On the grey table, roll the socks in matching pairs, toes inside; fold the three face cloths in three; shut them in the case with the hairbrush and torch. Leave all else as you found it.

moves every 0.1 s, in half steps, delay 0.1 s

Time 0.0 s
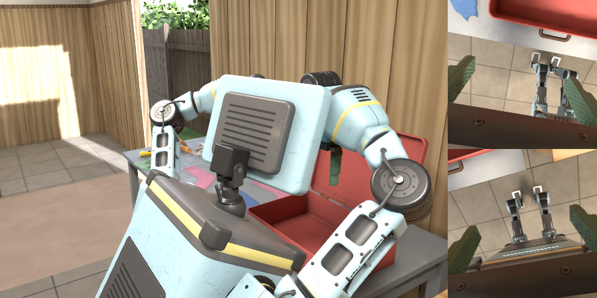C518 R553591468500600500548501412110e575574405 L525605559500600500547500412110e452574555

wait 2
B500502500
B500505500
B500507500
B500509500
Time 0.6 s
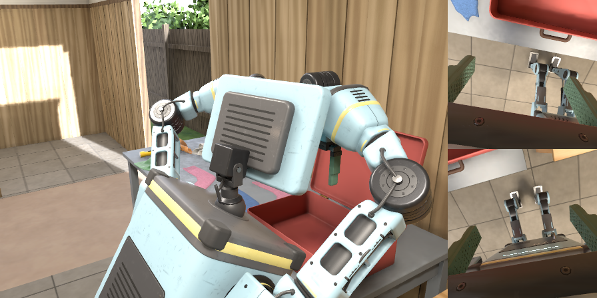C518 R552591469500600501548501412110e575574406 L525605560500600500547500412110e451573556

B500511500
B500513500
B500514500
B500516500
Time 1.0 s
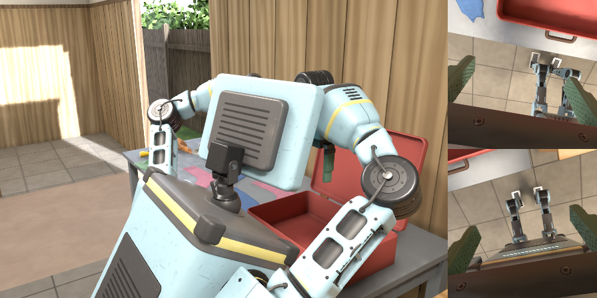C518 R550591474500600500548501412110e573574410 L522605564500600500547500412110e449573560

B500519500
B500521500
B500523500
B500524501
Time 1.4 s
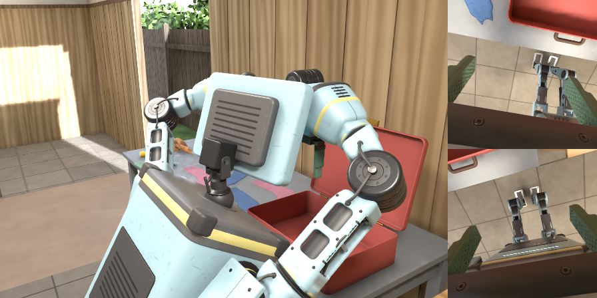C518 R545591481500600500548501412110e569574417 L518605572500600500547500412110e445574567

B500526501
B500527500
B500529500
B500530500
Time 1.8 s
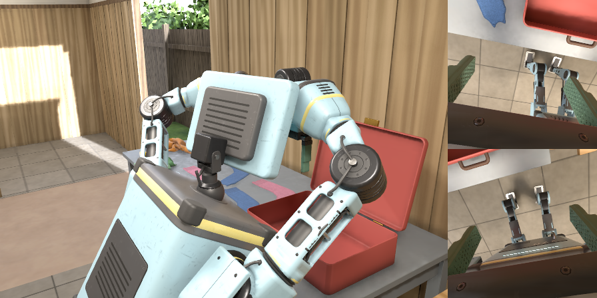C518 R539591493500600500548501412110e562574430 L512605584500600500548500412110e438574580

B500532500
B500533500
B500534500
B500535500
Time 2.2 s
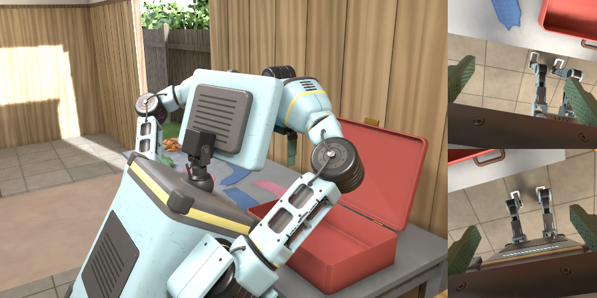C518 R533591504500600500548501412110e557574439 L505605595500600500548500412110e433574590

B500536500
B500537501
B500538501
B500539500
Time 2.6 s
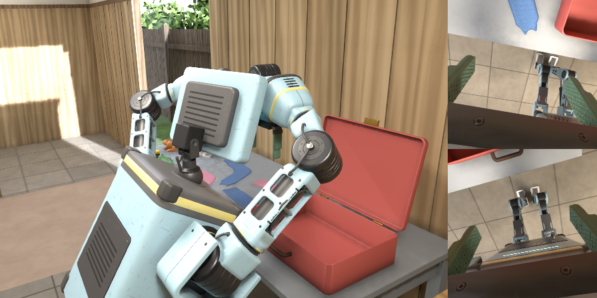C518 R525591519500600500548501412110e549574454 L497605609500600500548500412110e425574604

B500539500
B500539500
B500539500
B500540500
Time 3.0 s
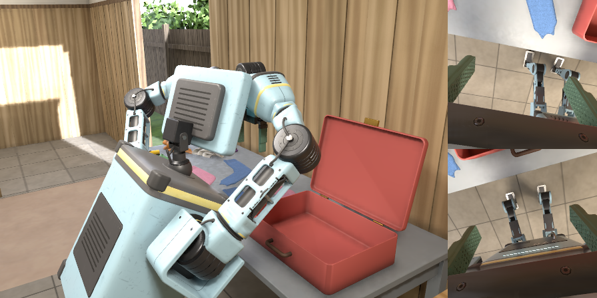C518 R517591534500600500548501412110e541574469 L489605624500600500548500412110e417574619

B500540501
B500540501
B500539500
B500539500
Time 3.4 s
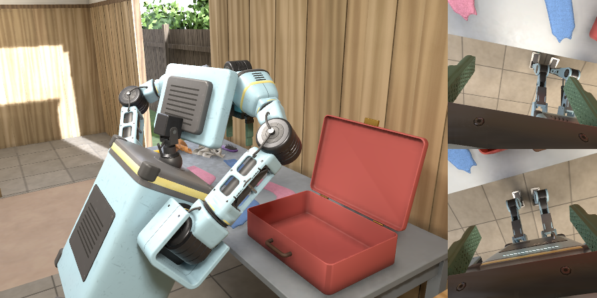C518 R508591550500600500548501412110e532574485 L480605640500600500548500412110e408574635

B500539500
B500538500
B500537500
B500537500
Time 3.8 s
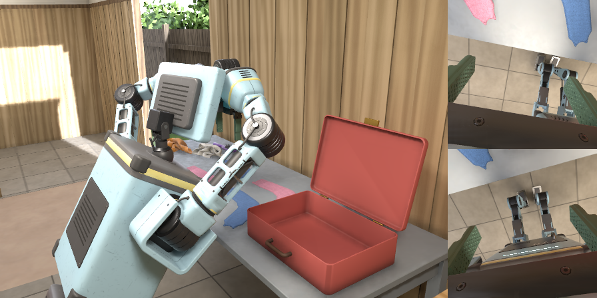C518 R500591565500600500548501412110e524574500 L472605655500600500548500412110e400574650

B500536500
B500535501
B500534501
B500533500
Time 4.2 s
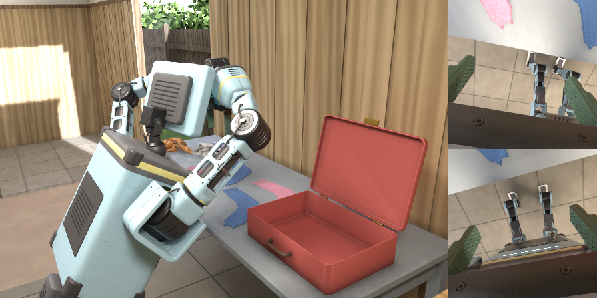C518 R492591579500600500548501413110e516574514 L464605669500600500548500412110e392574664

B500531500
B500530500
B500529500
B500527500
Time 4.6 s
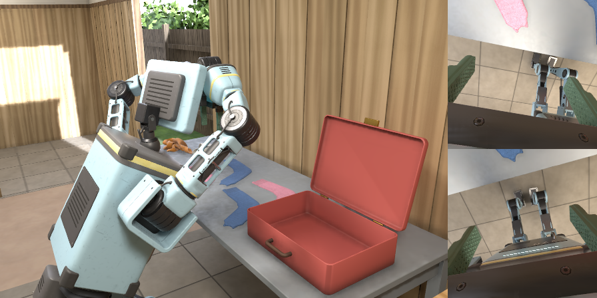C518 R485591592500600500548501413110e508574529 L457605683500600500548500412110e383574679

B500525500
B500524500
B500522500
B500520501
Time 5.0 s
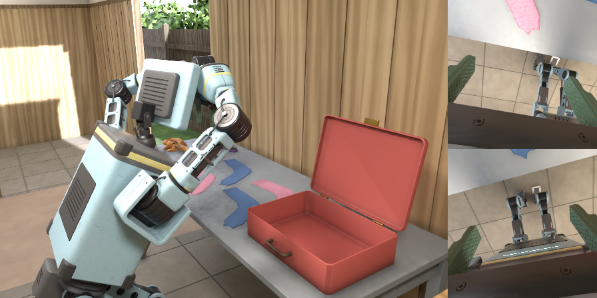C518 R480591600500600500548501413110e504574536 L452605691500600500548500412110e379574686

B500518501
B500516500
B500514500
B500512500
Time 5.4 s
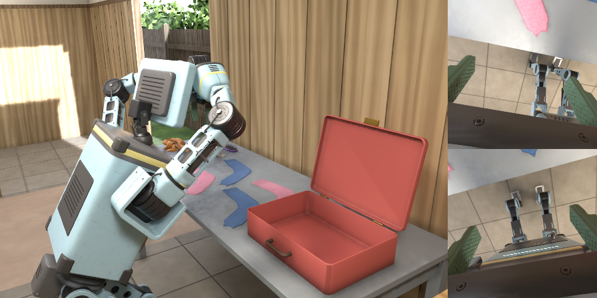C518 R476591607500600500549500413110e500574544 L448605698500600500548500412110e375574693

B500511500
B500509500
B500506500
B500503500
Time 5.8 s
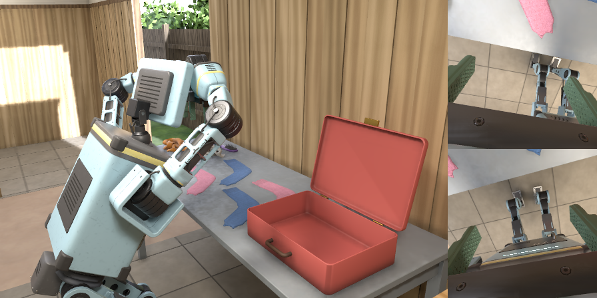C518 R474591611500600500549500413110e498574548 L446605702500600500548500412110e373574697

hold
hold
hold
hold
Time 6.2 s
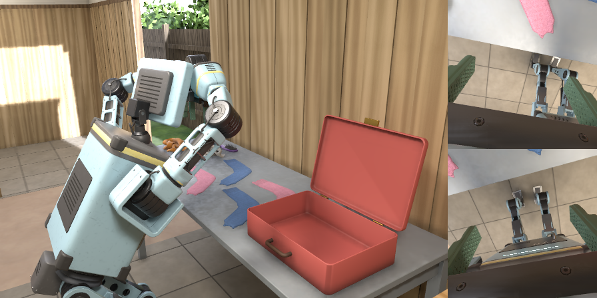C518 R474591612500600500549501413110e497574549 L446605702500600500548500412110e372574698

R500496517503496497500 L490484516503488497500
R500494532505494491500 L479468531506478494500
R498492537506494489500 L474464538507474492500
R498492537506494489500 L474466539509474493500
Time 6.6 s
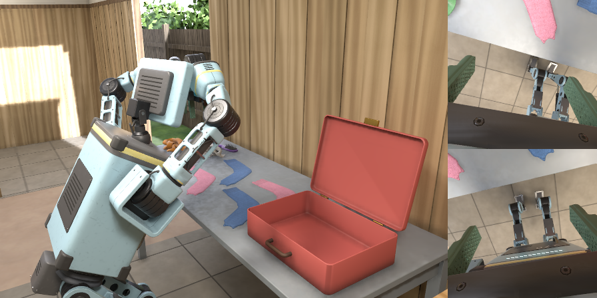C518 R474590616504600503551501414110e496573551 L443601706503600503557501418110e370573698

R502492537506492489500 L476464538509474493500
R502494537506492489500 L477464536509474493500
R500492536507492492500 L475464536507474492500
R499492538507494492500 L474464538507474492500
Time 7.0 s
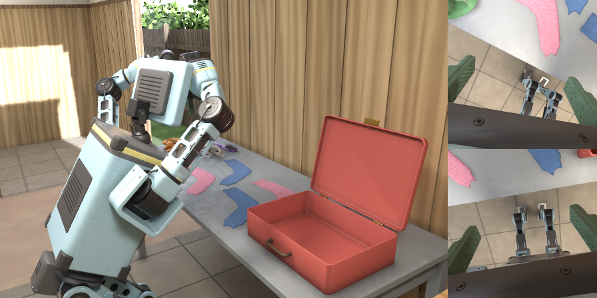C518 R474589624511599508556500417110e491572557 L438593715507599510573502431110e366572696

R498492537508494490500 L474464538508474494500
R498492535506492489500 L474464538508474494500
R500492536506492489500 L475462536509474493500
R500492536505494491500 L477466534509476493500
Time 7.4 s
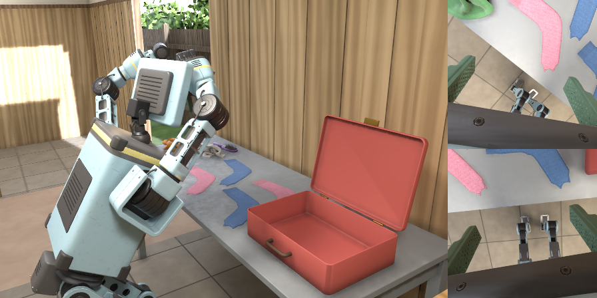C518 R474587632517598513560500420110e487571561 L432585723510598518585501448110e363571694

R501496522504496495500 L486480521506486496500
R500500506 L495494507
hold
L502500501500500500500
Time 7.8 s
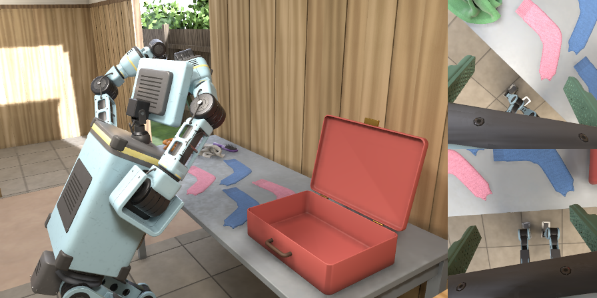C518 R474586636520597516562500422110e484571564 L429581727511597522589500455110e362570693

hold
hold
Re507512509
Re511520517 L501500498
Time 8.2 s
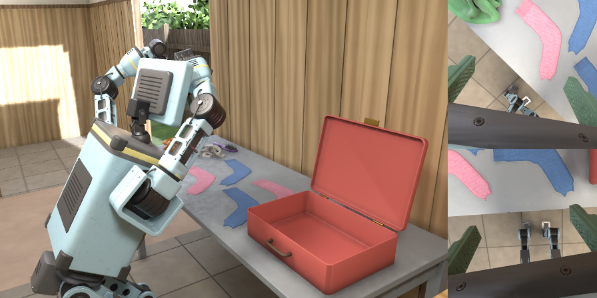C518 R473586636520597516562500422110e485571564 L429581727511597522589500455110e362570693

Re509518516
R499500502
hold
hold
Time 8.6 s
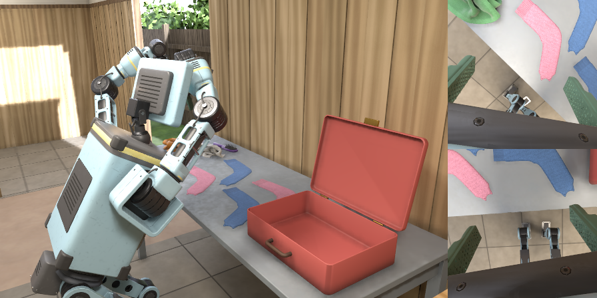C518 R474586636520597516562500422110e486574567 L430581727511597522589500455110e362570693

hold
hold
B502502500
B505506500
B510512500
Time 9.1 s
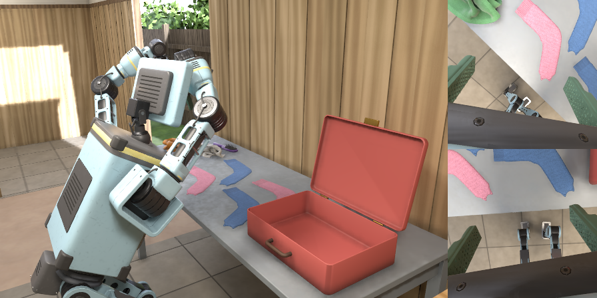C518 R474586637520597516562500422110e486574567 L430581727511597522589500455110e363570693

B514517500
R501502504500500500500 B518522500
B522526500
B525529500
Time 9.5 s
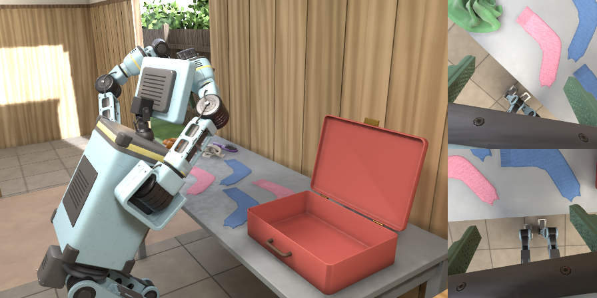C518 R476586647520597516562500422110e488574576 L432581738511597522589500455110e364570702

B527532500
R501500503 B528534500
B529535500
B530536500
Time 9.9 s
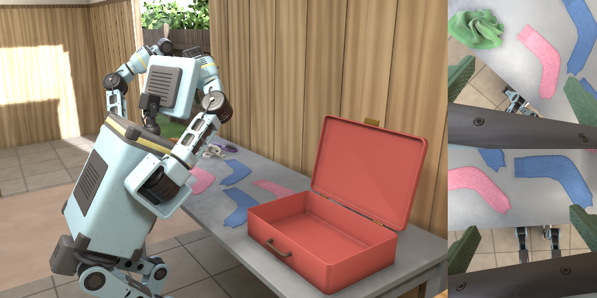C518 R479586666520597516562500422110e492574594 L435581757511597522589500455110e368570720

B529536500
B528534500
B527532500
B524529500
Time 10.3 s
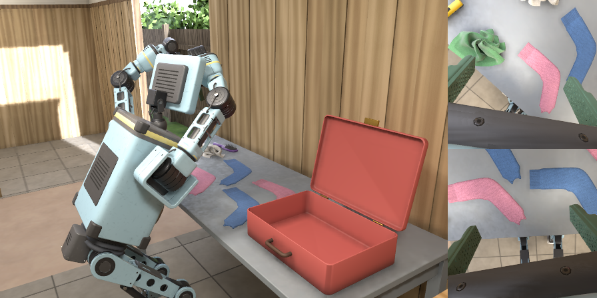C518 R483586686520597516562500422110e495574614 L439581777511597522589500455110e371570740

B521525500
B518521500
B514517501
B510512501
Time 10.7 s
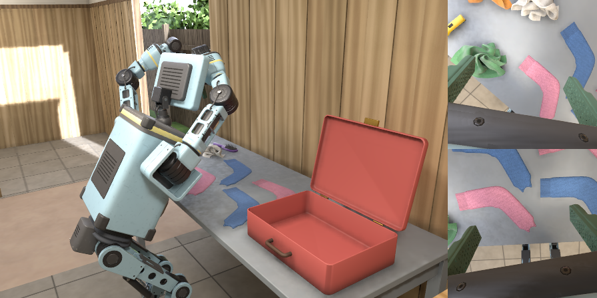C518 R486586700520597516562500422110e498574629 L442581790511597522589500455110e374570755

B506507500
hold
hold
hold
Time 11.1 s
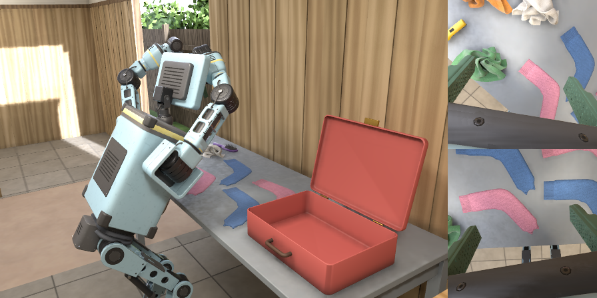C518 R486586703520597516562500422110e499574634 L442581794511597522589500455110e375570759

hold
hold
hold
hold
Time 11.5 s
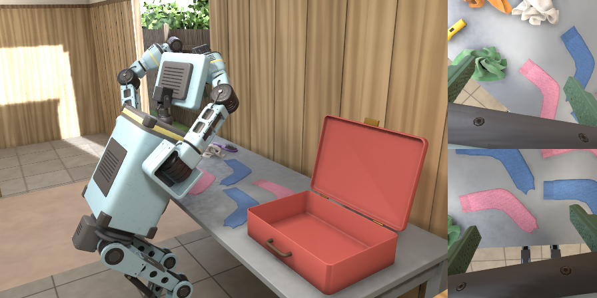C518 R486586703520597516562500422110e499574633 L442581793511597522589500455110e375570759

R520522479499508502495
R542546459499516504489
R553556453500520506500
R551554452500520506495e553524444
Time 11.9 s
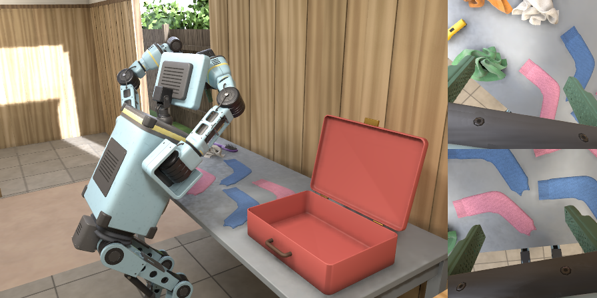C518 R492592697520597514556501417099e505577629 L442581793511597522589500455110e375570759

R548554453498518506500e548522442
R548552453498518506494e544528447
R548554453498518506500e540530446
R550554454498520506495e530518438
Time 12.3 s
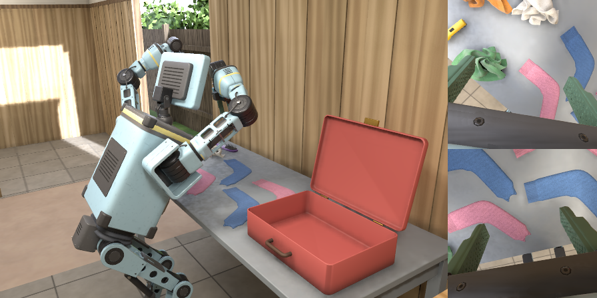C518 R503604687517598511543502410088e517583617 L442581793511597522589500455110e375570759

R548552453498520506500e526516437
R546552453498518506495e528526444
R547554455500518506500
R549554456500520506494
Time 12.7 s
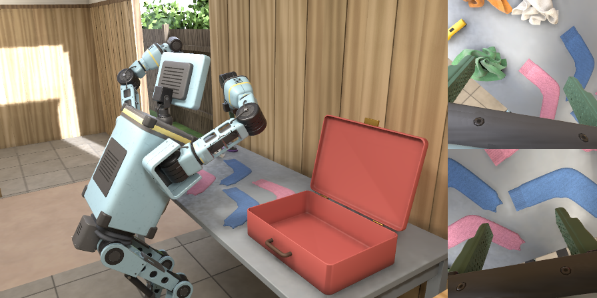C518 R514616677514599508530503405078e523588604 L442581793511597522589500455110e375570759

R550554454498520506500
R548552453499518504495
R548552453499518504500
R548554453498518506495
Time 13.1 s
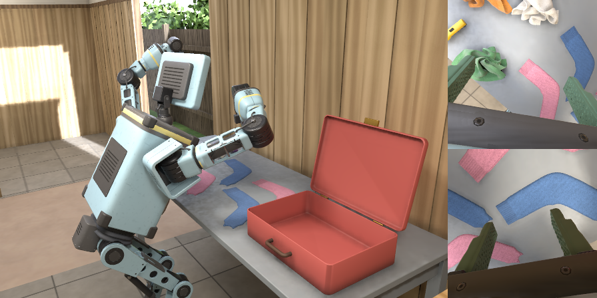C518 R525628667511599505515504401067e529597593 L442581793511597522589500455110e375570759

R547554455498518506500e506528451
R547552455498520506494
R547552455499520504500
R548554453499518504495
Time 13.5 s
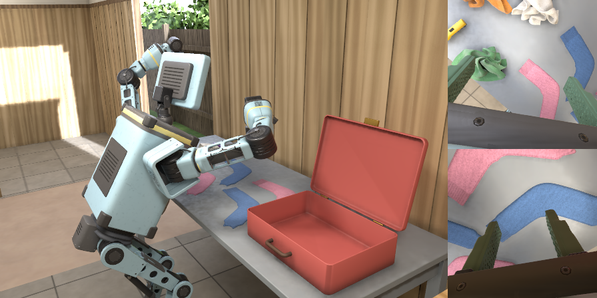C518 R536640656507600503500503400056e531604582 L442581793511597522589500455110e375570759

R548554453500518506500
R547552455500520506494
R547552455499520504500
R547552455499518504495
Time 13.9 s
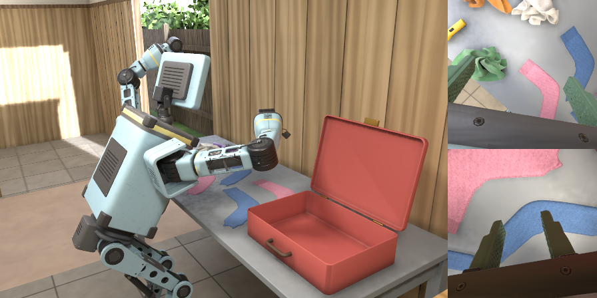C518 R546652646503600501485502401045e531612573 L442581793511597522589500455110e375570759

R547554455499518504500
R545550456499518504500e495518477
R528530474499510504500
R509508493
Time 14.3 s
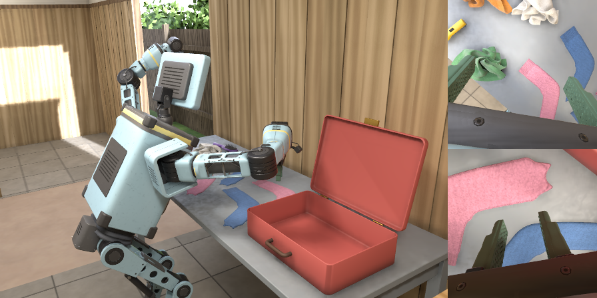C518 R556663637500600500472500404040e530618566 L442581793511597522589500455110e375570759

hold
hold
hold
L500500500
L497498501501500498500
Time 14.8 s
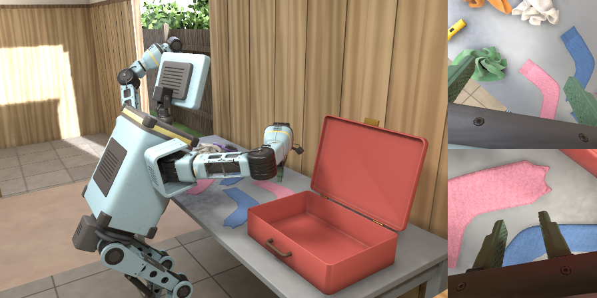C518 R557664637500600500472500404040e530618565 L442581793511597522589500455110e375570759

L492498504499500496500
L487496506499500496500
L485496507500498494500
L482494509501498492500
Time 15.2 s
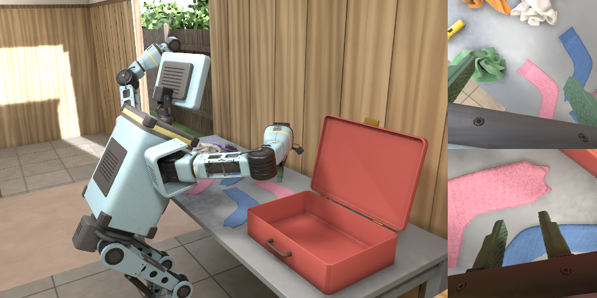C518 R557664637500600500472500404040e530618565 L441580794513597522589498455110e373571760

L477494511500498489500
L475494512500498489500
L472494514500500487500e468514501
L472494514499500485500e464518500
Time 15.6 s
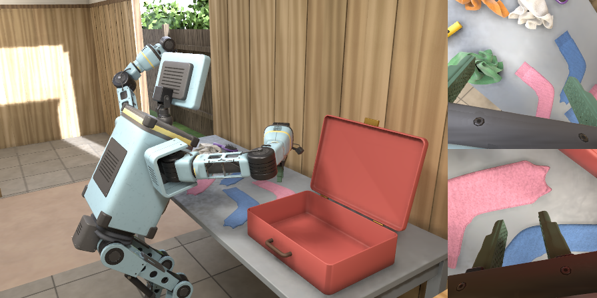C518 R557664637500600500472500404040e530618565 L436579796520595522590491457110e368574761

L468494514500498483500e464524506
L467496516500498483500e463530508
L466498518498500480500e463532508
L466498518499502478500e463536508
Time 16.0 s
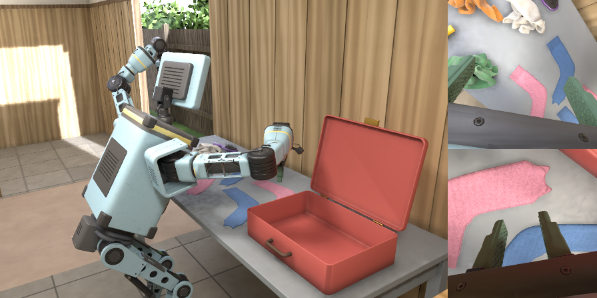C518 R557664637500600500472500404040e530618565 L429578800532592522588480457110e360579762

L467498516500502477500e463542510
L469500515500502477500e466546513
L473502516498502476500e471548515
L476504515498502474500e472550514
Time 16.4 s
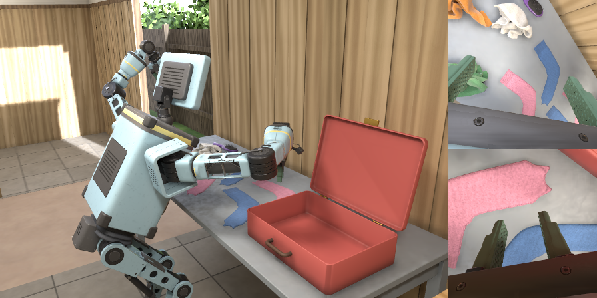C518 R557663637500600500472500404040e530618565 L422577803548585521582464456110e352588764

L480504514500504475500
L485504512501506473500
L490504511500508470500e492562523
L497502509500510470500e495560520
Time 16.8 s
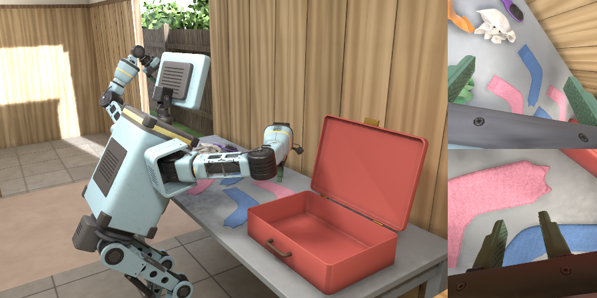C518 R556664637500600500472500404040e530618565 L417578806565573519572448454110e347601768

L502498505502512471500e504558520
L510494501502512471500
L518490498504512470500
L522484493505514468500
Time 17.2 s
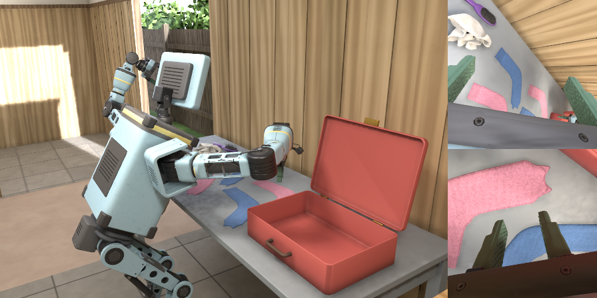C518 R556664637500600500472500404040e530618565 L417578807582556513554434448110e348614773

L528478486504516470500
L534470482504518470500
L540466478504518470500
L547464474500518470500
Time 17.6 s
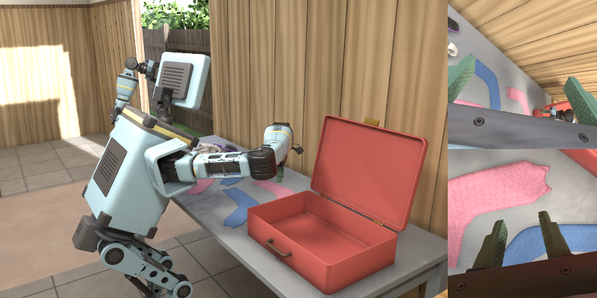C518 R557664637500600500472500404040e530618565 L424573805594535504530426440110e354624778

L559466472490518475500
L572472470476518483500e550506520
Re501500498 L586482471462518493500e678542556
L616496464448520503500e753546557
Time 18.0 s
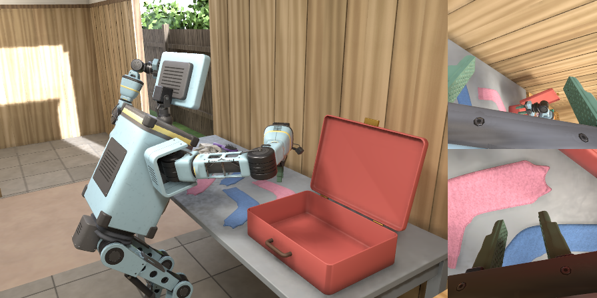C518 R556663637500600500472500404040e530617565 L435566799598517491509418444110e356625779

L654500452432522519500e742510534
L667492433429520533500e699472506
L655518431439514540500e640476487
L639540434449510544500e611486479
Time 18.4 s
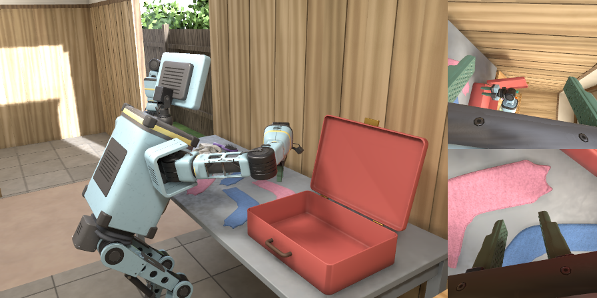C518 R557664637500600500472500404040e530618565 L461567791593519470514403481110e398629786

L645552424460512548500
L651564407478514550500
L644574396495516545500
L626582394506518538500e578486459
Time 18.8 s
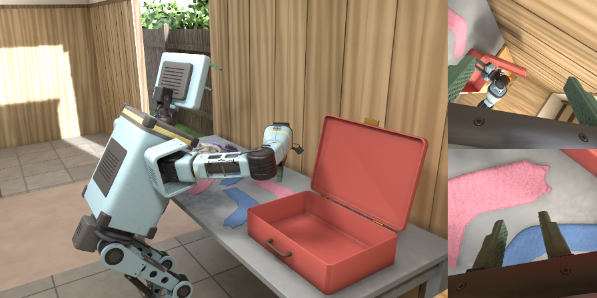C518 R556664637500600500472500404040e530619565 L494578774579540454548412506110e422624780

L607590400514520532500e567488460
L592594405518522527500e561490460
L581596408521522524500e558498457
L569594412522522521500e553498457
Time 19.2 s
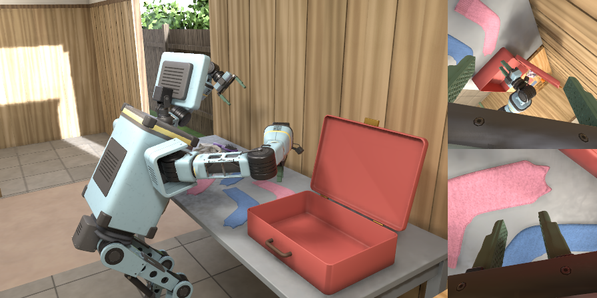C518 R556663637500600500472500404040e530618565 L519597751558563448569428490110e439621770

L559592417522522521500e547496455
L547590425523520519500e545494456
L539590431525520519500e539496454
L531584437524518517500e536496457
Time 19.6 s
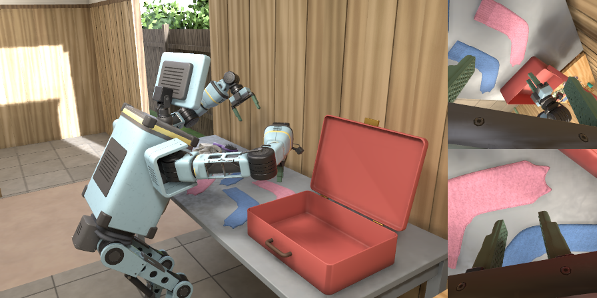C518 R557664637500600500472500404040e530618565 L532618732538579452576444466110e450621760

L525580441524516515500e533494459
L520576450523516514500e532496458
L515568457521516512500e532498458
L513566462521514512500e527498459
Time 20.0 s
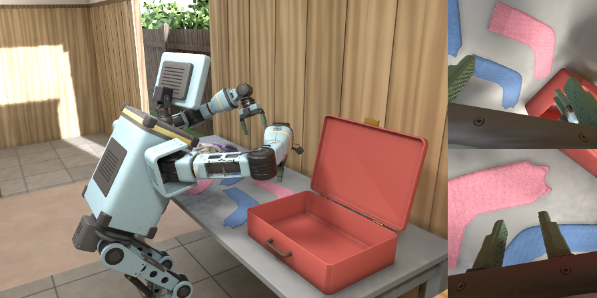C518 R557664637500600500472500404040e530618565 L538636719521591464576461447110e458619750

L509558467522512510500e524498462
L505552472520512509500e518498466
L503548478518512508500e515496469
L504542482519510507500e518496468
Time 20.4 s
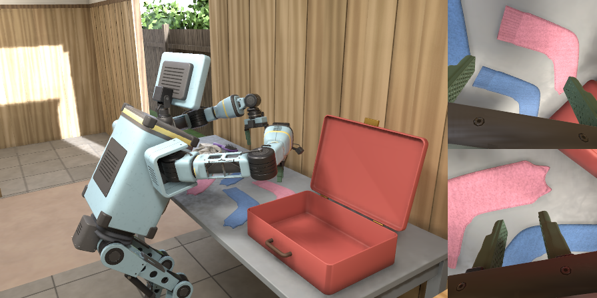C518 R557664637500600500472500404040e530618565 L540649712510597477572477434110e463619742

L503536484517508506500e518498468
L502532488515508505500e514500473
L501528492513508505500e512500477
L500524494511506504500e508498482
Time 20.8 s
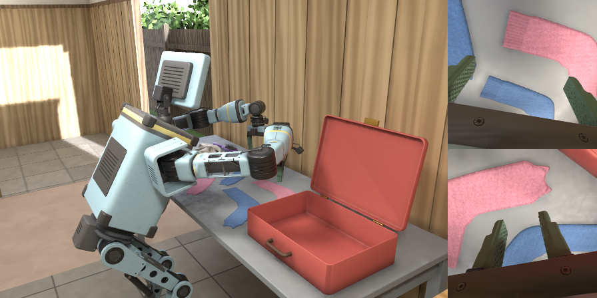C518 R557663637500600500472500404040e530618565 L541658708504599490568490427110e466619735

L502518494509506503500
L501514496508504503500
L501512498508504503500
L501508498
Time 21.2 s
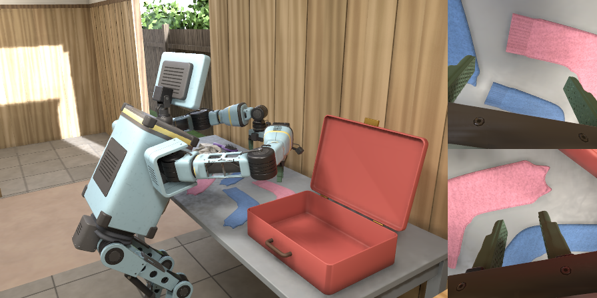C518 R557664637500600500472500404040e530618565 L541662707501600497565497424110e468619731

L501504498
L500502500502500501500
hold
hold
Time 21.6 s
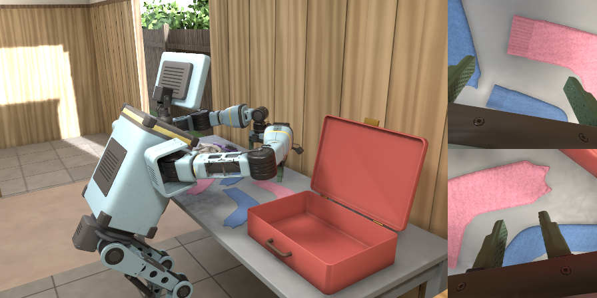C518 R557664637500600500472500404040e530618565 L541664707500600500564500423110e469619730

R503526499 L502524501500500500483
R505552498 L504550501500500500465
R506564496 L506564500e499528504
R506560496 L506562500501500498460
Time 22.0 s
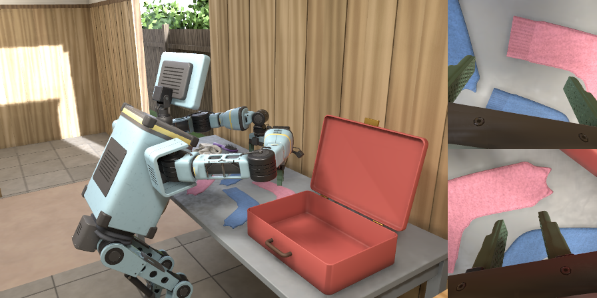C518 R557669636500600500472500404040e530621565 L542669707499600500564501423110e469622730

R504558495 L504558499500500500460
R505558498e499518496 L504558499498500499460
R506560496e500514500 L506560500500500500460
R505558498 L506558502500500500464
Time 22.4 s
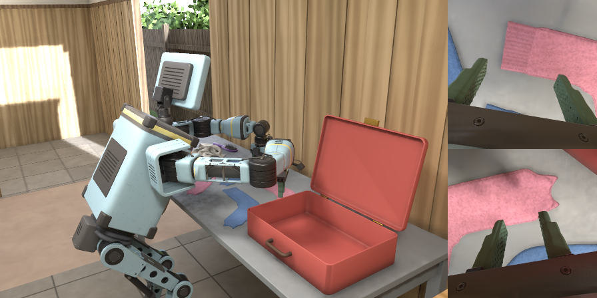C518 R558683635500600500472500404040e530626564 L543683707500600500564500423076e469629730

R503544499 L504544499
R501532498 L500532500
R500520500 L500520500
R500520500 L500520500
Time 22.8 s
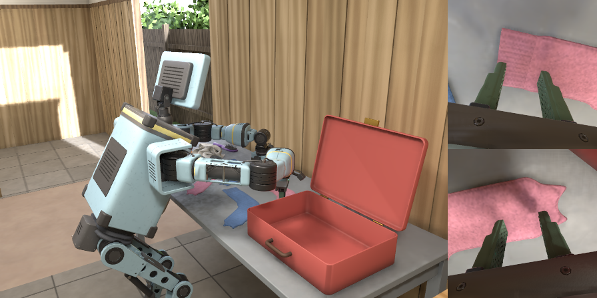C518 R559693635500600500472500404040e530629565 L544692707500600500564500423040e470634728

R500512500 L500512500
hold
hold
R500500500
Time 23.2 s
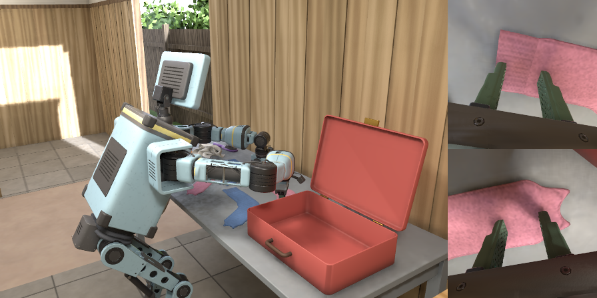C518 R559695635500600500472500404040e530631565 L543695707500600500564500423040e470635728

R500502500 L500502500
R500506500 L500506500
R500508500 L500508500
R500506500 L500506500
R500506500 L500506500
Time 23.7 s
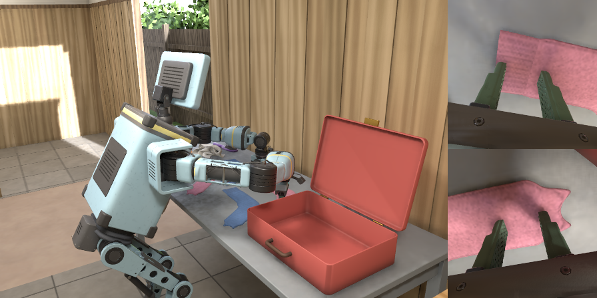C518 R559696635500600500472500404040e530631565 L543696707500600500564500423040e469636728

R500506500 L500508500
R500508500 L500508500
R500508500 L500506500
L502506501
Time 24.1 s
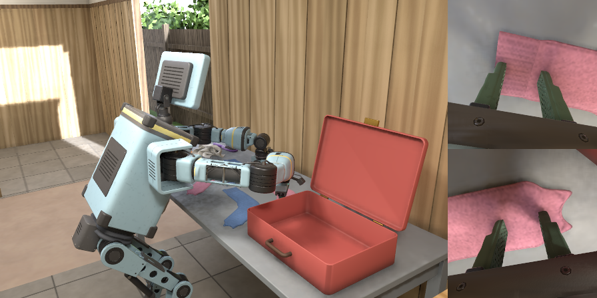C518 R559697635500600500472500404040e530632565 L543698707500600500564500423040e469637728

L502508501
L500508500
R500506500 L500508500
hold
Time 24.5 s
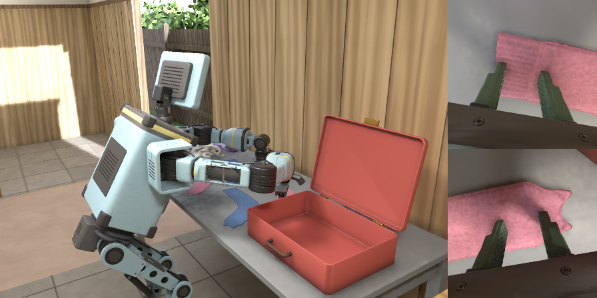C518 R559697635500600500472500404040e530632565 L543699707500600500564500423040e469637727

R500506500500500500500
hold
hold
R499508502500500500493 L503508499500500500493
R501508504 L503506497
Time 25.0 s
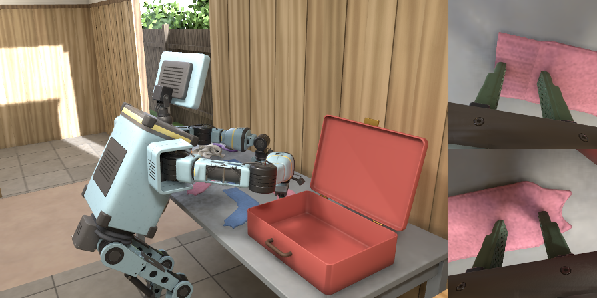C518 R559697635500600500472500404040e530632565 L543699707500600500564500423040e469637727

R502506505499500502490 L503506497500500500493
R502506505 L503508497
R502508505500500500494 L504506495500500500495
R502508505 L504506495
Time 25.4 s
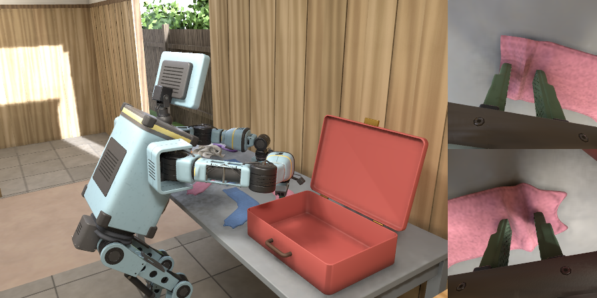C518 R559697636500600500472500404029e531632566 L544699706500600500564500423028e470637726

R501506504500500500495 L504508495500500500495
R502506505 L506506496
R502508505499500502495 L504506495499500502495
R502508505 L504508495
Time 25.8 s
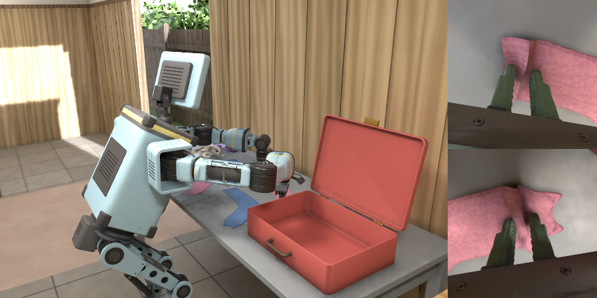C518 R560697637501600500472500404018e531632566 L545699705500600500564500423019e470637725

R502506505500500500496 L504508495500500500495
R502506505 L505506493
R502508505500500500497 L504506495498500499497
R502508505 L506508496
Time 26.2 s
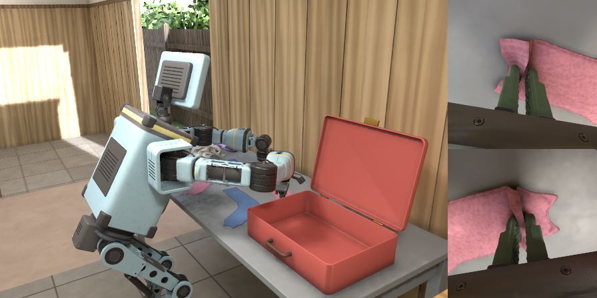C518 R560697638500600500472500404010e531632567 L545699704500600501564500423010e471637723

R502508505 L506506496
R502508505 L505506493
L504508495
R501506503 L503508497500500500490
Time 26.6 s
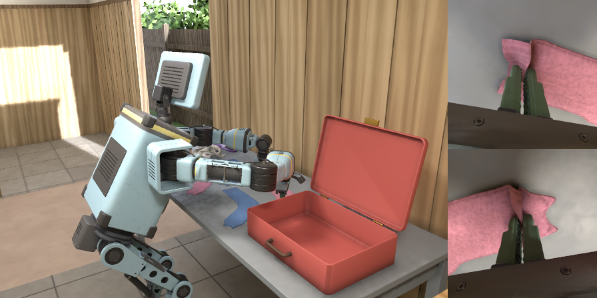C518 R560697639500600500472500404004e531632569 L546699704500600500564500423006e471637721

hold
L501506498
hold
hold
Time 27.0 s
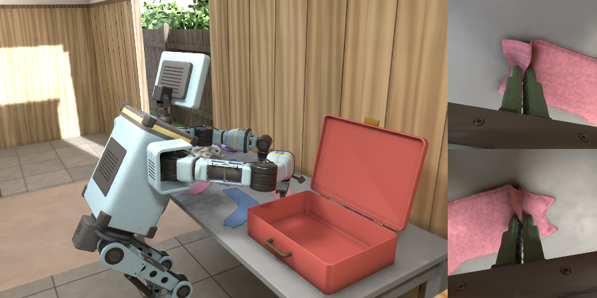C518 R560697639500600500471500404004e531632569 L546699703500600500564500423004e471637721

R500494500 L501492498
R502478501 L501478498
R502468501 L500468500
R500466500 L500464500
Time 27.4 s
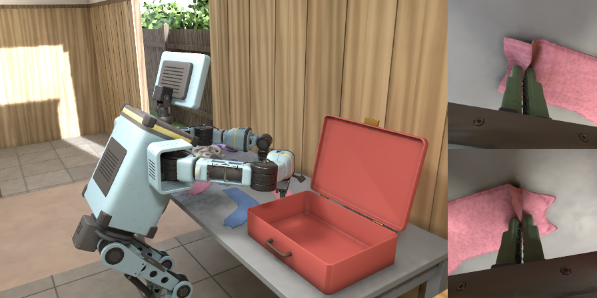C518 R561695639500600500472500404004e531631569 L546696703500600500564500423004e471636721

R498466499 L500466500
R500466500 L500466500
R500466500 L500466500
R500468500 L500468500
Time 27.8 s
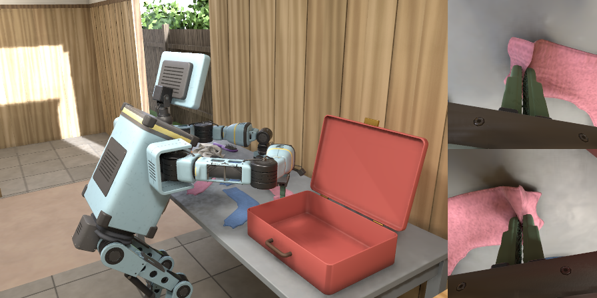C518 R560687639500600500472500404004e531628568 L546688703500600500564500423004e471631722

R500480500 L500482500
L498496499
hold
L500500500
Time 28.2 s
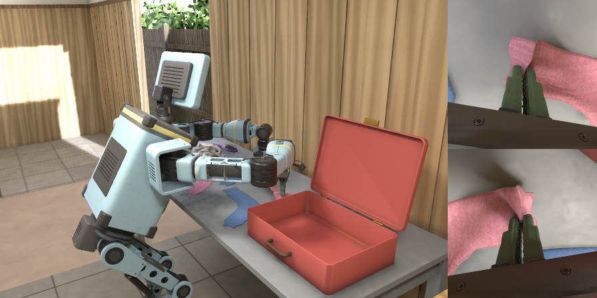C518 R560683639500600500472500404004e531627568 L546684703500600500564500423004e471630722

hold
hold
hold
R497474501 L496474501
R492448504 L490446503
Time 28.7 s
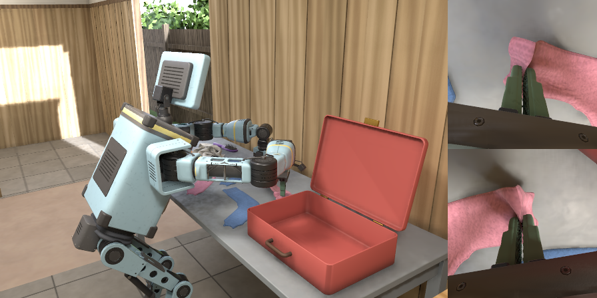C518 R560683639500600500472500404004e531627568 L546684703500600500564500423004e471630722

R489436502 L490434505
R489436502 L488438504
R490438503e501468504 L489438502
R487442506 L487442506e496464511
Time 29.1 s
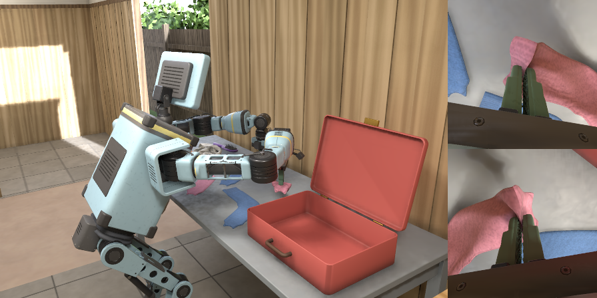C518 R558669640500600501472501404004e531623568 L544670704501600500564500423004e470624726

R474452519 L474454519
R461464533 L461464533
R454474541 L454474541
R454474541 L454474541
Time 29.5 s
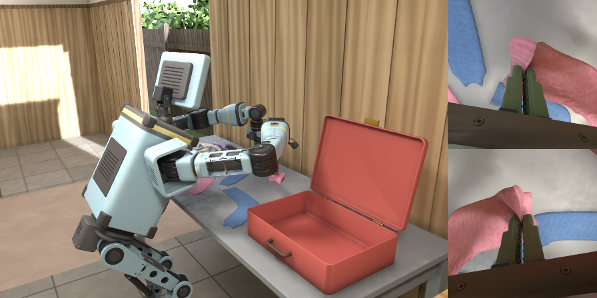C518 R551659645500600500472500404004e531617571 L537660709501600500564500423004e467619734

R453484537 L455484537499502502500
R453496537500502500500 L458496536e469496553
R455502537 L458502536
R455500537500502500500 L459500539500502500500
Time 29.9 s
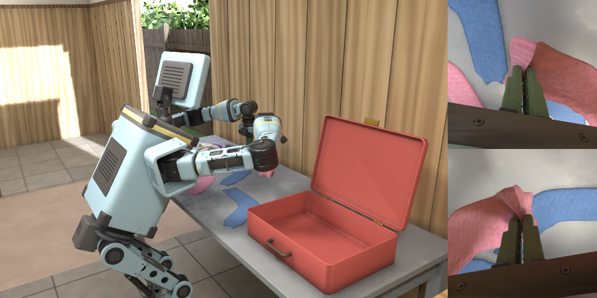C518 R541656653500600500471500404004e532615577 L528657717500600500563500423004e460618748

R453500537 L459500539
R455500537499502502500e502488537 L459500539499502502500
R455500537 L457500538499502502500
R455500537500502500500 L459500539
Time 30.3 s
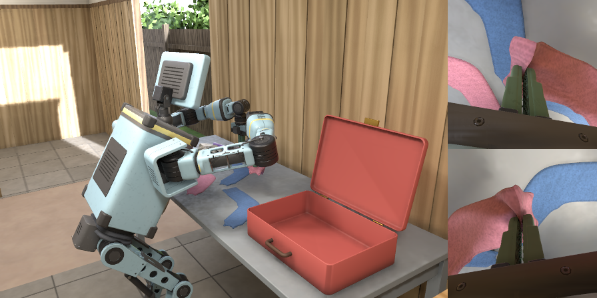C518 R531656662500600500470500405004e533613585 L518657726500600500562500422004e452619758

R453500537 L460500537500502500500
R453500537502502501500 L460502537
R455500537 L459500539500502500500e458496534
R455500537500502500500 L457500538
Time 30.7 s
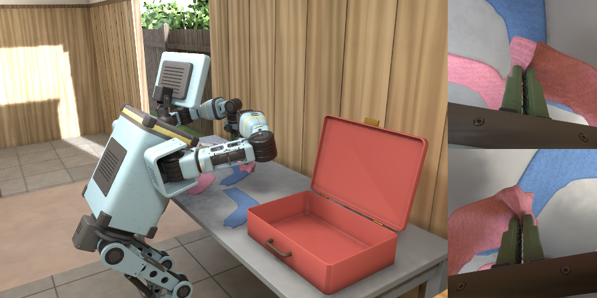C518 R521656670500600500468500405004e533612594 L509657734500600500561500421004e443620767

R455500537 L457500538499502502500e455492531
R455500537500502500500e492488546 L459500539e455484531
R456500535e491486545 L460498537500502500500e454488528
R455498537e491490545 L460498537
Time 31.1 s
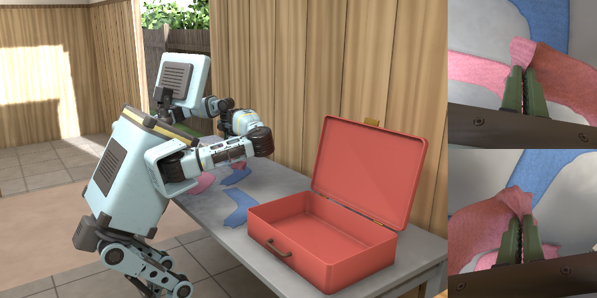C518 R511656678500600500467500406004e532610604 L500657743500600500560500420004e432619774

R453502537500502500500e489492545 L459502539502502501500
R455500537 L459500539
R455500537500502500500 L457500538499502502500
R455498537502502501500 L459498539499504502500
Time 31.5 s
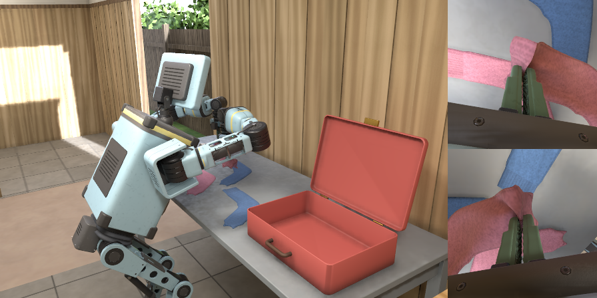C518 R499656687500600500466500406004e528608617 L489657752500600500559500419004e419619780

R453500537 L459502539
R455500537500502500500 L460500537500502500500
R455500537 L458500536
R457500534500502500500 L460500535500502500500e451500513
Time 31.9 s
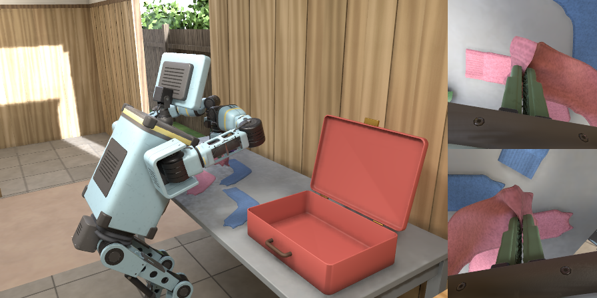C518 R490656695500600500465500406004e525607625 L481657759500600500557500418004e412621783

R474500521 L476500521e470496507
L494500506
hold
hold
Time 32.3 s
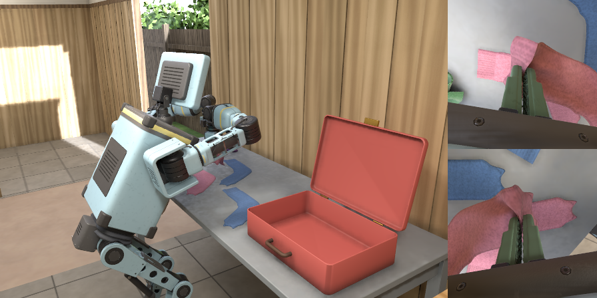C518 R486656698500600500464500407004e522606631 L477657763500600500557500418004e405621784

hold
hold
hold
hold
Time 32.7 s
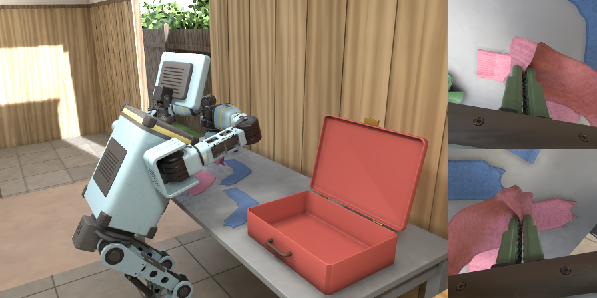C518 R486656698500600500464500407004e522606631 L477657763500600500557500418004e405621784

hold
R500502500 L500502500
R500514500 L500514500
R500526500 L499526502
R500530500 L499532502
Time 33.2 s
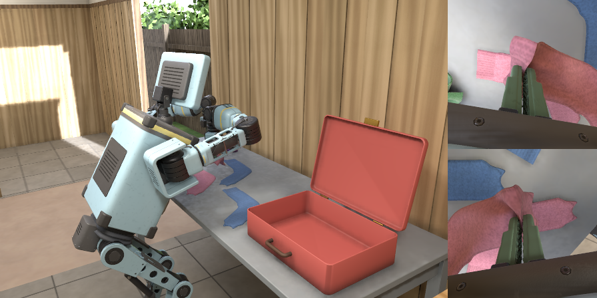C518 R486658698500600500464500407004e522607631 L477659763500600500557500418004e405621784

R498530499 L500532500
R499532497 L500532500
R500532500 L500532500
R500532500 L500532500
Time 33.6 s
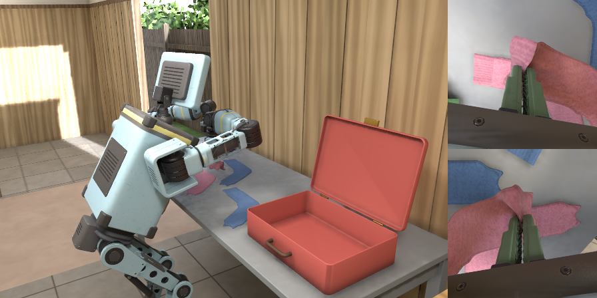C518 R486664698500600500464500407004e523611631 L477666763500600500557500418004e404624785

R498530499499500502500 L500532500502500501500
R490526499495500502500 L492526499506500502500
R482522498490500503500e492506516 L482522498509500505500
R478520497490500505500e488504521 L475522498510500508500
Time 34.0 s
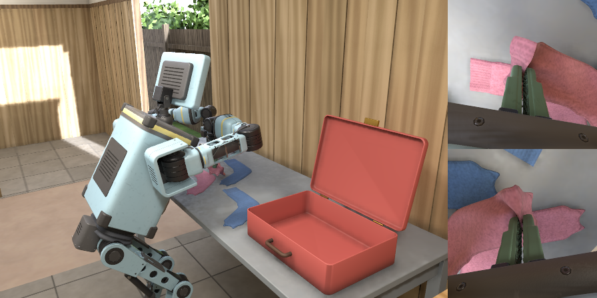C518 R485671698499600498464498407004e523615632 L476672763499600502557502418004e404627785

R478520497488500504500 L477522498510500508500
R478522497488500504500 L478520497510500508500e503498499
R478520497488500504500 L478518497512500508500
R478520497487500506500 L478520497513500507500
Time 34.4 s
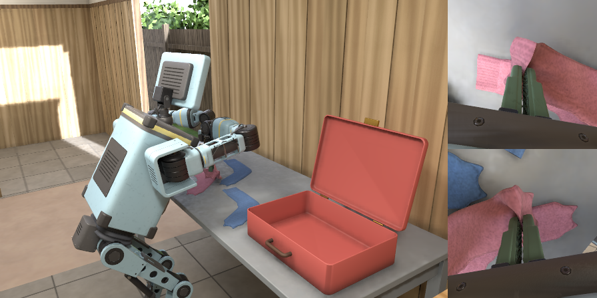C518 R480676697496599489464488407004e521616637 L471677763493599509556512418004e403627785

R478522497487500506500 L478522497510500508500
R478522497488500504500 L477522498510500508500
R477520498488500504500 L478520497510500508500
R475520498488500504500 L478520497510500508500
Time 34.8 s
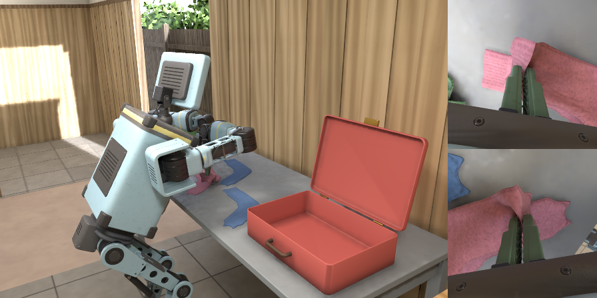C518 R475680697492598480465478409004e518620642 L466682762488598518555522420004e403628785

R478520497490500505500 L478520497510500508500
R478520497490500505500 L478520497512500508500
R478520497490500505500 L480520497511500506500
R480518497497500501500 L482520498502500501500
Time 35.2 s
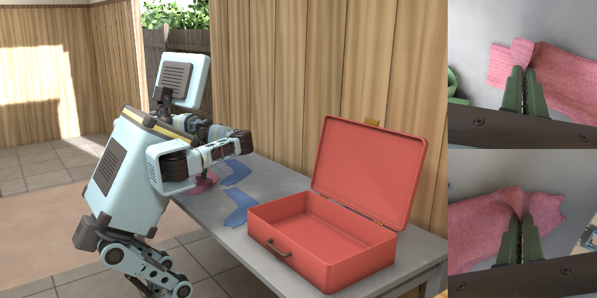C518 R470685696488595471466469411004e515624646 L461686761482595526554531422004e404630785

R482518498505500498500 L482518498495500496500
R482516498510500495500 L482516498491500495500
R482516496512500496500 L484516499489500494500
R484516497511500498500 L484516499490500492500
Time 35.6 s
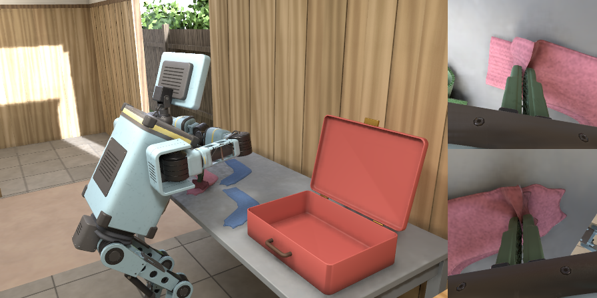C518 R466689695489596473465471411004e514626647 L457690761483596524554529421004e399632786

R484516499510500497500 L484516497492500493500
R484516499510500495500 L484516497491500495500
R485516499512500496500 L484516499489500494500
R492512499515500495500 L489514500486500491500
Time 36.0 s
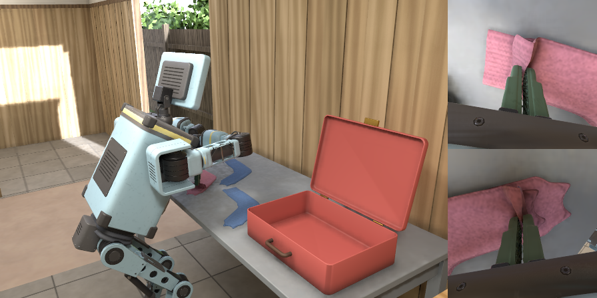C518 R462693695493598481465480409004e515627647 L454694760488598517556521420004e392633786

R496508499519500494500 L497508501483500488500
R500506500522500493500 L500506500481500487500
R500504500520500492500e508484490 L500506500483500488500
R500502500512500496495 L500504500488500492500
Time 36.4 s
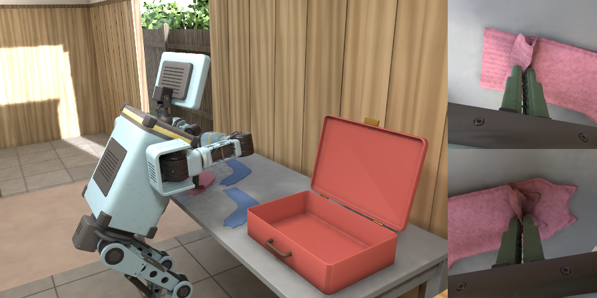C518 R461695695497600495464494407004e516626645 L452696760496600505557506418004e383634786

hold
hold
R500500500
hold
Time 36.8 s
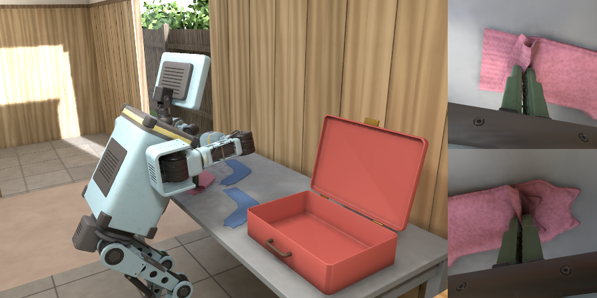C518 R461695695499600500464500407003e517624644 L452697760500600500557500418004e380634785

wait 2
R500502500
L500502500
R500502500
R500502500 L500502500
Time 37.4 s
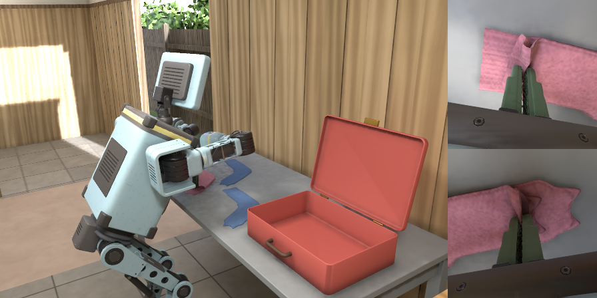C518 R461695695499600500464500407003e517624644 L452697760500600500557500418004e380634785

R500504500 L500502500
L500504500
R500502500
R500502500501500498510 L500502500500500500510
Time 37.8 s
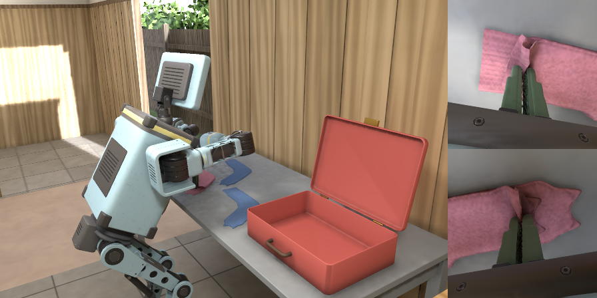C518 R461696695499600500464500407003e517625644 L452697760500600500557500418004e380634785

R499502497500500500504 L499502502500500500503
R498502495500500500500 L497502503500500500506
R498502495 L496502505
R498502495500500500510 L496502505500500500505
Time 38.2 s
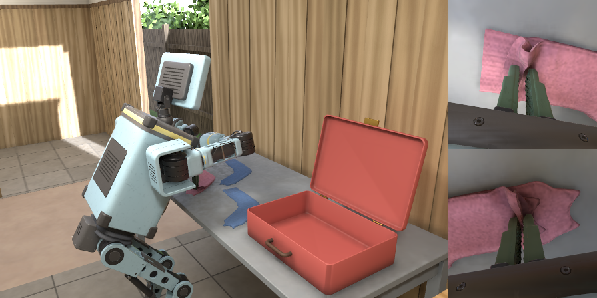C518 R461696694500600500464500407005e517625644 L452697761500600500557500418010e379634785

R499502496 L496502505
R499500496500500500511 L497500503500500500505
R498500495 L499500504
R498500495500500500505 L499502504500500500505
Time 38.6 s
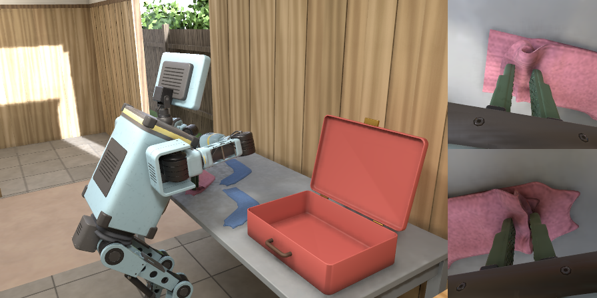C518 R460696693500600500464500407020e517625644 L451697761500600500557500418020e378634785

R499500496 L496502505
R499500496500500500505 L496500505500500500505
R498500495 L496500505
R498500495500500500505 L496502505500500500505
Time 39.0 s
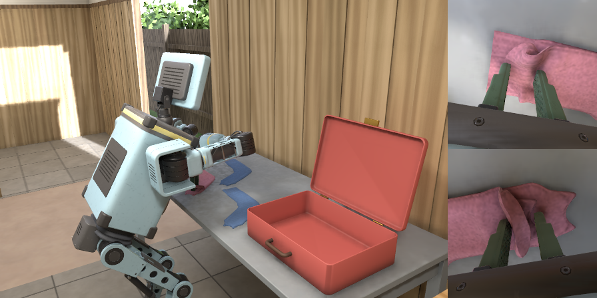C518 R460696692500600500464500407030e517625644 L451697762500600500557500418030e377634785

R498500495
R497500497500500500505 L499500504500500500505
R499502497 L498500506
R499500497
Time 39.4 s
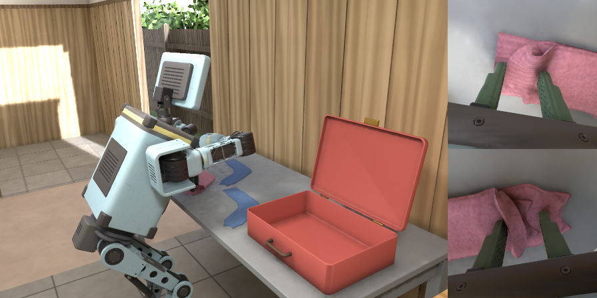C518 R459696691500600500464500407040e518625643 L450697763500600500557500418040e376634785

R499500497 L499502502
hold
hold
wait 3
R500486500 L498486499
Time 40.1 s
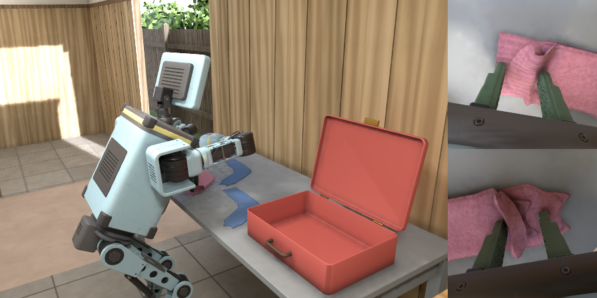C518 R459696690500600500464500407040e518625643 L450697764500600500557500418040e376634785

R500472500 L498472499
R500466500 L500466500
R502464501 L501464498
R508454503 L501454492500502500500
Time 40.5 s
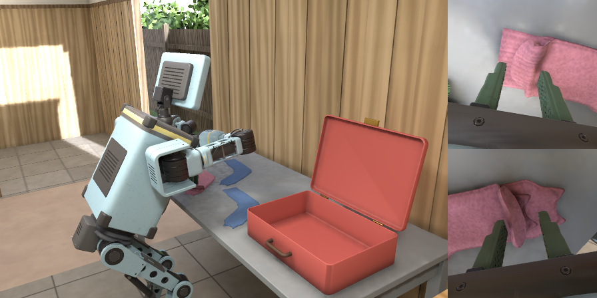C518 R459690691500600500464500407040e518622643 L450692764500600500557500418040e375633785

R511442506500502500500 L501444485500504500500
R511438506 L501440484500506500500
R511438506500502500500e497460490 L500440483499506502500
R513438507498504499500 L500440481499506502500
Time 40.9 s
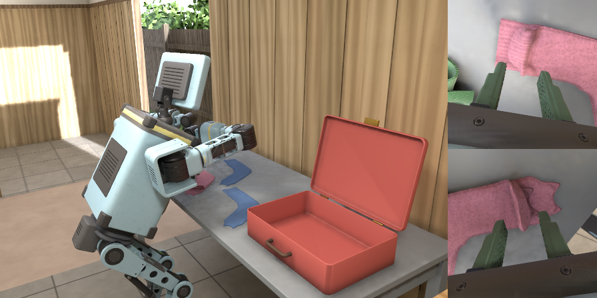C518 R461678691500600500463500407040e518616641 L450679761500600500554500416040e376630785

R512436508 L500440481500506500500
R513438507500502500500 L500440483500506500500
R513438507 L501438484500506500500
R513438507500502500500 L502440482500506500500
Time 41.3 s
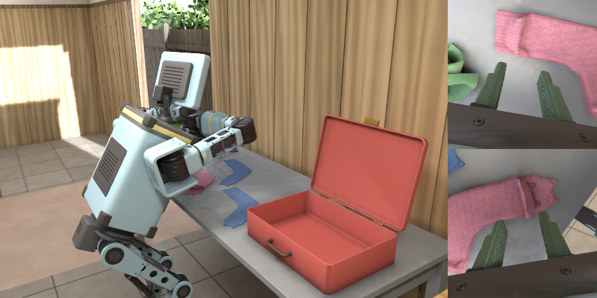C518 R464664693500600500461500408040e518608639 L450666757500600500550500414040e379626785

R511442506 L500444483
R507464505 L500466489499502502500
hold
hold
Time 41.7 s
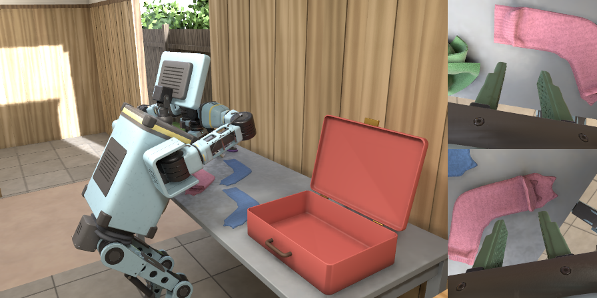C518 R466653694499600500461500408040e517603637 L450656754500600500548500412040e383623786

hold
R518518510501504498500 L528516518500502500500e514500503
R535536521501506498497 L556532534e533502503
R545542524500506500500 L566538542500504500500
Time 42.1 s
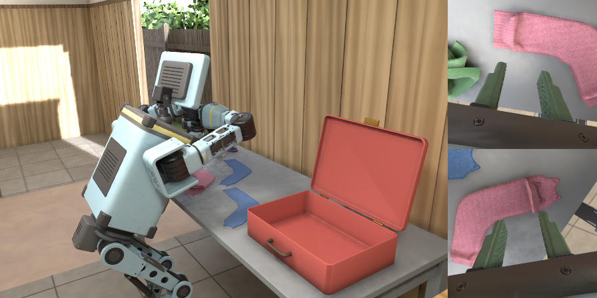C518 R468656695500600500459500409040e518604637 L454659756500600500547500412040e385623786

R545542524500506500500 L564536541501504498497
R543540523500506500500 L563536539501502498500
R543542523500506500500 L564538541501502498500
R545542524e504518501 L566538542501504498500
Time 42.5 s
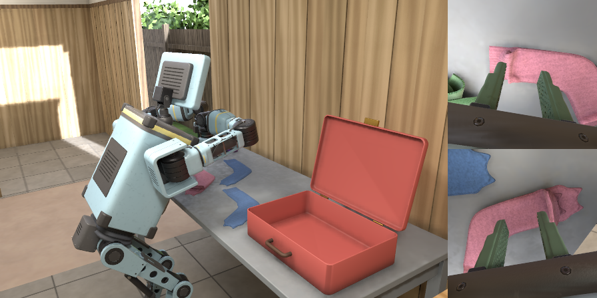C518 R478665701500600500455500411037e520610637 L468667765500600500545500411040e394625786

R542540525500504500500 L564538541
R542540525501506498497 L563538539502504501500e551508492
R543542523501506498500 L563536539502504501497e550506490
R543540523502506501500 L565536539501502498500e551510488
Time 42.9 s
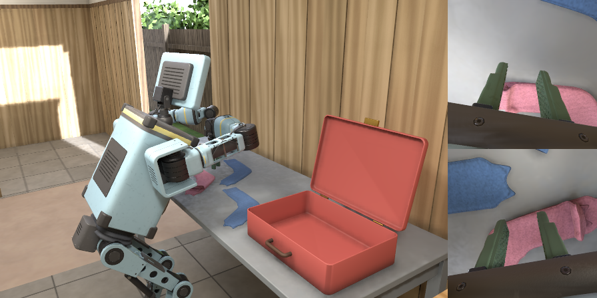C518 R488675706500600499451500413034e521615637 L482675774499600500542500409034e405628785

R543540523502506501500 L565538539501502498500e556512486
R543542523501506498500 L564538541501504498500
R541540523501504498500 L564534541501504498500
R533538520500504500500 L565536539
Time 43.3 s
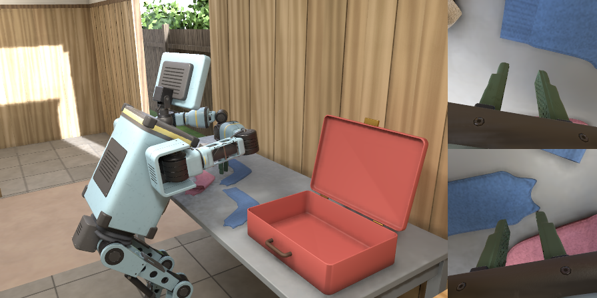C518 R497684712501600500447500415034e521621639 L496683783500600500540500409034e417631782

R523534512500504500500 L560536536501502498500
R513532507 L538536524
R503528503 L512534508
R498526499 L501534503
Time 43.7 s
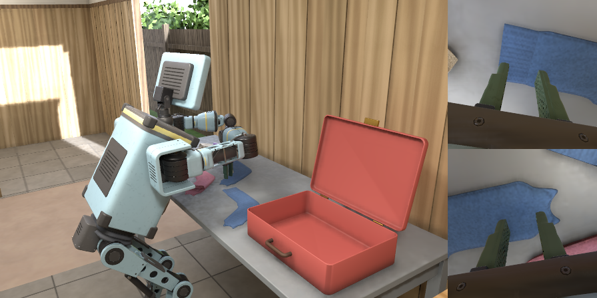C518 R502692714500600500446500416034e520626640 L506692789500600499539499408034e430634776

R498524499 L500532500
R500516500 L501522498
R500506500
hold
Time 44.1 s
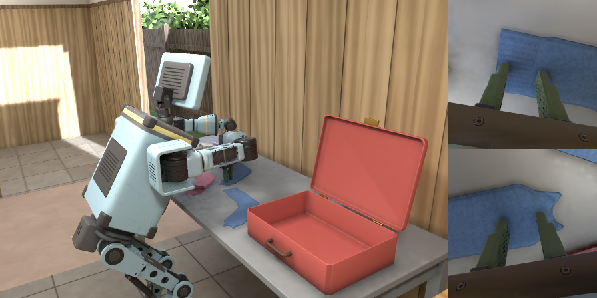C518 R502696714501600500446500416034e520629641 L506697789501600500539500408034e430637776

hold
hold
R500502500 L500502500
R500504500 L500506500
R500506500 L500508500
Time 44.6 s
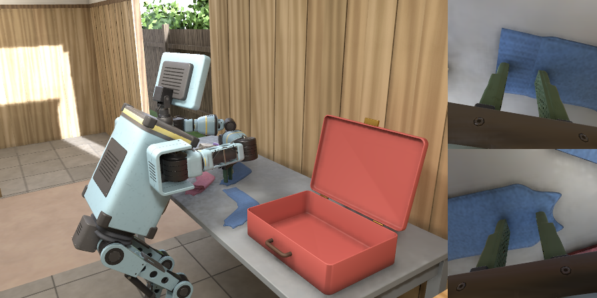C518 R501696714501600500446500416034e520629641 L506697789501600500539500408034e430638776

R500506500 L500506500
R500508500 L500506500
R500508500500500500497 L500506500500500500497
R500506500 L500508500
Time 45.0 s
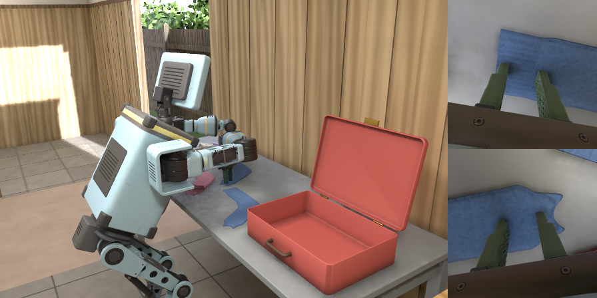C518 R501697714501600500446500416033e520630641 L506699789501600500539500408034e430638776

R500508500
hold
R500508500500500500495 L502508501499500502495
R502506501
R503506503500500500495 L501508498500500500495
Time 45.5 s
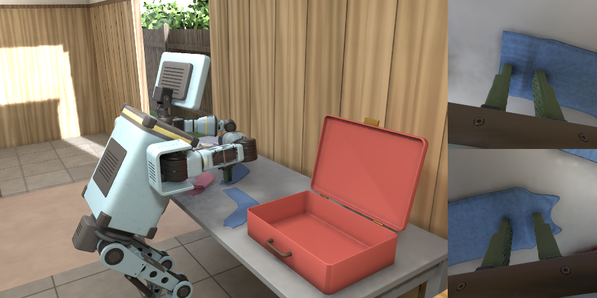C518 R501697714501600500446501416027e520630641 L506699789500600500539500408027e430638775

R504508506 L501508496
R502506505500500500495 L501508496500500500496
R503506503 L502508494
R503508503500500500496 L502508494499500502495
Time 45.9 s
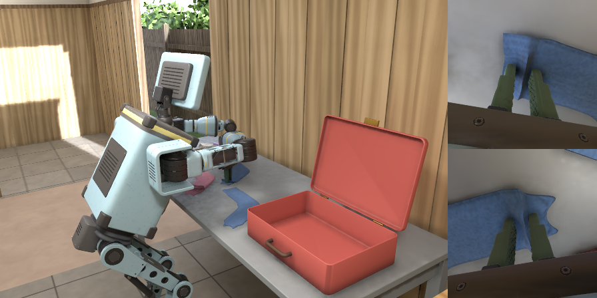C518 R502697715501600501446501416017e519631641 L506699789501600500539500408018e430638775

R504506506
R504506506498500499496 L503508497500500500496
L504508495
R503508503500500500497 L502508494500500500497
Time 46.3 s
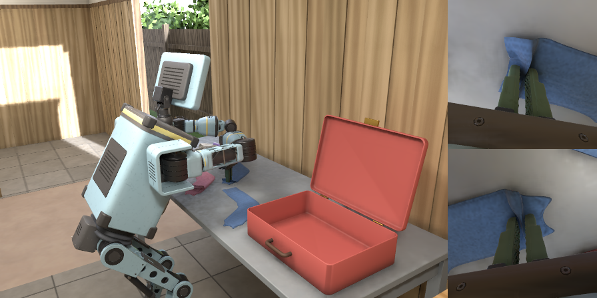C518 R502697716501600500446501416009e519631642 L507699788500600500539500408009e431639775

R503508503 L502508494
R503508503 L501508496
R504508506 L502508494
R504506506 L504508495
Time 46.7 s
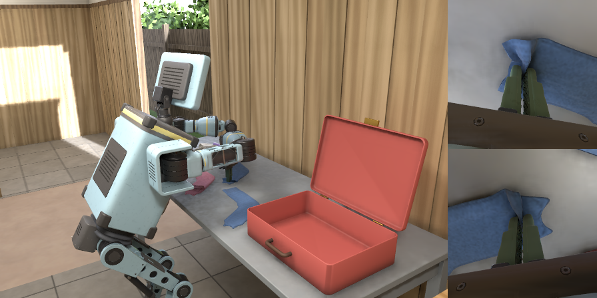C518 R503697716501600500446501416004e519631642 L507699787501600501539500408005e431639775

L503508497499502502490
R502508501
hold
L501508498498500499500
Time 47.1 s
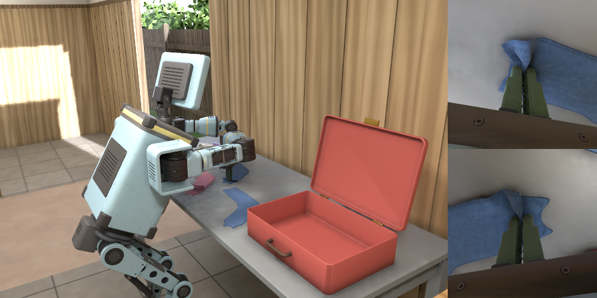C518 R503697717501600500446501416004e518631643 L507699786500600501539501408004e431639775

hold
hold
R502492501 L500492500
R502476501499498502500 L500476500
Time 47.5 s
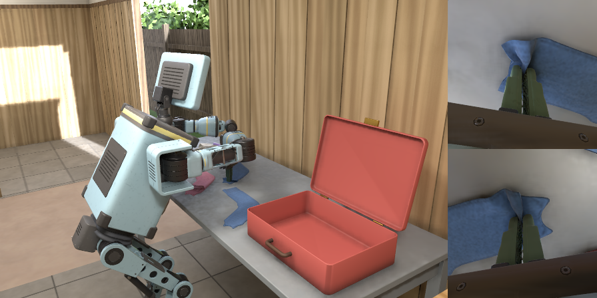C518 R503697717501600500446501416004e518631643 L507699786500600500539500408004e431639775

R502466501 L500466500
R500462500 L501464498
R498462499 L500462500
R503462497 L503460497500498500500
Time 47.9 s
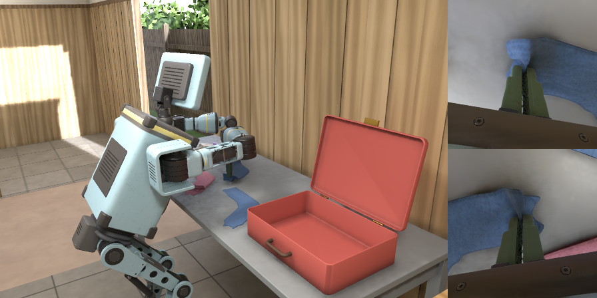C518 R503690717500600500446500416004e519628642 L507691786500600500539500408004e431636775

R518452479498498499500 L512450477
R533440459498496499500e523458457 L526438456499498502500
R540434446499496502500 L531432447499496502500
R540432446499496502500 L531432447500496500500
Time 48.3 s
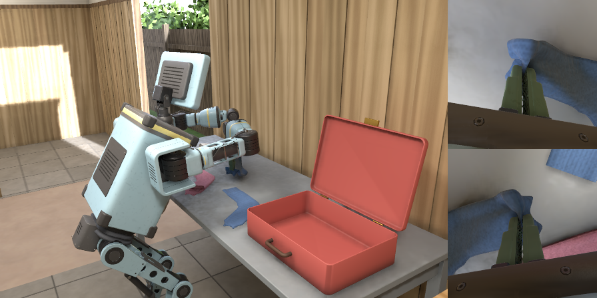C518 R508678711500600500448500415004e522622637 L511679780500600500541500409004e434631774

R541436449498496499500 L529438449500496500500
R541432451500496500500 L530432449500496500500
R541432449500496500500 L530432449500496500500
R538438452 L530438451500496500500
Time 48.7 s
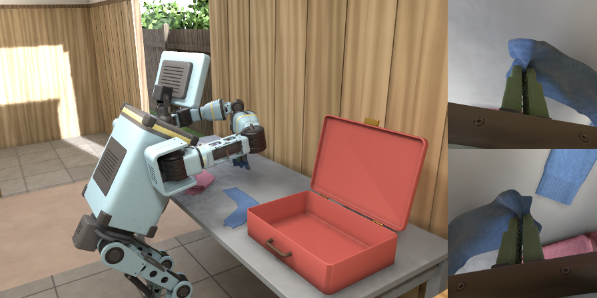C518 R517663699500600500451500413004e527614625 L518664769500600500543500410004e441624768

R523464470498498499500 L517464470
R507488492 L505488491
R499500502
hold
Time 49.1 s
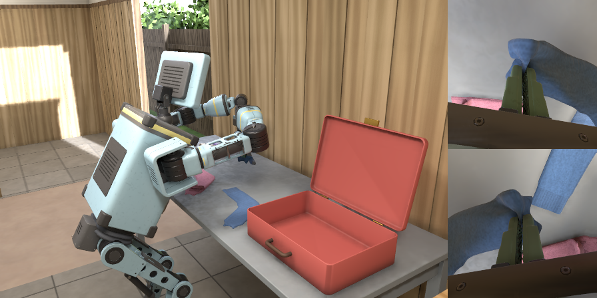C518 R521656694500600499452500412004e529611618 L521657763500600500545500411004e446620764

hold
hold
hold
hold
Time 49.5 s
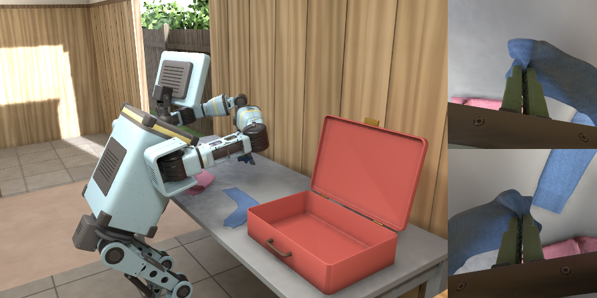C518 R521656694500600499452500412004e529611619 L521657763500600500545500411004e446620764

hold
hold
hold
hold
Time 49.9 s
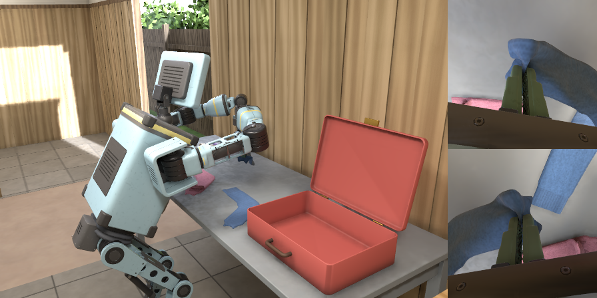C518 R521656694500600499452499412004e529611619 L521657763500600500545500411004e446620764

hold
B499498500
B498495500
B496491500
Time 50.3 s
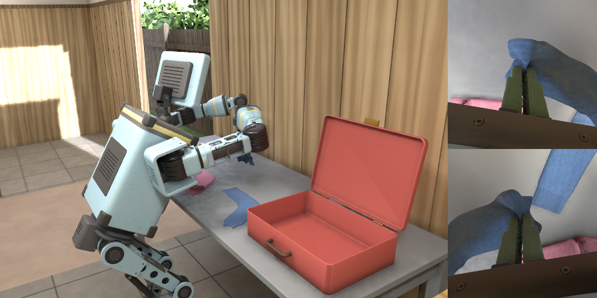C518 R521656693500600499452499412004e529611618 L521658763500600500545500411004e446620763

B494486500
B493482500
B492479500
B490476500
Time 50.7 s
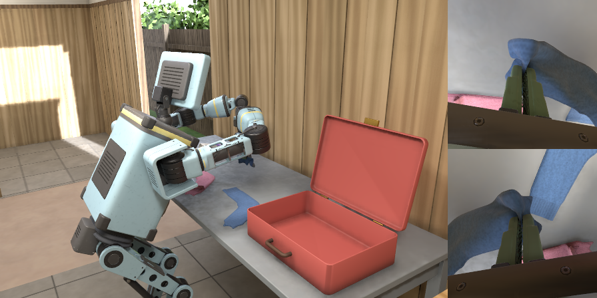C518 R522656687500600499452499412004e529611612 L522657756500600500545500411004e447620758

B489473500
B488471500
B487468500
B487466500
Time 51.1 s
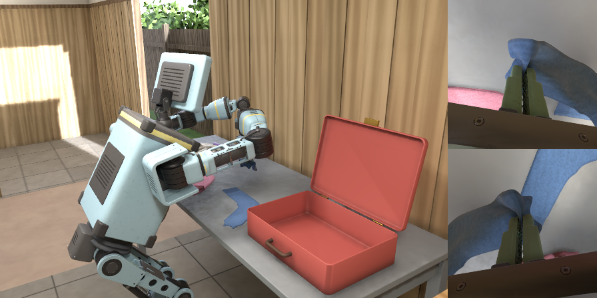C518 R524656673500600499452499412004e531611600 L524658743500600500545500411004e448620745

B486464500
B485463500
B485463500
B485463500
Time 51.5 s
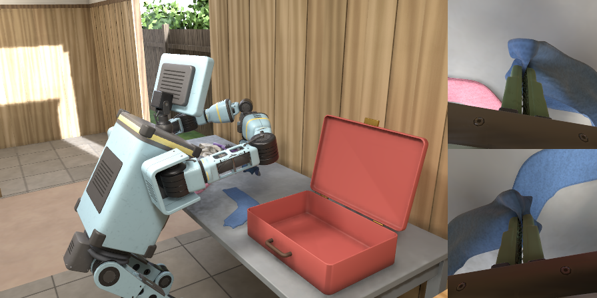C518 R526656656500600499452499412004e533611583 L526658726500600500545500411004e451620728

B485463500
B485463500
B485464500
B486466500
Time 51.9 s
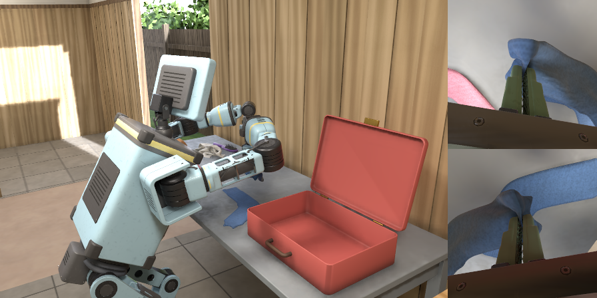C518 R528656638500600499452499412004e535611565 L528657708500600500545500411004e453620710

B487468500
B488470500
B489472500
B490475500
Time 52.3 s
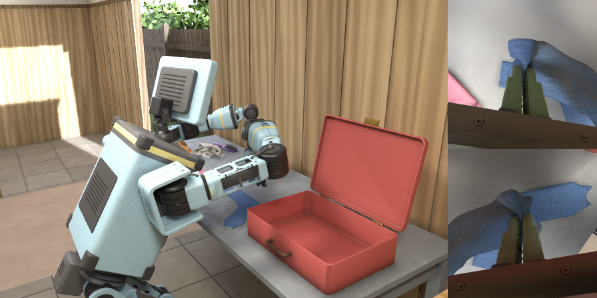C518 R530656623500600499452499412004e537611550 L530657693500600500545500411004e455620695

B491479500
B493483500
B495486500
B496489500
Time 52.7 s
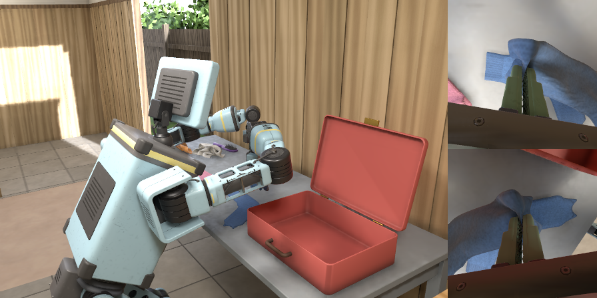C518 R531656614500600499452500412004e539611539 L531657683500600500545500411004e456620685

B497493500
hold
hold
hold
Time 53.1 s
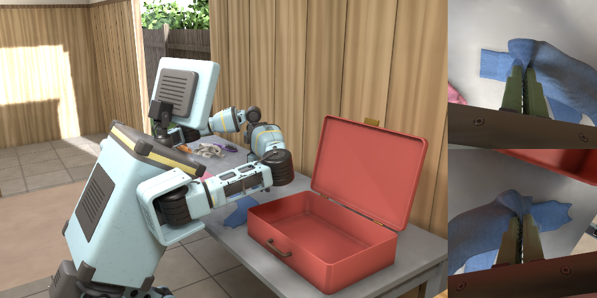C518 R531656611500600499452500412004e539611536 L531657680500600500545500411004e456620681

hold
hold
hold
hold
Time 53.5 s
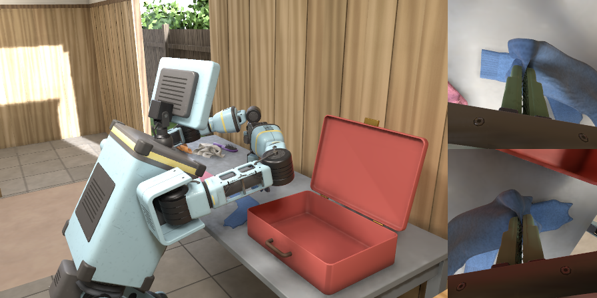C518 R531656611500600499452499412004e539611536 L531657681500600500545500411004e456620681

R500518500 L500518500
R500536500 L500536500
R500544500 L499544502
R498542499502500501500 L499542502
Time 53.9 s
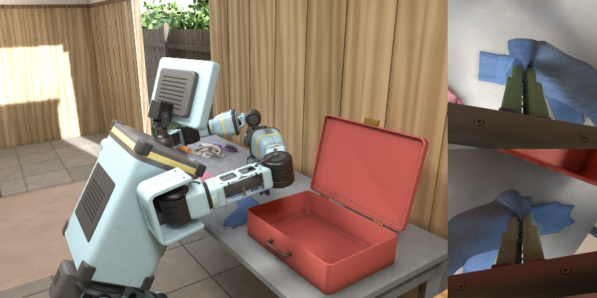C518 R531661611500600499452499412004e539613536 L531663681500600500545500411004e456622682

R498542499 L500542500
R498540499 L500540500503500499500
R489532500495500502500 L491532501506500502500
R481524500490500505500 L480526502511500506500
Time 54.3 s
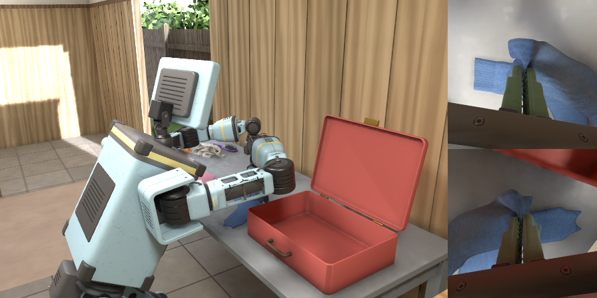C518 R531670611500600500452499412004e541618535 L531671681500600501545501411004e455627683

R477522500487500506500 L477522500513500507500
R477520498487500508500 L477520500513500507500
R477520498487500508500 L478520501513500507500
R478522501487500506500 L478522501513500507500
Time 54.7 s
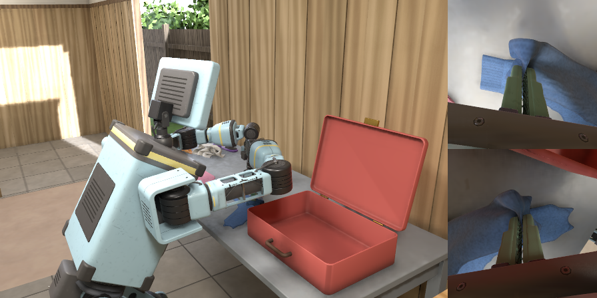C518 R526675611494599490452488413004e539621540 L526676681495599510544511411004e453629685

R477522500487500506500e490506524 L477522500513500507500e494500506
R477520500489500507500 L477522500513500507500
R477520500489500507500 L478518501513500507500
R479522499487500506500 L479520499513500507500
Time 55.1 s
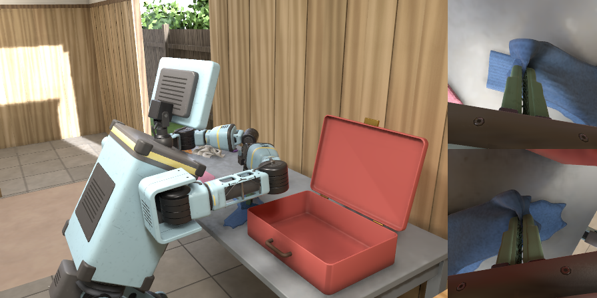C518 R521680611489598481453478415004e537623545 L521681681490598520543522413004e451630686

R479520499487500508500 L477522498513500507500
R477520500487500508500 L477520500513500507500
R477520500487500506500 L478518501513500507500
R477520500490500505500 L478520501513500507500
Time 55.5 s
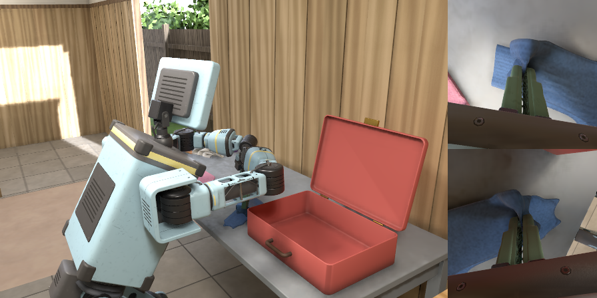C518 R516684611484594471454467417004e535627550 L516686681486595529542532415004e450631687

R481518500497500501500 L479520499504500501500
R483518500505500498500 L481518500494498498500
R483518500510500495500 L483516500491500497500
R483516500510500495500 L485516501489500494500
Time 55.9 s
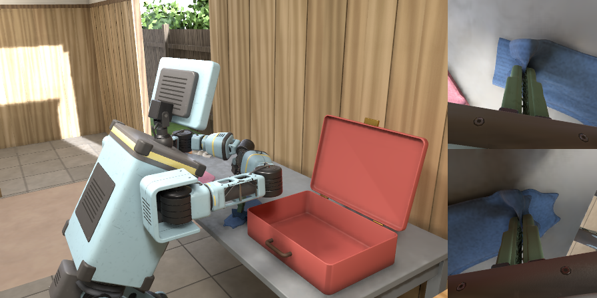C518 R512689611484594471454467417004e533629552 L512690681485594530542533416004e447634688

R484516499510500495500 L483516500489500494500
R483516500510500495500 L483518500489500496500
R483516500510500495500 L484518499489500494500
R483516500511500493500 L485516499489500494500
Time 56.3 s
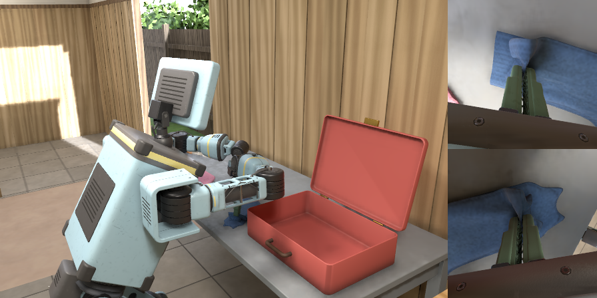C518 R508692611488597478453475415004e535631550 L508694681489597522543525413004e442636692

R489514500516500491500e508494482 L491514501484500492500
R498510499521500488500 L497512501478500490500
R501510498524500487500 L499510502477500488500
R500510500523500489500 L500510500477500488500
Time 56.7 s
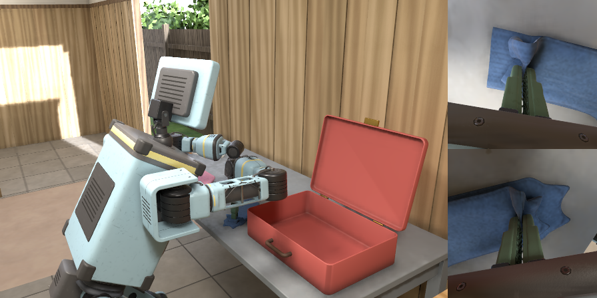C518 R506695611496600491452490413004e537630546 L506696681495600509545510411004e435638695

R499504502515500495500 L500506500486500493500
hold
hold
hold
hold
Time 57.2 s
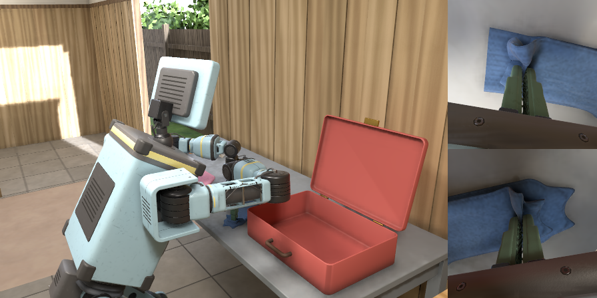C518 R506696611500600500452500412004e538630542 L506697681500600500545500411004e431640696

R500502500 L500502500
R500504500 L500504500
R500506500 L500506500
R500506500 L500506500
R500506500 L500506500
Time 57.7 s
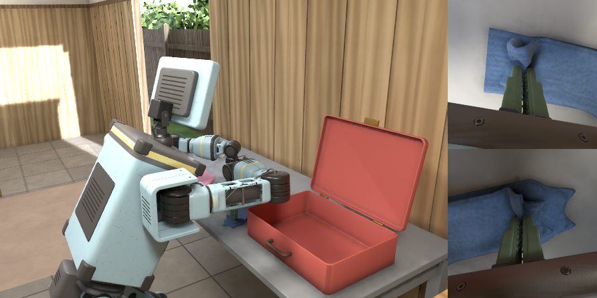C518 R506697611500600500452500412004e538631542 L506698681500600500545500411004e431640696

R500506500
L500506500
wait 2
R500506500500500500503 L500506500498500499510
R499504497 L499506502498500499503
R497504497500500500505 L499506504
R497506497 L496506505
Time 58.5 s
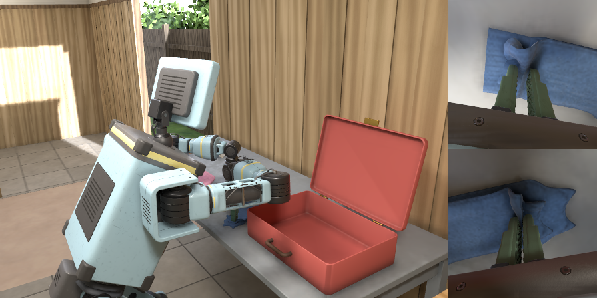C518 R506697611500600500452500412005e538631542 L506698681501600500545500411010e431640696

R498506495500500500505 L496506505500500500508
R498506495 L495506507
R498506495497500501505 L495506507501500503507
R498506495
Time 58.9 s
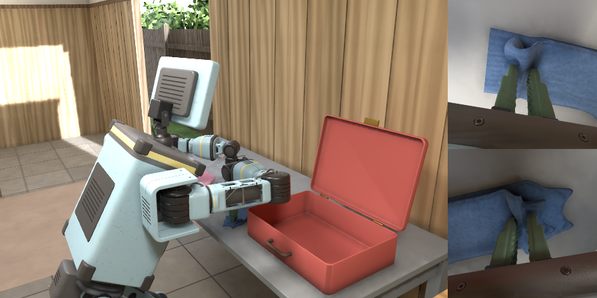C518 R506697610500600501452501412013e539631542 L506698682501600500545499411014e430640697

R498506495500500500505 L498506506500500500505
R498506493 L495506507500500500500
R498504493500500500505 L496506505500500500505
R498506495497500501500 L498506506
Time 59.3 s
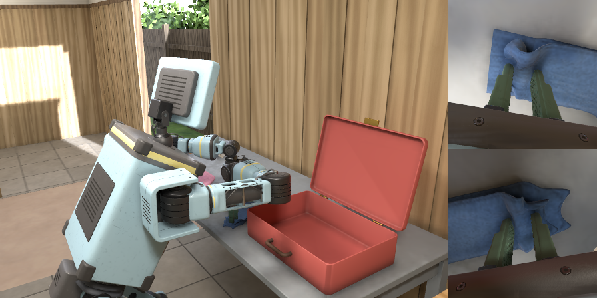C518 R505697609500600501452501412022e539631541 L506698683501600500545500411022e429640697

R499506496497500501505 L498506506499500502505
R498506495 L495506507
R498506495
L499506504
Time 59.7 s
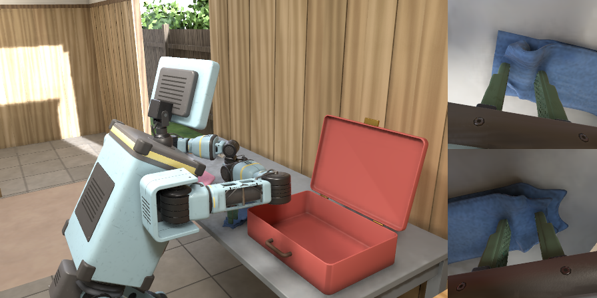C518 R505697609500600500452500412031e539631541 L505698683500600500545500411032e429640697

hold
hold
R501492498 L497492501
R501476498 L497478501
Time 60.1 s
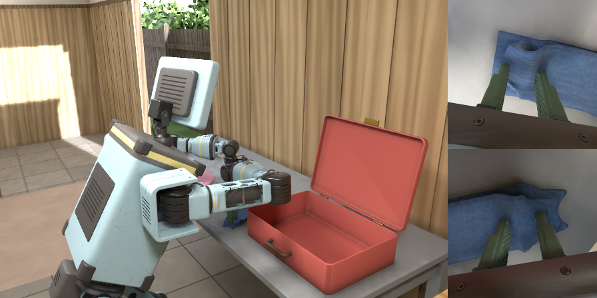C518 R505697608500600500452500412031e539631541 L505698684500600499545499410032e429640697

R501468498 L499468502
R498464499500500500506 L499462497500500500506
R492452499500496500500 L494450481502504501500
R484440497500492500508 L487440464502510501509
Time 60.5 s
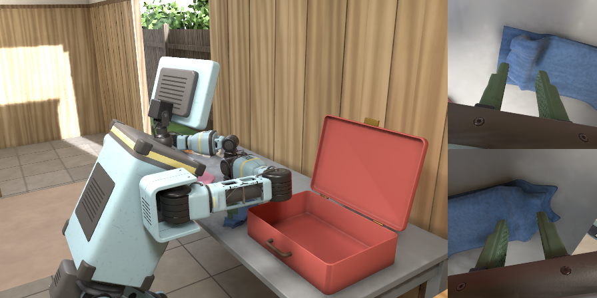C518 R504688608500600500453500412038e539626540 L504689682500600500544500410038e429637698

R480436497500490500500 L484434456500512500500
R480436497500488500505 L482434455500512500506
R480436497500488500500e494458506 L484434456500512500500
R480438497498488499506 L484434456499512502506e506468500
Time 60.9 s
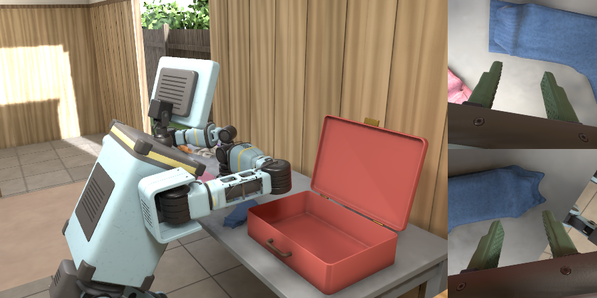C518 R500675607500600500460500408048e539621541 L501676674500600501536501407049e429633698

R480436497498490499500 L484434456499512502500
R482434498500490500506 L484432456500512500505e508456496
R480438497500488500500 L484434456500512500500e503446497
R482442498500490500500 L485440459500510500500e504448495
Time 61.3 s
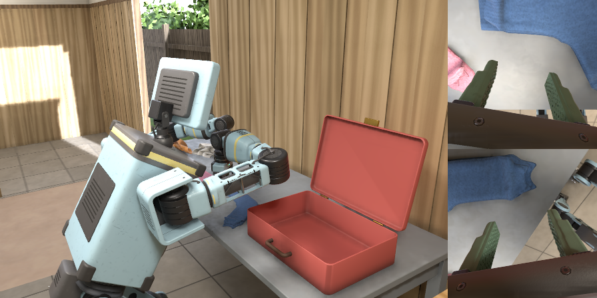C518 R495660607500600500468500405060e537612542 L497661664500600501527501404060e430625698

R490464499 L490464475e503468497
R498488499499498502500 Le501488498
L500504500
R500500500500500500500
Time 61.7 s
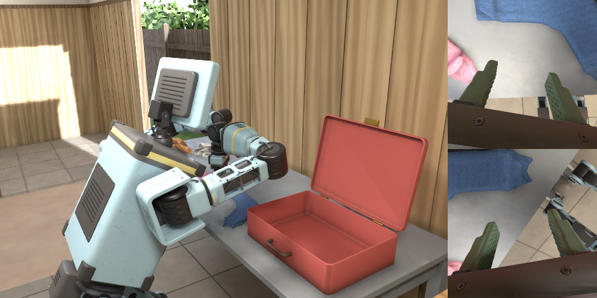C518 R493654606500600500472500404060e536608543 L495655660500600501524501403060e431618697

hold
R501500498500498500503 L501500498500502500500
R514494490501486498500 L503502484500508500500
R526488479503474497500 L506506470499512502496
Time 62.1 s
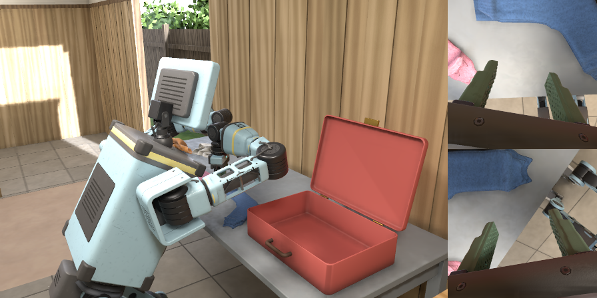C518 R494654606500600500474500404063e536608543 L496655659500600501523501403060e431618697

R531484473503468497500 L508506465499514502500
R531484473503466497505 L508506465500516500496
R530484474503466497500 L506508464500516500500
R530484474503468497503 L506508464500514500500
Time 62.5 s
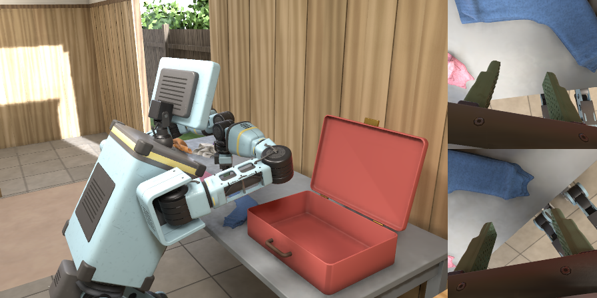C518 R500651600502600503498503400068e539608535 L497656651500600501511501401054e436618695

R530484474503468497500 L506506464500514500500
R531484473503466497503 L506506464500516500497
R531484473503466497500 L508508465498516499500
R530484474503468497503 L508506465498514499500
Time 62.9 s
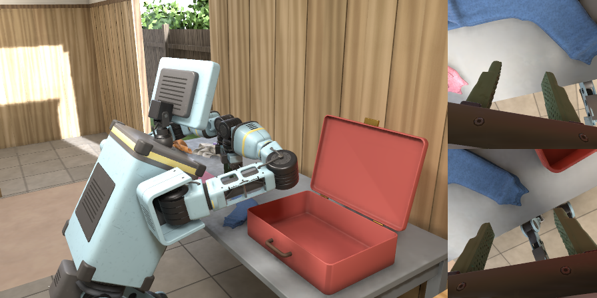C518 R507647594503600506524505403074e541609526 L499657643500600501500501400051e441619692

R530484474503468497500 L506506464500514500500
R530484474501468496503 L506506464500516500496
R530484474501468496500 L506508464500516500500
R530484474503468497503 L506508466500514500500
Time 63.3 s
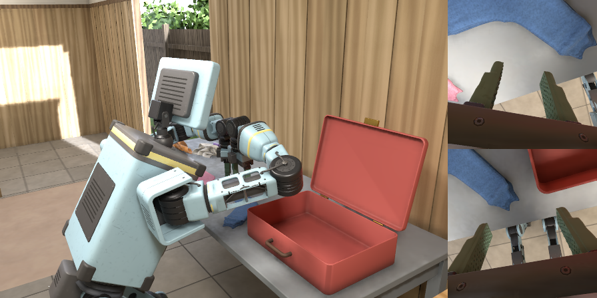C518 R514643589504599510547507412080e543611518 L500659635500600500488500401047e446620689

R530484474503466497500e502500458 L506508466500514500500e523496483
R530484474503466497503e499492455 L508506465500516500496e524494481
R528484474503468497500e498494457 L508506465500516500500
R528484474503468497503 L506506464500514500500
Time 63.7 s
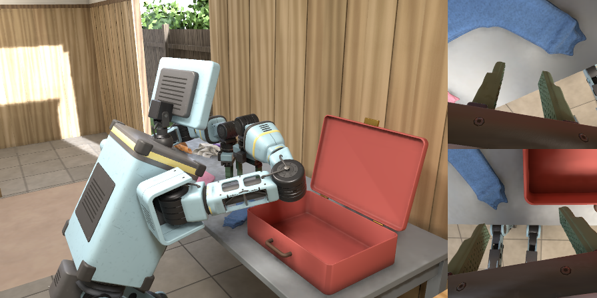C518 R520640583503599513568508427086e543611509 L502660628500600500477500403043e451619685

R530484474503468497500 L506506464500514500500
R530484474503466497503 L508506465500514500496
R528484474503466497500 L508508465499514502500
R528484474503468497503e495500466 L506508466499516502500
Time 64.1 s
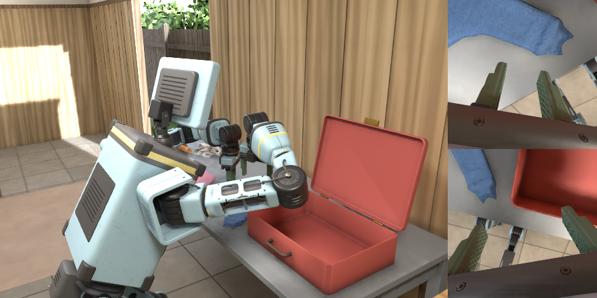C518 R528635576501598517586508450092e543613499 L503662619499600500465500406039e458620679

R530484474503468497500e493494466 L506506466498516499500
R530482474503468497503 L506506464498514499496
R528484474503468497500 L506506464500514500500
R529486472501466496503e493498472 L506510466500514500500
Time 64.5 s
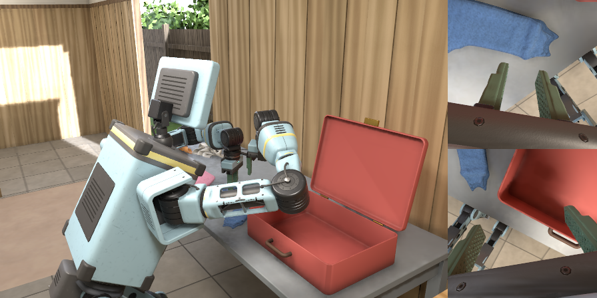C518 R533632571499598520595507470098e542613493 L504663612499600500455499410035e462620676

R531484473501466496500 L501528473503510497500
R528482474504468495503 L494548481506504496500
R528484474503468497500e491496471 L492556487508500496500
R528484474503466497503e490488475 L492556487508498496500
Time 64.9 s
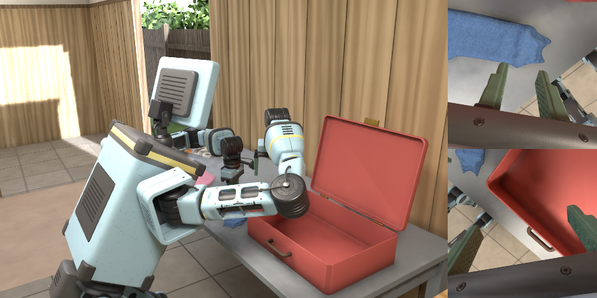C518 R540629565497598522600504495104e541613487 L504671606501600503450503413035e465623672

R530484474503468497500e492494480 L493556485506500496500
R528484474503468497500e495500485 L492556487506500496500e508518488
R529484472503466497500e493492485 L492556487508500496500
R526484475503470497500e491490482 L492552487506500496500
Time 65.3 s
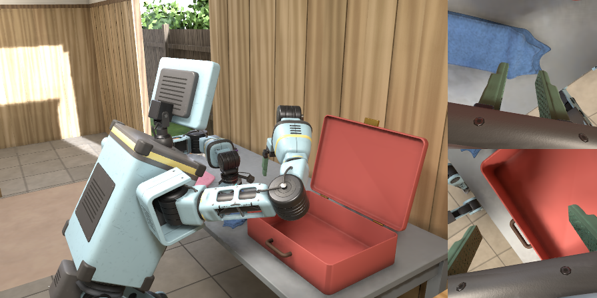C518 R546625559493597523598502521107e539612482 L502683603504600508451509413035e468628669

R516490484501482496500e495494490 L494542492
R506496496501494498500e498498495 L497528497
Re499500497 L500522500
L500522500
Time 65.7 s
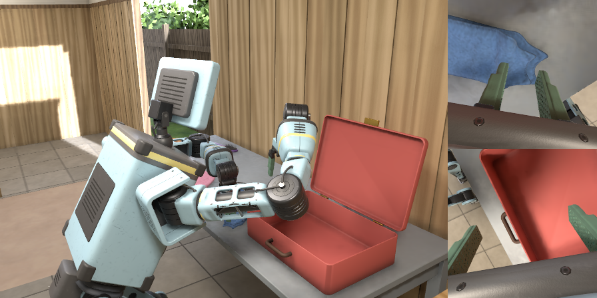C518 R549623556492597523595500532107e538610480 L501692602506599510451512414035e469632667

L500522500502500501500
L500522500
hold
hold
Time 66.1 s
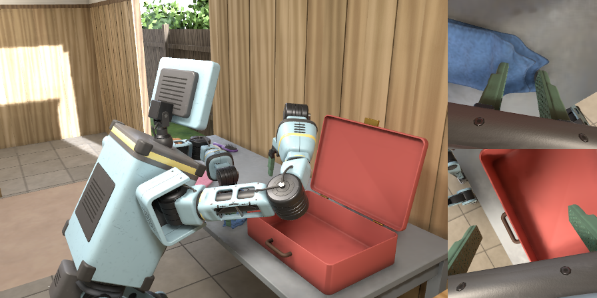C518 R549623556492597523595500532107e538610480 L501696602505599511451512414035e469635667

L500500500
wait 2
L499502502
L499504502
L500506500
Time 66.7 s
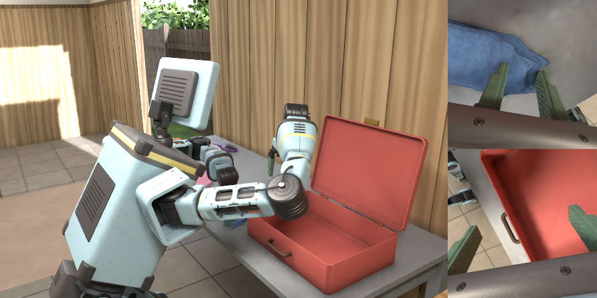C518 R549623556492597523595500532107e538610480 L501697602505599511451512414035e469636667

L500506500
L500504500
L502504501
L502506501
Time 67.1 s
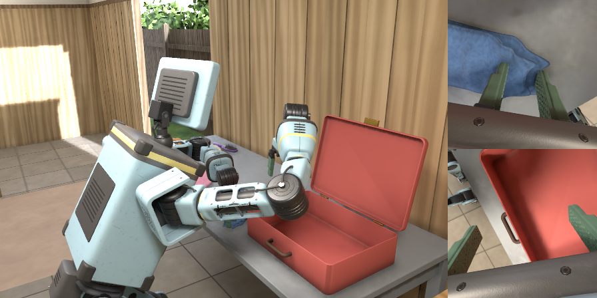C518 R549623556492597523595500532107e538610480 L502698602505599511451512414035e469636667

L499506502
L499506502
L500506500500500500500
hold
L499506502500500500495
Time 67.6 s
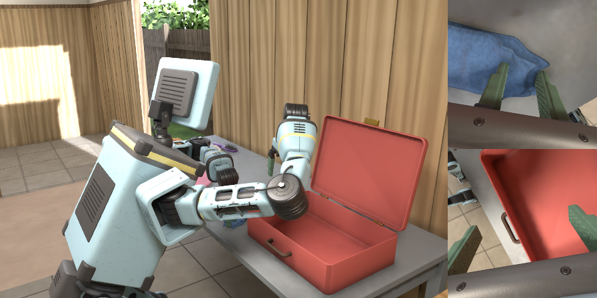C518 R549623556492597523595500532107e538610480 L502698602506599510451512414035e469636667

L501504503
L502504505502500501495
L502504505
L502504505500500500493
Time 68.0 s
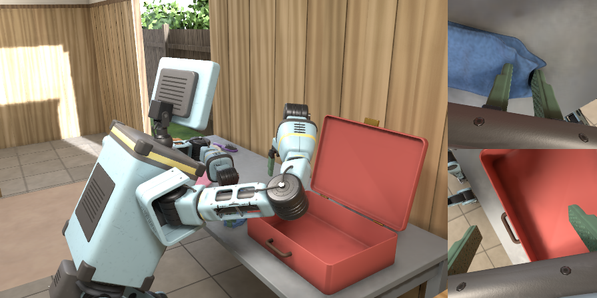C518 R549623556492597523595500532107e538610480 L502698602506599510451512414025e469637667

L502504505
L501504504500500500496
L502504505
L502504505500500500495
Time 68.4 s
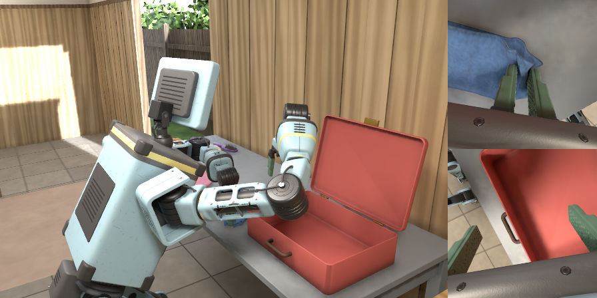C518 R549623556492597523595500532107e538610480 L502698603506599510451512414015e468637668

L502504507
L502506505500500500497
L502504505
L502504505
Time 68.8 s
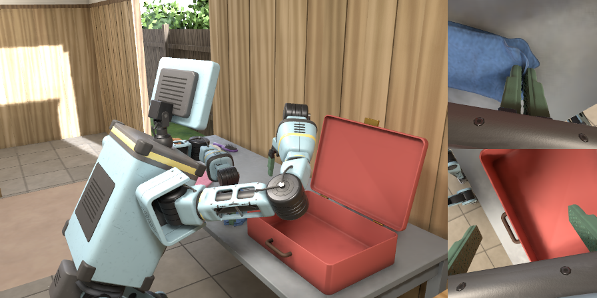C518 R549623556492597523595500532107e538610480 L503698604506599510451512414005e468636668

L502506505
L502504505
hold
hold
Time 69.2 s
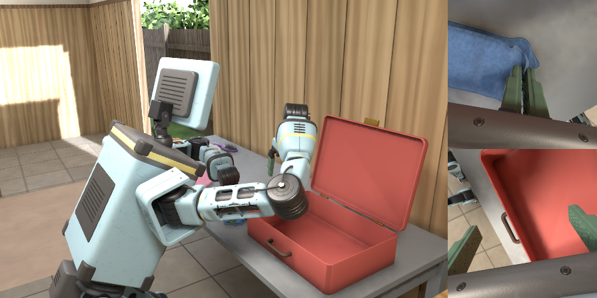C518 R549623556492597523595500532107e538610480 L503698605506599510451512414005e467636669

L501506503
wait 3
L502500505494498506500
L504496508485498512500
L504492508481500512495
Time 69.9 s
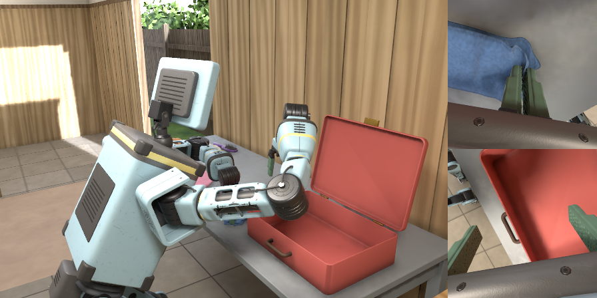C518 R549623556492597523595500532107e538610480 L503698605504600509451510413004e467637669

L503488510480500510500
L504486508482500510500
L504488508482500510500
L504488506482500510500
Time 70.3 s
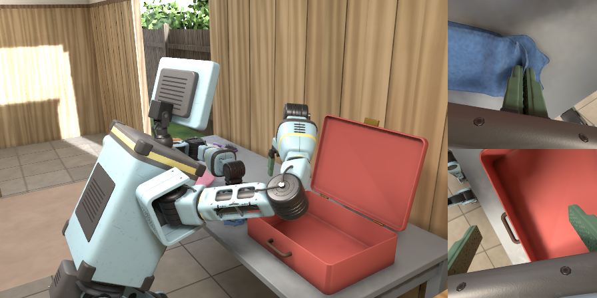C518 R549623557492597523595500532107e538610480 L504696607496600494451493413003e463639674

L504488508483498511500
L502492505489500507500
hold
hold
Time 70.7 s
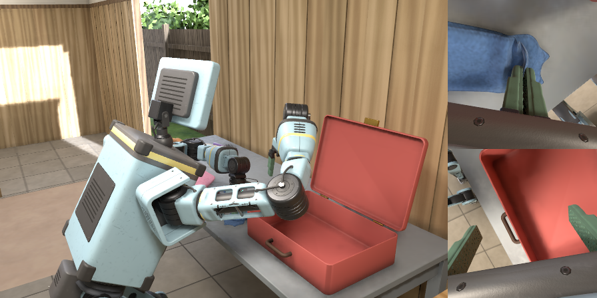C518 R549623557492597523595500532107e538610480 L505693608489598482452479415003e461640676

hold
hold
L504498506490498505500
L507494511477498511500
L507494515471500515500
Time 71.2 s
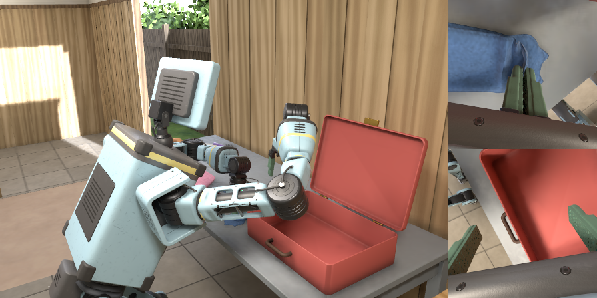C518 R549623556492597523595500532107e538610480 L505693609488597479453476415003e460641677

L508494513472500514500
L510494514474500514500
L508494513474500514500
L508500513479500512500
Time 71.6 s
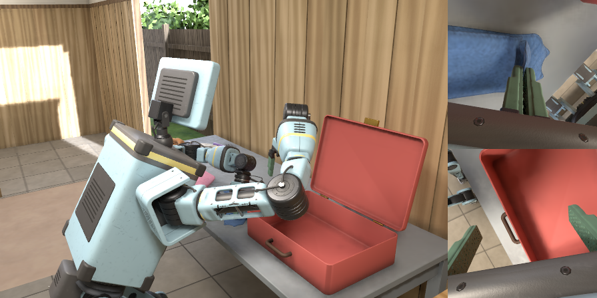C518 R549623556492597523595500532107e538610480 L507692612477589460457454423003e457646679

L506508513484500509500
L507508511484500509500
L507510511484500509500e499510496
L507510511484500509500
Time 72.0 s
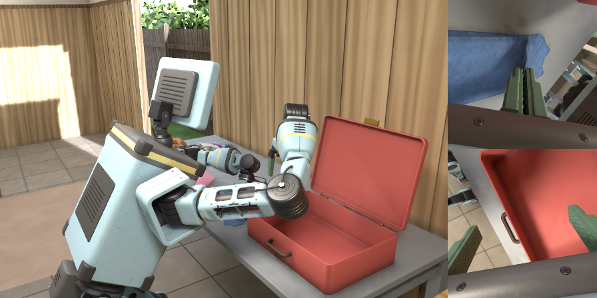C518 R549623556492597523595500532107e538610480 L509692615471580447461439430003e456650678

L507508511484500509500
R500502500 L507510511484500509500
L506508513485500507500
L504504508
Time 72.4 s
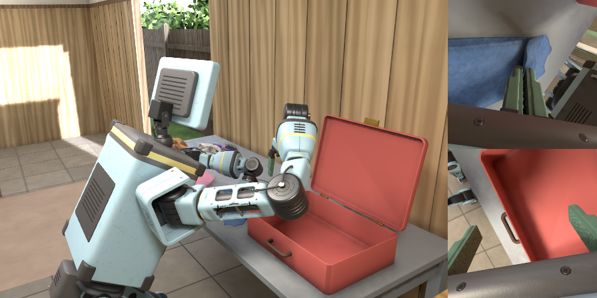C518 R549623556492597523595500532107e538610480 L510694617465570438466429439003e457653676

L499502502497500501500
hold
hold
L502498501502500501510
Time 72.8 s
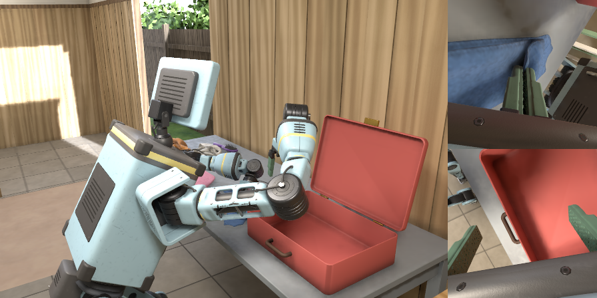C518 R549623556492597523595500532107e538610480 L511695618464567435467426442003e457654676

L503498503502500501508
hold
L501498503500500500513
L501496503
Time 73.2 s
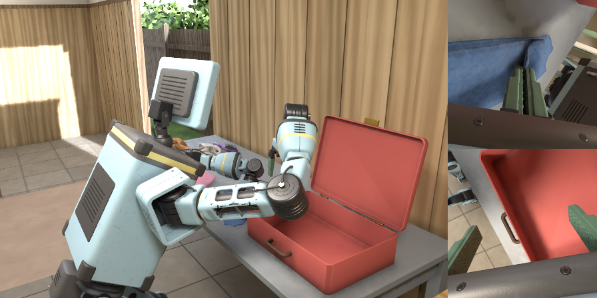C518 R549623556492597523595500532107e538610480 L511695619464567436467426441003e457654675

L503496503
L507492509
L509486516
L510482520
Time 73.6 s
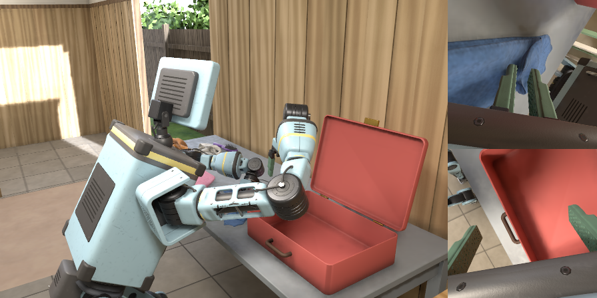C518 R549623556492597523595500532107e538610480 L512694620464567436467426441016e458653675

L512482521
L512482521
L510484518502500501504
L501484503510502495500
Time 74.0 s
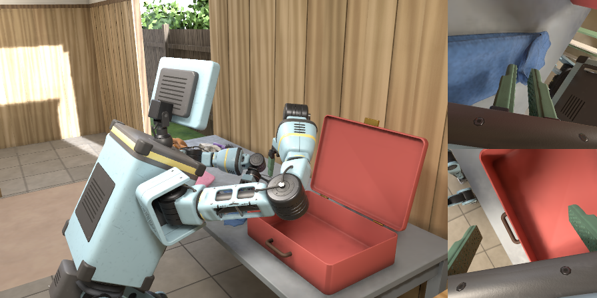C518 R549623556492597523595500532107e538610480 L514690624464567436467426441016e459650675

L493484485521502488507
L488484479526500486500
L488484479527498484503e492470518
L488484479525500483500e495466515
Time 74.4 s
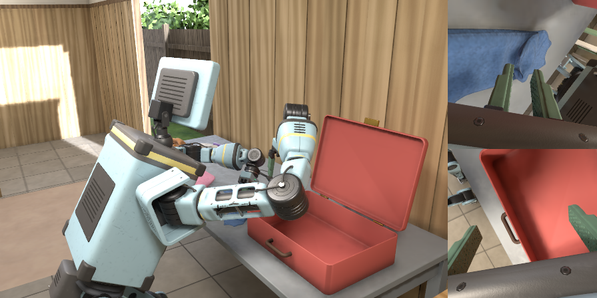C518 R549623556492597523595500532107e538610480 L514686623468578446462437432023e458646677

L488484479524500485503
L488484479526500486500
L488482479526500486504
L488480479526500486500
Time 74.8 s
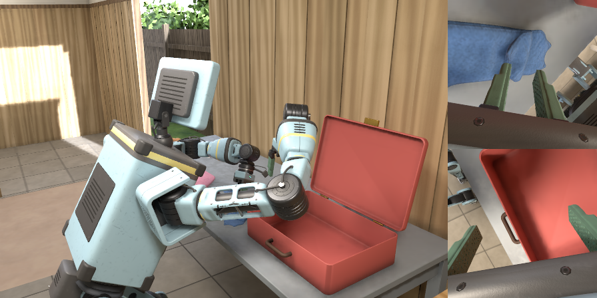C518 R549623556492597523595500532107e538610480 L511683618479590462456457421029e458639680

L490482482524500487500
L494490487513500492500
hold
L500500500500500500500
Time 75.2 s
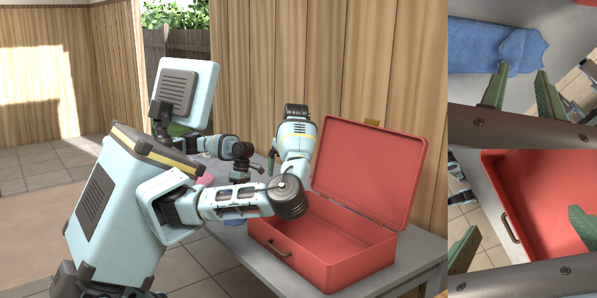C518 R549623556492597523595500532107e538610480 L509679614487597478453474416033e459633679

hold
L498502499503500499497
L491516490508500494500
L484530480516500491500
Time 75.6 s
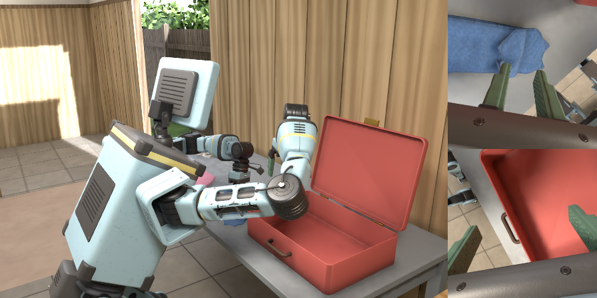C518 R549623556492597523595500532107e538610480 L508680614488597479453476415030e459633679

L479536474518500490500
L479536474518500490496
L481536474518500490500e517496483
L483536477518500490500
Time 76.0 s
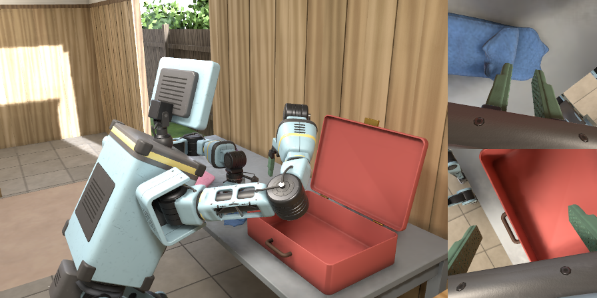C518 R549623556492597523595500532107e538610480 L504688608496600493451492413026e462634676

L489532488513502494500
L498526499
L502524505500500500500
L502522505
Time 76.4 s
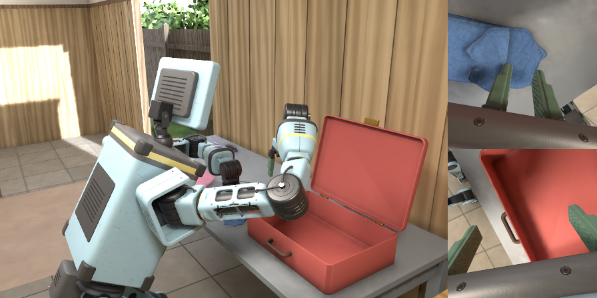C518 R549623556492597523595500532107e538610480 L502694606500600501451500413026e464635673

L501514503
hold
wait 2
L499502502
L500504500
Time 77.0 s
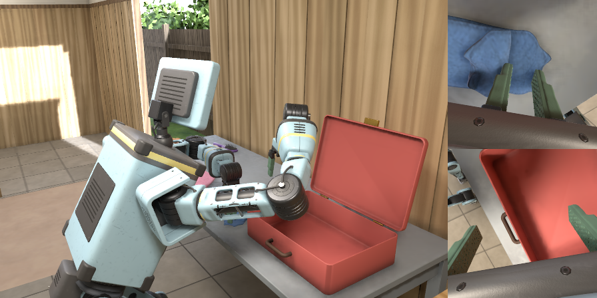C518 R549623556492597523595500532107e538610480 L502697607500600500451500413026e464637673

L500506500
L500506500
L500506500
L500506500
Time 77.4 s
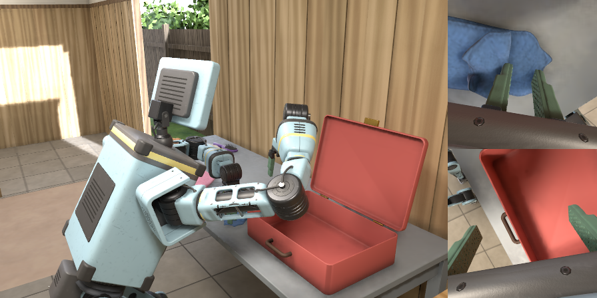C518 R549623556492597523595500532107e538610480 L502698607500600500451500413026e464637673

L500506500
L500506500500500500497
L500506500499500502496
L500506500499500502510
L500504500500500500497
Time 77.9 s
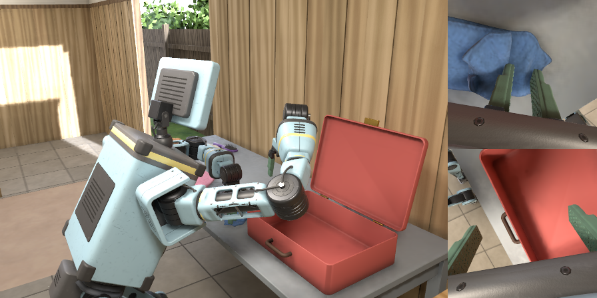C518 R549623556492597523595500532107e538610480 L503698607500600501451500413022e464637673

L499506502
L501506503497500501491
L501504504
L502504505500500500497
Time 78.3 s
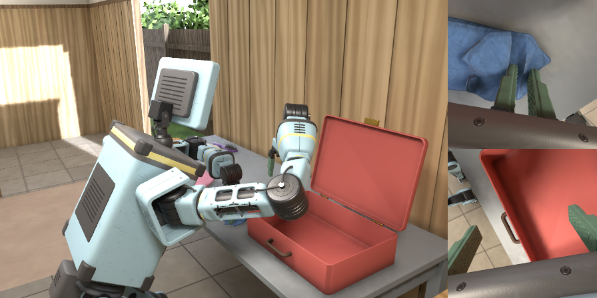C518 R549623556492597523595500532107e538610480 L503698607500600500451500413014e464638673

hold
L503506503500500500497
L502506505
L502506505500500500497
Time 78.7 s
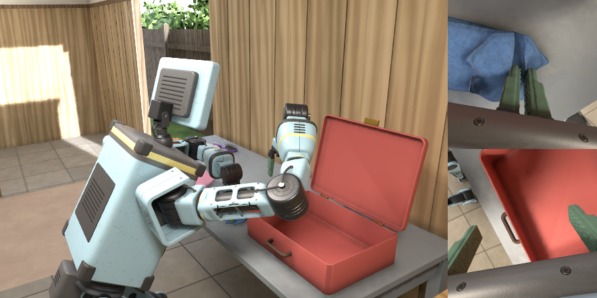C518 R549623556492597523595500532107e538610480 L503698608500600500451500413007e463638674

L502506505
L502506505
L502504505
L502506505
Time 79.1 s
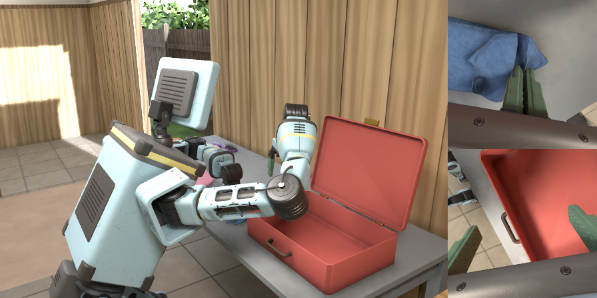C518 R549623556492597523595500532107e538610480 L503698608500600500450500413003e463638674

hold
hold
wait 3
L502498505492498506500
L504490508484498509500
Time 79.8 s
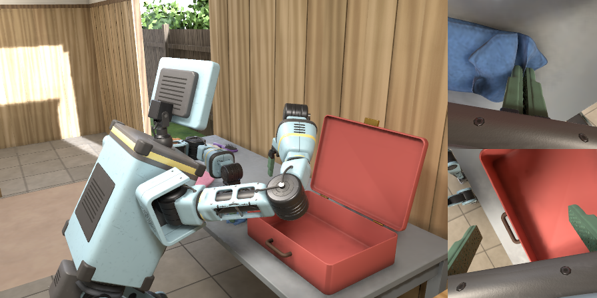C518 R549623556492597523595500532107e538610480 L503698608499600499450499413003e463638674

L506484508482500510500
L504480506481500512500
L502480505479500512500
L504482506482500510500
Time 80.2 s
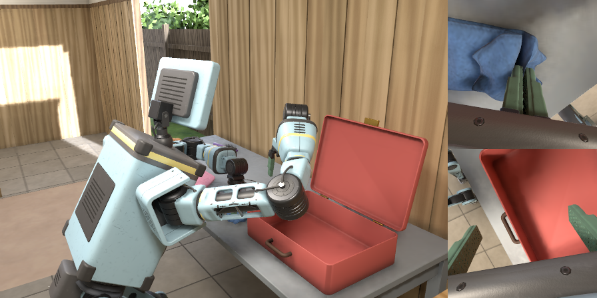C518 R549623556492597523595500532107e538610480 L504695610491598485452482414003e460639677

L502490505489500507500
hold
L500500500
hold
L500498500497500501500
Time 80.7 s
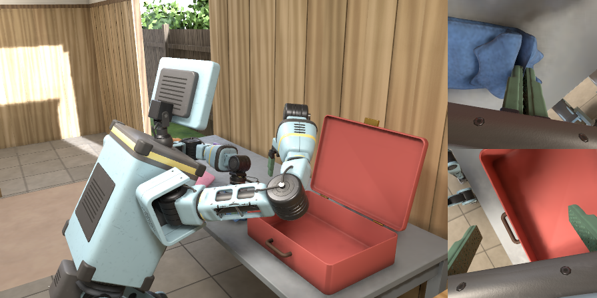C518 R549623556492597523595500532107e538610480 L505693611487597478453474416003e458640679

L504496506490500505500
L507494511480500510500
L507492515474500514500
L509490516474500514500
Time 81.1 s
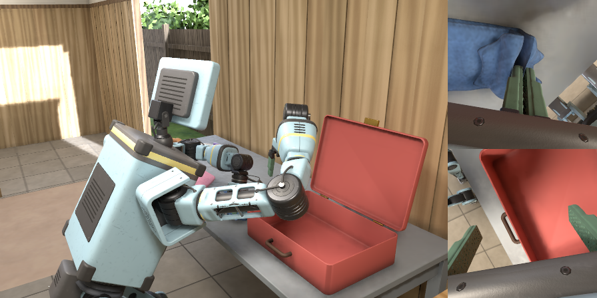C518 R549623556492597523595500532107e538610480 L506692612482593468454463419003e457642680

L509490516474500514500
L508490513476500513500
L508498513479500512500
L507506515482500510500
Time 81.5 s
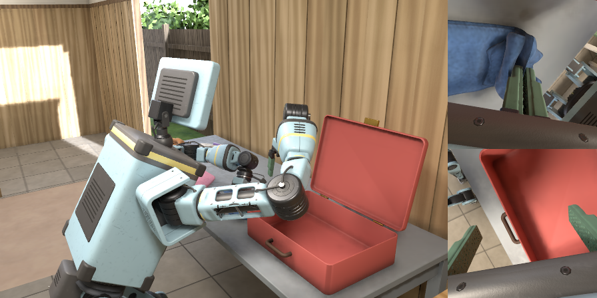C518 R549623556492597523595500532107e538610480 L508690616473583451459444428003e455646680

L507510515484500509500
L509510516487500508500
L509510516486500510500
L509510516484500509500
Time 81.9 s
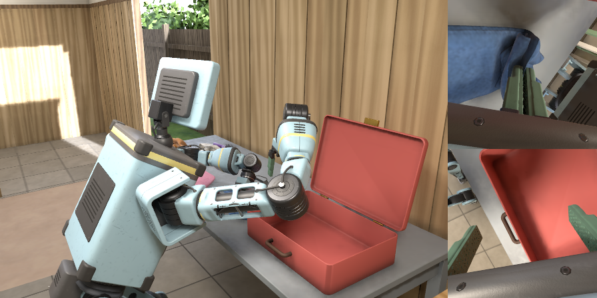C518 R549623556492597523595500532107e538610480 L510692620467574441464433435003e455650679

L510510514484500509500
L508510513487500508500e508506488
L505506510492500504500
L501502503497500501500
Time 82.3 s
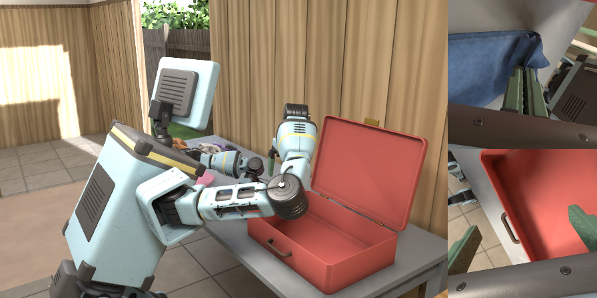C518 R549623556492597523595500532107e538610480 L512694623463565434468424443003e457652676

hold
hold
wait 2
L501498503500500500505
L501498503500500500508
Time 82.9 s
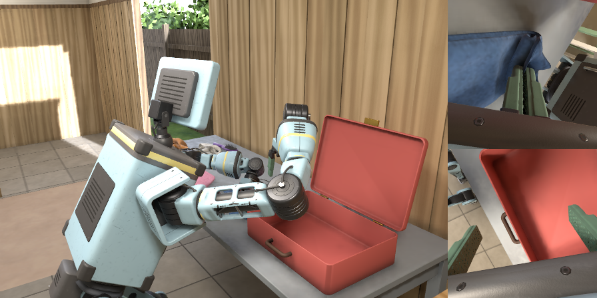C518 R549623556492597523595500532107e538610480 L512694623462564433469423444003e457653676

L501498503
L501498503500500500506
hold
L501496503
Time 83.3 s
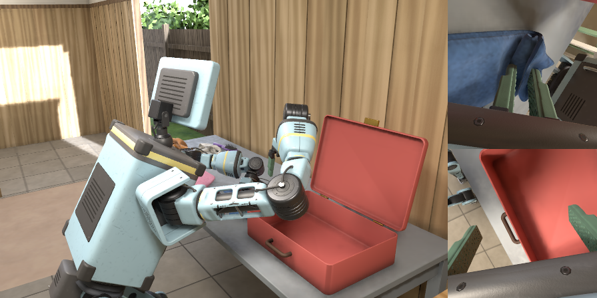C518 R549623556492597523595500532107e538610480 L512693623462564433469423444017e457652676

L505490510
L511486517
L512484519
L510484518
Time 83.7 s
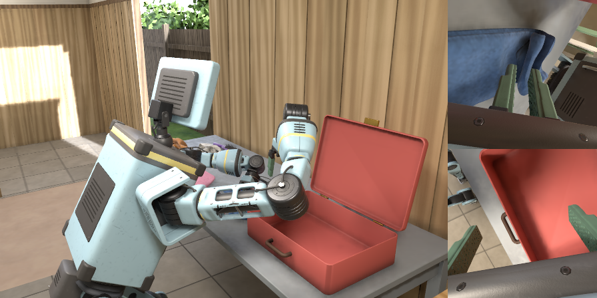C518 R549623556492597523595500532107e538610480 L513691625463564433469423444017e458651675

L510482518
L509482516503500499508
L501482503513500492500
L492484487526500486516
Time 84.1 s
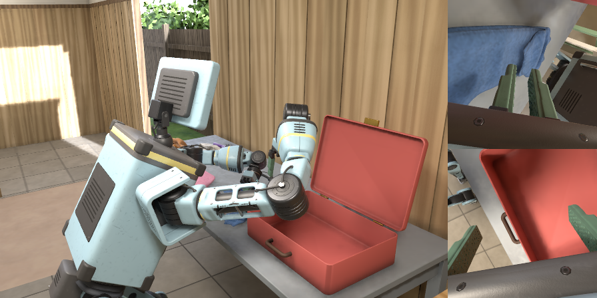C518 R549623556492597523595500532107e538610480 L516687629463565434468424443017e459648675

L488482481532500481500
L488482481532500481509e488460523
L490482482531500483500e492460516
L490482482529500483509
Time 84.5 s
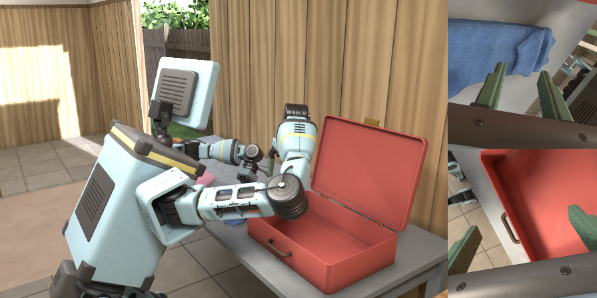C518 R549623556492597523595500532107e538610480 L513684626472582450460443429042e456642680

L490480480530500481500
L490480482532500481509
L490478482531500483500
L491478482529500485500
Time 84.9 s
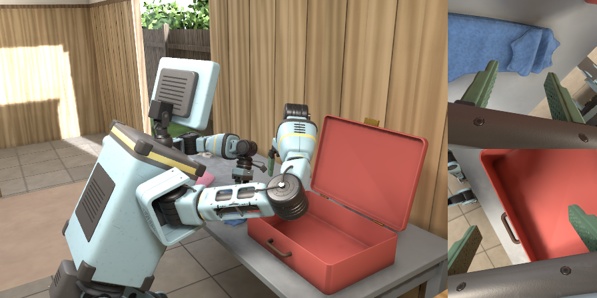C518 R549623556492597523595500532107e538610480 L511679622485595471454467418060e456634681

L495488490518500490500
L499496497
hold
L500500500
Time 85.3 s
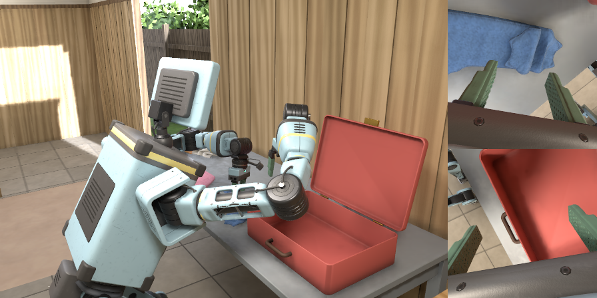C518 R549623556492597523595500532107e538610480 L510677619492599485452483414060e458629680

L499502496500500500488
L491518482505500498500
L481534468510500495485
L477542462513500494500e517504483
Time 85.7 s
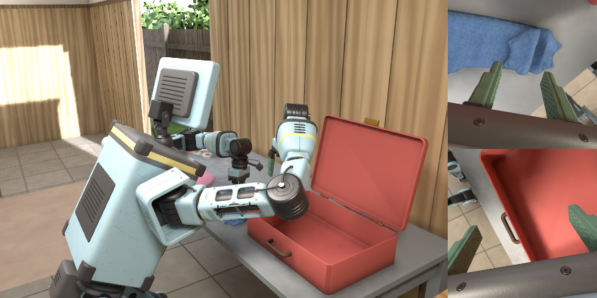C518 R549623557492597523595500532107e538610480 L509678618493599487452485414048e459630680

L478542460513502494489
L478540460513502494500
L478540465511500493500
L488538479508500496500
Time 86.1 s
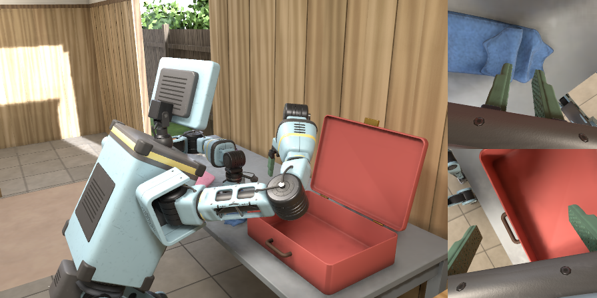C518 R549623556492597523595500532107e538610480 L503688608498600498450497413026e464632674

L499532496503500499500
L501530503
L501528504
L501518503
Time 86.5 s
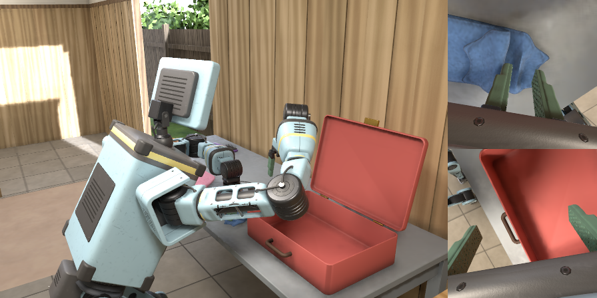C518 R549623556492597523595500532107e538610480 L503695607499600500451499413026e464635673

hold
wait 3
L500500500
L500504500
L500506500
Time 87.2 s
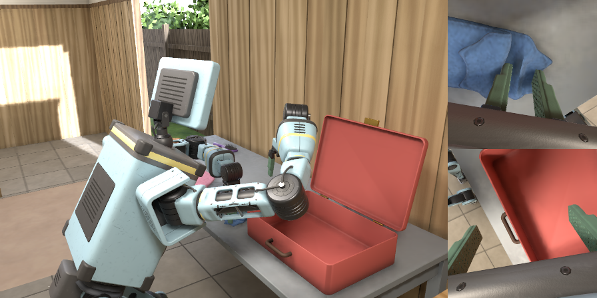C518 R549623556492597523595500532107e538610480 L503697607499600500451499413026e464636673

L500506500
L500506500
L500506500
L500506500
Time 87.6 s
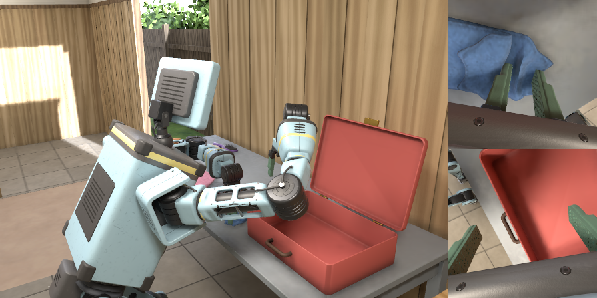C518 R549623556492597523595500532107e538610480 L503698607499600500451500413026e464637673

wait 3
L500506500500500500494
L501506503
L501506503500500500495
L503504503
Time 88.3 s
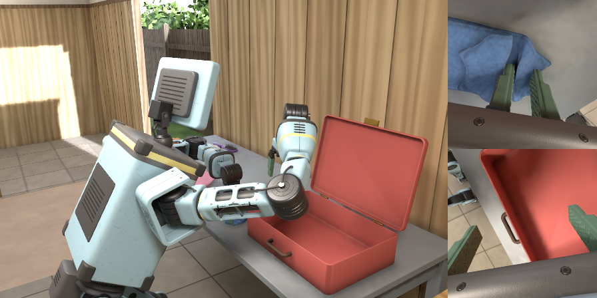C518 R549623556492597523595500532107e538610480 L503698607500600500451500413020e464637673

L501504503499500502495
L502506505
L502506505500500500497
hold
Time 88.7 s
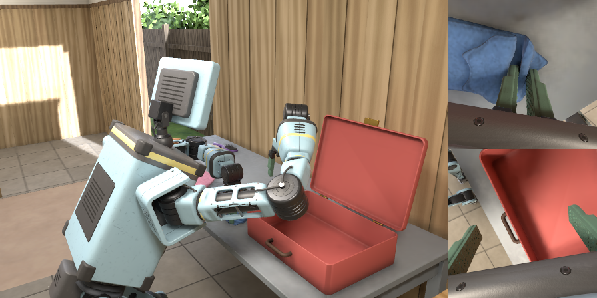C518 R549623556492597523595500532107e538610480 L503698608499600500451500413012e464637673

L501506504500500500497
L502506505
L502506505
hold
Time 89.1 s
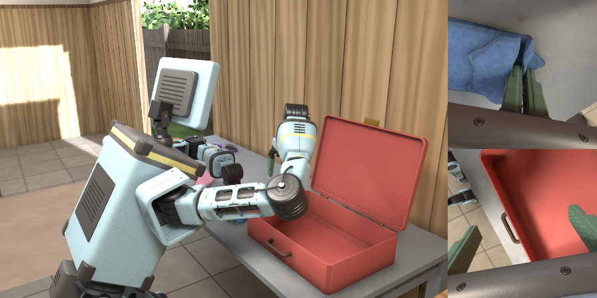C518 R549623556492597523595500532107e538610480 L504698608499600500451500413004e463637674

L501504504
L501506504
hold
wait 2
L502496507492500504500
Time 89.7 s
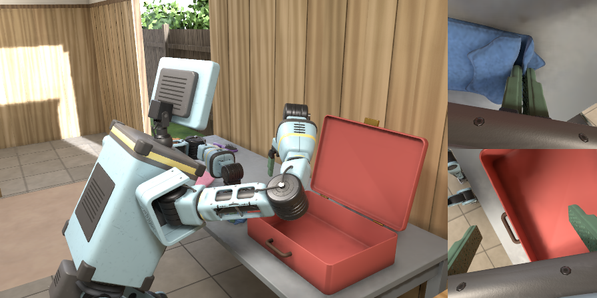C518 R549623556492597523595500532107e538610480 L504698609499600500451500413004e463637674

L505488510487500508500
L505482510484500509500
L504478508485500507500
L503476510485498507500
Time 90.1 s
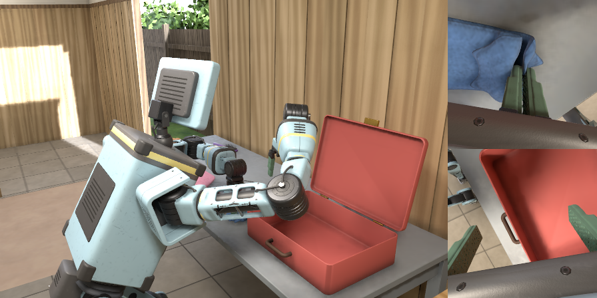C518 R549623557492597523595500532107e538610480 L505695610494599490451489414004e461638676

L505478510484498509500
L507484515482500510500
L512488521482500510500
L514488522482500510500
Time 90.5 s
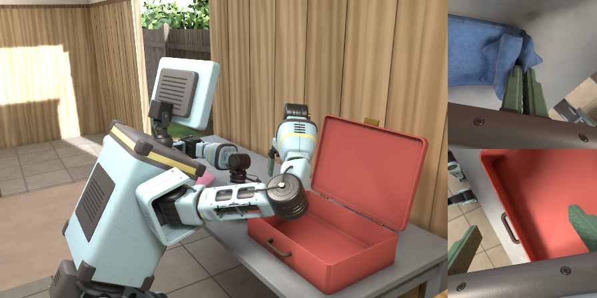C518 R549623556492597523595500532107e538610480 L506691613487597477453474416004e458638679

L512488521479500512500
L512490521479500512500
L512490521482500510500
L514488522482500510500
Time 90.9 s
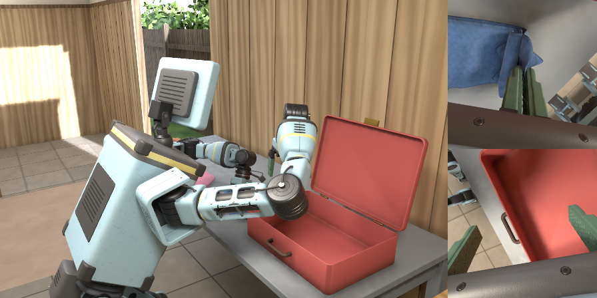C518 R549623556492597523595500532107e538610480 L509689618479591463456458421004e456641681

L513492524482500510500
L513500524482500510500
L511510523484500509500
L512514521487500508500
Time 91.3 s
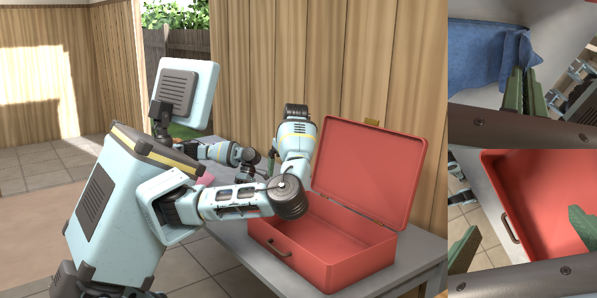C518 R549623556492597523595500532107e538610480 L512688623472582451460443428004e456644680

L514516522487500508500
L513516524487500508500
L513516524487500508500
L514514522487500508500
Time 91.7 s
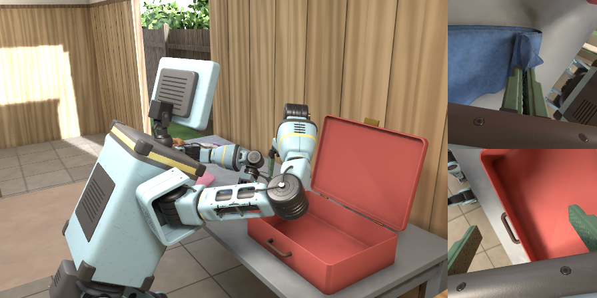C518 R549623556492597523595500532107e538610480 L515691629467575442464434435004e457647678

L513514524487500508500
L513514524487500508500
L514512522487500506500
L508508513492500504500
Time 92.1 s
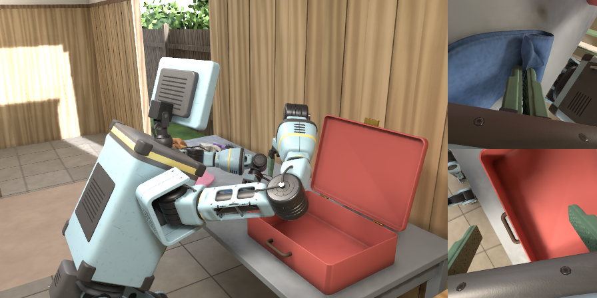C518 R549623556492597523595500532107e538610480 L518694634463566434468425442004e461650673

hold
hold
L500500500
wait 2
L501502503
L503504503500502500504
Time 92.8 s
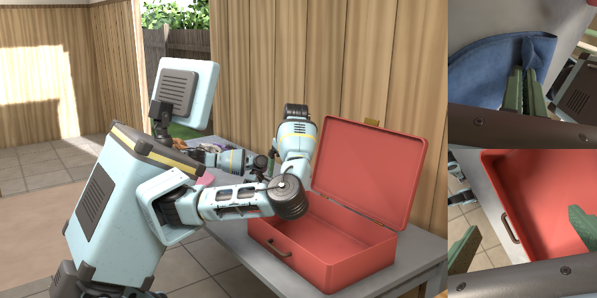C518 R549623556492597523595500532107e538610480 L518695635463564433469423444004e462650671

L503502503
L502500501500500500505
L501498503
L501498503500500500506
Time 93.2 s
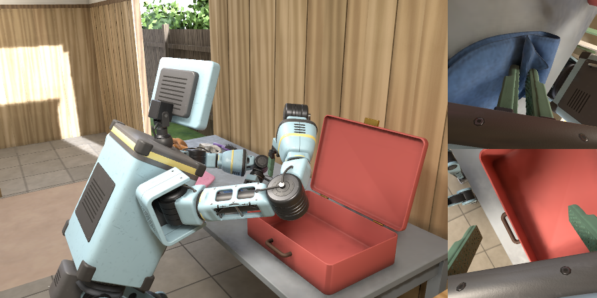C518 R549623556492597523595500532107e538610480 L519695635462564433468423444010e463650670

L501498503
L503498503
L507492511
L510488518
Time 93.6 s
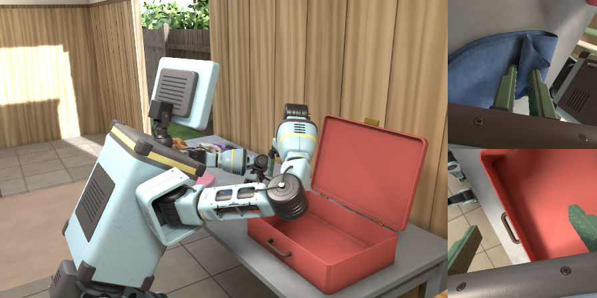C518 R549623556492597523595500532107e538610480 L519694636462564433468423444016e464650670

L512484521
L512484521
L512484521
L510484518503500499510
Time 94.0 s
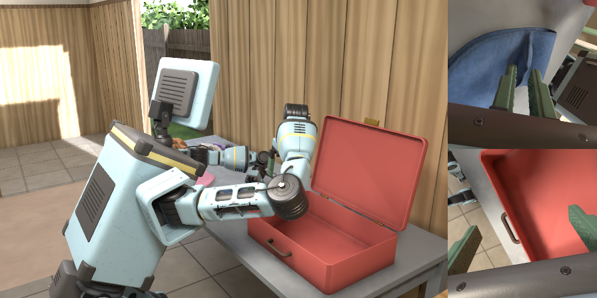C518 R549623556492597523595500532107e538610480 L522691640462564433468423444016e467647667

L503486503511500493500e488482523
L495490490521500488520
L489490483526500486500
L490486482529500485511
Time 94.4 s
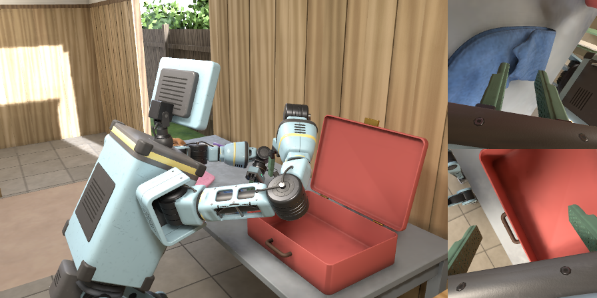C518 R549623556492597523595500532107e538611480 L522688641465571439465430438037e465643671

L490486482529500483500
L488486479527500482511
L488484481527500482500
L490484482529500483510
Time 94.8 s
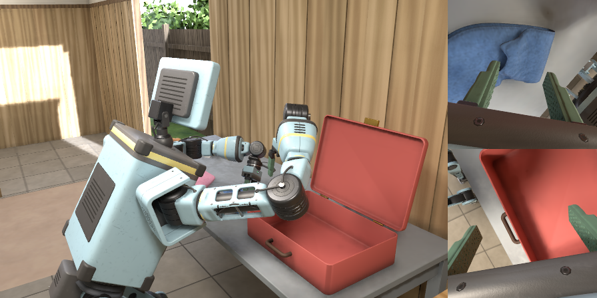C518 R549623556492597523595500532107e538610480 L520685637475587457457450425059e458639679

L490484482529500485500e492462512
L490484482529500485511e495464507
L490482482529500483500
L490482480529500483500
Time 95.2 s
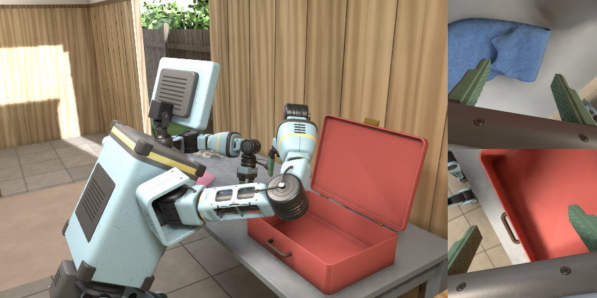C518 R549623556492597523595500532107e538610480 L517682633487597477452474416080e456632682

L492488487521500488500
hold
L500500500
hold
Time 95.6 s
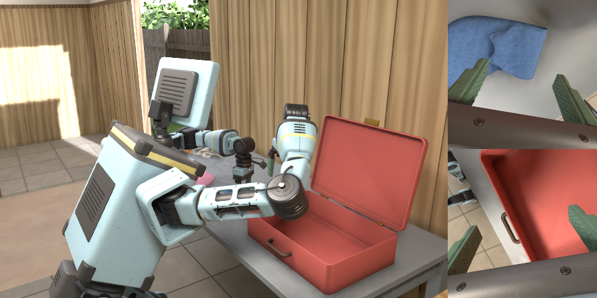C518 R549623556492597523595500532107e538610480 L516679630496600493451492413080e457627681

L501500498500500500497
L501512498503500499500
L500534500508500496500
L500548500510500495500
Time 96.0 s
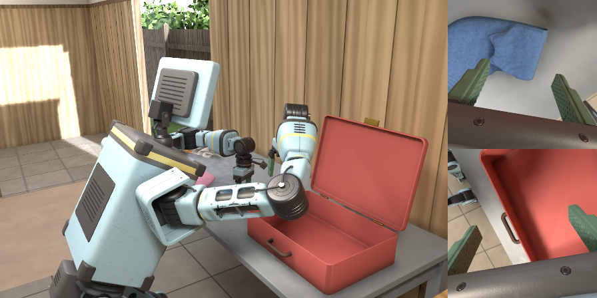C518 R549623556492597523595500532107e538610480 L516680630496600493451492413077e457628681

L501552498510500495500
L501542498
L500530500503500499497
L501520503501500498497e500502500
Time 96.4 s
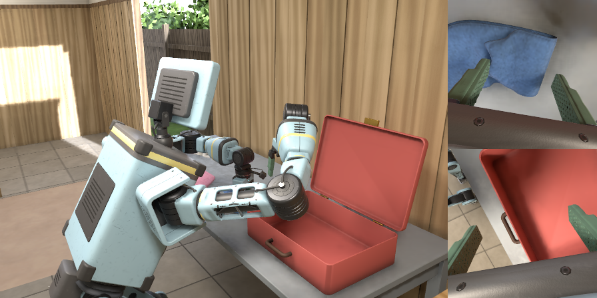C518 R549623556492597523595500532107e538610480 L516691630499600500451499413077e458632680

L500520500
L500518500
L500518500
L499514502
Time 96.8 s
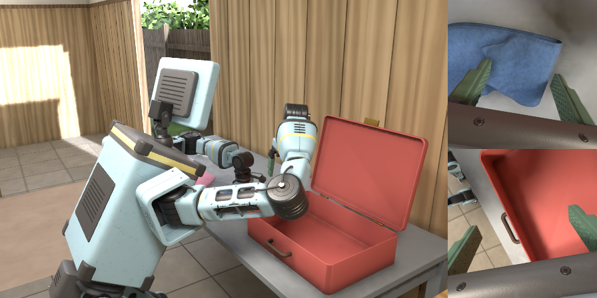C518 R549623556492597523595500532107e538610480 L516695630500600500451500413074e458634680

hold
L500502500
L500500500500500500494
hold
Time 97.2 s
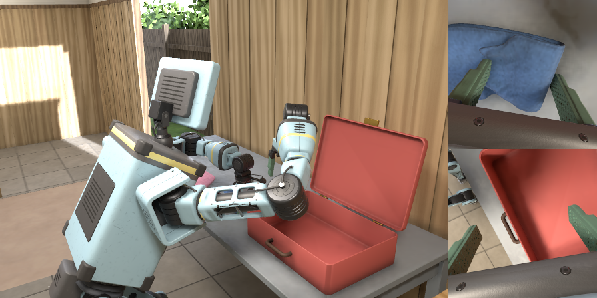C518 R549623556492597523595500532107e538610480 L516697630500600500451500413074e458635680

L499500497
L499500497
hold
hold
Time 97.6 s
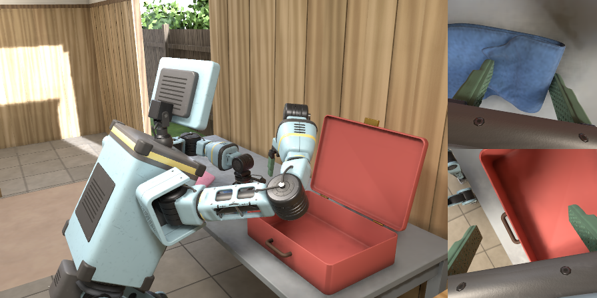C518 R549623556492597523595500532107e538610480 L516697630500600500451500413068e458635680

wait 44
L500500500500500500490
L500500500500500500490
hold
hold
L499500497500500500492
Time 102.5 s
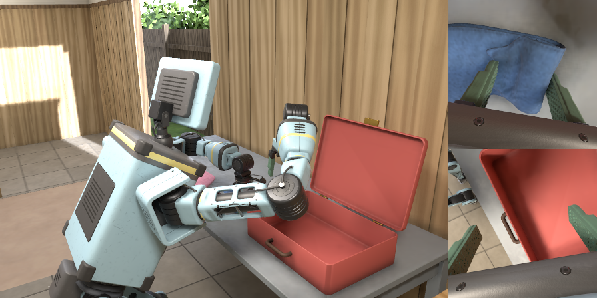C518 R549623556492597523595500532107e538610480 L516697630500600500451500413058e458635680

hold
hold
hold
L500500500500500500493
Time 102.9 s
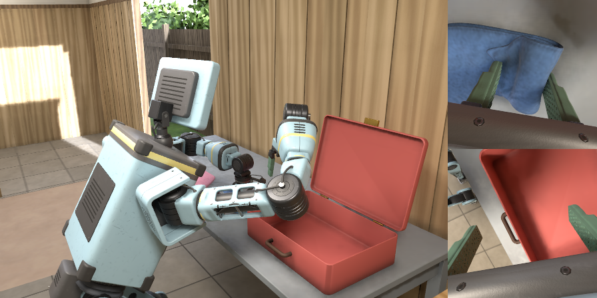C518 R549623556492597523595500532107e538610480 L516697629500600500451500413050e458635680

hold
L499500497
hold
hold
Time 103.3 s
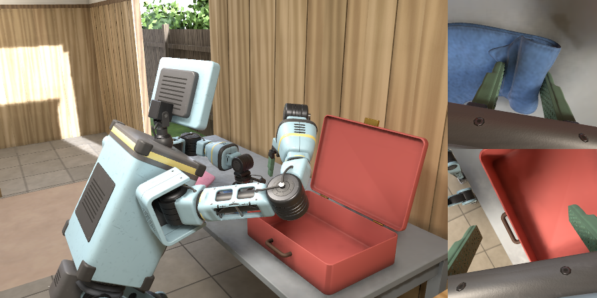C518 R549623556492597523595500532107e538610480 L515697629500600500451500413043e458635680

L500500500500500500492
hold
hold
hold
L498500499500500500493
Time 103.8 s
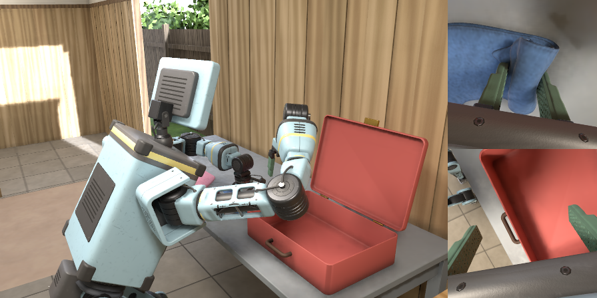C518 R549623556492597523595500532107e538610480 L515697629500600500451500413035e458635680

hold
hold
L501500498
L501500498500500500492
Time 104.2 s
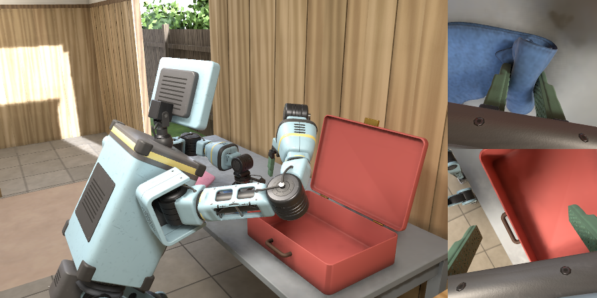C518 R549623556492597523595500532107e538610480 L515697629500600500451500413029e458635680

hold
L498500499
hold
hold
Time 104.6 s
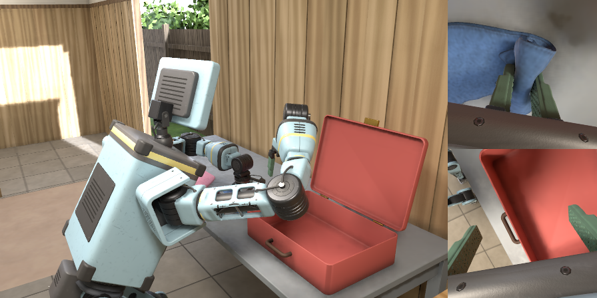C518 R549623556492597523595500532107e538610480 L515697629500600500451500413021e458635680

L500502500500498500492
hold
L501500498
hold
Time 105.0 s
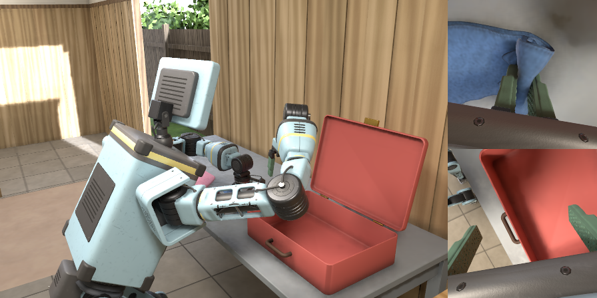C518 R549623556492597523595500532107e538610480 L515697628500600500451500413014e458635680

hold
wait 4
L499498502489500507500
L501496503479498512500
L501496504475498512500
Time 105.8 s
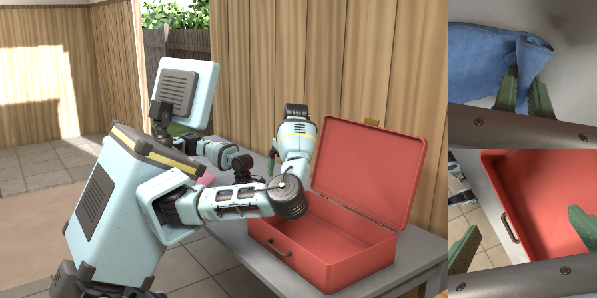C518 R549623556492597523595500532107e538610480 L515697628498600497451496413014e458635680

L501496504474498514500
L501494503474498514500
L501494503474496514500
L502494505476496513500
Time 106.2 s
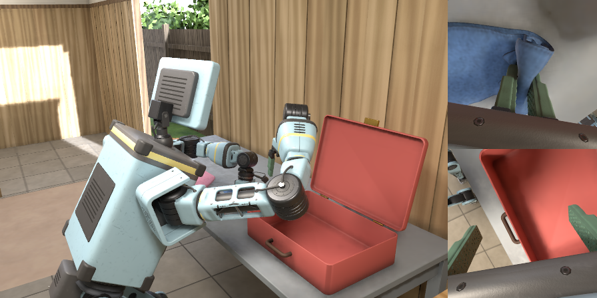C518 R549623556492597523595500532107e538610480 L515695629488597477454474415014e456639681

L501494504476498513500
L501496504472496514500
L504498506470494513500
L504500508469494515500
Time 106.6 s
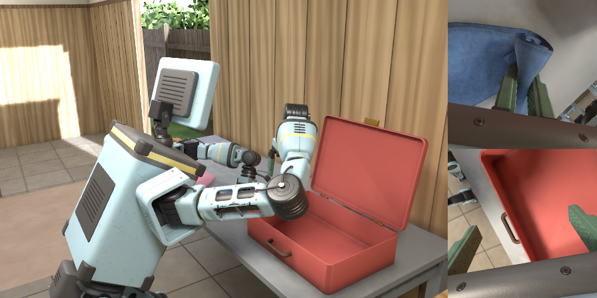C518 R549623556492597523595500532107e538610480 L516694630479589458461454421014e455643681

L504500506469496515500e506518489
L504498506468496512500
L504498508470494513500
L503498510469494515500
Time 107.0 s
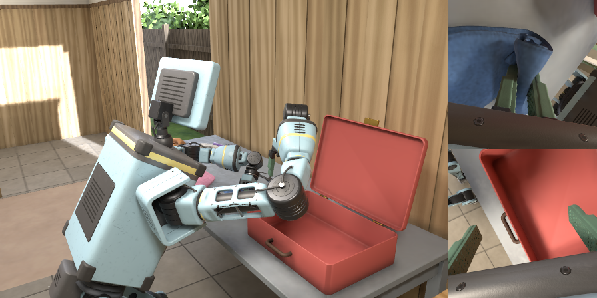C518 R549623556492597523595500532107e538611480 L517694632473573438469432433013e456648679

L504498508470494513500
L503500503483496507500
L502500501495500502500
hold
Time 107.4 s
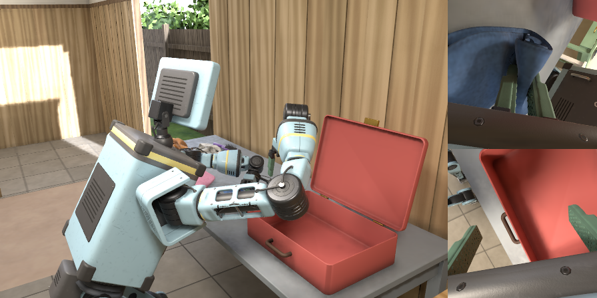C518 R549623557492597523595500532107e538610480 L518693633470557424478418447013e458652675

hold
L502500501502498501506
L501498503502498501511
L499496502
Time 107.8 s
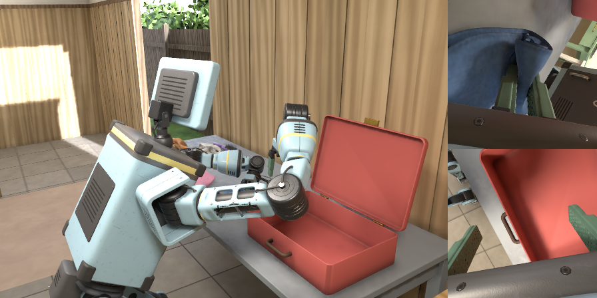C518 R549623556492597523595500532107e538610480 L518693633470557424479418447013e458652675

L501496503
L506498508
L507498515
L508498520
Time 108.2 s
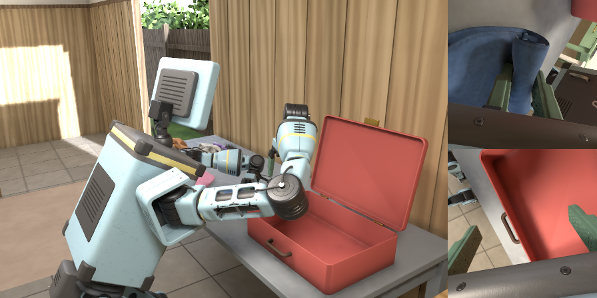C518 R549623556492597523595500532107e538610480 L518693634470558424479418446024e458652675

L507498522
L507498522
L510498520
L510498520
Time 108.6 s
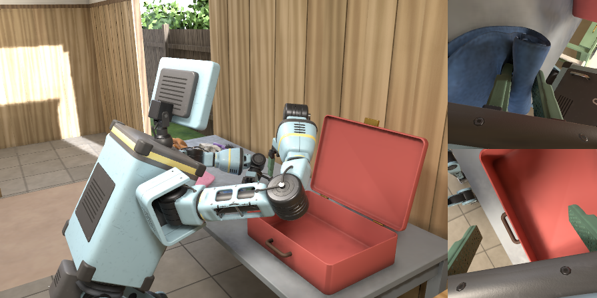C518 R549623556492597523595500532107e538610480 L520692639470557424479418447024e460650673

L507498522
L507498522
L508498520504500499507
L506492508514498496500
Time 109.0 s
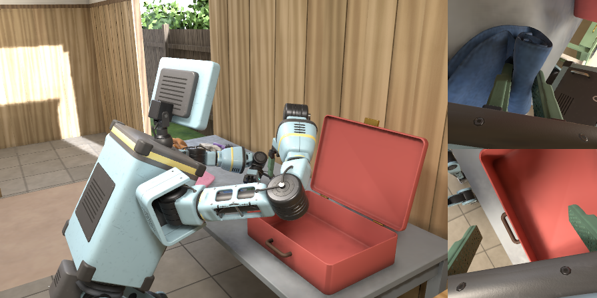C518 R549623556492597523595500532107e538610480 L522692644470557424479418447024e464649670

L500486500526496492510
L497484497531494490500e463470551
L498482495532494488507
L499482496532494488500
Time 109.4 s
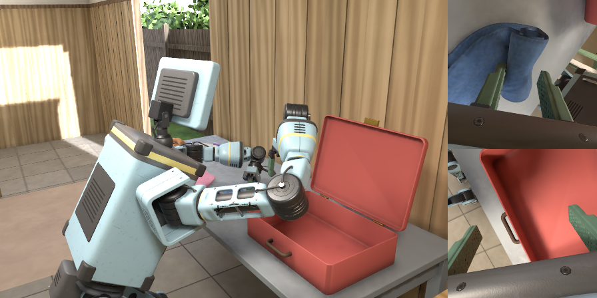C518 R549623557492597523595500532107e538611480 L522689645475571434477429433040e459644677

L499482496533494490508
L499480497533494490500
L499480497531496490508
L499480497531496490500
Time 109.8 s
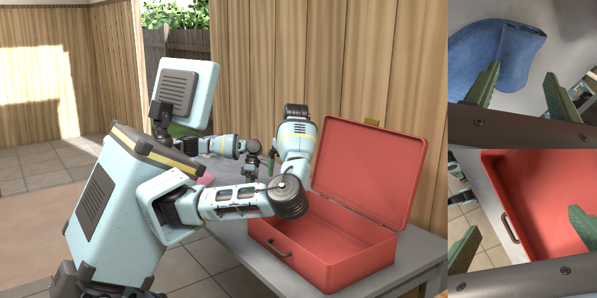C518 R549623556492597523595500532107e538611480 L522685644484587453475451417055e455637683

L499480497531494490507
L498480499531494490500
L501480498531496490500
L501486498519498494500
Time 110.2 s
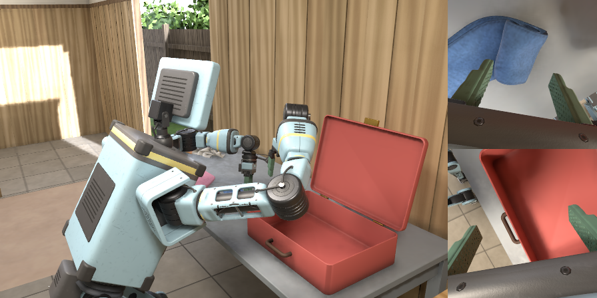C518 R549623556492597523595500532107e538611480 L522681643493597475476474406070e453630684

hold
hold
hold
hold
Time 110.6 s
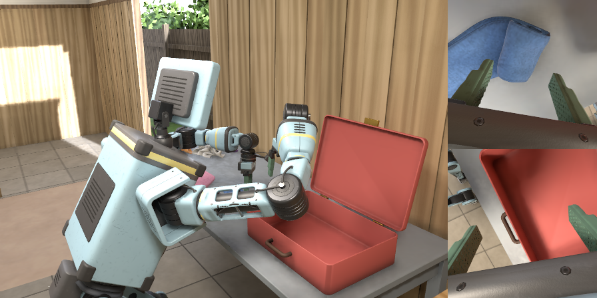C518 R549623557492597523595500532107e538611480 L522679643496599484476483404070e454628684

L498506493511504498505
L498510489523508493510
L498510487527508490500e510480491
L500508487527508490505
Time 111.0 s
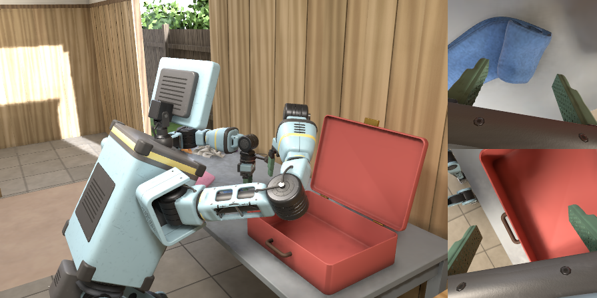C518 R549623557492597523595500532107e538611480 L521680642498600492473492404080e455627683

L500510487526508492500
L500510487526508492505
L498508487527508490500
L500510489526508492500
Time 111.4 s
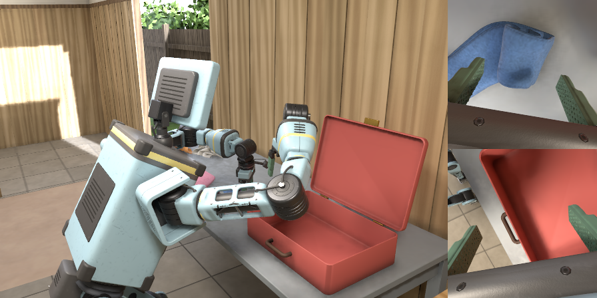C518 R549623556492597523595500532107e538610480 L521682639505599512467513407090e458623680

L501520496517504495500
L502530505
L503534510
L503534510
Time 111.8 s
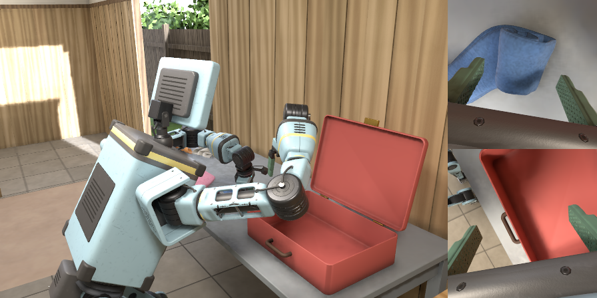C518 R549623556492597523595500532107e538610480 L521687638509596525465526410090e461624677

L504534508
L504530508500500500491e500510500
L502520505
L501508503500500500489
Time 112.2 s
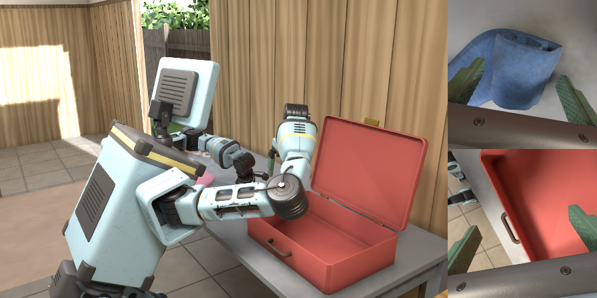C518 R549623556492597523595500532107e538610480 L522694640509597524465526410082e461627678

hold
L500502500500500500490
hold
L498502499500500500490
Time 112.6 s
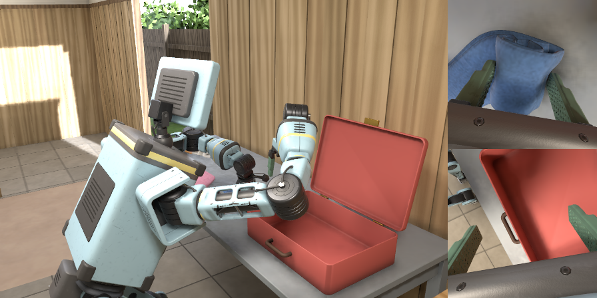C518 R549623556492597523595500532107e538610480 L522695640509597524465526410061e461628678

L500502500
L500502500500500500490
L500502500
L500504500500500500490
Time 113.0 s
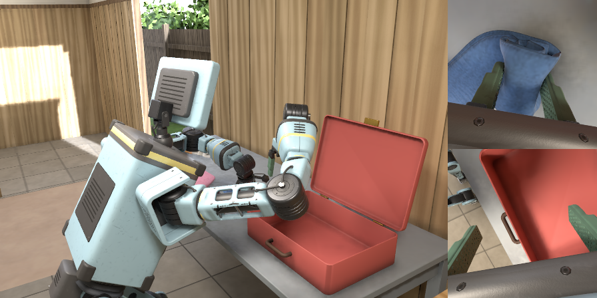C518 R549623556492597523595500532107e538610480 L522696640509597524465526410041e461628678

hold
L500502500500500500490
L500502500
L500504500
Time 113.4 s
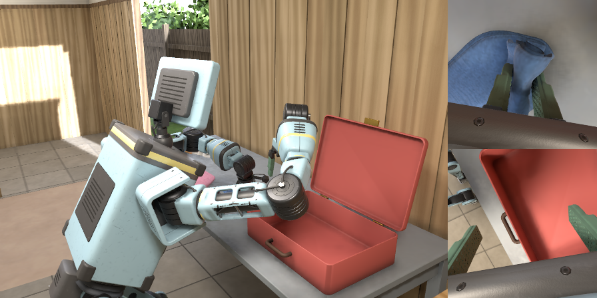C518 R549623556492597523595500532107e538610480 L522696640509597524465526410021e461628678

hold
L500502500497500501500
L500500500486496504500
L499498502475492506500
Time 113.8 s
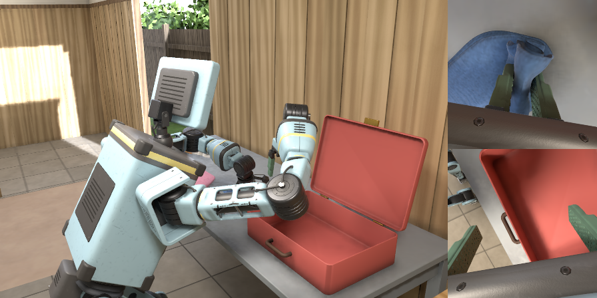C518 R549623556492597523595500532107e538610480 L522697640509597524465525410021e461628678

L499496504470490508500
L499496504470490508500
L499496504470490508500
L499496504469490510500
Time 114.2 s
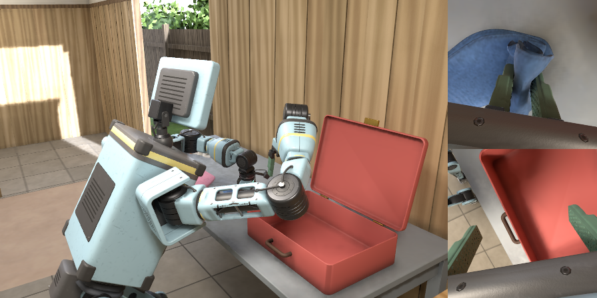C518 R549623557492597523595500532107e538610480 L522696641503600503470504405021e457631681

L499494504470488508500
L499494502470488508500
L499494502470490508500
L499494502470490508500
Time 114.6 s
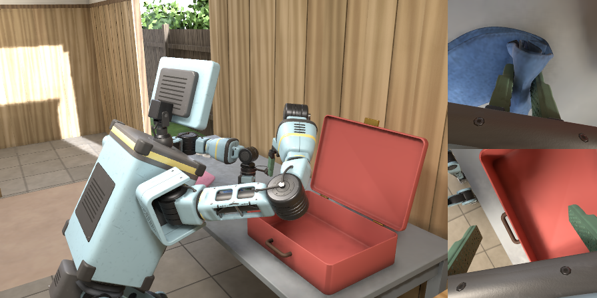C518 R549623556492597523595500532107e538610480 L522694641497598480479479404021e453635684

L499496504471488505500e483514511
L498500506472488501500
L498500506473488499500
L498500506474486502500
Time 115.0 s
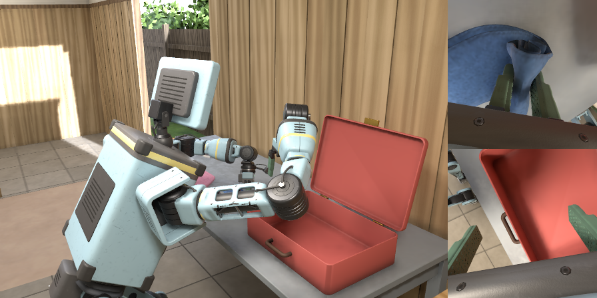C518 R549623556492597523595500532107e538610480 L522693642496590456489456411021e448641687

L497500508474486502500
L498500506473488499500
L498502506473488499500
L500500506475486500500
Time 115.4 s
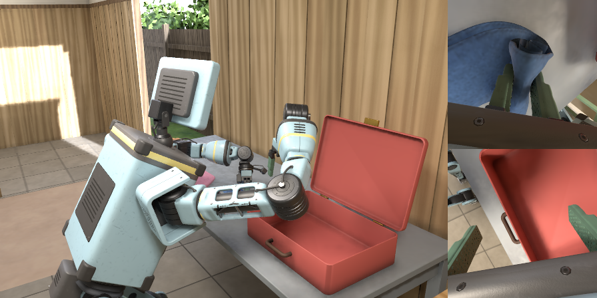C518 R549623556492597523595500532107e538610480 L521693644501580440497440420021e445645688

L500498506474486502500
L497498508472488501500
L497500508473488499500
L499500508477488500500
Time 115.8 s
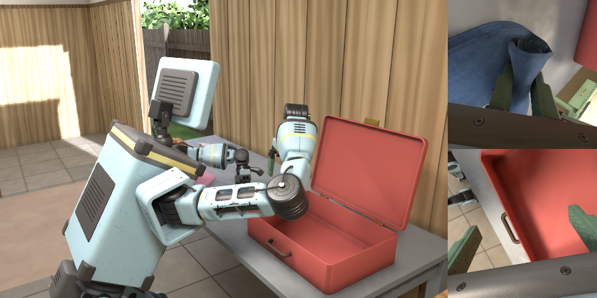C518 R549623556492597523595500532107e538610480 L521693645507566426505425434021e440651689

L501500504485492501500
hold
L500500500
hold
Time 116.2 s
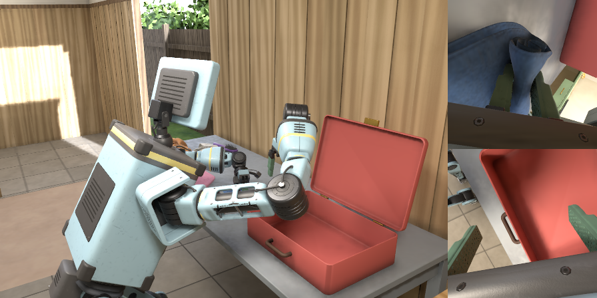C518 R549623556492597523595500532107e538610480 L521693646512557419509418444021e438654690

L500500500500500500506
L501498498
L501496498500500500506
L500496500
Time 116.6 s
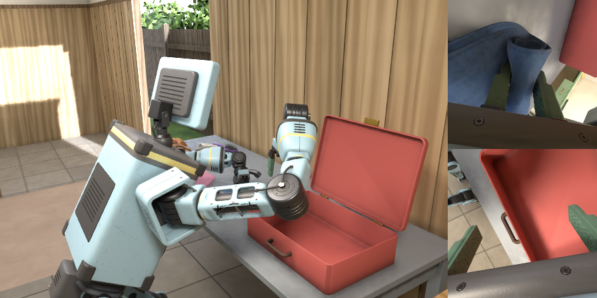C518 R549623556492597523595500532107e538610480 L521693646512557419509418444032e438654690

L499498502
L499496510
L498496518e495488507
L497498522e495488507
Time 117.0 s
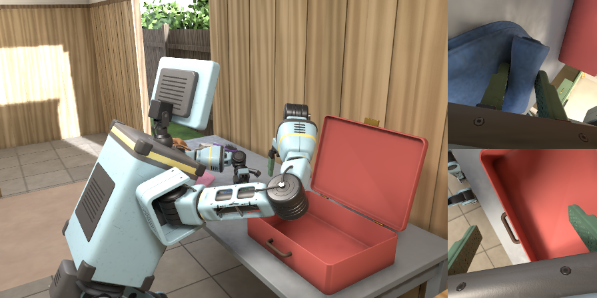C518 R549623556492597523595500532107e538610480 L521692647512557419509418444033e437654690

L497498522e497494503
L497498522
L496498524
L497498522
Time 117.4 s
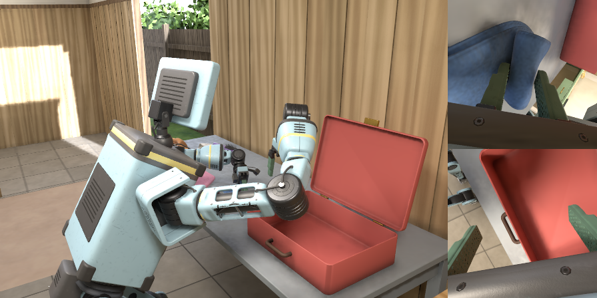C518 R549623556492597523595500532107e538610480 L520691653512557419509418444033e437652691

L497498522
L497498522
L497498520504500499507
L499494510515500501500
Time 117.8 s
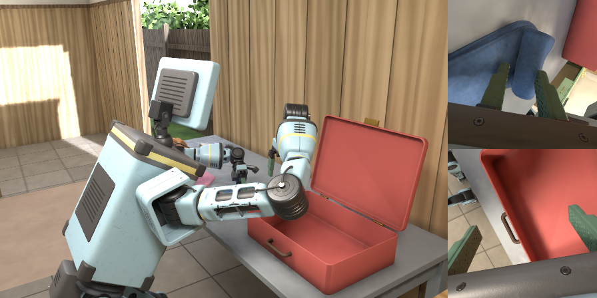C518 R549623556492597523595500532107e538611480 L519691657512557419509418443033e437651691

L501486498527500503514
L502482494532500505500
L502482494532500505508
L501484496532500505500
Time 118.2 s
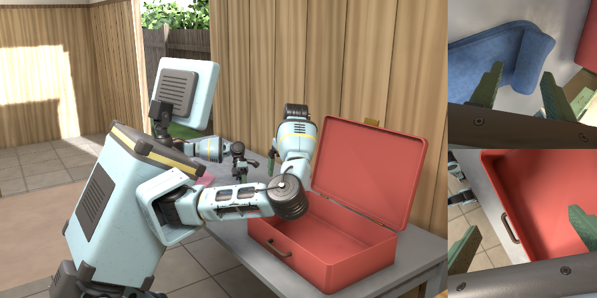C518 R549623556492597523595500532107e538610480 L519688657510573432510431428054e436646693

L499484496532500505507
L500482494532500505500e513458500
L502480494532500505508
L501480496532500505500
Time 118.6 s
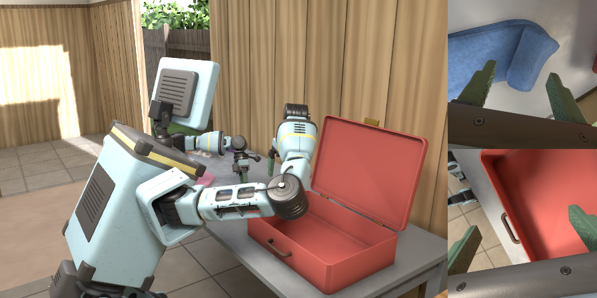C518 R549623556492597523595500532107e538610480 L519684656507587452513451414069e438638693

L499482496532500505507
L501480496532500505500
L501480496530500504508
L499478496530500504500
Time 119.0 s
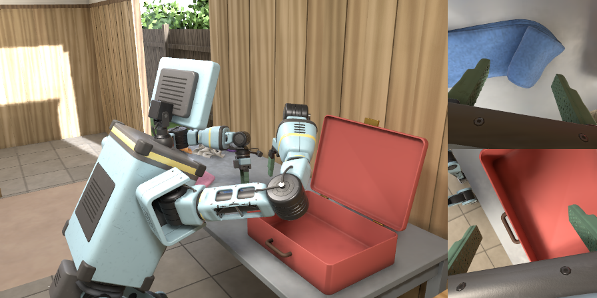C518 R549623556492597523595500532107e538610480 L520680655504597475514474404084e443630692

L499480496530500504500
L501488496520500503500
L500496500
hold
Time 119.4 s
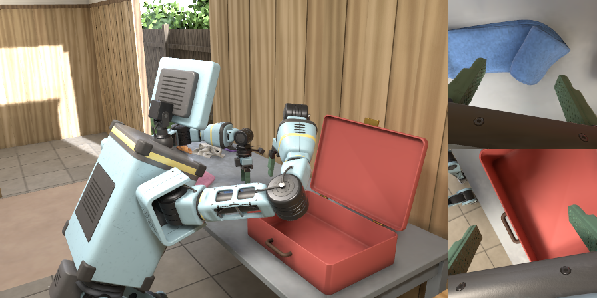C518 R549623556492597523595500532107e538610480 L520677655502600492515492401085e447624689

hold
L498506487508510501497
L498514474517520500500e517488487
L498516470522524499497
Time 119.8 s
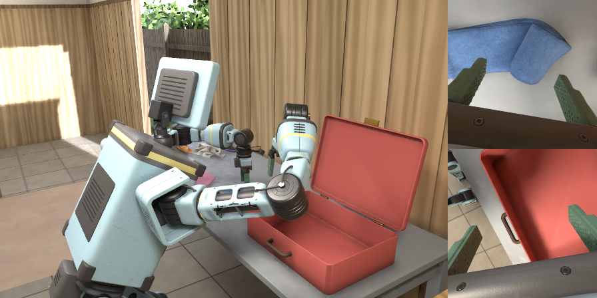C518 R549623557492597523595500532107e538610480 L519678653501600496509496401082e448624688

L498514470524524498497
L499512472522524497500
L497514471522524499497
L498514470522524499500
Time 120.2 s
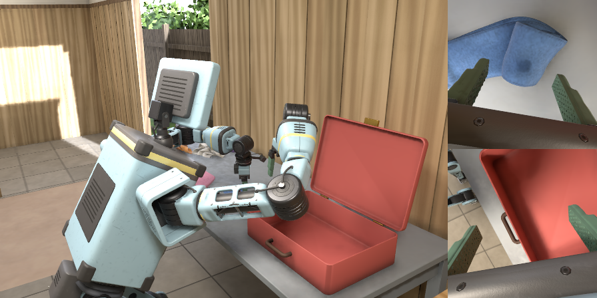C518 R549623556492597523595500532107e538611480 L519681647504599513491513401076e453622684

L500514470522524497497
L500512470522524497500
L498514474522522499497
L500518487513512500500
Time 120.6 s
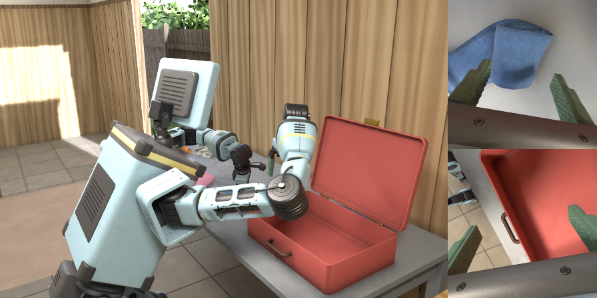C518 R549623556492597523595500532107e538611480 L519684640509595529473530408070e459621679

L500524500504504499497
L502526505500500500500
L502526507500500500497
L502526507500500500500e500506500
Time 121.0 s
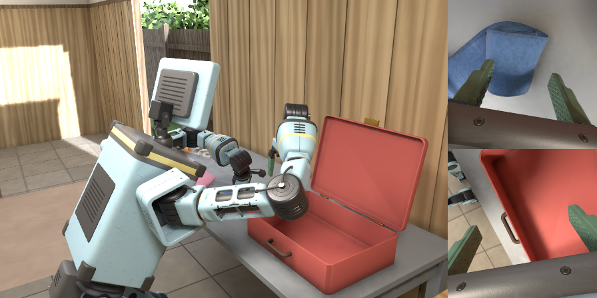C518 R549623557492597523595500532107e538611480 L519690640510594532470534411064e461623677

L502524507500500500497
L502524505
L502526507500500500497
L502514505
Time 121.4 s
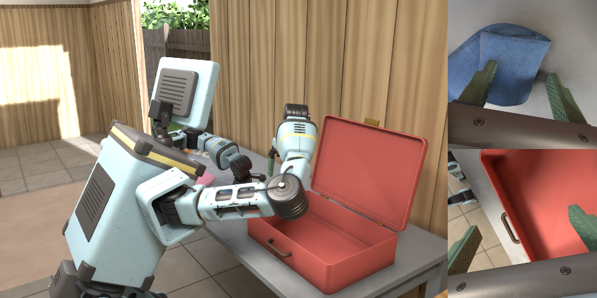C518 R549623556492597523595500532107e538610480 L519695641510594532470534411058e461625677

L502504505500500500497
L502500505
L501500504500500500497
L501500504
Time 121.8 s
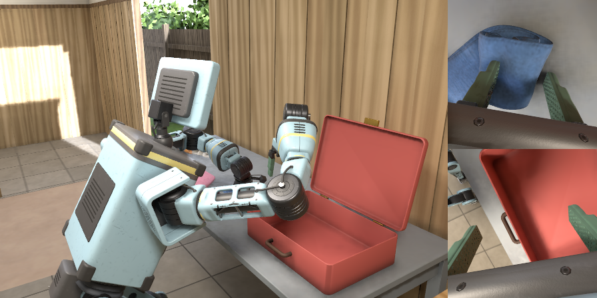C518 R549623556492597523595500532107e538610480 L520696642510594532470534411052e461626677

L502500505500500500497
L502500505
L501500504498500499497
L501500504
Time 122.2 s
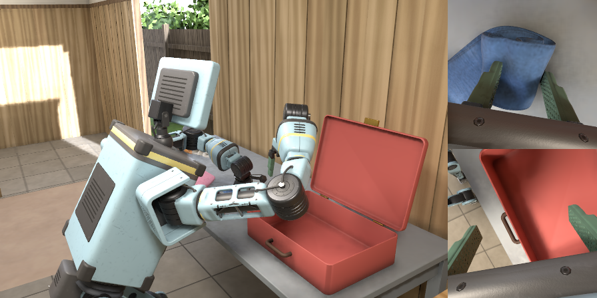C518 R549623556492597523595500532107e538610480 L520696643510594532470534411046e460626678

L502500505500500500497
L502502505
L502502505500500500497
hold
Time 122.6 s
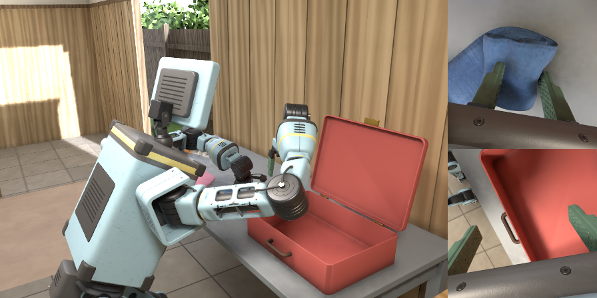C518 R549623556492597523595500532107e538610480 L520696644510594532470534411041e460626678

L500500500500500500497
L500500500
L500500500500500500497
hold
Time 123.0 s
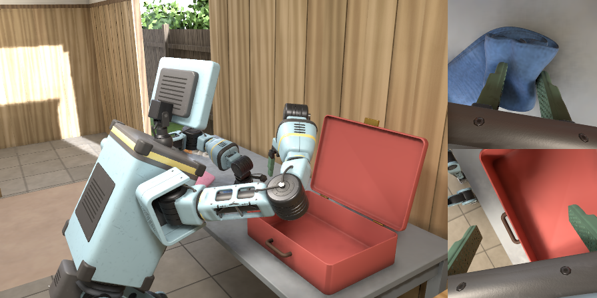C518 R549623556492597523595500532107e538610480 L520696644511594532470534411035e460626678

L500500500500500500497
hold
L500500500500500500497
hold
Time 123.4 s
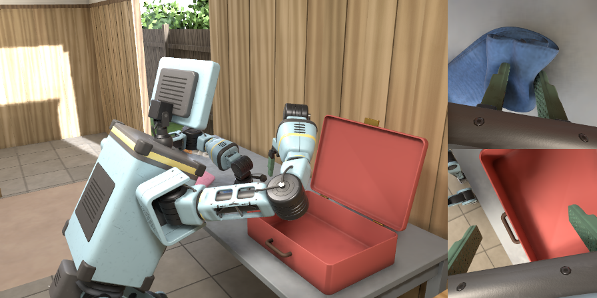C518 R549623556492597523595500532107e538610480 L520696644511594532470534411029e460626678

L500500500500500500497
hold
L500500500500500500497
hold
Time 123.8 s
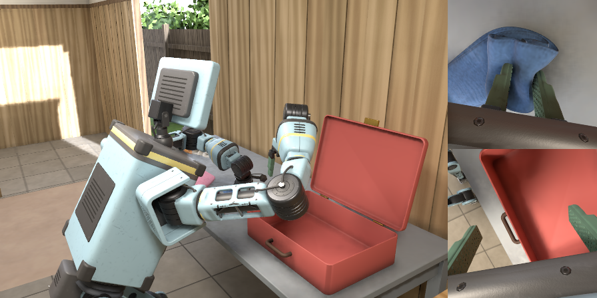C518 R549623556492597523595500532107e538610480 L520696644511594532470534411023e460626678

L500500500500500500497
hold
L500502500500500500497
hold
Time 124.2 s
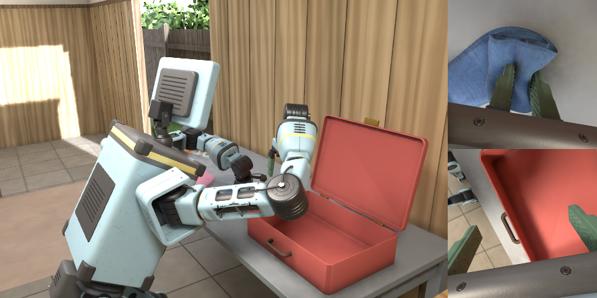C518 R549623556492597523595500532107e538610480 L520696644511594532470534411018e460626678

L500502500500500500497
L500500500
L500500500500500500497
hold
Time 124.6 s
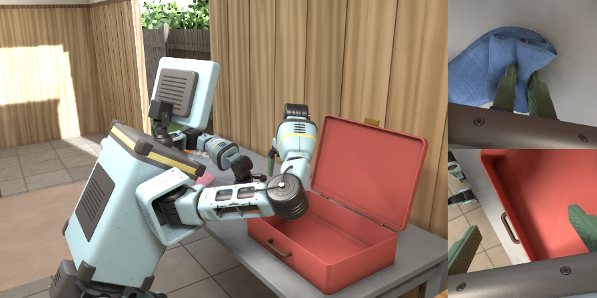C518 R549623556492597523595500532107e538610480 L520696644511594532470534411014e460626678

L500500500500500500497
hold
L500502500499500502497
hold
L500502500500500500500
hold
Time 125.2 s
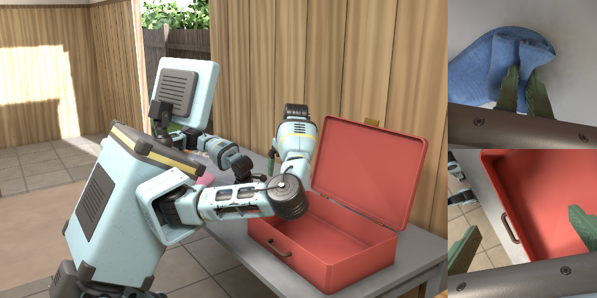C518 R549623556492597523595500532107e538610480 L520696644510594532470533411012e460626678

L500500500500500500497
L500500500500500500507
L500502500500500500507
L500502500
hold
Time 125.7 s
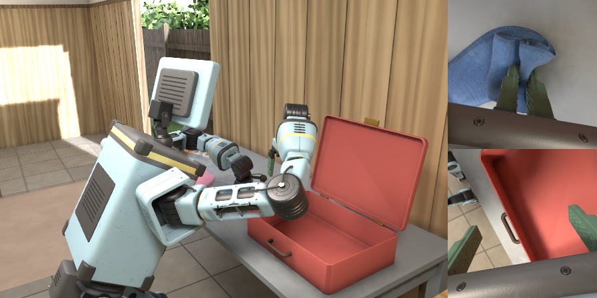C518 R549623556492597523595500532107e538610480 L520696644510594532470534411011e460626678

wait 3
L499492504490496503500
L497482508482492504500
L495480509477490505500
L495480507477488505500
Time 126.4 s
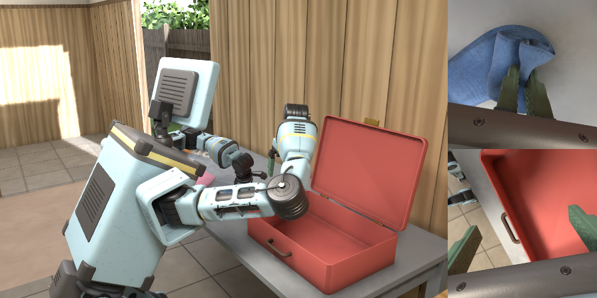C518 R549623556492597523595500532107e538610480 L520694645508596526473527408011e458626680

L495478507477488505500
L495480507479490505500
L496488505488494504500
L499496502
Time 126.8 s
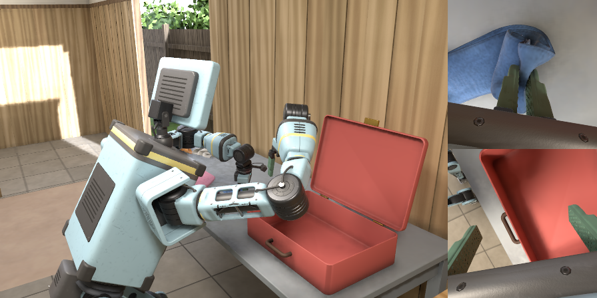C518 R549623556492597523595500532107e538610480 L519689647503599510480510403011e454626684

hold
hold
hold
hold
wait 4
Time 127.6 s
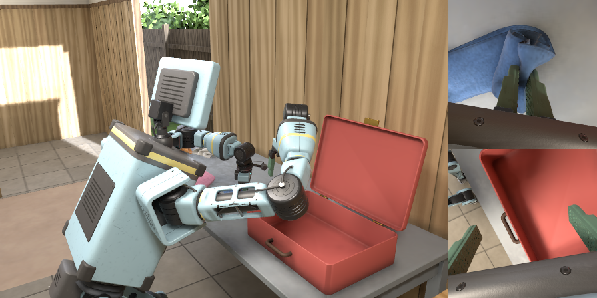C518 R549623556492597523595500532107e538610480 L519689647502600509480509402011e454626684

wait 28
L497496508487492500500
L494494517477486500500
L493492521472484501500
L493490519472482501500e469506523
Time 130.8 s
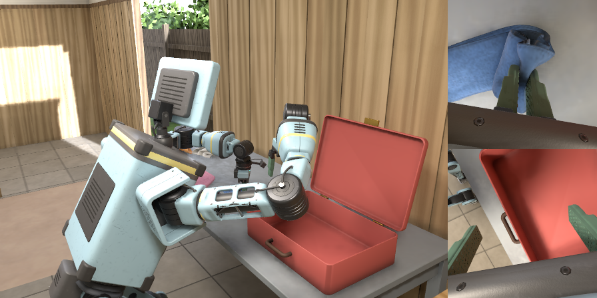C518 R549623556492597523595500532107e538610480 L518688649501600497487498401011e450628687

L494492517472482501500
L496492518472482501500
L495490520472482501500
L495490520472482501500
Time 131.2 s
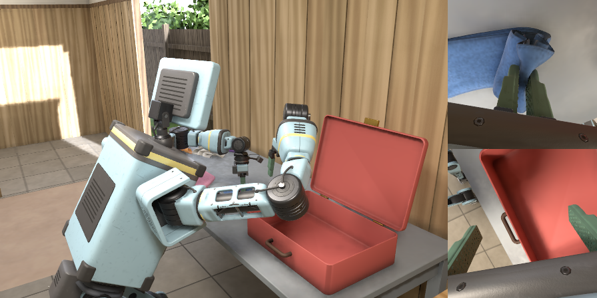C518 R549623556492597523595500532107e538611480 L517686653502597476501476403011e444630691

L493490519472482501500
L495490520473482499500
L495496520473482497500
L493504521475482493500
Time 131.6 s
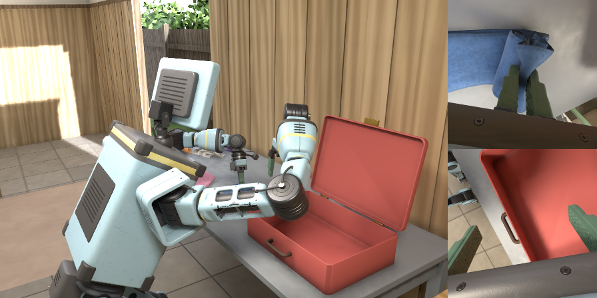C518 R549623556492597523595500532107e538611480 L516683658508589455515454412011e435635695

L491508520475482491500
L493506521475482491500
L493506521475480493500
L492506523475480493500e461518510
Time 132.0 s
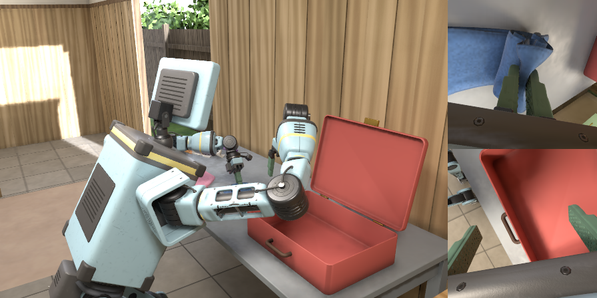C518 R549623556492597523595500532107e538611480 L514685662520580443523440423011e428639698

L492506523475482491500e463516508
L494506523475482491500
L493512521481486493500
L491514520487490495500
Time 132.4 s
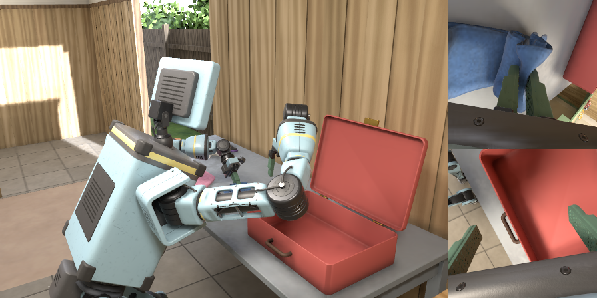C518 R549623556492597523595500532107e538611480 L512687668533566433529425441010e417644700

L490516518489490494500
L491518520491490495500
L491518520491492495500
L491516520491492495500
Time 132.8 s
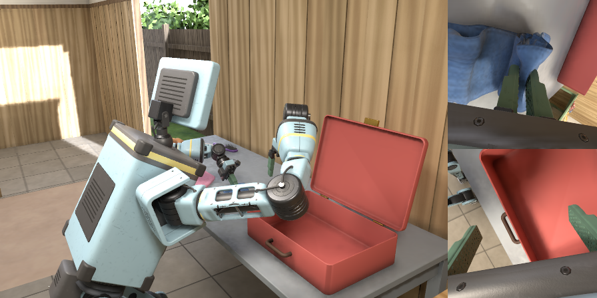C518 R549623556492597523595500532107e538610480 L510690672540560431530420448010e413647700

L493510513494494498500
hold
hold
hold
hold
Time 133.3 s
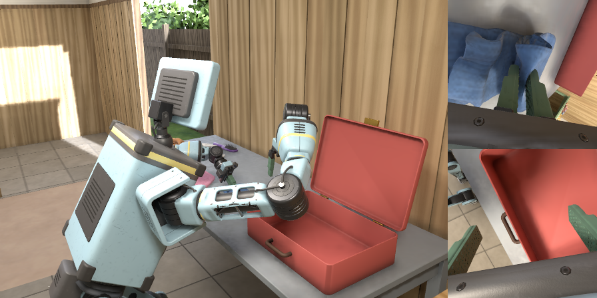C518 R549623556492597523595500532107e538610480 L509692674543557430530418451010e410649700

L500502500500500500490
L499506502
L499510504502500501510
L499506504502500501506
L499500502500500500506
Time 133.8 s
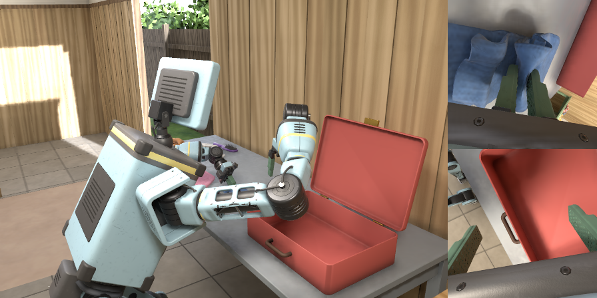C518 R549623556492597523595500532107e538610480 L509693674543558431530418451019e410649700

L499498502
L499498502500500500506
L499496502
L499496504
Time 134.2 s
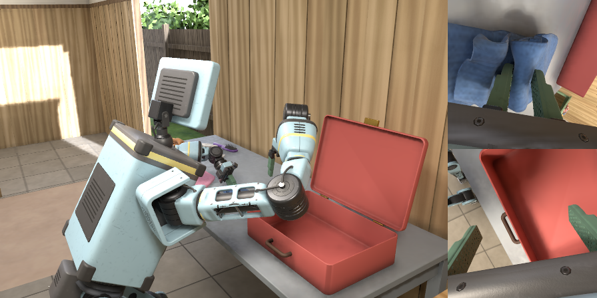C518 R549623556492597523595500532107e538610480 L509693675543558431530418451024e410649700

L493496513
L488494521
L485494524
L486494523
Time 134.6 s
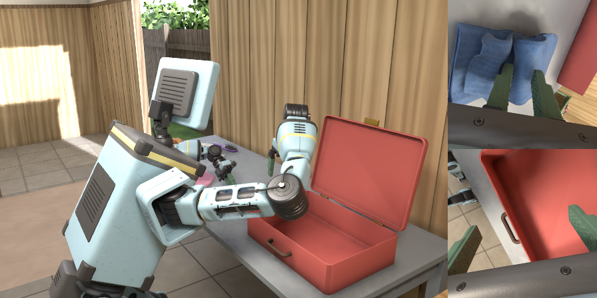C518 R549623556492597523595500532107e538610480 L507691678543558431530418451024e409648700

L486494523
L486494523
L485496524
L486494521501500503506e497490503
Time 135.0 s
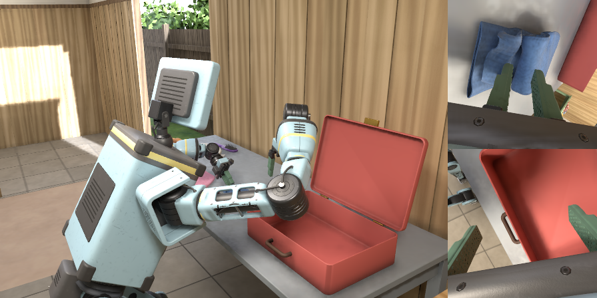C518 R549623556492597523595500532107e538610480 L504690683543558431530418451024e407648701

L494490504512502508500e501476504
L501484485523502512507
L503482478526502516500
L503482478528502516506
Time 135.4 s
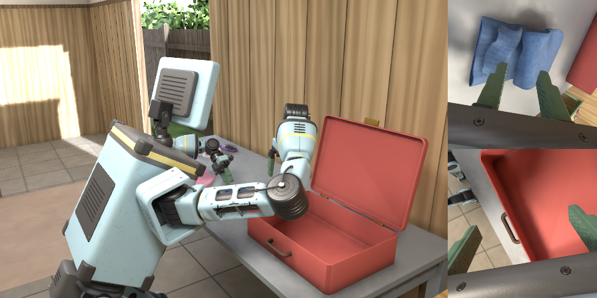C518 R549623556492597523595500532107e538610480 L503688683538568437535427441037e407643701

L503482478528502516500
L503480478528502516507
L501480479528502516500
L501480479528502516507
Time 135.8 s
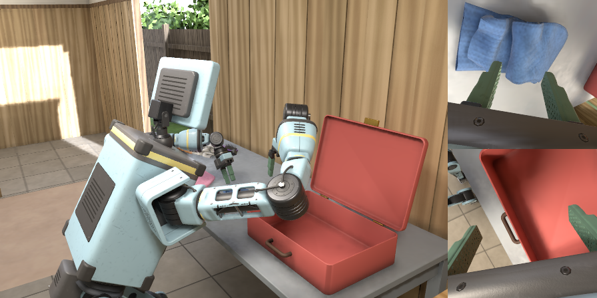C518 R549623556492597523595500532107e538610480 L504683678528584453542446427051e411637702

L503480480528502516500
L503480480528502516506e542466494
L503478480528502516500
L503476480528502516507
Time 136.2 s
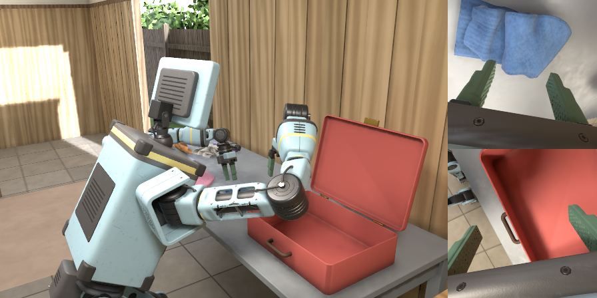C518 R549623557492597523595500532107e538610480 L504679673516595473546469417064e418631701

L502478482526500516500
L501478484524500515500
L500486489516502510500
hold
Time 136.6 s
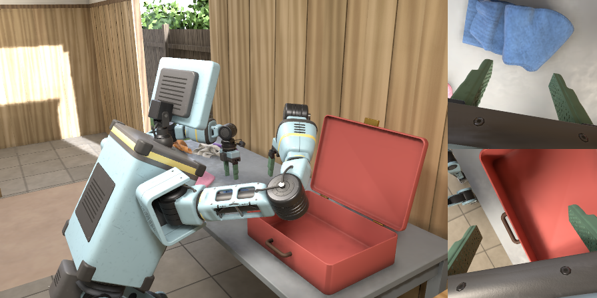C518 R549623556492597523595500532107e538610480 L505674670505600492548490413071e428625698

L500500500502500501500
hold
hold
L512512489509504505497
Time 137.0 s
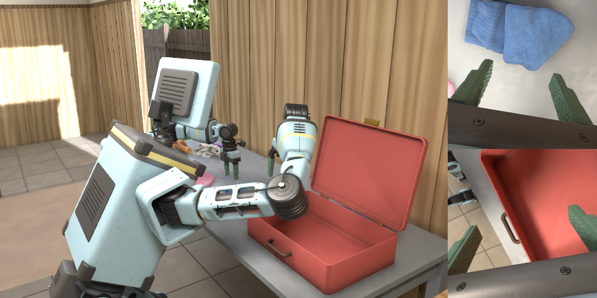C518 R549623557492597523595500532107e538610480 L505674670504600493548492412071e429624698

L524522481520510509500
L528524476526512511497
L528522476526510511497
L528522476526510511497
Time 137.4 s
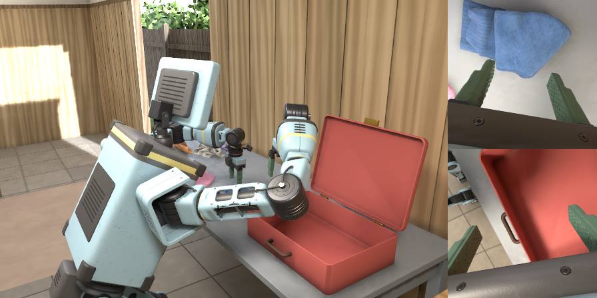C518 R549623556492597523595500532107e538610480 L510679665496599510541511409065e442624692

L527522478526512511497e564490457
L529520476526512511497
L526520479525510509497
L514524490513506505497
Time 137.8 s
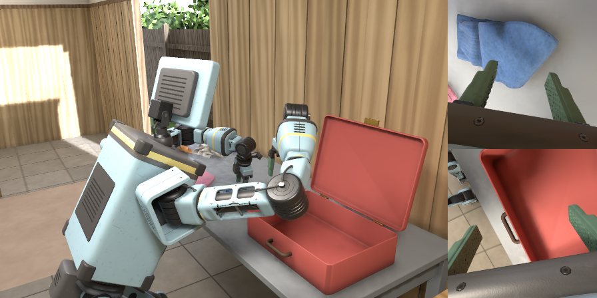C518 R549623556492597523595500532107e538610480 L516683660490596528532529410059e453622684

L504524501504502501497
L497526508
L498526506
L498524506
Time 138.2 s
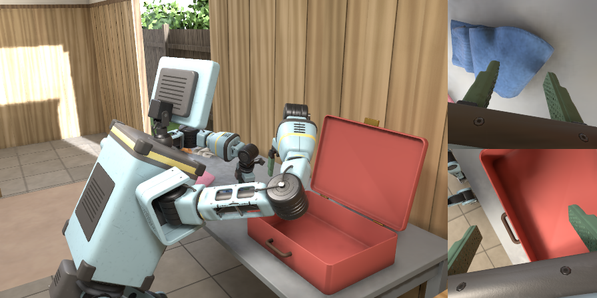C518 R549623557492597523595500532107e538610480 L516689661489594532530534411056e457625681

L498524506
L497526508
L497524508500500500497
L498514506
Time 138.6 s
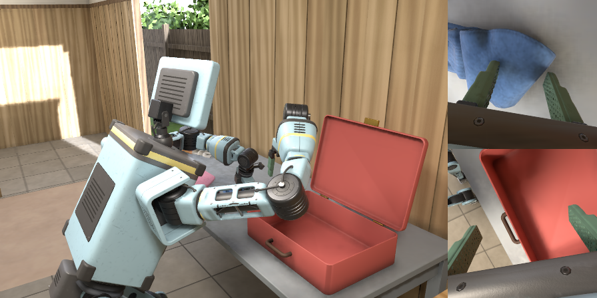C518 R549623556492597523595500532107e538610480 L516694662489594532530533411054e456628682

L498506506500500500497
L498502506
L498500506500500500497
L498500506
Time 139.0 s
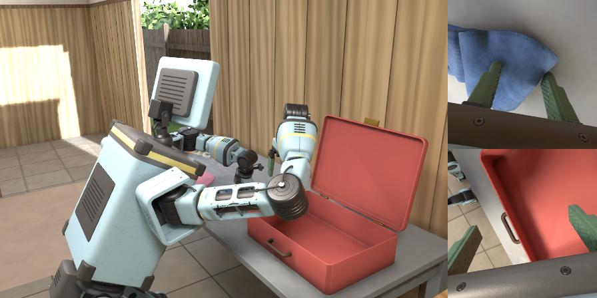C518 R549623556492597523595500532107e538610480 L516695663489594532530534411047e455629682

L497500508500500500497
L498502506
L498502506500500500497
L498502506
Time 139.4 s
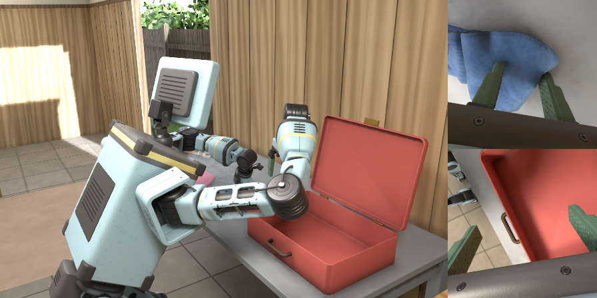C518 R549623556492597523595500532107e538610480 L515696665489594532530534411041e454629683

L498500506500500500497
L498500506
L497500508500500500497
hold
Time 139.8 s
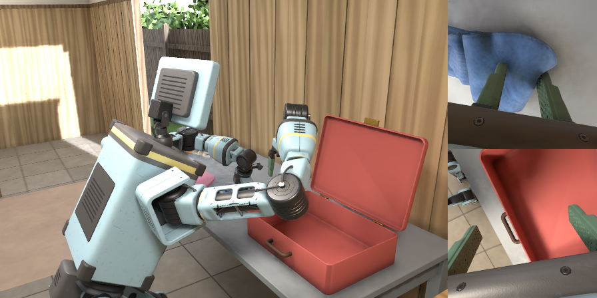C518 R549623556492597523595500532107e538610480 L515696666489594532530534411035e454629684

L499502502500500500497
hold
L500502500500500500497
hold
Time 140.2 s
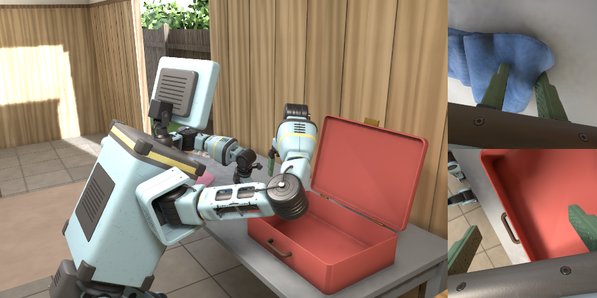C518 R549623556492597523595500532107e538610480 L515696666489594532530534411029e453629684

L500500500500500500497
hold
L500500500500500500497
hold
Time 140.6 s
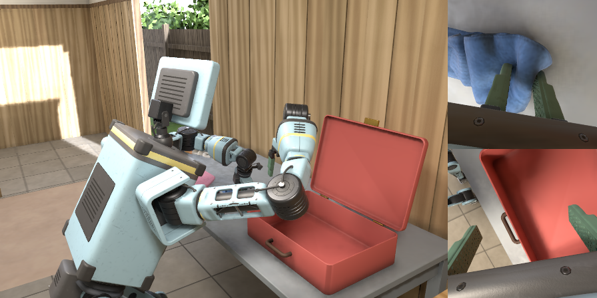C518 R549623556492597523595500532107e538610480 L515696666489594532530534411024e453629684

L500502500500500500497
hold
L500502500500500500497
hold
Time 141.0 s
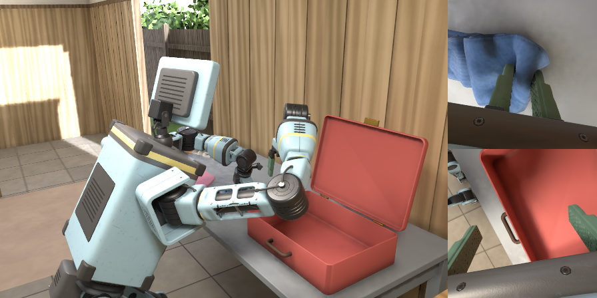C518 R549623556492597523595500532107e538610480 L515696666489594532530534411019e454629684

L500500500500500500497
hold
L500500500500500500497
hold
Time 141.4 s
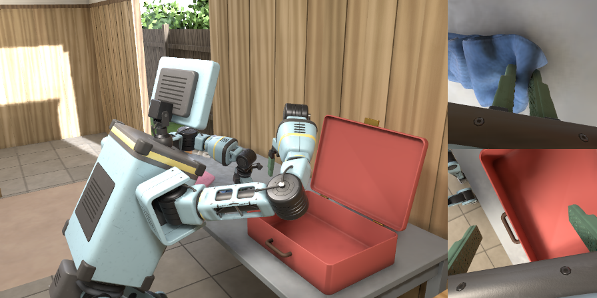C518 R549623556492597523595500532107e538610480 L515696666489594532530534411014e454629684

L499502502500500500497
hold
L500502500500500500497
hold
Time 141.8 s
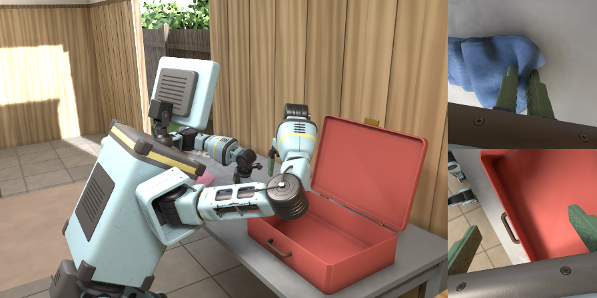C518 R549623556492597523595500532107e538610480 L515696666489594532530534411010e453629684

L500500500500500500497
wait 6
L499502502
hold
hold
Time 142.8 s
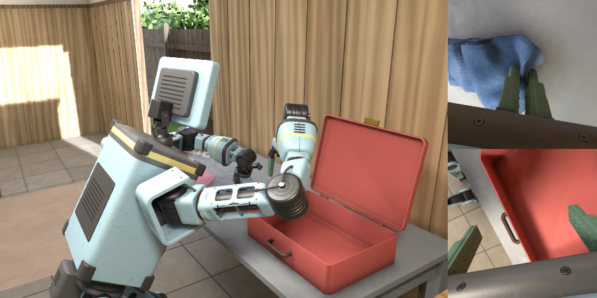C518 R549623556492597523595500532107e538610480 L515696666489594532530534411008e453629684

hold
L499492504489498496500
L495484507479496493500e471490524
L495480509475496491500
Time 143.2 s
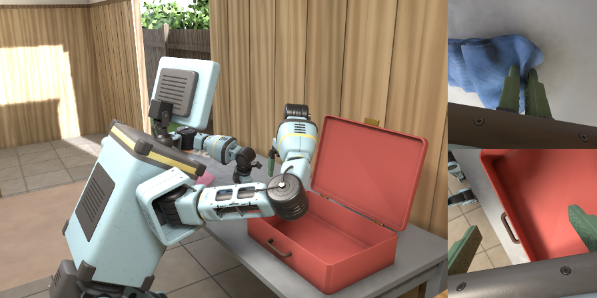C518 R549623556492597523595500532107e538610480 L514694667491596527531528409008e452629685

L495478507475498491500
L495478507475498491500
L494480506475496491500
L492484512474494489500
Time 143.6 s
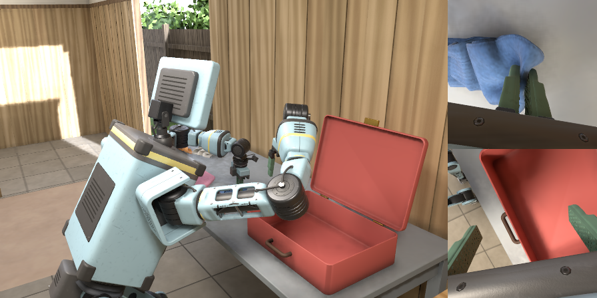C518 R549623556492597523595500532107e538610480 L513690668497600508535509407008e444628691

L490490516470494488500
L490492518469494487500
L489492519469494487500
L489492519470494488500
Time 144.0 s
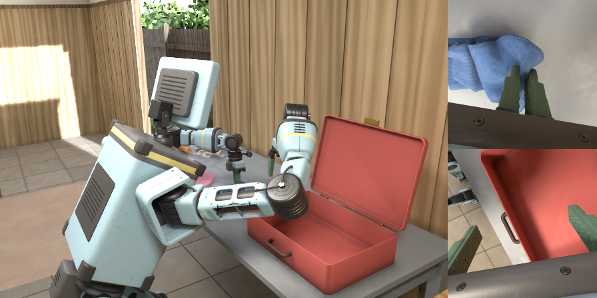C518 R549623557492597523595500532107e538610480 L511687672506599486539485409008e434631696

L490492518470494488500
L490490518469494487500
L489492519469494487500
L489498519471492486500e456514510
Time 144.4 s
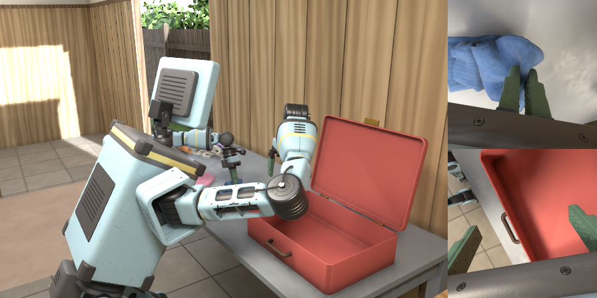C518 R549623556492597523595500532107e538610480 L509685676517592464540460417008e423634700

L489504519471492486500e457514508
L488508521469492485500
L489508519470494483500
L486508521472494484500
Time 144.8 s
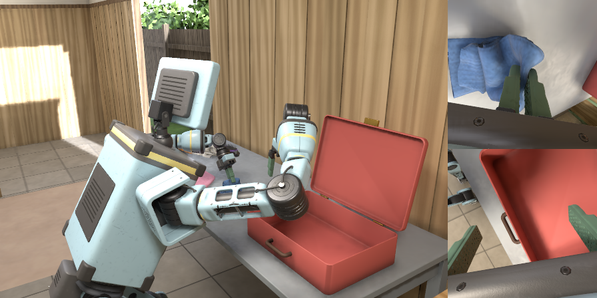C518 R549623556492597523595500532107e538610480 L506686680530579446539438431008e414638701

L486506521474492484500
L489510519479492488500
L489514519486494491500
L490516518492496493500
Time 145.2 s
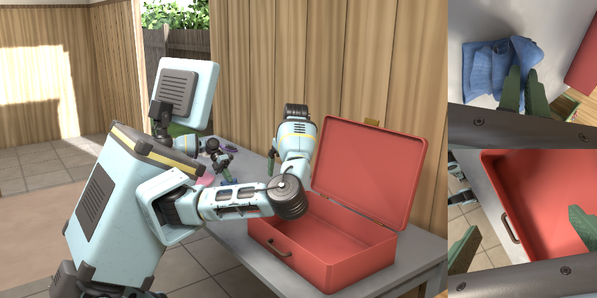C518 R549623556492597523595500532107e538610480 L503688685541565435535424446008e407643701

L490516518493496495500
L490516518491496495500
L490514518491496495500
L494510511
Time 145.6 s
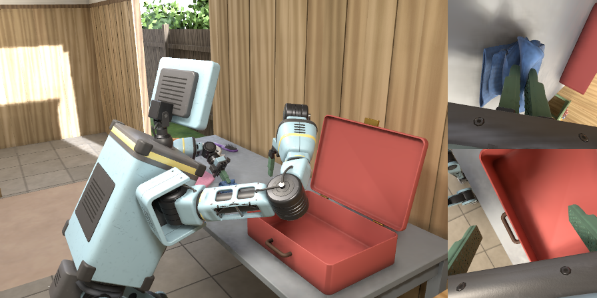C518 R549623556492597523595500532107e538610480 L501691689545558433533419452008e404646701

hold
L500500500500500500500
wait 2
L500502500
hold
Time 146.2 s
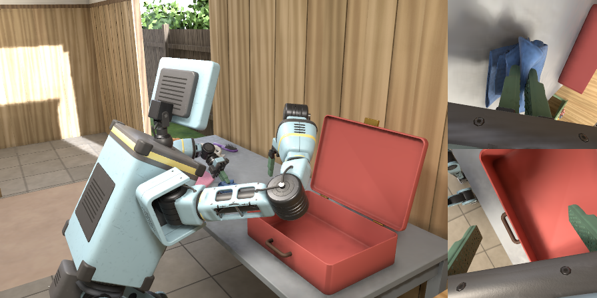C518 R549623556492597523595500532107e538610480 L500692690546557432532418453008e404647701

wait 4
L496500505
L492500512500500500505
L492500510
L496498505500500500505
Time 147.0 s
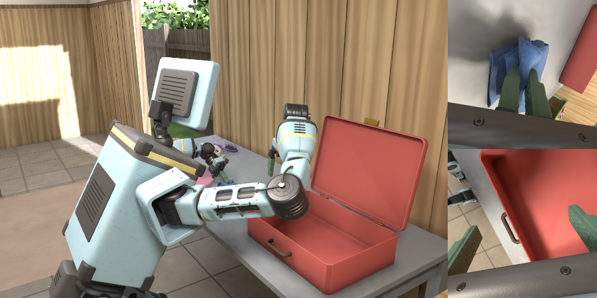C518 R549623556492597523595500532107e538610480 L500692691546557432532418453013e403647701

hold
L501496503500500500505
L499496502
L499496504
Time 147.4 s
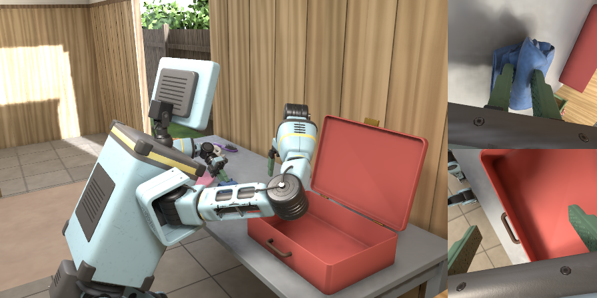C518 R549623556492597523595500532107e538610480 L499691692546557432532418453023e403647701

L492496510
L488496517
L486496523
L486496523
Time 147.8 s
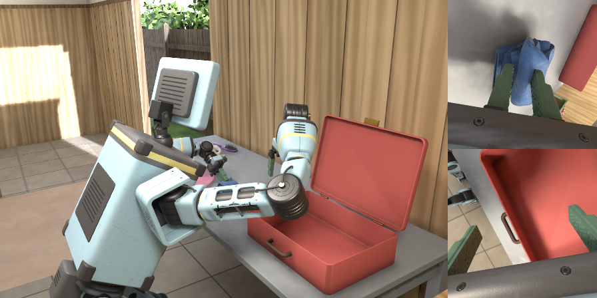C518 R549623556492597523595500532107e538610480 L498690694546557432532418453023e402646701

L486494521
L486494521e495488502
L486494523
L485494518502500501510
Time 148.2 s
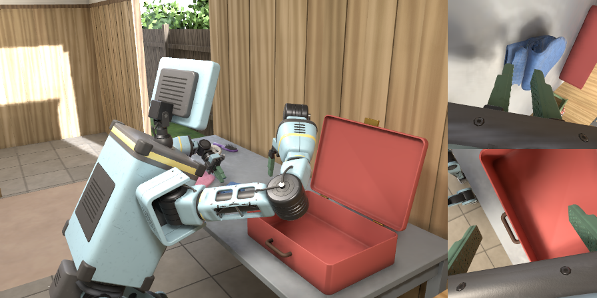C518 R549623556492597523595500532107e538611480 L495689699546557432532418453023e401645701

L492490499512500508500
L498484480524502517515
L502480471529502519500
L502480471531502519510
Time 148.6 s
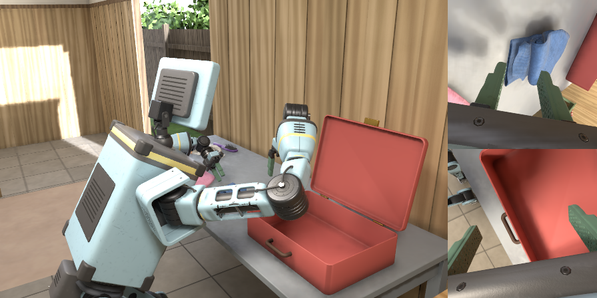C518 R549623557492597523595500532107e538611480 L493687699542566438537425446042e399642702

L501482473531502519500
L501480473529502519510
L499478472529502521500
L501478473529502519509
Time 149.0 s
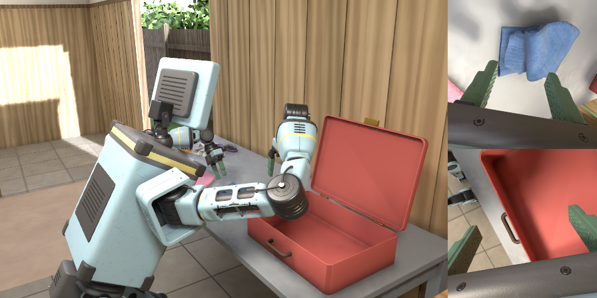C518 R549623557492597523595500532107e538611480 L493683693530584455546446430062e401636703

L501478473529502519500
L498478474529500521510e539472499
L501476473531502519500
L501476473529502519509
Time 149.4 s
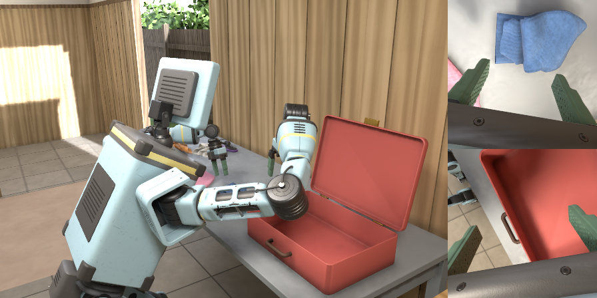C518 R549623557492597523595500532107e538610480 L493678687516596475552470420081e407631703

L498476474529502521500
L500476477528502518500
L501484485518500510500
L499496496505500504500
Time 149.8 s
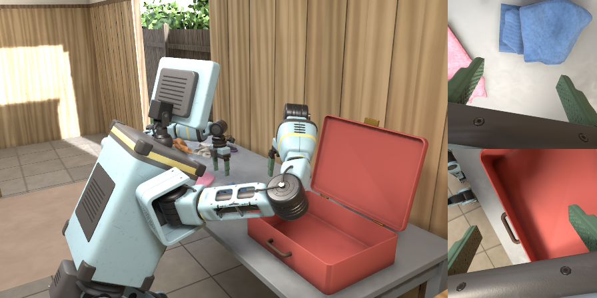C518 R549623556492597523595500532107e538610480 L493672681502600497552497415090e418626701

hold
hold
hold
B500502500
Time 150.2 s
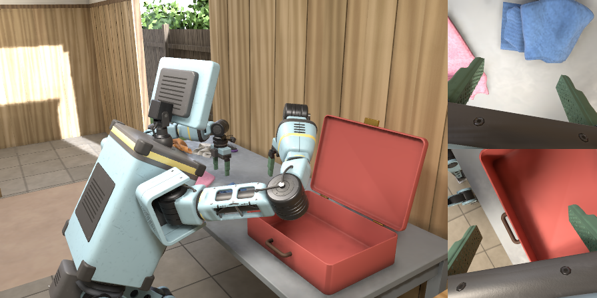C518 R549623557492597523595500532107e538610480 L493672680500600500553500415090e419626701

B500505500
B500509500
L499500502 B500512500
B500515500
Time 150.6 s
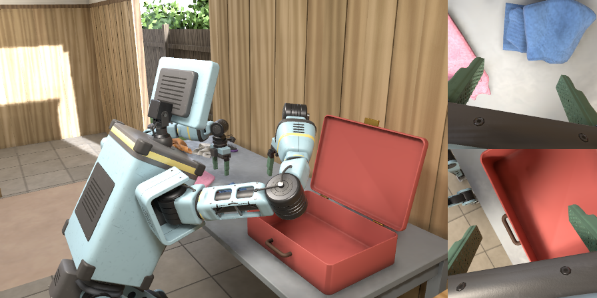C518 R548623558492597524595500532107e537610482 L492672682500600500552500415090e418626703

B500519500
B500522500
B499524500
B499527500
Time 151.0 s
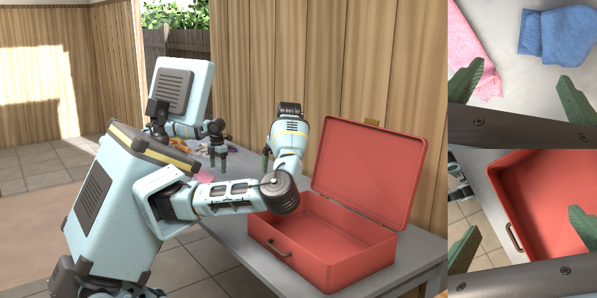C518 R544623565492597524595500532107e533610489 L488672689500600500552500415090e414626710

B500529500
B500531500
B500533500
B499535500
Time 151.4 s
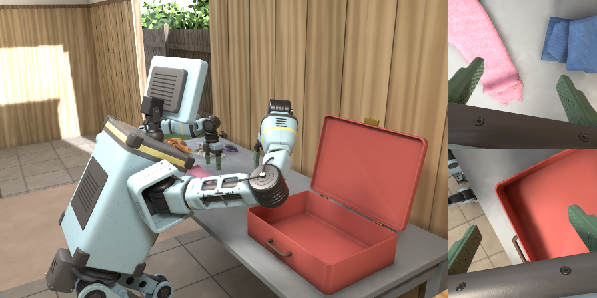C518 R538623576492597523595500532107e527610500 L482672700500600500552500415090e408626721

B499536500
B499537500
B500538500
B500539500
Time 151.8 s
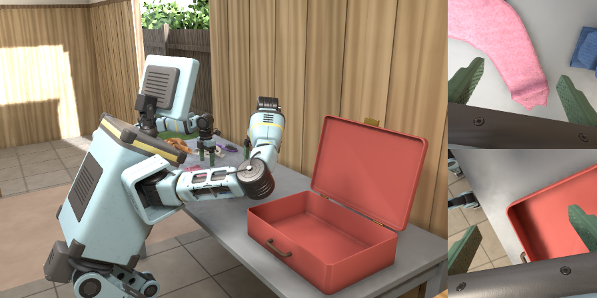C518 R530623590492597523595500532107e518610514 L473672714500600500552500415090e400626735

B500538500
B499537500
B499537500
B500537500
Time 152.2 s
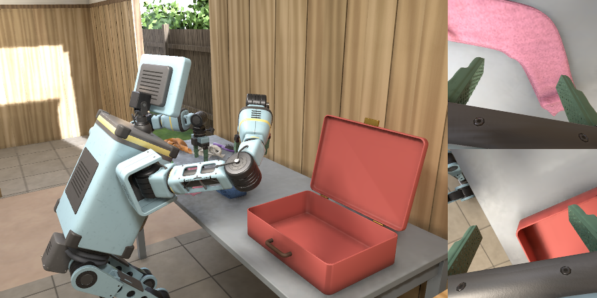C518 R521623605492597523595500532107e510610528 L465672729500600499552500415090e391626749

B500535500
B499533500
B499531500
B500530500
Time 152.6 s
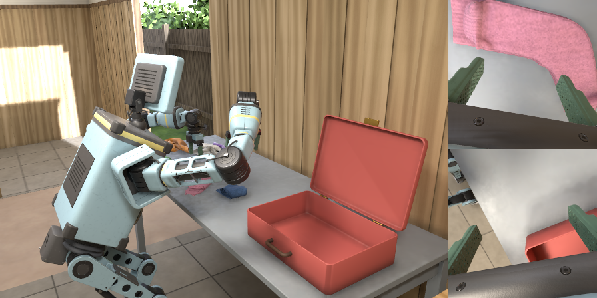C518 R514623619492597523595500532107e502610542 L457672743500600499552499415090e383626763

B500527500
B500525500
B500522500
B500519500
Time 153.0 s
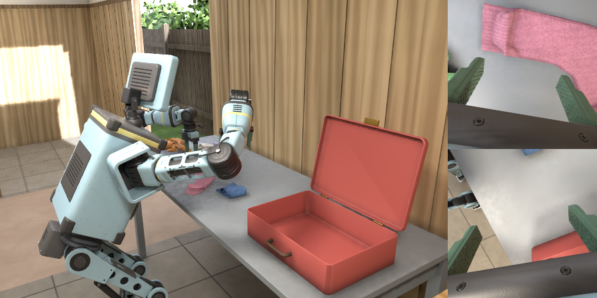C518 R507623629492597523595500532107e496610553 L451672753500600499552499415090e377626774

B499515500
B499512500
B500509500
B500506500
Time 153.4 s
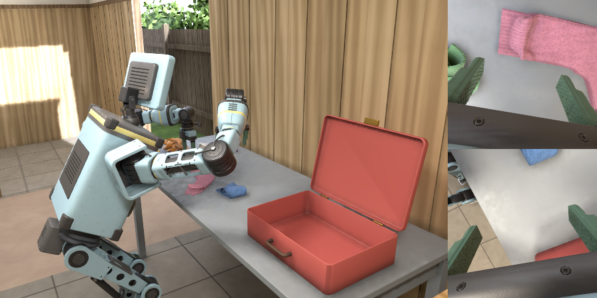C518 R504623635492597523595500532107e492610559 L447672759500600499552499415090e374626780

hold
hold
hold
L504502465500512500497
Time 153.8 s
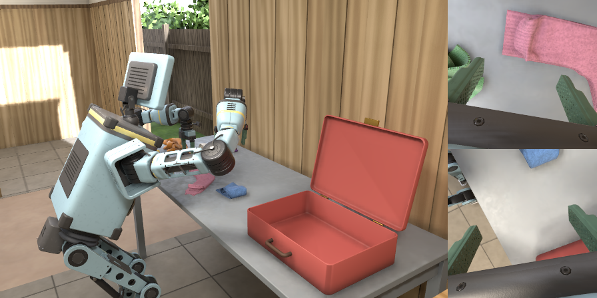C518 R503623637492597523595500532107e492610560 L447672761500600499552500415090e373626781

L504502434500526500500
L507502420500530500497
L507502420500530500497
L506504422500530500500
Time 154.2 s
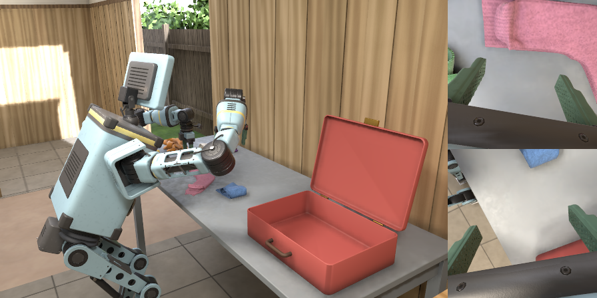C518 R503623637492597523595500532107e492610560 L448672749500600500539500408086e378626780

L506504422500528500497e544494484
L506502422500528500500
L506502422500530500497
L506502422500530500500
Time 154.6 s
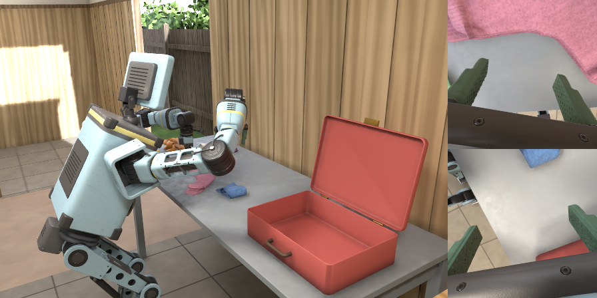C518 R503623637492597523595500532107e492610560 L449673729500600500514500401078e390626775

L505502419500530500497
L506502422500528500500
L506504422500528500497e552496467
L506504422500530500500e554494462
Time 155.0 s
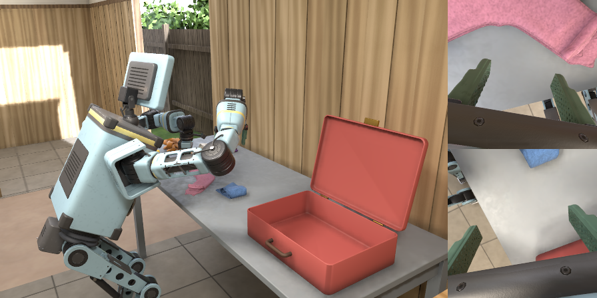C518 R503623637492597523595500532107e492610560 L450673714500600500495500400075e399626770

L506502422500530500497
L506502422500530500500
L505502425500526500497
L503502455498516499500
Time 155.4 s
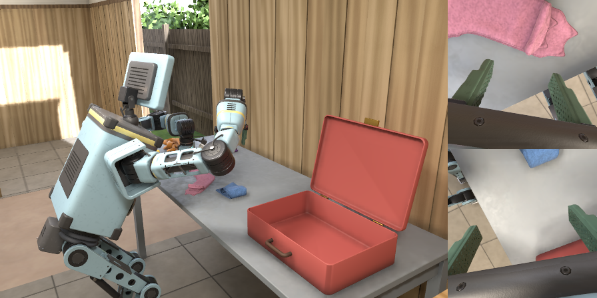C518 R503623637492597523595500532107e492610560 L452674696500600501472501404069e411626761

L501500485498506499497
hold
L499500502500500500497
hold
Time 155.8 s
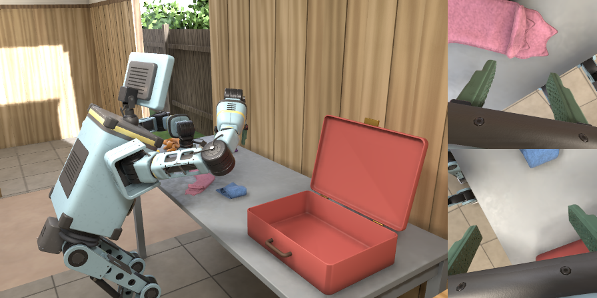C518 R503623637492597523595500532107e492610560 L452674690500600500465500406063e415626758

L500500500500500500497
hold
L500500500500500500497
hold
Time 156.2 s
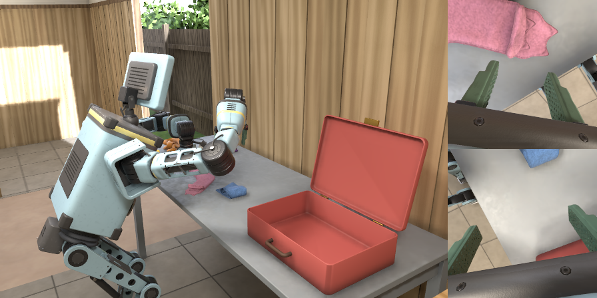C518 R503623637492597523595500532107e492610560 L452674690500600500465500406057e415626758

L500500500500500500497
hold
L500500500500500500497
L503508497
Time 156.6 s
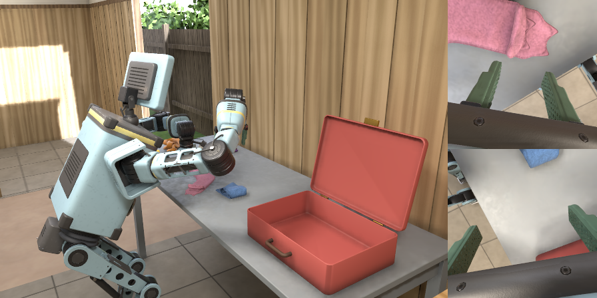C518 R503623637492597523595500532107e492610560 L452674690500600500465500406051e415626758

L507528492499498502497
L509544486
L510550482500500500497
L512548483
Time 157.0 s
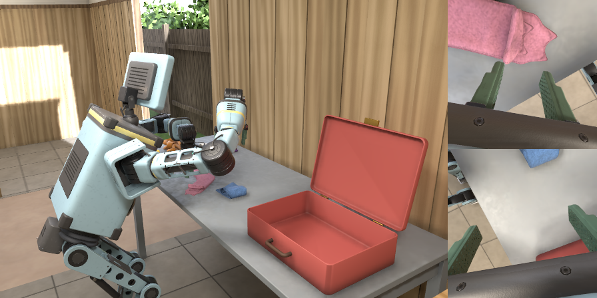C518 R503623637492597523595500532107e492610560 L453679689499600500466500406045e416629756

L512550483500500500497e512520485
L509544486
L503532492500500500497
L502524501
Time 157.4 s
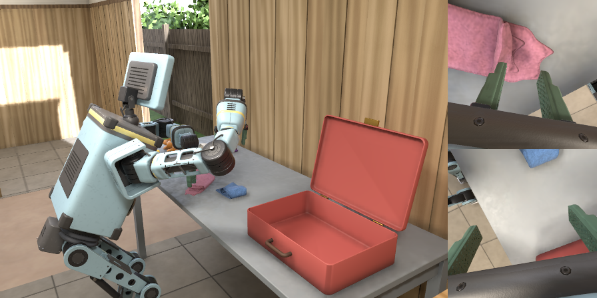C518 R503623637492597523595500532107e492610560 L456690685499600500465500406039e419634753

L500520500500500500497
L500520500
L500520500500500500497
L500516500
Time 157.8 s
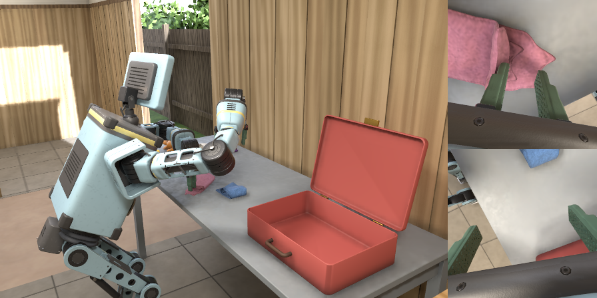C518 R503623637492597523595500532107e492610560 L456695685499600500465500406033e419637752

L500508500500500500497
hold
L500500500500500500497
hold
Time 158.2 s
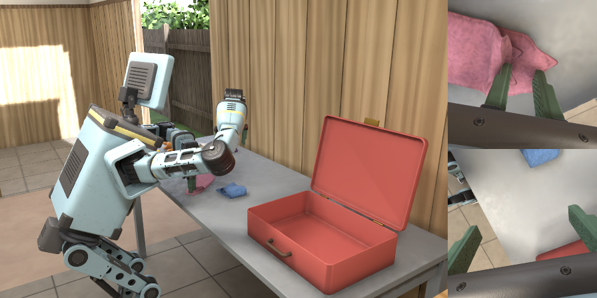C518 R503623637492597523595500532107e492610560 L456697685499600500465500406027e419638752

hold
L500502500
L500504500
L500506500
L500506500
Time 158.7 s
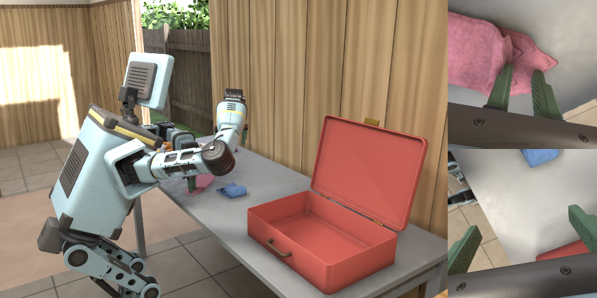C518 R503623637492597523595500532107e492610560 L456697685499600500465500406024e419638752

hold
hold
L500506500
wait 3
L500504500498500499496
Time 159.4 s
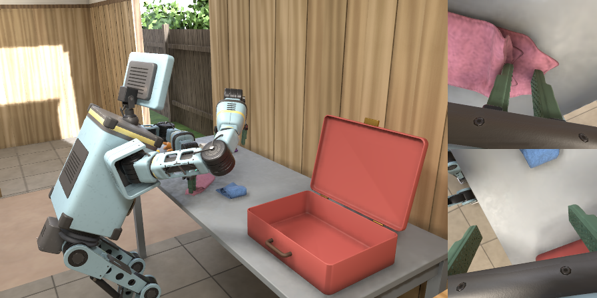C518 R503623637492597523595500532107e492610560 L456698685500600501465500406024e419639752

hold
L499506502499500502495
L499506502499500502500
L499506502500500500496
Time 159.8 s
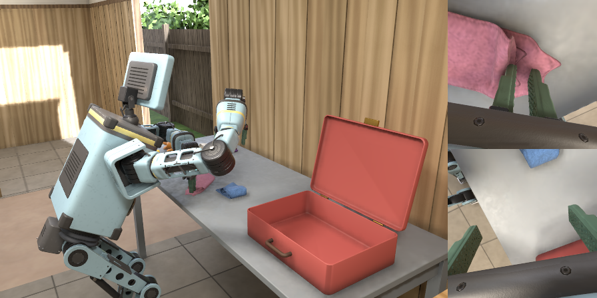C518 R503623637492597523595500532107e492610560 L456698685500600500465500406016e418639752

L501506504
L499504502497500501497
L501506504
hold
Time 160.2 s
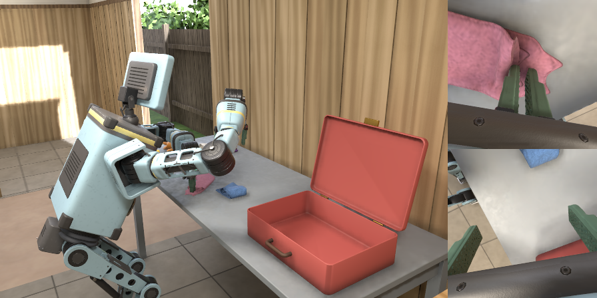C518 R503623637492597523595500532107e492610560 L456698686500600500465500406009e418639753

hold
L501506504500500500492
hold
L499506502
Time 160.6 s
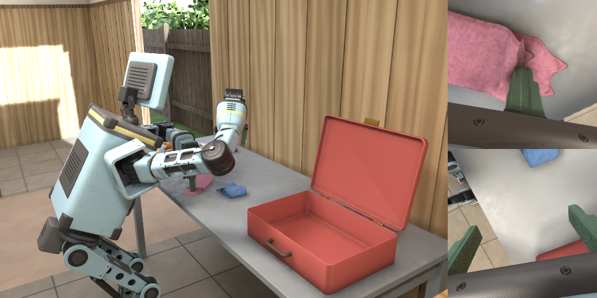C518 R503623637492597523595500532107e492610560 L456698687500600500465500406000e418639753

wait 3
L498500499504500501510
L497494497506500500509
L498490495507500498500
L497490497507500498506
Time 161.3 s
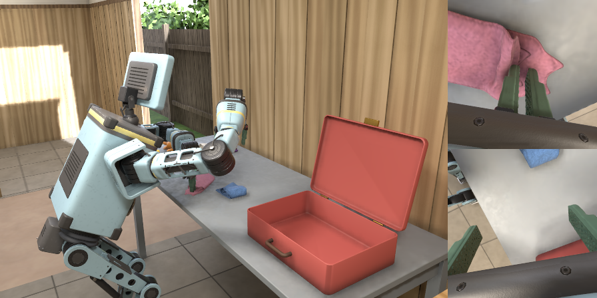C518 R503623637492597523595500532107e492610560 L456697686500600502465502406010e418638752

L498492495507500498500
L498496493507500498514
L498500493507500498500
L498502495505500498500
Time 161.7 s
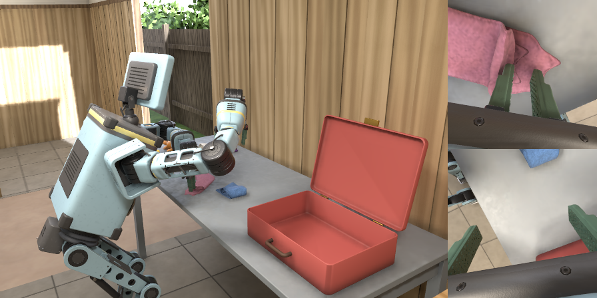C518 R503623637492597523595500532107e492610560 L456696685502600507465508406023e420636750

L499504497
L500508500
L500510500
L501508498
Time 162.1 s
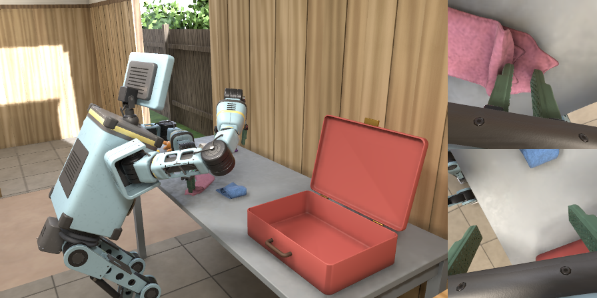C518 R503623637492597523595500532107e492610560 L455697685503599510466510407023e421636749

L501504498
L500502500
hold
hold
hold
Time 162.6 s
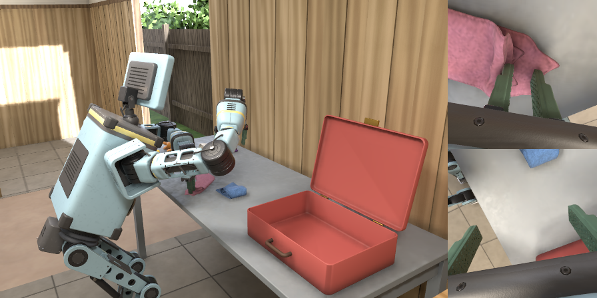C518 R503623637492597523595500532107e492610560 L455698684503599510466510407023e421637749

L500502500
L500504500
L500506500
L499506502
hold
L500506500502500501500
hold
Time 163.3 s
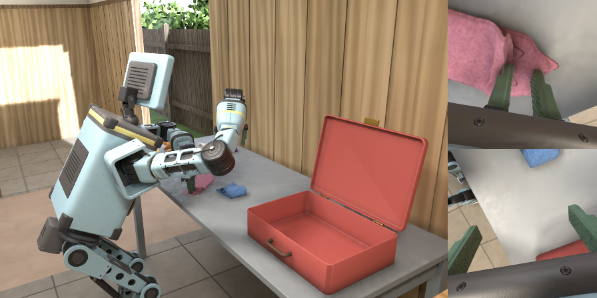C518 R503623637492597523595500532107e492610560 L455698684503600509466510407023e421637749

hold
hold
L499506502500500500497
L501506503
L501506503500500500494
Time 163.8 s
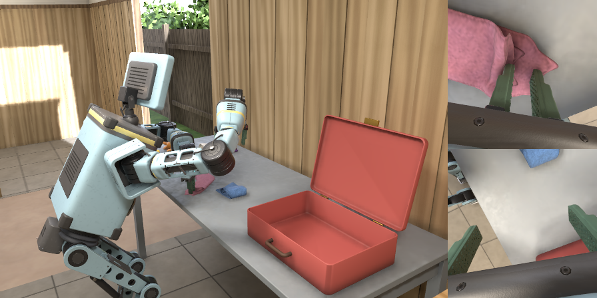C518 R503623637492597523595500532107e492610560 L455698684503599510466510407020e421637749

L501506504
L501504504502500501496
hold
L501506503500500500497
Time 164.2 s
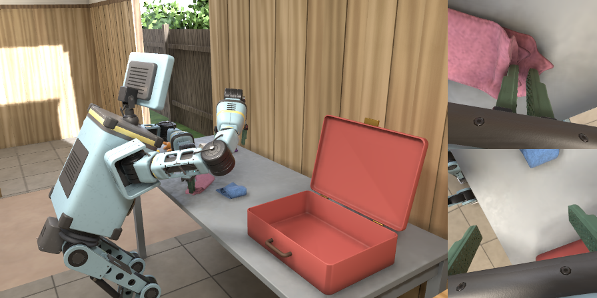C518 R503623637492597523595500532107e492610560 L456698685503599510465510407012e421637749

hold
hold
L501506504
L501506504500500500493
L501506504
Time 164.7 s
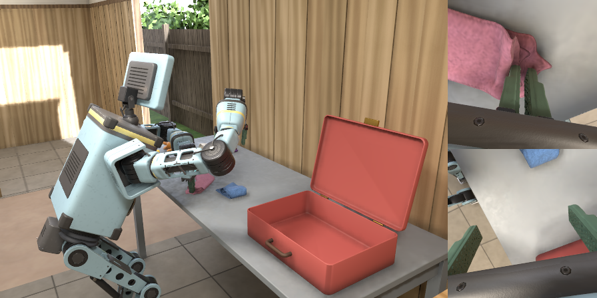C518 R503623637492597523595500532107e492610560 L456698685503599510466510407008e421637749

hold
hold
L499506502
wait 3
L500496500499500504500
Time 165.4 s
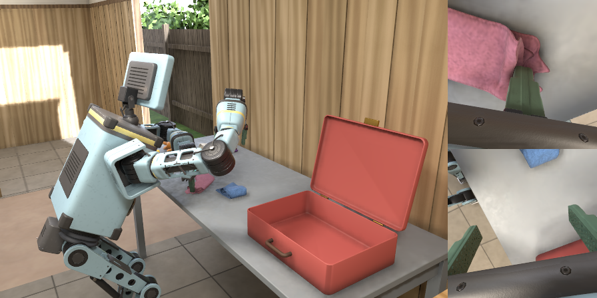C518 R503623637492597523595500532107e492610560 L456698686504599510466510407000e421637750

L500486500497500503500
L500478500496502501500
L499476502496502501516
L501482504497500503500
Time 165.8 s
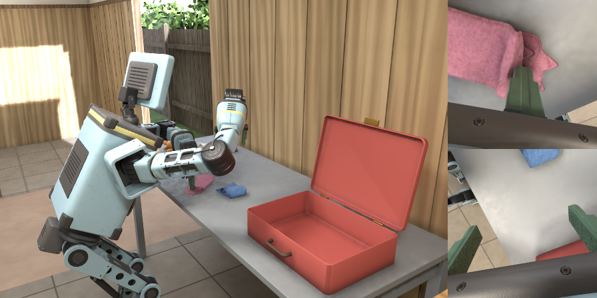C518 R503623637492597523595500532107e492610560 L456694686502600507465508407000e420636751

L502488507497500501529
L504490508497500501500
L504488508497500501517
L504488508
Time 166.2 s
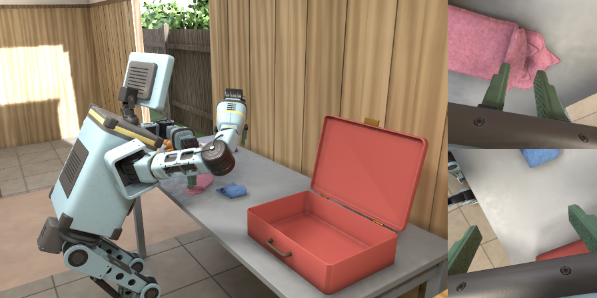C518 R503623637492597523595500532107e492610560 L457691688501600505465505407045e419635752

L503488510497500501518
L503488510
L504490508
hold
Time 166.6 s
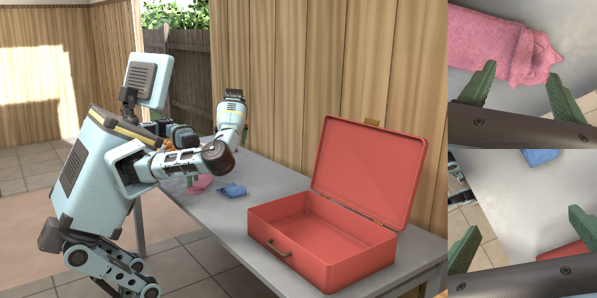C518 R503623637492597523595500532107e492610560 L457689689501600504465504407063e418634754

L499498502
hold
L500500500
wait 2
L501512498500500500496
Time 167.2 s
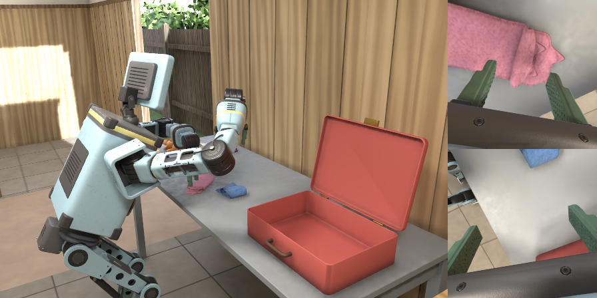C518 R503623637492597523595500532107e492610560 L457688690501600504465504407063e418633754

L499522497500500500493
L499526497
L499526497499500497497
L499526497
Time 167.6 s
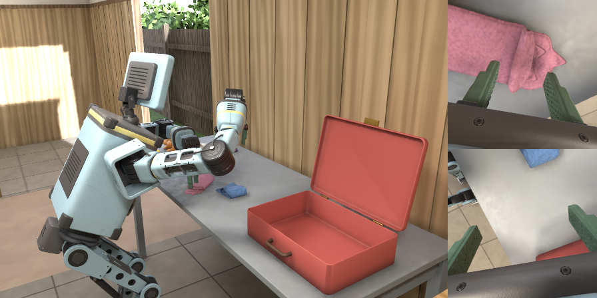C518 R503623637492597523595500532107e492610560 L457692689500600504465504407056e418636754

L501524498500498500500
L501514498
hold
hold
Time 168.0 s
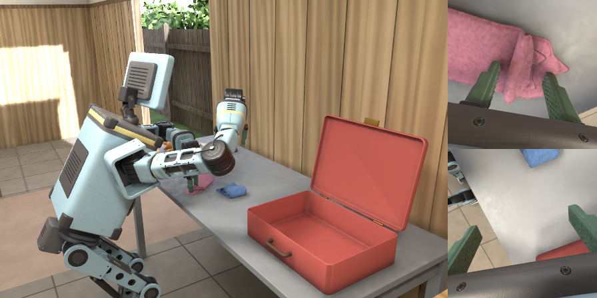C518 R503623637492597523595500532107e492610560 L457697689501600504465504406053e418639753

hold
L500502500
L500506500
L500508500
L500506500
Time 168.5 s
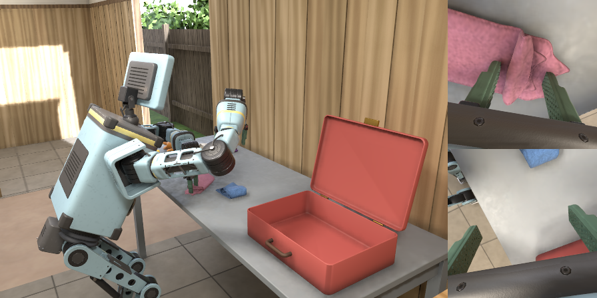C518 R503623637492597523595500532107e492610560 L457698689501600504465504406053e418639753

L500506500
hold
L500506500
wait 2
L499506502500500500494
L501506503
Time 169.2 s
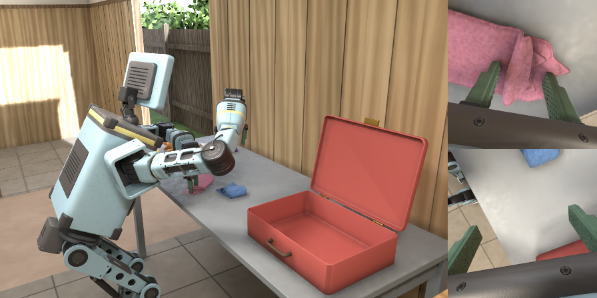C518 R503623637492597523595500532107e492610560 L457698689501600503465504406051e417639753

L501504504503500499494
L502504507
L502506507502500501491
L502506507502500501500
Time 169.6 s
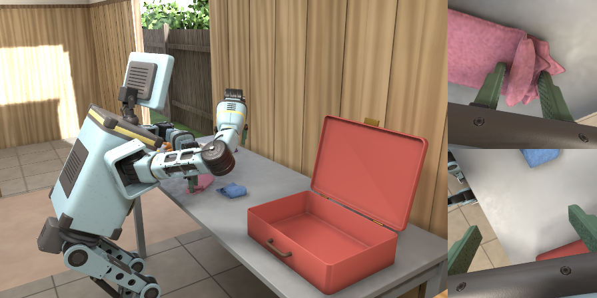C518 R503623637492597523595500532107e492610560 L457698689502600504465505406035e417639754

L502504507503500499495
L502506507
L502506505502500501494
L502506507502500501500
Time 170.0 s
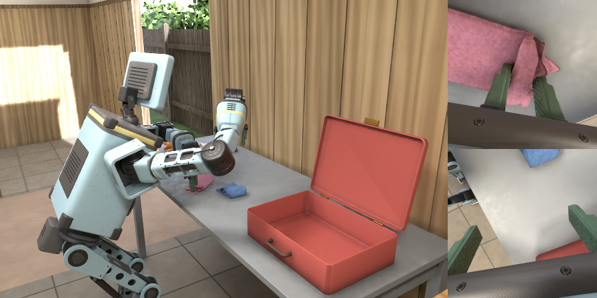C518 R503623637492597523595500532107e492610560 L458698690502600505465506406023e417639754

L502504507503500499494
L502506507
L502506507502500501494
L502506507
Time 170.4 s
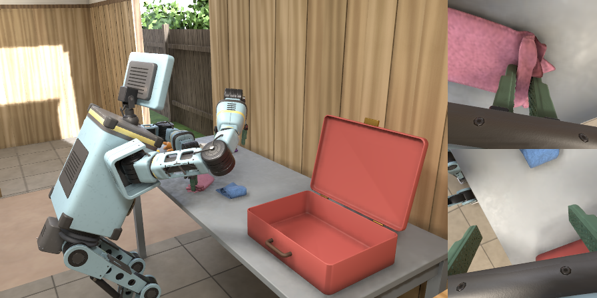C518 R503623637492597523595500532107e492610560 L458698691503600506465507407012e417639754

L502506507503500499497
L504506508
L502506507
L501506509
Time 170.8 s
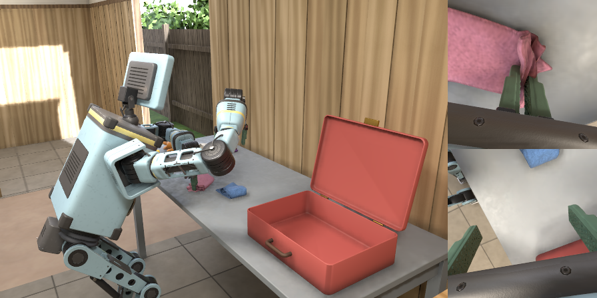C518 R503623637492597523595500532107e492610560 L459698692503600508465508407008e417638754

L501506509
L502504507502500501500
hold
L499506502
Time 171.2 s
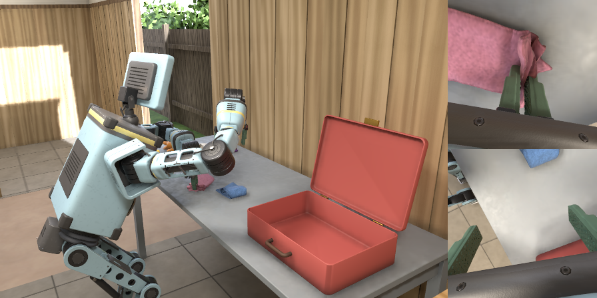C518 R503623637492597523595500532107e492610560 L459698693503600508465509407007e417638755

hold
hold
L501498504488500504500
L502490507476500509500
L503484510471500511500
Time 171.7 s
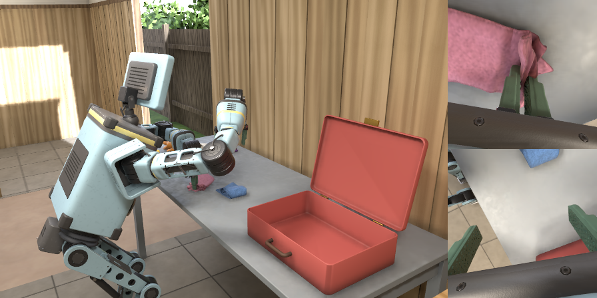C518 R503623637492597523595500532107e492610560 L459697694500600499465500406007e414639757

L502480507471500511500
L502480505471498511500
L502480505473500512500
L501488504483500507500
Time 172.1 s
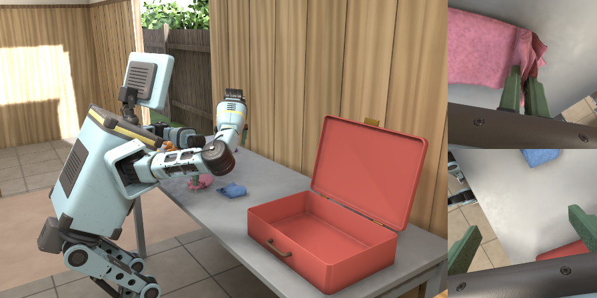C518 R503623637492597523595500532107e492610560 L460693695493598480466479408007e410641761

hold
L500500500
hold
hold
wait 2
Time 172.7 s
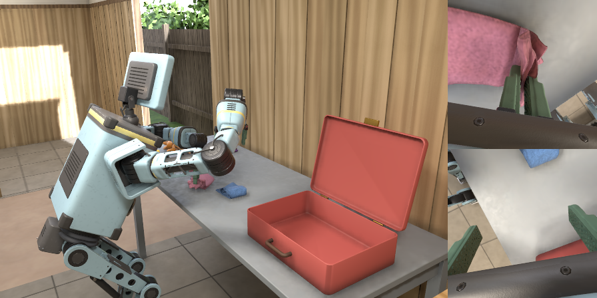C518 R503623637492597523595500532107e492610560 L460692696491597475466474409007e408642762

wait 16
L502498507487500506500
L505498515475500510500
L508498520471500511500
L506496519471500511500
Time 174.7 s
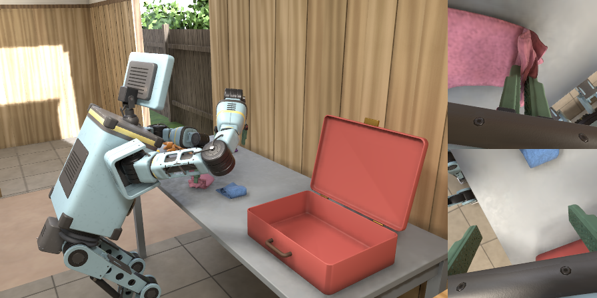C518 R503623637492597523595500532107e492610560 L461692698487592464468462413007e406644763

L507494517471500511500
L507496517471500511500
L507502517476500509500
L505508515480500508500
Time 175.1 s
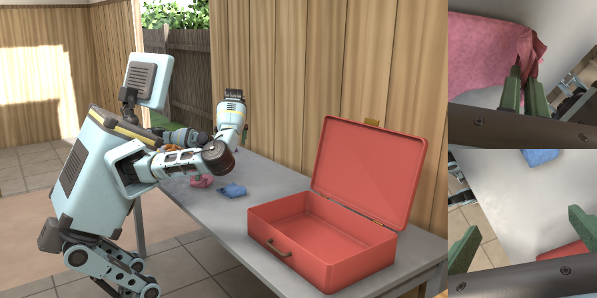C518 R503623637492597523595500532107e492610560 L462691702480581445472441424007e403649764

L504510512483500507500
L504510512483500507500
L505510515483500507500
L505508515483500505500
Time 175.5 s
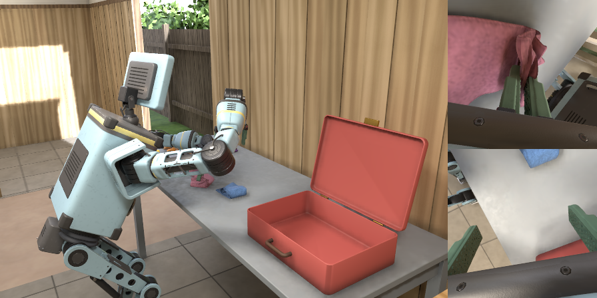C518 R503623637492597523595500532107e492610560 L463693705476571434476430433007e403653763

L505508515483502505500
L504508512485502505500
L504506508490500505500
hold
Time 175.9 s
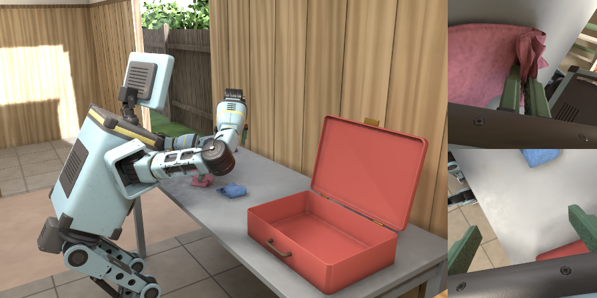C518 R503623637492597523595500532107e492610560 L464695708472562427478422442007e403656761

hold
hold
L500500500
L500500500502500501496
L499498502502500501497e501490504
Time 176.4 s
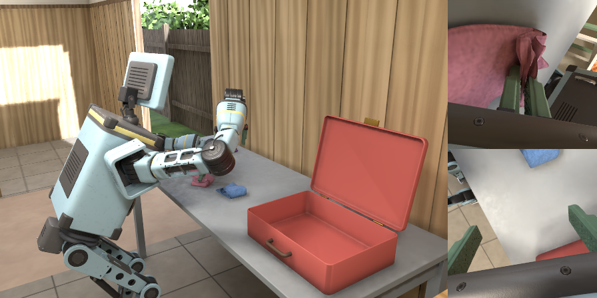C518 R503623637492597523595500532107e492610560 L464695708472561426479421443007e404657761

L499498502502500501507
L501498503
L502498501501500498506
L502496501
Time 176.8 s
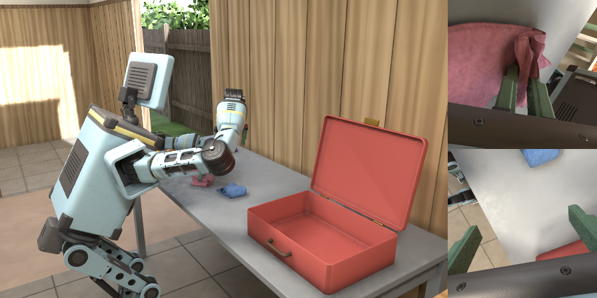C518 R503623637492597523595500532107e492610560 L465694708472562427478422442019e404655761

L502498507
L505498517
L507498522
L508498520
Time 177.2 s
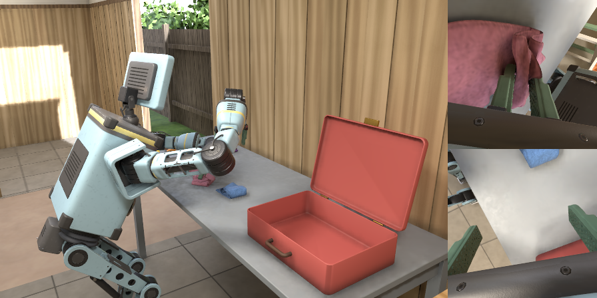C518 R503623637492597523595500532107e492610560 L465694711472562427478422442019e404655761

L508500520
L507500522
L509498522
L509498522
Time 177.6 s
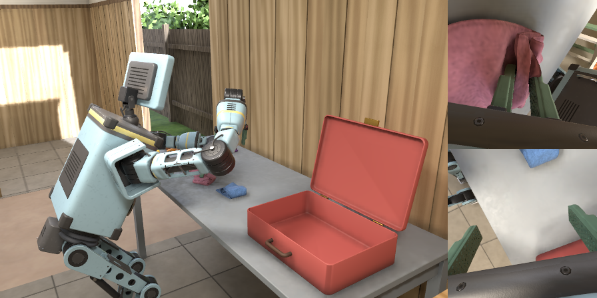C518 R503623637492597523595500532107e492610560 L467693715473562427478422442019e405654761

L507498522
L508498520
L504496512507500498509
L498490499519498494500
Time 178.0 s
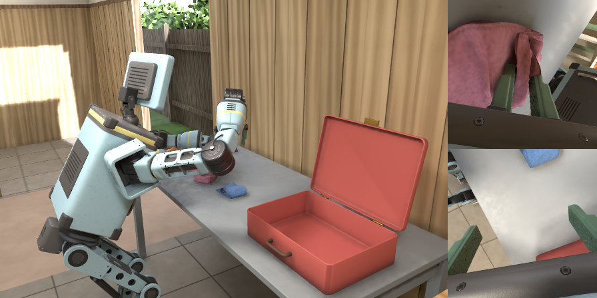C518 R503623637492597523595500532107e492610560 L469693720473563427478422441019e407653760

L493486489527500490513
L492484487527500488500
L492484487527500488508
L491482488529500489500e492466516
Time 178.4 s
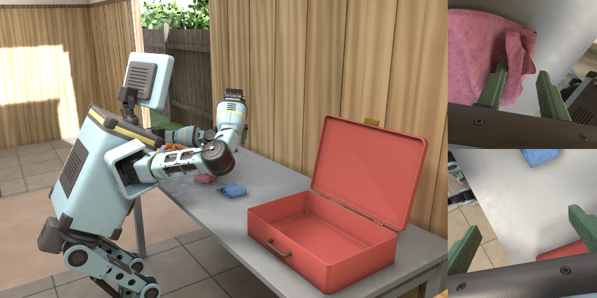C518 R503623637492597523595500532107e492610560 L467690718478578441473437427044e404649764

L491482488529500489509
L491482488527500490500
L491482488527500490509
L494482487529500489500
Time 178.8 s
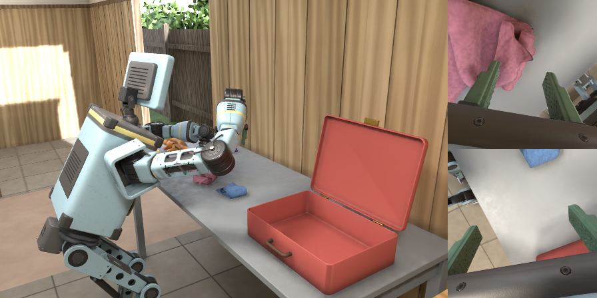C518 R503623637492597523595500532107e492610560 L465686715485590459469456416061e403642767

L494480487529500489508
L491480488529500491500
L491480488527500490509
L493480489527500488500
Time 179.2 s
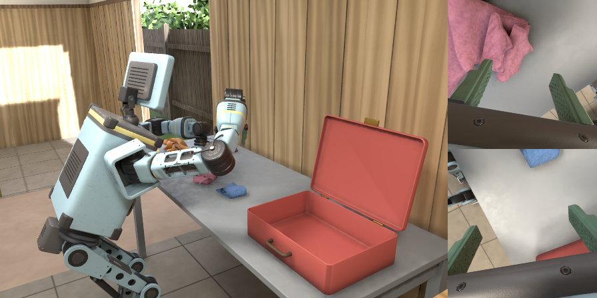C518 R503623637492597523595500532107e492610560 L464682712492598480466479408078e404636767

L494484492522500491500
L498492495
L500498500502500501500
hold
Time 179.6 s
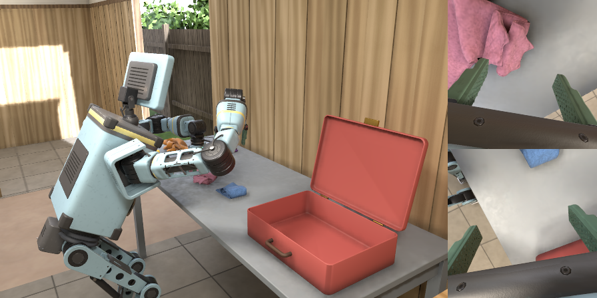C518 R503623637492597523595500532107e492610560 L463679711498600493465493406080e406631765

hold
L497508497512500496490
L498516495527500490480e515484488
L498518495532500488500
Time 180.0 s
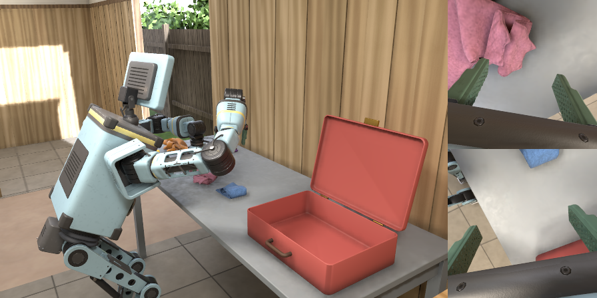C518 R503623637492597523595500532107e492610560 L462680711500600499465499406072e407631765

L497518497532500488485
L495518496531500490500
L497516497529500489490
L498514495530500487500
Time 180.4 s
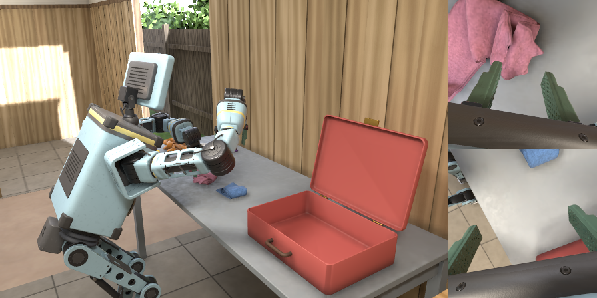C518 R503623637492597523595500532107e492610560 L462684710508597524466525409043e412628760

L497514497529500489500e527478471
L498518499519500494500e521476478
L501522504e506488494
L501524509e500502500
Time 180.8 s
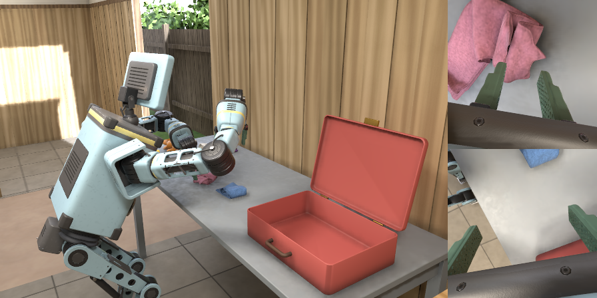C518 R503624636492597523595500532107e492610560 L461688709514591540469542415040e417625755

L503522510
L502522507
L504520508
L504512508
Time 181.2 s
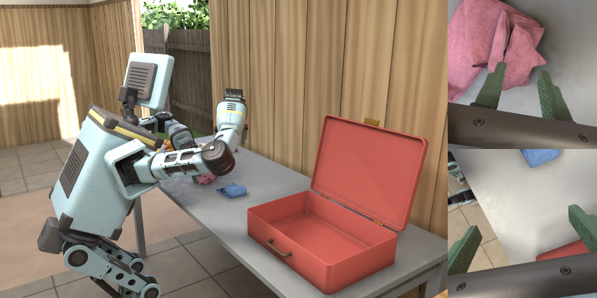C518 R503623637492597523595500532107e492610560 L462693711514591540469542415040e417626755

L504502508500500500497
L503498510
L503498510500500500497
L503498510
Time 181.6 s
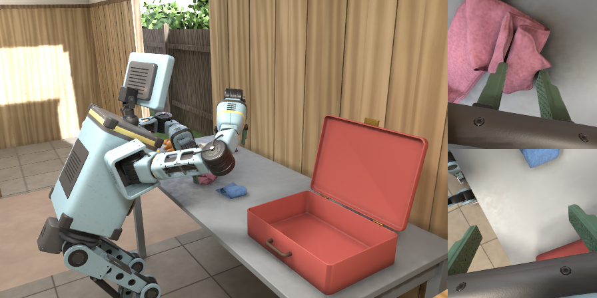C518 R503623637492597523595500532107e492610560 L462694713514591540469542415036e416627756

L504496508500502500492
L504496508
L502496507500500500495
L502496507
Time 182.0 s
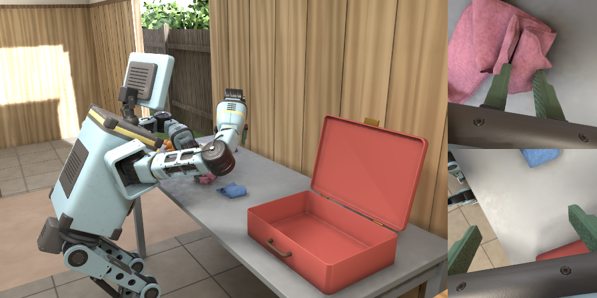C518 R503623637492597523595500532107e492611560 L463693715515591539468542415023e415626757

L504496506500500500493
L504496506
L502496505
L501498504
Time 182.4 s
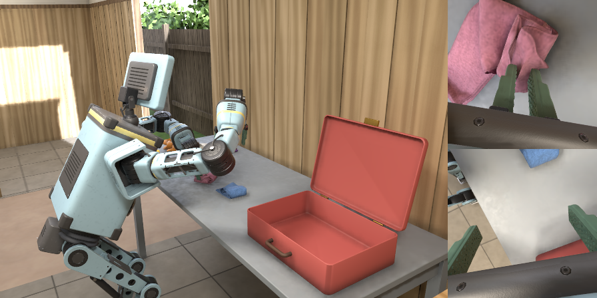C518 R503623637492597523595500532107e492611560 L464692716514591539468542415016e415626758

hold
hold
L500500500500500500495
hold
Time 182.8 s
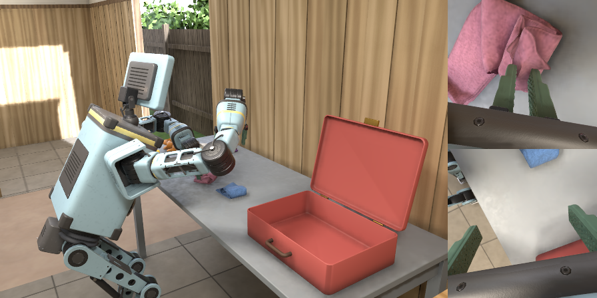C518 R503623637492597523595500532107e492611560 L464692717514591539468542415014e414626758

hold
hold
L500500500500500500496
hold
L501500503500500500504
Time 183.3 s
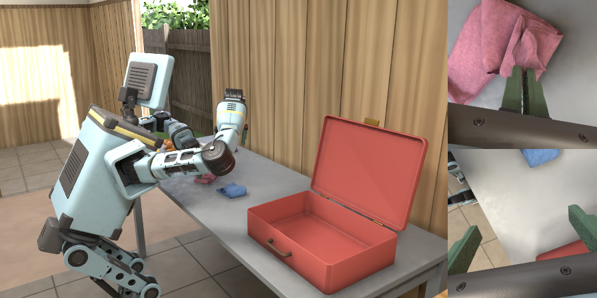C518 R503623637492597523595500532107e492611560 L464692717514591539468542415004e414626758

hold
hold
L500500500500500500495
hold
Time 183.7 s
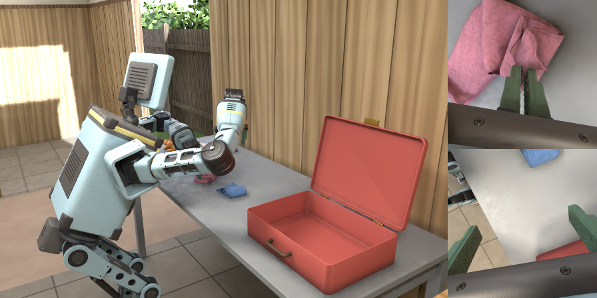C518 R503623637492597523595500532107e492611560 L464692717514591539468542415007e414626758

hold
hold
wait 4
L500506500488500504500
L500510500476500509500
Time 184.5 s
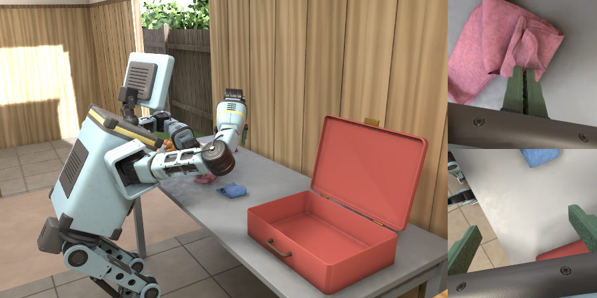C518 R503623637492597523595500532107e492610560 L464693717513592536467539414003e413626759

L500512500471498511500
L498512499471498511500
L499510497471500509500
L499510497473500510500
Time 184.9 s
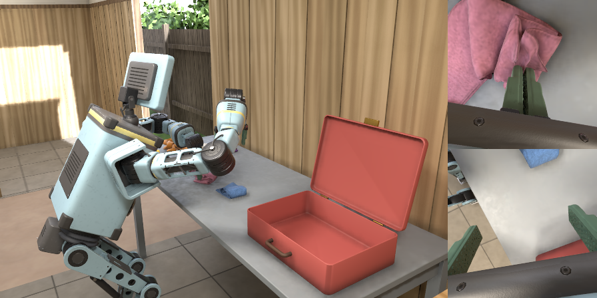C518 R503623637492597523595500532107e492611560 L464695717507598518466519408003e409629763

L496508492483500507500
L496504488492500504500
L495502483496500501500e503496497
L497502484497500501500
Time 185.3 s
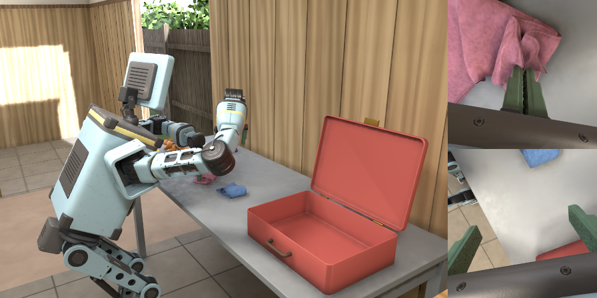C518 R503623637492597523595500532107e492611560 L463696715502600507466507406003e407632765

L496502486497500501500
L495502485497500501500
L495502485496500501500
L495502485495500502500
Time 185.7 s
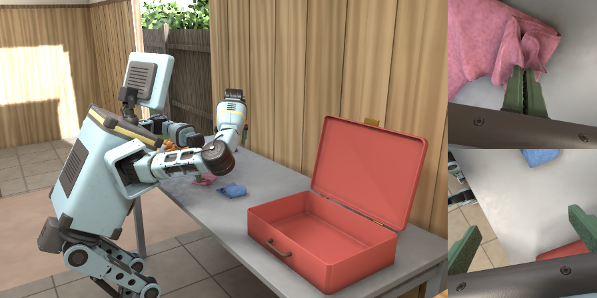C518 R503623637492597523595500532107e492610560 L462696712502600505466505406003e408631764

L496502486
L497502484497500501500
L497502484497500501500
L495502485497500501500
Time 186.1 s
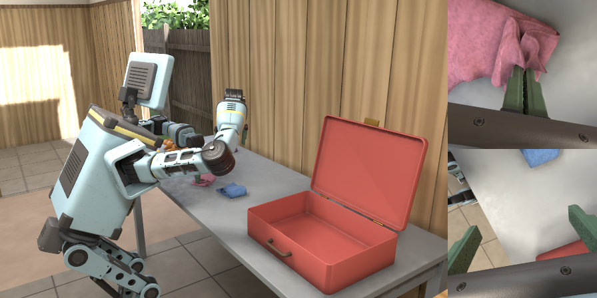C518 R503623637492597523595500532107e492610560 L462696708501600502466503406003e408632763

L495502485496500501500
L496502486
L499502491497502501500
L499502496
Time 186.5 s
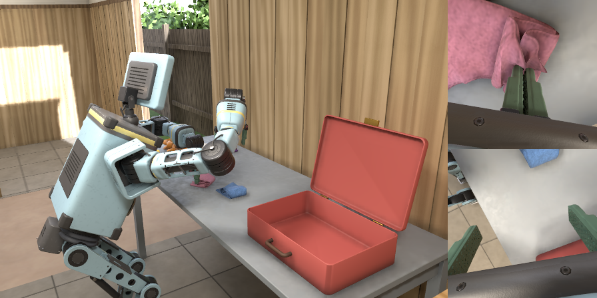C518 R503623637492597523595500532107e492610560 L461696706500600500466501406003e409633763

hold
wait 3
L502498501490500503500
L505494504483500507500
L506490506478500509500
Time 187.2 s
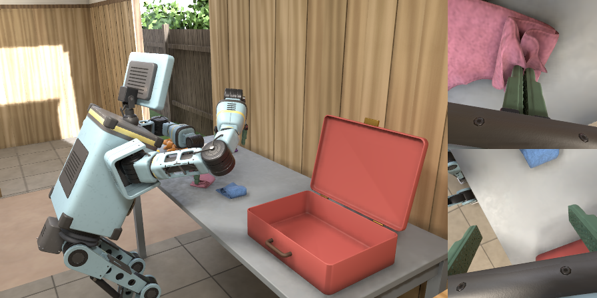C518 R503623637492597523595500532107e492610560 L461695705499600497465497406003e409633763

L506490506478500509500
L509494512473500510500
L509498516471500511500
L510498518469500510500
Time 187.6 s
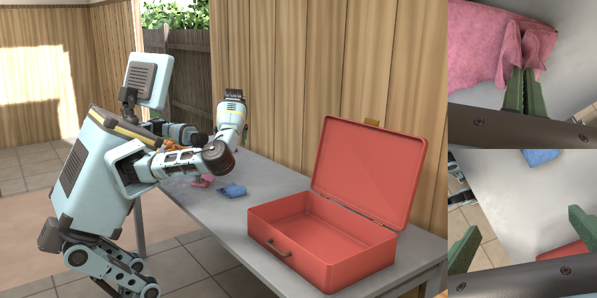C518 R503623637492597523595500532107e492610560 L462694707492598479466478409002e406636765

L509498518469500510500
L509498518470500513500
L510498518470500513500
L508500513471500511500
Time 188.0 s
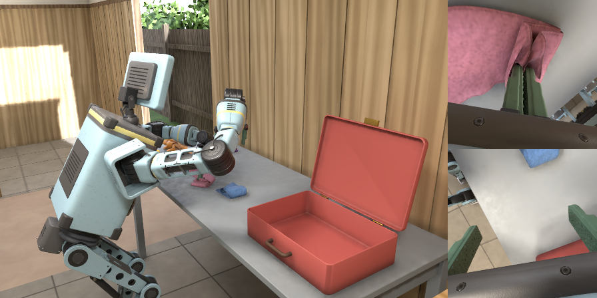C518 R503623637492597523595500532107e492610560 L464693711484589457469454417002e403642766

L506502508473500510500
L504504506476500509500
L506504506476500509500e505514491
L506504508475500510500
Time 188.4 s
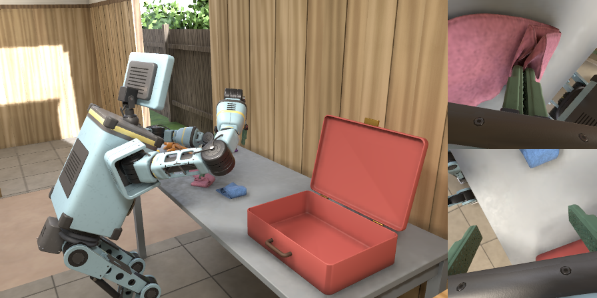C518 R503623637492597523595500532107e492610560 L466693713477577440473436428002e403647765

L505502510476500509500
L502502505485500505500
hold
hold
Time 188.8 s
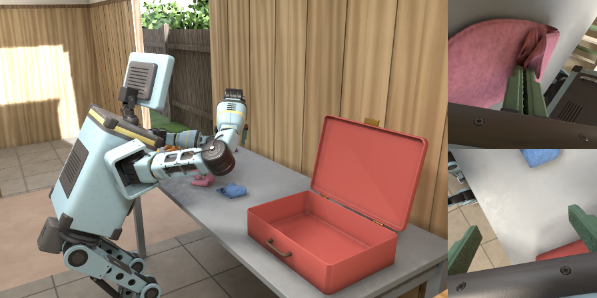C518 R503623637492597523595500532107e492610560 L467694715473564428478423440002e405650762

hold
hold
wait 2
L502498501500500500510
L502496501500500500508
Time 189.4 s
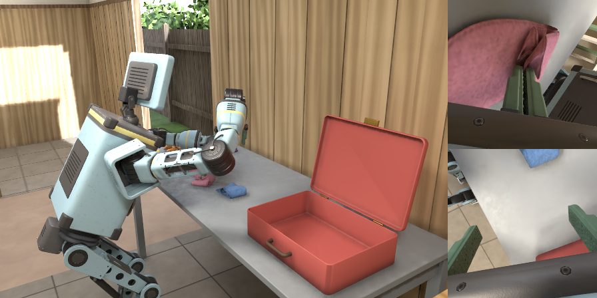C518 R503623637492597523595500532107e492610560 L467694715473564428478424440002e405650762

L502496501
L499496502500500500505
L499496502
L501494504
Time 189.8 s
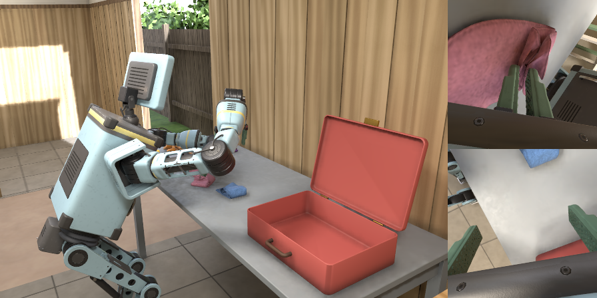C518 R503623637492597523595500532107e492610560 L467693715473564428478424440014e406650762

L506492513
L510490520
L509488522
L509488524
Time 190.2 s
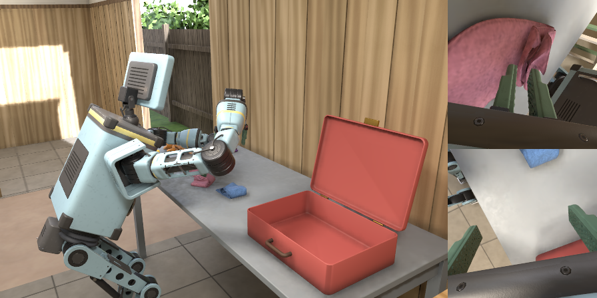C518 R503623637492597523595500532107e492610560 L468691718473564428478424440015e406649762

L509488524
L507488522501498498509
L500490506510498495500
L493490491522500491515
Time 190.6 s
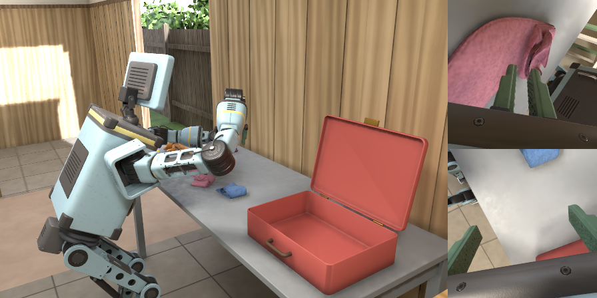C518 R503623637492597523595500532107e492610560 L470689723474565428478424439019e408647761

L490490482527500490500
L490490482529500491509
L491488482527500490500e488466515
L491488484527500488509
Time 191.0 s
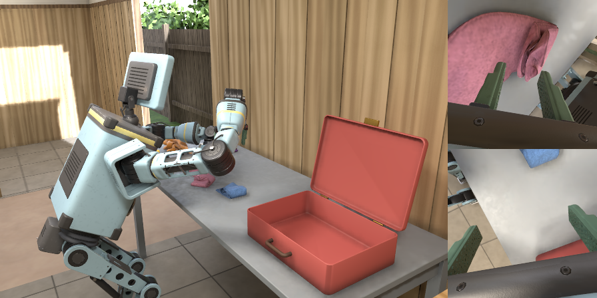C518 R503623637492597523595500532107e492610560 L468687720479579442473438426043e404642765

L491488484527500488500
L491488484527500490509
L491486482527500490500
L491488482527500490510
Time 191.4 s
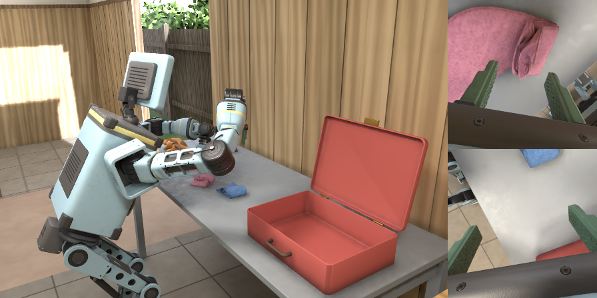C518 R503623637492597523595500532107e492610560 L466684717486591460469457415061e402635768

L491486484527500490500
L491486484527500490509
L491486484527500490500
L490486486526500492500
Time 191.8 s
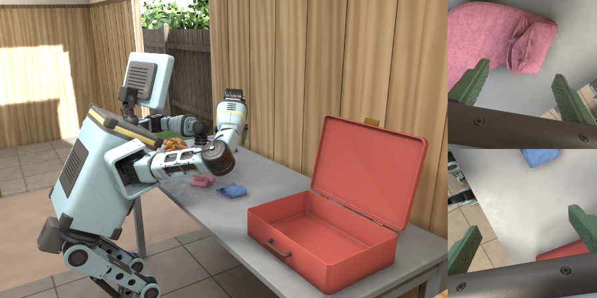C518 R503623637492597523595500532107e492610560 L464681713493598480466479408080e404629767

L494490492517500495500
hold
L500500500
hold
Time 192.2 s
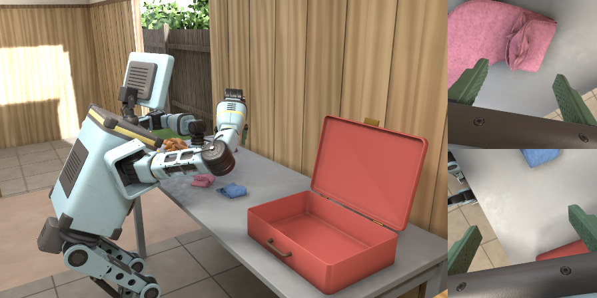C518 R503623637492597523595500532107e492610560 L463679711497600492466492406080e406626766

hold
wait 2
L501500498
hold
hold
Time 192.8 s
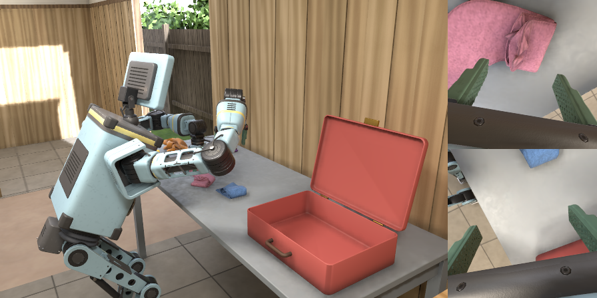C518 R503623637492597523595500532107e492610560 L463679711497600492466491407080e406626765

hold
L504522495505500498500
L508544488510500497500
L512552485510502495500e518512485
L511548487510502495500
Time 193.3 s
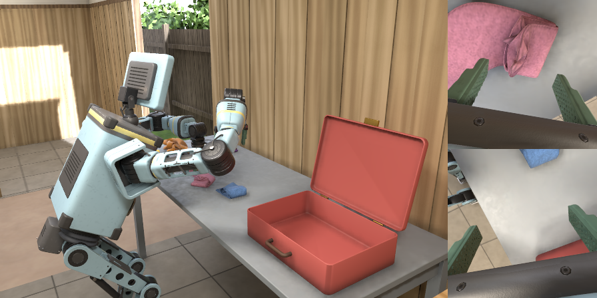C518 R503623637492597523595500532107e492610560 L464684709498600495466495406080e408628764

L505536493
L501526498
L500520500
L500520500
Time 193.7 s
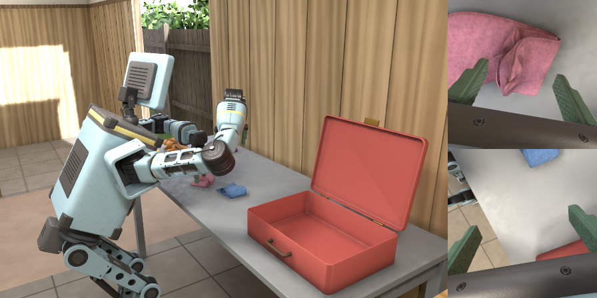C518 R503623637492597523595500532107e492610560 L465692707500600500465500406080e410630762

L500518500
L500516500500500500492
L501510498
L499504497500500500488
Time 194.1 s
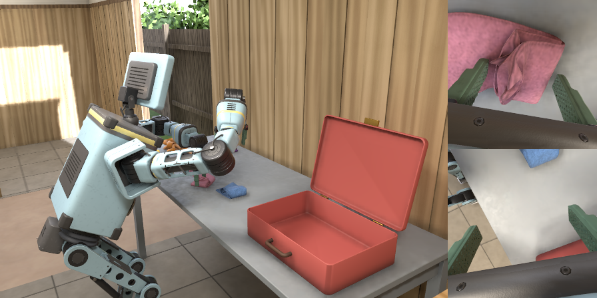C518 R503623637492597523595500532107e492610560 L465696707500600500465500406077e410632762

L498502495
L498500495500500500492
L498500495
L499500496500500500490
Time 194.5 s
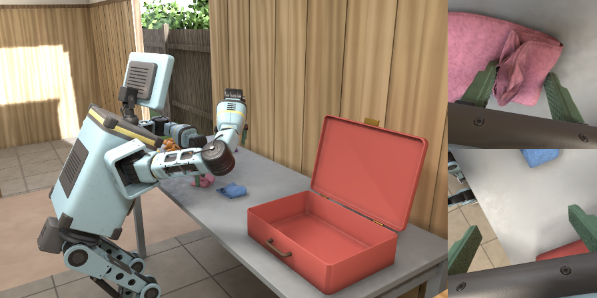C518 R503623637492597523595500532107e492610560 L465697707500600500465500406057e411633761

L499500496500500500490
L498500495500500500492
L498500495
L498500495500500500490
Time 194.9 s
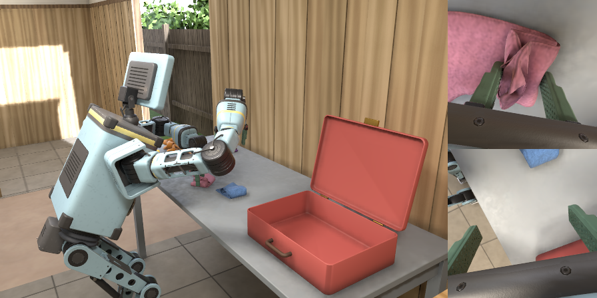C518 R503623637492597523595500532107e492610560 L464697706500600500465500406046e411633761

L498500495500500500492
L499500496500500500490
L499500496500500500492
L498500495500498500490
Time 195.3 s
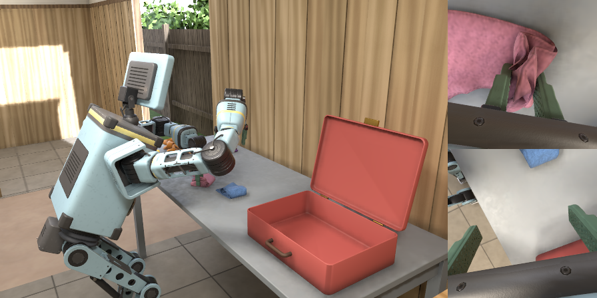C518 R503623637492597523595500532107e492610560 L464697704500600500465500406026e411633761

L498500495
L499500497500500500500
L499500497
hold
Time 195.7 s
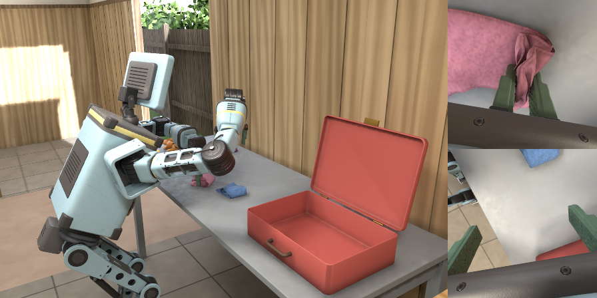C518 R503623637492597523595500532107e492610560 L464697703500600500465500406016e412633760

hold
hold
L502500501488500504500
L501498503478500509500
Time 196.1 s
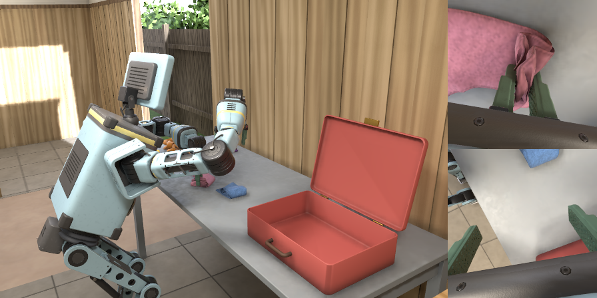C518 R503623637492597523595500532107e492610560 L463697703500600499465499406016e412633760

L501496504473500510500
L501496503473500510500
L501496503473500510500
L502494501473500510500
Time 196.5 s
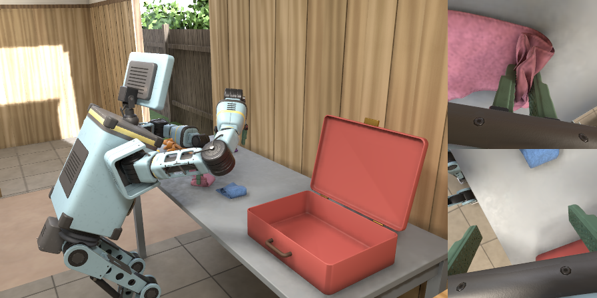C518 R503623637492597523595500532107e492610560 L464696704492597479466478409016e408637763

L499494502473500510500e488510509
L501494503473500510500
L501496503471500511500
L502498505468500512500
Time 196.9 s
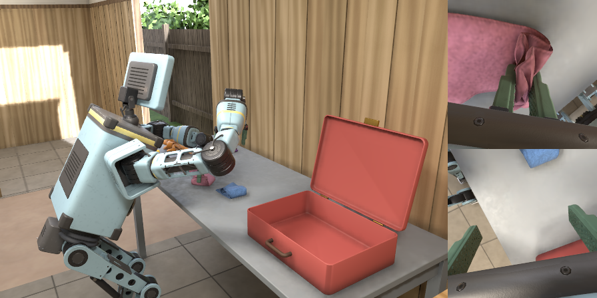C518 R503623637492597523595500532107e492611560 L464694704485590459469457416016e405640765

L502498507466500512500
L502498507466500512500
L502498507468500512500
L502498505468500512500
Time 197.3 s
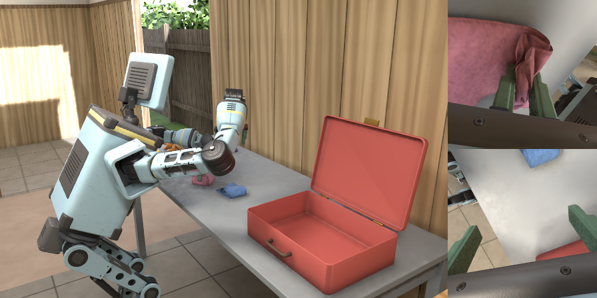C518 R503623637492597523595500532107e492610560 L465694706478575438474434430016e404647764

L502496505468500512500
L502496507468502512500
L502498505480500508500
hold
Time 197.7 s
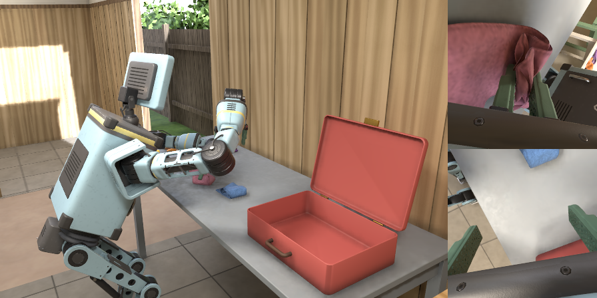C518 R503623637492597523595500532107e492610560 L465693707471556423480417447016e405653761

hold
hold
L500498500500502500505
L500496500502502501510
L501494498
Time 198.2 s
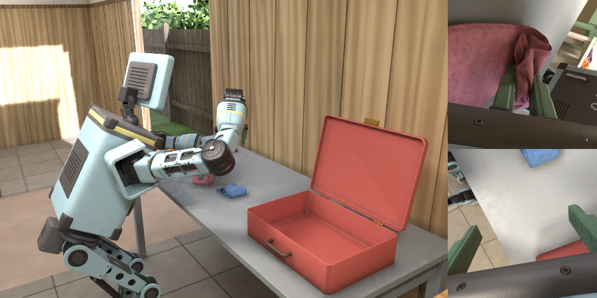C518 R503623637492597523595500532107e492610560 L465693707471556422480417448018e405654761

L500496500
L503496510
L506494519
L509494524
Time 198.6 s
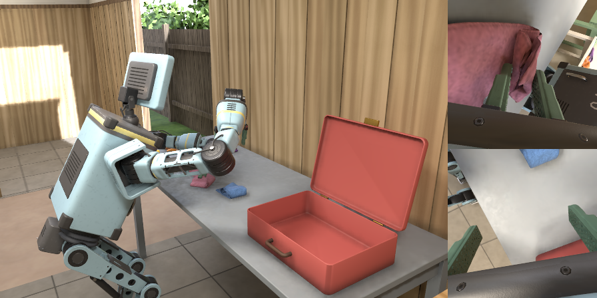C518 R503623637492597523595500532107e492610560 L465692708471556423480417447026e406653761

L509494524
L509494524
L509494522
L509494522
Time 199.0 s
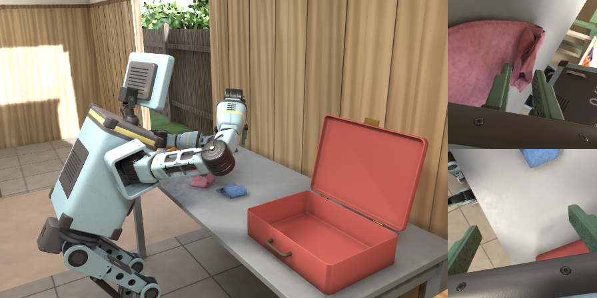C518 R503623637492597523595500532107e492610560 L467690713471556423480417447026e407652760

L507494522503500499506
L501494509513500494500e493478513
L495492496527500490507
L494488492532500488500
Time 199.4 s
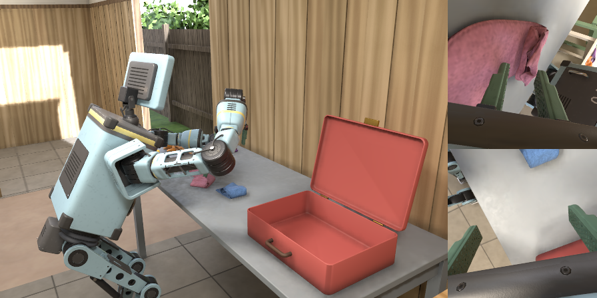C518 R503623637492597523595500532107e492610560 L469689717472560425479420444032e407649761

L494488492532500488506
L494488492532500488500
L493488491532500488506
L494488494532500488500
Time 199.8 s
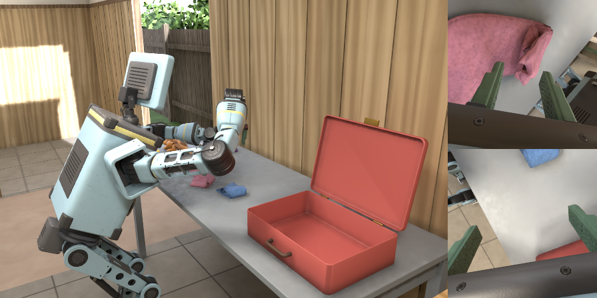C518 R503623637492597523595500532107e492610560 L467687715478579442472438426045e404642765

L494486494532500488507
L494486492532500488500
L494484492532500488506e504460501
L494484494532500488500
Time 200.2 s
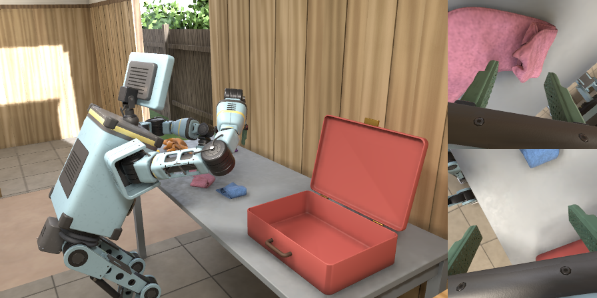C518 R503623637492597523595500532107e492610560 L466684713486592464467461414058e404635767

L494484494532500488506
L494484494532500488500
L496484494529500489500
L498490495519500494500
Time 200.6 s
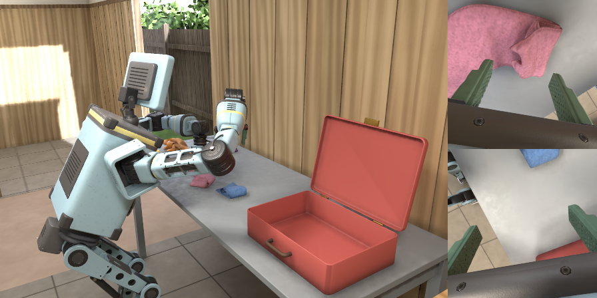C518 R503623637492597523595500532107e492611560 L464680712495599487465487407070e406627766

hold
hold
hold
L497506484512500496496
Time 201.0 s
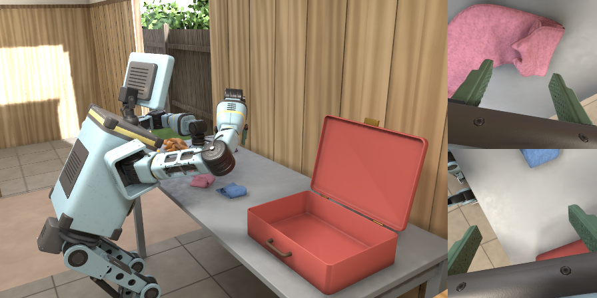C518 R503623637492597523595500532107e492611560 L464679711498600496465496407070e407624765

L495514466525500490500
L493518459527500488496
L493518459527498488500
L494516462529498489496e546482448
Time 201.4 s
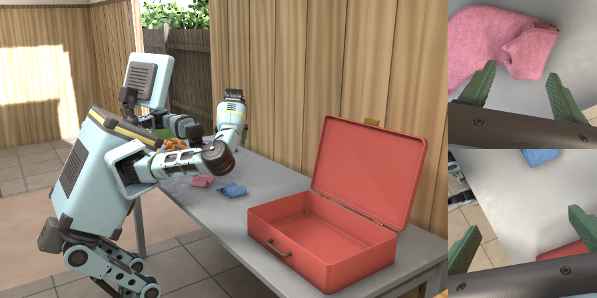C518 R503623637492597523595500532107e492611560 L463682706504599510465511407062e412623760

L495516465527500490500e541480451
L498520480517500493496e526498467
L501524498
L502526507500500500496
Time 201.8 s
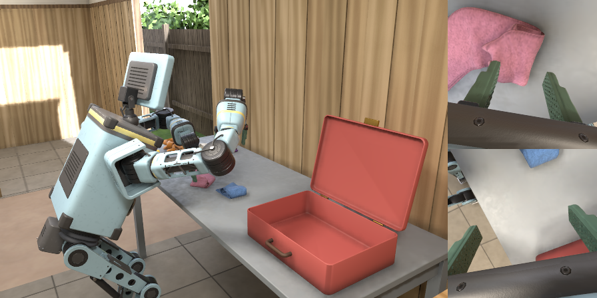C518 R503623636492597523595500532107e492610560 L462686699511595529467531411054e420620750

L502524507
L502526507499500502496
L502526507
L502524507500500500496
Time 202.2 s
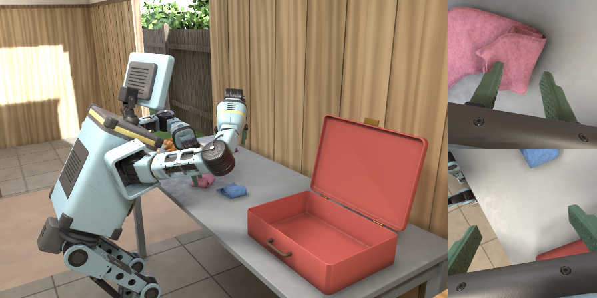C518 R503623637492597523595500532107e492610560 L462691700510595529467531411046e420624751

L502522507
L502514505500500500496
L503506503
L503502503500500500496
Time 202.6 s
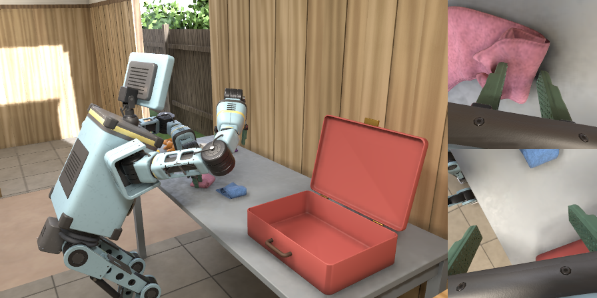C518 R503623637492597523595500532107e492610560 L463696702510595529467531411038e420626751

L501502504
L501502504500500500496
L501502504
L501500504500500500496
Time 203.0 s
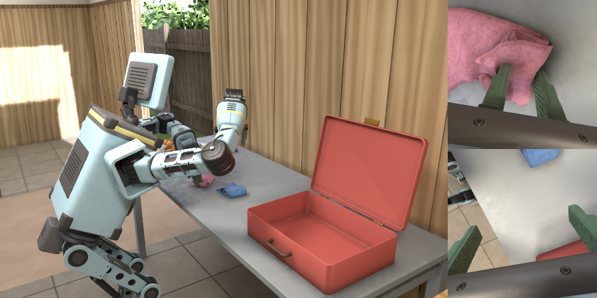C518 R503623637492597523595500532107e492610560 L463696702510595529467531411030e420627752

L501500503
L503500503500500500496
L503502503
L501502504500500500496
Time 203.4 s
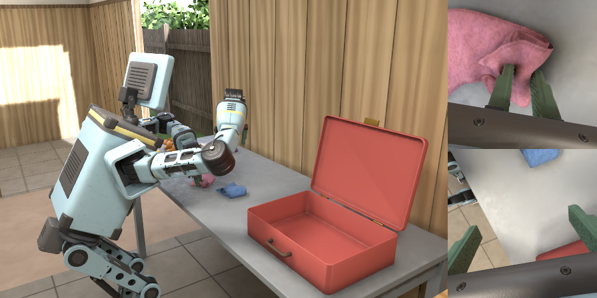C518 R503623637492597523595500532107e492610560 L464696703510595529467531411022e419627752

L501502504
L501502503500500500496
hold
L500500500500500500496
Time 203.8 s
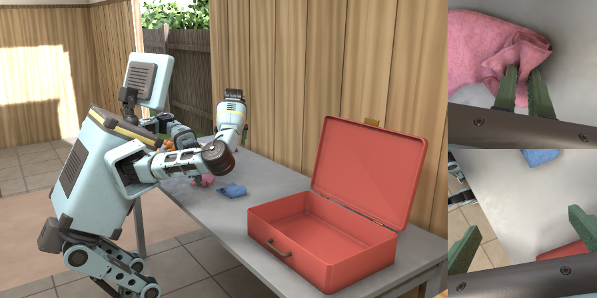C518 R503623637492597523595500532107e492610560 L464697704510595529467531411015e419627752

hold
L500500500500500500497
hold
L500500500500500500497
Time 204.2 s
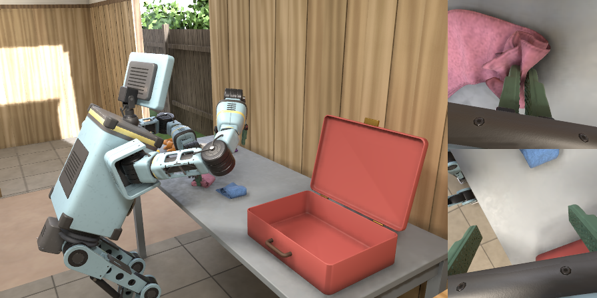C518 R503623637492597523595500532107e492610560 L464697704510595529467531411008e419627752

hold
hold
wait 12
L501494503489502502500
L502484505478502507500
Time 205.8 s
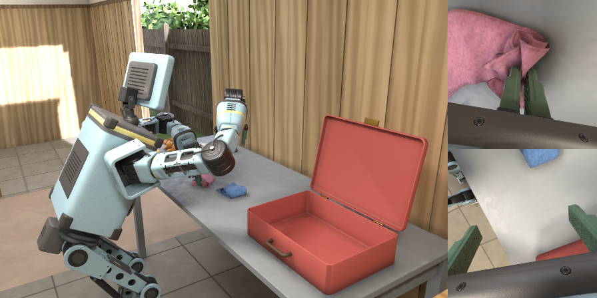C518 R503623637492597523595500532107e492610560 L464697704510595529467531411007e419627752

L502480507473500510500
L502480507473500510500
L501480504474500508500e477498524
L502480505474500508500
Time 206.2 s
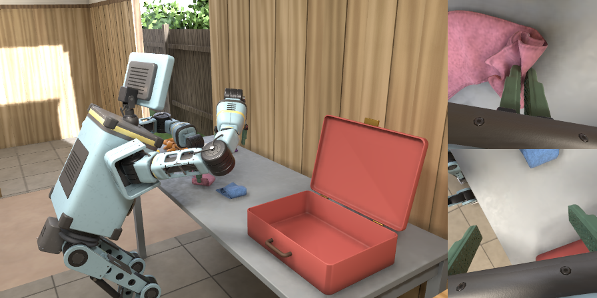C518 R503623637492597523595500532107e492610560 L464693705504599511465512407007e414628759

L503486510473500510500
L504492512473500510500
L505494515473498510500
L505494515473498512500
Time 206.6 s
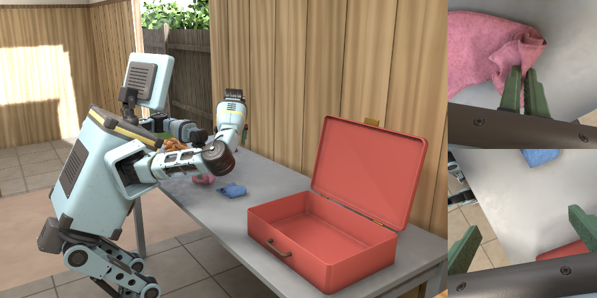C518 R503623637492597523595500532107e492611560 L465689707498600491465491407007e409629763

L505494515471498511500
L504494514471498509500
L504492514473498510500
L504492512473498510500
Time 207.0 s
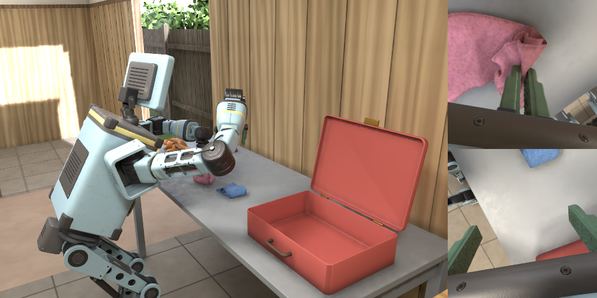C518 R503623637492597523595500532107e492611560 L466688710490595470468468411007e405634766

L504496508483498505500
hold
hold
hold
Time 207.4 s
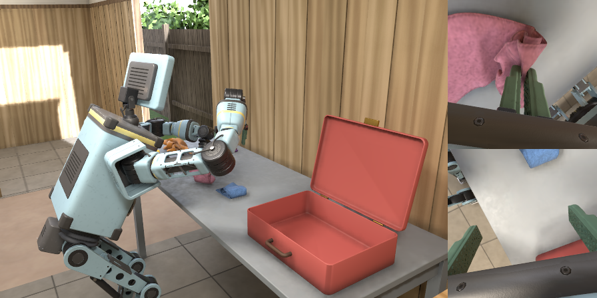C518 R503623637492597523595500532107e492611560 L467687712487590458471456415007e404637767

hold
L502504505487498506500
L505508510475496510500
L504510514469496510500
L504508514470496508500
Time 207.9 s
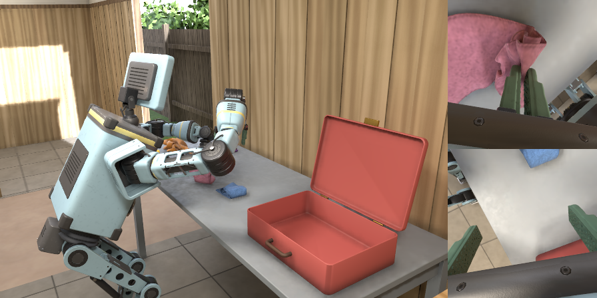C518 R503623637492597523595500532107e492611560 L467688713484585450474447419007e403640767

L506508513470496508500
L506508513471496509500e505520491
L504510512478496507500
L501510509485496505500
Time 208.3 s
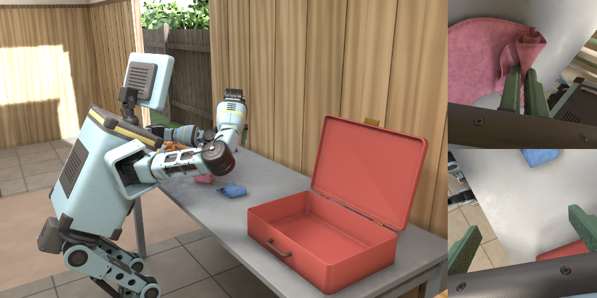C518 R503623637492597523595500532107e492610560 L469689716481570431481429433007e403646766

L501512509488496504500
L502512511489496502500
L500514511489494502500
L500512511490494503500
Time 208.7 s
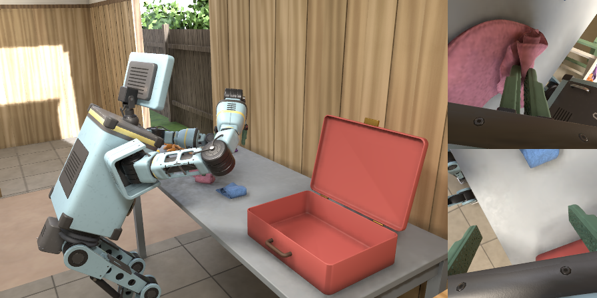C518 R503623637492597523595500532107e492610560 L469692719481562424485421440007e403649764

L502506507493498502500
hold
hold
hold
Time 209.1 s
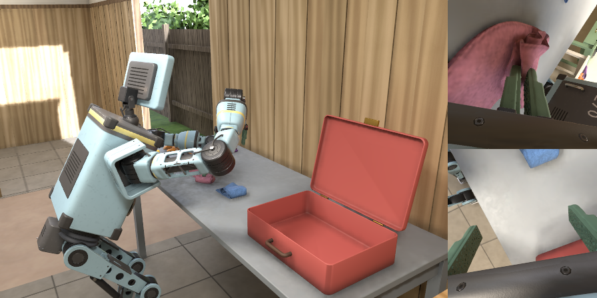C518 R503623637492597523595500532107e492610560 L469693720482557420487418444007e403651764

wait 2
L499500502500500500505
L499498502500500500506
L499496502
L499496502500498500507
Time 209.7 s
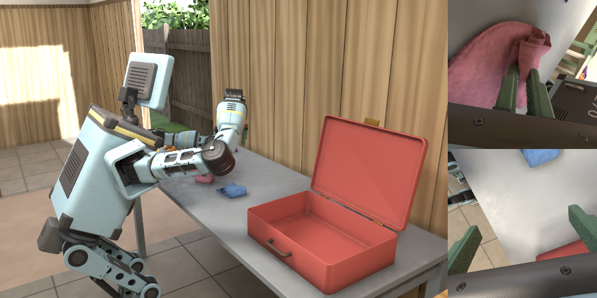C518 R503623637492597523595500532107e492610560 L469693720482558420487418444012e403651764

L499496502
L501496504
L502494513
L505492523
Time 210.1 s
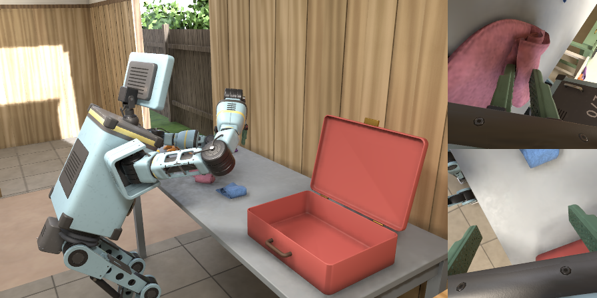C518 R503623637492597523595500532107e492610560 L469692721483558420488418444019e402651764

L507492528
L507490528
L507490530
L505490527502500501506
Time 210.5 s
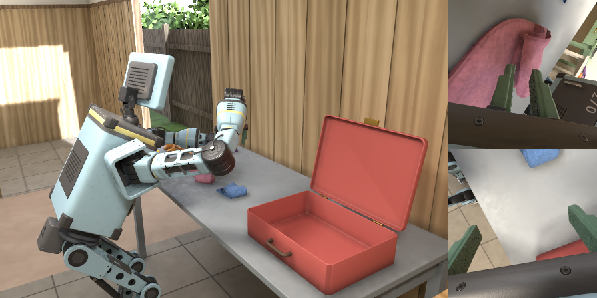C518 R503623637492597523595500532107e492610560 L470690727483557420488418444019e404649764

L500490511516500497500
L496488492530500493505
L492488487534500493500
L492488487534500493506e485462520
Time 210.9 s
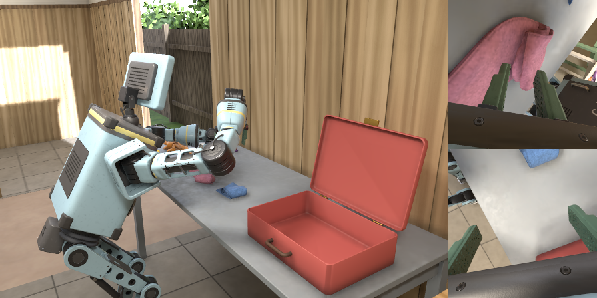C518 R503623637492597523595500532107e492610560 L471688729484567427486425435030e403645766

L493488489535500491500
L493486489535500491506
L491486488534500493500
L493486489534500493506
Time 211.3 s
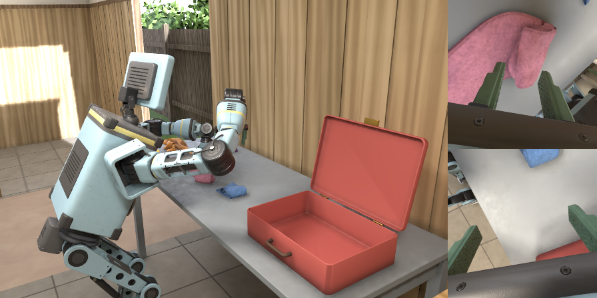C518 R503623637492597523595500532107e492610560 L469685726489584448482446417042e399637770

L493486491534500493500
L493484489534500493506
L493482489534500493500
L493482489534500493506e514458490
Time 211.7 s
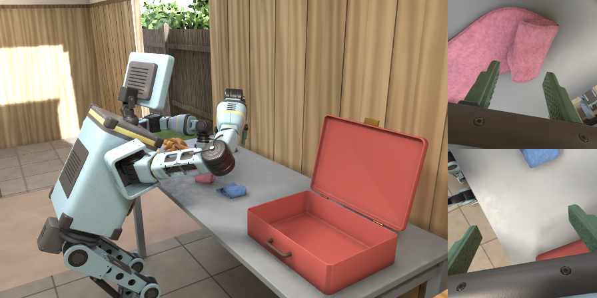C518 R503623637492597523595500532107e492610560 L467682724494596472480471406054e400630770

L493482489535500491500
L495482490532500492500
L496490494518500496500
hold
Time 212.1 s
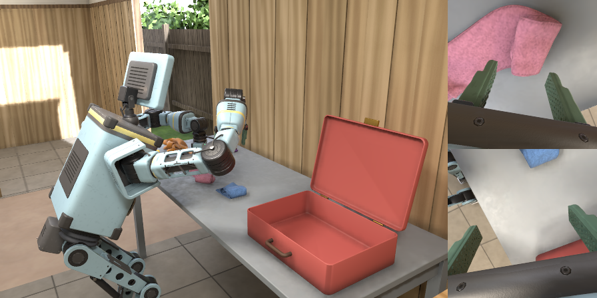C518 R503623637492597523595500532107e492610560 L466678722500600498479498402060e403622768

hold
hold
L500508487513504498496
L503518473525506494500
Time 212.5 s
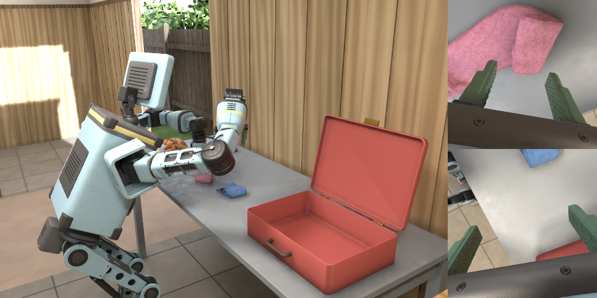C518 R503623637492597523595500532107e492610560 L465678722500600500479500402060e403621767

L505520468530508493500
L505520468530508493496
L504518470529508491500
L502518471528508493496
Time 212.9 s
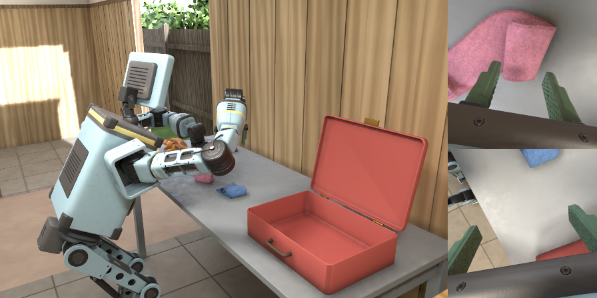C518 R503623637492597523595500532107e492610560 L466682715505598521474521406052e411620760

L503520486517504495500
L503524499
L502526507500500500500e503510499
L501526509e499506502
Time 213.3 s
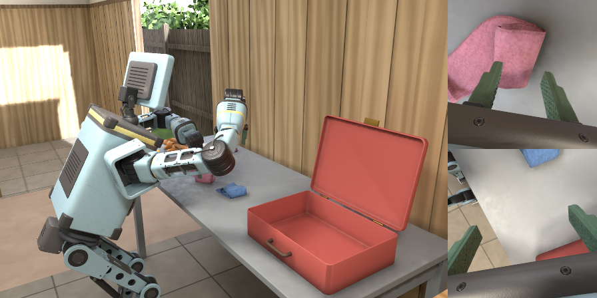C518 R503623636492597523595500532107e492610560 L467687712510594533472534410048e416620755

L502524507
L502524505500500500497
L502528507
L502524507500500500496
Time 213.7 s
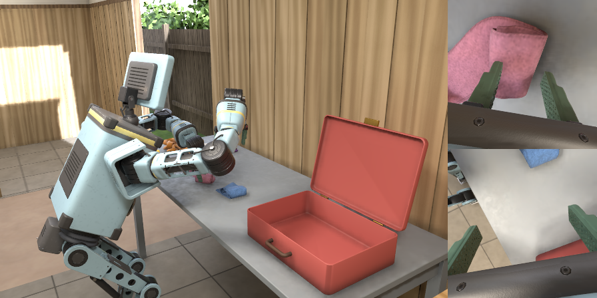C518 R503623637492597523595500532107e492610560 L467692713510594533472535410046e417623755

L502514507
L502504505500500500496
L501502504
L501502504500500500496
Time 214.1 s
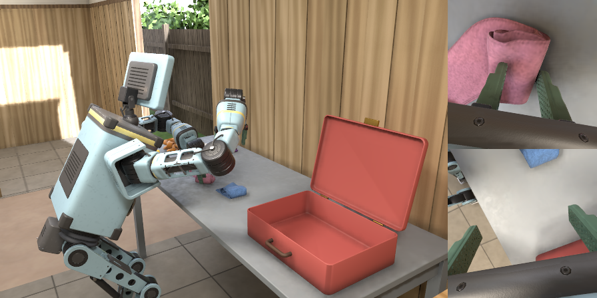C518 R503623637492597523595500532107e492610560 L468696715510594533472535410038e416624756

hold
L501500503500500500496
L502500505
L502500505500500500496
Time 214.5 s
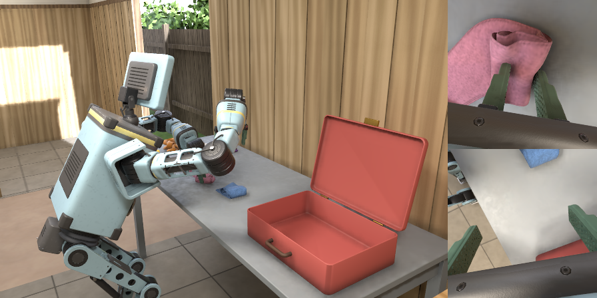C518 R503623637492597523595500532107e492610560 L468696715510594533472535410030e416625756

L502500505
L502502505500500500496
L501502504
L501502504499500502496
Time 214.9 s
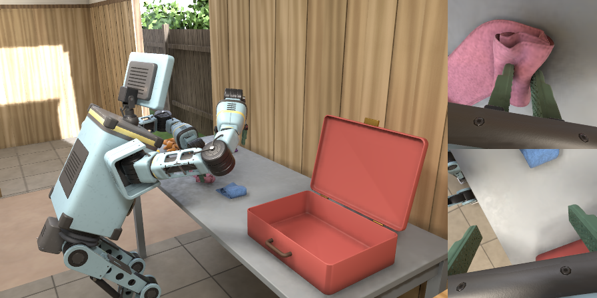C518 R503623637492597523595500532107e492610560 L468696717510594533472535411022e416625756

hold
L501502503500500500496
hold
L499500502500500500496
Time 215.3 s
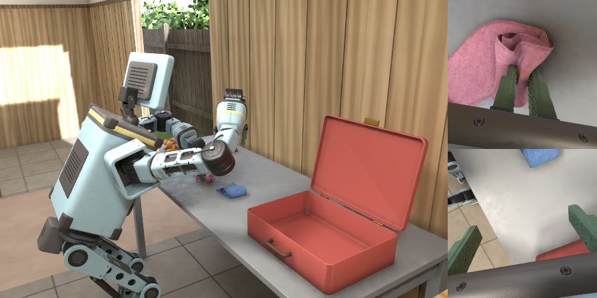C518 R503623637492597523595500532107e492610560 L468696717509594533472534410016e416625757

L500500500
L500500500500500500497
L500502500
L500502500500500500497
hold
L500500500500500500497
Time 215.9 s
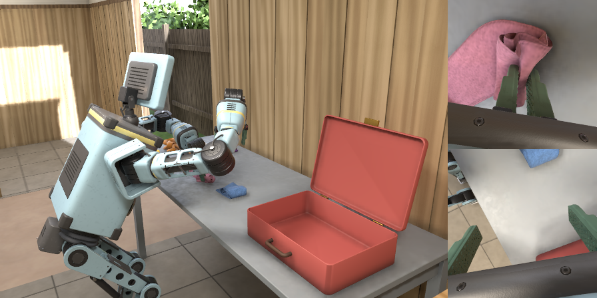C518 R503623637492597523595500532107e492610560 L468696717509594533472535411012e415625757

hold
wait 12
L501494504489494500500
L500486506480490504500
L499482510477488505500
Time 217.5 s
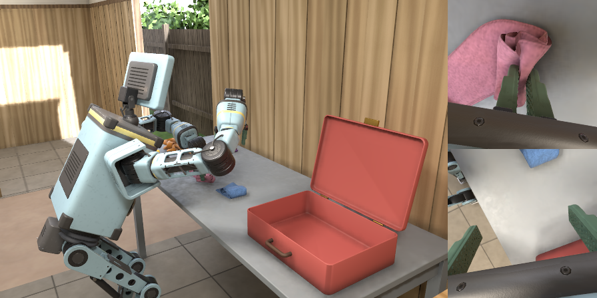C518 R503623637492597523595500532107e492610560 L468695718508596529474530408011e415625758

L499480508477488505500
L500478506477488505500
L501480509477488505500
L500486513476486502500
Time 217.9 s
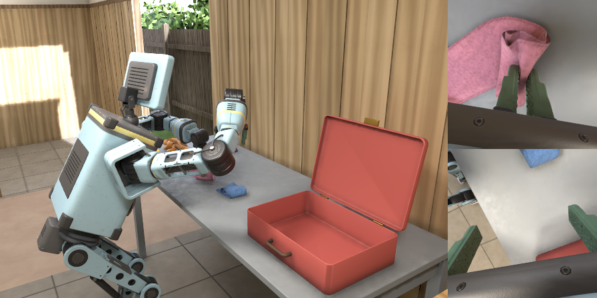C518 R503623637492597523595500532107e492610560 L468690719503599512482512402011e410625762

L497492516473484499500e467506527
L497496516473482499500
L497494516472482501500
L497494516472482501500
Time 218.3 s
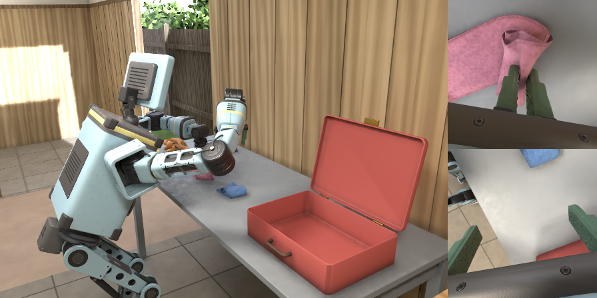C518 R503623637492597523595500532107e492611560 L468688723502600492495492400011e403627768

L499492516473482499500
L499494516473482499500
L499492516472482501497
L499492516472484501500
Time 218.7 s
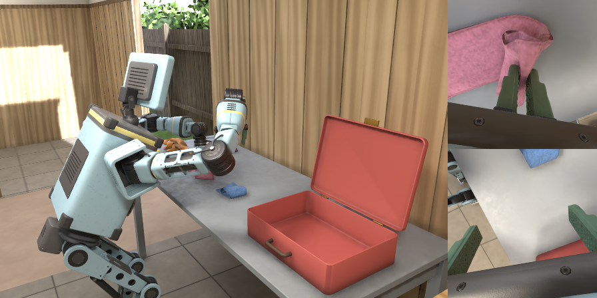C518 R503623637492597523595500532107e492611560 L467687726505596472508471405011e395631773

L499492516473484499500
L497500516474480495500
L497504516475480491500
L498506518475480491500
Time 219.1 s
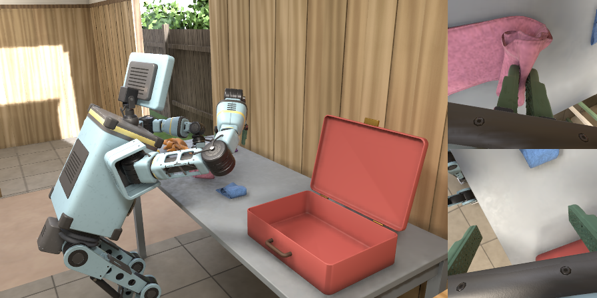C518 R503623637492597523595500532107e492611560 L467686730512588454520453414010e387635776

L498506518474480491500
L498506518474480491500e456518512
L498506518475480491500
L499504516475480491500
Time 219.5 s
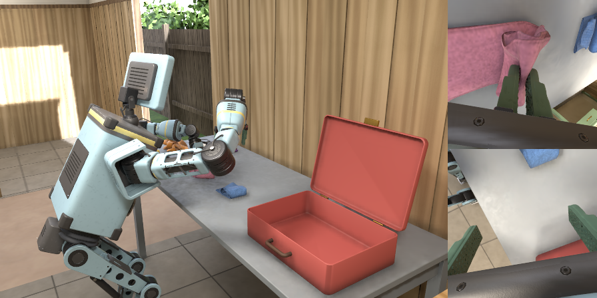C518 R503623637492597523595500532107e492611560 L467687734526576441528435429010e377640779

L497504516475482491500
L496510518482484492500
L495514520487488493500
L494514517491490495500
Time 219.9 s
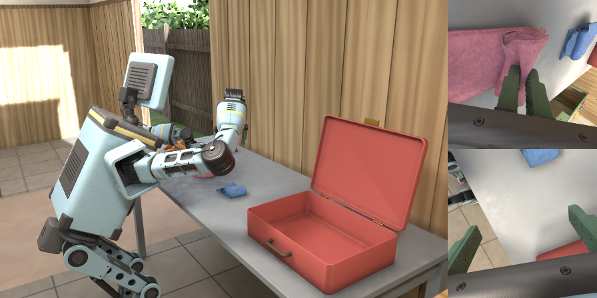C518 R503623637492597523595500532107e492611560 L466689738538565434532424444010e369645780

L494514517491488495500
L495516515491490495500
L494514517491490495500
L496508511
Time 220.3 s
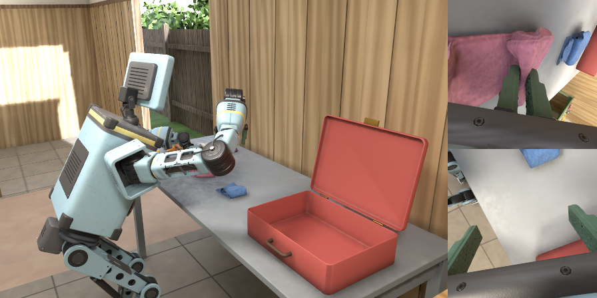C518 R503623637492597523595500532107e492611560 L465692742546559433533419452010e363648780

hold
hold
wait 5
L500498500500500500505
hold
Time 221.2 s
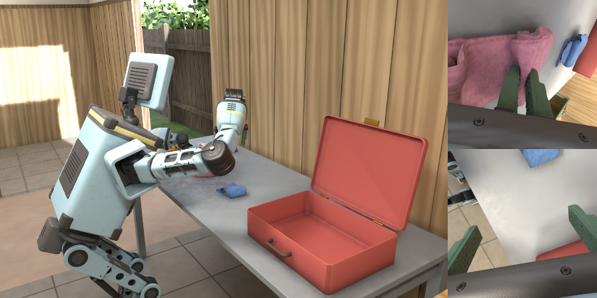C518 R503623637492597523595500532107e492611560 L464692743548557433533418453010e362649780

L499498502500500500510
L499498502
L499496504
L492494510
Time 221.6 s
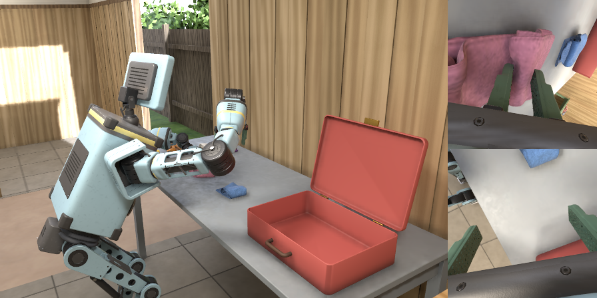C518 R503623637492597523595500532107e492611560 L464692743548557433533418453024e362649781

L485490520
L481490525
L483490526
L483490524
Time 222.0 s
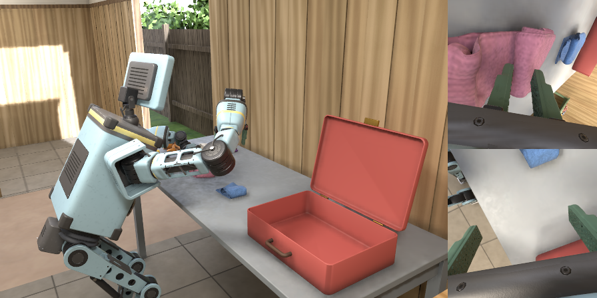C518 R503623637492597523595500532107e492611560 L461690747548557433533418453024e359647781

L485492520502502501505
L492490506512502508500
L500488487524502517505e521466505
L505488479529504519500
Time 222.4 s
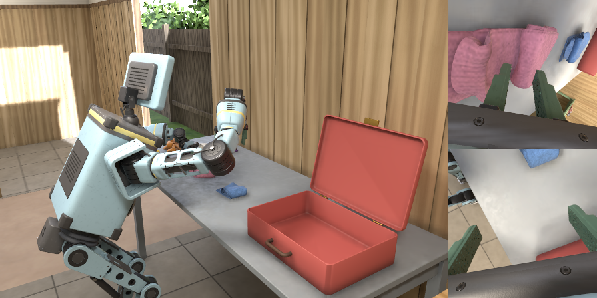C518 R503623637492597523595500532107e492611560 L458688750545563437536423448033e357645782

L505486480531504519505
L505488480531504519500
L504486482531504519506
L502486482529504519500
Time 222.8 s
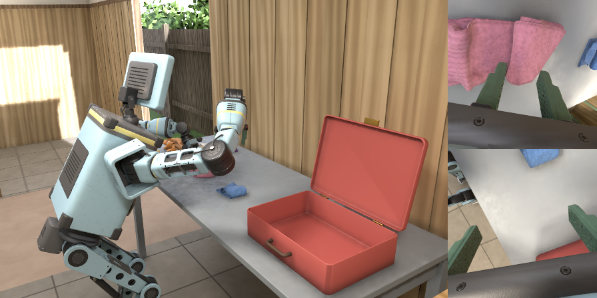C518 R503623637492597523595500532107e492610560 L459685745532582453544443431044e364638782

L502484482529504519505
L505484480529504519500
L504484482531504519505e558464486
L504484482531506519500
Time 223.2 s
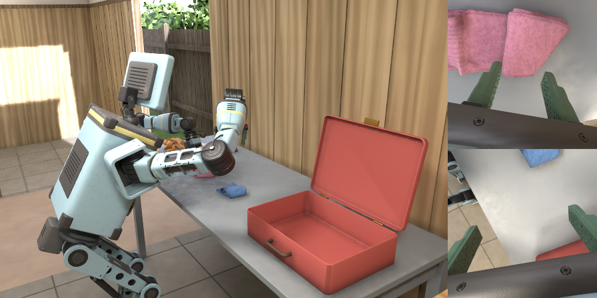C518 R503623637492597523595500532107e492610560 L460682741518594472549467419054e375632781

L504482482529506519506
L502482482529504519500
L501482484528502516500
L503488491518502510500
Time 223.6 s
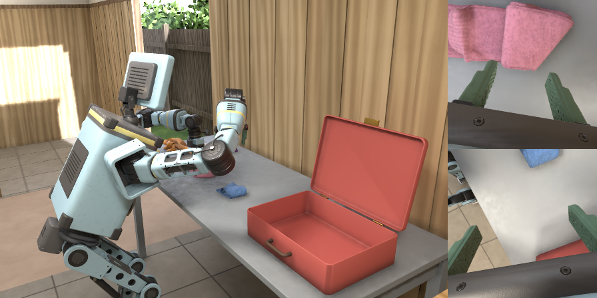C518 R503623637492597523595500532107e492610560 L461678737503600495548494413061e388625776

hold
hold
hold
L507508492513506505500
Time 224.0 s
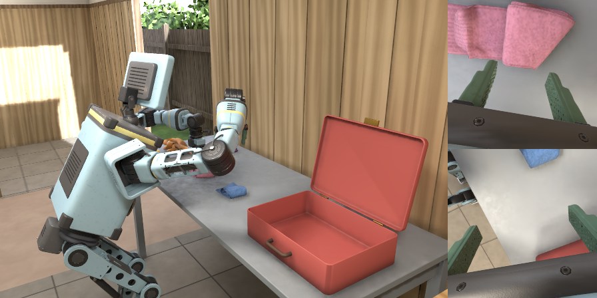C518 R503623637492597523595500532107e492610560 L461677737500600500548500412061e393623774

L516518484524510510500
L522522480527512514500
L521520482528512512500e563488454
L521520482528512512500
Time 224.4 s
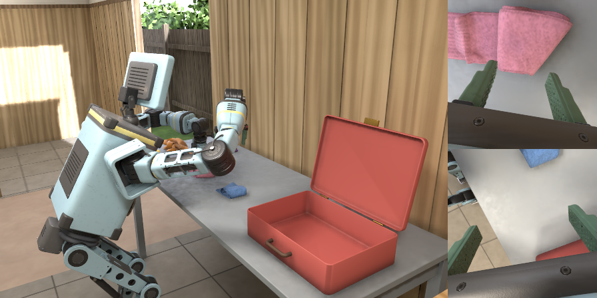C518 R503623637492597523595500532107e492610560 L464681734493598517540518410061e402622768

L519520483526510511500
L512522491516506508500
L501524503
L497526508
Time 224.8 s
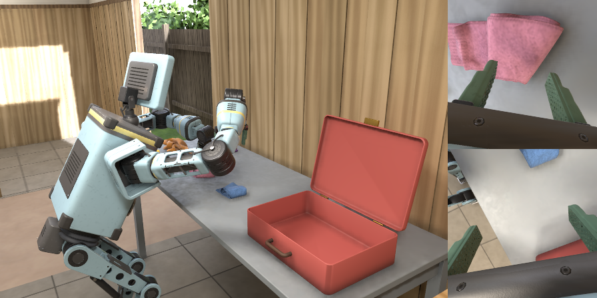C518 R503623636492597523595500532107e492610560 L468685731487594532533535412061e413621759

L497526508
L498526506
L498526506
L498526506
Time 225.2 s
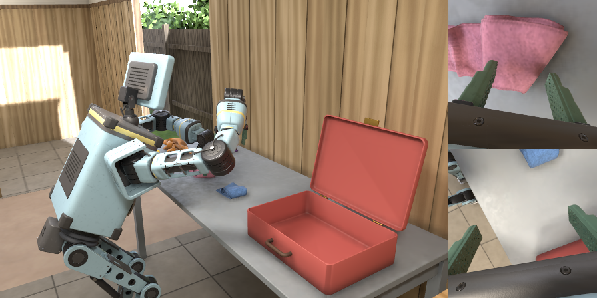C518 R503623637492597523595500532107e492610560 L467691733487594532533534412061e412625760

L497522508500500500496
L497514508
L497506508500500500496
L497500508
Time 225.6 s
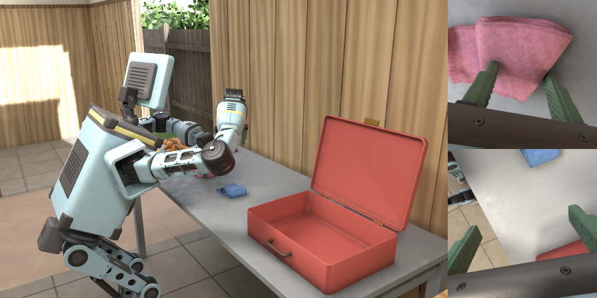C518 R503623637492597523595500532107e492610560 L466695734487594532533534412053e412627761

L497500508500500500496
L497500508
L498502506500502500496
L498502506
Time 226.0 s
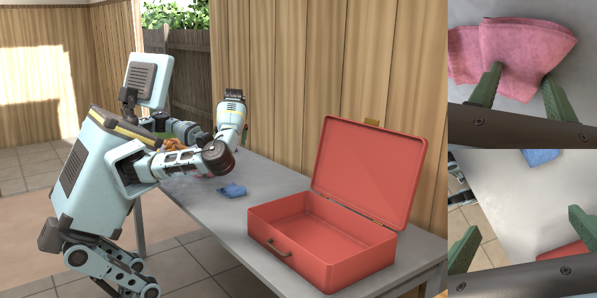C518 R503623637492597523595500532107e492610560 L466695736488594532533534412045e411627761

L495500507500500500496
L497500508
L497500508500500500496
L497502508
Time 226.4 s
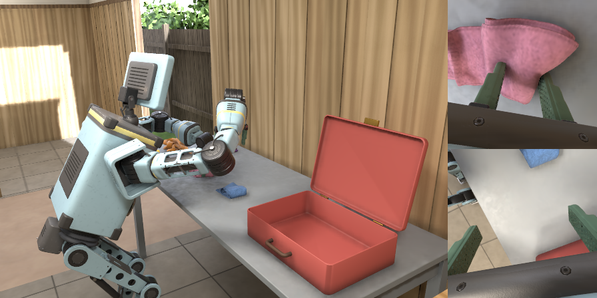C518 R503623637492597523595500532107e492610560 L465695737488594532533534412037e410627762

L498502506500500500496
L499502504e500492500
L499500502500500500496
L500500500
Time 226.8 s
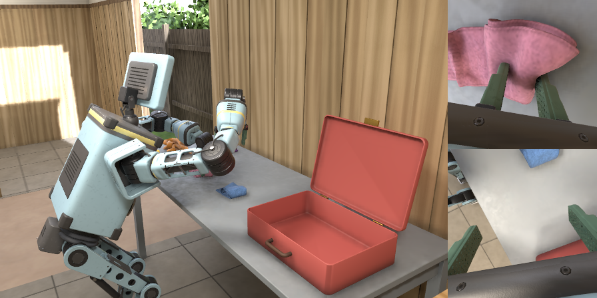C518 R503623637492597523595500532107e492610560 L465695738488594532533534412030e409626763

L500500500500500500496
hold
L500502500500500500496
hold
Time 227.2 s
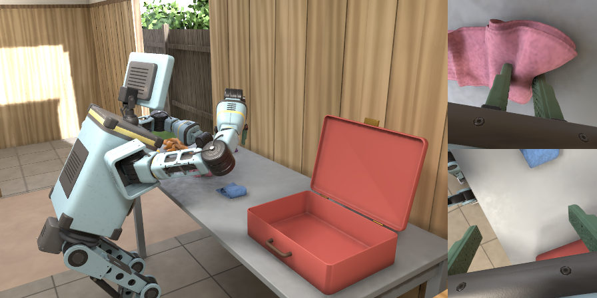C518 R503623637492597523595500532107e492610560 L465695738488594532533534412023e409626763

L500502500500500500496
hold
L500500500500500500496
hold
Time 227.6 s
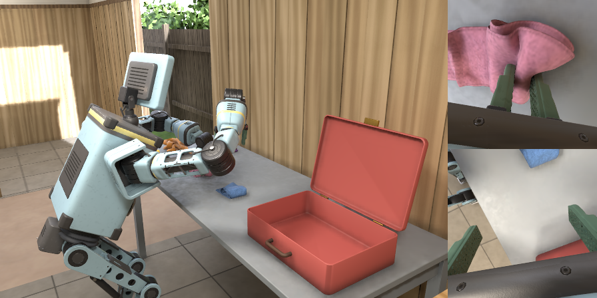C518 R503623637492597523595500532107e492610560 L465695738488594532533534412017e409626763

L500500500500500500496
hold
L499502502498500499496
hold
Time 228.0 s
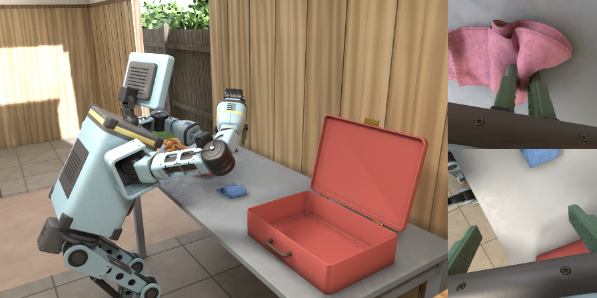C518 R503623637492597523595500532107e492610560 L465695738488594532533534412014e409626763

L500502500500500500497
L500500500500500500497
L500500500500500500506
hold
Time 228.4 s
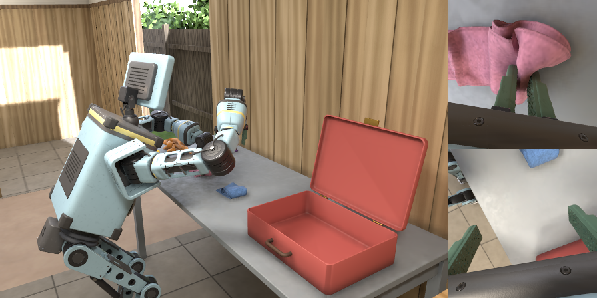C518 R503623637492597523595500532107e492610560 L465695738488594532533534412013e409626763

L500502500
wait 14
L497494503491498497500
L496486505480496491500
L495482507476496490500
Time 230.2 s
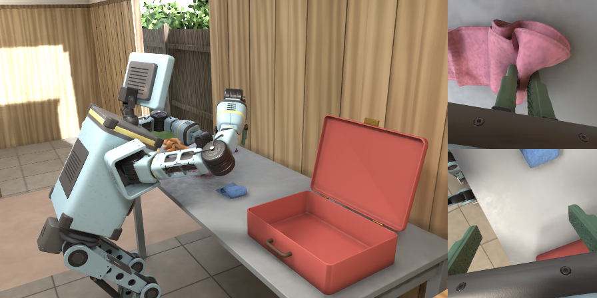C518 R503623637492597523595500532107e492610560 L465695738489595529534531411013e408626764

L494480506475498491500
L494480504475498491500
L496482505476496490506
L493486508474496489500
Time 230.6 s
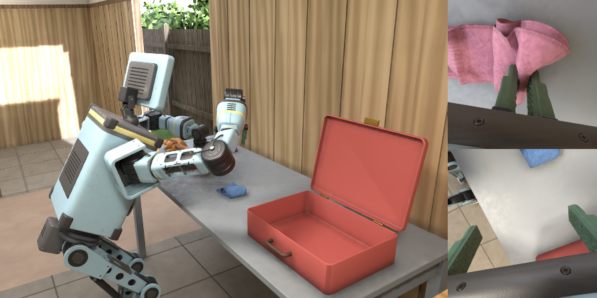C518 R503623637492597523595500532107e492610560 L463690740496599511537512408013e399626771

L489490513470494488500
L488492515469494485500
L488494515469494485500
L487494512471494486500e444510521
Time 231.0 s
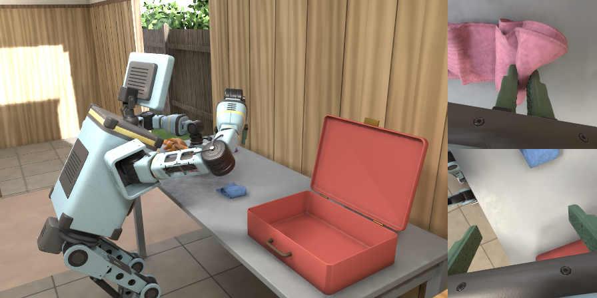C518 R503623637492597523595500532107e492610560 L462688742506599490541488410012e387629777

L487492512470494488500
L489490513469494487500
L488492515469492485500
L488498517472492484500
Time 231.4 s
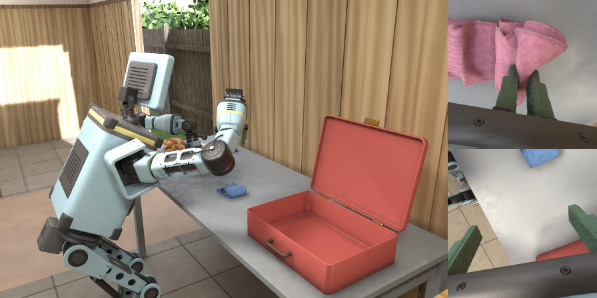C518 R503623637492597523595500532107e492610560 L459686745517593468543464417012e375632781

L485504518472494484506
L485508518470496483500
L485506518470494483500
L485506520472494484500
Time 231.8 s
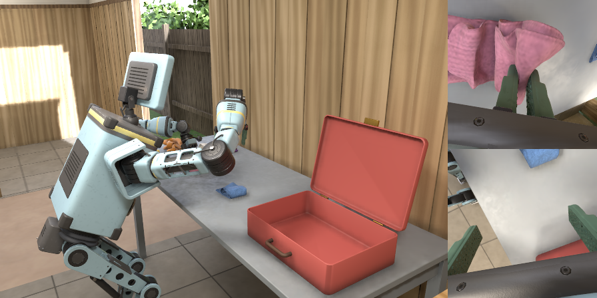C518 R503623637492597523595500532107e492610560 L456686749530581450541442430012e363637782

L485506520474494484500
L485510518479494486500
L488512517486496491500
L489514513491498495500
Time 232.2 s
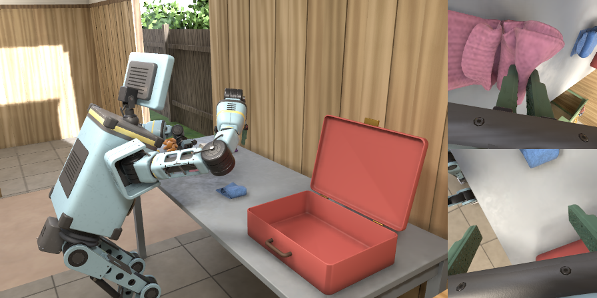C518 R503623637492597523595500532107e492610560 L452688753541566437536425445012e353642782

L489514513491498495500
L489514513491496495500
L489512513491496495500
L495508509
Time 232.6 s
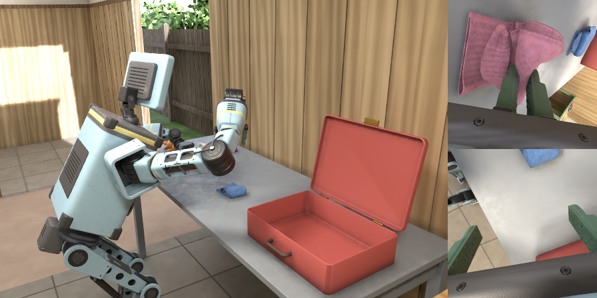C518 R503623637492597523595500532107e492610560 L450691756545560434534420451012e350644782

hold
L500500500
hold
hold
hold
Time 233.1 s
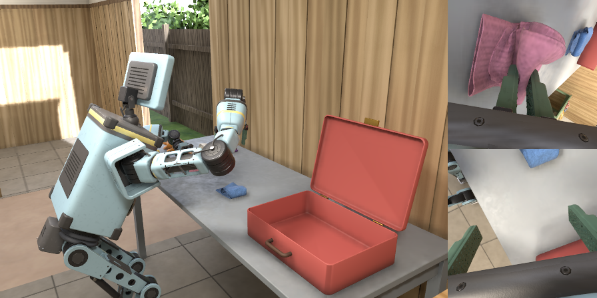C518 R503623637492597523595500532107e492610560 L449691758547558433533418453012e349644782

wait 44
L498498499500502500510
L498498499500502500505
L500496500500500500506
L499496502
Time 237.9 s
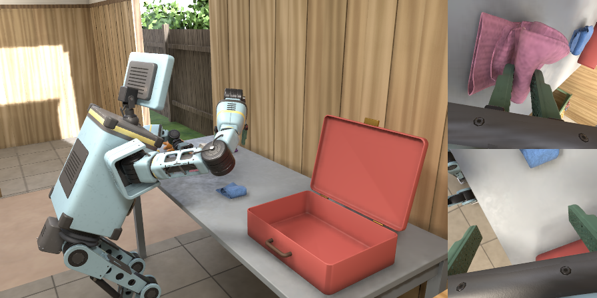C518 R503623637492597523595500532107e492610560 L449691757546558432533418453020e349644782

L499496504
L492494510
L487490519
L483488524e489486502
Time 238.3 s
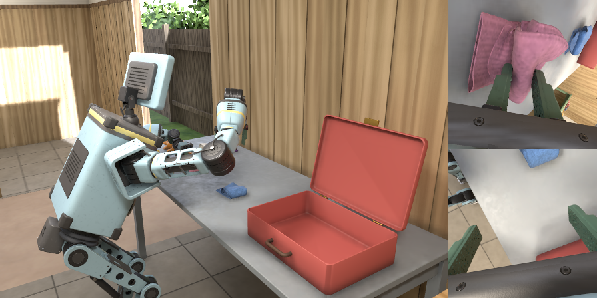C518 R503623637492597523595500532107e492610560 L448690758546558433533418453025e348644782

L483488524
L483488524
L485488520502502501510
L490488503513502507500
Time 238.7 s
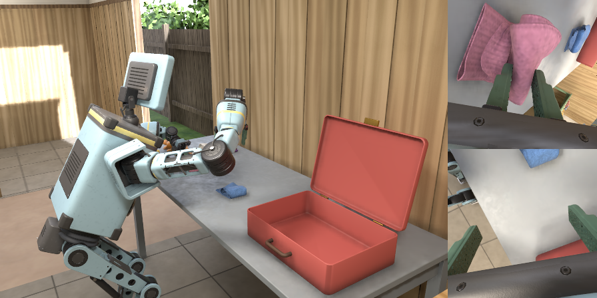C518 R503623637492597523595500532107e492611560 L445687764546558433533418453025e346641782

L498488487526502511512
L501488479533500514500
L501486479533500514509
L500484481533500514500
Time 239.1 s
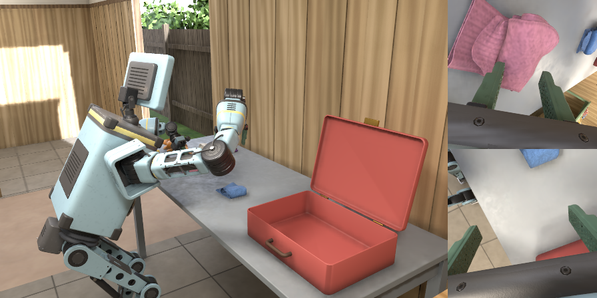C518 R503623637492597523595500532107e492610560 L444685762541571443538430440044e345638782

L500486481533502516510
L501486479533502516500
L501484479533502516509e528478504
L498482480533500514500
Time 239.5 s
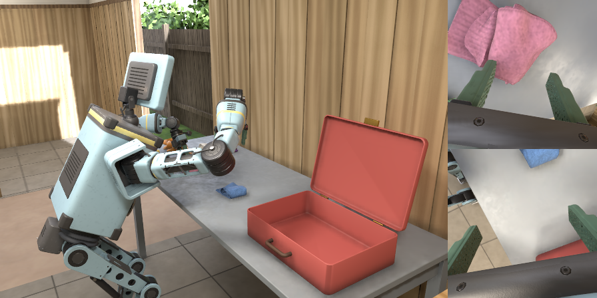C518 R503623637492597523595500532107e492610560 L444682758531587463544452424063e349634783

L498482480533500514509
L498484480531502515500
L500482481531502515509
L500480481533500516500
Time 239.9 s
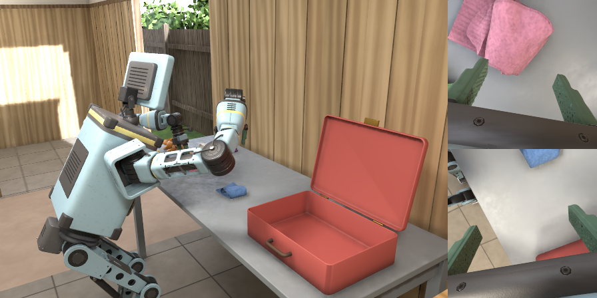C518 R503623637492597523595500532107e492610560 L443677753520597489547480414087e361629783

L500482483531500513500
L500488489518500508500
hold
L500500500500500500500
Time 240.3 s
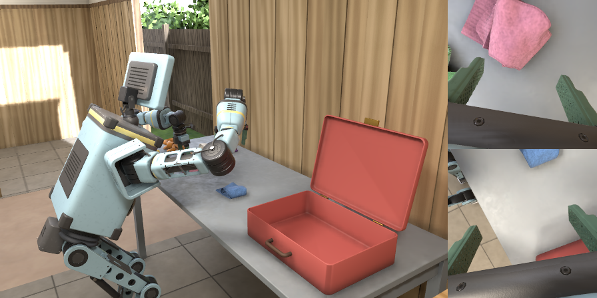C518 R503623636492597523595500532107e492610560 L443674750512599506548500412090e368627782

L500502500
hold
R499504502500502500500
R492520510502514501500
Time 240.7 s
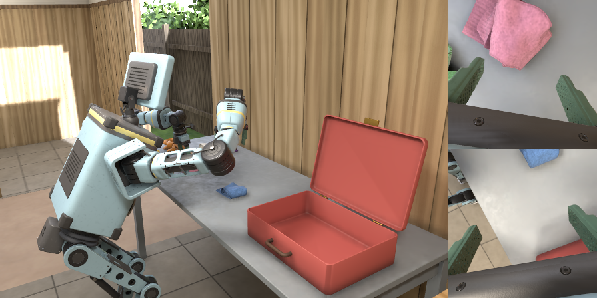C518 R503623637492597523595500532107e492610560 L443674750512599506548500412090e368627782

R483536517504524499500
R480544521504530499500
R482544521504532499500
R482544521504530499500
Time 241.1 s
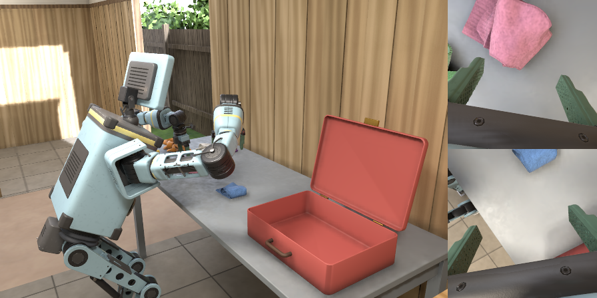C518 R500630640496596526599499516107e492613558 L443674750512599506548500412090e368627782

R480544521504530499500
R480544521504530499500
R482544521505530498500
R482544521506532500500e501508498
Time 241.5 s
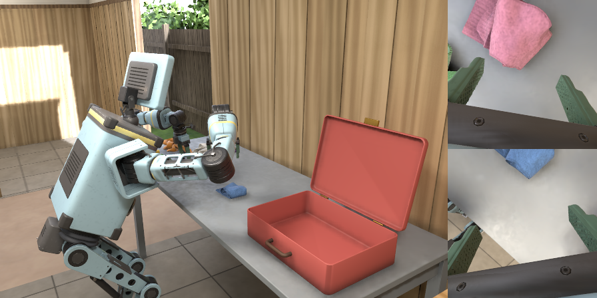C518 R496640645504596529600499492107e492616557 L443674750512599506548500412090e368627782

R480544521506532500500e501504503
R480542521504530499500
R482542521504530499500
R482544521504530499500
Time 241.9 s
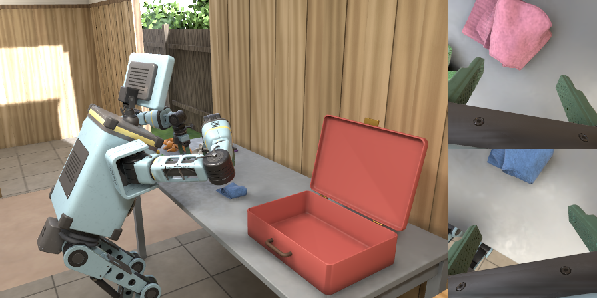C518 R492650649512594531595499469107e492618558 L443674750512599506548500412090e369627782

R481544519504530499500
R481544519504530499500
R481544519507530498500
R484550516508528494500
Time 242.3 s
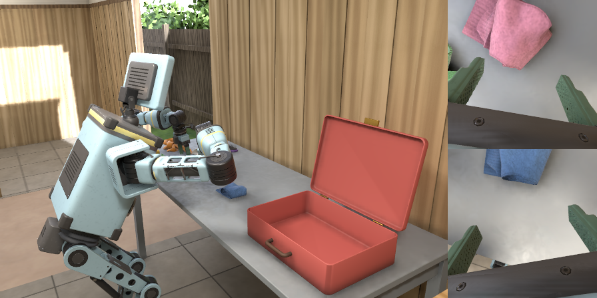C518 R488660654520593531585499447107e495621563 L443674750512599506548500412090e369627782

R485554512510526489500
R486556510513524488500e506526519
R488556511513522488500e507530523
R488556511513522488500e507538530
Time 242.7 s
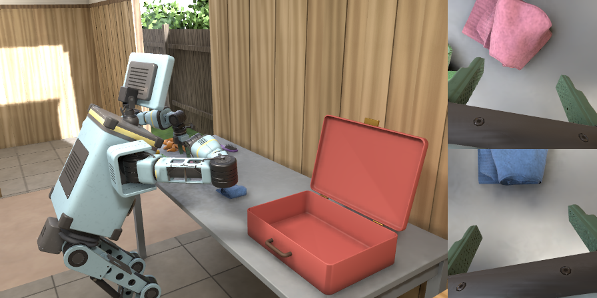C518 R485672657533589532572499431107e496626568 L443674750512599506548500412090e368627782

R486558510513524488500e508544537
R486554510513524488500
R487550508513522488500
R492528506509514493500
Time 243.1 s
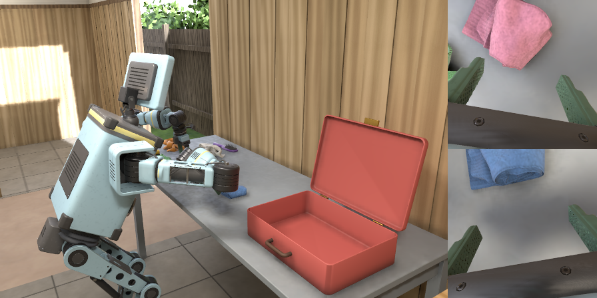C518 R482686659549581533557500418107e498638579 L443674750512599506548500412090e369627782

R497510501503504497500
hold
hold
R513488500497498509493 L504504499505506504496
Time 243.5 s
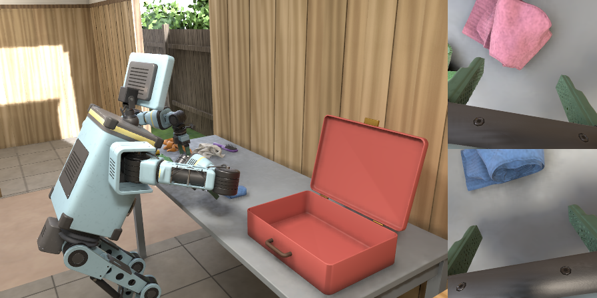C518 R481688660552579534554500416107e498640580 L443674750512599506548500412090e369627782

R525476502495496520483 L509510499510514508500e523492495
R531470502498494523500 L511510498512516508500
R531468502498494523490 L509512499512514508496
R527470501497496522500 L509514499511514510500
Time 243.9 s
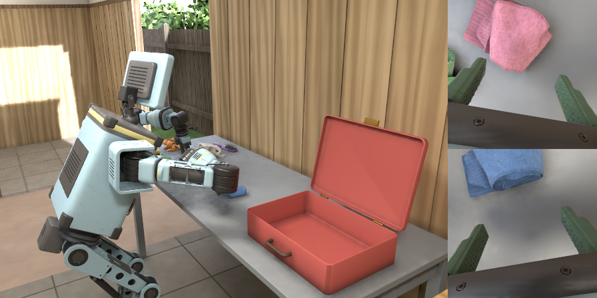C518 R485684660542585533556505417090e497635573 L445675750509599511540507409086e373626781

R528470504498496523495 L509510499511514510496
R538486507498496525500 L509508499512514508500
R544500513496498528496 L511510500512514508496
R547508516498498531500 L511512500510514508500
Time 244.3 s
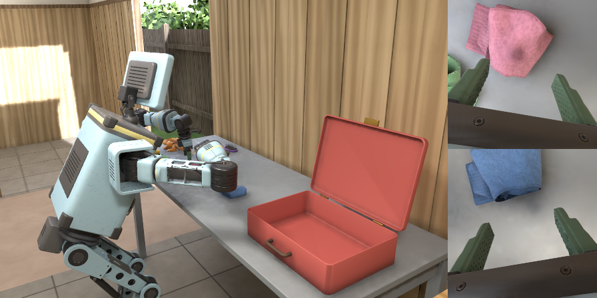C518 R492678661525591533557514419075e496631568 L447678750503598519529518406078e379626779

R547510516498498531496 L511510500510514508496
R547508516496498530500 L510510497512514508500
R545508516496498530496 L510510497512514508496
R547508516498498531500 L511510500512514508500
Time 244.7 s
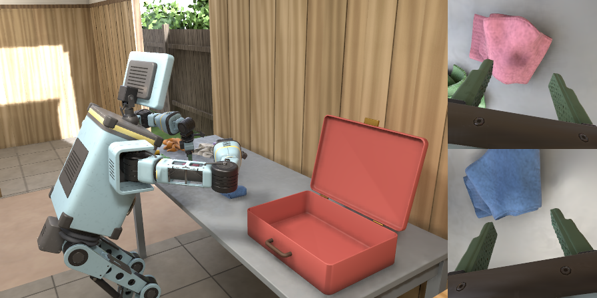C518 R503680665501595531553525419067e497632571 L449681749499596527518527405070e385626777

R543506515496500528500 L511508500510514508497
R526504509499500516500 L506504500507508505500
hold
R500500500 L498500499500500500500
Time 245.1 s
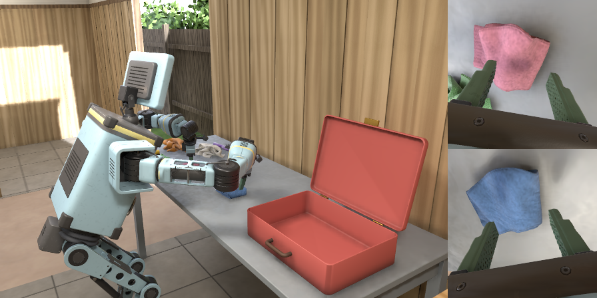C518 R511681668482594529548534419063e498634579 L451682749497594534507535406063e390626775

hold
R500502500 L500502500
R499512502 L501512503
R499524504498502499500 L500524506498500499500
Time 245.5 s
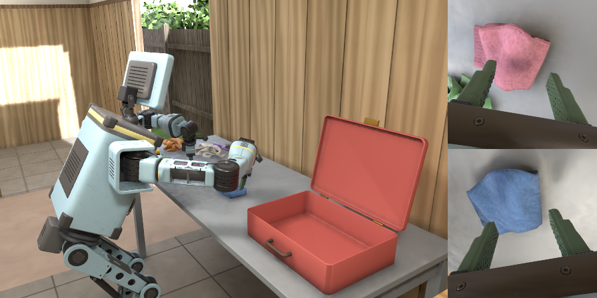C518 R511681668482594529548534419063e498634579 L451682749497594534507535406063e390626775

R497528508 L497530508
R495528507 L498530506e494506504
R496528505e501508503 L500528506
R496528505e501504504 L500526506
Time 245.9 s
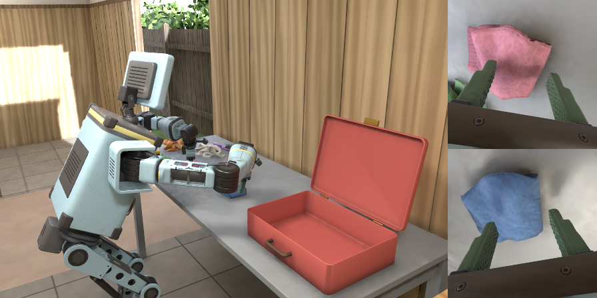C518 R510687669483594529548533419063e498637580 L451688750497594534507534406063e389629776

R497524508 L500526506
R496528505500500500496 L500526506500500500496
R496518505 L500516506
R496506505502500501496 L500506506500500500496
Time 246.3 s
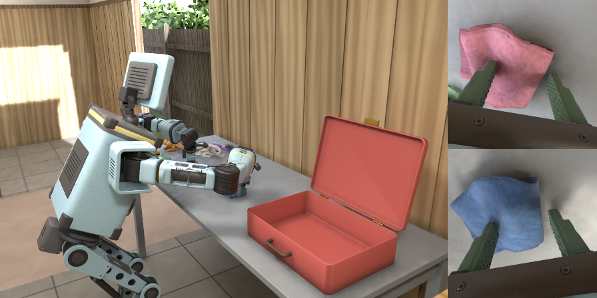C518 R510693670483594529548533419059e498639581 L451694752497594534507534406060e389631776

R496500505 L499502508
R498500506500500500496 L499500508500500500496
R497502508 L500500506
R495502507500500500496 L500500506500500500496
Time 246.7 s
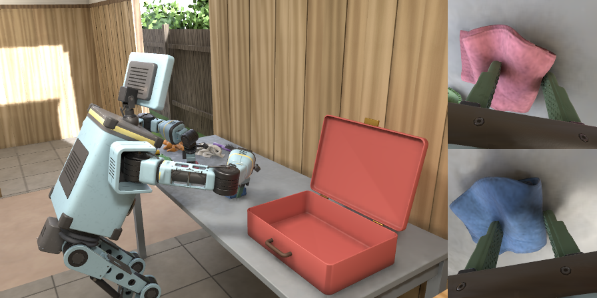C518 R509694672483594529548534419051e498640581 L451695753497594534507534406052e388631776

R496502505 L499502508
R496500505500500500496 L499502508500500500496
R498500506 L500502506
R497502508500500500496 L500502506500500500496
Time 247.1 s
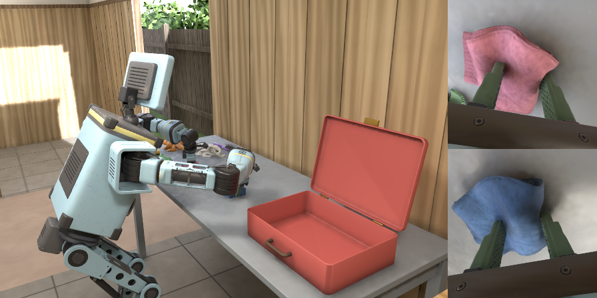C518 R508694673483594529547534419043e498640583 L450695755497594534507534406044e387631777

R497502508 L500502506
R496502505500500500496 L498500506500500500496
R496502505 L497500508
R496502505500500500496 L500502506500500500496
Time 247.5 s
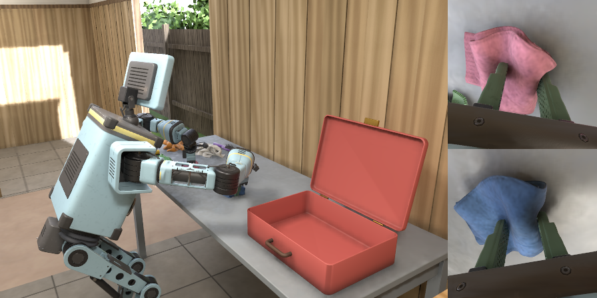C518 R507694674483594529547534419036e498640584 L450695756497594534507534406036e386631777

L501502504
R499502502500500500496 L499502502500500500496
hold
R500500500498500499496 L500502500498500499496
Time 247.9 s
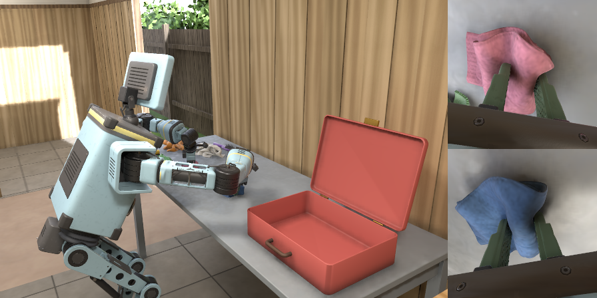C518 R507694675483594529547534419029e498640584 L450695757497594534507534406030e386631777

R500500500
R499502502500500500496 L500502500500500500496
hold
R500502500500500500496 L500502500500500500496
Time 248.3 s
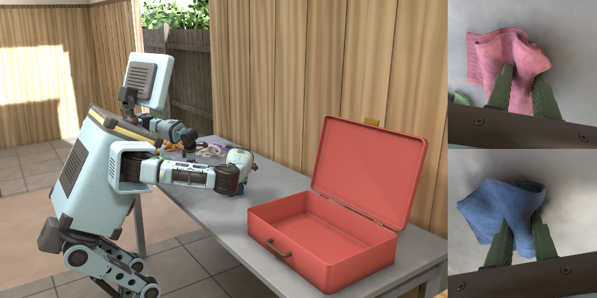C518 R507694675483594529548534419023e498640584 L450695757498594534507534406024e386631777

hold
R503502499500500500496 L499504502500500500496
hold
R500502500500500500496 L500504500500500500496
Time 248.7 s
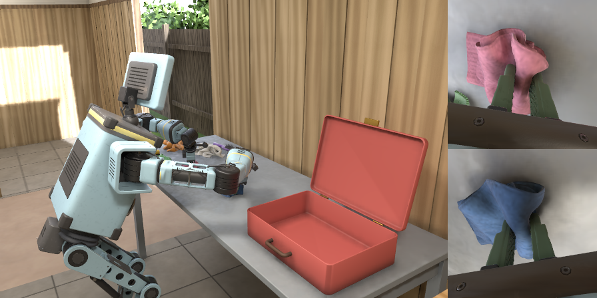C518 R507694675483594529548534419019e498640584 L450695757498594534507534406018e386631777

hold
R500502500500500500496 L500502500499500502496
R502502501500500500505
L500504500500500500496
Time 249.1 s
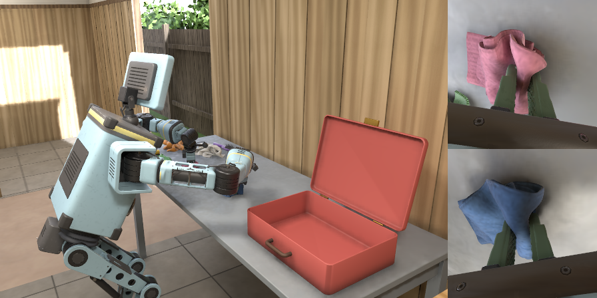C518 R507694675483594529548534419018e498640584 L450695757497594534507534406015e386631777

R500502500498500499505 L500504500
L500504500498500499496
hold
L500502500500500500505
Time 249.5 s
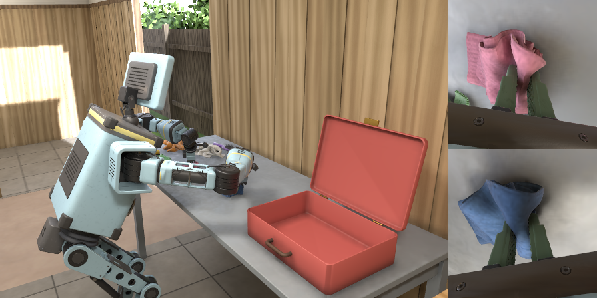C518 R507694675483594529548534419016e498640584 L450695757498594534507534406013e386631777

hold
hold
L500504500
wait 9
R500500500 L500500500497500501500
R502488501491500495500 L499490502489498500500
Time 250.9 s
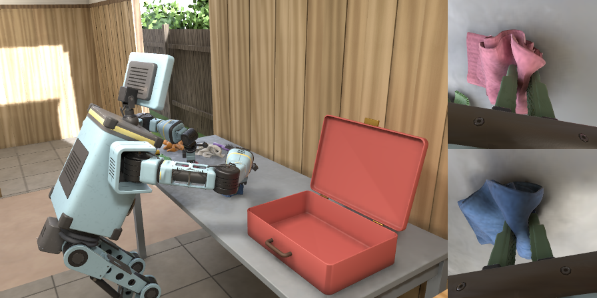C518 R507694675483594529548534419016e498640584 L450695757498594534507534406013e386631777

R502476501484502490500 L499480502482496498500
R499470504481502489500 L499474504478496497500
R499470504481502489500 L499470502475496498500
R501468503481502489500 L499470502475494498500
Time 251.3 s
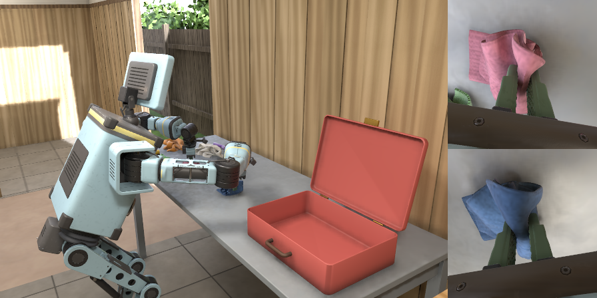C518 R507689675490598518549521415016e499636589 L450690758498598521510521403013e382630779

R501468503481502489500e501462534 L499470502478494497500
R501468503481502489505 L499470502478496497500
R499464502481502489500 L498466499479496499500
R499450497487502493500 L494452492485492499500e486478504
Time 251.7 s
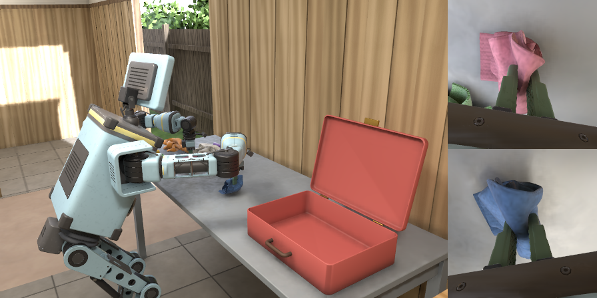C518 R507682676498600503548504412015e499629597 L450683758500600503514503401012e377629780

R500438494492500497500 L490436482492486499505
R500430489496500499500 L487428476496484499500
R499430491496500499500 L487430476496486499500
R500428494496500499500 L486430478496486499500
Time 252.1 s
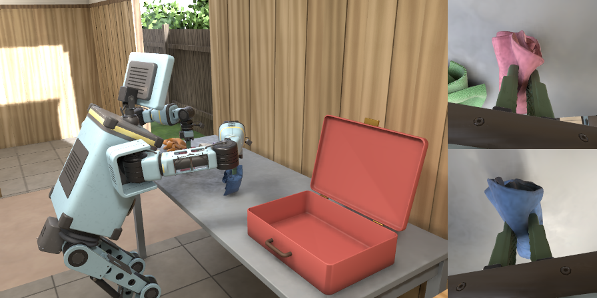C518 R507668674501600498548498412015e498621599 L448669754501600497524497403012e375624781

R500430494496500499500 L486430478496484501500
R499428491496500499500e492458504 L486428478496484499500
R499430491497500497500e490454503 L487430476496484499500e496466499
R500428494497500497500e487444502 L486430478496484499500e498462495
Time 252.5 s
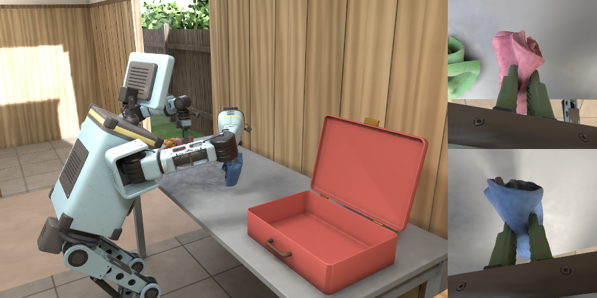C518 R506652673502600495548495412015e497613600 L445654749502600495535494406012e374619780

R501430492496500499500e483438505 L488428479496486501500
R501430492496500499500e480440502 L488430479496486501500
R500434494496500499500e480446504 L488434479496486499500
R499458496 L492460487
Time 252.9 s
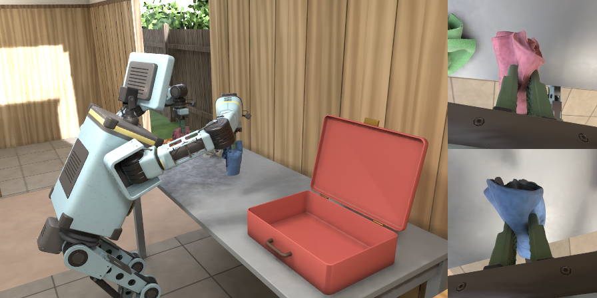C518 R506636671504600493548492413015e494600601 L442638745504600492545492411012e374611779

hold
L502500501500498500500
hold
hold
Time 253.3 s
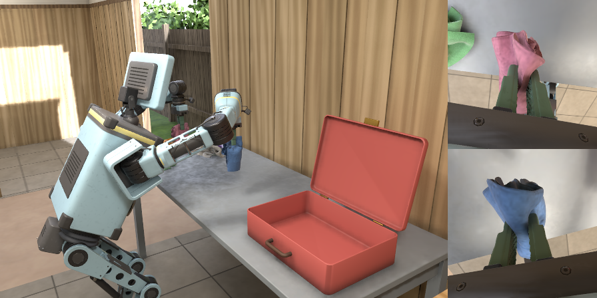C518 R506633671504600492548491413015e492596601 L441634744504600492548491413012e375609779

hold
hold
hold
hold
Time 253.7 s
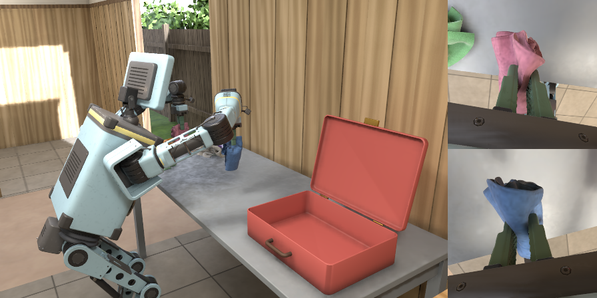C518 R506633671504600492548491413015e492596601 L441634743504600492548491413012e375609779

hold
hold
hold
hold
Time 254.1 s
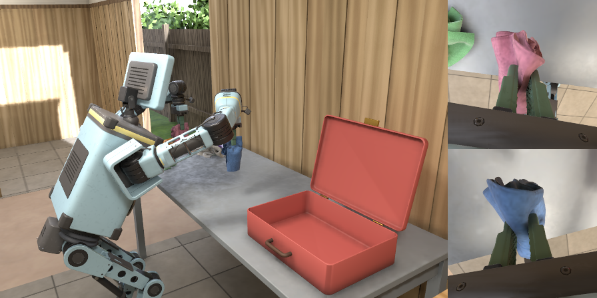C518 R506633671504600492548491413015e492596601 L441634743504600492548491413012e375609779

hold
hold
B501497500
B501491500
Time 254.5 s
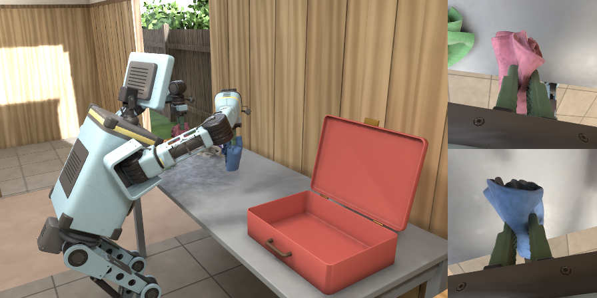C518 R506633670504600492548491413015e492596601 L441634743504600492548491413012e375609779

B502486500
B503482500
B504478500
B504475500
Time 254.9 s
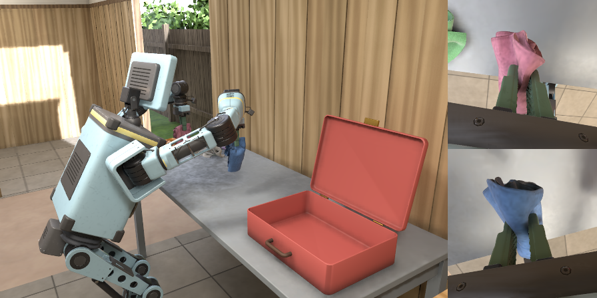C518 R511633665504600492548491413015e496596597 L446634738504600492548491413012e378609774

B504471500
B505468500
B506466500
B506465500
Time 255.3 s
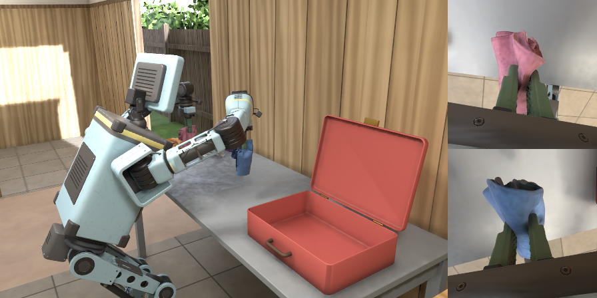C518 R519633655504600492548491413015e503596587 L454634728504600492548491413012e386609764

B506464500
B506464500
B506464500
B505465500
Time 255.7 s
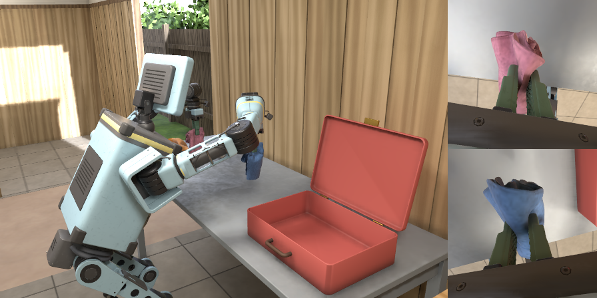C518 R529633642504600492548491413015e513596574 L464634715504600492548491413012e396609752

B505466501
B505468501
B505471500
B504474499
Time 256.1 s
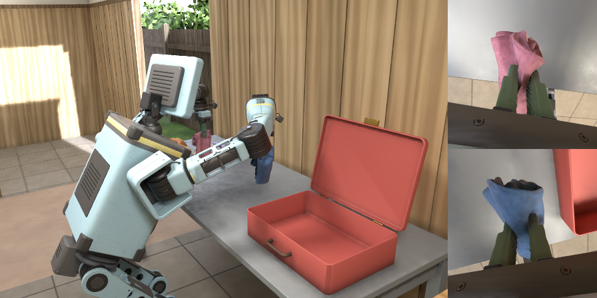C518 R538633630504600492548491413015e523596562 L473634703504600492548491413012e405609739

B504477500
B503481500
B502486500
B502491500
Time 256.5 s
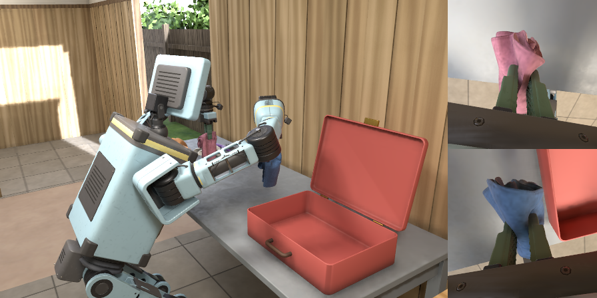C518 R544633622504600492548492413015e529596554 L479634695504600492548491413012e412609731

B501495500
hold
hold
B500499500
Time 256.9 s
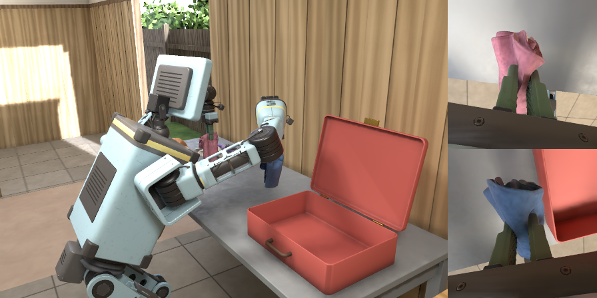C518 R545633621504600492548491413015e531596552 L480634694504600492548491413012e413609729

B500498500
B501497500
B501496500
B501496500
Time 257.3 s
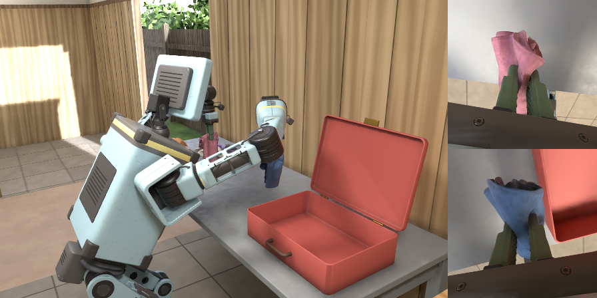C518 R546633620504600492548491413015e532596551 L481634693504600492548491413012e414609728

B500496500
B500495500
B501495500
B501494500
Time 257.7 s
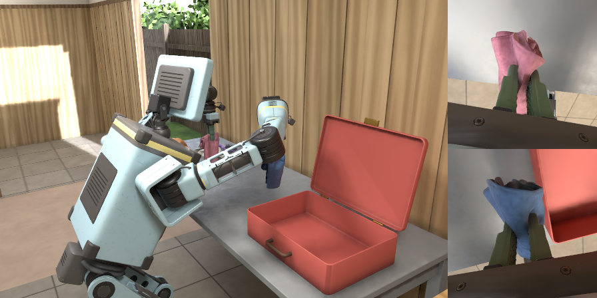C518 R547633619504600492548491413015e533596550 L482634692504600492548491413012e415609727

B501494500
B501493500
B501493500
B501492500
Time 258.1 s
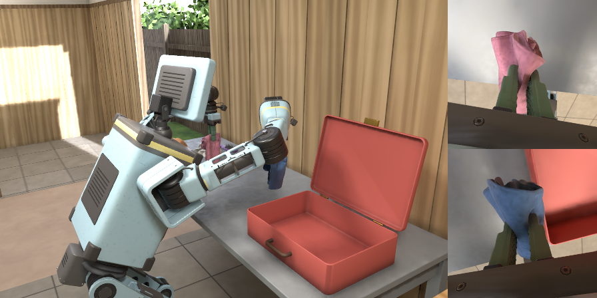C518 R549633617504600492548491413015e534596547 L484634689504600492548491413012e417609725

B502492500
B502491500
B501491500
B501491501
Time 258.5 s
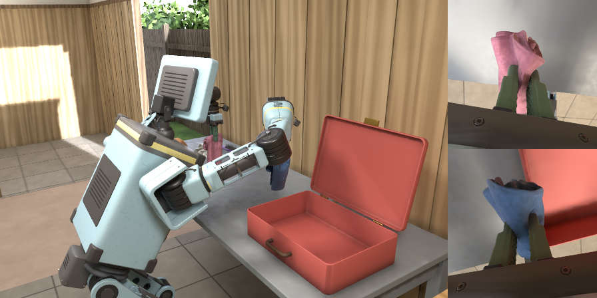C518 R551633614504600492548491413015e537596545 L486634687504600492548491413012e419609722

B502491500
B502490500
B502490500
B501490500
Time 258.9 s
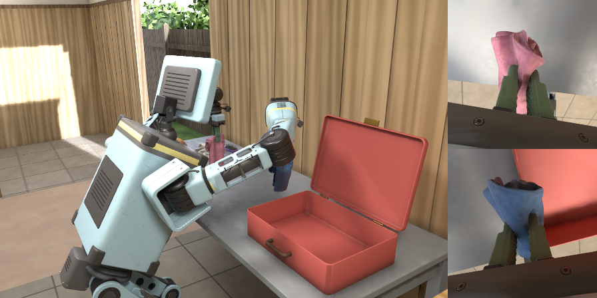C518 R554633611504600492548491413015e539596541 L489634683504600492548491413012e422609719

B501490500
B502489500
B502489500
B502489500
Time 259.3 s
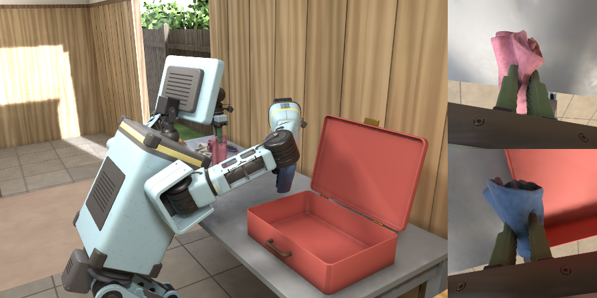C518 R557633607504600492548491413015e542596538 L492634680504600492548491413012e424609715

B502489500
B502490500
B501490500
B501490500
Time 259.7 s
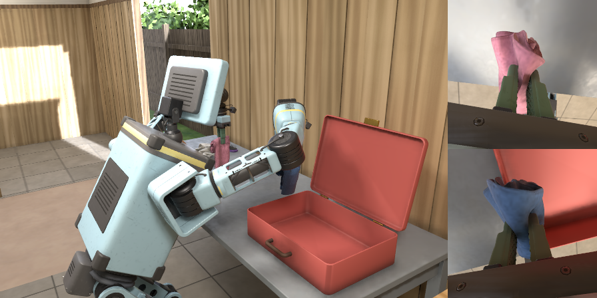C518 R560633603504600492548491413015e545596534 L495634676504600492548491413012e428609711

B502489500
B502489500
B502490500
B501491500
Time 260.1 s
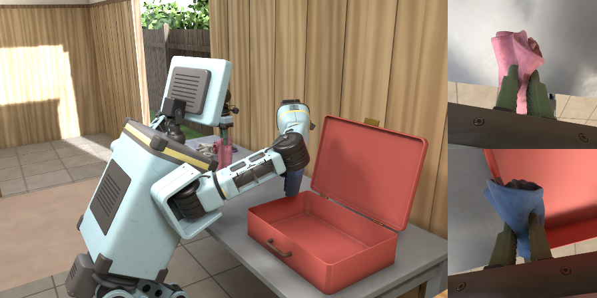C518 R563633599504600492548491413015e548596530 L498634672504600492548491413012e430609707

B501491500
B502491500
B502491500
B501491500
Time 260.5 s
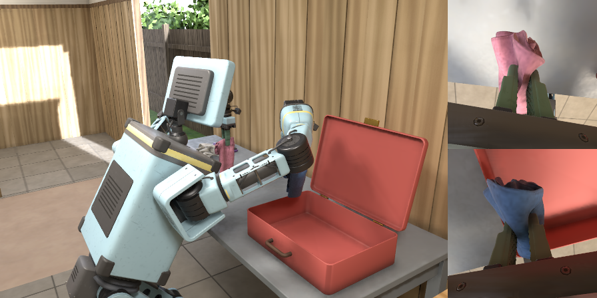C518 R565633596504600492548491413015e551596527 L500634669504600492548491413012e433609704

B501492500
B501492500
B501493500
B501493500
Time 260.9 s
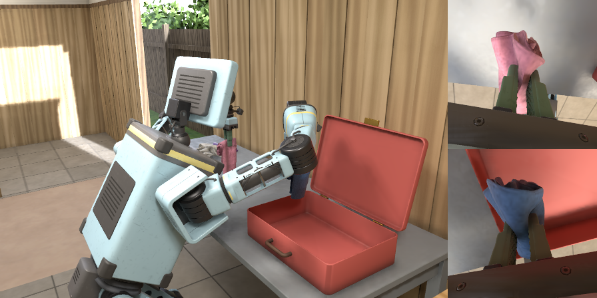C518 R567633593504600492548491413015e553596524 L502634666504600492548491413012e435609701

B501494500
B501494500
B501495500
B501495500
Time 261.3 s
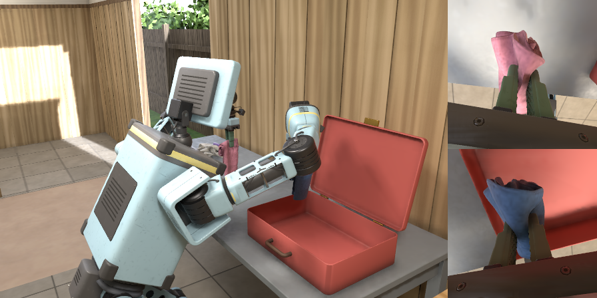C518 R569633591504600492548491413015e555596522 L504634664504600492548491413012e437609699

B501496500
B501496500
B500497500
B500498500
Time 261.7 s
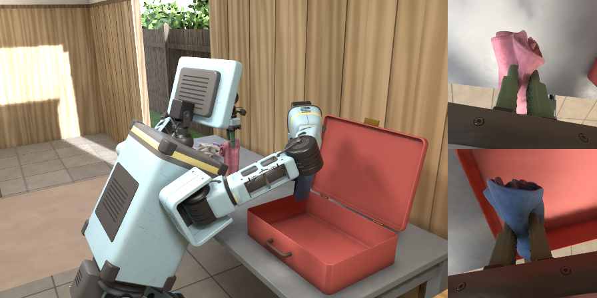C518 R571633589504600492548491413015e556596520 L506634662504600492548491413012e439609697

B500498500
hold
hold
B501498500
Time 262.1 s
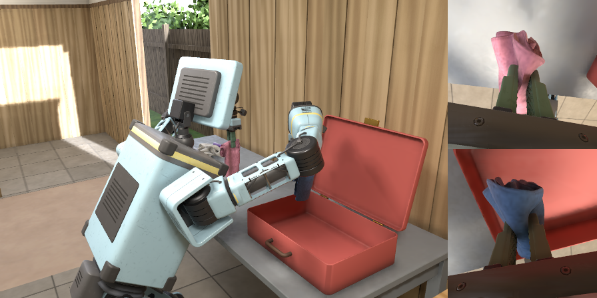C518 R571633589504600492548491413015e557596519 L506634662504600492548491413012e439609697

B501495500
B502491500
B502486500
B503481500
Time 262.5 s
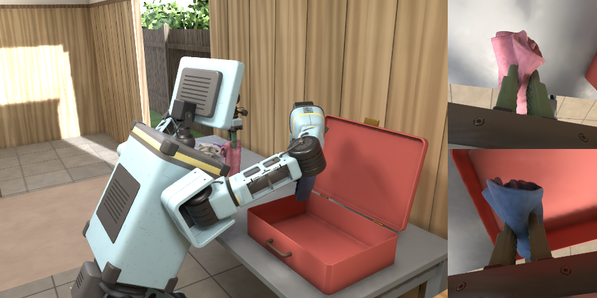C518 R572633587504600492548491413015e558596518 L507634660504600492548491413012e440609695

B504477500
B504473500
B504471500
B505468501
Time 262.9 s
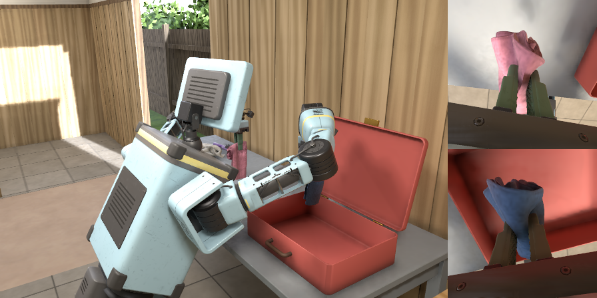C518 R579633578504600492548491413015e564596510 L514634651504600492548491413012e446609687

B506466501
B506465500
B506464500
B506463500
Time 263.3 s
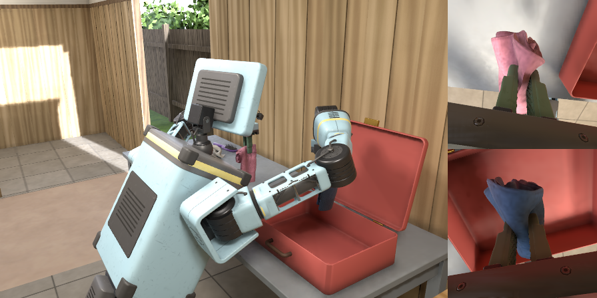C518 R589633566504600492548491413015e574596498 L524634639504600492548491413012e455609676

B506464500
B505465500
B505466500
B505468500
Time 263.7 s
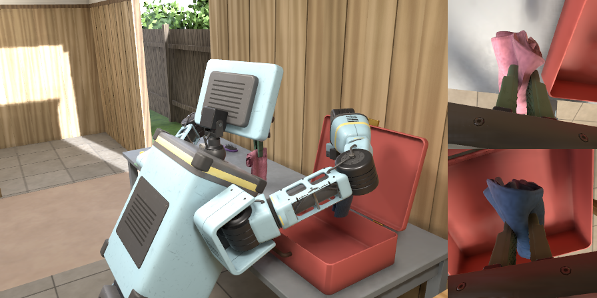C518 R599633554504600492548491413015e584596486 L534634626504600492548491413012e466609663

B505470500
B505473500
B504477500
B503481500
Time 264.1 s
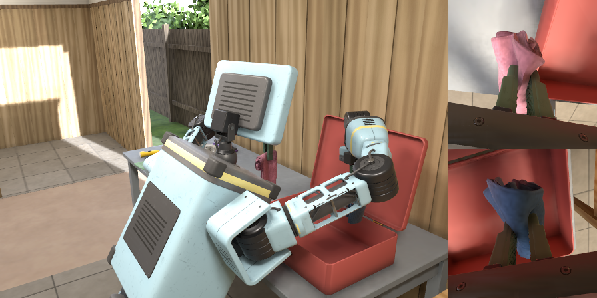C518 R607633543504600492548491413015e592596475 L542634616504600492548491413012e474609652

B502485500
B502489500
B501493500
hold
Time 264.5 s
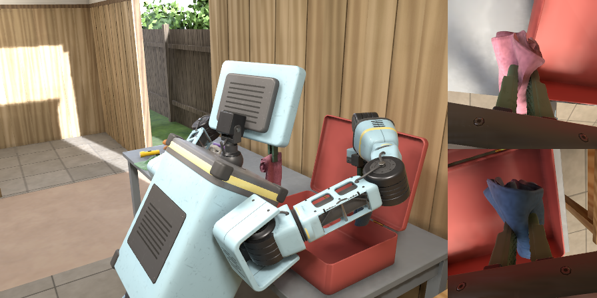C518 R611633538504600492548491413015e597596469 L546634611504600492548491413012e478609646

hold
hold
hold
hold
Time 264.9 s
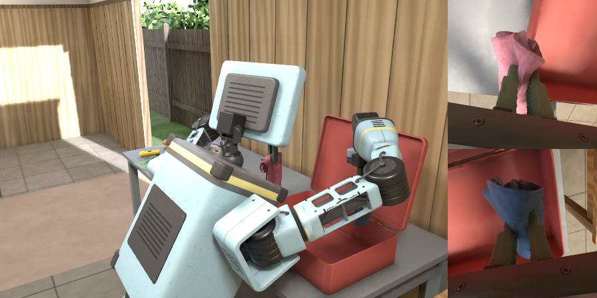C518 R611633538504600492548491413015e597596469 L546634611504600492548491413012e479609646

hold
hold
hold
hold
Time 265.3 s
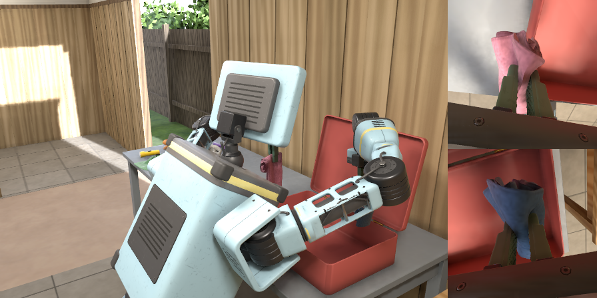C518 R611633538504600492548491413015e597596469 L546634611504600492548491413012e479609646

hold
hold
hold
hold
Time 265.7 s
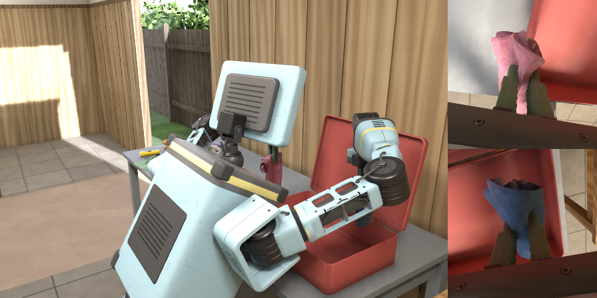C518 R611633538504600492548491413015e597596469 L546634611504600492548491413012e479609646

hold
hold
hold
hold
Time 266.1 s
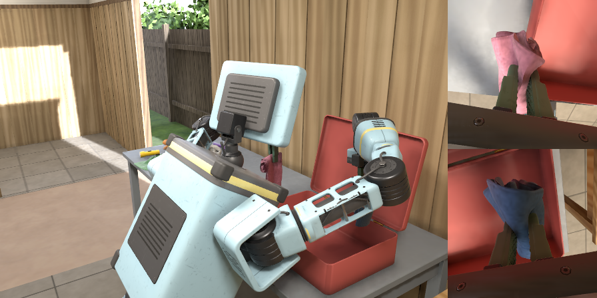C518 R611633538504600492548491413015e597596469 L546634611504600492548491413012e479609646

hold
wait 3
R500528500
R501558498502500501500
R503570497
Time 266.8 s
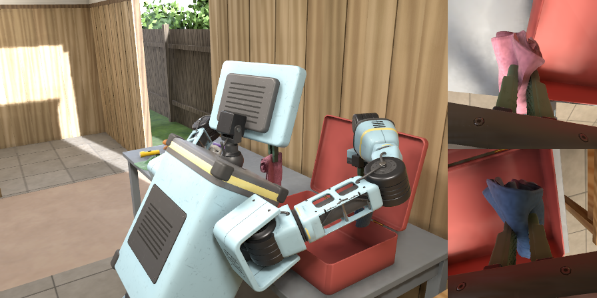C518 R611635538504600492548491413015e597597469 L546634611504600492548491413012e479609646

R503566499502498501500
R501566498502498501500e510526491
R501566498
R501566498502500501500
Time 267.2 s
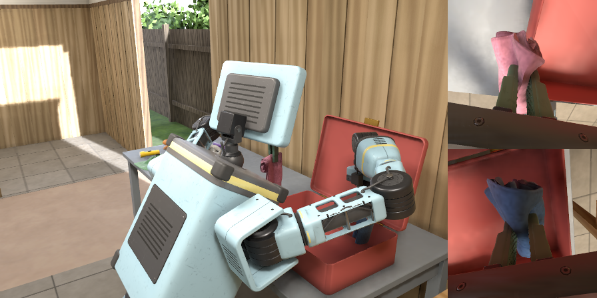C518 R612652538503600493549493413015e601606465 L546634611504600492548491413012e479609646

R501566498504500501500
R501566498
R501562496
R505544491498498499500
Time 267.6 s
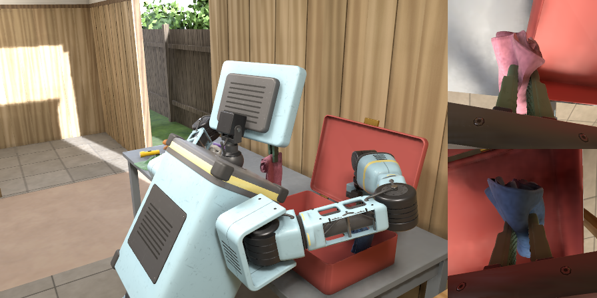C518 R612665537503600495549494413015e602612464 L546634611504600492548491413012e479609646

R509526486497498497500
R508516484495500496500e499498496
R508514484494500498500
R508514484494500498500
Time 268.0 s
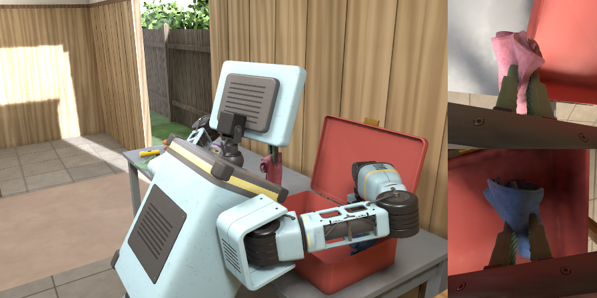C518 R613673535505600493549491413015e603615463 L546634611504600492548491413012e479609646

R510518482493500495500
R510518482493500495500
R508516484493500495500
R508516484495500496500
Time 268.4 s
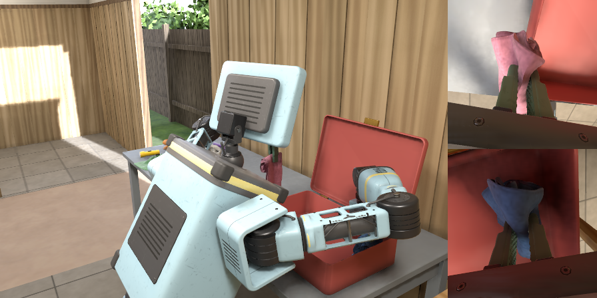C518 R615676531507599488549486414015e603616462 L546634611504600492548491413012e479609646

R508516482494500498505
R510516482494500498500
R510514484495500496500
R505508491
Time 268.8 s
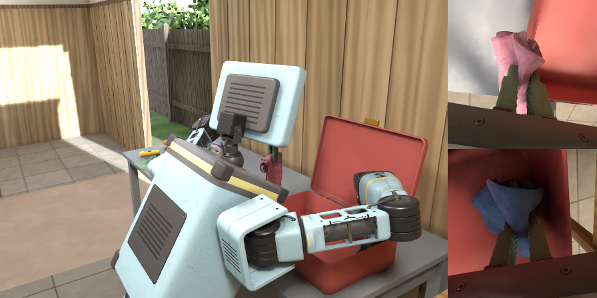C518 R617680527509598484549481415014e603618461 L546634611504600492548491413012e479609646

R501502498498500499500
R500500500
hold
hold
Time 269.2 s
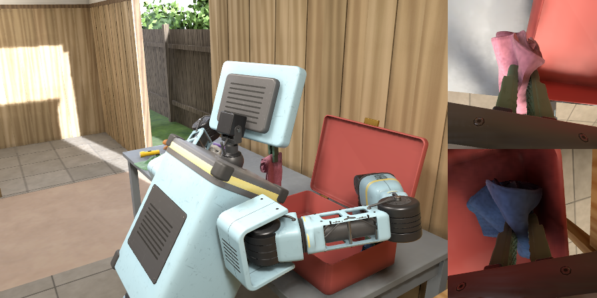C518 R618681526510598482548479415014e603618460 L546634611504600492548491413012e479609646

hold
R499502502489500494500
R499502502479500488500
R499502502476500485500e494484549
R499502502476500485500
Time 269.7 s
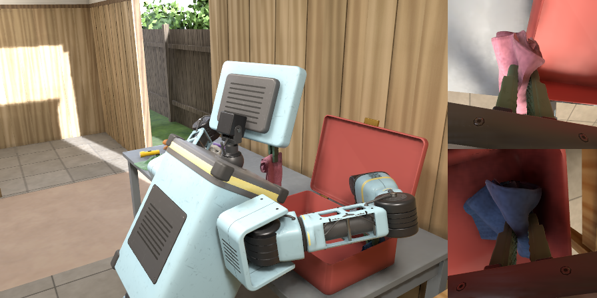C518 R618682526517594470546465418014e603616468 L546634611504600492548491413012e479609646

R499500502474500484500
R499502502474500484505
R499502504476500485500e488492553
R499502504476500485505e480484557
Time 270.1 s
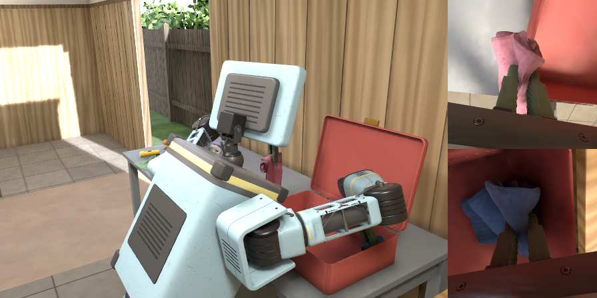C518 R618682527526585454542447426012e601616476 L546634611504600492548491413012e479609646

R499500502476500485500
R499500504475500487500
R499500504475500487500e482506551
R499500504477500486500e478500552
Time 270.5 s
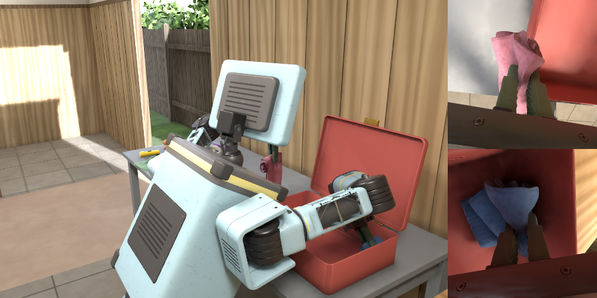C518 R617682528534572439535430438012e597615488 L546634611504600492548491413012e479608646

R495504507482500490500e479496543
R494508511489500494500e482498534
R494512511493500495500e486508529
R494512511495500496500
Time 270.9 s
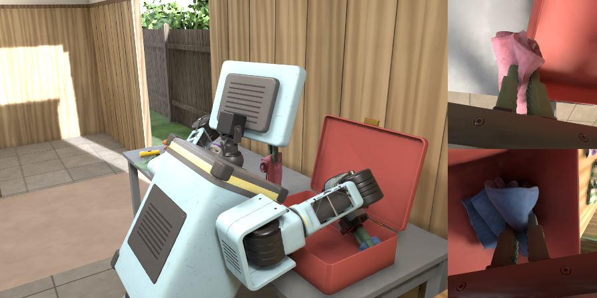C518 R617684529539561431530421446012e592615498 L546634611504600492548491413012e479609646

R494512511494500498500
R494510511494500498500
R494510511
R495510509499500497500
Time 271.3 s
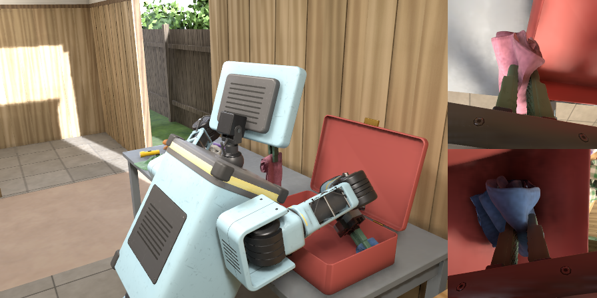C518 R615686532540558429529419450012e590618503 L546634611504600492548491413012e479609646

R495510509
R495510507
R495510507
R495508509
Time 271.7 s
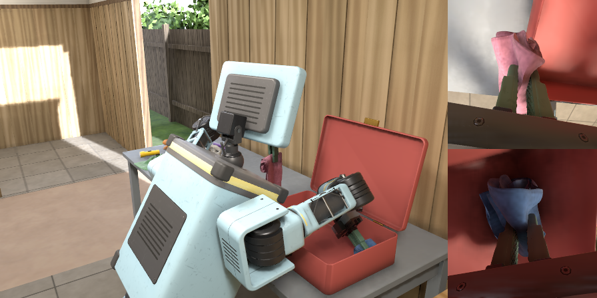C518 R614688533540557429528418450012e589620505 L546634611504600492548491413012e479609646

hold
R499502502
hold
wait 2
R504500495
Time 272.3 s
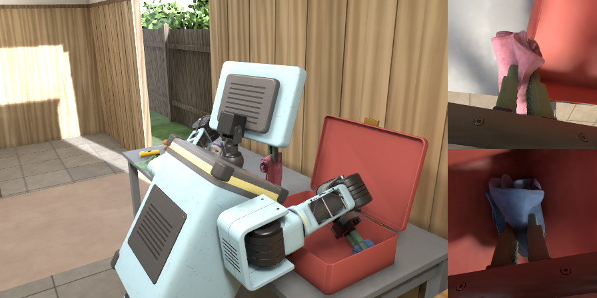C518 R614689534541557429528418450012e588621506 L546634611504600492548491413012e479609646

R506500489499500502500
R507502487
R506502489
R508500490
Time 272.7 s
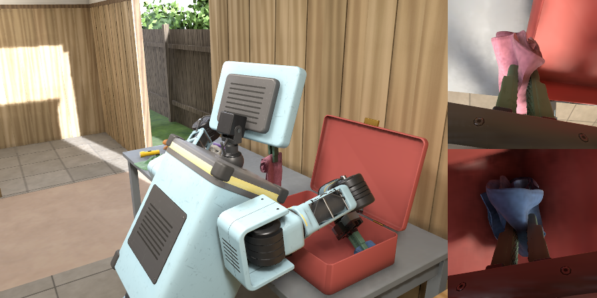C518 R615689532540557429528418450012e589621505 L546634611504600492548491413012e479609646

R508500488500498500505
R507502487
R506502489
R505502493
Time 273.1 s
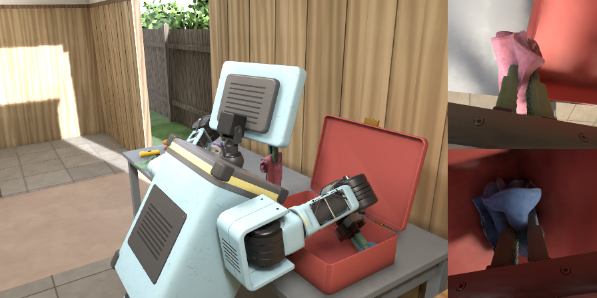C518 R616689530541557429529418450011e590620502 L546634611504600492548491413012e479609646

hold
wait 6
R500498500
R498498499500502500510
R498496499500502500506
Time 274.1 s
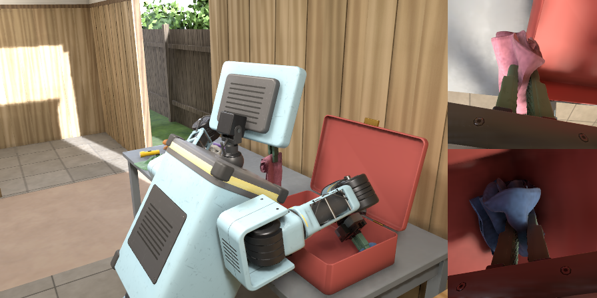C518 R616689529541558429529418450012e591620502 L546634611504600492548491413012e479609646

R499496502500500500507
hold
R499496502
R495492509
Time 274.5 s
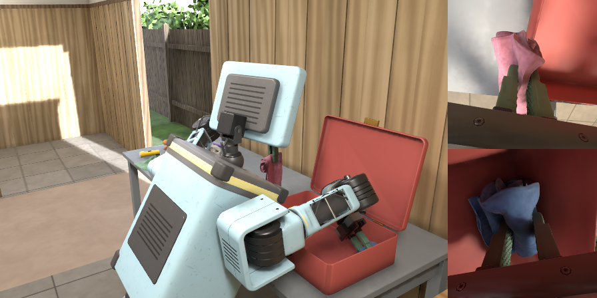C518 R616688530540557429529418450026e591620502 L546634611504600492548491413012e479609646

R490488518
R488484521e487492519
R488484521e486492521
R490484522e487494519
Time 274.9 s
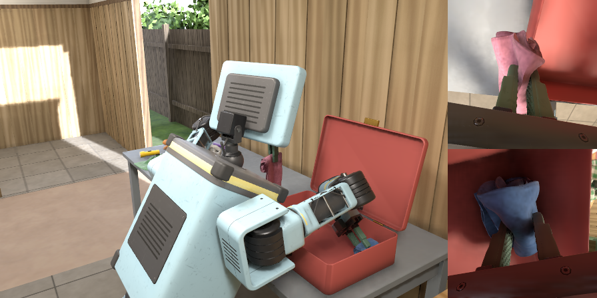C518 R614685533540557429529418450026e589619504 L546634611504600492548491413012e479609646

R488486521
R488484521
R490484518502500501506
R489482507511500504500
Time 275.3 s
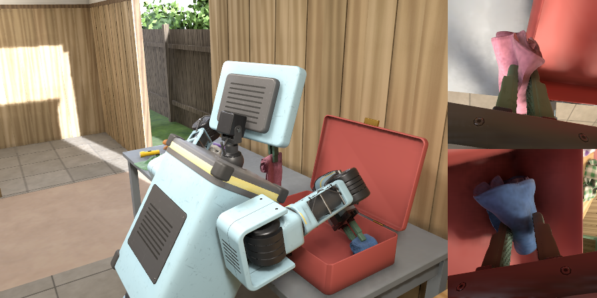C518 R611682538540558429529418450027e586618508 L546634611504600492548491413012e479609646

R489478494523500508507
R489474488526498509500
R489474490528498510506
R488476492528498510500
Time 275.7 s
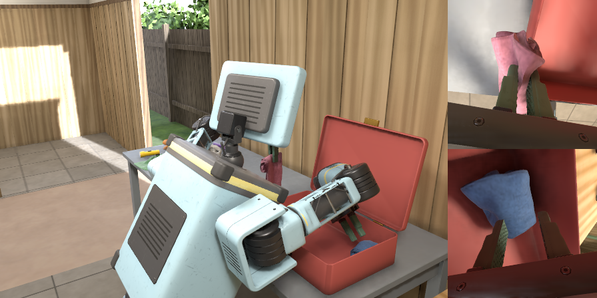C518 R609677537538571440534429438044e590611500 L546634611504600492548491413012e479609646

R490474492528500512506e519464441
R489474490526500511500e516468442
R489472490526498509506
R488474492528498510500
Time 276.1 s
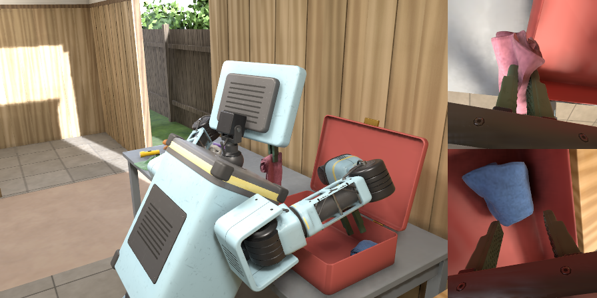C518 R607671535532584457539447425056e595604487 L546634611504600492548491413012e479609646

R488474492528498512507
R488472492526498511500
R488470492526498509506
R488472492528498510500
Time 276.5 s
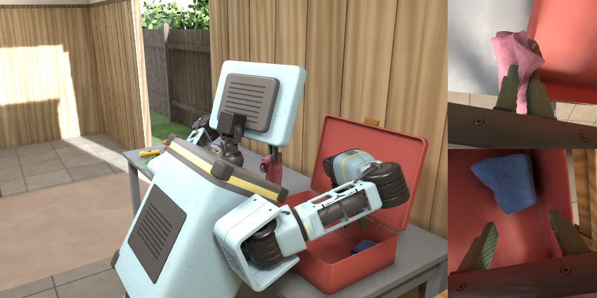C518 R604665533526594477544467416069e598601473 L546634611504600492548491413012e479609646

R490474492526498511500
R493484495514500507500
hold
R499500502500500500500
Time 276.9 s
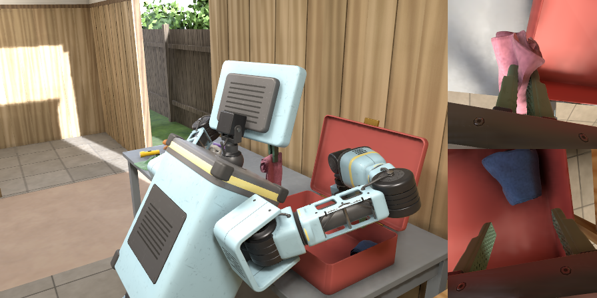C518 R602660532520598491546483413070e599600461 L546634611504600492548491413012e479609646

hold
hold
hold
hold
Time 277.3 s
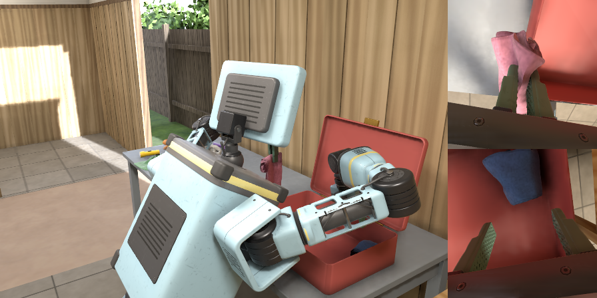C518 R602660532520598491546483413070e599600461 L546634611504600492548491413012e479608646

hold
hold
hold
hold
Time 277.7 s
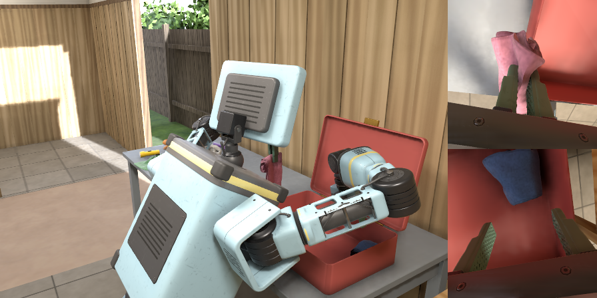C518 R602660532520598491546482413070e599600461 L546634611504600492548491413012e479608646

hold
R502476475505500504500 L508500484
R504452453508500507500e493484434 L516498467
R506442441507500509500 L519498458
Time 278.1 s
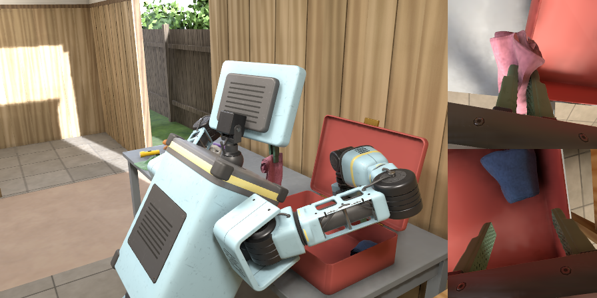C518 R602657529519598494547485413070e599600458 L547635609504600492548491413012e480608646

R505444443507500509500 L518498460
R506444447507500509500 L517500464
R506444447507500509500 L518500462
R505444444508500507500 L526504443
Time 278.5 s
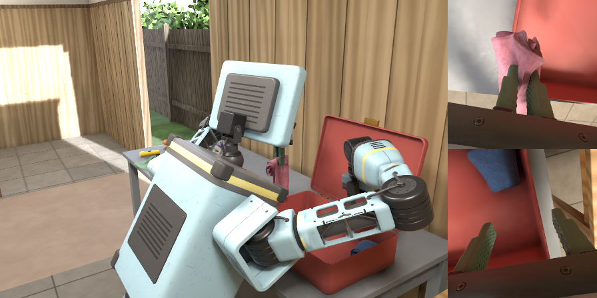C518 R603644516512599500548494412070e597598442 L551634600504600492548491413012e487607643

R505448443508500507500 L532508426
R508466439504500508500e479502444 L535510419e559484465
R512484436 L537512420e558484461
R510492434497500503500 L536512421e559490459
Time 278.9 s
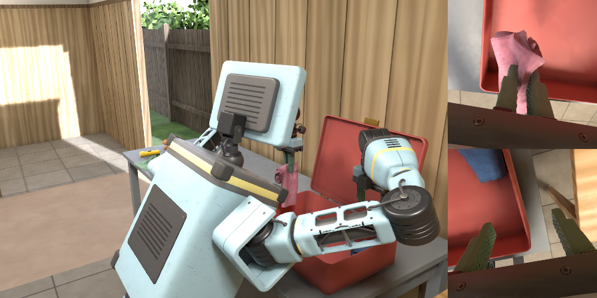C518 R605635503507600504548501412070e593598428 L558636584504600492548491413012e498604637

R510494434 L536512421e558490455
R510494434497500503500 L535512419
R511494432 L535510419
R511494432499500504500 L536510421
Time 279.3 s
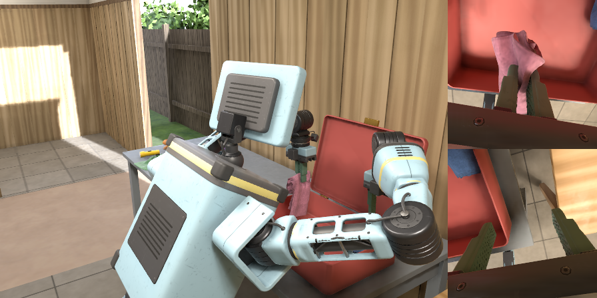C518 R607633488505600503548500412070e589602417 L566639566504600492548491413012e511602627

R510494434 L536512421500498500500
R512492434497500503500 L535512419
R512494434 L535510419e545492433
R510494434497500503500 L536510421e538492433
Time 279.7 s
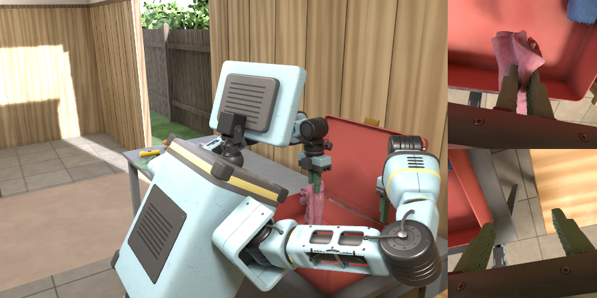C518 R610632473502600502548500412070e584607407 L574641549503600493549492413012e523602614

R511492432 L536510421
R510494434499502502500e474512470 L533512423499498497500
R509494438499502504500e472502471 L532510426
R506496460e481496483 L520506454
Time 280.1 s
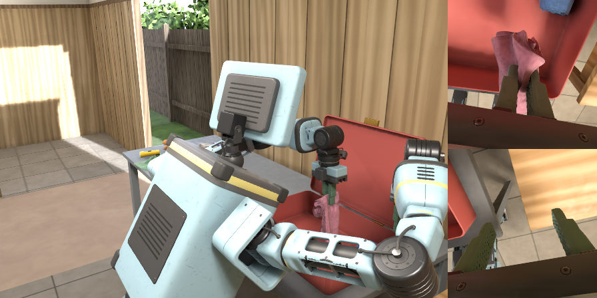C518 R612631458500600501548501412070e579611400 L582643531504600492549491413012e532601598

Re492498493 L508502484500500500500
hold
hold
hold
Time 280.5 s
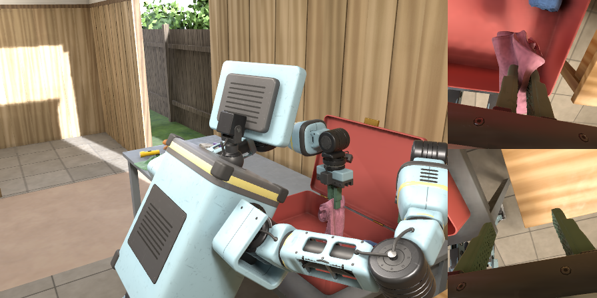C518 R613630455499600501548501412070e576611397 L583644527504600492549491413012e534601592

L498500499
hold
hold
hold
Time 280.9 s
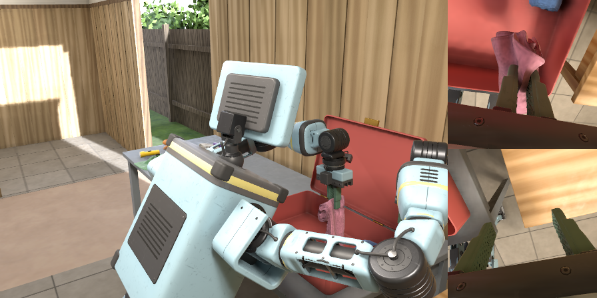C518 R613630455500600500548501412070e576611397 L583644527504600492549491413012e534601592

hold
hold
hold
hold
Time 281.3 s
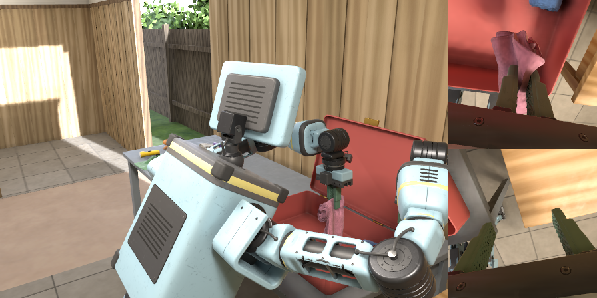C518 R613630455500600500548501412070e576611397 L583644527504600492549491413012e534601592

hold
hold
hold
hold
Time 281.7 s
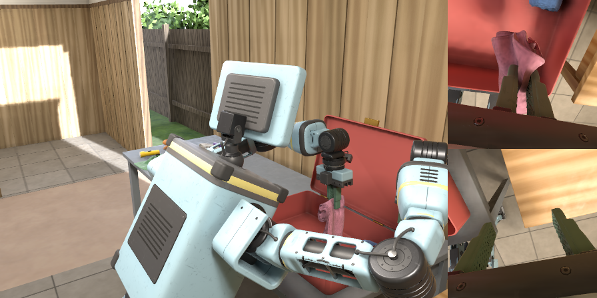C518 R613630455500600500548501412070e576611397 L583644527504600492549491413012e534601592

hold
hold
hold
hold
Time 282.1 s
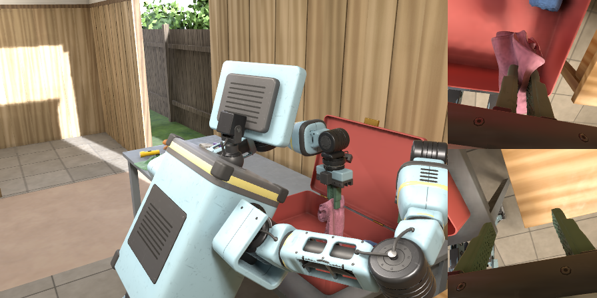C518 R613630455500600500548501412070e576611397 L583644527504600492549491413012e534601592

hold
hold
hold
hold
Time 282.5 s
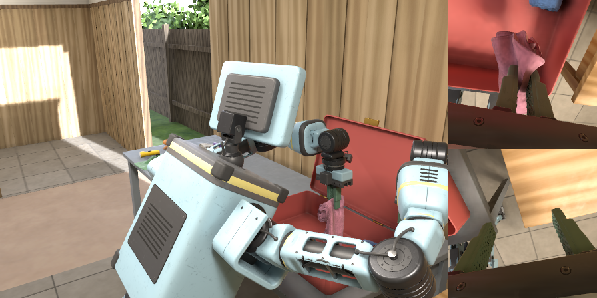C518 R613630455500600500548501412070e576611397 L583644527504600492549491413012e534601592

hold
hold
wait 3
L504528495502500501500
L506556489
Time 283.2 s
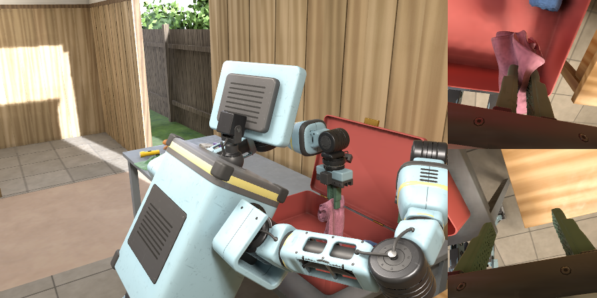C518 R613630455500600500548501412070e576611397 L583645527504600492549491413012e534601592

L507566487502500501500
L508564488
L507564487502500501500
L507564487e508524488
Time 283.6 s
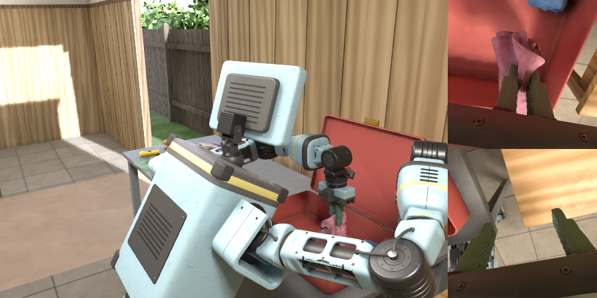C518 R613630455500600500548501412070e576611397 L585659525504600494549493413012e537608590

L507564487502498501500
L507560487
L507542486498500499500
L509524486496500499500
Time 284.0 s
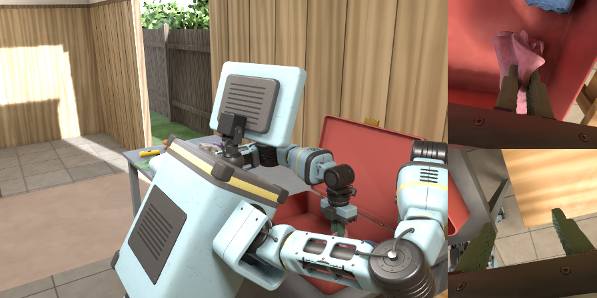C518 R613630455500600501548501412070e576611398 L586673522503600495549494413012e539614587

L509516486495500496500
L508516484493500495500
L508516484493500495500
L510516484495500496500
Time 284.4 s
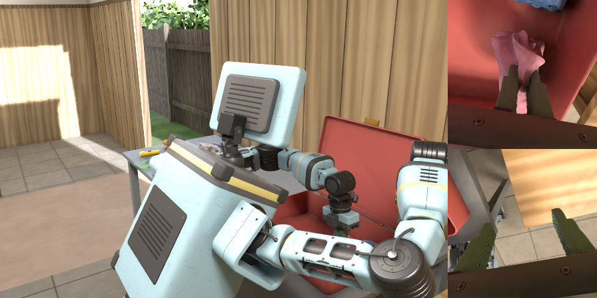C518 R613630455500600500548501412070e576611398 L588676518505599491549489413012e540618586

L508516484494500498500
L508516484492500497500
L510514484493500495500
L509516486495500496500
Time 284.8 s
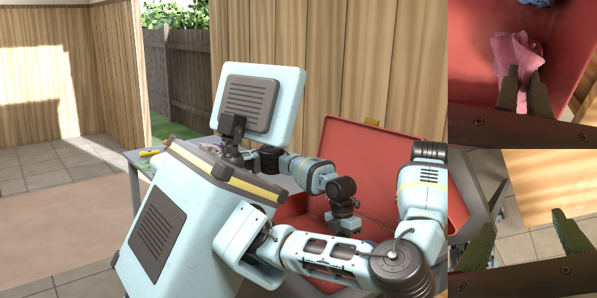C518 R613630455500600500548501412070e576611398 L590680515508599486548484414012e540621585

L510516484495500496500
L507516486493500495500
L505512491486500493500
L501506498477500488500e491514544
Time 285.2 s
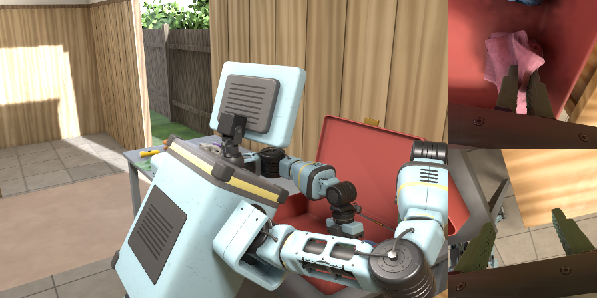C518 R613630455500600501548501412070e576611398 L592683511511598481548478415012e541624584

L499502504474498484500
L499502504475500487500
L499502502475500487500
L499502502475500487500
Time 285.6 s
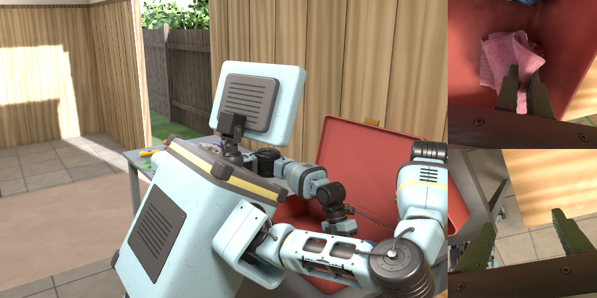C518 R613630455500600500548501412070e576611397 L592684512521591463545458421012e538629595

L499502502474500484500
L499502502474500484500
L497500501475500487500
L497500503475500487505
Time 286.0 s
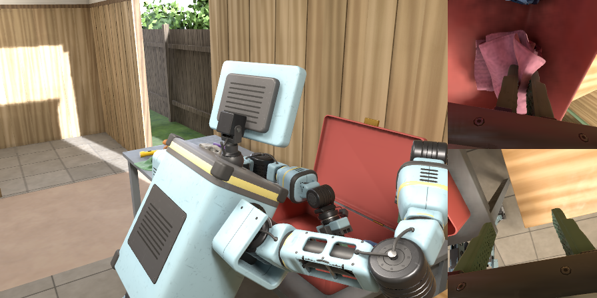C518 R613630455500600501548501412070e576611397 L591684512531579447539438432011e533636605

L499502504476500485500e473534535
L499502504476502485500
L496504505482502490500
L495510509489500494500
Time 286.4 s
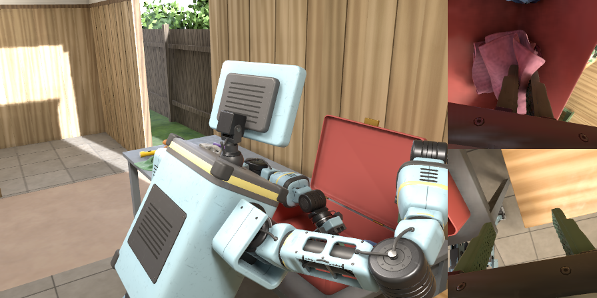C518 R613630455500600501548501412070e576610397 L591685513538564434532424444011e527644613

L494510511492500497500
L494510511494500498500
L496510511495500496500
L494512511493500495500
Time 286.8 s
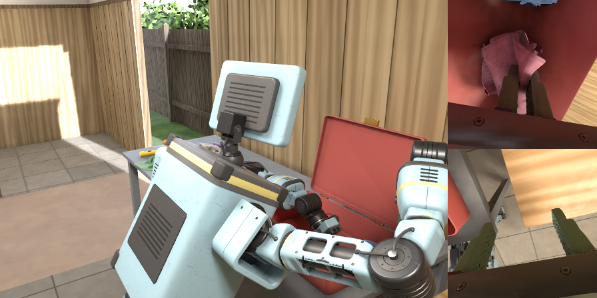C518 R613630455500600501548501412070e576610397 L590687515540560430529420448011e523649616

L494512511
L494512511
L494512511
L495512509
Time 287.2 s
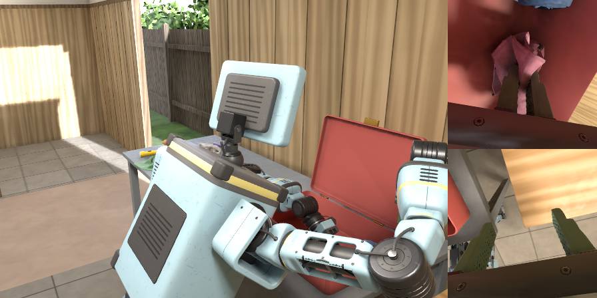C518 R613630455500600501548501412070e576610397 L588689518541557429528418450011e520652618

L499508502
L504502495
L506500489
L508502490
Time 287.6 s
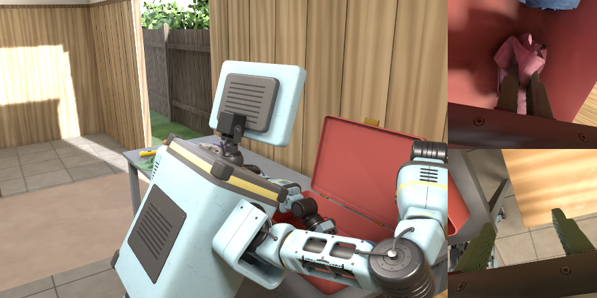C518 R613630455500600500548501412070e576610397 L588690518541557429528418450011e520653619

L506502489
L506500489
L506502489
L506502489
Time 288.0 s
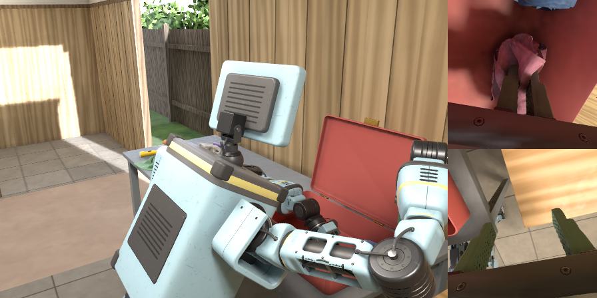C518 R613630455500600500548501412070e576610397 L590690515541557429528418450011e521653617

L505502493
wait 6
L500500500500500500507
hold
L500498500500500500510
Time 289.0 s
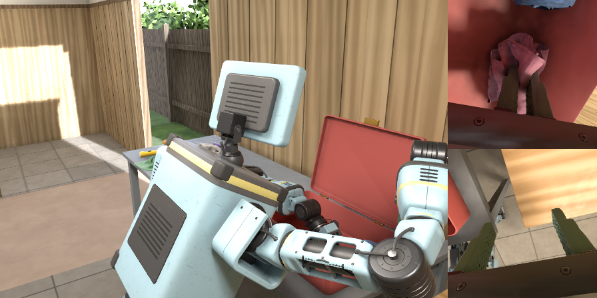C518 R613630455500600500548501412070e576610397 L590691514541557429528418450011e522653615

L500498500500500500506
L500498500500500500505
L499498502
L499496504
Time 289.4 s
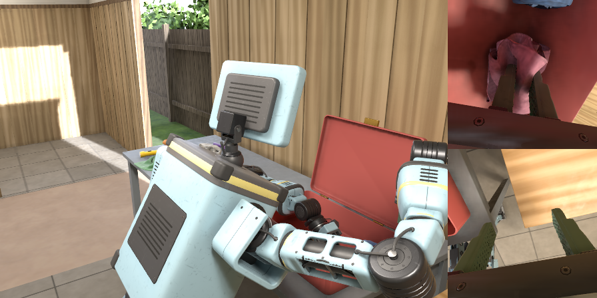C518 R613630455500600500548501412070e576610397 L590690514541557429528418450022e522653616

L497492509e499486510
L492488516
L488484521
L488484521
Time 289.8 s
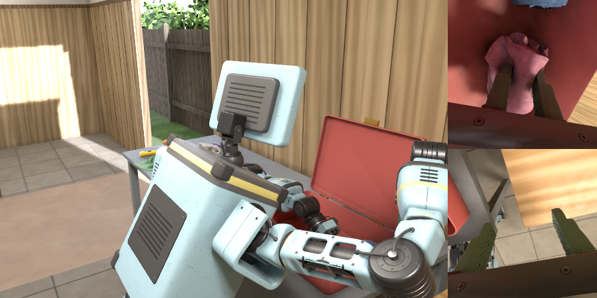C518 R613630455499600501548501412070e576611397 L589688517541557429528418450026e521651618

L488484521
L489484519
L491484520
L490484518502500501506
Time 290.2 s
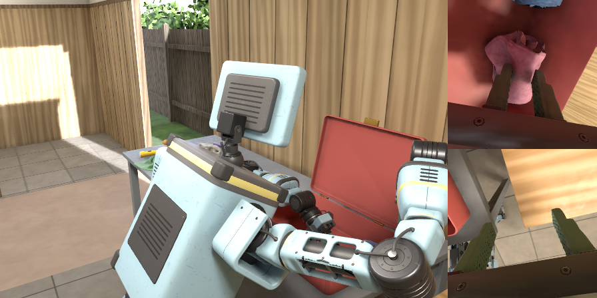C518 R613630455500600501548501412070e576611397 L586685521541557429528418450026e518649622

L490480509511500506500
L491476501522498510510
L492474497528496510500
L492476497528498510507e532434475
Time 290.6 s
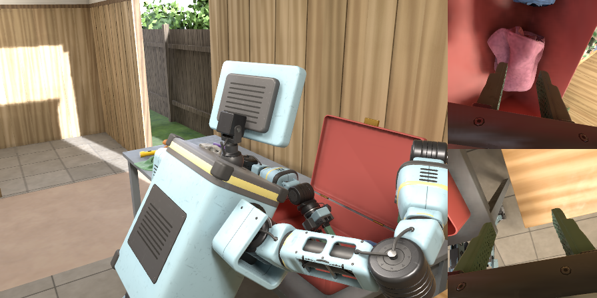C518 R613630455500600500548501412070e576611397 L584680524539564434531424444038e519643623

L493474495528498510500
L492474497528498510506
L492474497528498510500
L492472497528498510507
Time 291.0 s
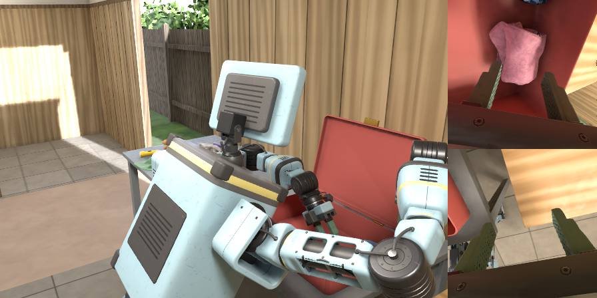C518 R613630455500600500548501412070e576610397 L583675523534580451538440429051e526629617

L491472497528498512500
L492472497526498511506
L492472499526498509500
L492470499528498510506
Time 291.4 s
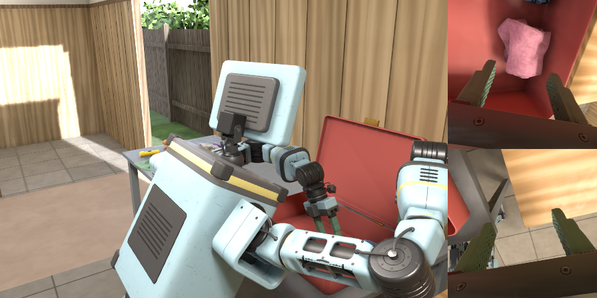C518 R613630455500600500548501412070e576610397 L581669522528591469543460419064e531618608

L492470497528498510500
L492472497526498509500e509450450
L494484500515498505500e504470472
hold
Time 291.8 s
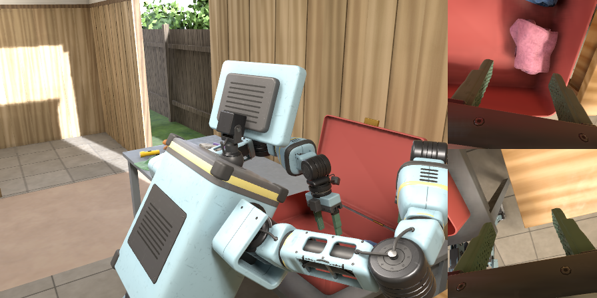C518 R613630455500600500548501412070e576610397 L579662522521597489546481413070e534607597

hold
L500500500500500500500
R499500504500498500504 L500496500502500501504
R486498523501492498500 L493476508504500506500
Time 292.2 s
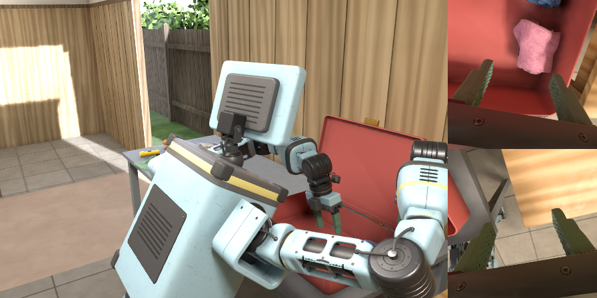C518 R613630455500600500548501412070e576610397 L579662522520598492547483413070e534606596

R473496546501484498503e517494519 L485456520507500511505
R468494556501482498500e525498526 L481446525510500514500
R467494558503482499504 L481446525510500514503
R468494556503482499500 L479446522510500514500
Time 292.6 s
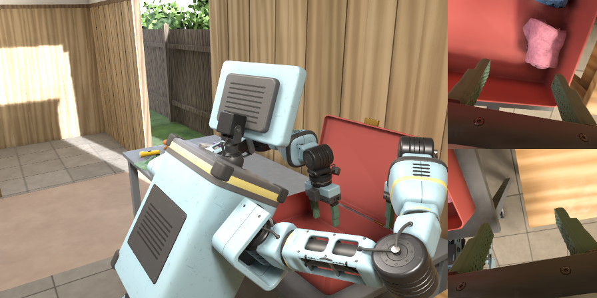C518 R608629464501600501556500417077e579610401 L576654526514599497548490413077e533601596

R468496556503480499504 L478448526508500513504
R467496558502480501500 L470462544505500510500
R469494559502482501503 L462474565502500505504e468484556
R469494559503482499500 L458480572e459488568
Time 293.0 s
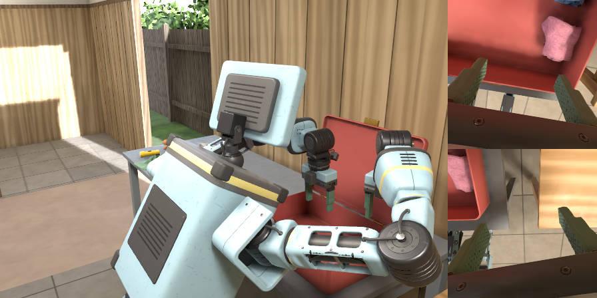C518 R601628476501600502568501426085e584606407 L571643533504600502548500412084e530596598

R468494556503482499504 L458480572499500502504e457494570
R468494555503482499500 L458480572e455498567
R468494556503482499504 L458480572499500502503e452500564
R467496558501482498500 L458482572e449502561
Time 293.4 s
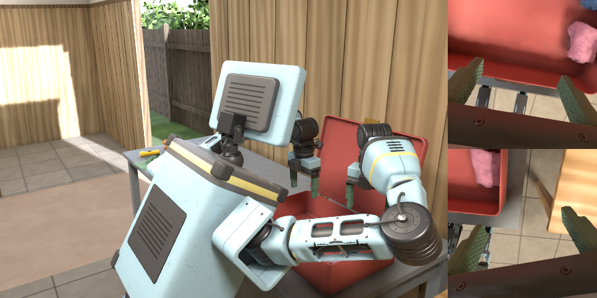C518 R593627490502600504578501438096e588599418 L560638551503600502548500412095e517595617

R468496556501482498503 L458480572499500502504e446502557
R468494556503482499500 L458480572e442504556
R468494556503480499504 L458482572499500504504e442506552
R468494556503480499500 L458482572
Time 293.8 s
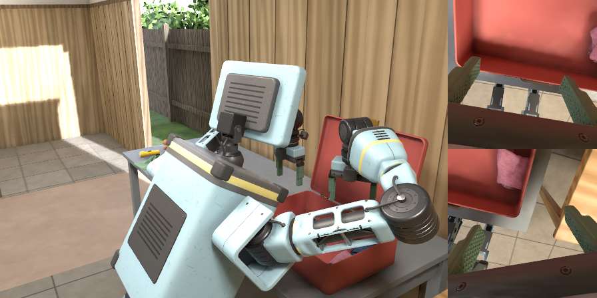C518 R586626502503600505585500448099e590595426 L552634565503600501548500412099e508595626

R468496556503482499504 L458480572499500502504
R468496556502482501500e505478553 L456480571
R468494556502482501503e502478554 L456480571499500502503
R468494556503482499500e502480556 L458480572e432508531
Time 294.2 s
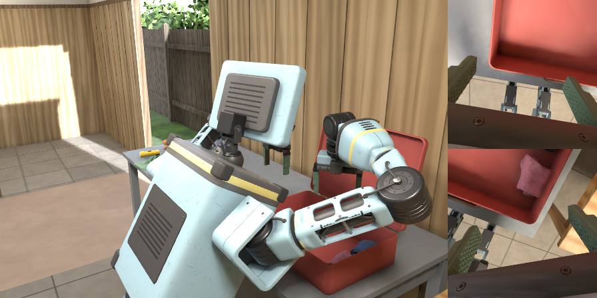C518 R579625514503600507592500461107e592590438 L542630581501600500548500412107e494598637

R471494553503482499500e501482553 L461482569501500503500e428494524
R482496532 L475490542501500503500e452488511
L492496512
R501502498
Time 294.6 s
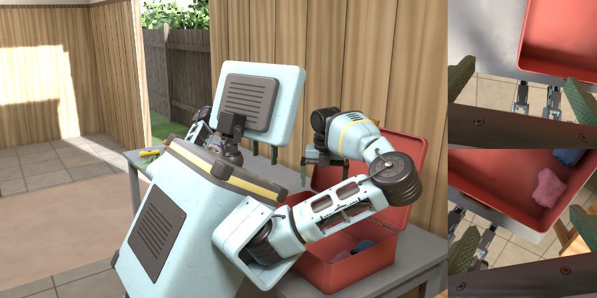C518 R573623525503600508596500472110e592586448 L534626595500600500548500412110e480597642

R501500498
hold
hold
R500500500
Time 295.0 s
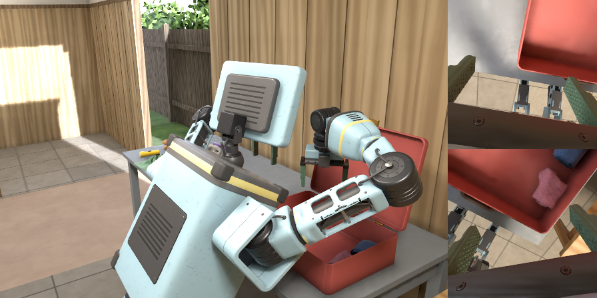C518 R573623525502600508596500471110e592586448 L534626594500600500548500412110e480597642

R500500500 L502500501
hold
hold
hold
hold
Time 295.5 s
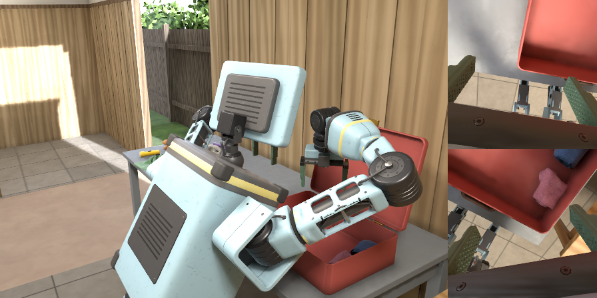C518 R573623525503600508596500471110e592586448 L535626594500600501548501412110e480597642

B500502500
B499503500
B499505500
B499506500
B498508500
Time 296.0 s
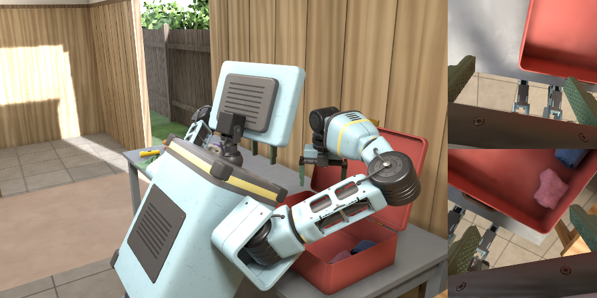C518 R572623526503600509596500471110e591586450 L533626596500600501548501412110e479597643

B498509500
B498511500
B498512500
B497514500
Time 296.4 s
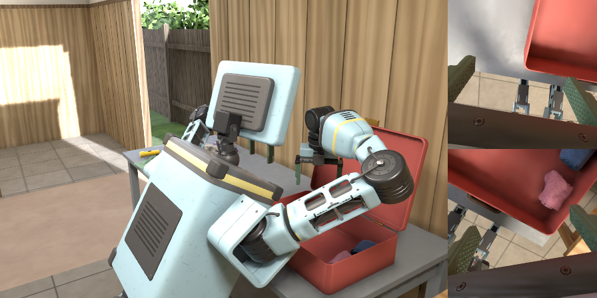C518 R569623529503600509596500471110e589586452 L531626598500600501548501412110e476597646

B497515500
B497516500
B496518500
B496520500
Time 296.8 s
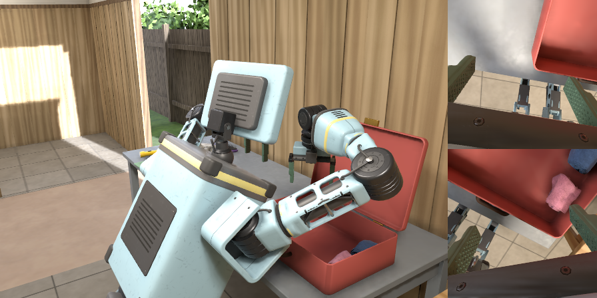C518 R565623534503600508596500471110e585586457 L527626604500600501548501412110e472597651

B496521501
B495522501
B495523500
B495524500
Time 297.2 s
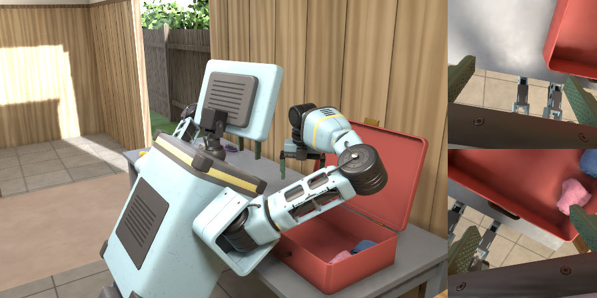C518 R558623542502600508596500472110e577586467 L520626612500600501548501412110e464597660

B495526500
B494527500
B494528500
B494529500
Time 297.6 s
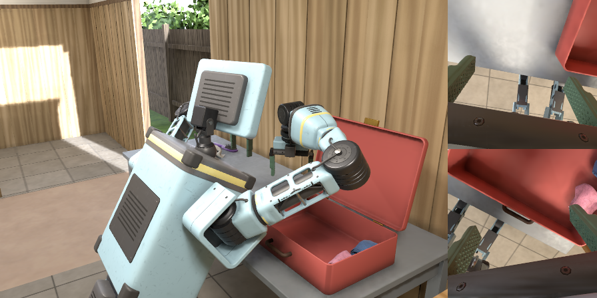C518 R551623550502600508596500472110e571586473 L513626620500600501548501412110e458597667

B494530500
B494532501
B493533501
B493533500
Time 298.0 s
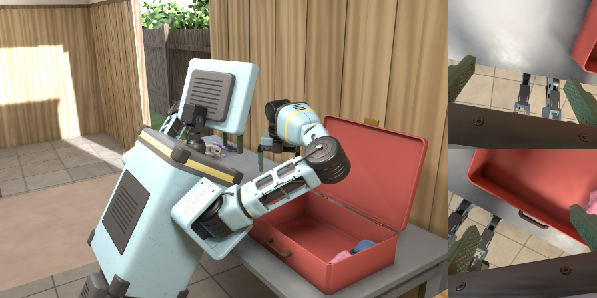C518 R542623560502600509596500472110e562586484 L504626630500600501548501412110e449597677

B493534500
B493535500
B493535500
B493536500
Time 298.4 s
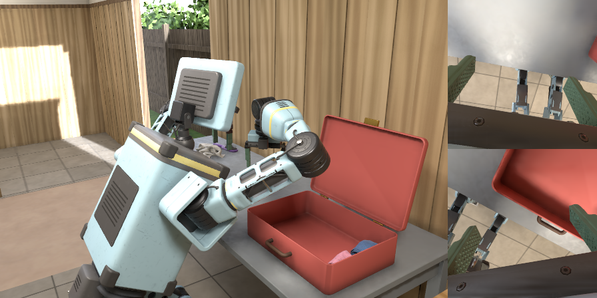C518 R532623572502600509596500472110e552586496 L494626642500600501548501412110e439597689

B492537501
B492538501
B492538500
B492539500
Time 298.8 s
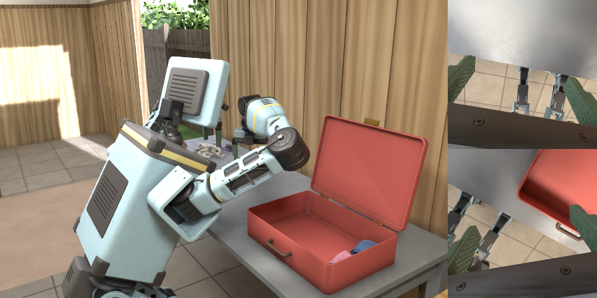C518 R521623585502600509596500472110e541586509 L482626654500600501548501412110e427597702

B492539500
B492539500
B492540500
B492540501
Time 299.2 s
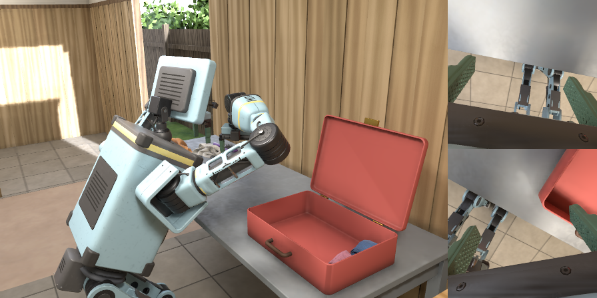C518 R509623598502600508596500472110e529586522 L471626668500600501548501412110e416597715

B492540501
B492540500
B492541500
B492540500
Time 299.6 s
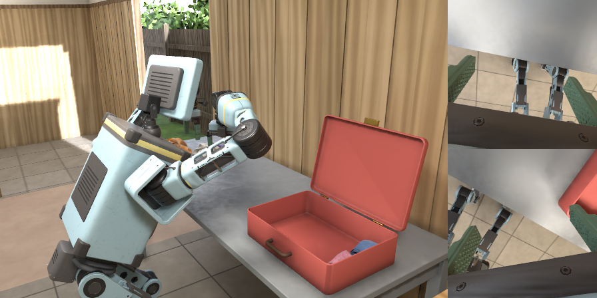C518 R497623612502600508596500472110e517586536 L459626682500600501548501412110e404597729

B491540500
B491540500
B492540501
B492540501
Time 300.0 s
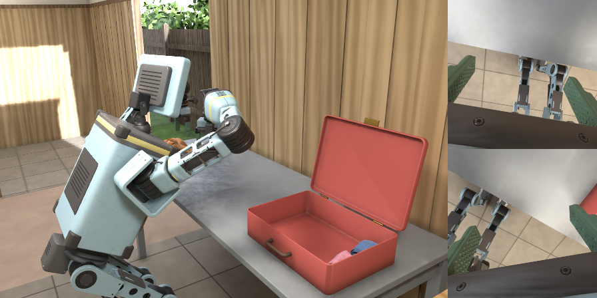C518 R485623626502600508596500472110e505586550 L446626695500600501548501412110e392597743

B492540500
B492539500
B492539500
B492538500
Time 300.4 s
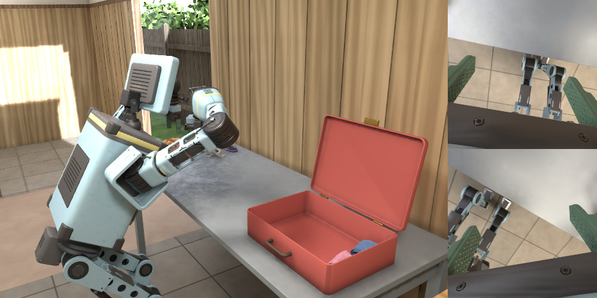C518 R473623640502600508596500472110e493586563 L434626709500600500548500412110e379597756

B492538500
B492537501
B493537501
B493536500
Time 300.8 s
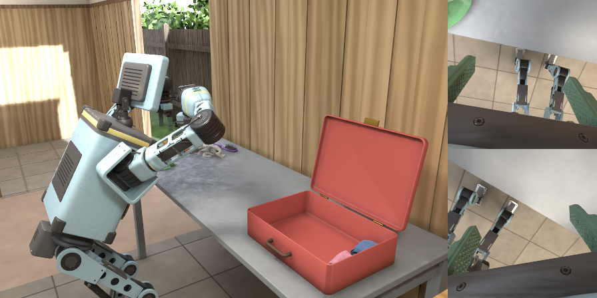C518 R462623653502600508596500472110e482586576 L423626722500600500548500413110e368597769

B493535500
B493534500
B493534500
B493533500
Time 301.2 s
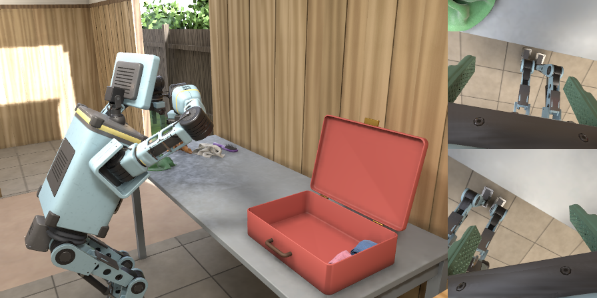C518 R450623666502600508596500472110e469586591 L411626736500600501549501413110e355597784

B493531501
B494530501
B494530500
B494529500
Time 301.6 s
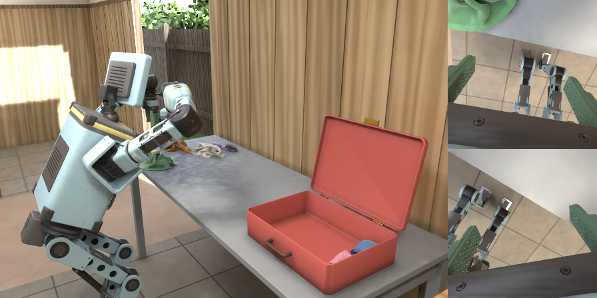C518 R441623676502600508596500473110e462586600 L403626745500600501549500413110e347597792

B495527500
B495526500
B495525500
B495524500
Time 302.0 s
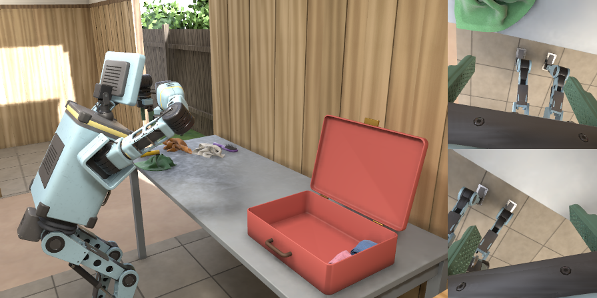C518 R433623685502600508596500472110e454586609 L394626755500600500549500413110e339597801

B495522500
B495521500
B496520501
B497519501
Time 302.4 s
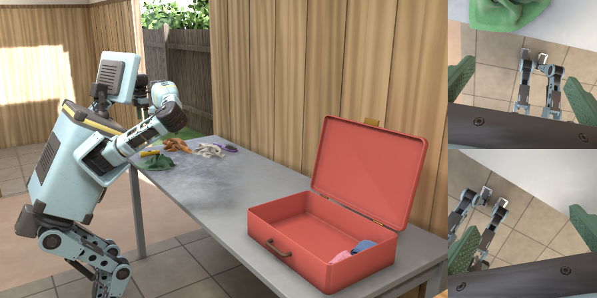C518 R426623694502600508596500472110e445586619 L387626763500600501549501413110e331597811

B497517500
B497516500
B497514500
B497512500
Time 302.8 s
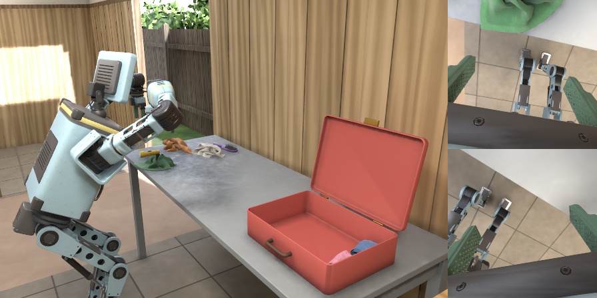C518 R421623699502600508596500473110e442586623 L382626768500600500549500413110e327597815

B497511500
B498510500
B499508500
B499507500
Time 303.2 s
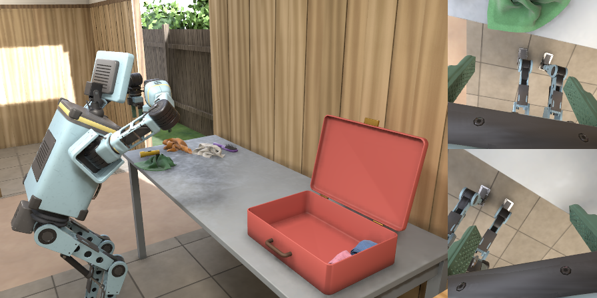C518 R418623703502600508596500473110e438586627 L379626772500600501549500413110e323597819

B499505500
B499504500
hold
hold
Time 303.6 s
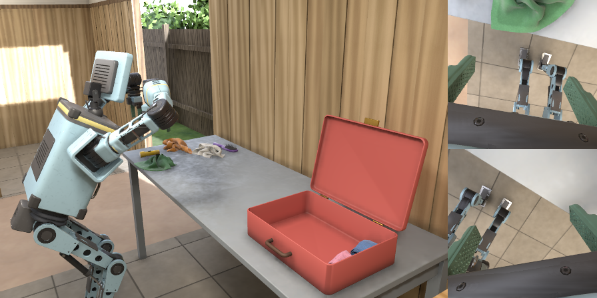C518 R416623705502600508596500473110e437586629 L377626774500600500549500413110e322597821

hold
R500524525500496500491 L498524506500500500492
R496548554498492499483 L493550513500498500483
R495560564496490501500 L492562518
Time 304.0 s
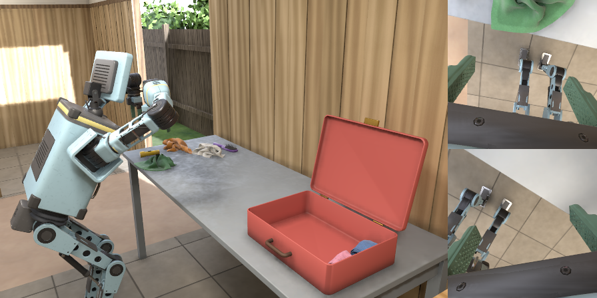C518 R416625707502600509596500474109e437587631 L377628774500600501549501413109e321598822

R495558564497488501489 L492560518500500500489
R496556560498488499500e505516559 L493558514500500500500
R496556560498490499491 L493556514500498500492
R496556560497490501500 L490556516
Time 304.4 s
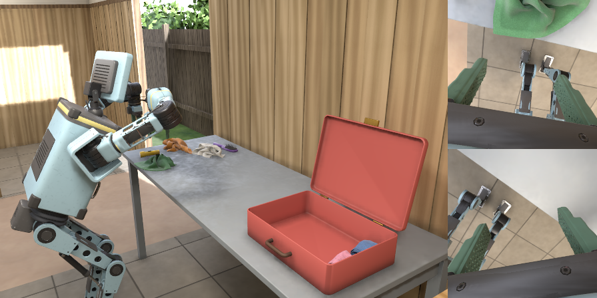C518 R415638721502600506598499482084e439591645 L375641778500600500550501413084e317606825

R495556562499490502492 L490558516500500500491
R495558562500490500500 L493558514e478524509
R496558560498490499491 L493558514500498500491
R496556560498490499500 L493558514
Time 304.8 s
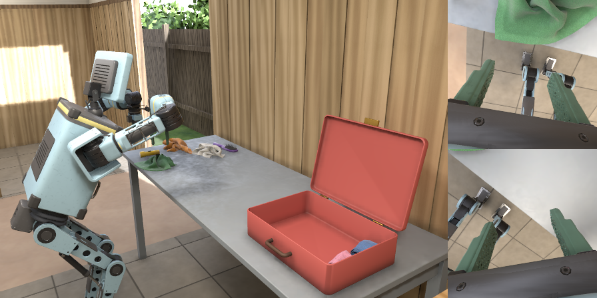C518 R414653736501600504600500491060e438599663 L373656782500600500550501414060e312614828

R496556560498490499491e485528561 L492558516500498500491
R496556560498490499500e481526559 L493556514
R496556560498490499491 L491556514500498500492
R495556562500490500500 L490558516
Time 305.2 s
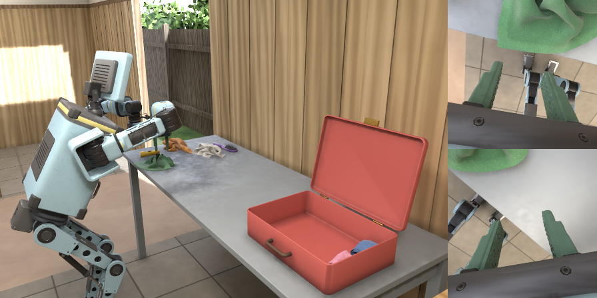C518 R413664748500600502600500497048e436604674 L371667785500600500551501414049e309618829

R495556562500490500492 L492560516498500499491
R495556562498490499500 L493558514
R497552556498490499500 L493552514500498500500
R499532534 L495532509
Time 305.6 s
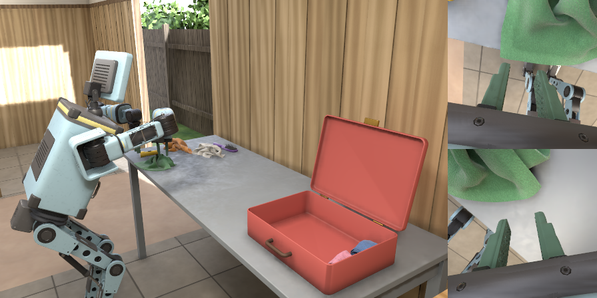C518 R412678763500600500600500506031e428616690 L369682788500600500552500415031e304626829

R500510511500498500500
hold
hold
hold
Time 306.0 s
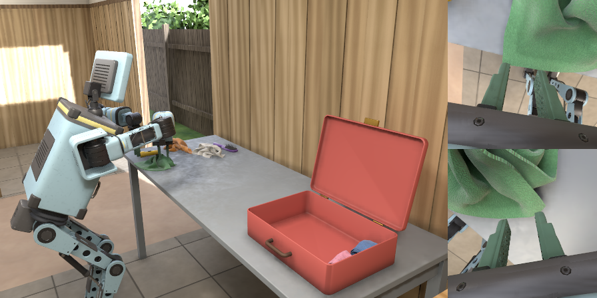C518 R412680766500600500600500508031e427617692 L369684789500600500552500415031e303626829

hold
R501512498500494500500 L500510500
R503524497500488500500 L499520502e503500499
R503530497500484500500e504510495 L499524502
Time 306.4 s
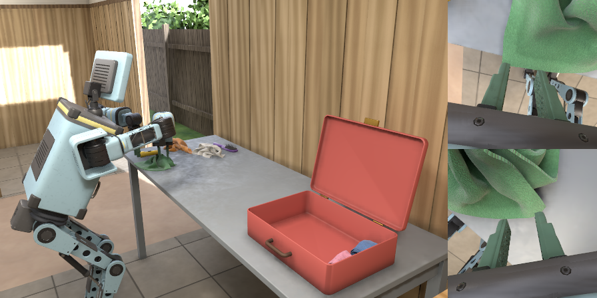C518 R412682766500600500599500511031e427617691 L369686789500600500552500415031e303627829

R503530497502484501500 L499522502501500498500
R503528497500486500500 L497522501
R503530497500486500500 L497522501
R503528499 L500524500
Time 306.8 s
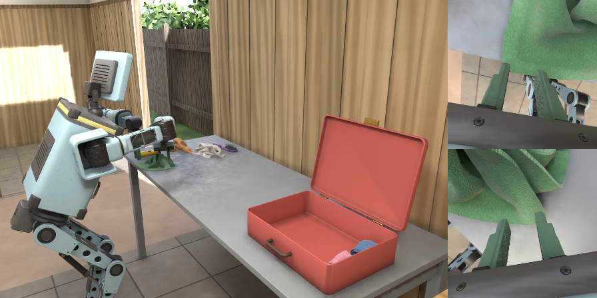C518 R413689765500600500597500522031e428621691 L368691789500600500552500415031e303628829

R501526498 L502524501
R498524499 L500524500
R499522502 L500524500
R499514502 L500514500
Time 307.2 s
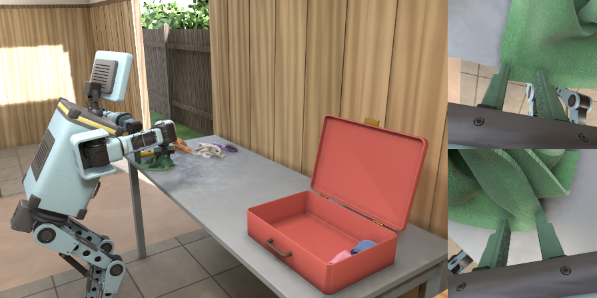C518 R413694765500600500597500525031e428624691 L368696789500600500552500415031e303630829

hold
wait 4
R500502500 L500502500
R500506500 L500506500
R500508500 L500506500
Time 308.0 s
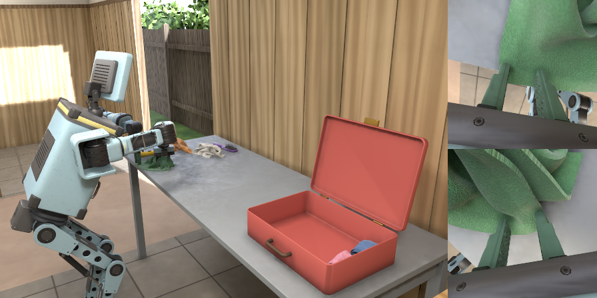C518 R413696765500600500597500525031e428625691 L369697789500600500552500415031e303631829

R500506500 L500506500
R500506500 L500506500
R500506500
R500506500 L500506500
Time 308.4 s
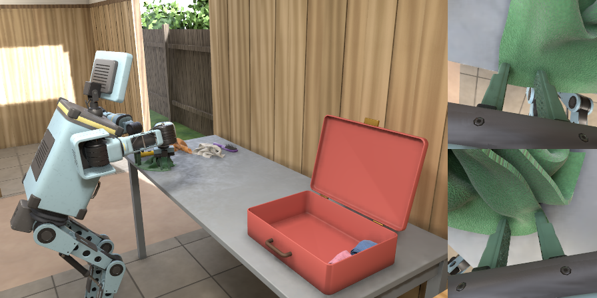C518 R413697765500600501597500525031e428626691 L369698789501600500552500415031e303631829

hold
hold
R500506500500498500494 L500506500500500500494
hold
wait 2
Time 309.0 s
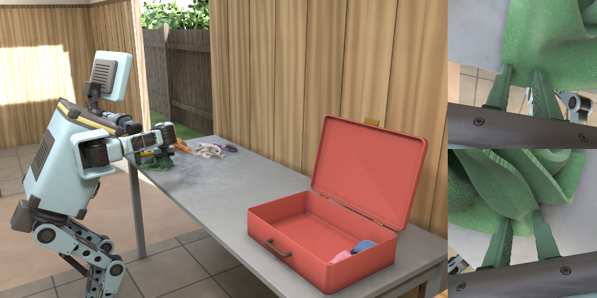C518 R413697765500600501597500525026e428626691 L369698789501600500552500415026e303631829

R503506499500500500495 L497504501499500502495
hold
R502508501498500499495 L500506500500500500496
R502506501
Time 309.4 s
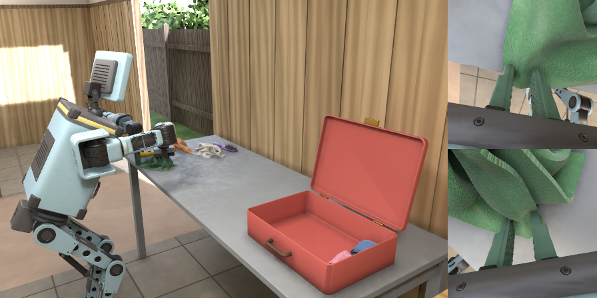C518 R413697765500600501597500525017e428626691 L369698789501600500552500415018e303631829

R500506500500500500495 L499506502499500502494
hold
R503506499500500500496 L500506500500500500497
hold
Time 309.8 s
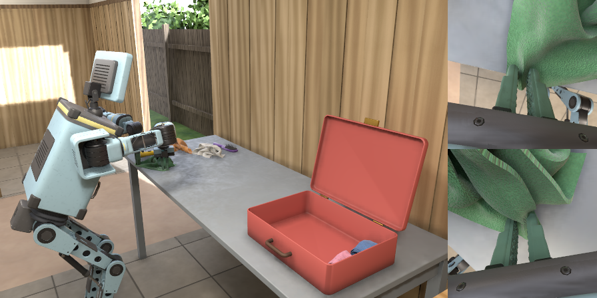C518 R413697765500600501597500525009e428626691 L369698789500600500552500415010e303631829

R500506500498500499497 L497506501499500502497
hold
hold
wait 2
R500506500500500500490
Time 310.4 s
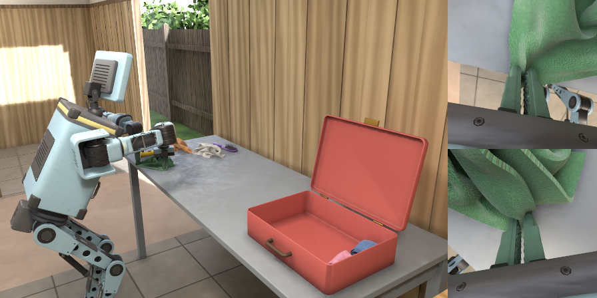C518 R413697765500600500597500525006e428626692 L369698789500600500552500415006e303631829

hold
hold
hold
hold
hold
hold
hold
hold
hold
hold
hold
hold
hold
L500508500
hold
L497506501
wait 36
R501494496500508500500 L501492503
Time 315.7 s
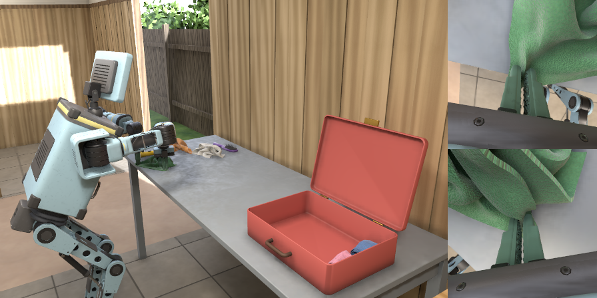C518 R413697765500600500597500525005e428626691 L369698789500600500552500415006e303631829

R502480494499514502500 L503478503
R502470494499516502500 L504470501
R500468494500516500500 L504468501
R501468492500518500500 L505468504
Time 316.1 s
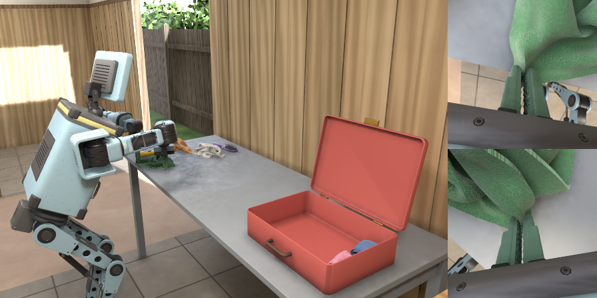C518 R413693764499600500599501517004e429624690 L369694790500600500552500415006e303630829

R503468492500518500500 L506470502
R502470494498518499500 L506470502
R500472494498516499500 L504470501
R499482496500510500500 L501482503
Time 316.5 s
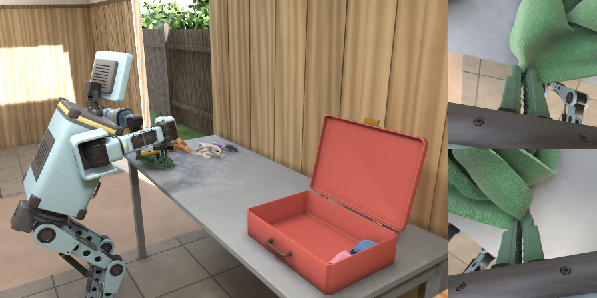C518 R413686763500600500600500504004e430620689 L370687790500600500552500415006e304627829

hold
hold
hold
hold
hold
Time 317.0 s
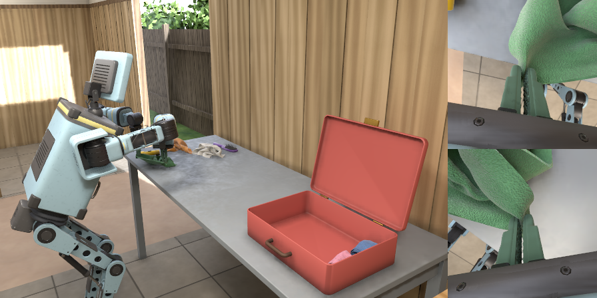C518 R413684762500600500600500499004e430619688 L370685791500600500552500415006e304627829

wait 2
R508478496500516500500e502482494 L510476501500496500500
R513454492500530500500e502466488 L522454503500492500500e520478498
R514444490500536500500e503464486 L525446502500492500500e525472496
R514446490500536500500e503468486 L525446502500492500500
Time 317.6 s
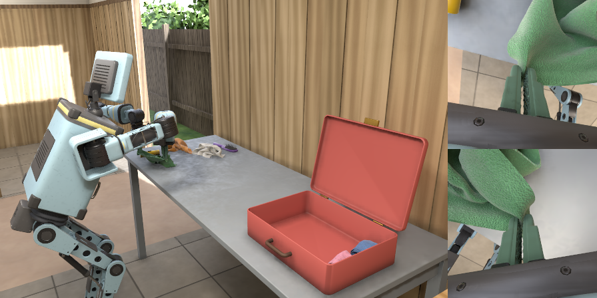C518 R415677761500600500599500485004e430615687 L373678791500600500556500417006e306624829

R514448490500534500500e503470486 L524448504500492500500
R514446490500534500500e500466487 L524446504500490500500
R514446490498536499500 L524446504500490500500
R514446490498536499500 L525446502500492500500
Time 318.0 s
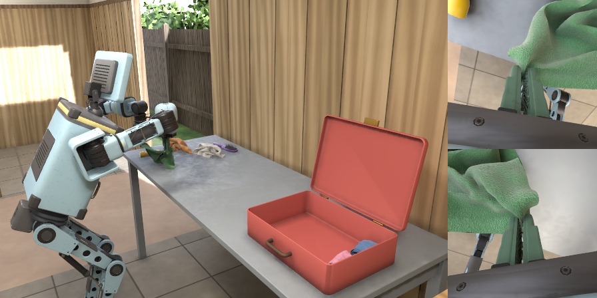C518 R418665759500600500591500459004e431608683 L379666792500600500561500421006e311619828

R513446492500536500500 L525448502500492500500
R513448492500536500500 L524448504500490500500
R514448490500534500500 L524448504500490500500
R515446488500532500500 L525448502500492500500
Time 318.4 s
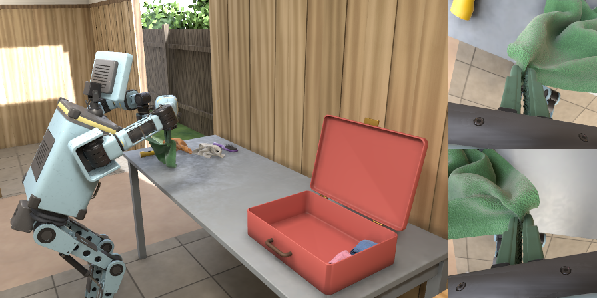C518 R421653757500600500577500436004e430602681 L384655793500600500567500425006e316614827

R523450483501524498500e498468480 L534450495501500498500
R529454476501516496500 L541454485501506498500
R531456471503512497500 L545454482503508499500
R531456471503510499500 L546454482503510497500e547468476
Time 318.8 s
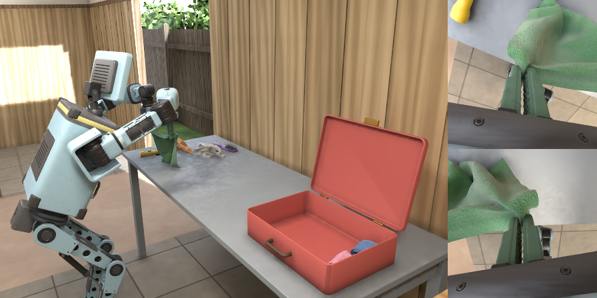C518 R426642753501600501565500424004e430595677 L392644791501600500566500425006e323609824

R533454471501510498500 L545456482501510496500e540468476
R531456473501510496500 L545456482501510496500
R531456473501510496500 L544456484503510497500
R531456471501510498500 L545456482503510497500e536464468
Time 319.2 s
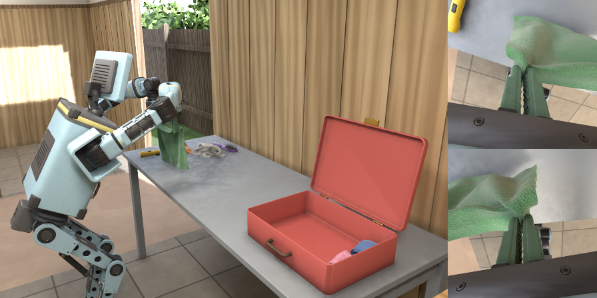C518 R433632746503600502560500420004e432591670 L402634787503600502560500420005e333603819

R531456471501510498500 L545456482501510496500e531454464
R531454471501510496500 L545454482501510496500
R531454473501510496500 L545454482503510497500
R533454473503510497500 L545456482503510497500
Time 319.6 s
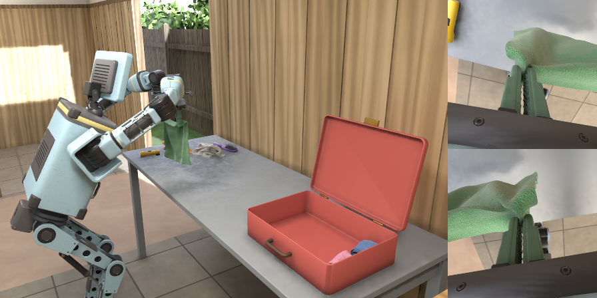C518 R440622740505600503554500416004e432587665 L412624783505600503554500416005e341595812

R533456471503510497500e495480477 L545456482501510496500
R530460474501510496500e493480483 L542458483501508498500
R517474483e495488490 L525474490503504499500
L507492498501502498500
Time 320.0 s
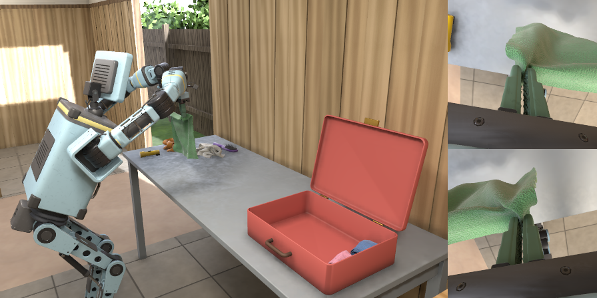C518 R447613734508600504548500412004e431583660 L422614779507600504548500412005e350590802

R499500502
L499500502
hold
hold
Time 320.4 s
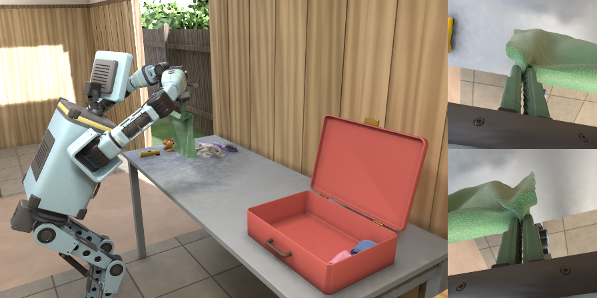C518 R447613734508600504548500412004e431583660 L422614780508600504548500412005e351589801

hold
hold
hold
hold
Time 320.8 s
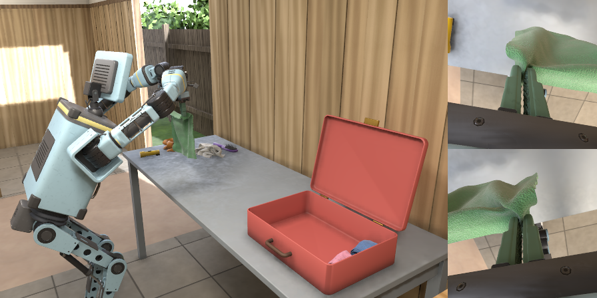C518 R447613734508600504548500412004e431583660 L422614780508600504548500412005e351589801

hold
hold
hold
hold
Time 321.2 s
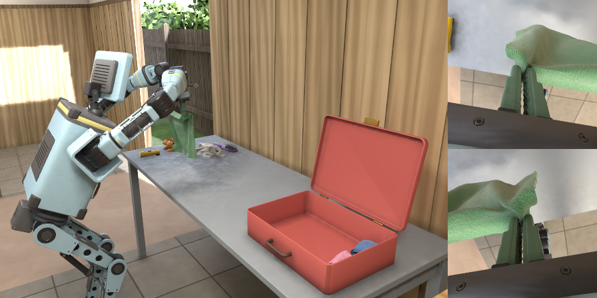C518 R447613734508600504548500412004e431583660 L422614779508600504548500412005e351589801

B506496499
B516488498
B527479497
B535473495
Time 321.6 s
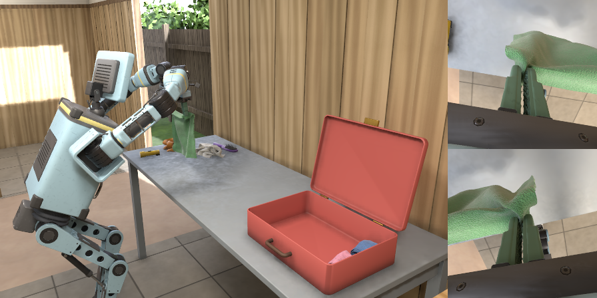C518 R451612733509600504548499412004e434583659 L426614779508600504547499412005e355589801

B539471495
B539471495
B534474496
B526480496
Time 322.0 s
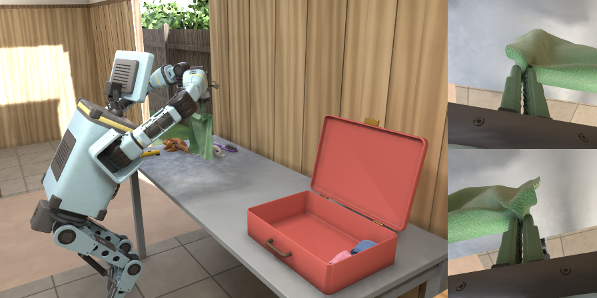C518 R475613728508600504546500411004e455583655 L450614774507600504546500411005e377589798

B516488498
hold
hold
L493498502
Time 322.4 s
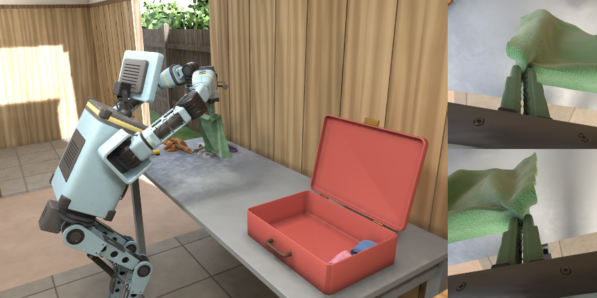C518 R483613726508600504546500411004e464583652 L459614772507600504546500411005e388589796

hold
hold
hold
hold
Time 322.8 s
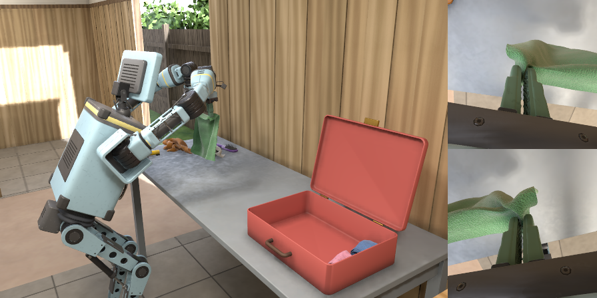C518 R482613726508600504546500411004e464583653 L458614772508600504546500411005e387589796

hold
hold
hold
hold
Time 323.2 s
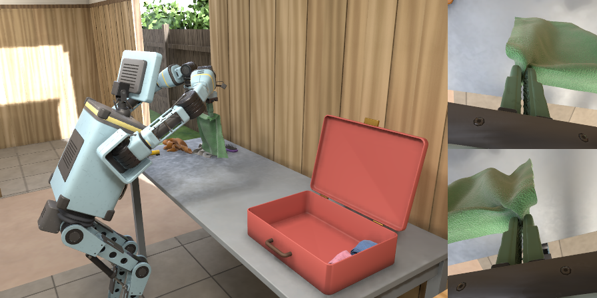C518 R482613726508600504546500411004e464583653 L458614772508600504546500411005e387589796

hold
hold
hold
hold
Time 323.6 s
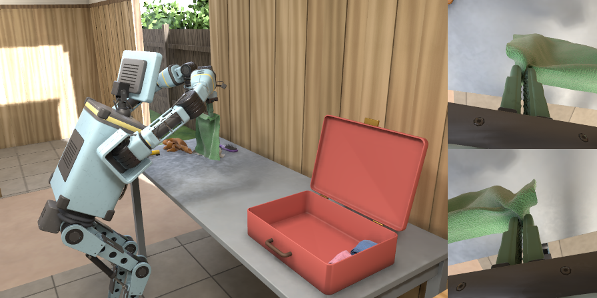C518 R482613726508600504546500411004e464583653 L458614772508600504546500411005e387589796

hold
hold
R520504505502500494500 L520504505502500494500
R538508511505500491500 L537508511505500491500
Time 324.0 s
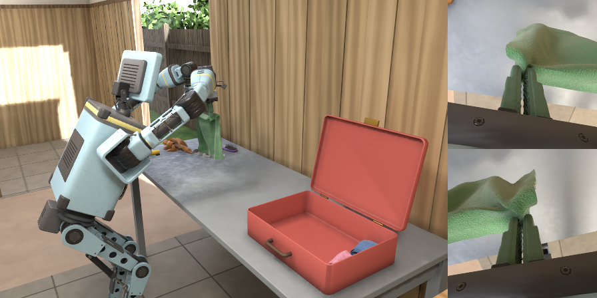C518 R482613726509600504546500411004e464583653 L458614773508600504546500411005e387589796

R547512512506500489500 L544510513506498489500
R549510513507498487500 L546510514507498487500
R547508512507498487500 L545510511508500488500
R544510513507500487500 L542508513507500487500
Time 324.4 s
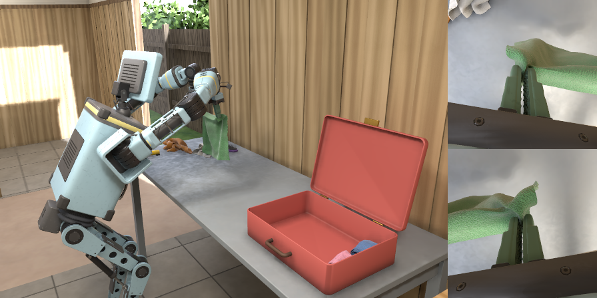C518 R492615729517598509547500412004e465585654 L468616775516598508546500411005e390591794

R544510513507500487500 L542508513507498487500
R546508514507500487500e501504503 L542510513507498487500
R547508512506500489500e501504504 L545510511507500487500
R545508511506498489500e503510503 L545508511506500489500
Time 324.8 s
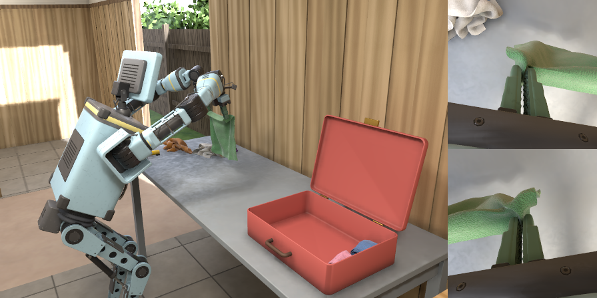C518 R502617732525596513547500412004e466587655 L477619778525596513547500412005e394592791

R545510511507498487500e505512504 L544508513506498489500
R542510513506500489500e502510505 L540510512506498489500
R525512509505500493500 L523512506505500493500
R508516503 L508516503
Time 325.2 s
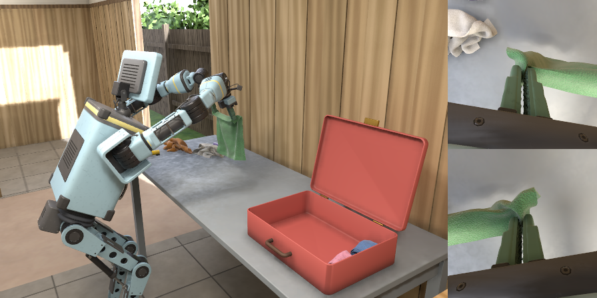C518 R512619735532593517548500412004e466589656 L487621781532593518548500412005e397594788

R500518500 L500518500501500498500
R500518500 L500518500
R500520500 L500518500
R497520497 L496520499e495502509
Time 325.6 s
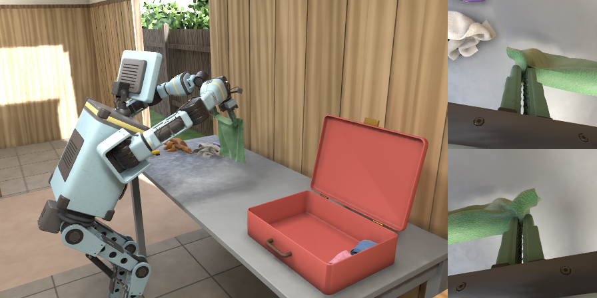C518 R512623735533593518548500412004e468591655 L487625781533593518548500412005e397596790

R484524490 L484524492
R471528486 L472528484
R466530482 L466532482
R464532481 L466532482
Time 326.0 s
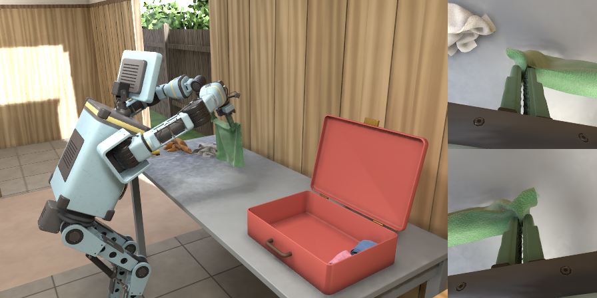C518 R508629733533593518548500412004e470592651 L483631778533593518548500412005e395597794

R466532482e506500470 L468532482
R466532482e504498470 L468532482
R465532479 L466532482
R466530482 L466532482
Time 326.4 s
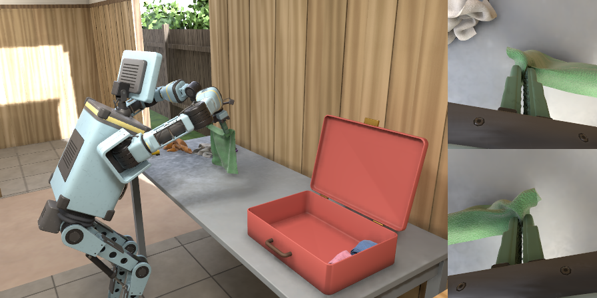C518 R500636728533593518548500412004e472592644 L475638774533593518548500412005e390600799

R466532482 L466534482
R466532482 L465532484e484504516
R466532482 L466532482e482502515
R466532482 L466530482
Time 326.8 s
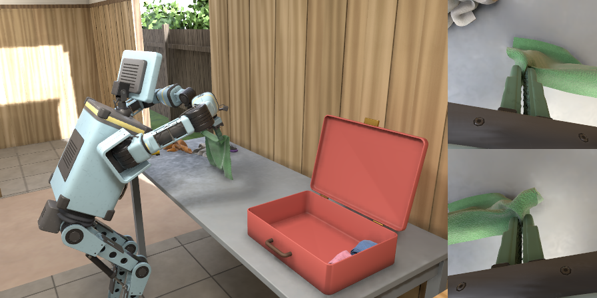C518 R493643724533593518548500412004e473594638 L468645770533593518548500412005e386602804

R466532482 L466532482
R467532480e502502482 L468532482
R467532480e501502484 L466534482
R466530482e503504486 L466532482
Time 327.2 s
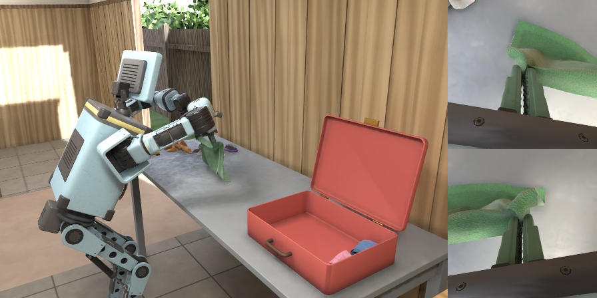C518 R484652720533593518548500412004e474595634 L459653766533593518548500412005e383604807

R466532482e502504488 L466532482
R466532482 L468532482
R466532482 L468532482
R466530482501500503500 L466532482
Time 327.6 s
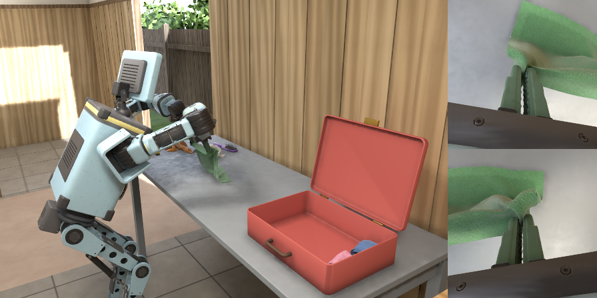C518 R478658716534593518547500412004e474596632 L453659762533593518548500412005e382606809

R466532482 L466532482
R466532482 L466532482
R464532481 L466532482
R464532481 L466532482e499506502
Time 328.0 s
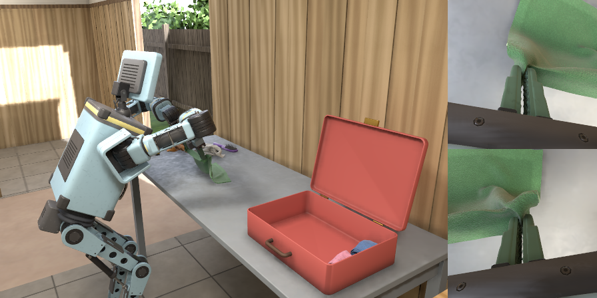C518 R469666711533593518548500412004e475599630 L444667758533593518548500412005e381610810

R466532482 L466532482
R466530482e500502506 L469532481
R466530482 L466532482
R468528482 L467530484
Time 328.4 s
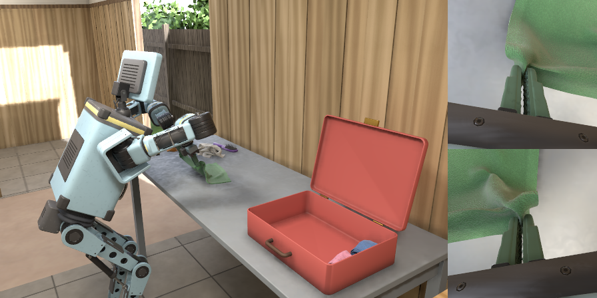C518 R462672708533593518548500412004e476600631 L438673754533593518548500412005e381611810

R481520489 L481518489
L495506496
hold
hold
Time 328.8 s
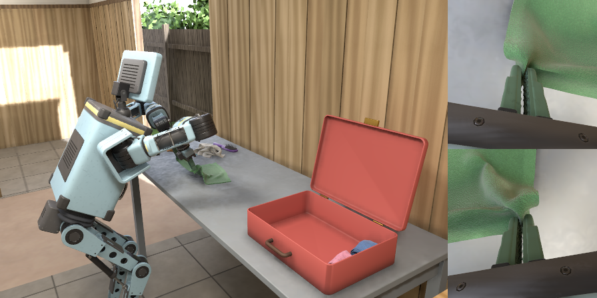C518 R459675706533593518548500412004e476602632 L434677752533593518548500412005e382613811

hold
hold
R488512492499500504500 L487514493499500504500
R474526484495500507500 L476526485495500507500
R470532483495500509500 L470532483495500509500
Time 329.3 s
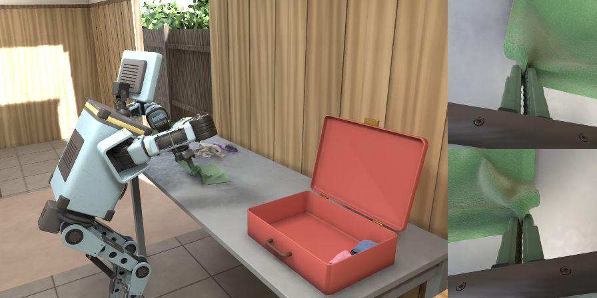C518 R457677705531594517548500412004e476602632 L432679751531594517548500412005e382614811

R469530485494500511500 L469532485494500511500
R469530485494500511500 L470532483494500511500e504510499
R469530485494500511500 L470530483494500511500
R470530483494500511500 L470530483494500511500
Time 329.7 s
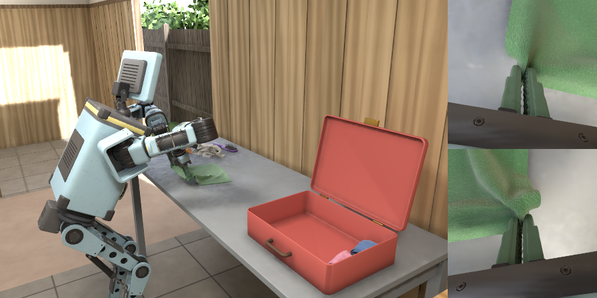C518 R451684701524596513548500412004e478606634 L425686747524596513548500412005e383618810

R470530483494500511500e504514506 L471530486494500511500
R475524487494500511500e502508507 L477524488494500511500
R481518489494500511500 L481520489494500511500
R482516492493500513500 L482518492494500511500
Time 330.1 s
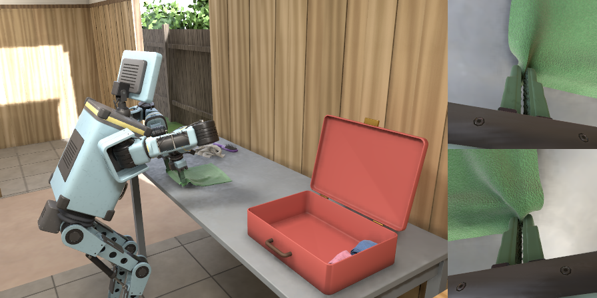C518 R445690698516598508548500412004e478609635 L420691744516598508548500412005e384621810

R482516492493500513500 L484516492493500513500
R484516490493500513500 L484516490493500513500
R484516490493500513500 L482516490493500513500
R482516490493502513500 L482516490493502513500
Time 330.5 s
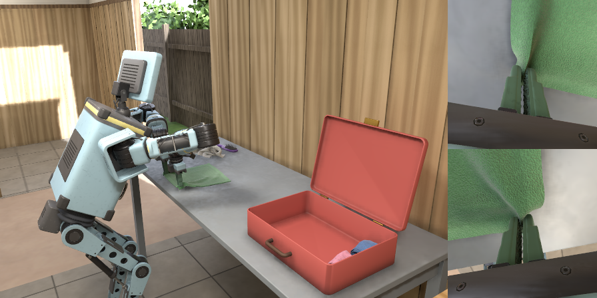C518 R441694696506600503548500412004e479612635 L416695742507600504548500412005e384625811

R484516492494502511500 L484516492494500511500
R491510495 L491510497495500507500
R496502499499500502500 L496502499
hold
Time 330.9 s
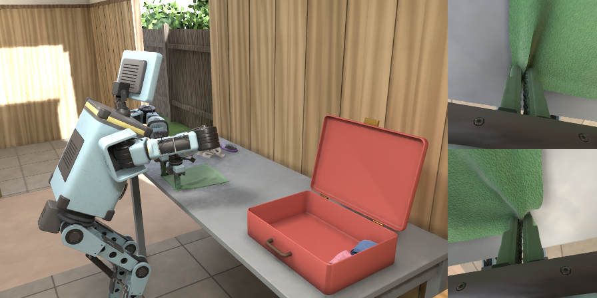C518 R438696695500600500548500412004e480615635 L413698741500600500548500412005e384627811

R500500500
hold
hold
hold
L501502498
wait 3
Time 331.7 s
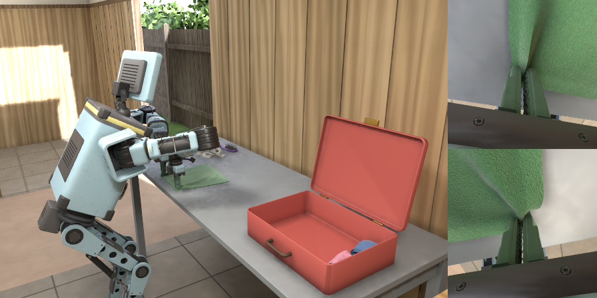C518 R438696695500600500548500412004e480615635 L413698741500600500548500412005e384627811

hold
R500502500 L500504500
R500504500
R500506500
R500506500
L500504500
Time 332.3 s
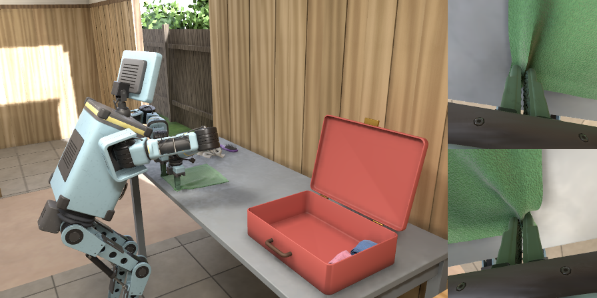C518 R438697695500600500548500412004e480616636 L413698741500600500548500412005e384627811

R500504500
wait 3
R501506498500500500510 L500506500500500500496
R501504496500500500503 L499504502500500500497
R503504497 L498504506500500500505
R503504497500500500496 L498504506
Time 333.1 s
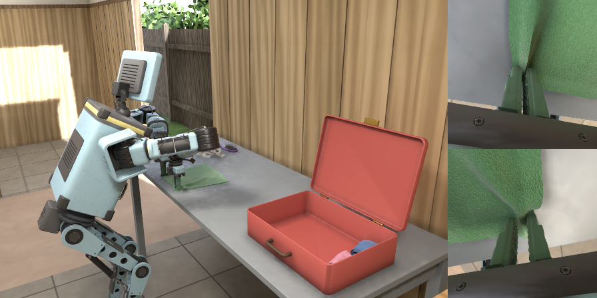C518 R438697694500600500548500412006e480616635 L413698741500600500548500412009e384628811

R502504494500500500508 L496502505502500501505
R502504494 L496504505
R504504495500500500504 L496504505500500500505
R504504495 L496504505
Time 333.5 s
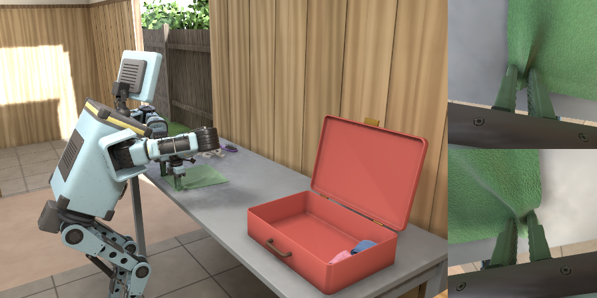C518 R439697694500600501548500412017e480616634 L413698742500600500548500412018e383627811

R504504495498500499505 L496504505499500502504
R504504495 L496506505
R502504494500500500505 L498506506500500500505
R502504494 L498504506
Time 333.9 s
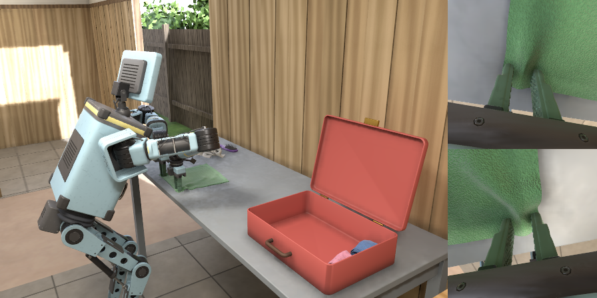C518 R439697693501600500548500412027e480616633 L412698743500600500548500412027e382628812

R502504494499500502505 L496504505502500501505
R504504495 L496504505
R504504495
hold
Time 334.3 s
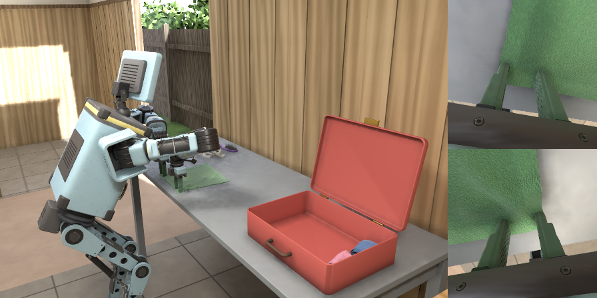C518 R440697692500600501548501412032e480616632 L412698743501600500548500412033e381627813

hold
hold
R501490498 L497490503
R501476498 L497476503
R500468500 L500468500
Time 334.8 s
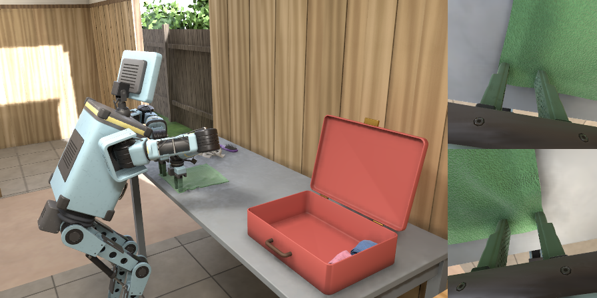C518 R440696692500600500548500412032e480616631 L411697744500600500548500412033e381627813

R500464500501498498511 L502462501500500500511
R506450500501494498500 L502450505500506500500
R511438500500490500515 L505436510500510500520
R515432499501488498500e486456478 L507432511501512498500e485456505
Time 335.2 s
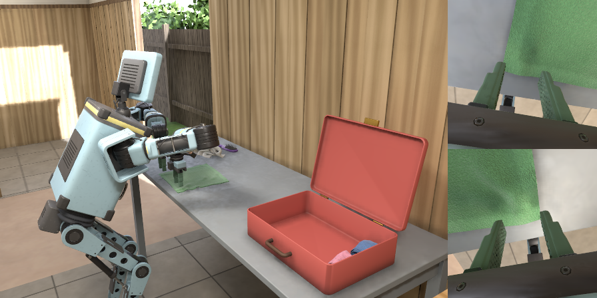C518 R440687692500600501550500413043e479611628 L412688744501600500546500411044e379622813

R515432499501488498511 L507432511501512498511
R515432501501488498500 L506430513500514500500
R515434501501488498511 L506430513500514500511
R515432501499486497500 L506430513501512498500
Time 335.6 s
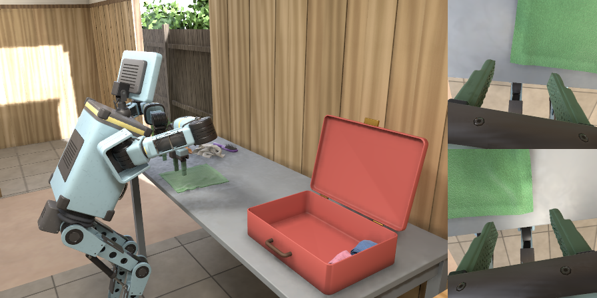C518 R443672691501600502558501418065e476603623 L413673747502600500537500407066e375613814

R515432501499486497511 L507430511501512498511
R513432500501488498500 L507432511501512498500e487464495
R515432499501488498512 L507432511501512498511e487466495
R515434499501488498500 L506430513501514498500e487470495
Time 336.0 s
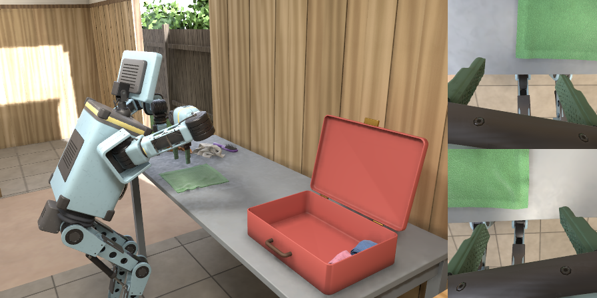C518 R446657691503600502566500425087e474597619 L415657749503600501528500404088e372606814

R513434500501488498511 L506430513500514500511e489472494
R515432501501488498500 L506432513502512501500
R513436500501488498500 L507438511503512499500
R508462501 L504462506
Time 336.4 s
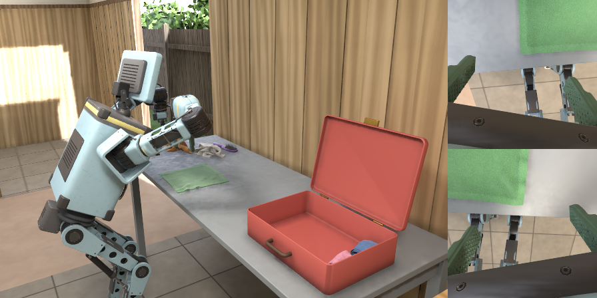C518 R449642691504600503573499431110e471592617 L416642752504600501518500402110e369600813

R502490501500498500500 L501488503
R500500500
L500500500
R504504501500498500492 L502502501500502500492
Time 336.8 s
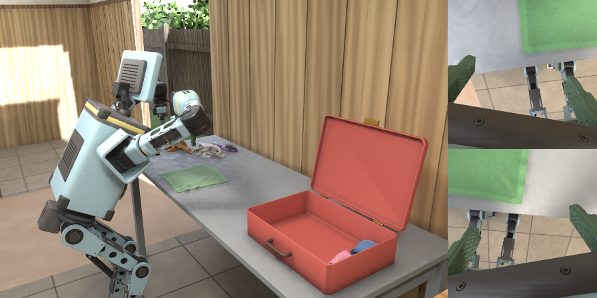C518 R450637691504600504575499434110e470591616 L417637753505600501515500401110e369598813

R518516508500486500500 L518516508500514500500
R535530516498474499491 L536534519499526502488
R541538521497470501500 L545540524499530502500
R541540521497468501492 L545538524502532501492
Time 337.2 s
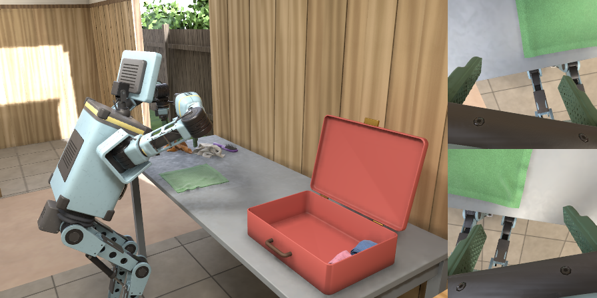C518 R454640693504600504581499442094e472594617 L420640755504600501505500400094e371601813

R540538520500468500500 L541538523502532501500
R540536520500468500492 L541538521501532503492e515524501
R540536520498468499500 L543538521499532502500e516520497
R541538521498470499492 L543538523500532500492
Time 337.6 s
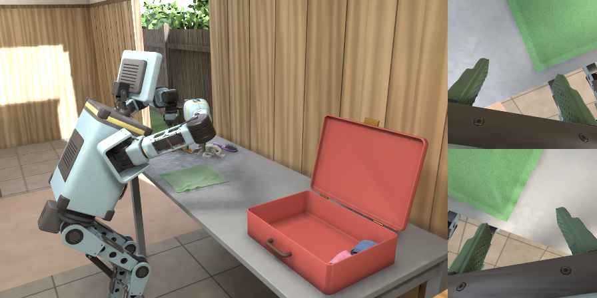C518 R463648698502600503593499464078e475601621 L430649760503600500480501402078e374608814

R541538521500470500500 L540538525502530501500
R540536518500468500492 L541538523502530501492
R540536518498468499500 L543538521500532500500
R540538520498468499492 L543538521500532500492
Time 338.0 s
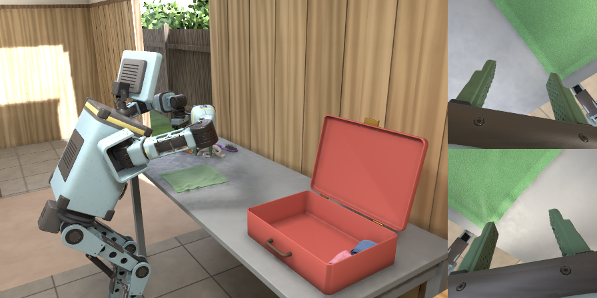C518 R472657702501600503599499487062e478607624 L439657765502600500458501409062e378613813

R541538521498468499500 L543538523502532501500
R542536519500470500492e505518523 L541538523502532501492
R540536518500470500500e504514520 L541538523500532500500
R540536520498468499492 L541538523500532500492
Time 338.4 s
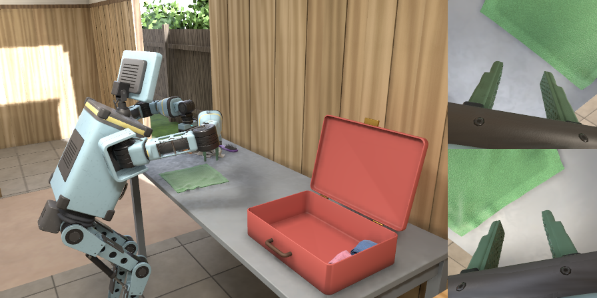C518 R482665707501600502599499511046e479612629 L449666770501600500437500423046e383619811

R540538520498468499500 L543538523502532501500
R540538520500468500492 L543538523502530501492
R542536519500468500500 L543536521502530501500
R538534518498470499500 L540536520502530501500
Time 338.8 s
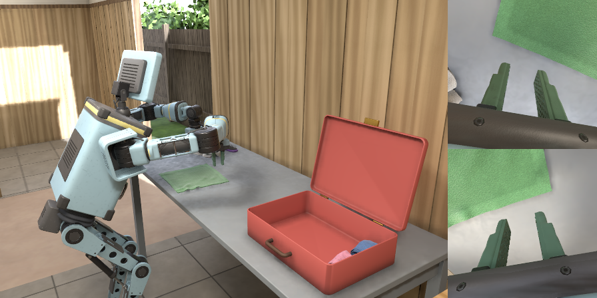C518 R490673711500600501594500535030e480617635 L458674775500600500420500440030e388623808

R523520512498482499500 L523522512500518500500
R507506505 L507506505500506500500
hold
hold
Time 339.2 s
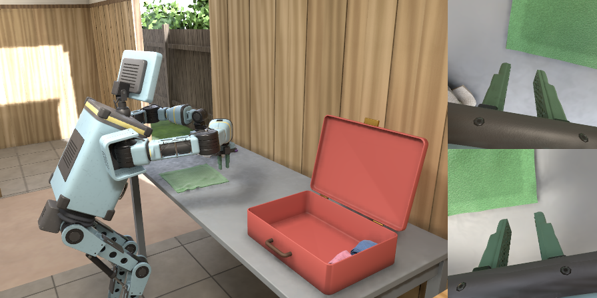C518 R496678714500600500588500548030e480620639 L464679778499600500412499452030e391626805

hold
hold
R499516504 L503516497e501500498
R498532506 L507532492
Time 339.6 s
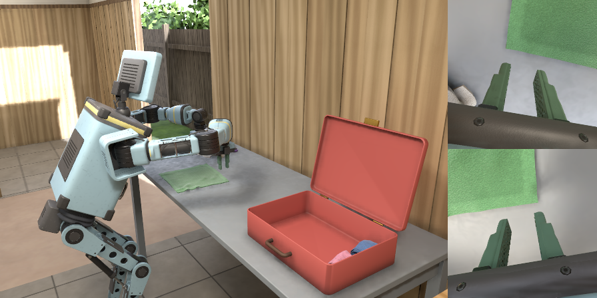C518 R496678714500600500588500548030e480620639 L464679778499600500412500452030e391626805

R497538508 L510540491
R497538508 L509538493
R497538508502500501500 L508536494
R497536508 L509536493499500497500
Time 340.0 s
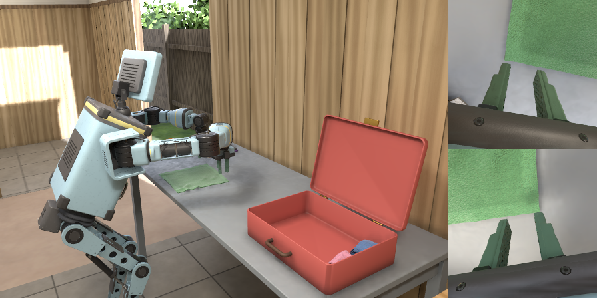C518 R495685715500600500588500548030e480624640 L465687777499600500412499452030e393629803

R501532504 L505534493
R499528502 L501526498
R498524499e501502504 L500524500
R500522500e501502504 L500524500
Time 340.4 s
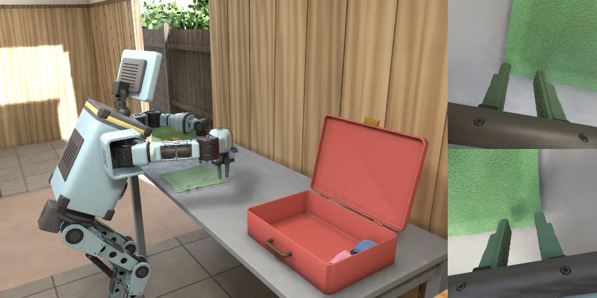C518 R495693716500600500588500548030e480628641 L466694775500600500412500452030e394633802

R500512500 L499514502
hold
hold
R500500500
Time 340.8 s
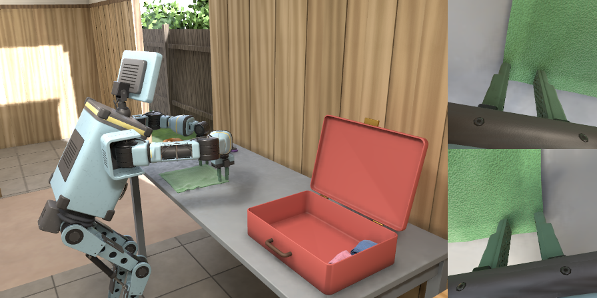C518 R495696716500600500588500548030e480628642 L466697776500600500412500452030e394635802

hold
R500504500 L500504500
R500506500 L500506500
R500506500 L500508500
R500506500 L500506500
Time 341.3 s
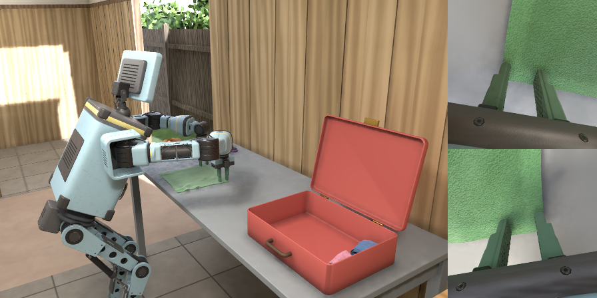C518 R495696716500600500588500548030e480629642 L466698776500600500412500452030e394635802

R500508500 L500508500
R500508500
R500508500 L500508500
hold
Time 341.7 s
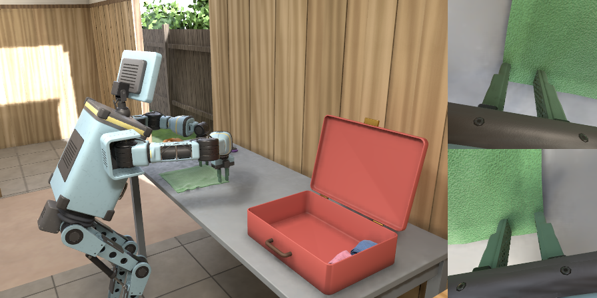C518 R495697716500600501588500548030e480629642 L466698776501600500412500452030e394636802

hold
R500508500500500500494 L500508500500500500494
R498508499 L498508499
R496508499500500500490 L498508499500500500496
R497508497499500502496 L496508499
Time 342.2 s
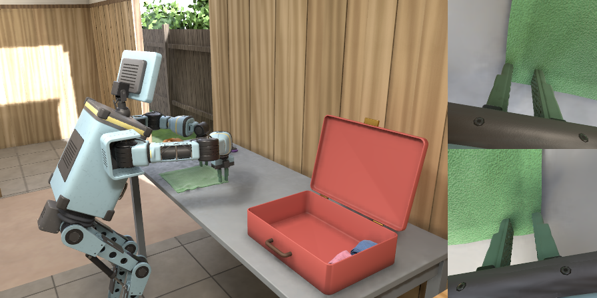C518 R495697716500600501588500548025e480629642 L466698775501600500412501452024e394636802

R497508497499500502497 L496508499501500503495
R495508496 L494508498
R495508496498500499493 L495508496500500500494
R495508496 L494508498
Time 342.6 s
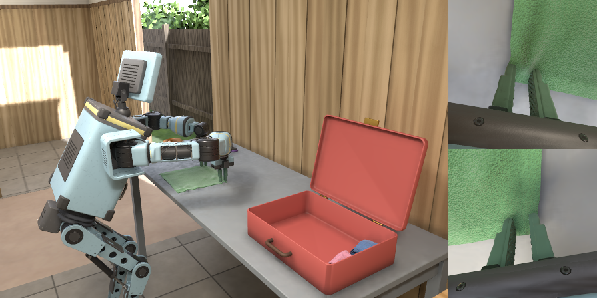C518 R494697716500600501588500547018e480629641 L466698775500600500412500452017e394636802

R495508496500500500495 L494508498499500502497
R495508496 L494508498
R497508497499500502497 L495508496500500500497
R495508496
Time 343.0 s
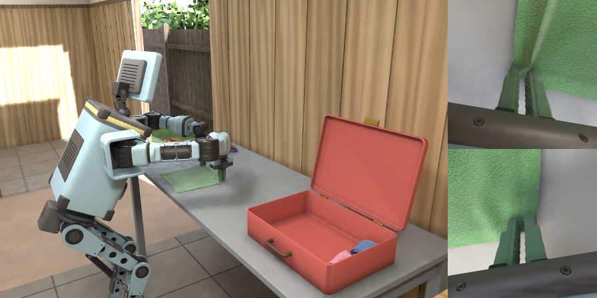C518 R493697715500600501588499547008e480629640 L465698775500600500412500452009e393636803

R495508496 L494508498
R495508496 L494508498
R495508496 L494508498
hold
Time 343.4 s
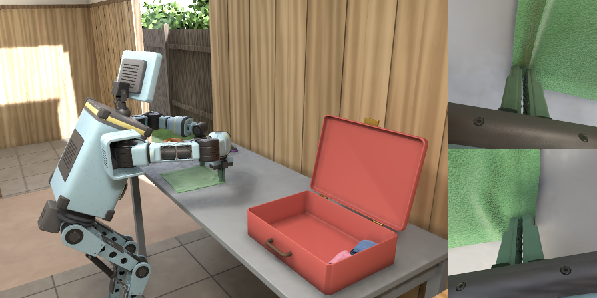C518 R493697715500600501588500547004e480629640 L464698774501600500412501452005e393636804

L496508499
hold
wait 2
R495498496502498494500 L492498497503500497500
R491486495505498487500 L489488496508500490500
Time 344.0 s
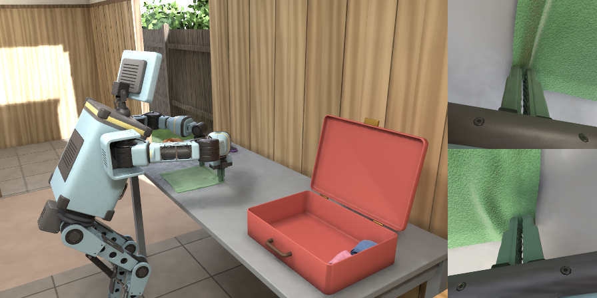C518 R492697715500600501588500547004e480629640 L464698774501600500412501452005e392636804

R489478494508500484500 L489480496509500486500
R489474496508500484500 L489474496510500484500
R491476495507500486500 L491474497510500484500
R491476497507500486500 L491478497507500486500
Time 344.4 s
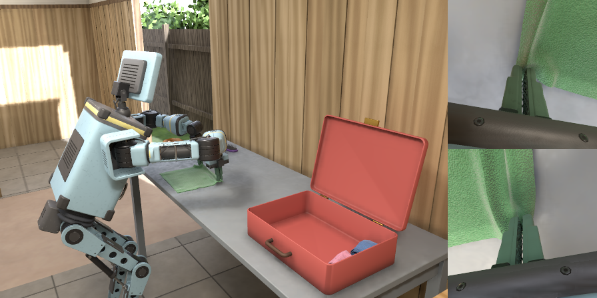C518 R490693714511599506587487548004e480626635 L461694773511599506413512453004e388633807

R486482493508500484500 L486482493508500484500
R482488492508500482500 L481486489510500482500
R481488489510500482500 L479488488510500482500
R481488489510498482500e498490480 L479490488510500484500
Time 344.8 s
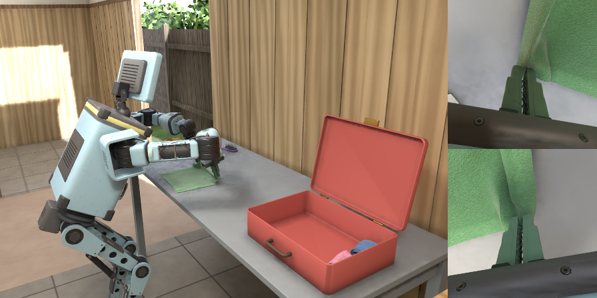C518 R487689712524596512585473546004e480624630 L458690771523596513415527454004e384631811

R481490489510500482500e498488480 L479490488508500484500
R480490491510500482500 L479490488508500482500
R480488491508500482500 L479490488510500482500
R481490489508500484500 L479492488510500482500
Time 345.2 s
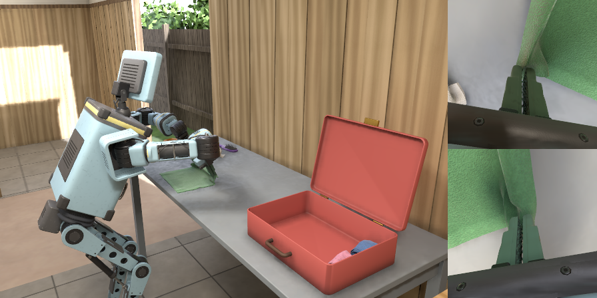C518 R482686710538590520579457543004e480622625 L453687768538590521421543457004e379631814

R481500489510500484500 L481500489510500484500
R481514489507500486500 L481514489509500486500e497506501
R482518490507500486500 L482520490507500486500
R482516492507500486500 L482518492507500486500
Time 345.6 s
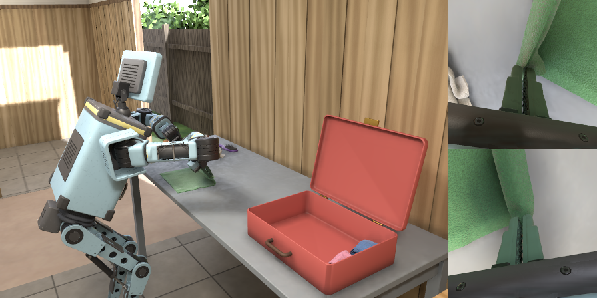C518 R479686708548584525574446541004e480623624 L449688766547584526426554460004e378632814

R480518491507500486500 L480516491507500486500
R482518490509500486500 L481518489507500486500
R482518490509500486500 L481518489509500486500
R482516490507500486500 L481518489509500486500
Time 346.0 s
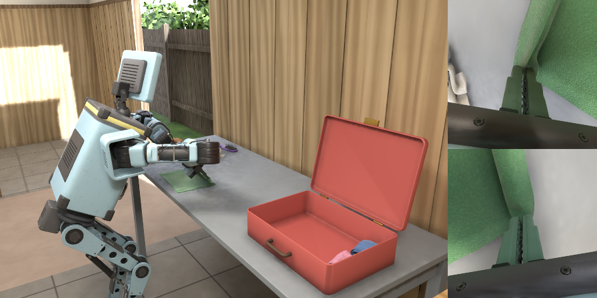C518 R475690705557577530567436537004e480628624 L445692764556577531433564463004e378636814

R480518491507500486500 L481518489507500486500
R482516492507500487500e500522513 L481516489507500487500
R489508494505500491500e502508507 L487508493505500493500
hold
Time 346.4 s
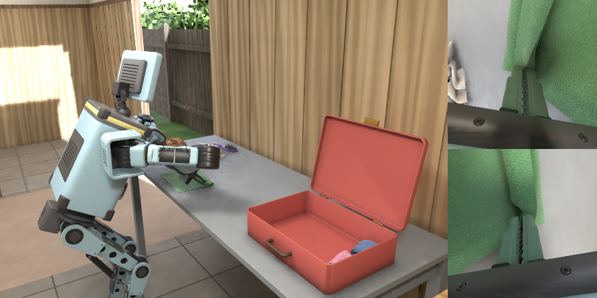C518 R471694703564568534560427533004e480633626 L440695762564569535440573467004e378642813

L500502500500500500500
hold
hold
R500498500 L500498500
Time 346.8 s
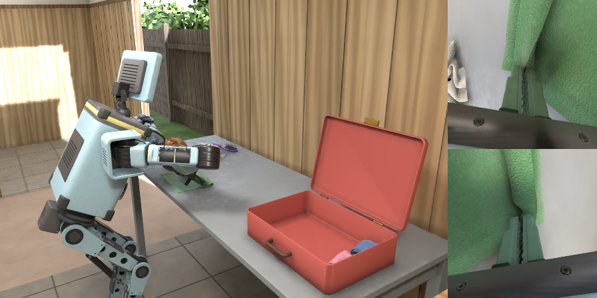C518 R470694703565567535559426532004e480634627 L440695761565568535441574467004e378642813

R500496500500500500506 L500496500502500501506
R500494500 L500494500
R498492499500500500511 L500494500501502498510
R498492499 L499492502
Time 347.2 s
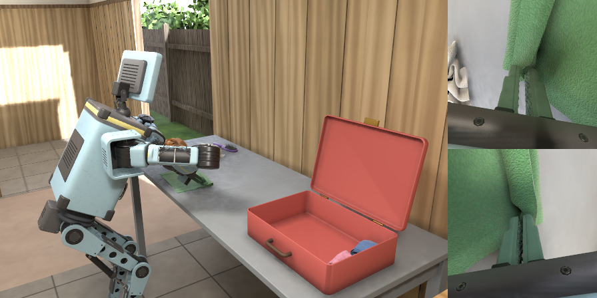C518 R470693703565567535559426532004e480633627 L440694761565567536441574468015e379642813

R498492499499500502500 L497490501500500500500
R491486495498500506500 L489486494499500504500
R482480490495500507500 L481480487495500507500
R477478488495500509500 L477478486494500511500e504480501
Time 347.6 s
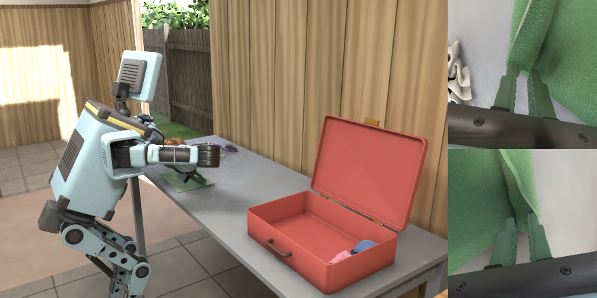C518 R469690702563569534561428533015e480632626 L438692761564569535439573468015e378641813

R479478488494500511505 L478478490493500513505e502476501
R493480491490502516500 L488480498492500516500
R506482496488502521504 L500480506488498521504
R513482498487500525500 L503482510487500525500
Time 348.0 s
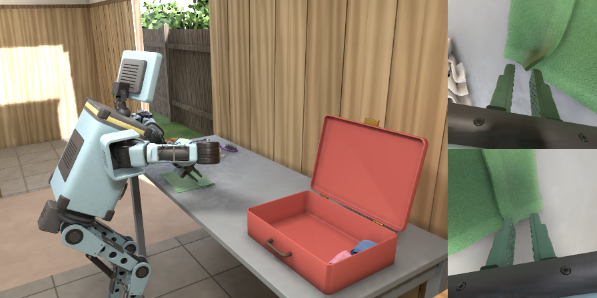C518 R465686700556577530568437537024e480627625 L435687759556577531432564464024e378636814

R513482498487500525504 L502480511487500525504
R511480498487500525500 L502480511485500524500
R512480496485500524504 L503480510485500524504
R511480498485500524500 L503480510488500523500
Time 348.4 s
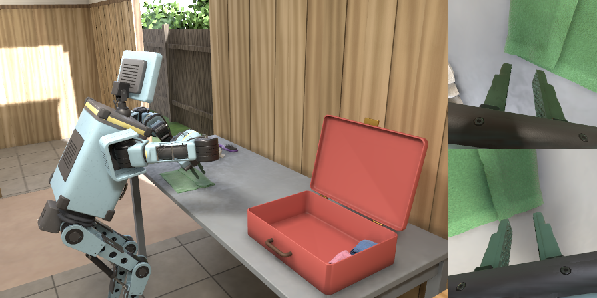C518 R468681699538591520579457543032e479620619 L435682762538590521420543457032e374630816

R511480498488500523505e498478495 L503480510488500523505
R511480498488500523500 L501480509487500525500
R512480496485500524504 L501480509487500525504
R512478496485500524500 L503478510487500525500
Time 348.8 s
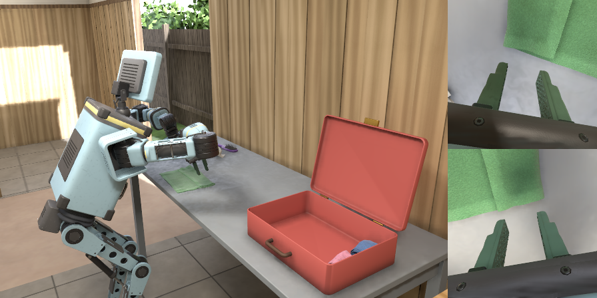C518 R470677699522597512585475546041e479617619 L436678764522597513415526454041e374627816

R511478498488500523504 L502478511487500525504
R510478497488500523500 L500478511488500523500
R510480497488500523500 L501480509488500521500e511486493
R507488498493500514500 L501486504491500514500
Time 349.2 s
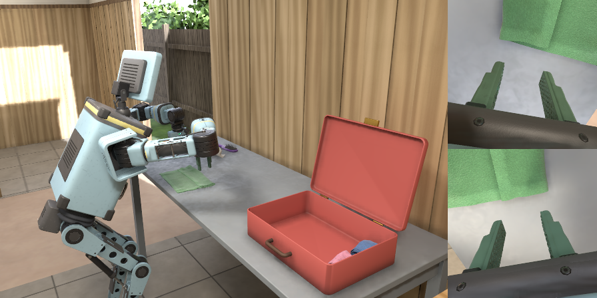C518 R473671698504600502588496548045e479616620 L436673766504600503412505453045e376625816

hold
R498500499
hold
hold
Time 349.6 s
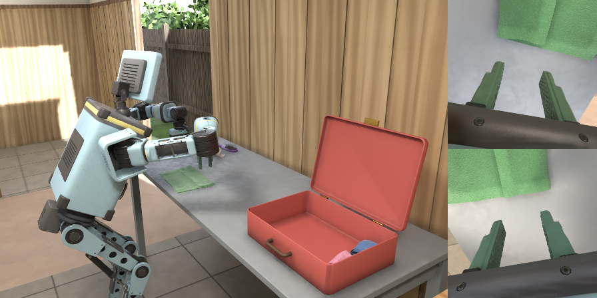C518 R473670698500600500588500548045e479616622 L436672766500600500412500453045e377623815

hold
R507524515497502503497 L515524499499498504497
R514548532496502505493 L531548496498498506493
R518558538495500507500e506522544 L539558497497500508500
R518556538496500505496 L539556497495500507496
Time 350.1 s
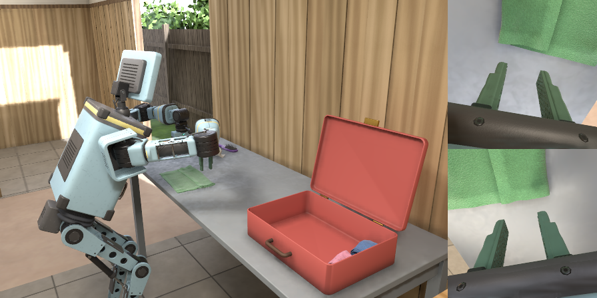C518 R475676701498600498588503547038e480618626 L439677766498600499412497452038e380626813

R517554538498500506500 L535554495496500505500
R514554532498500506500 L533552497498500506500
R510544520 L522542497
R504532508500500500500 L507532498
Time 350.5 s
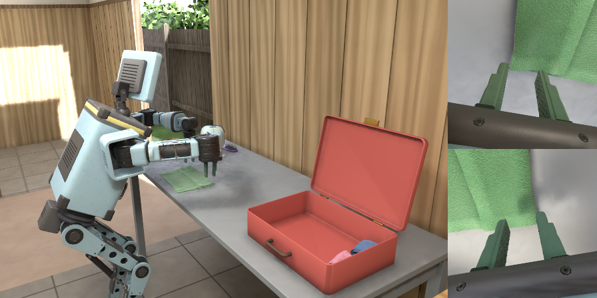C518 R478688709493600495588509547034e480624636 L447689765492600496413491452034e387633809

R500526500 L500526500
R498524499 L498524499e500504500
R500516500 L500514500
hold
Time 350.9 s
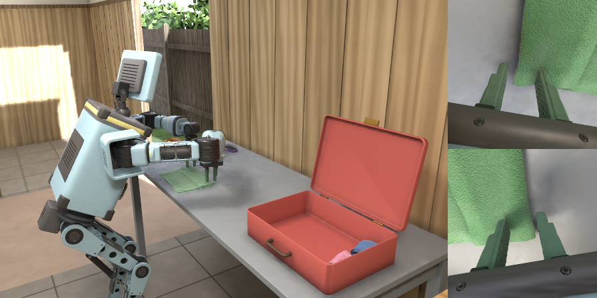C518 R479694710492600495588509547034e480628637 L448696765492600496413491452034e387635808

R500500500 L500500500
hold
hold
L500502500
R500502500
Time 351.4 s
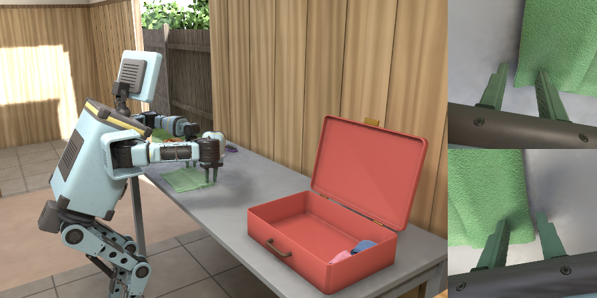C518 R479695710493600495588509547034e480629637 L448696765492600496413491452034e388635808

R500504500 L500504500
R500506500 L500504500
L500504500
R498504499 L498504499
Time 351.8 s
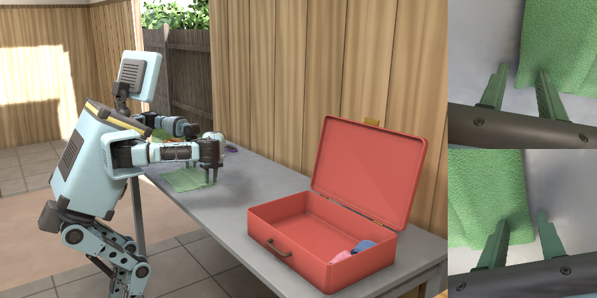C518 R479696710493600495588509547034e480629637 L448697765492600496413491452034e388636808

R498504499 L498504499
R501504498500500500496 L500504500500500500495
R499504497 L498504499
R496504499500500500494 L496502499500500500491
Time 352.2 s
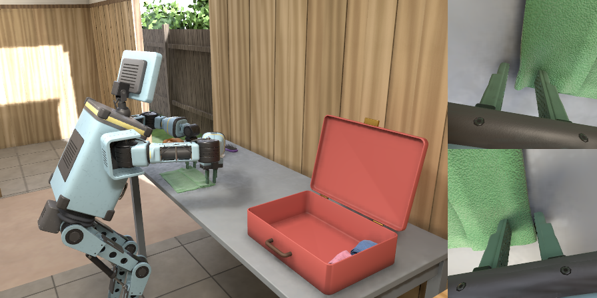C518 R479696710493600495588509547030e480629637 L448698765492600496413491452029e387636808

R496502499 L496502499
R497504497500500500493 L496504499500500500495
R495504496 L496504499
R495504496500500500496 L496502499500500500494
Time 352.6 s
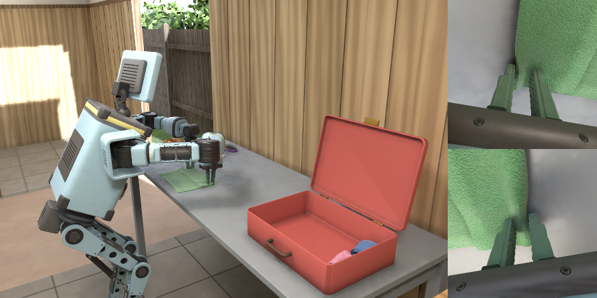C518 R478696710493600496588509547017e480629637 L447698764492600496413491452019e387636808

L494502498
R496504499500500500495 L494504498500500500495
R494502498 L494504498
R495504496500500500497 L496502499500500500496
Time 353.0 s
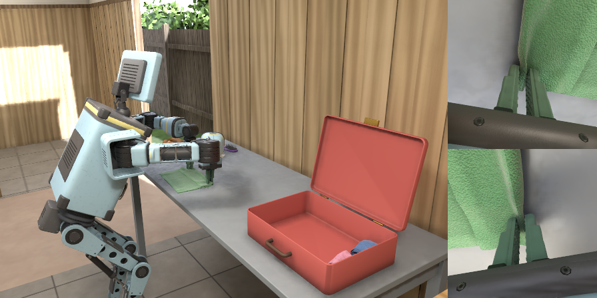C518 R477696709493600496588508547009e480629636 L446698764492600496413492452011e387636808

R495504496 L496502499
R495504496 L494504498
R495504496 L494504498
R494504498 L494502498
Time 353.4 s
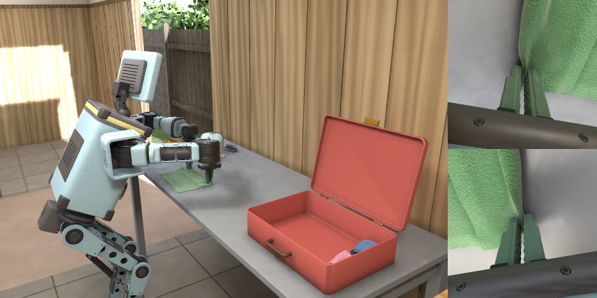C518 R476696709493600496588508547006e480629635 L446698763493600496413492452007e386636809

R496504499497500501490
L498504499
hold
hold
hold
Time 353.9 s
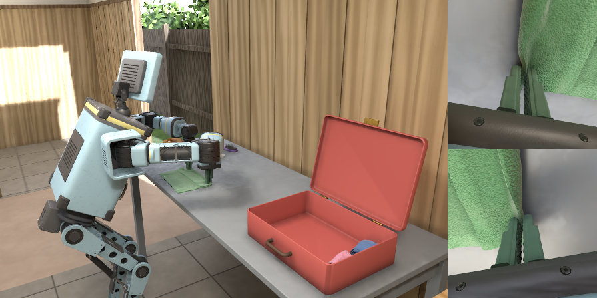C518 R476696709493600495588509547005e480629636 L445698763493600496413492452007e386636809

R497486497503500497500 L496486499501500498500
R493468495504500495500 L494468498504500495500
R491460495505500493500 L492458497505500493490
R491460495505498493500 L492458497502500494500
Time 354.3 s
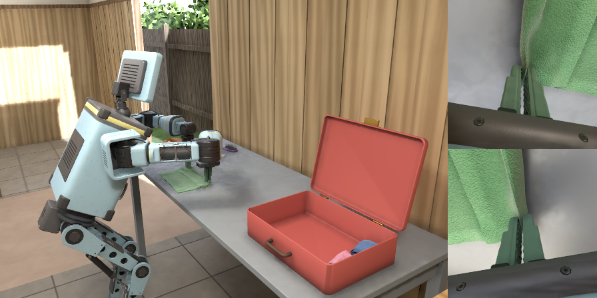C518 R475692708495600497588505547005e481628634 L444693763495600498412495452006e385635810

R493460495504498495500 L494460498502500494500
R493458495502500494500 L494460498504500495500
R489454494502500494500 L491452495504500495500
R489448494e497464490 L487448493502500494500
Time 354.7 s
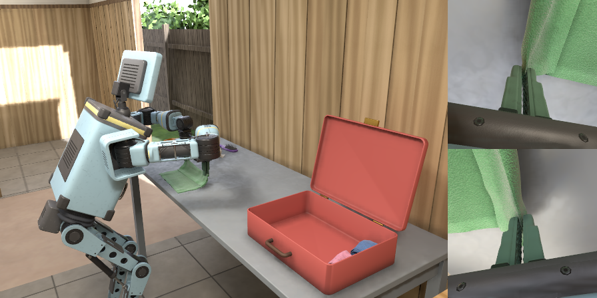C518 R473683707500600500588500548005e480623631 L443684762500600500412500452005e384630811

R489446494501500496500e497466490 L487446493501500496500
R487446493501500496500e497472490 L489446494501500496500e495468502
R487448493503500497500e495472490 L489448494503500497500e496464501
R489446494503500497500 L487446493503500497500
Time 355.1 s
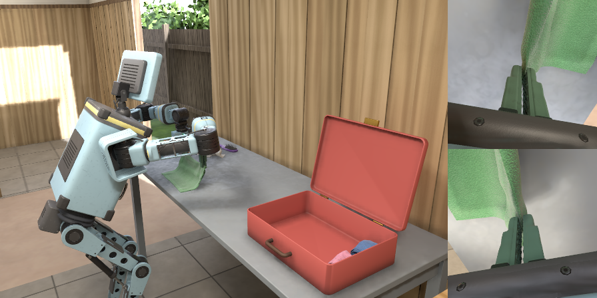C518 R470671706503600502588497548005e480616629 L440672761503600502412503452005e382624812

R489446494501500496500 L488446492501500496500
R489446494502500494500 L487448493501500496500
R489446494 L489446494503500497500
R489446494501500496500 L489444494501500496500
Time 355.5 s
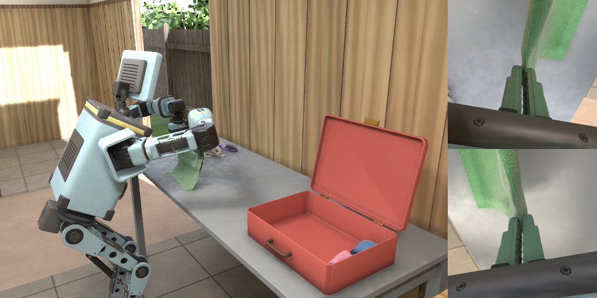C518 R468658704506600504587493548005e479610627 L438660759506600503412507452005e381618812

R496442499501500496500 L497440497501500496500
R505436504501500496500e489462500 L504436501501500496500
R509434505502500494500e489462502 L507434505504500495500e495452490
R509432505502500494500e490468503 L509434505e490438486
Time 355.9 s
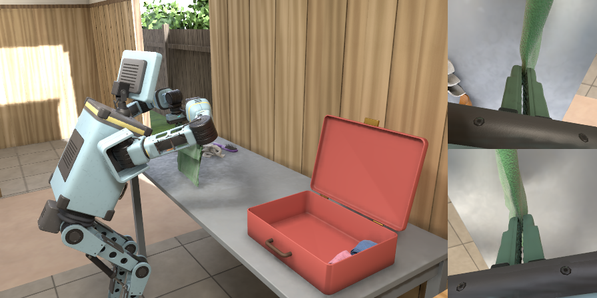C518 R468645704509599505587490548005e477603627 L437646759509600504413510452005e381611811

R509432505504500495500e490470505 L508432503501500496500e492446487
R509432505e488470504 L509432503502500494500e498460487
R509434505501500496500 L509432505504500495500e498466487
R509434505502500494500 L509432505504500495500e499466485
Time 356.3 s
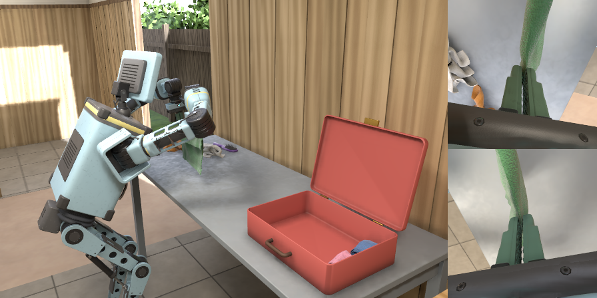C518 R469630705512599507587486548005e474596628 L439631760512599507413514453005e379600808

R509432503502500494500 L507432505
R507438505501500496500 L505438504501500496500
R503462503 L506462502
R502488501501500498500 L502488501
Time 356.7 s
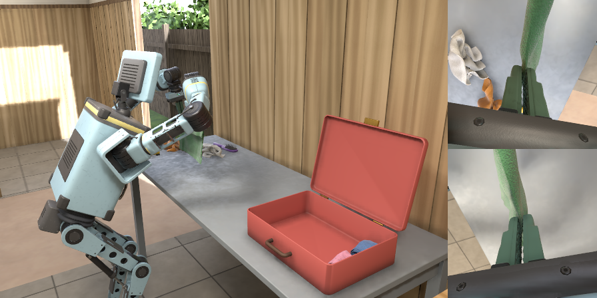C518 R471616706515599508586483548004e471590630 L441617761515599508413517453005e380593804

hold
hold
hold
hold
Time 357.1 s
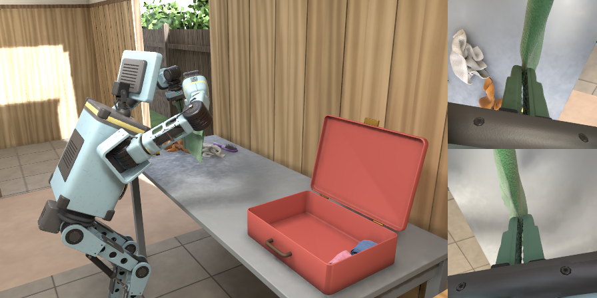C518 R471616706515598508586483548004e471589630 L441617761515599508413517453005e380592804

hold
hold
hold
hold
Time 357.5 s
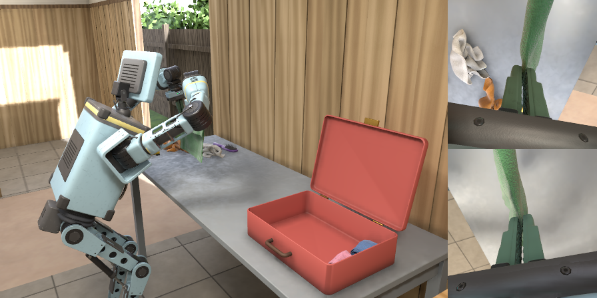C518 R471616706515598508586483548004e471589630 L441617761515599508413517453005e380592804

hold
hold
hold
hold
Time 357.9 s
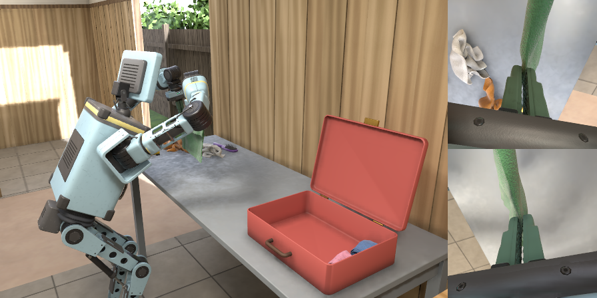C518 R471616706515598508586483548004e471589630 L441617761515599508413517453005e380592804

hold
hold
hold
hold
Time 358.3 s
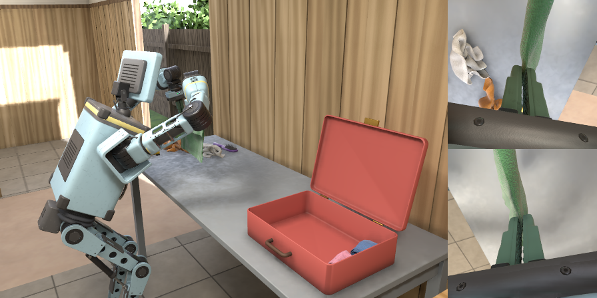C518 R471616706515598508586483548004e471589630 L441617761515599508413517453005e380592804

hold
hold
hold
hold
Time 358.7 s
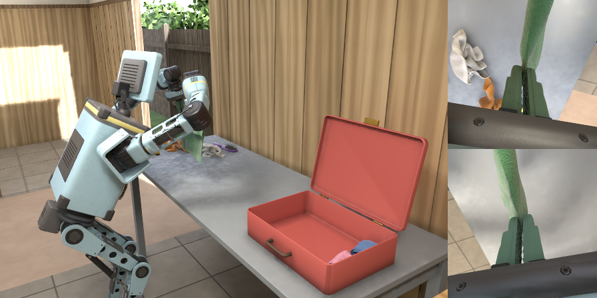C518 R471616706515598508586483548004e471589630 L441617761515599508413517453005e380592804

hold
hold
hold
hold
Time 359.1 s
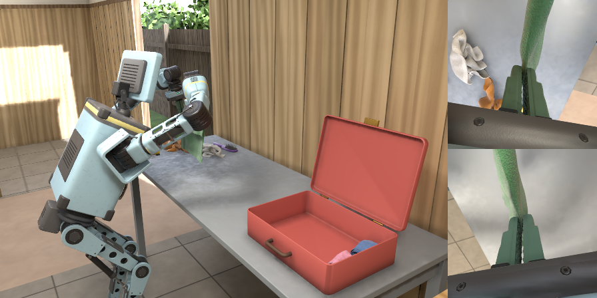C518 R471616706515598508586483548004e471589630 L441617761515599508413517453005e380592804

hold
hold
hold
hold
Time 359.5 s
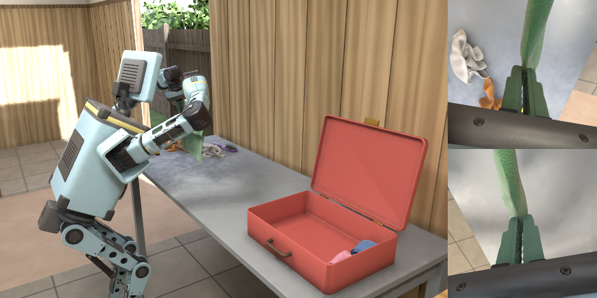C518 R471616706515598508586483548004e471589630 L441617761515599508413517453005e380592804

hold
hold
hold
hold
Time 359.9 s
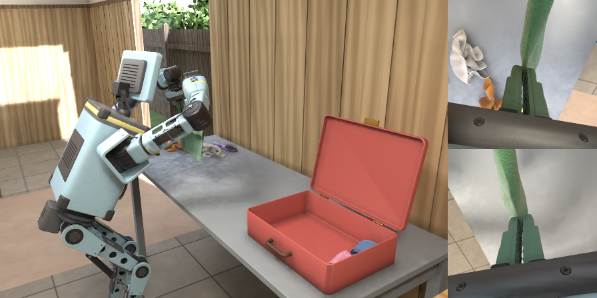C518 R471616706515598508586483548004e471589630 L441617761515599508413517453005e380592804

hold
hold
hold
hold
B500498500
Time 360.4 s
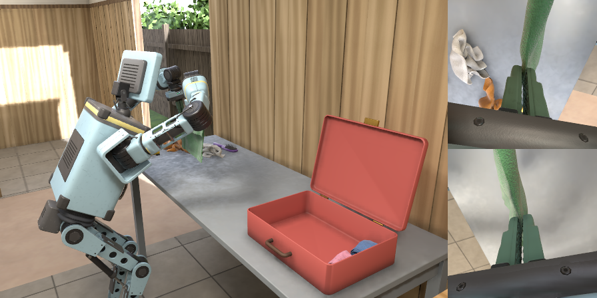C518 R471616706515598508586483548004e471589630 L441617761515599508413517453005e380592804

B500496500
B501494500
B501493500
B501491500
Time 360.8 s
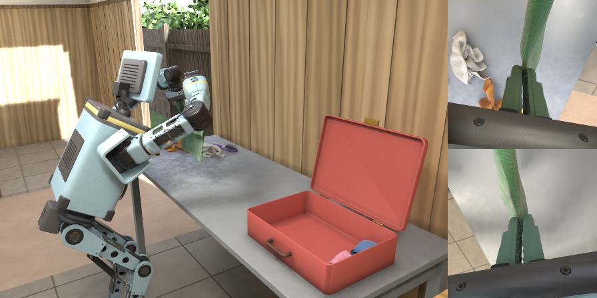C518 R472616705515598508586483548004e472589629 L442617760515599508413517453005e381592803

B501489500
B501488500
B502486500
B502484500
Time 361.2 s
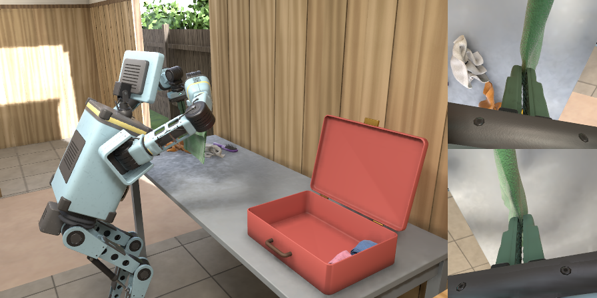C518 R474616701515598508586483548004e475589625 L444617756515599508413517453005e383592799

L502500501 B502483500
B502482500
B502480500
B502478500
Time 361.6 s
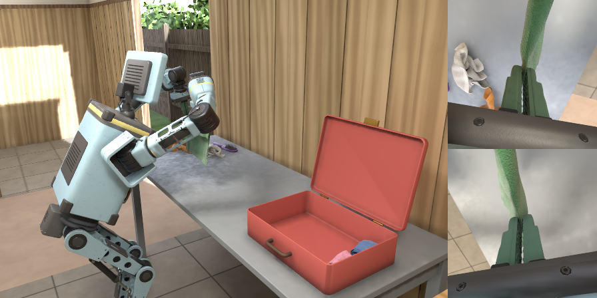C518 R479616695515598508586483548004e479589619 L449617750515599508413517453005e388592793

B503476500
B503475500
B503474500
B503473500
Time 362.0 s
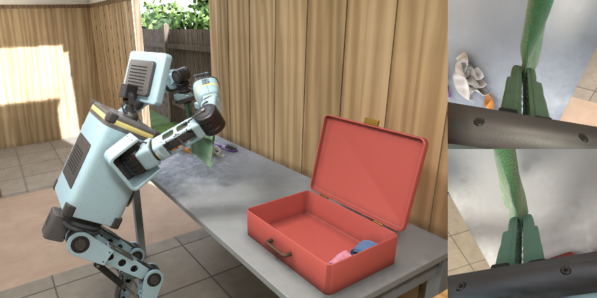C518 R485616686515598508586483548004e485589611 L455617741515599508413517453005e394592784

B503472500
B503470500
B504469500
B504468500
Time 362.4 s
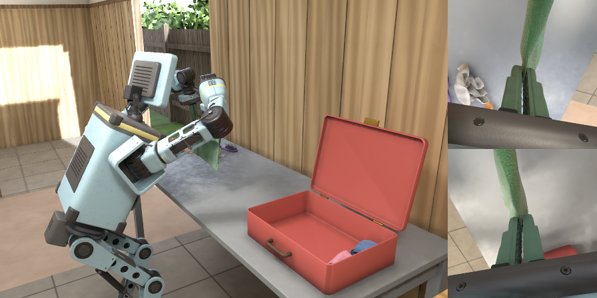C518 R492616676515598508586483548004e492589600 L462617731515599508413517453005e401592774

B504467500
B504466500
B504465500
B504464500
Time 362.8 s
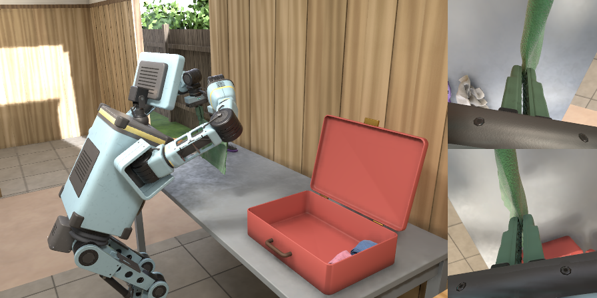C518 R500616664515598508586483548004e501589588 L471617719515599508413517453005e409592762

B504464500
B504463500
B504462500
B504462501
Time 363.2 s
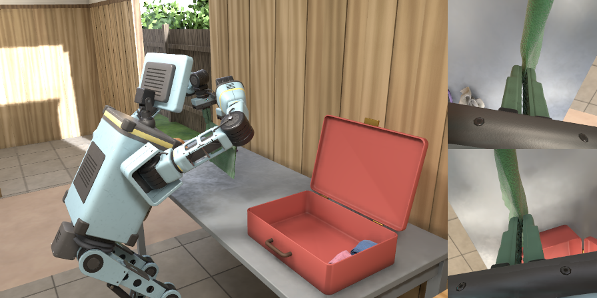C518 R510616650515598508586483548004e510589575 L480617706515599508413517453005e419592748

B504461500
B504461500
B505461500
B505460500
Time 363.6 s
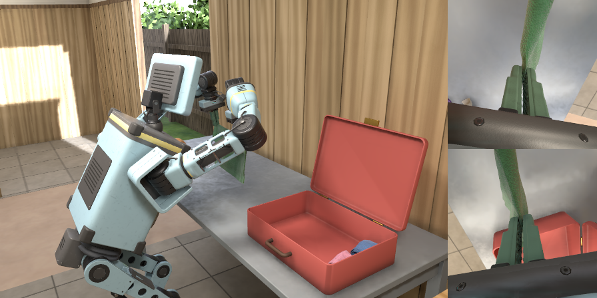C518 R520616636515598508586483548004e520589561 L490617691515599508413517453005e428592734

B505460500
B504460500
B504460500
B504459500
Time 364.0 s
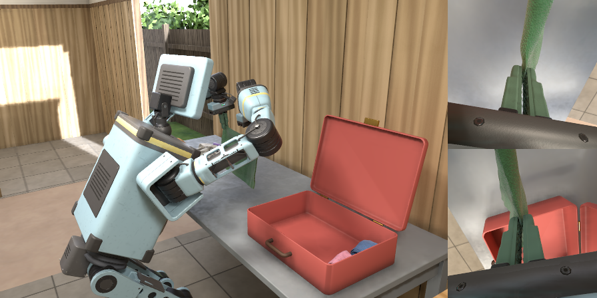C518 R530616622515599508586483548004e530589546 L500617677515599508413517453005e439592720

B505460500
B505460500
B505460500
B504461500
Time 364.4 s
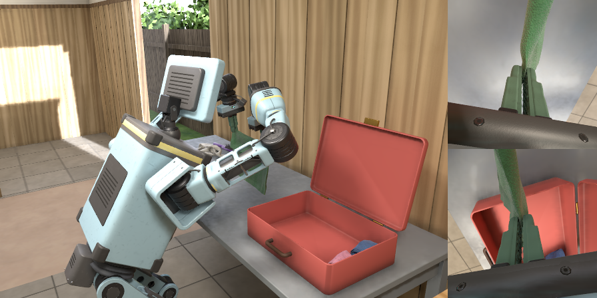C518 R540616607515598508586483548004e541589531 L510617662515599508413517453005e449592705

B504462500
B504462500
B504462500
B504463500
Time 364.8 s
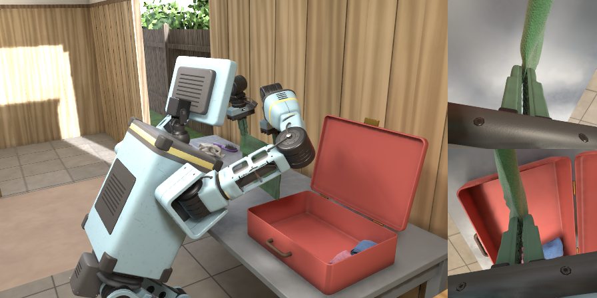C518 R550616593515598508586483548004e551589517 L520617648515599508413517453005e459592691

B504464500
B504464500
B504465501
B504466501
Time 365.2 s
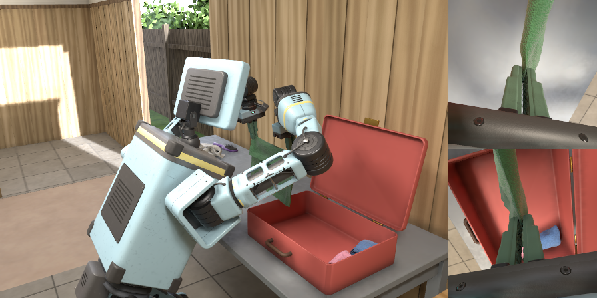C518 R560616579515598508586483548004e560589504 L530617634515599508413517453005e468592677

B504467500
B504468500
B504470500
B503471500
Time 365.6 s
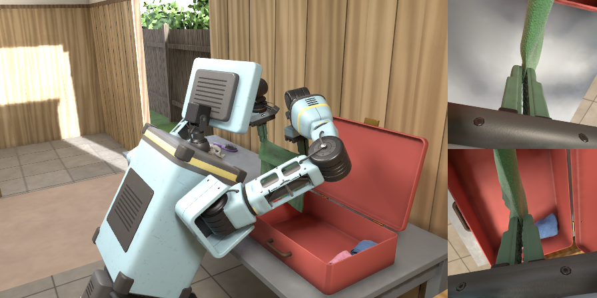C518 R568616567515598508586483548004e569589492 L538617622515599508413517453005e477592665

B503472500
B503473500
B503474500
B503475500
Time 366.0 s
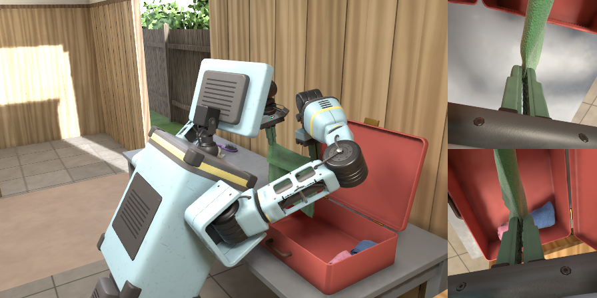C518 R575616557515598508586483548004e576589481 L545617612515599508414517453005e484592655

B503477500
B502479500
B502480500
B502482500
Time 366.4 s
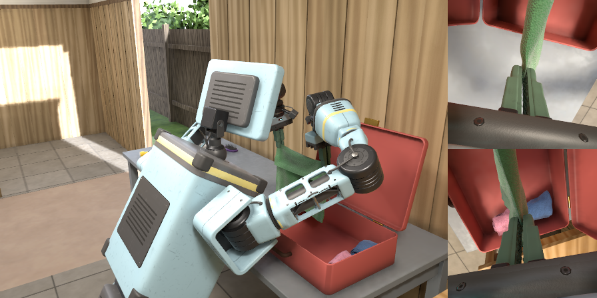C518 R582616548515599508586483548004e582589473 L552617603515599508413517453005e490592646

B502483500
B502485500
B501486500
B501488500
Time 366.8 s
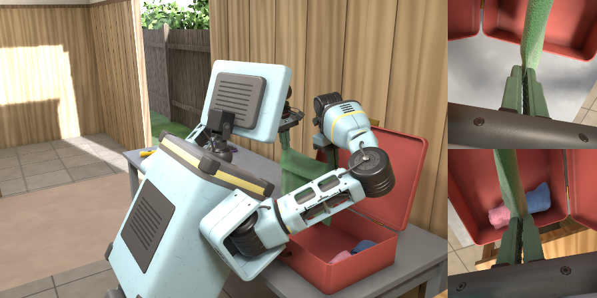C518 R586616542515598508586483548004e586589467 L556617597515599508413517453005e495592640

B501490500
B501492500
B501493500
B501495500
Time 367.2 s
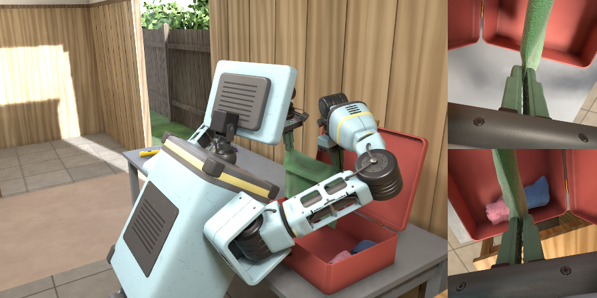C518 R589616538515598508586483548004e589589463 L559617593515599508413517453005e497592636

B500497500
hold
hold
hold
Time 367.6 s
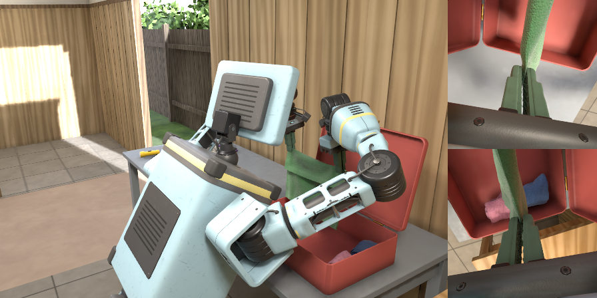C518 R590616537515599508586483548004e590589461 L559617592515599508413517453005e498592635

hold
hold
hold
hold
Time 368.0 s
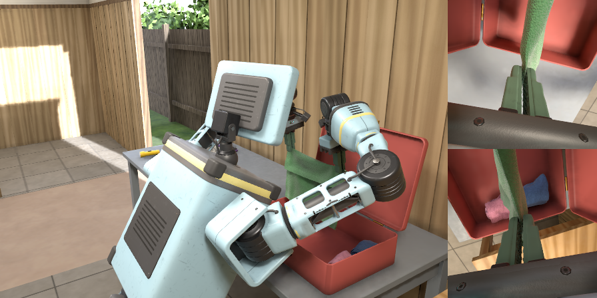C518 R589616537515599508586483548004e590589461 L559617592515599508413517453005e498592635

R503518503 L503518503e492498504
R507536505 L507536505501500498500e487498508
R510542508501500498500 L508542507e490506509
R510542508 L508540507501498498500
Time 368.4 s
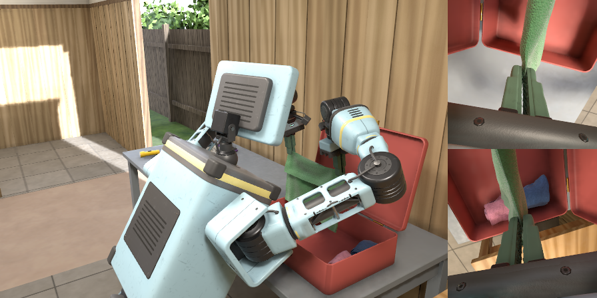C518 R590621538515598508586483548004e591592461 L560622593515598508414517453005e496593636

R508542507503498499500 L506542506
R509540505 L507542505501500498500
R509540505 L507542505
R508540507501500498500 L508540507501498498500
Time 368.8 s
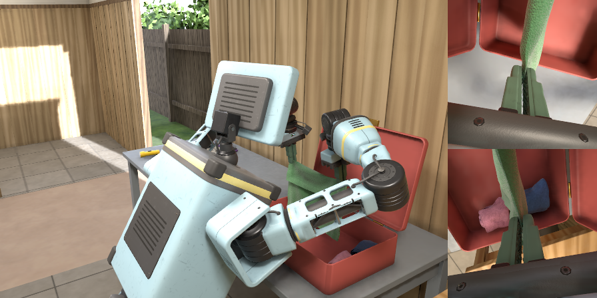C518 R592629539516598509586481548004e593596461 L562630594516598509414518452005e497596638

R508542507 L508540507
R508542507e506516500 L507542505501500498500
R508540507501498498500e504512499 L506542506503500497500
R507540505 L506540506
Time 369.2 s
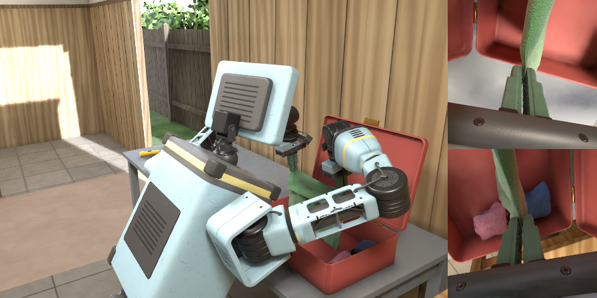C518 R594638541517598510585480548004e595601461 L563639595517598509414519452005e497601640

R509542505 L506540506501498498500
R508538507 L509538505e501514504
R505524504503500499500 L505524504
hold
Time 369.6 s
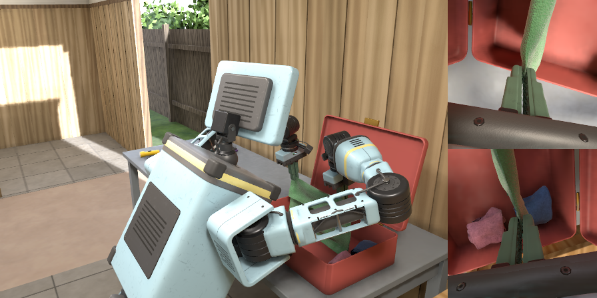C518 R596647542517598510585480549004e596605461 L565648596518598510415520451005e497605641

hold
hold
hold
hold
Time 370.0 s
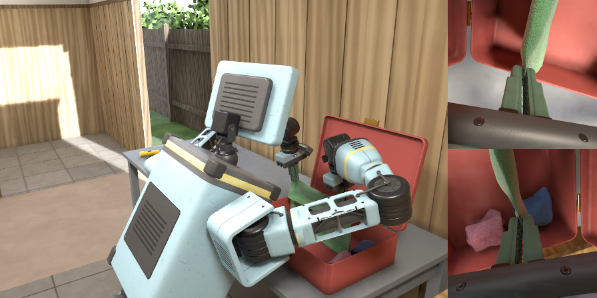C518 R596648542518598511585479548004e596605461 L565649596518598510415521451005e497605641

hold
hold
hold
hold
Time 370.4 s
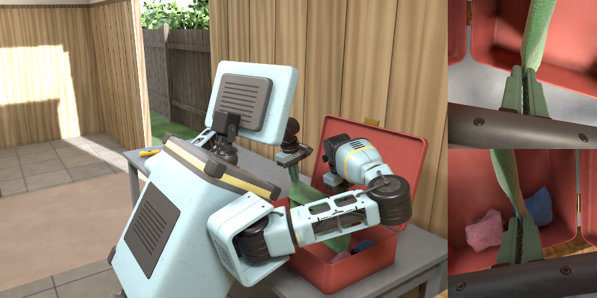C518 R596648542518598511585479548004e596605461 L565649596518598510415521451005e497605641

hold
hold
hold
hold
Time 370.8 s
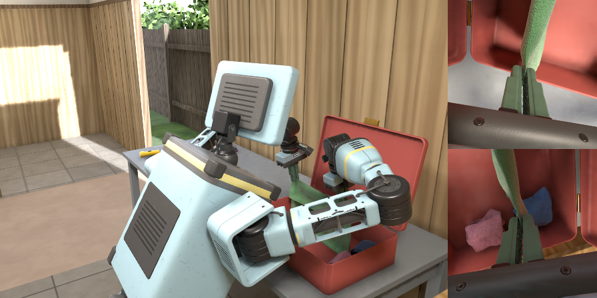C518 R596648542518598511585479548004e596605461 L565649596518598510415521451005e497605641

hold
hold
hold
R501510503501500498500 L502510501501500498500
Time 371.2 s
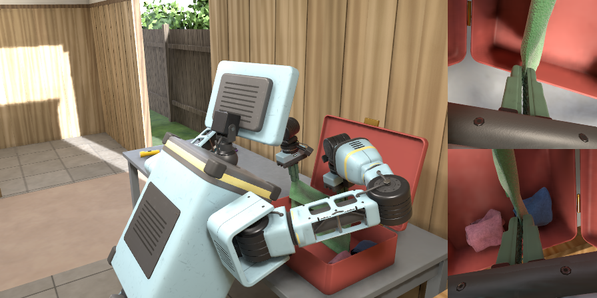C518 R596648542518598511585479549004e596605461 L565649596518598510415521451005e497605641

R501518503501500496500 L504518501503500497500
R501522503501500496500 L503522503504500495500
R503520503501500496500 L504520501502500494500
R509520505502500494500 L509520505502500494500
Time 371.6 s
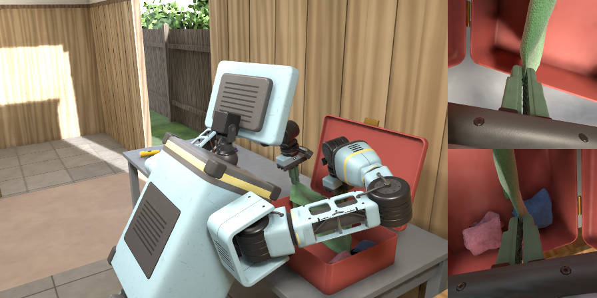C518 R596651543520597511584477548004e596607461 L565653597520597512416523452005e497607642

R514522507502498494500 L516522510504500495500
R518522510504498495500 L518522510504500495500
R519520511504500495500 L518520508505500493500
R518520508504500495500 L518520508505500493500
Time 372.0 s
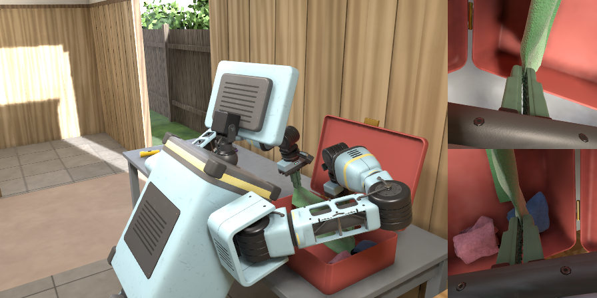C518 R599656544523596513583473549004e597609461 L568657598523596514416527452005e498610642

R516522510503500492500e501504503 L518522510502500494500
R518522510503500492500 L519522511502500494500
R519520511505500493500 L519520511505500493500
R520522509504500495500 L518522508505500493500
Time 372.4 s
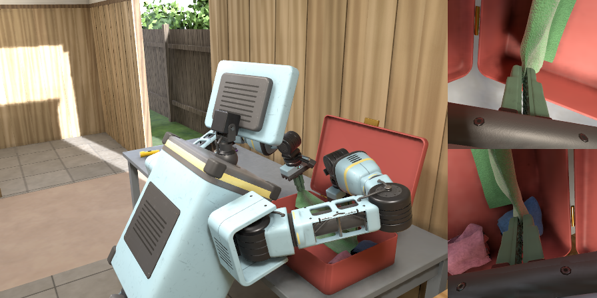C518 R603661547528595515582468548004e597611462 L572662601527595516418532453004e499612642

R520520509504500495500 L518522508505500493500
R518522510505500493500 L519520511503500492500
R518522510505500493500 L519520511503500492500
R518520510505500493500 L519522513504500495500e505504498
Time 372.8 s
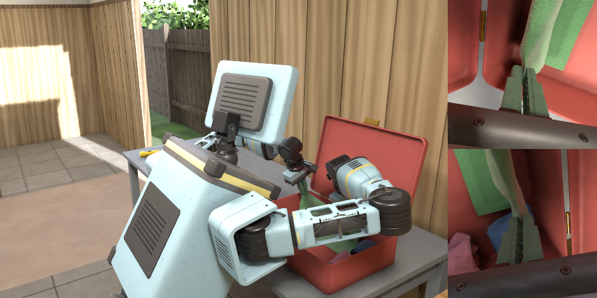C518 R608666549532593518581464547004e598614463 L576667603532593518419537454004e500615642

R519522511505500493500 L519522511504500495500
R519522511503500492500 L519520511505500493500
R519522511502500494500 L518522508503500492500
R518520510504500495500 L518520510503500492500
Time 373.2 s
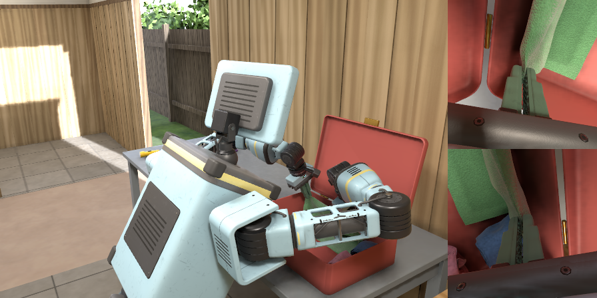C518 R612670551536591520579458546004e599617464 L581672605536591521421542455004e501617642

R516520508505500493500 L518520510505500493500
R511512506 L511512506
L504504501
hold
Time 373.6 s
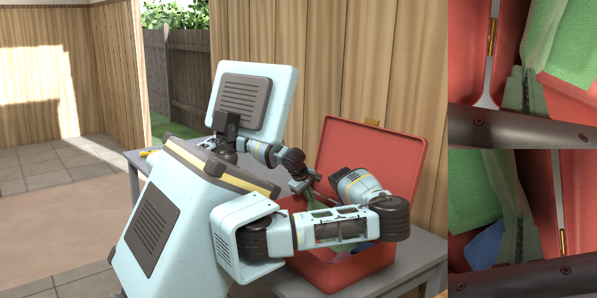C518 R615674553540589522577455545004e599620465 L584676607540589523423546456004e501619642

hold
hold
hold
hold
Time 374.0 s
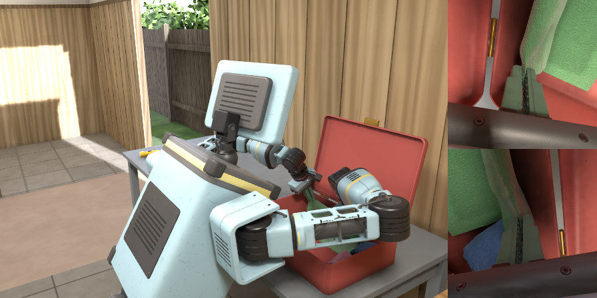C518 R615674553540589522577455545004e599620465 L584676607540589523423546456004e501619642

hold
hold
hold
hold
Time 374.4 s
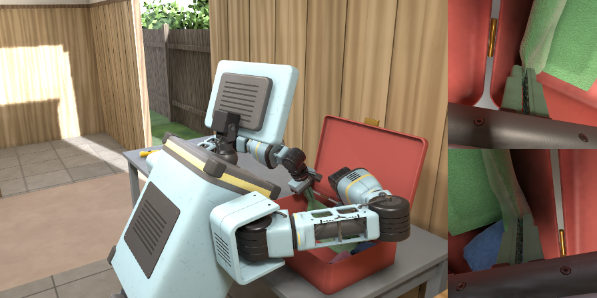C518 R615674553540589522577455545004e599620465 L584676607540589523423546456004e501619642

hold
hold
hold
hold
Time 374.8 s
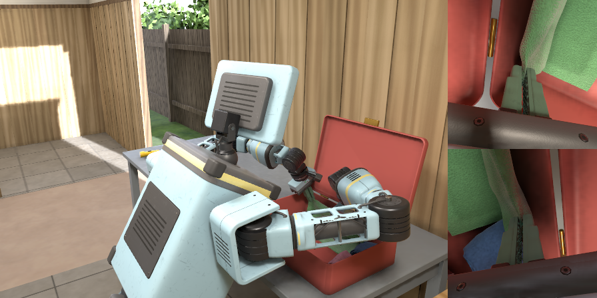C518 R615674553540589522577455545004e599619465 L584676607540589523423546456004e501619642

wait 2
R500508500 L502508501
R501516498503500499500 L504516501501500498500
R501520498 L504520501
R499518497 L502518501501500498500
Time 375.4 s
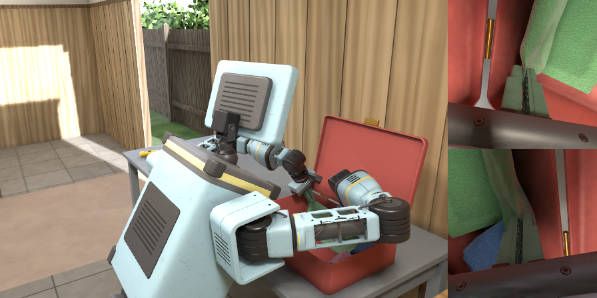C518 R615677553540589523577454544004e599621464 L585678607540589523423546456004e502620642

R491514495501500498500e500502500 L495516496
R484514492e500498494 L486514493
R482512490 L480514491
R481512489 L481514489
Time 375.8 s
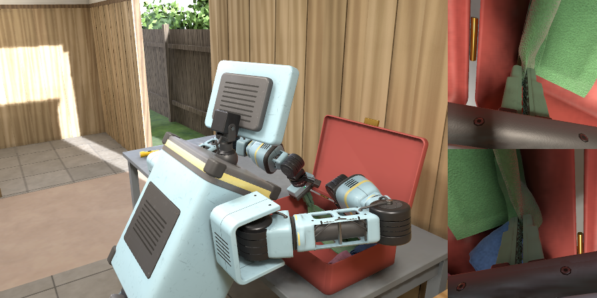C518 R613680552541588523577453544004e599622463 L583681606541588523423547456004e501622642

R481514489 L481514489
R481514489 L480512491
R481516489 L482514492
R480518491 L482518490
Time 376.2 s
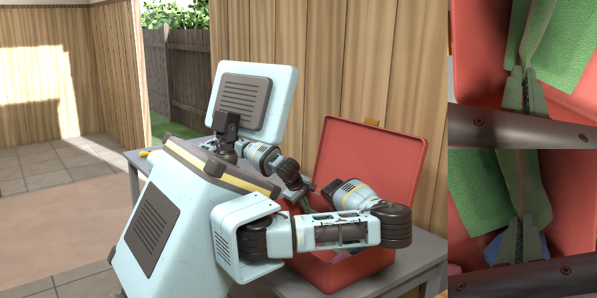C518 R609683549541588523577453544004e599623462 L578684604541588523423547456004e500624643

R482518492 L482518490e500502500
R482518490 L481518489
R481518489 L481518489
R482516492 L482518490
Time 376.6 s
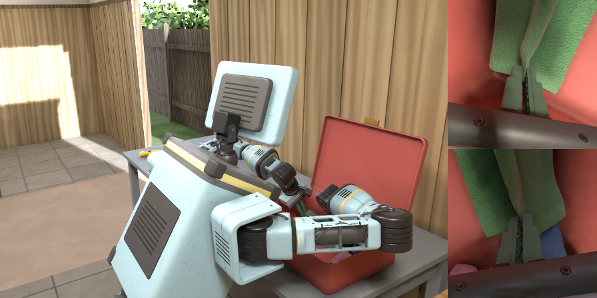C518 R604688547541588523577453544004e599626460 L574689601541588523423547456004e499626644

R482518490e500504494 L482518492
R482516490e500504494 L482516492
R489510494e500502500 L489510494
hold
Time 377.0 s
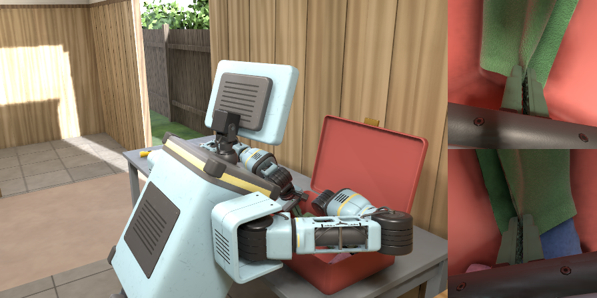C518 R601691545541588523577453544004e599627460 L570692599541588523423547456004e499627644

hold
hold
L500500500
R500500500502500501510 L500500500500500500510
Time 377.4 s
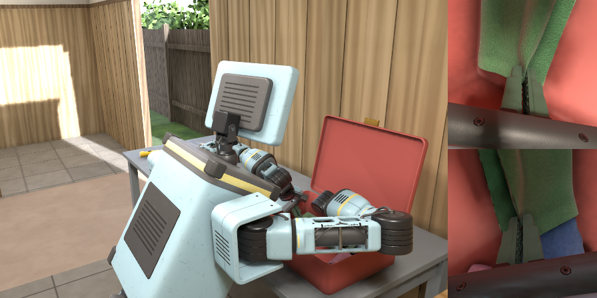C518 R601691545541588523577453544004e599627460 L570692599541588523423547456004e499627644

R498498499502500501504 L500500500500500500504
L500500500500500500507
R497498501500500500506 L498500499
R498500499500500500513 L498500499500498500507
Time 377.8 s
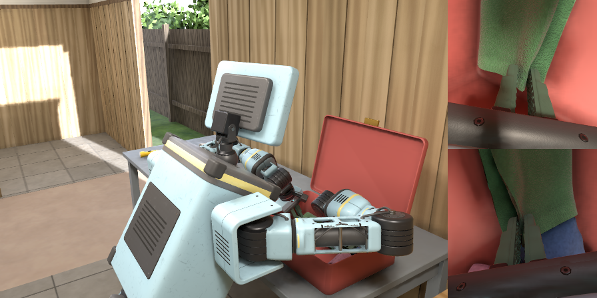C518 R600691545540588524577453544007e599627459 L570692599541588523423547456014e499627644

R498498499
R498496499 L498496499
R492486497 L491486497
R486476493 L484474492
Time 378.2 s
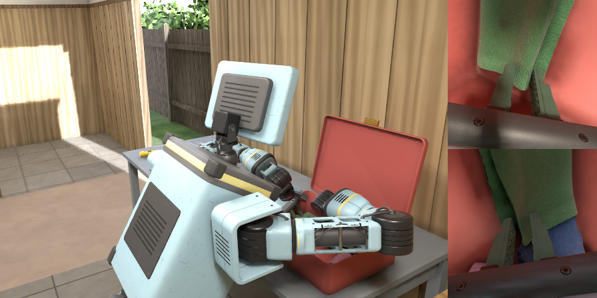C518 R600690545540588524577453544020e599627459 L570691599540588523424547455021e499627644

R482470490 L482468490
R481468489 L482468490
R482468490 L482470490
R486468491499500502513 L484468492499500502512
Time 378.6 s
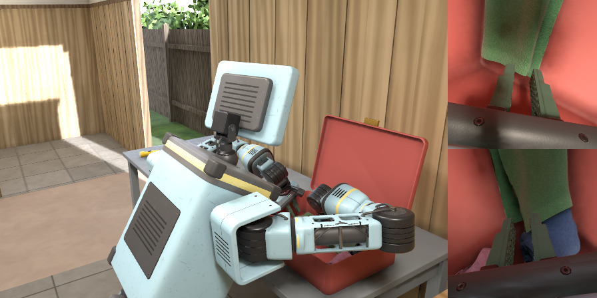C518 R596683542541588524577453544020e599624458 L566685597540588523424547455021e497624645

R496458494495500509500 L494458500497502509500
R509446499488500517521 L504446508490502518523e494462500
R515442501486502523500 L509440512488500523500
R515438501488502523513 L509438510488502523512
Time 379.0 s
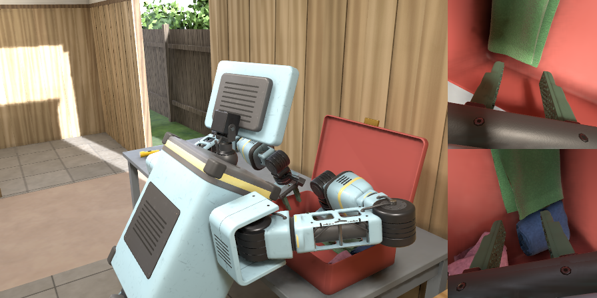C518 R596673541532593519581463546044e599618457 L565674598533593519420538454046e496618645

R515438501488502523500e494464511 L507438509486502523500
R513438500488502523513 L507438509486502523513
R512438502486502523500 L507438511488502523500
R512442502488502521500 L507442511488500521500
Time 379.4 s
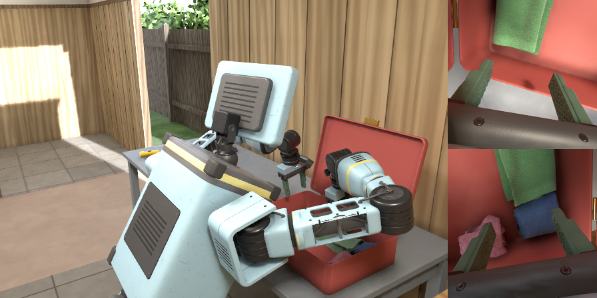C518 R598659541515598509586482547070e597611460 L567660600516598508414518453070e497612643

R508466501493500513500 L506464506493500513500
hold
R500500500
L500500500
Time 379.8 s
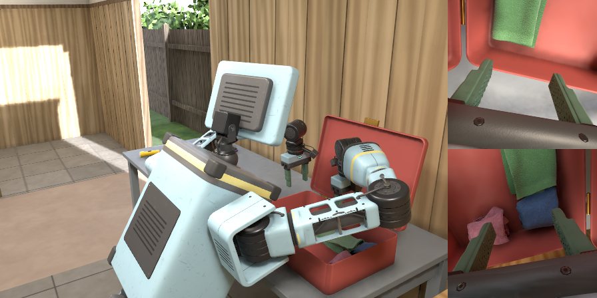C518 R600652542507600505587492548070e597608463 L568654601508600504413509452070e500609641

R498498499500502500497 L498498499500498500497
R487488493498514499500 L486486493500486500500e494484500
R476476485498526499497 L475472487499474502500e487472500
R470468483499532502500 L470464483497470501500e490476499
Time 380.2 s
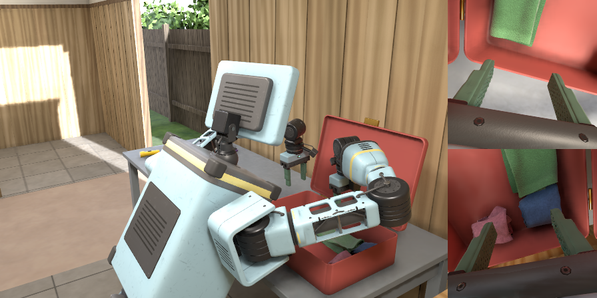C518 R598651541508600504591491542065e597607463 L566652600507600505416509446067e499608641

R470468483499532504500 L468466482497468501495e489482500
R469468485499532502500 L467464484497468501500e490478499
R470470483499532502495 L469464485499468502500e488474498
R470470483499532502500 L468466482499468504500
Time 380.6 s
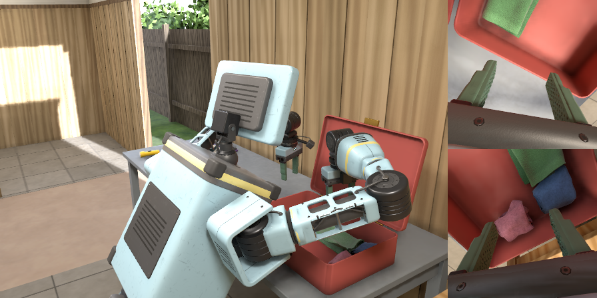C518 R591644537507600501598493518060e595602461 L559644596505600505432507427062e496603641

R470470483499532502497 L470468483497470503494
R475476487499532504500 L477476486497470501500
R480484491499532504497 L482484490498468499497
R484490492501532503500 L483488488497468501500
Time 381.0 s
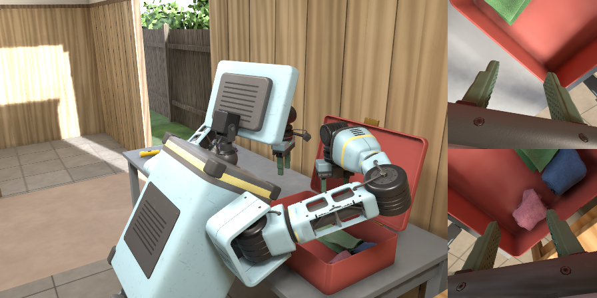C518 R585638534505600499600495493054e594598460 L553638593503600504451505413053e494598640

R484490492501530503496e492482493 L485488488497468501497
R482488492501530503500 L485490488497470501500
R481488493499532502497 L482490490497470501496
R483490494499532502500 L482488490498468499500e488482498
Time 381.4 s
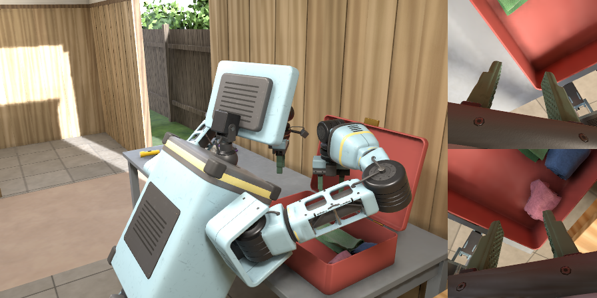C518 R581635532503600499595497470047e592595458 L549635590501600503474503404046e493596640

R484490492501532503497 L485488488498468499497e488482498
R482488490501532503500 L485490488496470501500e490486499
R482490492501530503496 L485490488496470501497
R483490494501530503500 L484488490497468501500
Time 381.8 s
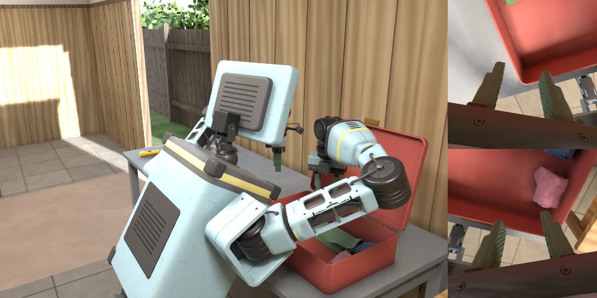C518 R577633530501600499585499447040e591592457 L546633588500600501498501400040e491592639

R484490492501530503500 L486490491497470501500
R491492495500518500500 L492494493500482500500
L497498497500494500500
hold
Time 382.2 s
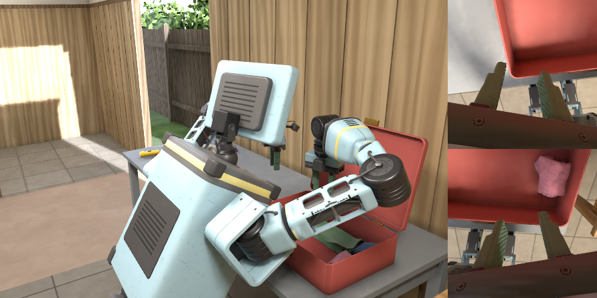C518 R574631529500600499575499434040e590590455 L543631586500600501515501401040e489590639

hold
hold
B500501500
B500502500
L499500502 B500503500
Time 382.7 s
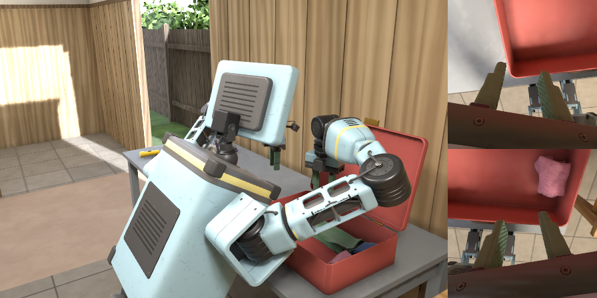C518 R574631529500600499575499434040e590590456 L543631586500600500515500401040e489590639

B500505500
B500506500
B500507500
B500509500
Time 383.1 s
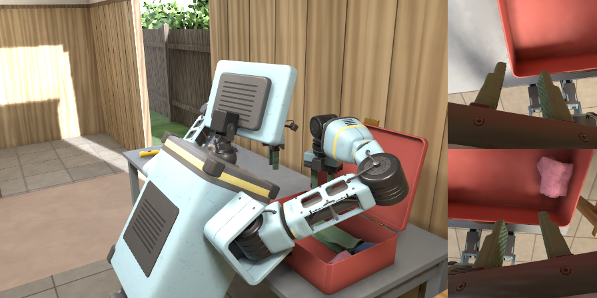C518 R573631531500600499575499434040e589590457 L542631588500600500515500401040e488590641

B500511500
B501512500
B501513500
B500514500
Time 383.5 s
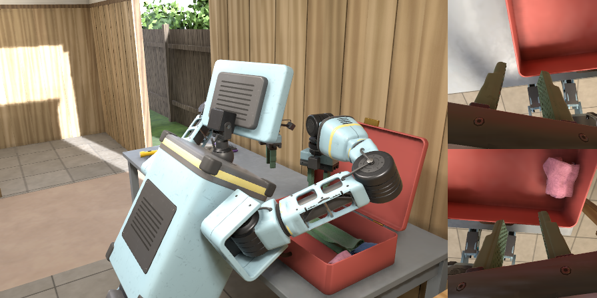C518 R571631535500600499575499434040e587590461 L540631592500600500515500401040e486590645

B500515500
B500516500
B501518500
B501519500
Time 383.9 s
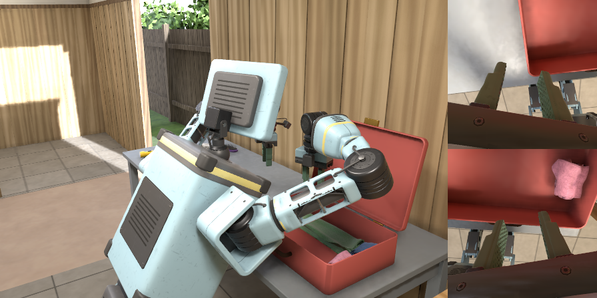C518 R568631541500600499575499434040e584590467 L537631598500600500515500401040e483590651

B501520500
B500521500
R498500499 B500523500
B500524500
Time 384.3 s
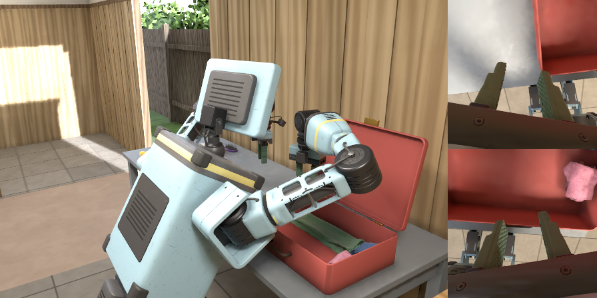C518 R564631549500600499575499434040e580590475 L533631606500600500515500401040e479590659

B501525500
B501526500
B501527500
B501528500
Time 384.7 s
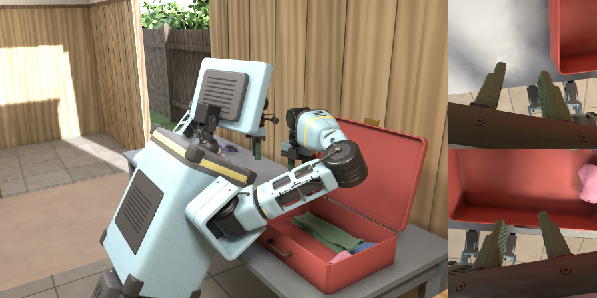C518 R559631558500600499575499434040e575590485 L528631616500600500515500401040e474590669

B501529500
B500530500
B500531499
B501532499
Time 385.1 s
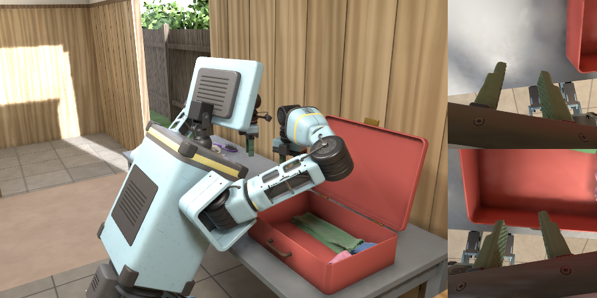C518 R553631570500600499575499434040e569590496 L522631627500600500515500401040e468590680

B501532500
B501533500
B501534500
B501535500
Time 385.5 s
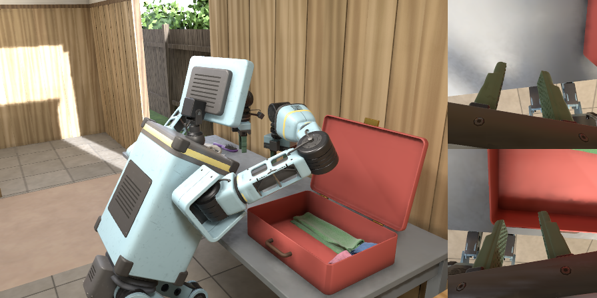C518 R547631583500600499575499434040e562590509 L516631640500600500515500401040e461590693

B501536500
B501536500
B501536500
B501537500
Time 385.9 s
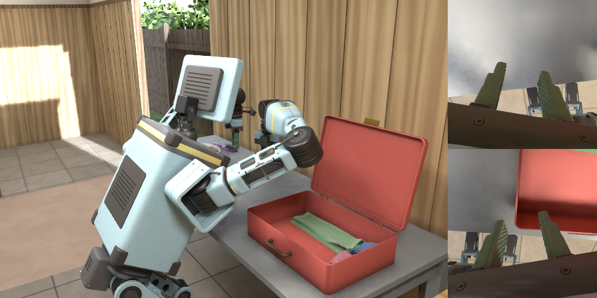C518 R539631597500600499575499434040e555590523 L508631654500600500515500401040e454590707

B501538500
B501539500
B501539500
B501539500
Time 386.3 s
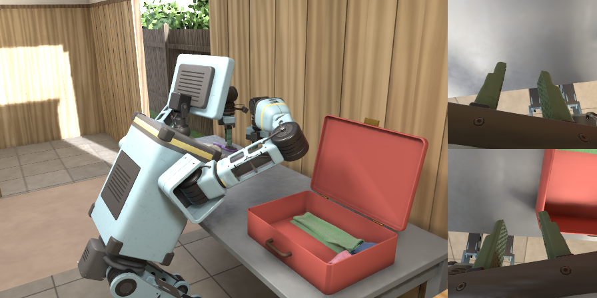C518 R532631612500600499575499434040e547590538 L501631669500600500515500401040e447590722

B501539500
B501540500
B501540500
B501540500
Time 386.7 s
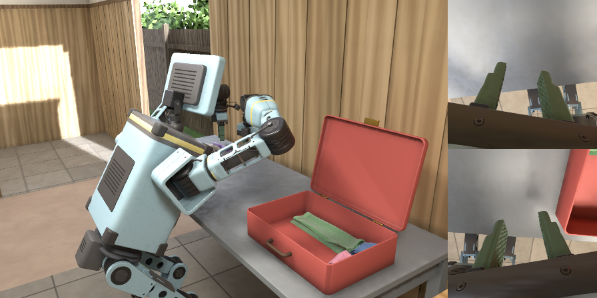C518 R524631627500600499575499434040e539590554 L493631684500600500515500401040e438590738

B501540500
B501541500
B501541499
B501541499
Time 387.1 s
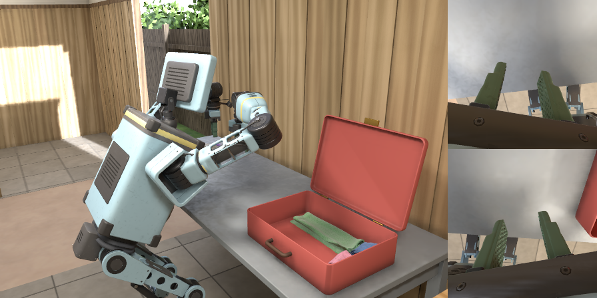C518 R515631643500600499575499434040e531590570 L484631700500600500515500401040e430590754

B501540500
B501540500
B501540500
B501540500
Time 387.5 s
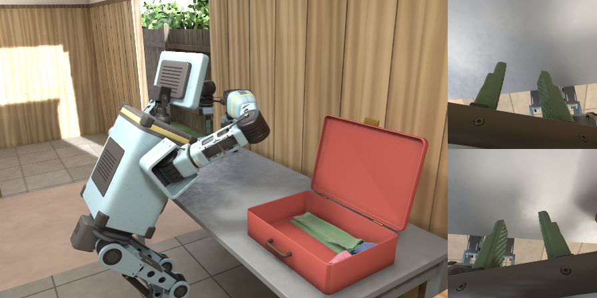C518 R507631659500600499575499434040e522590586 L476631716500600500515500401040e422590770

B501540500
B501540500
B501540500
B501539500
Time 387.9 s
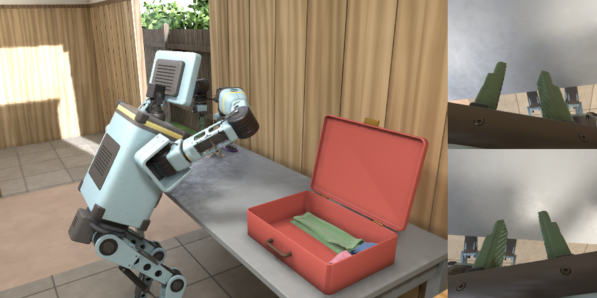C518 R499631675500600499575499434040e514590601 L468631732500600500515500401040e414590786

B501539500
B501538500
B501538500
B501537500
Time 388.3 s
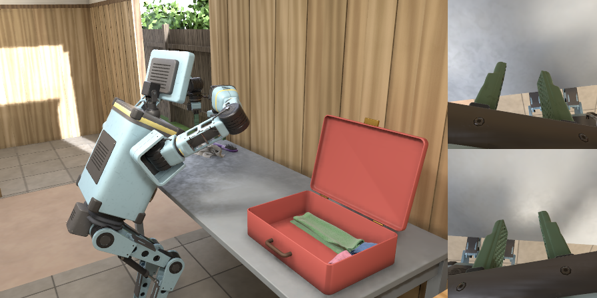C518 R491631691500600499575499434040e506590617 L460631748500600500515500401040e406590801

B501537500
B501536500
B501535500
B500534500
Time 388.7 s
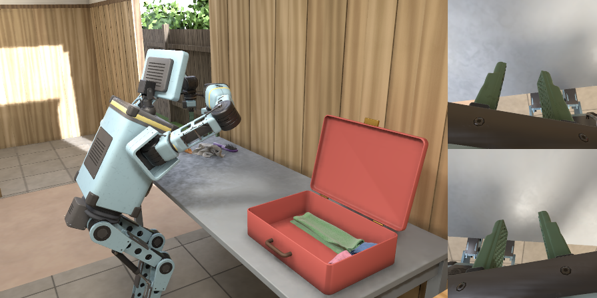C518 R484631705500600499575499434040e499590632 L453631763500600500515500401040e399590816

B500534500
B501534499
B501532499
B501531500
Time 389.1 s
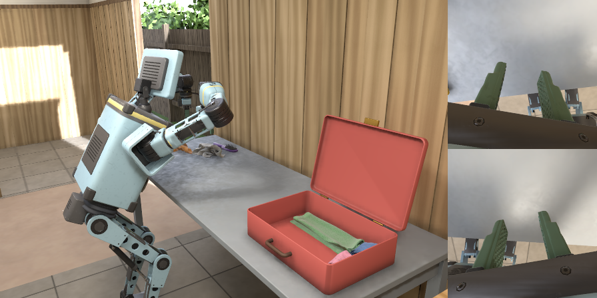C518 R477631718500600499575499434040e492590645 L446631776500600500515500401040e392590829

B501531500
B501530500
B501529500
B501528500
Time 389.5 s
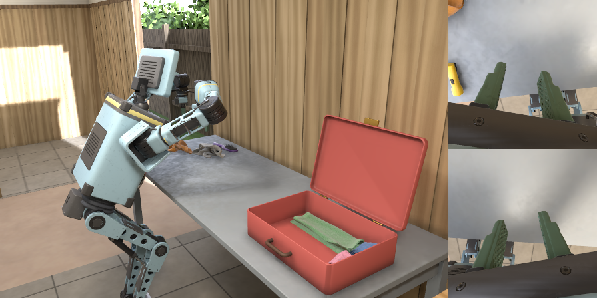C518 R471631731500600499575499434040e486590657 L440631788500600500515500401040e386590841

B500527500
B500525500
B501524500
B501523500
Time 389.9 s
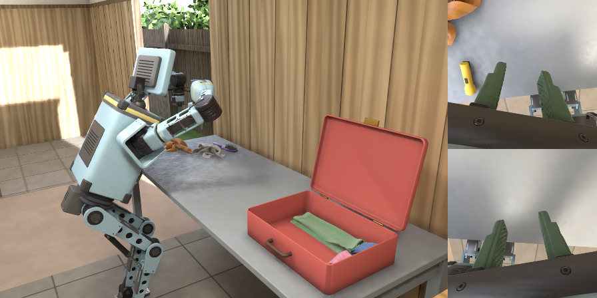C518 R465631741500600499575499434040e480590668 L434631799500600500515500401040e380590852

B500523500
B500522500
B501520500
B501518500
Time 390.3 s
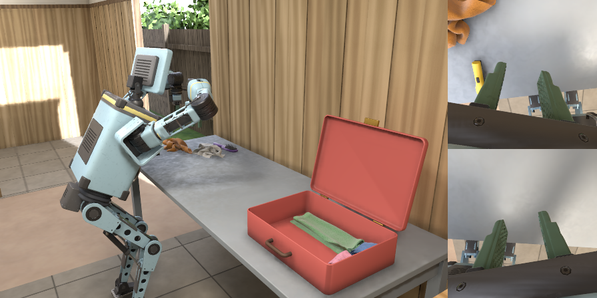C518 R460631750500600499575499434040e476590677 L430631808500600500515500401040e376590861

B500517500
B500516500
B500515500
B501514500
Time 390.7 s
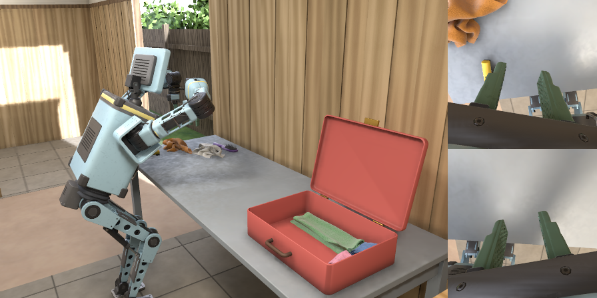C518 R456631758500600499575499434040e471590685 L426631815500600500515500401040e371590869

B501513500
B500511500
B500510500
B500508500
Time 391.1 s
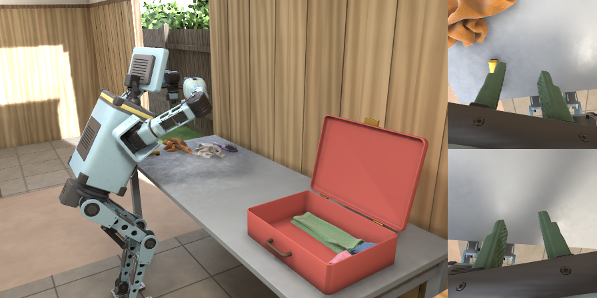C518 R455631763500600499575499434040e470590689 L424631820500600500515500401040e370590873

B500507500
B500506500
B500504500
B500503500
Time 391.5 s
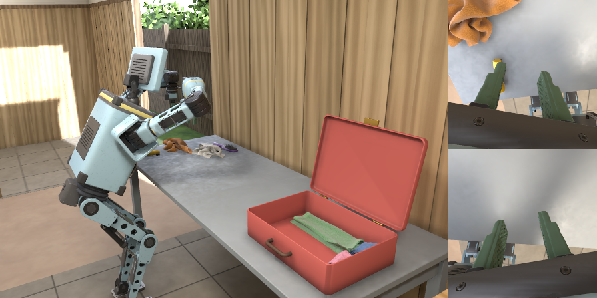C518 R453631765500600499575499434040e468590692 L422631823500600500515500401040e368590876

hold
hold
hold
R496520518506504494500 L520524515499512497500
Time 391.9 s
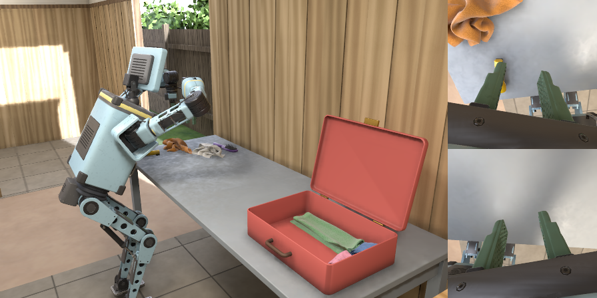C518 R452631766500600499575499434040e468590692 L422631823500600500515500401040e368590877

R492538535510506489500 L538548530499524496503
R492546542511506487500 L544558537498526493500
R492544542513506488500 L546556537498526493500
R492544540513508488500 L544554537500526494500
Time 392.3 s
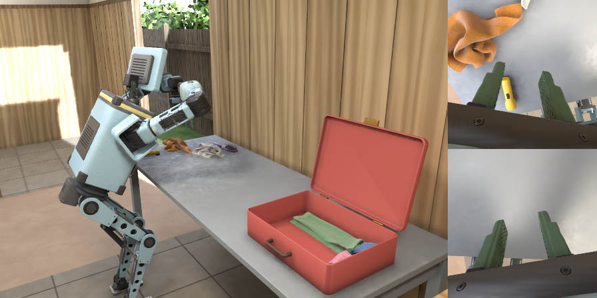C518 R451639773508599506572498430040e468591696 L429641830504600499498499400043e369597879

R492544540513508486500 L543554534500528494500e505534510
R492544540513506486500 L545554535498528493500e503532510
R491542539513506488500 L545554535498526493504e506536508
R490542541513508488500e498500537 L545556535498526493500e507536509
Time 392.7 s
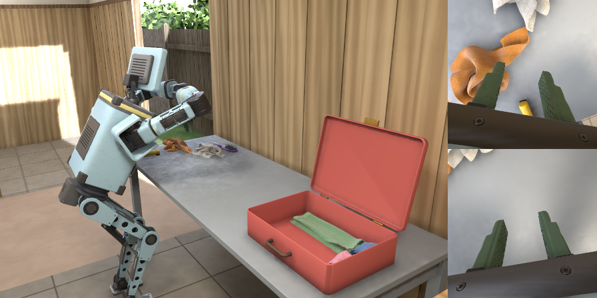C518 R449649782519597515567498426040e469592702 L439653837508600496477498403044e371605881

R492544540513508488500 L543556534499526491500
R492542540513506486500 L543554534499526491500
R491542539513506486500 L543554534500528494503
R491542539513506488500 L545554535500528494500
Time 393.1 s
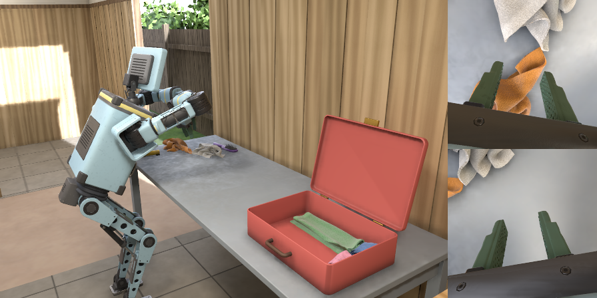C518 R448659791530592523563498422040e469594712 L449665845512599493458499409050e373614883

R494540536512506489500 L542550532500524494500
R497524522509504493500 L525532519499514496500
R497506508
hold
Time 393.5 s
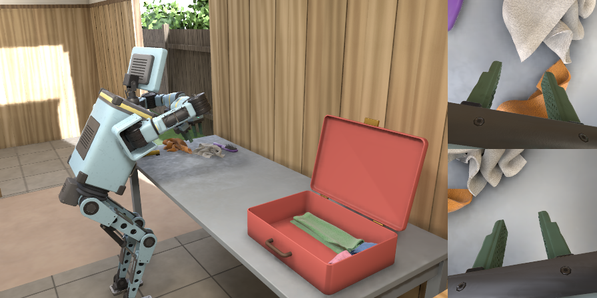C518 R446665798538588528560500420040e468597721 L456674851514599491445500416050e376620882

hold
L500500500500500500500
hold
L501512498500500500497
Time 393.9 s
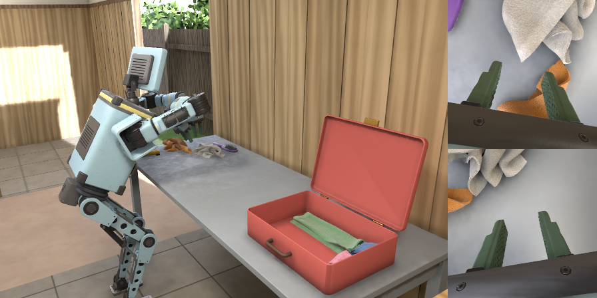C518 R446665797538588528560500420040e468597721 L456674850515598491445500416050e375620882

L503532497
L506548496500502500497e505514498
L506554496
L506548496
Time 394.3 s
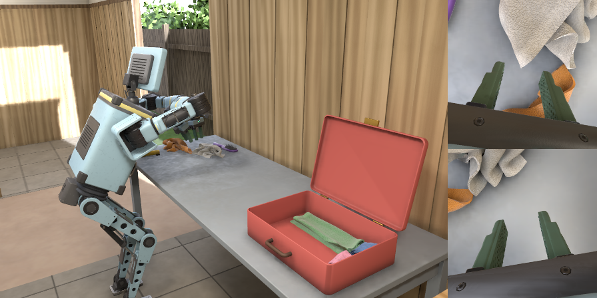C518 R446665797538588528560500420040e468596721 L457681850515598491444500417044e376623882

L504542495
R500500500 L505532498
L505532498
L503526497
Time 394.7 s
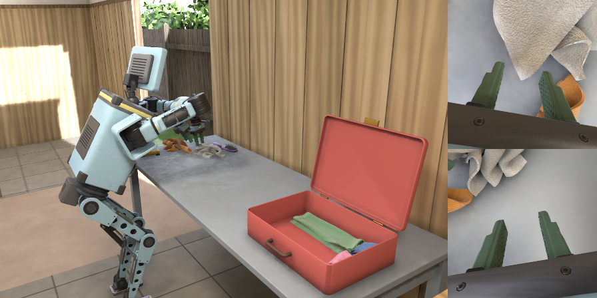C518 R446665797538588528560500420040e468596721 L458690849514599491445500417044e378627881

hold
hold
hold
L500500500500500500460
L502500501500500500460
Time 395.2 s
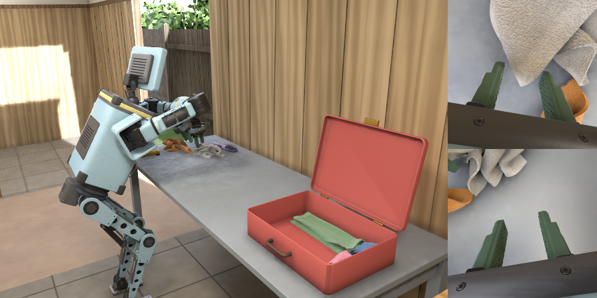C518 R446665797538588528560500420040e468596721 L458693848515598491444500417044e378629881

L500500500500500500460
hold
L500500500
hold
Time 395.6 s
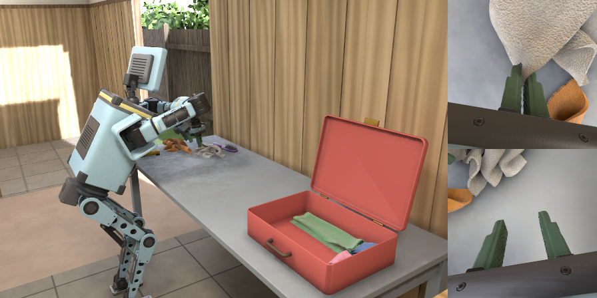C518 R446665797538588528560500420040e468596721 L458693848515598491444500417003e378629881

hold
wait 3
L502494505490498511500
L504490512481496523500
L506488513478498526500
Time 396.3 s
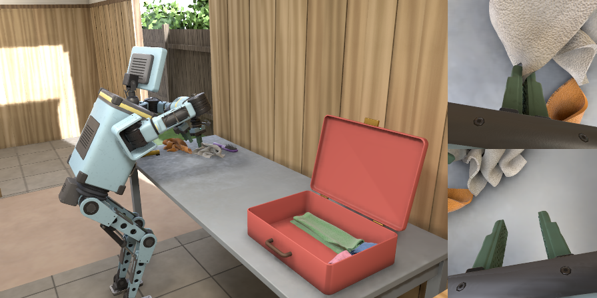C518 R446665797538588528560500420040e468596721 L458692849511599488445496417003e379629880

L504488512478498526500
L504488512478498526500
L506488513480498527500
L506486513481498525500
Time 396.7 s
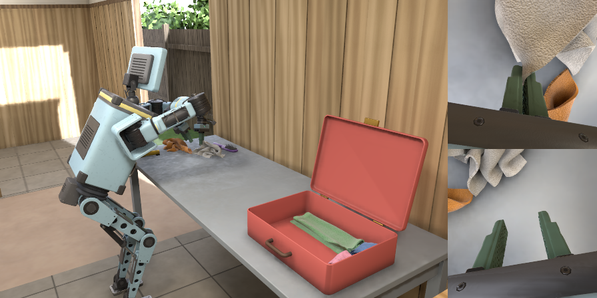C518 R446665797538588528560500420040e468596721 L460690852492595471450471418003e387631874

L504486512481498523500
L502492507488500515500
L501498503496500505500
L499500502
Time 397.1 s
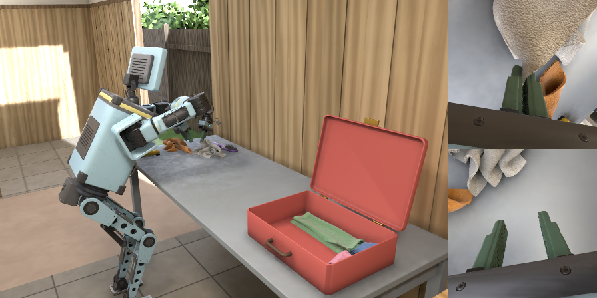C518 R446665797538588528560500420040e468596721 L461687854477588459456453423003e397632864

hold
hold
hold
R500516530
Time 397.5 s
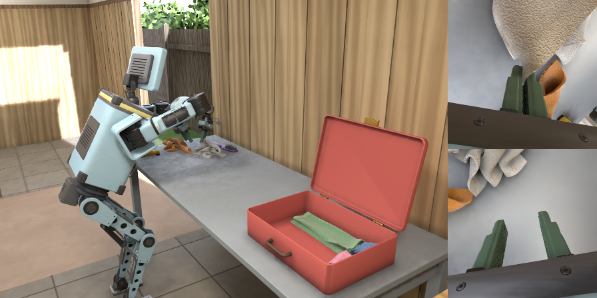C518 R446665797538588528560500420040e468596721 L461687854477588459457453423003e397633864

R500532561e485518561
R500540574
R500536572 L499500502497500501500
R500536572500500500500 L501498498
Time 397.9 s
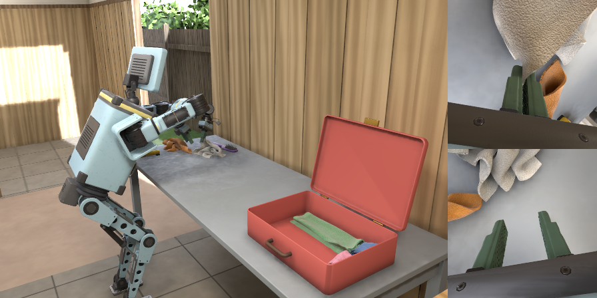C518 R446672810538588528560500420040e465602734 L461687855477588459457453423003e397633864

R500536572 L501500498
R500538572e473530560
R502538566 Le500492500
R508538545
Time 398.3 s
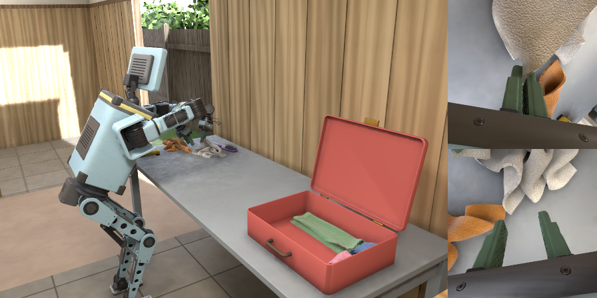C518 R446679824538589527559500420040e461607745 L461687854477588459457453423003e398633864

R513538524
R517540512
R515538512
R512530508
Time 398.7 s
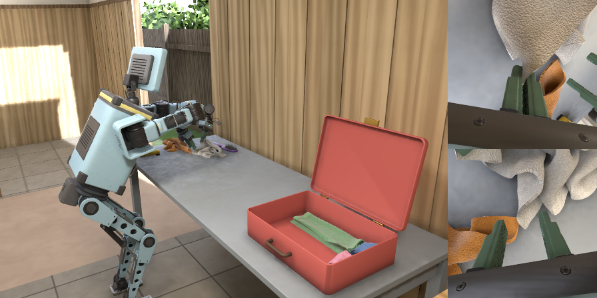C518 R449688831538588528560500420040e459614750 L461687854477588459457453423003e398632864

R510522508
R509518505
R507518505
R505512504
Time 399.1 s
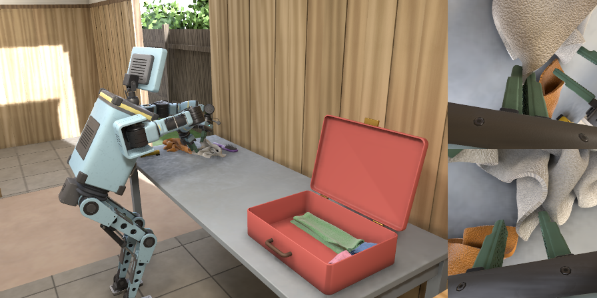C518 R451694833538588528560500420040e459619751 L461687854477588459457453423003e398632864

hold
hold
R500500500500500500460
hold
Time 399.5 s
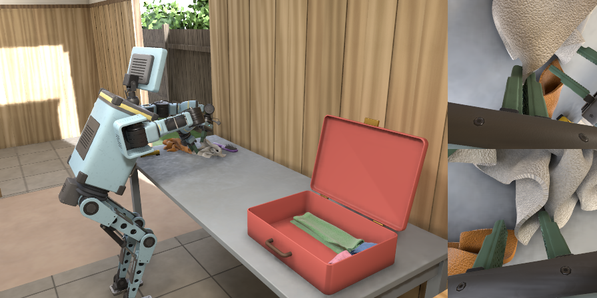C518 R452695833538588528560500420040e458620751 L461687854477588459457453423003e398632864

hold
hold
hold
hold
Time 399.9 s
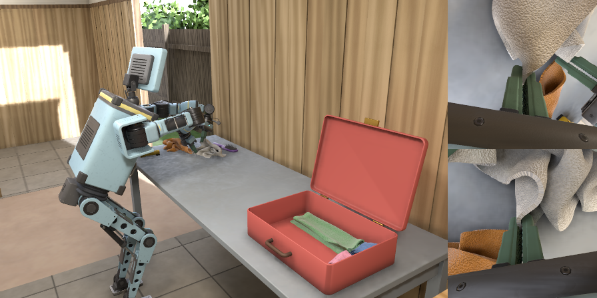C518 R452695833538588528560500420003e458620751 L461687854477588459457453423003e398632864

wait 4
R503478491499496502500e506478489 L495484496
R507454481497492503500 L492466493
R508446477497490503500 L490458492
R508448477497490503500 L490460492500500500500
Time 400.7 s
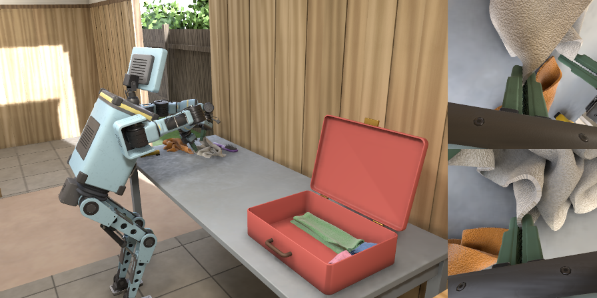C518 R453690831536589528562500422003e460616749 L460683854477588459457453423003e396630865

R509448480497490503500 L491462495
R510448478497488503500 L491460495
R518444468494480504500e519468452 L491454490501502498500
R525440458494474504500e522464438 L488448487501502496500
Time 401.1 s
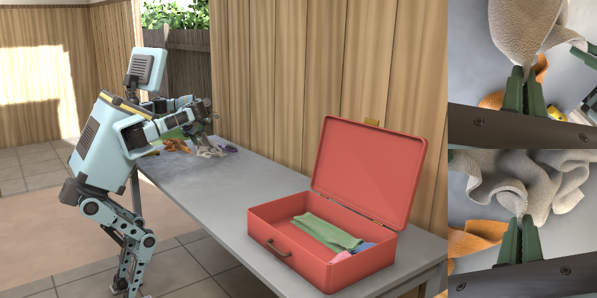C518 R455678826531590529568500427003e464609741 L458675852477588459457453423003e394626868

R528438455494470504500 L488444485500502494500
R528440455492470504500 L488444487498502493500
R528440457492470506500 L488442487498502493500e480470514
R528440455492468506500 L488444487500502494500e479468512
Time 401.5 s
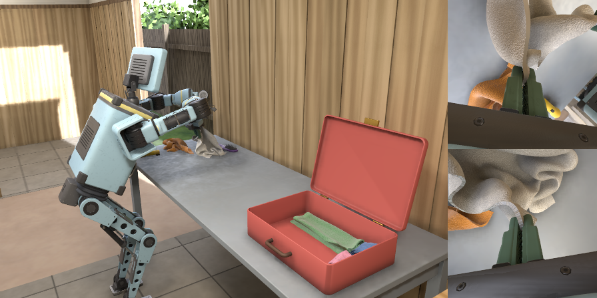C518 R460665817522593531582499443003e468603727 L455663849481590460453456423003e389620872

R528438455492468504500 L488444487500502494500e484472509
R528438455492470504500e505488474 L488442487500502494500e485472505
R526438462495472502500e503490461 L491442488500502494500
R523436470497474501500e499486466 L495442490502502494500
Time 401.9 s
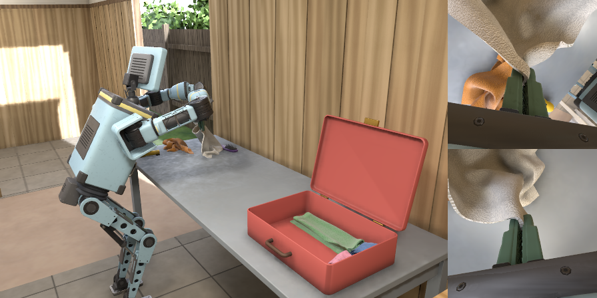C518 R467651807511595529593500464003e471600715 L453650846485591460450458424003e385614874

R520430473498474499500 L497436490503502492500
R520432473496474499500 L497436490505502491500
R522436474496476501500 L497438490505502491500
R520434473496476501500 L497438490505502491500e497462490
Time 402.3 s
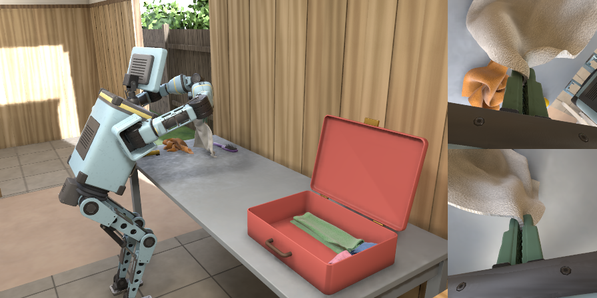C518 R471636800505596529599499484003e471597709 L452636844490592463447463424003e384607874

R520432473498474499500 L497438490505500491500e495460490
R520432473498474499500 L497436490505500491500e496464488
R520434473496474501500 L497436490503500492500e501466485
R519438475496476501500 L499442491503500492500e496468486
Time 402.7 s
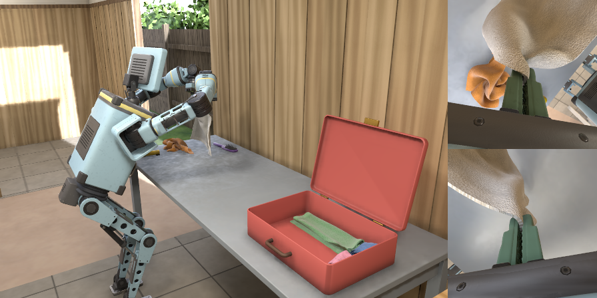C518 R476621794500596528600500503003e469593707 L451622842496594467444470423003e383599871

R512464485498486499500 L499466496
R504488495
L500500500
hold
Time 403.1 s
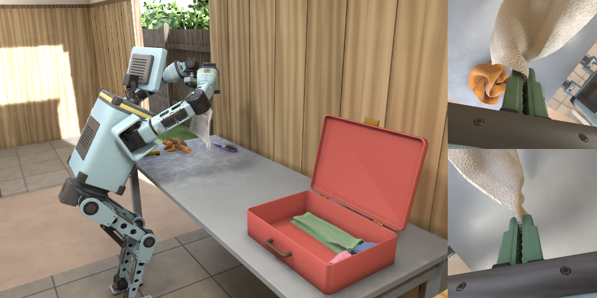C518 R478613790497597526599500514003e468591707 L451614841499595468444473422003e383595869

hold
hold
hold
hold
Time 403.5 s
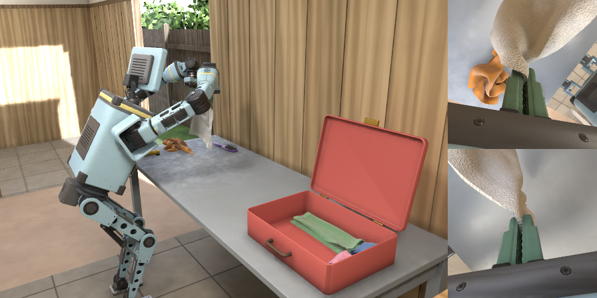C518 R478613791497597526599500514003e468591707 L451614841499595468444473422003e383595869

hold
hold
hold
hold
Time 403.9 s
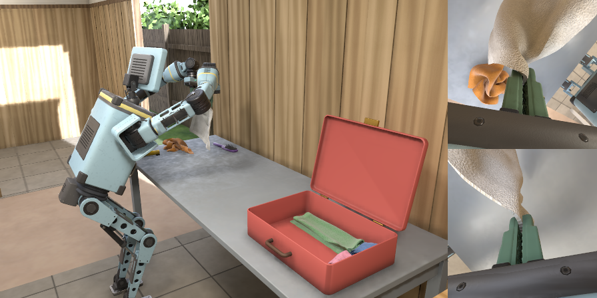C518 R478613791497597526599500514003e468591707 L451614841499595468444473422003e383595869

hold
hold
hold
hold
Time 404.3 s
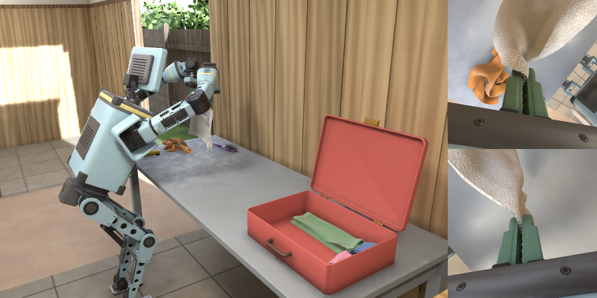C518 R478613791497597526599500514003e468591707 L451614841499595468444472422003e383595869

hold
hold
hold
hold
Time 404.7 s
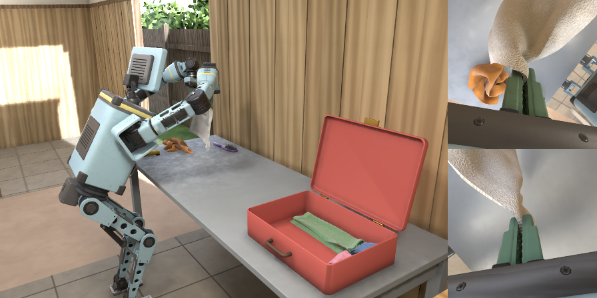C518 R478613791497597526599500514003e468591707 L451614841499595468444472422003e383595869

hold
hold
hold
hold
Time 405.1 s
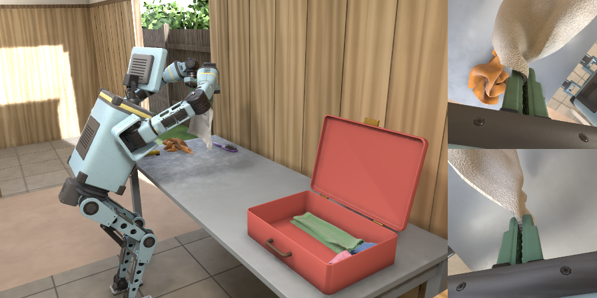C518 R478613791497597526599500514003e468591707 L451614841499595468444472422003e383595869

hold
hold
hold
hold
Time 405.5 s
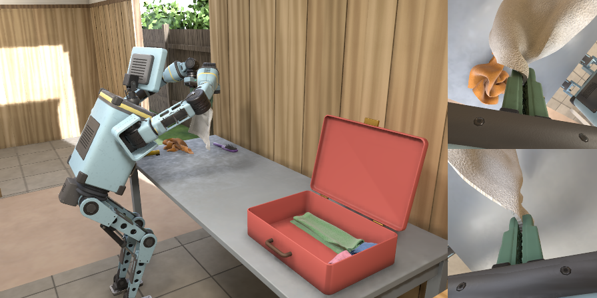C518 R478613791497597526599500514003e468591707 L451614841499595468444473422003e383595869

hold
hold
hold
hold
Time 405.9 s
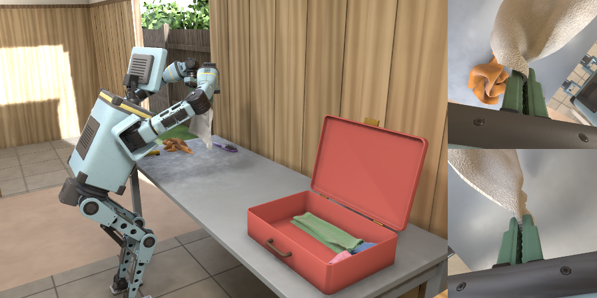C518 R478613791497597526599500514003e468591707 L451614841499595468444472422003e383595869

hold
hold
hold
hold
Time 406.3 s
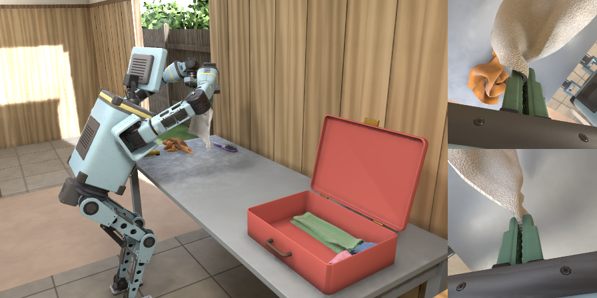C518 R478613791497597526599500514003e468591707 L451614841499595468444473422003e383595869

hold
hold
hold
hold
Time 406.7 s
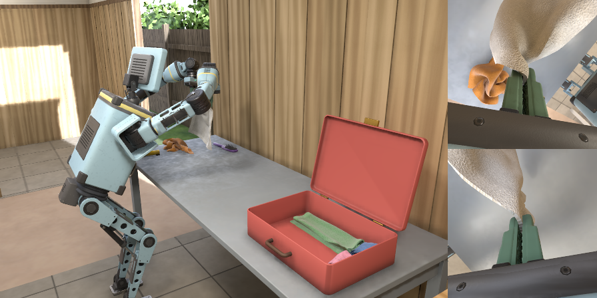C518 R478613791497597526599500514003e468591707 L451614841499595468444473422003e383595869

hold
hold
hold
hold
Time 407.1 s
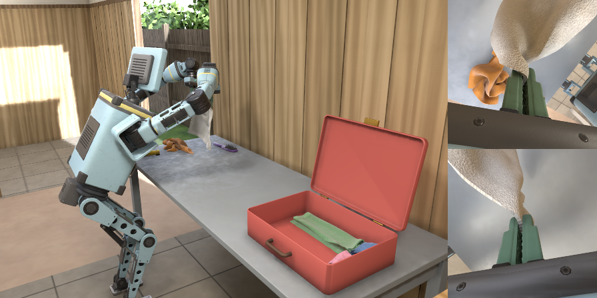C518 R478613791497597526599500514003e468591707 L451614841499595468444472422003e383595869

hold
hold
hold
hold
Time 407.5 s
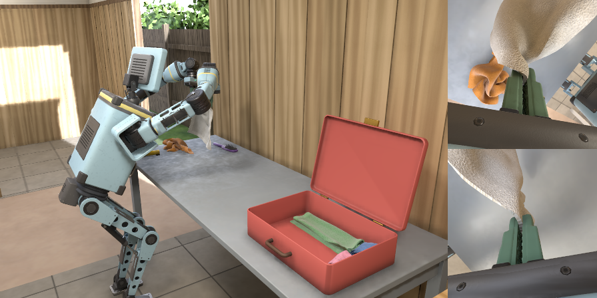C518 R478613791497597526599500514003e468591707 L451614841499595468444472422003e383595869

hold
hold
B500498500
B499494500
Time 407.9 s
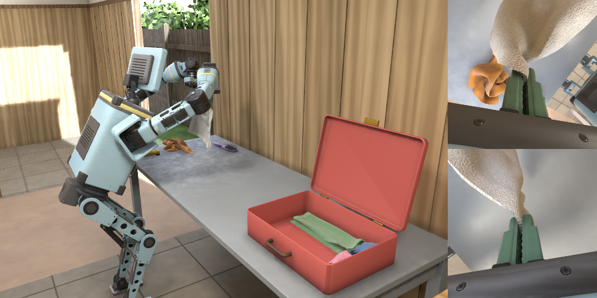C518 R478613791497597526599500514003e468591707 L451614841499595468444472422003e383595869

B497489500
L501498496503502499500 B496484500
B496480500
B496476500
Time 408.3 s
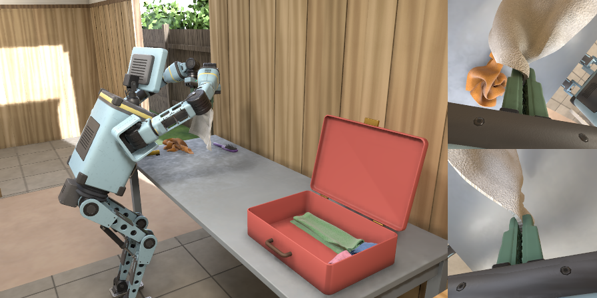C518 R479613786497597526599500514003e469591703 L452614837499595468443473422003e384595865

B495473500
B494470500
B493468499
B493466499
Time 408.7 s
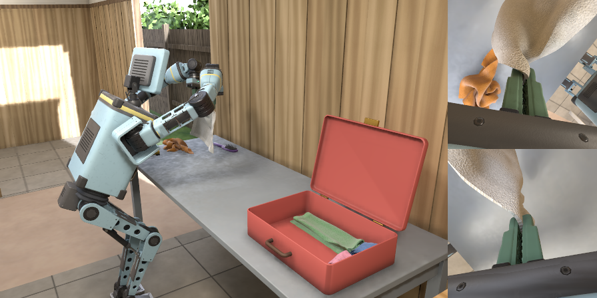C518 R483613775497597526599500514003e473591691 L456614826499595468443473422003e387595853

B493464500
B492463500
B492464500
B493464500
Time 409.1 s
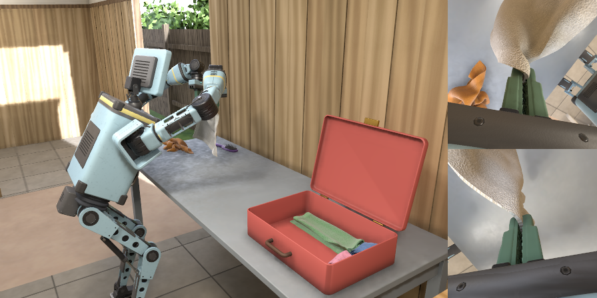C518 R488613759497597526599500514003e477591676 L461614810499595468443473423003e392595838

B493465500
B493466500
B493468500
B494471500
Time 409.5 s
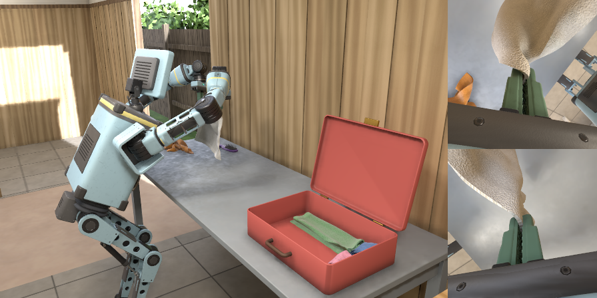C518 R493613744497597526599500514003e482591660 L465614794499595468443473422003e397595823

B495474499
B495477499
B496480500
B497485500
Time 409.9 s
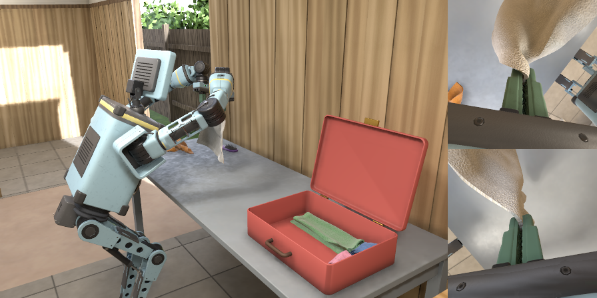C518 R496613732497597526599500514003e485591648 L469614782499595468443473423003e401595811

B498489500
B499494500
hold
hold
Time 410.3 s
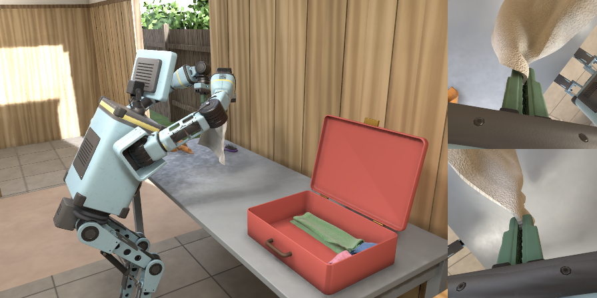C518 R498613727497597526599500514003e487591643 L470614777499595469443473423003e402595806

hold
hold
hold
R520508509501500498500 L520508509503500499500
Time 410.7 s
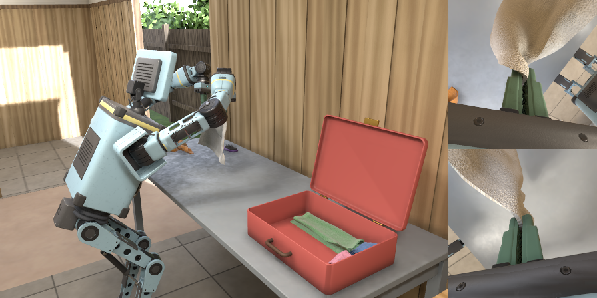C518 R498613727497597526599500514003e487591644 L470614778499595468443473423003e402595806

R541514521499500496500 L539514522505498498500
R551518524500500494500 L548518525506498496500
R549518523502500494500 L548518525506500496500
R548518521502502494500 L547518523506498496500
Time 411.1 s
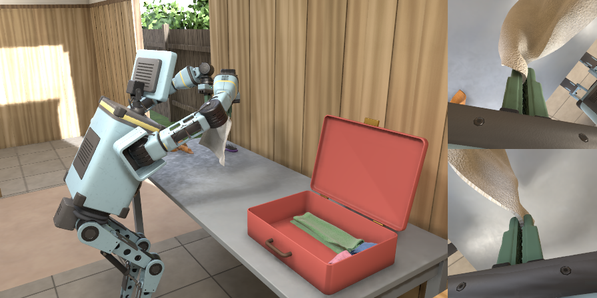C518 R505615731499597526599497514003e487592648 L477617781500596471443476421003e407595802

R548516521500502494500 L547516523506498496500
R547516523500500494500e495504532 L546516525506498494500
R545518522500500494500e494504530 L543518523506498496500
R525518513 L525518513
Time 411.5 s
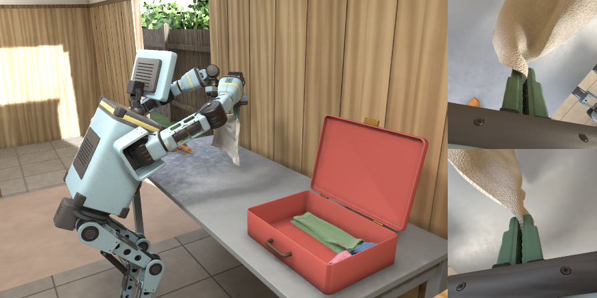C518 R515619735503596526599493513003e487594655 L488620786504597474443481420003e414596794

R506518502 L506518502503500499500
R497516497 L496516501
R494518498 L496518499
R496518499 L498518499
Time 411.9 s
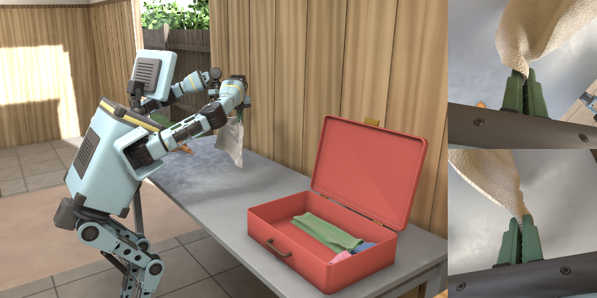C518 R518623737505596526599492512003e487596656 L490624788505597476443483419003e416598793

R494520498 L495520496
R484524490501500498500 L486524491497500501500
R474528484 L475528487497500503500e472512537
R470530483499502497500 L469530485497498503500e469510540
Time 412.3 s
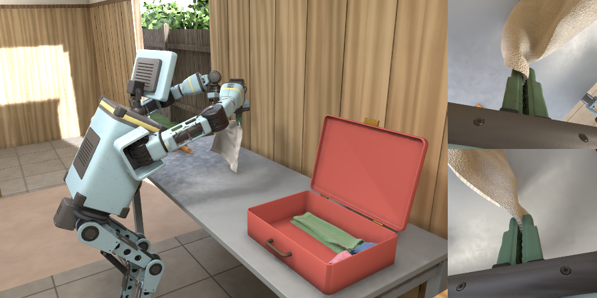C518 R516629735506596526599491512003e490599650 L488630787504597475443482420003e412602800

R470532483497502497500 L467532484497498503500
R469530485497502497500e504502472 L469532485496498505500
R470530483e504502472 L470532483496500505500
R470530483499500497500e505506474 L470530483494500504500
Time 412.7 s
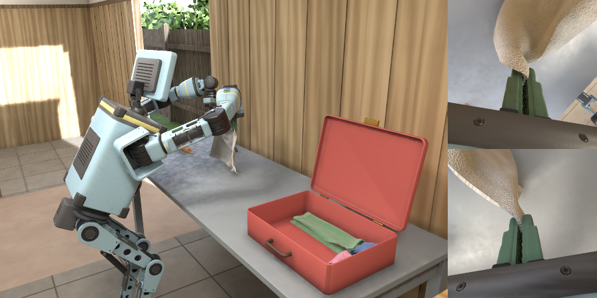C518 R509635732508597525599489511003e491600644 L481637783501596473445478419003e406605807

R470532483499502497500e504506476 L470530483494498504500
R470532483497502497500 L470532483
R470530483497502497500 L469530485497498503500
R468530482499502497500 L469530485496498505500
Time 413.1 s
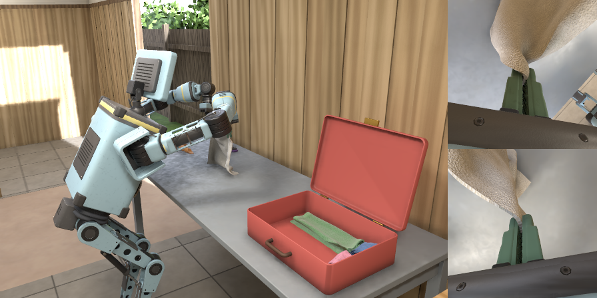C518 R503642729511597523599487510003e492601640 L475643780499596470446475420003e402608812

R470530483499502497500 L471532486496500505500
R470532483497500497500 L472532484496500505500
R470532483497500497500 L470532483496498505500
R470530483499502497500 L469530485496498505500
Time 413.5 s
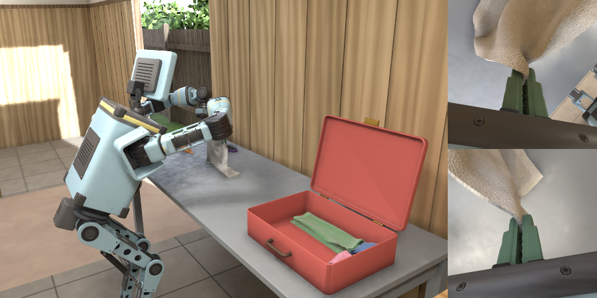C518 R496649725513597522598485509003e492603637 L469650776496595468448471420003e398613816

R470530483499502497500 L469530485496498505500e480512514
R470532483497502497500 L470530483497500503500e480512514
R470530483497502497500 L470530483497500503500e483512513
R470530483499502497500 L469532485494498504500
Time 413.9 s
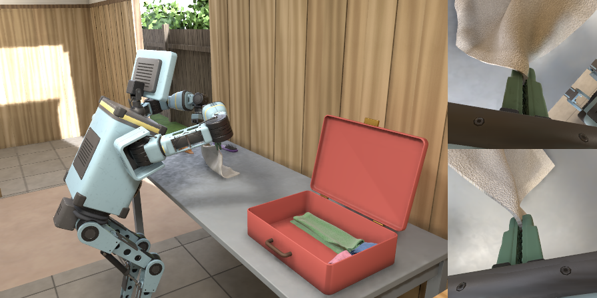C518 R490656721516597520598482508003e493604634 L462657773494594465449467420003e394616819

R470530483499502497500e499500496 L469532485494498504500
R469530485497502497500 L470532483496498505500
R469530485498502495500 L470530483496498505500
R468532482 L470532483496500505500
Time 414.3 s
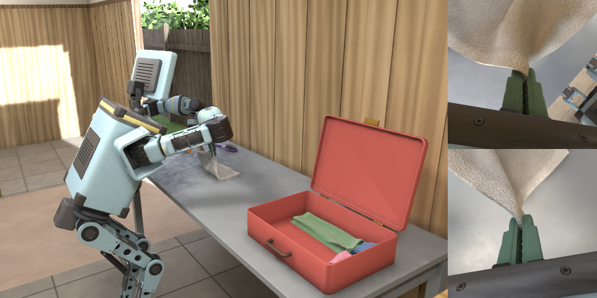C518 R483662718518597518598480506003e493605633 L455664769492592462452463421003e390620822

R470530483499502497500 L470532483496500505500
R470530483 L470532483496498505500
R470532483497502497500 L471530486496498505500
R470532483 L469530485496498505500e485512507
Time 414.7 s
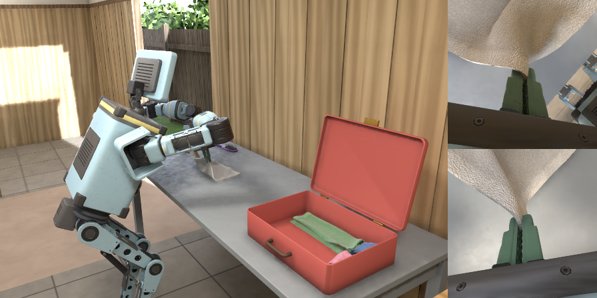C518 R476669714521596517597478505003e493607634 L448671765489591460454459421003e386624824

R470530483497502497500e500500511 L471530486496498505500e483510507
R474526484497504497500 L473528486494498504500e488510504
R477522488497504497500 L475524487496498505500e490512503
R477524488496504499500 L477524488496496505500e490514503
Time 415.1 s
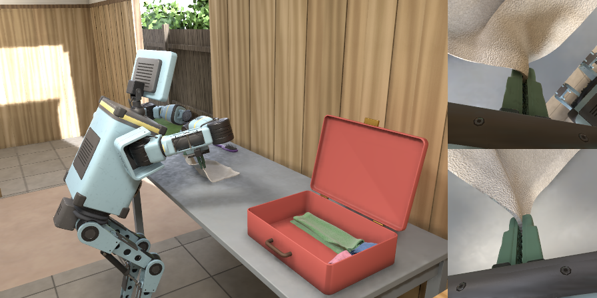C518 R469677710524596514597476503003e494608638 L441678761486589456457455422003e382627825

R477524486494506498500 L478524490497496503500
R477524486494506498500 L476524490496498505500
R477522488496506499500 L477522488496498505500
R479522488496506499500 L479522488496496505500
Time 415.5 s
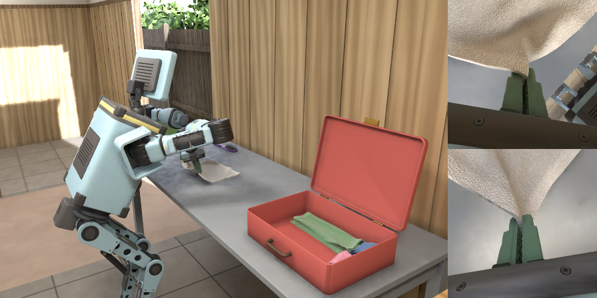C518 R465681707525596510597474501003e494609641 L436683759484587454459452422003e380629826

R479524488495506496500 L479524488496496505500
R477524486495506496500 L478524490496496505500
R477522486496506499500 L476524490496496505500
R481516489496506501500 L481518489496498505500
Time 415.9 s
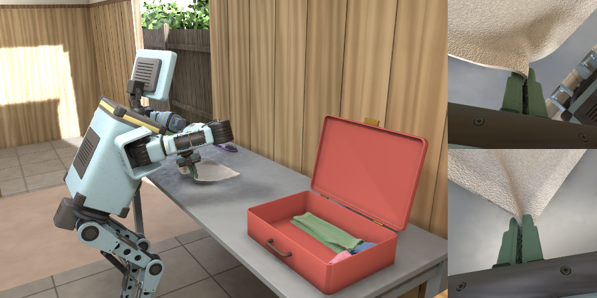C518 R460687704528596505596472497003e494612647 L432688757482586451463448423003e378633827

R482512490496506501500 L482512492497498503500
R484512490496506499500 L484510492497498503500
R484510490498506499500 L484510492497498503500
R484510490497506501500 L484510492497498503500
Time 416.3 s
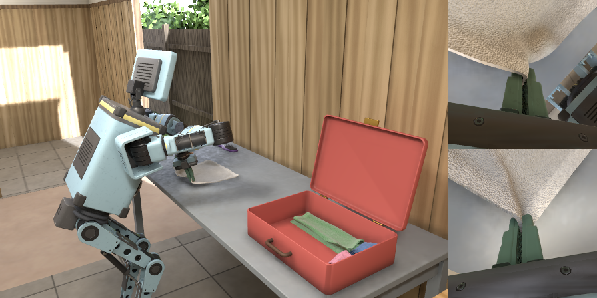C518 R456690702528596501596472494003e494614651 L427691755481584449466446423003e376635827

R485510488496506501500 L482510492499496504500
R484510490496506501500 L482512492498496506500
R486510493497506501500 L486510493
R491506495 L491506497
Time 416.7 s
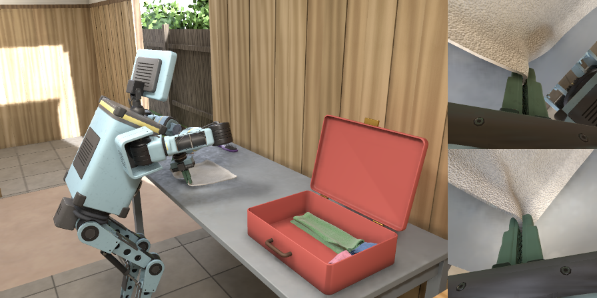C518 R453692700528596498596472490003e493616654 L424694753480582447470443423003e374636827

hold
L500500500
R500500500
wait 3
R499504496499500502500 L498500499
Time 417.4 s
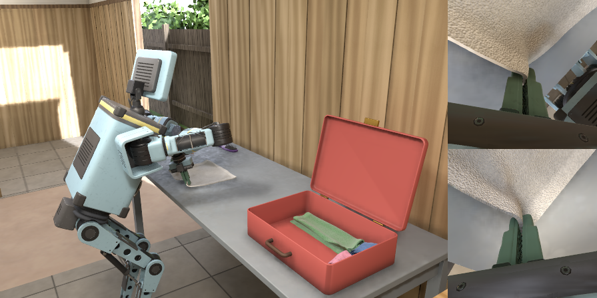C518 R451693699527596497596473489003e493617655 L422694752479582447470443424003e373637828

R501506492500500506510 L496502501497500501510
R500506494501500509507 L497502501497500501507
R501502498501500509510 L500500500500500500510
R500500500501500509500 Le502494501
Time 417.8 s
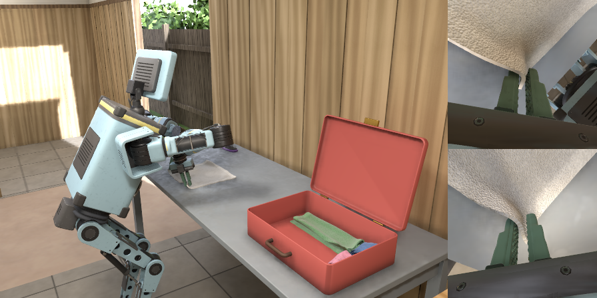C518 R451694698522597497597477489011e494618651 L422695752479581446470442424010e372637828

R501500498501500509500 L497500501
R502494482500500513500 L482496509503500499500
R501486466496500518500e507490439 L466492518505500498500
R502484458495500520500e502486435 L460490522507500498500
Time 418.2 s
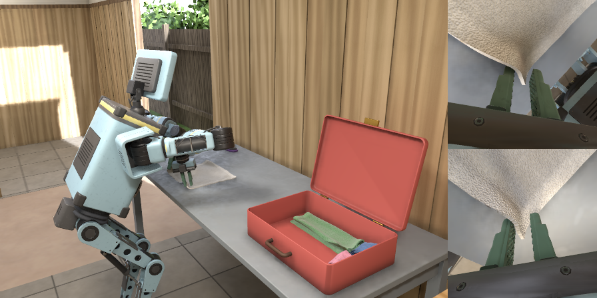C518 R452692694512599497599488489020e495618641 L418694754480583448469444423020e368636829

R502480463496502518503e499494436 L462488523507498498503
R508468477498508512500e496488450 L480472516514494496500e474490502
R513456494499512508507 L499454508522492493504e497462501
R514450503500514506500 L509446505524490491500
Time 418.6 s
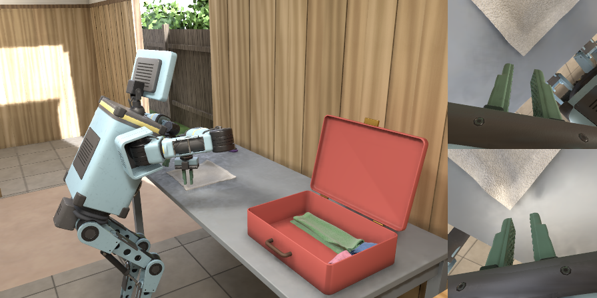C518 R453687689502600495599497485020e495616631 L413689758483587454471452418027e362634830

R513446505500516506510 L510442508524488491503
R513448505500516506500 L508444507523488493500
R513446505501516504500 L509442505523488493500
R516436510502518501500 L518432504521484495500
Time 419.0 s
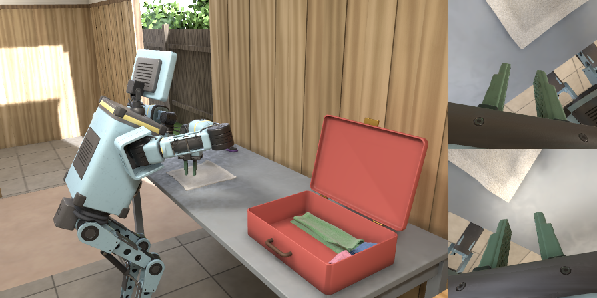C518 R456675690496600496597502474030e494611626 L415676759492595471476470408030e364624830

R516424516501522498500e487454495 L526422505518482498500e534444488
R516418520501524496500 L528416505517482500500e532442486
R516416520501522496500 L528416505517480500500e532440481
R517416519501522496500 L530416504517480500500
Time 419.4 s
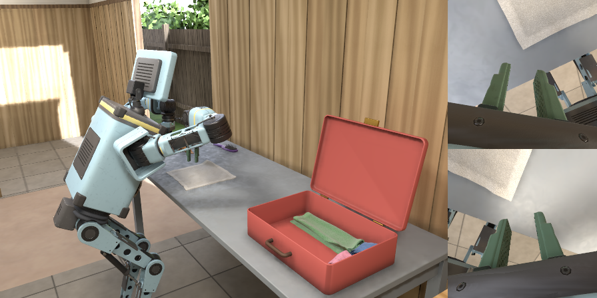C518 R459658693497600498591501458030e491602624 L421659761497599484489484402030e370613827

R517416519501522496500 L530416504515482499500
R517418519501522496500 L528416504516482497500
R515424518501522496500 L526422505516482497500
R509454512 L516452503511490500500
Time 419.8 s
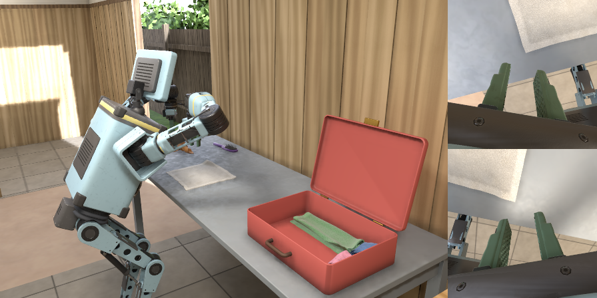C518 R463639697500600499583500444030e488593625 L427640762500600497503497400030e377600822

R503486503501504498500
L500500500500500500500
hold
R500500500
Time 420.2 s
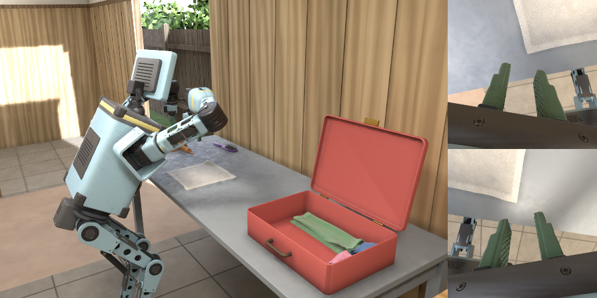C518 R463635698501600499580499441030e486590626 L429636762500600500506500400030e379596820

hold
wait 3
R510504501500486500500e501504498 L507506509500514500500e497502501
R520510505500472500500e505510498 L513510517500528500500
R523512508499468502500 L517512519500532500500
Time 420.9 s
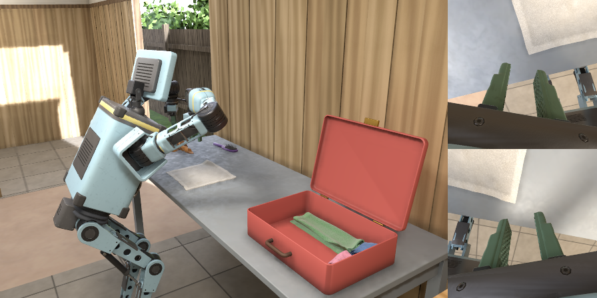C518 R465636698501600500585499447030e486590626 L429637763500600500499500400030e379596820

R523512508499468502500 L517512519500532500500
R523512508500468500500 L517512519502532501500
R523510508502468501500 L517510519502532501500
R521512507502468501500 L515512518500532500500
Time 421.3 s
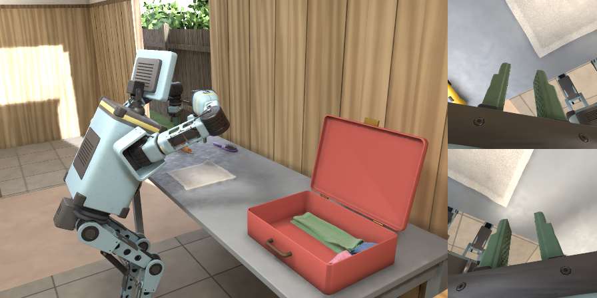C518 R470639700500600500596500472030e489595627 L434640768500600500471500404030e380601821

R521512505500468500500 L515512518500532500500
R521512507500468500500 L514512520500532500500
R521512507500468500500 L517512519500532500500
R521510507500468500500e503508503 L517512519500532500500
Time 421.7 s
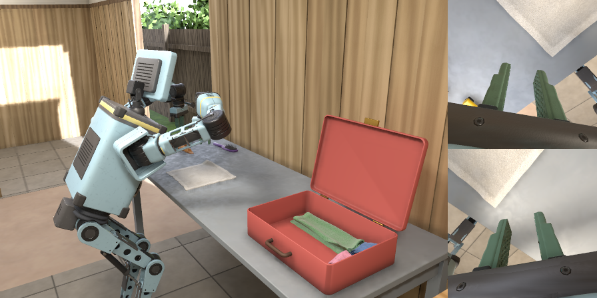C518 R474641702499600500600501494030e490599628 L436643771500600500451500413030e381604822

R523510508500468500500 L515510518500532500500
R523512508500468500500 L515510518502532501500e501508503
R521512507500468500500 L517512519502532501500e502504501
R521510505501468498500 L517512519500532500500
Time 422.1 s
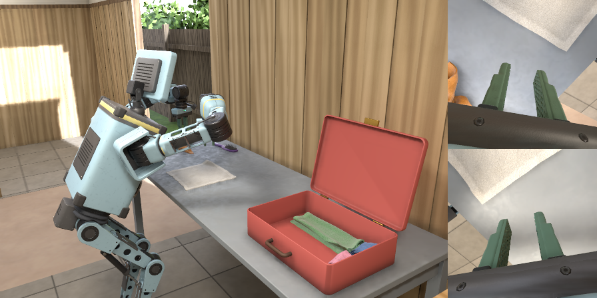C518 R479644703499600500598501518030e491601629 L440645775500600500431500428030e382607823

R521510505500470500500 L513512517500528500500
R513506505500482500500 L507506511500518500500
L503502503
hold
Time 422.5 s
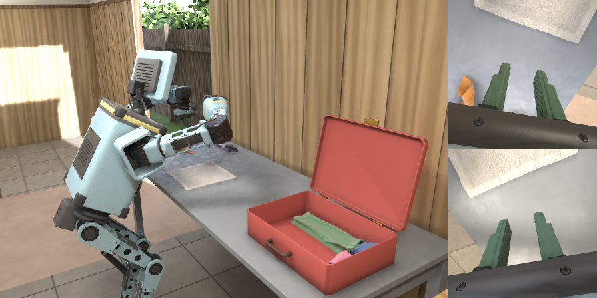C518 R483645705500600500594501535030e492604630 L443647778499600500419499441030e382609823

hold
hold
hold
R517526519500496500500 L522524503501502498500
R534550535500494500500 L544548509501506498500
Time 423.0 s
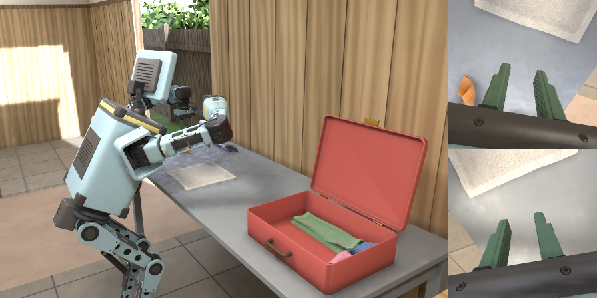C518 R483646705500600500594500535030e492604630 L443647778500600500419500441030e382609823

R542562542500492500500 L553562512500508500500
R542560542500492500500e506524536 L552560510500508500500
R541558542500492500500 L550556509500506500500
R541558542501492498500 L550556509500506500500
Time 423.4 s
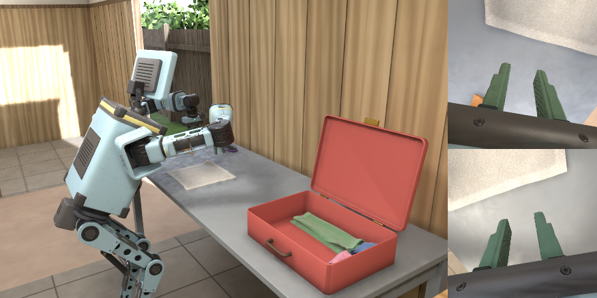C518 R493660715499600499591501542030e494612639 L456662781500600500416500446030e390616821

R541560542503494499500 L552558510501508498500
R541560542503494499500 L551558511501508498500e531524485
R539558541501492498500 L549558511501506498500e531522483
R537554540500492500500 L546552508501506498500e532522481
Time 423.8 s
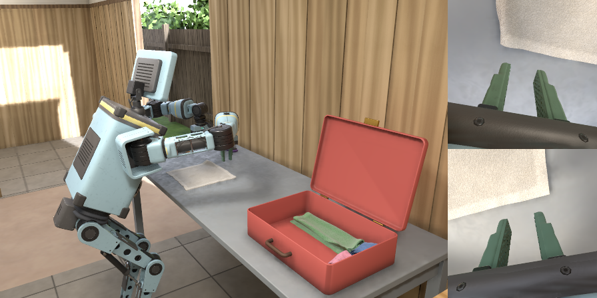C518 R501672723500600500589500546030e495617646 L466673783500600500413500450030e396621818

R523532525 L528532505e519512488
L509510503
hold
R499500497501500498500 L499500497
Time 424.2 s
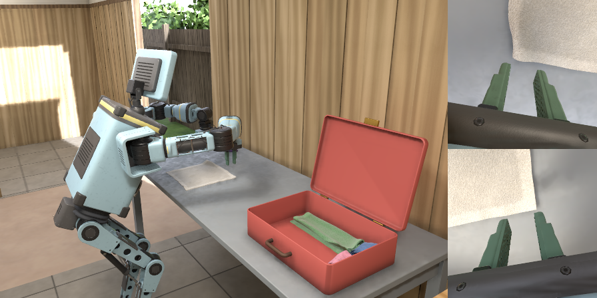C518 R505678728499600500588501548030e494621652 L471679784500600500412501452030e400624816

hold
hold
hold
L500498500
hold
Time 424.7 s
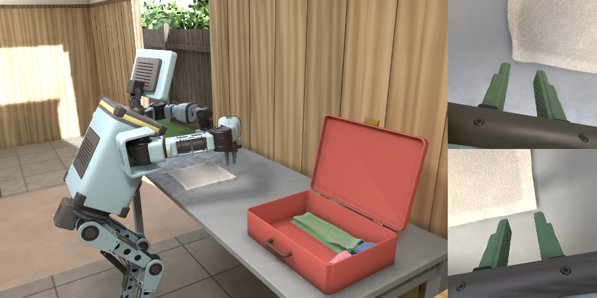C518 R505678728500600500588500548030e494621652 L471679784501600500412501452030e400624816

hold
hold
R498516499 L504516499
R498532499 L508532503
R498538499 L509540503499502502500
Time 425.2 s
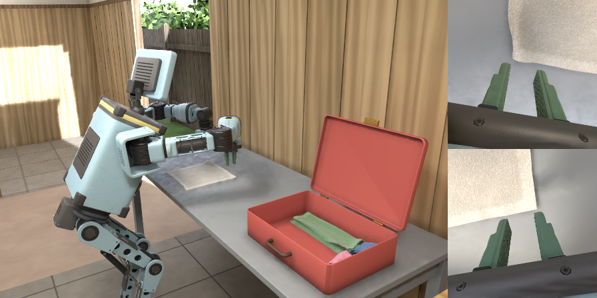C518 R505679728500600500588500548030e494622652 L471680784501600500412501452030e400624816

R498538499500500500503 L509538505499502502503
R497538497 L509538503
R497536497 L509538503
R498530499 L506530502
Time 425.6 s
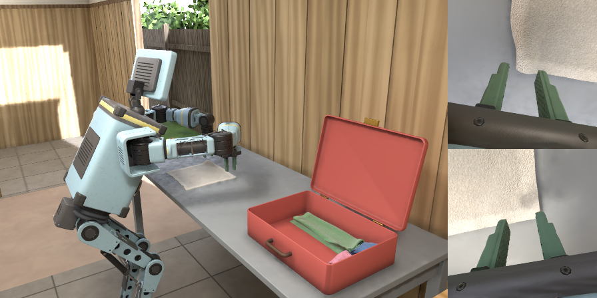C518 R505688727500600500588500548033e495626651 L473689785500600500412500453033e402629814

R500524500 L502524501
R500522500 L500522500
R500520500 L500522500
R499512502
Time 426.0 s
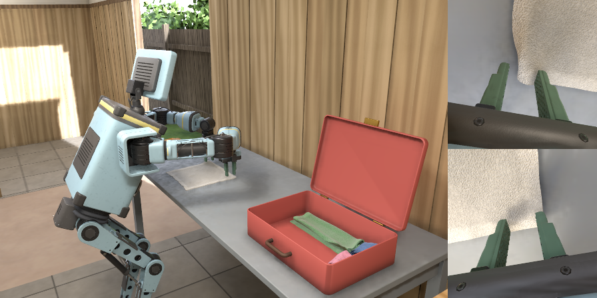C518 R505694727500600500588500548033e495630652 L474695785500600500412500453033e403632814

L500504500
hold
R501500498
hold
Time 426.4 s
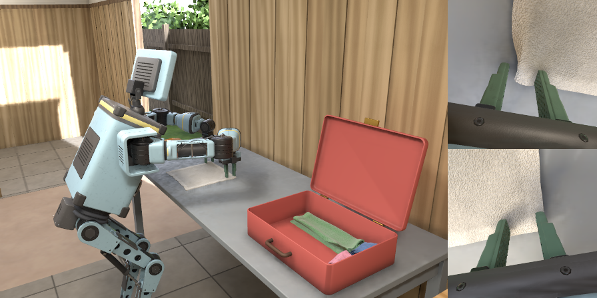C518 R504695727500600500588500548033e494630652 L474697785500600500412500453033e403633814

R500504500 L500502500
R500506500 L500506500
R500506500 L500508500
R500506500500502500497 L500506500
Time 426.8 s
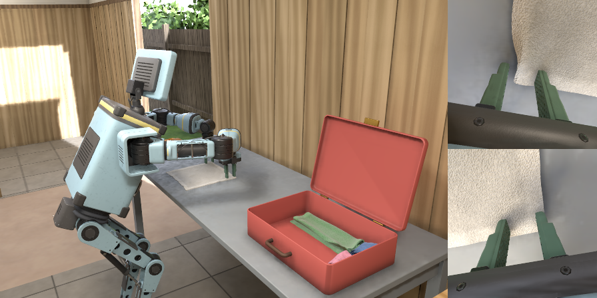C518 R505696727500600500588500548033e494631652 L474697785500600500412500453033e403633814

R500508500500502500508 L500506500
R500508500 L500508500
R500508500 L500508500
L500508500
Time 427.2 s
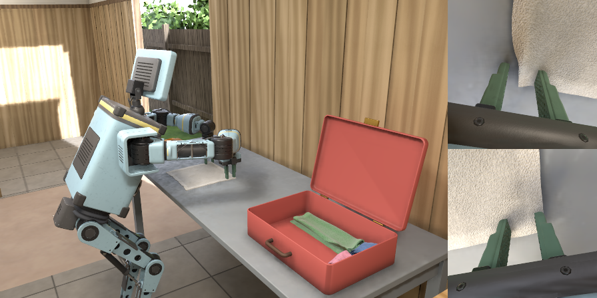C518 R505697727500600500588500547031e494632652 L474698785500600500412500453033e403634813

hold
R500508500499500502495 L498508499500500500492
R498508499
R496508499500500500495 L497506501500498500496
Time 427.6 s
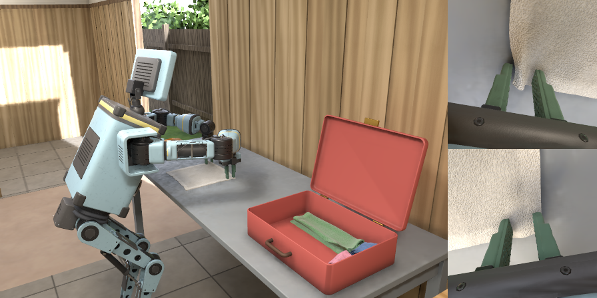C518 R504697727500600500588500547026e494632652 L474698784500600500412500453025e403634813

R497506497 L496508501
R497508497500500500495 L496508499500500500495
R495508496 L494506498
R495506496499500502495 L496508499502500501496
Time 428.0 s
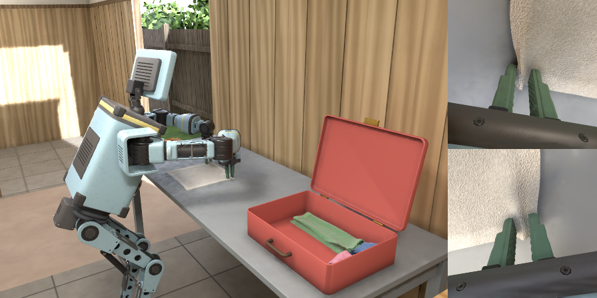C518 R504697727500600501588499547017e495632651 L473698784500600499412500452017e402634814

R494506498 L496508499
R496508499500500500497 L496508499500500500496
R494508498 L494508498
R495508496497500501497 L494508498500500500496
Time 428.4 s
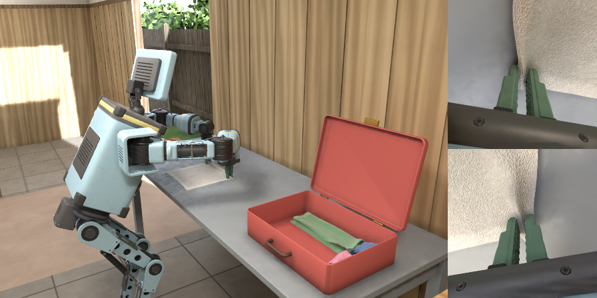C518 R503697726500600501588499547009e495632651 L472698784500600500412500452011e402634814

R495506496 L494508498
R495506496 L494508498
R493508495 L492508497
hold
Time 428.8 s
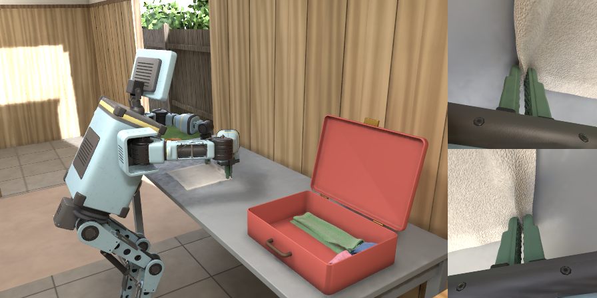C518 R502697726500600500588500547005e495632650 L472698783501600500412500452008e401634815

R494508498500500500490
R496508499
L496508499
hold
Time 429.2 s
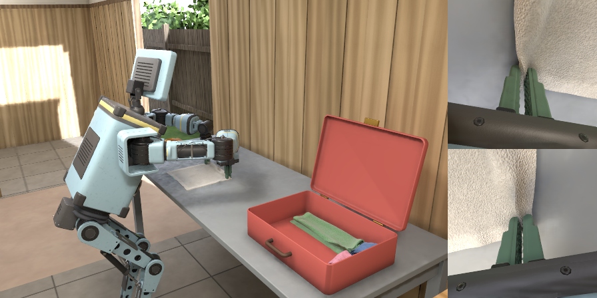C518 R502697726501600500588499547004e495632650 L471698783501600500412500452008e401634815

R498506499
L497508501
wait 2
R495496496502498494500 L494498500504500495500
R491486495506498489500 L491488497508500488500
R491478495509500486500 L489480496509500486500
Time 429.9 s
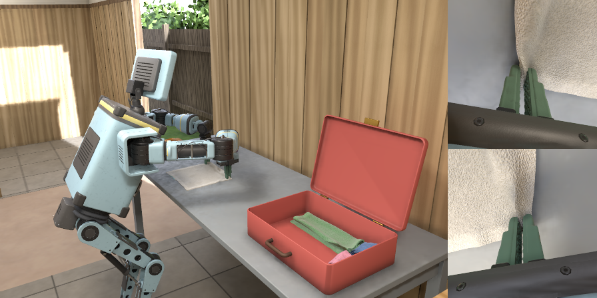C518 R501697725502600501588498548004e495631649 L471698783502600501412502452007e400634815

R489474496510500484500 L489476494510500484490
R491476497508500484500 L491474497510500484500
R491476497508498484500 L491476495510500484500
R486482493510500484500 L486482493508500484500
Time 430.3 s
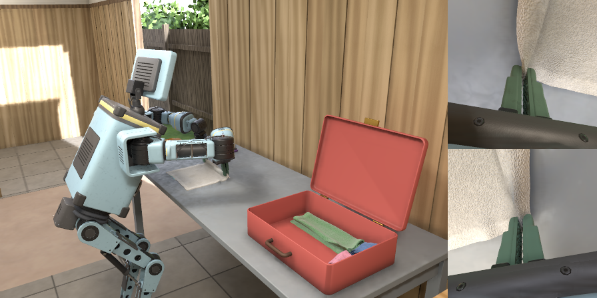C518 R499691724514599507587484547004e496628644 L468693782514599508413516453005e396631818

R481486489510500482500 L481486489508500482500
R479488488510500482500 L479488488510500482500
R479488488510500482500 L479490488510500482500
R479490488510500482500 L481490489510500482500
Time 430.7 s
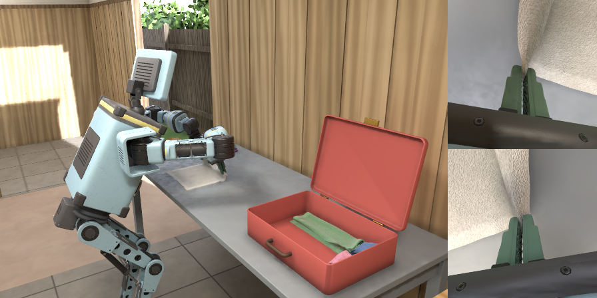C518 R495687722528595516583468545004e496626639 L464689779528595516417532455005e390630822

R479490488508500482500 L481490489508500482500
R479490488508500482500e501490492 L478488490508500482500
R478490490510500482500 L479492488510500482500
R478500490510500484500 L481502489510500484500
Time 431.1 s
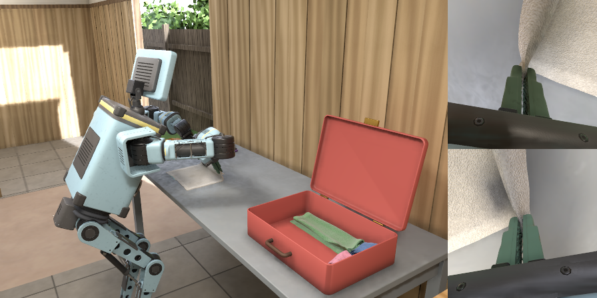C518 R491686720539589521578455543004e496625637 L460687777539589522421545457005e387630823

R481512489507500486500 L481512489509500486500e494508504
R482518490507500486500 L481518489507500486500e498512499
R480518491507500486500 L481518489508500484500
R480518491507500486500 L480518491510500484500
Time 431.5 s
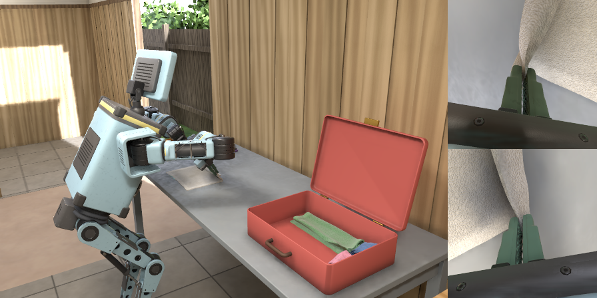C518 R486687717549583527572444540004e496627637 L455689775549583527427556461005e386633824

R481518489507500486500 L480518491509500486500
R481516489509500486500 L481518489509500486500
R481516489509500486500 L481518489507500486500
R481516489508500484500 L481516489507500486500
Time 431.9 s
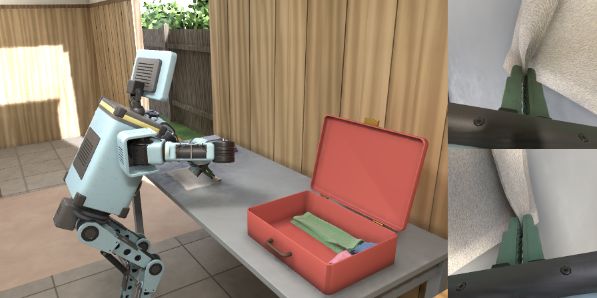C518 R482691715558575532566434536004e496632639 L451693773558575533434567465005e386638823

R482516492507500486500e497520520 L482514490507500486500
R489510494505500491500 L489510494505500491500
R497504497 L496504499
hold
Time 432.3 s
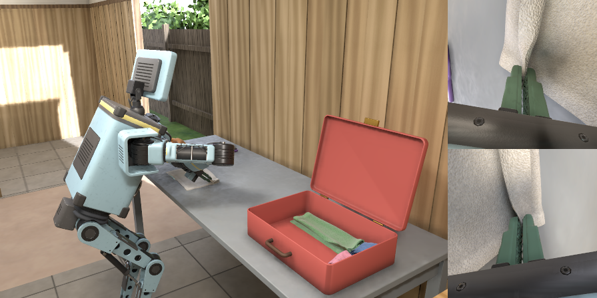C518 R478694713565567535559426532004e495636642 L447695771565567536441574468005e386643822

hold
L500500500
hold
L500502500
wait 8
R500496500499500502510 L500498500499500502510
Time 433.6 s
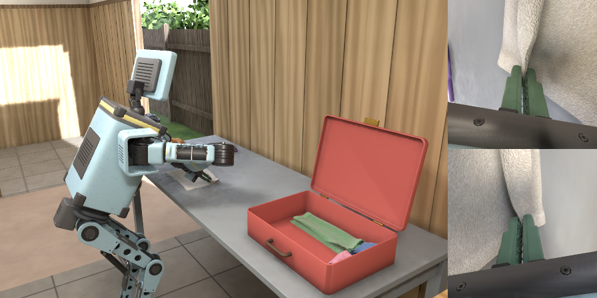C518 R478694713565567535559426532004e495636642 L447696771565567536441574468005e386643822

R500494500499500502506 L500494500499500502506
R500494500499500502500 L500492500497500501500
R498494499499500502500 L498494499497502501505
R498492499499500502505 L500492500499502502500
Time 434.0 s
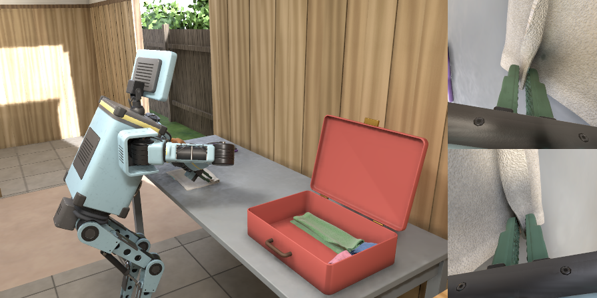C518 R478693713564569535560427533010e496635641 L447694770564568535440573467011e386642822

R498490499497500503500 L499492497499500504500
R491488495492500512500 L490486492493500513500
R482482490488500521500 L481482489488500521500
R477478488487500525500 L477478488485500524500e498464506
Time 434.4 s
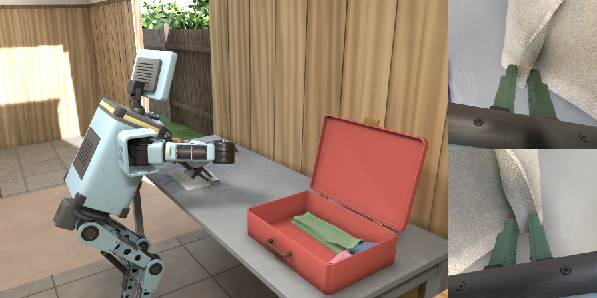C518 R477690712559574532565433536015e496633641 L446692769559574532435567465016e386640823

R479478488484500526505 L479478488484500526505
R491472490484500528500 L487470495485500531500
R504464495483502530505e499460478 L497464503484500533509
R508460496482502532500 L500460506482500532500
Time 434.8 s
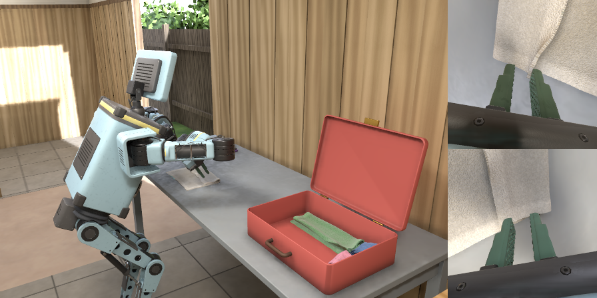C518 R473684710542588523577452543025e496628637 L442686768542588523422548459025e385632824

R507458498482500532503 L500460506482498532503
R508464503484500528500 L504464506484500528500
R513470507487500525503 L511468506485500524503
R514472507488500523500 L513470507488500523500
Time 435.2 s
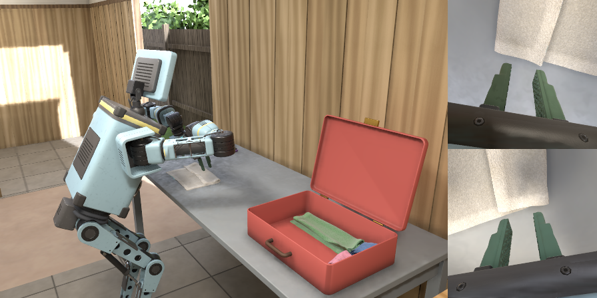C518 R475676710521597511585477547031e496621634 L443677769521597511415524454031e384625824

R515470505488500521503 L513470507488500523503
R513470507488500521500 L512470508488500523500
R513474507488500521500 L513472507489500519500
R509484505492500512500 L507484505493500513500
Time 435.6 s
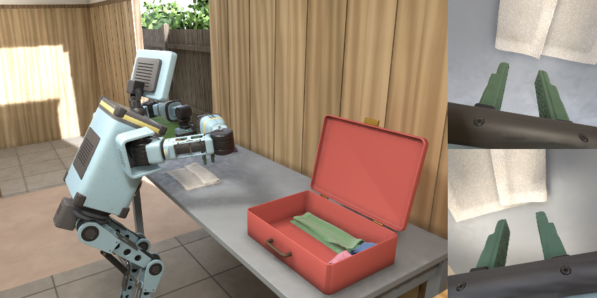C518 R478669712503600502588496548034e496619636 L446671771504600502412504452034e387622823

hold
R498500499500500500500 L500500500
hold
R502504501 L503504499
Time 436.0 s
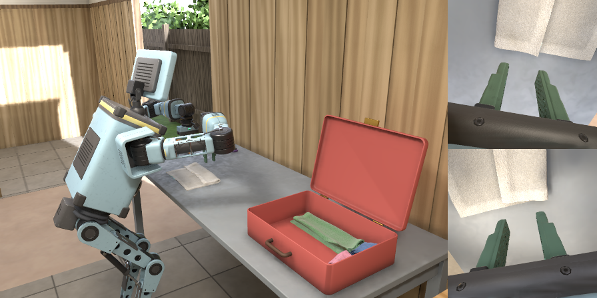C518 R478668712500600500588500548034e496619637 L446669771500600500412500453034e389622822

R512528508499500502500 L514528503499500502500
R519554517496500505500e501524515 L527552507498500506500e520518492
R524564521495500507500e502526520 L535564510497500508500
R526564522498500506500 L535564510496498505500
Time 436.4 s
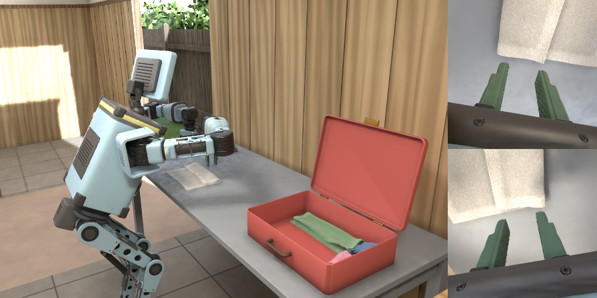C518 R481675714497600498588504548034e496621639 L450677772497600499412497452034e391624821

R524564521498500506500 L533564507496498505500
R521560518496500505500 L532560507498500506500
R513548511499500504500 L518546504
R503534503 L506532502
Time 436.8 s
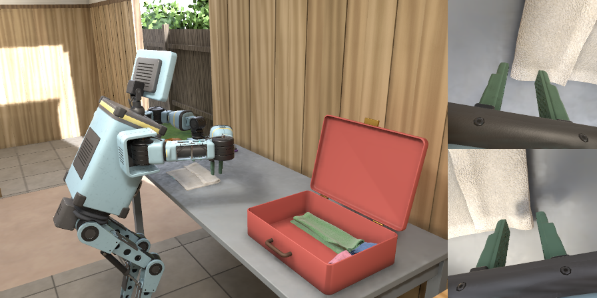C518 R487689719492600496587509548034e496629644 L457691774492600496413491452034e396631818

R500526500 L500526500
R500524500 L498524499
R500516500 L500514500
hold
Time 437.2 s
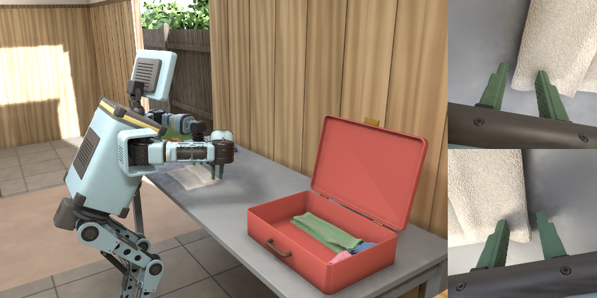C518 R487695719492600496587509548034e496633645 L457696774493600497413492452034e397635818

hold
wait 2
L500502500
R500502500
R500504500 L500504500
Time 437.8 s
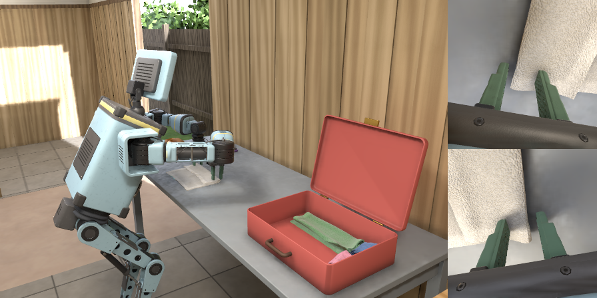C518 R487695719492600496587509548034e496633645 L457696774493600497413492452034e397635818

R500504500 L500504500
R500504500 L500504500
R498504499 L500504500
R498504499 L500504500
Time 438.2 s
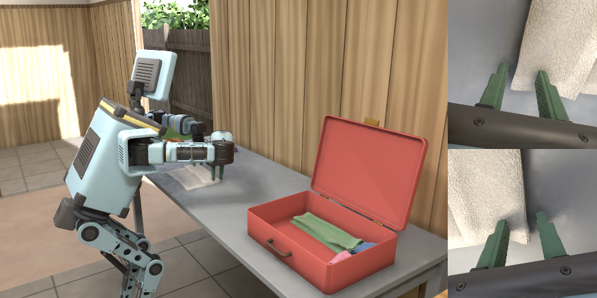C518 R487696719492600496587509548034e495634645 L457697774493600497413492452034e397635818

R500504500 L498504499
R500504500500500500495 L498504499500500500495
R498504499 L498504499
R496504499500500500495 L498504499500500500495
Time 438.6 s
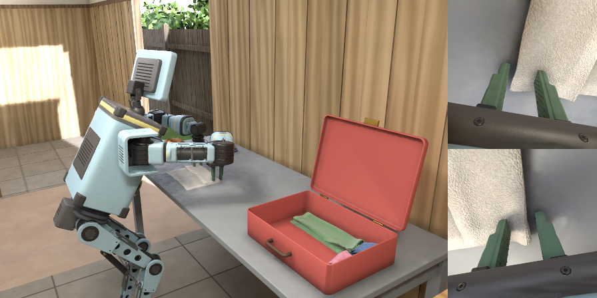C518 R487696719492600496587509548029e495634645 L457698774493600496413492452029e397636818

R497504497 L496504499
R497502497500500500495 L496502499500500500493
R495504496 L494502498
R496504499500500500493 L496504499500500500496
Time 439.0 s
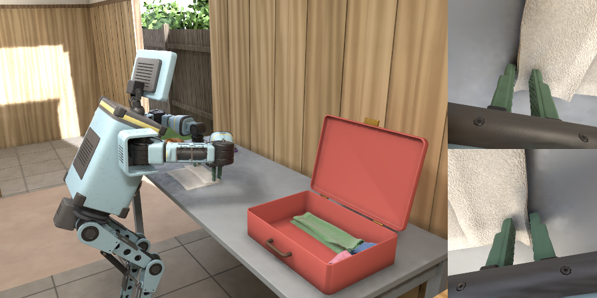C518 R486696718492600496587509548019e496634644 L456698773493600496413492452018e397636818

R494502498 L496504499
R495504496500500500495 L496502499500500500495
R495504496 L496504499
R495504496500500500495 L494504498500500500496
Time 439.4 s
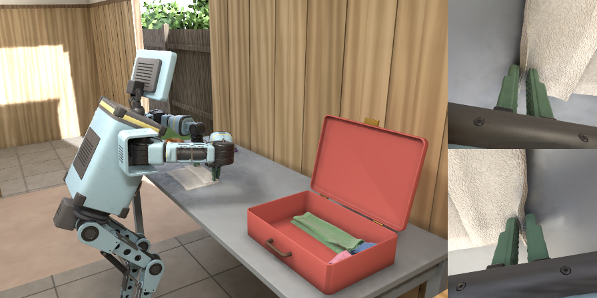C518 R485696718492600496587508548011e496634644 L456698773493600496412492452011e396636818

L494502498
R495504496 L494502498
R495504496 L494504498
R495502496
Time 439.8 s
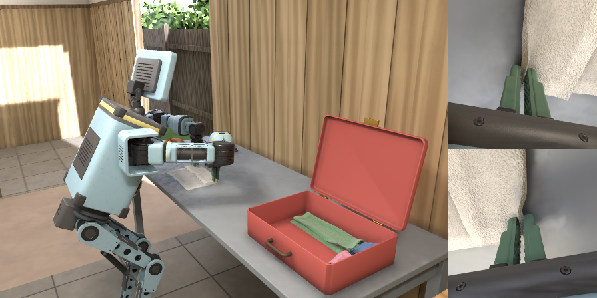C518 R484696717493600497587508548007e496634643 L455697772493600496412492452007e396636818

hold
R498504499 L498502499
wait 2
L499504502
hold
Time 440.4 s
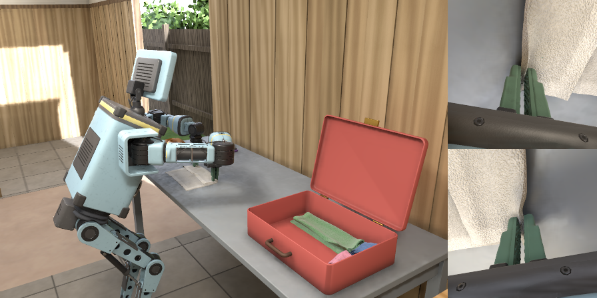C518 R484696717492600497587508548007e496634643 L454697772493600496412492452007e395636818

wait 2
R496486499501500498500 L496486499503500499500
R495468496502500494500 L492468497504500495500
R493460495503500492490 L492460497503500492490
R495460496502500494500 L492460497502498494500
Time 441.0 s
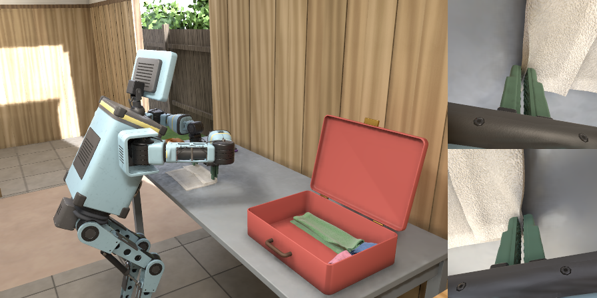C518 R483693717494600497588506548006e496632642 L454694772495600498412494452006e395634819

R496460499502502494500 L494460498504498495500
R495458496502502494500 L493458495504500495500
R491452495502500494500 L491452495502500494500
R489448494504498495500e499470496 L489448494501500496500
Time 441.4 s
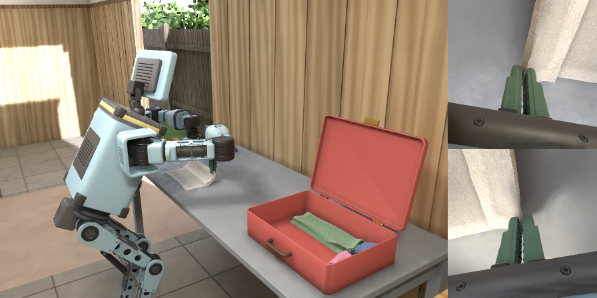C518 R482684716499600499588501547005e496628641 L452685771499600500412499452005e393630820

R489446494e498464493 L487448493503500497500e495468502
R487448493501500496500 L487446493503500497500e496464501
R489446494 L489446494501500496500e493468502
R487448493501500496500 L487450493501500496500
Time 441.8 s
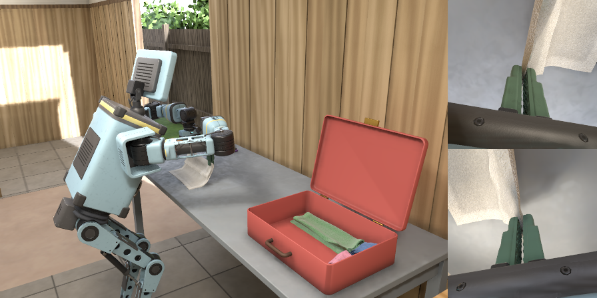C518 R479672715503600501588497548005e496620639 L450673770503600502412503452005e392624821

R489446494504500495500 L487446493501500496500
R489446494 L488446492503500497500
R489446494501500496500 L488446492503500497500
R491446495502500494500 L491446495501500496500
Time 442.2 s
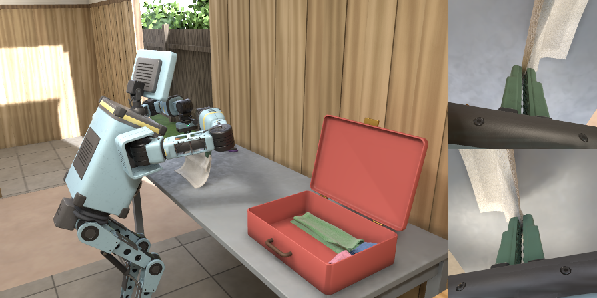C518 R477660713505600503588494548005e495615638 L447661768505600503413506452005e390618821

R496442499 L498440499502500494500
R505436504501502496500e491462501 L504434501e498462495
R509434505502500494500e489456502 L508432503503500497500
R509432505502500494500e490462503 L507432505504500495500e493452489
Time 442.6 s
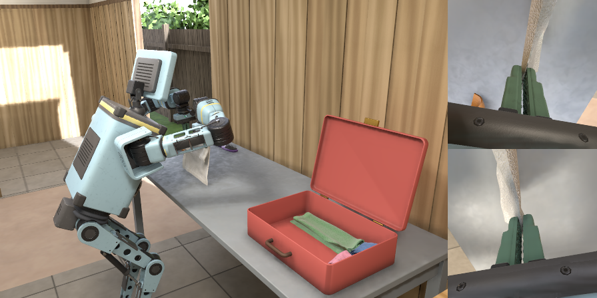C518 R476647713508600504588491547005e494607639 L446648768508600505413510452005e390611820

R509432505503500497500e490468505 L507434505e489444488
R508434503501500496500e485456501 L509432505501500496500
R509434503502500494500e479446499 L509432503502500494500
R509432505502500494500e478450501 L507434505502500494500
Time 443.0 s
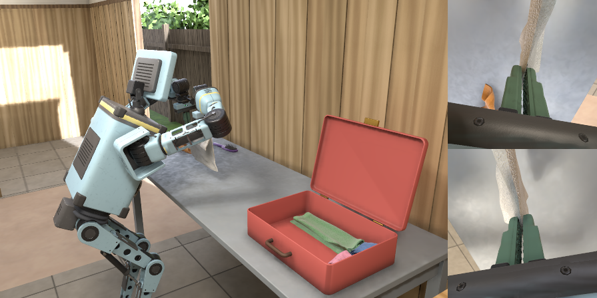C518 R478632714511599506587487547005e491598639 L448633769511599506413513452005e389600817

R509432505502500494500 L507434505504500495500
R509438505504500495500 L507438505
R506464502 L506462502
R502488501 L502488501501500498500
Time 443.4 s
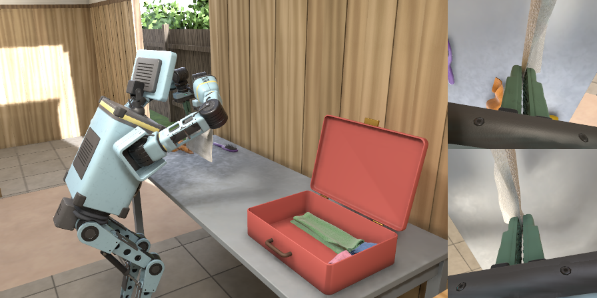C518 R479617715515599508587483547005e487590640 L449619770514599508413516453005e389594814

hold
hold
hold
hold
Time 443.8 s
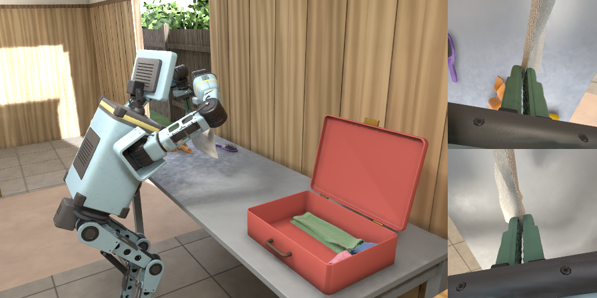C518 R480616715515599508587483547005e486589640 L450617770515599508414517453005e390593814

hold
hold
hold
hold
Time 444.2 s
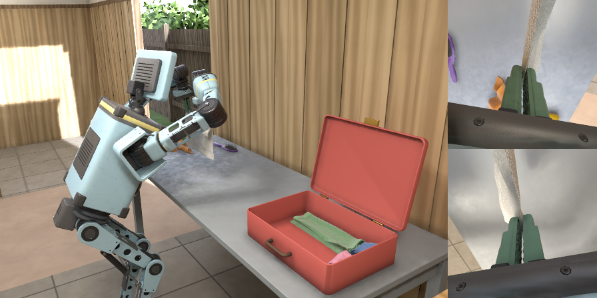C518 R480616715515599508587483547005e486589640 L450617770515599508414517453005e389593814

hold
B500499500
B500497500
B500495500
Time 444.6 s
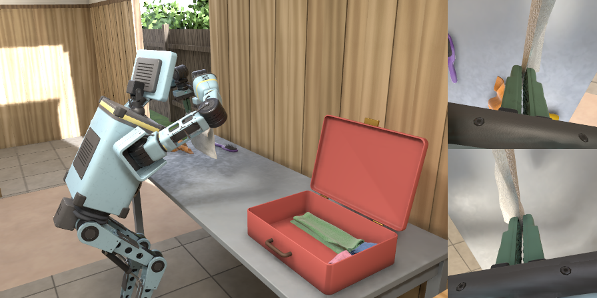C518 R480616715515599508587483547005e487589640 L450617770515599508414517453005e390593813

B500494500
B500493500
B501491500
B501489500
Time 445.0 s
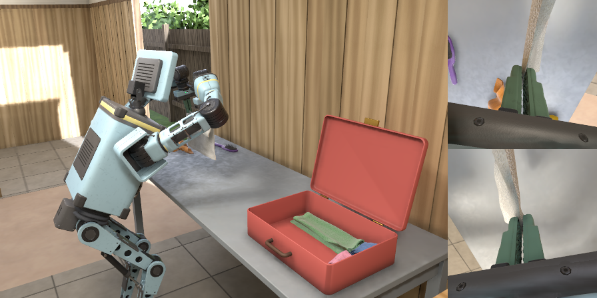C518 R481616712515599508587483547005e488589638 L451617768515599508414517453005e391593811

B500487500
B500486500
B501484500
B501483500
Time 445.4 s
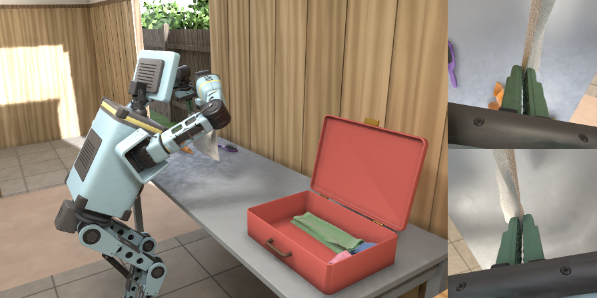C518 R484616708515599508587483547005e491589633 L454617763515599508414517453005e394593807

B501481500
B501479500
B501478500
B501477500
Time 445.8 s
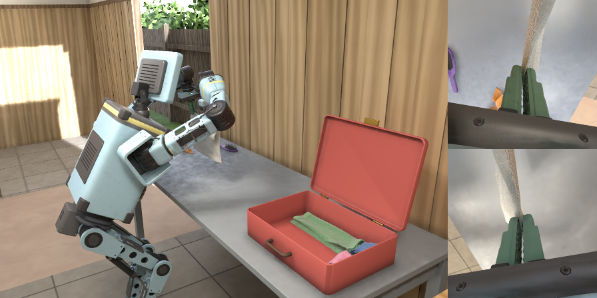C518 R488616701515599508587483547005e495589626 L458617756515599508414517453005e398593799

B501476500
B501474500
B501472499
B501471499
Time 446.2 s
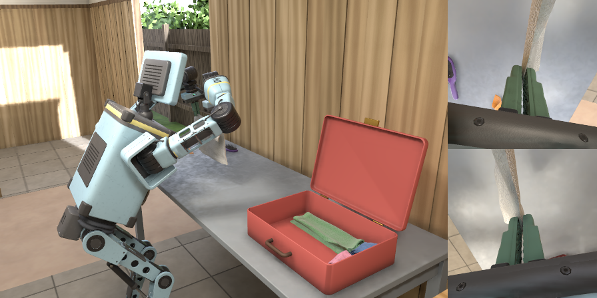C518 R493616691515599508587483547005e500589617 L464617747515599508414517453005e403593790

B501471500
B501469500
B501468500
B502467500
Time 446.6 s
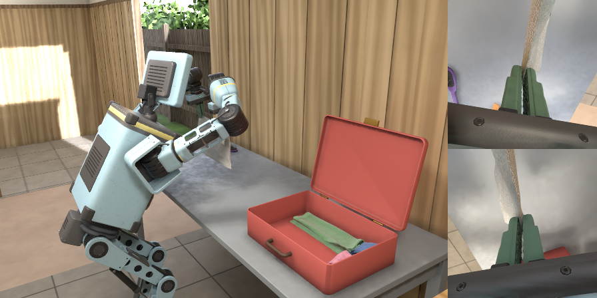C518 R500616680515599508587483547005e507589605 L470617735515599508414517453005e410593779

B502466500
B501465500
B501465500
B502464500
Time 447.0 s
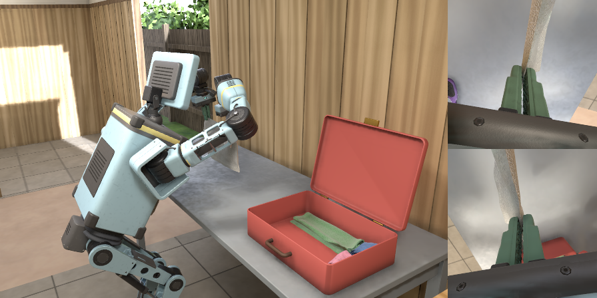C518 R509616665515599508587483547005e517589589 L479617720515599508414517453005e420593762

B502463500
B501462500
B501462500
B502461500
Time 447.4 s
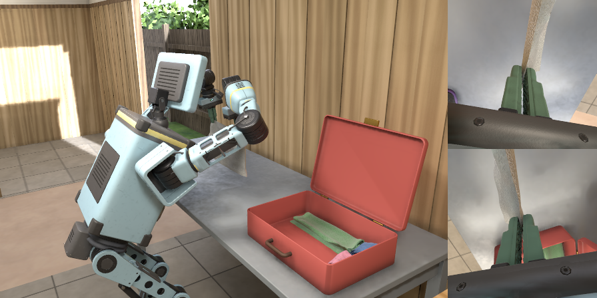C518 R516616653515599508587483547005e523589578 L487617708515599508413517453005e426593752

B502461499
B502460499
B501460500
B501460500
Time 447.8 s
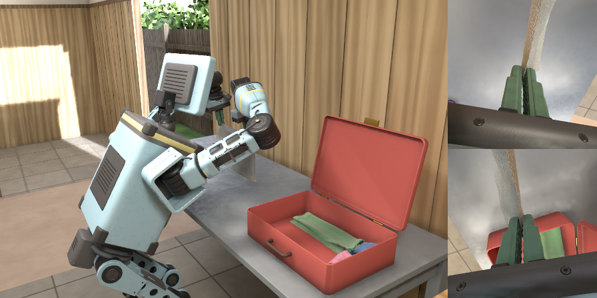C518 R525616637515599508587483547005e532589563 L496617693515599508413517453005e436593736

B502460500
B502460500
B502460500
B502460500
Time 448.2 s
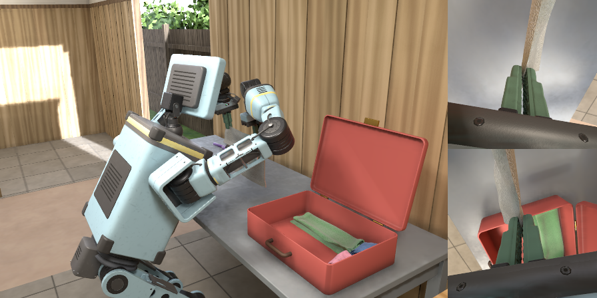C518 R536616620515599508587483547005e543589544 L506617675515599508413517453005e447593717

B501460500
B501460500
B502461500
B502461499
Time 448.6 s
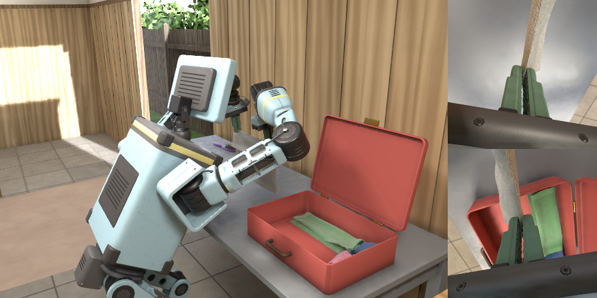C518 R543616606515599508587483547005e550589532 L513617662515599508413517453005e453593706

B502461499
B501462500
B501463500
B502463500
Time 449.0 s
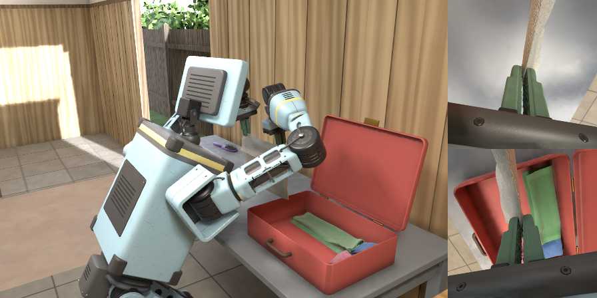C518 R552616591515599508587483547005e559589517 L523617647515599508413517453005e462593691

B502464500
B501465500
B501466500
B501466500
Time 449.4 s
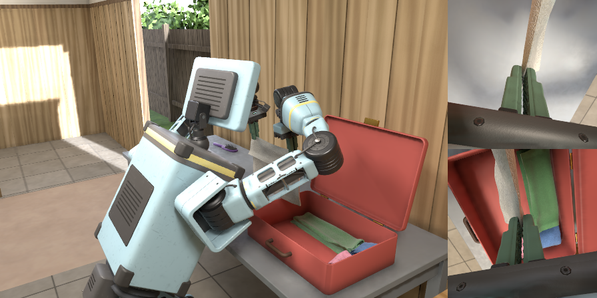C518 R560616578515599508587483547005e567589503 L531617633515599508413517453005e471593677

B502467500
B502469500
B501470500
B501471500
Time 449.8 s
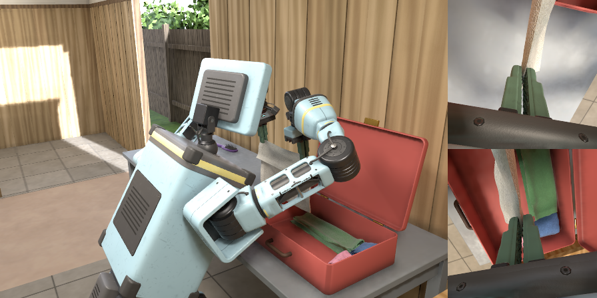C518 R568616565515599508587483547005e574589490 L538617620515599508413517453005e478593664

B501472500
B501473499
B501474499
B501476500
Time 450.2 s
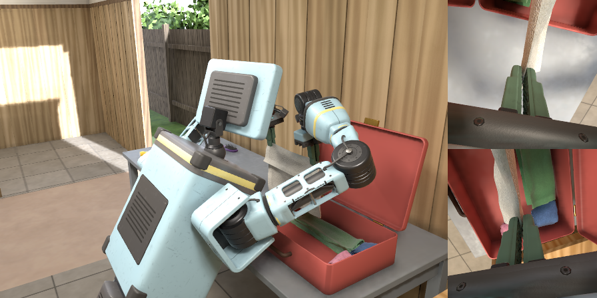C518 R574616554515599508587483547005e580589479 L544617609515599508413517453005e484593653

B501477500
B501479500
B501480500
B501482500
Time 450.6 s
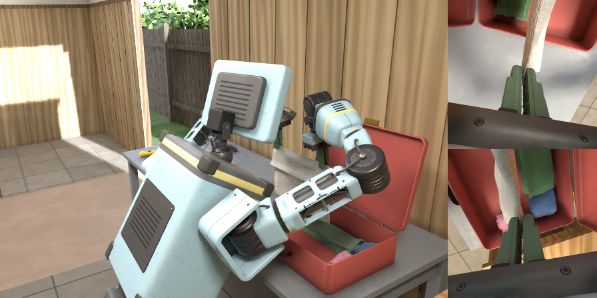C518 R579616545515599508587483546005e586589470 L550617600515599508413517453005e490593644

B501483500
B500485500
B500486500
B501488500
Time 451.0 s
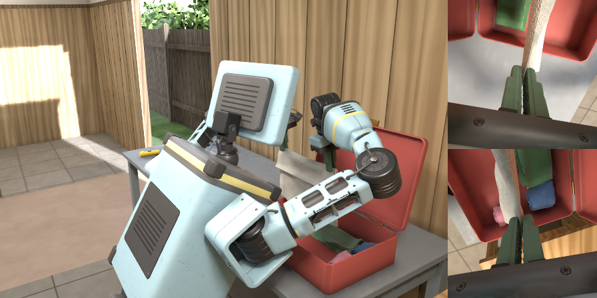C518 R583616539515599508587483547005e590589464 L554617594515599508413517453005e494593638

B501490500
B500492500
B500493500
B500494500
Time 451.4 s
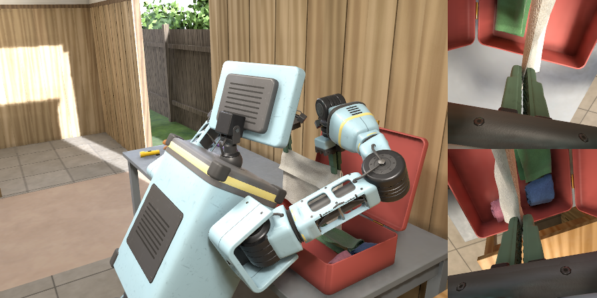C518 R586616535515599508587483547005e592589460 L556617590515599508413517453005e496593634

hold
B500498500
hold
hold
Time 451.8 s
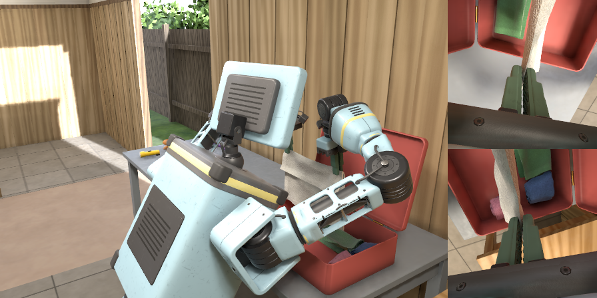C518 R586616533515599508587483546005e593589458 L557617588515599508413517453005e497593632

hold
hold
hold
R506518506 L504518506
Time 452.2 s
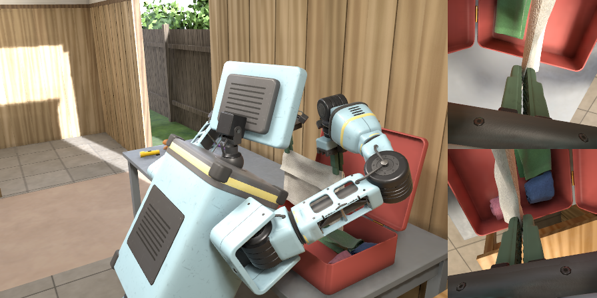C518 R586616533515599508587483547005e593589458 L557617588515599508413517453005e497593632

R512538513501498498500 L511538510501500498500
R516546516 L514546513501498498500
R516544516 L514544515501498498500
R514544513503498499500 L512542513
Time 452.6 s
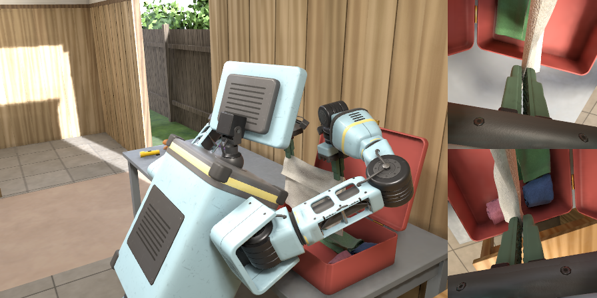C518 R589622535516598508586482547005e594593459 L559624590515598509414518453005e497597634

R512544513503498497500 L511542512501498498500
R514544513 L512544513501498496500
R514542515e505516504 L512544513e497518509
R514542515501498498500e505514504 L512542513e497518508
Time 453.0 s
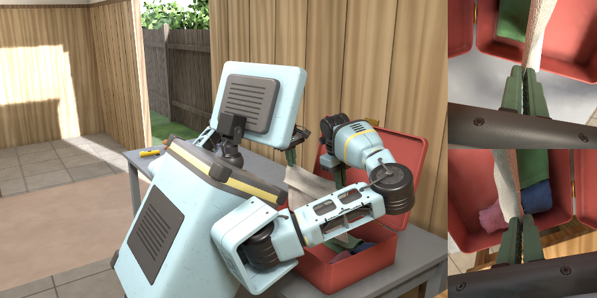C518 R592632538517598509586481548005e597598460 L561633593517598509414519452005e497603636

R514544513 L512542513503498499500e497518508
R514544513501498498500 L512544513
R514540513 L511542512501500498500
R509524510 L507524509
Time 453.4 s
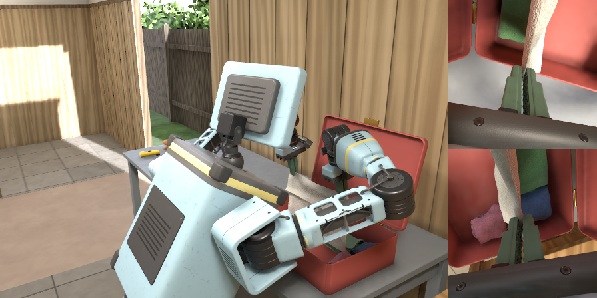C518 R595642541517598510585480549004e598602462 L564643596517598510415520451005e496607638

R501508503503500499500
hold
R501498498
L500500500
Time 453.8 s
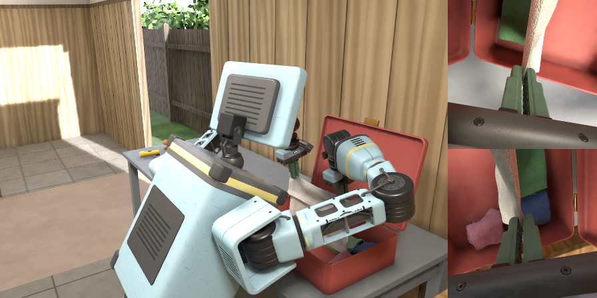C518 R596645543518598511585479548004e599604462 L565646597518598510415521452005e496609639

hold
hold
R499500502
hold
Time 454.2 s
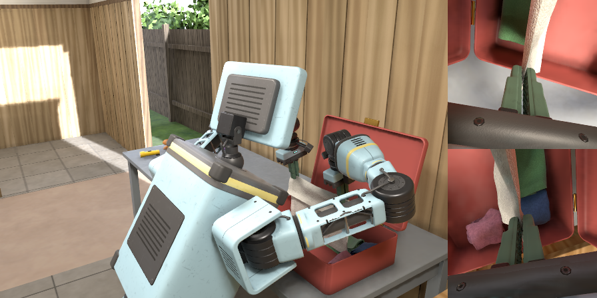C518 R596645543518598511585479548004e599604462 L565646597518598510415521452005e496609639

hold
hold
hold
hold
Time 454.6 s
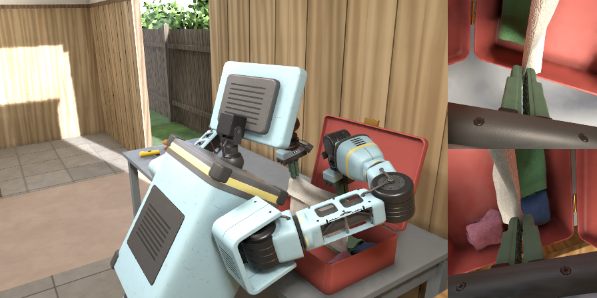C518 R596645543518598511585479548004e599604462 L565646597518598510415521452005e496609639

hold
hold
hold
hold
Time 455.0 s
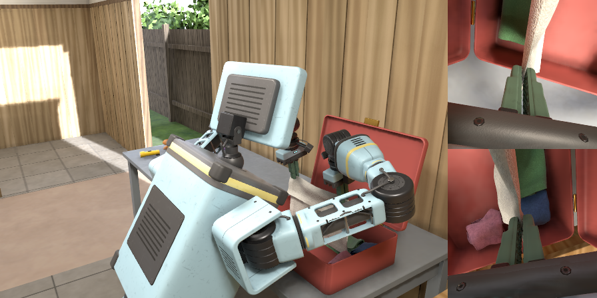C518 R596645543518598511585479548004e599604462 L565646597518598510415521452005e496609639

hold
hold
hold
hold
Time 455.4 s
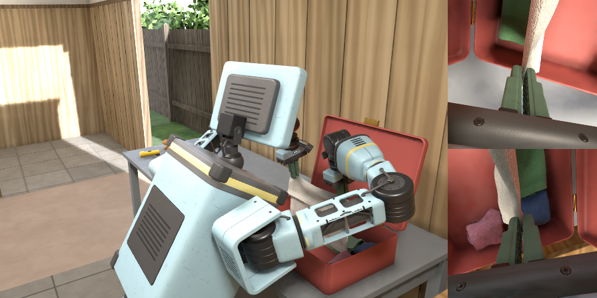C518 R596645543518598511585479548004e599604462 L565646597518598510415521452005e496609639

hold
R502508501501500498500 L502510501501498498500
R504518501501498496500 L504520501503498497500
R506524502501498496500 L505526504504500495500
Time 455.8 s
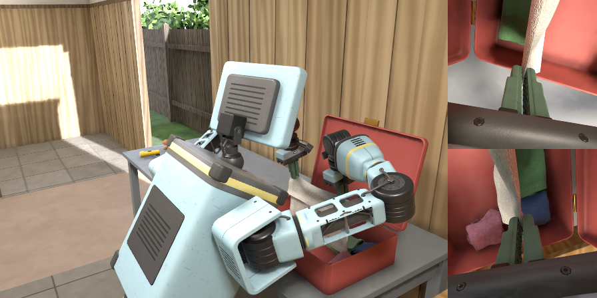C518 R596646543518598511585479548004e599605462 L565647597518598510415521451005e496609639

R506524502502500494500 L507524505502500494500
R511522506502500494500 L511522506502500494500
R516520508502500494500 L516522508504500495500
R518522510504500495500 L518522510504500495500
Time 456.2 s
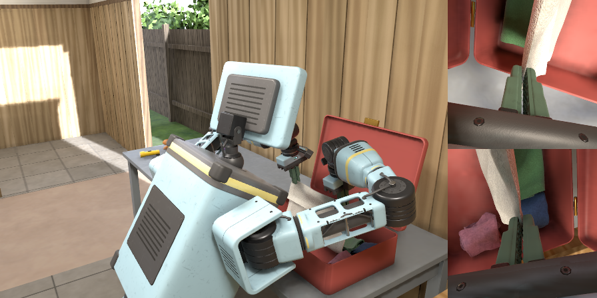C518 R598651544522597512584475549004e599607462 L567652598522597512416525452005e496612639

R518522510505500493500 L519520511505500493500
R518520508505500493500e501506503 L518520510503500492500
R516520508504500495500e501506503 L518520510502500494500
R518520510504500495500e501508503 L518522510504500495500
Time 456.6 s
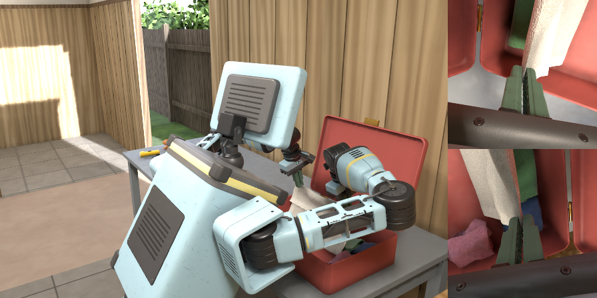C518 R602656546526596514583470548004e600609462 L571657600526595515417530452005e497614640

R519522511503500492500 L518522508505500493500
R518520510503500492500 L518520508505500493500
R518520510505500493500 L518520510505500493500e504504499
R518522508505500493500 L519522511503500492500e502502501
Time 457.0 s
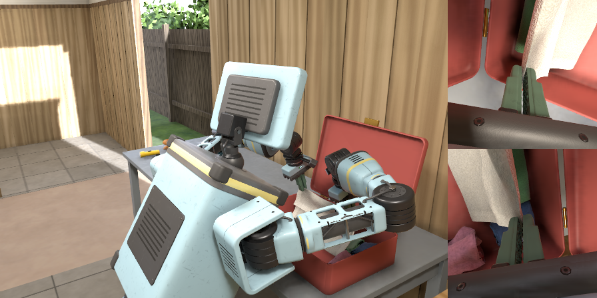C518 R606660548530594516581466547004e600612463 L575662602530594517419535453005e498617640

R518522508504500495500e502508501 L520522509503500492500e502508501
R518522510504500495500e502510501 L518522510504500495500
R519520511505498493500e503516503 L518520510505500493500
R518522508503500492500e503516503 L519522511503500492500
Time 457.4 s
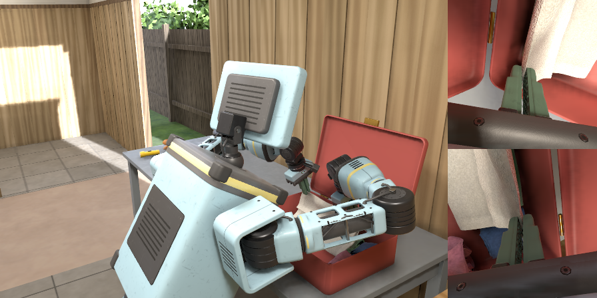C518 R610665550534592519580461546004e601614464 L579667604534592520420539454005e498619640

R518520510505500493500e502510505 L519520511503500492500
R518522510505500493500 L518522510505500493500
R518518508504500495500 L516518510504500495500
R511512506 L511510506503500497500
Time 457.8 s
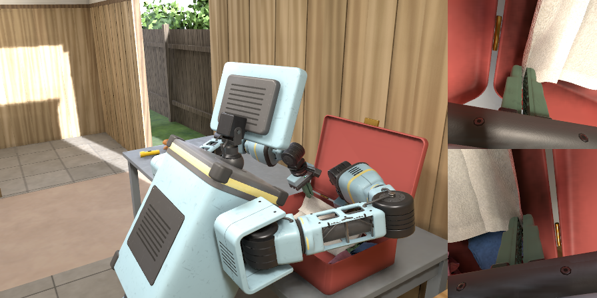C518 R614670552538590521578456545004e601617464 L583672607538590522422544455005e499622640

R504504501501500498500 L504504501
R500500500
hold
hold
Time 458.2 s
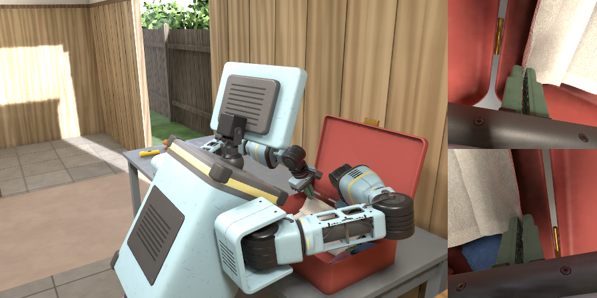C518 R615672553540589522577455545004e601618465 L584673607539589523423546456005e500623639

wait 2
R498492499499500504500 L498492499497500503500
R496484499495500507500 L496484499495500507500
R496480499495500509500 L496480499495500509500
R496482499495500509500 L497480497495500509500
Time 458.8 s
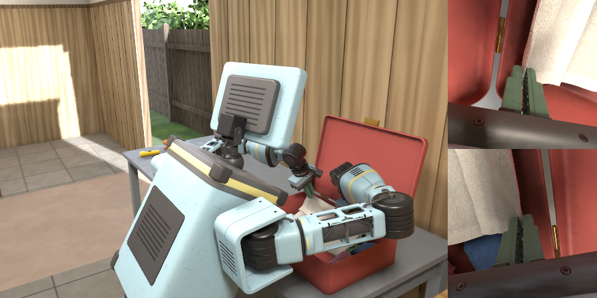C518 R615670553537591521578458545004e601617465 L584671607537590521422543455005e500622639

R496482499495500509500 L497480497495500509500
R496480499495500509500 L495482496494500511500
R496480499497500509500 L494482498495500509500
R497484497495500509500 L496484499495500509500
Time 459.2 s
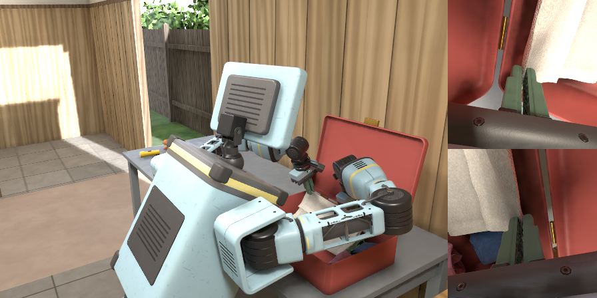C518 R614666553531594517581465547004e601615467 L583667607530594517419535453005e501620638

R497486497495500509500 L496486499495500509500
R496486499495500509500 L497486497495500509500
R496486499495500507500 L496484499495500509500
R496486499495500507500 L497484497495500507500e506488496
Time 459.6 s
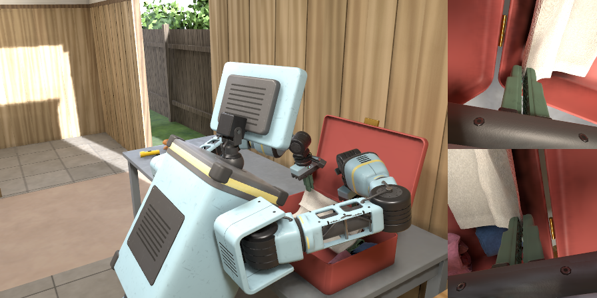C518 R613662552524596514583472548004e600614468 L582664606524596514417528452005e502618637

Le505490498
R500498500499500502500 L500498500499500502500
hold
hold
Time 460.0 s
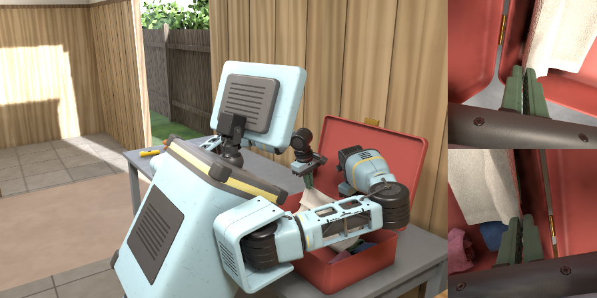C518 R613661552521597512584476549004e600613469 L582662606521597512416524451005e503616637

hold
hold
hold
hold
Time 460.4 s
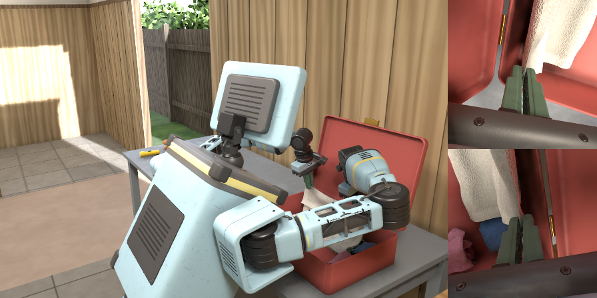C518 R613660552521597512584476548004e600613469 L582662606521597512416524451005e503616637

hold
hold
hold
hold
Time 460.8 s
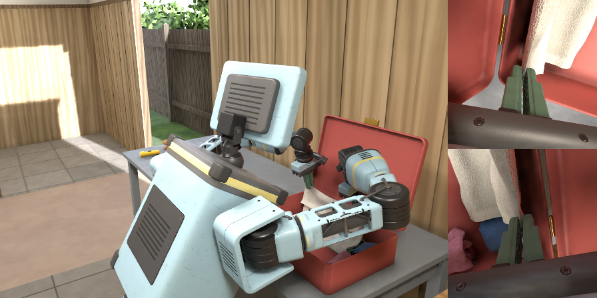C518 R613660552521597512584476548004e600613469 L582662606521597512416524451005e503616637

hold
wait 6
R506504502501500498500 L503504503501500498500
R509506503504500495500 L509508505504500495500
R511508506505500493500 L513510507505500493500
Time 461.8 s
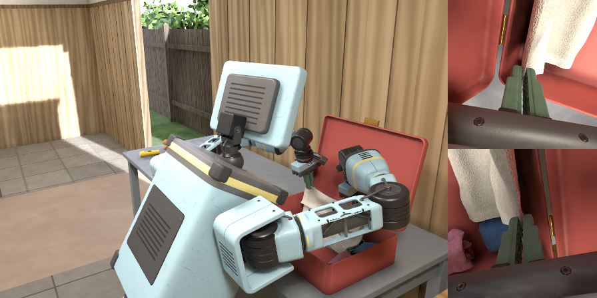C518 R613661552522597513584475548004e600613469 L582662606522597512416525451005e503617637

R511508506505500493500 L513508507505500491500
R511510506505500491500 L511508506505500491500
R511510506503500491500 L511508506505500493500
R508512503502500494500 L509512505505500493500
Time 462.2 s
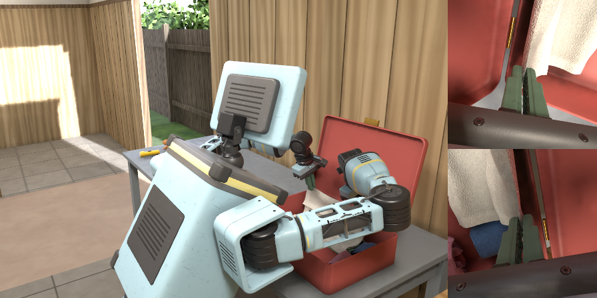C518 R616663553527595516582468547004e600614468 L585664608527595516418532453005e503618637

R504514501504500495500 L503516503502500494500
R502516501504500495500 L502518501502500494500
R502518501 L502518501
R504518501503500497500 L501518503503500497500
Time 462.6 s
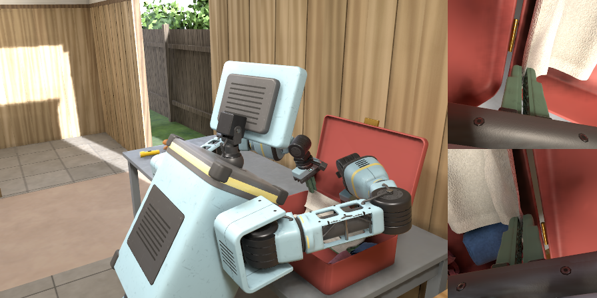C518 R617666554531593518581464546004e601616467 L586667608532593518419536453004e502620638

R504518501504500495500 L502518501504500495500
R500518500 L500518500
R498518499501500496500 L498518499501500496500
R498518499501500496500e501502498 L498518499501500496500e497500501
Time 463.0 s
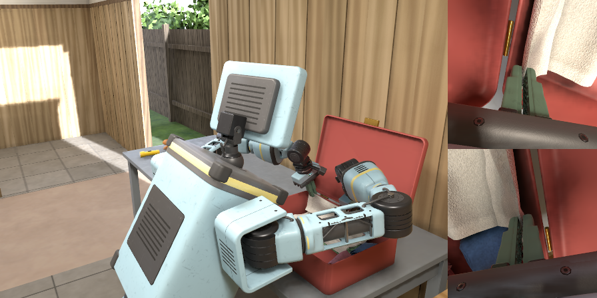C518 R617670554534592520580461546004e601618467 L586671608534592520420539454004e502622638

R498518499501500496500 L498518499503500497500e497500501
R496516499 L498516499
R496516499503500497500 L498516499501500498500
R498510499 L500510500
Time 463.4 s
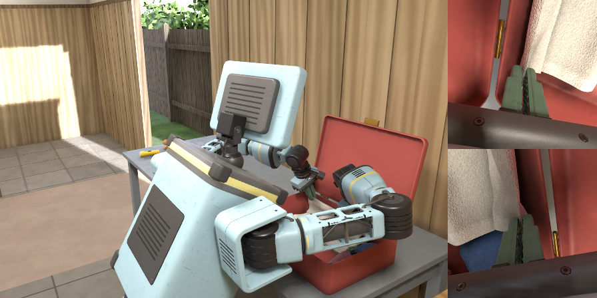C518 R617674554536591520579459546004e601619466 L586675608536591521421541455004e501623638

R500504500
hold
hold
R493500495 L493500495501500498500
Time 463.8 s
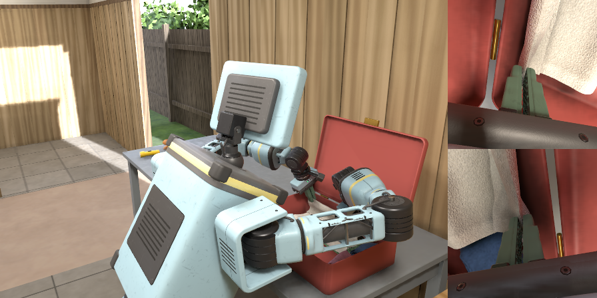C518 R617675554537591521579458545004e601620466 L586677608536591521421542455004e501624639

R486498493501500498500 L486500493501500496500
R482498492501500496500 L482498492503500497500
R482498492501500496500 L484498492503500497500
R484500490 L484498490501500496500
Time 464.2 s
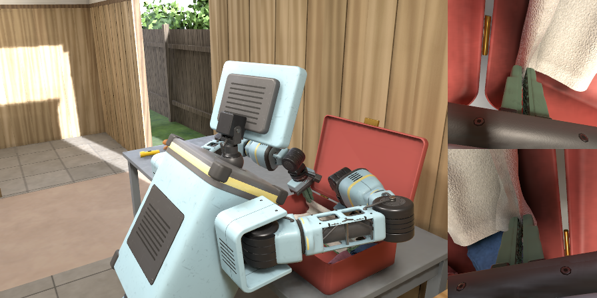C518 R614675552538590522578456545004e601620465 L583676607538590522422544455004e499624639

R484500490501500498500 L482500490501500496500
R480506491501500496500 L482506492
R479510488 L480512491
R479514488 L479514488501500498500
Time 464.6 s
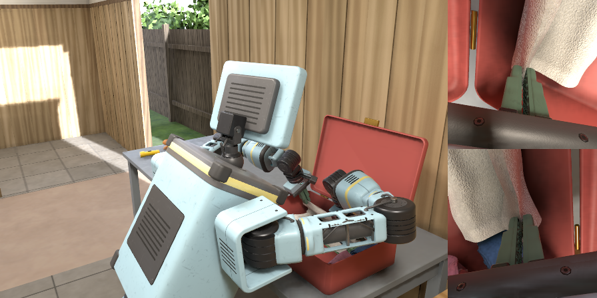C518 R610676550540589522577454544004e602620463 L579677604540589523423546455004e497624641

R481514489e501498490 L479512488
R481514489503500499500 L481512489503500499500
R481512489 L481514489
R482516490 L482516490
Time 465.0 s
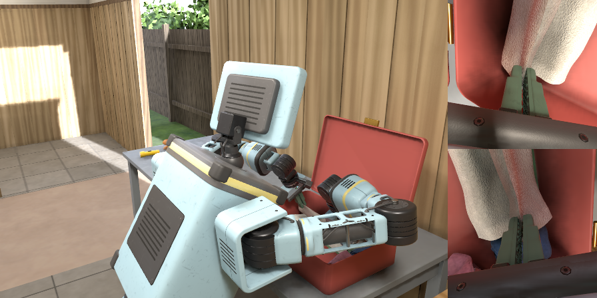C518 R605679548540588523577453544004e602620461 L574680602541588524424547456004e495626641

R486518493 L486518493
R487518493 L487518493
R487518493 L489518494
R487518493 L487518493e497502501
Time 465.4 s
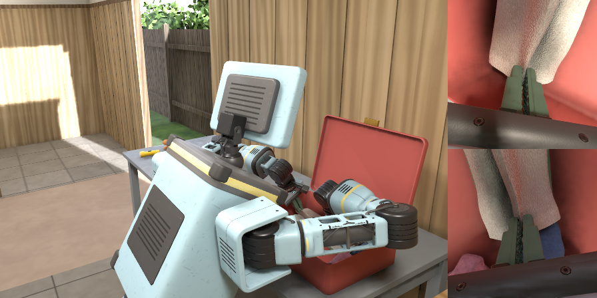C518 R602683546540588523577453544004e602623461 L571684600541588524423547456004e495628642

R487518493 L487518493
R487516493 L489518494
R487516493 L489518494
R493510495 L493510495
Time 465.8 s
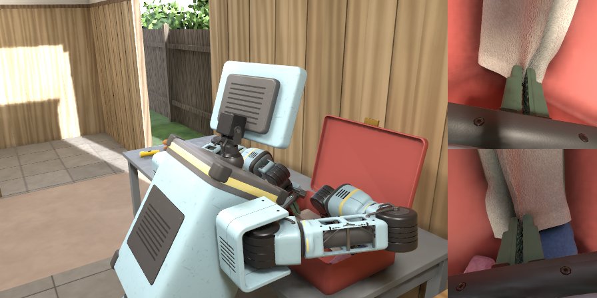C518 R599686544540588523577453544004e602625460 L568688599541588524423547456004e494629642

hold
hold
hold
R494502498 L496500499
R491502497 L492500497
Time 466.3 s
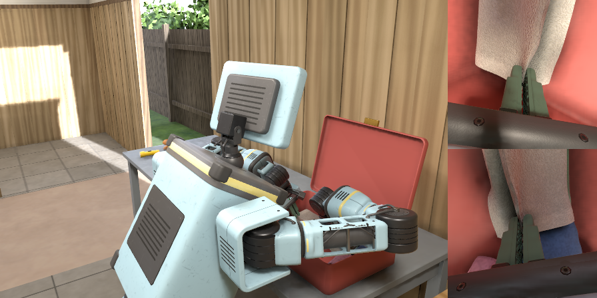C518 R599687544540588523577453544004e602625460 L567689598541588524423547456004e494630642

R489502494 L491500495
R489502494 L489502494
R489502494 L489502494
R491502495501500498510 L491500497498502499510
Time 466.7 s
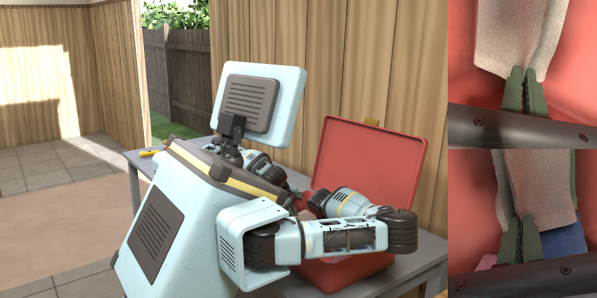C518 R596688543540588523577453544004e602626460 L565689597541588524423547456004e493630642

R492500497501500498504 L494500498498502499504
R496498499500500500505 L498500499500500500503
R498498499
R499498497500500500507 L500498500500500500511
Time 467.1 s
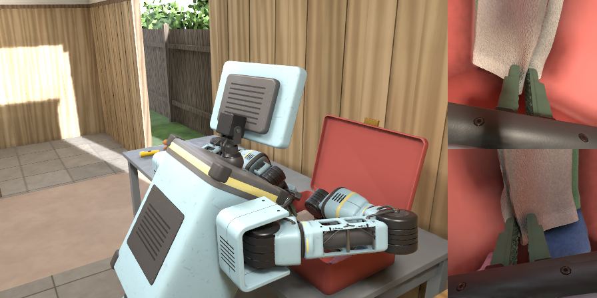C518 R595688542541588523577453544013e602626460 L564689597541588523423547456013e492631643

R496498499 L498498499
R496496499 L496498499
R491486495 L491488495
R486474491 L486474493
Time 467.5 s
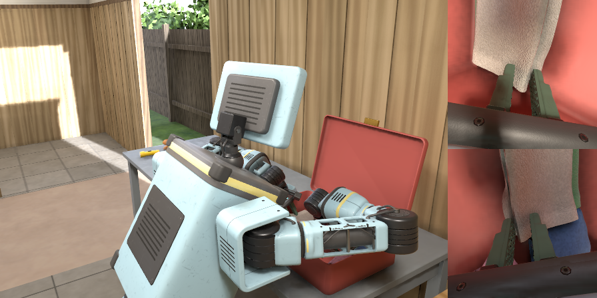C518 R594687542541588523577453544020e602626460 L564688596541588523423547456021e492630643

R482470490e499476497 L482468490
R481470489 L481470489
R482470492 L481470489
R484468492499500502508 L484466492499500502507
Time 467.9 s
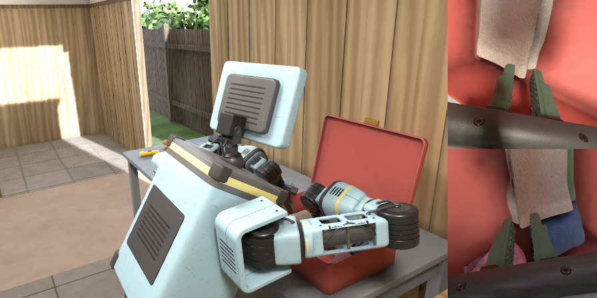C518 R590680539541588523576453544020e602622459 L560682594541588523423547456021e491628643

R498454495494500511500 L496456501497500509500e497468501
R511442500487502519508 L507442509492500518508e501456498
R518436502486502521500 L511436510488500523500
R518434504488502523507 L512434513485502524507
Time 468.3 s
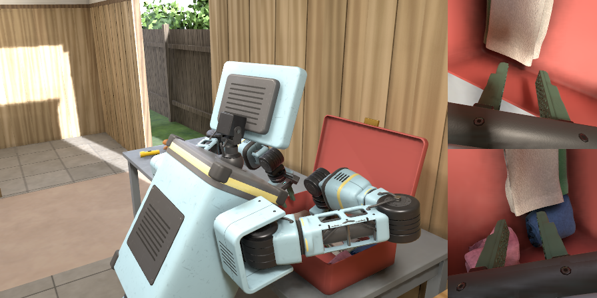C518 R590669539533593518581463546035e601616458 L559671595533593519419538454036e491621643

R516434503488502523500 L512434513486502523500
R516434503488500523508 L511432512488502523508
R516436501486502523500 L509432512488502523500
R516438501487502519500e492470518 L509438510488502521500
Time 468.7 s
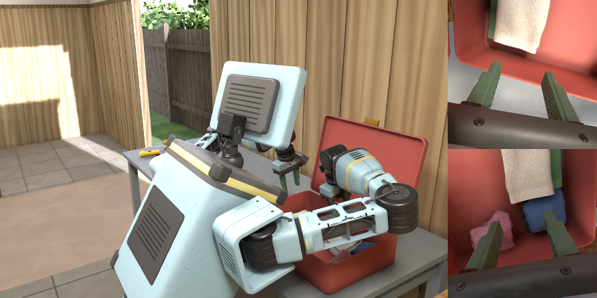C518 R593655539515598509586483548050e600610459 L562656598516598508414518453051e493614641

R509462503493500513500 L506462506493500513500
R504488501
L500500500500500500500
hold
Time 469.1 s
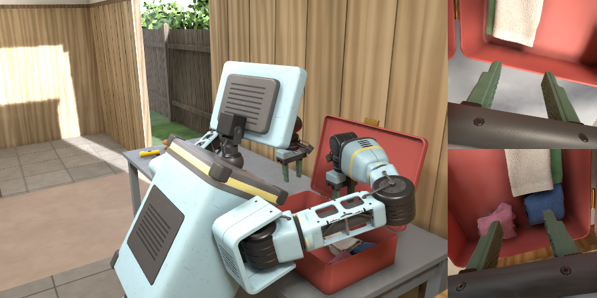C518 R595648540507600504587492548050e599606462 L563649599508600504412509453051e496611639

hold
hold
hold
R501502498
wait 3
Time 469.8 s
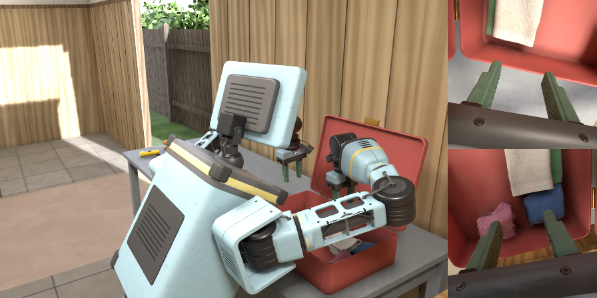C518 R595648539507600504587491548050e599606462 L563649599508600504412509453051e496611639

R494496498500510500505 L496494494500486500506
R489490494499518502511 L490488486499472502512
R487486493499520502500 L489486483497468501500e502482494
R489486494499520502506 L489486483497468501506
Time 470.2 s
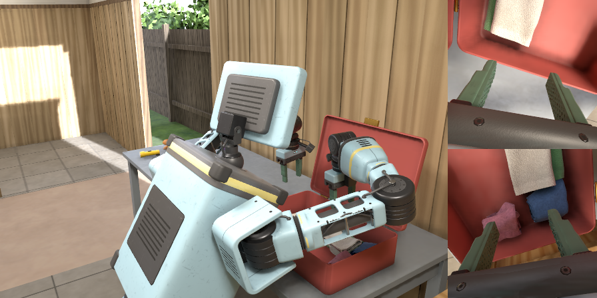C518 R594647539507600503591492540061e599606462 L561647597507600504419508441063e497610639

R487488493499518502500 L486486485499468502500
R487488493499518502506 L487486483499468502506
R489488494500520500500 L489486483497468501500
R487488493499520502506 L489486483497468501506
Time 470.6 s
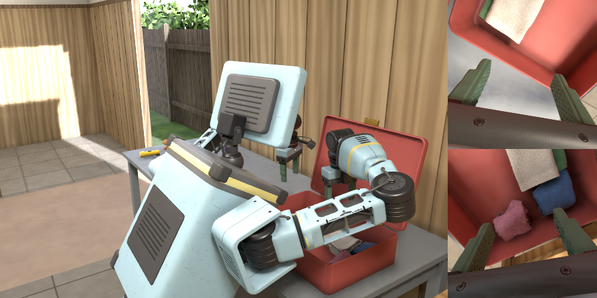C518 R591644537506600502596493526073e599604461 L559644593505600505436507423075e497606637

R487488493497520501500 L487486483499470502500
R489488494499520502504 L489486483499470502504
R489492496499518502500 L490490486497470501500
R491494497499516502505e496488499 L491494488498470499504e497486497
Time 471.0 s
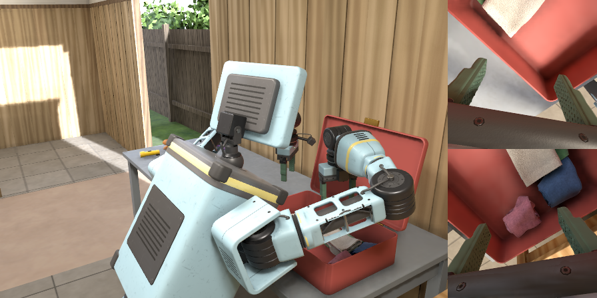C518 R589641536505600501599495511083e598602461 L556641590502600505456505410085e498604636

R492496499499514502500e496488499 L491498488498470499500e495484496
R494496500501514503504 L489498488498470499504e499490496
R494496500501516503500 L492496487498470499500e499492497
R494496500499516502504 L494496487497470501505
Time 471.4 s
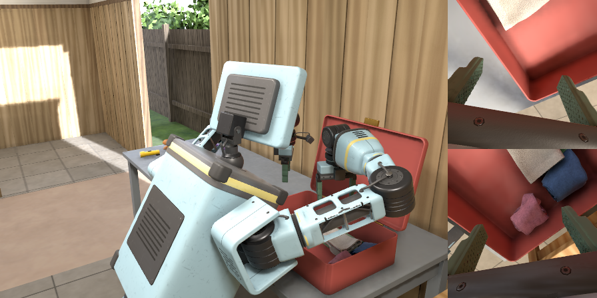C518 R587640536504600500600496500092e597600461 L554640587502600504479504402093e497601636

R492498499499514502500 L491498488497470501500
R492498499501514503505 L491498488498470499504
R492496499501516503500 L491496488498470499500
R492496499499516502504 L492496487497470501504
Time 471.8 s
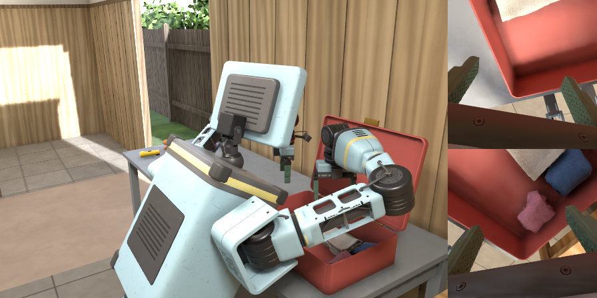C518 R585640535502600500599498488101e597599461 L552640584501600503502503400102e497599635

R491498501499514502500 L491498488497470501500
R494498500499514502504 L491498488498470499505
R492496499499516502500 L492496487498470499500
R492496499501514503500 L492496487498472499500
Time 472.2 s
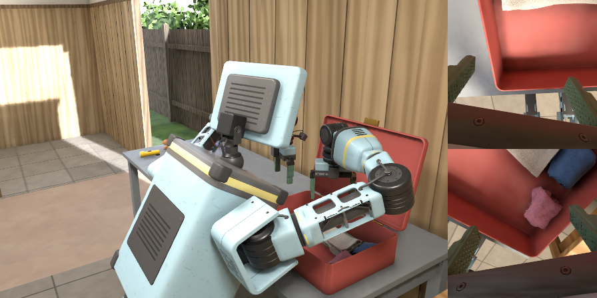C518 R583639535501600499597499477109e597598462 L551639582500600501525501403110e497598635

R496498501502508501500 L496498494498484499500
L498500499
L500500500
L500500500500500500500
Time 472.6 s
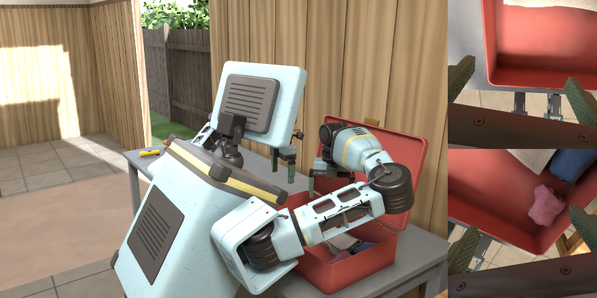C518 R582639536500600500596500471109e596598461 L550639580500600500535500406110e496597634

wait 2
B500502500
B500503500
B500504500
B499505500
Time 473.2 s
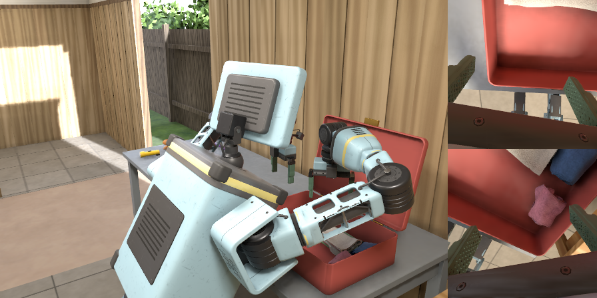C518 R582639536500600500596500472109e596598462 L549639581500600500535500406110e496597635

B499507500
B500508500
B500509500
B499510500
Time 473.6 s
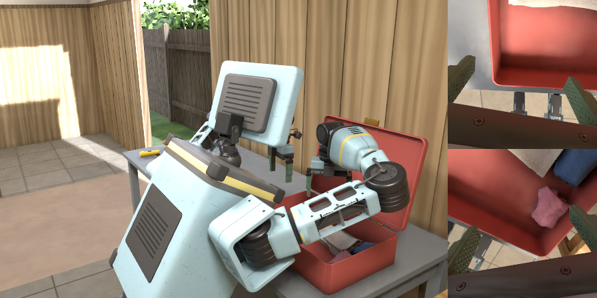C518 R580639538500600500596500472109e595598464 L548639583500600500535500406110e495597637

B499511500
B499512500
B499513500
B499514500
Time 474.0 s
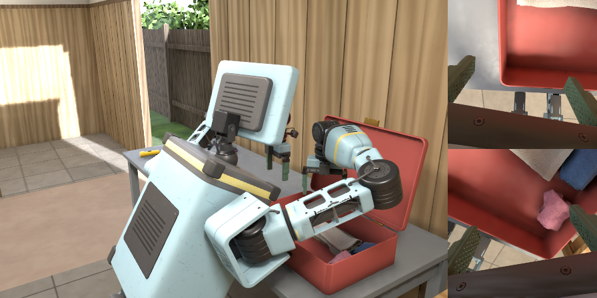C518 R578639542500600500596500472109e592598468 L545639587500600500535500406110e492597641

B499516500
B499517500
B499518500
R500500500 B499519500
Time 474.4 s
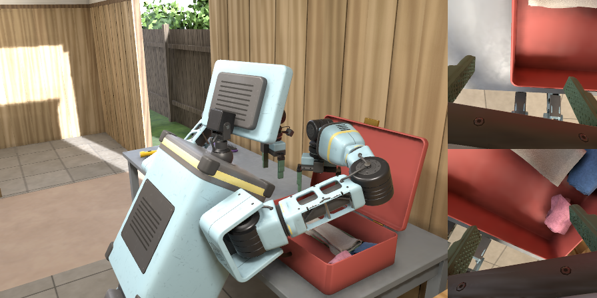C518 R574639548500600500596500472109e588598474 L542639593500600500535500406110e488597647

B499520500
B498520500
B498521500
B498523500
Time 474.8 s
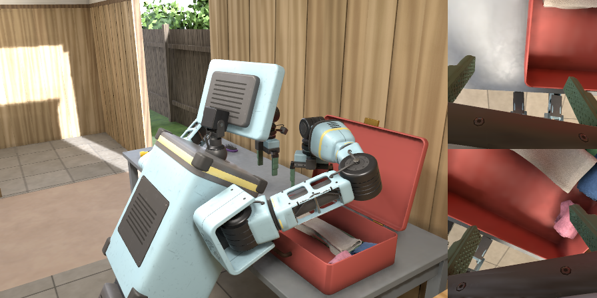C518 R570639556500600500596500472109e584598482 L537639601500600500535500406110e484597655

B499524500
B499525500
B498526500
B498527500
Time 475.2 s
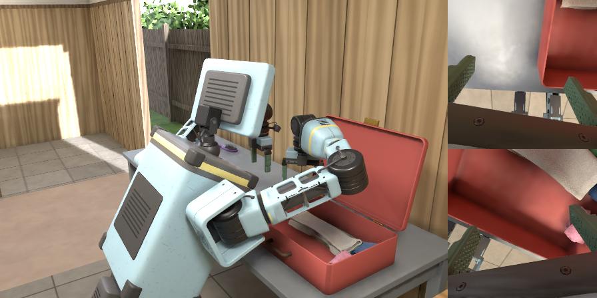C518 R564639565500600500596500472109e578598491 L532639610500600500535500406110e478597664

B498527500
B498528500
B498529500
B498530500
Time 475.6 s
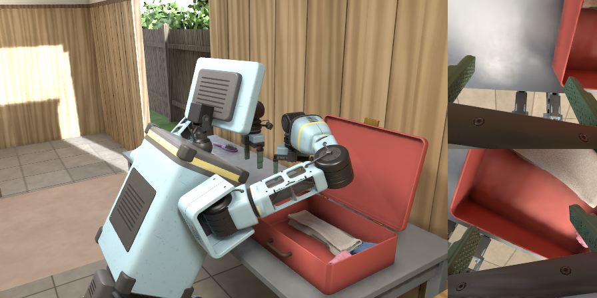C518 R558639575500600500596500472109e572598501 L525639620500600500535500406110e472597674

B498531500
B498532500
B498532500
B498533500
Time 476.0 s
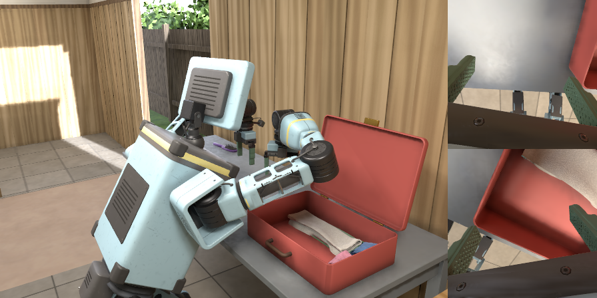C518 R551639587500600500596500472109e565598513 L518639632500600500535500406110e465597686

B497534500
B497534500
B498535500
B498536500
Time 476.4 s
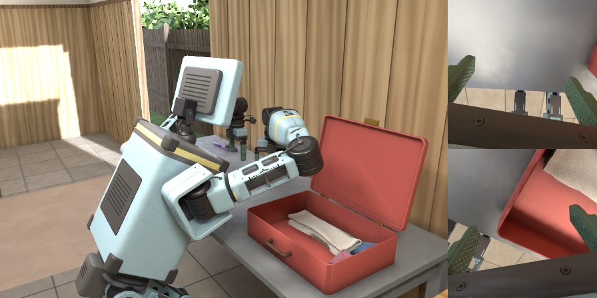C518 R543639599500600500596500472109e557598525 L510639644500600500535500406110e457597698

B497536500
B497537501
B498537501
B498538500
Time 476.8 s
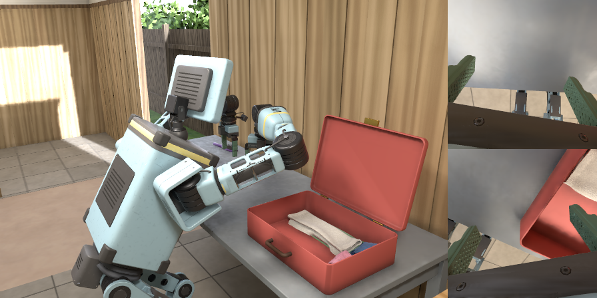C518 R534639613500600500596500472109e548598539 L501639658500600500535500406110e448597712

B497538500
B497538500
B497539500
B497540500
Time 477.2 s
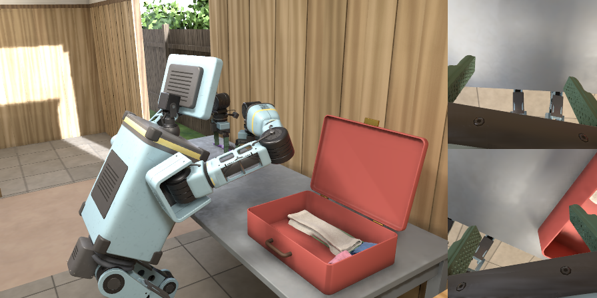C518 R525639628500600500596500472109e539598554 L492639673500600500535500406110e439597727

B498540500
B498539500
B497540500
B497540500
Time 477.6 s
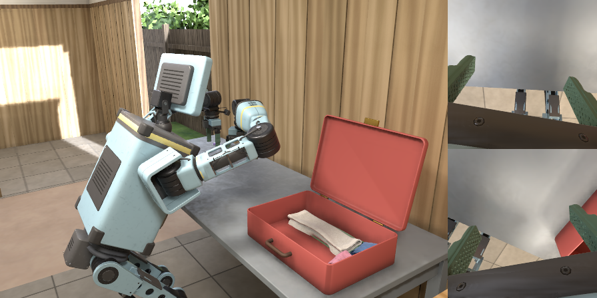C518 R516639643500600500596500472109e530598569 L483639688500600500535500406110e430597742

B497541500
B497541500
B497541500
B498541500
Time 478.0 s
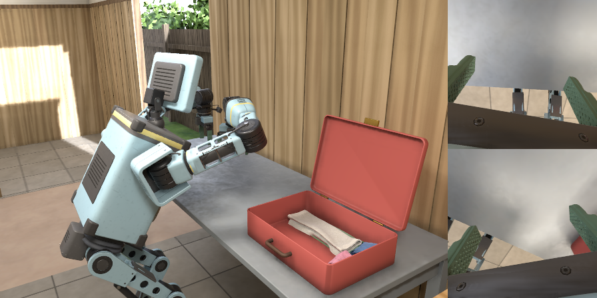C518 R506639658500600500596500472109e520598584 L473639703500600500535500406110e420597757

B498540500
B497540500
B497541500
B497541500
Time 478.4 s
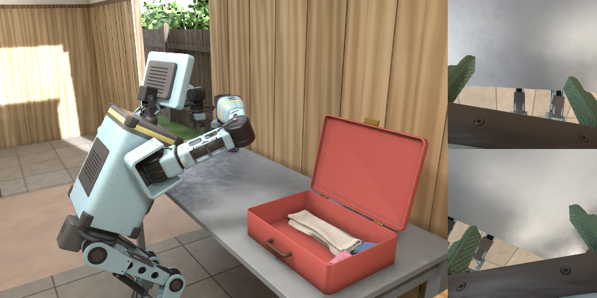C518 R497639674500600500596500472109e511598599 L464639718500600500535500406110e410597772

B497541500
B497540500
B497540500
B497540500
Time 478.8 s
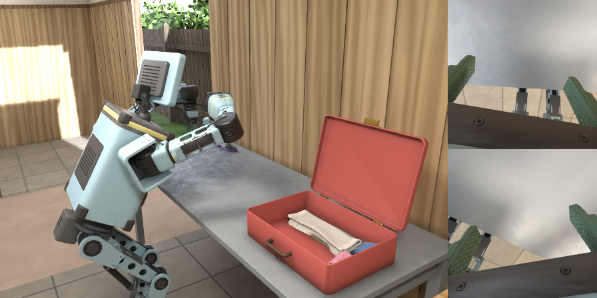C518 R487639689500600500596500472109e501598615 L454639734500600500535500406110e401597788

B498540500
B498540500
B497539500
B497539500
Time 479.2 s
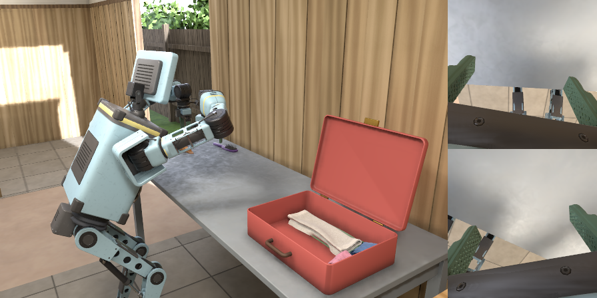C518 R478639704500600500596500472109e492598630 L445639749500600500535500406110e391597803

B497538500
B498538500
B498538500
B497537500
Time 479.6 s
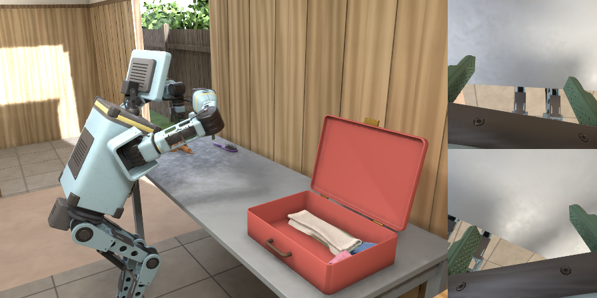C518 R468639719500600500596500472109e483598645 L436639763500600500535500406110e382597818

B497536500
B498536500
B498536500
B497535500
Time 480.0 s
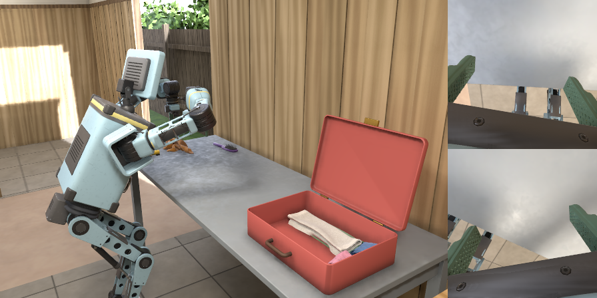C518 R460639732500600500596500472109e474598659 L427639777500600500535500406110e374597831

B497534500
B498534500
B498534500
B498532500
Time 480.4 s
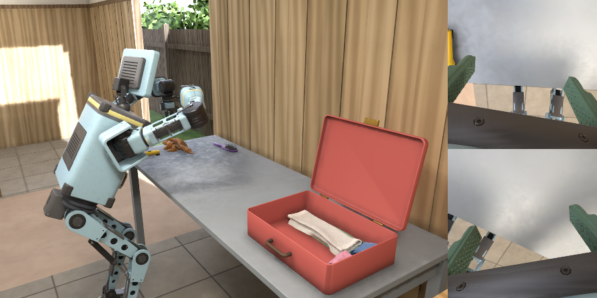C518 R451639746500600500596500472109e466598672 L419639790500600500535500406110e365597845

B498531501
B498531501
B498530500
B498529499
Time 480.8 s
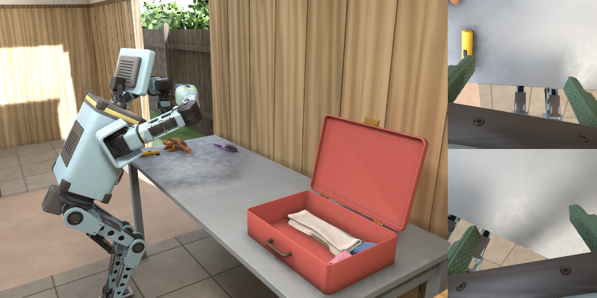C518 R444639758500600500596500472109e458598684 L411639803500600500535500406110e358597857

B498529500
B498528500
B498527500
B498526500
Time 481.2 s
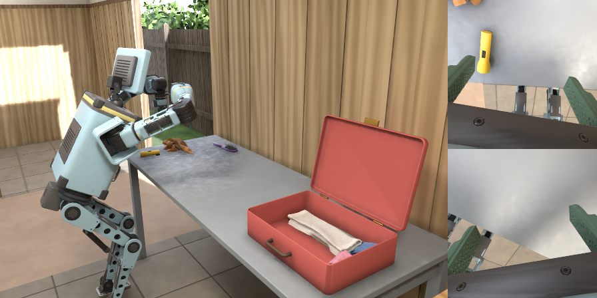C518 R437639769500600500596500472109e452598695 L404639814500600500535500406110e351597868

B498525500
B498523500
B499522500
B499522500
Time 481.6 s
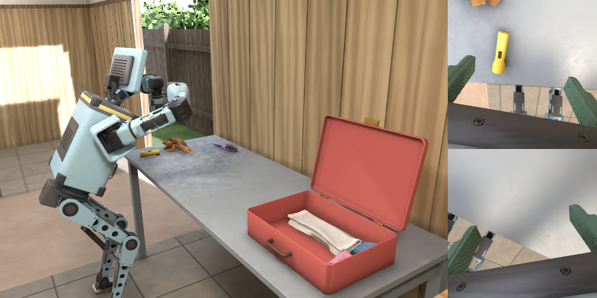C518 R431639779500600500596500472109e444598706 L398639824500600500535500406110e344597879

B499521500
B498520500
B498519500
B499518500
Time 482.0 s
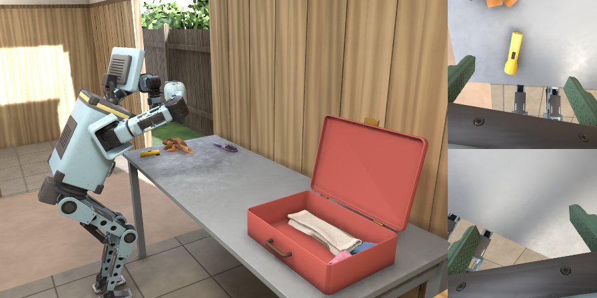C518 R426639786500600500596500472109e441598712 L394639831500600500535500406110e340597885

B499517500
B499515500
B499514500
B499513500
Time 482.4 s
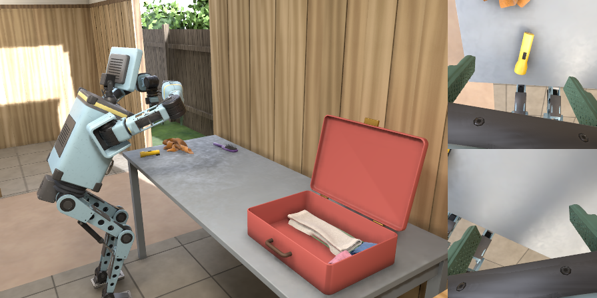C518 R422639793500600500596500472109e437598718 L390639837500600500535500406110e336597891

B499512500
B499511500
B500510500
B500509500
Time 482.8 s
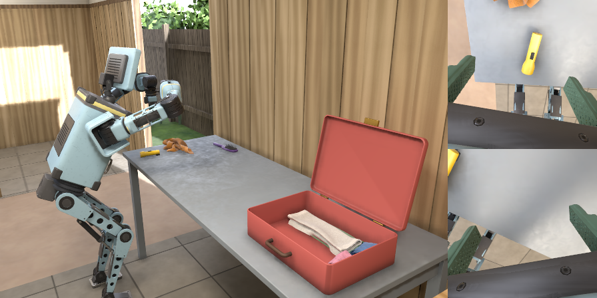C518 R419639797500600500596500472109e434598723 L387639842500600500535500406110e333597896

B499508500
B499507500
B500505500
B500504500
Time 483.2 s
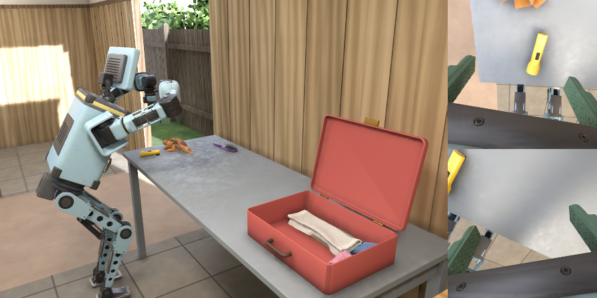C518 R418639800500600500596500472109e432598726 L385639845500600500535500406110e331597899

B500503500
hold
hold
hold
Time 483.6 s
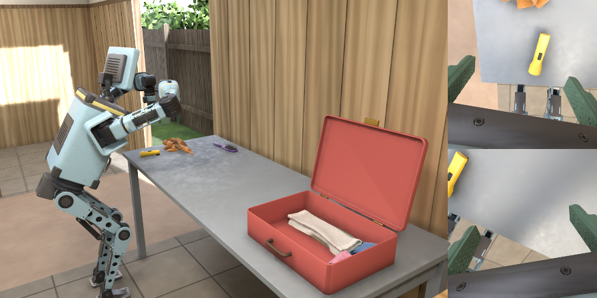C518 R417639801500600500596500472109e431598727 L384639846500600500535500406110e331597900

hold
hold
R501502503500498500494 L501502503500502500494
R507508509500484500500 L509508510500510500500
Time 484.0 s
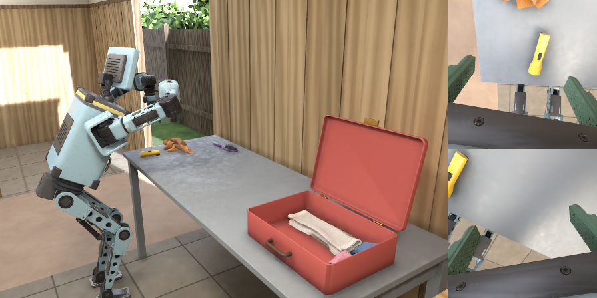C518 R417639801500600500596500472109e431598727 L384639846500600500535500406110e331597900

R514516515500470500492 L517516517500518500487
R517518519500464500500 L522520522500524500500
R517520519500464500493 L522520522500524500494
R517518519500464500500 L522520522500524500500
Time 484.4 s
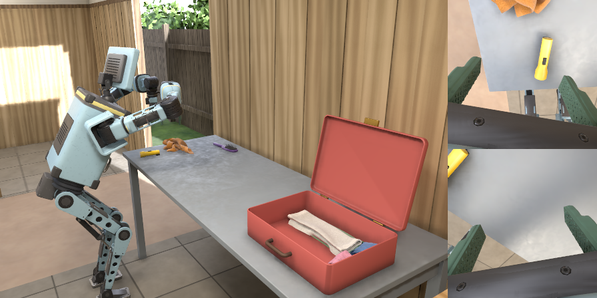C518 R421643805500600500600500497091e432602731 L389643850500600500519500402091e332601901

R517518519500462500494 L522520522500524500494
R517518519500462500500 L522520522500524500500
R517520519500464500494e501512515 L522520521500524500494
R516520520500464500500e500508513 L522520521500522500500
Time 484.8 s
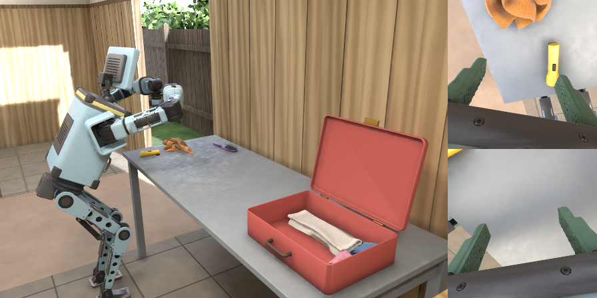C518 R424646809500600500597500522079e433605734 L393647855500600500503500400080e333605902

R517518519500464500494 L522520521500522500494
R517518519500464500500 L522520522502524501500
R517520519500464500493 L522520522502524501493
R517520519501464498500 L522522522500524500500
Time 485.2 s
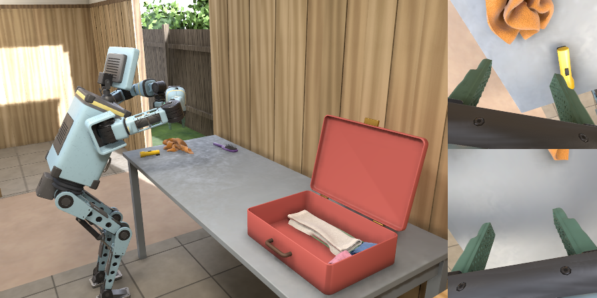C518 R428651814500600500586501551066e433609738 L398652860499600500483500402066e335609902

R517518519501464498494 L522520521500524500494
R517518519500462500500 L521520520501524498500
R517520519500462500497 L521520520501524498497e504508499
R516520520500464500500 L520522522500522500500e505504498
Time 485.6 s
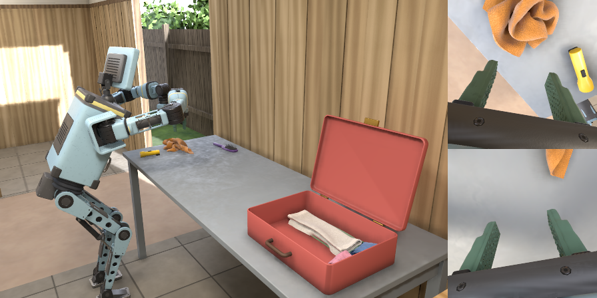C518 R431655817500600500570500571057e433611741 L403656864500600500467500406057e336611902

R514524522500464500496e497512520 L519524519500522500496e507512498
R512526521500464500500e496508518 L518522521500522500500e506518500
R513524524500464500497 L518522521500522500497e507510498
R514526522500464500500 L517526519500522500500
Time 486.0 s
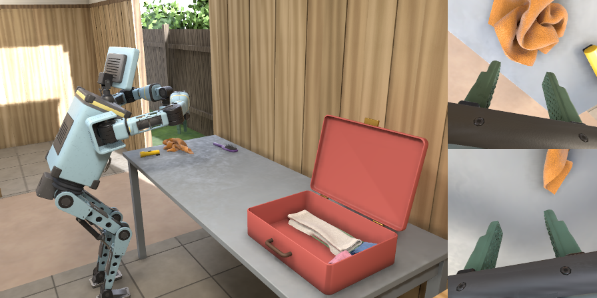C518 R434660822500600500548500588050e432614745 L407661869500600500451500413050e337614902

R514524522502464501496 L519524519500522500497
R512526521500464500500 L519524519500522500500
R514526522501462498497 L519522519500522500497
R512526521501462498500 L519524519501522498500
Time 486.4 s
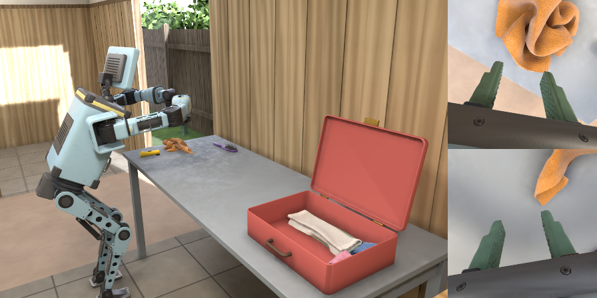C518 R437665827500600500521500598043e431618750 L411666873499600500437499423044e339617901

R514524522500464500496 L519524519501522498497
R513524524500464500500 L517524519500524500500
R514526522500464500497 L519522519500522500496
R512526521500464500500 L519522519500522500500
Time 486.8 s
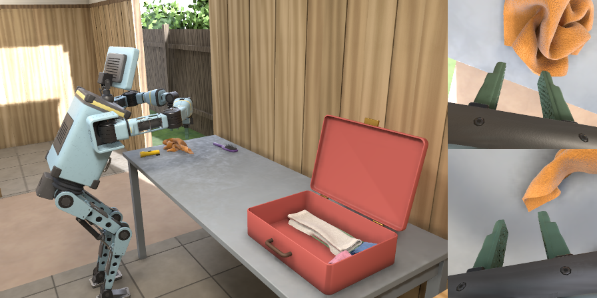C518 R440671832500600500493500600036e429621755 L415672877500600500424500435037e341620900

R512524521500464500496 L519524519500522500497
R514524522500462500500 L519524519500522500500
R512522521500466500500 L517522519503520499500
R506514513501480498500 L509514512503514499500
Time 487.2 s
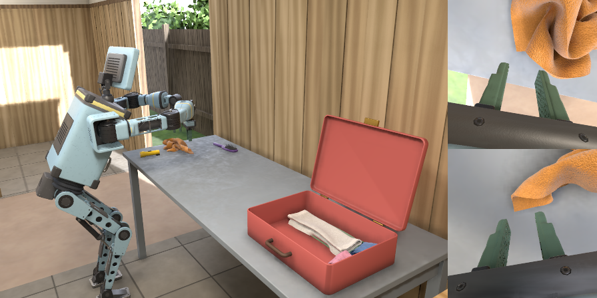C518 R443677836500600500466500594032e426625761 L419677882500600500414500449034e344623899

hold
R503500499
hold
L502500501500502500500
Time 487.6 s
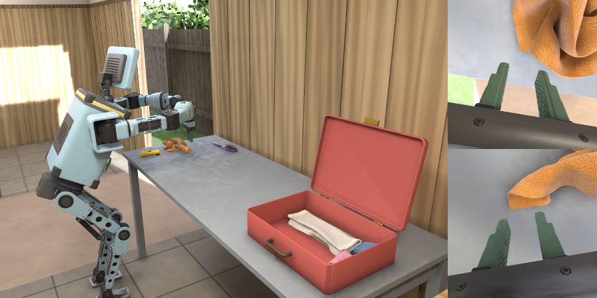C518 R444678837501600500460500592032e425626763 L420678883500600500412500453034e344624899

R499504502 L504504499500516500500
R499506502 L505506498499530502500
R500508500 L505508498499536502500e508498494
R500508500e501498498 L507508498500536500500
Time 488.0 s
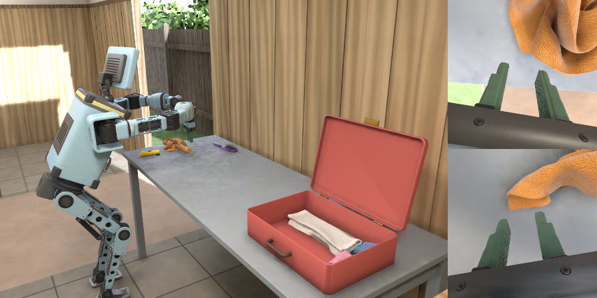C518 R444679838500600500460500592032e425626763 L421679882499600500406500467034e345624898

R500508500 L507508498500536500500
R501506503 L508508496500538500500
R501510503499498502500 L506510496500538500500
R500510500 L507508498500536500500
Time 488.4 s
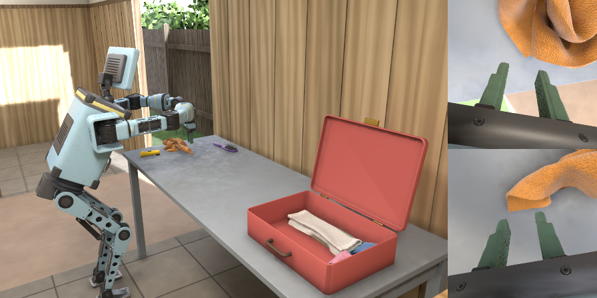C518 R444681838500600500460500592032e425626763 L422681882500600500400500495034e346625897

R500508500 L506508500500536500500
R502508501 L505508498500536500497
R499508502 L505510498500536500500
R499508502 L507510498500538500500
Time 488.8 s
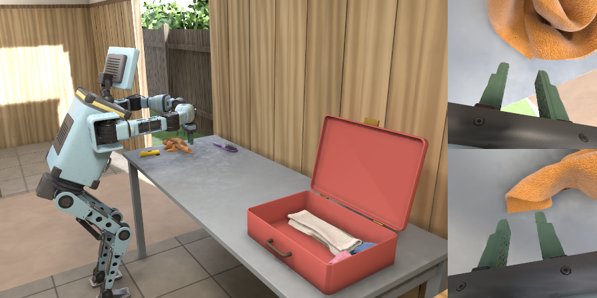C518 R444683838500600500460500592032e425628764 L423682881500600500403500523031e348626896

R499510502 L507508498500538500500e508500494
R500510500502500501500 L507508498500536500500e504496495
R500508500 L507508498500536500500
R502508501 L505510498500534500500
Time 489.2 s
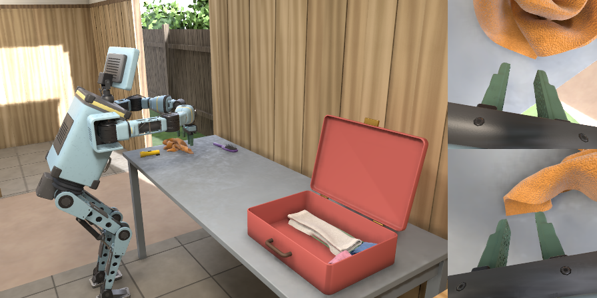C518 R444684838500600500460499592032e425629764 L425684881500600500413500549031e349627895

R499518502 L503518499500522500500
R499522502 L502526501
R500524500 L500532500
R501526498 L501532498
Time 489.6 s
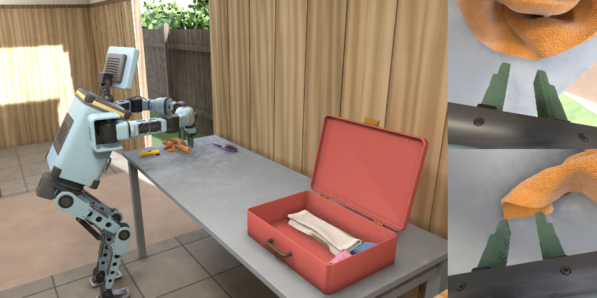C518 R444688839499600501460499592032e425631764 L425689881500600500421500561031e350629894

R500526500 L501532498
R500524500 L500530500
R498518499 L495518496
R498510499 L493508491
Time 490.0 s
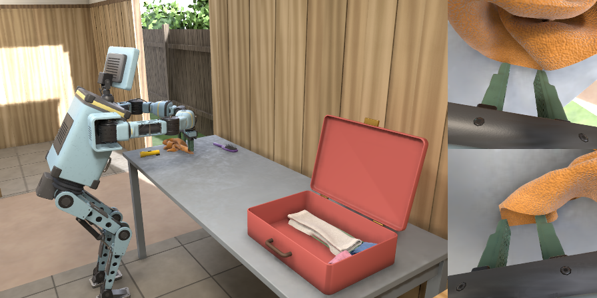C518 R444694838499600500460499592032e425634764 L425696881500600500420500561031e350633894

R498506499 L491504488
R497506497 L491504488
hold
hold
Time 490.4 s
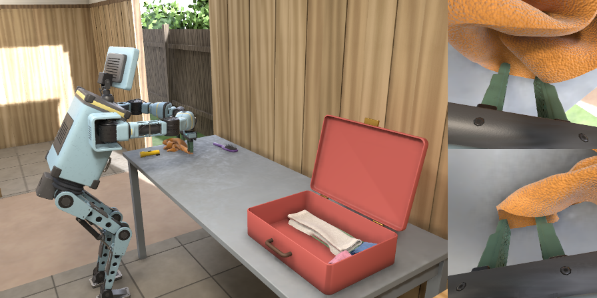C518 R444695838500600500460499592032e425635764 L423697878500600500420500561031e349633895

hold
hold
hold
R499498502
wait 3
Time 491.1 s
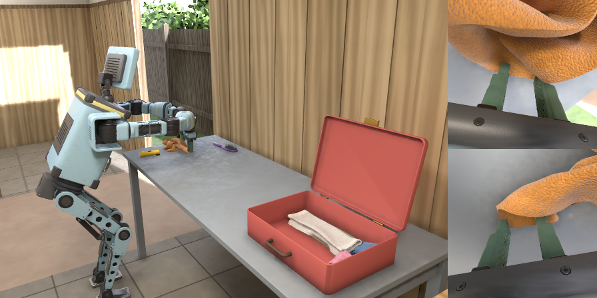C518 R443695838500600500460499592032e425635764 L424697878500600500420500560031e349633895

R500502500
R500504500 L500504500
R500506500 L500508500
R500508500 L500508500
R500508500 L500506500
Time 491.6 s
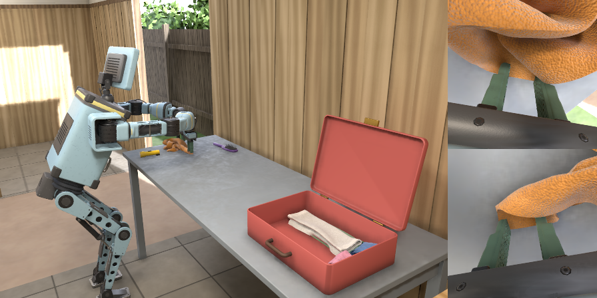C518 R443696838500600500460499592032e425635764 L423698878500600500420500560031e349634895

R500508500 L500506500
R500508500 L500508500
R500508500 L500508500
L500508500
hold
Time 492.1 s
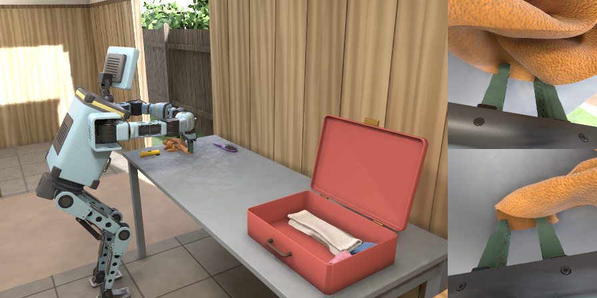C518 R443697838500600501460499592032e424636764 L424698878500600500420500560031e349634895

R500508500500500500493 L500508500499500502494
R499508502 L501508498
R499508504499500502490 L503508497500500500490
R499508504 L503508497
R497508503498500499497 L503510499499500502496
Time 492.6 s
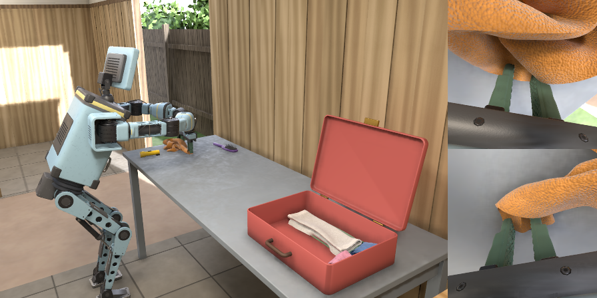C518 R443697839499600501460499592020e424636764 L424698878500600500420500560021e349634894

R496508505 L503508497
R498508506500500500494 L503508497500500500494
R498508506 L505508498
R499508504499500502497 L503508499500500500497
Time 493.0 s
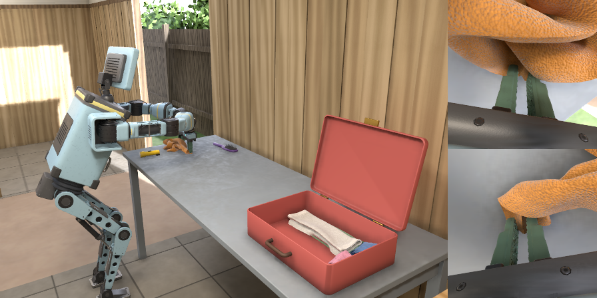C518 R443697839500600500460500592012e423636765 L425698877500600500420500560012e350635894

R498508506 L505508498
R498508506500500500497 L503508497501500503497
R498508506 L503508497
R498508506 L503508497
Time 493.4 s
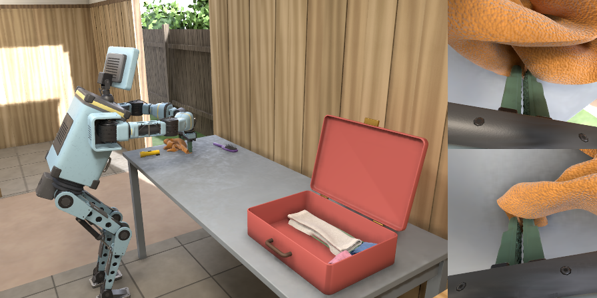C518 R443697840500600500460500591005e423636766 L425698877500600500420500560005e351635893

R496508505 L505510498
L503508497
R499508502499500502490
R499508502
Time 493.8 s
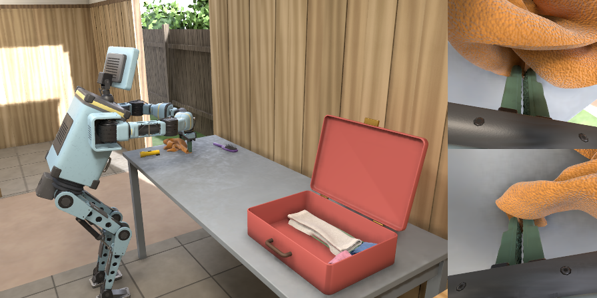C518 R442697841500600500460500591005e422636767 L426698876499600500420499560005e351635892

hold
hold
hold
R501488498502514501500 L499488497498502499500
R500466494502528501500 L494466498
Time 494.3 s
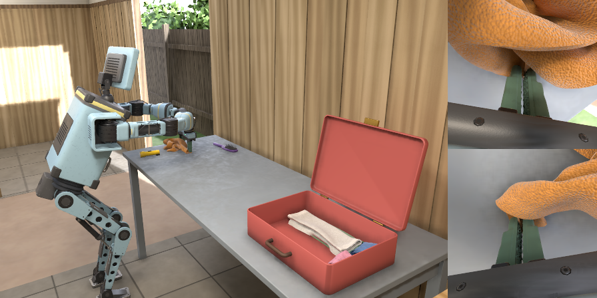C518 R442697841500600500459500591004e422636767 L426698876499600501420499560005e351635892

R501452490500532500500 L494450500500504500500
R501448490500532500500 L492448499500504500500
R503448491500532500500 L492450497498504499500
R501450490500530500500 L492450497498504499500
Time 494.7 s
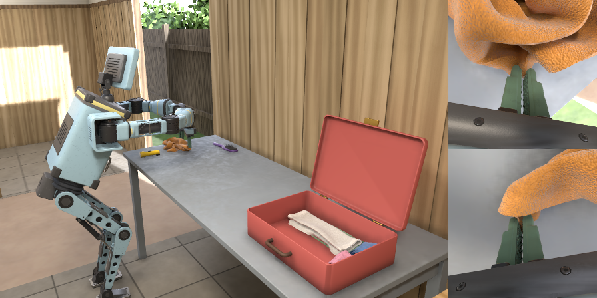C518 R442688839500600501481499598004e425632764 L425689876500600500422500562005e350631894

R499450485500532500500 L489450496500504500500
R498448480500534500500 L487446493500506500500
R497446478500534500500e512466479 L486446491500508500500e492468506
R497446478500534500500 L486446493500508500500
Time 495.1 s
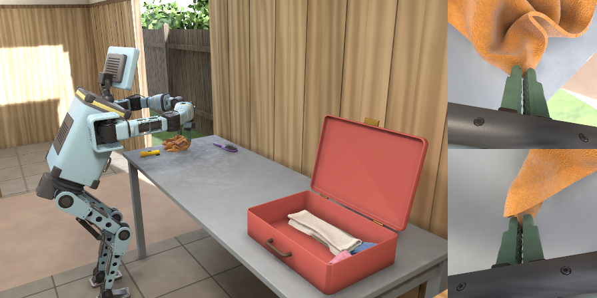C518 R442676836500600501505499600004e427626760 L422678875500600499424501565005e348626896

R497446478500534500500 L486448493500506500500
R497448478500534500500 L486448493500506500500
R497448478499532502500 L486446493499508502500
R497446478499534502500 L486446491499508502500
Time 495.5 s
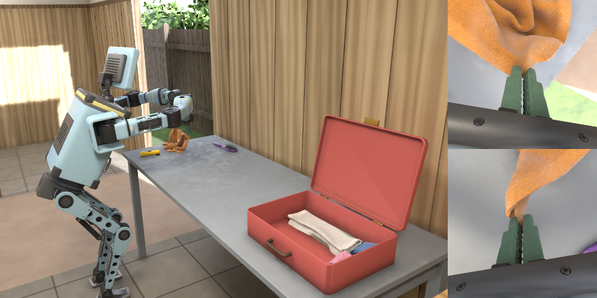C518 R442664831501600501531499595004e429620755 L419666873501600500428501569005e346619897

R497446478500534500500 L488446492500508500500
R496446480500532500500e501466484 L486448493500508500500e494470498
R494446481500528500500e500464483 L486446493503506499500e492470499
R491444482501524498500 L486444491503506497500e492472499
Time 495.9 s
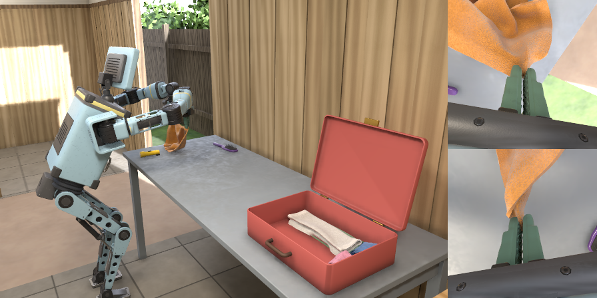C518 R441652826500600501553499584004e430613751 L416654872500600499432501574005e344614897

R491444484501522496500 L487444489503508497500e490470499
R489444483503522497500 L487444489504508495500e490470499
R489446483503522497500 L484444490504506495500e484456497
R491444484503520499500e491452484 L484444490503506497500e483454494
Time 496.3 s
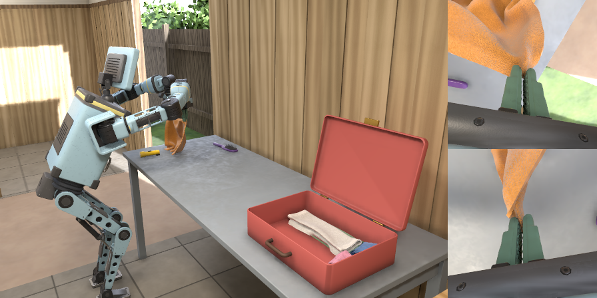C518 R439640822503600502567497574004e430606748 L413641870504600502436501577005e343607897

R491444484503520499500e487450483 L486444491503506497500e487464495
R491442484503522497500e490460486 L486444491504508495500
R491446484501522496500e489466490 L487444489504508495500
R490444486501522496500 L486444491504506495500
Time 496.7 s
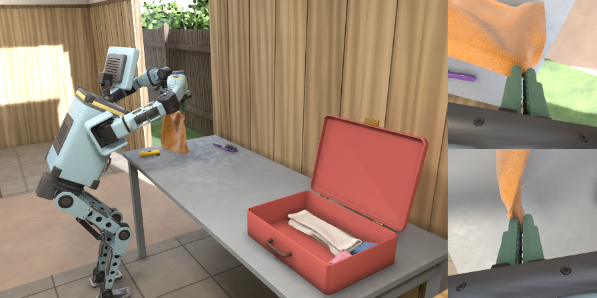C518 R436627819505600504578494562004e428597744 L410629867507600505440500580005e339598895

R489444483503522497500 L486446491504506495500
R491448484503520499500 L486448491501506496500
R495468490501512498500 L492468493501504498500
hold
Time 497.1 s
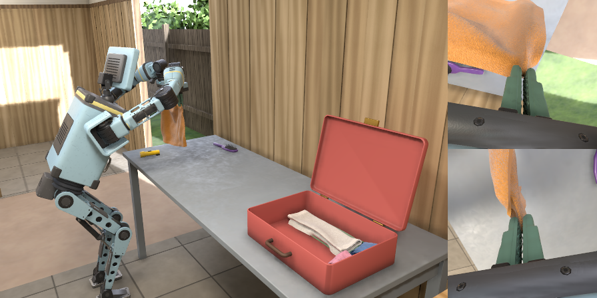C518 R434615815508600504587491548004e425590742 L407617865511599507444501583005e338593894

R501502503500500500500
hold
R500500500
hold
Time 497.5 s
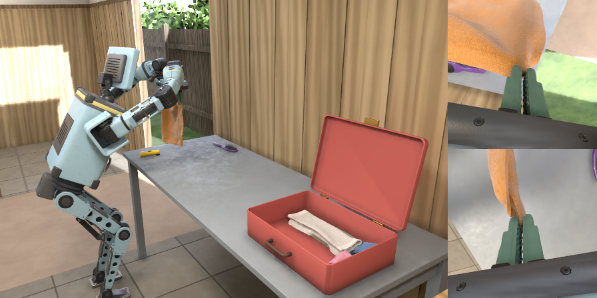C518 R434614815508600504588491547004e425590742 L407615865512599507445501583005e338593893

hold
hold
hold
hold
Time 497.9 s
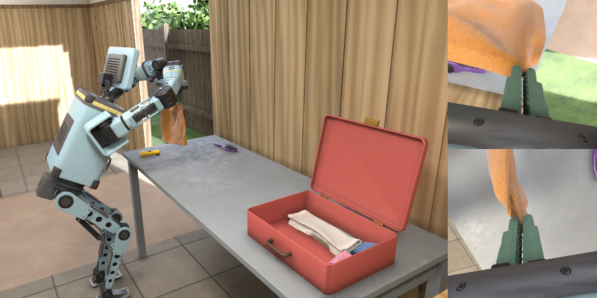C518 R434614815508600504588491547004e425590742 L407615865512599507445501583005e338593893

hold
hold
B500499500
B500497500
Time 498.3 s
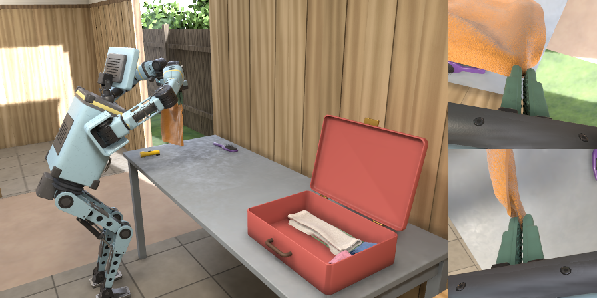C518 R434614815508600504588491547004e425590742 L407615865512599507445501583005e338593893

B501494500
B501491500
B502488500
B502486500
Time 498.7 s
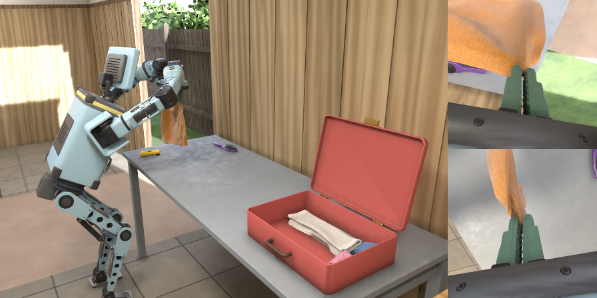C518 R435614813508600504588491547004e426590740 L408615863512599507445501583005e339593891

B502483500
B503480500
B503477500
B503475499
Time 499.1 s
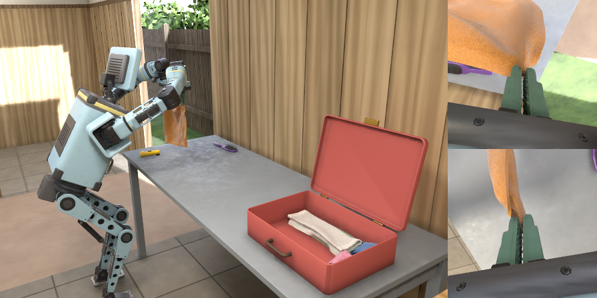C518 R440614807508600504588491547004e430590734 L412615857512599507445501583005e344593885

B503473499
B504471500
B504469500
B505467500
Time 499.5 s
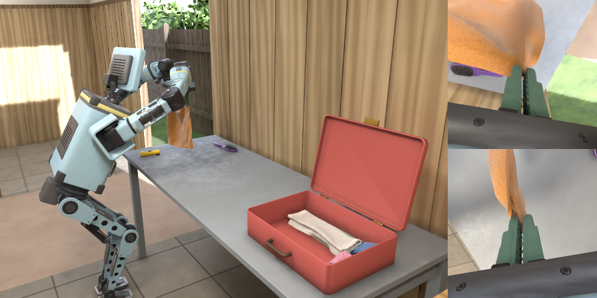C518 R447614797508600504588491547004e437590724 L419615847512599507445501583005e351593876

B505465500
B505464500
B505463499
B505463499
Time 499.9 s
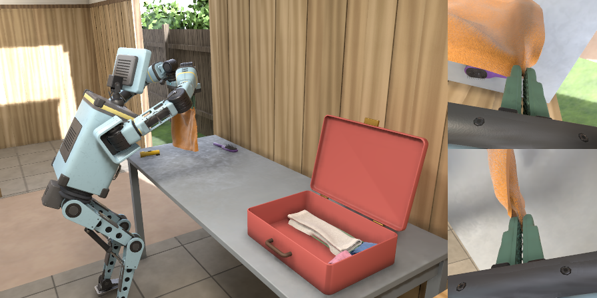C518 R456614784508600504588491547004e446590712 L429615835512599507445501583005e360593863

B505462500
B505461500
B505461500
B505461499
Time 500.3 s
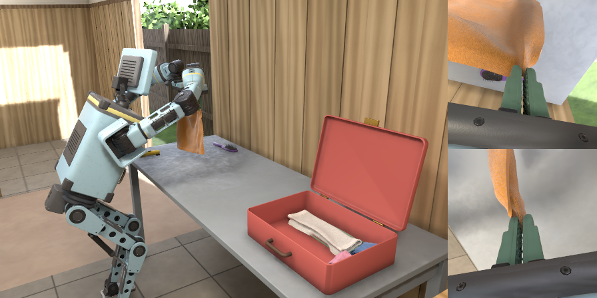C518 R466614770508600504588491547004e456590698 L439615821512599507445501583005e370593849

B505462499
B505463500
B505463500
B505464500
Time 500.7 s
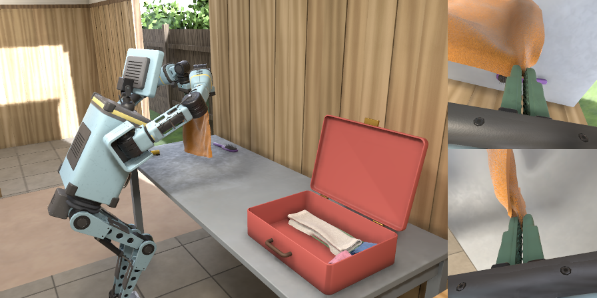C518 R476614756508600504588491547004e466590683 L449615806512599507445501584005e380593835

B504465500
B504467500
B504468499
B504470499
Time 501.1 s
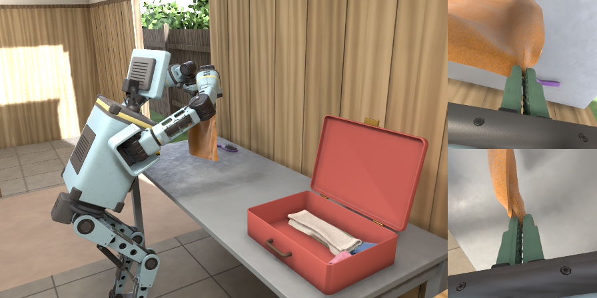C518 R485614743508600504588491547004e475590670 L458615793512599507445501584005e389593822

B504472500
B504474500
B503477500
B502480500
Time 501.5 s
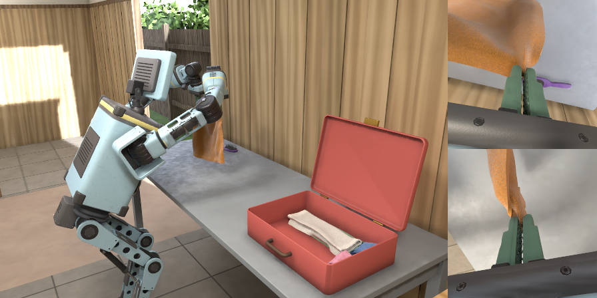C518 R492614732508600504588491547004e483590660 L465615783512599507445501584005e397593812

B502482500
B502484500
B502487500
B502490500
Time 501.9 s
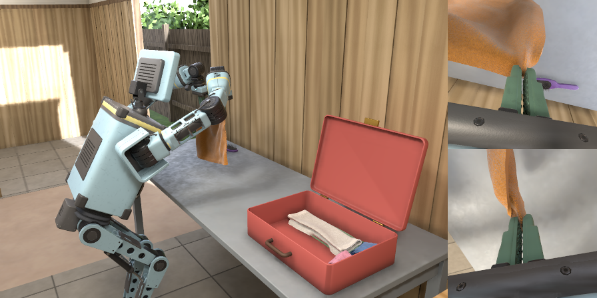C518 R497614726508600504588491547004e487590653 L470615776512599507445501584005e401593805

B501493500
hold
hold
hold
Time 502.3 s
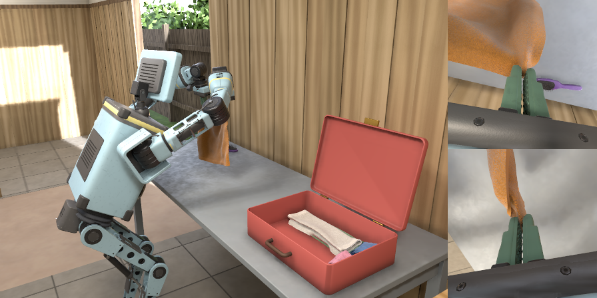C518 R499614723508600504588491547004e489590650 L472615773511599507445500584005e403593802

hold
hold
hold
hold
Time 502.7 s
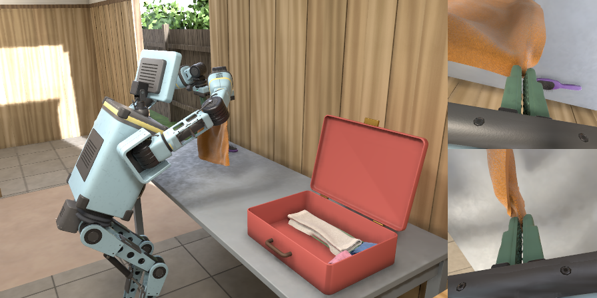C518 R499614723508600504588491547004e489590651 L472615773512599507445501584005e403593802

hold
hold
hold
hold
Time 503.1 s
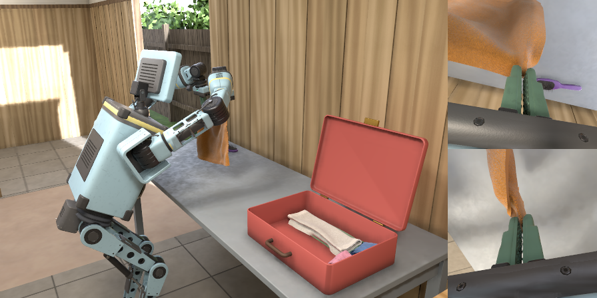C518 R499614723508600504588491547004e489590650 L472615773512599507445501584005e403593802

hold
hold
R474502476499500502500 L472500477500502500500
R446504454 L446500454
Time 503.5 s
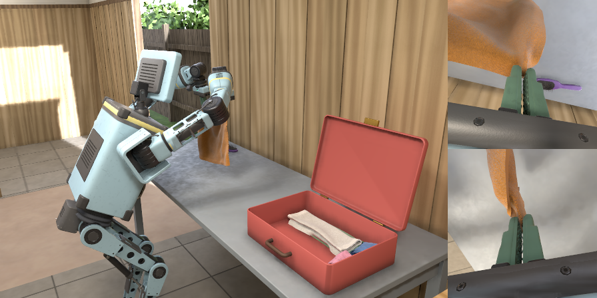C518 R499614723508600504588491547004e489590650 L472615773512599507445501584005e403593802

R436504442499500504500 L435498443500502500500
R435506443e506498451 L435498443500504500500e478488507
R439508445496500505500e504494453 L437502449500504500500e477484505
R437506444496500505500 L438500447
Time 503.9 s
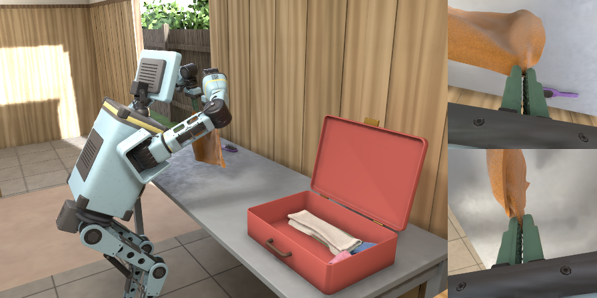C518 R485615711507600503588493547004e492590637 L457615761512599507447501585005e397591805

R436504446498500506500 L436500446500504500500
R438506447498500506500 L436500446
R439510456498500506500 L439504456499504502500e488486498
R442516465496500505500 L444510466499504504500e485488501
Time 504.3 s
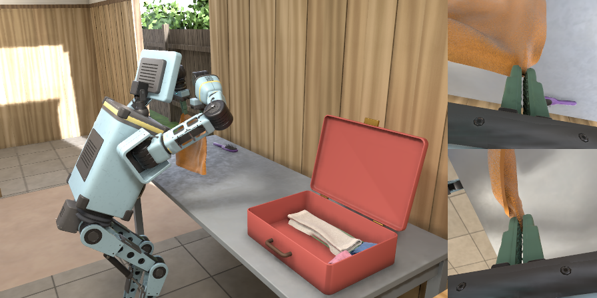C518 R473617700504600502588496548004e492590631 L445615750513599507449500586005e396589805

R443520469495500507500 L445512470498502506500e487492502
R445520470497500508500e497496484 L445512470496502505500e487492502
R445520468497500508500e496494486 L445510470497504503500
R447520471498502506500 L449510471499504502500
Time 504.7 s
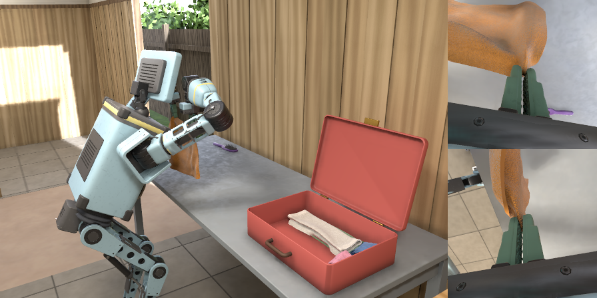C518 R460621693500600500588500548004e492589627 L432618743510599506451500587005e392586805

R465524484496502505500 L468520482
R489528494496500505500 L491528495
R502532501498500506500 L502530501
R506532502498500506500 L503530503
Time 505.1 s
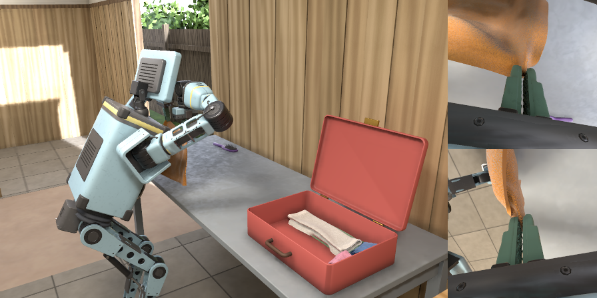C518 R452626689496600498588504548004e493590626 L425622739510599505452500588005e391586805

R513532507498500506500 L514532507
R523532514499500504500 L527534514
R530534517497500503500 L534536518
R532534518497500503500 L533536520
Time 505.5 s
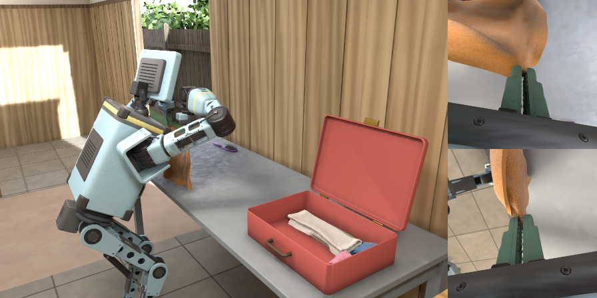C518 R455633690493600496588508547004e495596626 L428629741510599505452500588005e393591807

R530534517499500504500e508520503 L532534518e504520508
R529532514499500504500 L532534518500500500500
R531532515499500504500 L534534518
R530532517499500504500 L534534518
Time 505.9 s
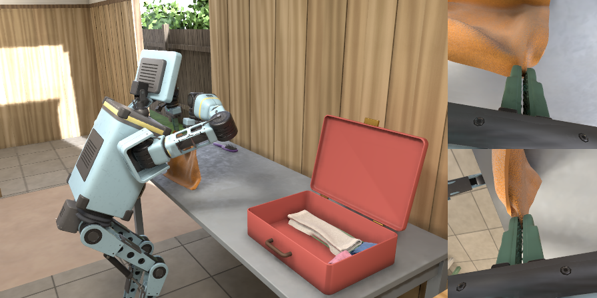C518 R462641694490599494587512547004e497601627 L435637745509599505452500588005e395596809

R530534517497500503500 L534534518
R530534517497500503500 L532534518
R531532515499500504500 L532534518
R531532515499500504500 L534536518
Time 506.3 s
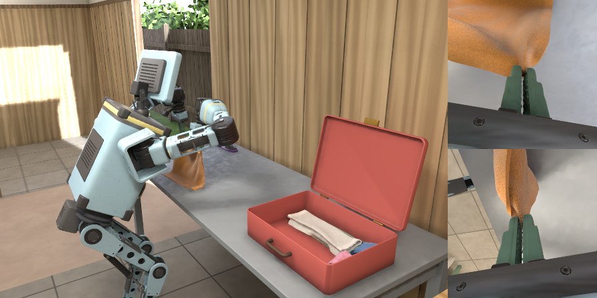C518 R470649698487599492587515547004e499608630 L444646749509599505452500588005e398603811

R530532517499500504500 L534536518
R528534516499500504500 L532534518e506516502
R528534516499500504500 L532534518e506514500
R528532516497500503500 L532534518
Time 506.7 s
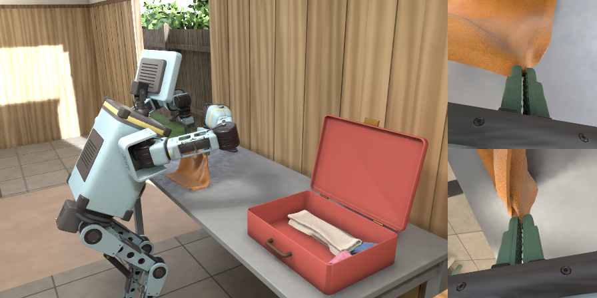C518 R476656701484598492586518547004e500612631 L450653753509599505452500588005e399607811

R530534517497500503500 L532536518
R531534515499500504500e502512511 L532534518
R531532515499500504500 L532534518
R530532517 L532534518
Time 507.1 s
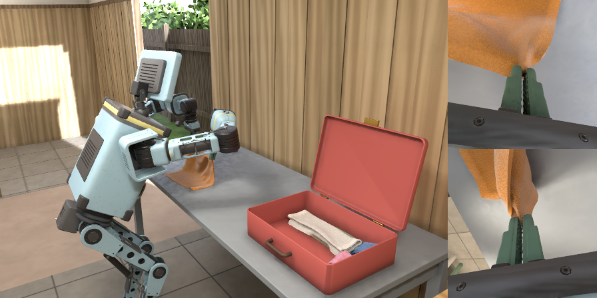C518 R482663705481598490586522547004e501616634 L457660757509599505452500588005e401611811

R528534516499500504500 L534536518
R530532517499500504500 L534534518
R531534515497500503500 L532534518
R530532517497500503500 L532534518
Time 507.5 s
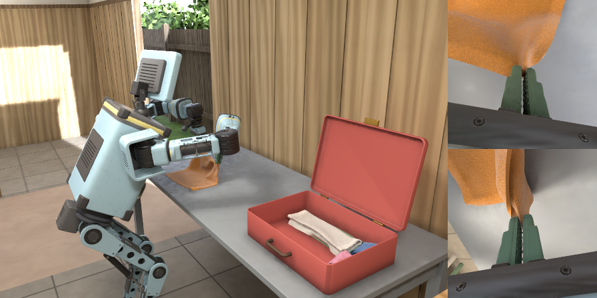C518 R489670709479597489585524547004e501620638 L465668761509599505452500588005e403616811

R530532517499500504500 L532536518
R528532516499500504500 L532534518e513510492
R527530514498500506500 L530534517499500502500
R525524513495500507500 L530530517499500502500
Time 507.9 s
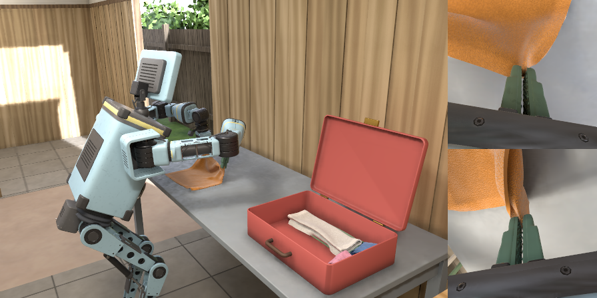C518 R497678713475596487584528546004e500626645 L473677765509599505452500588005e407621809

R525524513495500509500 L530532517499500502500
R525524513495500509500 L530530517499500502500
R525524513495500509500 L528530516499500504500
R525522513495500509500 L528530516
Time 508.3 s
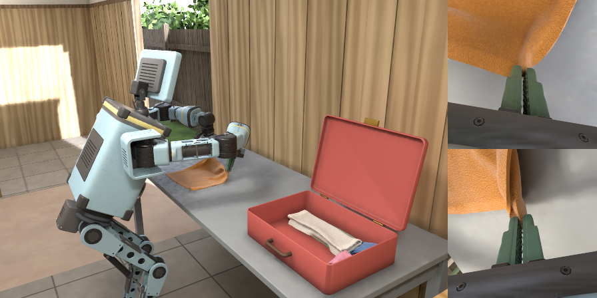C518 R502683715470594483582535545004e499629650 L479683768507600504452500588005e409624807

R525522513495500509500 L529530519497500501500
R525522513495500507500 L528530516497500501500
R522518510496500505500 L523524512499500504500
R518512508496500505500 L518518510
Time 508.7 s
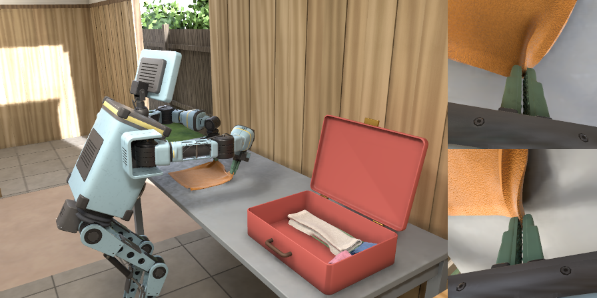C518 R507688718463591480580542543004e496633659 L485690772505600502452500588005e413628805

R514512507498500506500 L516514510499500502500
R513512507498500506500 L515514512497500501500
R515512505496500505500 L518514510497500501500
R516510508497500503500 L516516510499500504500
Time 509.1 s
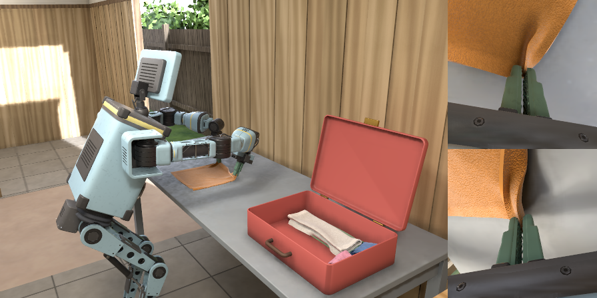C518 R511691720459589478578546543004e492635667 L489694775503600501452500588005e416630802

R514510507497500503500 L516516510
R511508504497500503500 L514514509499500502500
L509508505
hold
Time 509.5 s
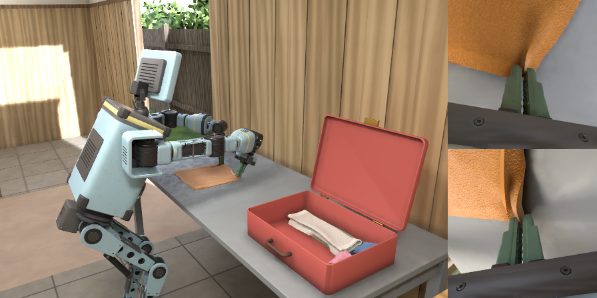C518 R514693721457587477576549542004e484637679 L492697777500600500452500588005e419633799

hold
hold
R500498500500500500510 L501500504500500500505
R502496501501500498507 L497500508499502502513
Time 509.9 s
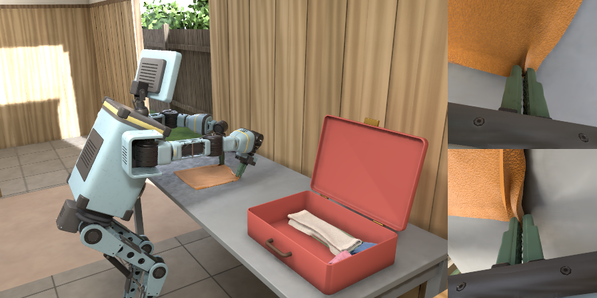C518 R514693721457587476576549542004e483637680 L492697777500600500452500588005e419633799

R504496501 L497500508
R504496501503500499505 L496498505500500500508
R501496503 L495498507
R504494501501500496500 L497496508
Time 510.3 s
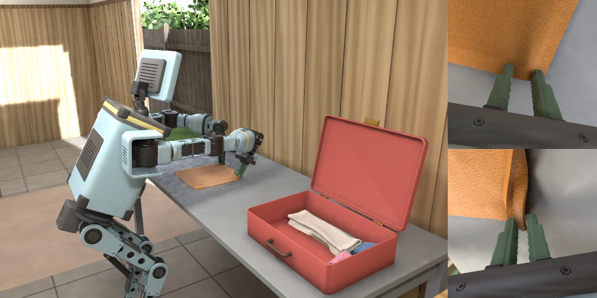C518 R515692721458588477577548542016e485636679 L492697778500600500453500588026e418633799

R510490508507500487500 L499482504500496500500e499484504
R520482509512500479500 L499466502500490500504e499476504
R522476510515500476500e536466440 L497458501500488500500e497476503
R519474511515500476505 L497460501500486500500
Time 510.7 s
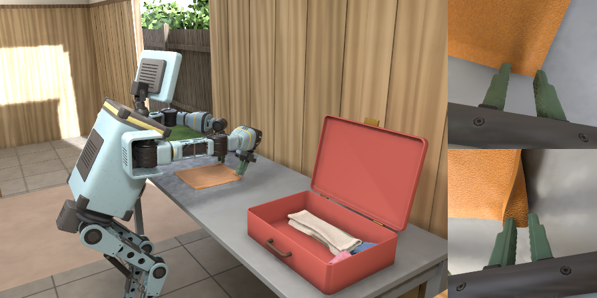C518 R517690723466592481581539544016e490633671 L492693779500600500449500586030e418630800

R509474505512500479500 L491464501500478500500
R501470498511500481505 L484468499500470500500
R498466493510500482500 L482468498499466497500
R496464492510500484505 L482468498499466497500
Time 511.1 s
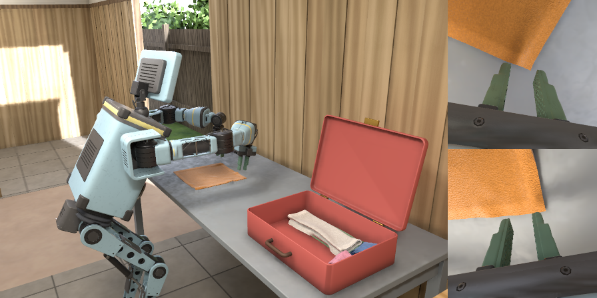C518 R519684724483598490586520547025e496627660 L490685779500600500436500577030e416626802

R496464494510500484500 L481468500500466500500
R496466494510500484500 L481468500500466500500
R493468491506500489500e504470470 L482470498499466497500e485480512
R489468483502500494500e503476473 L481470500499464497500e485480512
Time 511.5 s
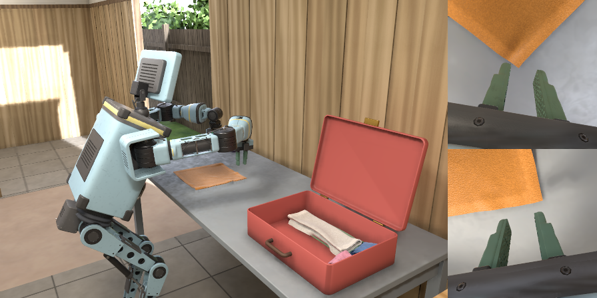C518 R519676722496600498588505548030e499621650 L485678779501600500418501557030e412623805

R487468483e503482473 L481468500500464500500e487480508
R487472483501500498500 L482468498500466500500
R489468483 L484468499499466497500
R487468483503500499500 L481470500498466499500
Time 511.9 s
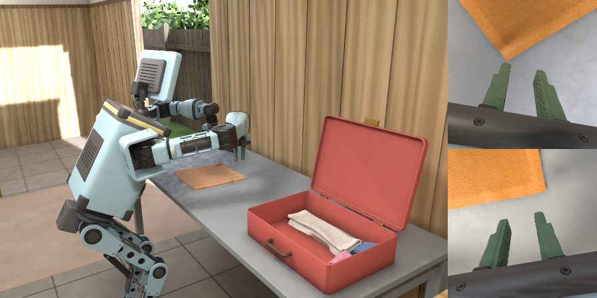C518 R516669719499600499588501548030e499616644 L481671779503600500406502533030e408618808

R487470483 L481468500500466500500
R488470481501500498500 L482468498500464500500
R487470483501500498500 L482470498498464499500
R486468485501500498500 L481468500499466497500e483478507
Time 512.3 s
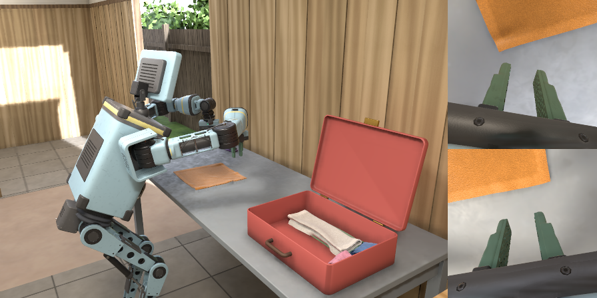C518 R513662715501600501588499548030e500613639 L477664779503600501400503506030e405615809

R487468483501500498500 L481468500501466498500
R488470481501500498500 L482468498500466500500
R490470482501500498500e496476482 L482470498498466499500
R487470483501500498500e496478482 L481468500499466497500
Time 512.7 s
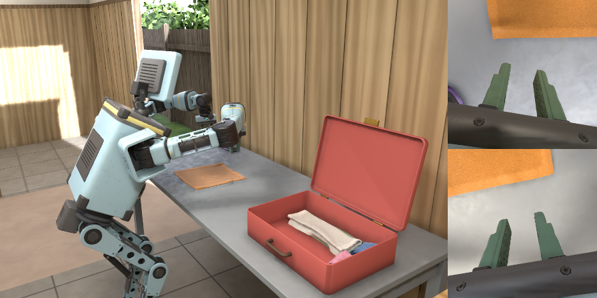C518 R510655711502600501588497548030e499610634 L473657778504600501402504480030e402611811

R486470485501500496500e496484480 L481468500501466498500
R489472483 L482470498500468500500
R493482489 L490482499500480500500
L497496501
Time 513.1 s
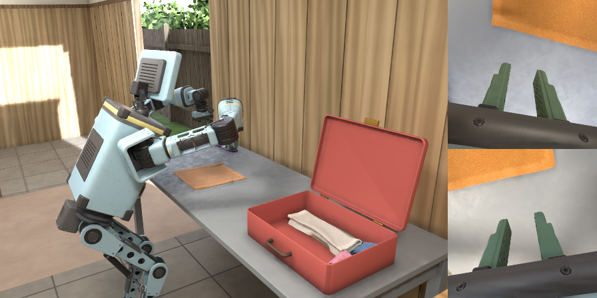C518 R507648707505600502588495548030e498605630 L468649778505600502412505454030e398607812

hold
hold
R510532518 L516530501499500502500
R519562536499500502500 L535562504499500504500
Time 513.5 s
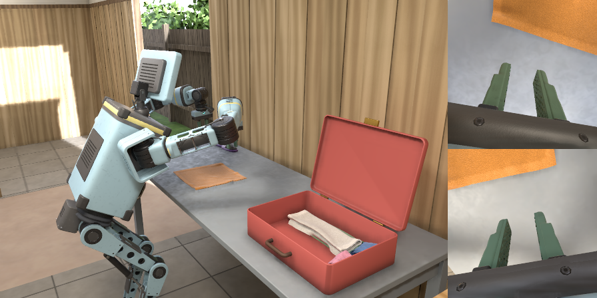C518 R507648707504600502588495548030e498605630 L468649778505600503412506453030e398607812

R525576543499500504500 L542578506497500503500
R525574543499500504500 L543574504497500503500e532528486
R524572540 L539572503
R522572540499500502500 L539570503499500502500
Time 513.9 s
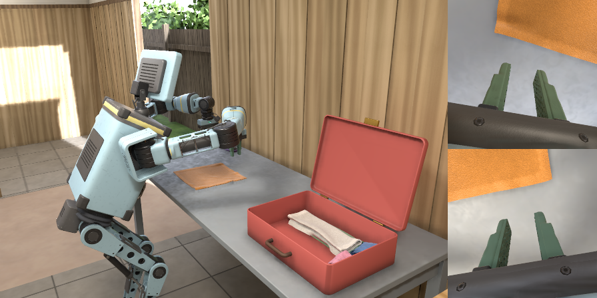C518 R512663715502600501588498548030e500613639 L477664779502600501412502452030e405614809

R522574540e496534547 L539574505499500504500
R522568540499500502500e493528551 L539568505
R513540524e496522530 L522542503
R504512508e499506510 L506512500500500500500
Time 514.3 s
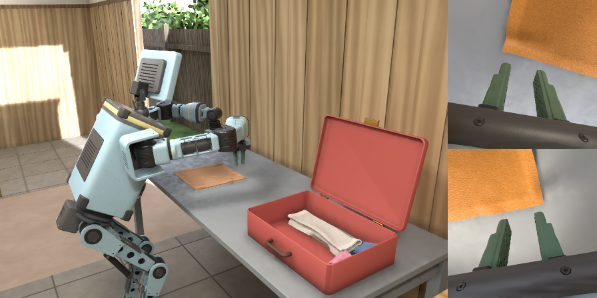C518 R517679724500600500588500548030e499621649 L485680780500600500412499452030e412622805

hold
hold
R500520500 L500520500
R503538499 L502538501
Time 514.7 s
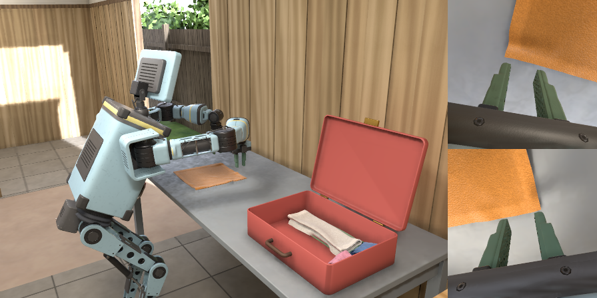C518 R518680725500600500588500548030e498622651 L486682780499600500412499452030e413623804

R503546499 L503546499501500498500
R503544499 L503544499
R500536500 L500536500
R500528500 L500528500e503510499
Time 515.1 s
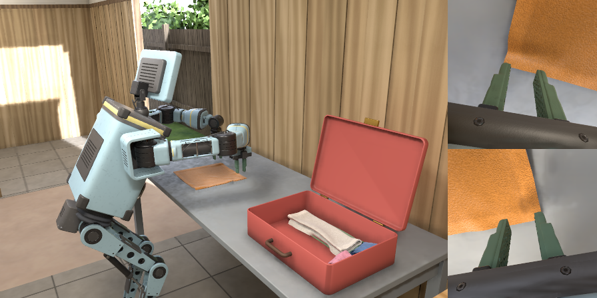C518 R518689725500600500588500548030e499627651 L486691780500600500412500452030e414627804

R500524500 L500524500e505506498
R500524500 L500522500e503508499
R500514500 L500514500
L500506500
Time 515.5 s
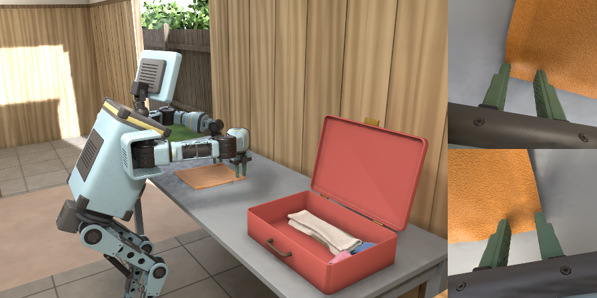C518 R518695725500600500588500548030e499630651 L487696780500600500412500452030e414629804

hold
hold
hold
R500502500 L500504500
R500506500 L500506500
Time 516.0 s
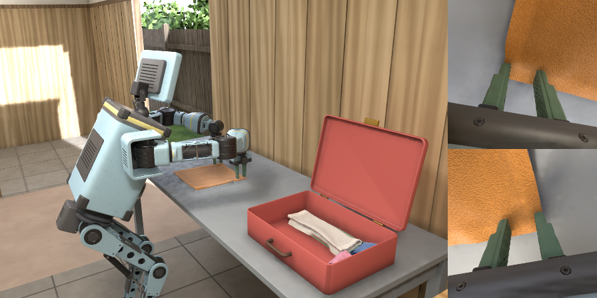C518 R518696725500600500588500548030e499631651 L487697780500600500412500452030e414630804

R500508500 L500506500
R500506500 L500506500
R500508500 L500508500
L500508500
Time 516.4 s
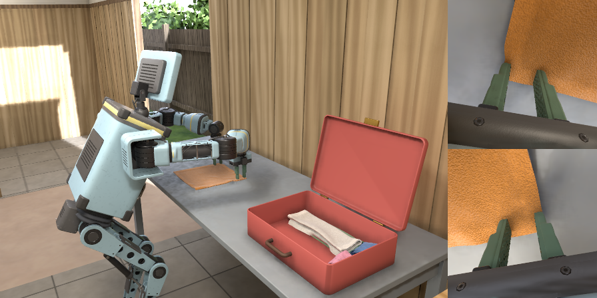C518 R518697725500600500588500548030e499631651 L486698780501600500412500452030e414630804

R500508500 L500508500
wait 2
R500508500500498500494 L500508500500500500495
R498508499 L498508499
R496508499499500502490 L496508499500500500494
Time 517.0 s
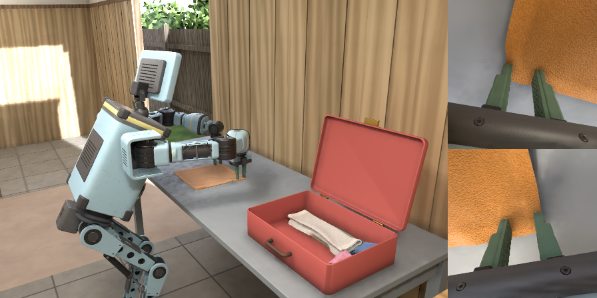C518 R518697725500600501588499548025e499631651 L486698780501600500412501452025e414631804

R496508499 L496508499
R497508497498500499497 L496508499499500502496
R495508496
R497508497500500500495 L496508499500500500495
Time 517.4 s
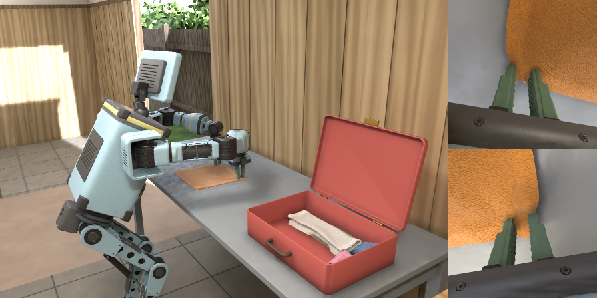C518 R517697724501600500588499548017e499631651 L486698779501600500412500452017e414631804

R494508498 L494506498
R496508499499500502496 L494508498499500502497
R495508496 L494508498
R495508496500500500497 L494508498499500502497
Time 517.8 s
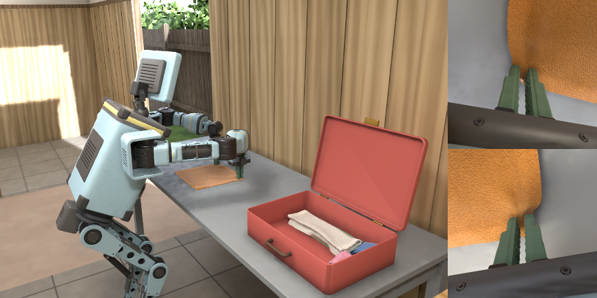C518 R517697724500600500588500548008e499631650 L485698779501600500412501452009e413631805

L492508497
R497510497 L494508498
R495508496 L494508498
R495508496 L494508498
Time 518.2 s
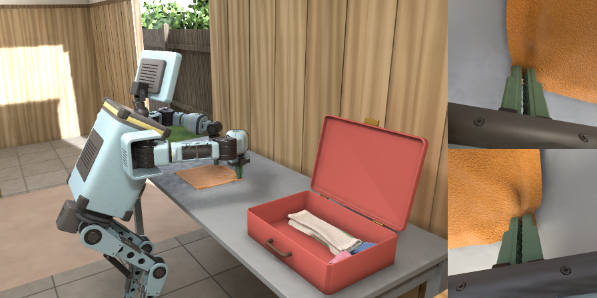C518 R516697724501600501588499548003e499631649 L484698778501600500412501452005e413631805

L494508498
hold
hold
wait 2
R493498495502500494500 L492496497504500495500
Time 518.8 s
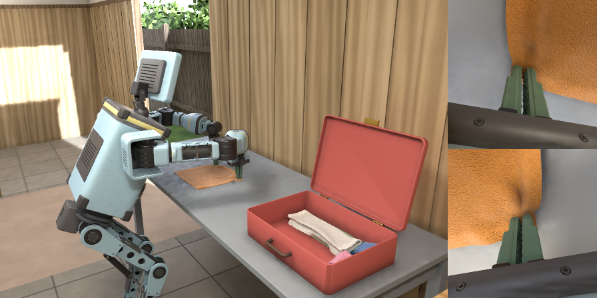C518 R516697724501600501588499548003e499631649 L484698778501600500412501452005e412631805

R490488492504500489500 L489486496508498488500
R488480492507500486500 L489478496510498484500
R489476494510502484500 L489476494510500484500
R491476495508502484500 L491476495509500486500
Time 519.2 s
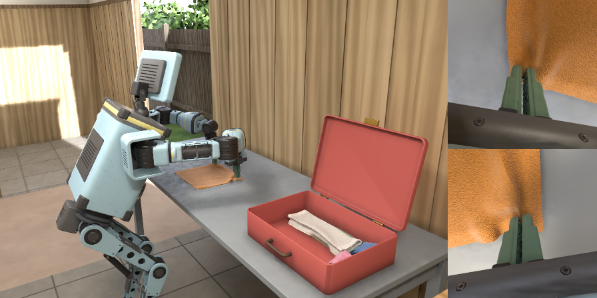C518 R513694722510599505587489548003e500629645 L482695777510599506413511452005e409629808

R491476495507500486500 L491476497509500486500
R485482495507500486500 L485480495508500484500
R480486491510500484500e502480477 L479486493508500482500
R476488490510500482500e502486477 L478490490510500482500
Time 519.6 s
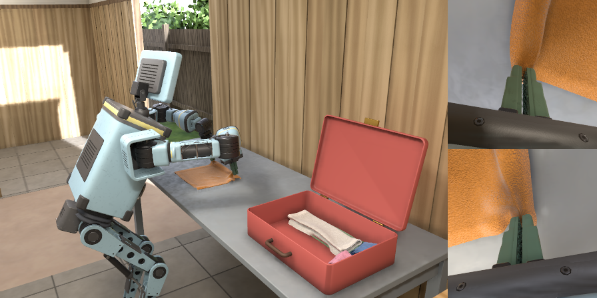C518 R511689721521597511585476546003e501626640 L479690776522597512415525453004e404626811

R477490488510500482500e501488479 L476490490510500482500
R476492490510500482500e501490479 L476490490510500482500
R478488490510500482500e500494481 L478488490508500482500
R478490490508500482500 L477490492508500482500
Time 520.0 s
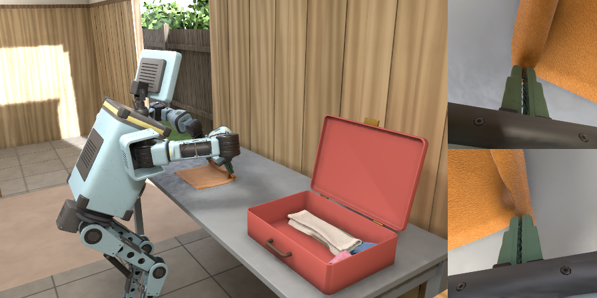C518 R505686718536591520580459543000e501622634 L473687773537591520421542456004e398624815

R480490491508500484500 L479492493510500484500
R487494493505500491500 L487496495
L496498499501500498500
hold
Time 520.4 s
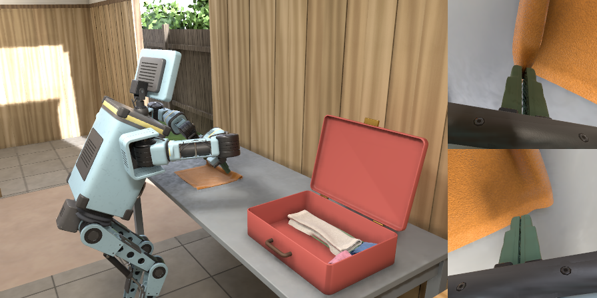C518 R502685717543587523577451541000e501622632 L470686772543587524424549458004e396624816

L500502500
R500500500 L500500500
hold
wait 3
R511500506495500509508
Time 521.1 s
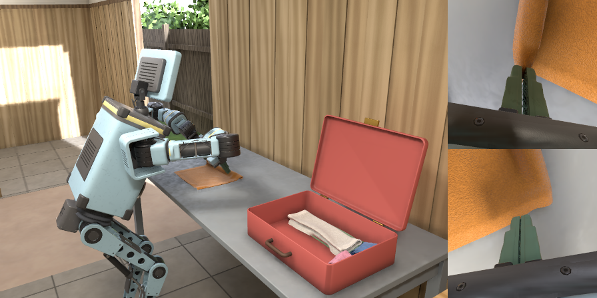C518 R502685717543587523577451541000e501622632 L470686773543587524424549458004e396624816

R523498514489500519514
R526498517488500523500
R526496517488500523507
R524496515488500523500
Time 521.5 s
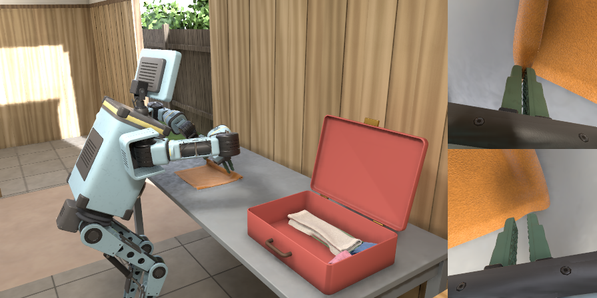C518 R506685719533593517582463544014e501622635 L470686773543587524424549458004e396624816

R526496516488500523508
R526498517486500523500
R524496517486500523507
R524496515488500523500
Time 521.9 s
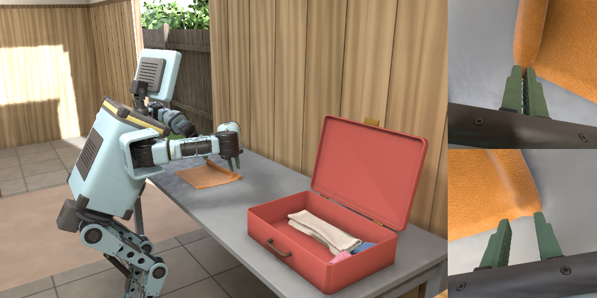C518 R512684723515599508587483547029e500622642 L470686772543587524424549458004e396624816

R523496512488500521500
R514496509493500513500
hold
hold
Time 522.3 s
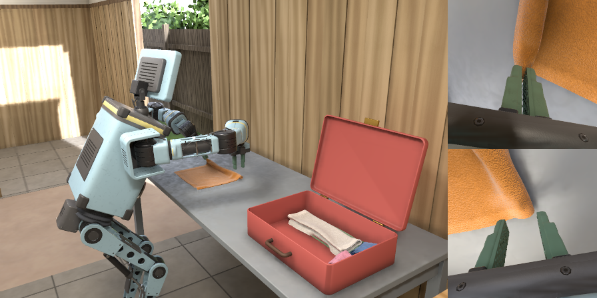C518 R516683726500600500588500548036e498624651 L470686773543587524424549458004e396624816

hold
R504516501
R505530504500500500497
R505536504e498512506
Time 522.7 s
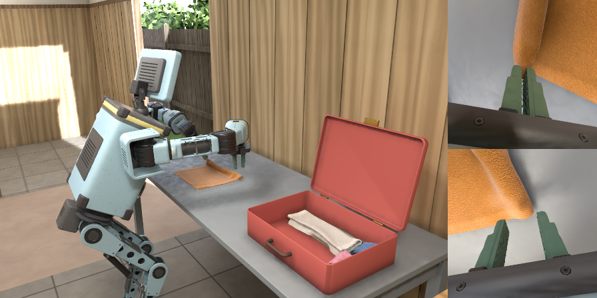C518 R516684726500600500588500548036e498625651 L470686773543587524424549458004e396624816

R506534502501500498500
R504528501
R502524501
R500522500
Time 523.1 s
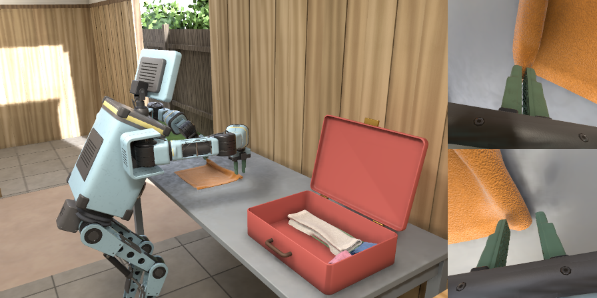C518 R517691726500600500588499548033e498628652 L470686773543587524424549458004e396624816

R498522499
R500514500
hold
hold
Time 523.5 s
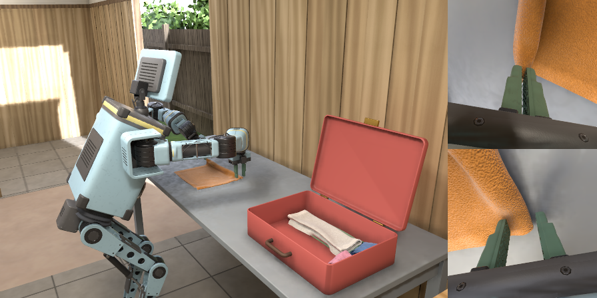C518 R517695726501600500588499548033e498630653 L470686773543587524424549458004e396624816

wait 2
R500504500
R500506500
R500508500
R500508500
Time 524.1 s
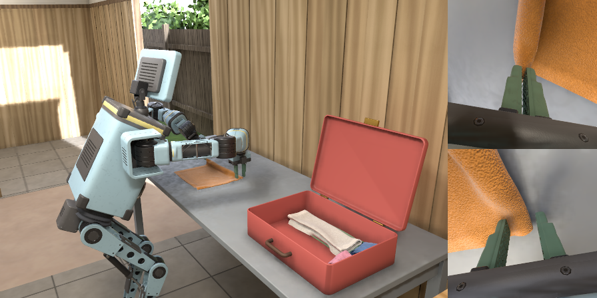C518 R517696726501600500588499548033e498631653 L470686773543587524424549458004e396624816

R500508500
R500508500
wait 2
R500508500
R498508499500500500495
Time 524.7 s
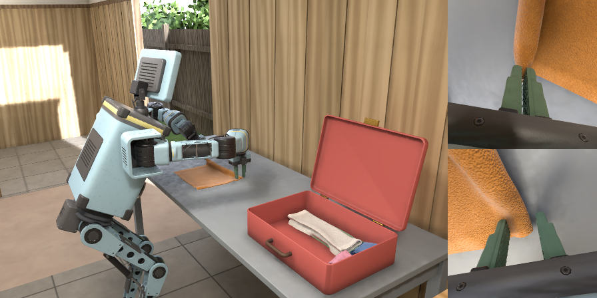C518 R517697726500600500588500548033e498631653 L470686773543587524424549458004e396624816

R496508499
R494508498500500500491
R496508499
R496506499500500500494
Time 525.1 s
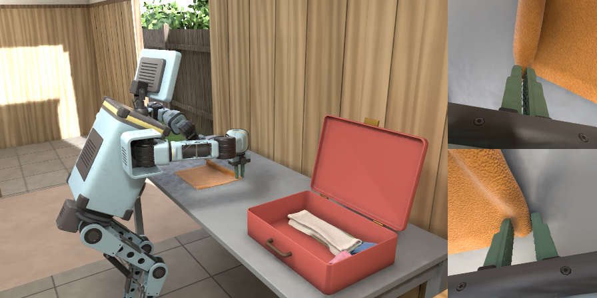C518 R517697726500600500588500548023e498631653 L470686772543587524424549458004e396624816

R495508496
R497508497500500500495
R495508496
R495508496500500500493
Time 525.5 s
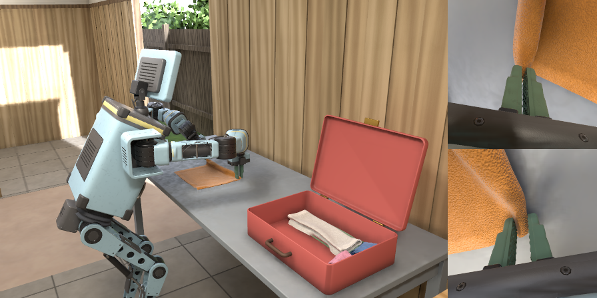C518 R516697726500600500588500548015e498631652 L470686773543587524424549458004e396624816

R495506496
R495508496
R495508496
R493508495500500500493
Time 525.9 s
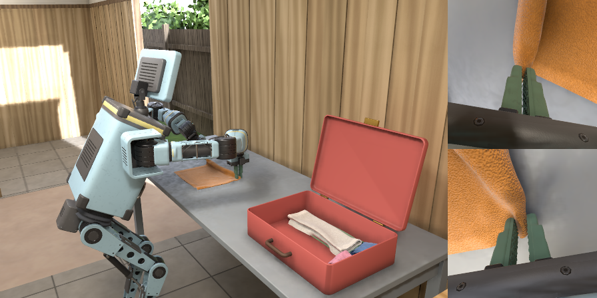C518 R515697726501600501588499548013e498631651 L470686773543587524424549458004e396624816

R493508495
R495508496497500501494
R497508497497500501494
R497508497499500502494
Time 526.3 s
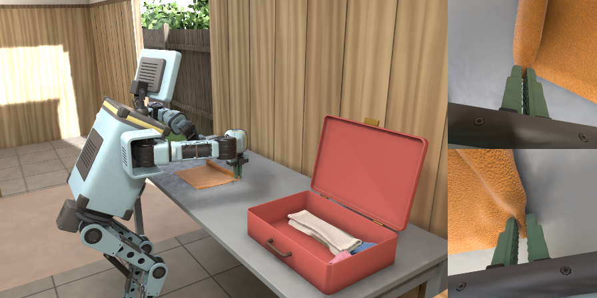C518 R514697725501600500588499548012e499631650 L470686773543587524424549458004e396624816

hold
hold
hold
R495498496502500494500
R492488493505502487500
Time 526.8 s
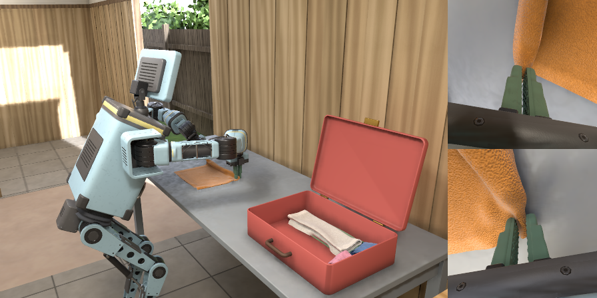C518 R514697725500600501588499548011e499631650 L470686773543587524424549458004e396624816

R492480493508502484500
R491476495510500484500
R491474495507500486500
R491476497507500486500
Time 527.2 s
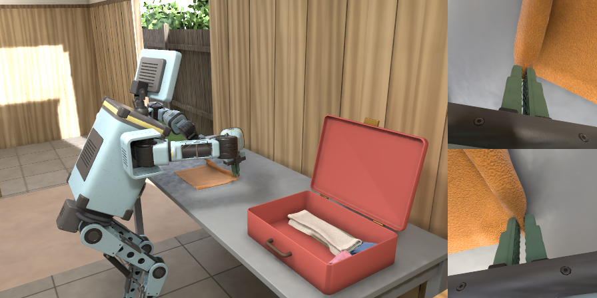C518 R512693724512599506587487547008e500628645 L470686773543587524424549458004e396624816

R487482493510500484500
R481488489510500482500
R477490488510500482500e502484475
R476490490510500482500
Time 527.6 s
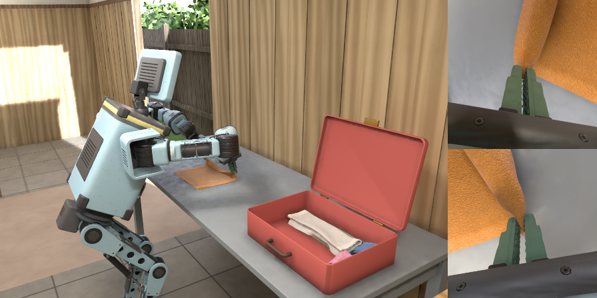C518 R509689722524596513585473546008e501625639 L470686773543587524424549458004e396624816

R479488488510500484500
R479490488508500484500
R479488488508500482500
R479490488510498484500
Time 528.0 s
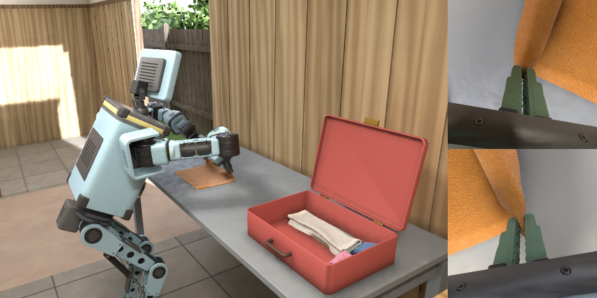C518 R504686719536591519580459543008e501623635 L470686773543587524424549458004e396624816

R487494493506500489500
hold
hold
hold
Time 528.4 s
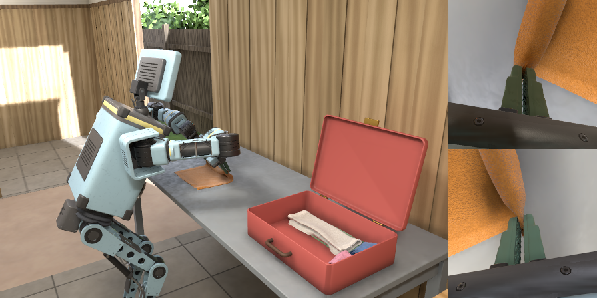C518 R502685718544587523576450541006e501622634 L470686773543587524424549458004e396624816

hold
R491506495504500495500 L491506495505500493500
R482512490507498487500 L482514492507500487500
R479516488507498486500 L478518490507500486500
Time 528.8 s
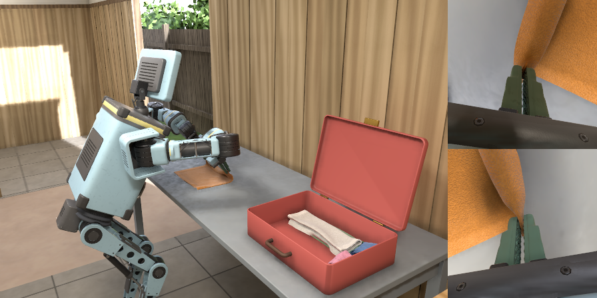C518 R501686718545586524576449540006e501623633 L470686772545586525425551459004e395624816

R479516488507500486500 L480516491510500484500
R478516490509500486500 L480516491510500484500
R480514491509500486500e500512506 L480514491507500486500
R481514489507500486500 L480516491507500486500
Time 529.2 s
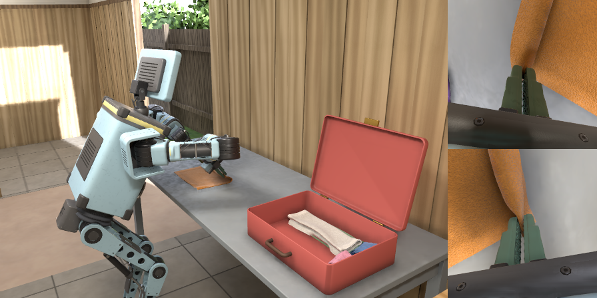C518 R496689715554579530569438538006e501627633 L465690770554578530431562462004e394629816

R479514488507500486500 L481516489507500486500
R478514490507500486500 L479516488509500486500
R480512491507500486500 L481514489509500486500
R487508493505500491500 L487510493505500491500
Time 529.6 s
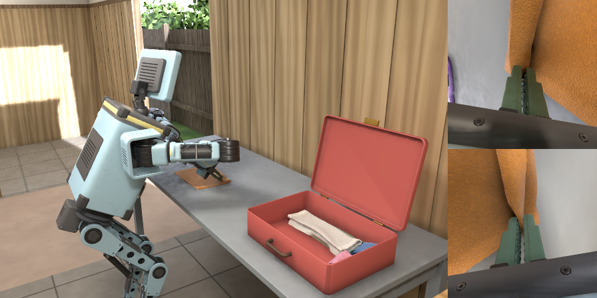C518 R492692713563570534562429534006e501630636 L460693768563570535439571466004e394635816

hold
hold
hold
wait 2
L500498500500502500504
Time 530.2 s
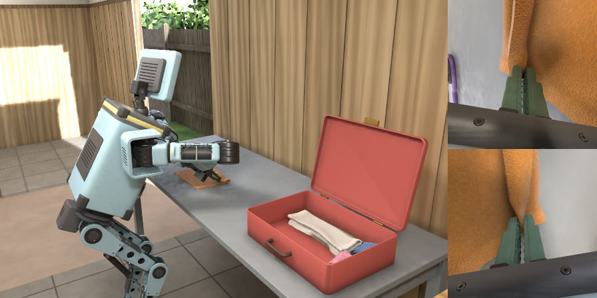C518 R490693712565567535559426532006e501632636 L459695767565567536441574468004e395637816

R501498498499500502505 L500496500499502502507
R501496498 L500494500
R500496500499500502506 L500494500497500501505
R500496500 L498496499
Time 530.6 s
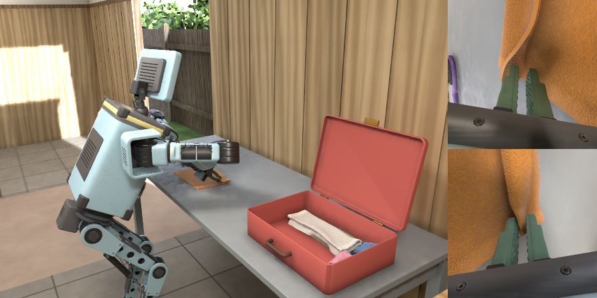C518 R490693712564568535560427532016e501632636 L459694767565567535441574468016e394636816

R498494499499500502500 L496494499499500504500
R489488494495500509500 L489488494497500509500e501480503
R481480489491500514500 L481482489493500514500e499472504
R477478486490500516500 L477478488490500518500
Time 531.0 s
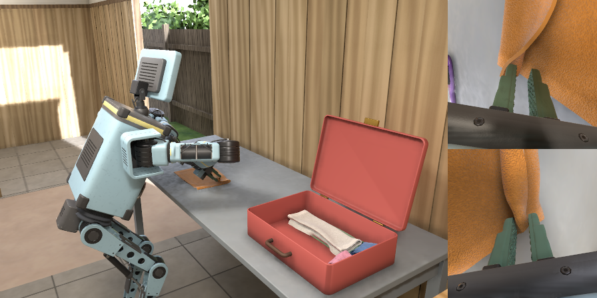C518 R489691711561572533563430534016e501630635 L457692766562571533437570466016e394634816

R477480486490500518503 L479478488489500519503
R488478492488500521500 L487478493488500521500
R499474496487500525505 L496476501488500523506
R505472498487500525500 L501472504487500525500
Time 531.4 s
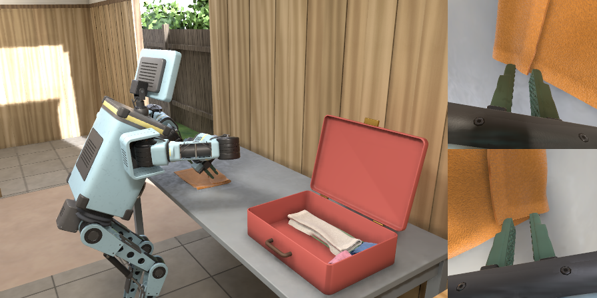C518 R485685708547584526574446540022e501624632 L453686764548584526426554460022e392626817

R505472498485500524503e498468487 L501472504487500525503
R506472496485500524500e496468492 L501472504484500526500
R505474498487500525503e498480493 L501472504484498526503
R506476500486500527500e499486497 L504472506487500525500
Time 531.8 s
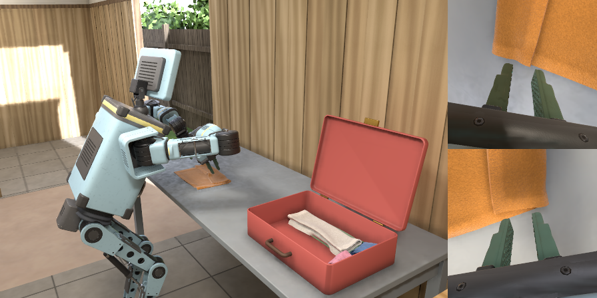C518 R486679708533593517581463545028e501619630 L454680765532593517418537456028e391621818

R511470504485500524503e499484502 L511470506487500525503
R513468507485500524500 L514470507487500525500
R511474506487500525503 L513472507487500525503
R511472506487500525500 L513470507487500525500
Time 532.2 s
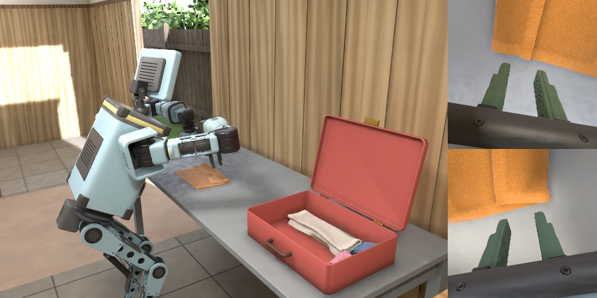C518 R488673709513599507587485548034e501616630 L456674766514599507413516453034e393617817

R511472506488500523500 L513472507486500523500
R507482505491500514500 L507484505491500514500
L502494501498500506500
hold
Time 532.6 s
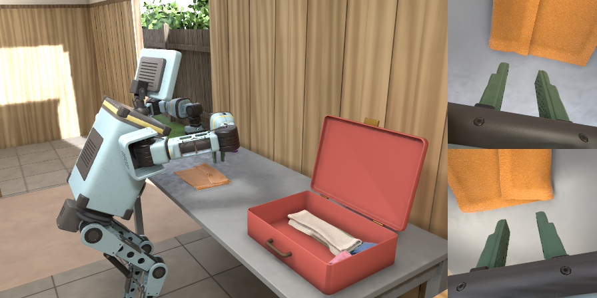C518 R490668710499600500587501548034e500615634 L458669767500600499412500453034e396616815

hold
hold
hold
R511528510499502504500 L516530508499500502500
R525554519498502506500 L533558516498500506500e522520491
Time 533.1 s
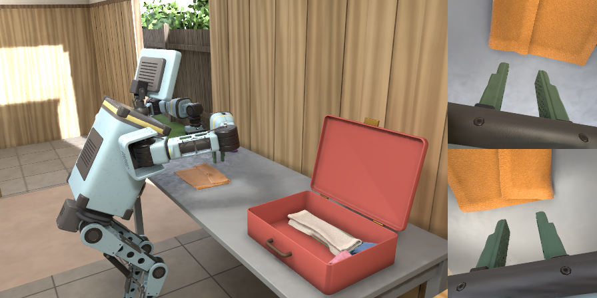C518 R490668710500600500587500548034e500615634 L458669767500600500412500453034e397616814

R532566524498500506500 L538568518495500507500
R530564523498500506500 L538564518496500505500
R526564524496500505500e498530531 L537564515498500506500
R524560521496500505500 L535560514498498506500
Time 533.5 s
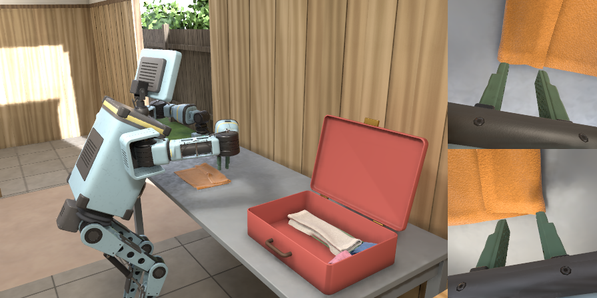C518 R496681715495600498588505548034e501623639 L466682771495600497412495453034e402622812

R516548514499500504500 L522548510
R505534504 L508534503500500500500
R500526500 L500526500
R500524500 L498524499
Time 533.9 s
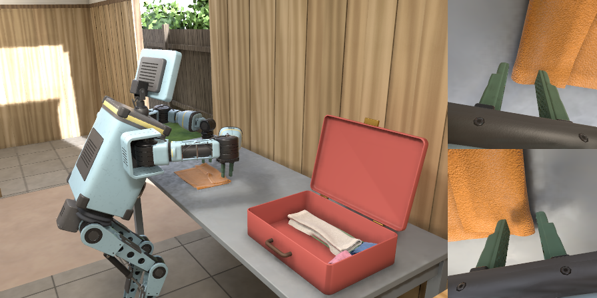C518 R499692718492600496588509547034e500628644 L471693773492600496413491452034e406628810

R500516500 L500514500
hold
L500500500
hold
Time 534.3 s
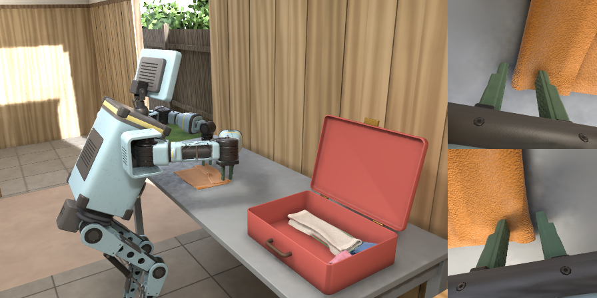C518 R499695718492600496588509547034e500630644 L470696773493600496413492452034e406629809

hold
R500502500 L500502500
hold
R500504500 L500504500
R500504500 L500504500
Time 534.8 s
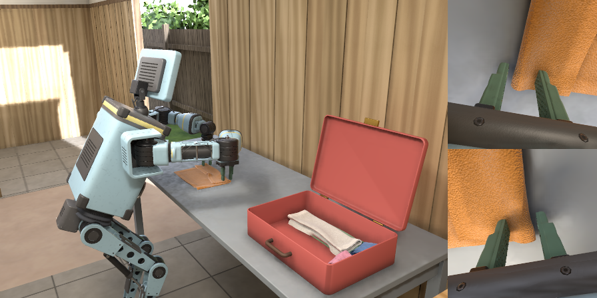C518 R499696718492600496588509547034e500630644 L470697773493600496413492452034e406630809

R500506500 L500504500
L498504499
R500504500 L498506499
R498504499500500500495 L500506500500500500495
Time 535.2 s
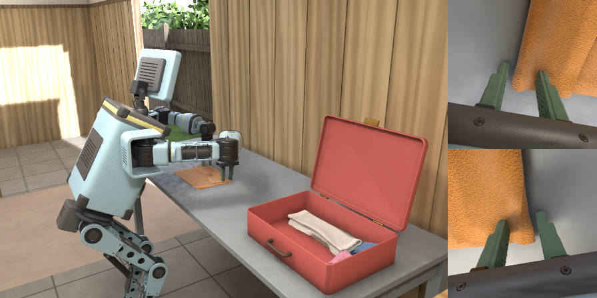C518 R499696718492600496588509547034e500631644 L470698773493600496413492452034e406630809

L498504499
R497504497500500500492 L496502499500500500495
R497502497
R497504497500500500494 L498504499500500500493
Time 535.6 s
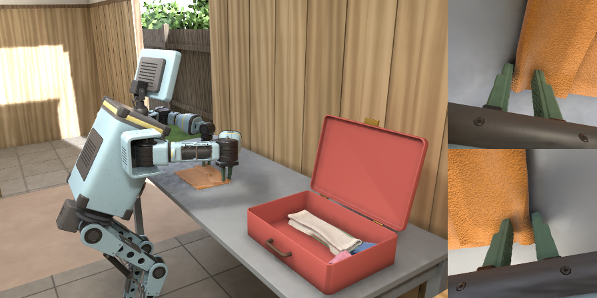C518 R499696717492600496588509547024e500631644 L470698773493600496413492452025e406630810

R496504499 L494504498
R496504499500500500493 L494504498500500500494
R495504496 L494504498
R495504496500500500496 L495504496500500500495
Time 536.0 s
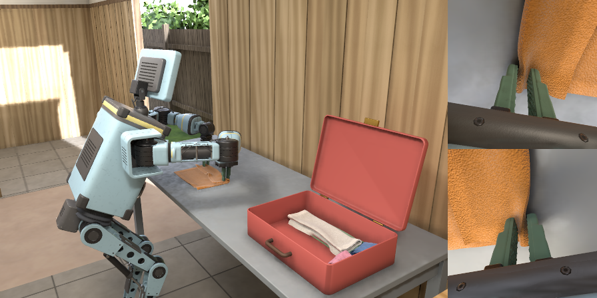C518 R498696717492600496588508547014e500631643 L469698772493600496413492452014e406630810

R495504496
R495504496500500500494 L496502499500500500497
R495504496500500500494 L494502498
L496504499
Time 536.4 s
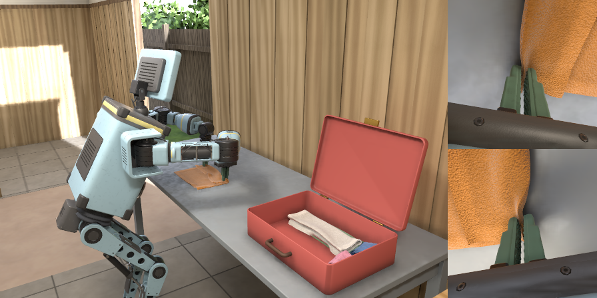C518 R497696717493600497588508548006e500631642 L468697772493600496413492452006e405630810

R498504495497500501500 L497504497
L497504497
R497504497498500499490 L496504499499500502490
R499504497
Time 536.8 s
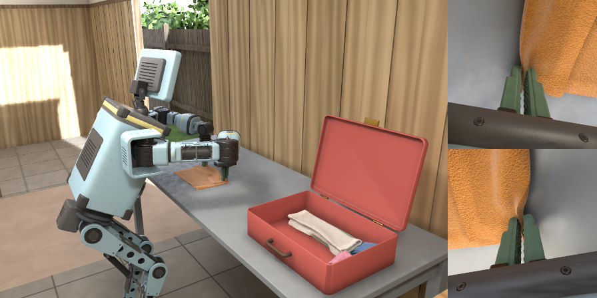C518 R496696716492600496588509547005e500631642 L468698771493600496413492452005e405630810

hold
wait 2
R499488497501500498500 L496486499503502497500
R497470497502500494500 L492468497504502495500
R497460497503500492500 L491460497505500493500
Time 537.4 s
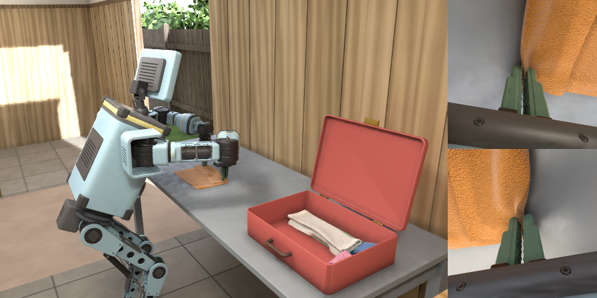C518 R496695716493600497588508548005e500630642 L467696771493600496413492452005e404630811

R497460497504500495500 L491460497505500493500
R497460497504500495500 L493460495505502493500
R495460496502500494500 L493458495504502495500
R493454495502500494500 L491454495502500494500
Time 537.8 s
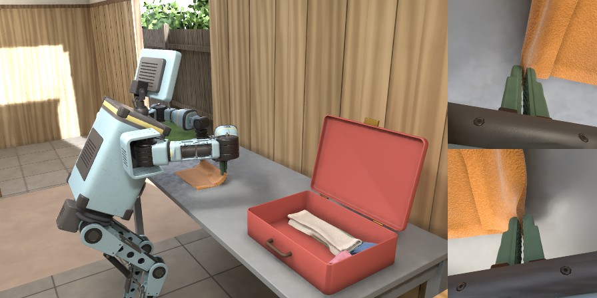C518 R495686715498600499588502548005e501626639 L465688770499600500412499453005e402625812

R489448494502500494500e499466491 L489450494501500496500e487470506
R489446494501500496500e498464493 L487446493501500496500
R489446494501500496500 L487446493503500497500
R487448493501500496500 L489446494503500497500
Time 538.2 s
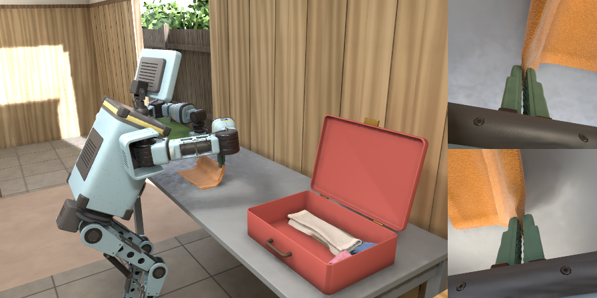C518 R493674714502600501588498548005e501618637 L462675769503600501412503453005e399618814

R487446493502500494500 L487446493501500496500
R489446494 L487446493502500494500
R489446494503500497500 L487446493
R489448494503500497500e494468492 L490446492503500497500
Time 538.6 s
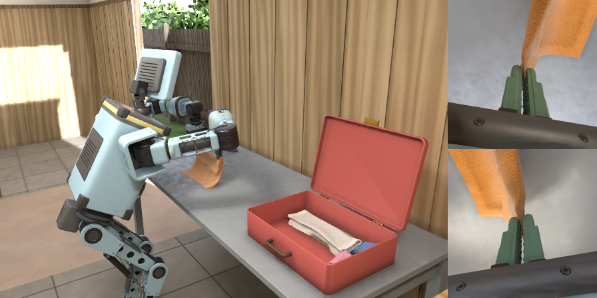C518 R490663713505600502588495548005e500613636 L460665768505600503412506453005e397614814

R489446494501500496500e493466495 L489446494503500497500
R495440496502500494500e492466497 L495440496502500494500e494466494
R502436501502500494500e492466499 L500436500501500496500e494464494
R506432502501500496500e490466503 L504432501501500496500e499468491
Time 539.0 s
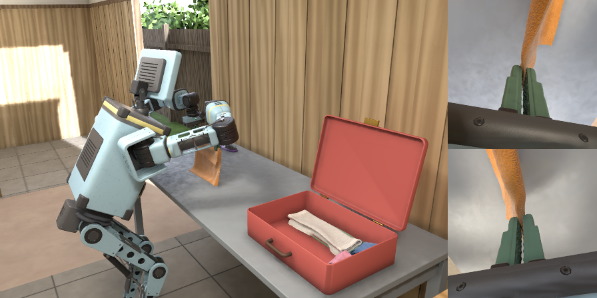C518 R488651711508600504587491548005e499606634 L458652766508600505412510453005e395608813

R505434504501500496500e490466503 L506432502503500497500e497468490
R505434504502500494500 L503434503504500495500e500466487
R506432502502500494500 L503432503e498468489
R504432501503500497500 L504432501501500496500
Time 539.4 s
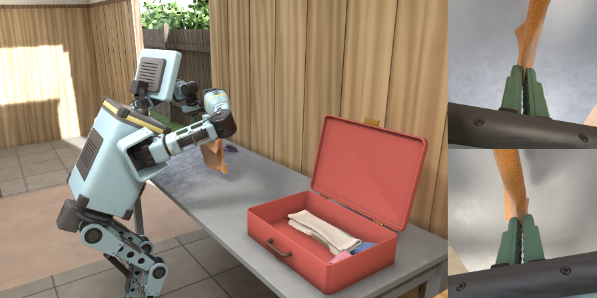C518 R489636712511599506587488548005e496599635 L459637767511599507413513453005e395600811

R503432503504500495500 L506434502504500495500
R505434504502500494500 L504434501504500495500
R506438502501502496500 L503438503501500496500
R504462501 L501462503501500496500
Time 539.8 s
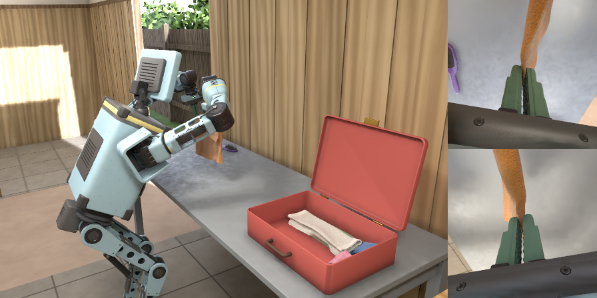C518 R490621712514599508587484547005e493592637 L460622767514599508413516453005e396594808

R502488501501500498500 L502488501
hold
hold
hold
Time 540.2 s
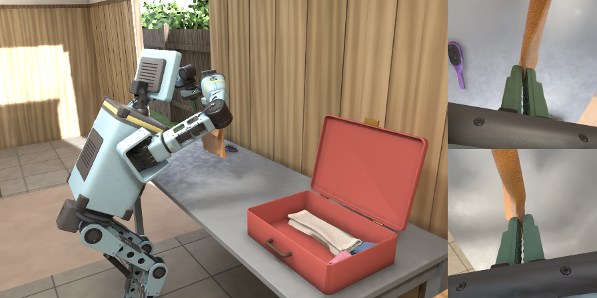C518 R491616713515599508587483547005e492590637 L460617767516598509413518453005e396592807

hold
hold
R500500500
hold
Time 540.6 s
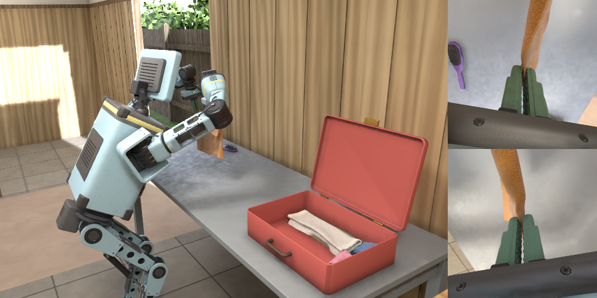C518 R491616713515599508587483547005e492590637 L460617767516598509413518453005e396592807

hold
hold
hold
hold
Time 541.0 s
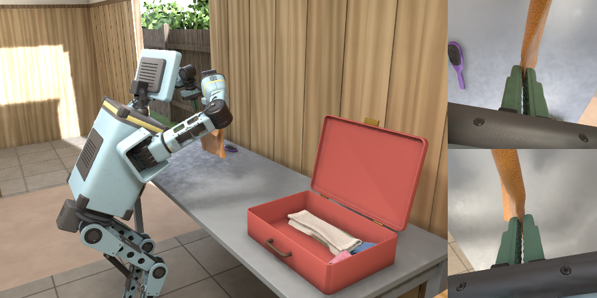C518 R491616713515599508587483547005e492590637 L460617767516598509413518453005e396592807

hold
hold
hold
B500499500
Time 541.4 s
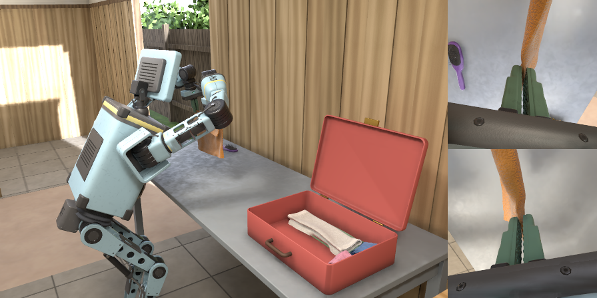C518 R491616713515599508587483547005e492590637 L460617767516598509413518453005e396592807

B500497500
B500495500
B500493500
B501491500
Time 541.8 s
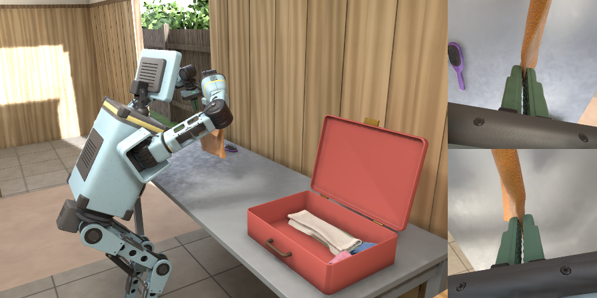C518 R491616712515599508587483547005e493590636 L461617767516598509413518453005e396592806

B501490500
B500488500
B500486500
B501485500
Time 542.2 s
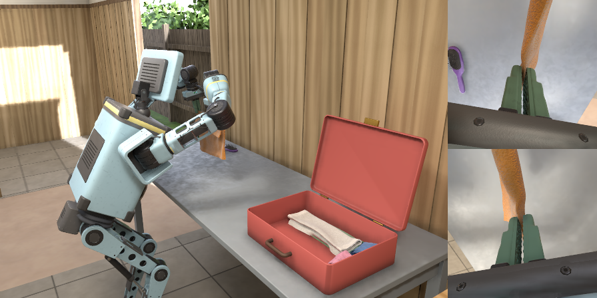C518 R493616708515599508587483547005e495590632 L463617763516598509413518453005e399592802

B501483500
B501481500
B501480500
B501479500
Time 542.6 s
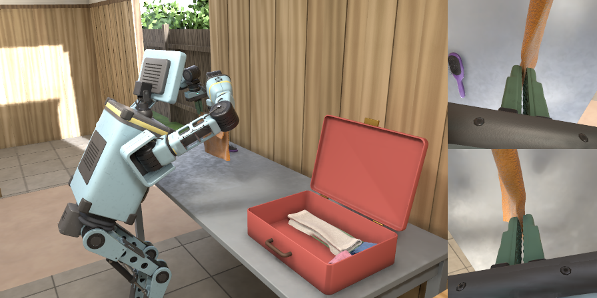C518 R497616701515599508587483547005e499590626 L467617756516598509413518453005e402592796

B501477500
B501475500
B501474500
B501472500
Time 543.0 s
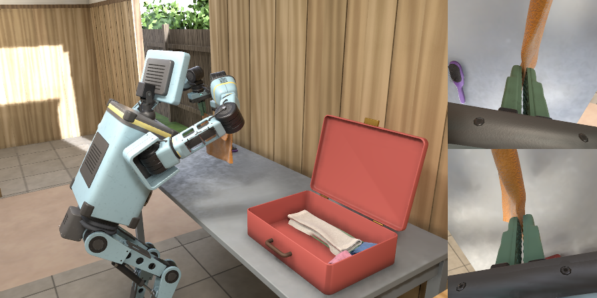C518 R502616693515599508587483547005e504590617 L472617748516598509413518453005e407592787

B501471500
B501470500
B502469500
B502468500
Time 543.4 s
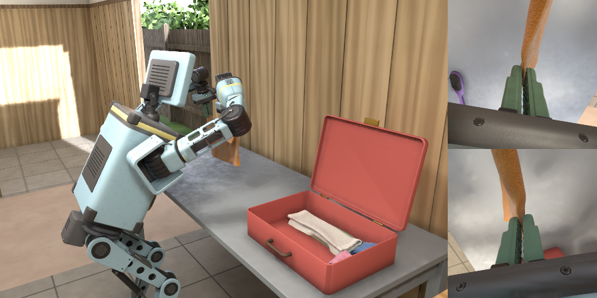C518 R509616681515599508587483547005e510590606 L479617736516598509413518453005e414592776

L500500500 B501466500
B501465500
B502465500
B502464500
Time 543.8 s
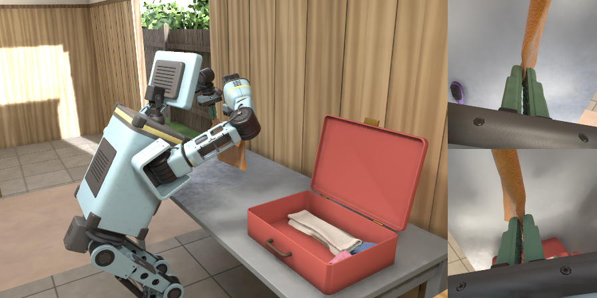C518 R516616668515599508587483547005e518590593 L486617723516598509413518453005e421592763

B502463500
B502462500
B501462500
B501462500
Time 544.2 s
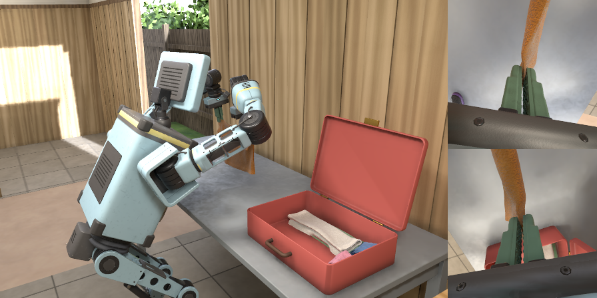C518 R525616654515599508587483547005e526590579 L494617709516598509413518453005e430592749

B502461500
B502460500
B502460500
B502460500
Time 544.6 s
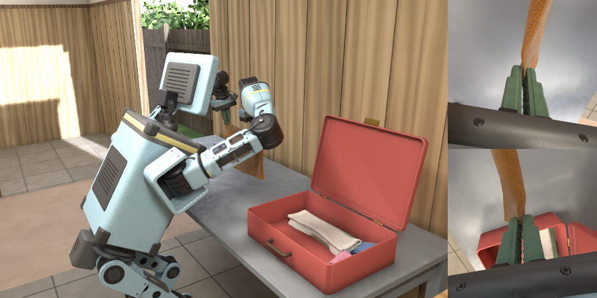C518 R533616639515599508587483547005e535590564 L503617694516598509413518453005e438592734

B502460501
B502460501
B501460500
B501460499
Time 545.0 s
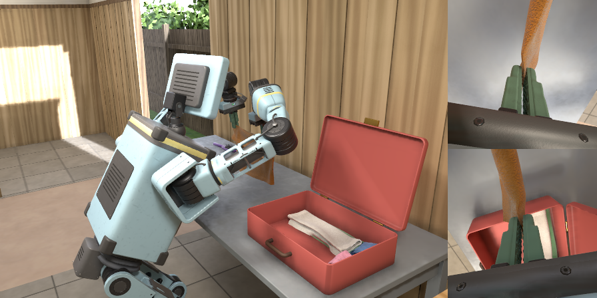C518 R542616624515599508587483547005e544590549 L512617679516598509414518453005e447592718

B502460500
B502461500
B502461500
B502462500
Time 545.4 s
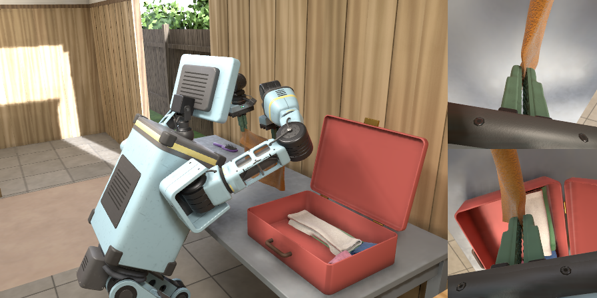C518 R551616609515599508587483547005e553590533 L521617663516598509413518453005e456592703

B502462500
B501463500
B501463500
B502464500
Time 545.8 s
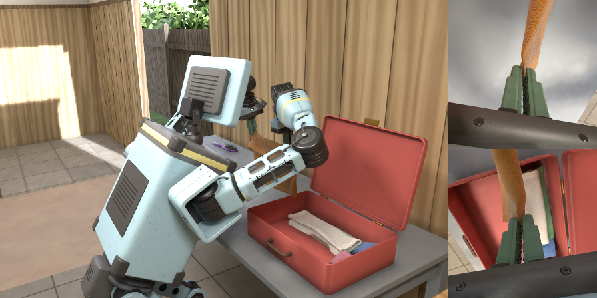C518 R560616594515599508587483547005e561590519 L530617649516598509413518453005e465592688

B502465500
B501466500
B501467500
B502468500
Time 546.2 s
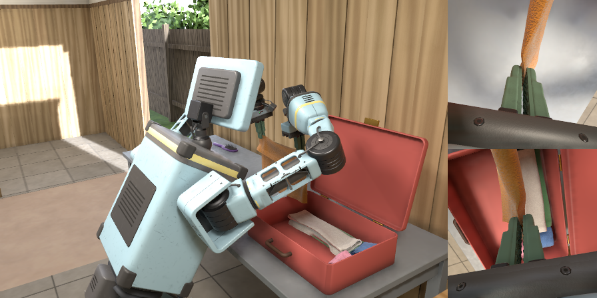C518 R568616580515599508587483547005e569590505 L538617635515598509413518453005e473592675

B502469500
B501470500
B501471500
B501473500
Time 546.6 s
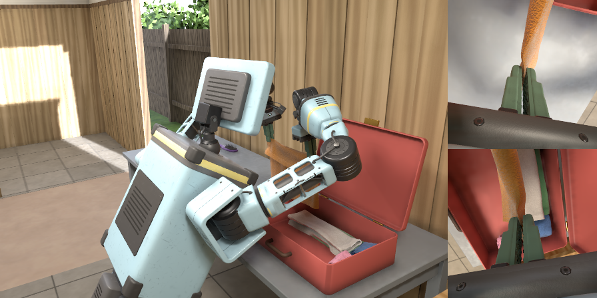C518 R575616568515599508587483547005e576590493 L545617623515598509413518453005e480592663

B501475500
B501476501
B501477501
B501478500
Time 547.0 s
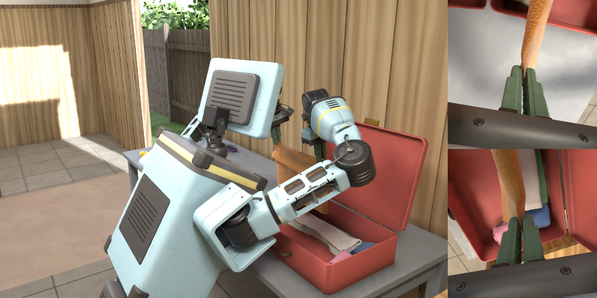C518 R580616559515599508587483547005e582590483 L550617613516598509414518453005e485592653

B501480499
B501482500
B501483500
B501485500
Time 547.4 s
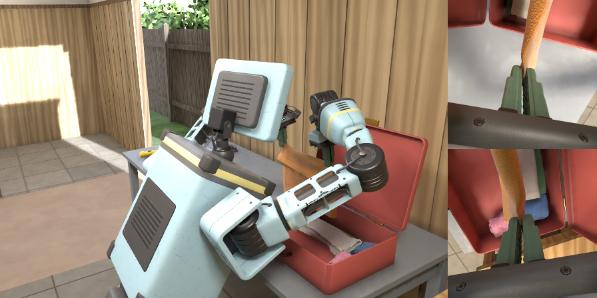C518 R585616551515599508587483547005e587590476 L555617605515598509414518453005e490592645

B500487500
B500489500
B500490500
B501492500
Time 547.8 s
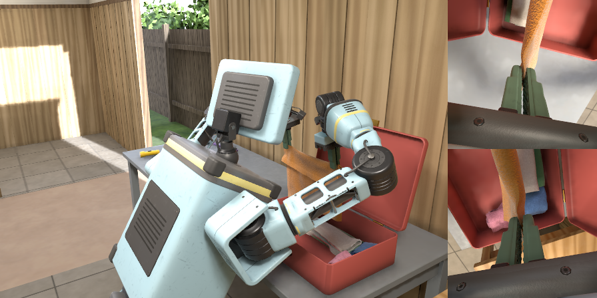C518 R588616545515599508587483547005e590590470 L558617600515598509414518453005e493592640

B501494500
B500496500
B500497500
hold
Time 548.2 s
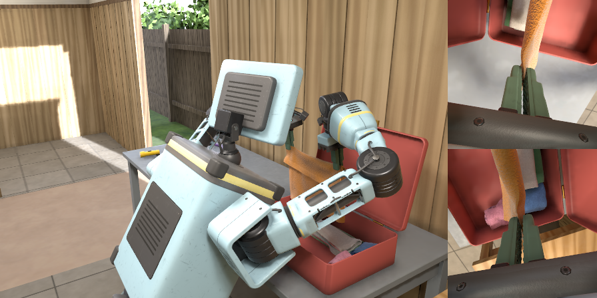C518 R590616543515599508587483547005e591590468 L559617598515598509414518453005e494592637

hold
hold
hold
hold
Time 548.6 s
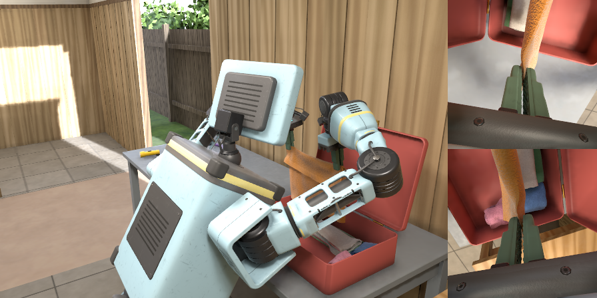C518 R590616543515599508587483547005e591590468 L559617598516598509414518453005e495592637

hold
hold
R500502500 L500502500
R504518499 L504518499
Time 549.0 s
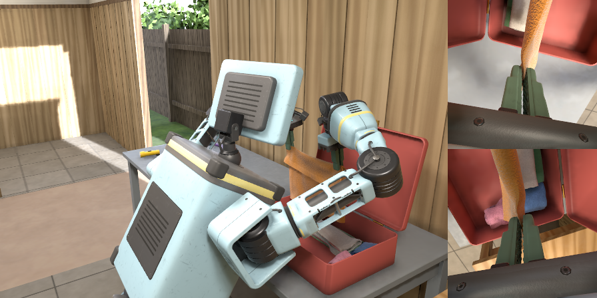C518 R590616543515599508587483547005e591590468 L559617598516598509414518453005e495592637

R509534499501498498500 L507534498501498498500
R511542498 L511542498
R511542500 L511542498
R511540500501498496500 L510540497501500498500
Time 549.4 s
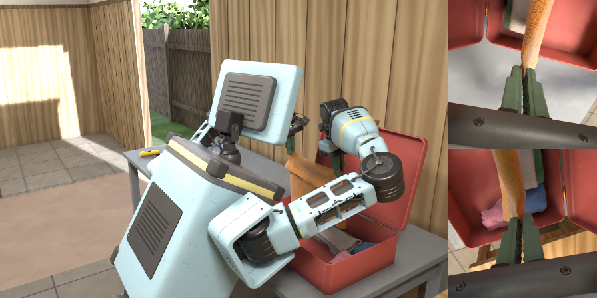C518 R591622543515598508586482548005e593593466 L561623597516598509414518452005e495595638

R511540500 L507542498
R510540497 L509542499501498496500
R511542498503498499500e507516487 L510542497e503512503
R511542500 L510540497
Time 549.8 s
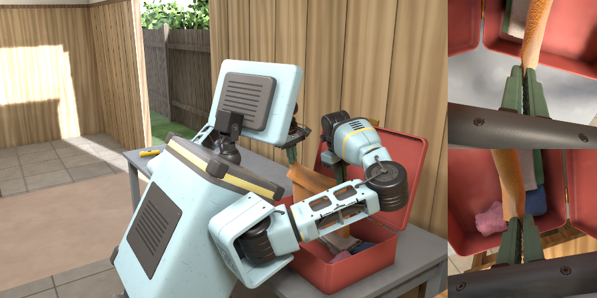C518 R594631542517598509585481548005e595599464 L563633597517598510415520452005e497599640

R509536499 L510536497501498498500
R506522500501500498500 L506524500
R502508501
hold
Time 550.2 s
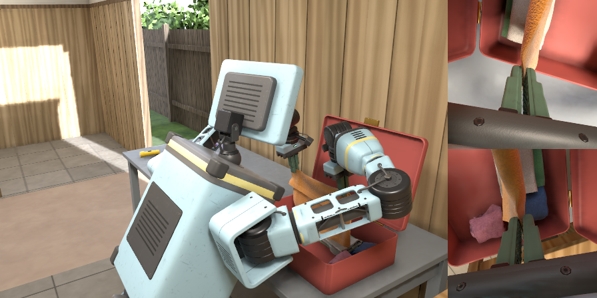C518 R596639542517598510585480549005e597602463 L565640596518598510415521451005e497602640

hold
hold
L500500500
hold
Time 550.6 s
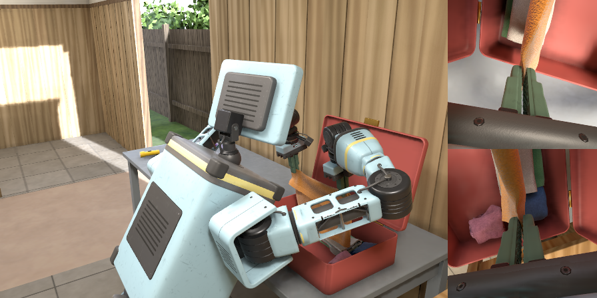C518 R596639542518598510585479549005e597602463 L565640596518598510415521451005e497602640

hold
hold
hold
hold
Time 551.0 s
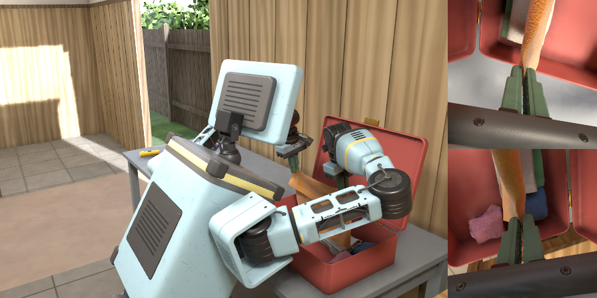C518 R596639542518598510585479549005e597602463 L564640596518598510415521451005e497602640

hold
hold
hold
hold
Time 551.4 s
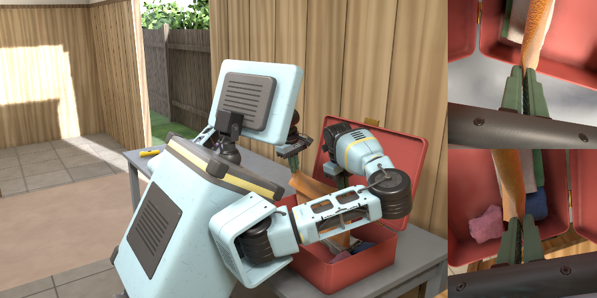C518 R596639542518598510585479549005e597602463 L564640596518598510415521451005e497602640

hold
hold
hold
hold
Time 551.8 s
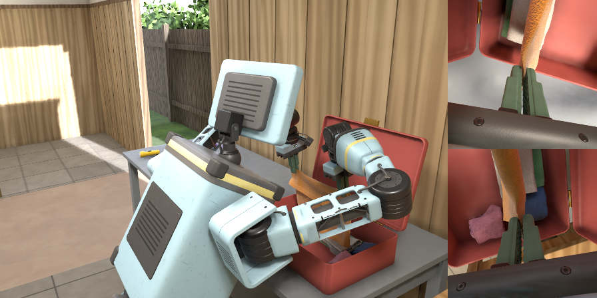C518 R596639542518598510585479549005e597602463 L564640596518598510415521451005e497602640

hold
hold
hold
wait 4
R501508504501500498500 L501508504
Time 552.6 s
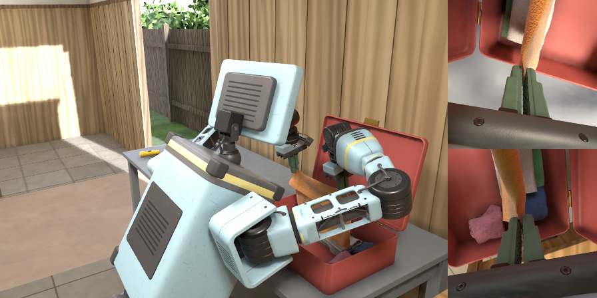C518 R596639542518598510585479549005e597602463 L564640596518598510415521451005e497602640

R501516509 L501518509503500499500
R502522511501500498500 L502522513
R504522512501500496500 L504522514501502498500
R511520512 L511520512501502496500
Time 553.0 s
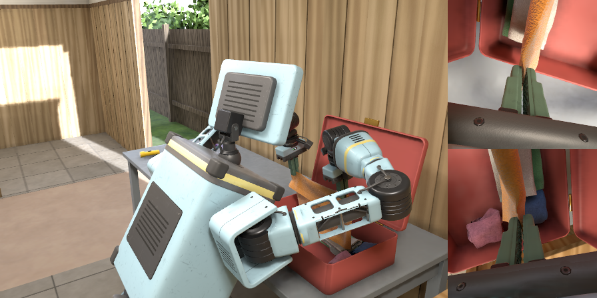C518 R596642544519598511585478548005e597603464 L565644598519598511415522451005e497604641

R519518513503498499500 L519520511
R523518512 L523518512
R524520510501500498500 L523518512
R523518512501500496500 L523518512501498498500
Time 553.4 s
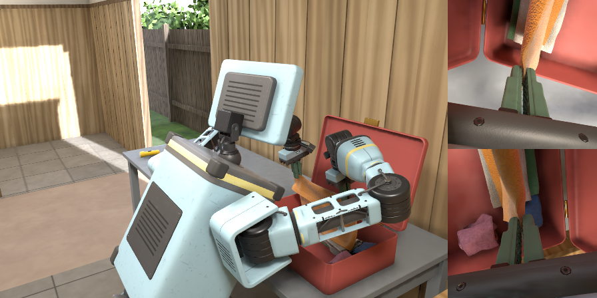C518 R600647547520597512584477549005e598606465 L569648601520597511415523452005e497607642

R523518512 L523518512501500496500
R525518513 L525518513503500497500e505502498
R525518513501500496500 L524518515503500497500
R525518513 L526516516501500496500
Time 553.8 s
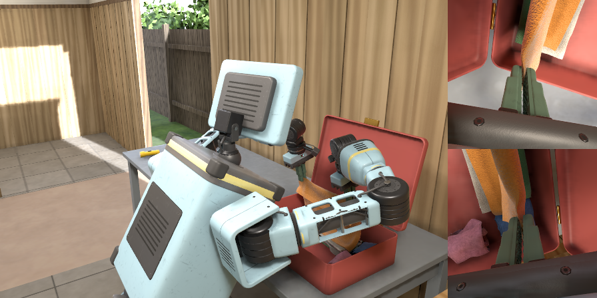C518 R606651550521597512584476549005e598609467 L574652604521597513416525452005e499608641

R526516516503500497500e500502506 L525518513501500496500
R526518516503500497500 L525518513
R525518513502500494500 L525518513503500497500
R519520511502500494500 L521518512504500495500
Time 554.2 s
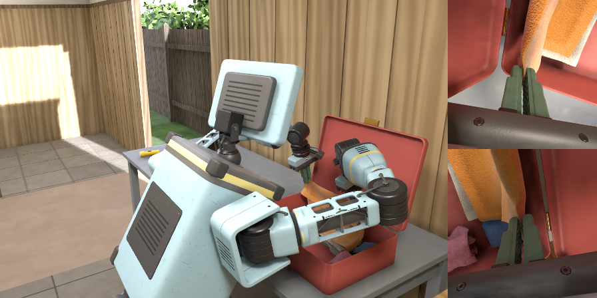C518 R611655553523596514583473548005e598610469 L580656607523596513416527452005e502610640

R514516509505500493500 L516518510505500491500
R513516507505500491500 L514516509505500491500
R513516507505500491500 L513514507503500492500
L508510503502500494500
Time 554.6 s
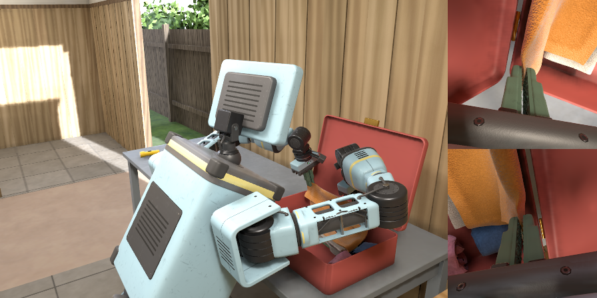C518 R615659555529594516582467547005e599612469 L584660609528595516418533453005e502613640

R502504501
R500500500
hold
hold
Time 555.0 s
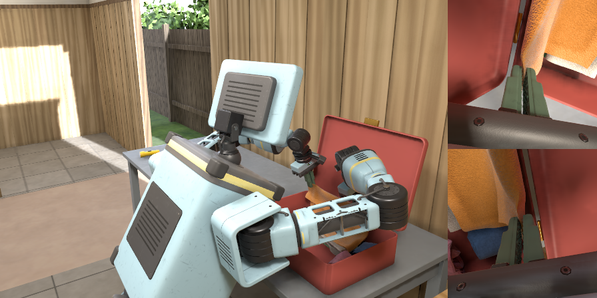C518 R615660555530594517581466547005e599613469 L584661609530594517418534453005e502613640

hold
hold
hold
hold
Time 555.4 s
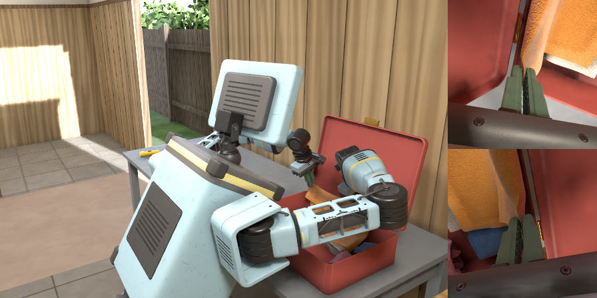C518 R615660555530594517581466547005e599613469 L584661609530594517418534453005e502613640

hold
hold
hold
hold
hold
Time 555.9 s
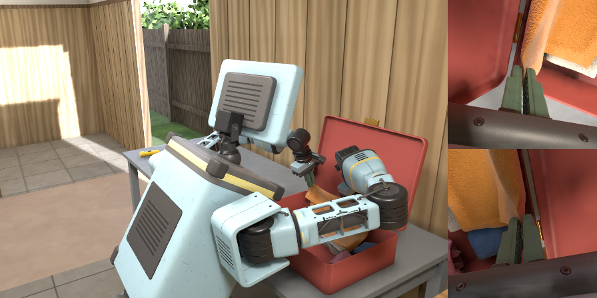C518 R615660555530594517581466547005e599613469 L584661609530594517418534453005e502613640

hold
R502510501503500497500 L501510503501500496500
R503520503504500495500 L503520503504500495500
R504524501504500495500 L505526504504500495500
R504524501504500495500 L506524502504500495500
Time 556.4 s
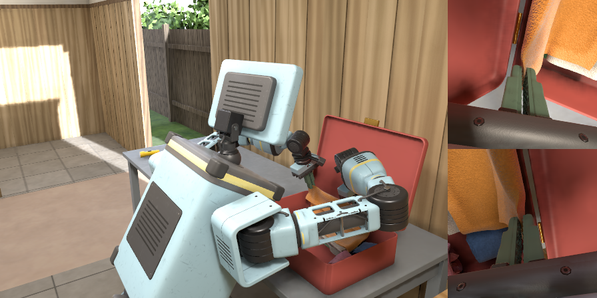C518 R616662556531593518581464546005e599615469 L584663610531593518419536454005e502615641

R502524501502500494500 L502524501502500494500
R498524499502500494500 L498524499502500494500
R496522499504500495500 L496522501504500495500
R496522499 L496520499504500495500
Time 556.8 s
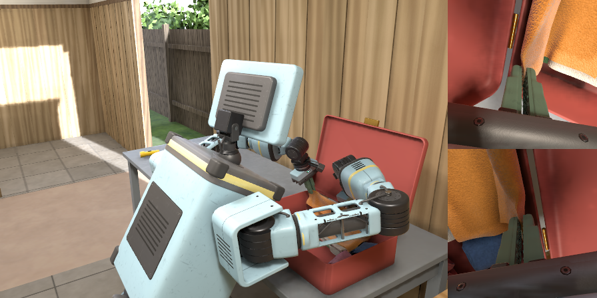C518 R616667556535592520579460546005e600617468 L585669610535592520421540454005e501618642

R491514495501500496500 L491514495
R487506493501500496500 L486506493501500498500e492494504
R484502492501500496500 L484502492501500496500
R484500490 L484500492
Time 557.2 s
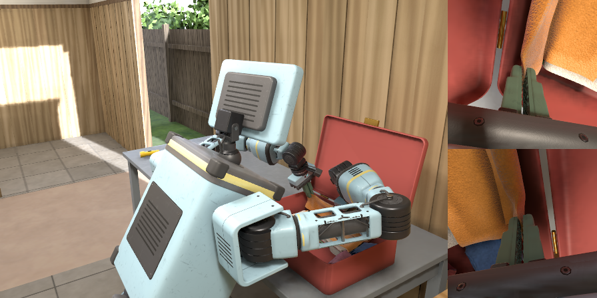C518 R614670555537590521578457545005e600619466 L583672609537590521422543455005e500619642

R484502490501500498500 L484502492503500499500
R484502492503500497500 L486502491503500497500
R482506490e500498494 L482506490
R481510489501500498500e500498494 L481512489501500498500
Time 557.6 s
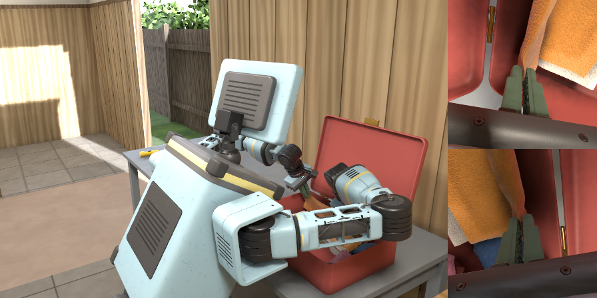C518 R611671553539589523577455544005e600619464 L579672607539589523422545456005e498618643

R479512488e501502492 L481512489
R479514488501500498500e501506490 L481512489501500498500
R481514489e501504492 L478516490
R481512489 L481514489
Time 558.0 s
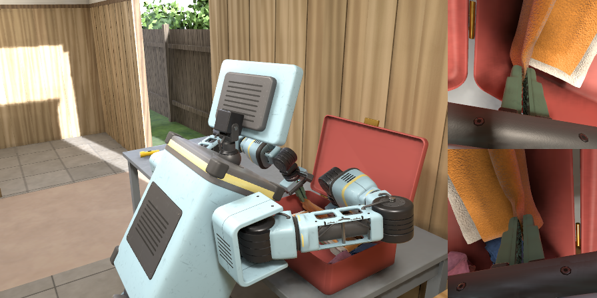C518 R606673550540589523577454544005e600620463 L575675604540589523423546456005e497620644

R482516492 L482516490
R486520493 L486518493
R487516493 L487516493
R486516491 L486518493
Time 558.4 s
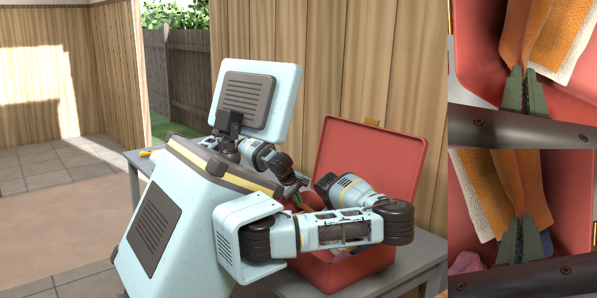C518 R602677548540589523577454544005e600621462 L571678602540589523423546456005e496621645

R486518491 L486518493
R486518493 L486516493
R486516493 L487518493
R487514493 L487516493
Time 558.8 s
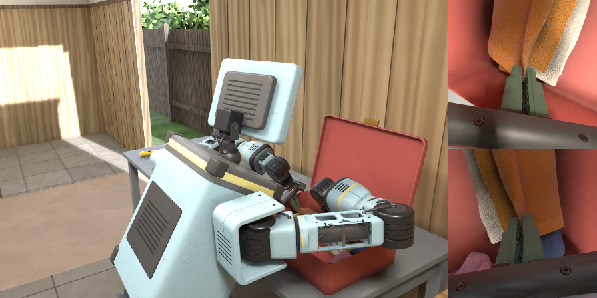C518 R599681546540589523577453544005e600623461 L568682601540589523423546456005e495623645

R493510495 L491510495
hold
hold
hold
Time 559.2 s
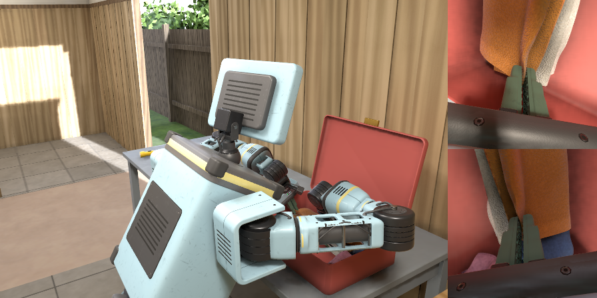C518 R597683546540589523577453544005e601624461 L566684600540589523423546456005e495625646

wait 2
R498500499502500501510 L500500500501500498510
R496502499503500499509 L500500500501500498509
R496502499501500498500
R496502499500500500506 L500500500500500500507
R496500499
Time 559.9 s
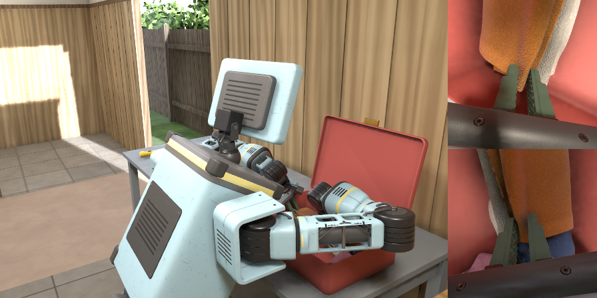C518 R597683545541588524576453544014e601625461 L566684600541588523424547456014e495625646

R495498496 L498500499
R489488494 L493488495
R484476492 L486474491
R482468490 L482468490
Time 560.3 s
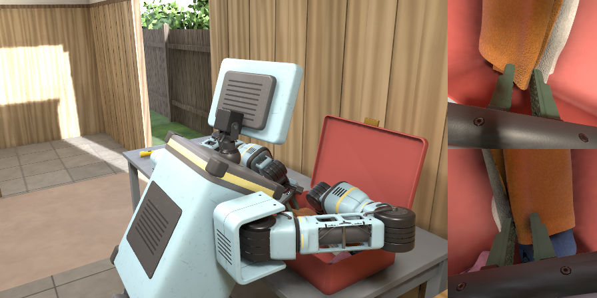C518 R595682545541588524577453544020e601624460 L565683599541588523423547456021e495624646

R482468490 L480470491
R482470490e498476499 L482470492
R484468490497500501508 L484468492499500502507e496476501
R494454494493502508500 L490454499497500509500
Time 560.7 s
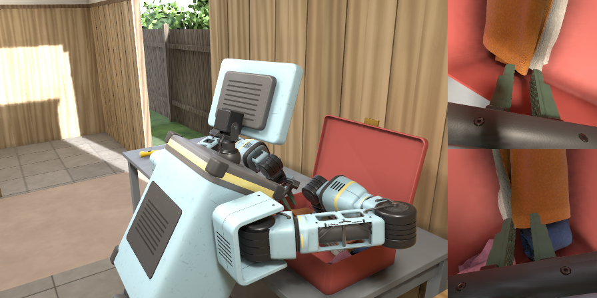C518 R591675542541588524577453544020e600619459 L561676597541588523423547456021e493620646

R503438497490502518510 L497438503492500518508
R506436496488502523500 L501434504488502523500
R506434496488502523507 L502432505486502523508
R505432498488500523500 L500432506486502523500
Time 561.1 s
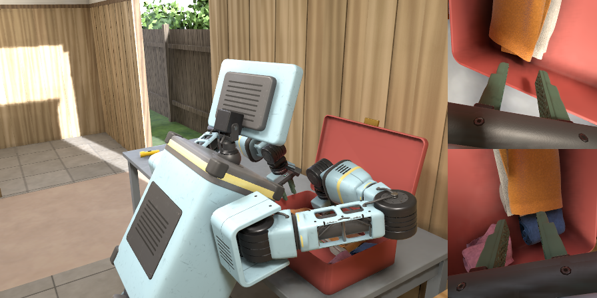C518 R591663541531594518582465545035e599613459 L560664597531594518418535454035e493614646

R505432498488500523508 L498432506488502523507
R506432496486502523500 L498432506488502523500e514466484
R506436496486502521500 L501436504488500521500e514468484
R501462498 L501460503493500513500e508480490
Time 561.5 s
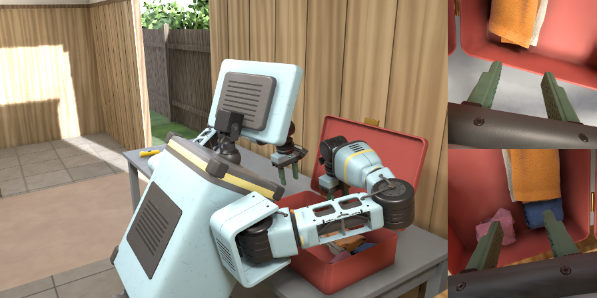C518 R592648540513599508587485548050e598607461 L560649599514599508413516453050e494607643

R500488500499500504500
hold
L499500502500500500500
hold
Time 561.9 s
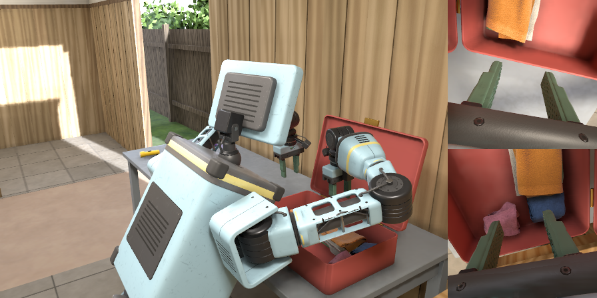C518 R592643540507600505587491548050e598605463 L560644599508600505412509453050e495604642

hold
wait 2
R502502501
hold
hold
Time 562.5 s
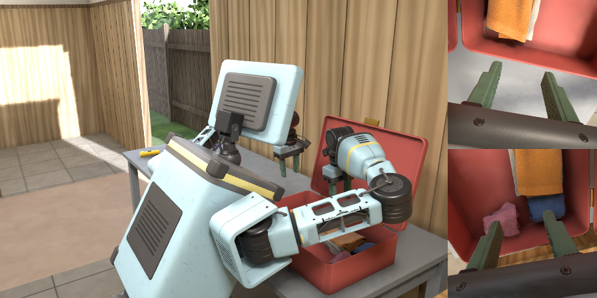C518 R592643540508600505587491548050e598605463 L560644599508600505412509453050e495605642

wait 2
B500501500
B500503500
B500504500
B500505500
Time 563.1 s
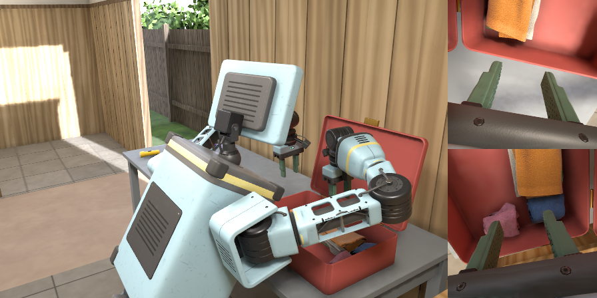C518 R592643541508600505587491548050e597605463 L560644600508600505412509453050e495605643

B499506500
B499507500
B499508500
B499509500
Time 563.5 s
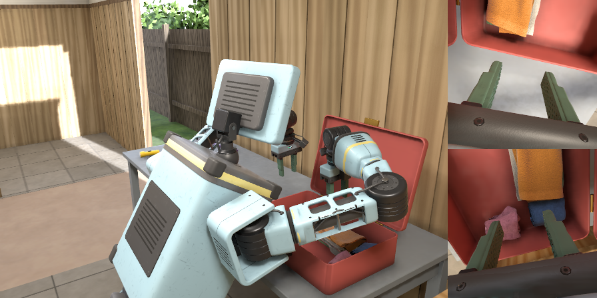C518 R590643543508600505587491548050e596605466 L558644602508600505412509453050e494605645

L500502500 B499510500
B499512500
L500500500 B499513500
B499514500
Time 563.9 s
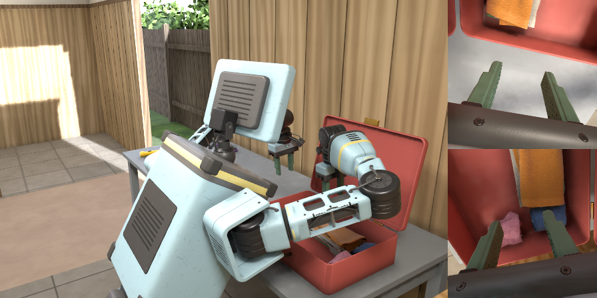C518 R588643547508600505587491548050e593605469 L556644606508600505412509453050e491605649

B499515500
B499516500
B499517500
B499518500
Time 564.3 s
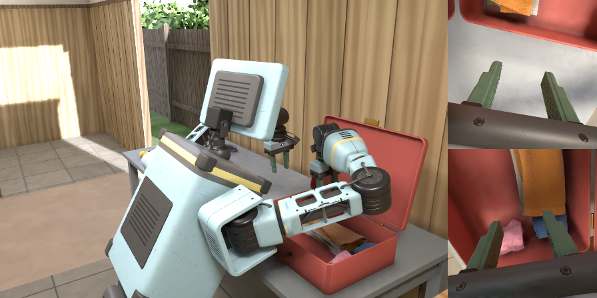C518 R584643553508600505587491548050e590605475 L552644612508600505412509453050e488605654

B499520500
B498521500
B498521500
B498522500
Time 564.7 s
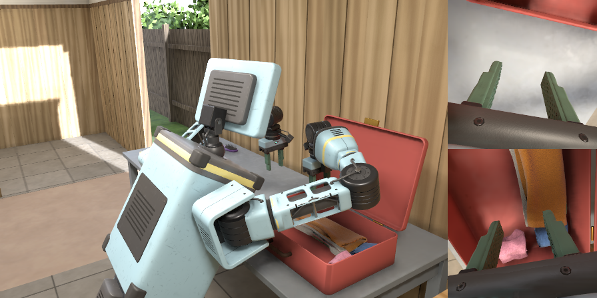C518 R579643561508600505587491548050e585605482 L547644620508600505412509453050e483605662

B498523500
B498525500
B498526500
B498526500
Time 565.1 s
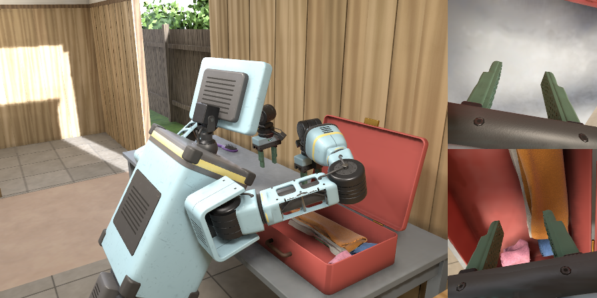C518 R574643569508600505587491548050e580605491 L542644628508600505412509453050e477605670

B498527500
B498528500
B498529500
B498530500
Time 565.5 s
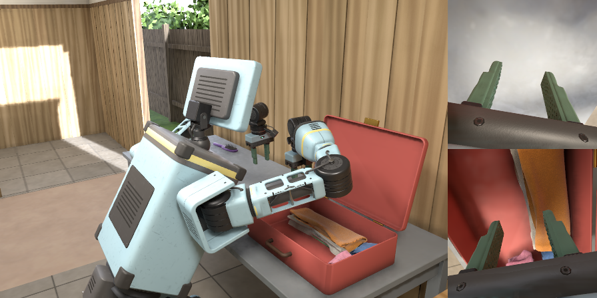C518 R567643580508600505587491548050e573605501 L535644639508600505412509453050e471605681

B497531500
B497531500
B498532500
B498533500
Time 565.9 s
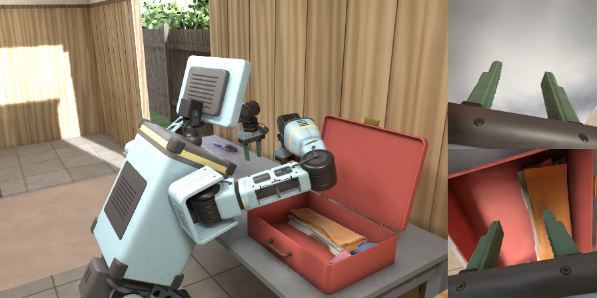C518 R560643591508600505587491548050e566605513 L527644650508600505412509453050e464605692

B497533500
B497534500
B497535500
B497536500
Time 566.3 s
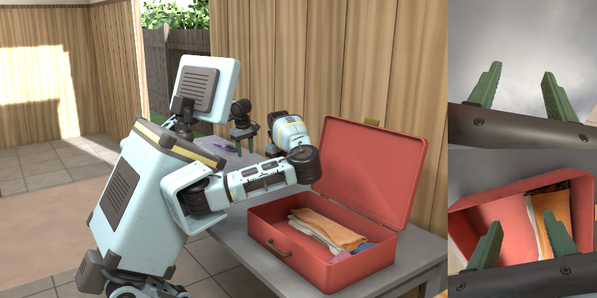C518 R552643604508600505587491548050e558605525 L520644663508600505412509453050e456605705

B497536500
B498536500
B498537500
B497538500
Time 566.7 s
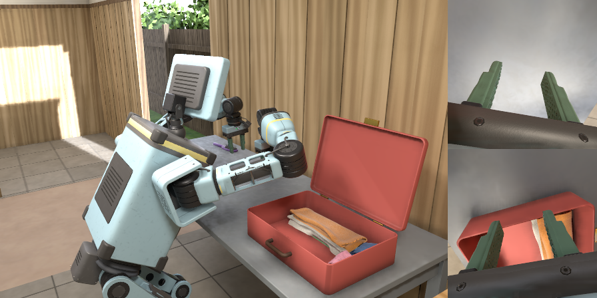C518 R543643618508600505587491548050e550605539 L511644677508600505412509453050e447605718

B497538500
B497538500
B497539500
B497539500
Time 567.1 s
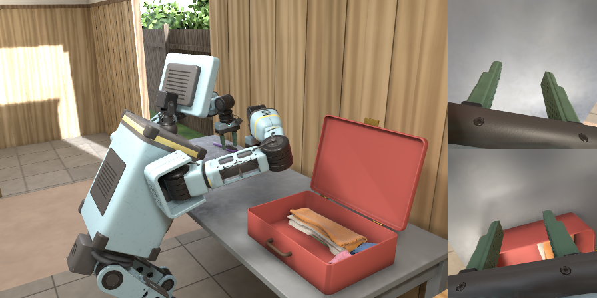C518 R534643632508600505587491548050e541605553 L502644691508600505412509453050e438605733

B497539500
B496540500
B496540500
B497540500
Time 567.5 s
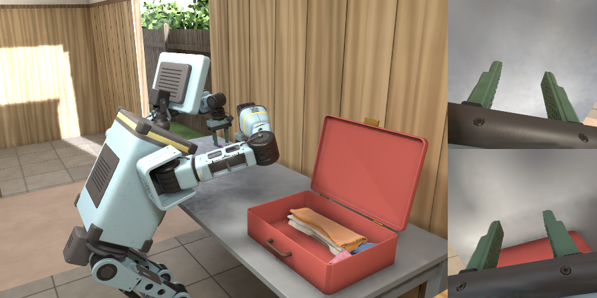C518 R525643647508600505587491548050e531605568 L492644706508600505412509453050e429605747

B497541500
B497541500
B497541500
B497540500
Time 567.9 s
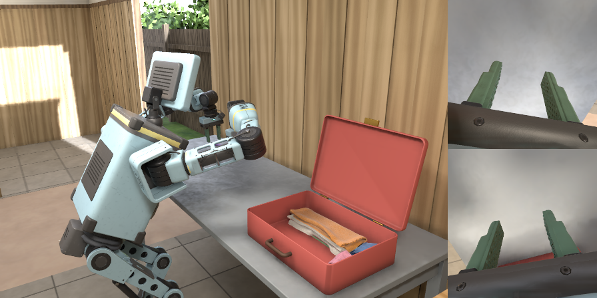C518 R515643663508600505587491548050e521605584 L483644722508600505412509453050e419605763

B497540500
B497541500
B497541500
B496541500
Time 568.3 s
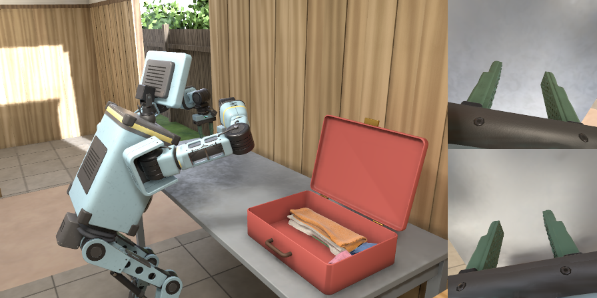C518 R505643678508600505587491548050e512605599 L473644737508600505412509453050e409605778

B496541500
B497540500
B497540500
B497540500
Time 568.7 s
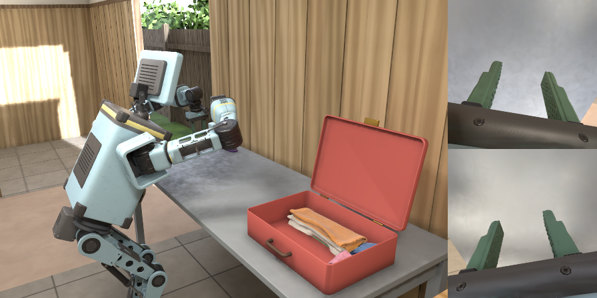C518 R495643693508600505587491548050e502605614 L463644752508600505412509453050e400605793

B497540500
B497540501
B497539501
B497539500
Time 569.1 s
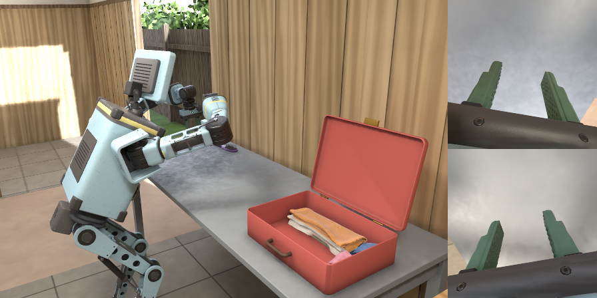C518 R486643709508600505587491548050e493605630 L454644768508600505412509453050e390605809

B497538499
B497538500
B497538500
B497537500
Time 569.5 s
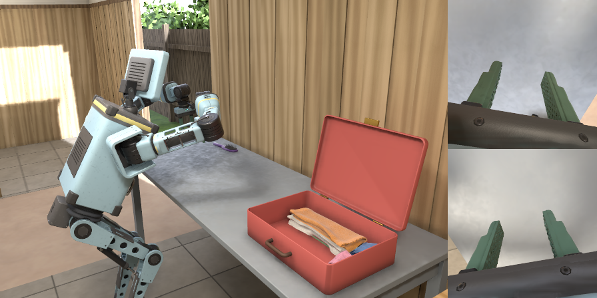C518 R477643723508600505587491548050e483605644 L445644782508600505412509453050e381605823

B497537500
B497536500
B497536500
B497535500
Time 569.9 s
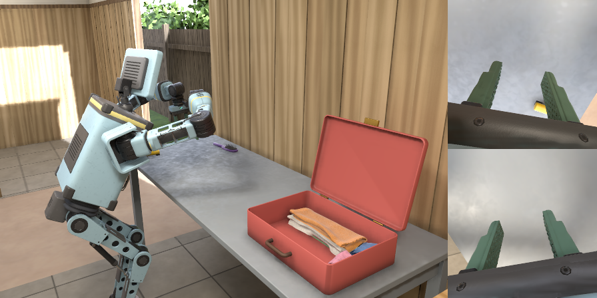C518 R467643738508600505587491548050e472605661 L435644797508600505412509453050e370605840

B498534500
B498534500
B497533500
B497532500
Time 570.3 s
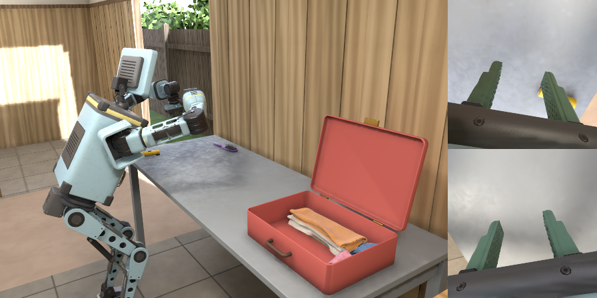C518 R460643750508600505587491548050e466605671 L428644809508600505412509453050e364605850

B498532500
B498531500
B497530500
B497529500
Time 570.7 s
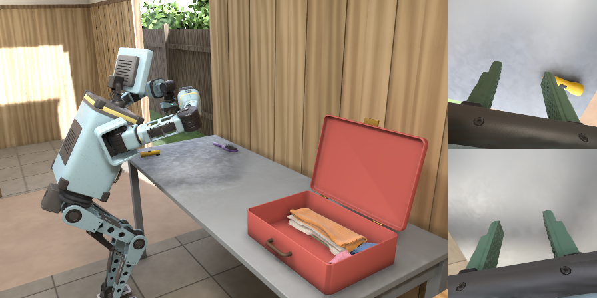C518 R453643762508600505587491548050e459605683 L420644821508600505412509453050e356605862

B498529500
B498528500
B498526500
B498525500
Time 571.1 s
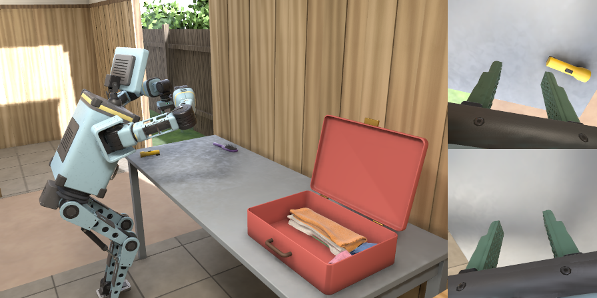C518 R446643772508600505587491548050e452605694 L413644831508600505412509453050e349605873

B498525500
B498524500
B498523500
B499522500
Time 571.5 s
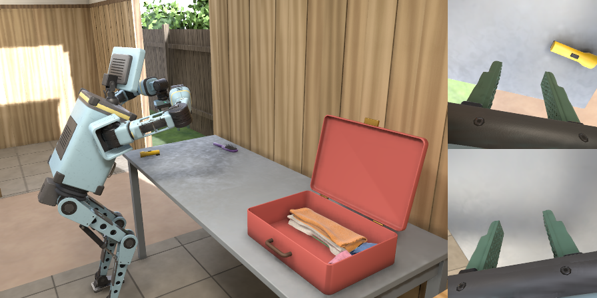C518 R440643781508600505587491548050e446605703 L407644841508600505412509453050e343605882

B499521500
B498520500
B498519500
B499517500
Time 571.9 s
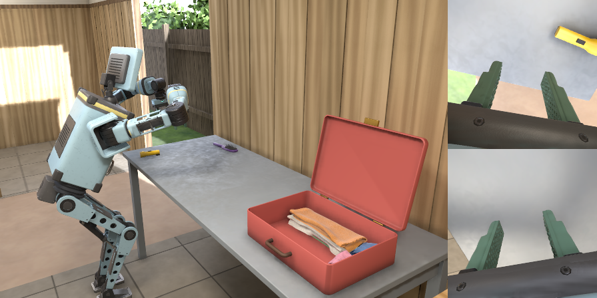C518 R435643789508600505587491548050e441605711 L403644848508600505412509453050e338605890

B499516500
B499515500
B499515500
B499514500
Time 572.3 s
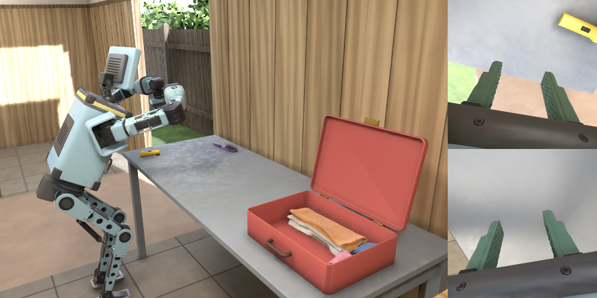C518 R431643795508600505587491548050e437605717 L399644854508600505412509453050e335605896

B499512500
B499511500
B499510500
B499508500
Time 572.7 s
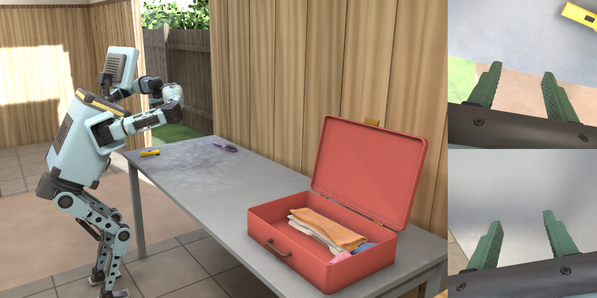C518 R428643800508600505587491548050e433605723 L396644859508600505412509453050e331605902

B499507500
B500506500
B500505500
B500504500
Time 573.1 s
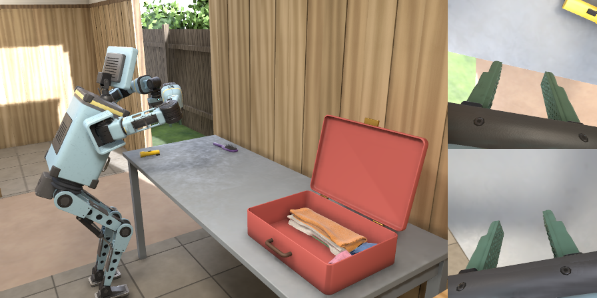C518 R427643802508600505587491548050e432605725 L394644861508600505412509453050e330605904

B500503500
hold
hold
hold
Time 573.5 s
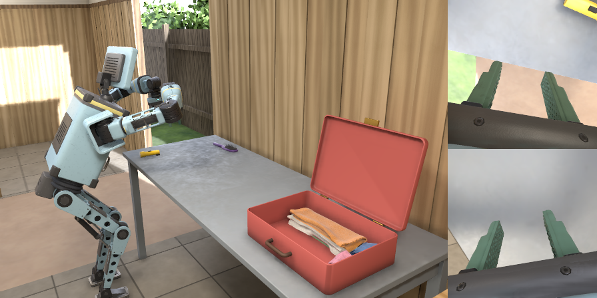C518 R426643803508600505587491548050e432605726 L394644862508600505412509453050e329605905

R483506505499516502500 L509504522500498500500
R467512510499532504503 L518508546
R462514512499536504500 L523510557500496500500
R464512511499536504500 L523510555501496498500
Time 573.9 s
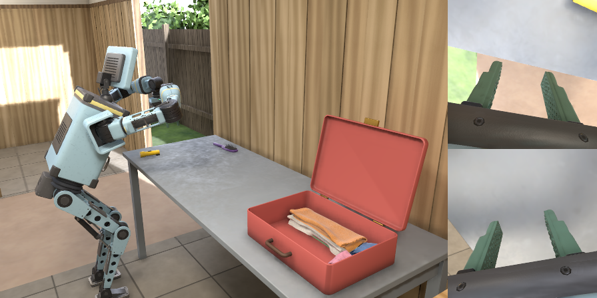C518 R422645804507600503594493534053e432605728 L397645869508600505413509452050e328606906

R465512509500536506500 L522508552501496498500
R463514510500536506500 L521508554501496498500
R462514512498536506500e495492520 L521510554500496500500
R462514512499536504503e495492520 L521510554500496500500
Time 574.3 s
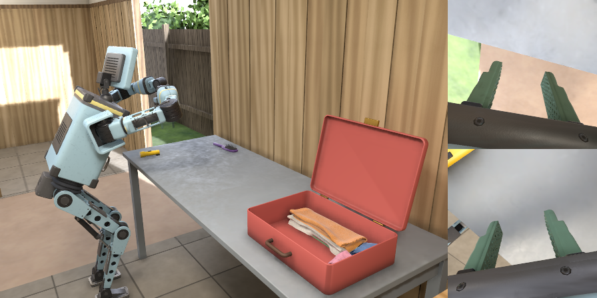C518 R414648807503600501600497507053e431605732 L401647881509600505415510449050e327609907

R464512511499536504500e496494518 L522508552501496498500
R464514511501536504500e496496518 L521508550
R464520517501536504500e497502522 L514508532503498499500
R464528524499536502500e494500530 L509504512503496499500
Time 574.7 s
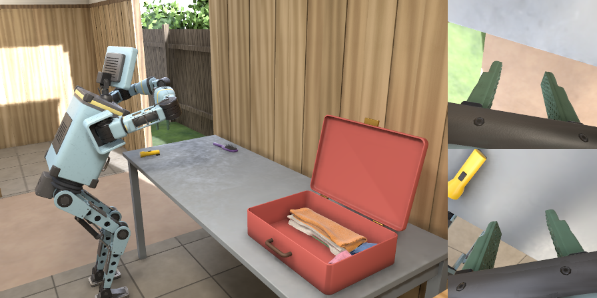C518 R406651809500600500598500479056e430603736 L406649892509599505416510447050e328610907

R466532524500536500500 L508502503
R466532524500536500500 L506502502501498498500
R466532524500536500500 L506502502501496498500
R465532526500536500500 L505504504
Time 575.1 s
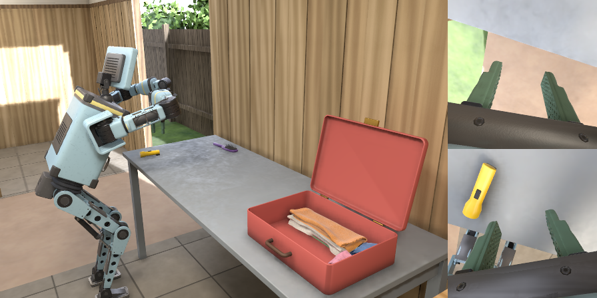C518 R398658815500600500588500453056e428604744 L407650893510599506417512445050e329611907

R465532526502536501500 L507504505500498500500
R468532525502536501500 L506504502501498498500
R468532525500538500500 L506502502501498498500
R466530524500538500500 L505502504501498498500e498494499
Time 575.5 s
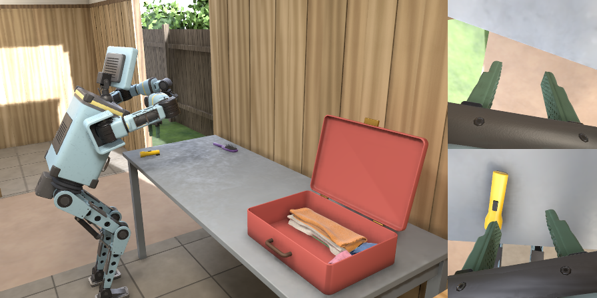C518 R390666821500600500569500427056e426606754 L409651894511599507419513443050e329611907

R465532526500536500500 L506502502
R466532524500536500500e483502536 L506502502500496500500
R466532524502536501500 L506506502502496501500
R469528523502534501500 L505504504503498499500
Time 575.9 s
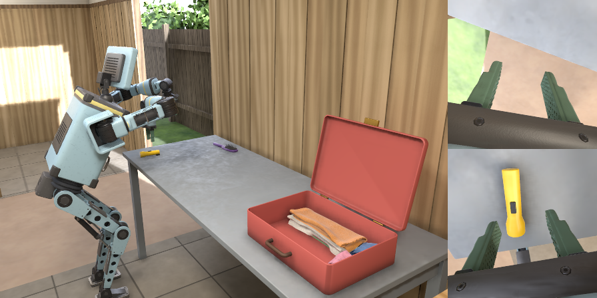C518 R383672826500600500549500413056e423607760 L410651894511599508420513441050e330610906

R480518514500520500500
hold
R500500500
hold
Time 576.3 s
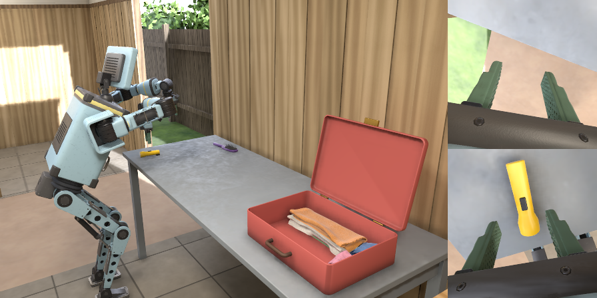C518 R379675829500600500538500407056e420608765 L410652894511599509420514441050e330610906

R500504500500500500497
R501526498
R501550496
R501560496500502500500
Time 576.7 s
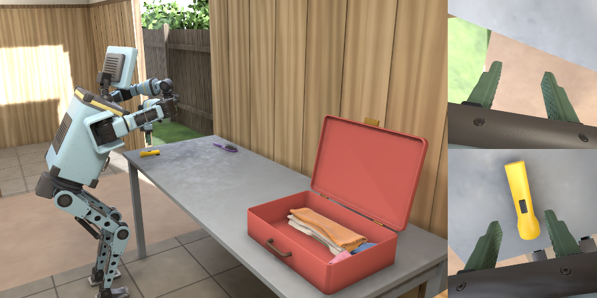C518 R380679829500600500538500407053e421610765 L410652894511599509420514441050e330610906

R501560496
R501550498e500522506
R500536500502500501497e498510506
R498532499e502514501
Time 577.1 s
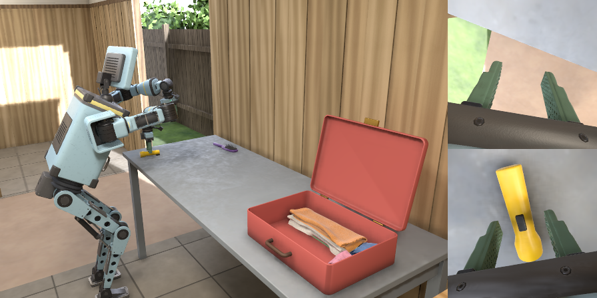C518 R380691828500600500537500407053e421616766 L410651894511599509420514441050e330610906

R499530497
R500518500
hold
hold
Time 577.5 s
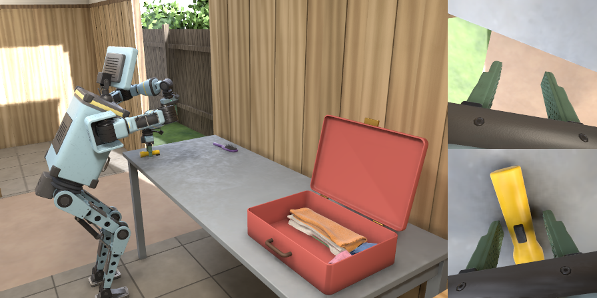C518 R380696828500600500537500407050e421619767 L411651894511599509420514441050e330610906

R500500500500500500493
hold
hold
R500500500500500500493
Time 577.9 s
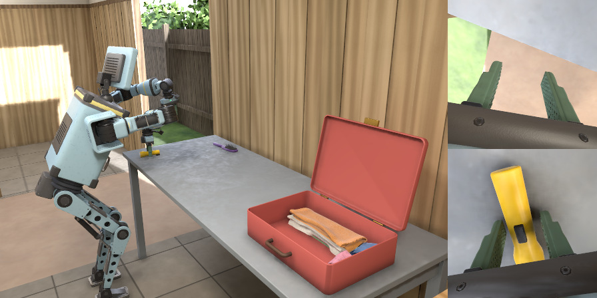C518 R380696828500600500537500407043e421619767 L410652894511599509420514441050e330610906

hold
R500500500500500500493
hold
R500500500500500500493
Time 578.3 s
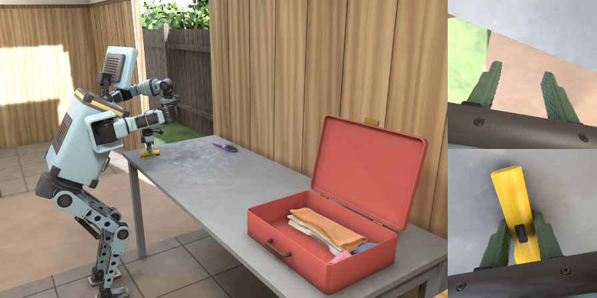C518 R380696828500600500537500407029e421619767 L410652894511599509420514441050e330610906

hold
hold
hold
R500500500500500500493
R500500500500500500504
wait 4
R500482500
R500464500
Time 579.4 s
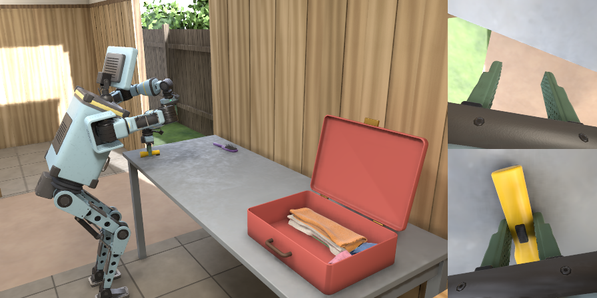C518 R380696828500600500537500407027e421619767 L410652894511599509420514441050e330610906

R500458500
R502458501
R500458500
R503458497498500499500
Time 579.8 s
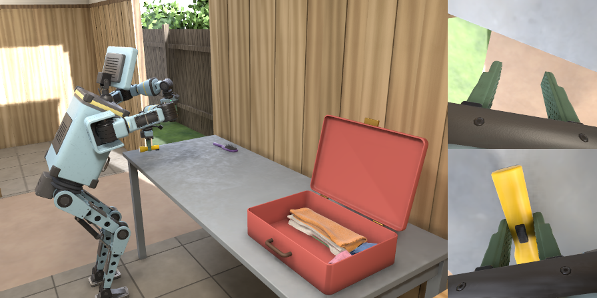C518 R380687828500600500537501407027e421615766 L410652894511599509420514441050e330610906

R513450488498498499500
R525444477500494500500e513466462
R530440470500494500500e513462458
R530440468498494499500e513468456
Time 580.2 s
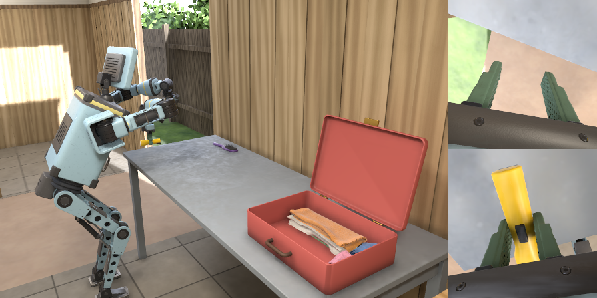C518 R383675824500600500539500408027e423609761 L410652894511599509420514441050e330611906

R530440470500494500500e511470455
R531444466500494500500
R541450455500494500500
R552458442500494500500
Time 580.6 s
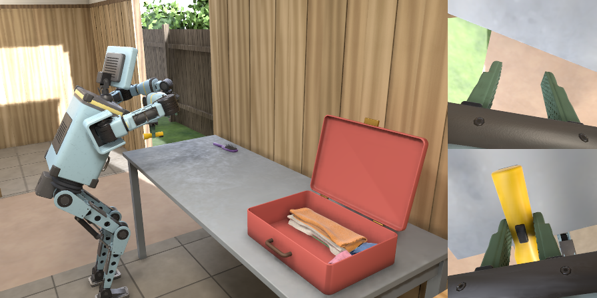C518 R390662817500600500544500410027e426602751 L410652895511599508420514441050e330610906

R556462437498494499500
R556462437498494499500
R556462437500494500500e507492420
R552466442500494500500e503492425 L500500500
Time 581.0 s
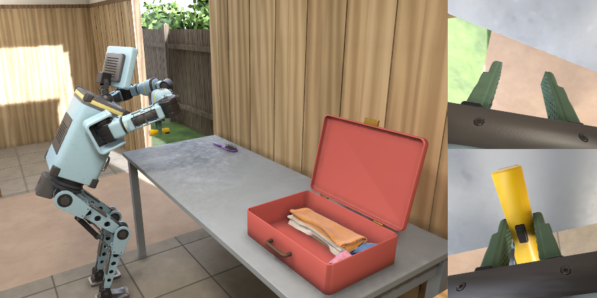C518 R403654803500600500548500412027e430601733 L410652894511599509420514441050e330610906

R531480464
R510494489
R500500500498500499500
hold
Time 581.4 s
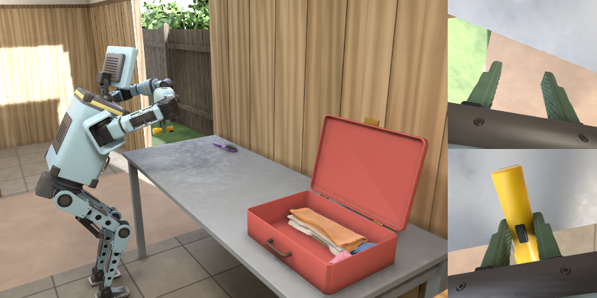C518 R408650796500600500550500413027e430600723 L411652894511599509420514441050e330610906

hold
B501498500
B504493500
B507488500
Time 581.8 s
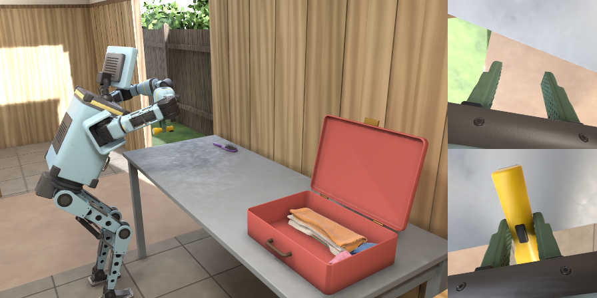C518 R409650796500600500550500413027e430600723 L411652894511599508420514441050e330610906

B509483500
B511478500
B513474500
B515471500
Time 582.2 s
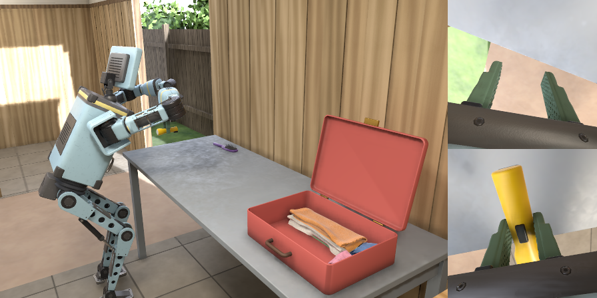C518 R416650791500600500550500413027e437600718 L419652889511599508420514441050e337610902

B516469500
B517467500
B518465500
B519464499
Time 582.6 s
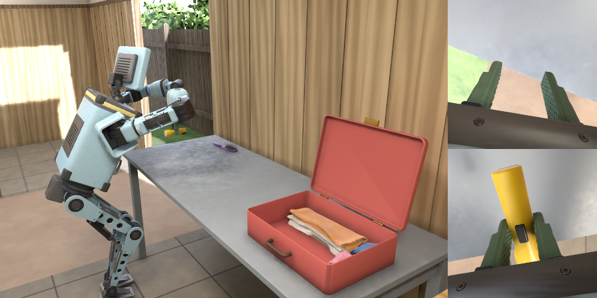C518 R430650782500600500550500413027e450600709 L432652880511599509420514441050e350610893

B519464499
B518464500
B518466500
B517468500
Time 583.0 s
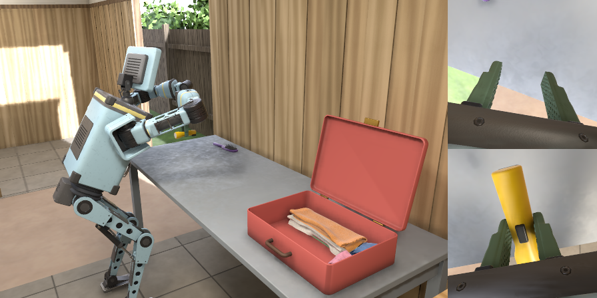C518 R445650771500600500550500413027e464600699 L447652869511599509420514441050e365610882

B516470500
B514473500
B512477500
B510481500
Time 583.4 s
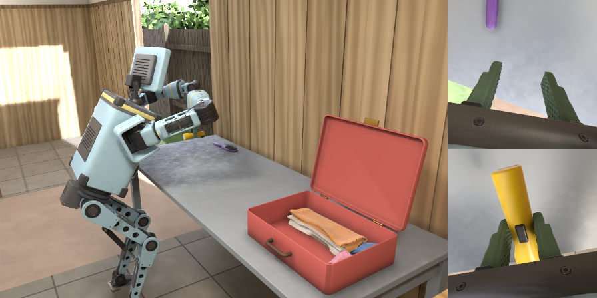C518 R458650762500600500550500413027e479600689 L460652860511599509420514441050e380610872

B507485500
B505490500
hold
hold
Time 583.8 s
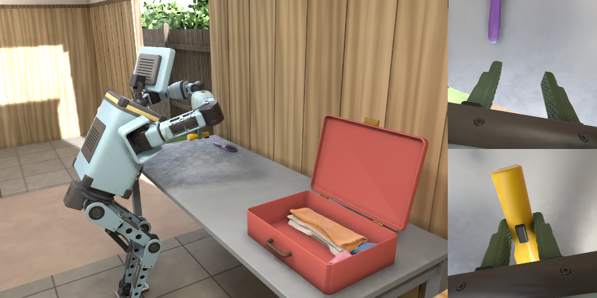C518 R462650759500600500550500413027e483600686 L465652857511599509420514441050e384610869

hold
hold
hold
hold
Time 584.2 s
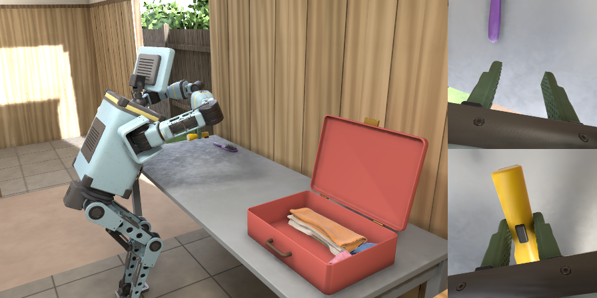C518 R462650759500600500550500413027e483600686 L464652857511599509420514441050e384610869

hold
L502504501
L519522507
L537540511499500502500
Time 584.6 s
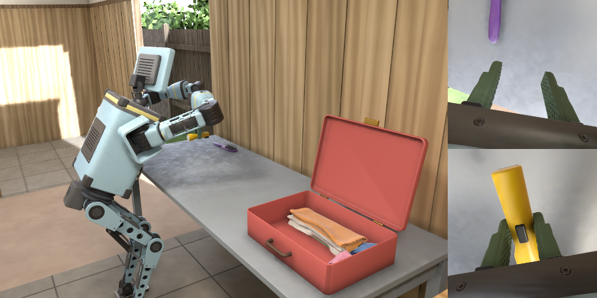C518 R462650759500600500550500413027e483600686 L465652857511599508420514441050e384610869

L544550513
L546550514
L544550513497500501500
L544548513
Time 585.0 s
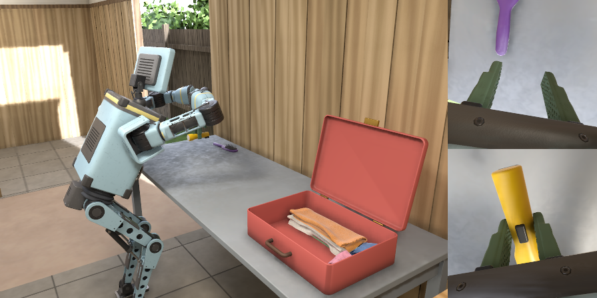C518 R462650759500600500550500413027e483600686 L475663860510599508420513441050e391615866

L544548513
L544550513500500500500
L544548513499500502500
L540544512
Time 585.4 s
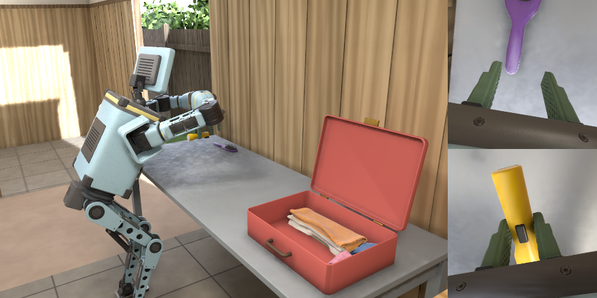C518 R462650759500600500550500413027e483600686 L484674864509599506420511441050e401621859

L525528507
hold
hold
hold
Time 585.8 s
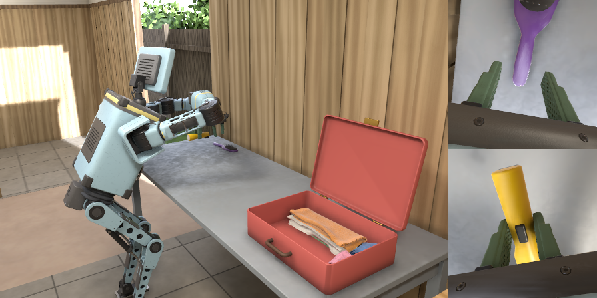C518 R462650759500600500550500413027e483600686 L489679865508599506420510441050e407625853

L500500500
hold
L503512499499498502500
L506532496496496505500
L511548493495496507496
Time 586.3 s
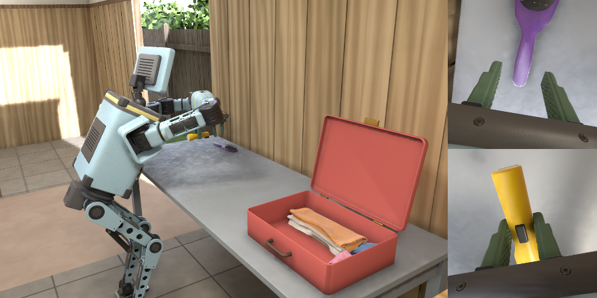C518 R462650759500600500550500413027e483600686 L489680865508599506420510440050e408625853

L513552494495496507500
L508544494496496505496
L503534497
L500526500
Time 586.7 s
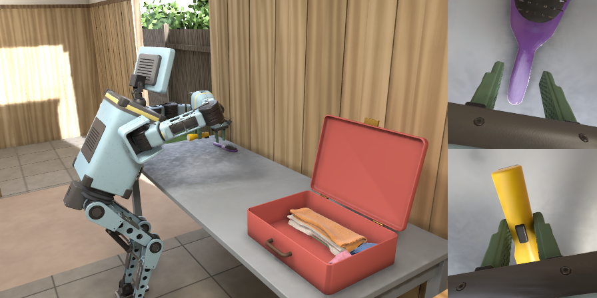C518 R462650759500600500550500413027e483600686 L491691863503600502422504438045e414631844

L499526502500500500500
L501520503
hold
hold
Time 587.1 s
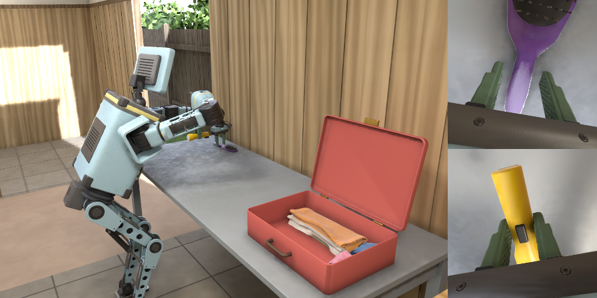C518 R462650759500600500550500413027e483600686 L491696864503600502422503437045e415634843

L498500499
hold
hold
L500502500
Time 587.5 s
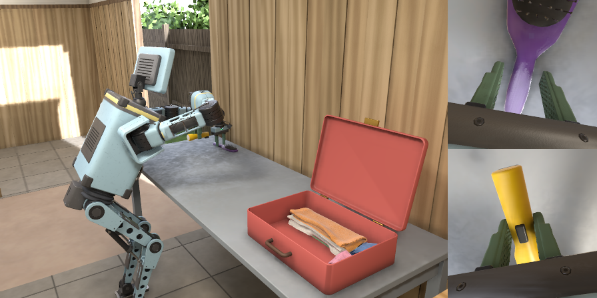C518 R462650759500600500550500413027e483600686 L491696864503600502422504438045e415634843

L500504500
L500506500
L500506500
L500506500
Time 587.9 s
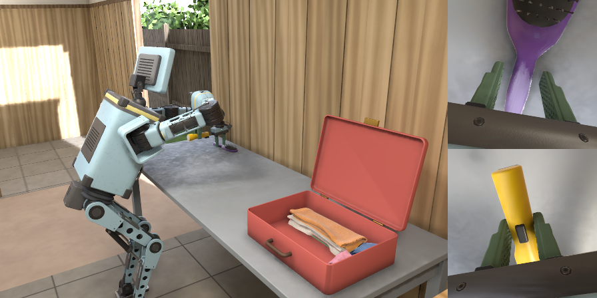C518 R462650759500600500550500413027e483600686 L491697864503600502422504438045e415634843

L501506498
L501508498
L502508501
L501506503
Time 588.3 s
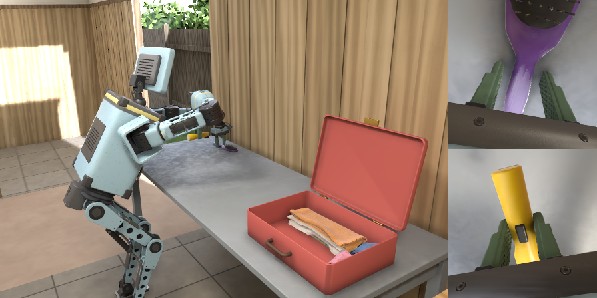C518 R462650759500600500550500413027e483600686 L491698863503600502422504438045e415635842

L500504500
hold
L500500500
hold
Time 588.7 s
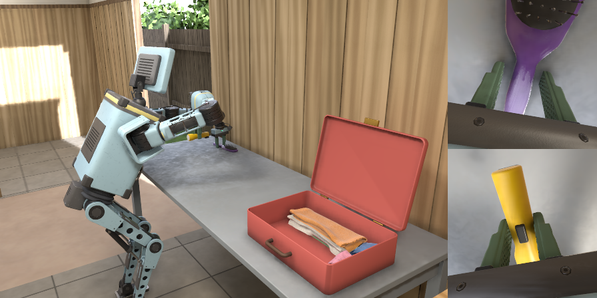C518 R462650759500600500550500413027e483600686 L491699864503600502422504438045e416636842

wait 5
L500500500500500500460
L500500500500500500460
L500500500500500500460
hold
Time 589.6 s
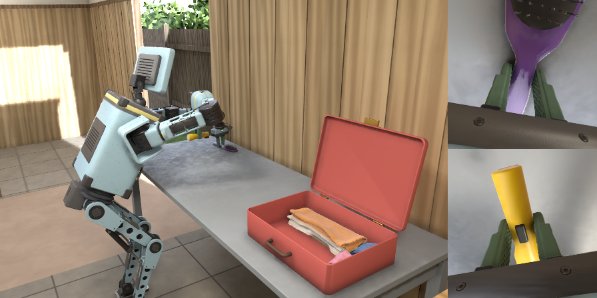C518 R462650759500600500550500413027e483600686 L491699863503600502422504438026e416636842

hold
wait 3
L498488499
L496474499
L496468501
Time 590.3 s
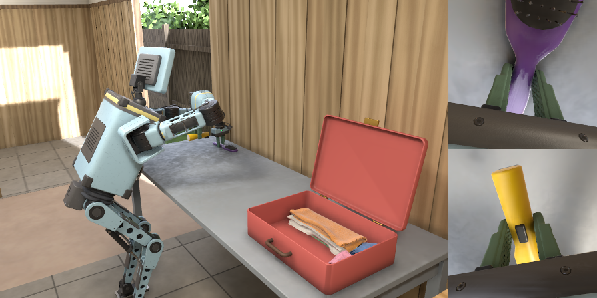C518 R462650759500600500550500413027e483600686 L491697863503600503422504438026e415635842

L496468499
L498468499
L494466498
L479458493498502499500
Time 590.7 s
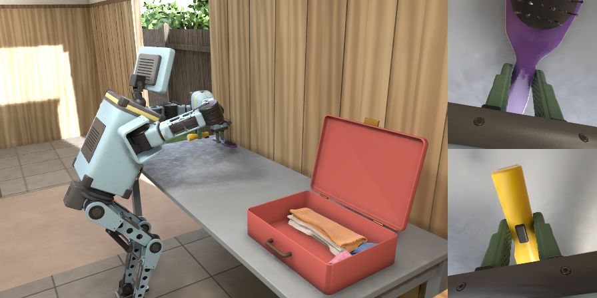C518 R462650759500600500550500413027e483600686 L490690863503600503422504438026e414632845

L464444487498504499500
L456438487500504500500
L455438484499504502500e455466544
L457438483497506501500
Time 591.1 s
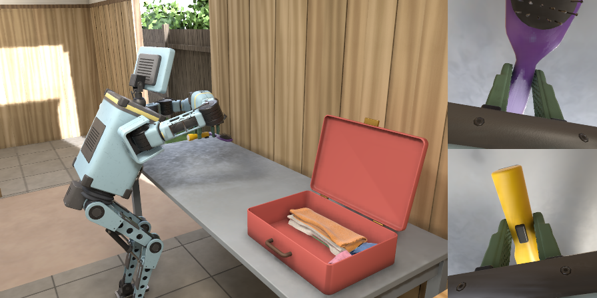C518 R462650759500600500550500413027e483600686 L482678861503600503420504440026e405627856

L457438483
L457438485500504500500
L457440485500504500500
L450456480497504501500
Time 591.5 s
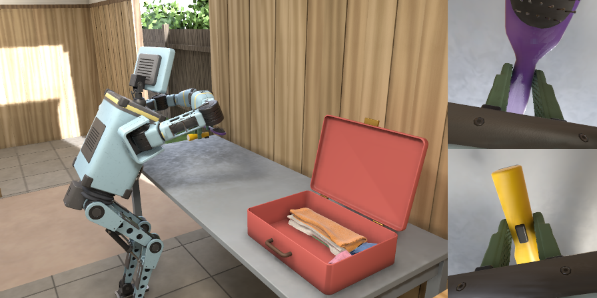C518 R462650759500600500550500413027e483600686 L473664857503600502418504443026e396620863

L441474475497504501500e452486530
L439482474500504500500
L437482474500504500500
L437482474
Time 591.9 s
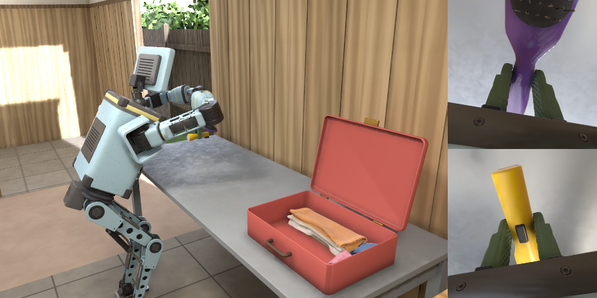C518 R462650759500600500550500413027e483600686 L460658852503600502416504445026e386617869

L439480474497504501500
L439480474
L439480474500504500500
L439482474500504500500e457486513
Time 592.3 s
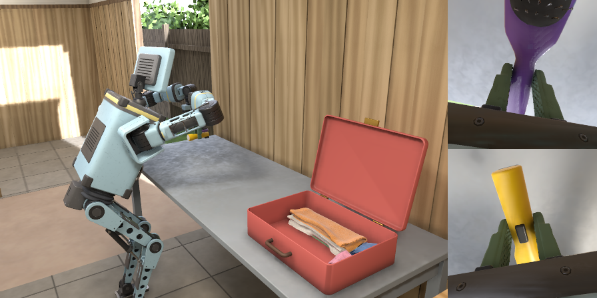C518 R462650759500600500550500413027e483600686 L446654846503600502415504447026e376617874

L437482474e457490513
L436482476499504502500e460496511
L442482478e465496509
L465490486e479498505
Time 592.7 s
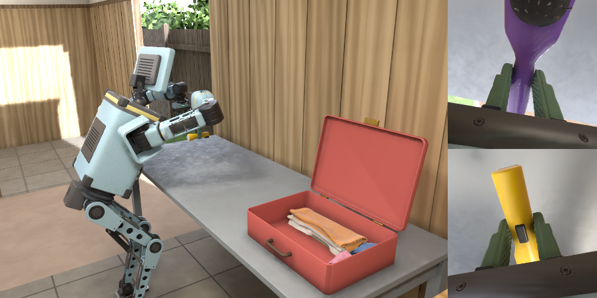C518 R462650759500600500550500413027e483600686 L432650841503600502413504450026e367615877

Le493498502
hold
hold
hold
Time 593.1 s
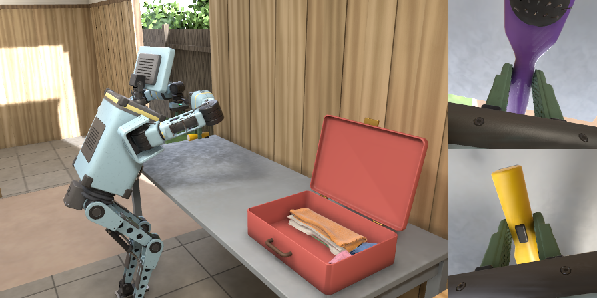C518 R462650759500600500550500413027e483599686 L429649839503600502413503450026e364614877

hold
L500498500
hold
L500498500
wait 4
B500499500
B500497500
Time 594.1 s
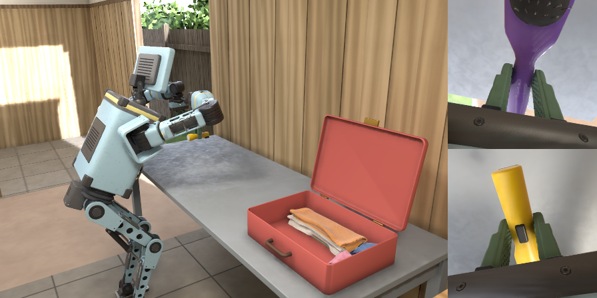C518 R462650759500600500550500413027e483599686 L429649839503600502413503450026e364614877

B500495500
B500494500
B500493500
B499492500
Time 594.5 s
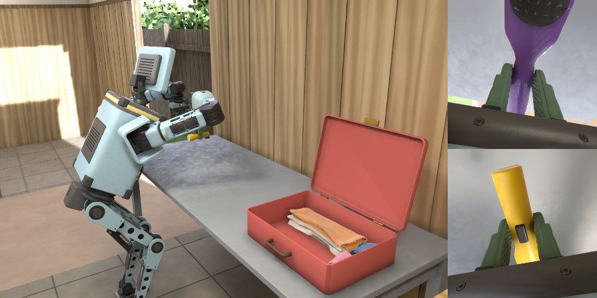C518 R463650757500600500550500413027e484599684 L430649837503600502413503450026e365614876

B499490500
B500489500
B500487500
B499486500
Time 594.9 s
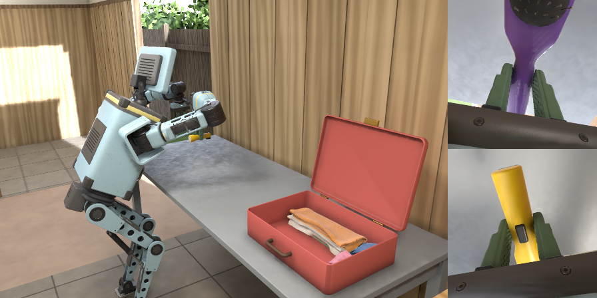C518 R465650753500600500550500413027e486599680 L432649833503600502413503450026e367614872

B499485500
L499498497 B499484500
B499482500
B500480500
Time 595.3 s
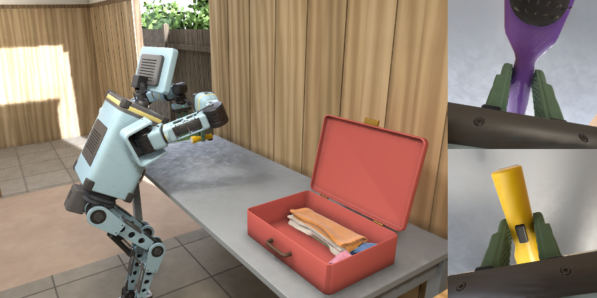C518 R467650747500600500550500413027e489599674 L435649827503600502413503450026e370614866

B500479500
B499478500
B499477500
B499476500
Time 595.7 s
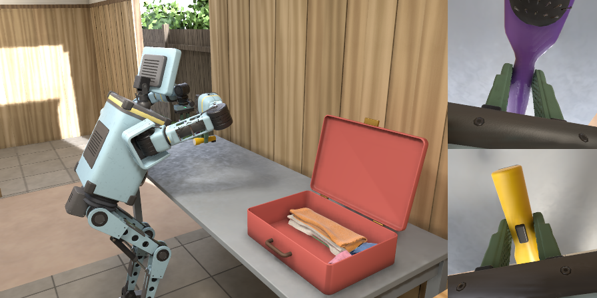C518 R472650738500600500550500413027e493599666 L439649818503600502413503450026e374614857

B499475500
B499474500
B499473500
B499472500
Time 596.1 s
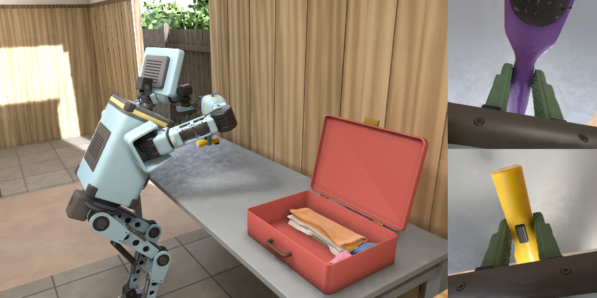C518 R477650728500600500550500413027e498599656 L444649808503600502413503450026e379614847

B499471500
B498469501
B498468501
B499468500
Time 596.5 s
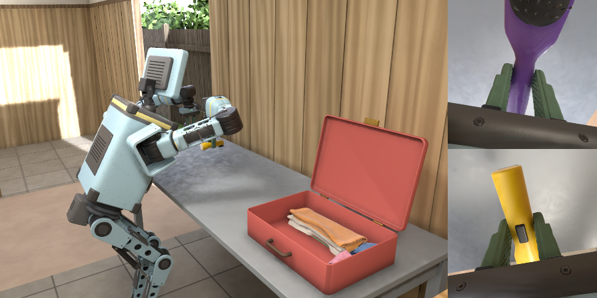C518 R482650716500600500550500413027e503599644 L450649796503600502414503450026e384614836

B499467500
B499466500
B498465500
B498465500
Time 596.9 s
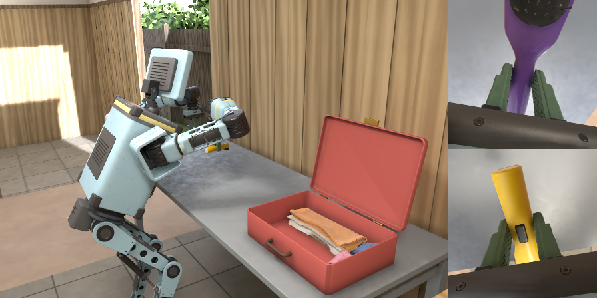C518 R489650703500600500550500413027e510599631 L456649783503600502414503450026e390614822

B499464500
B499463500
B498463500
B498462500
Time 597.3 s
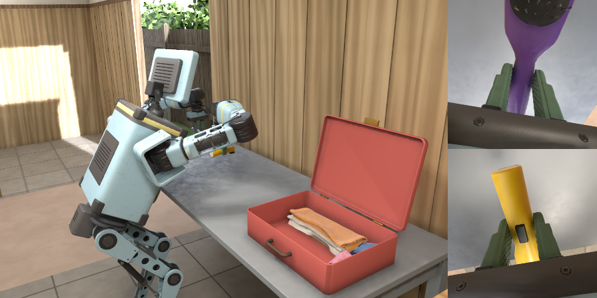C518 R496650688500600500550500413027e517599617 L463649768503600502414503450026e397614808

B499462500
B499462500
B498461500
B498460500
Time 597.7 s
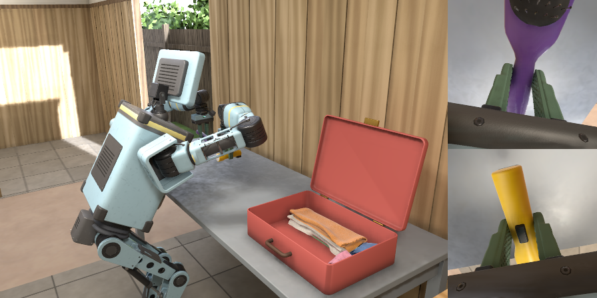C518 R503650673500600500550500413027e524599601 L471649753503600502414503450026e404614793

B498460500
B499460500
B499460500
B498460500
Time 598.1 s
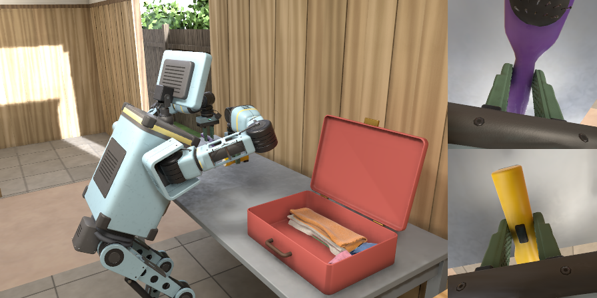C518 R511650657500600500550500413027e531599585 L478649737503600502414503450026e412614776

B498459501
B498459501
B498459500
B499460500
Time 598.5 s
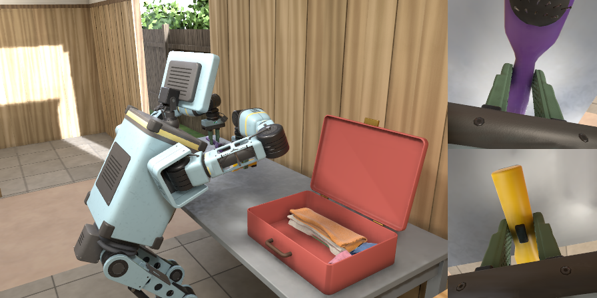C518 R518650640500600500550500413027e539599569 L486649720503600502414503450026e419614760

B499460500
B498460500
B498460500
B498460500
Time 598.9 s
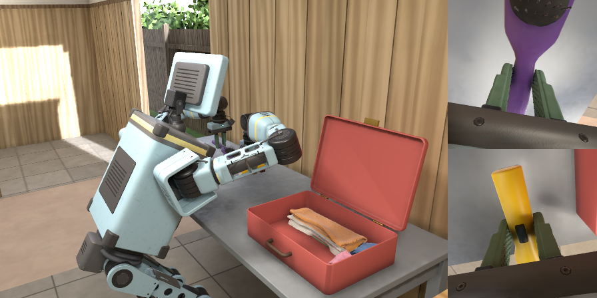C518 R526650624500600500550500413027e547599553 L494649704503600502414503450026e427614744

B499460500
B499461500
B498462500
B498462500
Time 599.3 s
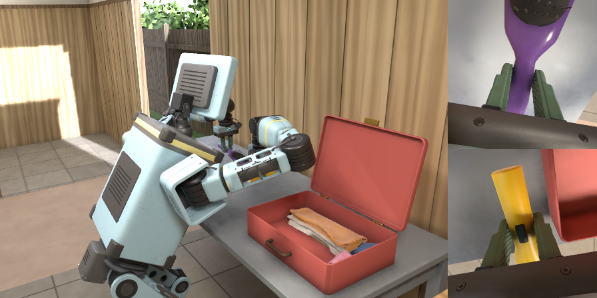C518 R534650609500600500550500413027e555599537 L501649688503600502414503450026e435614728

B499462500
B499463500
B498463500
B498464500
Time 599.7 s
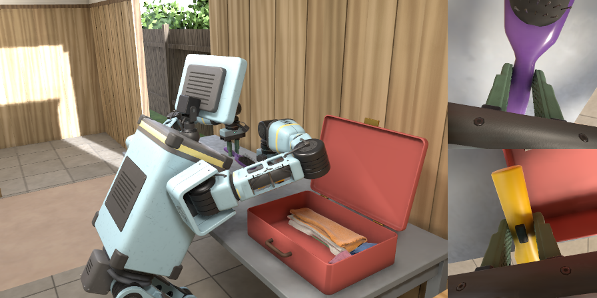C518 R541650593500600500550500413027e562599522 L509649673503600502414503450026e442614713

B499465500
B499466500
B499466501
B499467501
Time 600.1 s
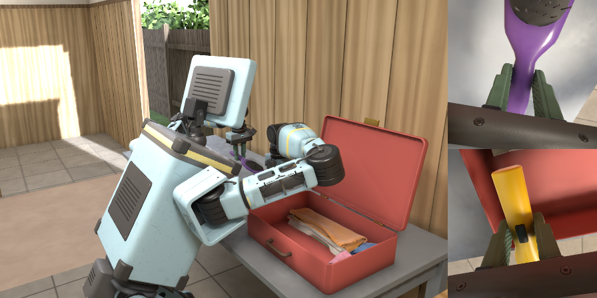C518 R548650579500600500550500413027e569599508 L515649659503600502414503450026e449614699

B498468500
B498469500
B499470500
B499471500
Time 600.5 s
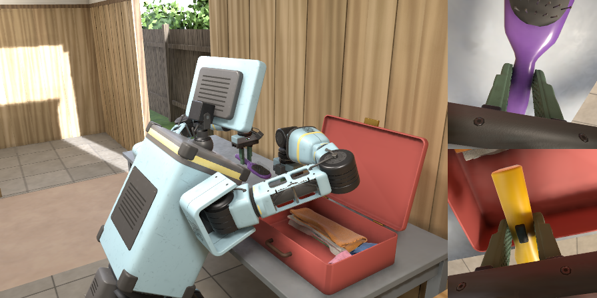C518 R554650567500600500550500413027e575599495 L521649646503600502414503450026e455614686

B499472500
B499473500
B499474500
B499475500
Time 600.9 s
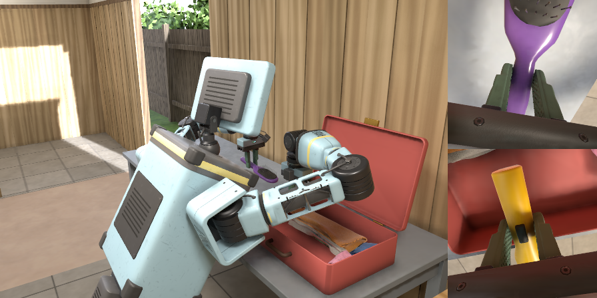C518 R559650556500600500550500413027e581599484 L526649635503600502414503450026e461614674

B499476500
B499477500
B499479500
B499480500
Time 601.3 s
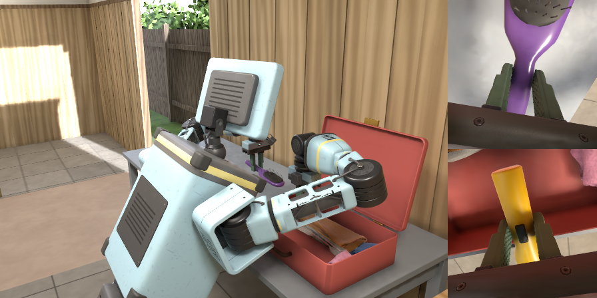C518 R564650546500600500550500413027e585599474 L531649626503600502414503450026e465614665

B499481500
B499482500
B499484500
B500485500
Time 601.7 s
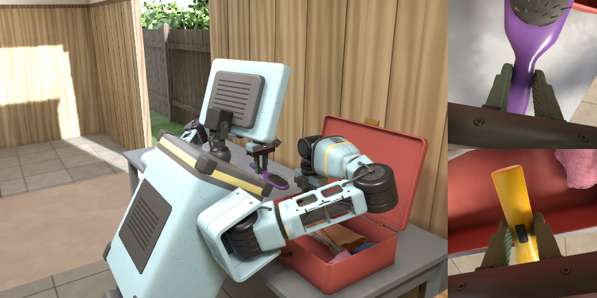C518 R567650539500600500550500413027e589599466 L535649618503600502414503450026e469614657

B500486500
B500488500
B499489500
B499491500
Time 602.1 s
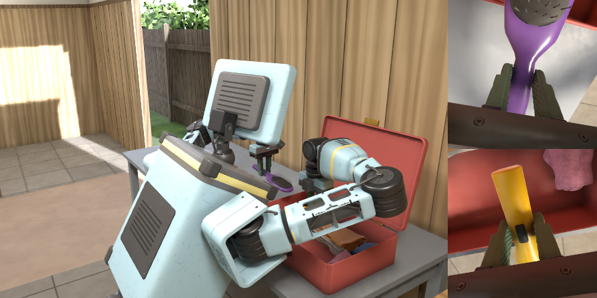C518 R570650533500600500550500413027e592599461 L537649613503600502414503450026e472614651

B500492500
B500493500
B500495500
B500496500
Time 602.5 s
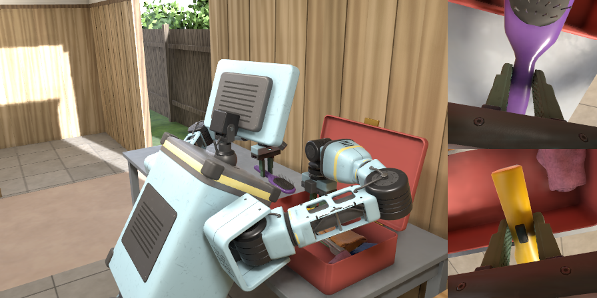C518 R572650530500600500550500413027e593599457 L539649610503600502414503450026e473614648

hold
hold
hold
R503534503
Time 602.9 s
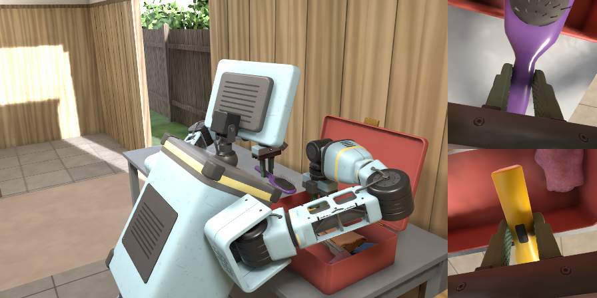C518 R572650530500600500550500413027e594599456 L539649610503600502414503450026e474614647

R504568506
R506580506
R506576506
R503566503e506528506
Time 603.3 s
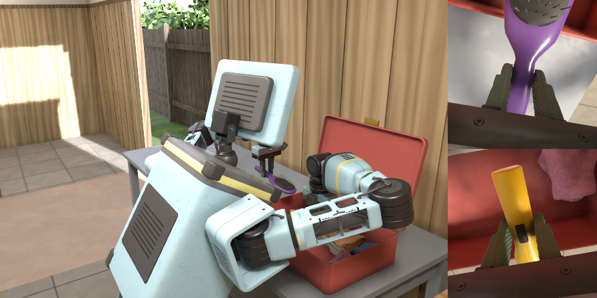C518 R573664531500600500550500413027e596606458 L539649610503600502414503450026e474614647

R499556502
R498552499
R500550500
R500550500
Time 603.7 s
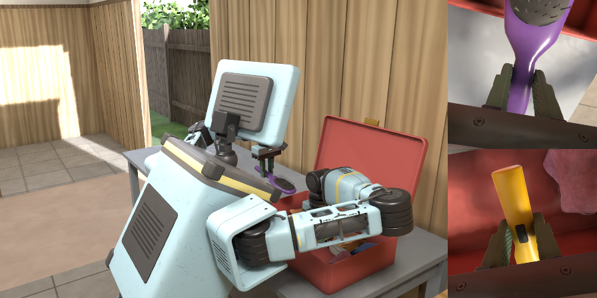C518 R573677531500600500550500413027e597612459 L539649610503600502414503450026e474614647

R500550500
R500544500
R500536500
R500532500e501512503
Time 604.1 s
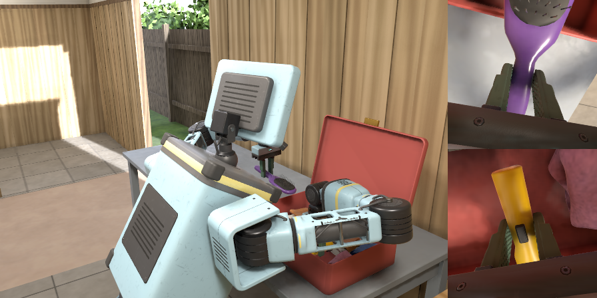C518 R573688531500600500550500413027e598619460 L539649610503600502414503450026e474614647

R500530500e501512504
R498518499e501508503
Re501502498
hold
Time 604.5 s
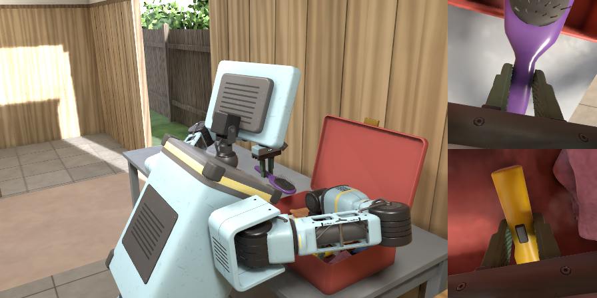C518 R573693531500600500550500413027e598621461 L539649610502600502414503450026e474615647

R502498501
hold
R500502500
R500504500
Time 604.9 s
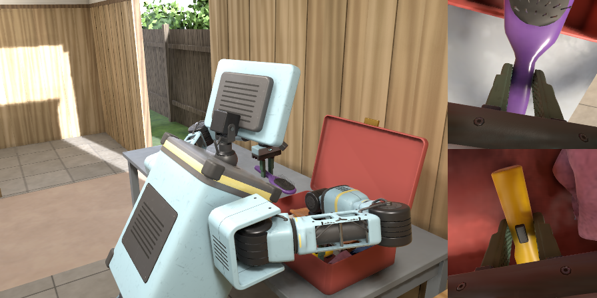C518 R573693531500600500550500413027e598621461 L539649610503600502414503450026e474614647

R500506500
R500506500
R501506498499500502500
R501506498
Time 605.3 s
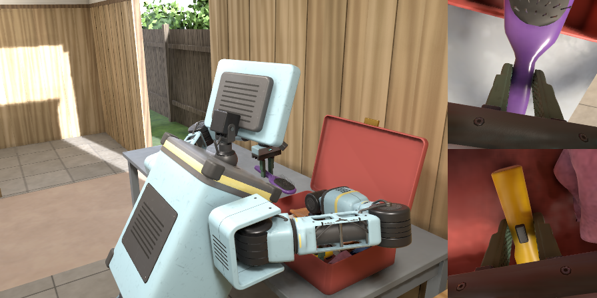C518 R573694531500600500550500413027e598622461 L539649610503600502414503450026e474614647

R500506500
R500506500
R500498500
hold
R500500500
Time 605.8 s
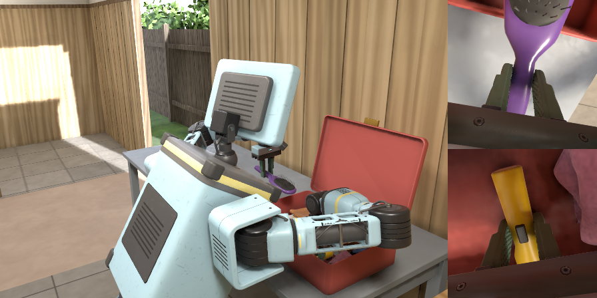C518 R573695531500600500550500413027e598623461 L539649610503600502414503450026e474614647

hold
hold
hold
R500500500500500500515
hold
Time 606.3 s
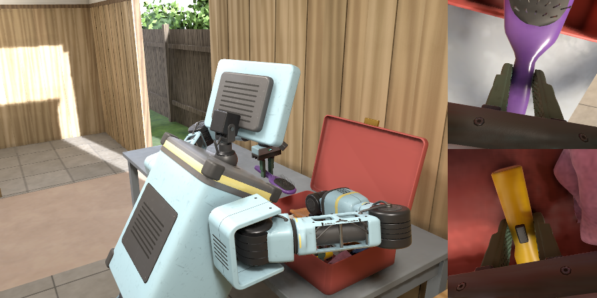C518 R573695531500600500550500413027e598623461 L539649610503600502414503450026e474614647

hold
hold
R500486500
R500464500
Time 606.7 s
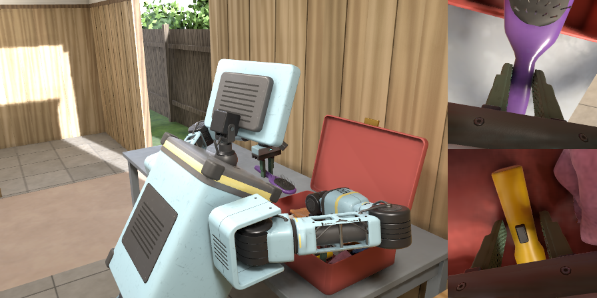C518 R573695531500600500550500413042e598623461 L539649610503600502414503450026e474614647

R500448500
R500444500
R501436498
R505422493e495456485 Le500500500
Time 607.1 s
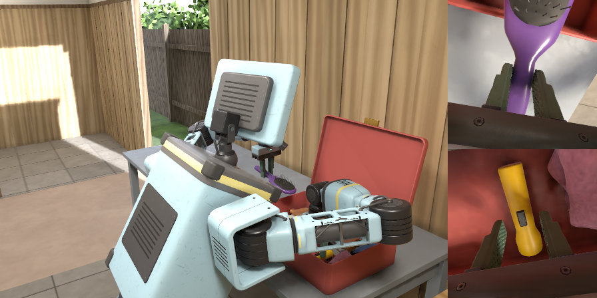C518 R573685531500600500550500413042e598618459 L539649610503600502414503450026e474614647

R507412492e492448480
R505410491
R507418479500496500503 L507504479e514496496
R513426462500490500500 L522506444500502500500e543488487
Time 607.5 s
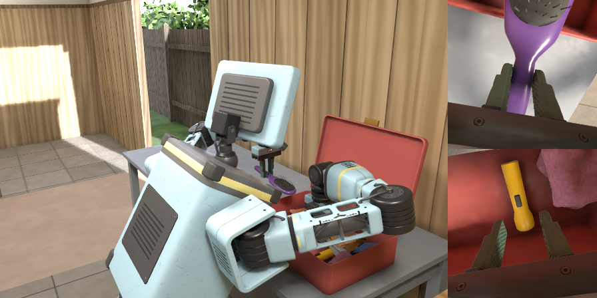C518 R574667529500600500550500413042e596608456 L539649610502600502414503450026e474615647

R516436448500486500500 L533514418e567492479
R515438446500484500500 L535518411500502500500e573494473
R514436448500484500505 L535516413499504497500e573492466
R514438448498484499500 L532516414
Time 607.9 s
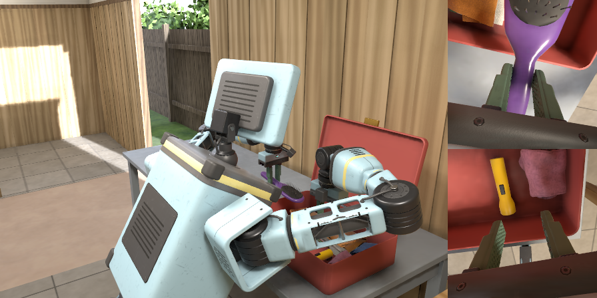C518 R577651519500600501558501419045e594602444 L545652594502600502413503451026e487613643

R512450460500488500500 L526510433
R507478481500494500500 L513506469
hold
hold
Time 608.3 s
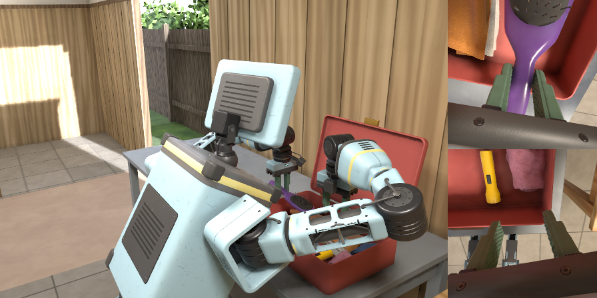C518 R579641511500600501565501424050e592600436 L550654580503600502412504452026e498612637

hold
L499498497
L501502496
L504522489
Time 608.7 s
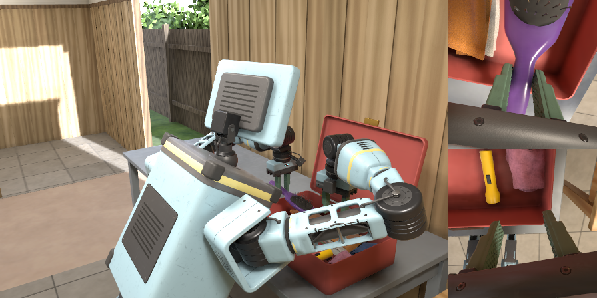C518 R579641511500600500565500424050e592600436 L550654580503600501412504452026e498612637

L505546479500502500500
L507556473
L509556474
L505552485500500500500e513522494
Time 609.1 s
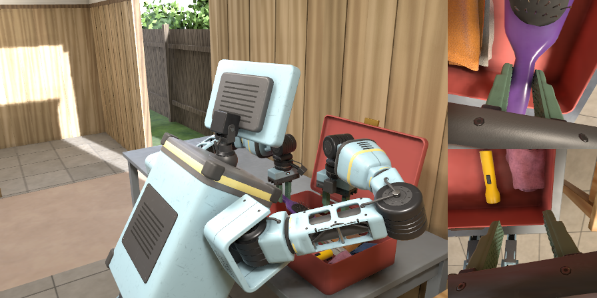C518 R579641511500600500565500424050e592600436 L551663576503600502412503453026e502616635

L499552496e505522498
L500552500e499522502
L500552500
L500552500
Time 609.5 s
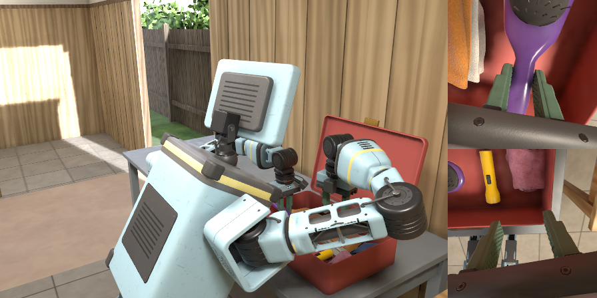C518 R579641511500600500565500424050e592600436 L552674574503600502412503453026e503622635

L500552500
L500546500
L500542500
L500542500
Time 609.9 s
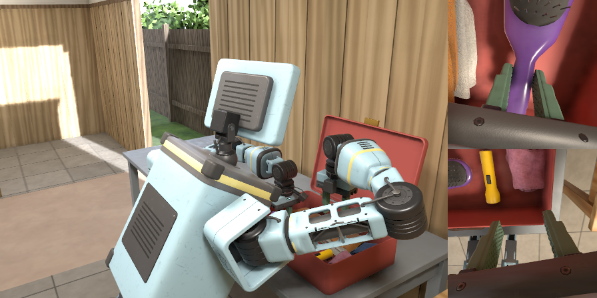C518 R579641511500600500565500424050e592600436 L552686574503600502412503453026e503628635

L500540500
L500524500
hold
hold
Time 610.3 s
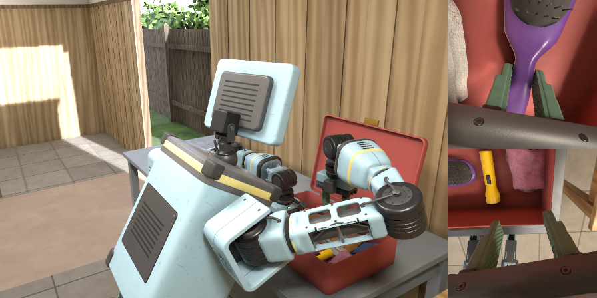C518 R579641511500600500565500424050e592600436 L552693574503600501412503452026e503632635

L500500500502500501500
hold
hold
L500502500
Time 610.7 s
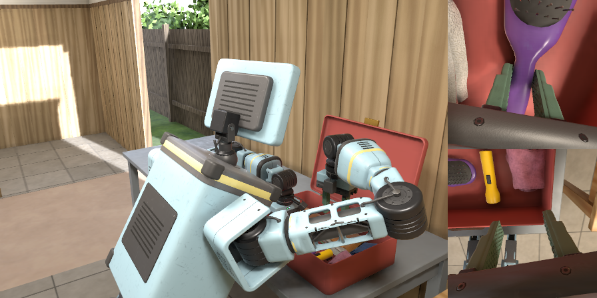C518 R579641511500600500565500424050e592600436 L552694574503600502412504452026e504632634

L499506502
L499508502
L500508500
L500508500
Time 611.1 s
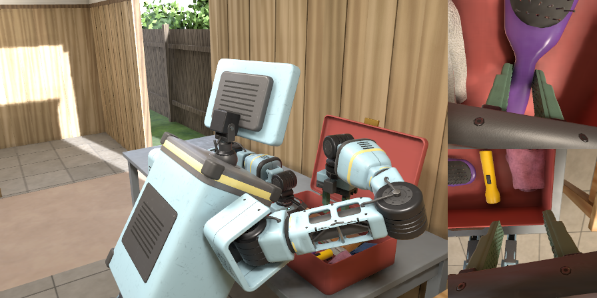C518 R579641511500600500565500424050e592600436 L552695575503600502412504452026e503633635

L500508500
L500508500
L500508500
L499508502
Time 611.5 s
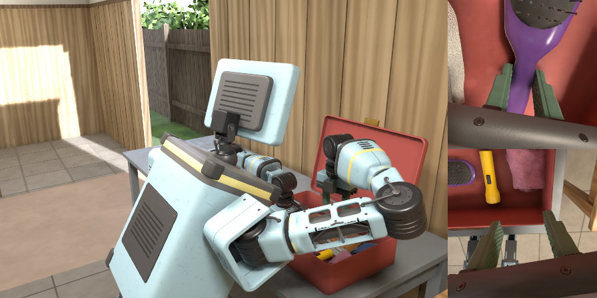C518 R579641511500600500565500424050e592600436 L552697575503600502412504452026e503634634

L499508502
L499508502
L500500500
hold
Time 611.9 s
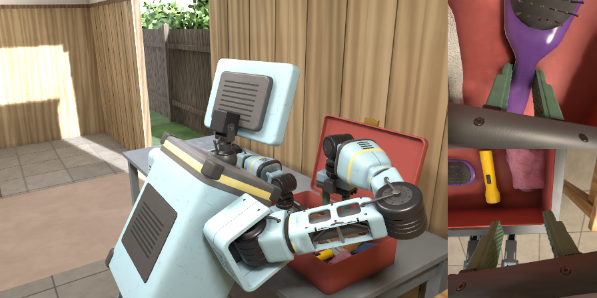C518 R579641511500600501565500424050e592600436 L552697575503600502412504452026e503635634

hold
hold
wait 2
L500500500500500500517
hold
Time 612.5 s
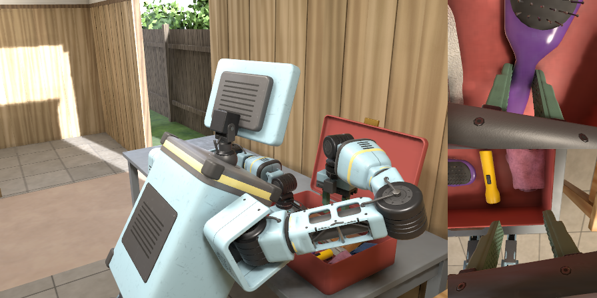C518 R579641511500600500565500424050e592600436 L552697575503600502412504452026e503635634

hold
hold
L500496500
L500476500
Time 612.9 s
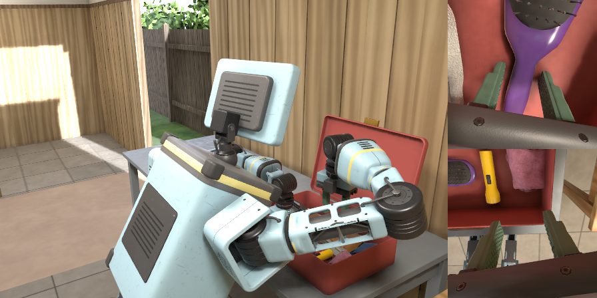C518 R579641511500600500565500424050e592600436 L552697575503600502412504452043e503635634

L500454500
L500444500
L498442499500500500503
L496430505
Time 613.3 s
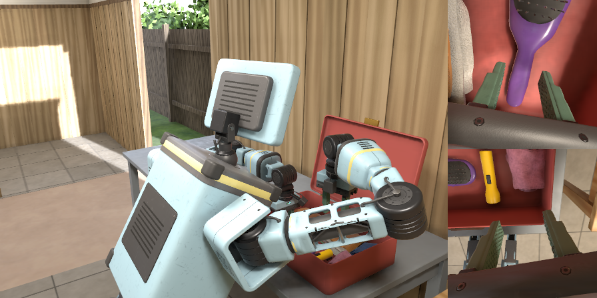C518 R579641511500600500565500424050e592600436 L552687575503600502412504452043e503631635

L492416510500500500503
L490410511e487446506
L490410511499500502503
L492410512
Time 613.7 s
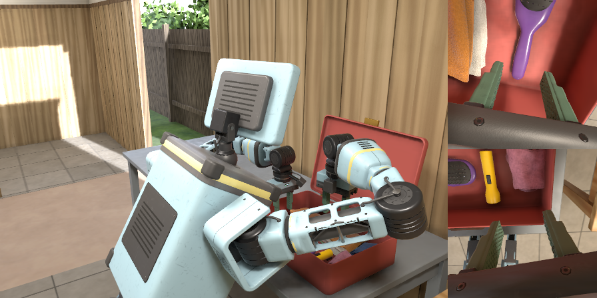C518 R579641511500600501565500424050e592600436 L550669577503600502412504453050e501621636

L492418510
L494450506
hold
L500500500
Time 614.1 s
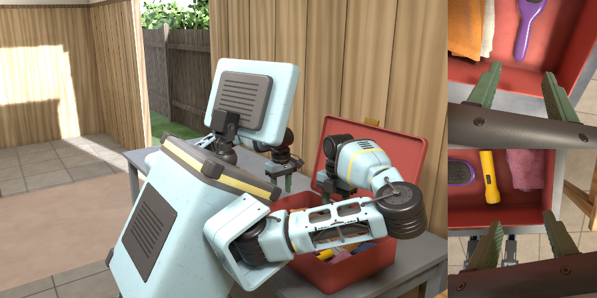C518 R579641511500600500565500424050e592599436 L549655579503600502412503453050e499613637

hold
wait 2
R502488526505504491507 L474486531497500497507
R502474554512506485513 L447472560493500495513
R500468566512508483500 L434466572491500495500e397500547
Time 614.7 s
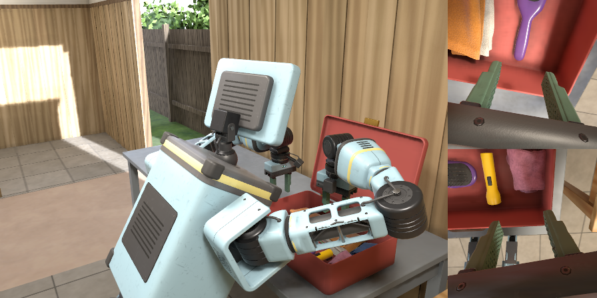C518 R580640513503600502564500423057e592599438 L547654581503600501412504453057e496613639

R501468564513508481507 L433466570491500497507e393500539
R504468561513508481500 L436466567492500497500e391502532
R504468561513508481507 L438466567493500495507
R502470560512508483500 L445478566493500495500
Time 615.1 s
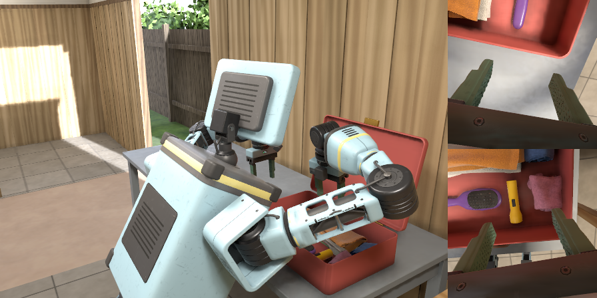C518 R580633527517598511559499419070e591592448 L532646597507600495412504452070e472614647

R502468562512508483506 L455488563491500497506
R504468561513508481500 L460492560491500497500
R504470561513506481507e480468546 L460494560492500497507
R502468560513506481500 L460494560493500495500
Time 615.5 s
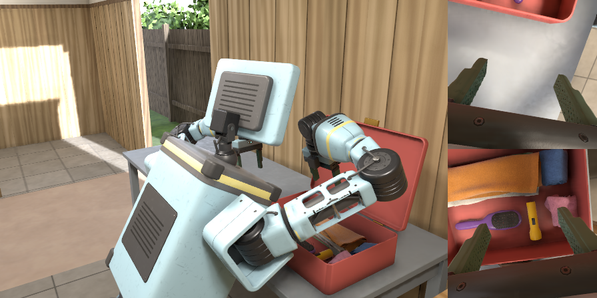C518 R581626541531593518554499416083e588587459 L521642611511599488412504452083e452617649

R502470556512508483500 L461494556493500495500
R503482535508504490500 L475496534
hold
L503498499
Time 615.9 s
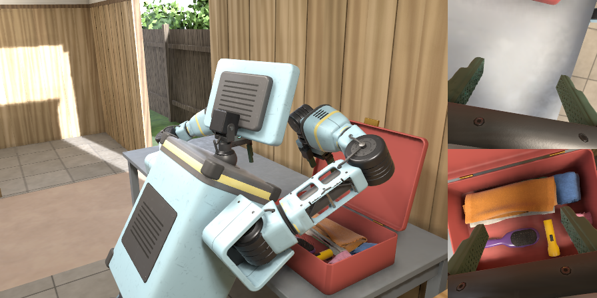C518 R581620552542588524550500413090e584582467 L513641622514598483412504452090e438620648

hold
hold
hold
R498500499 L500502500
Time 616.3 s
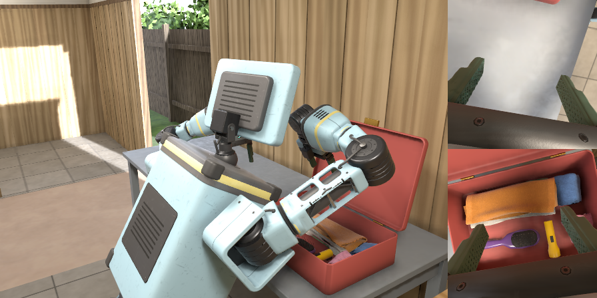C518 R581620552542588524550500414090e584582467 L514641622513598484412504452090e439620648

L502502501
hold
hold
hold
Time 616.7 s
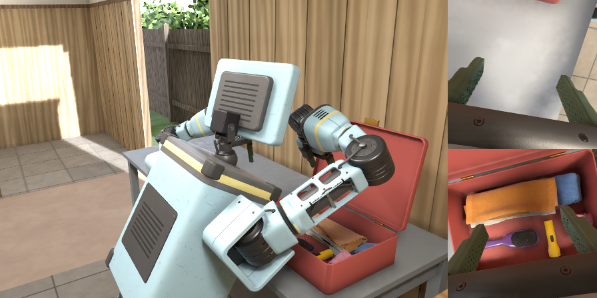C518 R581620552542588524550500414090e584582467 L514641622513598484412504452090e439620648

R521470518505502493500
R541440533507502487500
R548428540507500486500e490490524
R548430540510500484500e493498527
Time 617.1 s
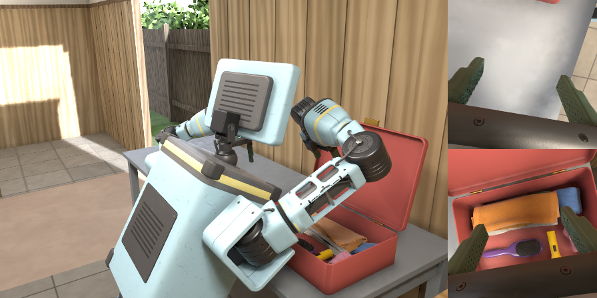C518 R587612557547584527550500413090e583580469 L514641622513598484412504452090e439620648

R548432540510500484500
R550430539508500484500
R548428540510500484500
R548434540510500484500
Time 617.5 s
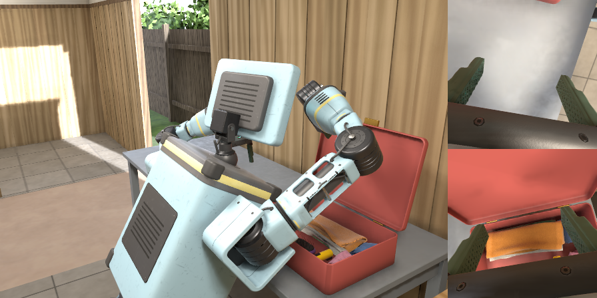C518 R597596565556576532549500413090e580578475 L514641622513598484412504452090e439620648

R554448540507500486500
R561464543507500487500e492512540
R565472544507500487500e496518543
R566474542507500487500e489512543
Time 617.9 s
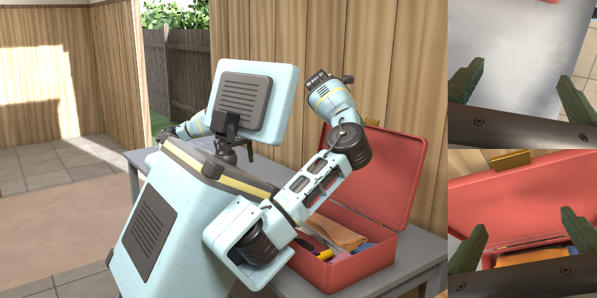C518 R610585575563569536549500413090e577578483 L514641622513598484412504452090e439620648

R564472541508500488500e482506545
R560474540508500490500
R536482525505500493500
R512494508
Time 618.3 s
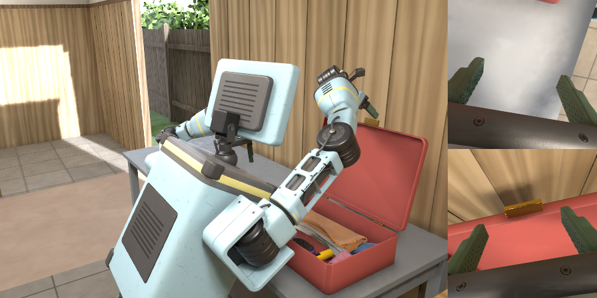C518 R623580583568562539549500413090e573580493 L514641622513598484412504452090e439620648

hold
hold
hold
hold
R509512505500500500495
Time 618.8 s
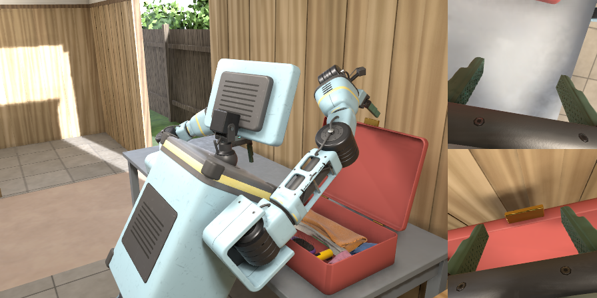C518 R624579583569561539549500413090e572581495 L514641622513598484412504452090e439620648

R518524508
R521528512498498499495
R521526512498498499493
R518522510
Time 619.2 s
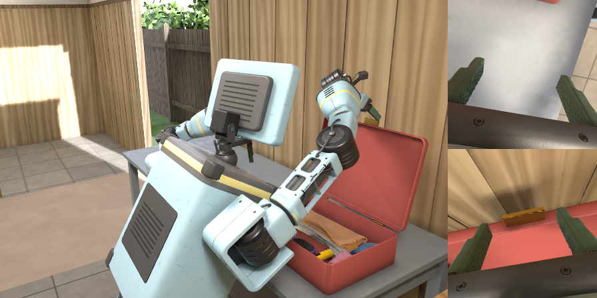C518 R627583585569561539550500413080e573583496 L514641622513598484412504452090e439620648

R516518508
R516516508
R514516509
R508510507
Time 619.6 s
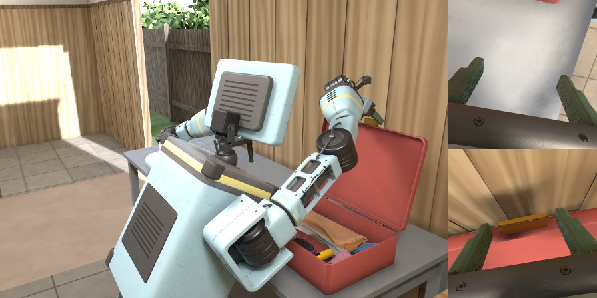C518 R631588587569562539550499413078e574586498 L514641622513598484412504452090e439620648

R501502503502500501497
R501500498
R501500498500500500500
hold
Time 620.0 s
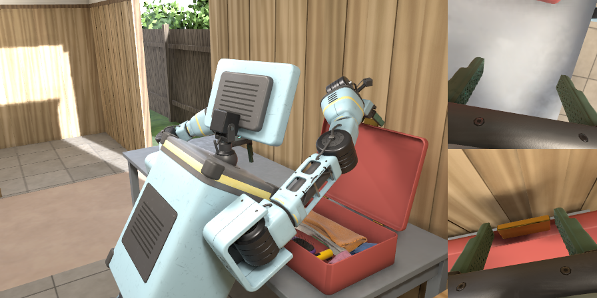C518 R632589588568562539550500413075e574587499 L514641622513598484412504452090e439620648

hold
hold
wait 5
R501500498500500500495
hold
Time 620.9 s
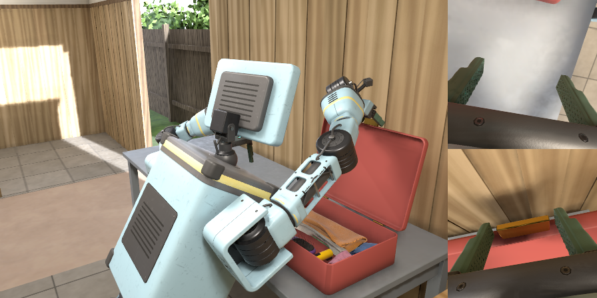C518 R632589588568562539550500413075e574587499 L514641622513598484412504452090e439620648

R502500501500500500495
hold
R499500502500500500495
hold
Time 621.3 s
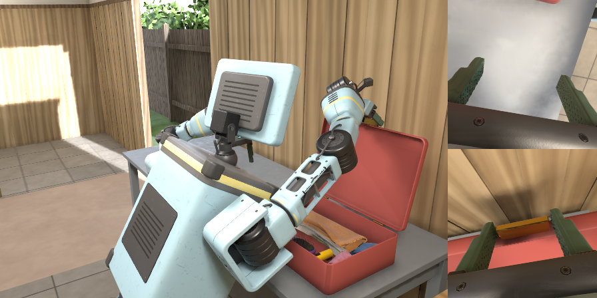C518 R632589588568562539550500413066e574587499 L514641622513598484412504452090e439620648

R500500500500500500495
hold
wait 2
R498500499500500500495
hold
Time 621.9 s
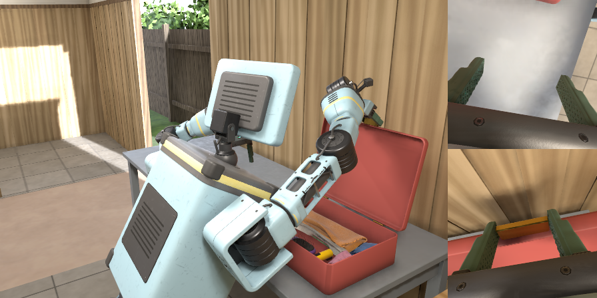C518 R632589588568562539550500413060e574587499 L514641622513598484412504452090e439620648

R500500500
hold
hold
R492498497499500502500
R487496493
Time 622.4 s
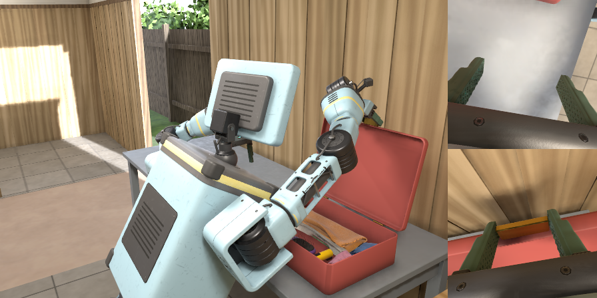C518 R632589588568562539550500413060e574587499 L514641622513598484412504452090e439620648

R482494492499498502500
R477494488499498504500
R470492483
R464492481497498503500e505482474
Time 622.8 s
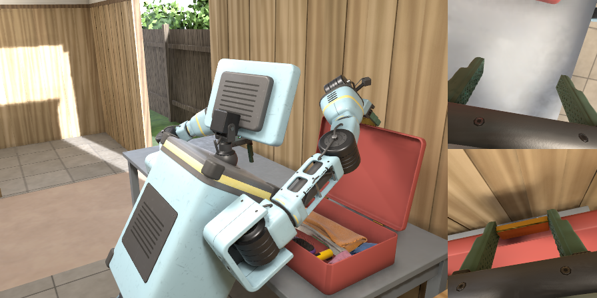C518 R629588586567563539549501413060e575586496 L514641622513598484412504452090e439620648

R463494479497500503500
R459494477497500503500
R455496476496500505500
R454498475496500505500
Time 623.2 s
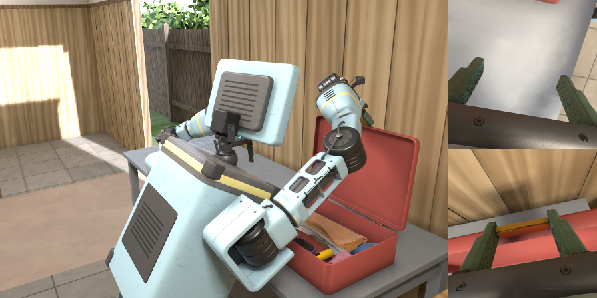C518 R621587581566565538550501413060e577583490 L514641622513598484412504452090e439620648

R452500475495500507500
R452502475493500508500
R452504475493500508500e498486480
R452504475495500509500e498486480
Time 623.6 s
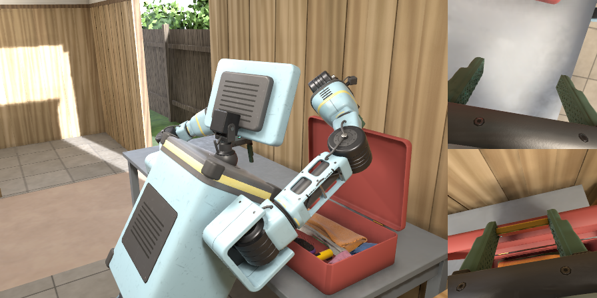C518 R610587575563569536550501413060e578581485 L514641622513598484412504452090e439620648

R455506476493498508500e500490483
R459506477495500507500
R462508480495500507500
R469506485496500505500
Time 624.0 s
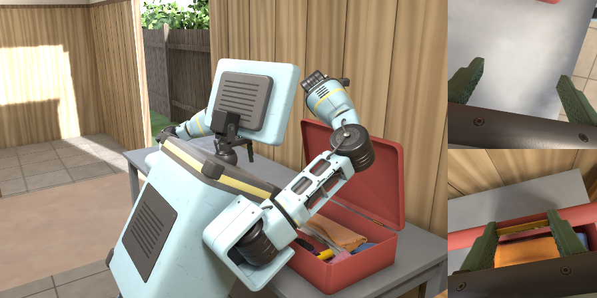C518 R601589570559573534550501413060e578578481 L514641622513598484412504452090e439620648

R482504492497500503500
hold
hold
hold
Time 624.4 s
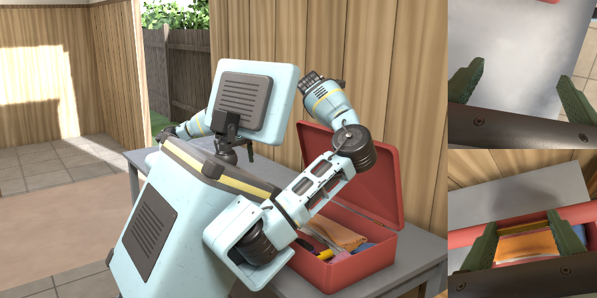C518 R597590567557575533550501413060e579578479 L514641622513598484412504452090e439620648

R491502497497500501500
R481506489495500502500
R470510483494500504500
R463514479494500506500
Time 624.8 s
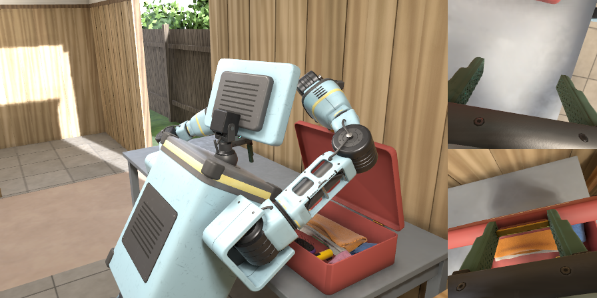C518 R593591565555577532550501413060e579578479 L514641622513598484412504452090e439620648

R456518474492500510500
R450522472489500513500e498496493
R452524473488500515500e498496495
R452526473488500515500
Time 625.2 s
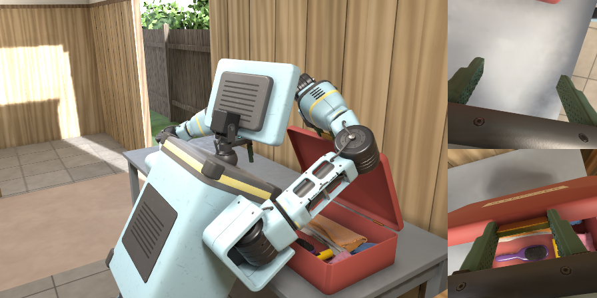C518 R584595560549582529550501413060e580578477 L514641622513598484412504452090e439620648

R454528473488500515500
R454530473488500515500
R455530476488500515500
R457532477491500514500
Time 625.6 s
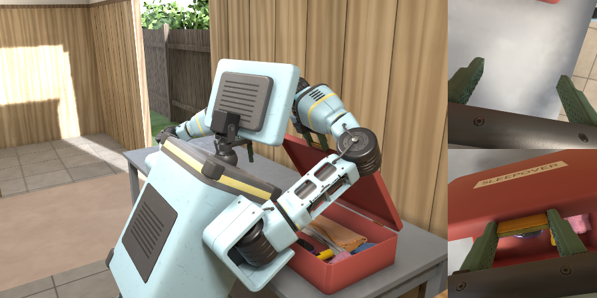C518 R574601554539589523550500413060e581579476 L514641622513598484412504452090e439620648

R457534477491500514500
R457538477490500516500
R459540477490500516500e507510498
R463540479491500514500
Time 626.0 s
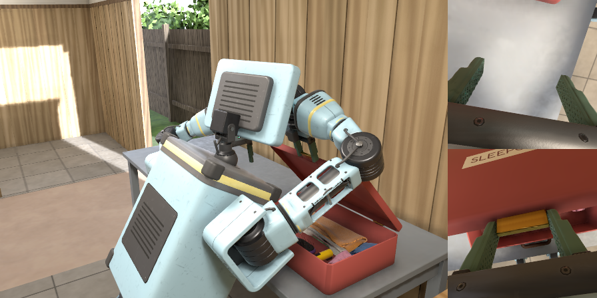C518 R565609549528594517550500414060e583582475 L514641622513598484412504452090e439620648

R468538482491500514500
R471536486492500512500
R477532488492500510500
R482528492493500508500
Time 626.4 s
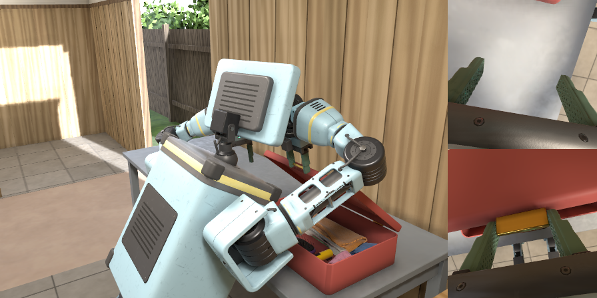C518 R558617545520597512550500414060e585585475 L514641622513598484412504452090e439620648

R489516496
R498506499497500501500
R499502502497500501500
hold
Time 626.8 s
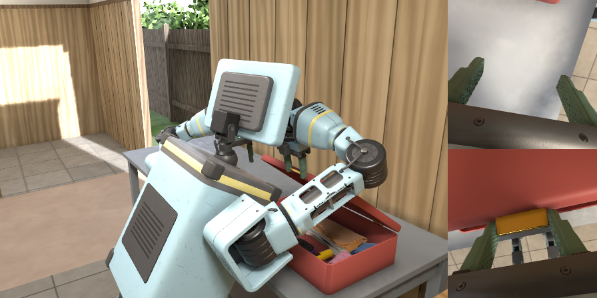C518 R556620544516598510550500413060e586587475 L514641622513598484412504452090e439620648

hold
R496510499497500503500
R489520494494500504500
R484530490493500508500
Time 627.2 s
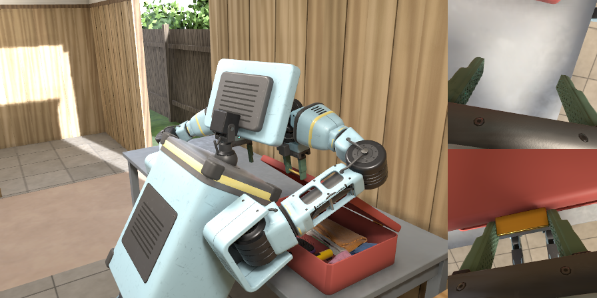C518 R555621543514599509550500413060e586588475 L514641622513598484412504452090e439620648

R481538489492500510500
R479544488492500510500
R479546488492502510500
R479548488493500508500
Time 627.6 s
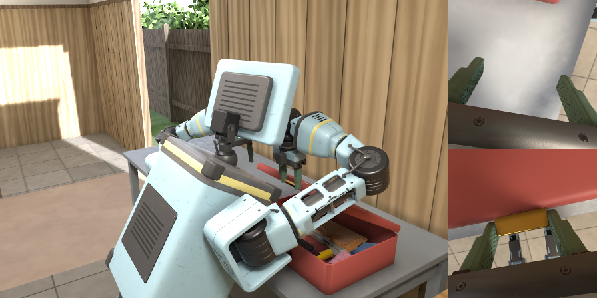C518 R550630540507600504550500413060e588592476 L514641622513598484412504452090e439620648

R481550489
R482550490497502503500e506516502
R484550490496500505500
R484550490494500504500
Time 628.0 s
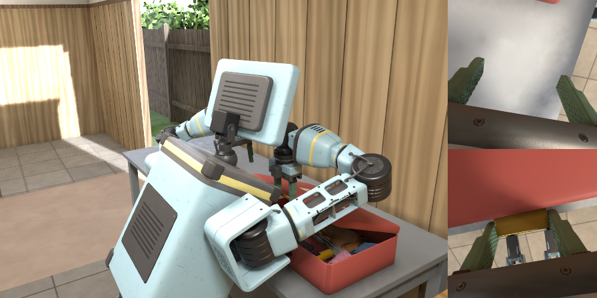C518 R546640538503600502550500413060e590597476 L514641622514598484412504452090e439620648

R486550493
R487548493497500503500
R489546494497500503500
R493544495497500503500
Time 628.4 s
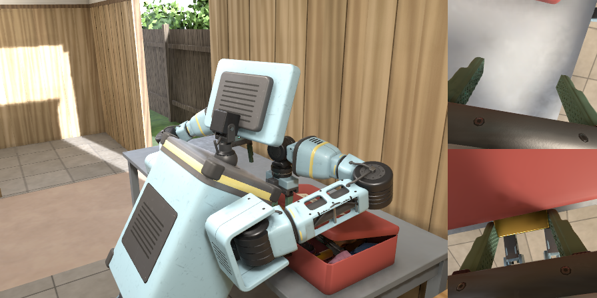C518 R543651536500600500550500413060e592602477 L514641622513598484412504452090e439620648

R493540495497500503500
R494532498
R496526499
R498520499
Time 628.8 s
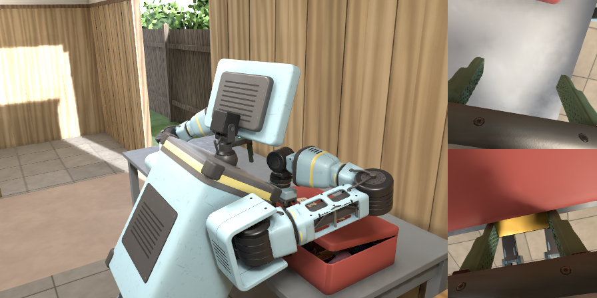C518 R541659535499600499550500413060e593608478 L514641622513598484412504452090e439620648

R498514499
R500508500
hold
hold
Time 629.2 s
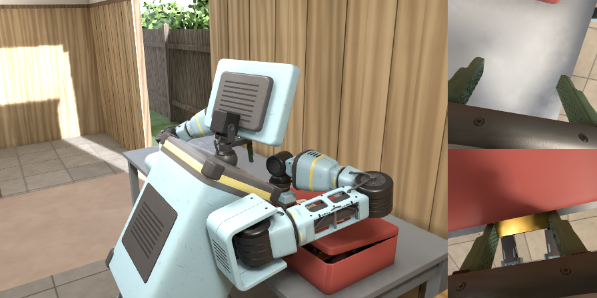C518 R541662535499600499550500413060e593610478 L514641622513598484412504452090e439620648

hold
R500500500
R499504497
R499508497
R499510496
R499510497
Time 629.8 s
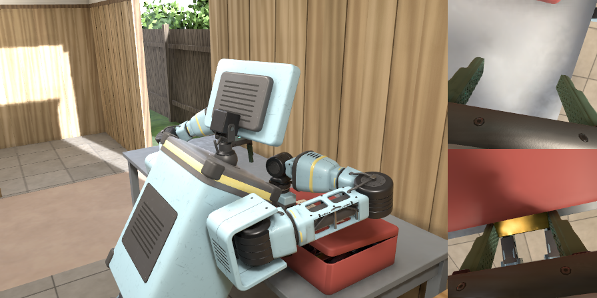C518 R541663535499600499550500413060e593610479 L514641622513598484412504452090e439620648

R499508497
R499508497
R499508497
R499510496
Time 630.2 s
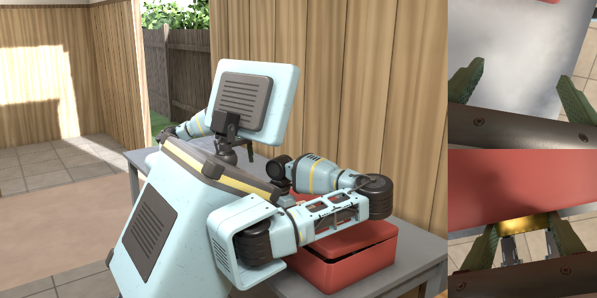C518 R541665535499600499550500413060e593611479 L514641622513598484412504452090e439620648

R499510496
R499510496
R499510497
R499512497
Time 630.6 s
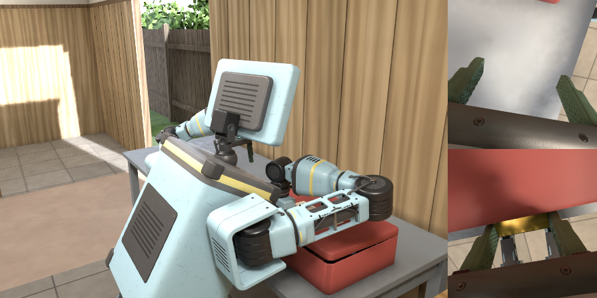C518 R540667535499600499550500413060e594612479 L514641622513598484412504452090e439620648

R499514496
R500500500500500500500
R501496498
hold
hold
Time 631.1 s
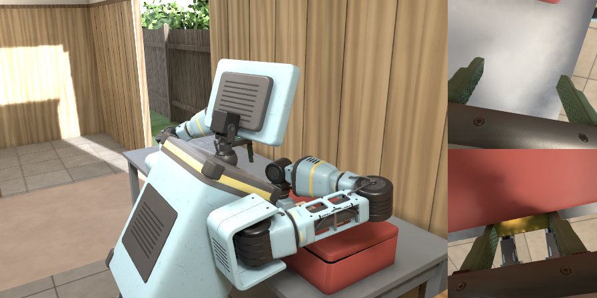C518 R540668535499600499550500413060e594613479 L514641622513598484412504452090e439620648

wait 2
R499498497497500501500
R499500497
R499502497
R499504497
R499506497
R499508497
R499510497
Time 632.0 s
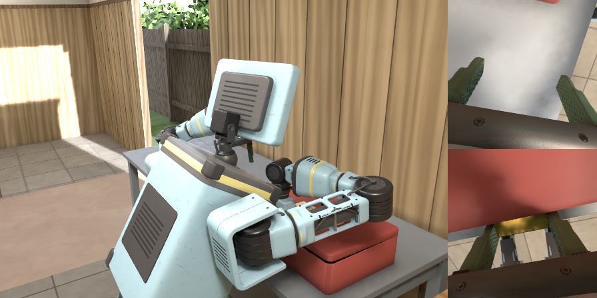C518 R540668535499600499550500413060e594613479 L514641622513598484412504452090e439620648

R499512497
R499512497
R498510499
R498510499
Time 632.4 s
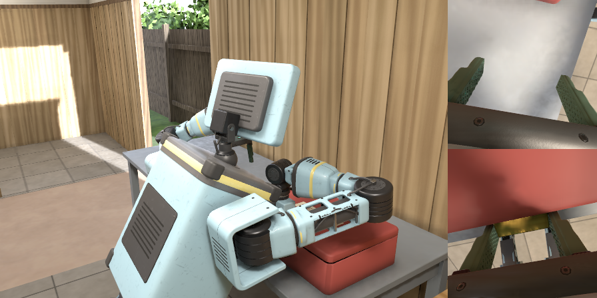C518 R540669535499600499550500413060e594614479 L514641622513598484412504452090e439620648

hold
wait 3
R498506499499500502490
hold
hold
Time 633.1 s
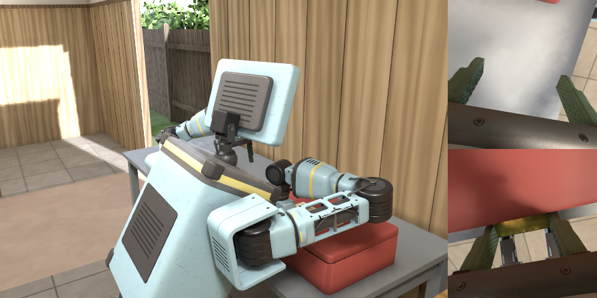C518 R540669535499600499550500413060e594614479 L514641622513598484412504452090e439620648

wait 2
R498510499
R500514500
R500516500
hold
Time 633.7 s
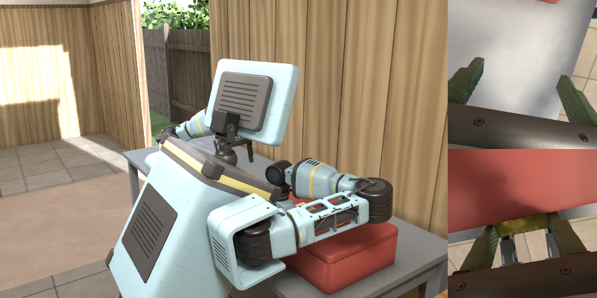C518 R540670535499600499550500413060e594614479 L514641622513598484412504452090e439620648

R500514500
hold
R500516500
hold
R500518500
R500520500
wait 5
R500522500
R500526500
hold
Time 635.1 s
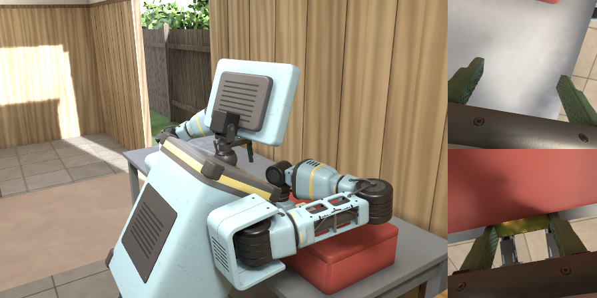C518 R540670535498600499550500413060e594615479 L514641622514598484412504452090e439620648

R500518500
R500514500
R500512500
R500510500
R500508500
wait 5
R500506500
R500502500
R500500500
R500496500
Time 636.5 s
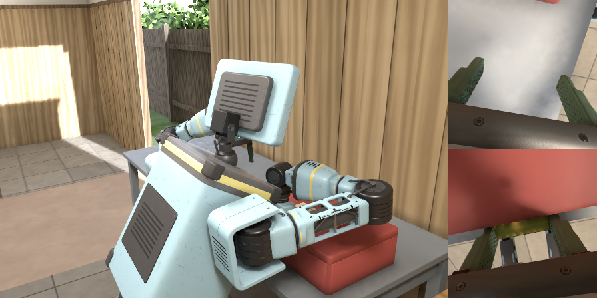C518 R540671535498600499550500413060e594615479 L514641622513598484412504452090e439620648

R500494500
hold
R500492500
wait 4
R498498499
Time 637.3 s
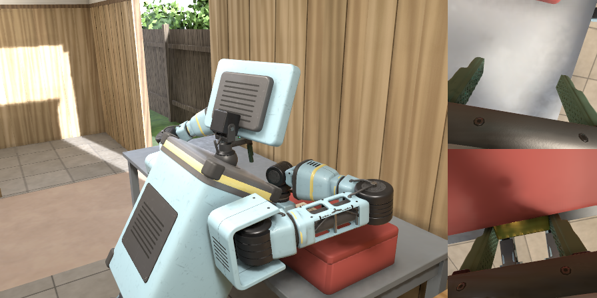C518 R540671535498600499550500413060e594615479 L514641622513598484412504452090e439620648

R498500499500500500525
hold
hold
R501502498
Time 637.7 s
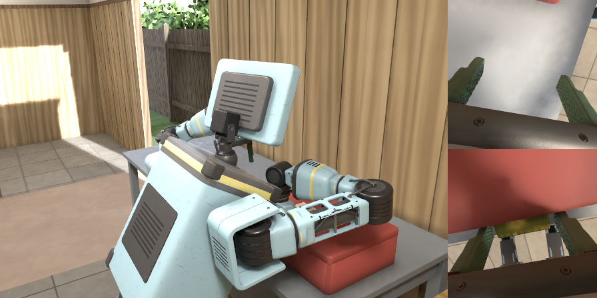C518 R540670535498600499550500413082e594615479 L514641622513598484412504452090e439620648

hold
hold
R500498500
R502480501
R502460501501500498504
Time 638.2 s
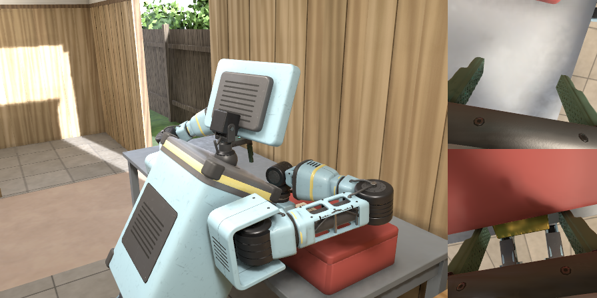C518 R540671534498600499550500413085e594615479 L514641622513598484412504452090e439620648

R501454503
R501454503
R502452501
R507454498498500499506
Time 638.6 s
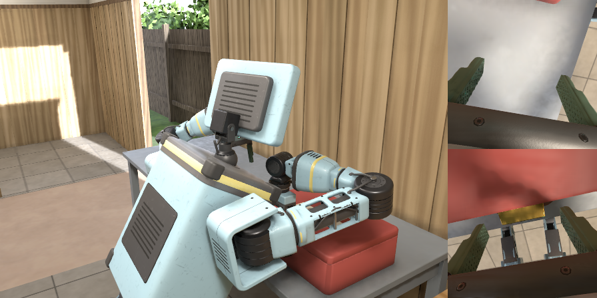C518 R541661535499600499550500413089e593610479 L514641622513598484412504452090e439620648

R524456481498498499500
R541456461500494500505
R551456452500494500500e511486426
R553456451501494498505e507486426
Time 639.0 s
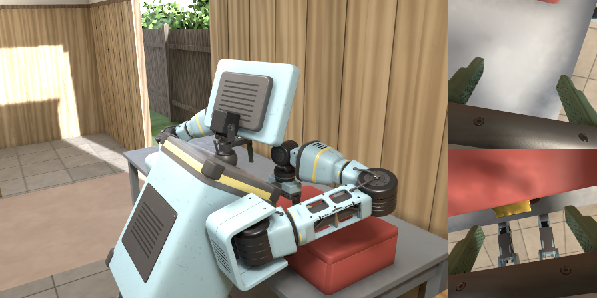C518 R545651531499600499552500415100e594606472 L514641622514598484412504452090e439620648

R550456454501492498500e503490431
R550458454501492498505
R553458453501494498500e495486430
R547460455500494500500e488474432
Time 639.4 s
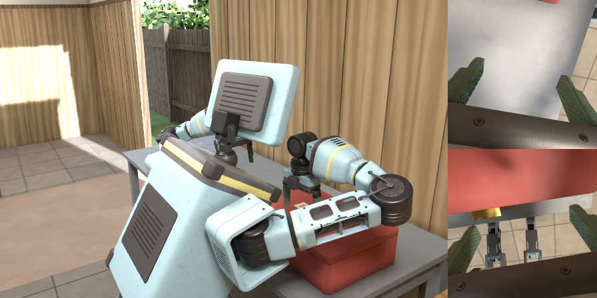C518 R557641520500600500557500418110e595604455 L514641622513598484412504452090e439620648

R528474474e490482461
R509492493498498499500e497494490
hold
hold
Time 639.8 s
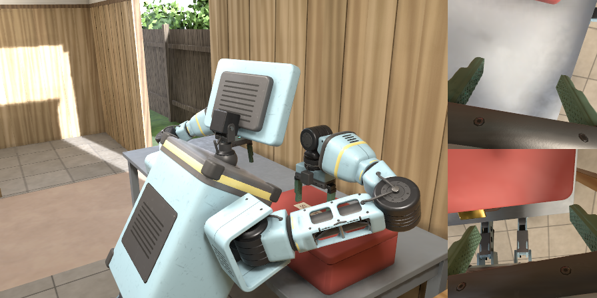C518 R563635514500600500559500419110e594600446 L514641622513598484412504452090e439620648

hold
hold
hold
hold
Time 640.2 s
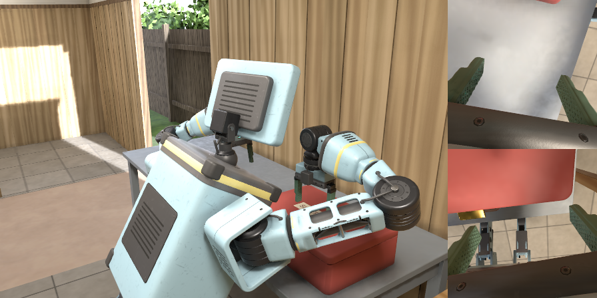C518 R563635514500600500559500419110e593600446 L514641622513598484412504452090e439620648

hold
hold
hold
hold
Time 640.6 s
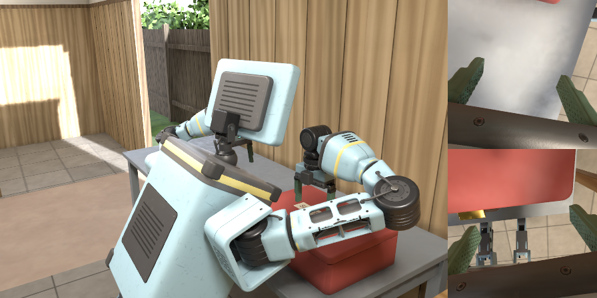C518 R563635514500600500559499419110e593600446 L514641622513598484412504452090e439620648

hold
hold
hold
hold
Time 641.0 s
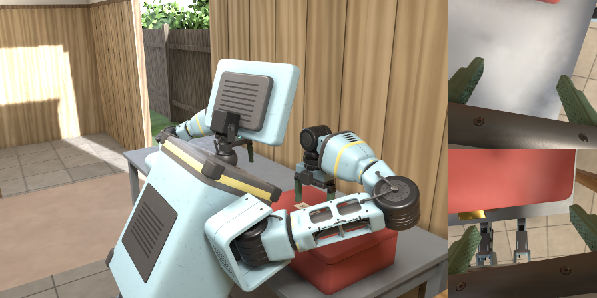C518 R563635514500600500559499419110e593600446 L514641622513598484412504452090e439620648

done
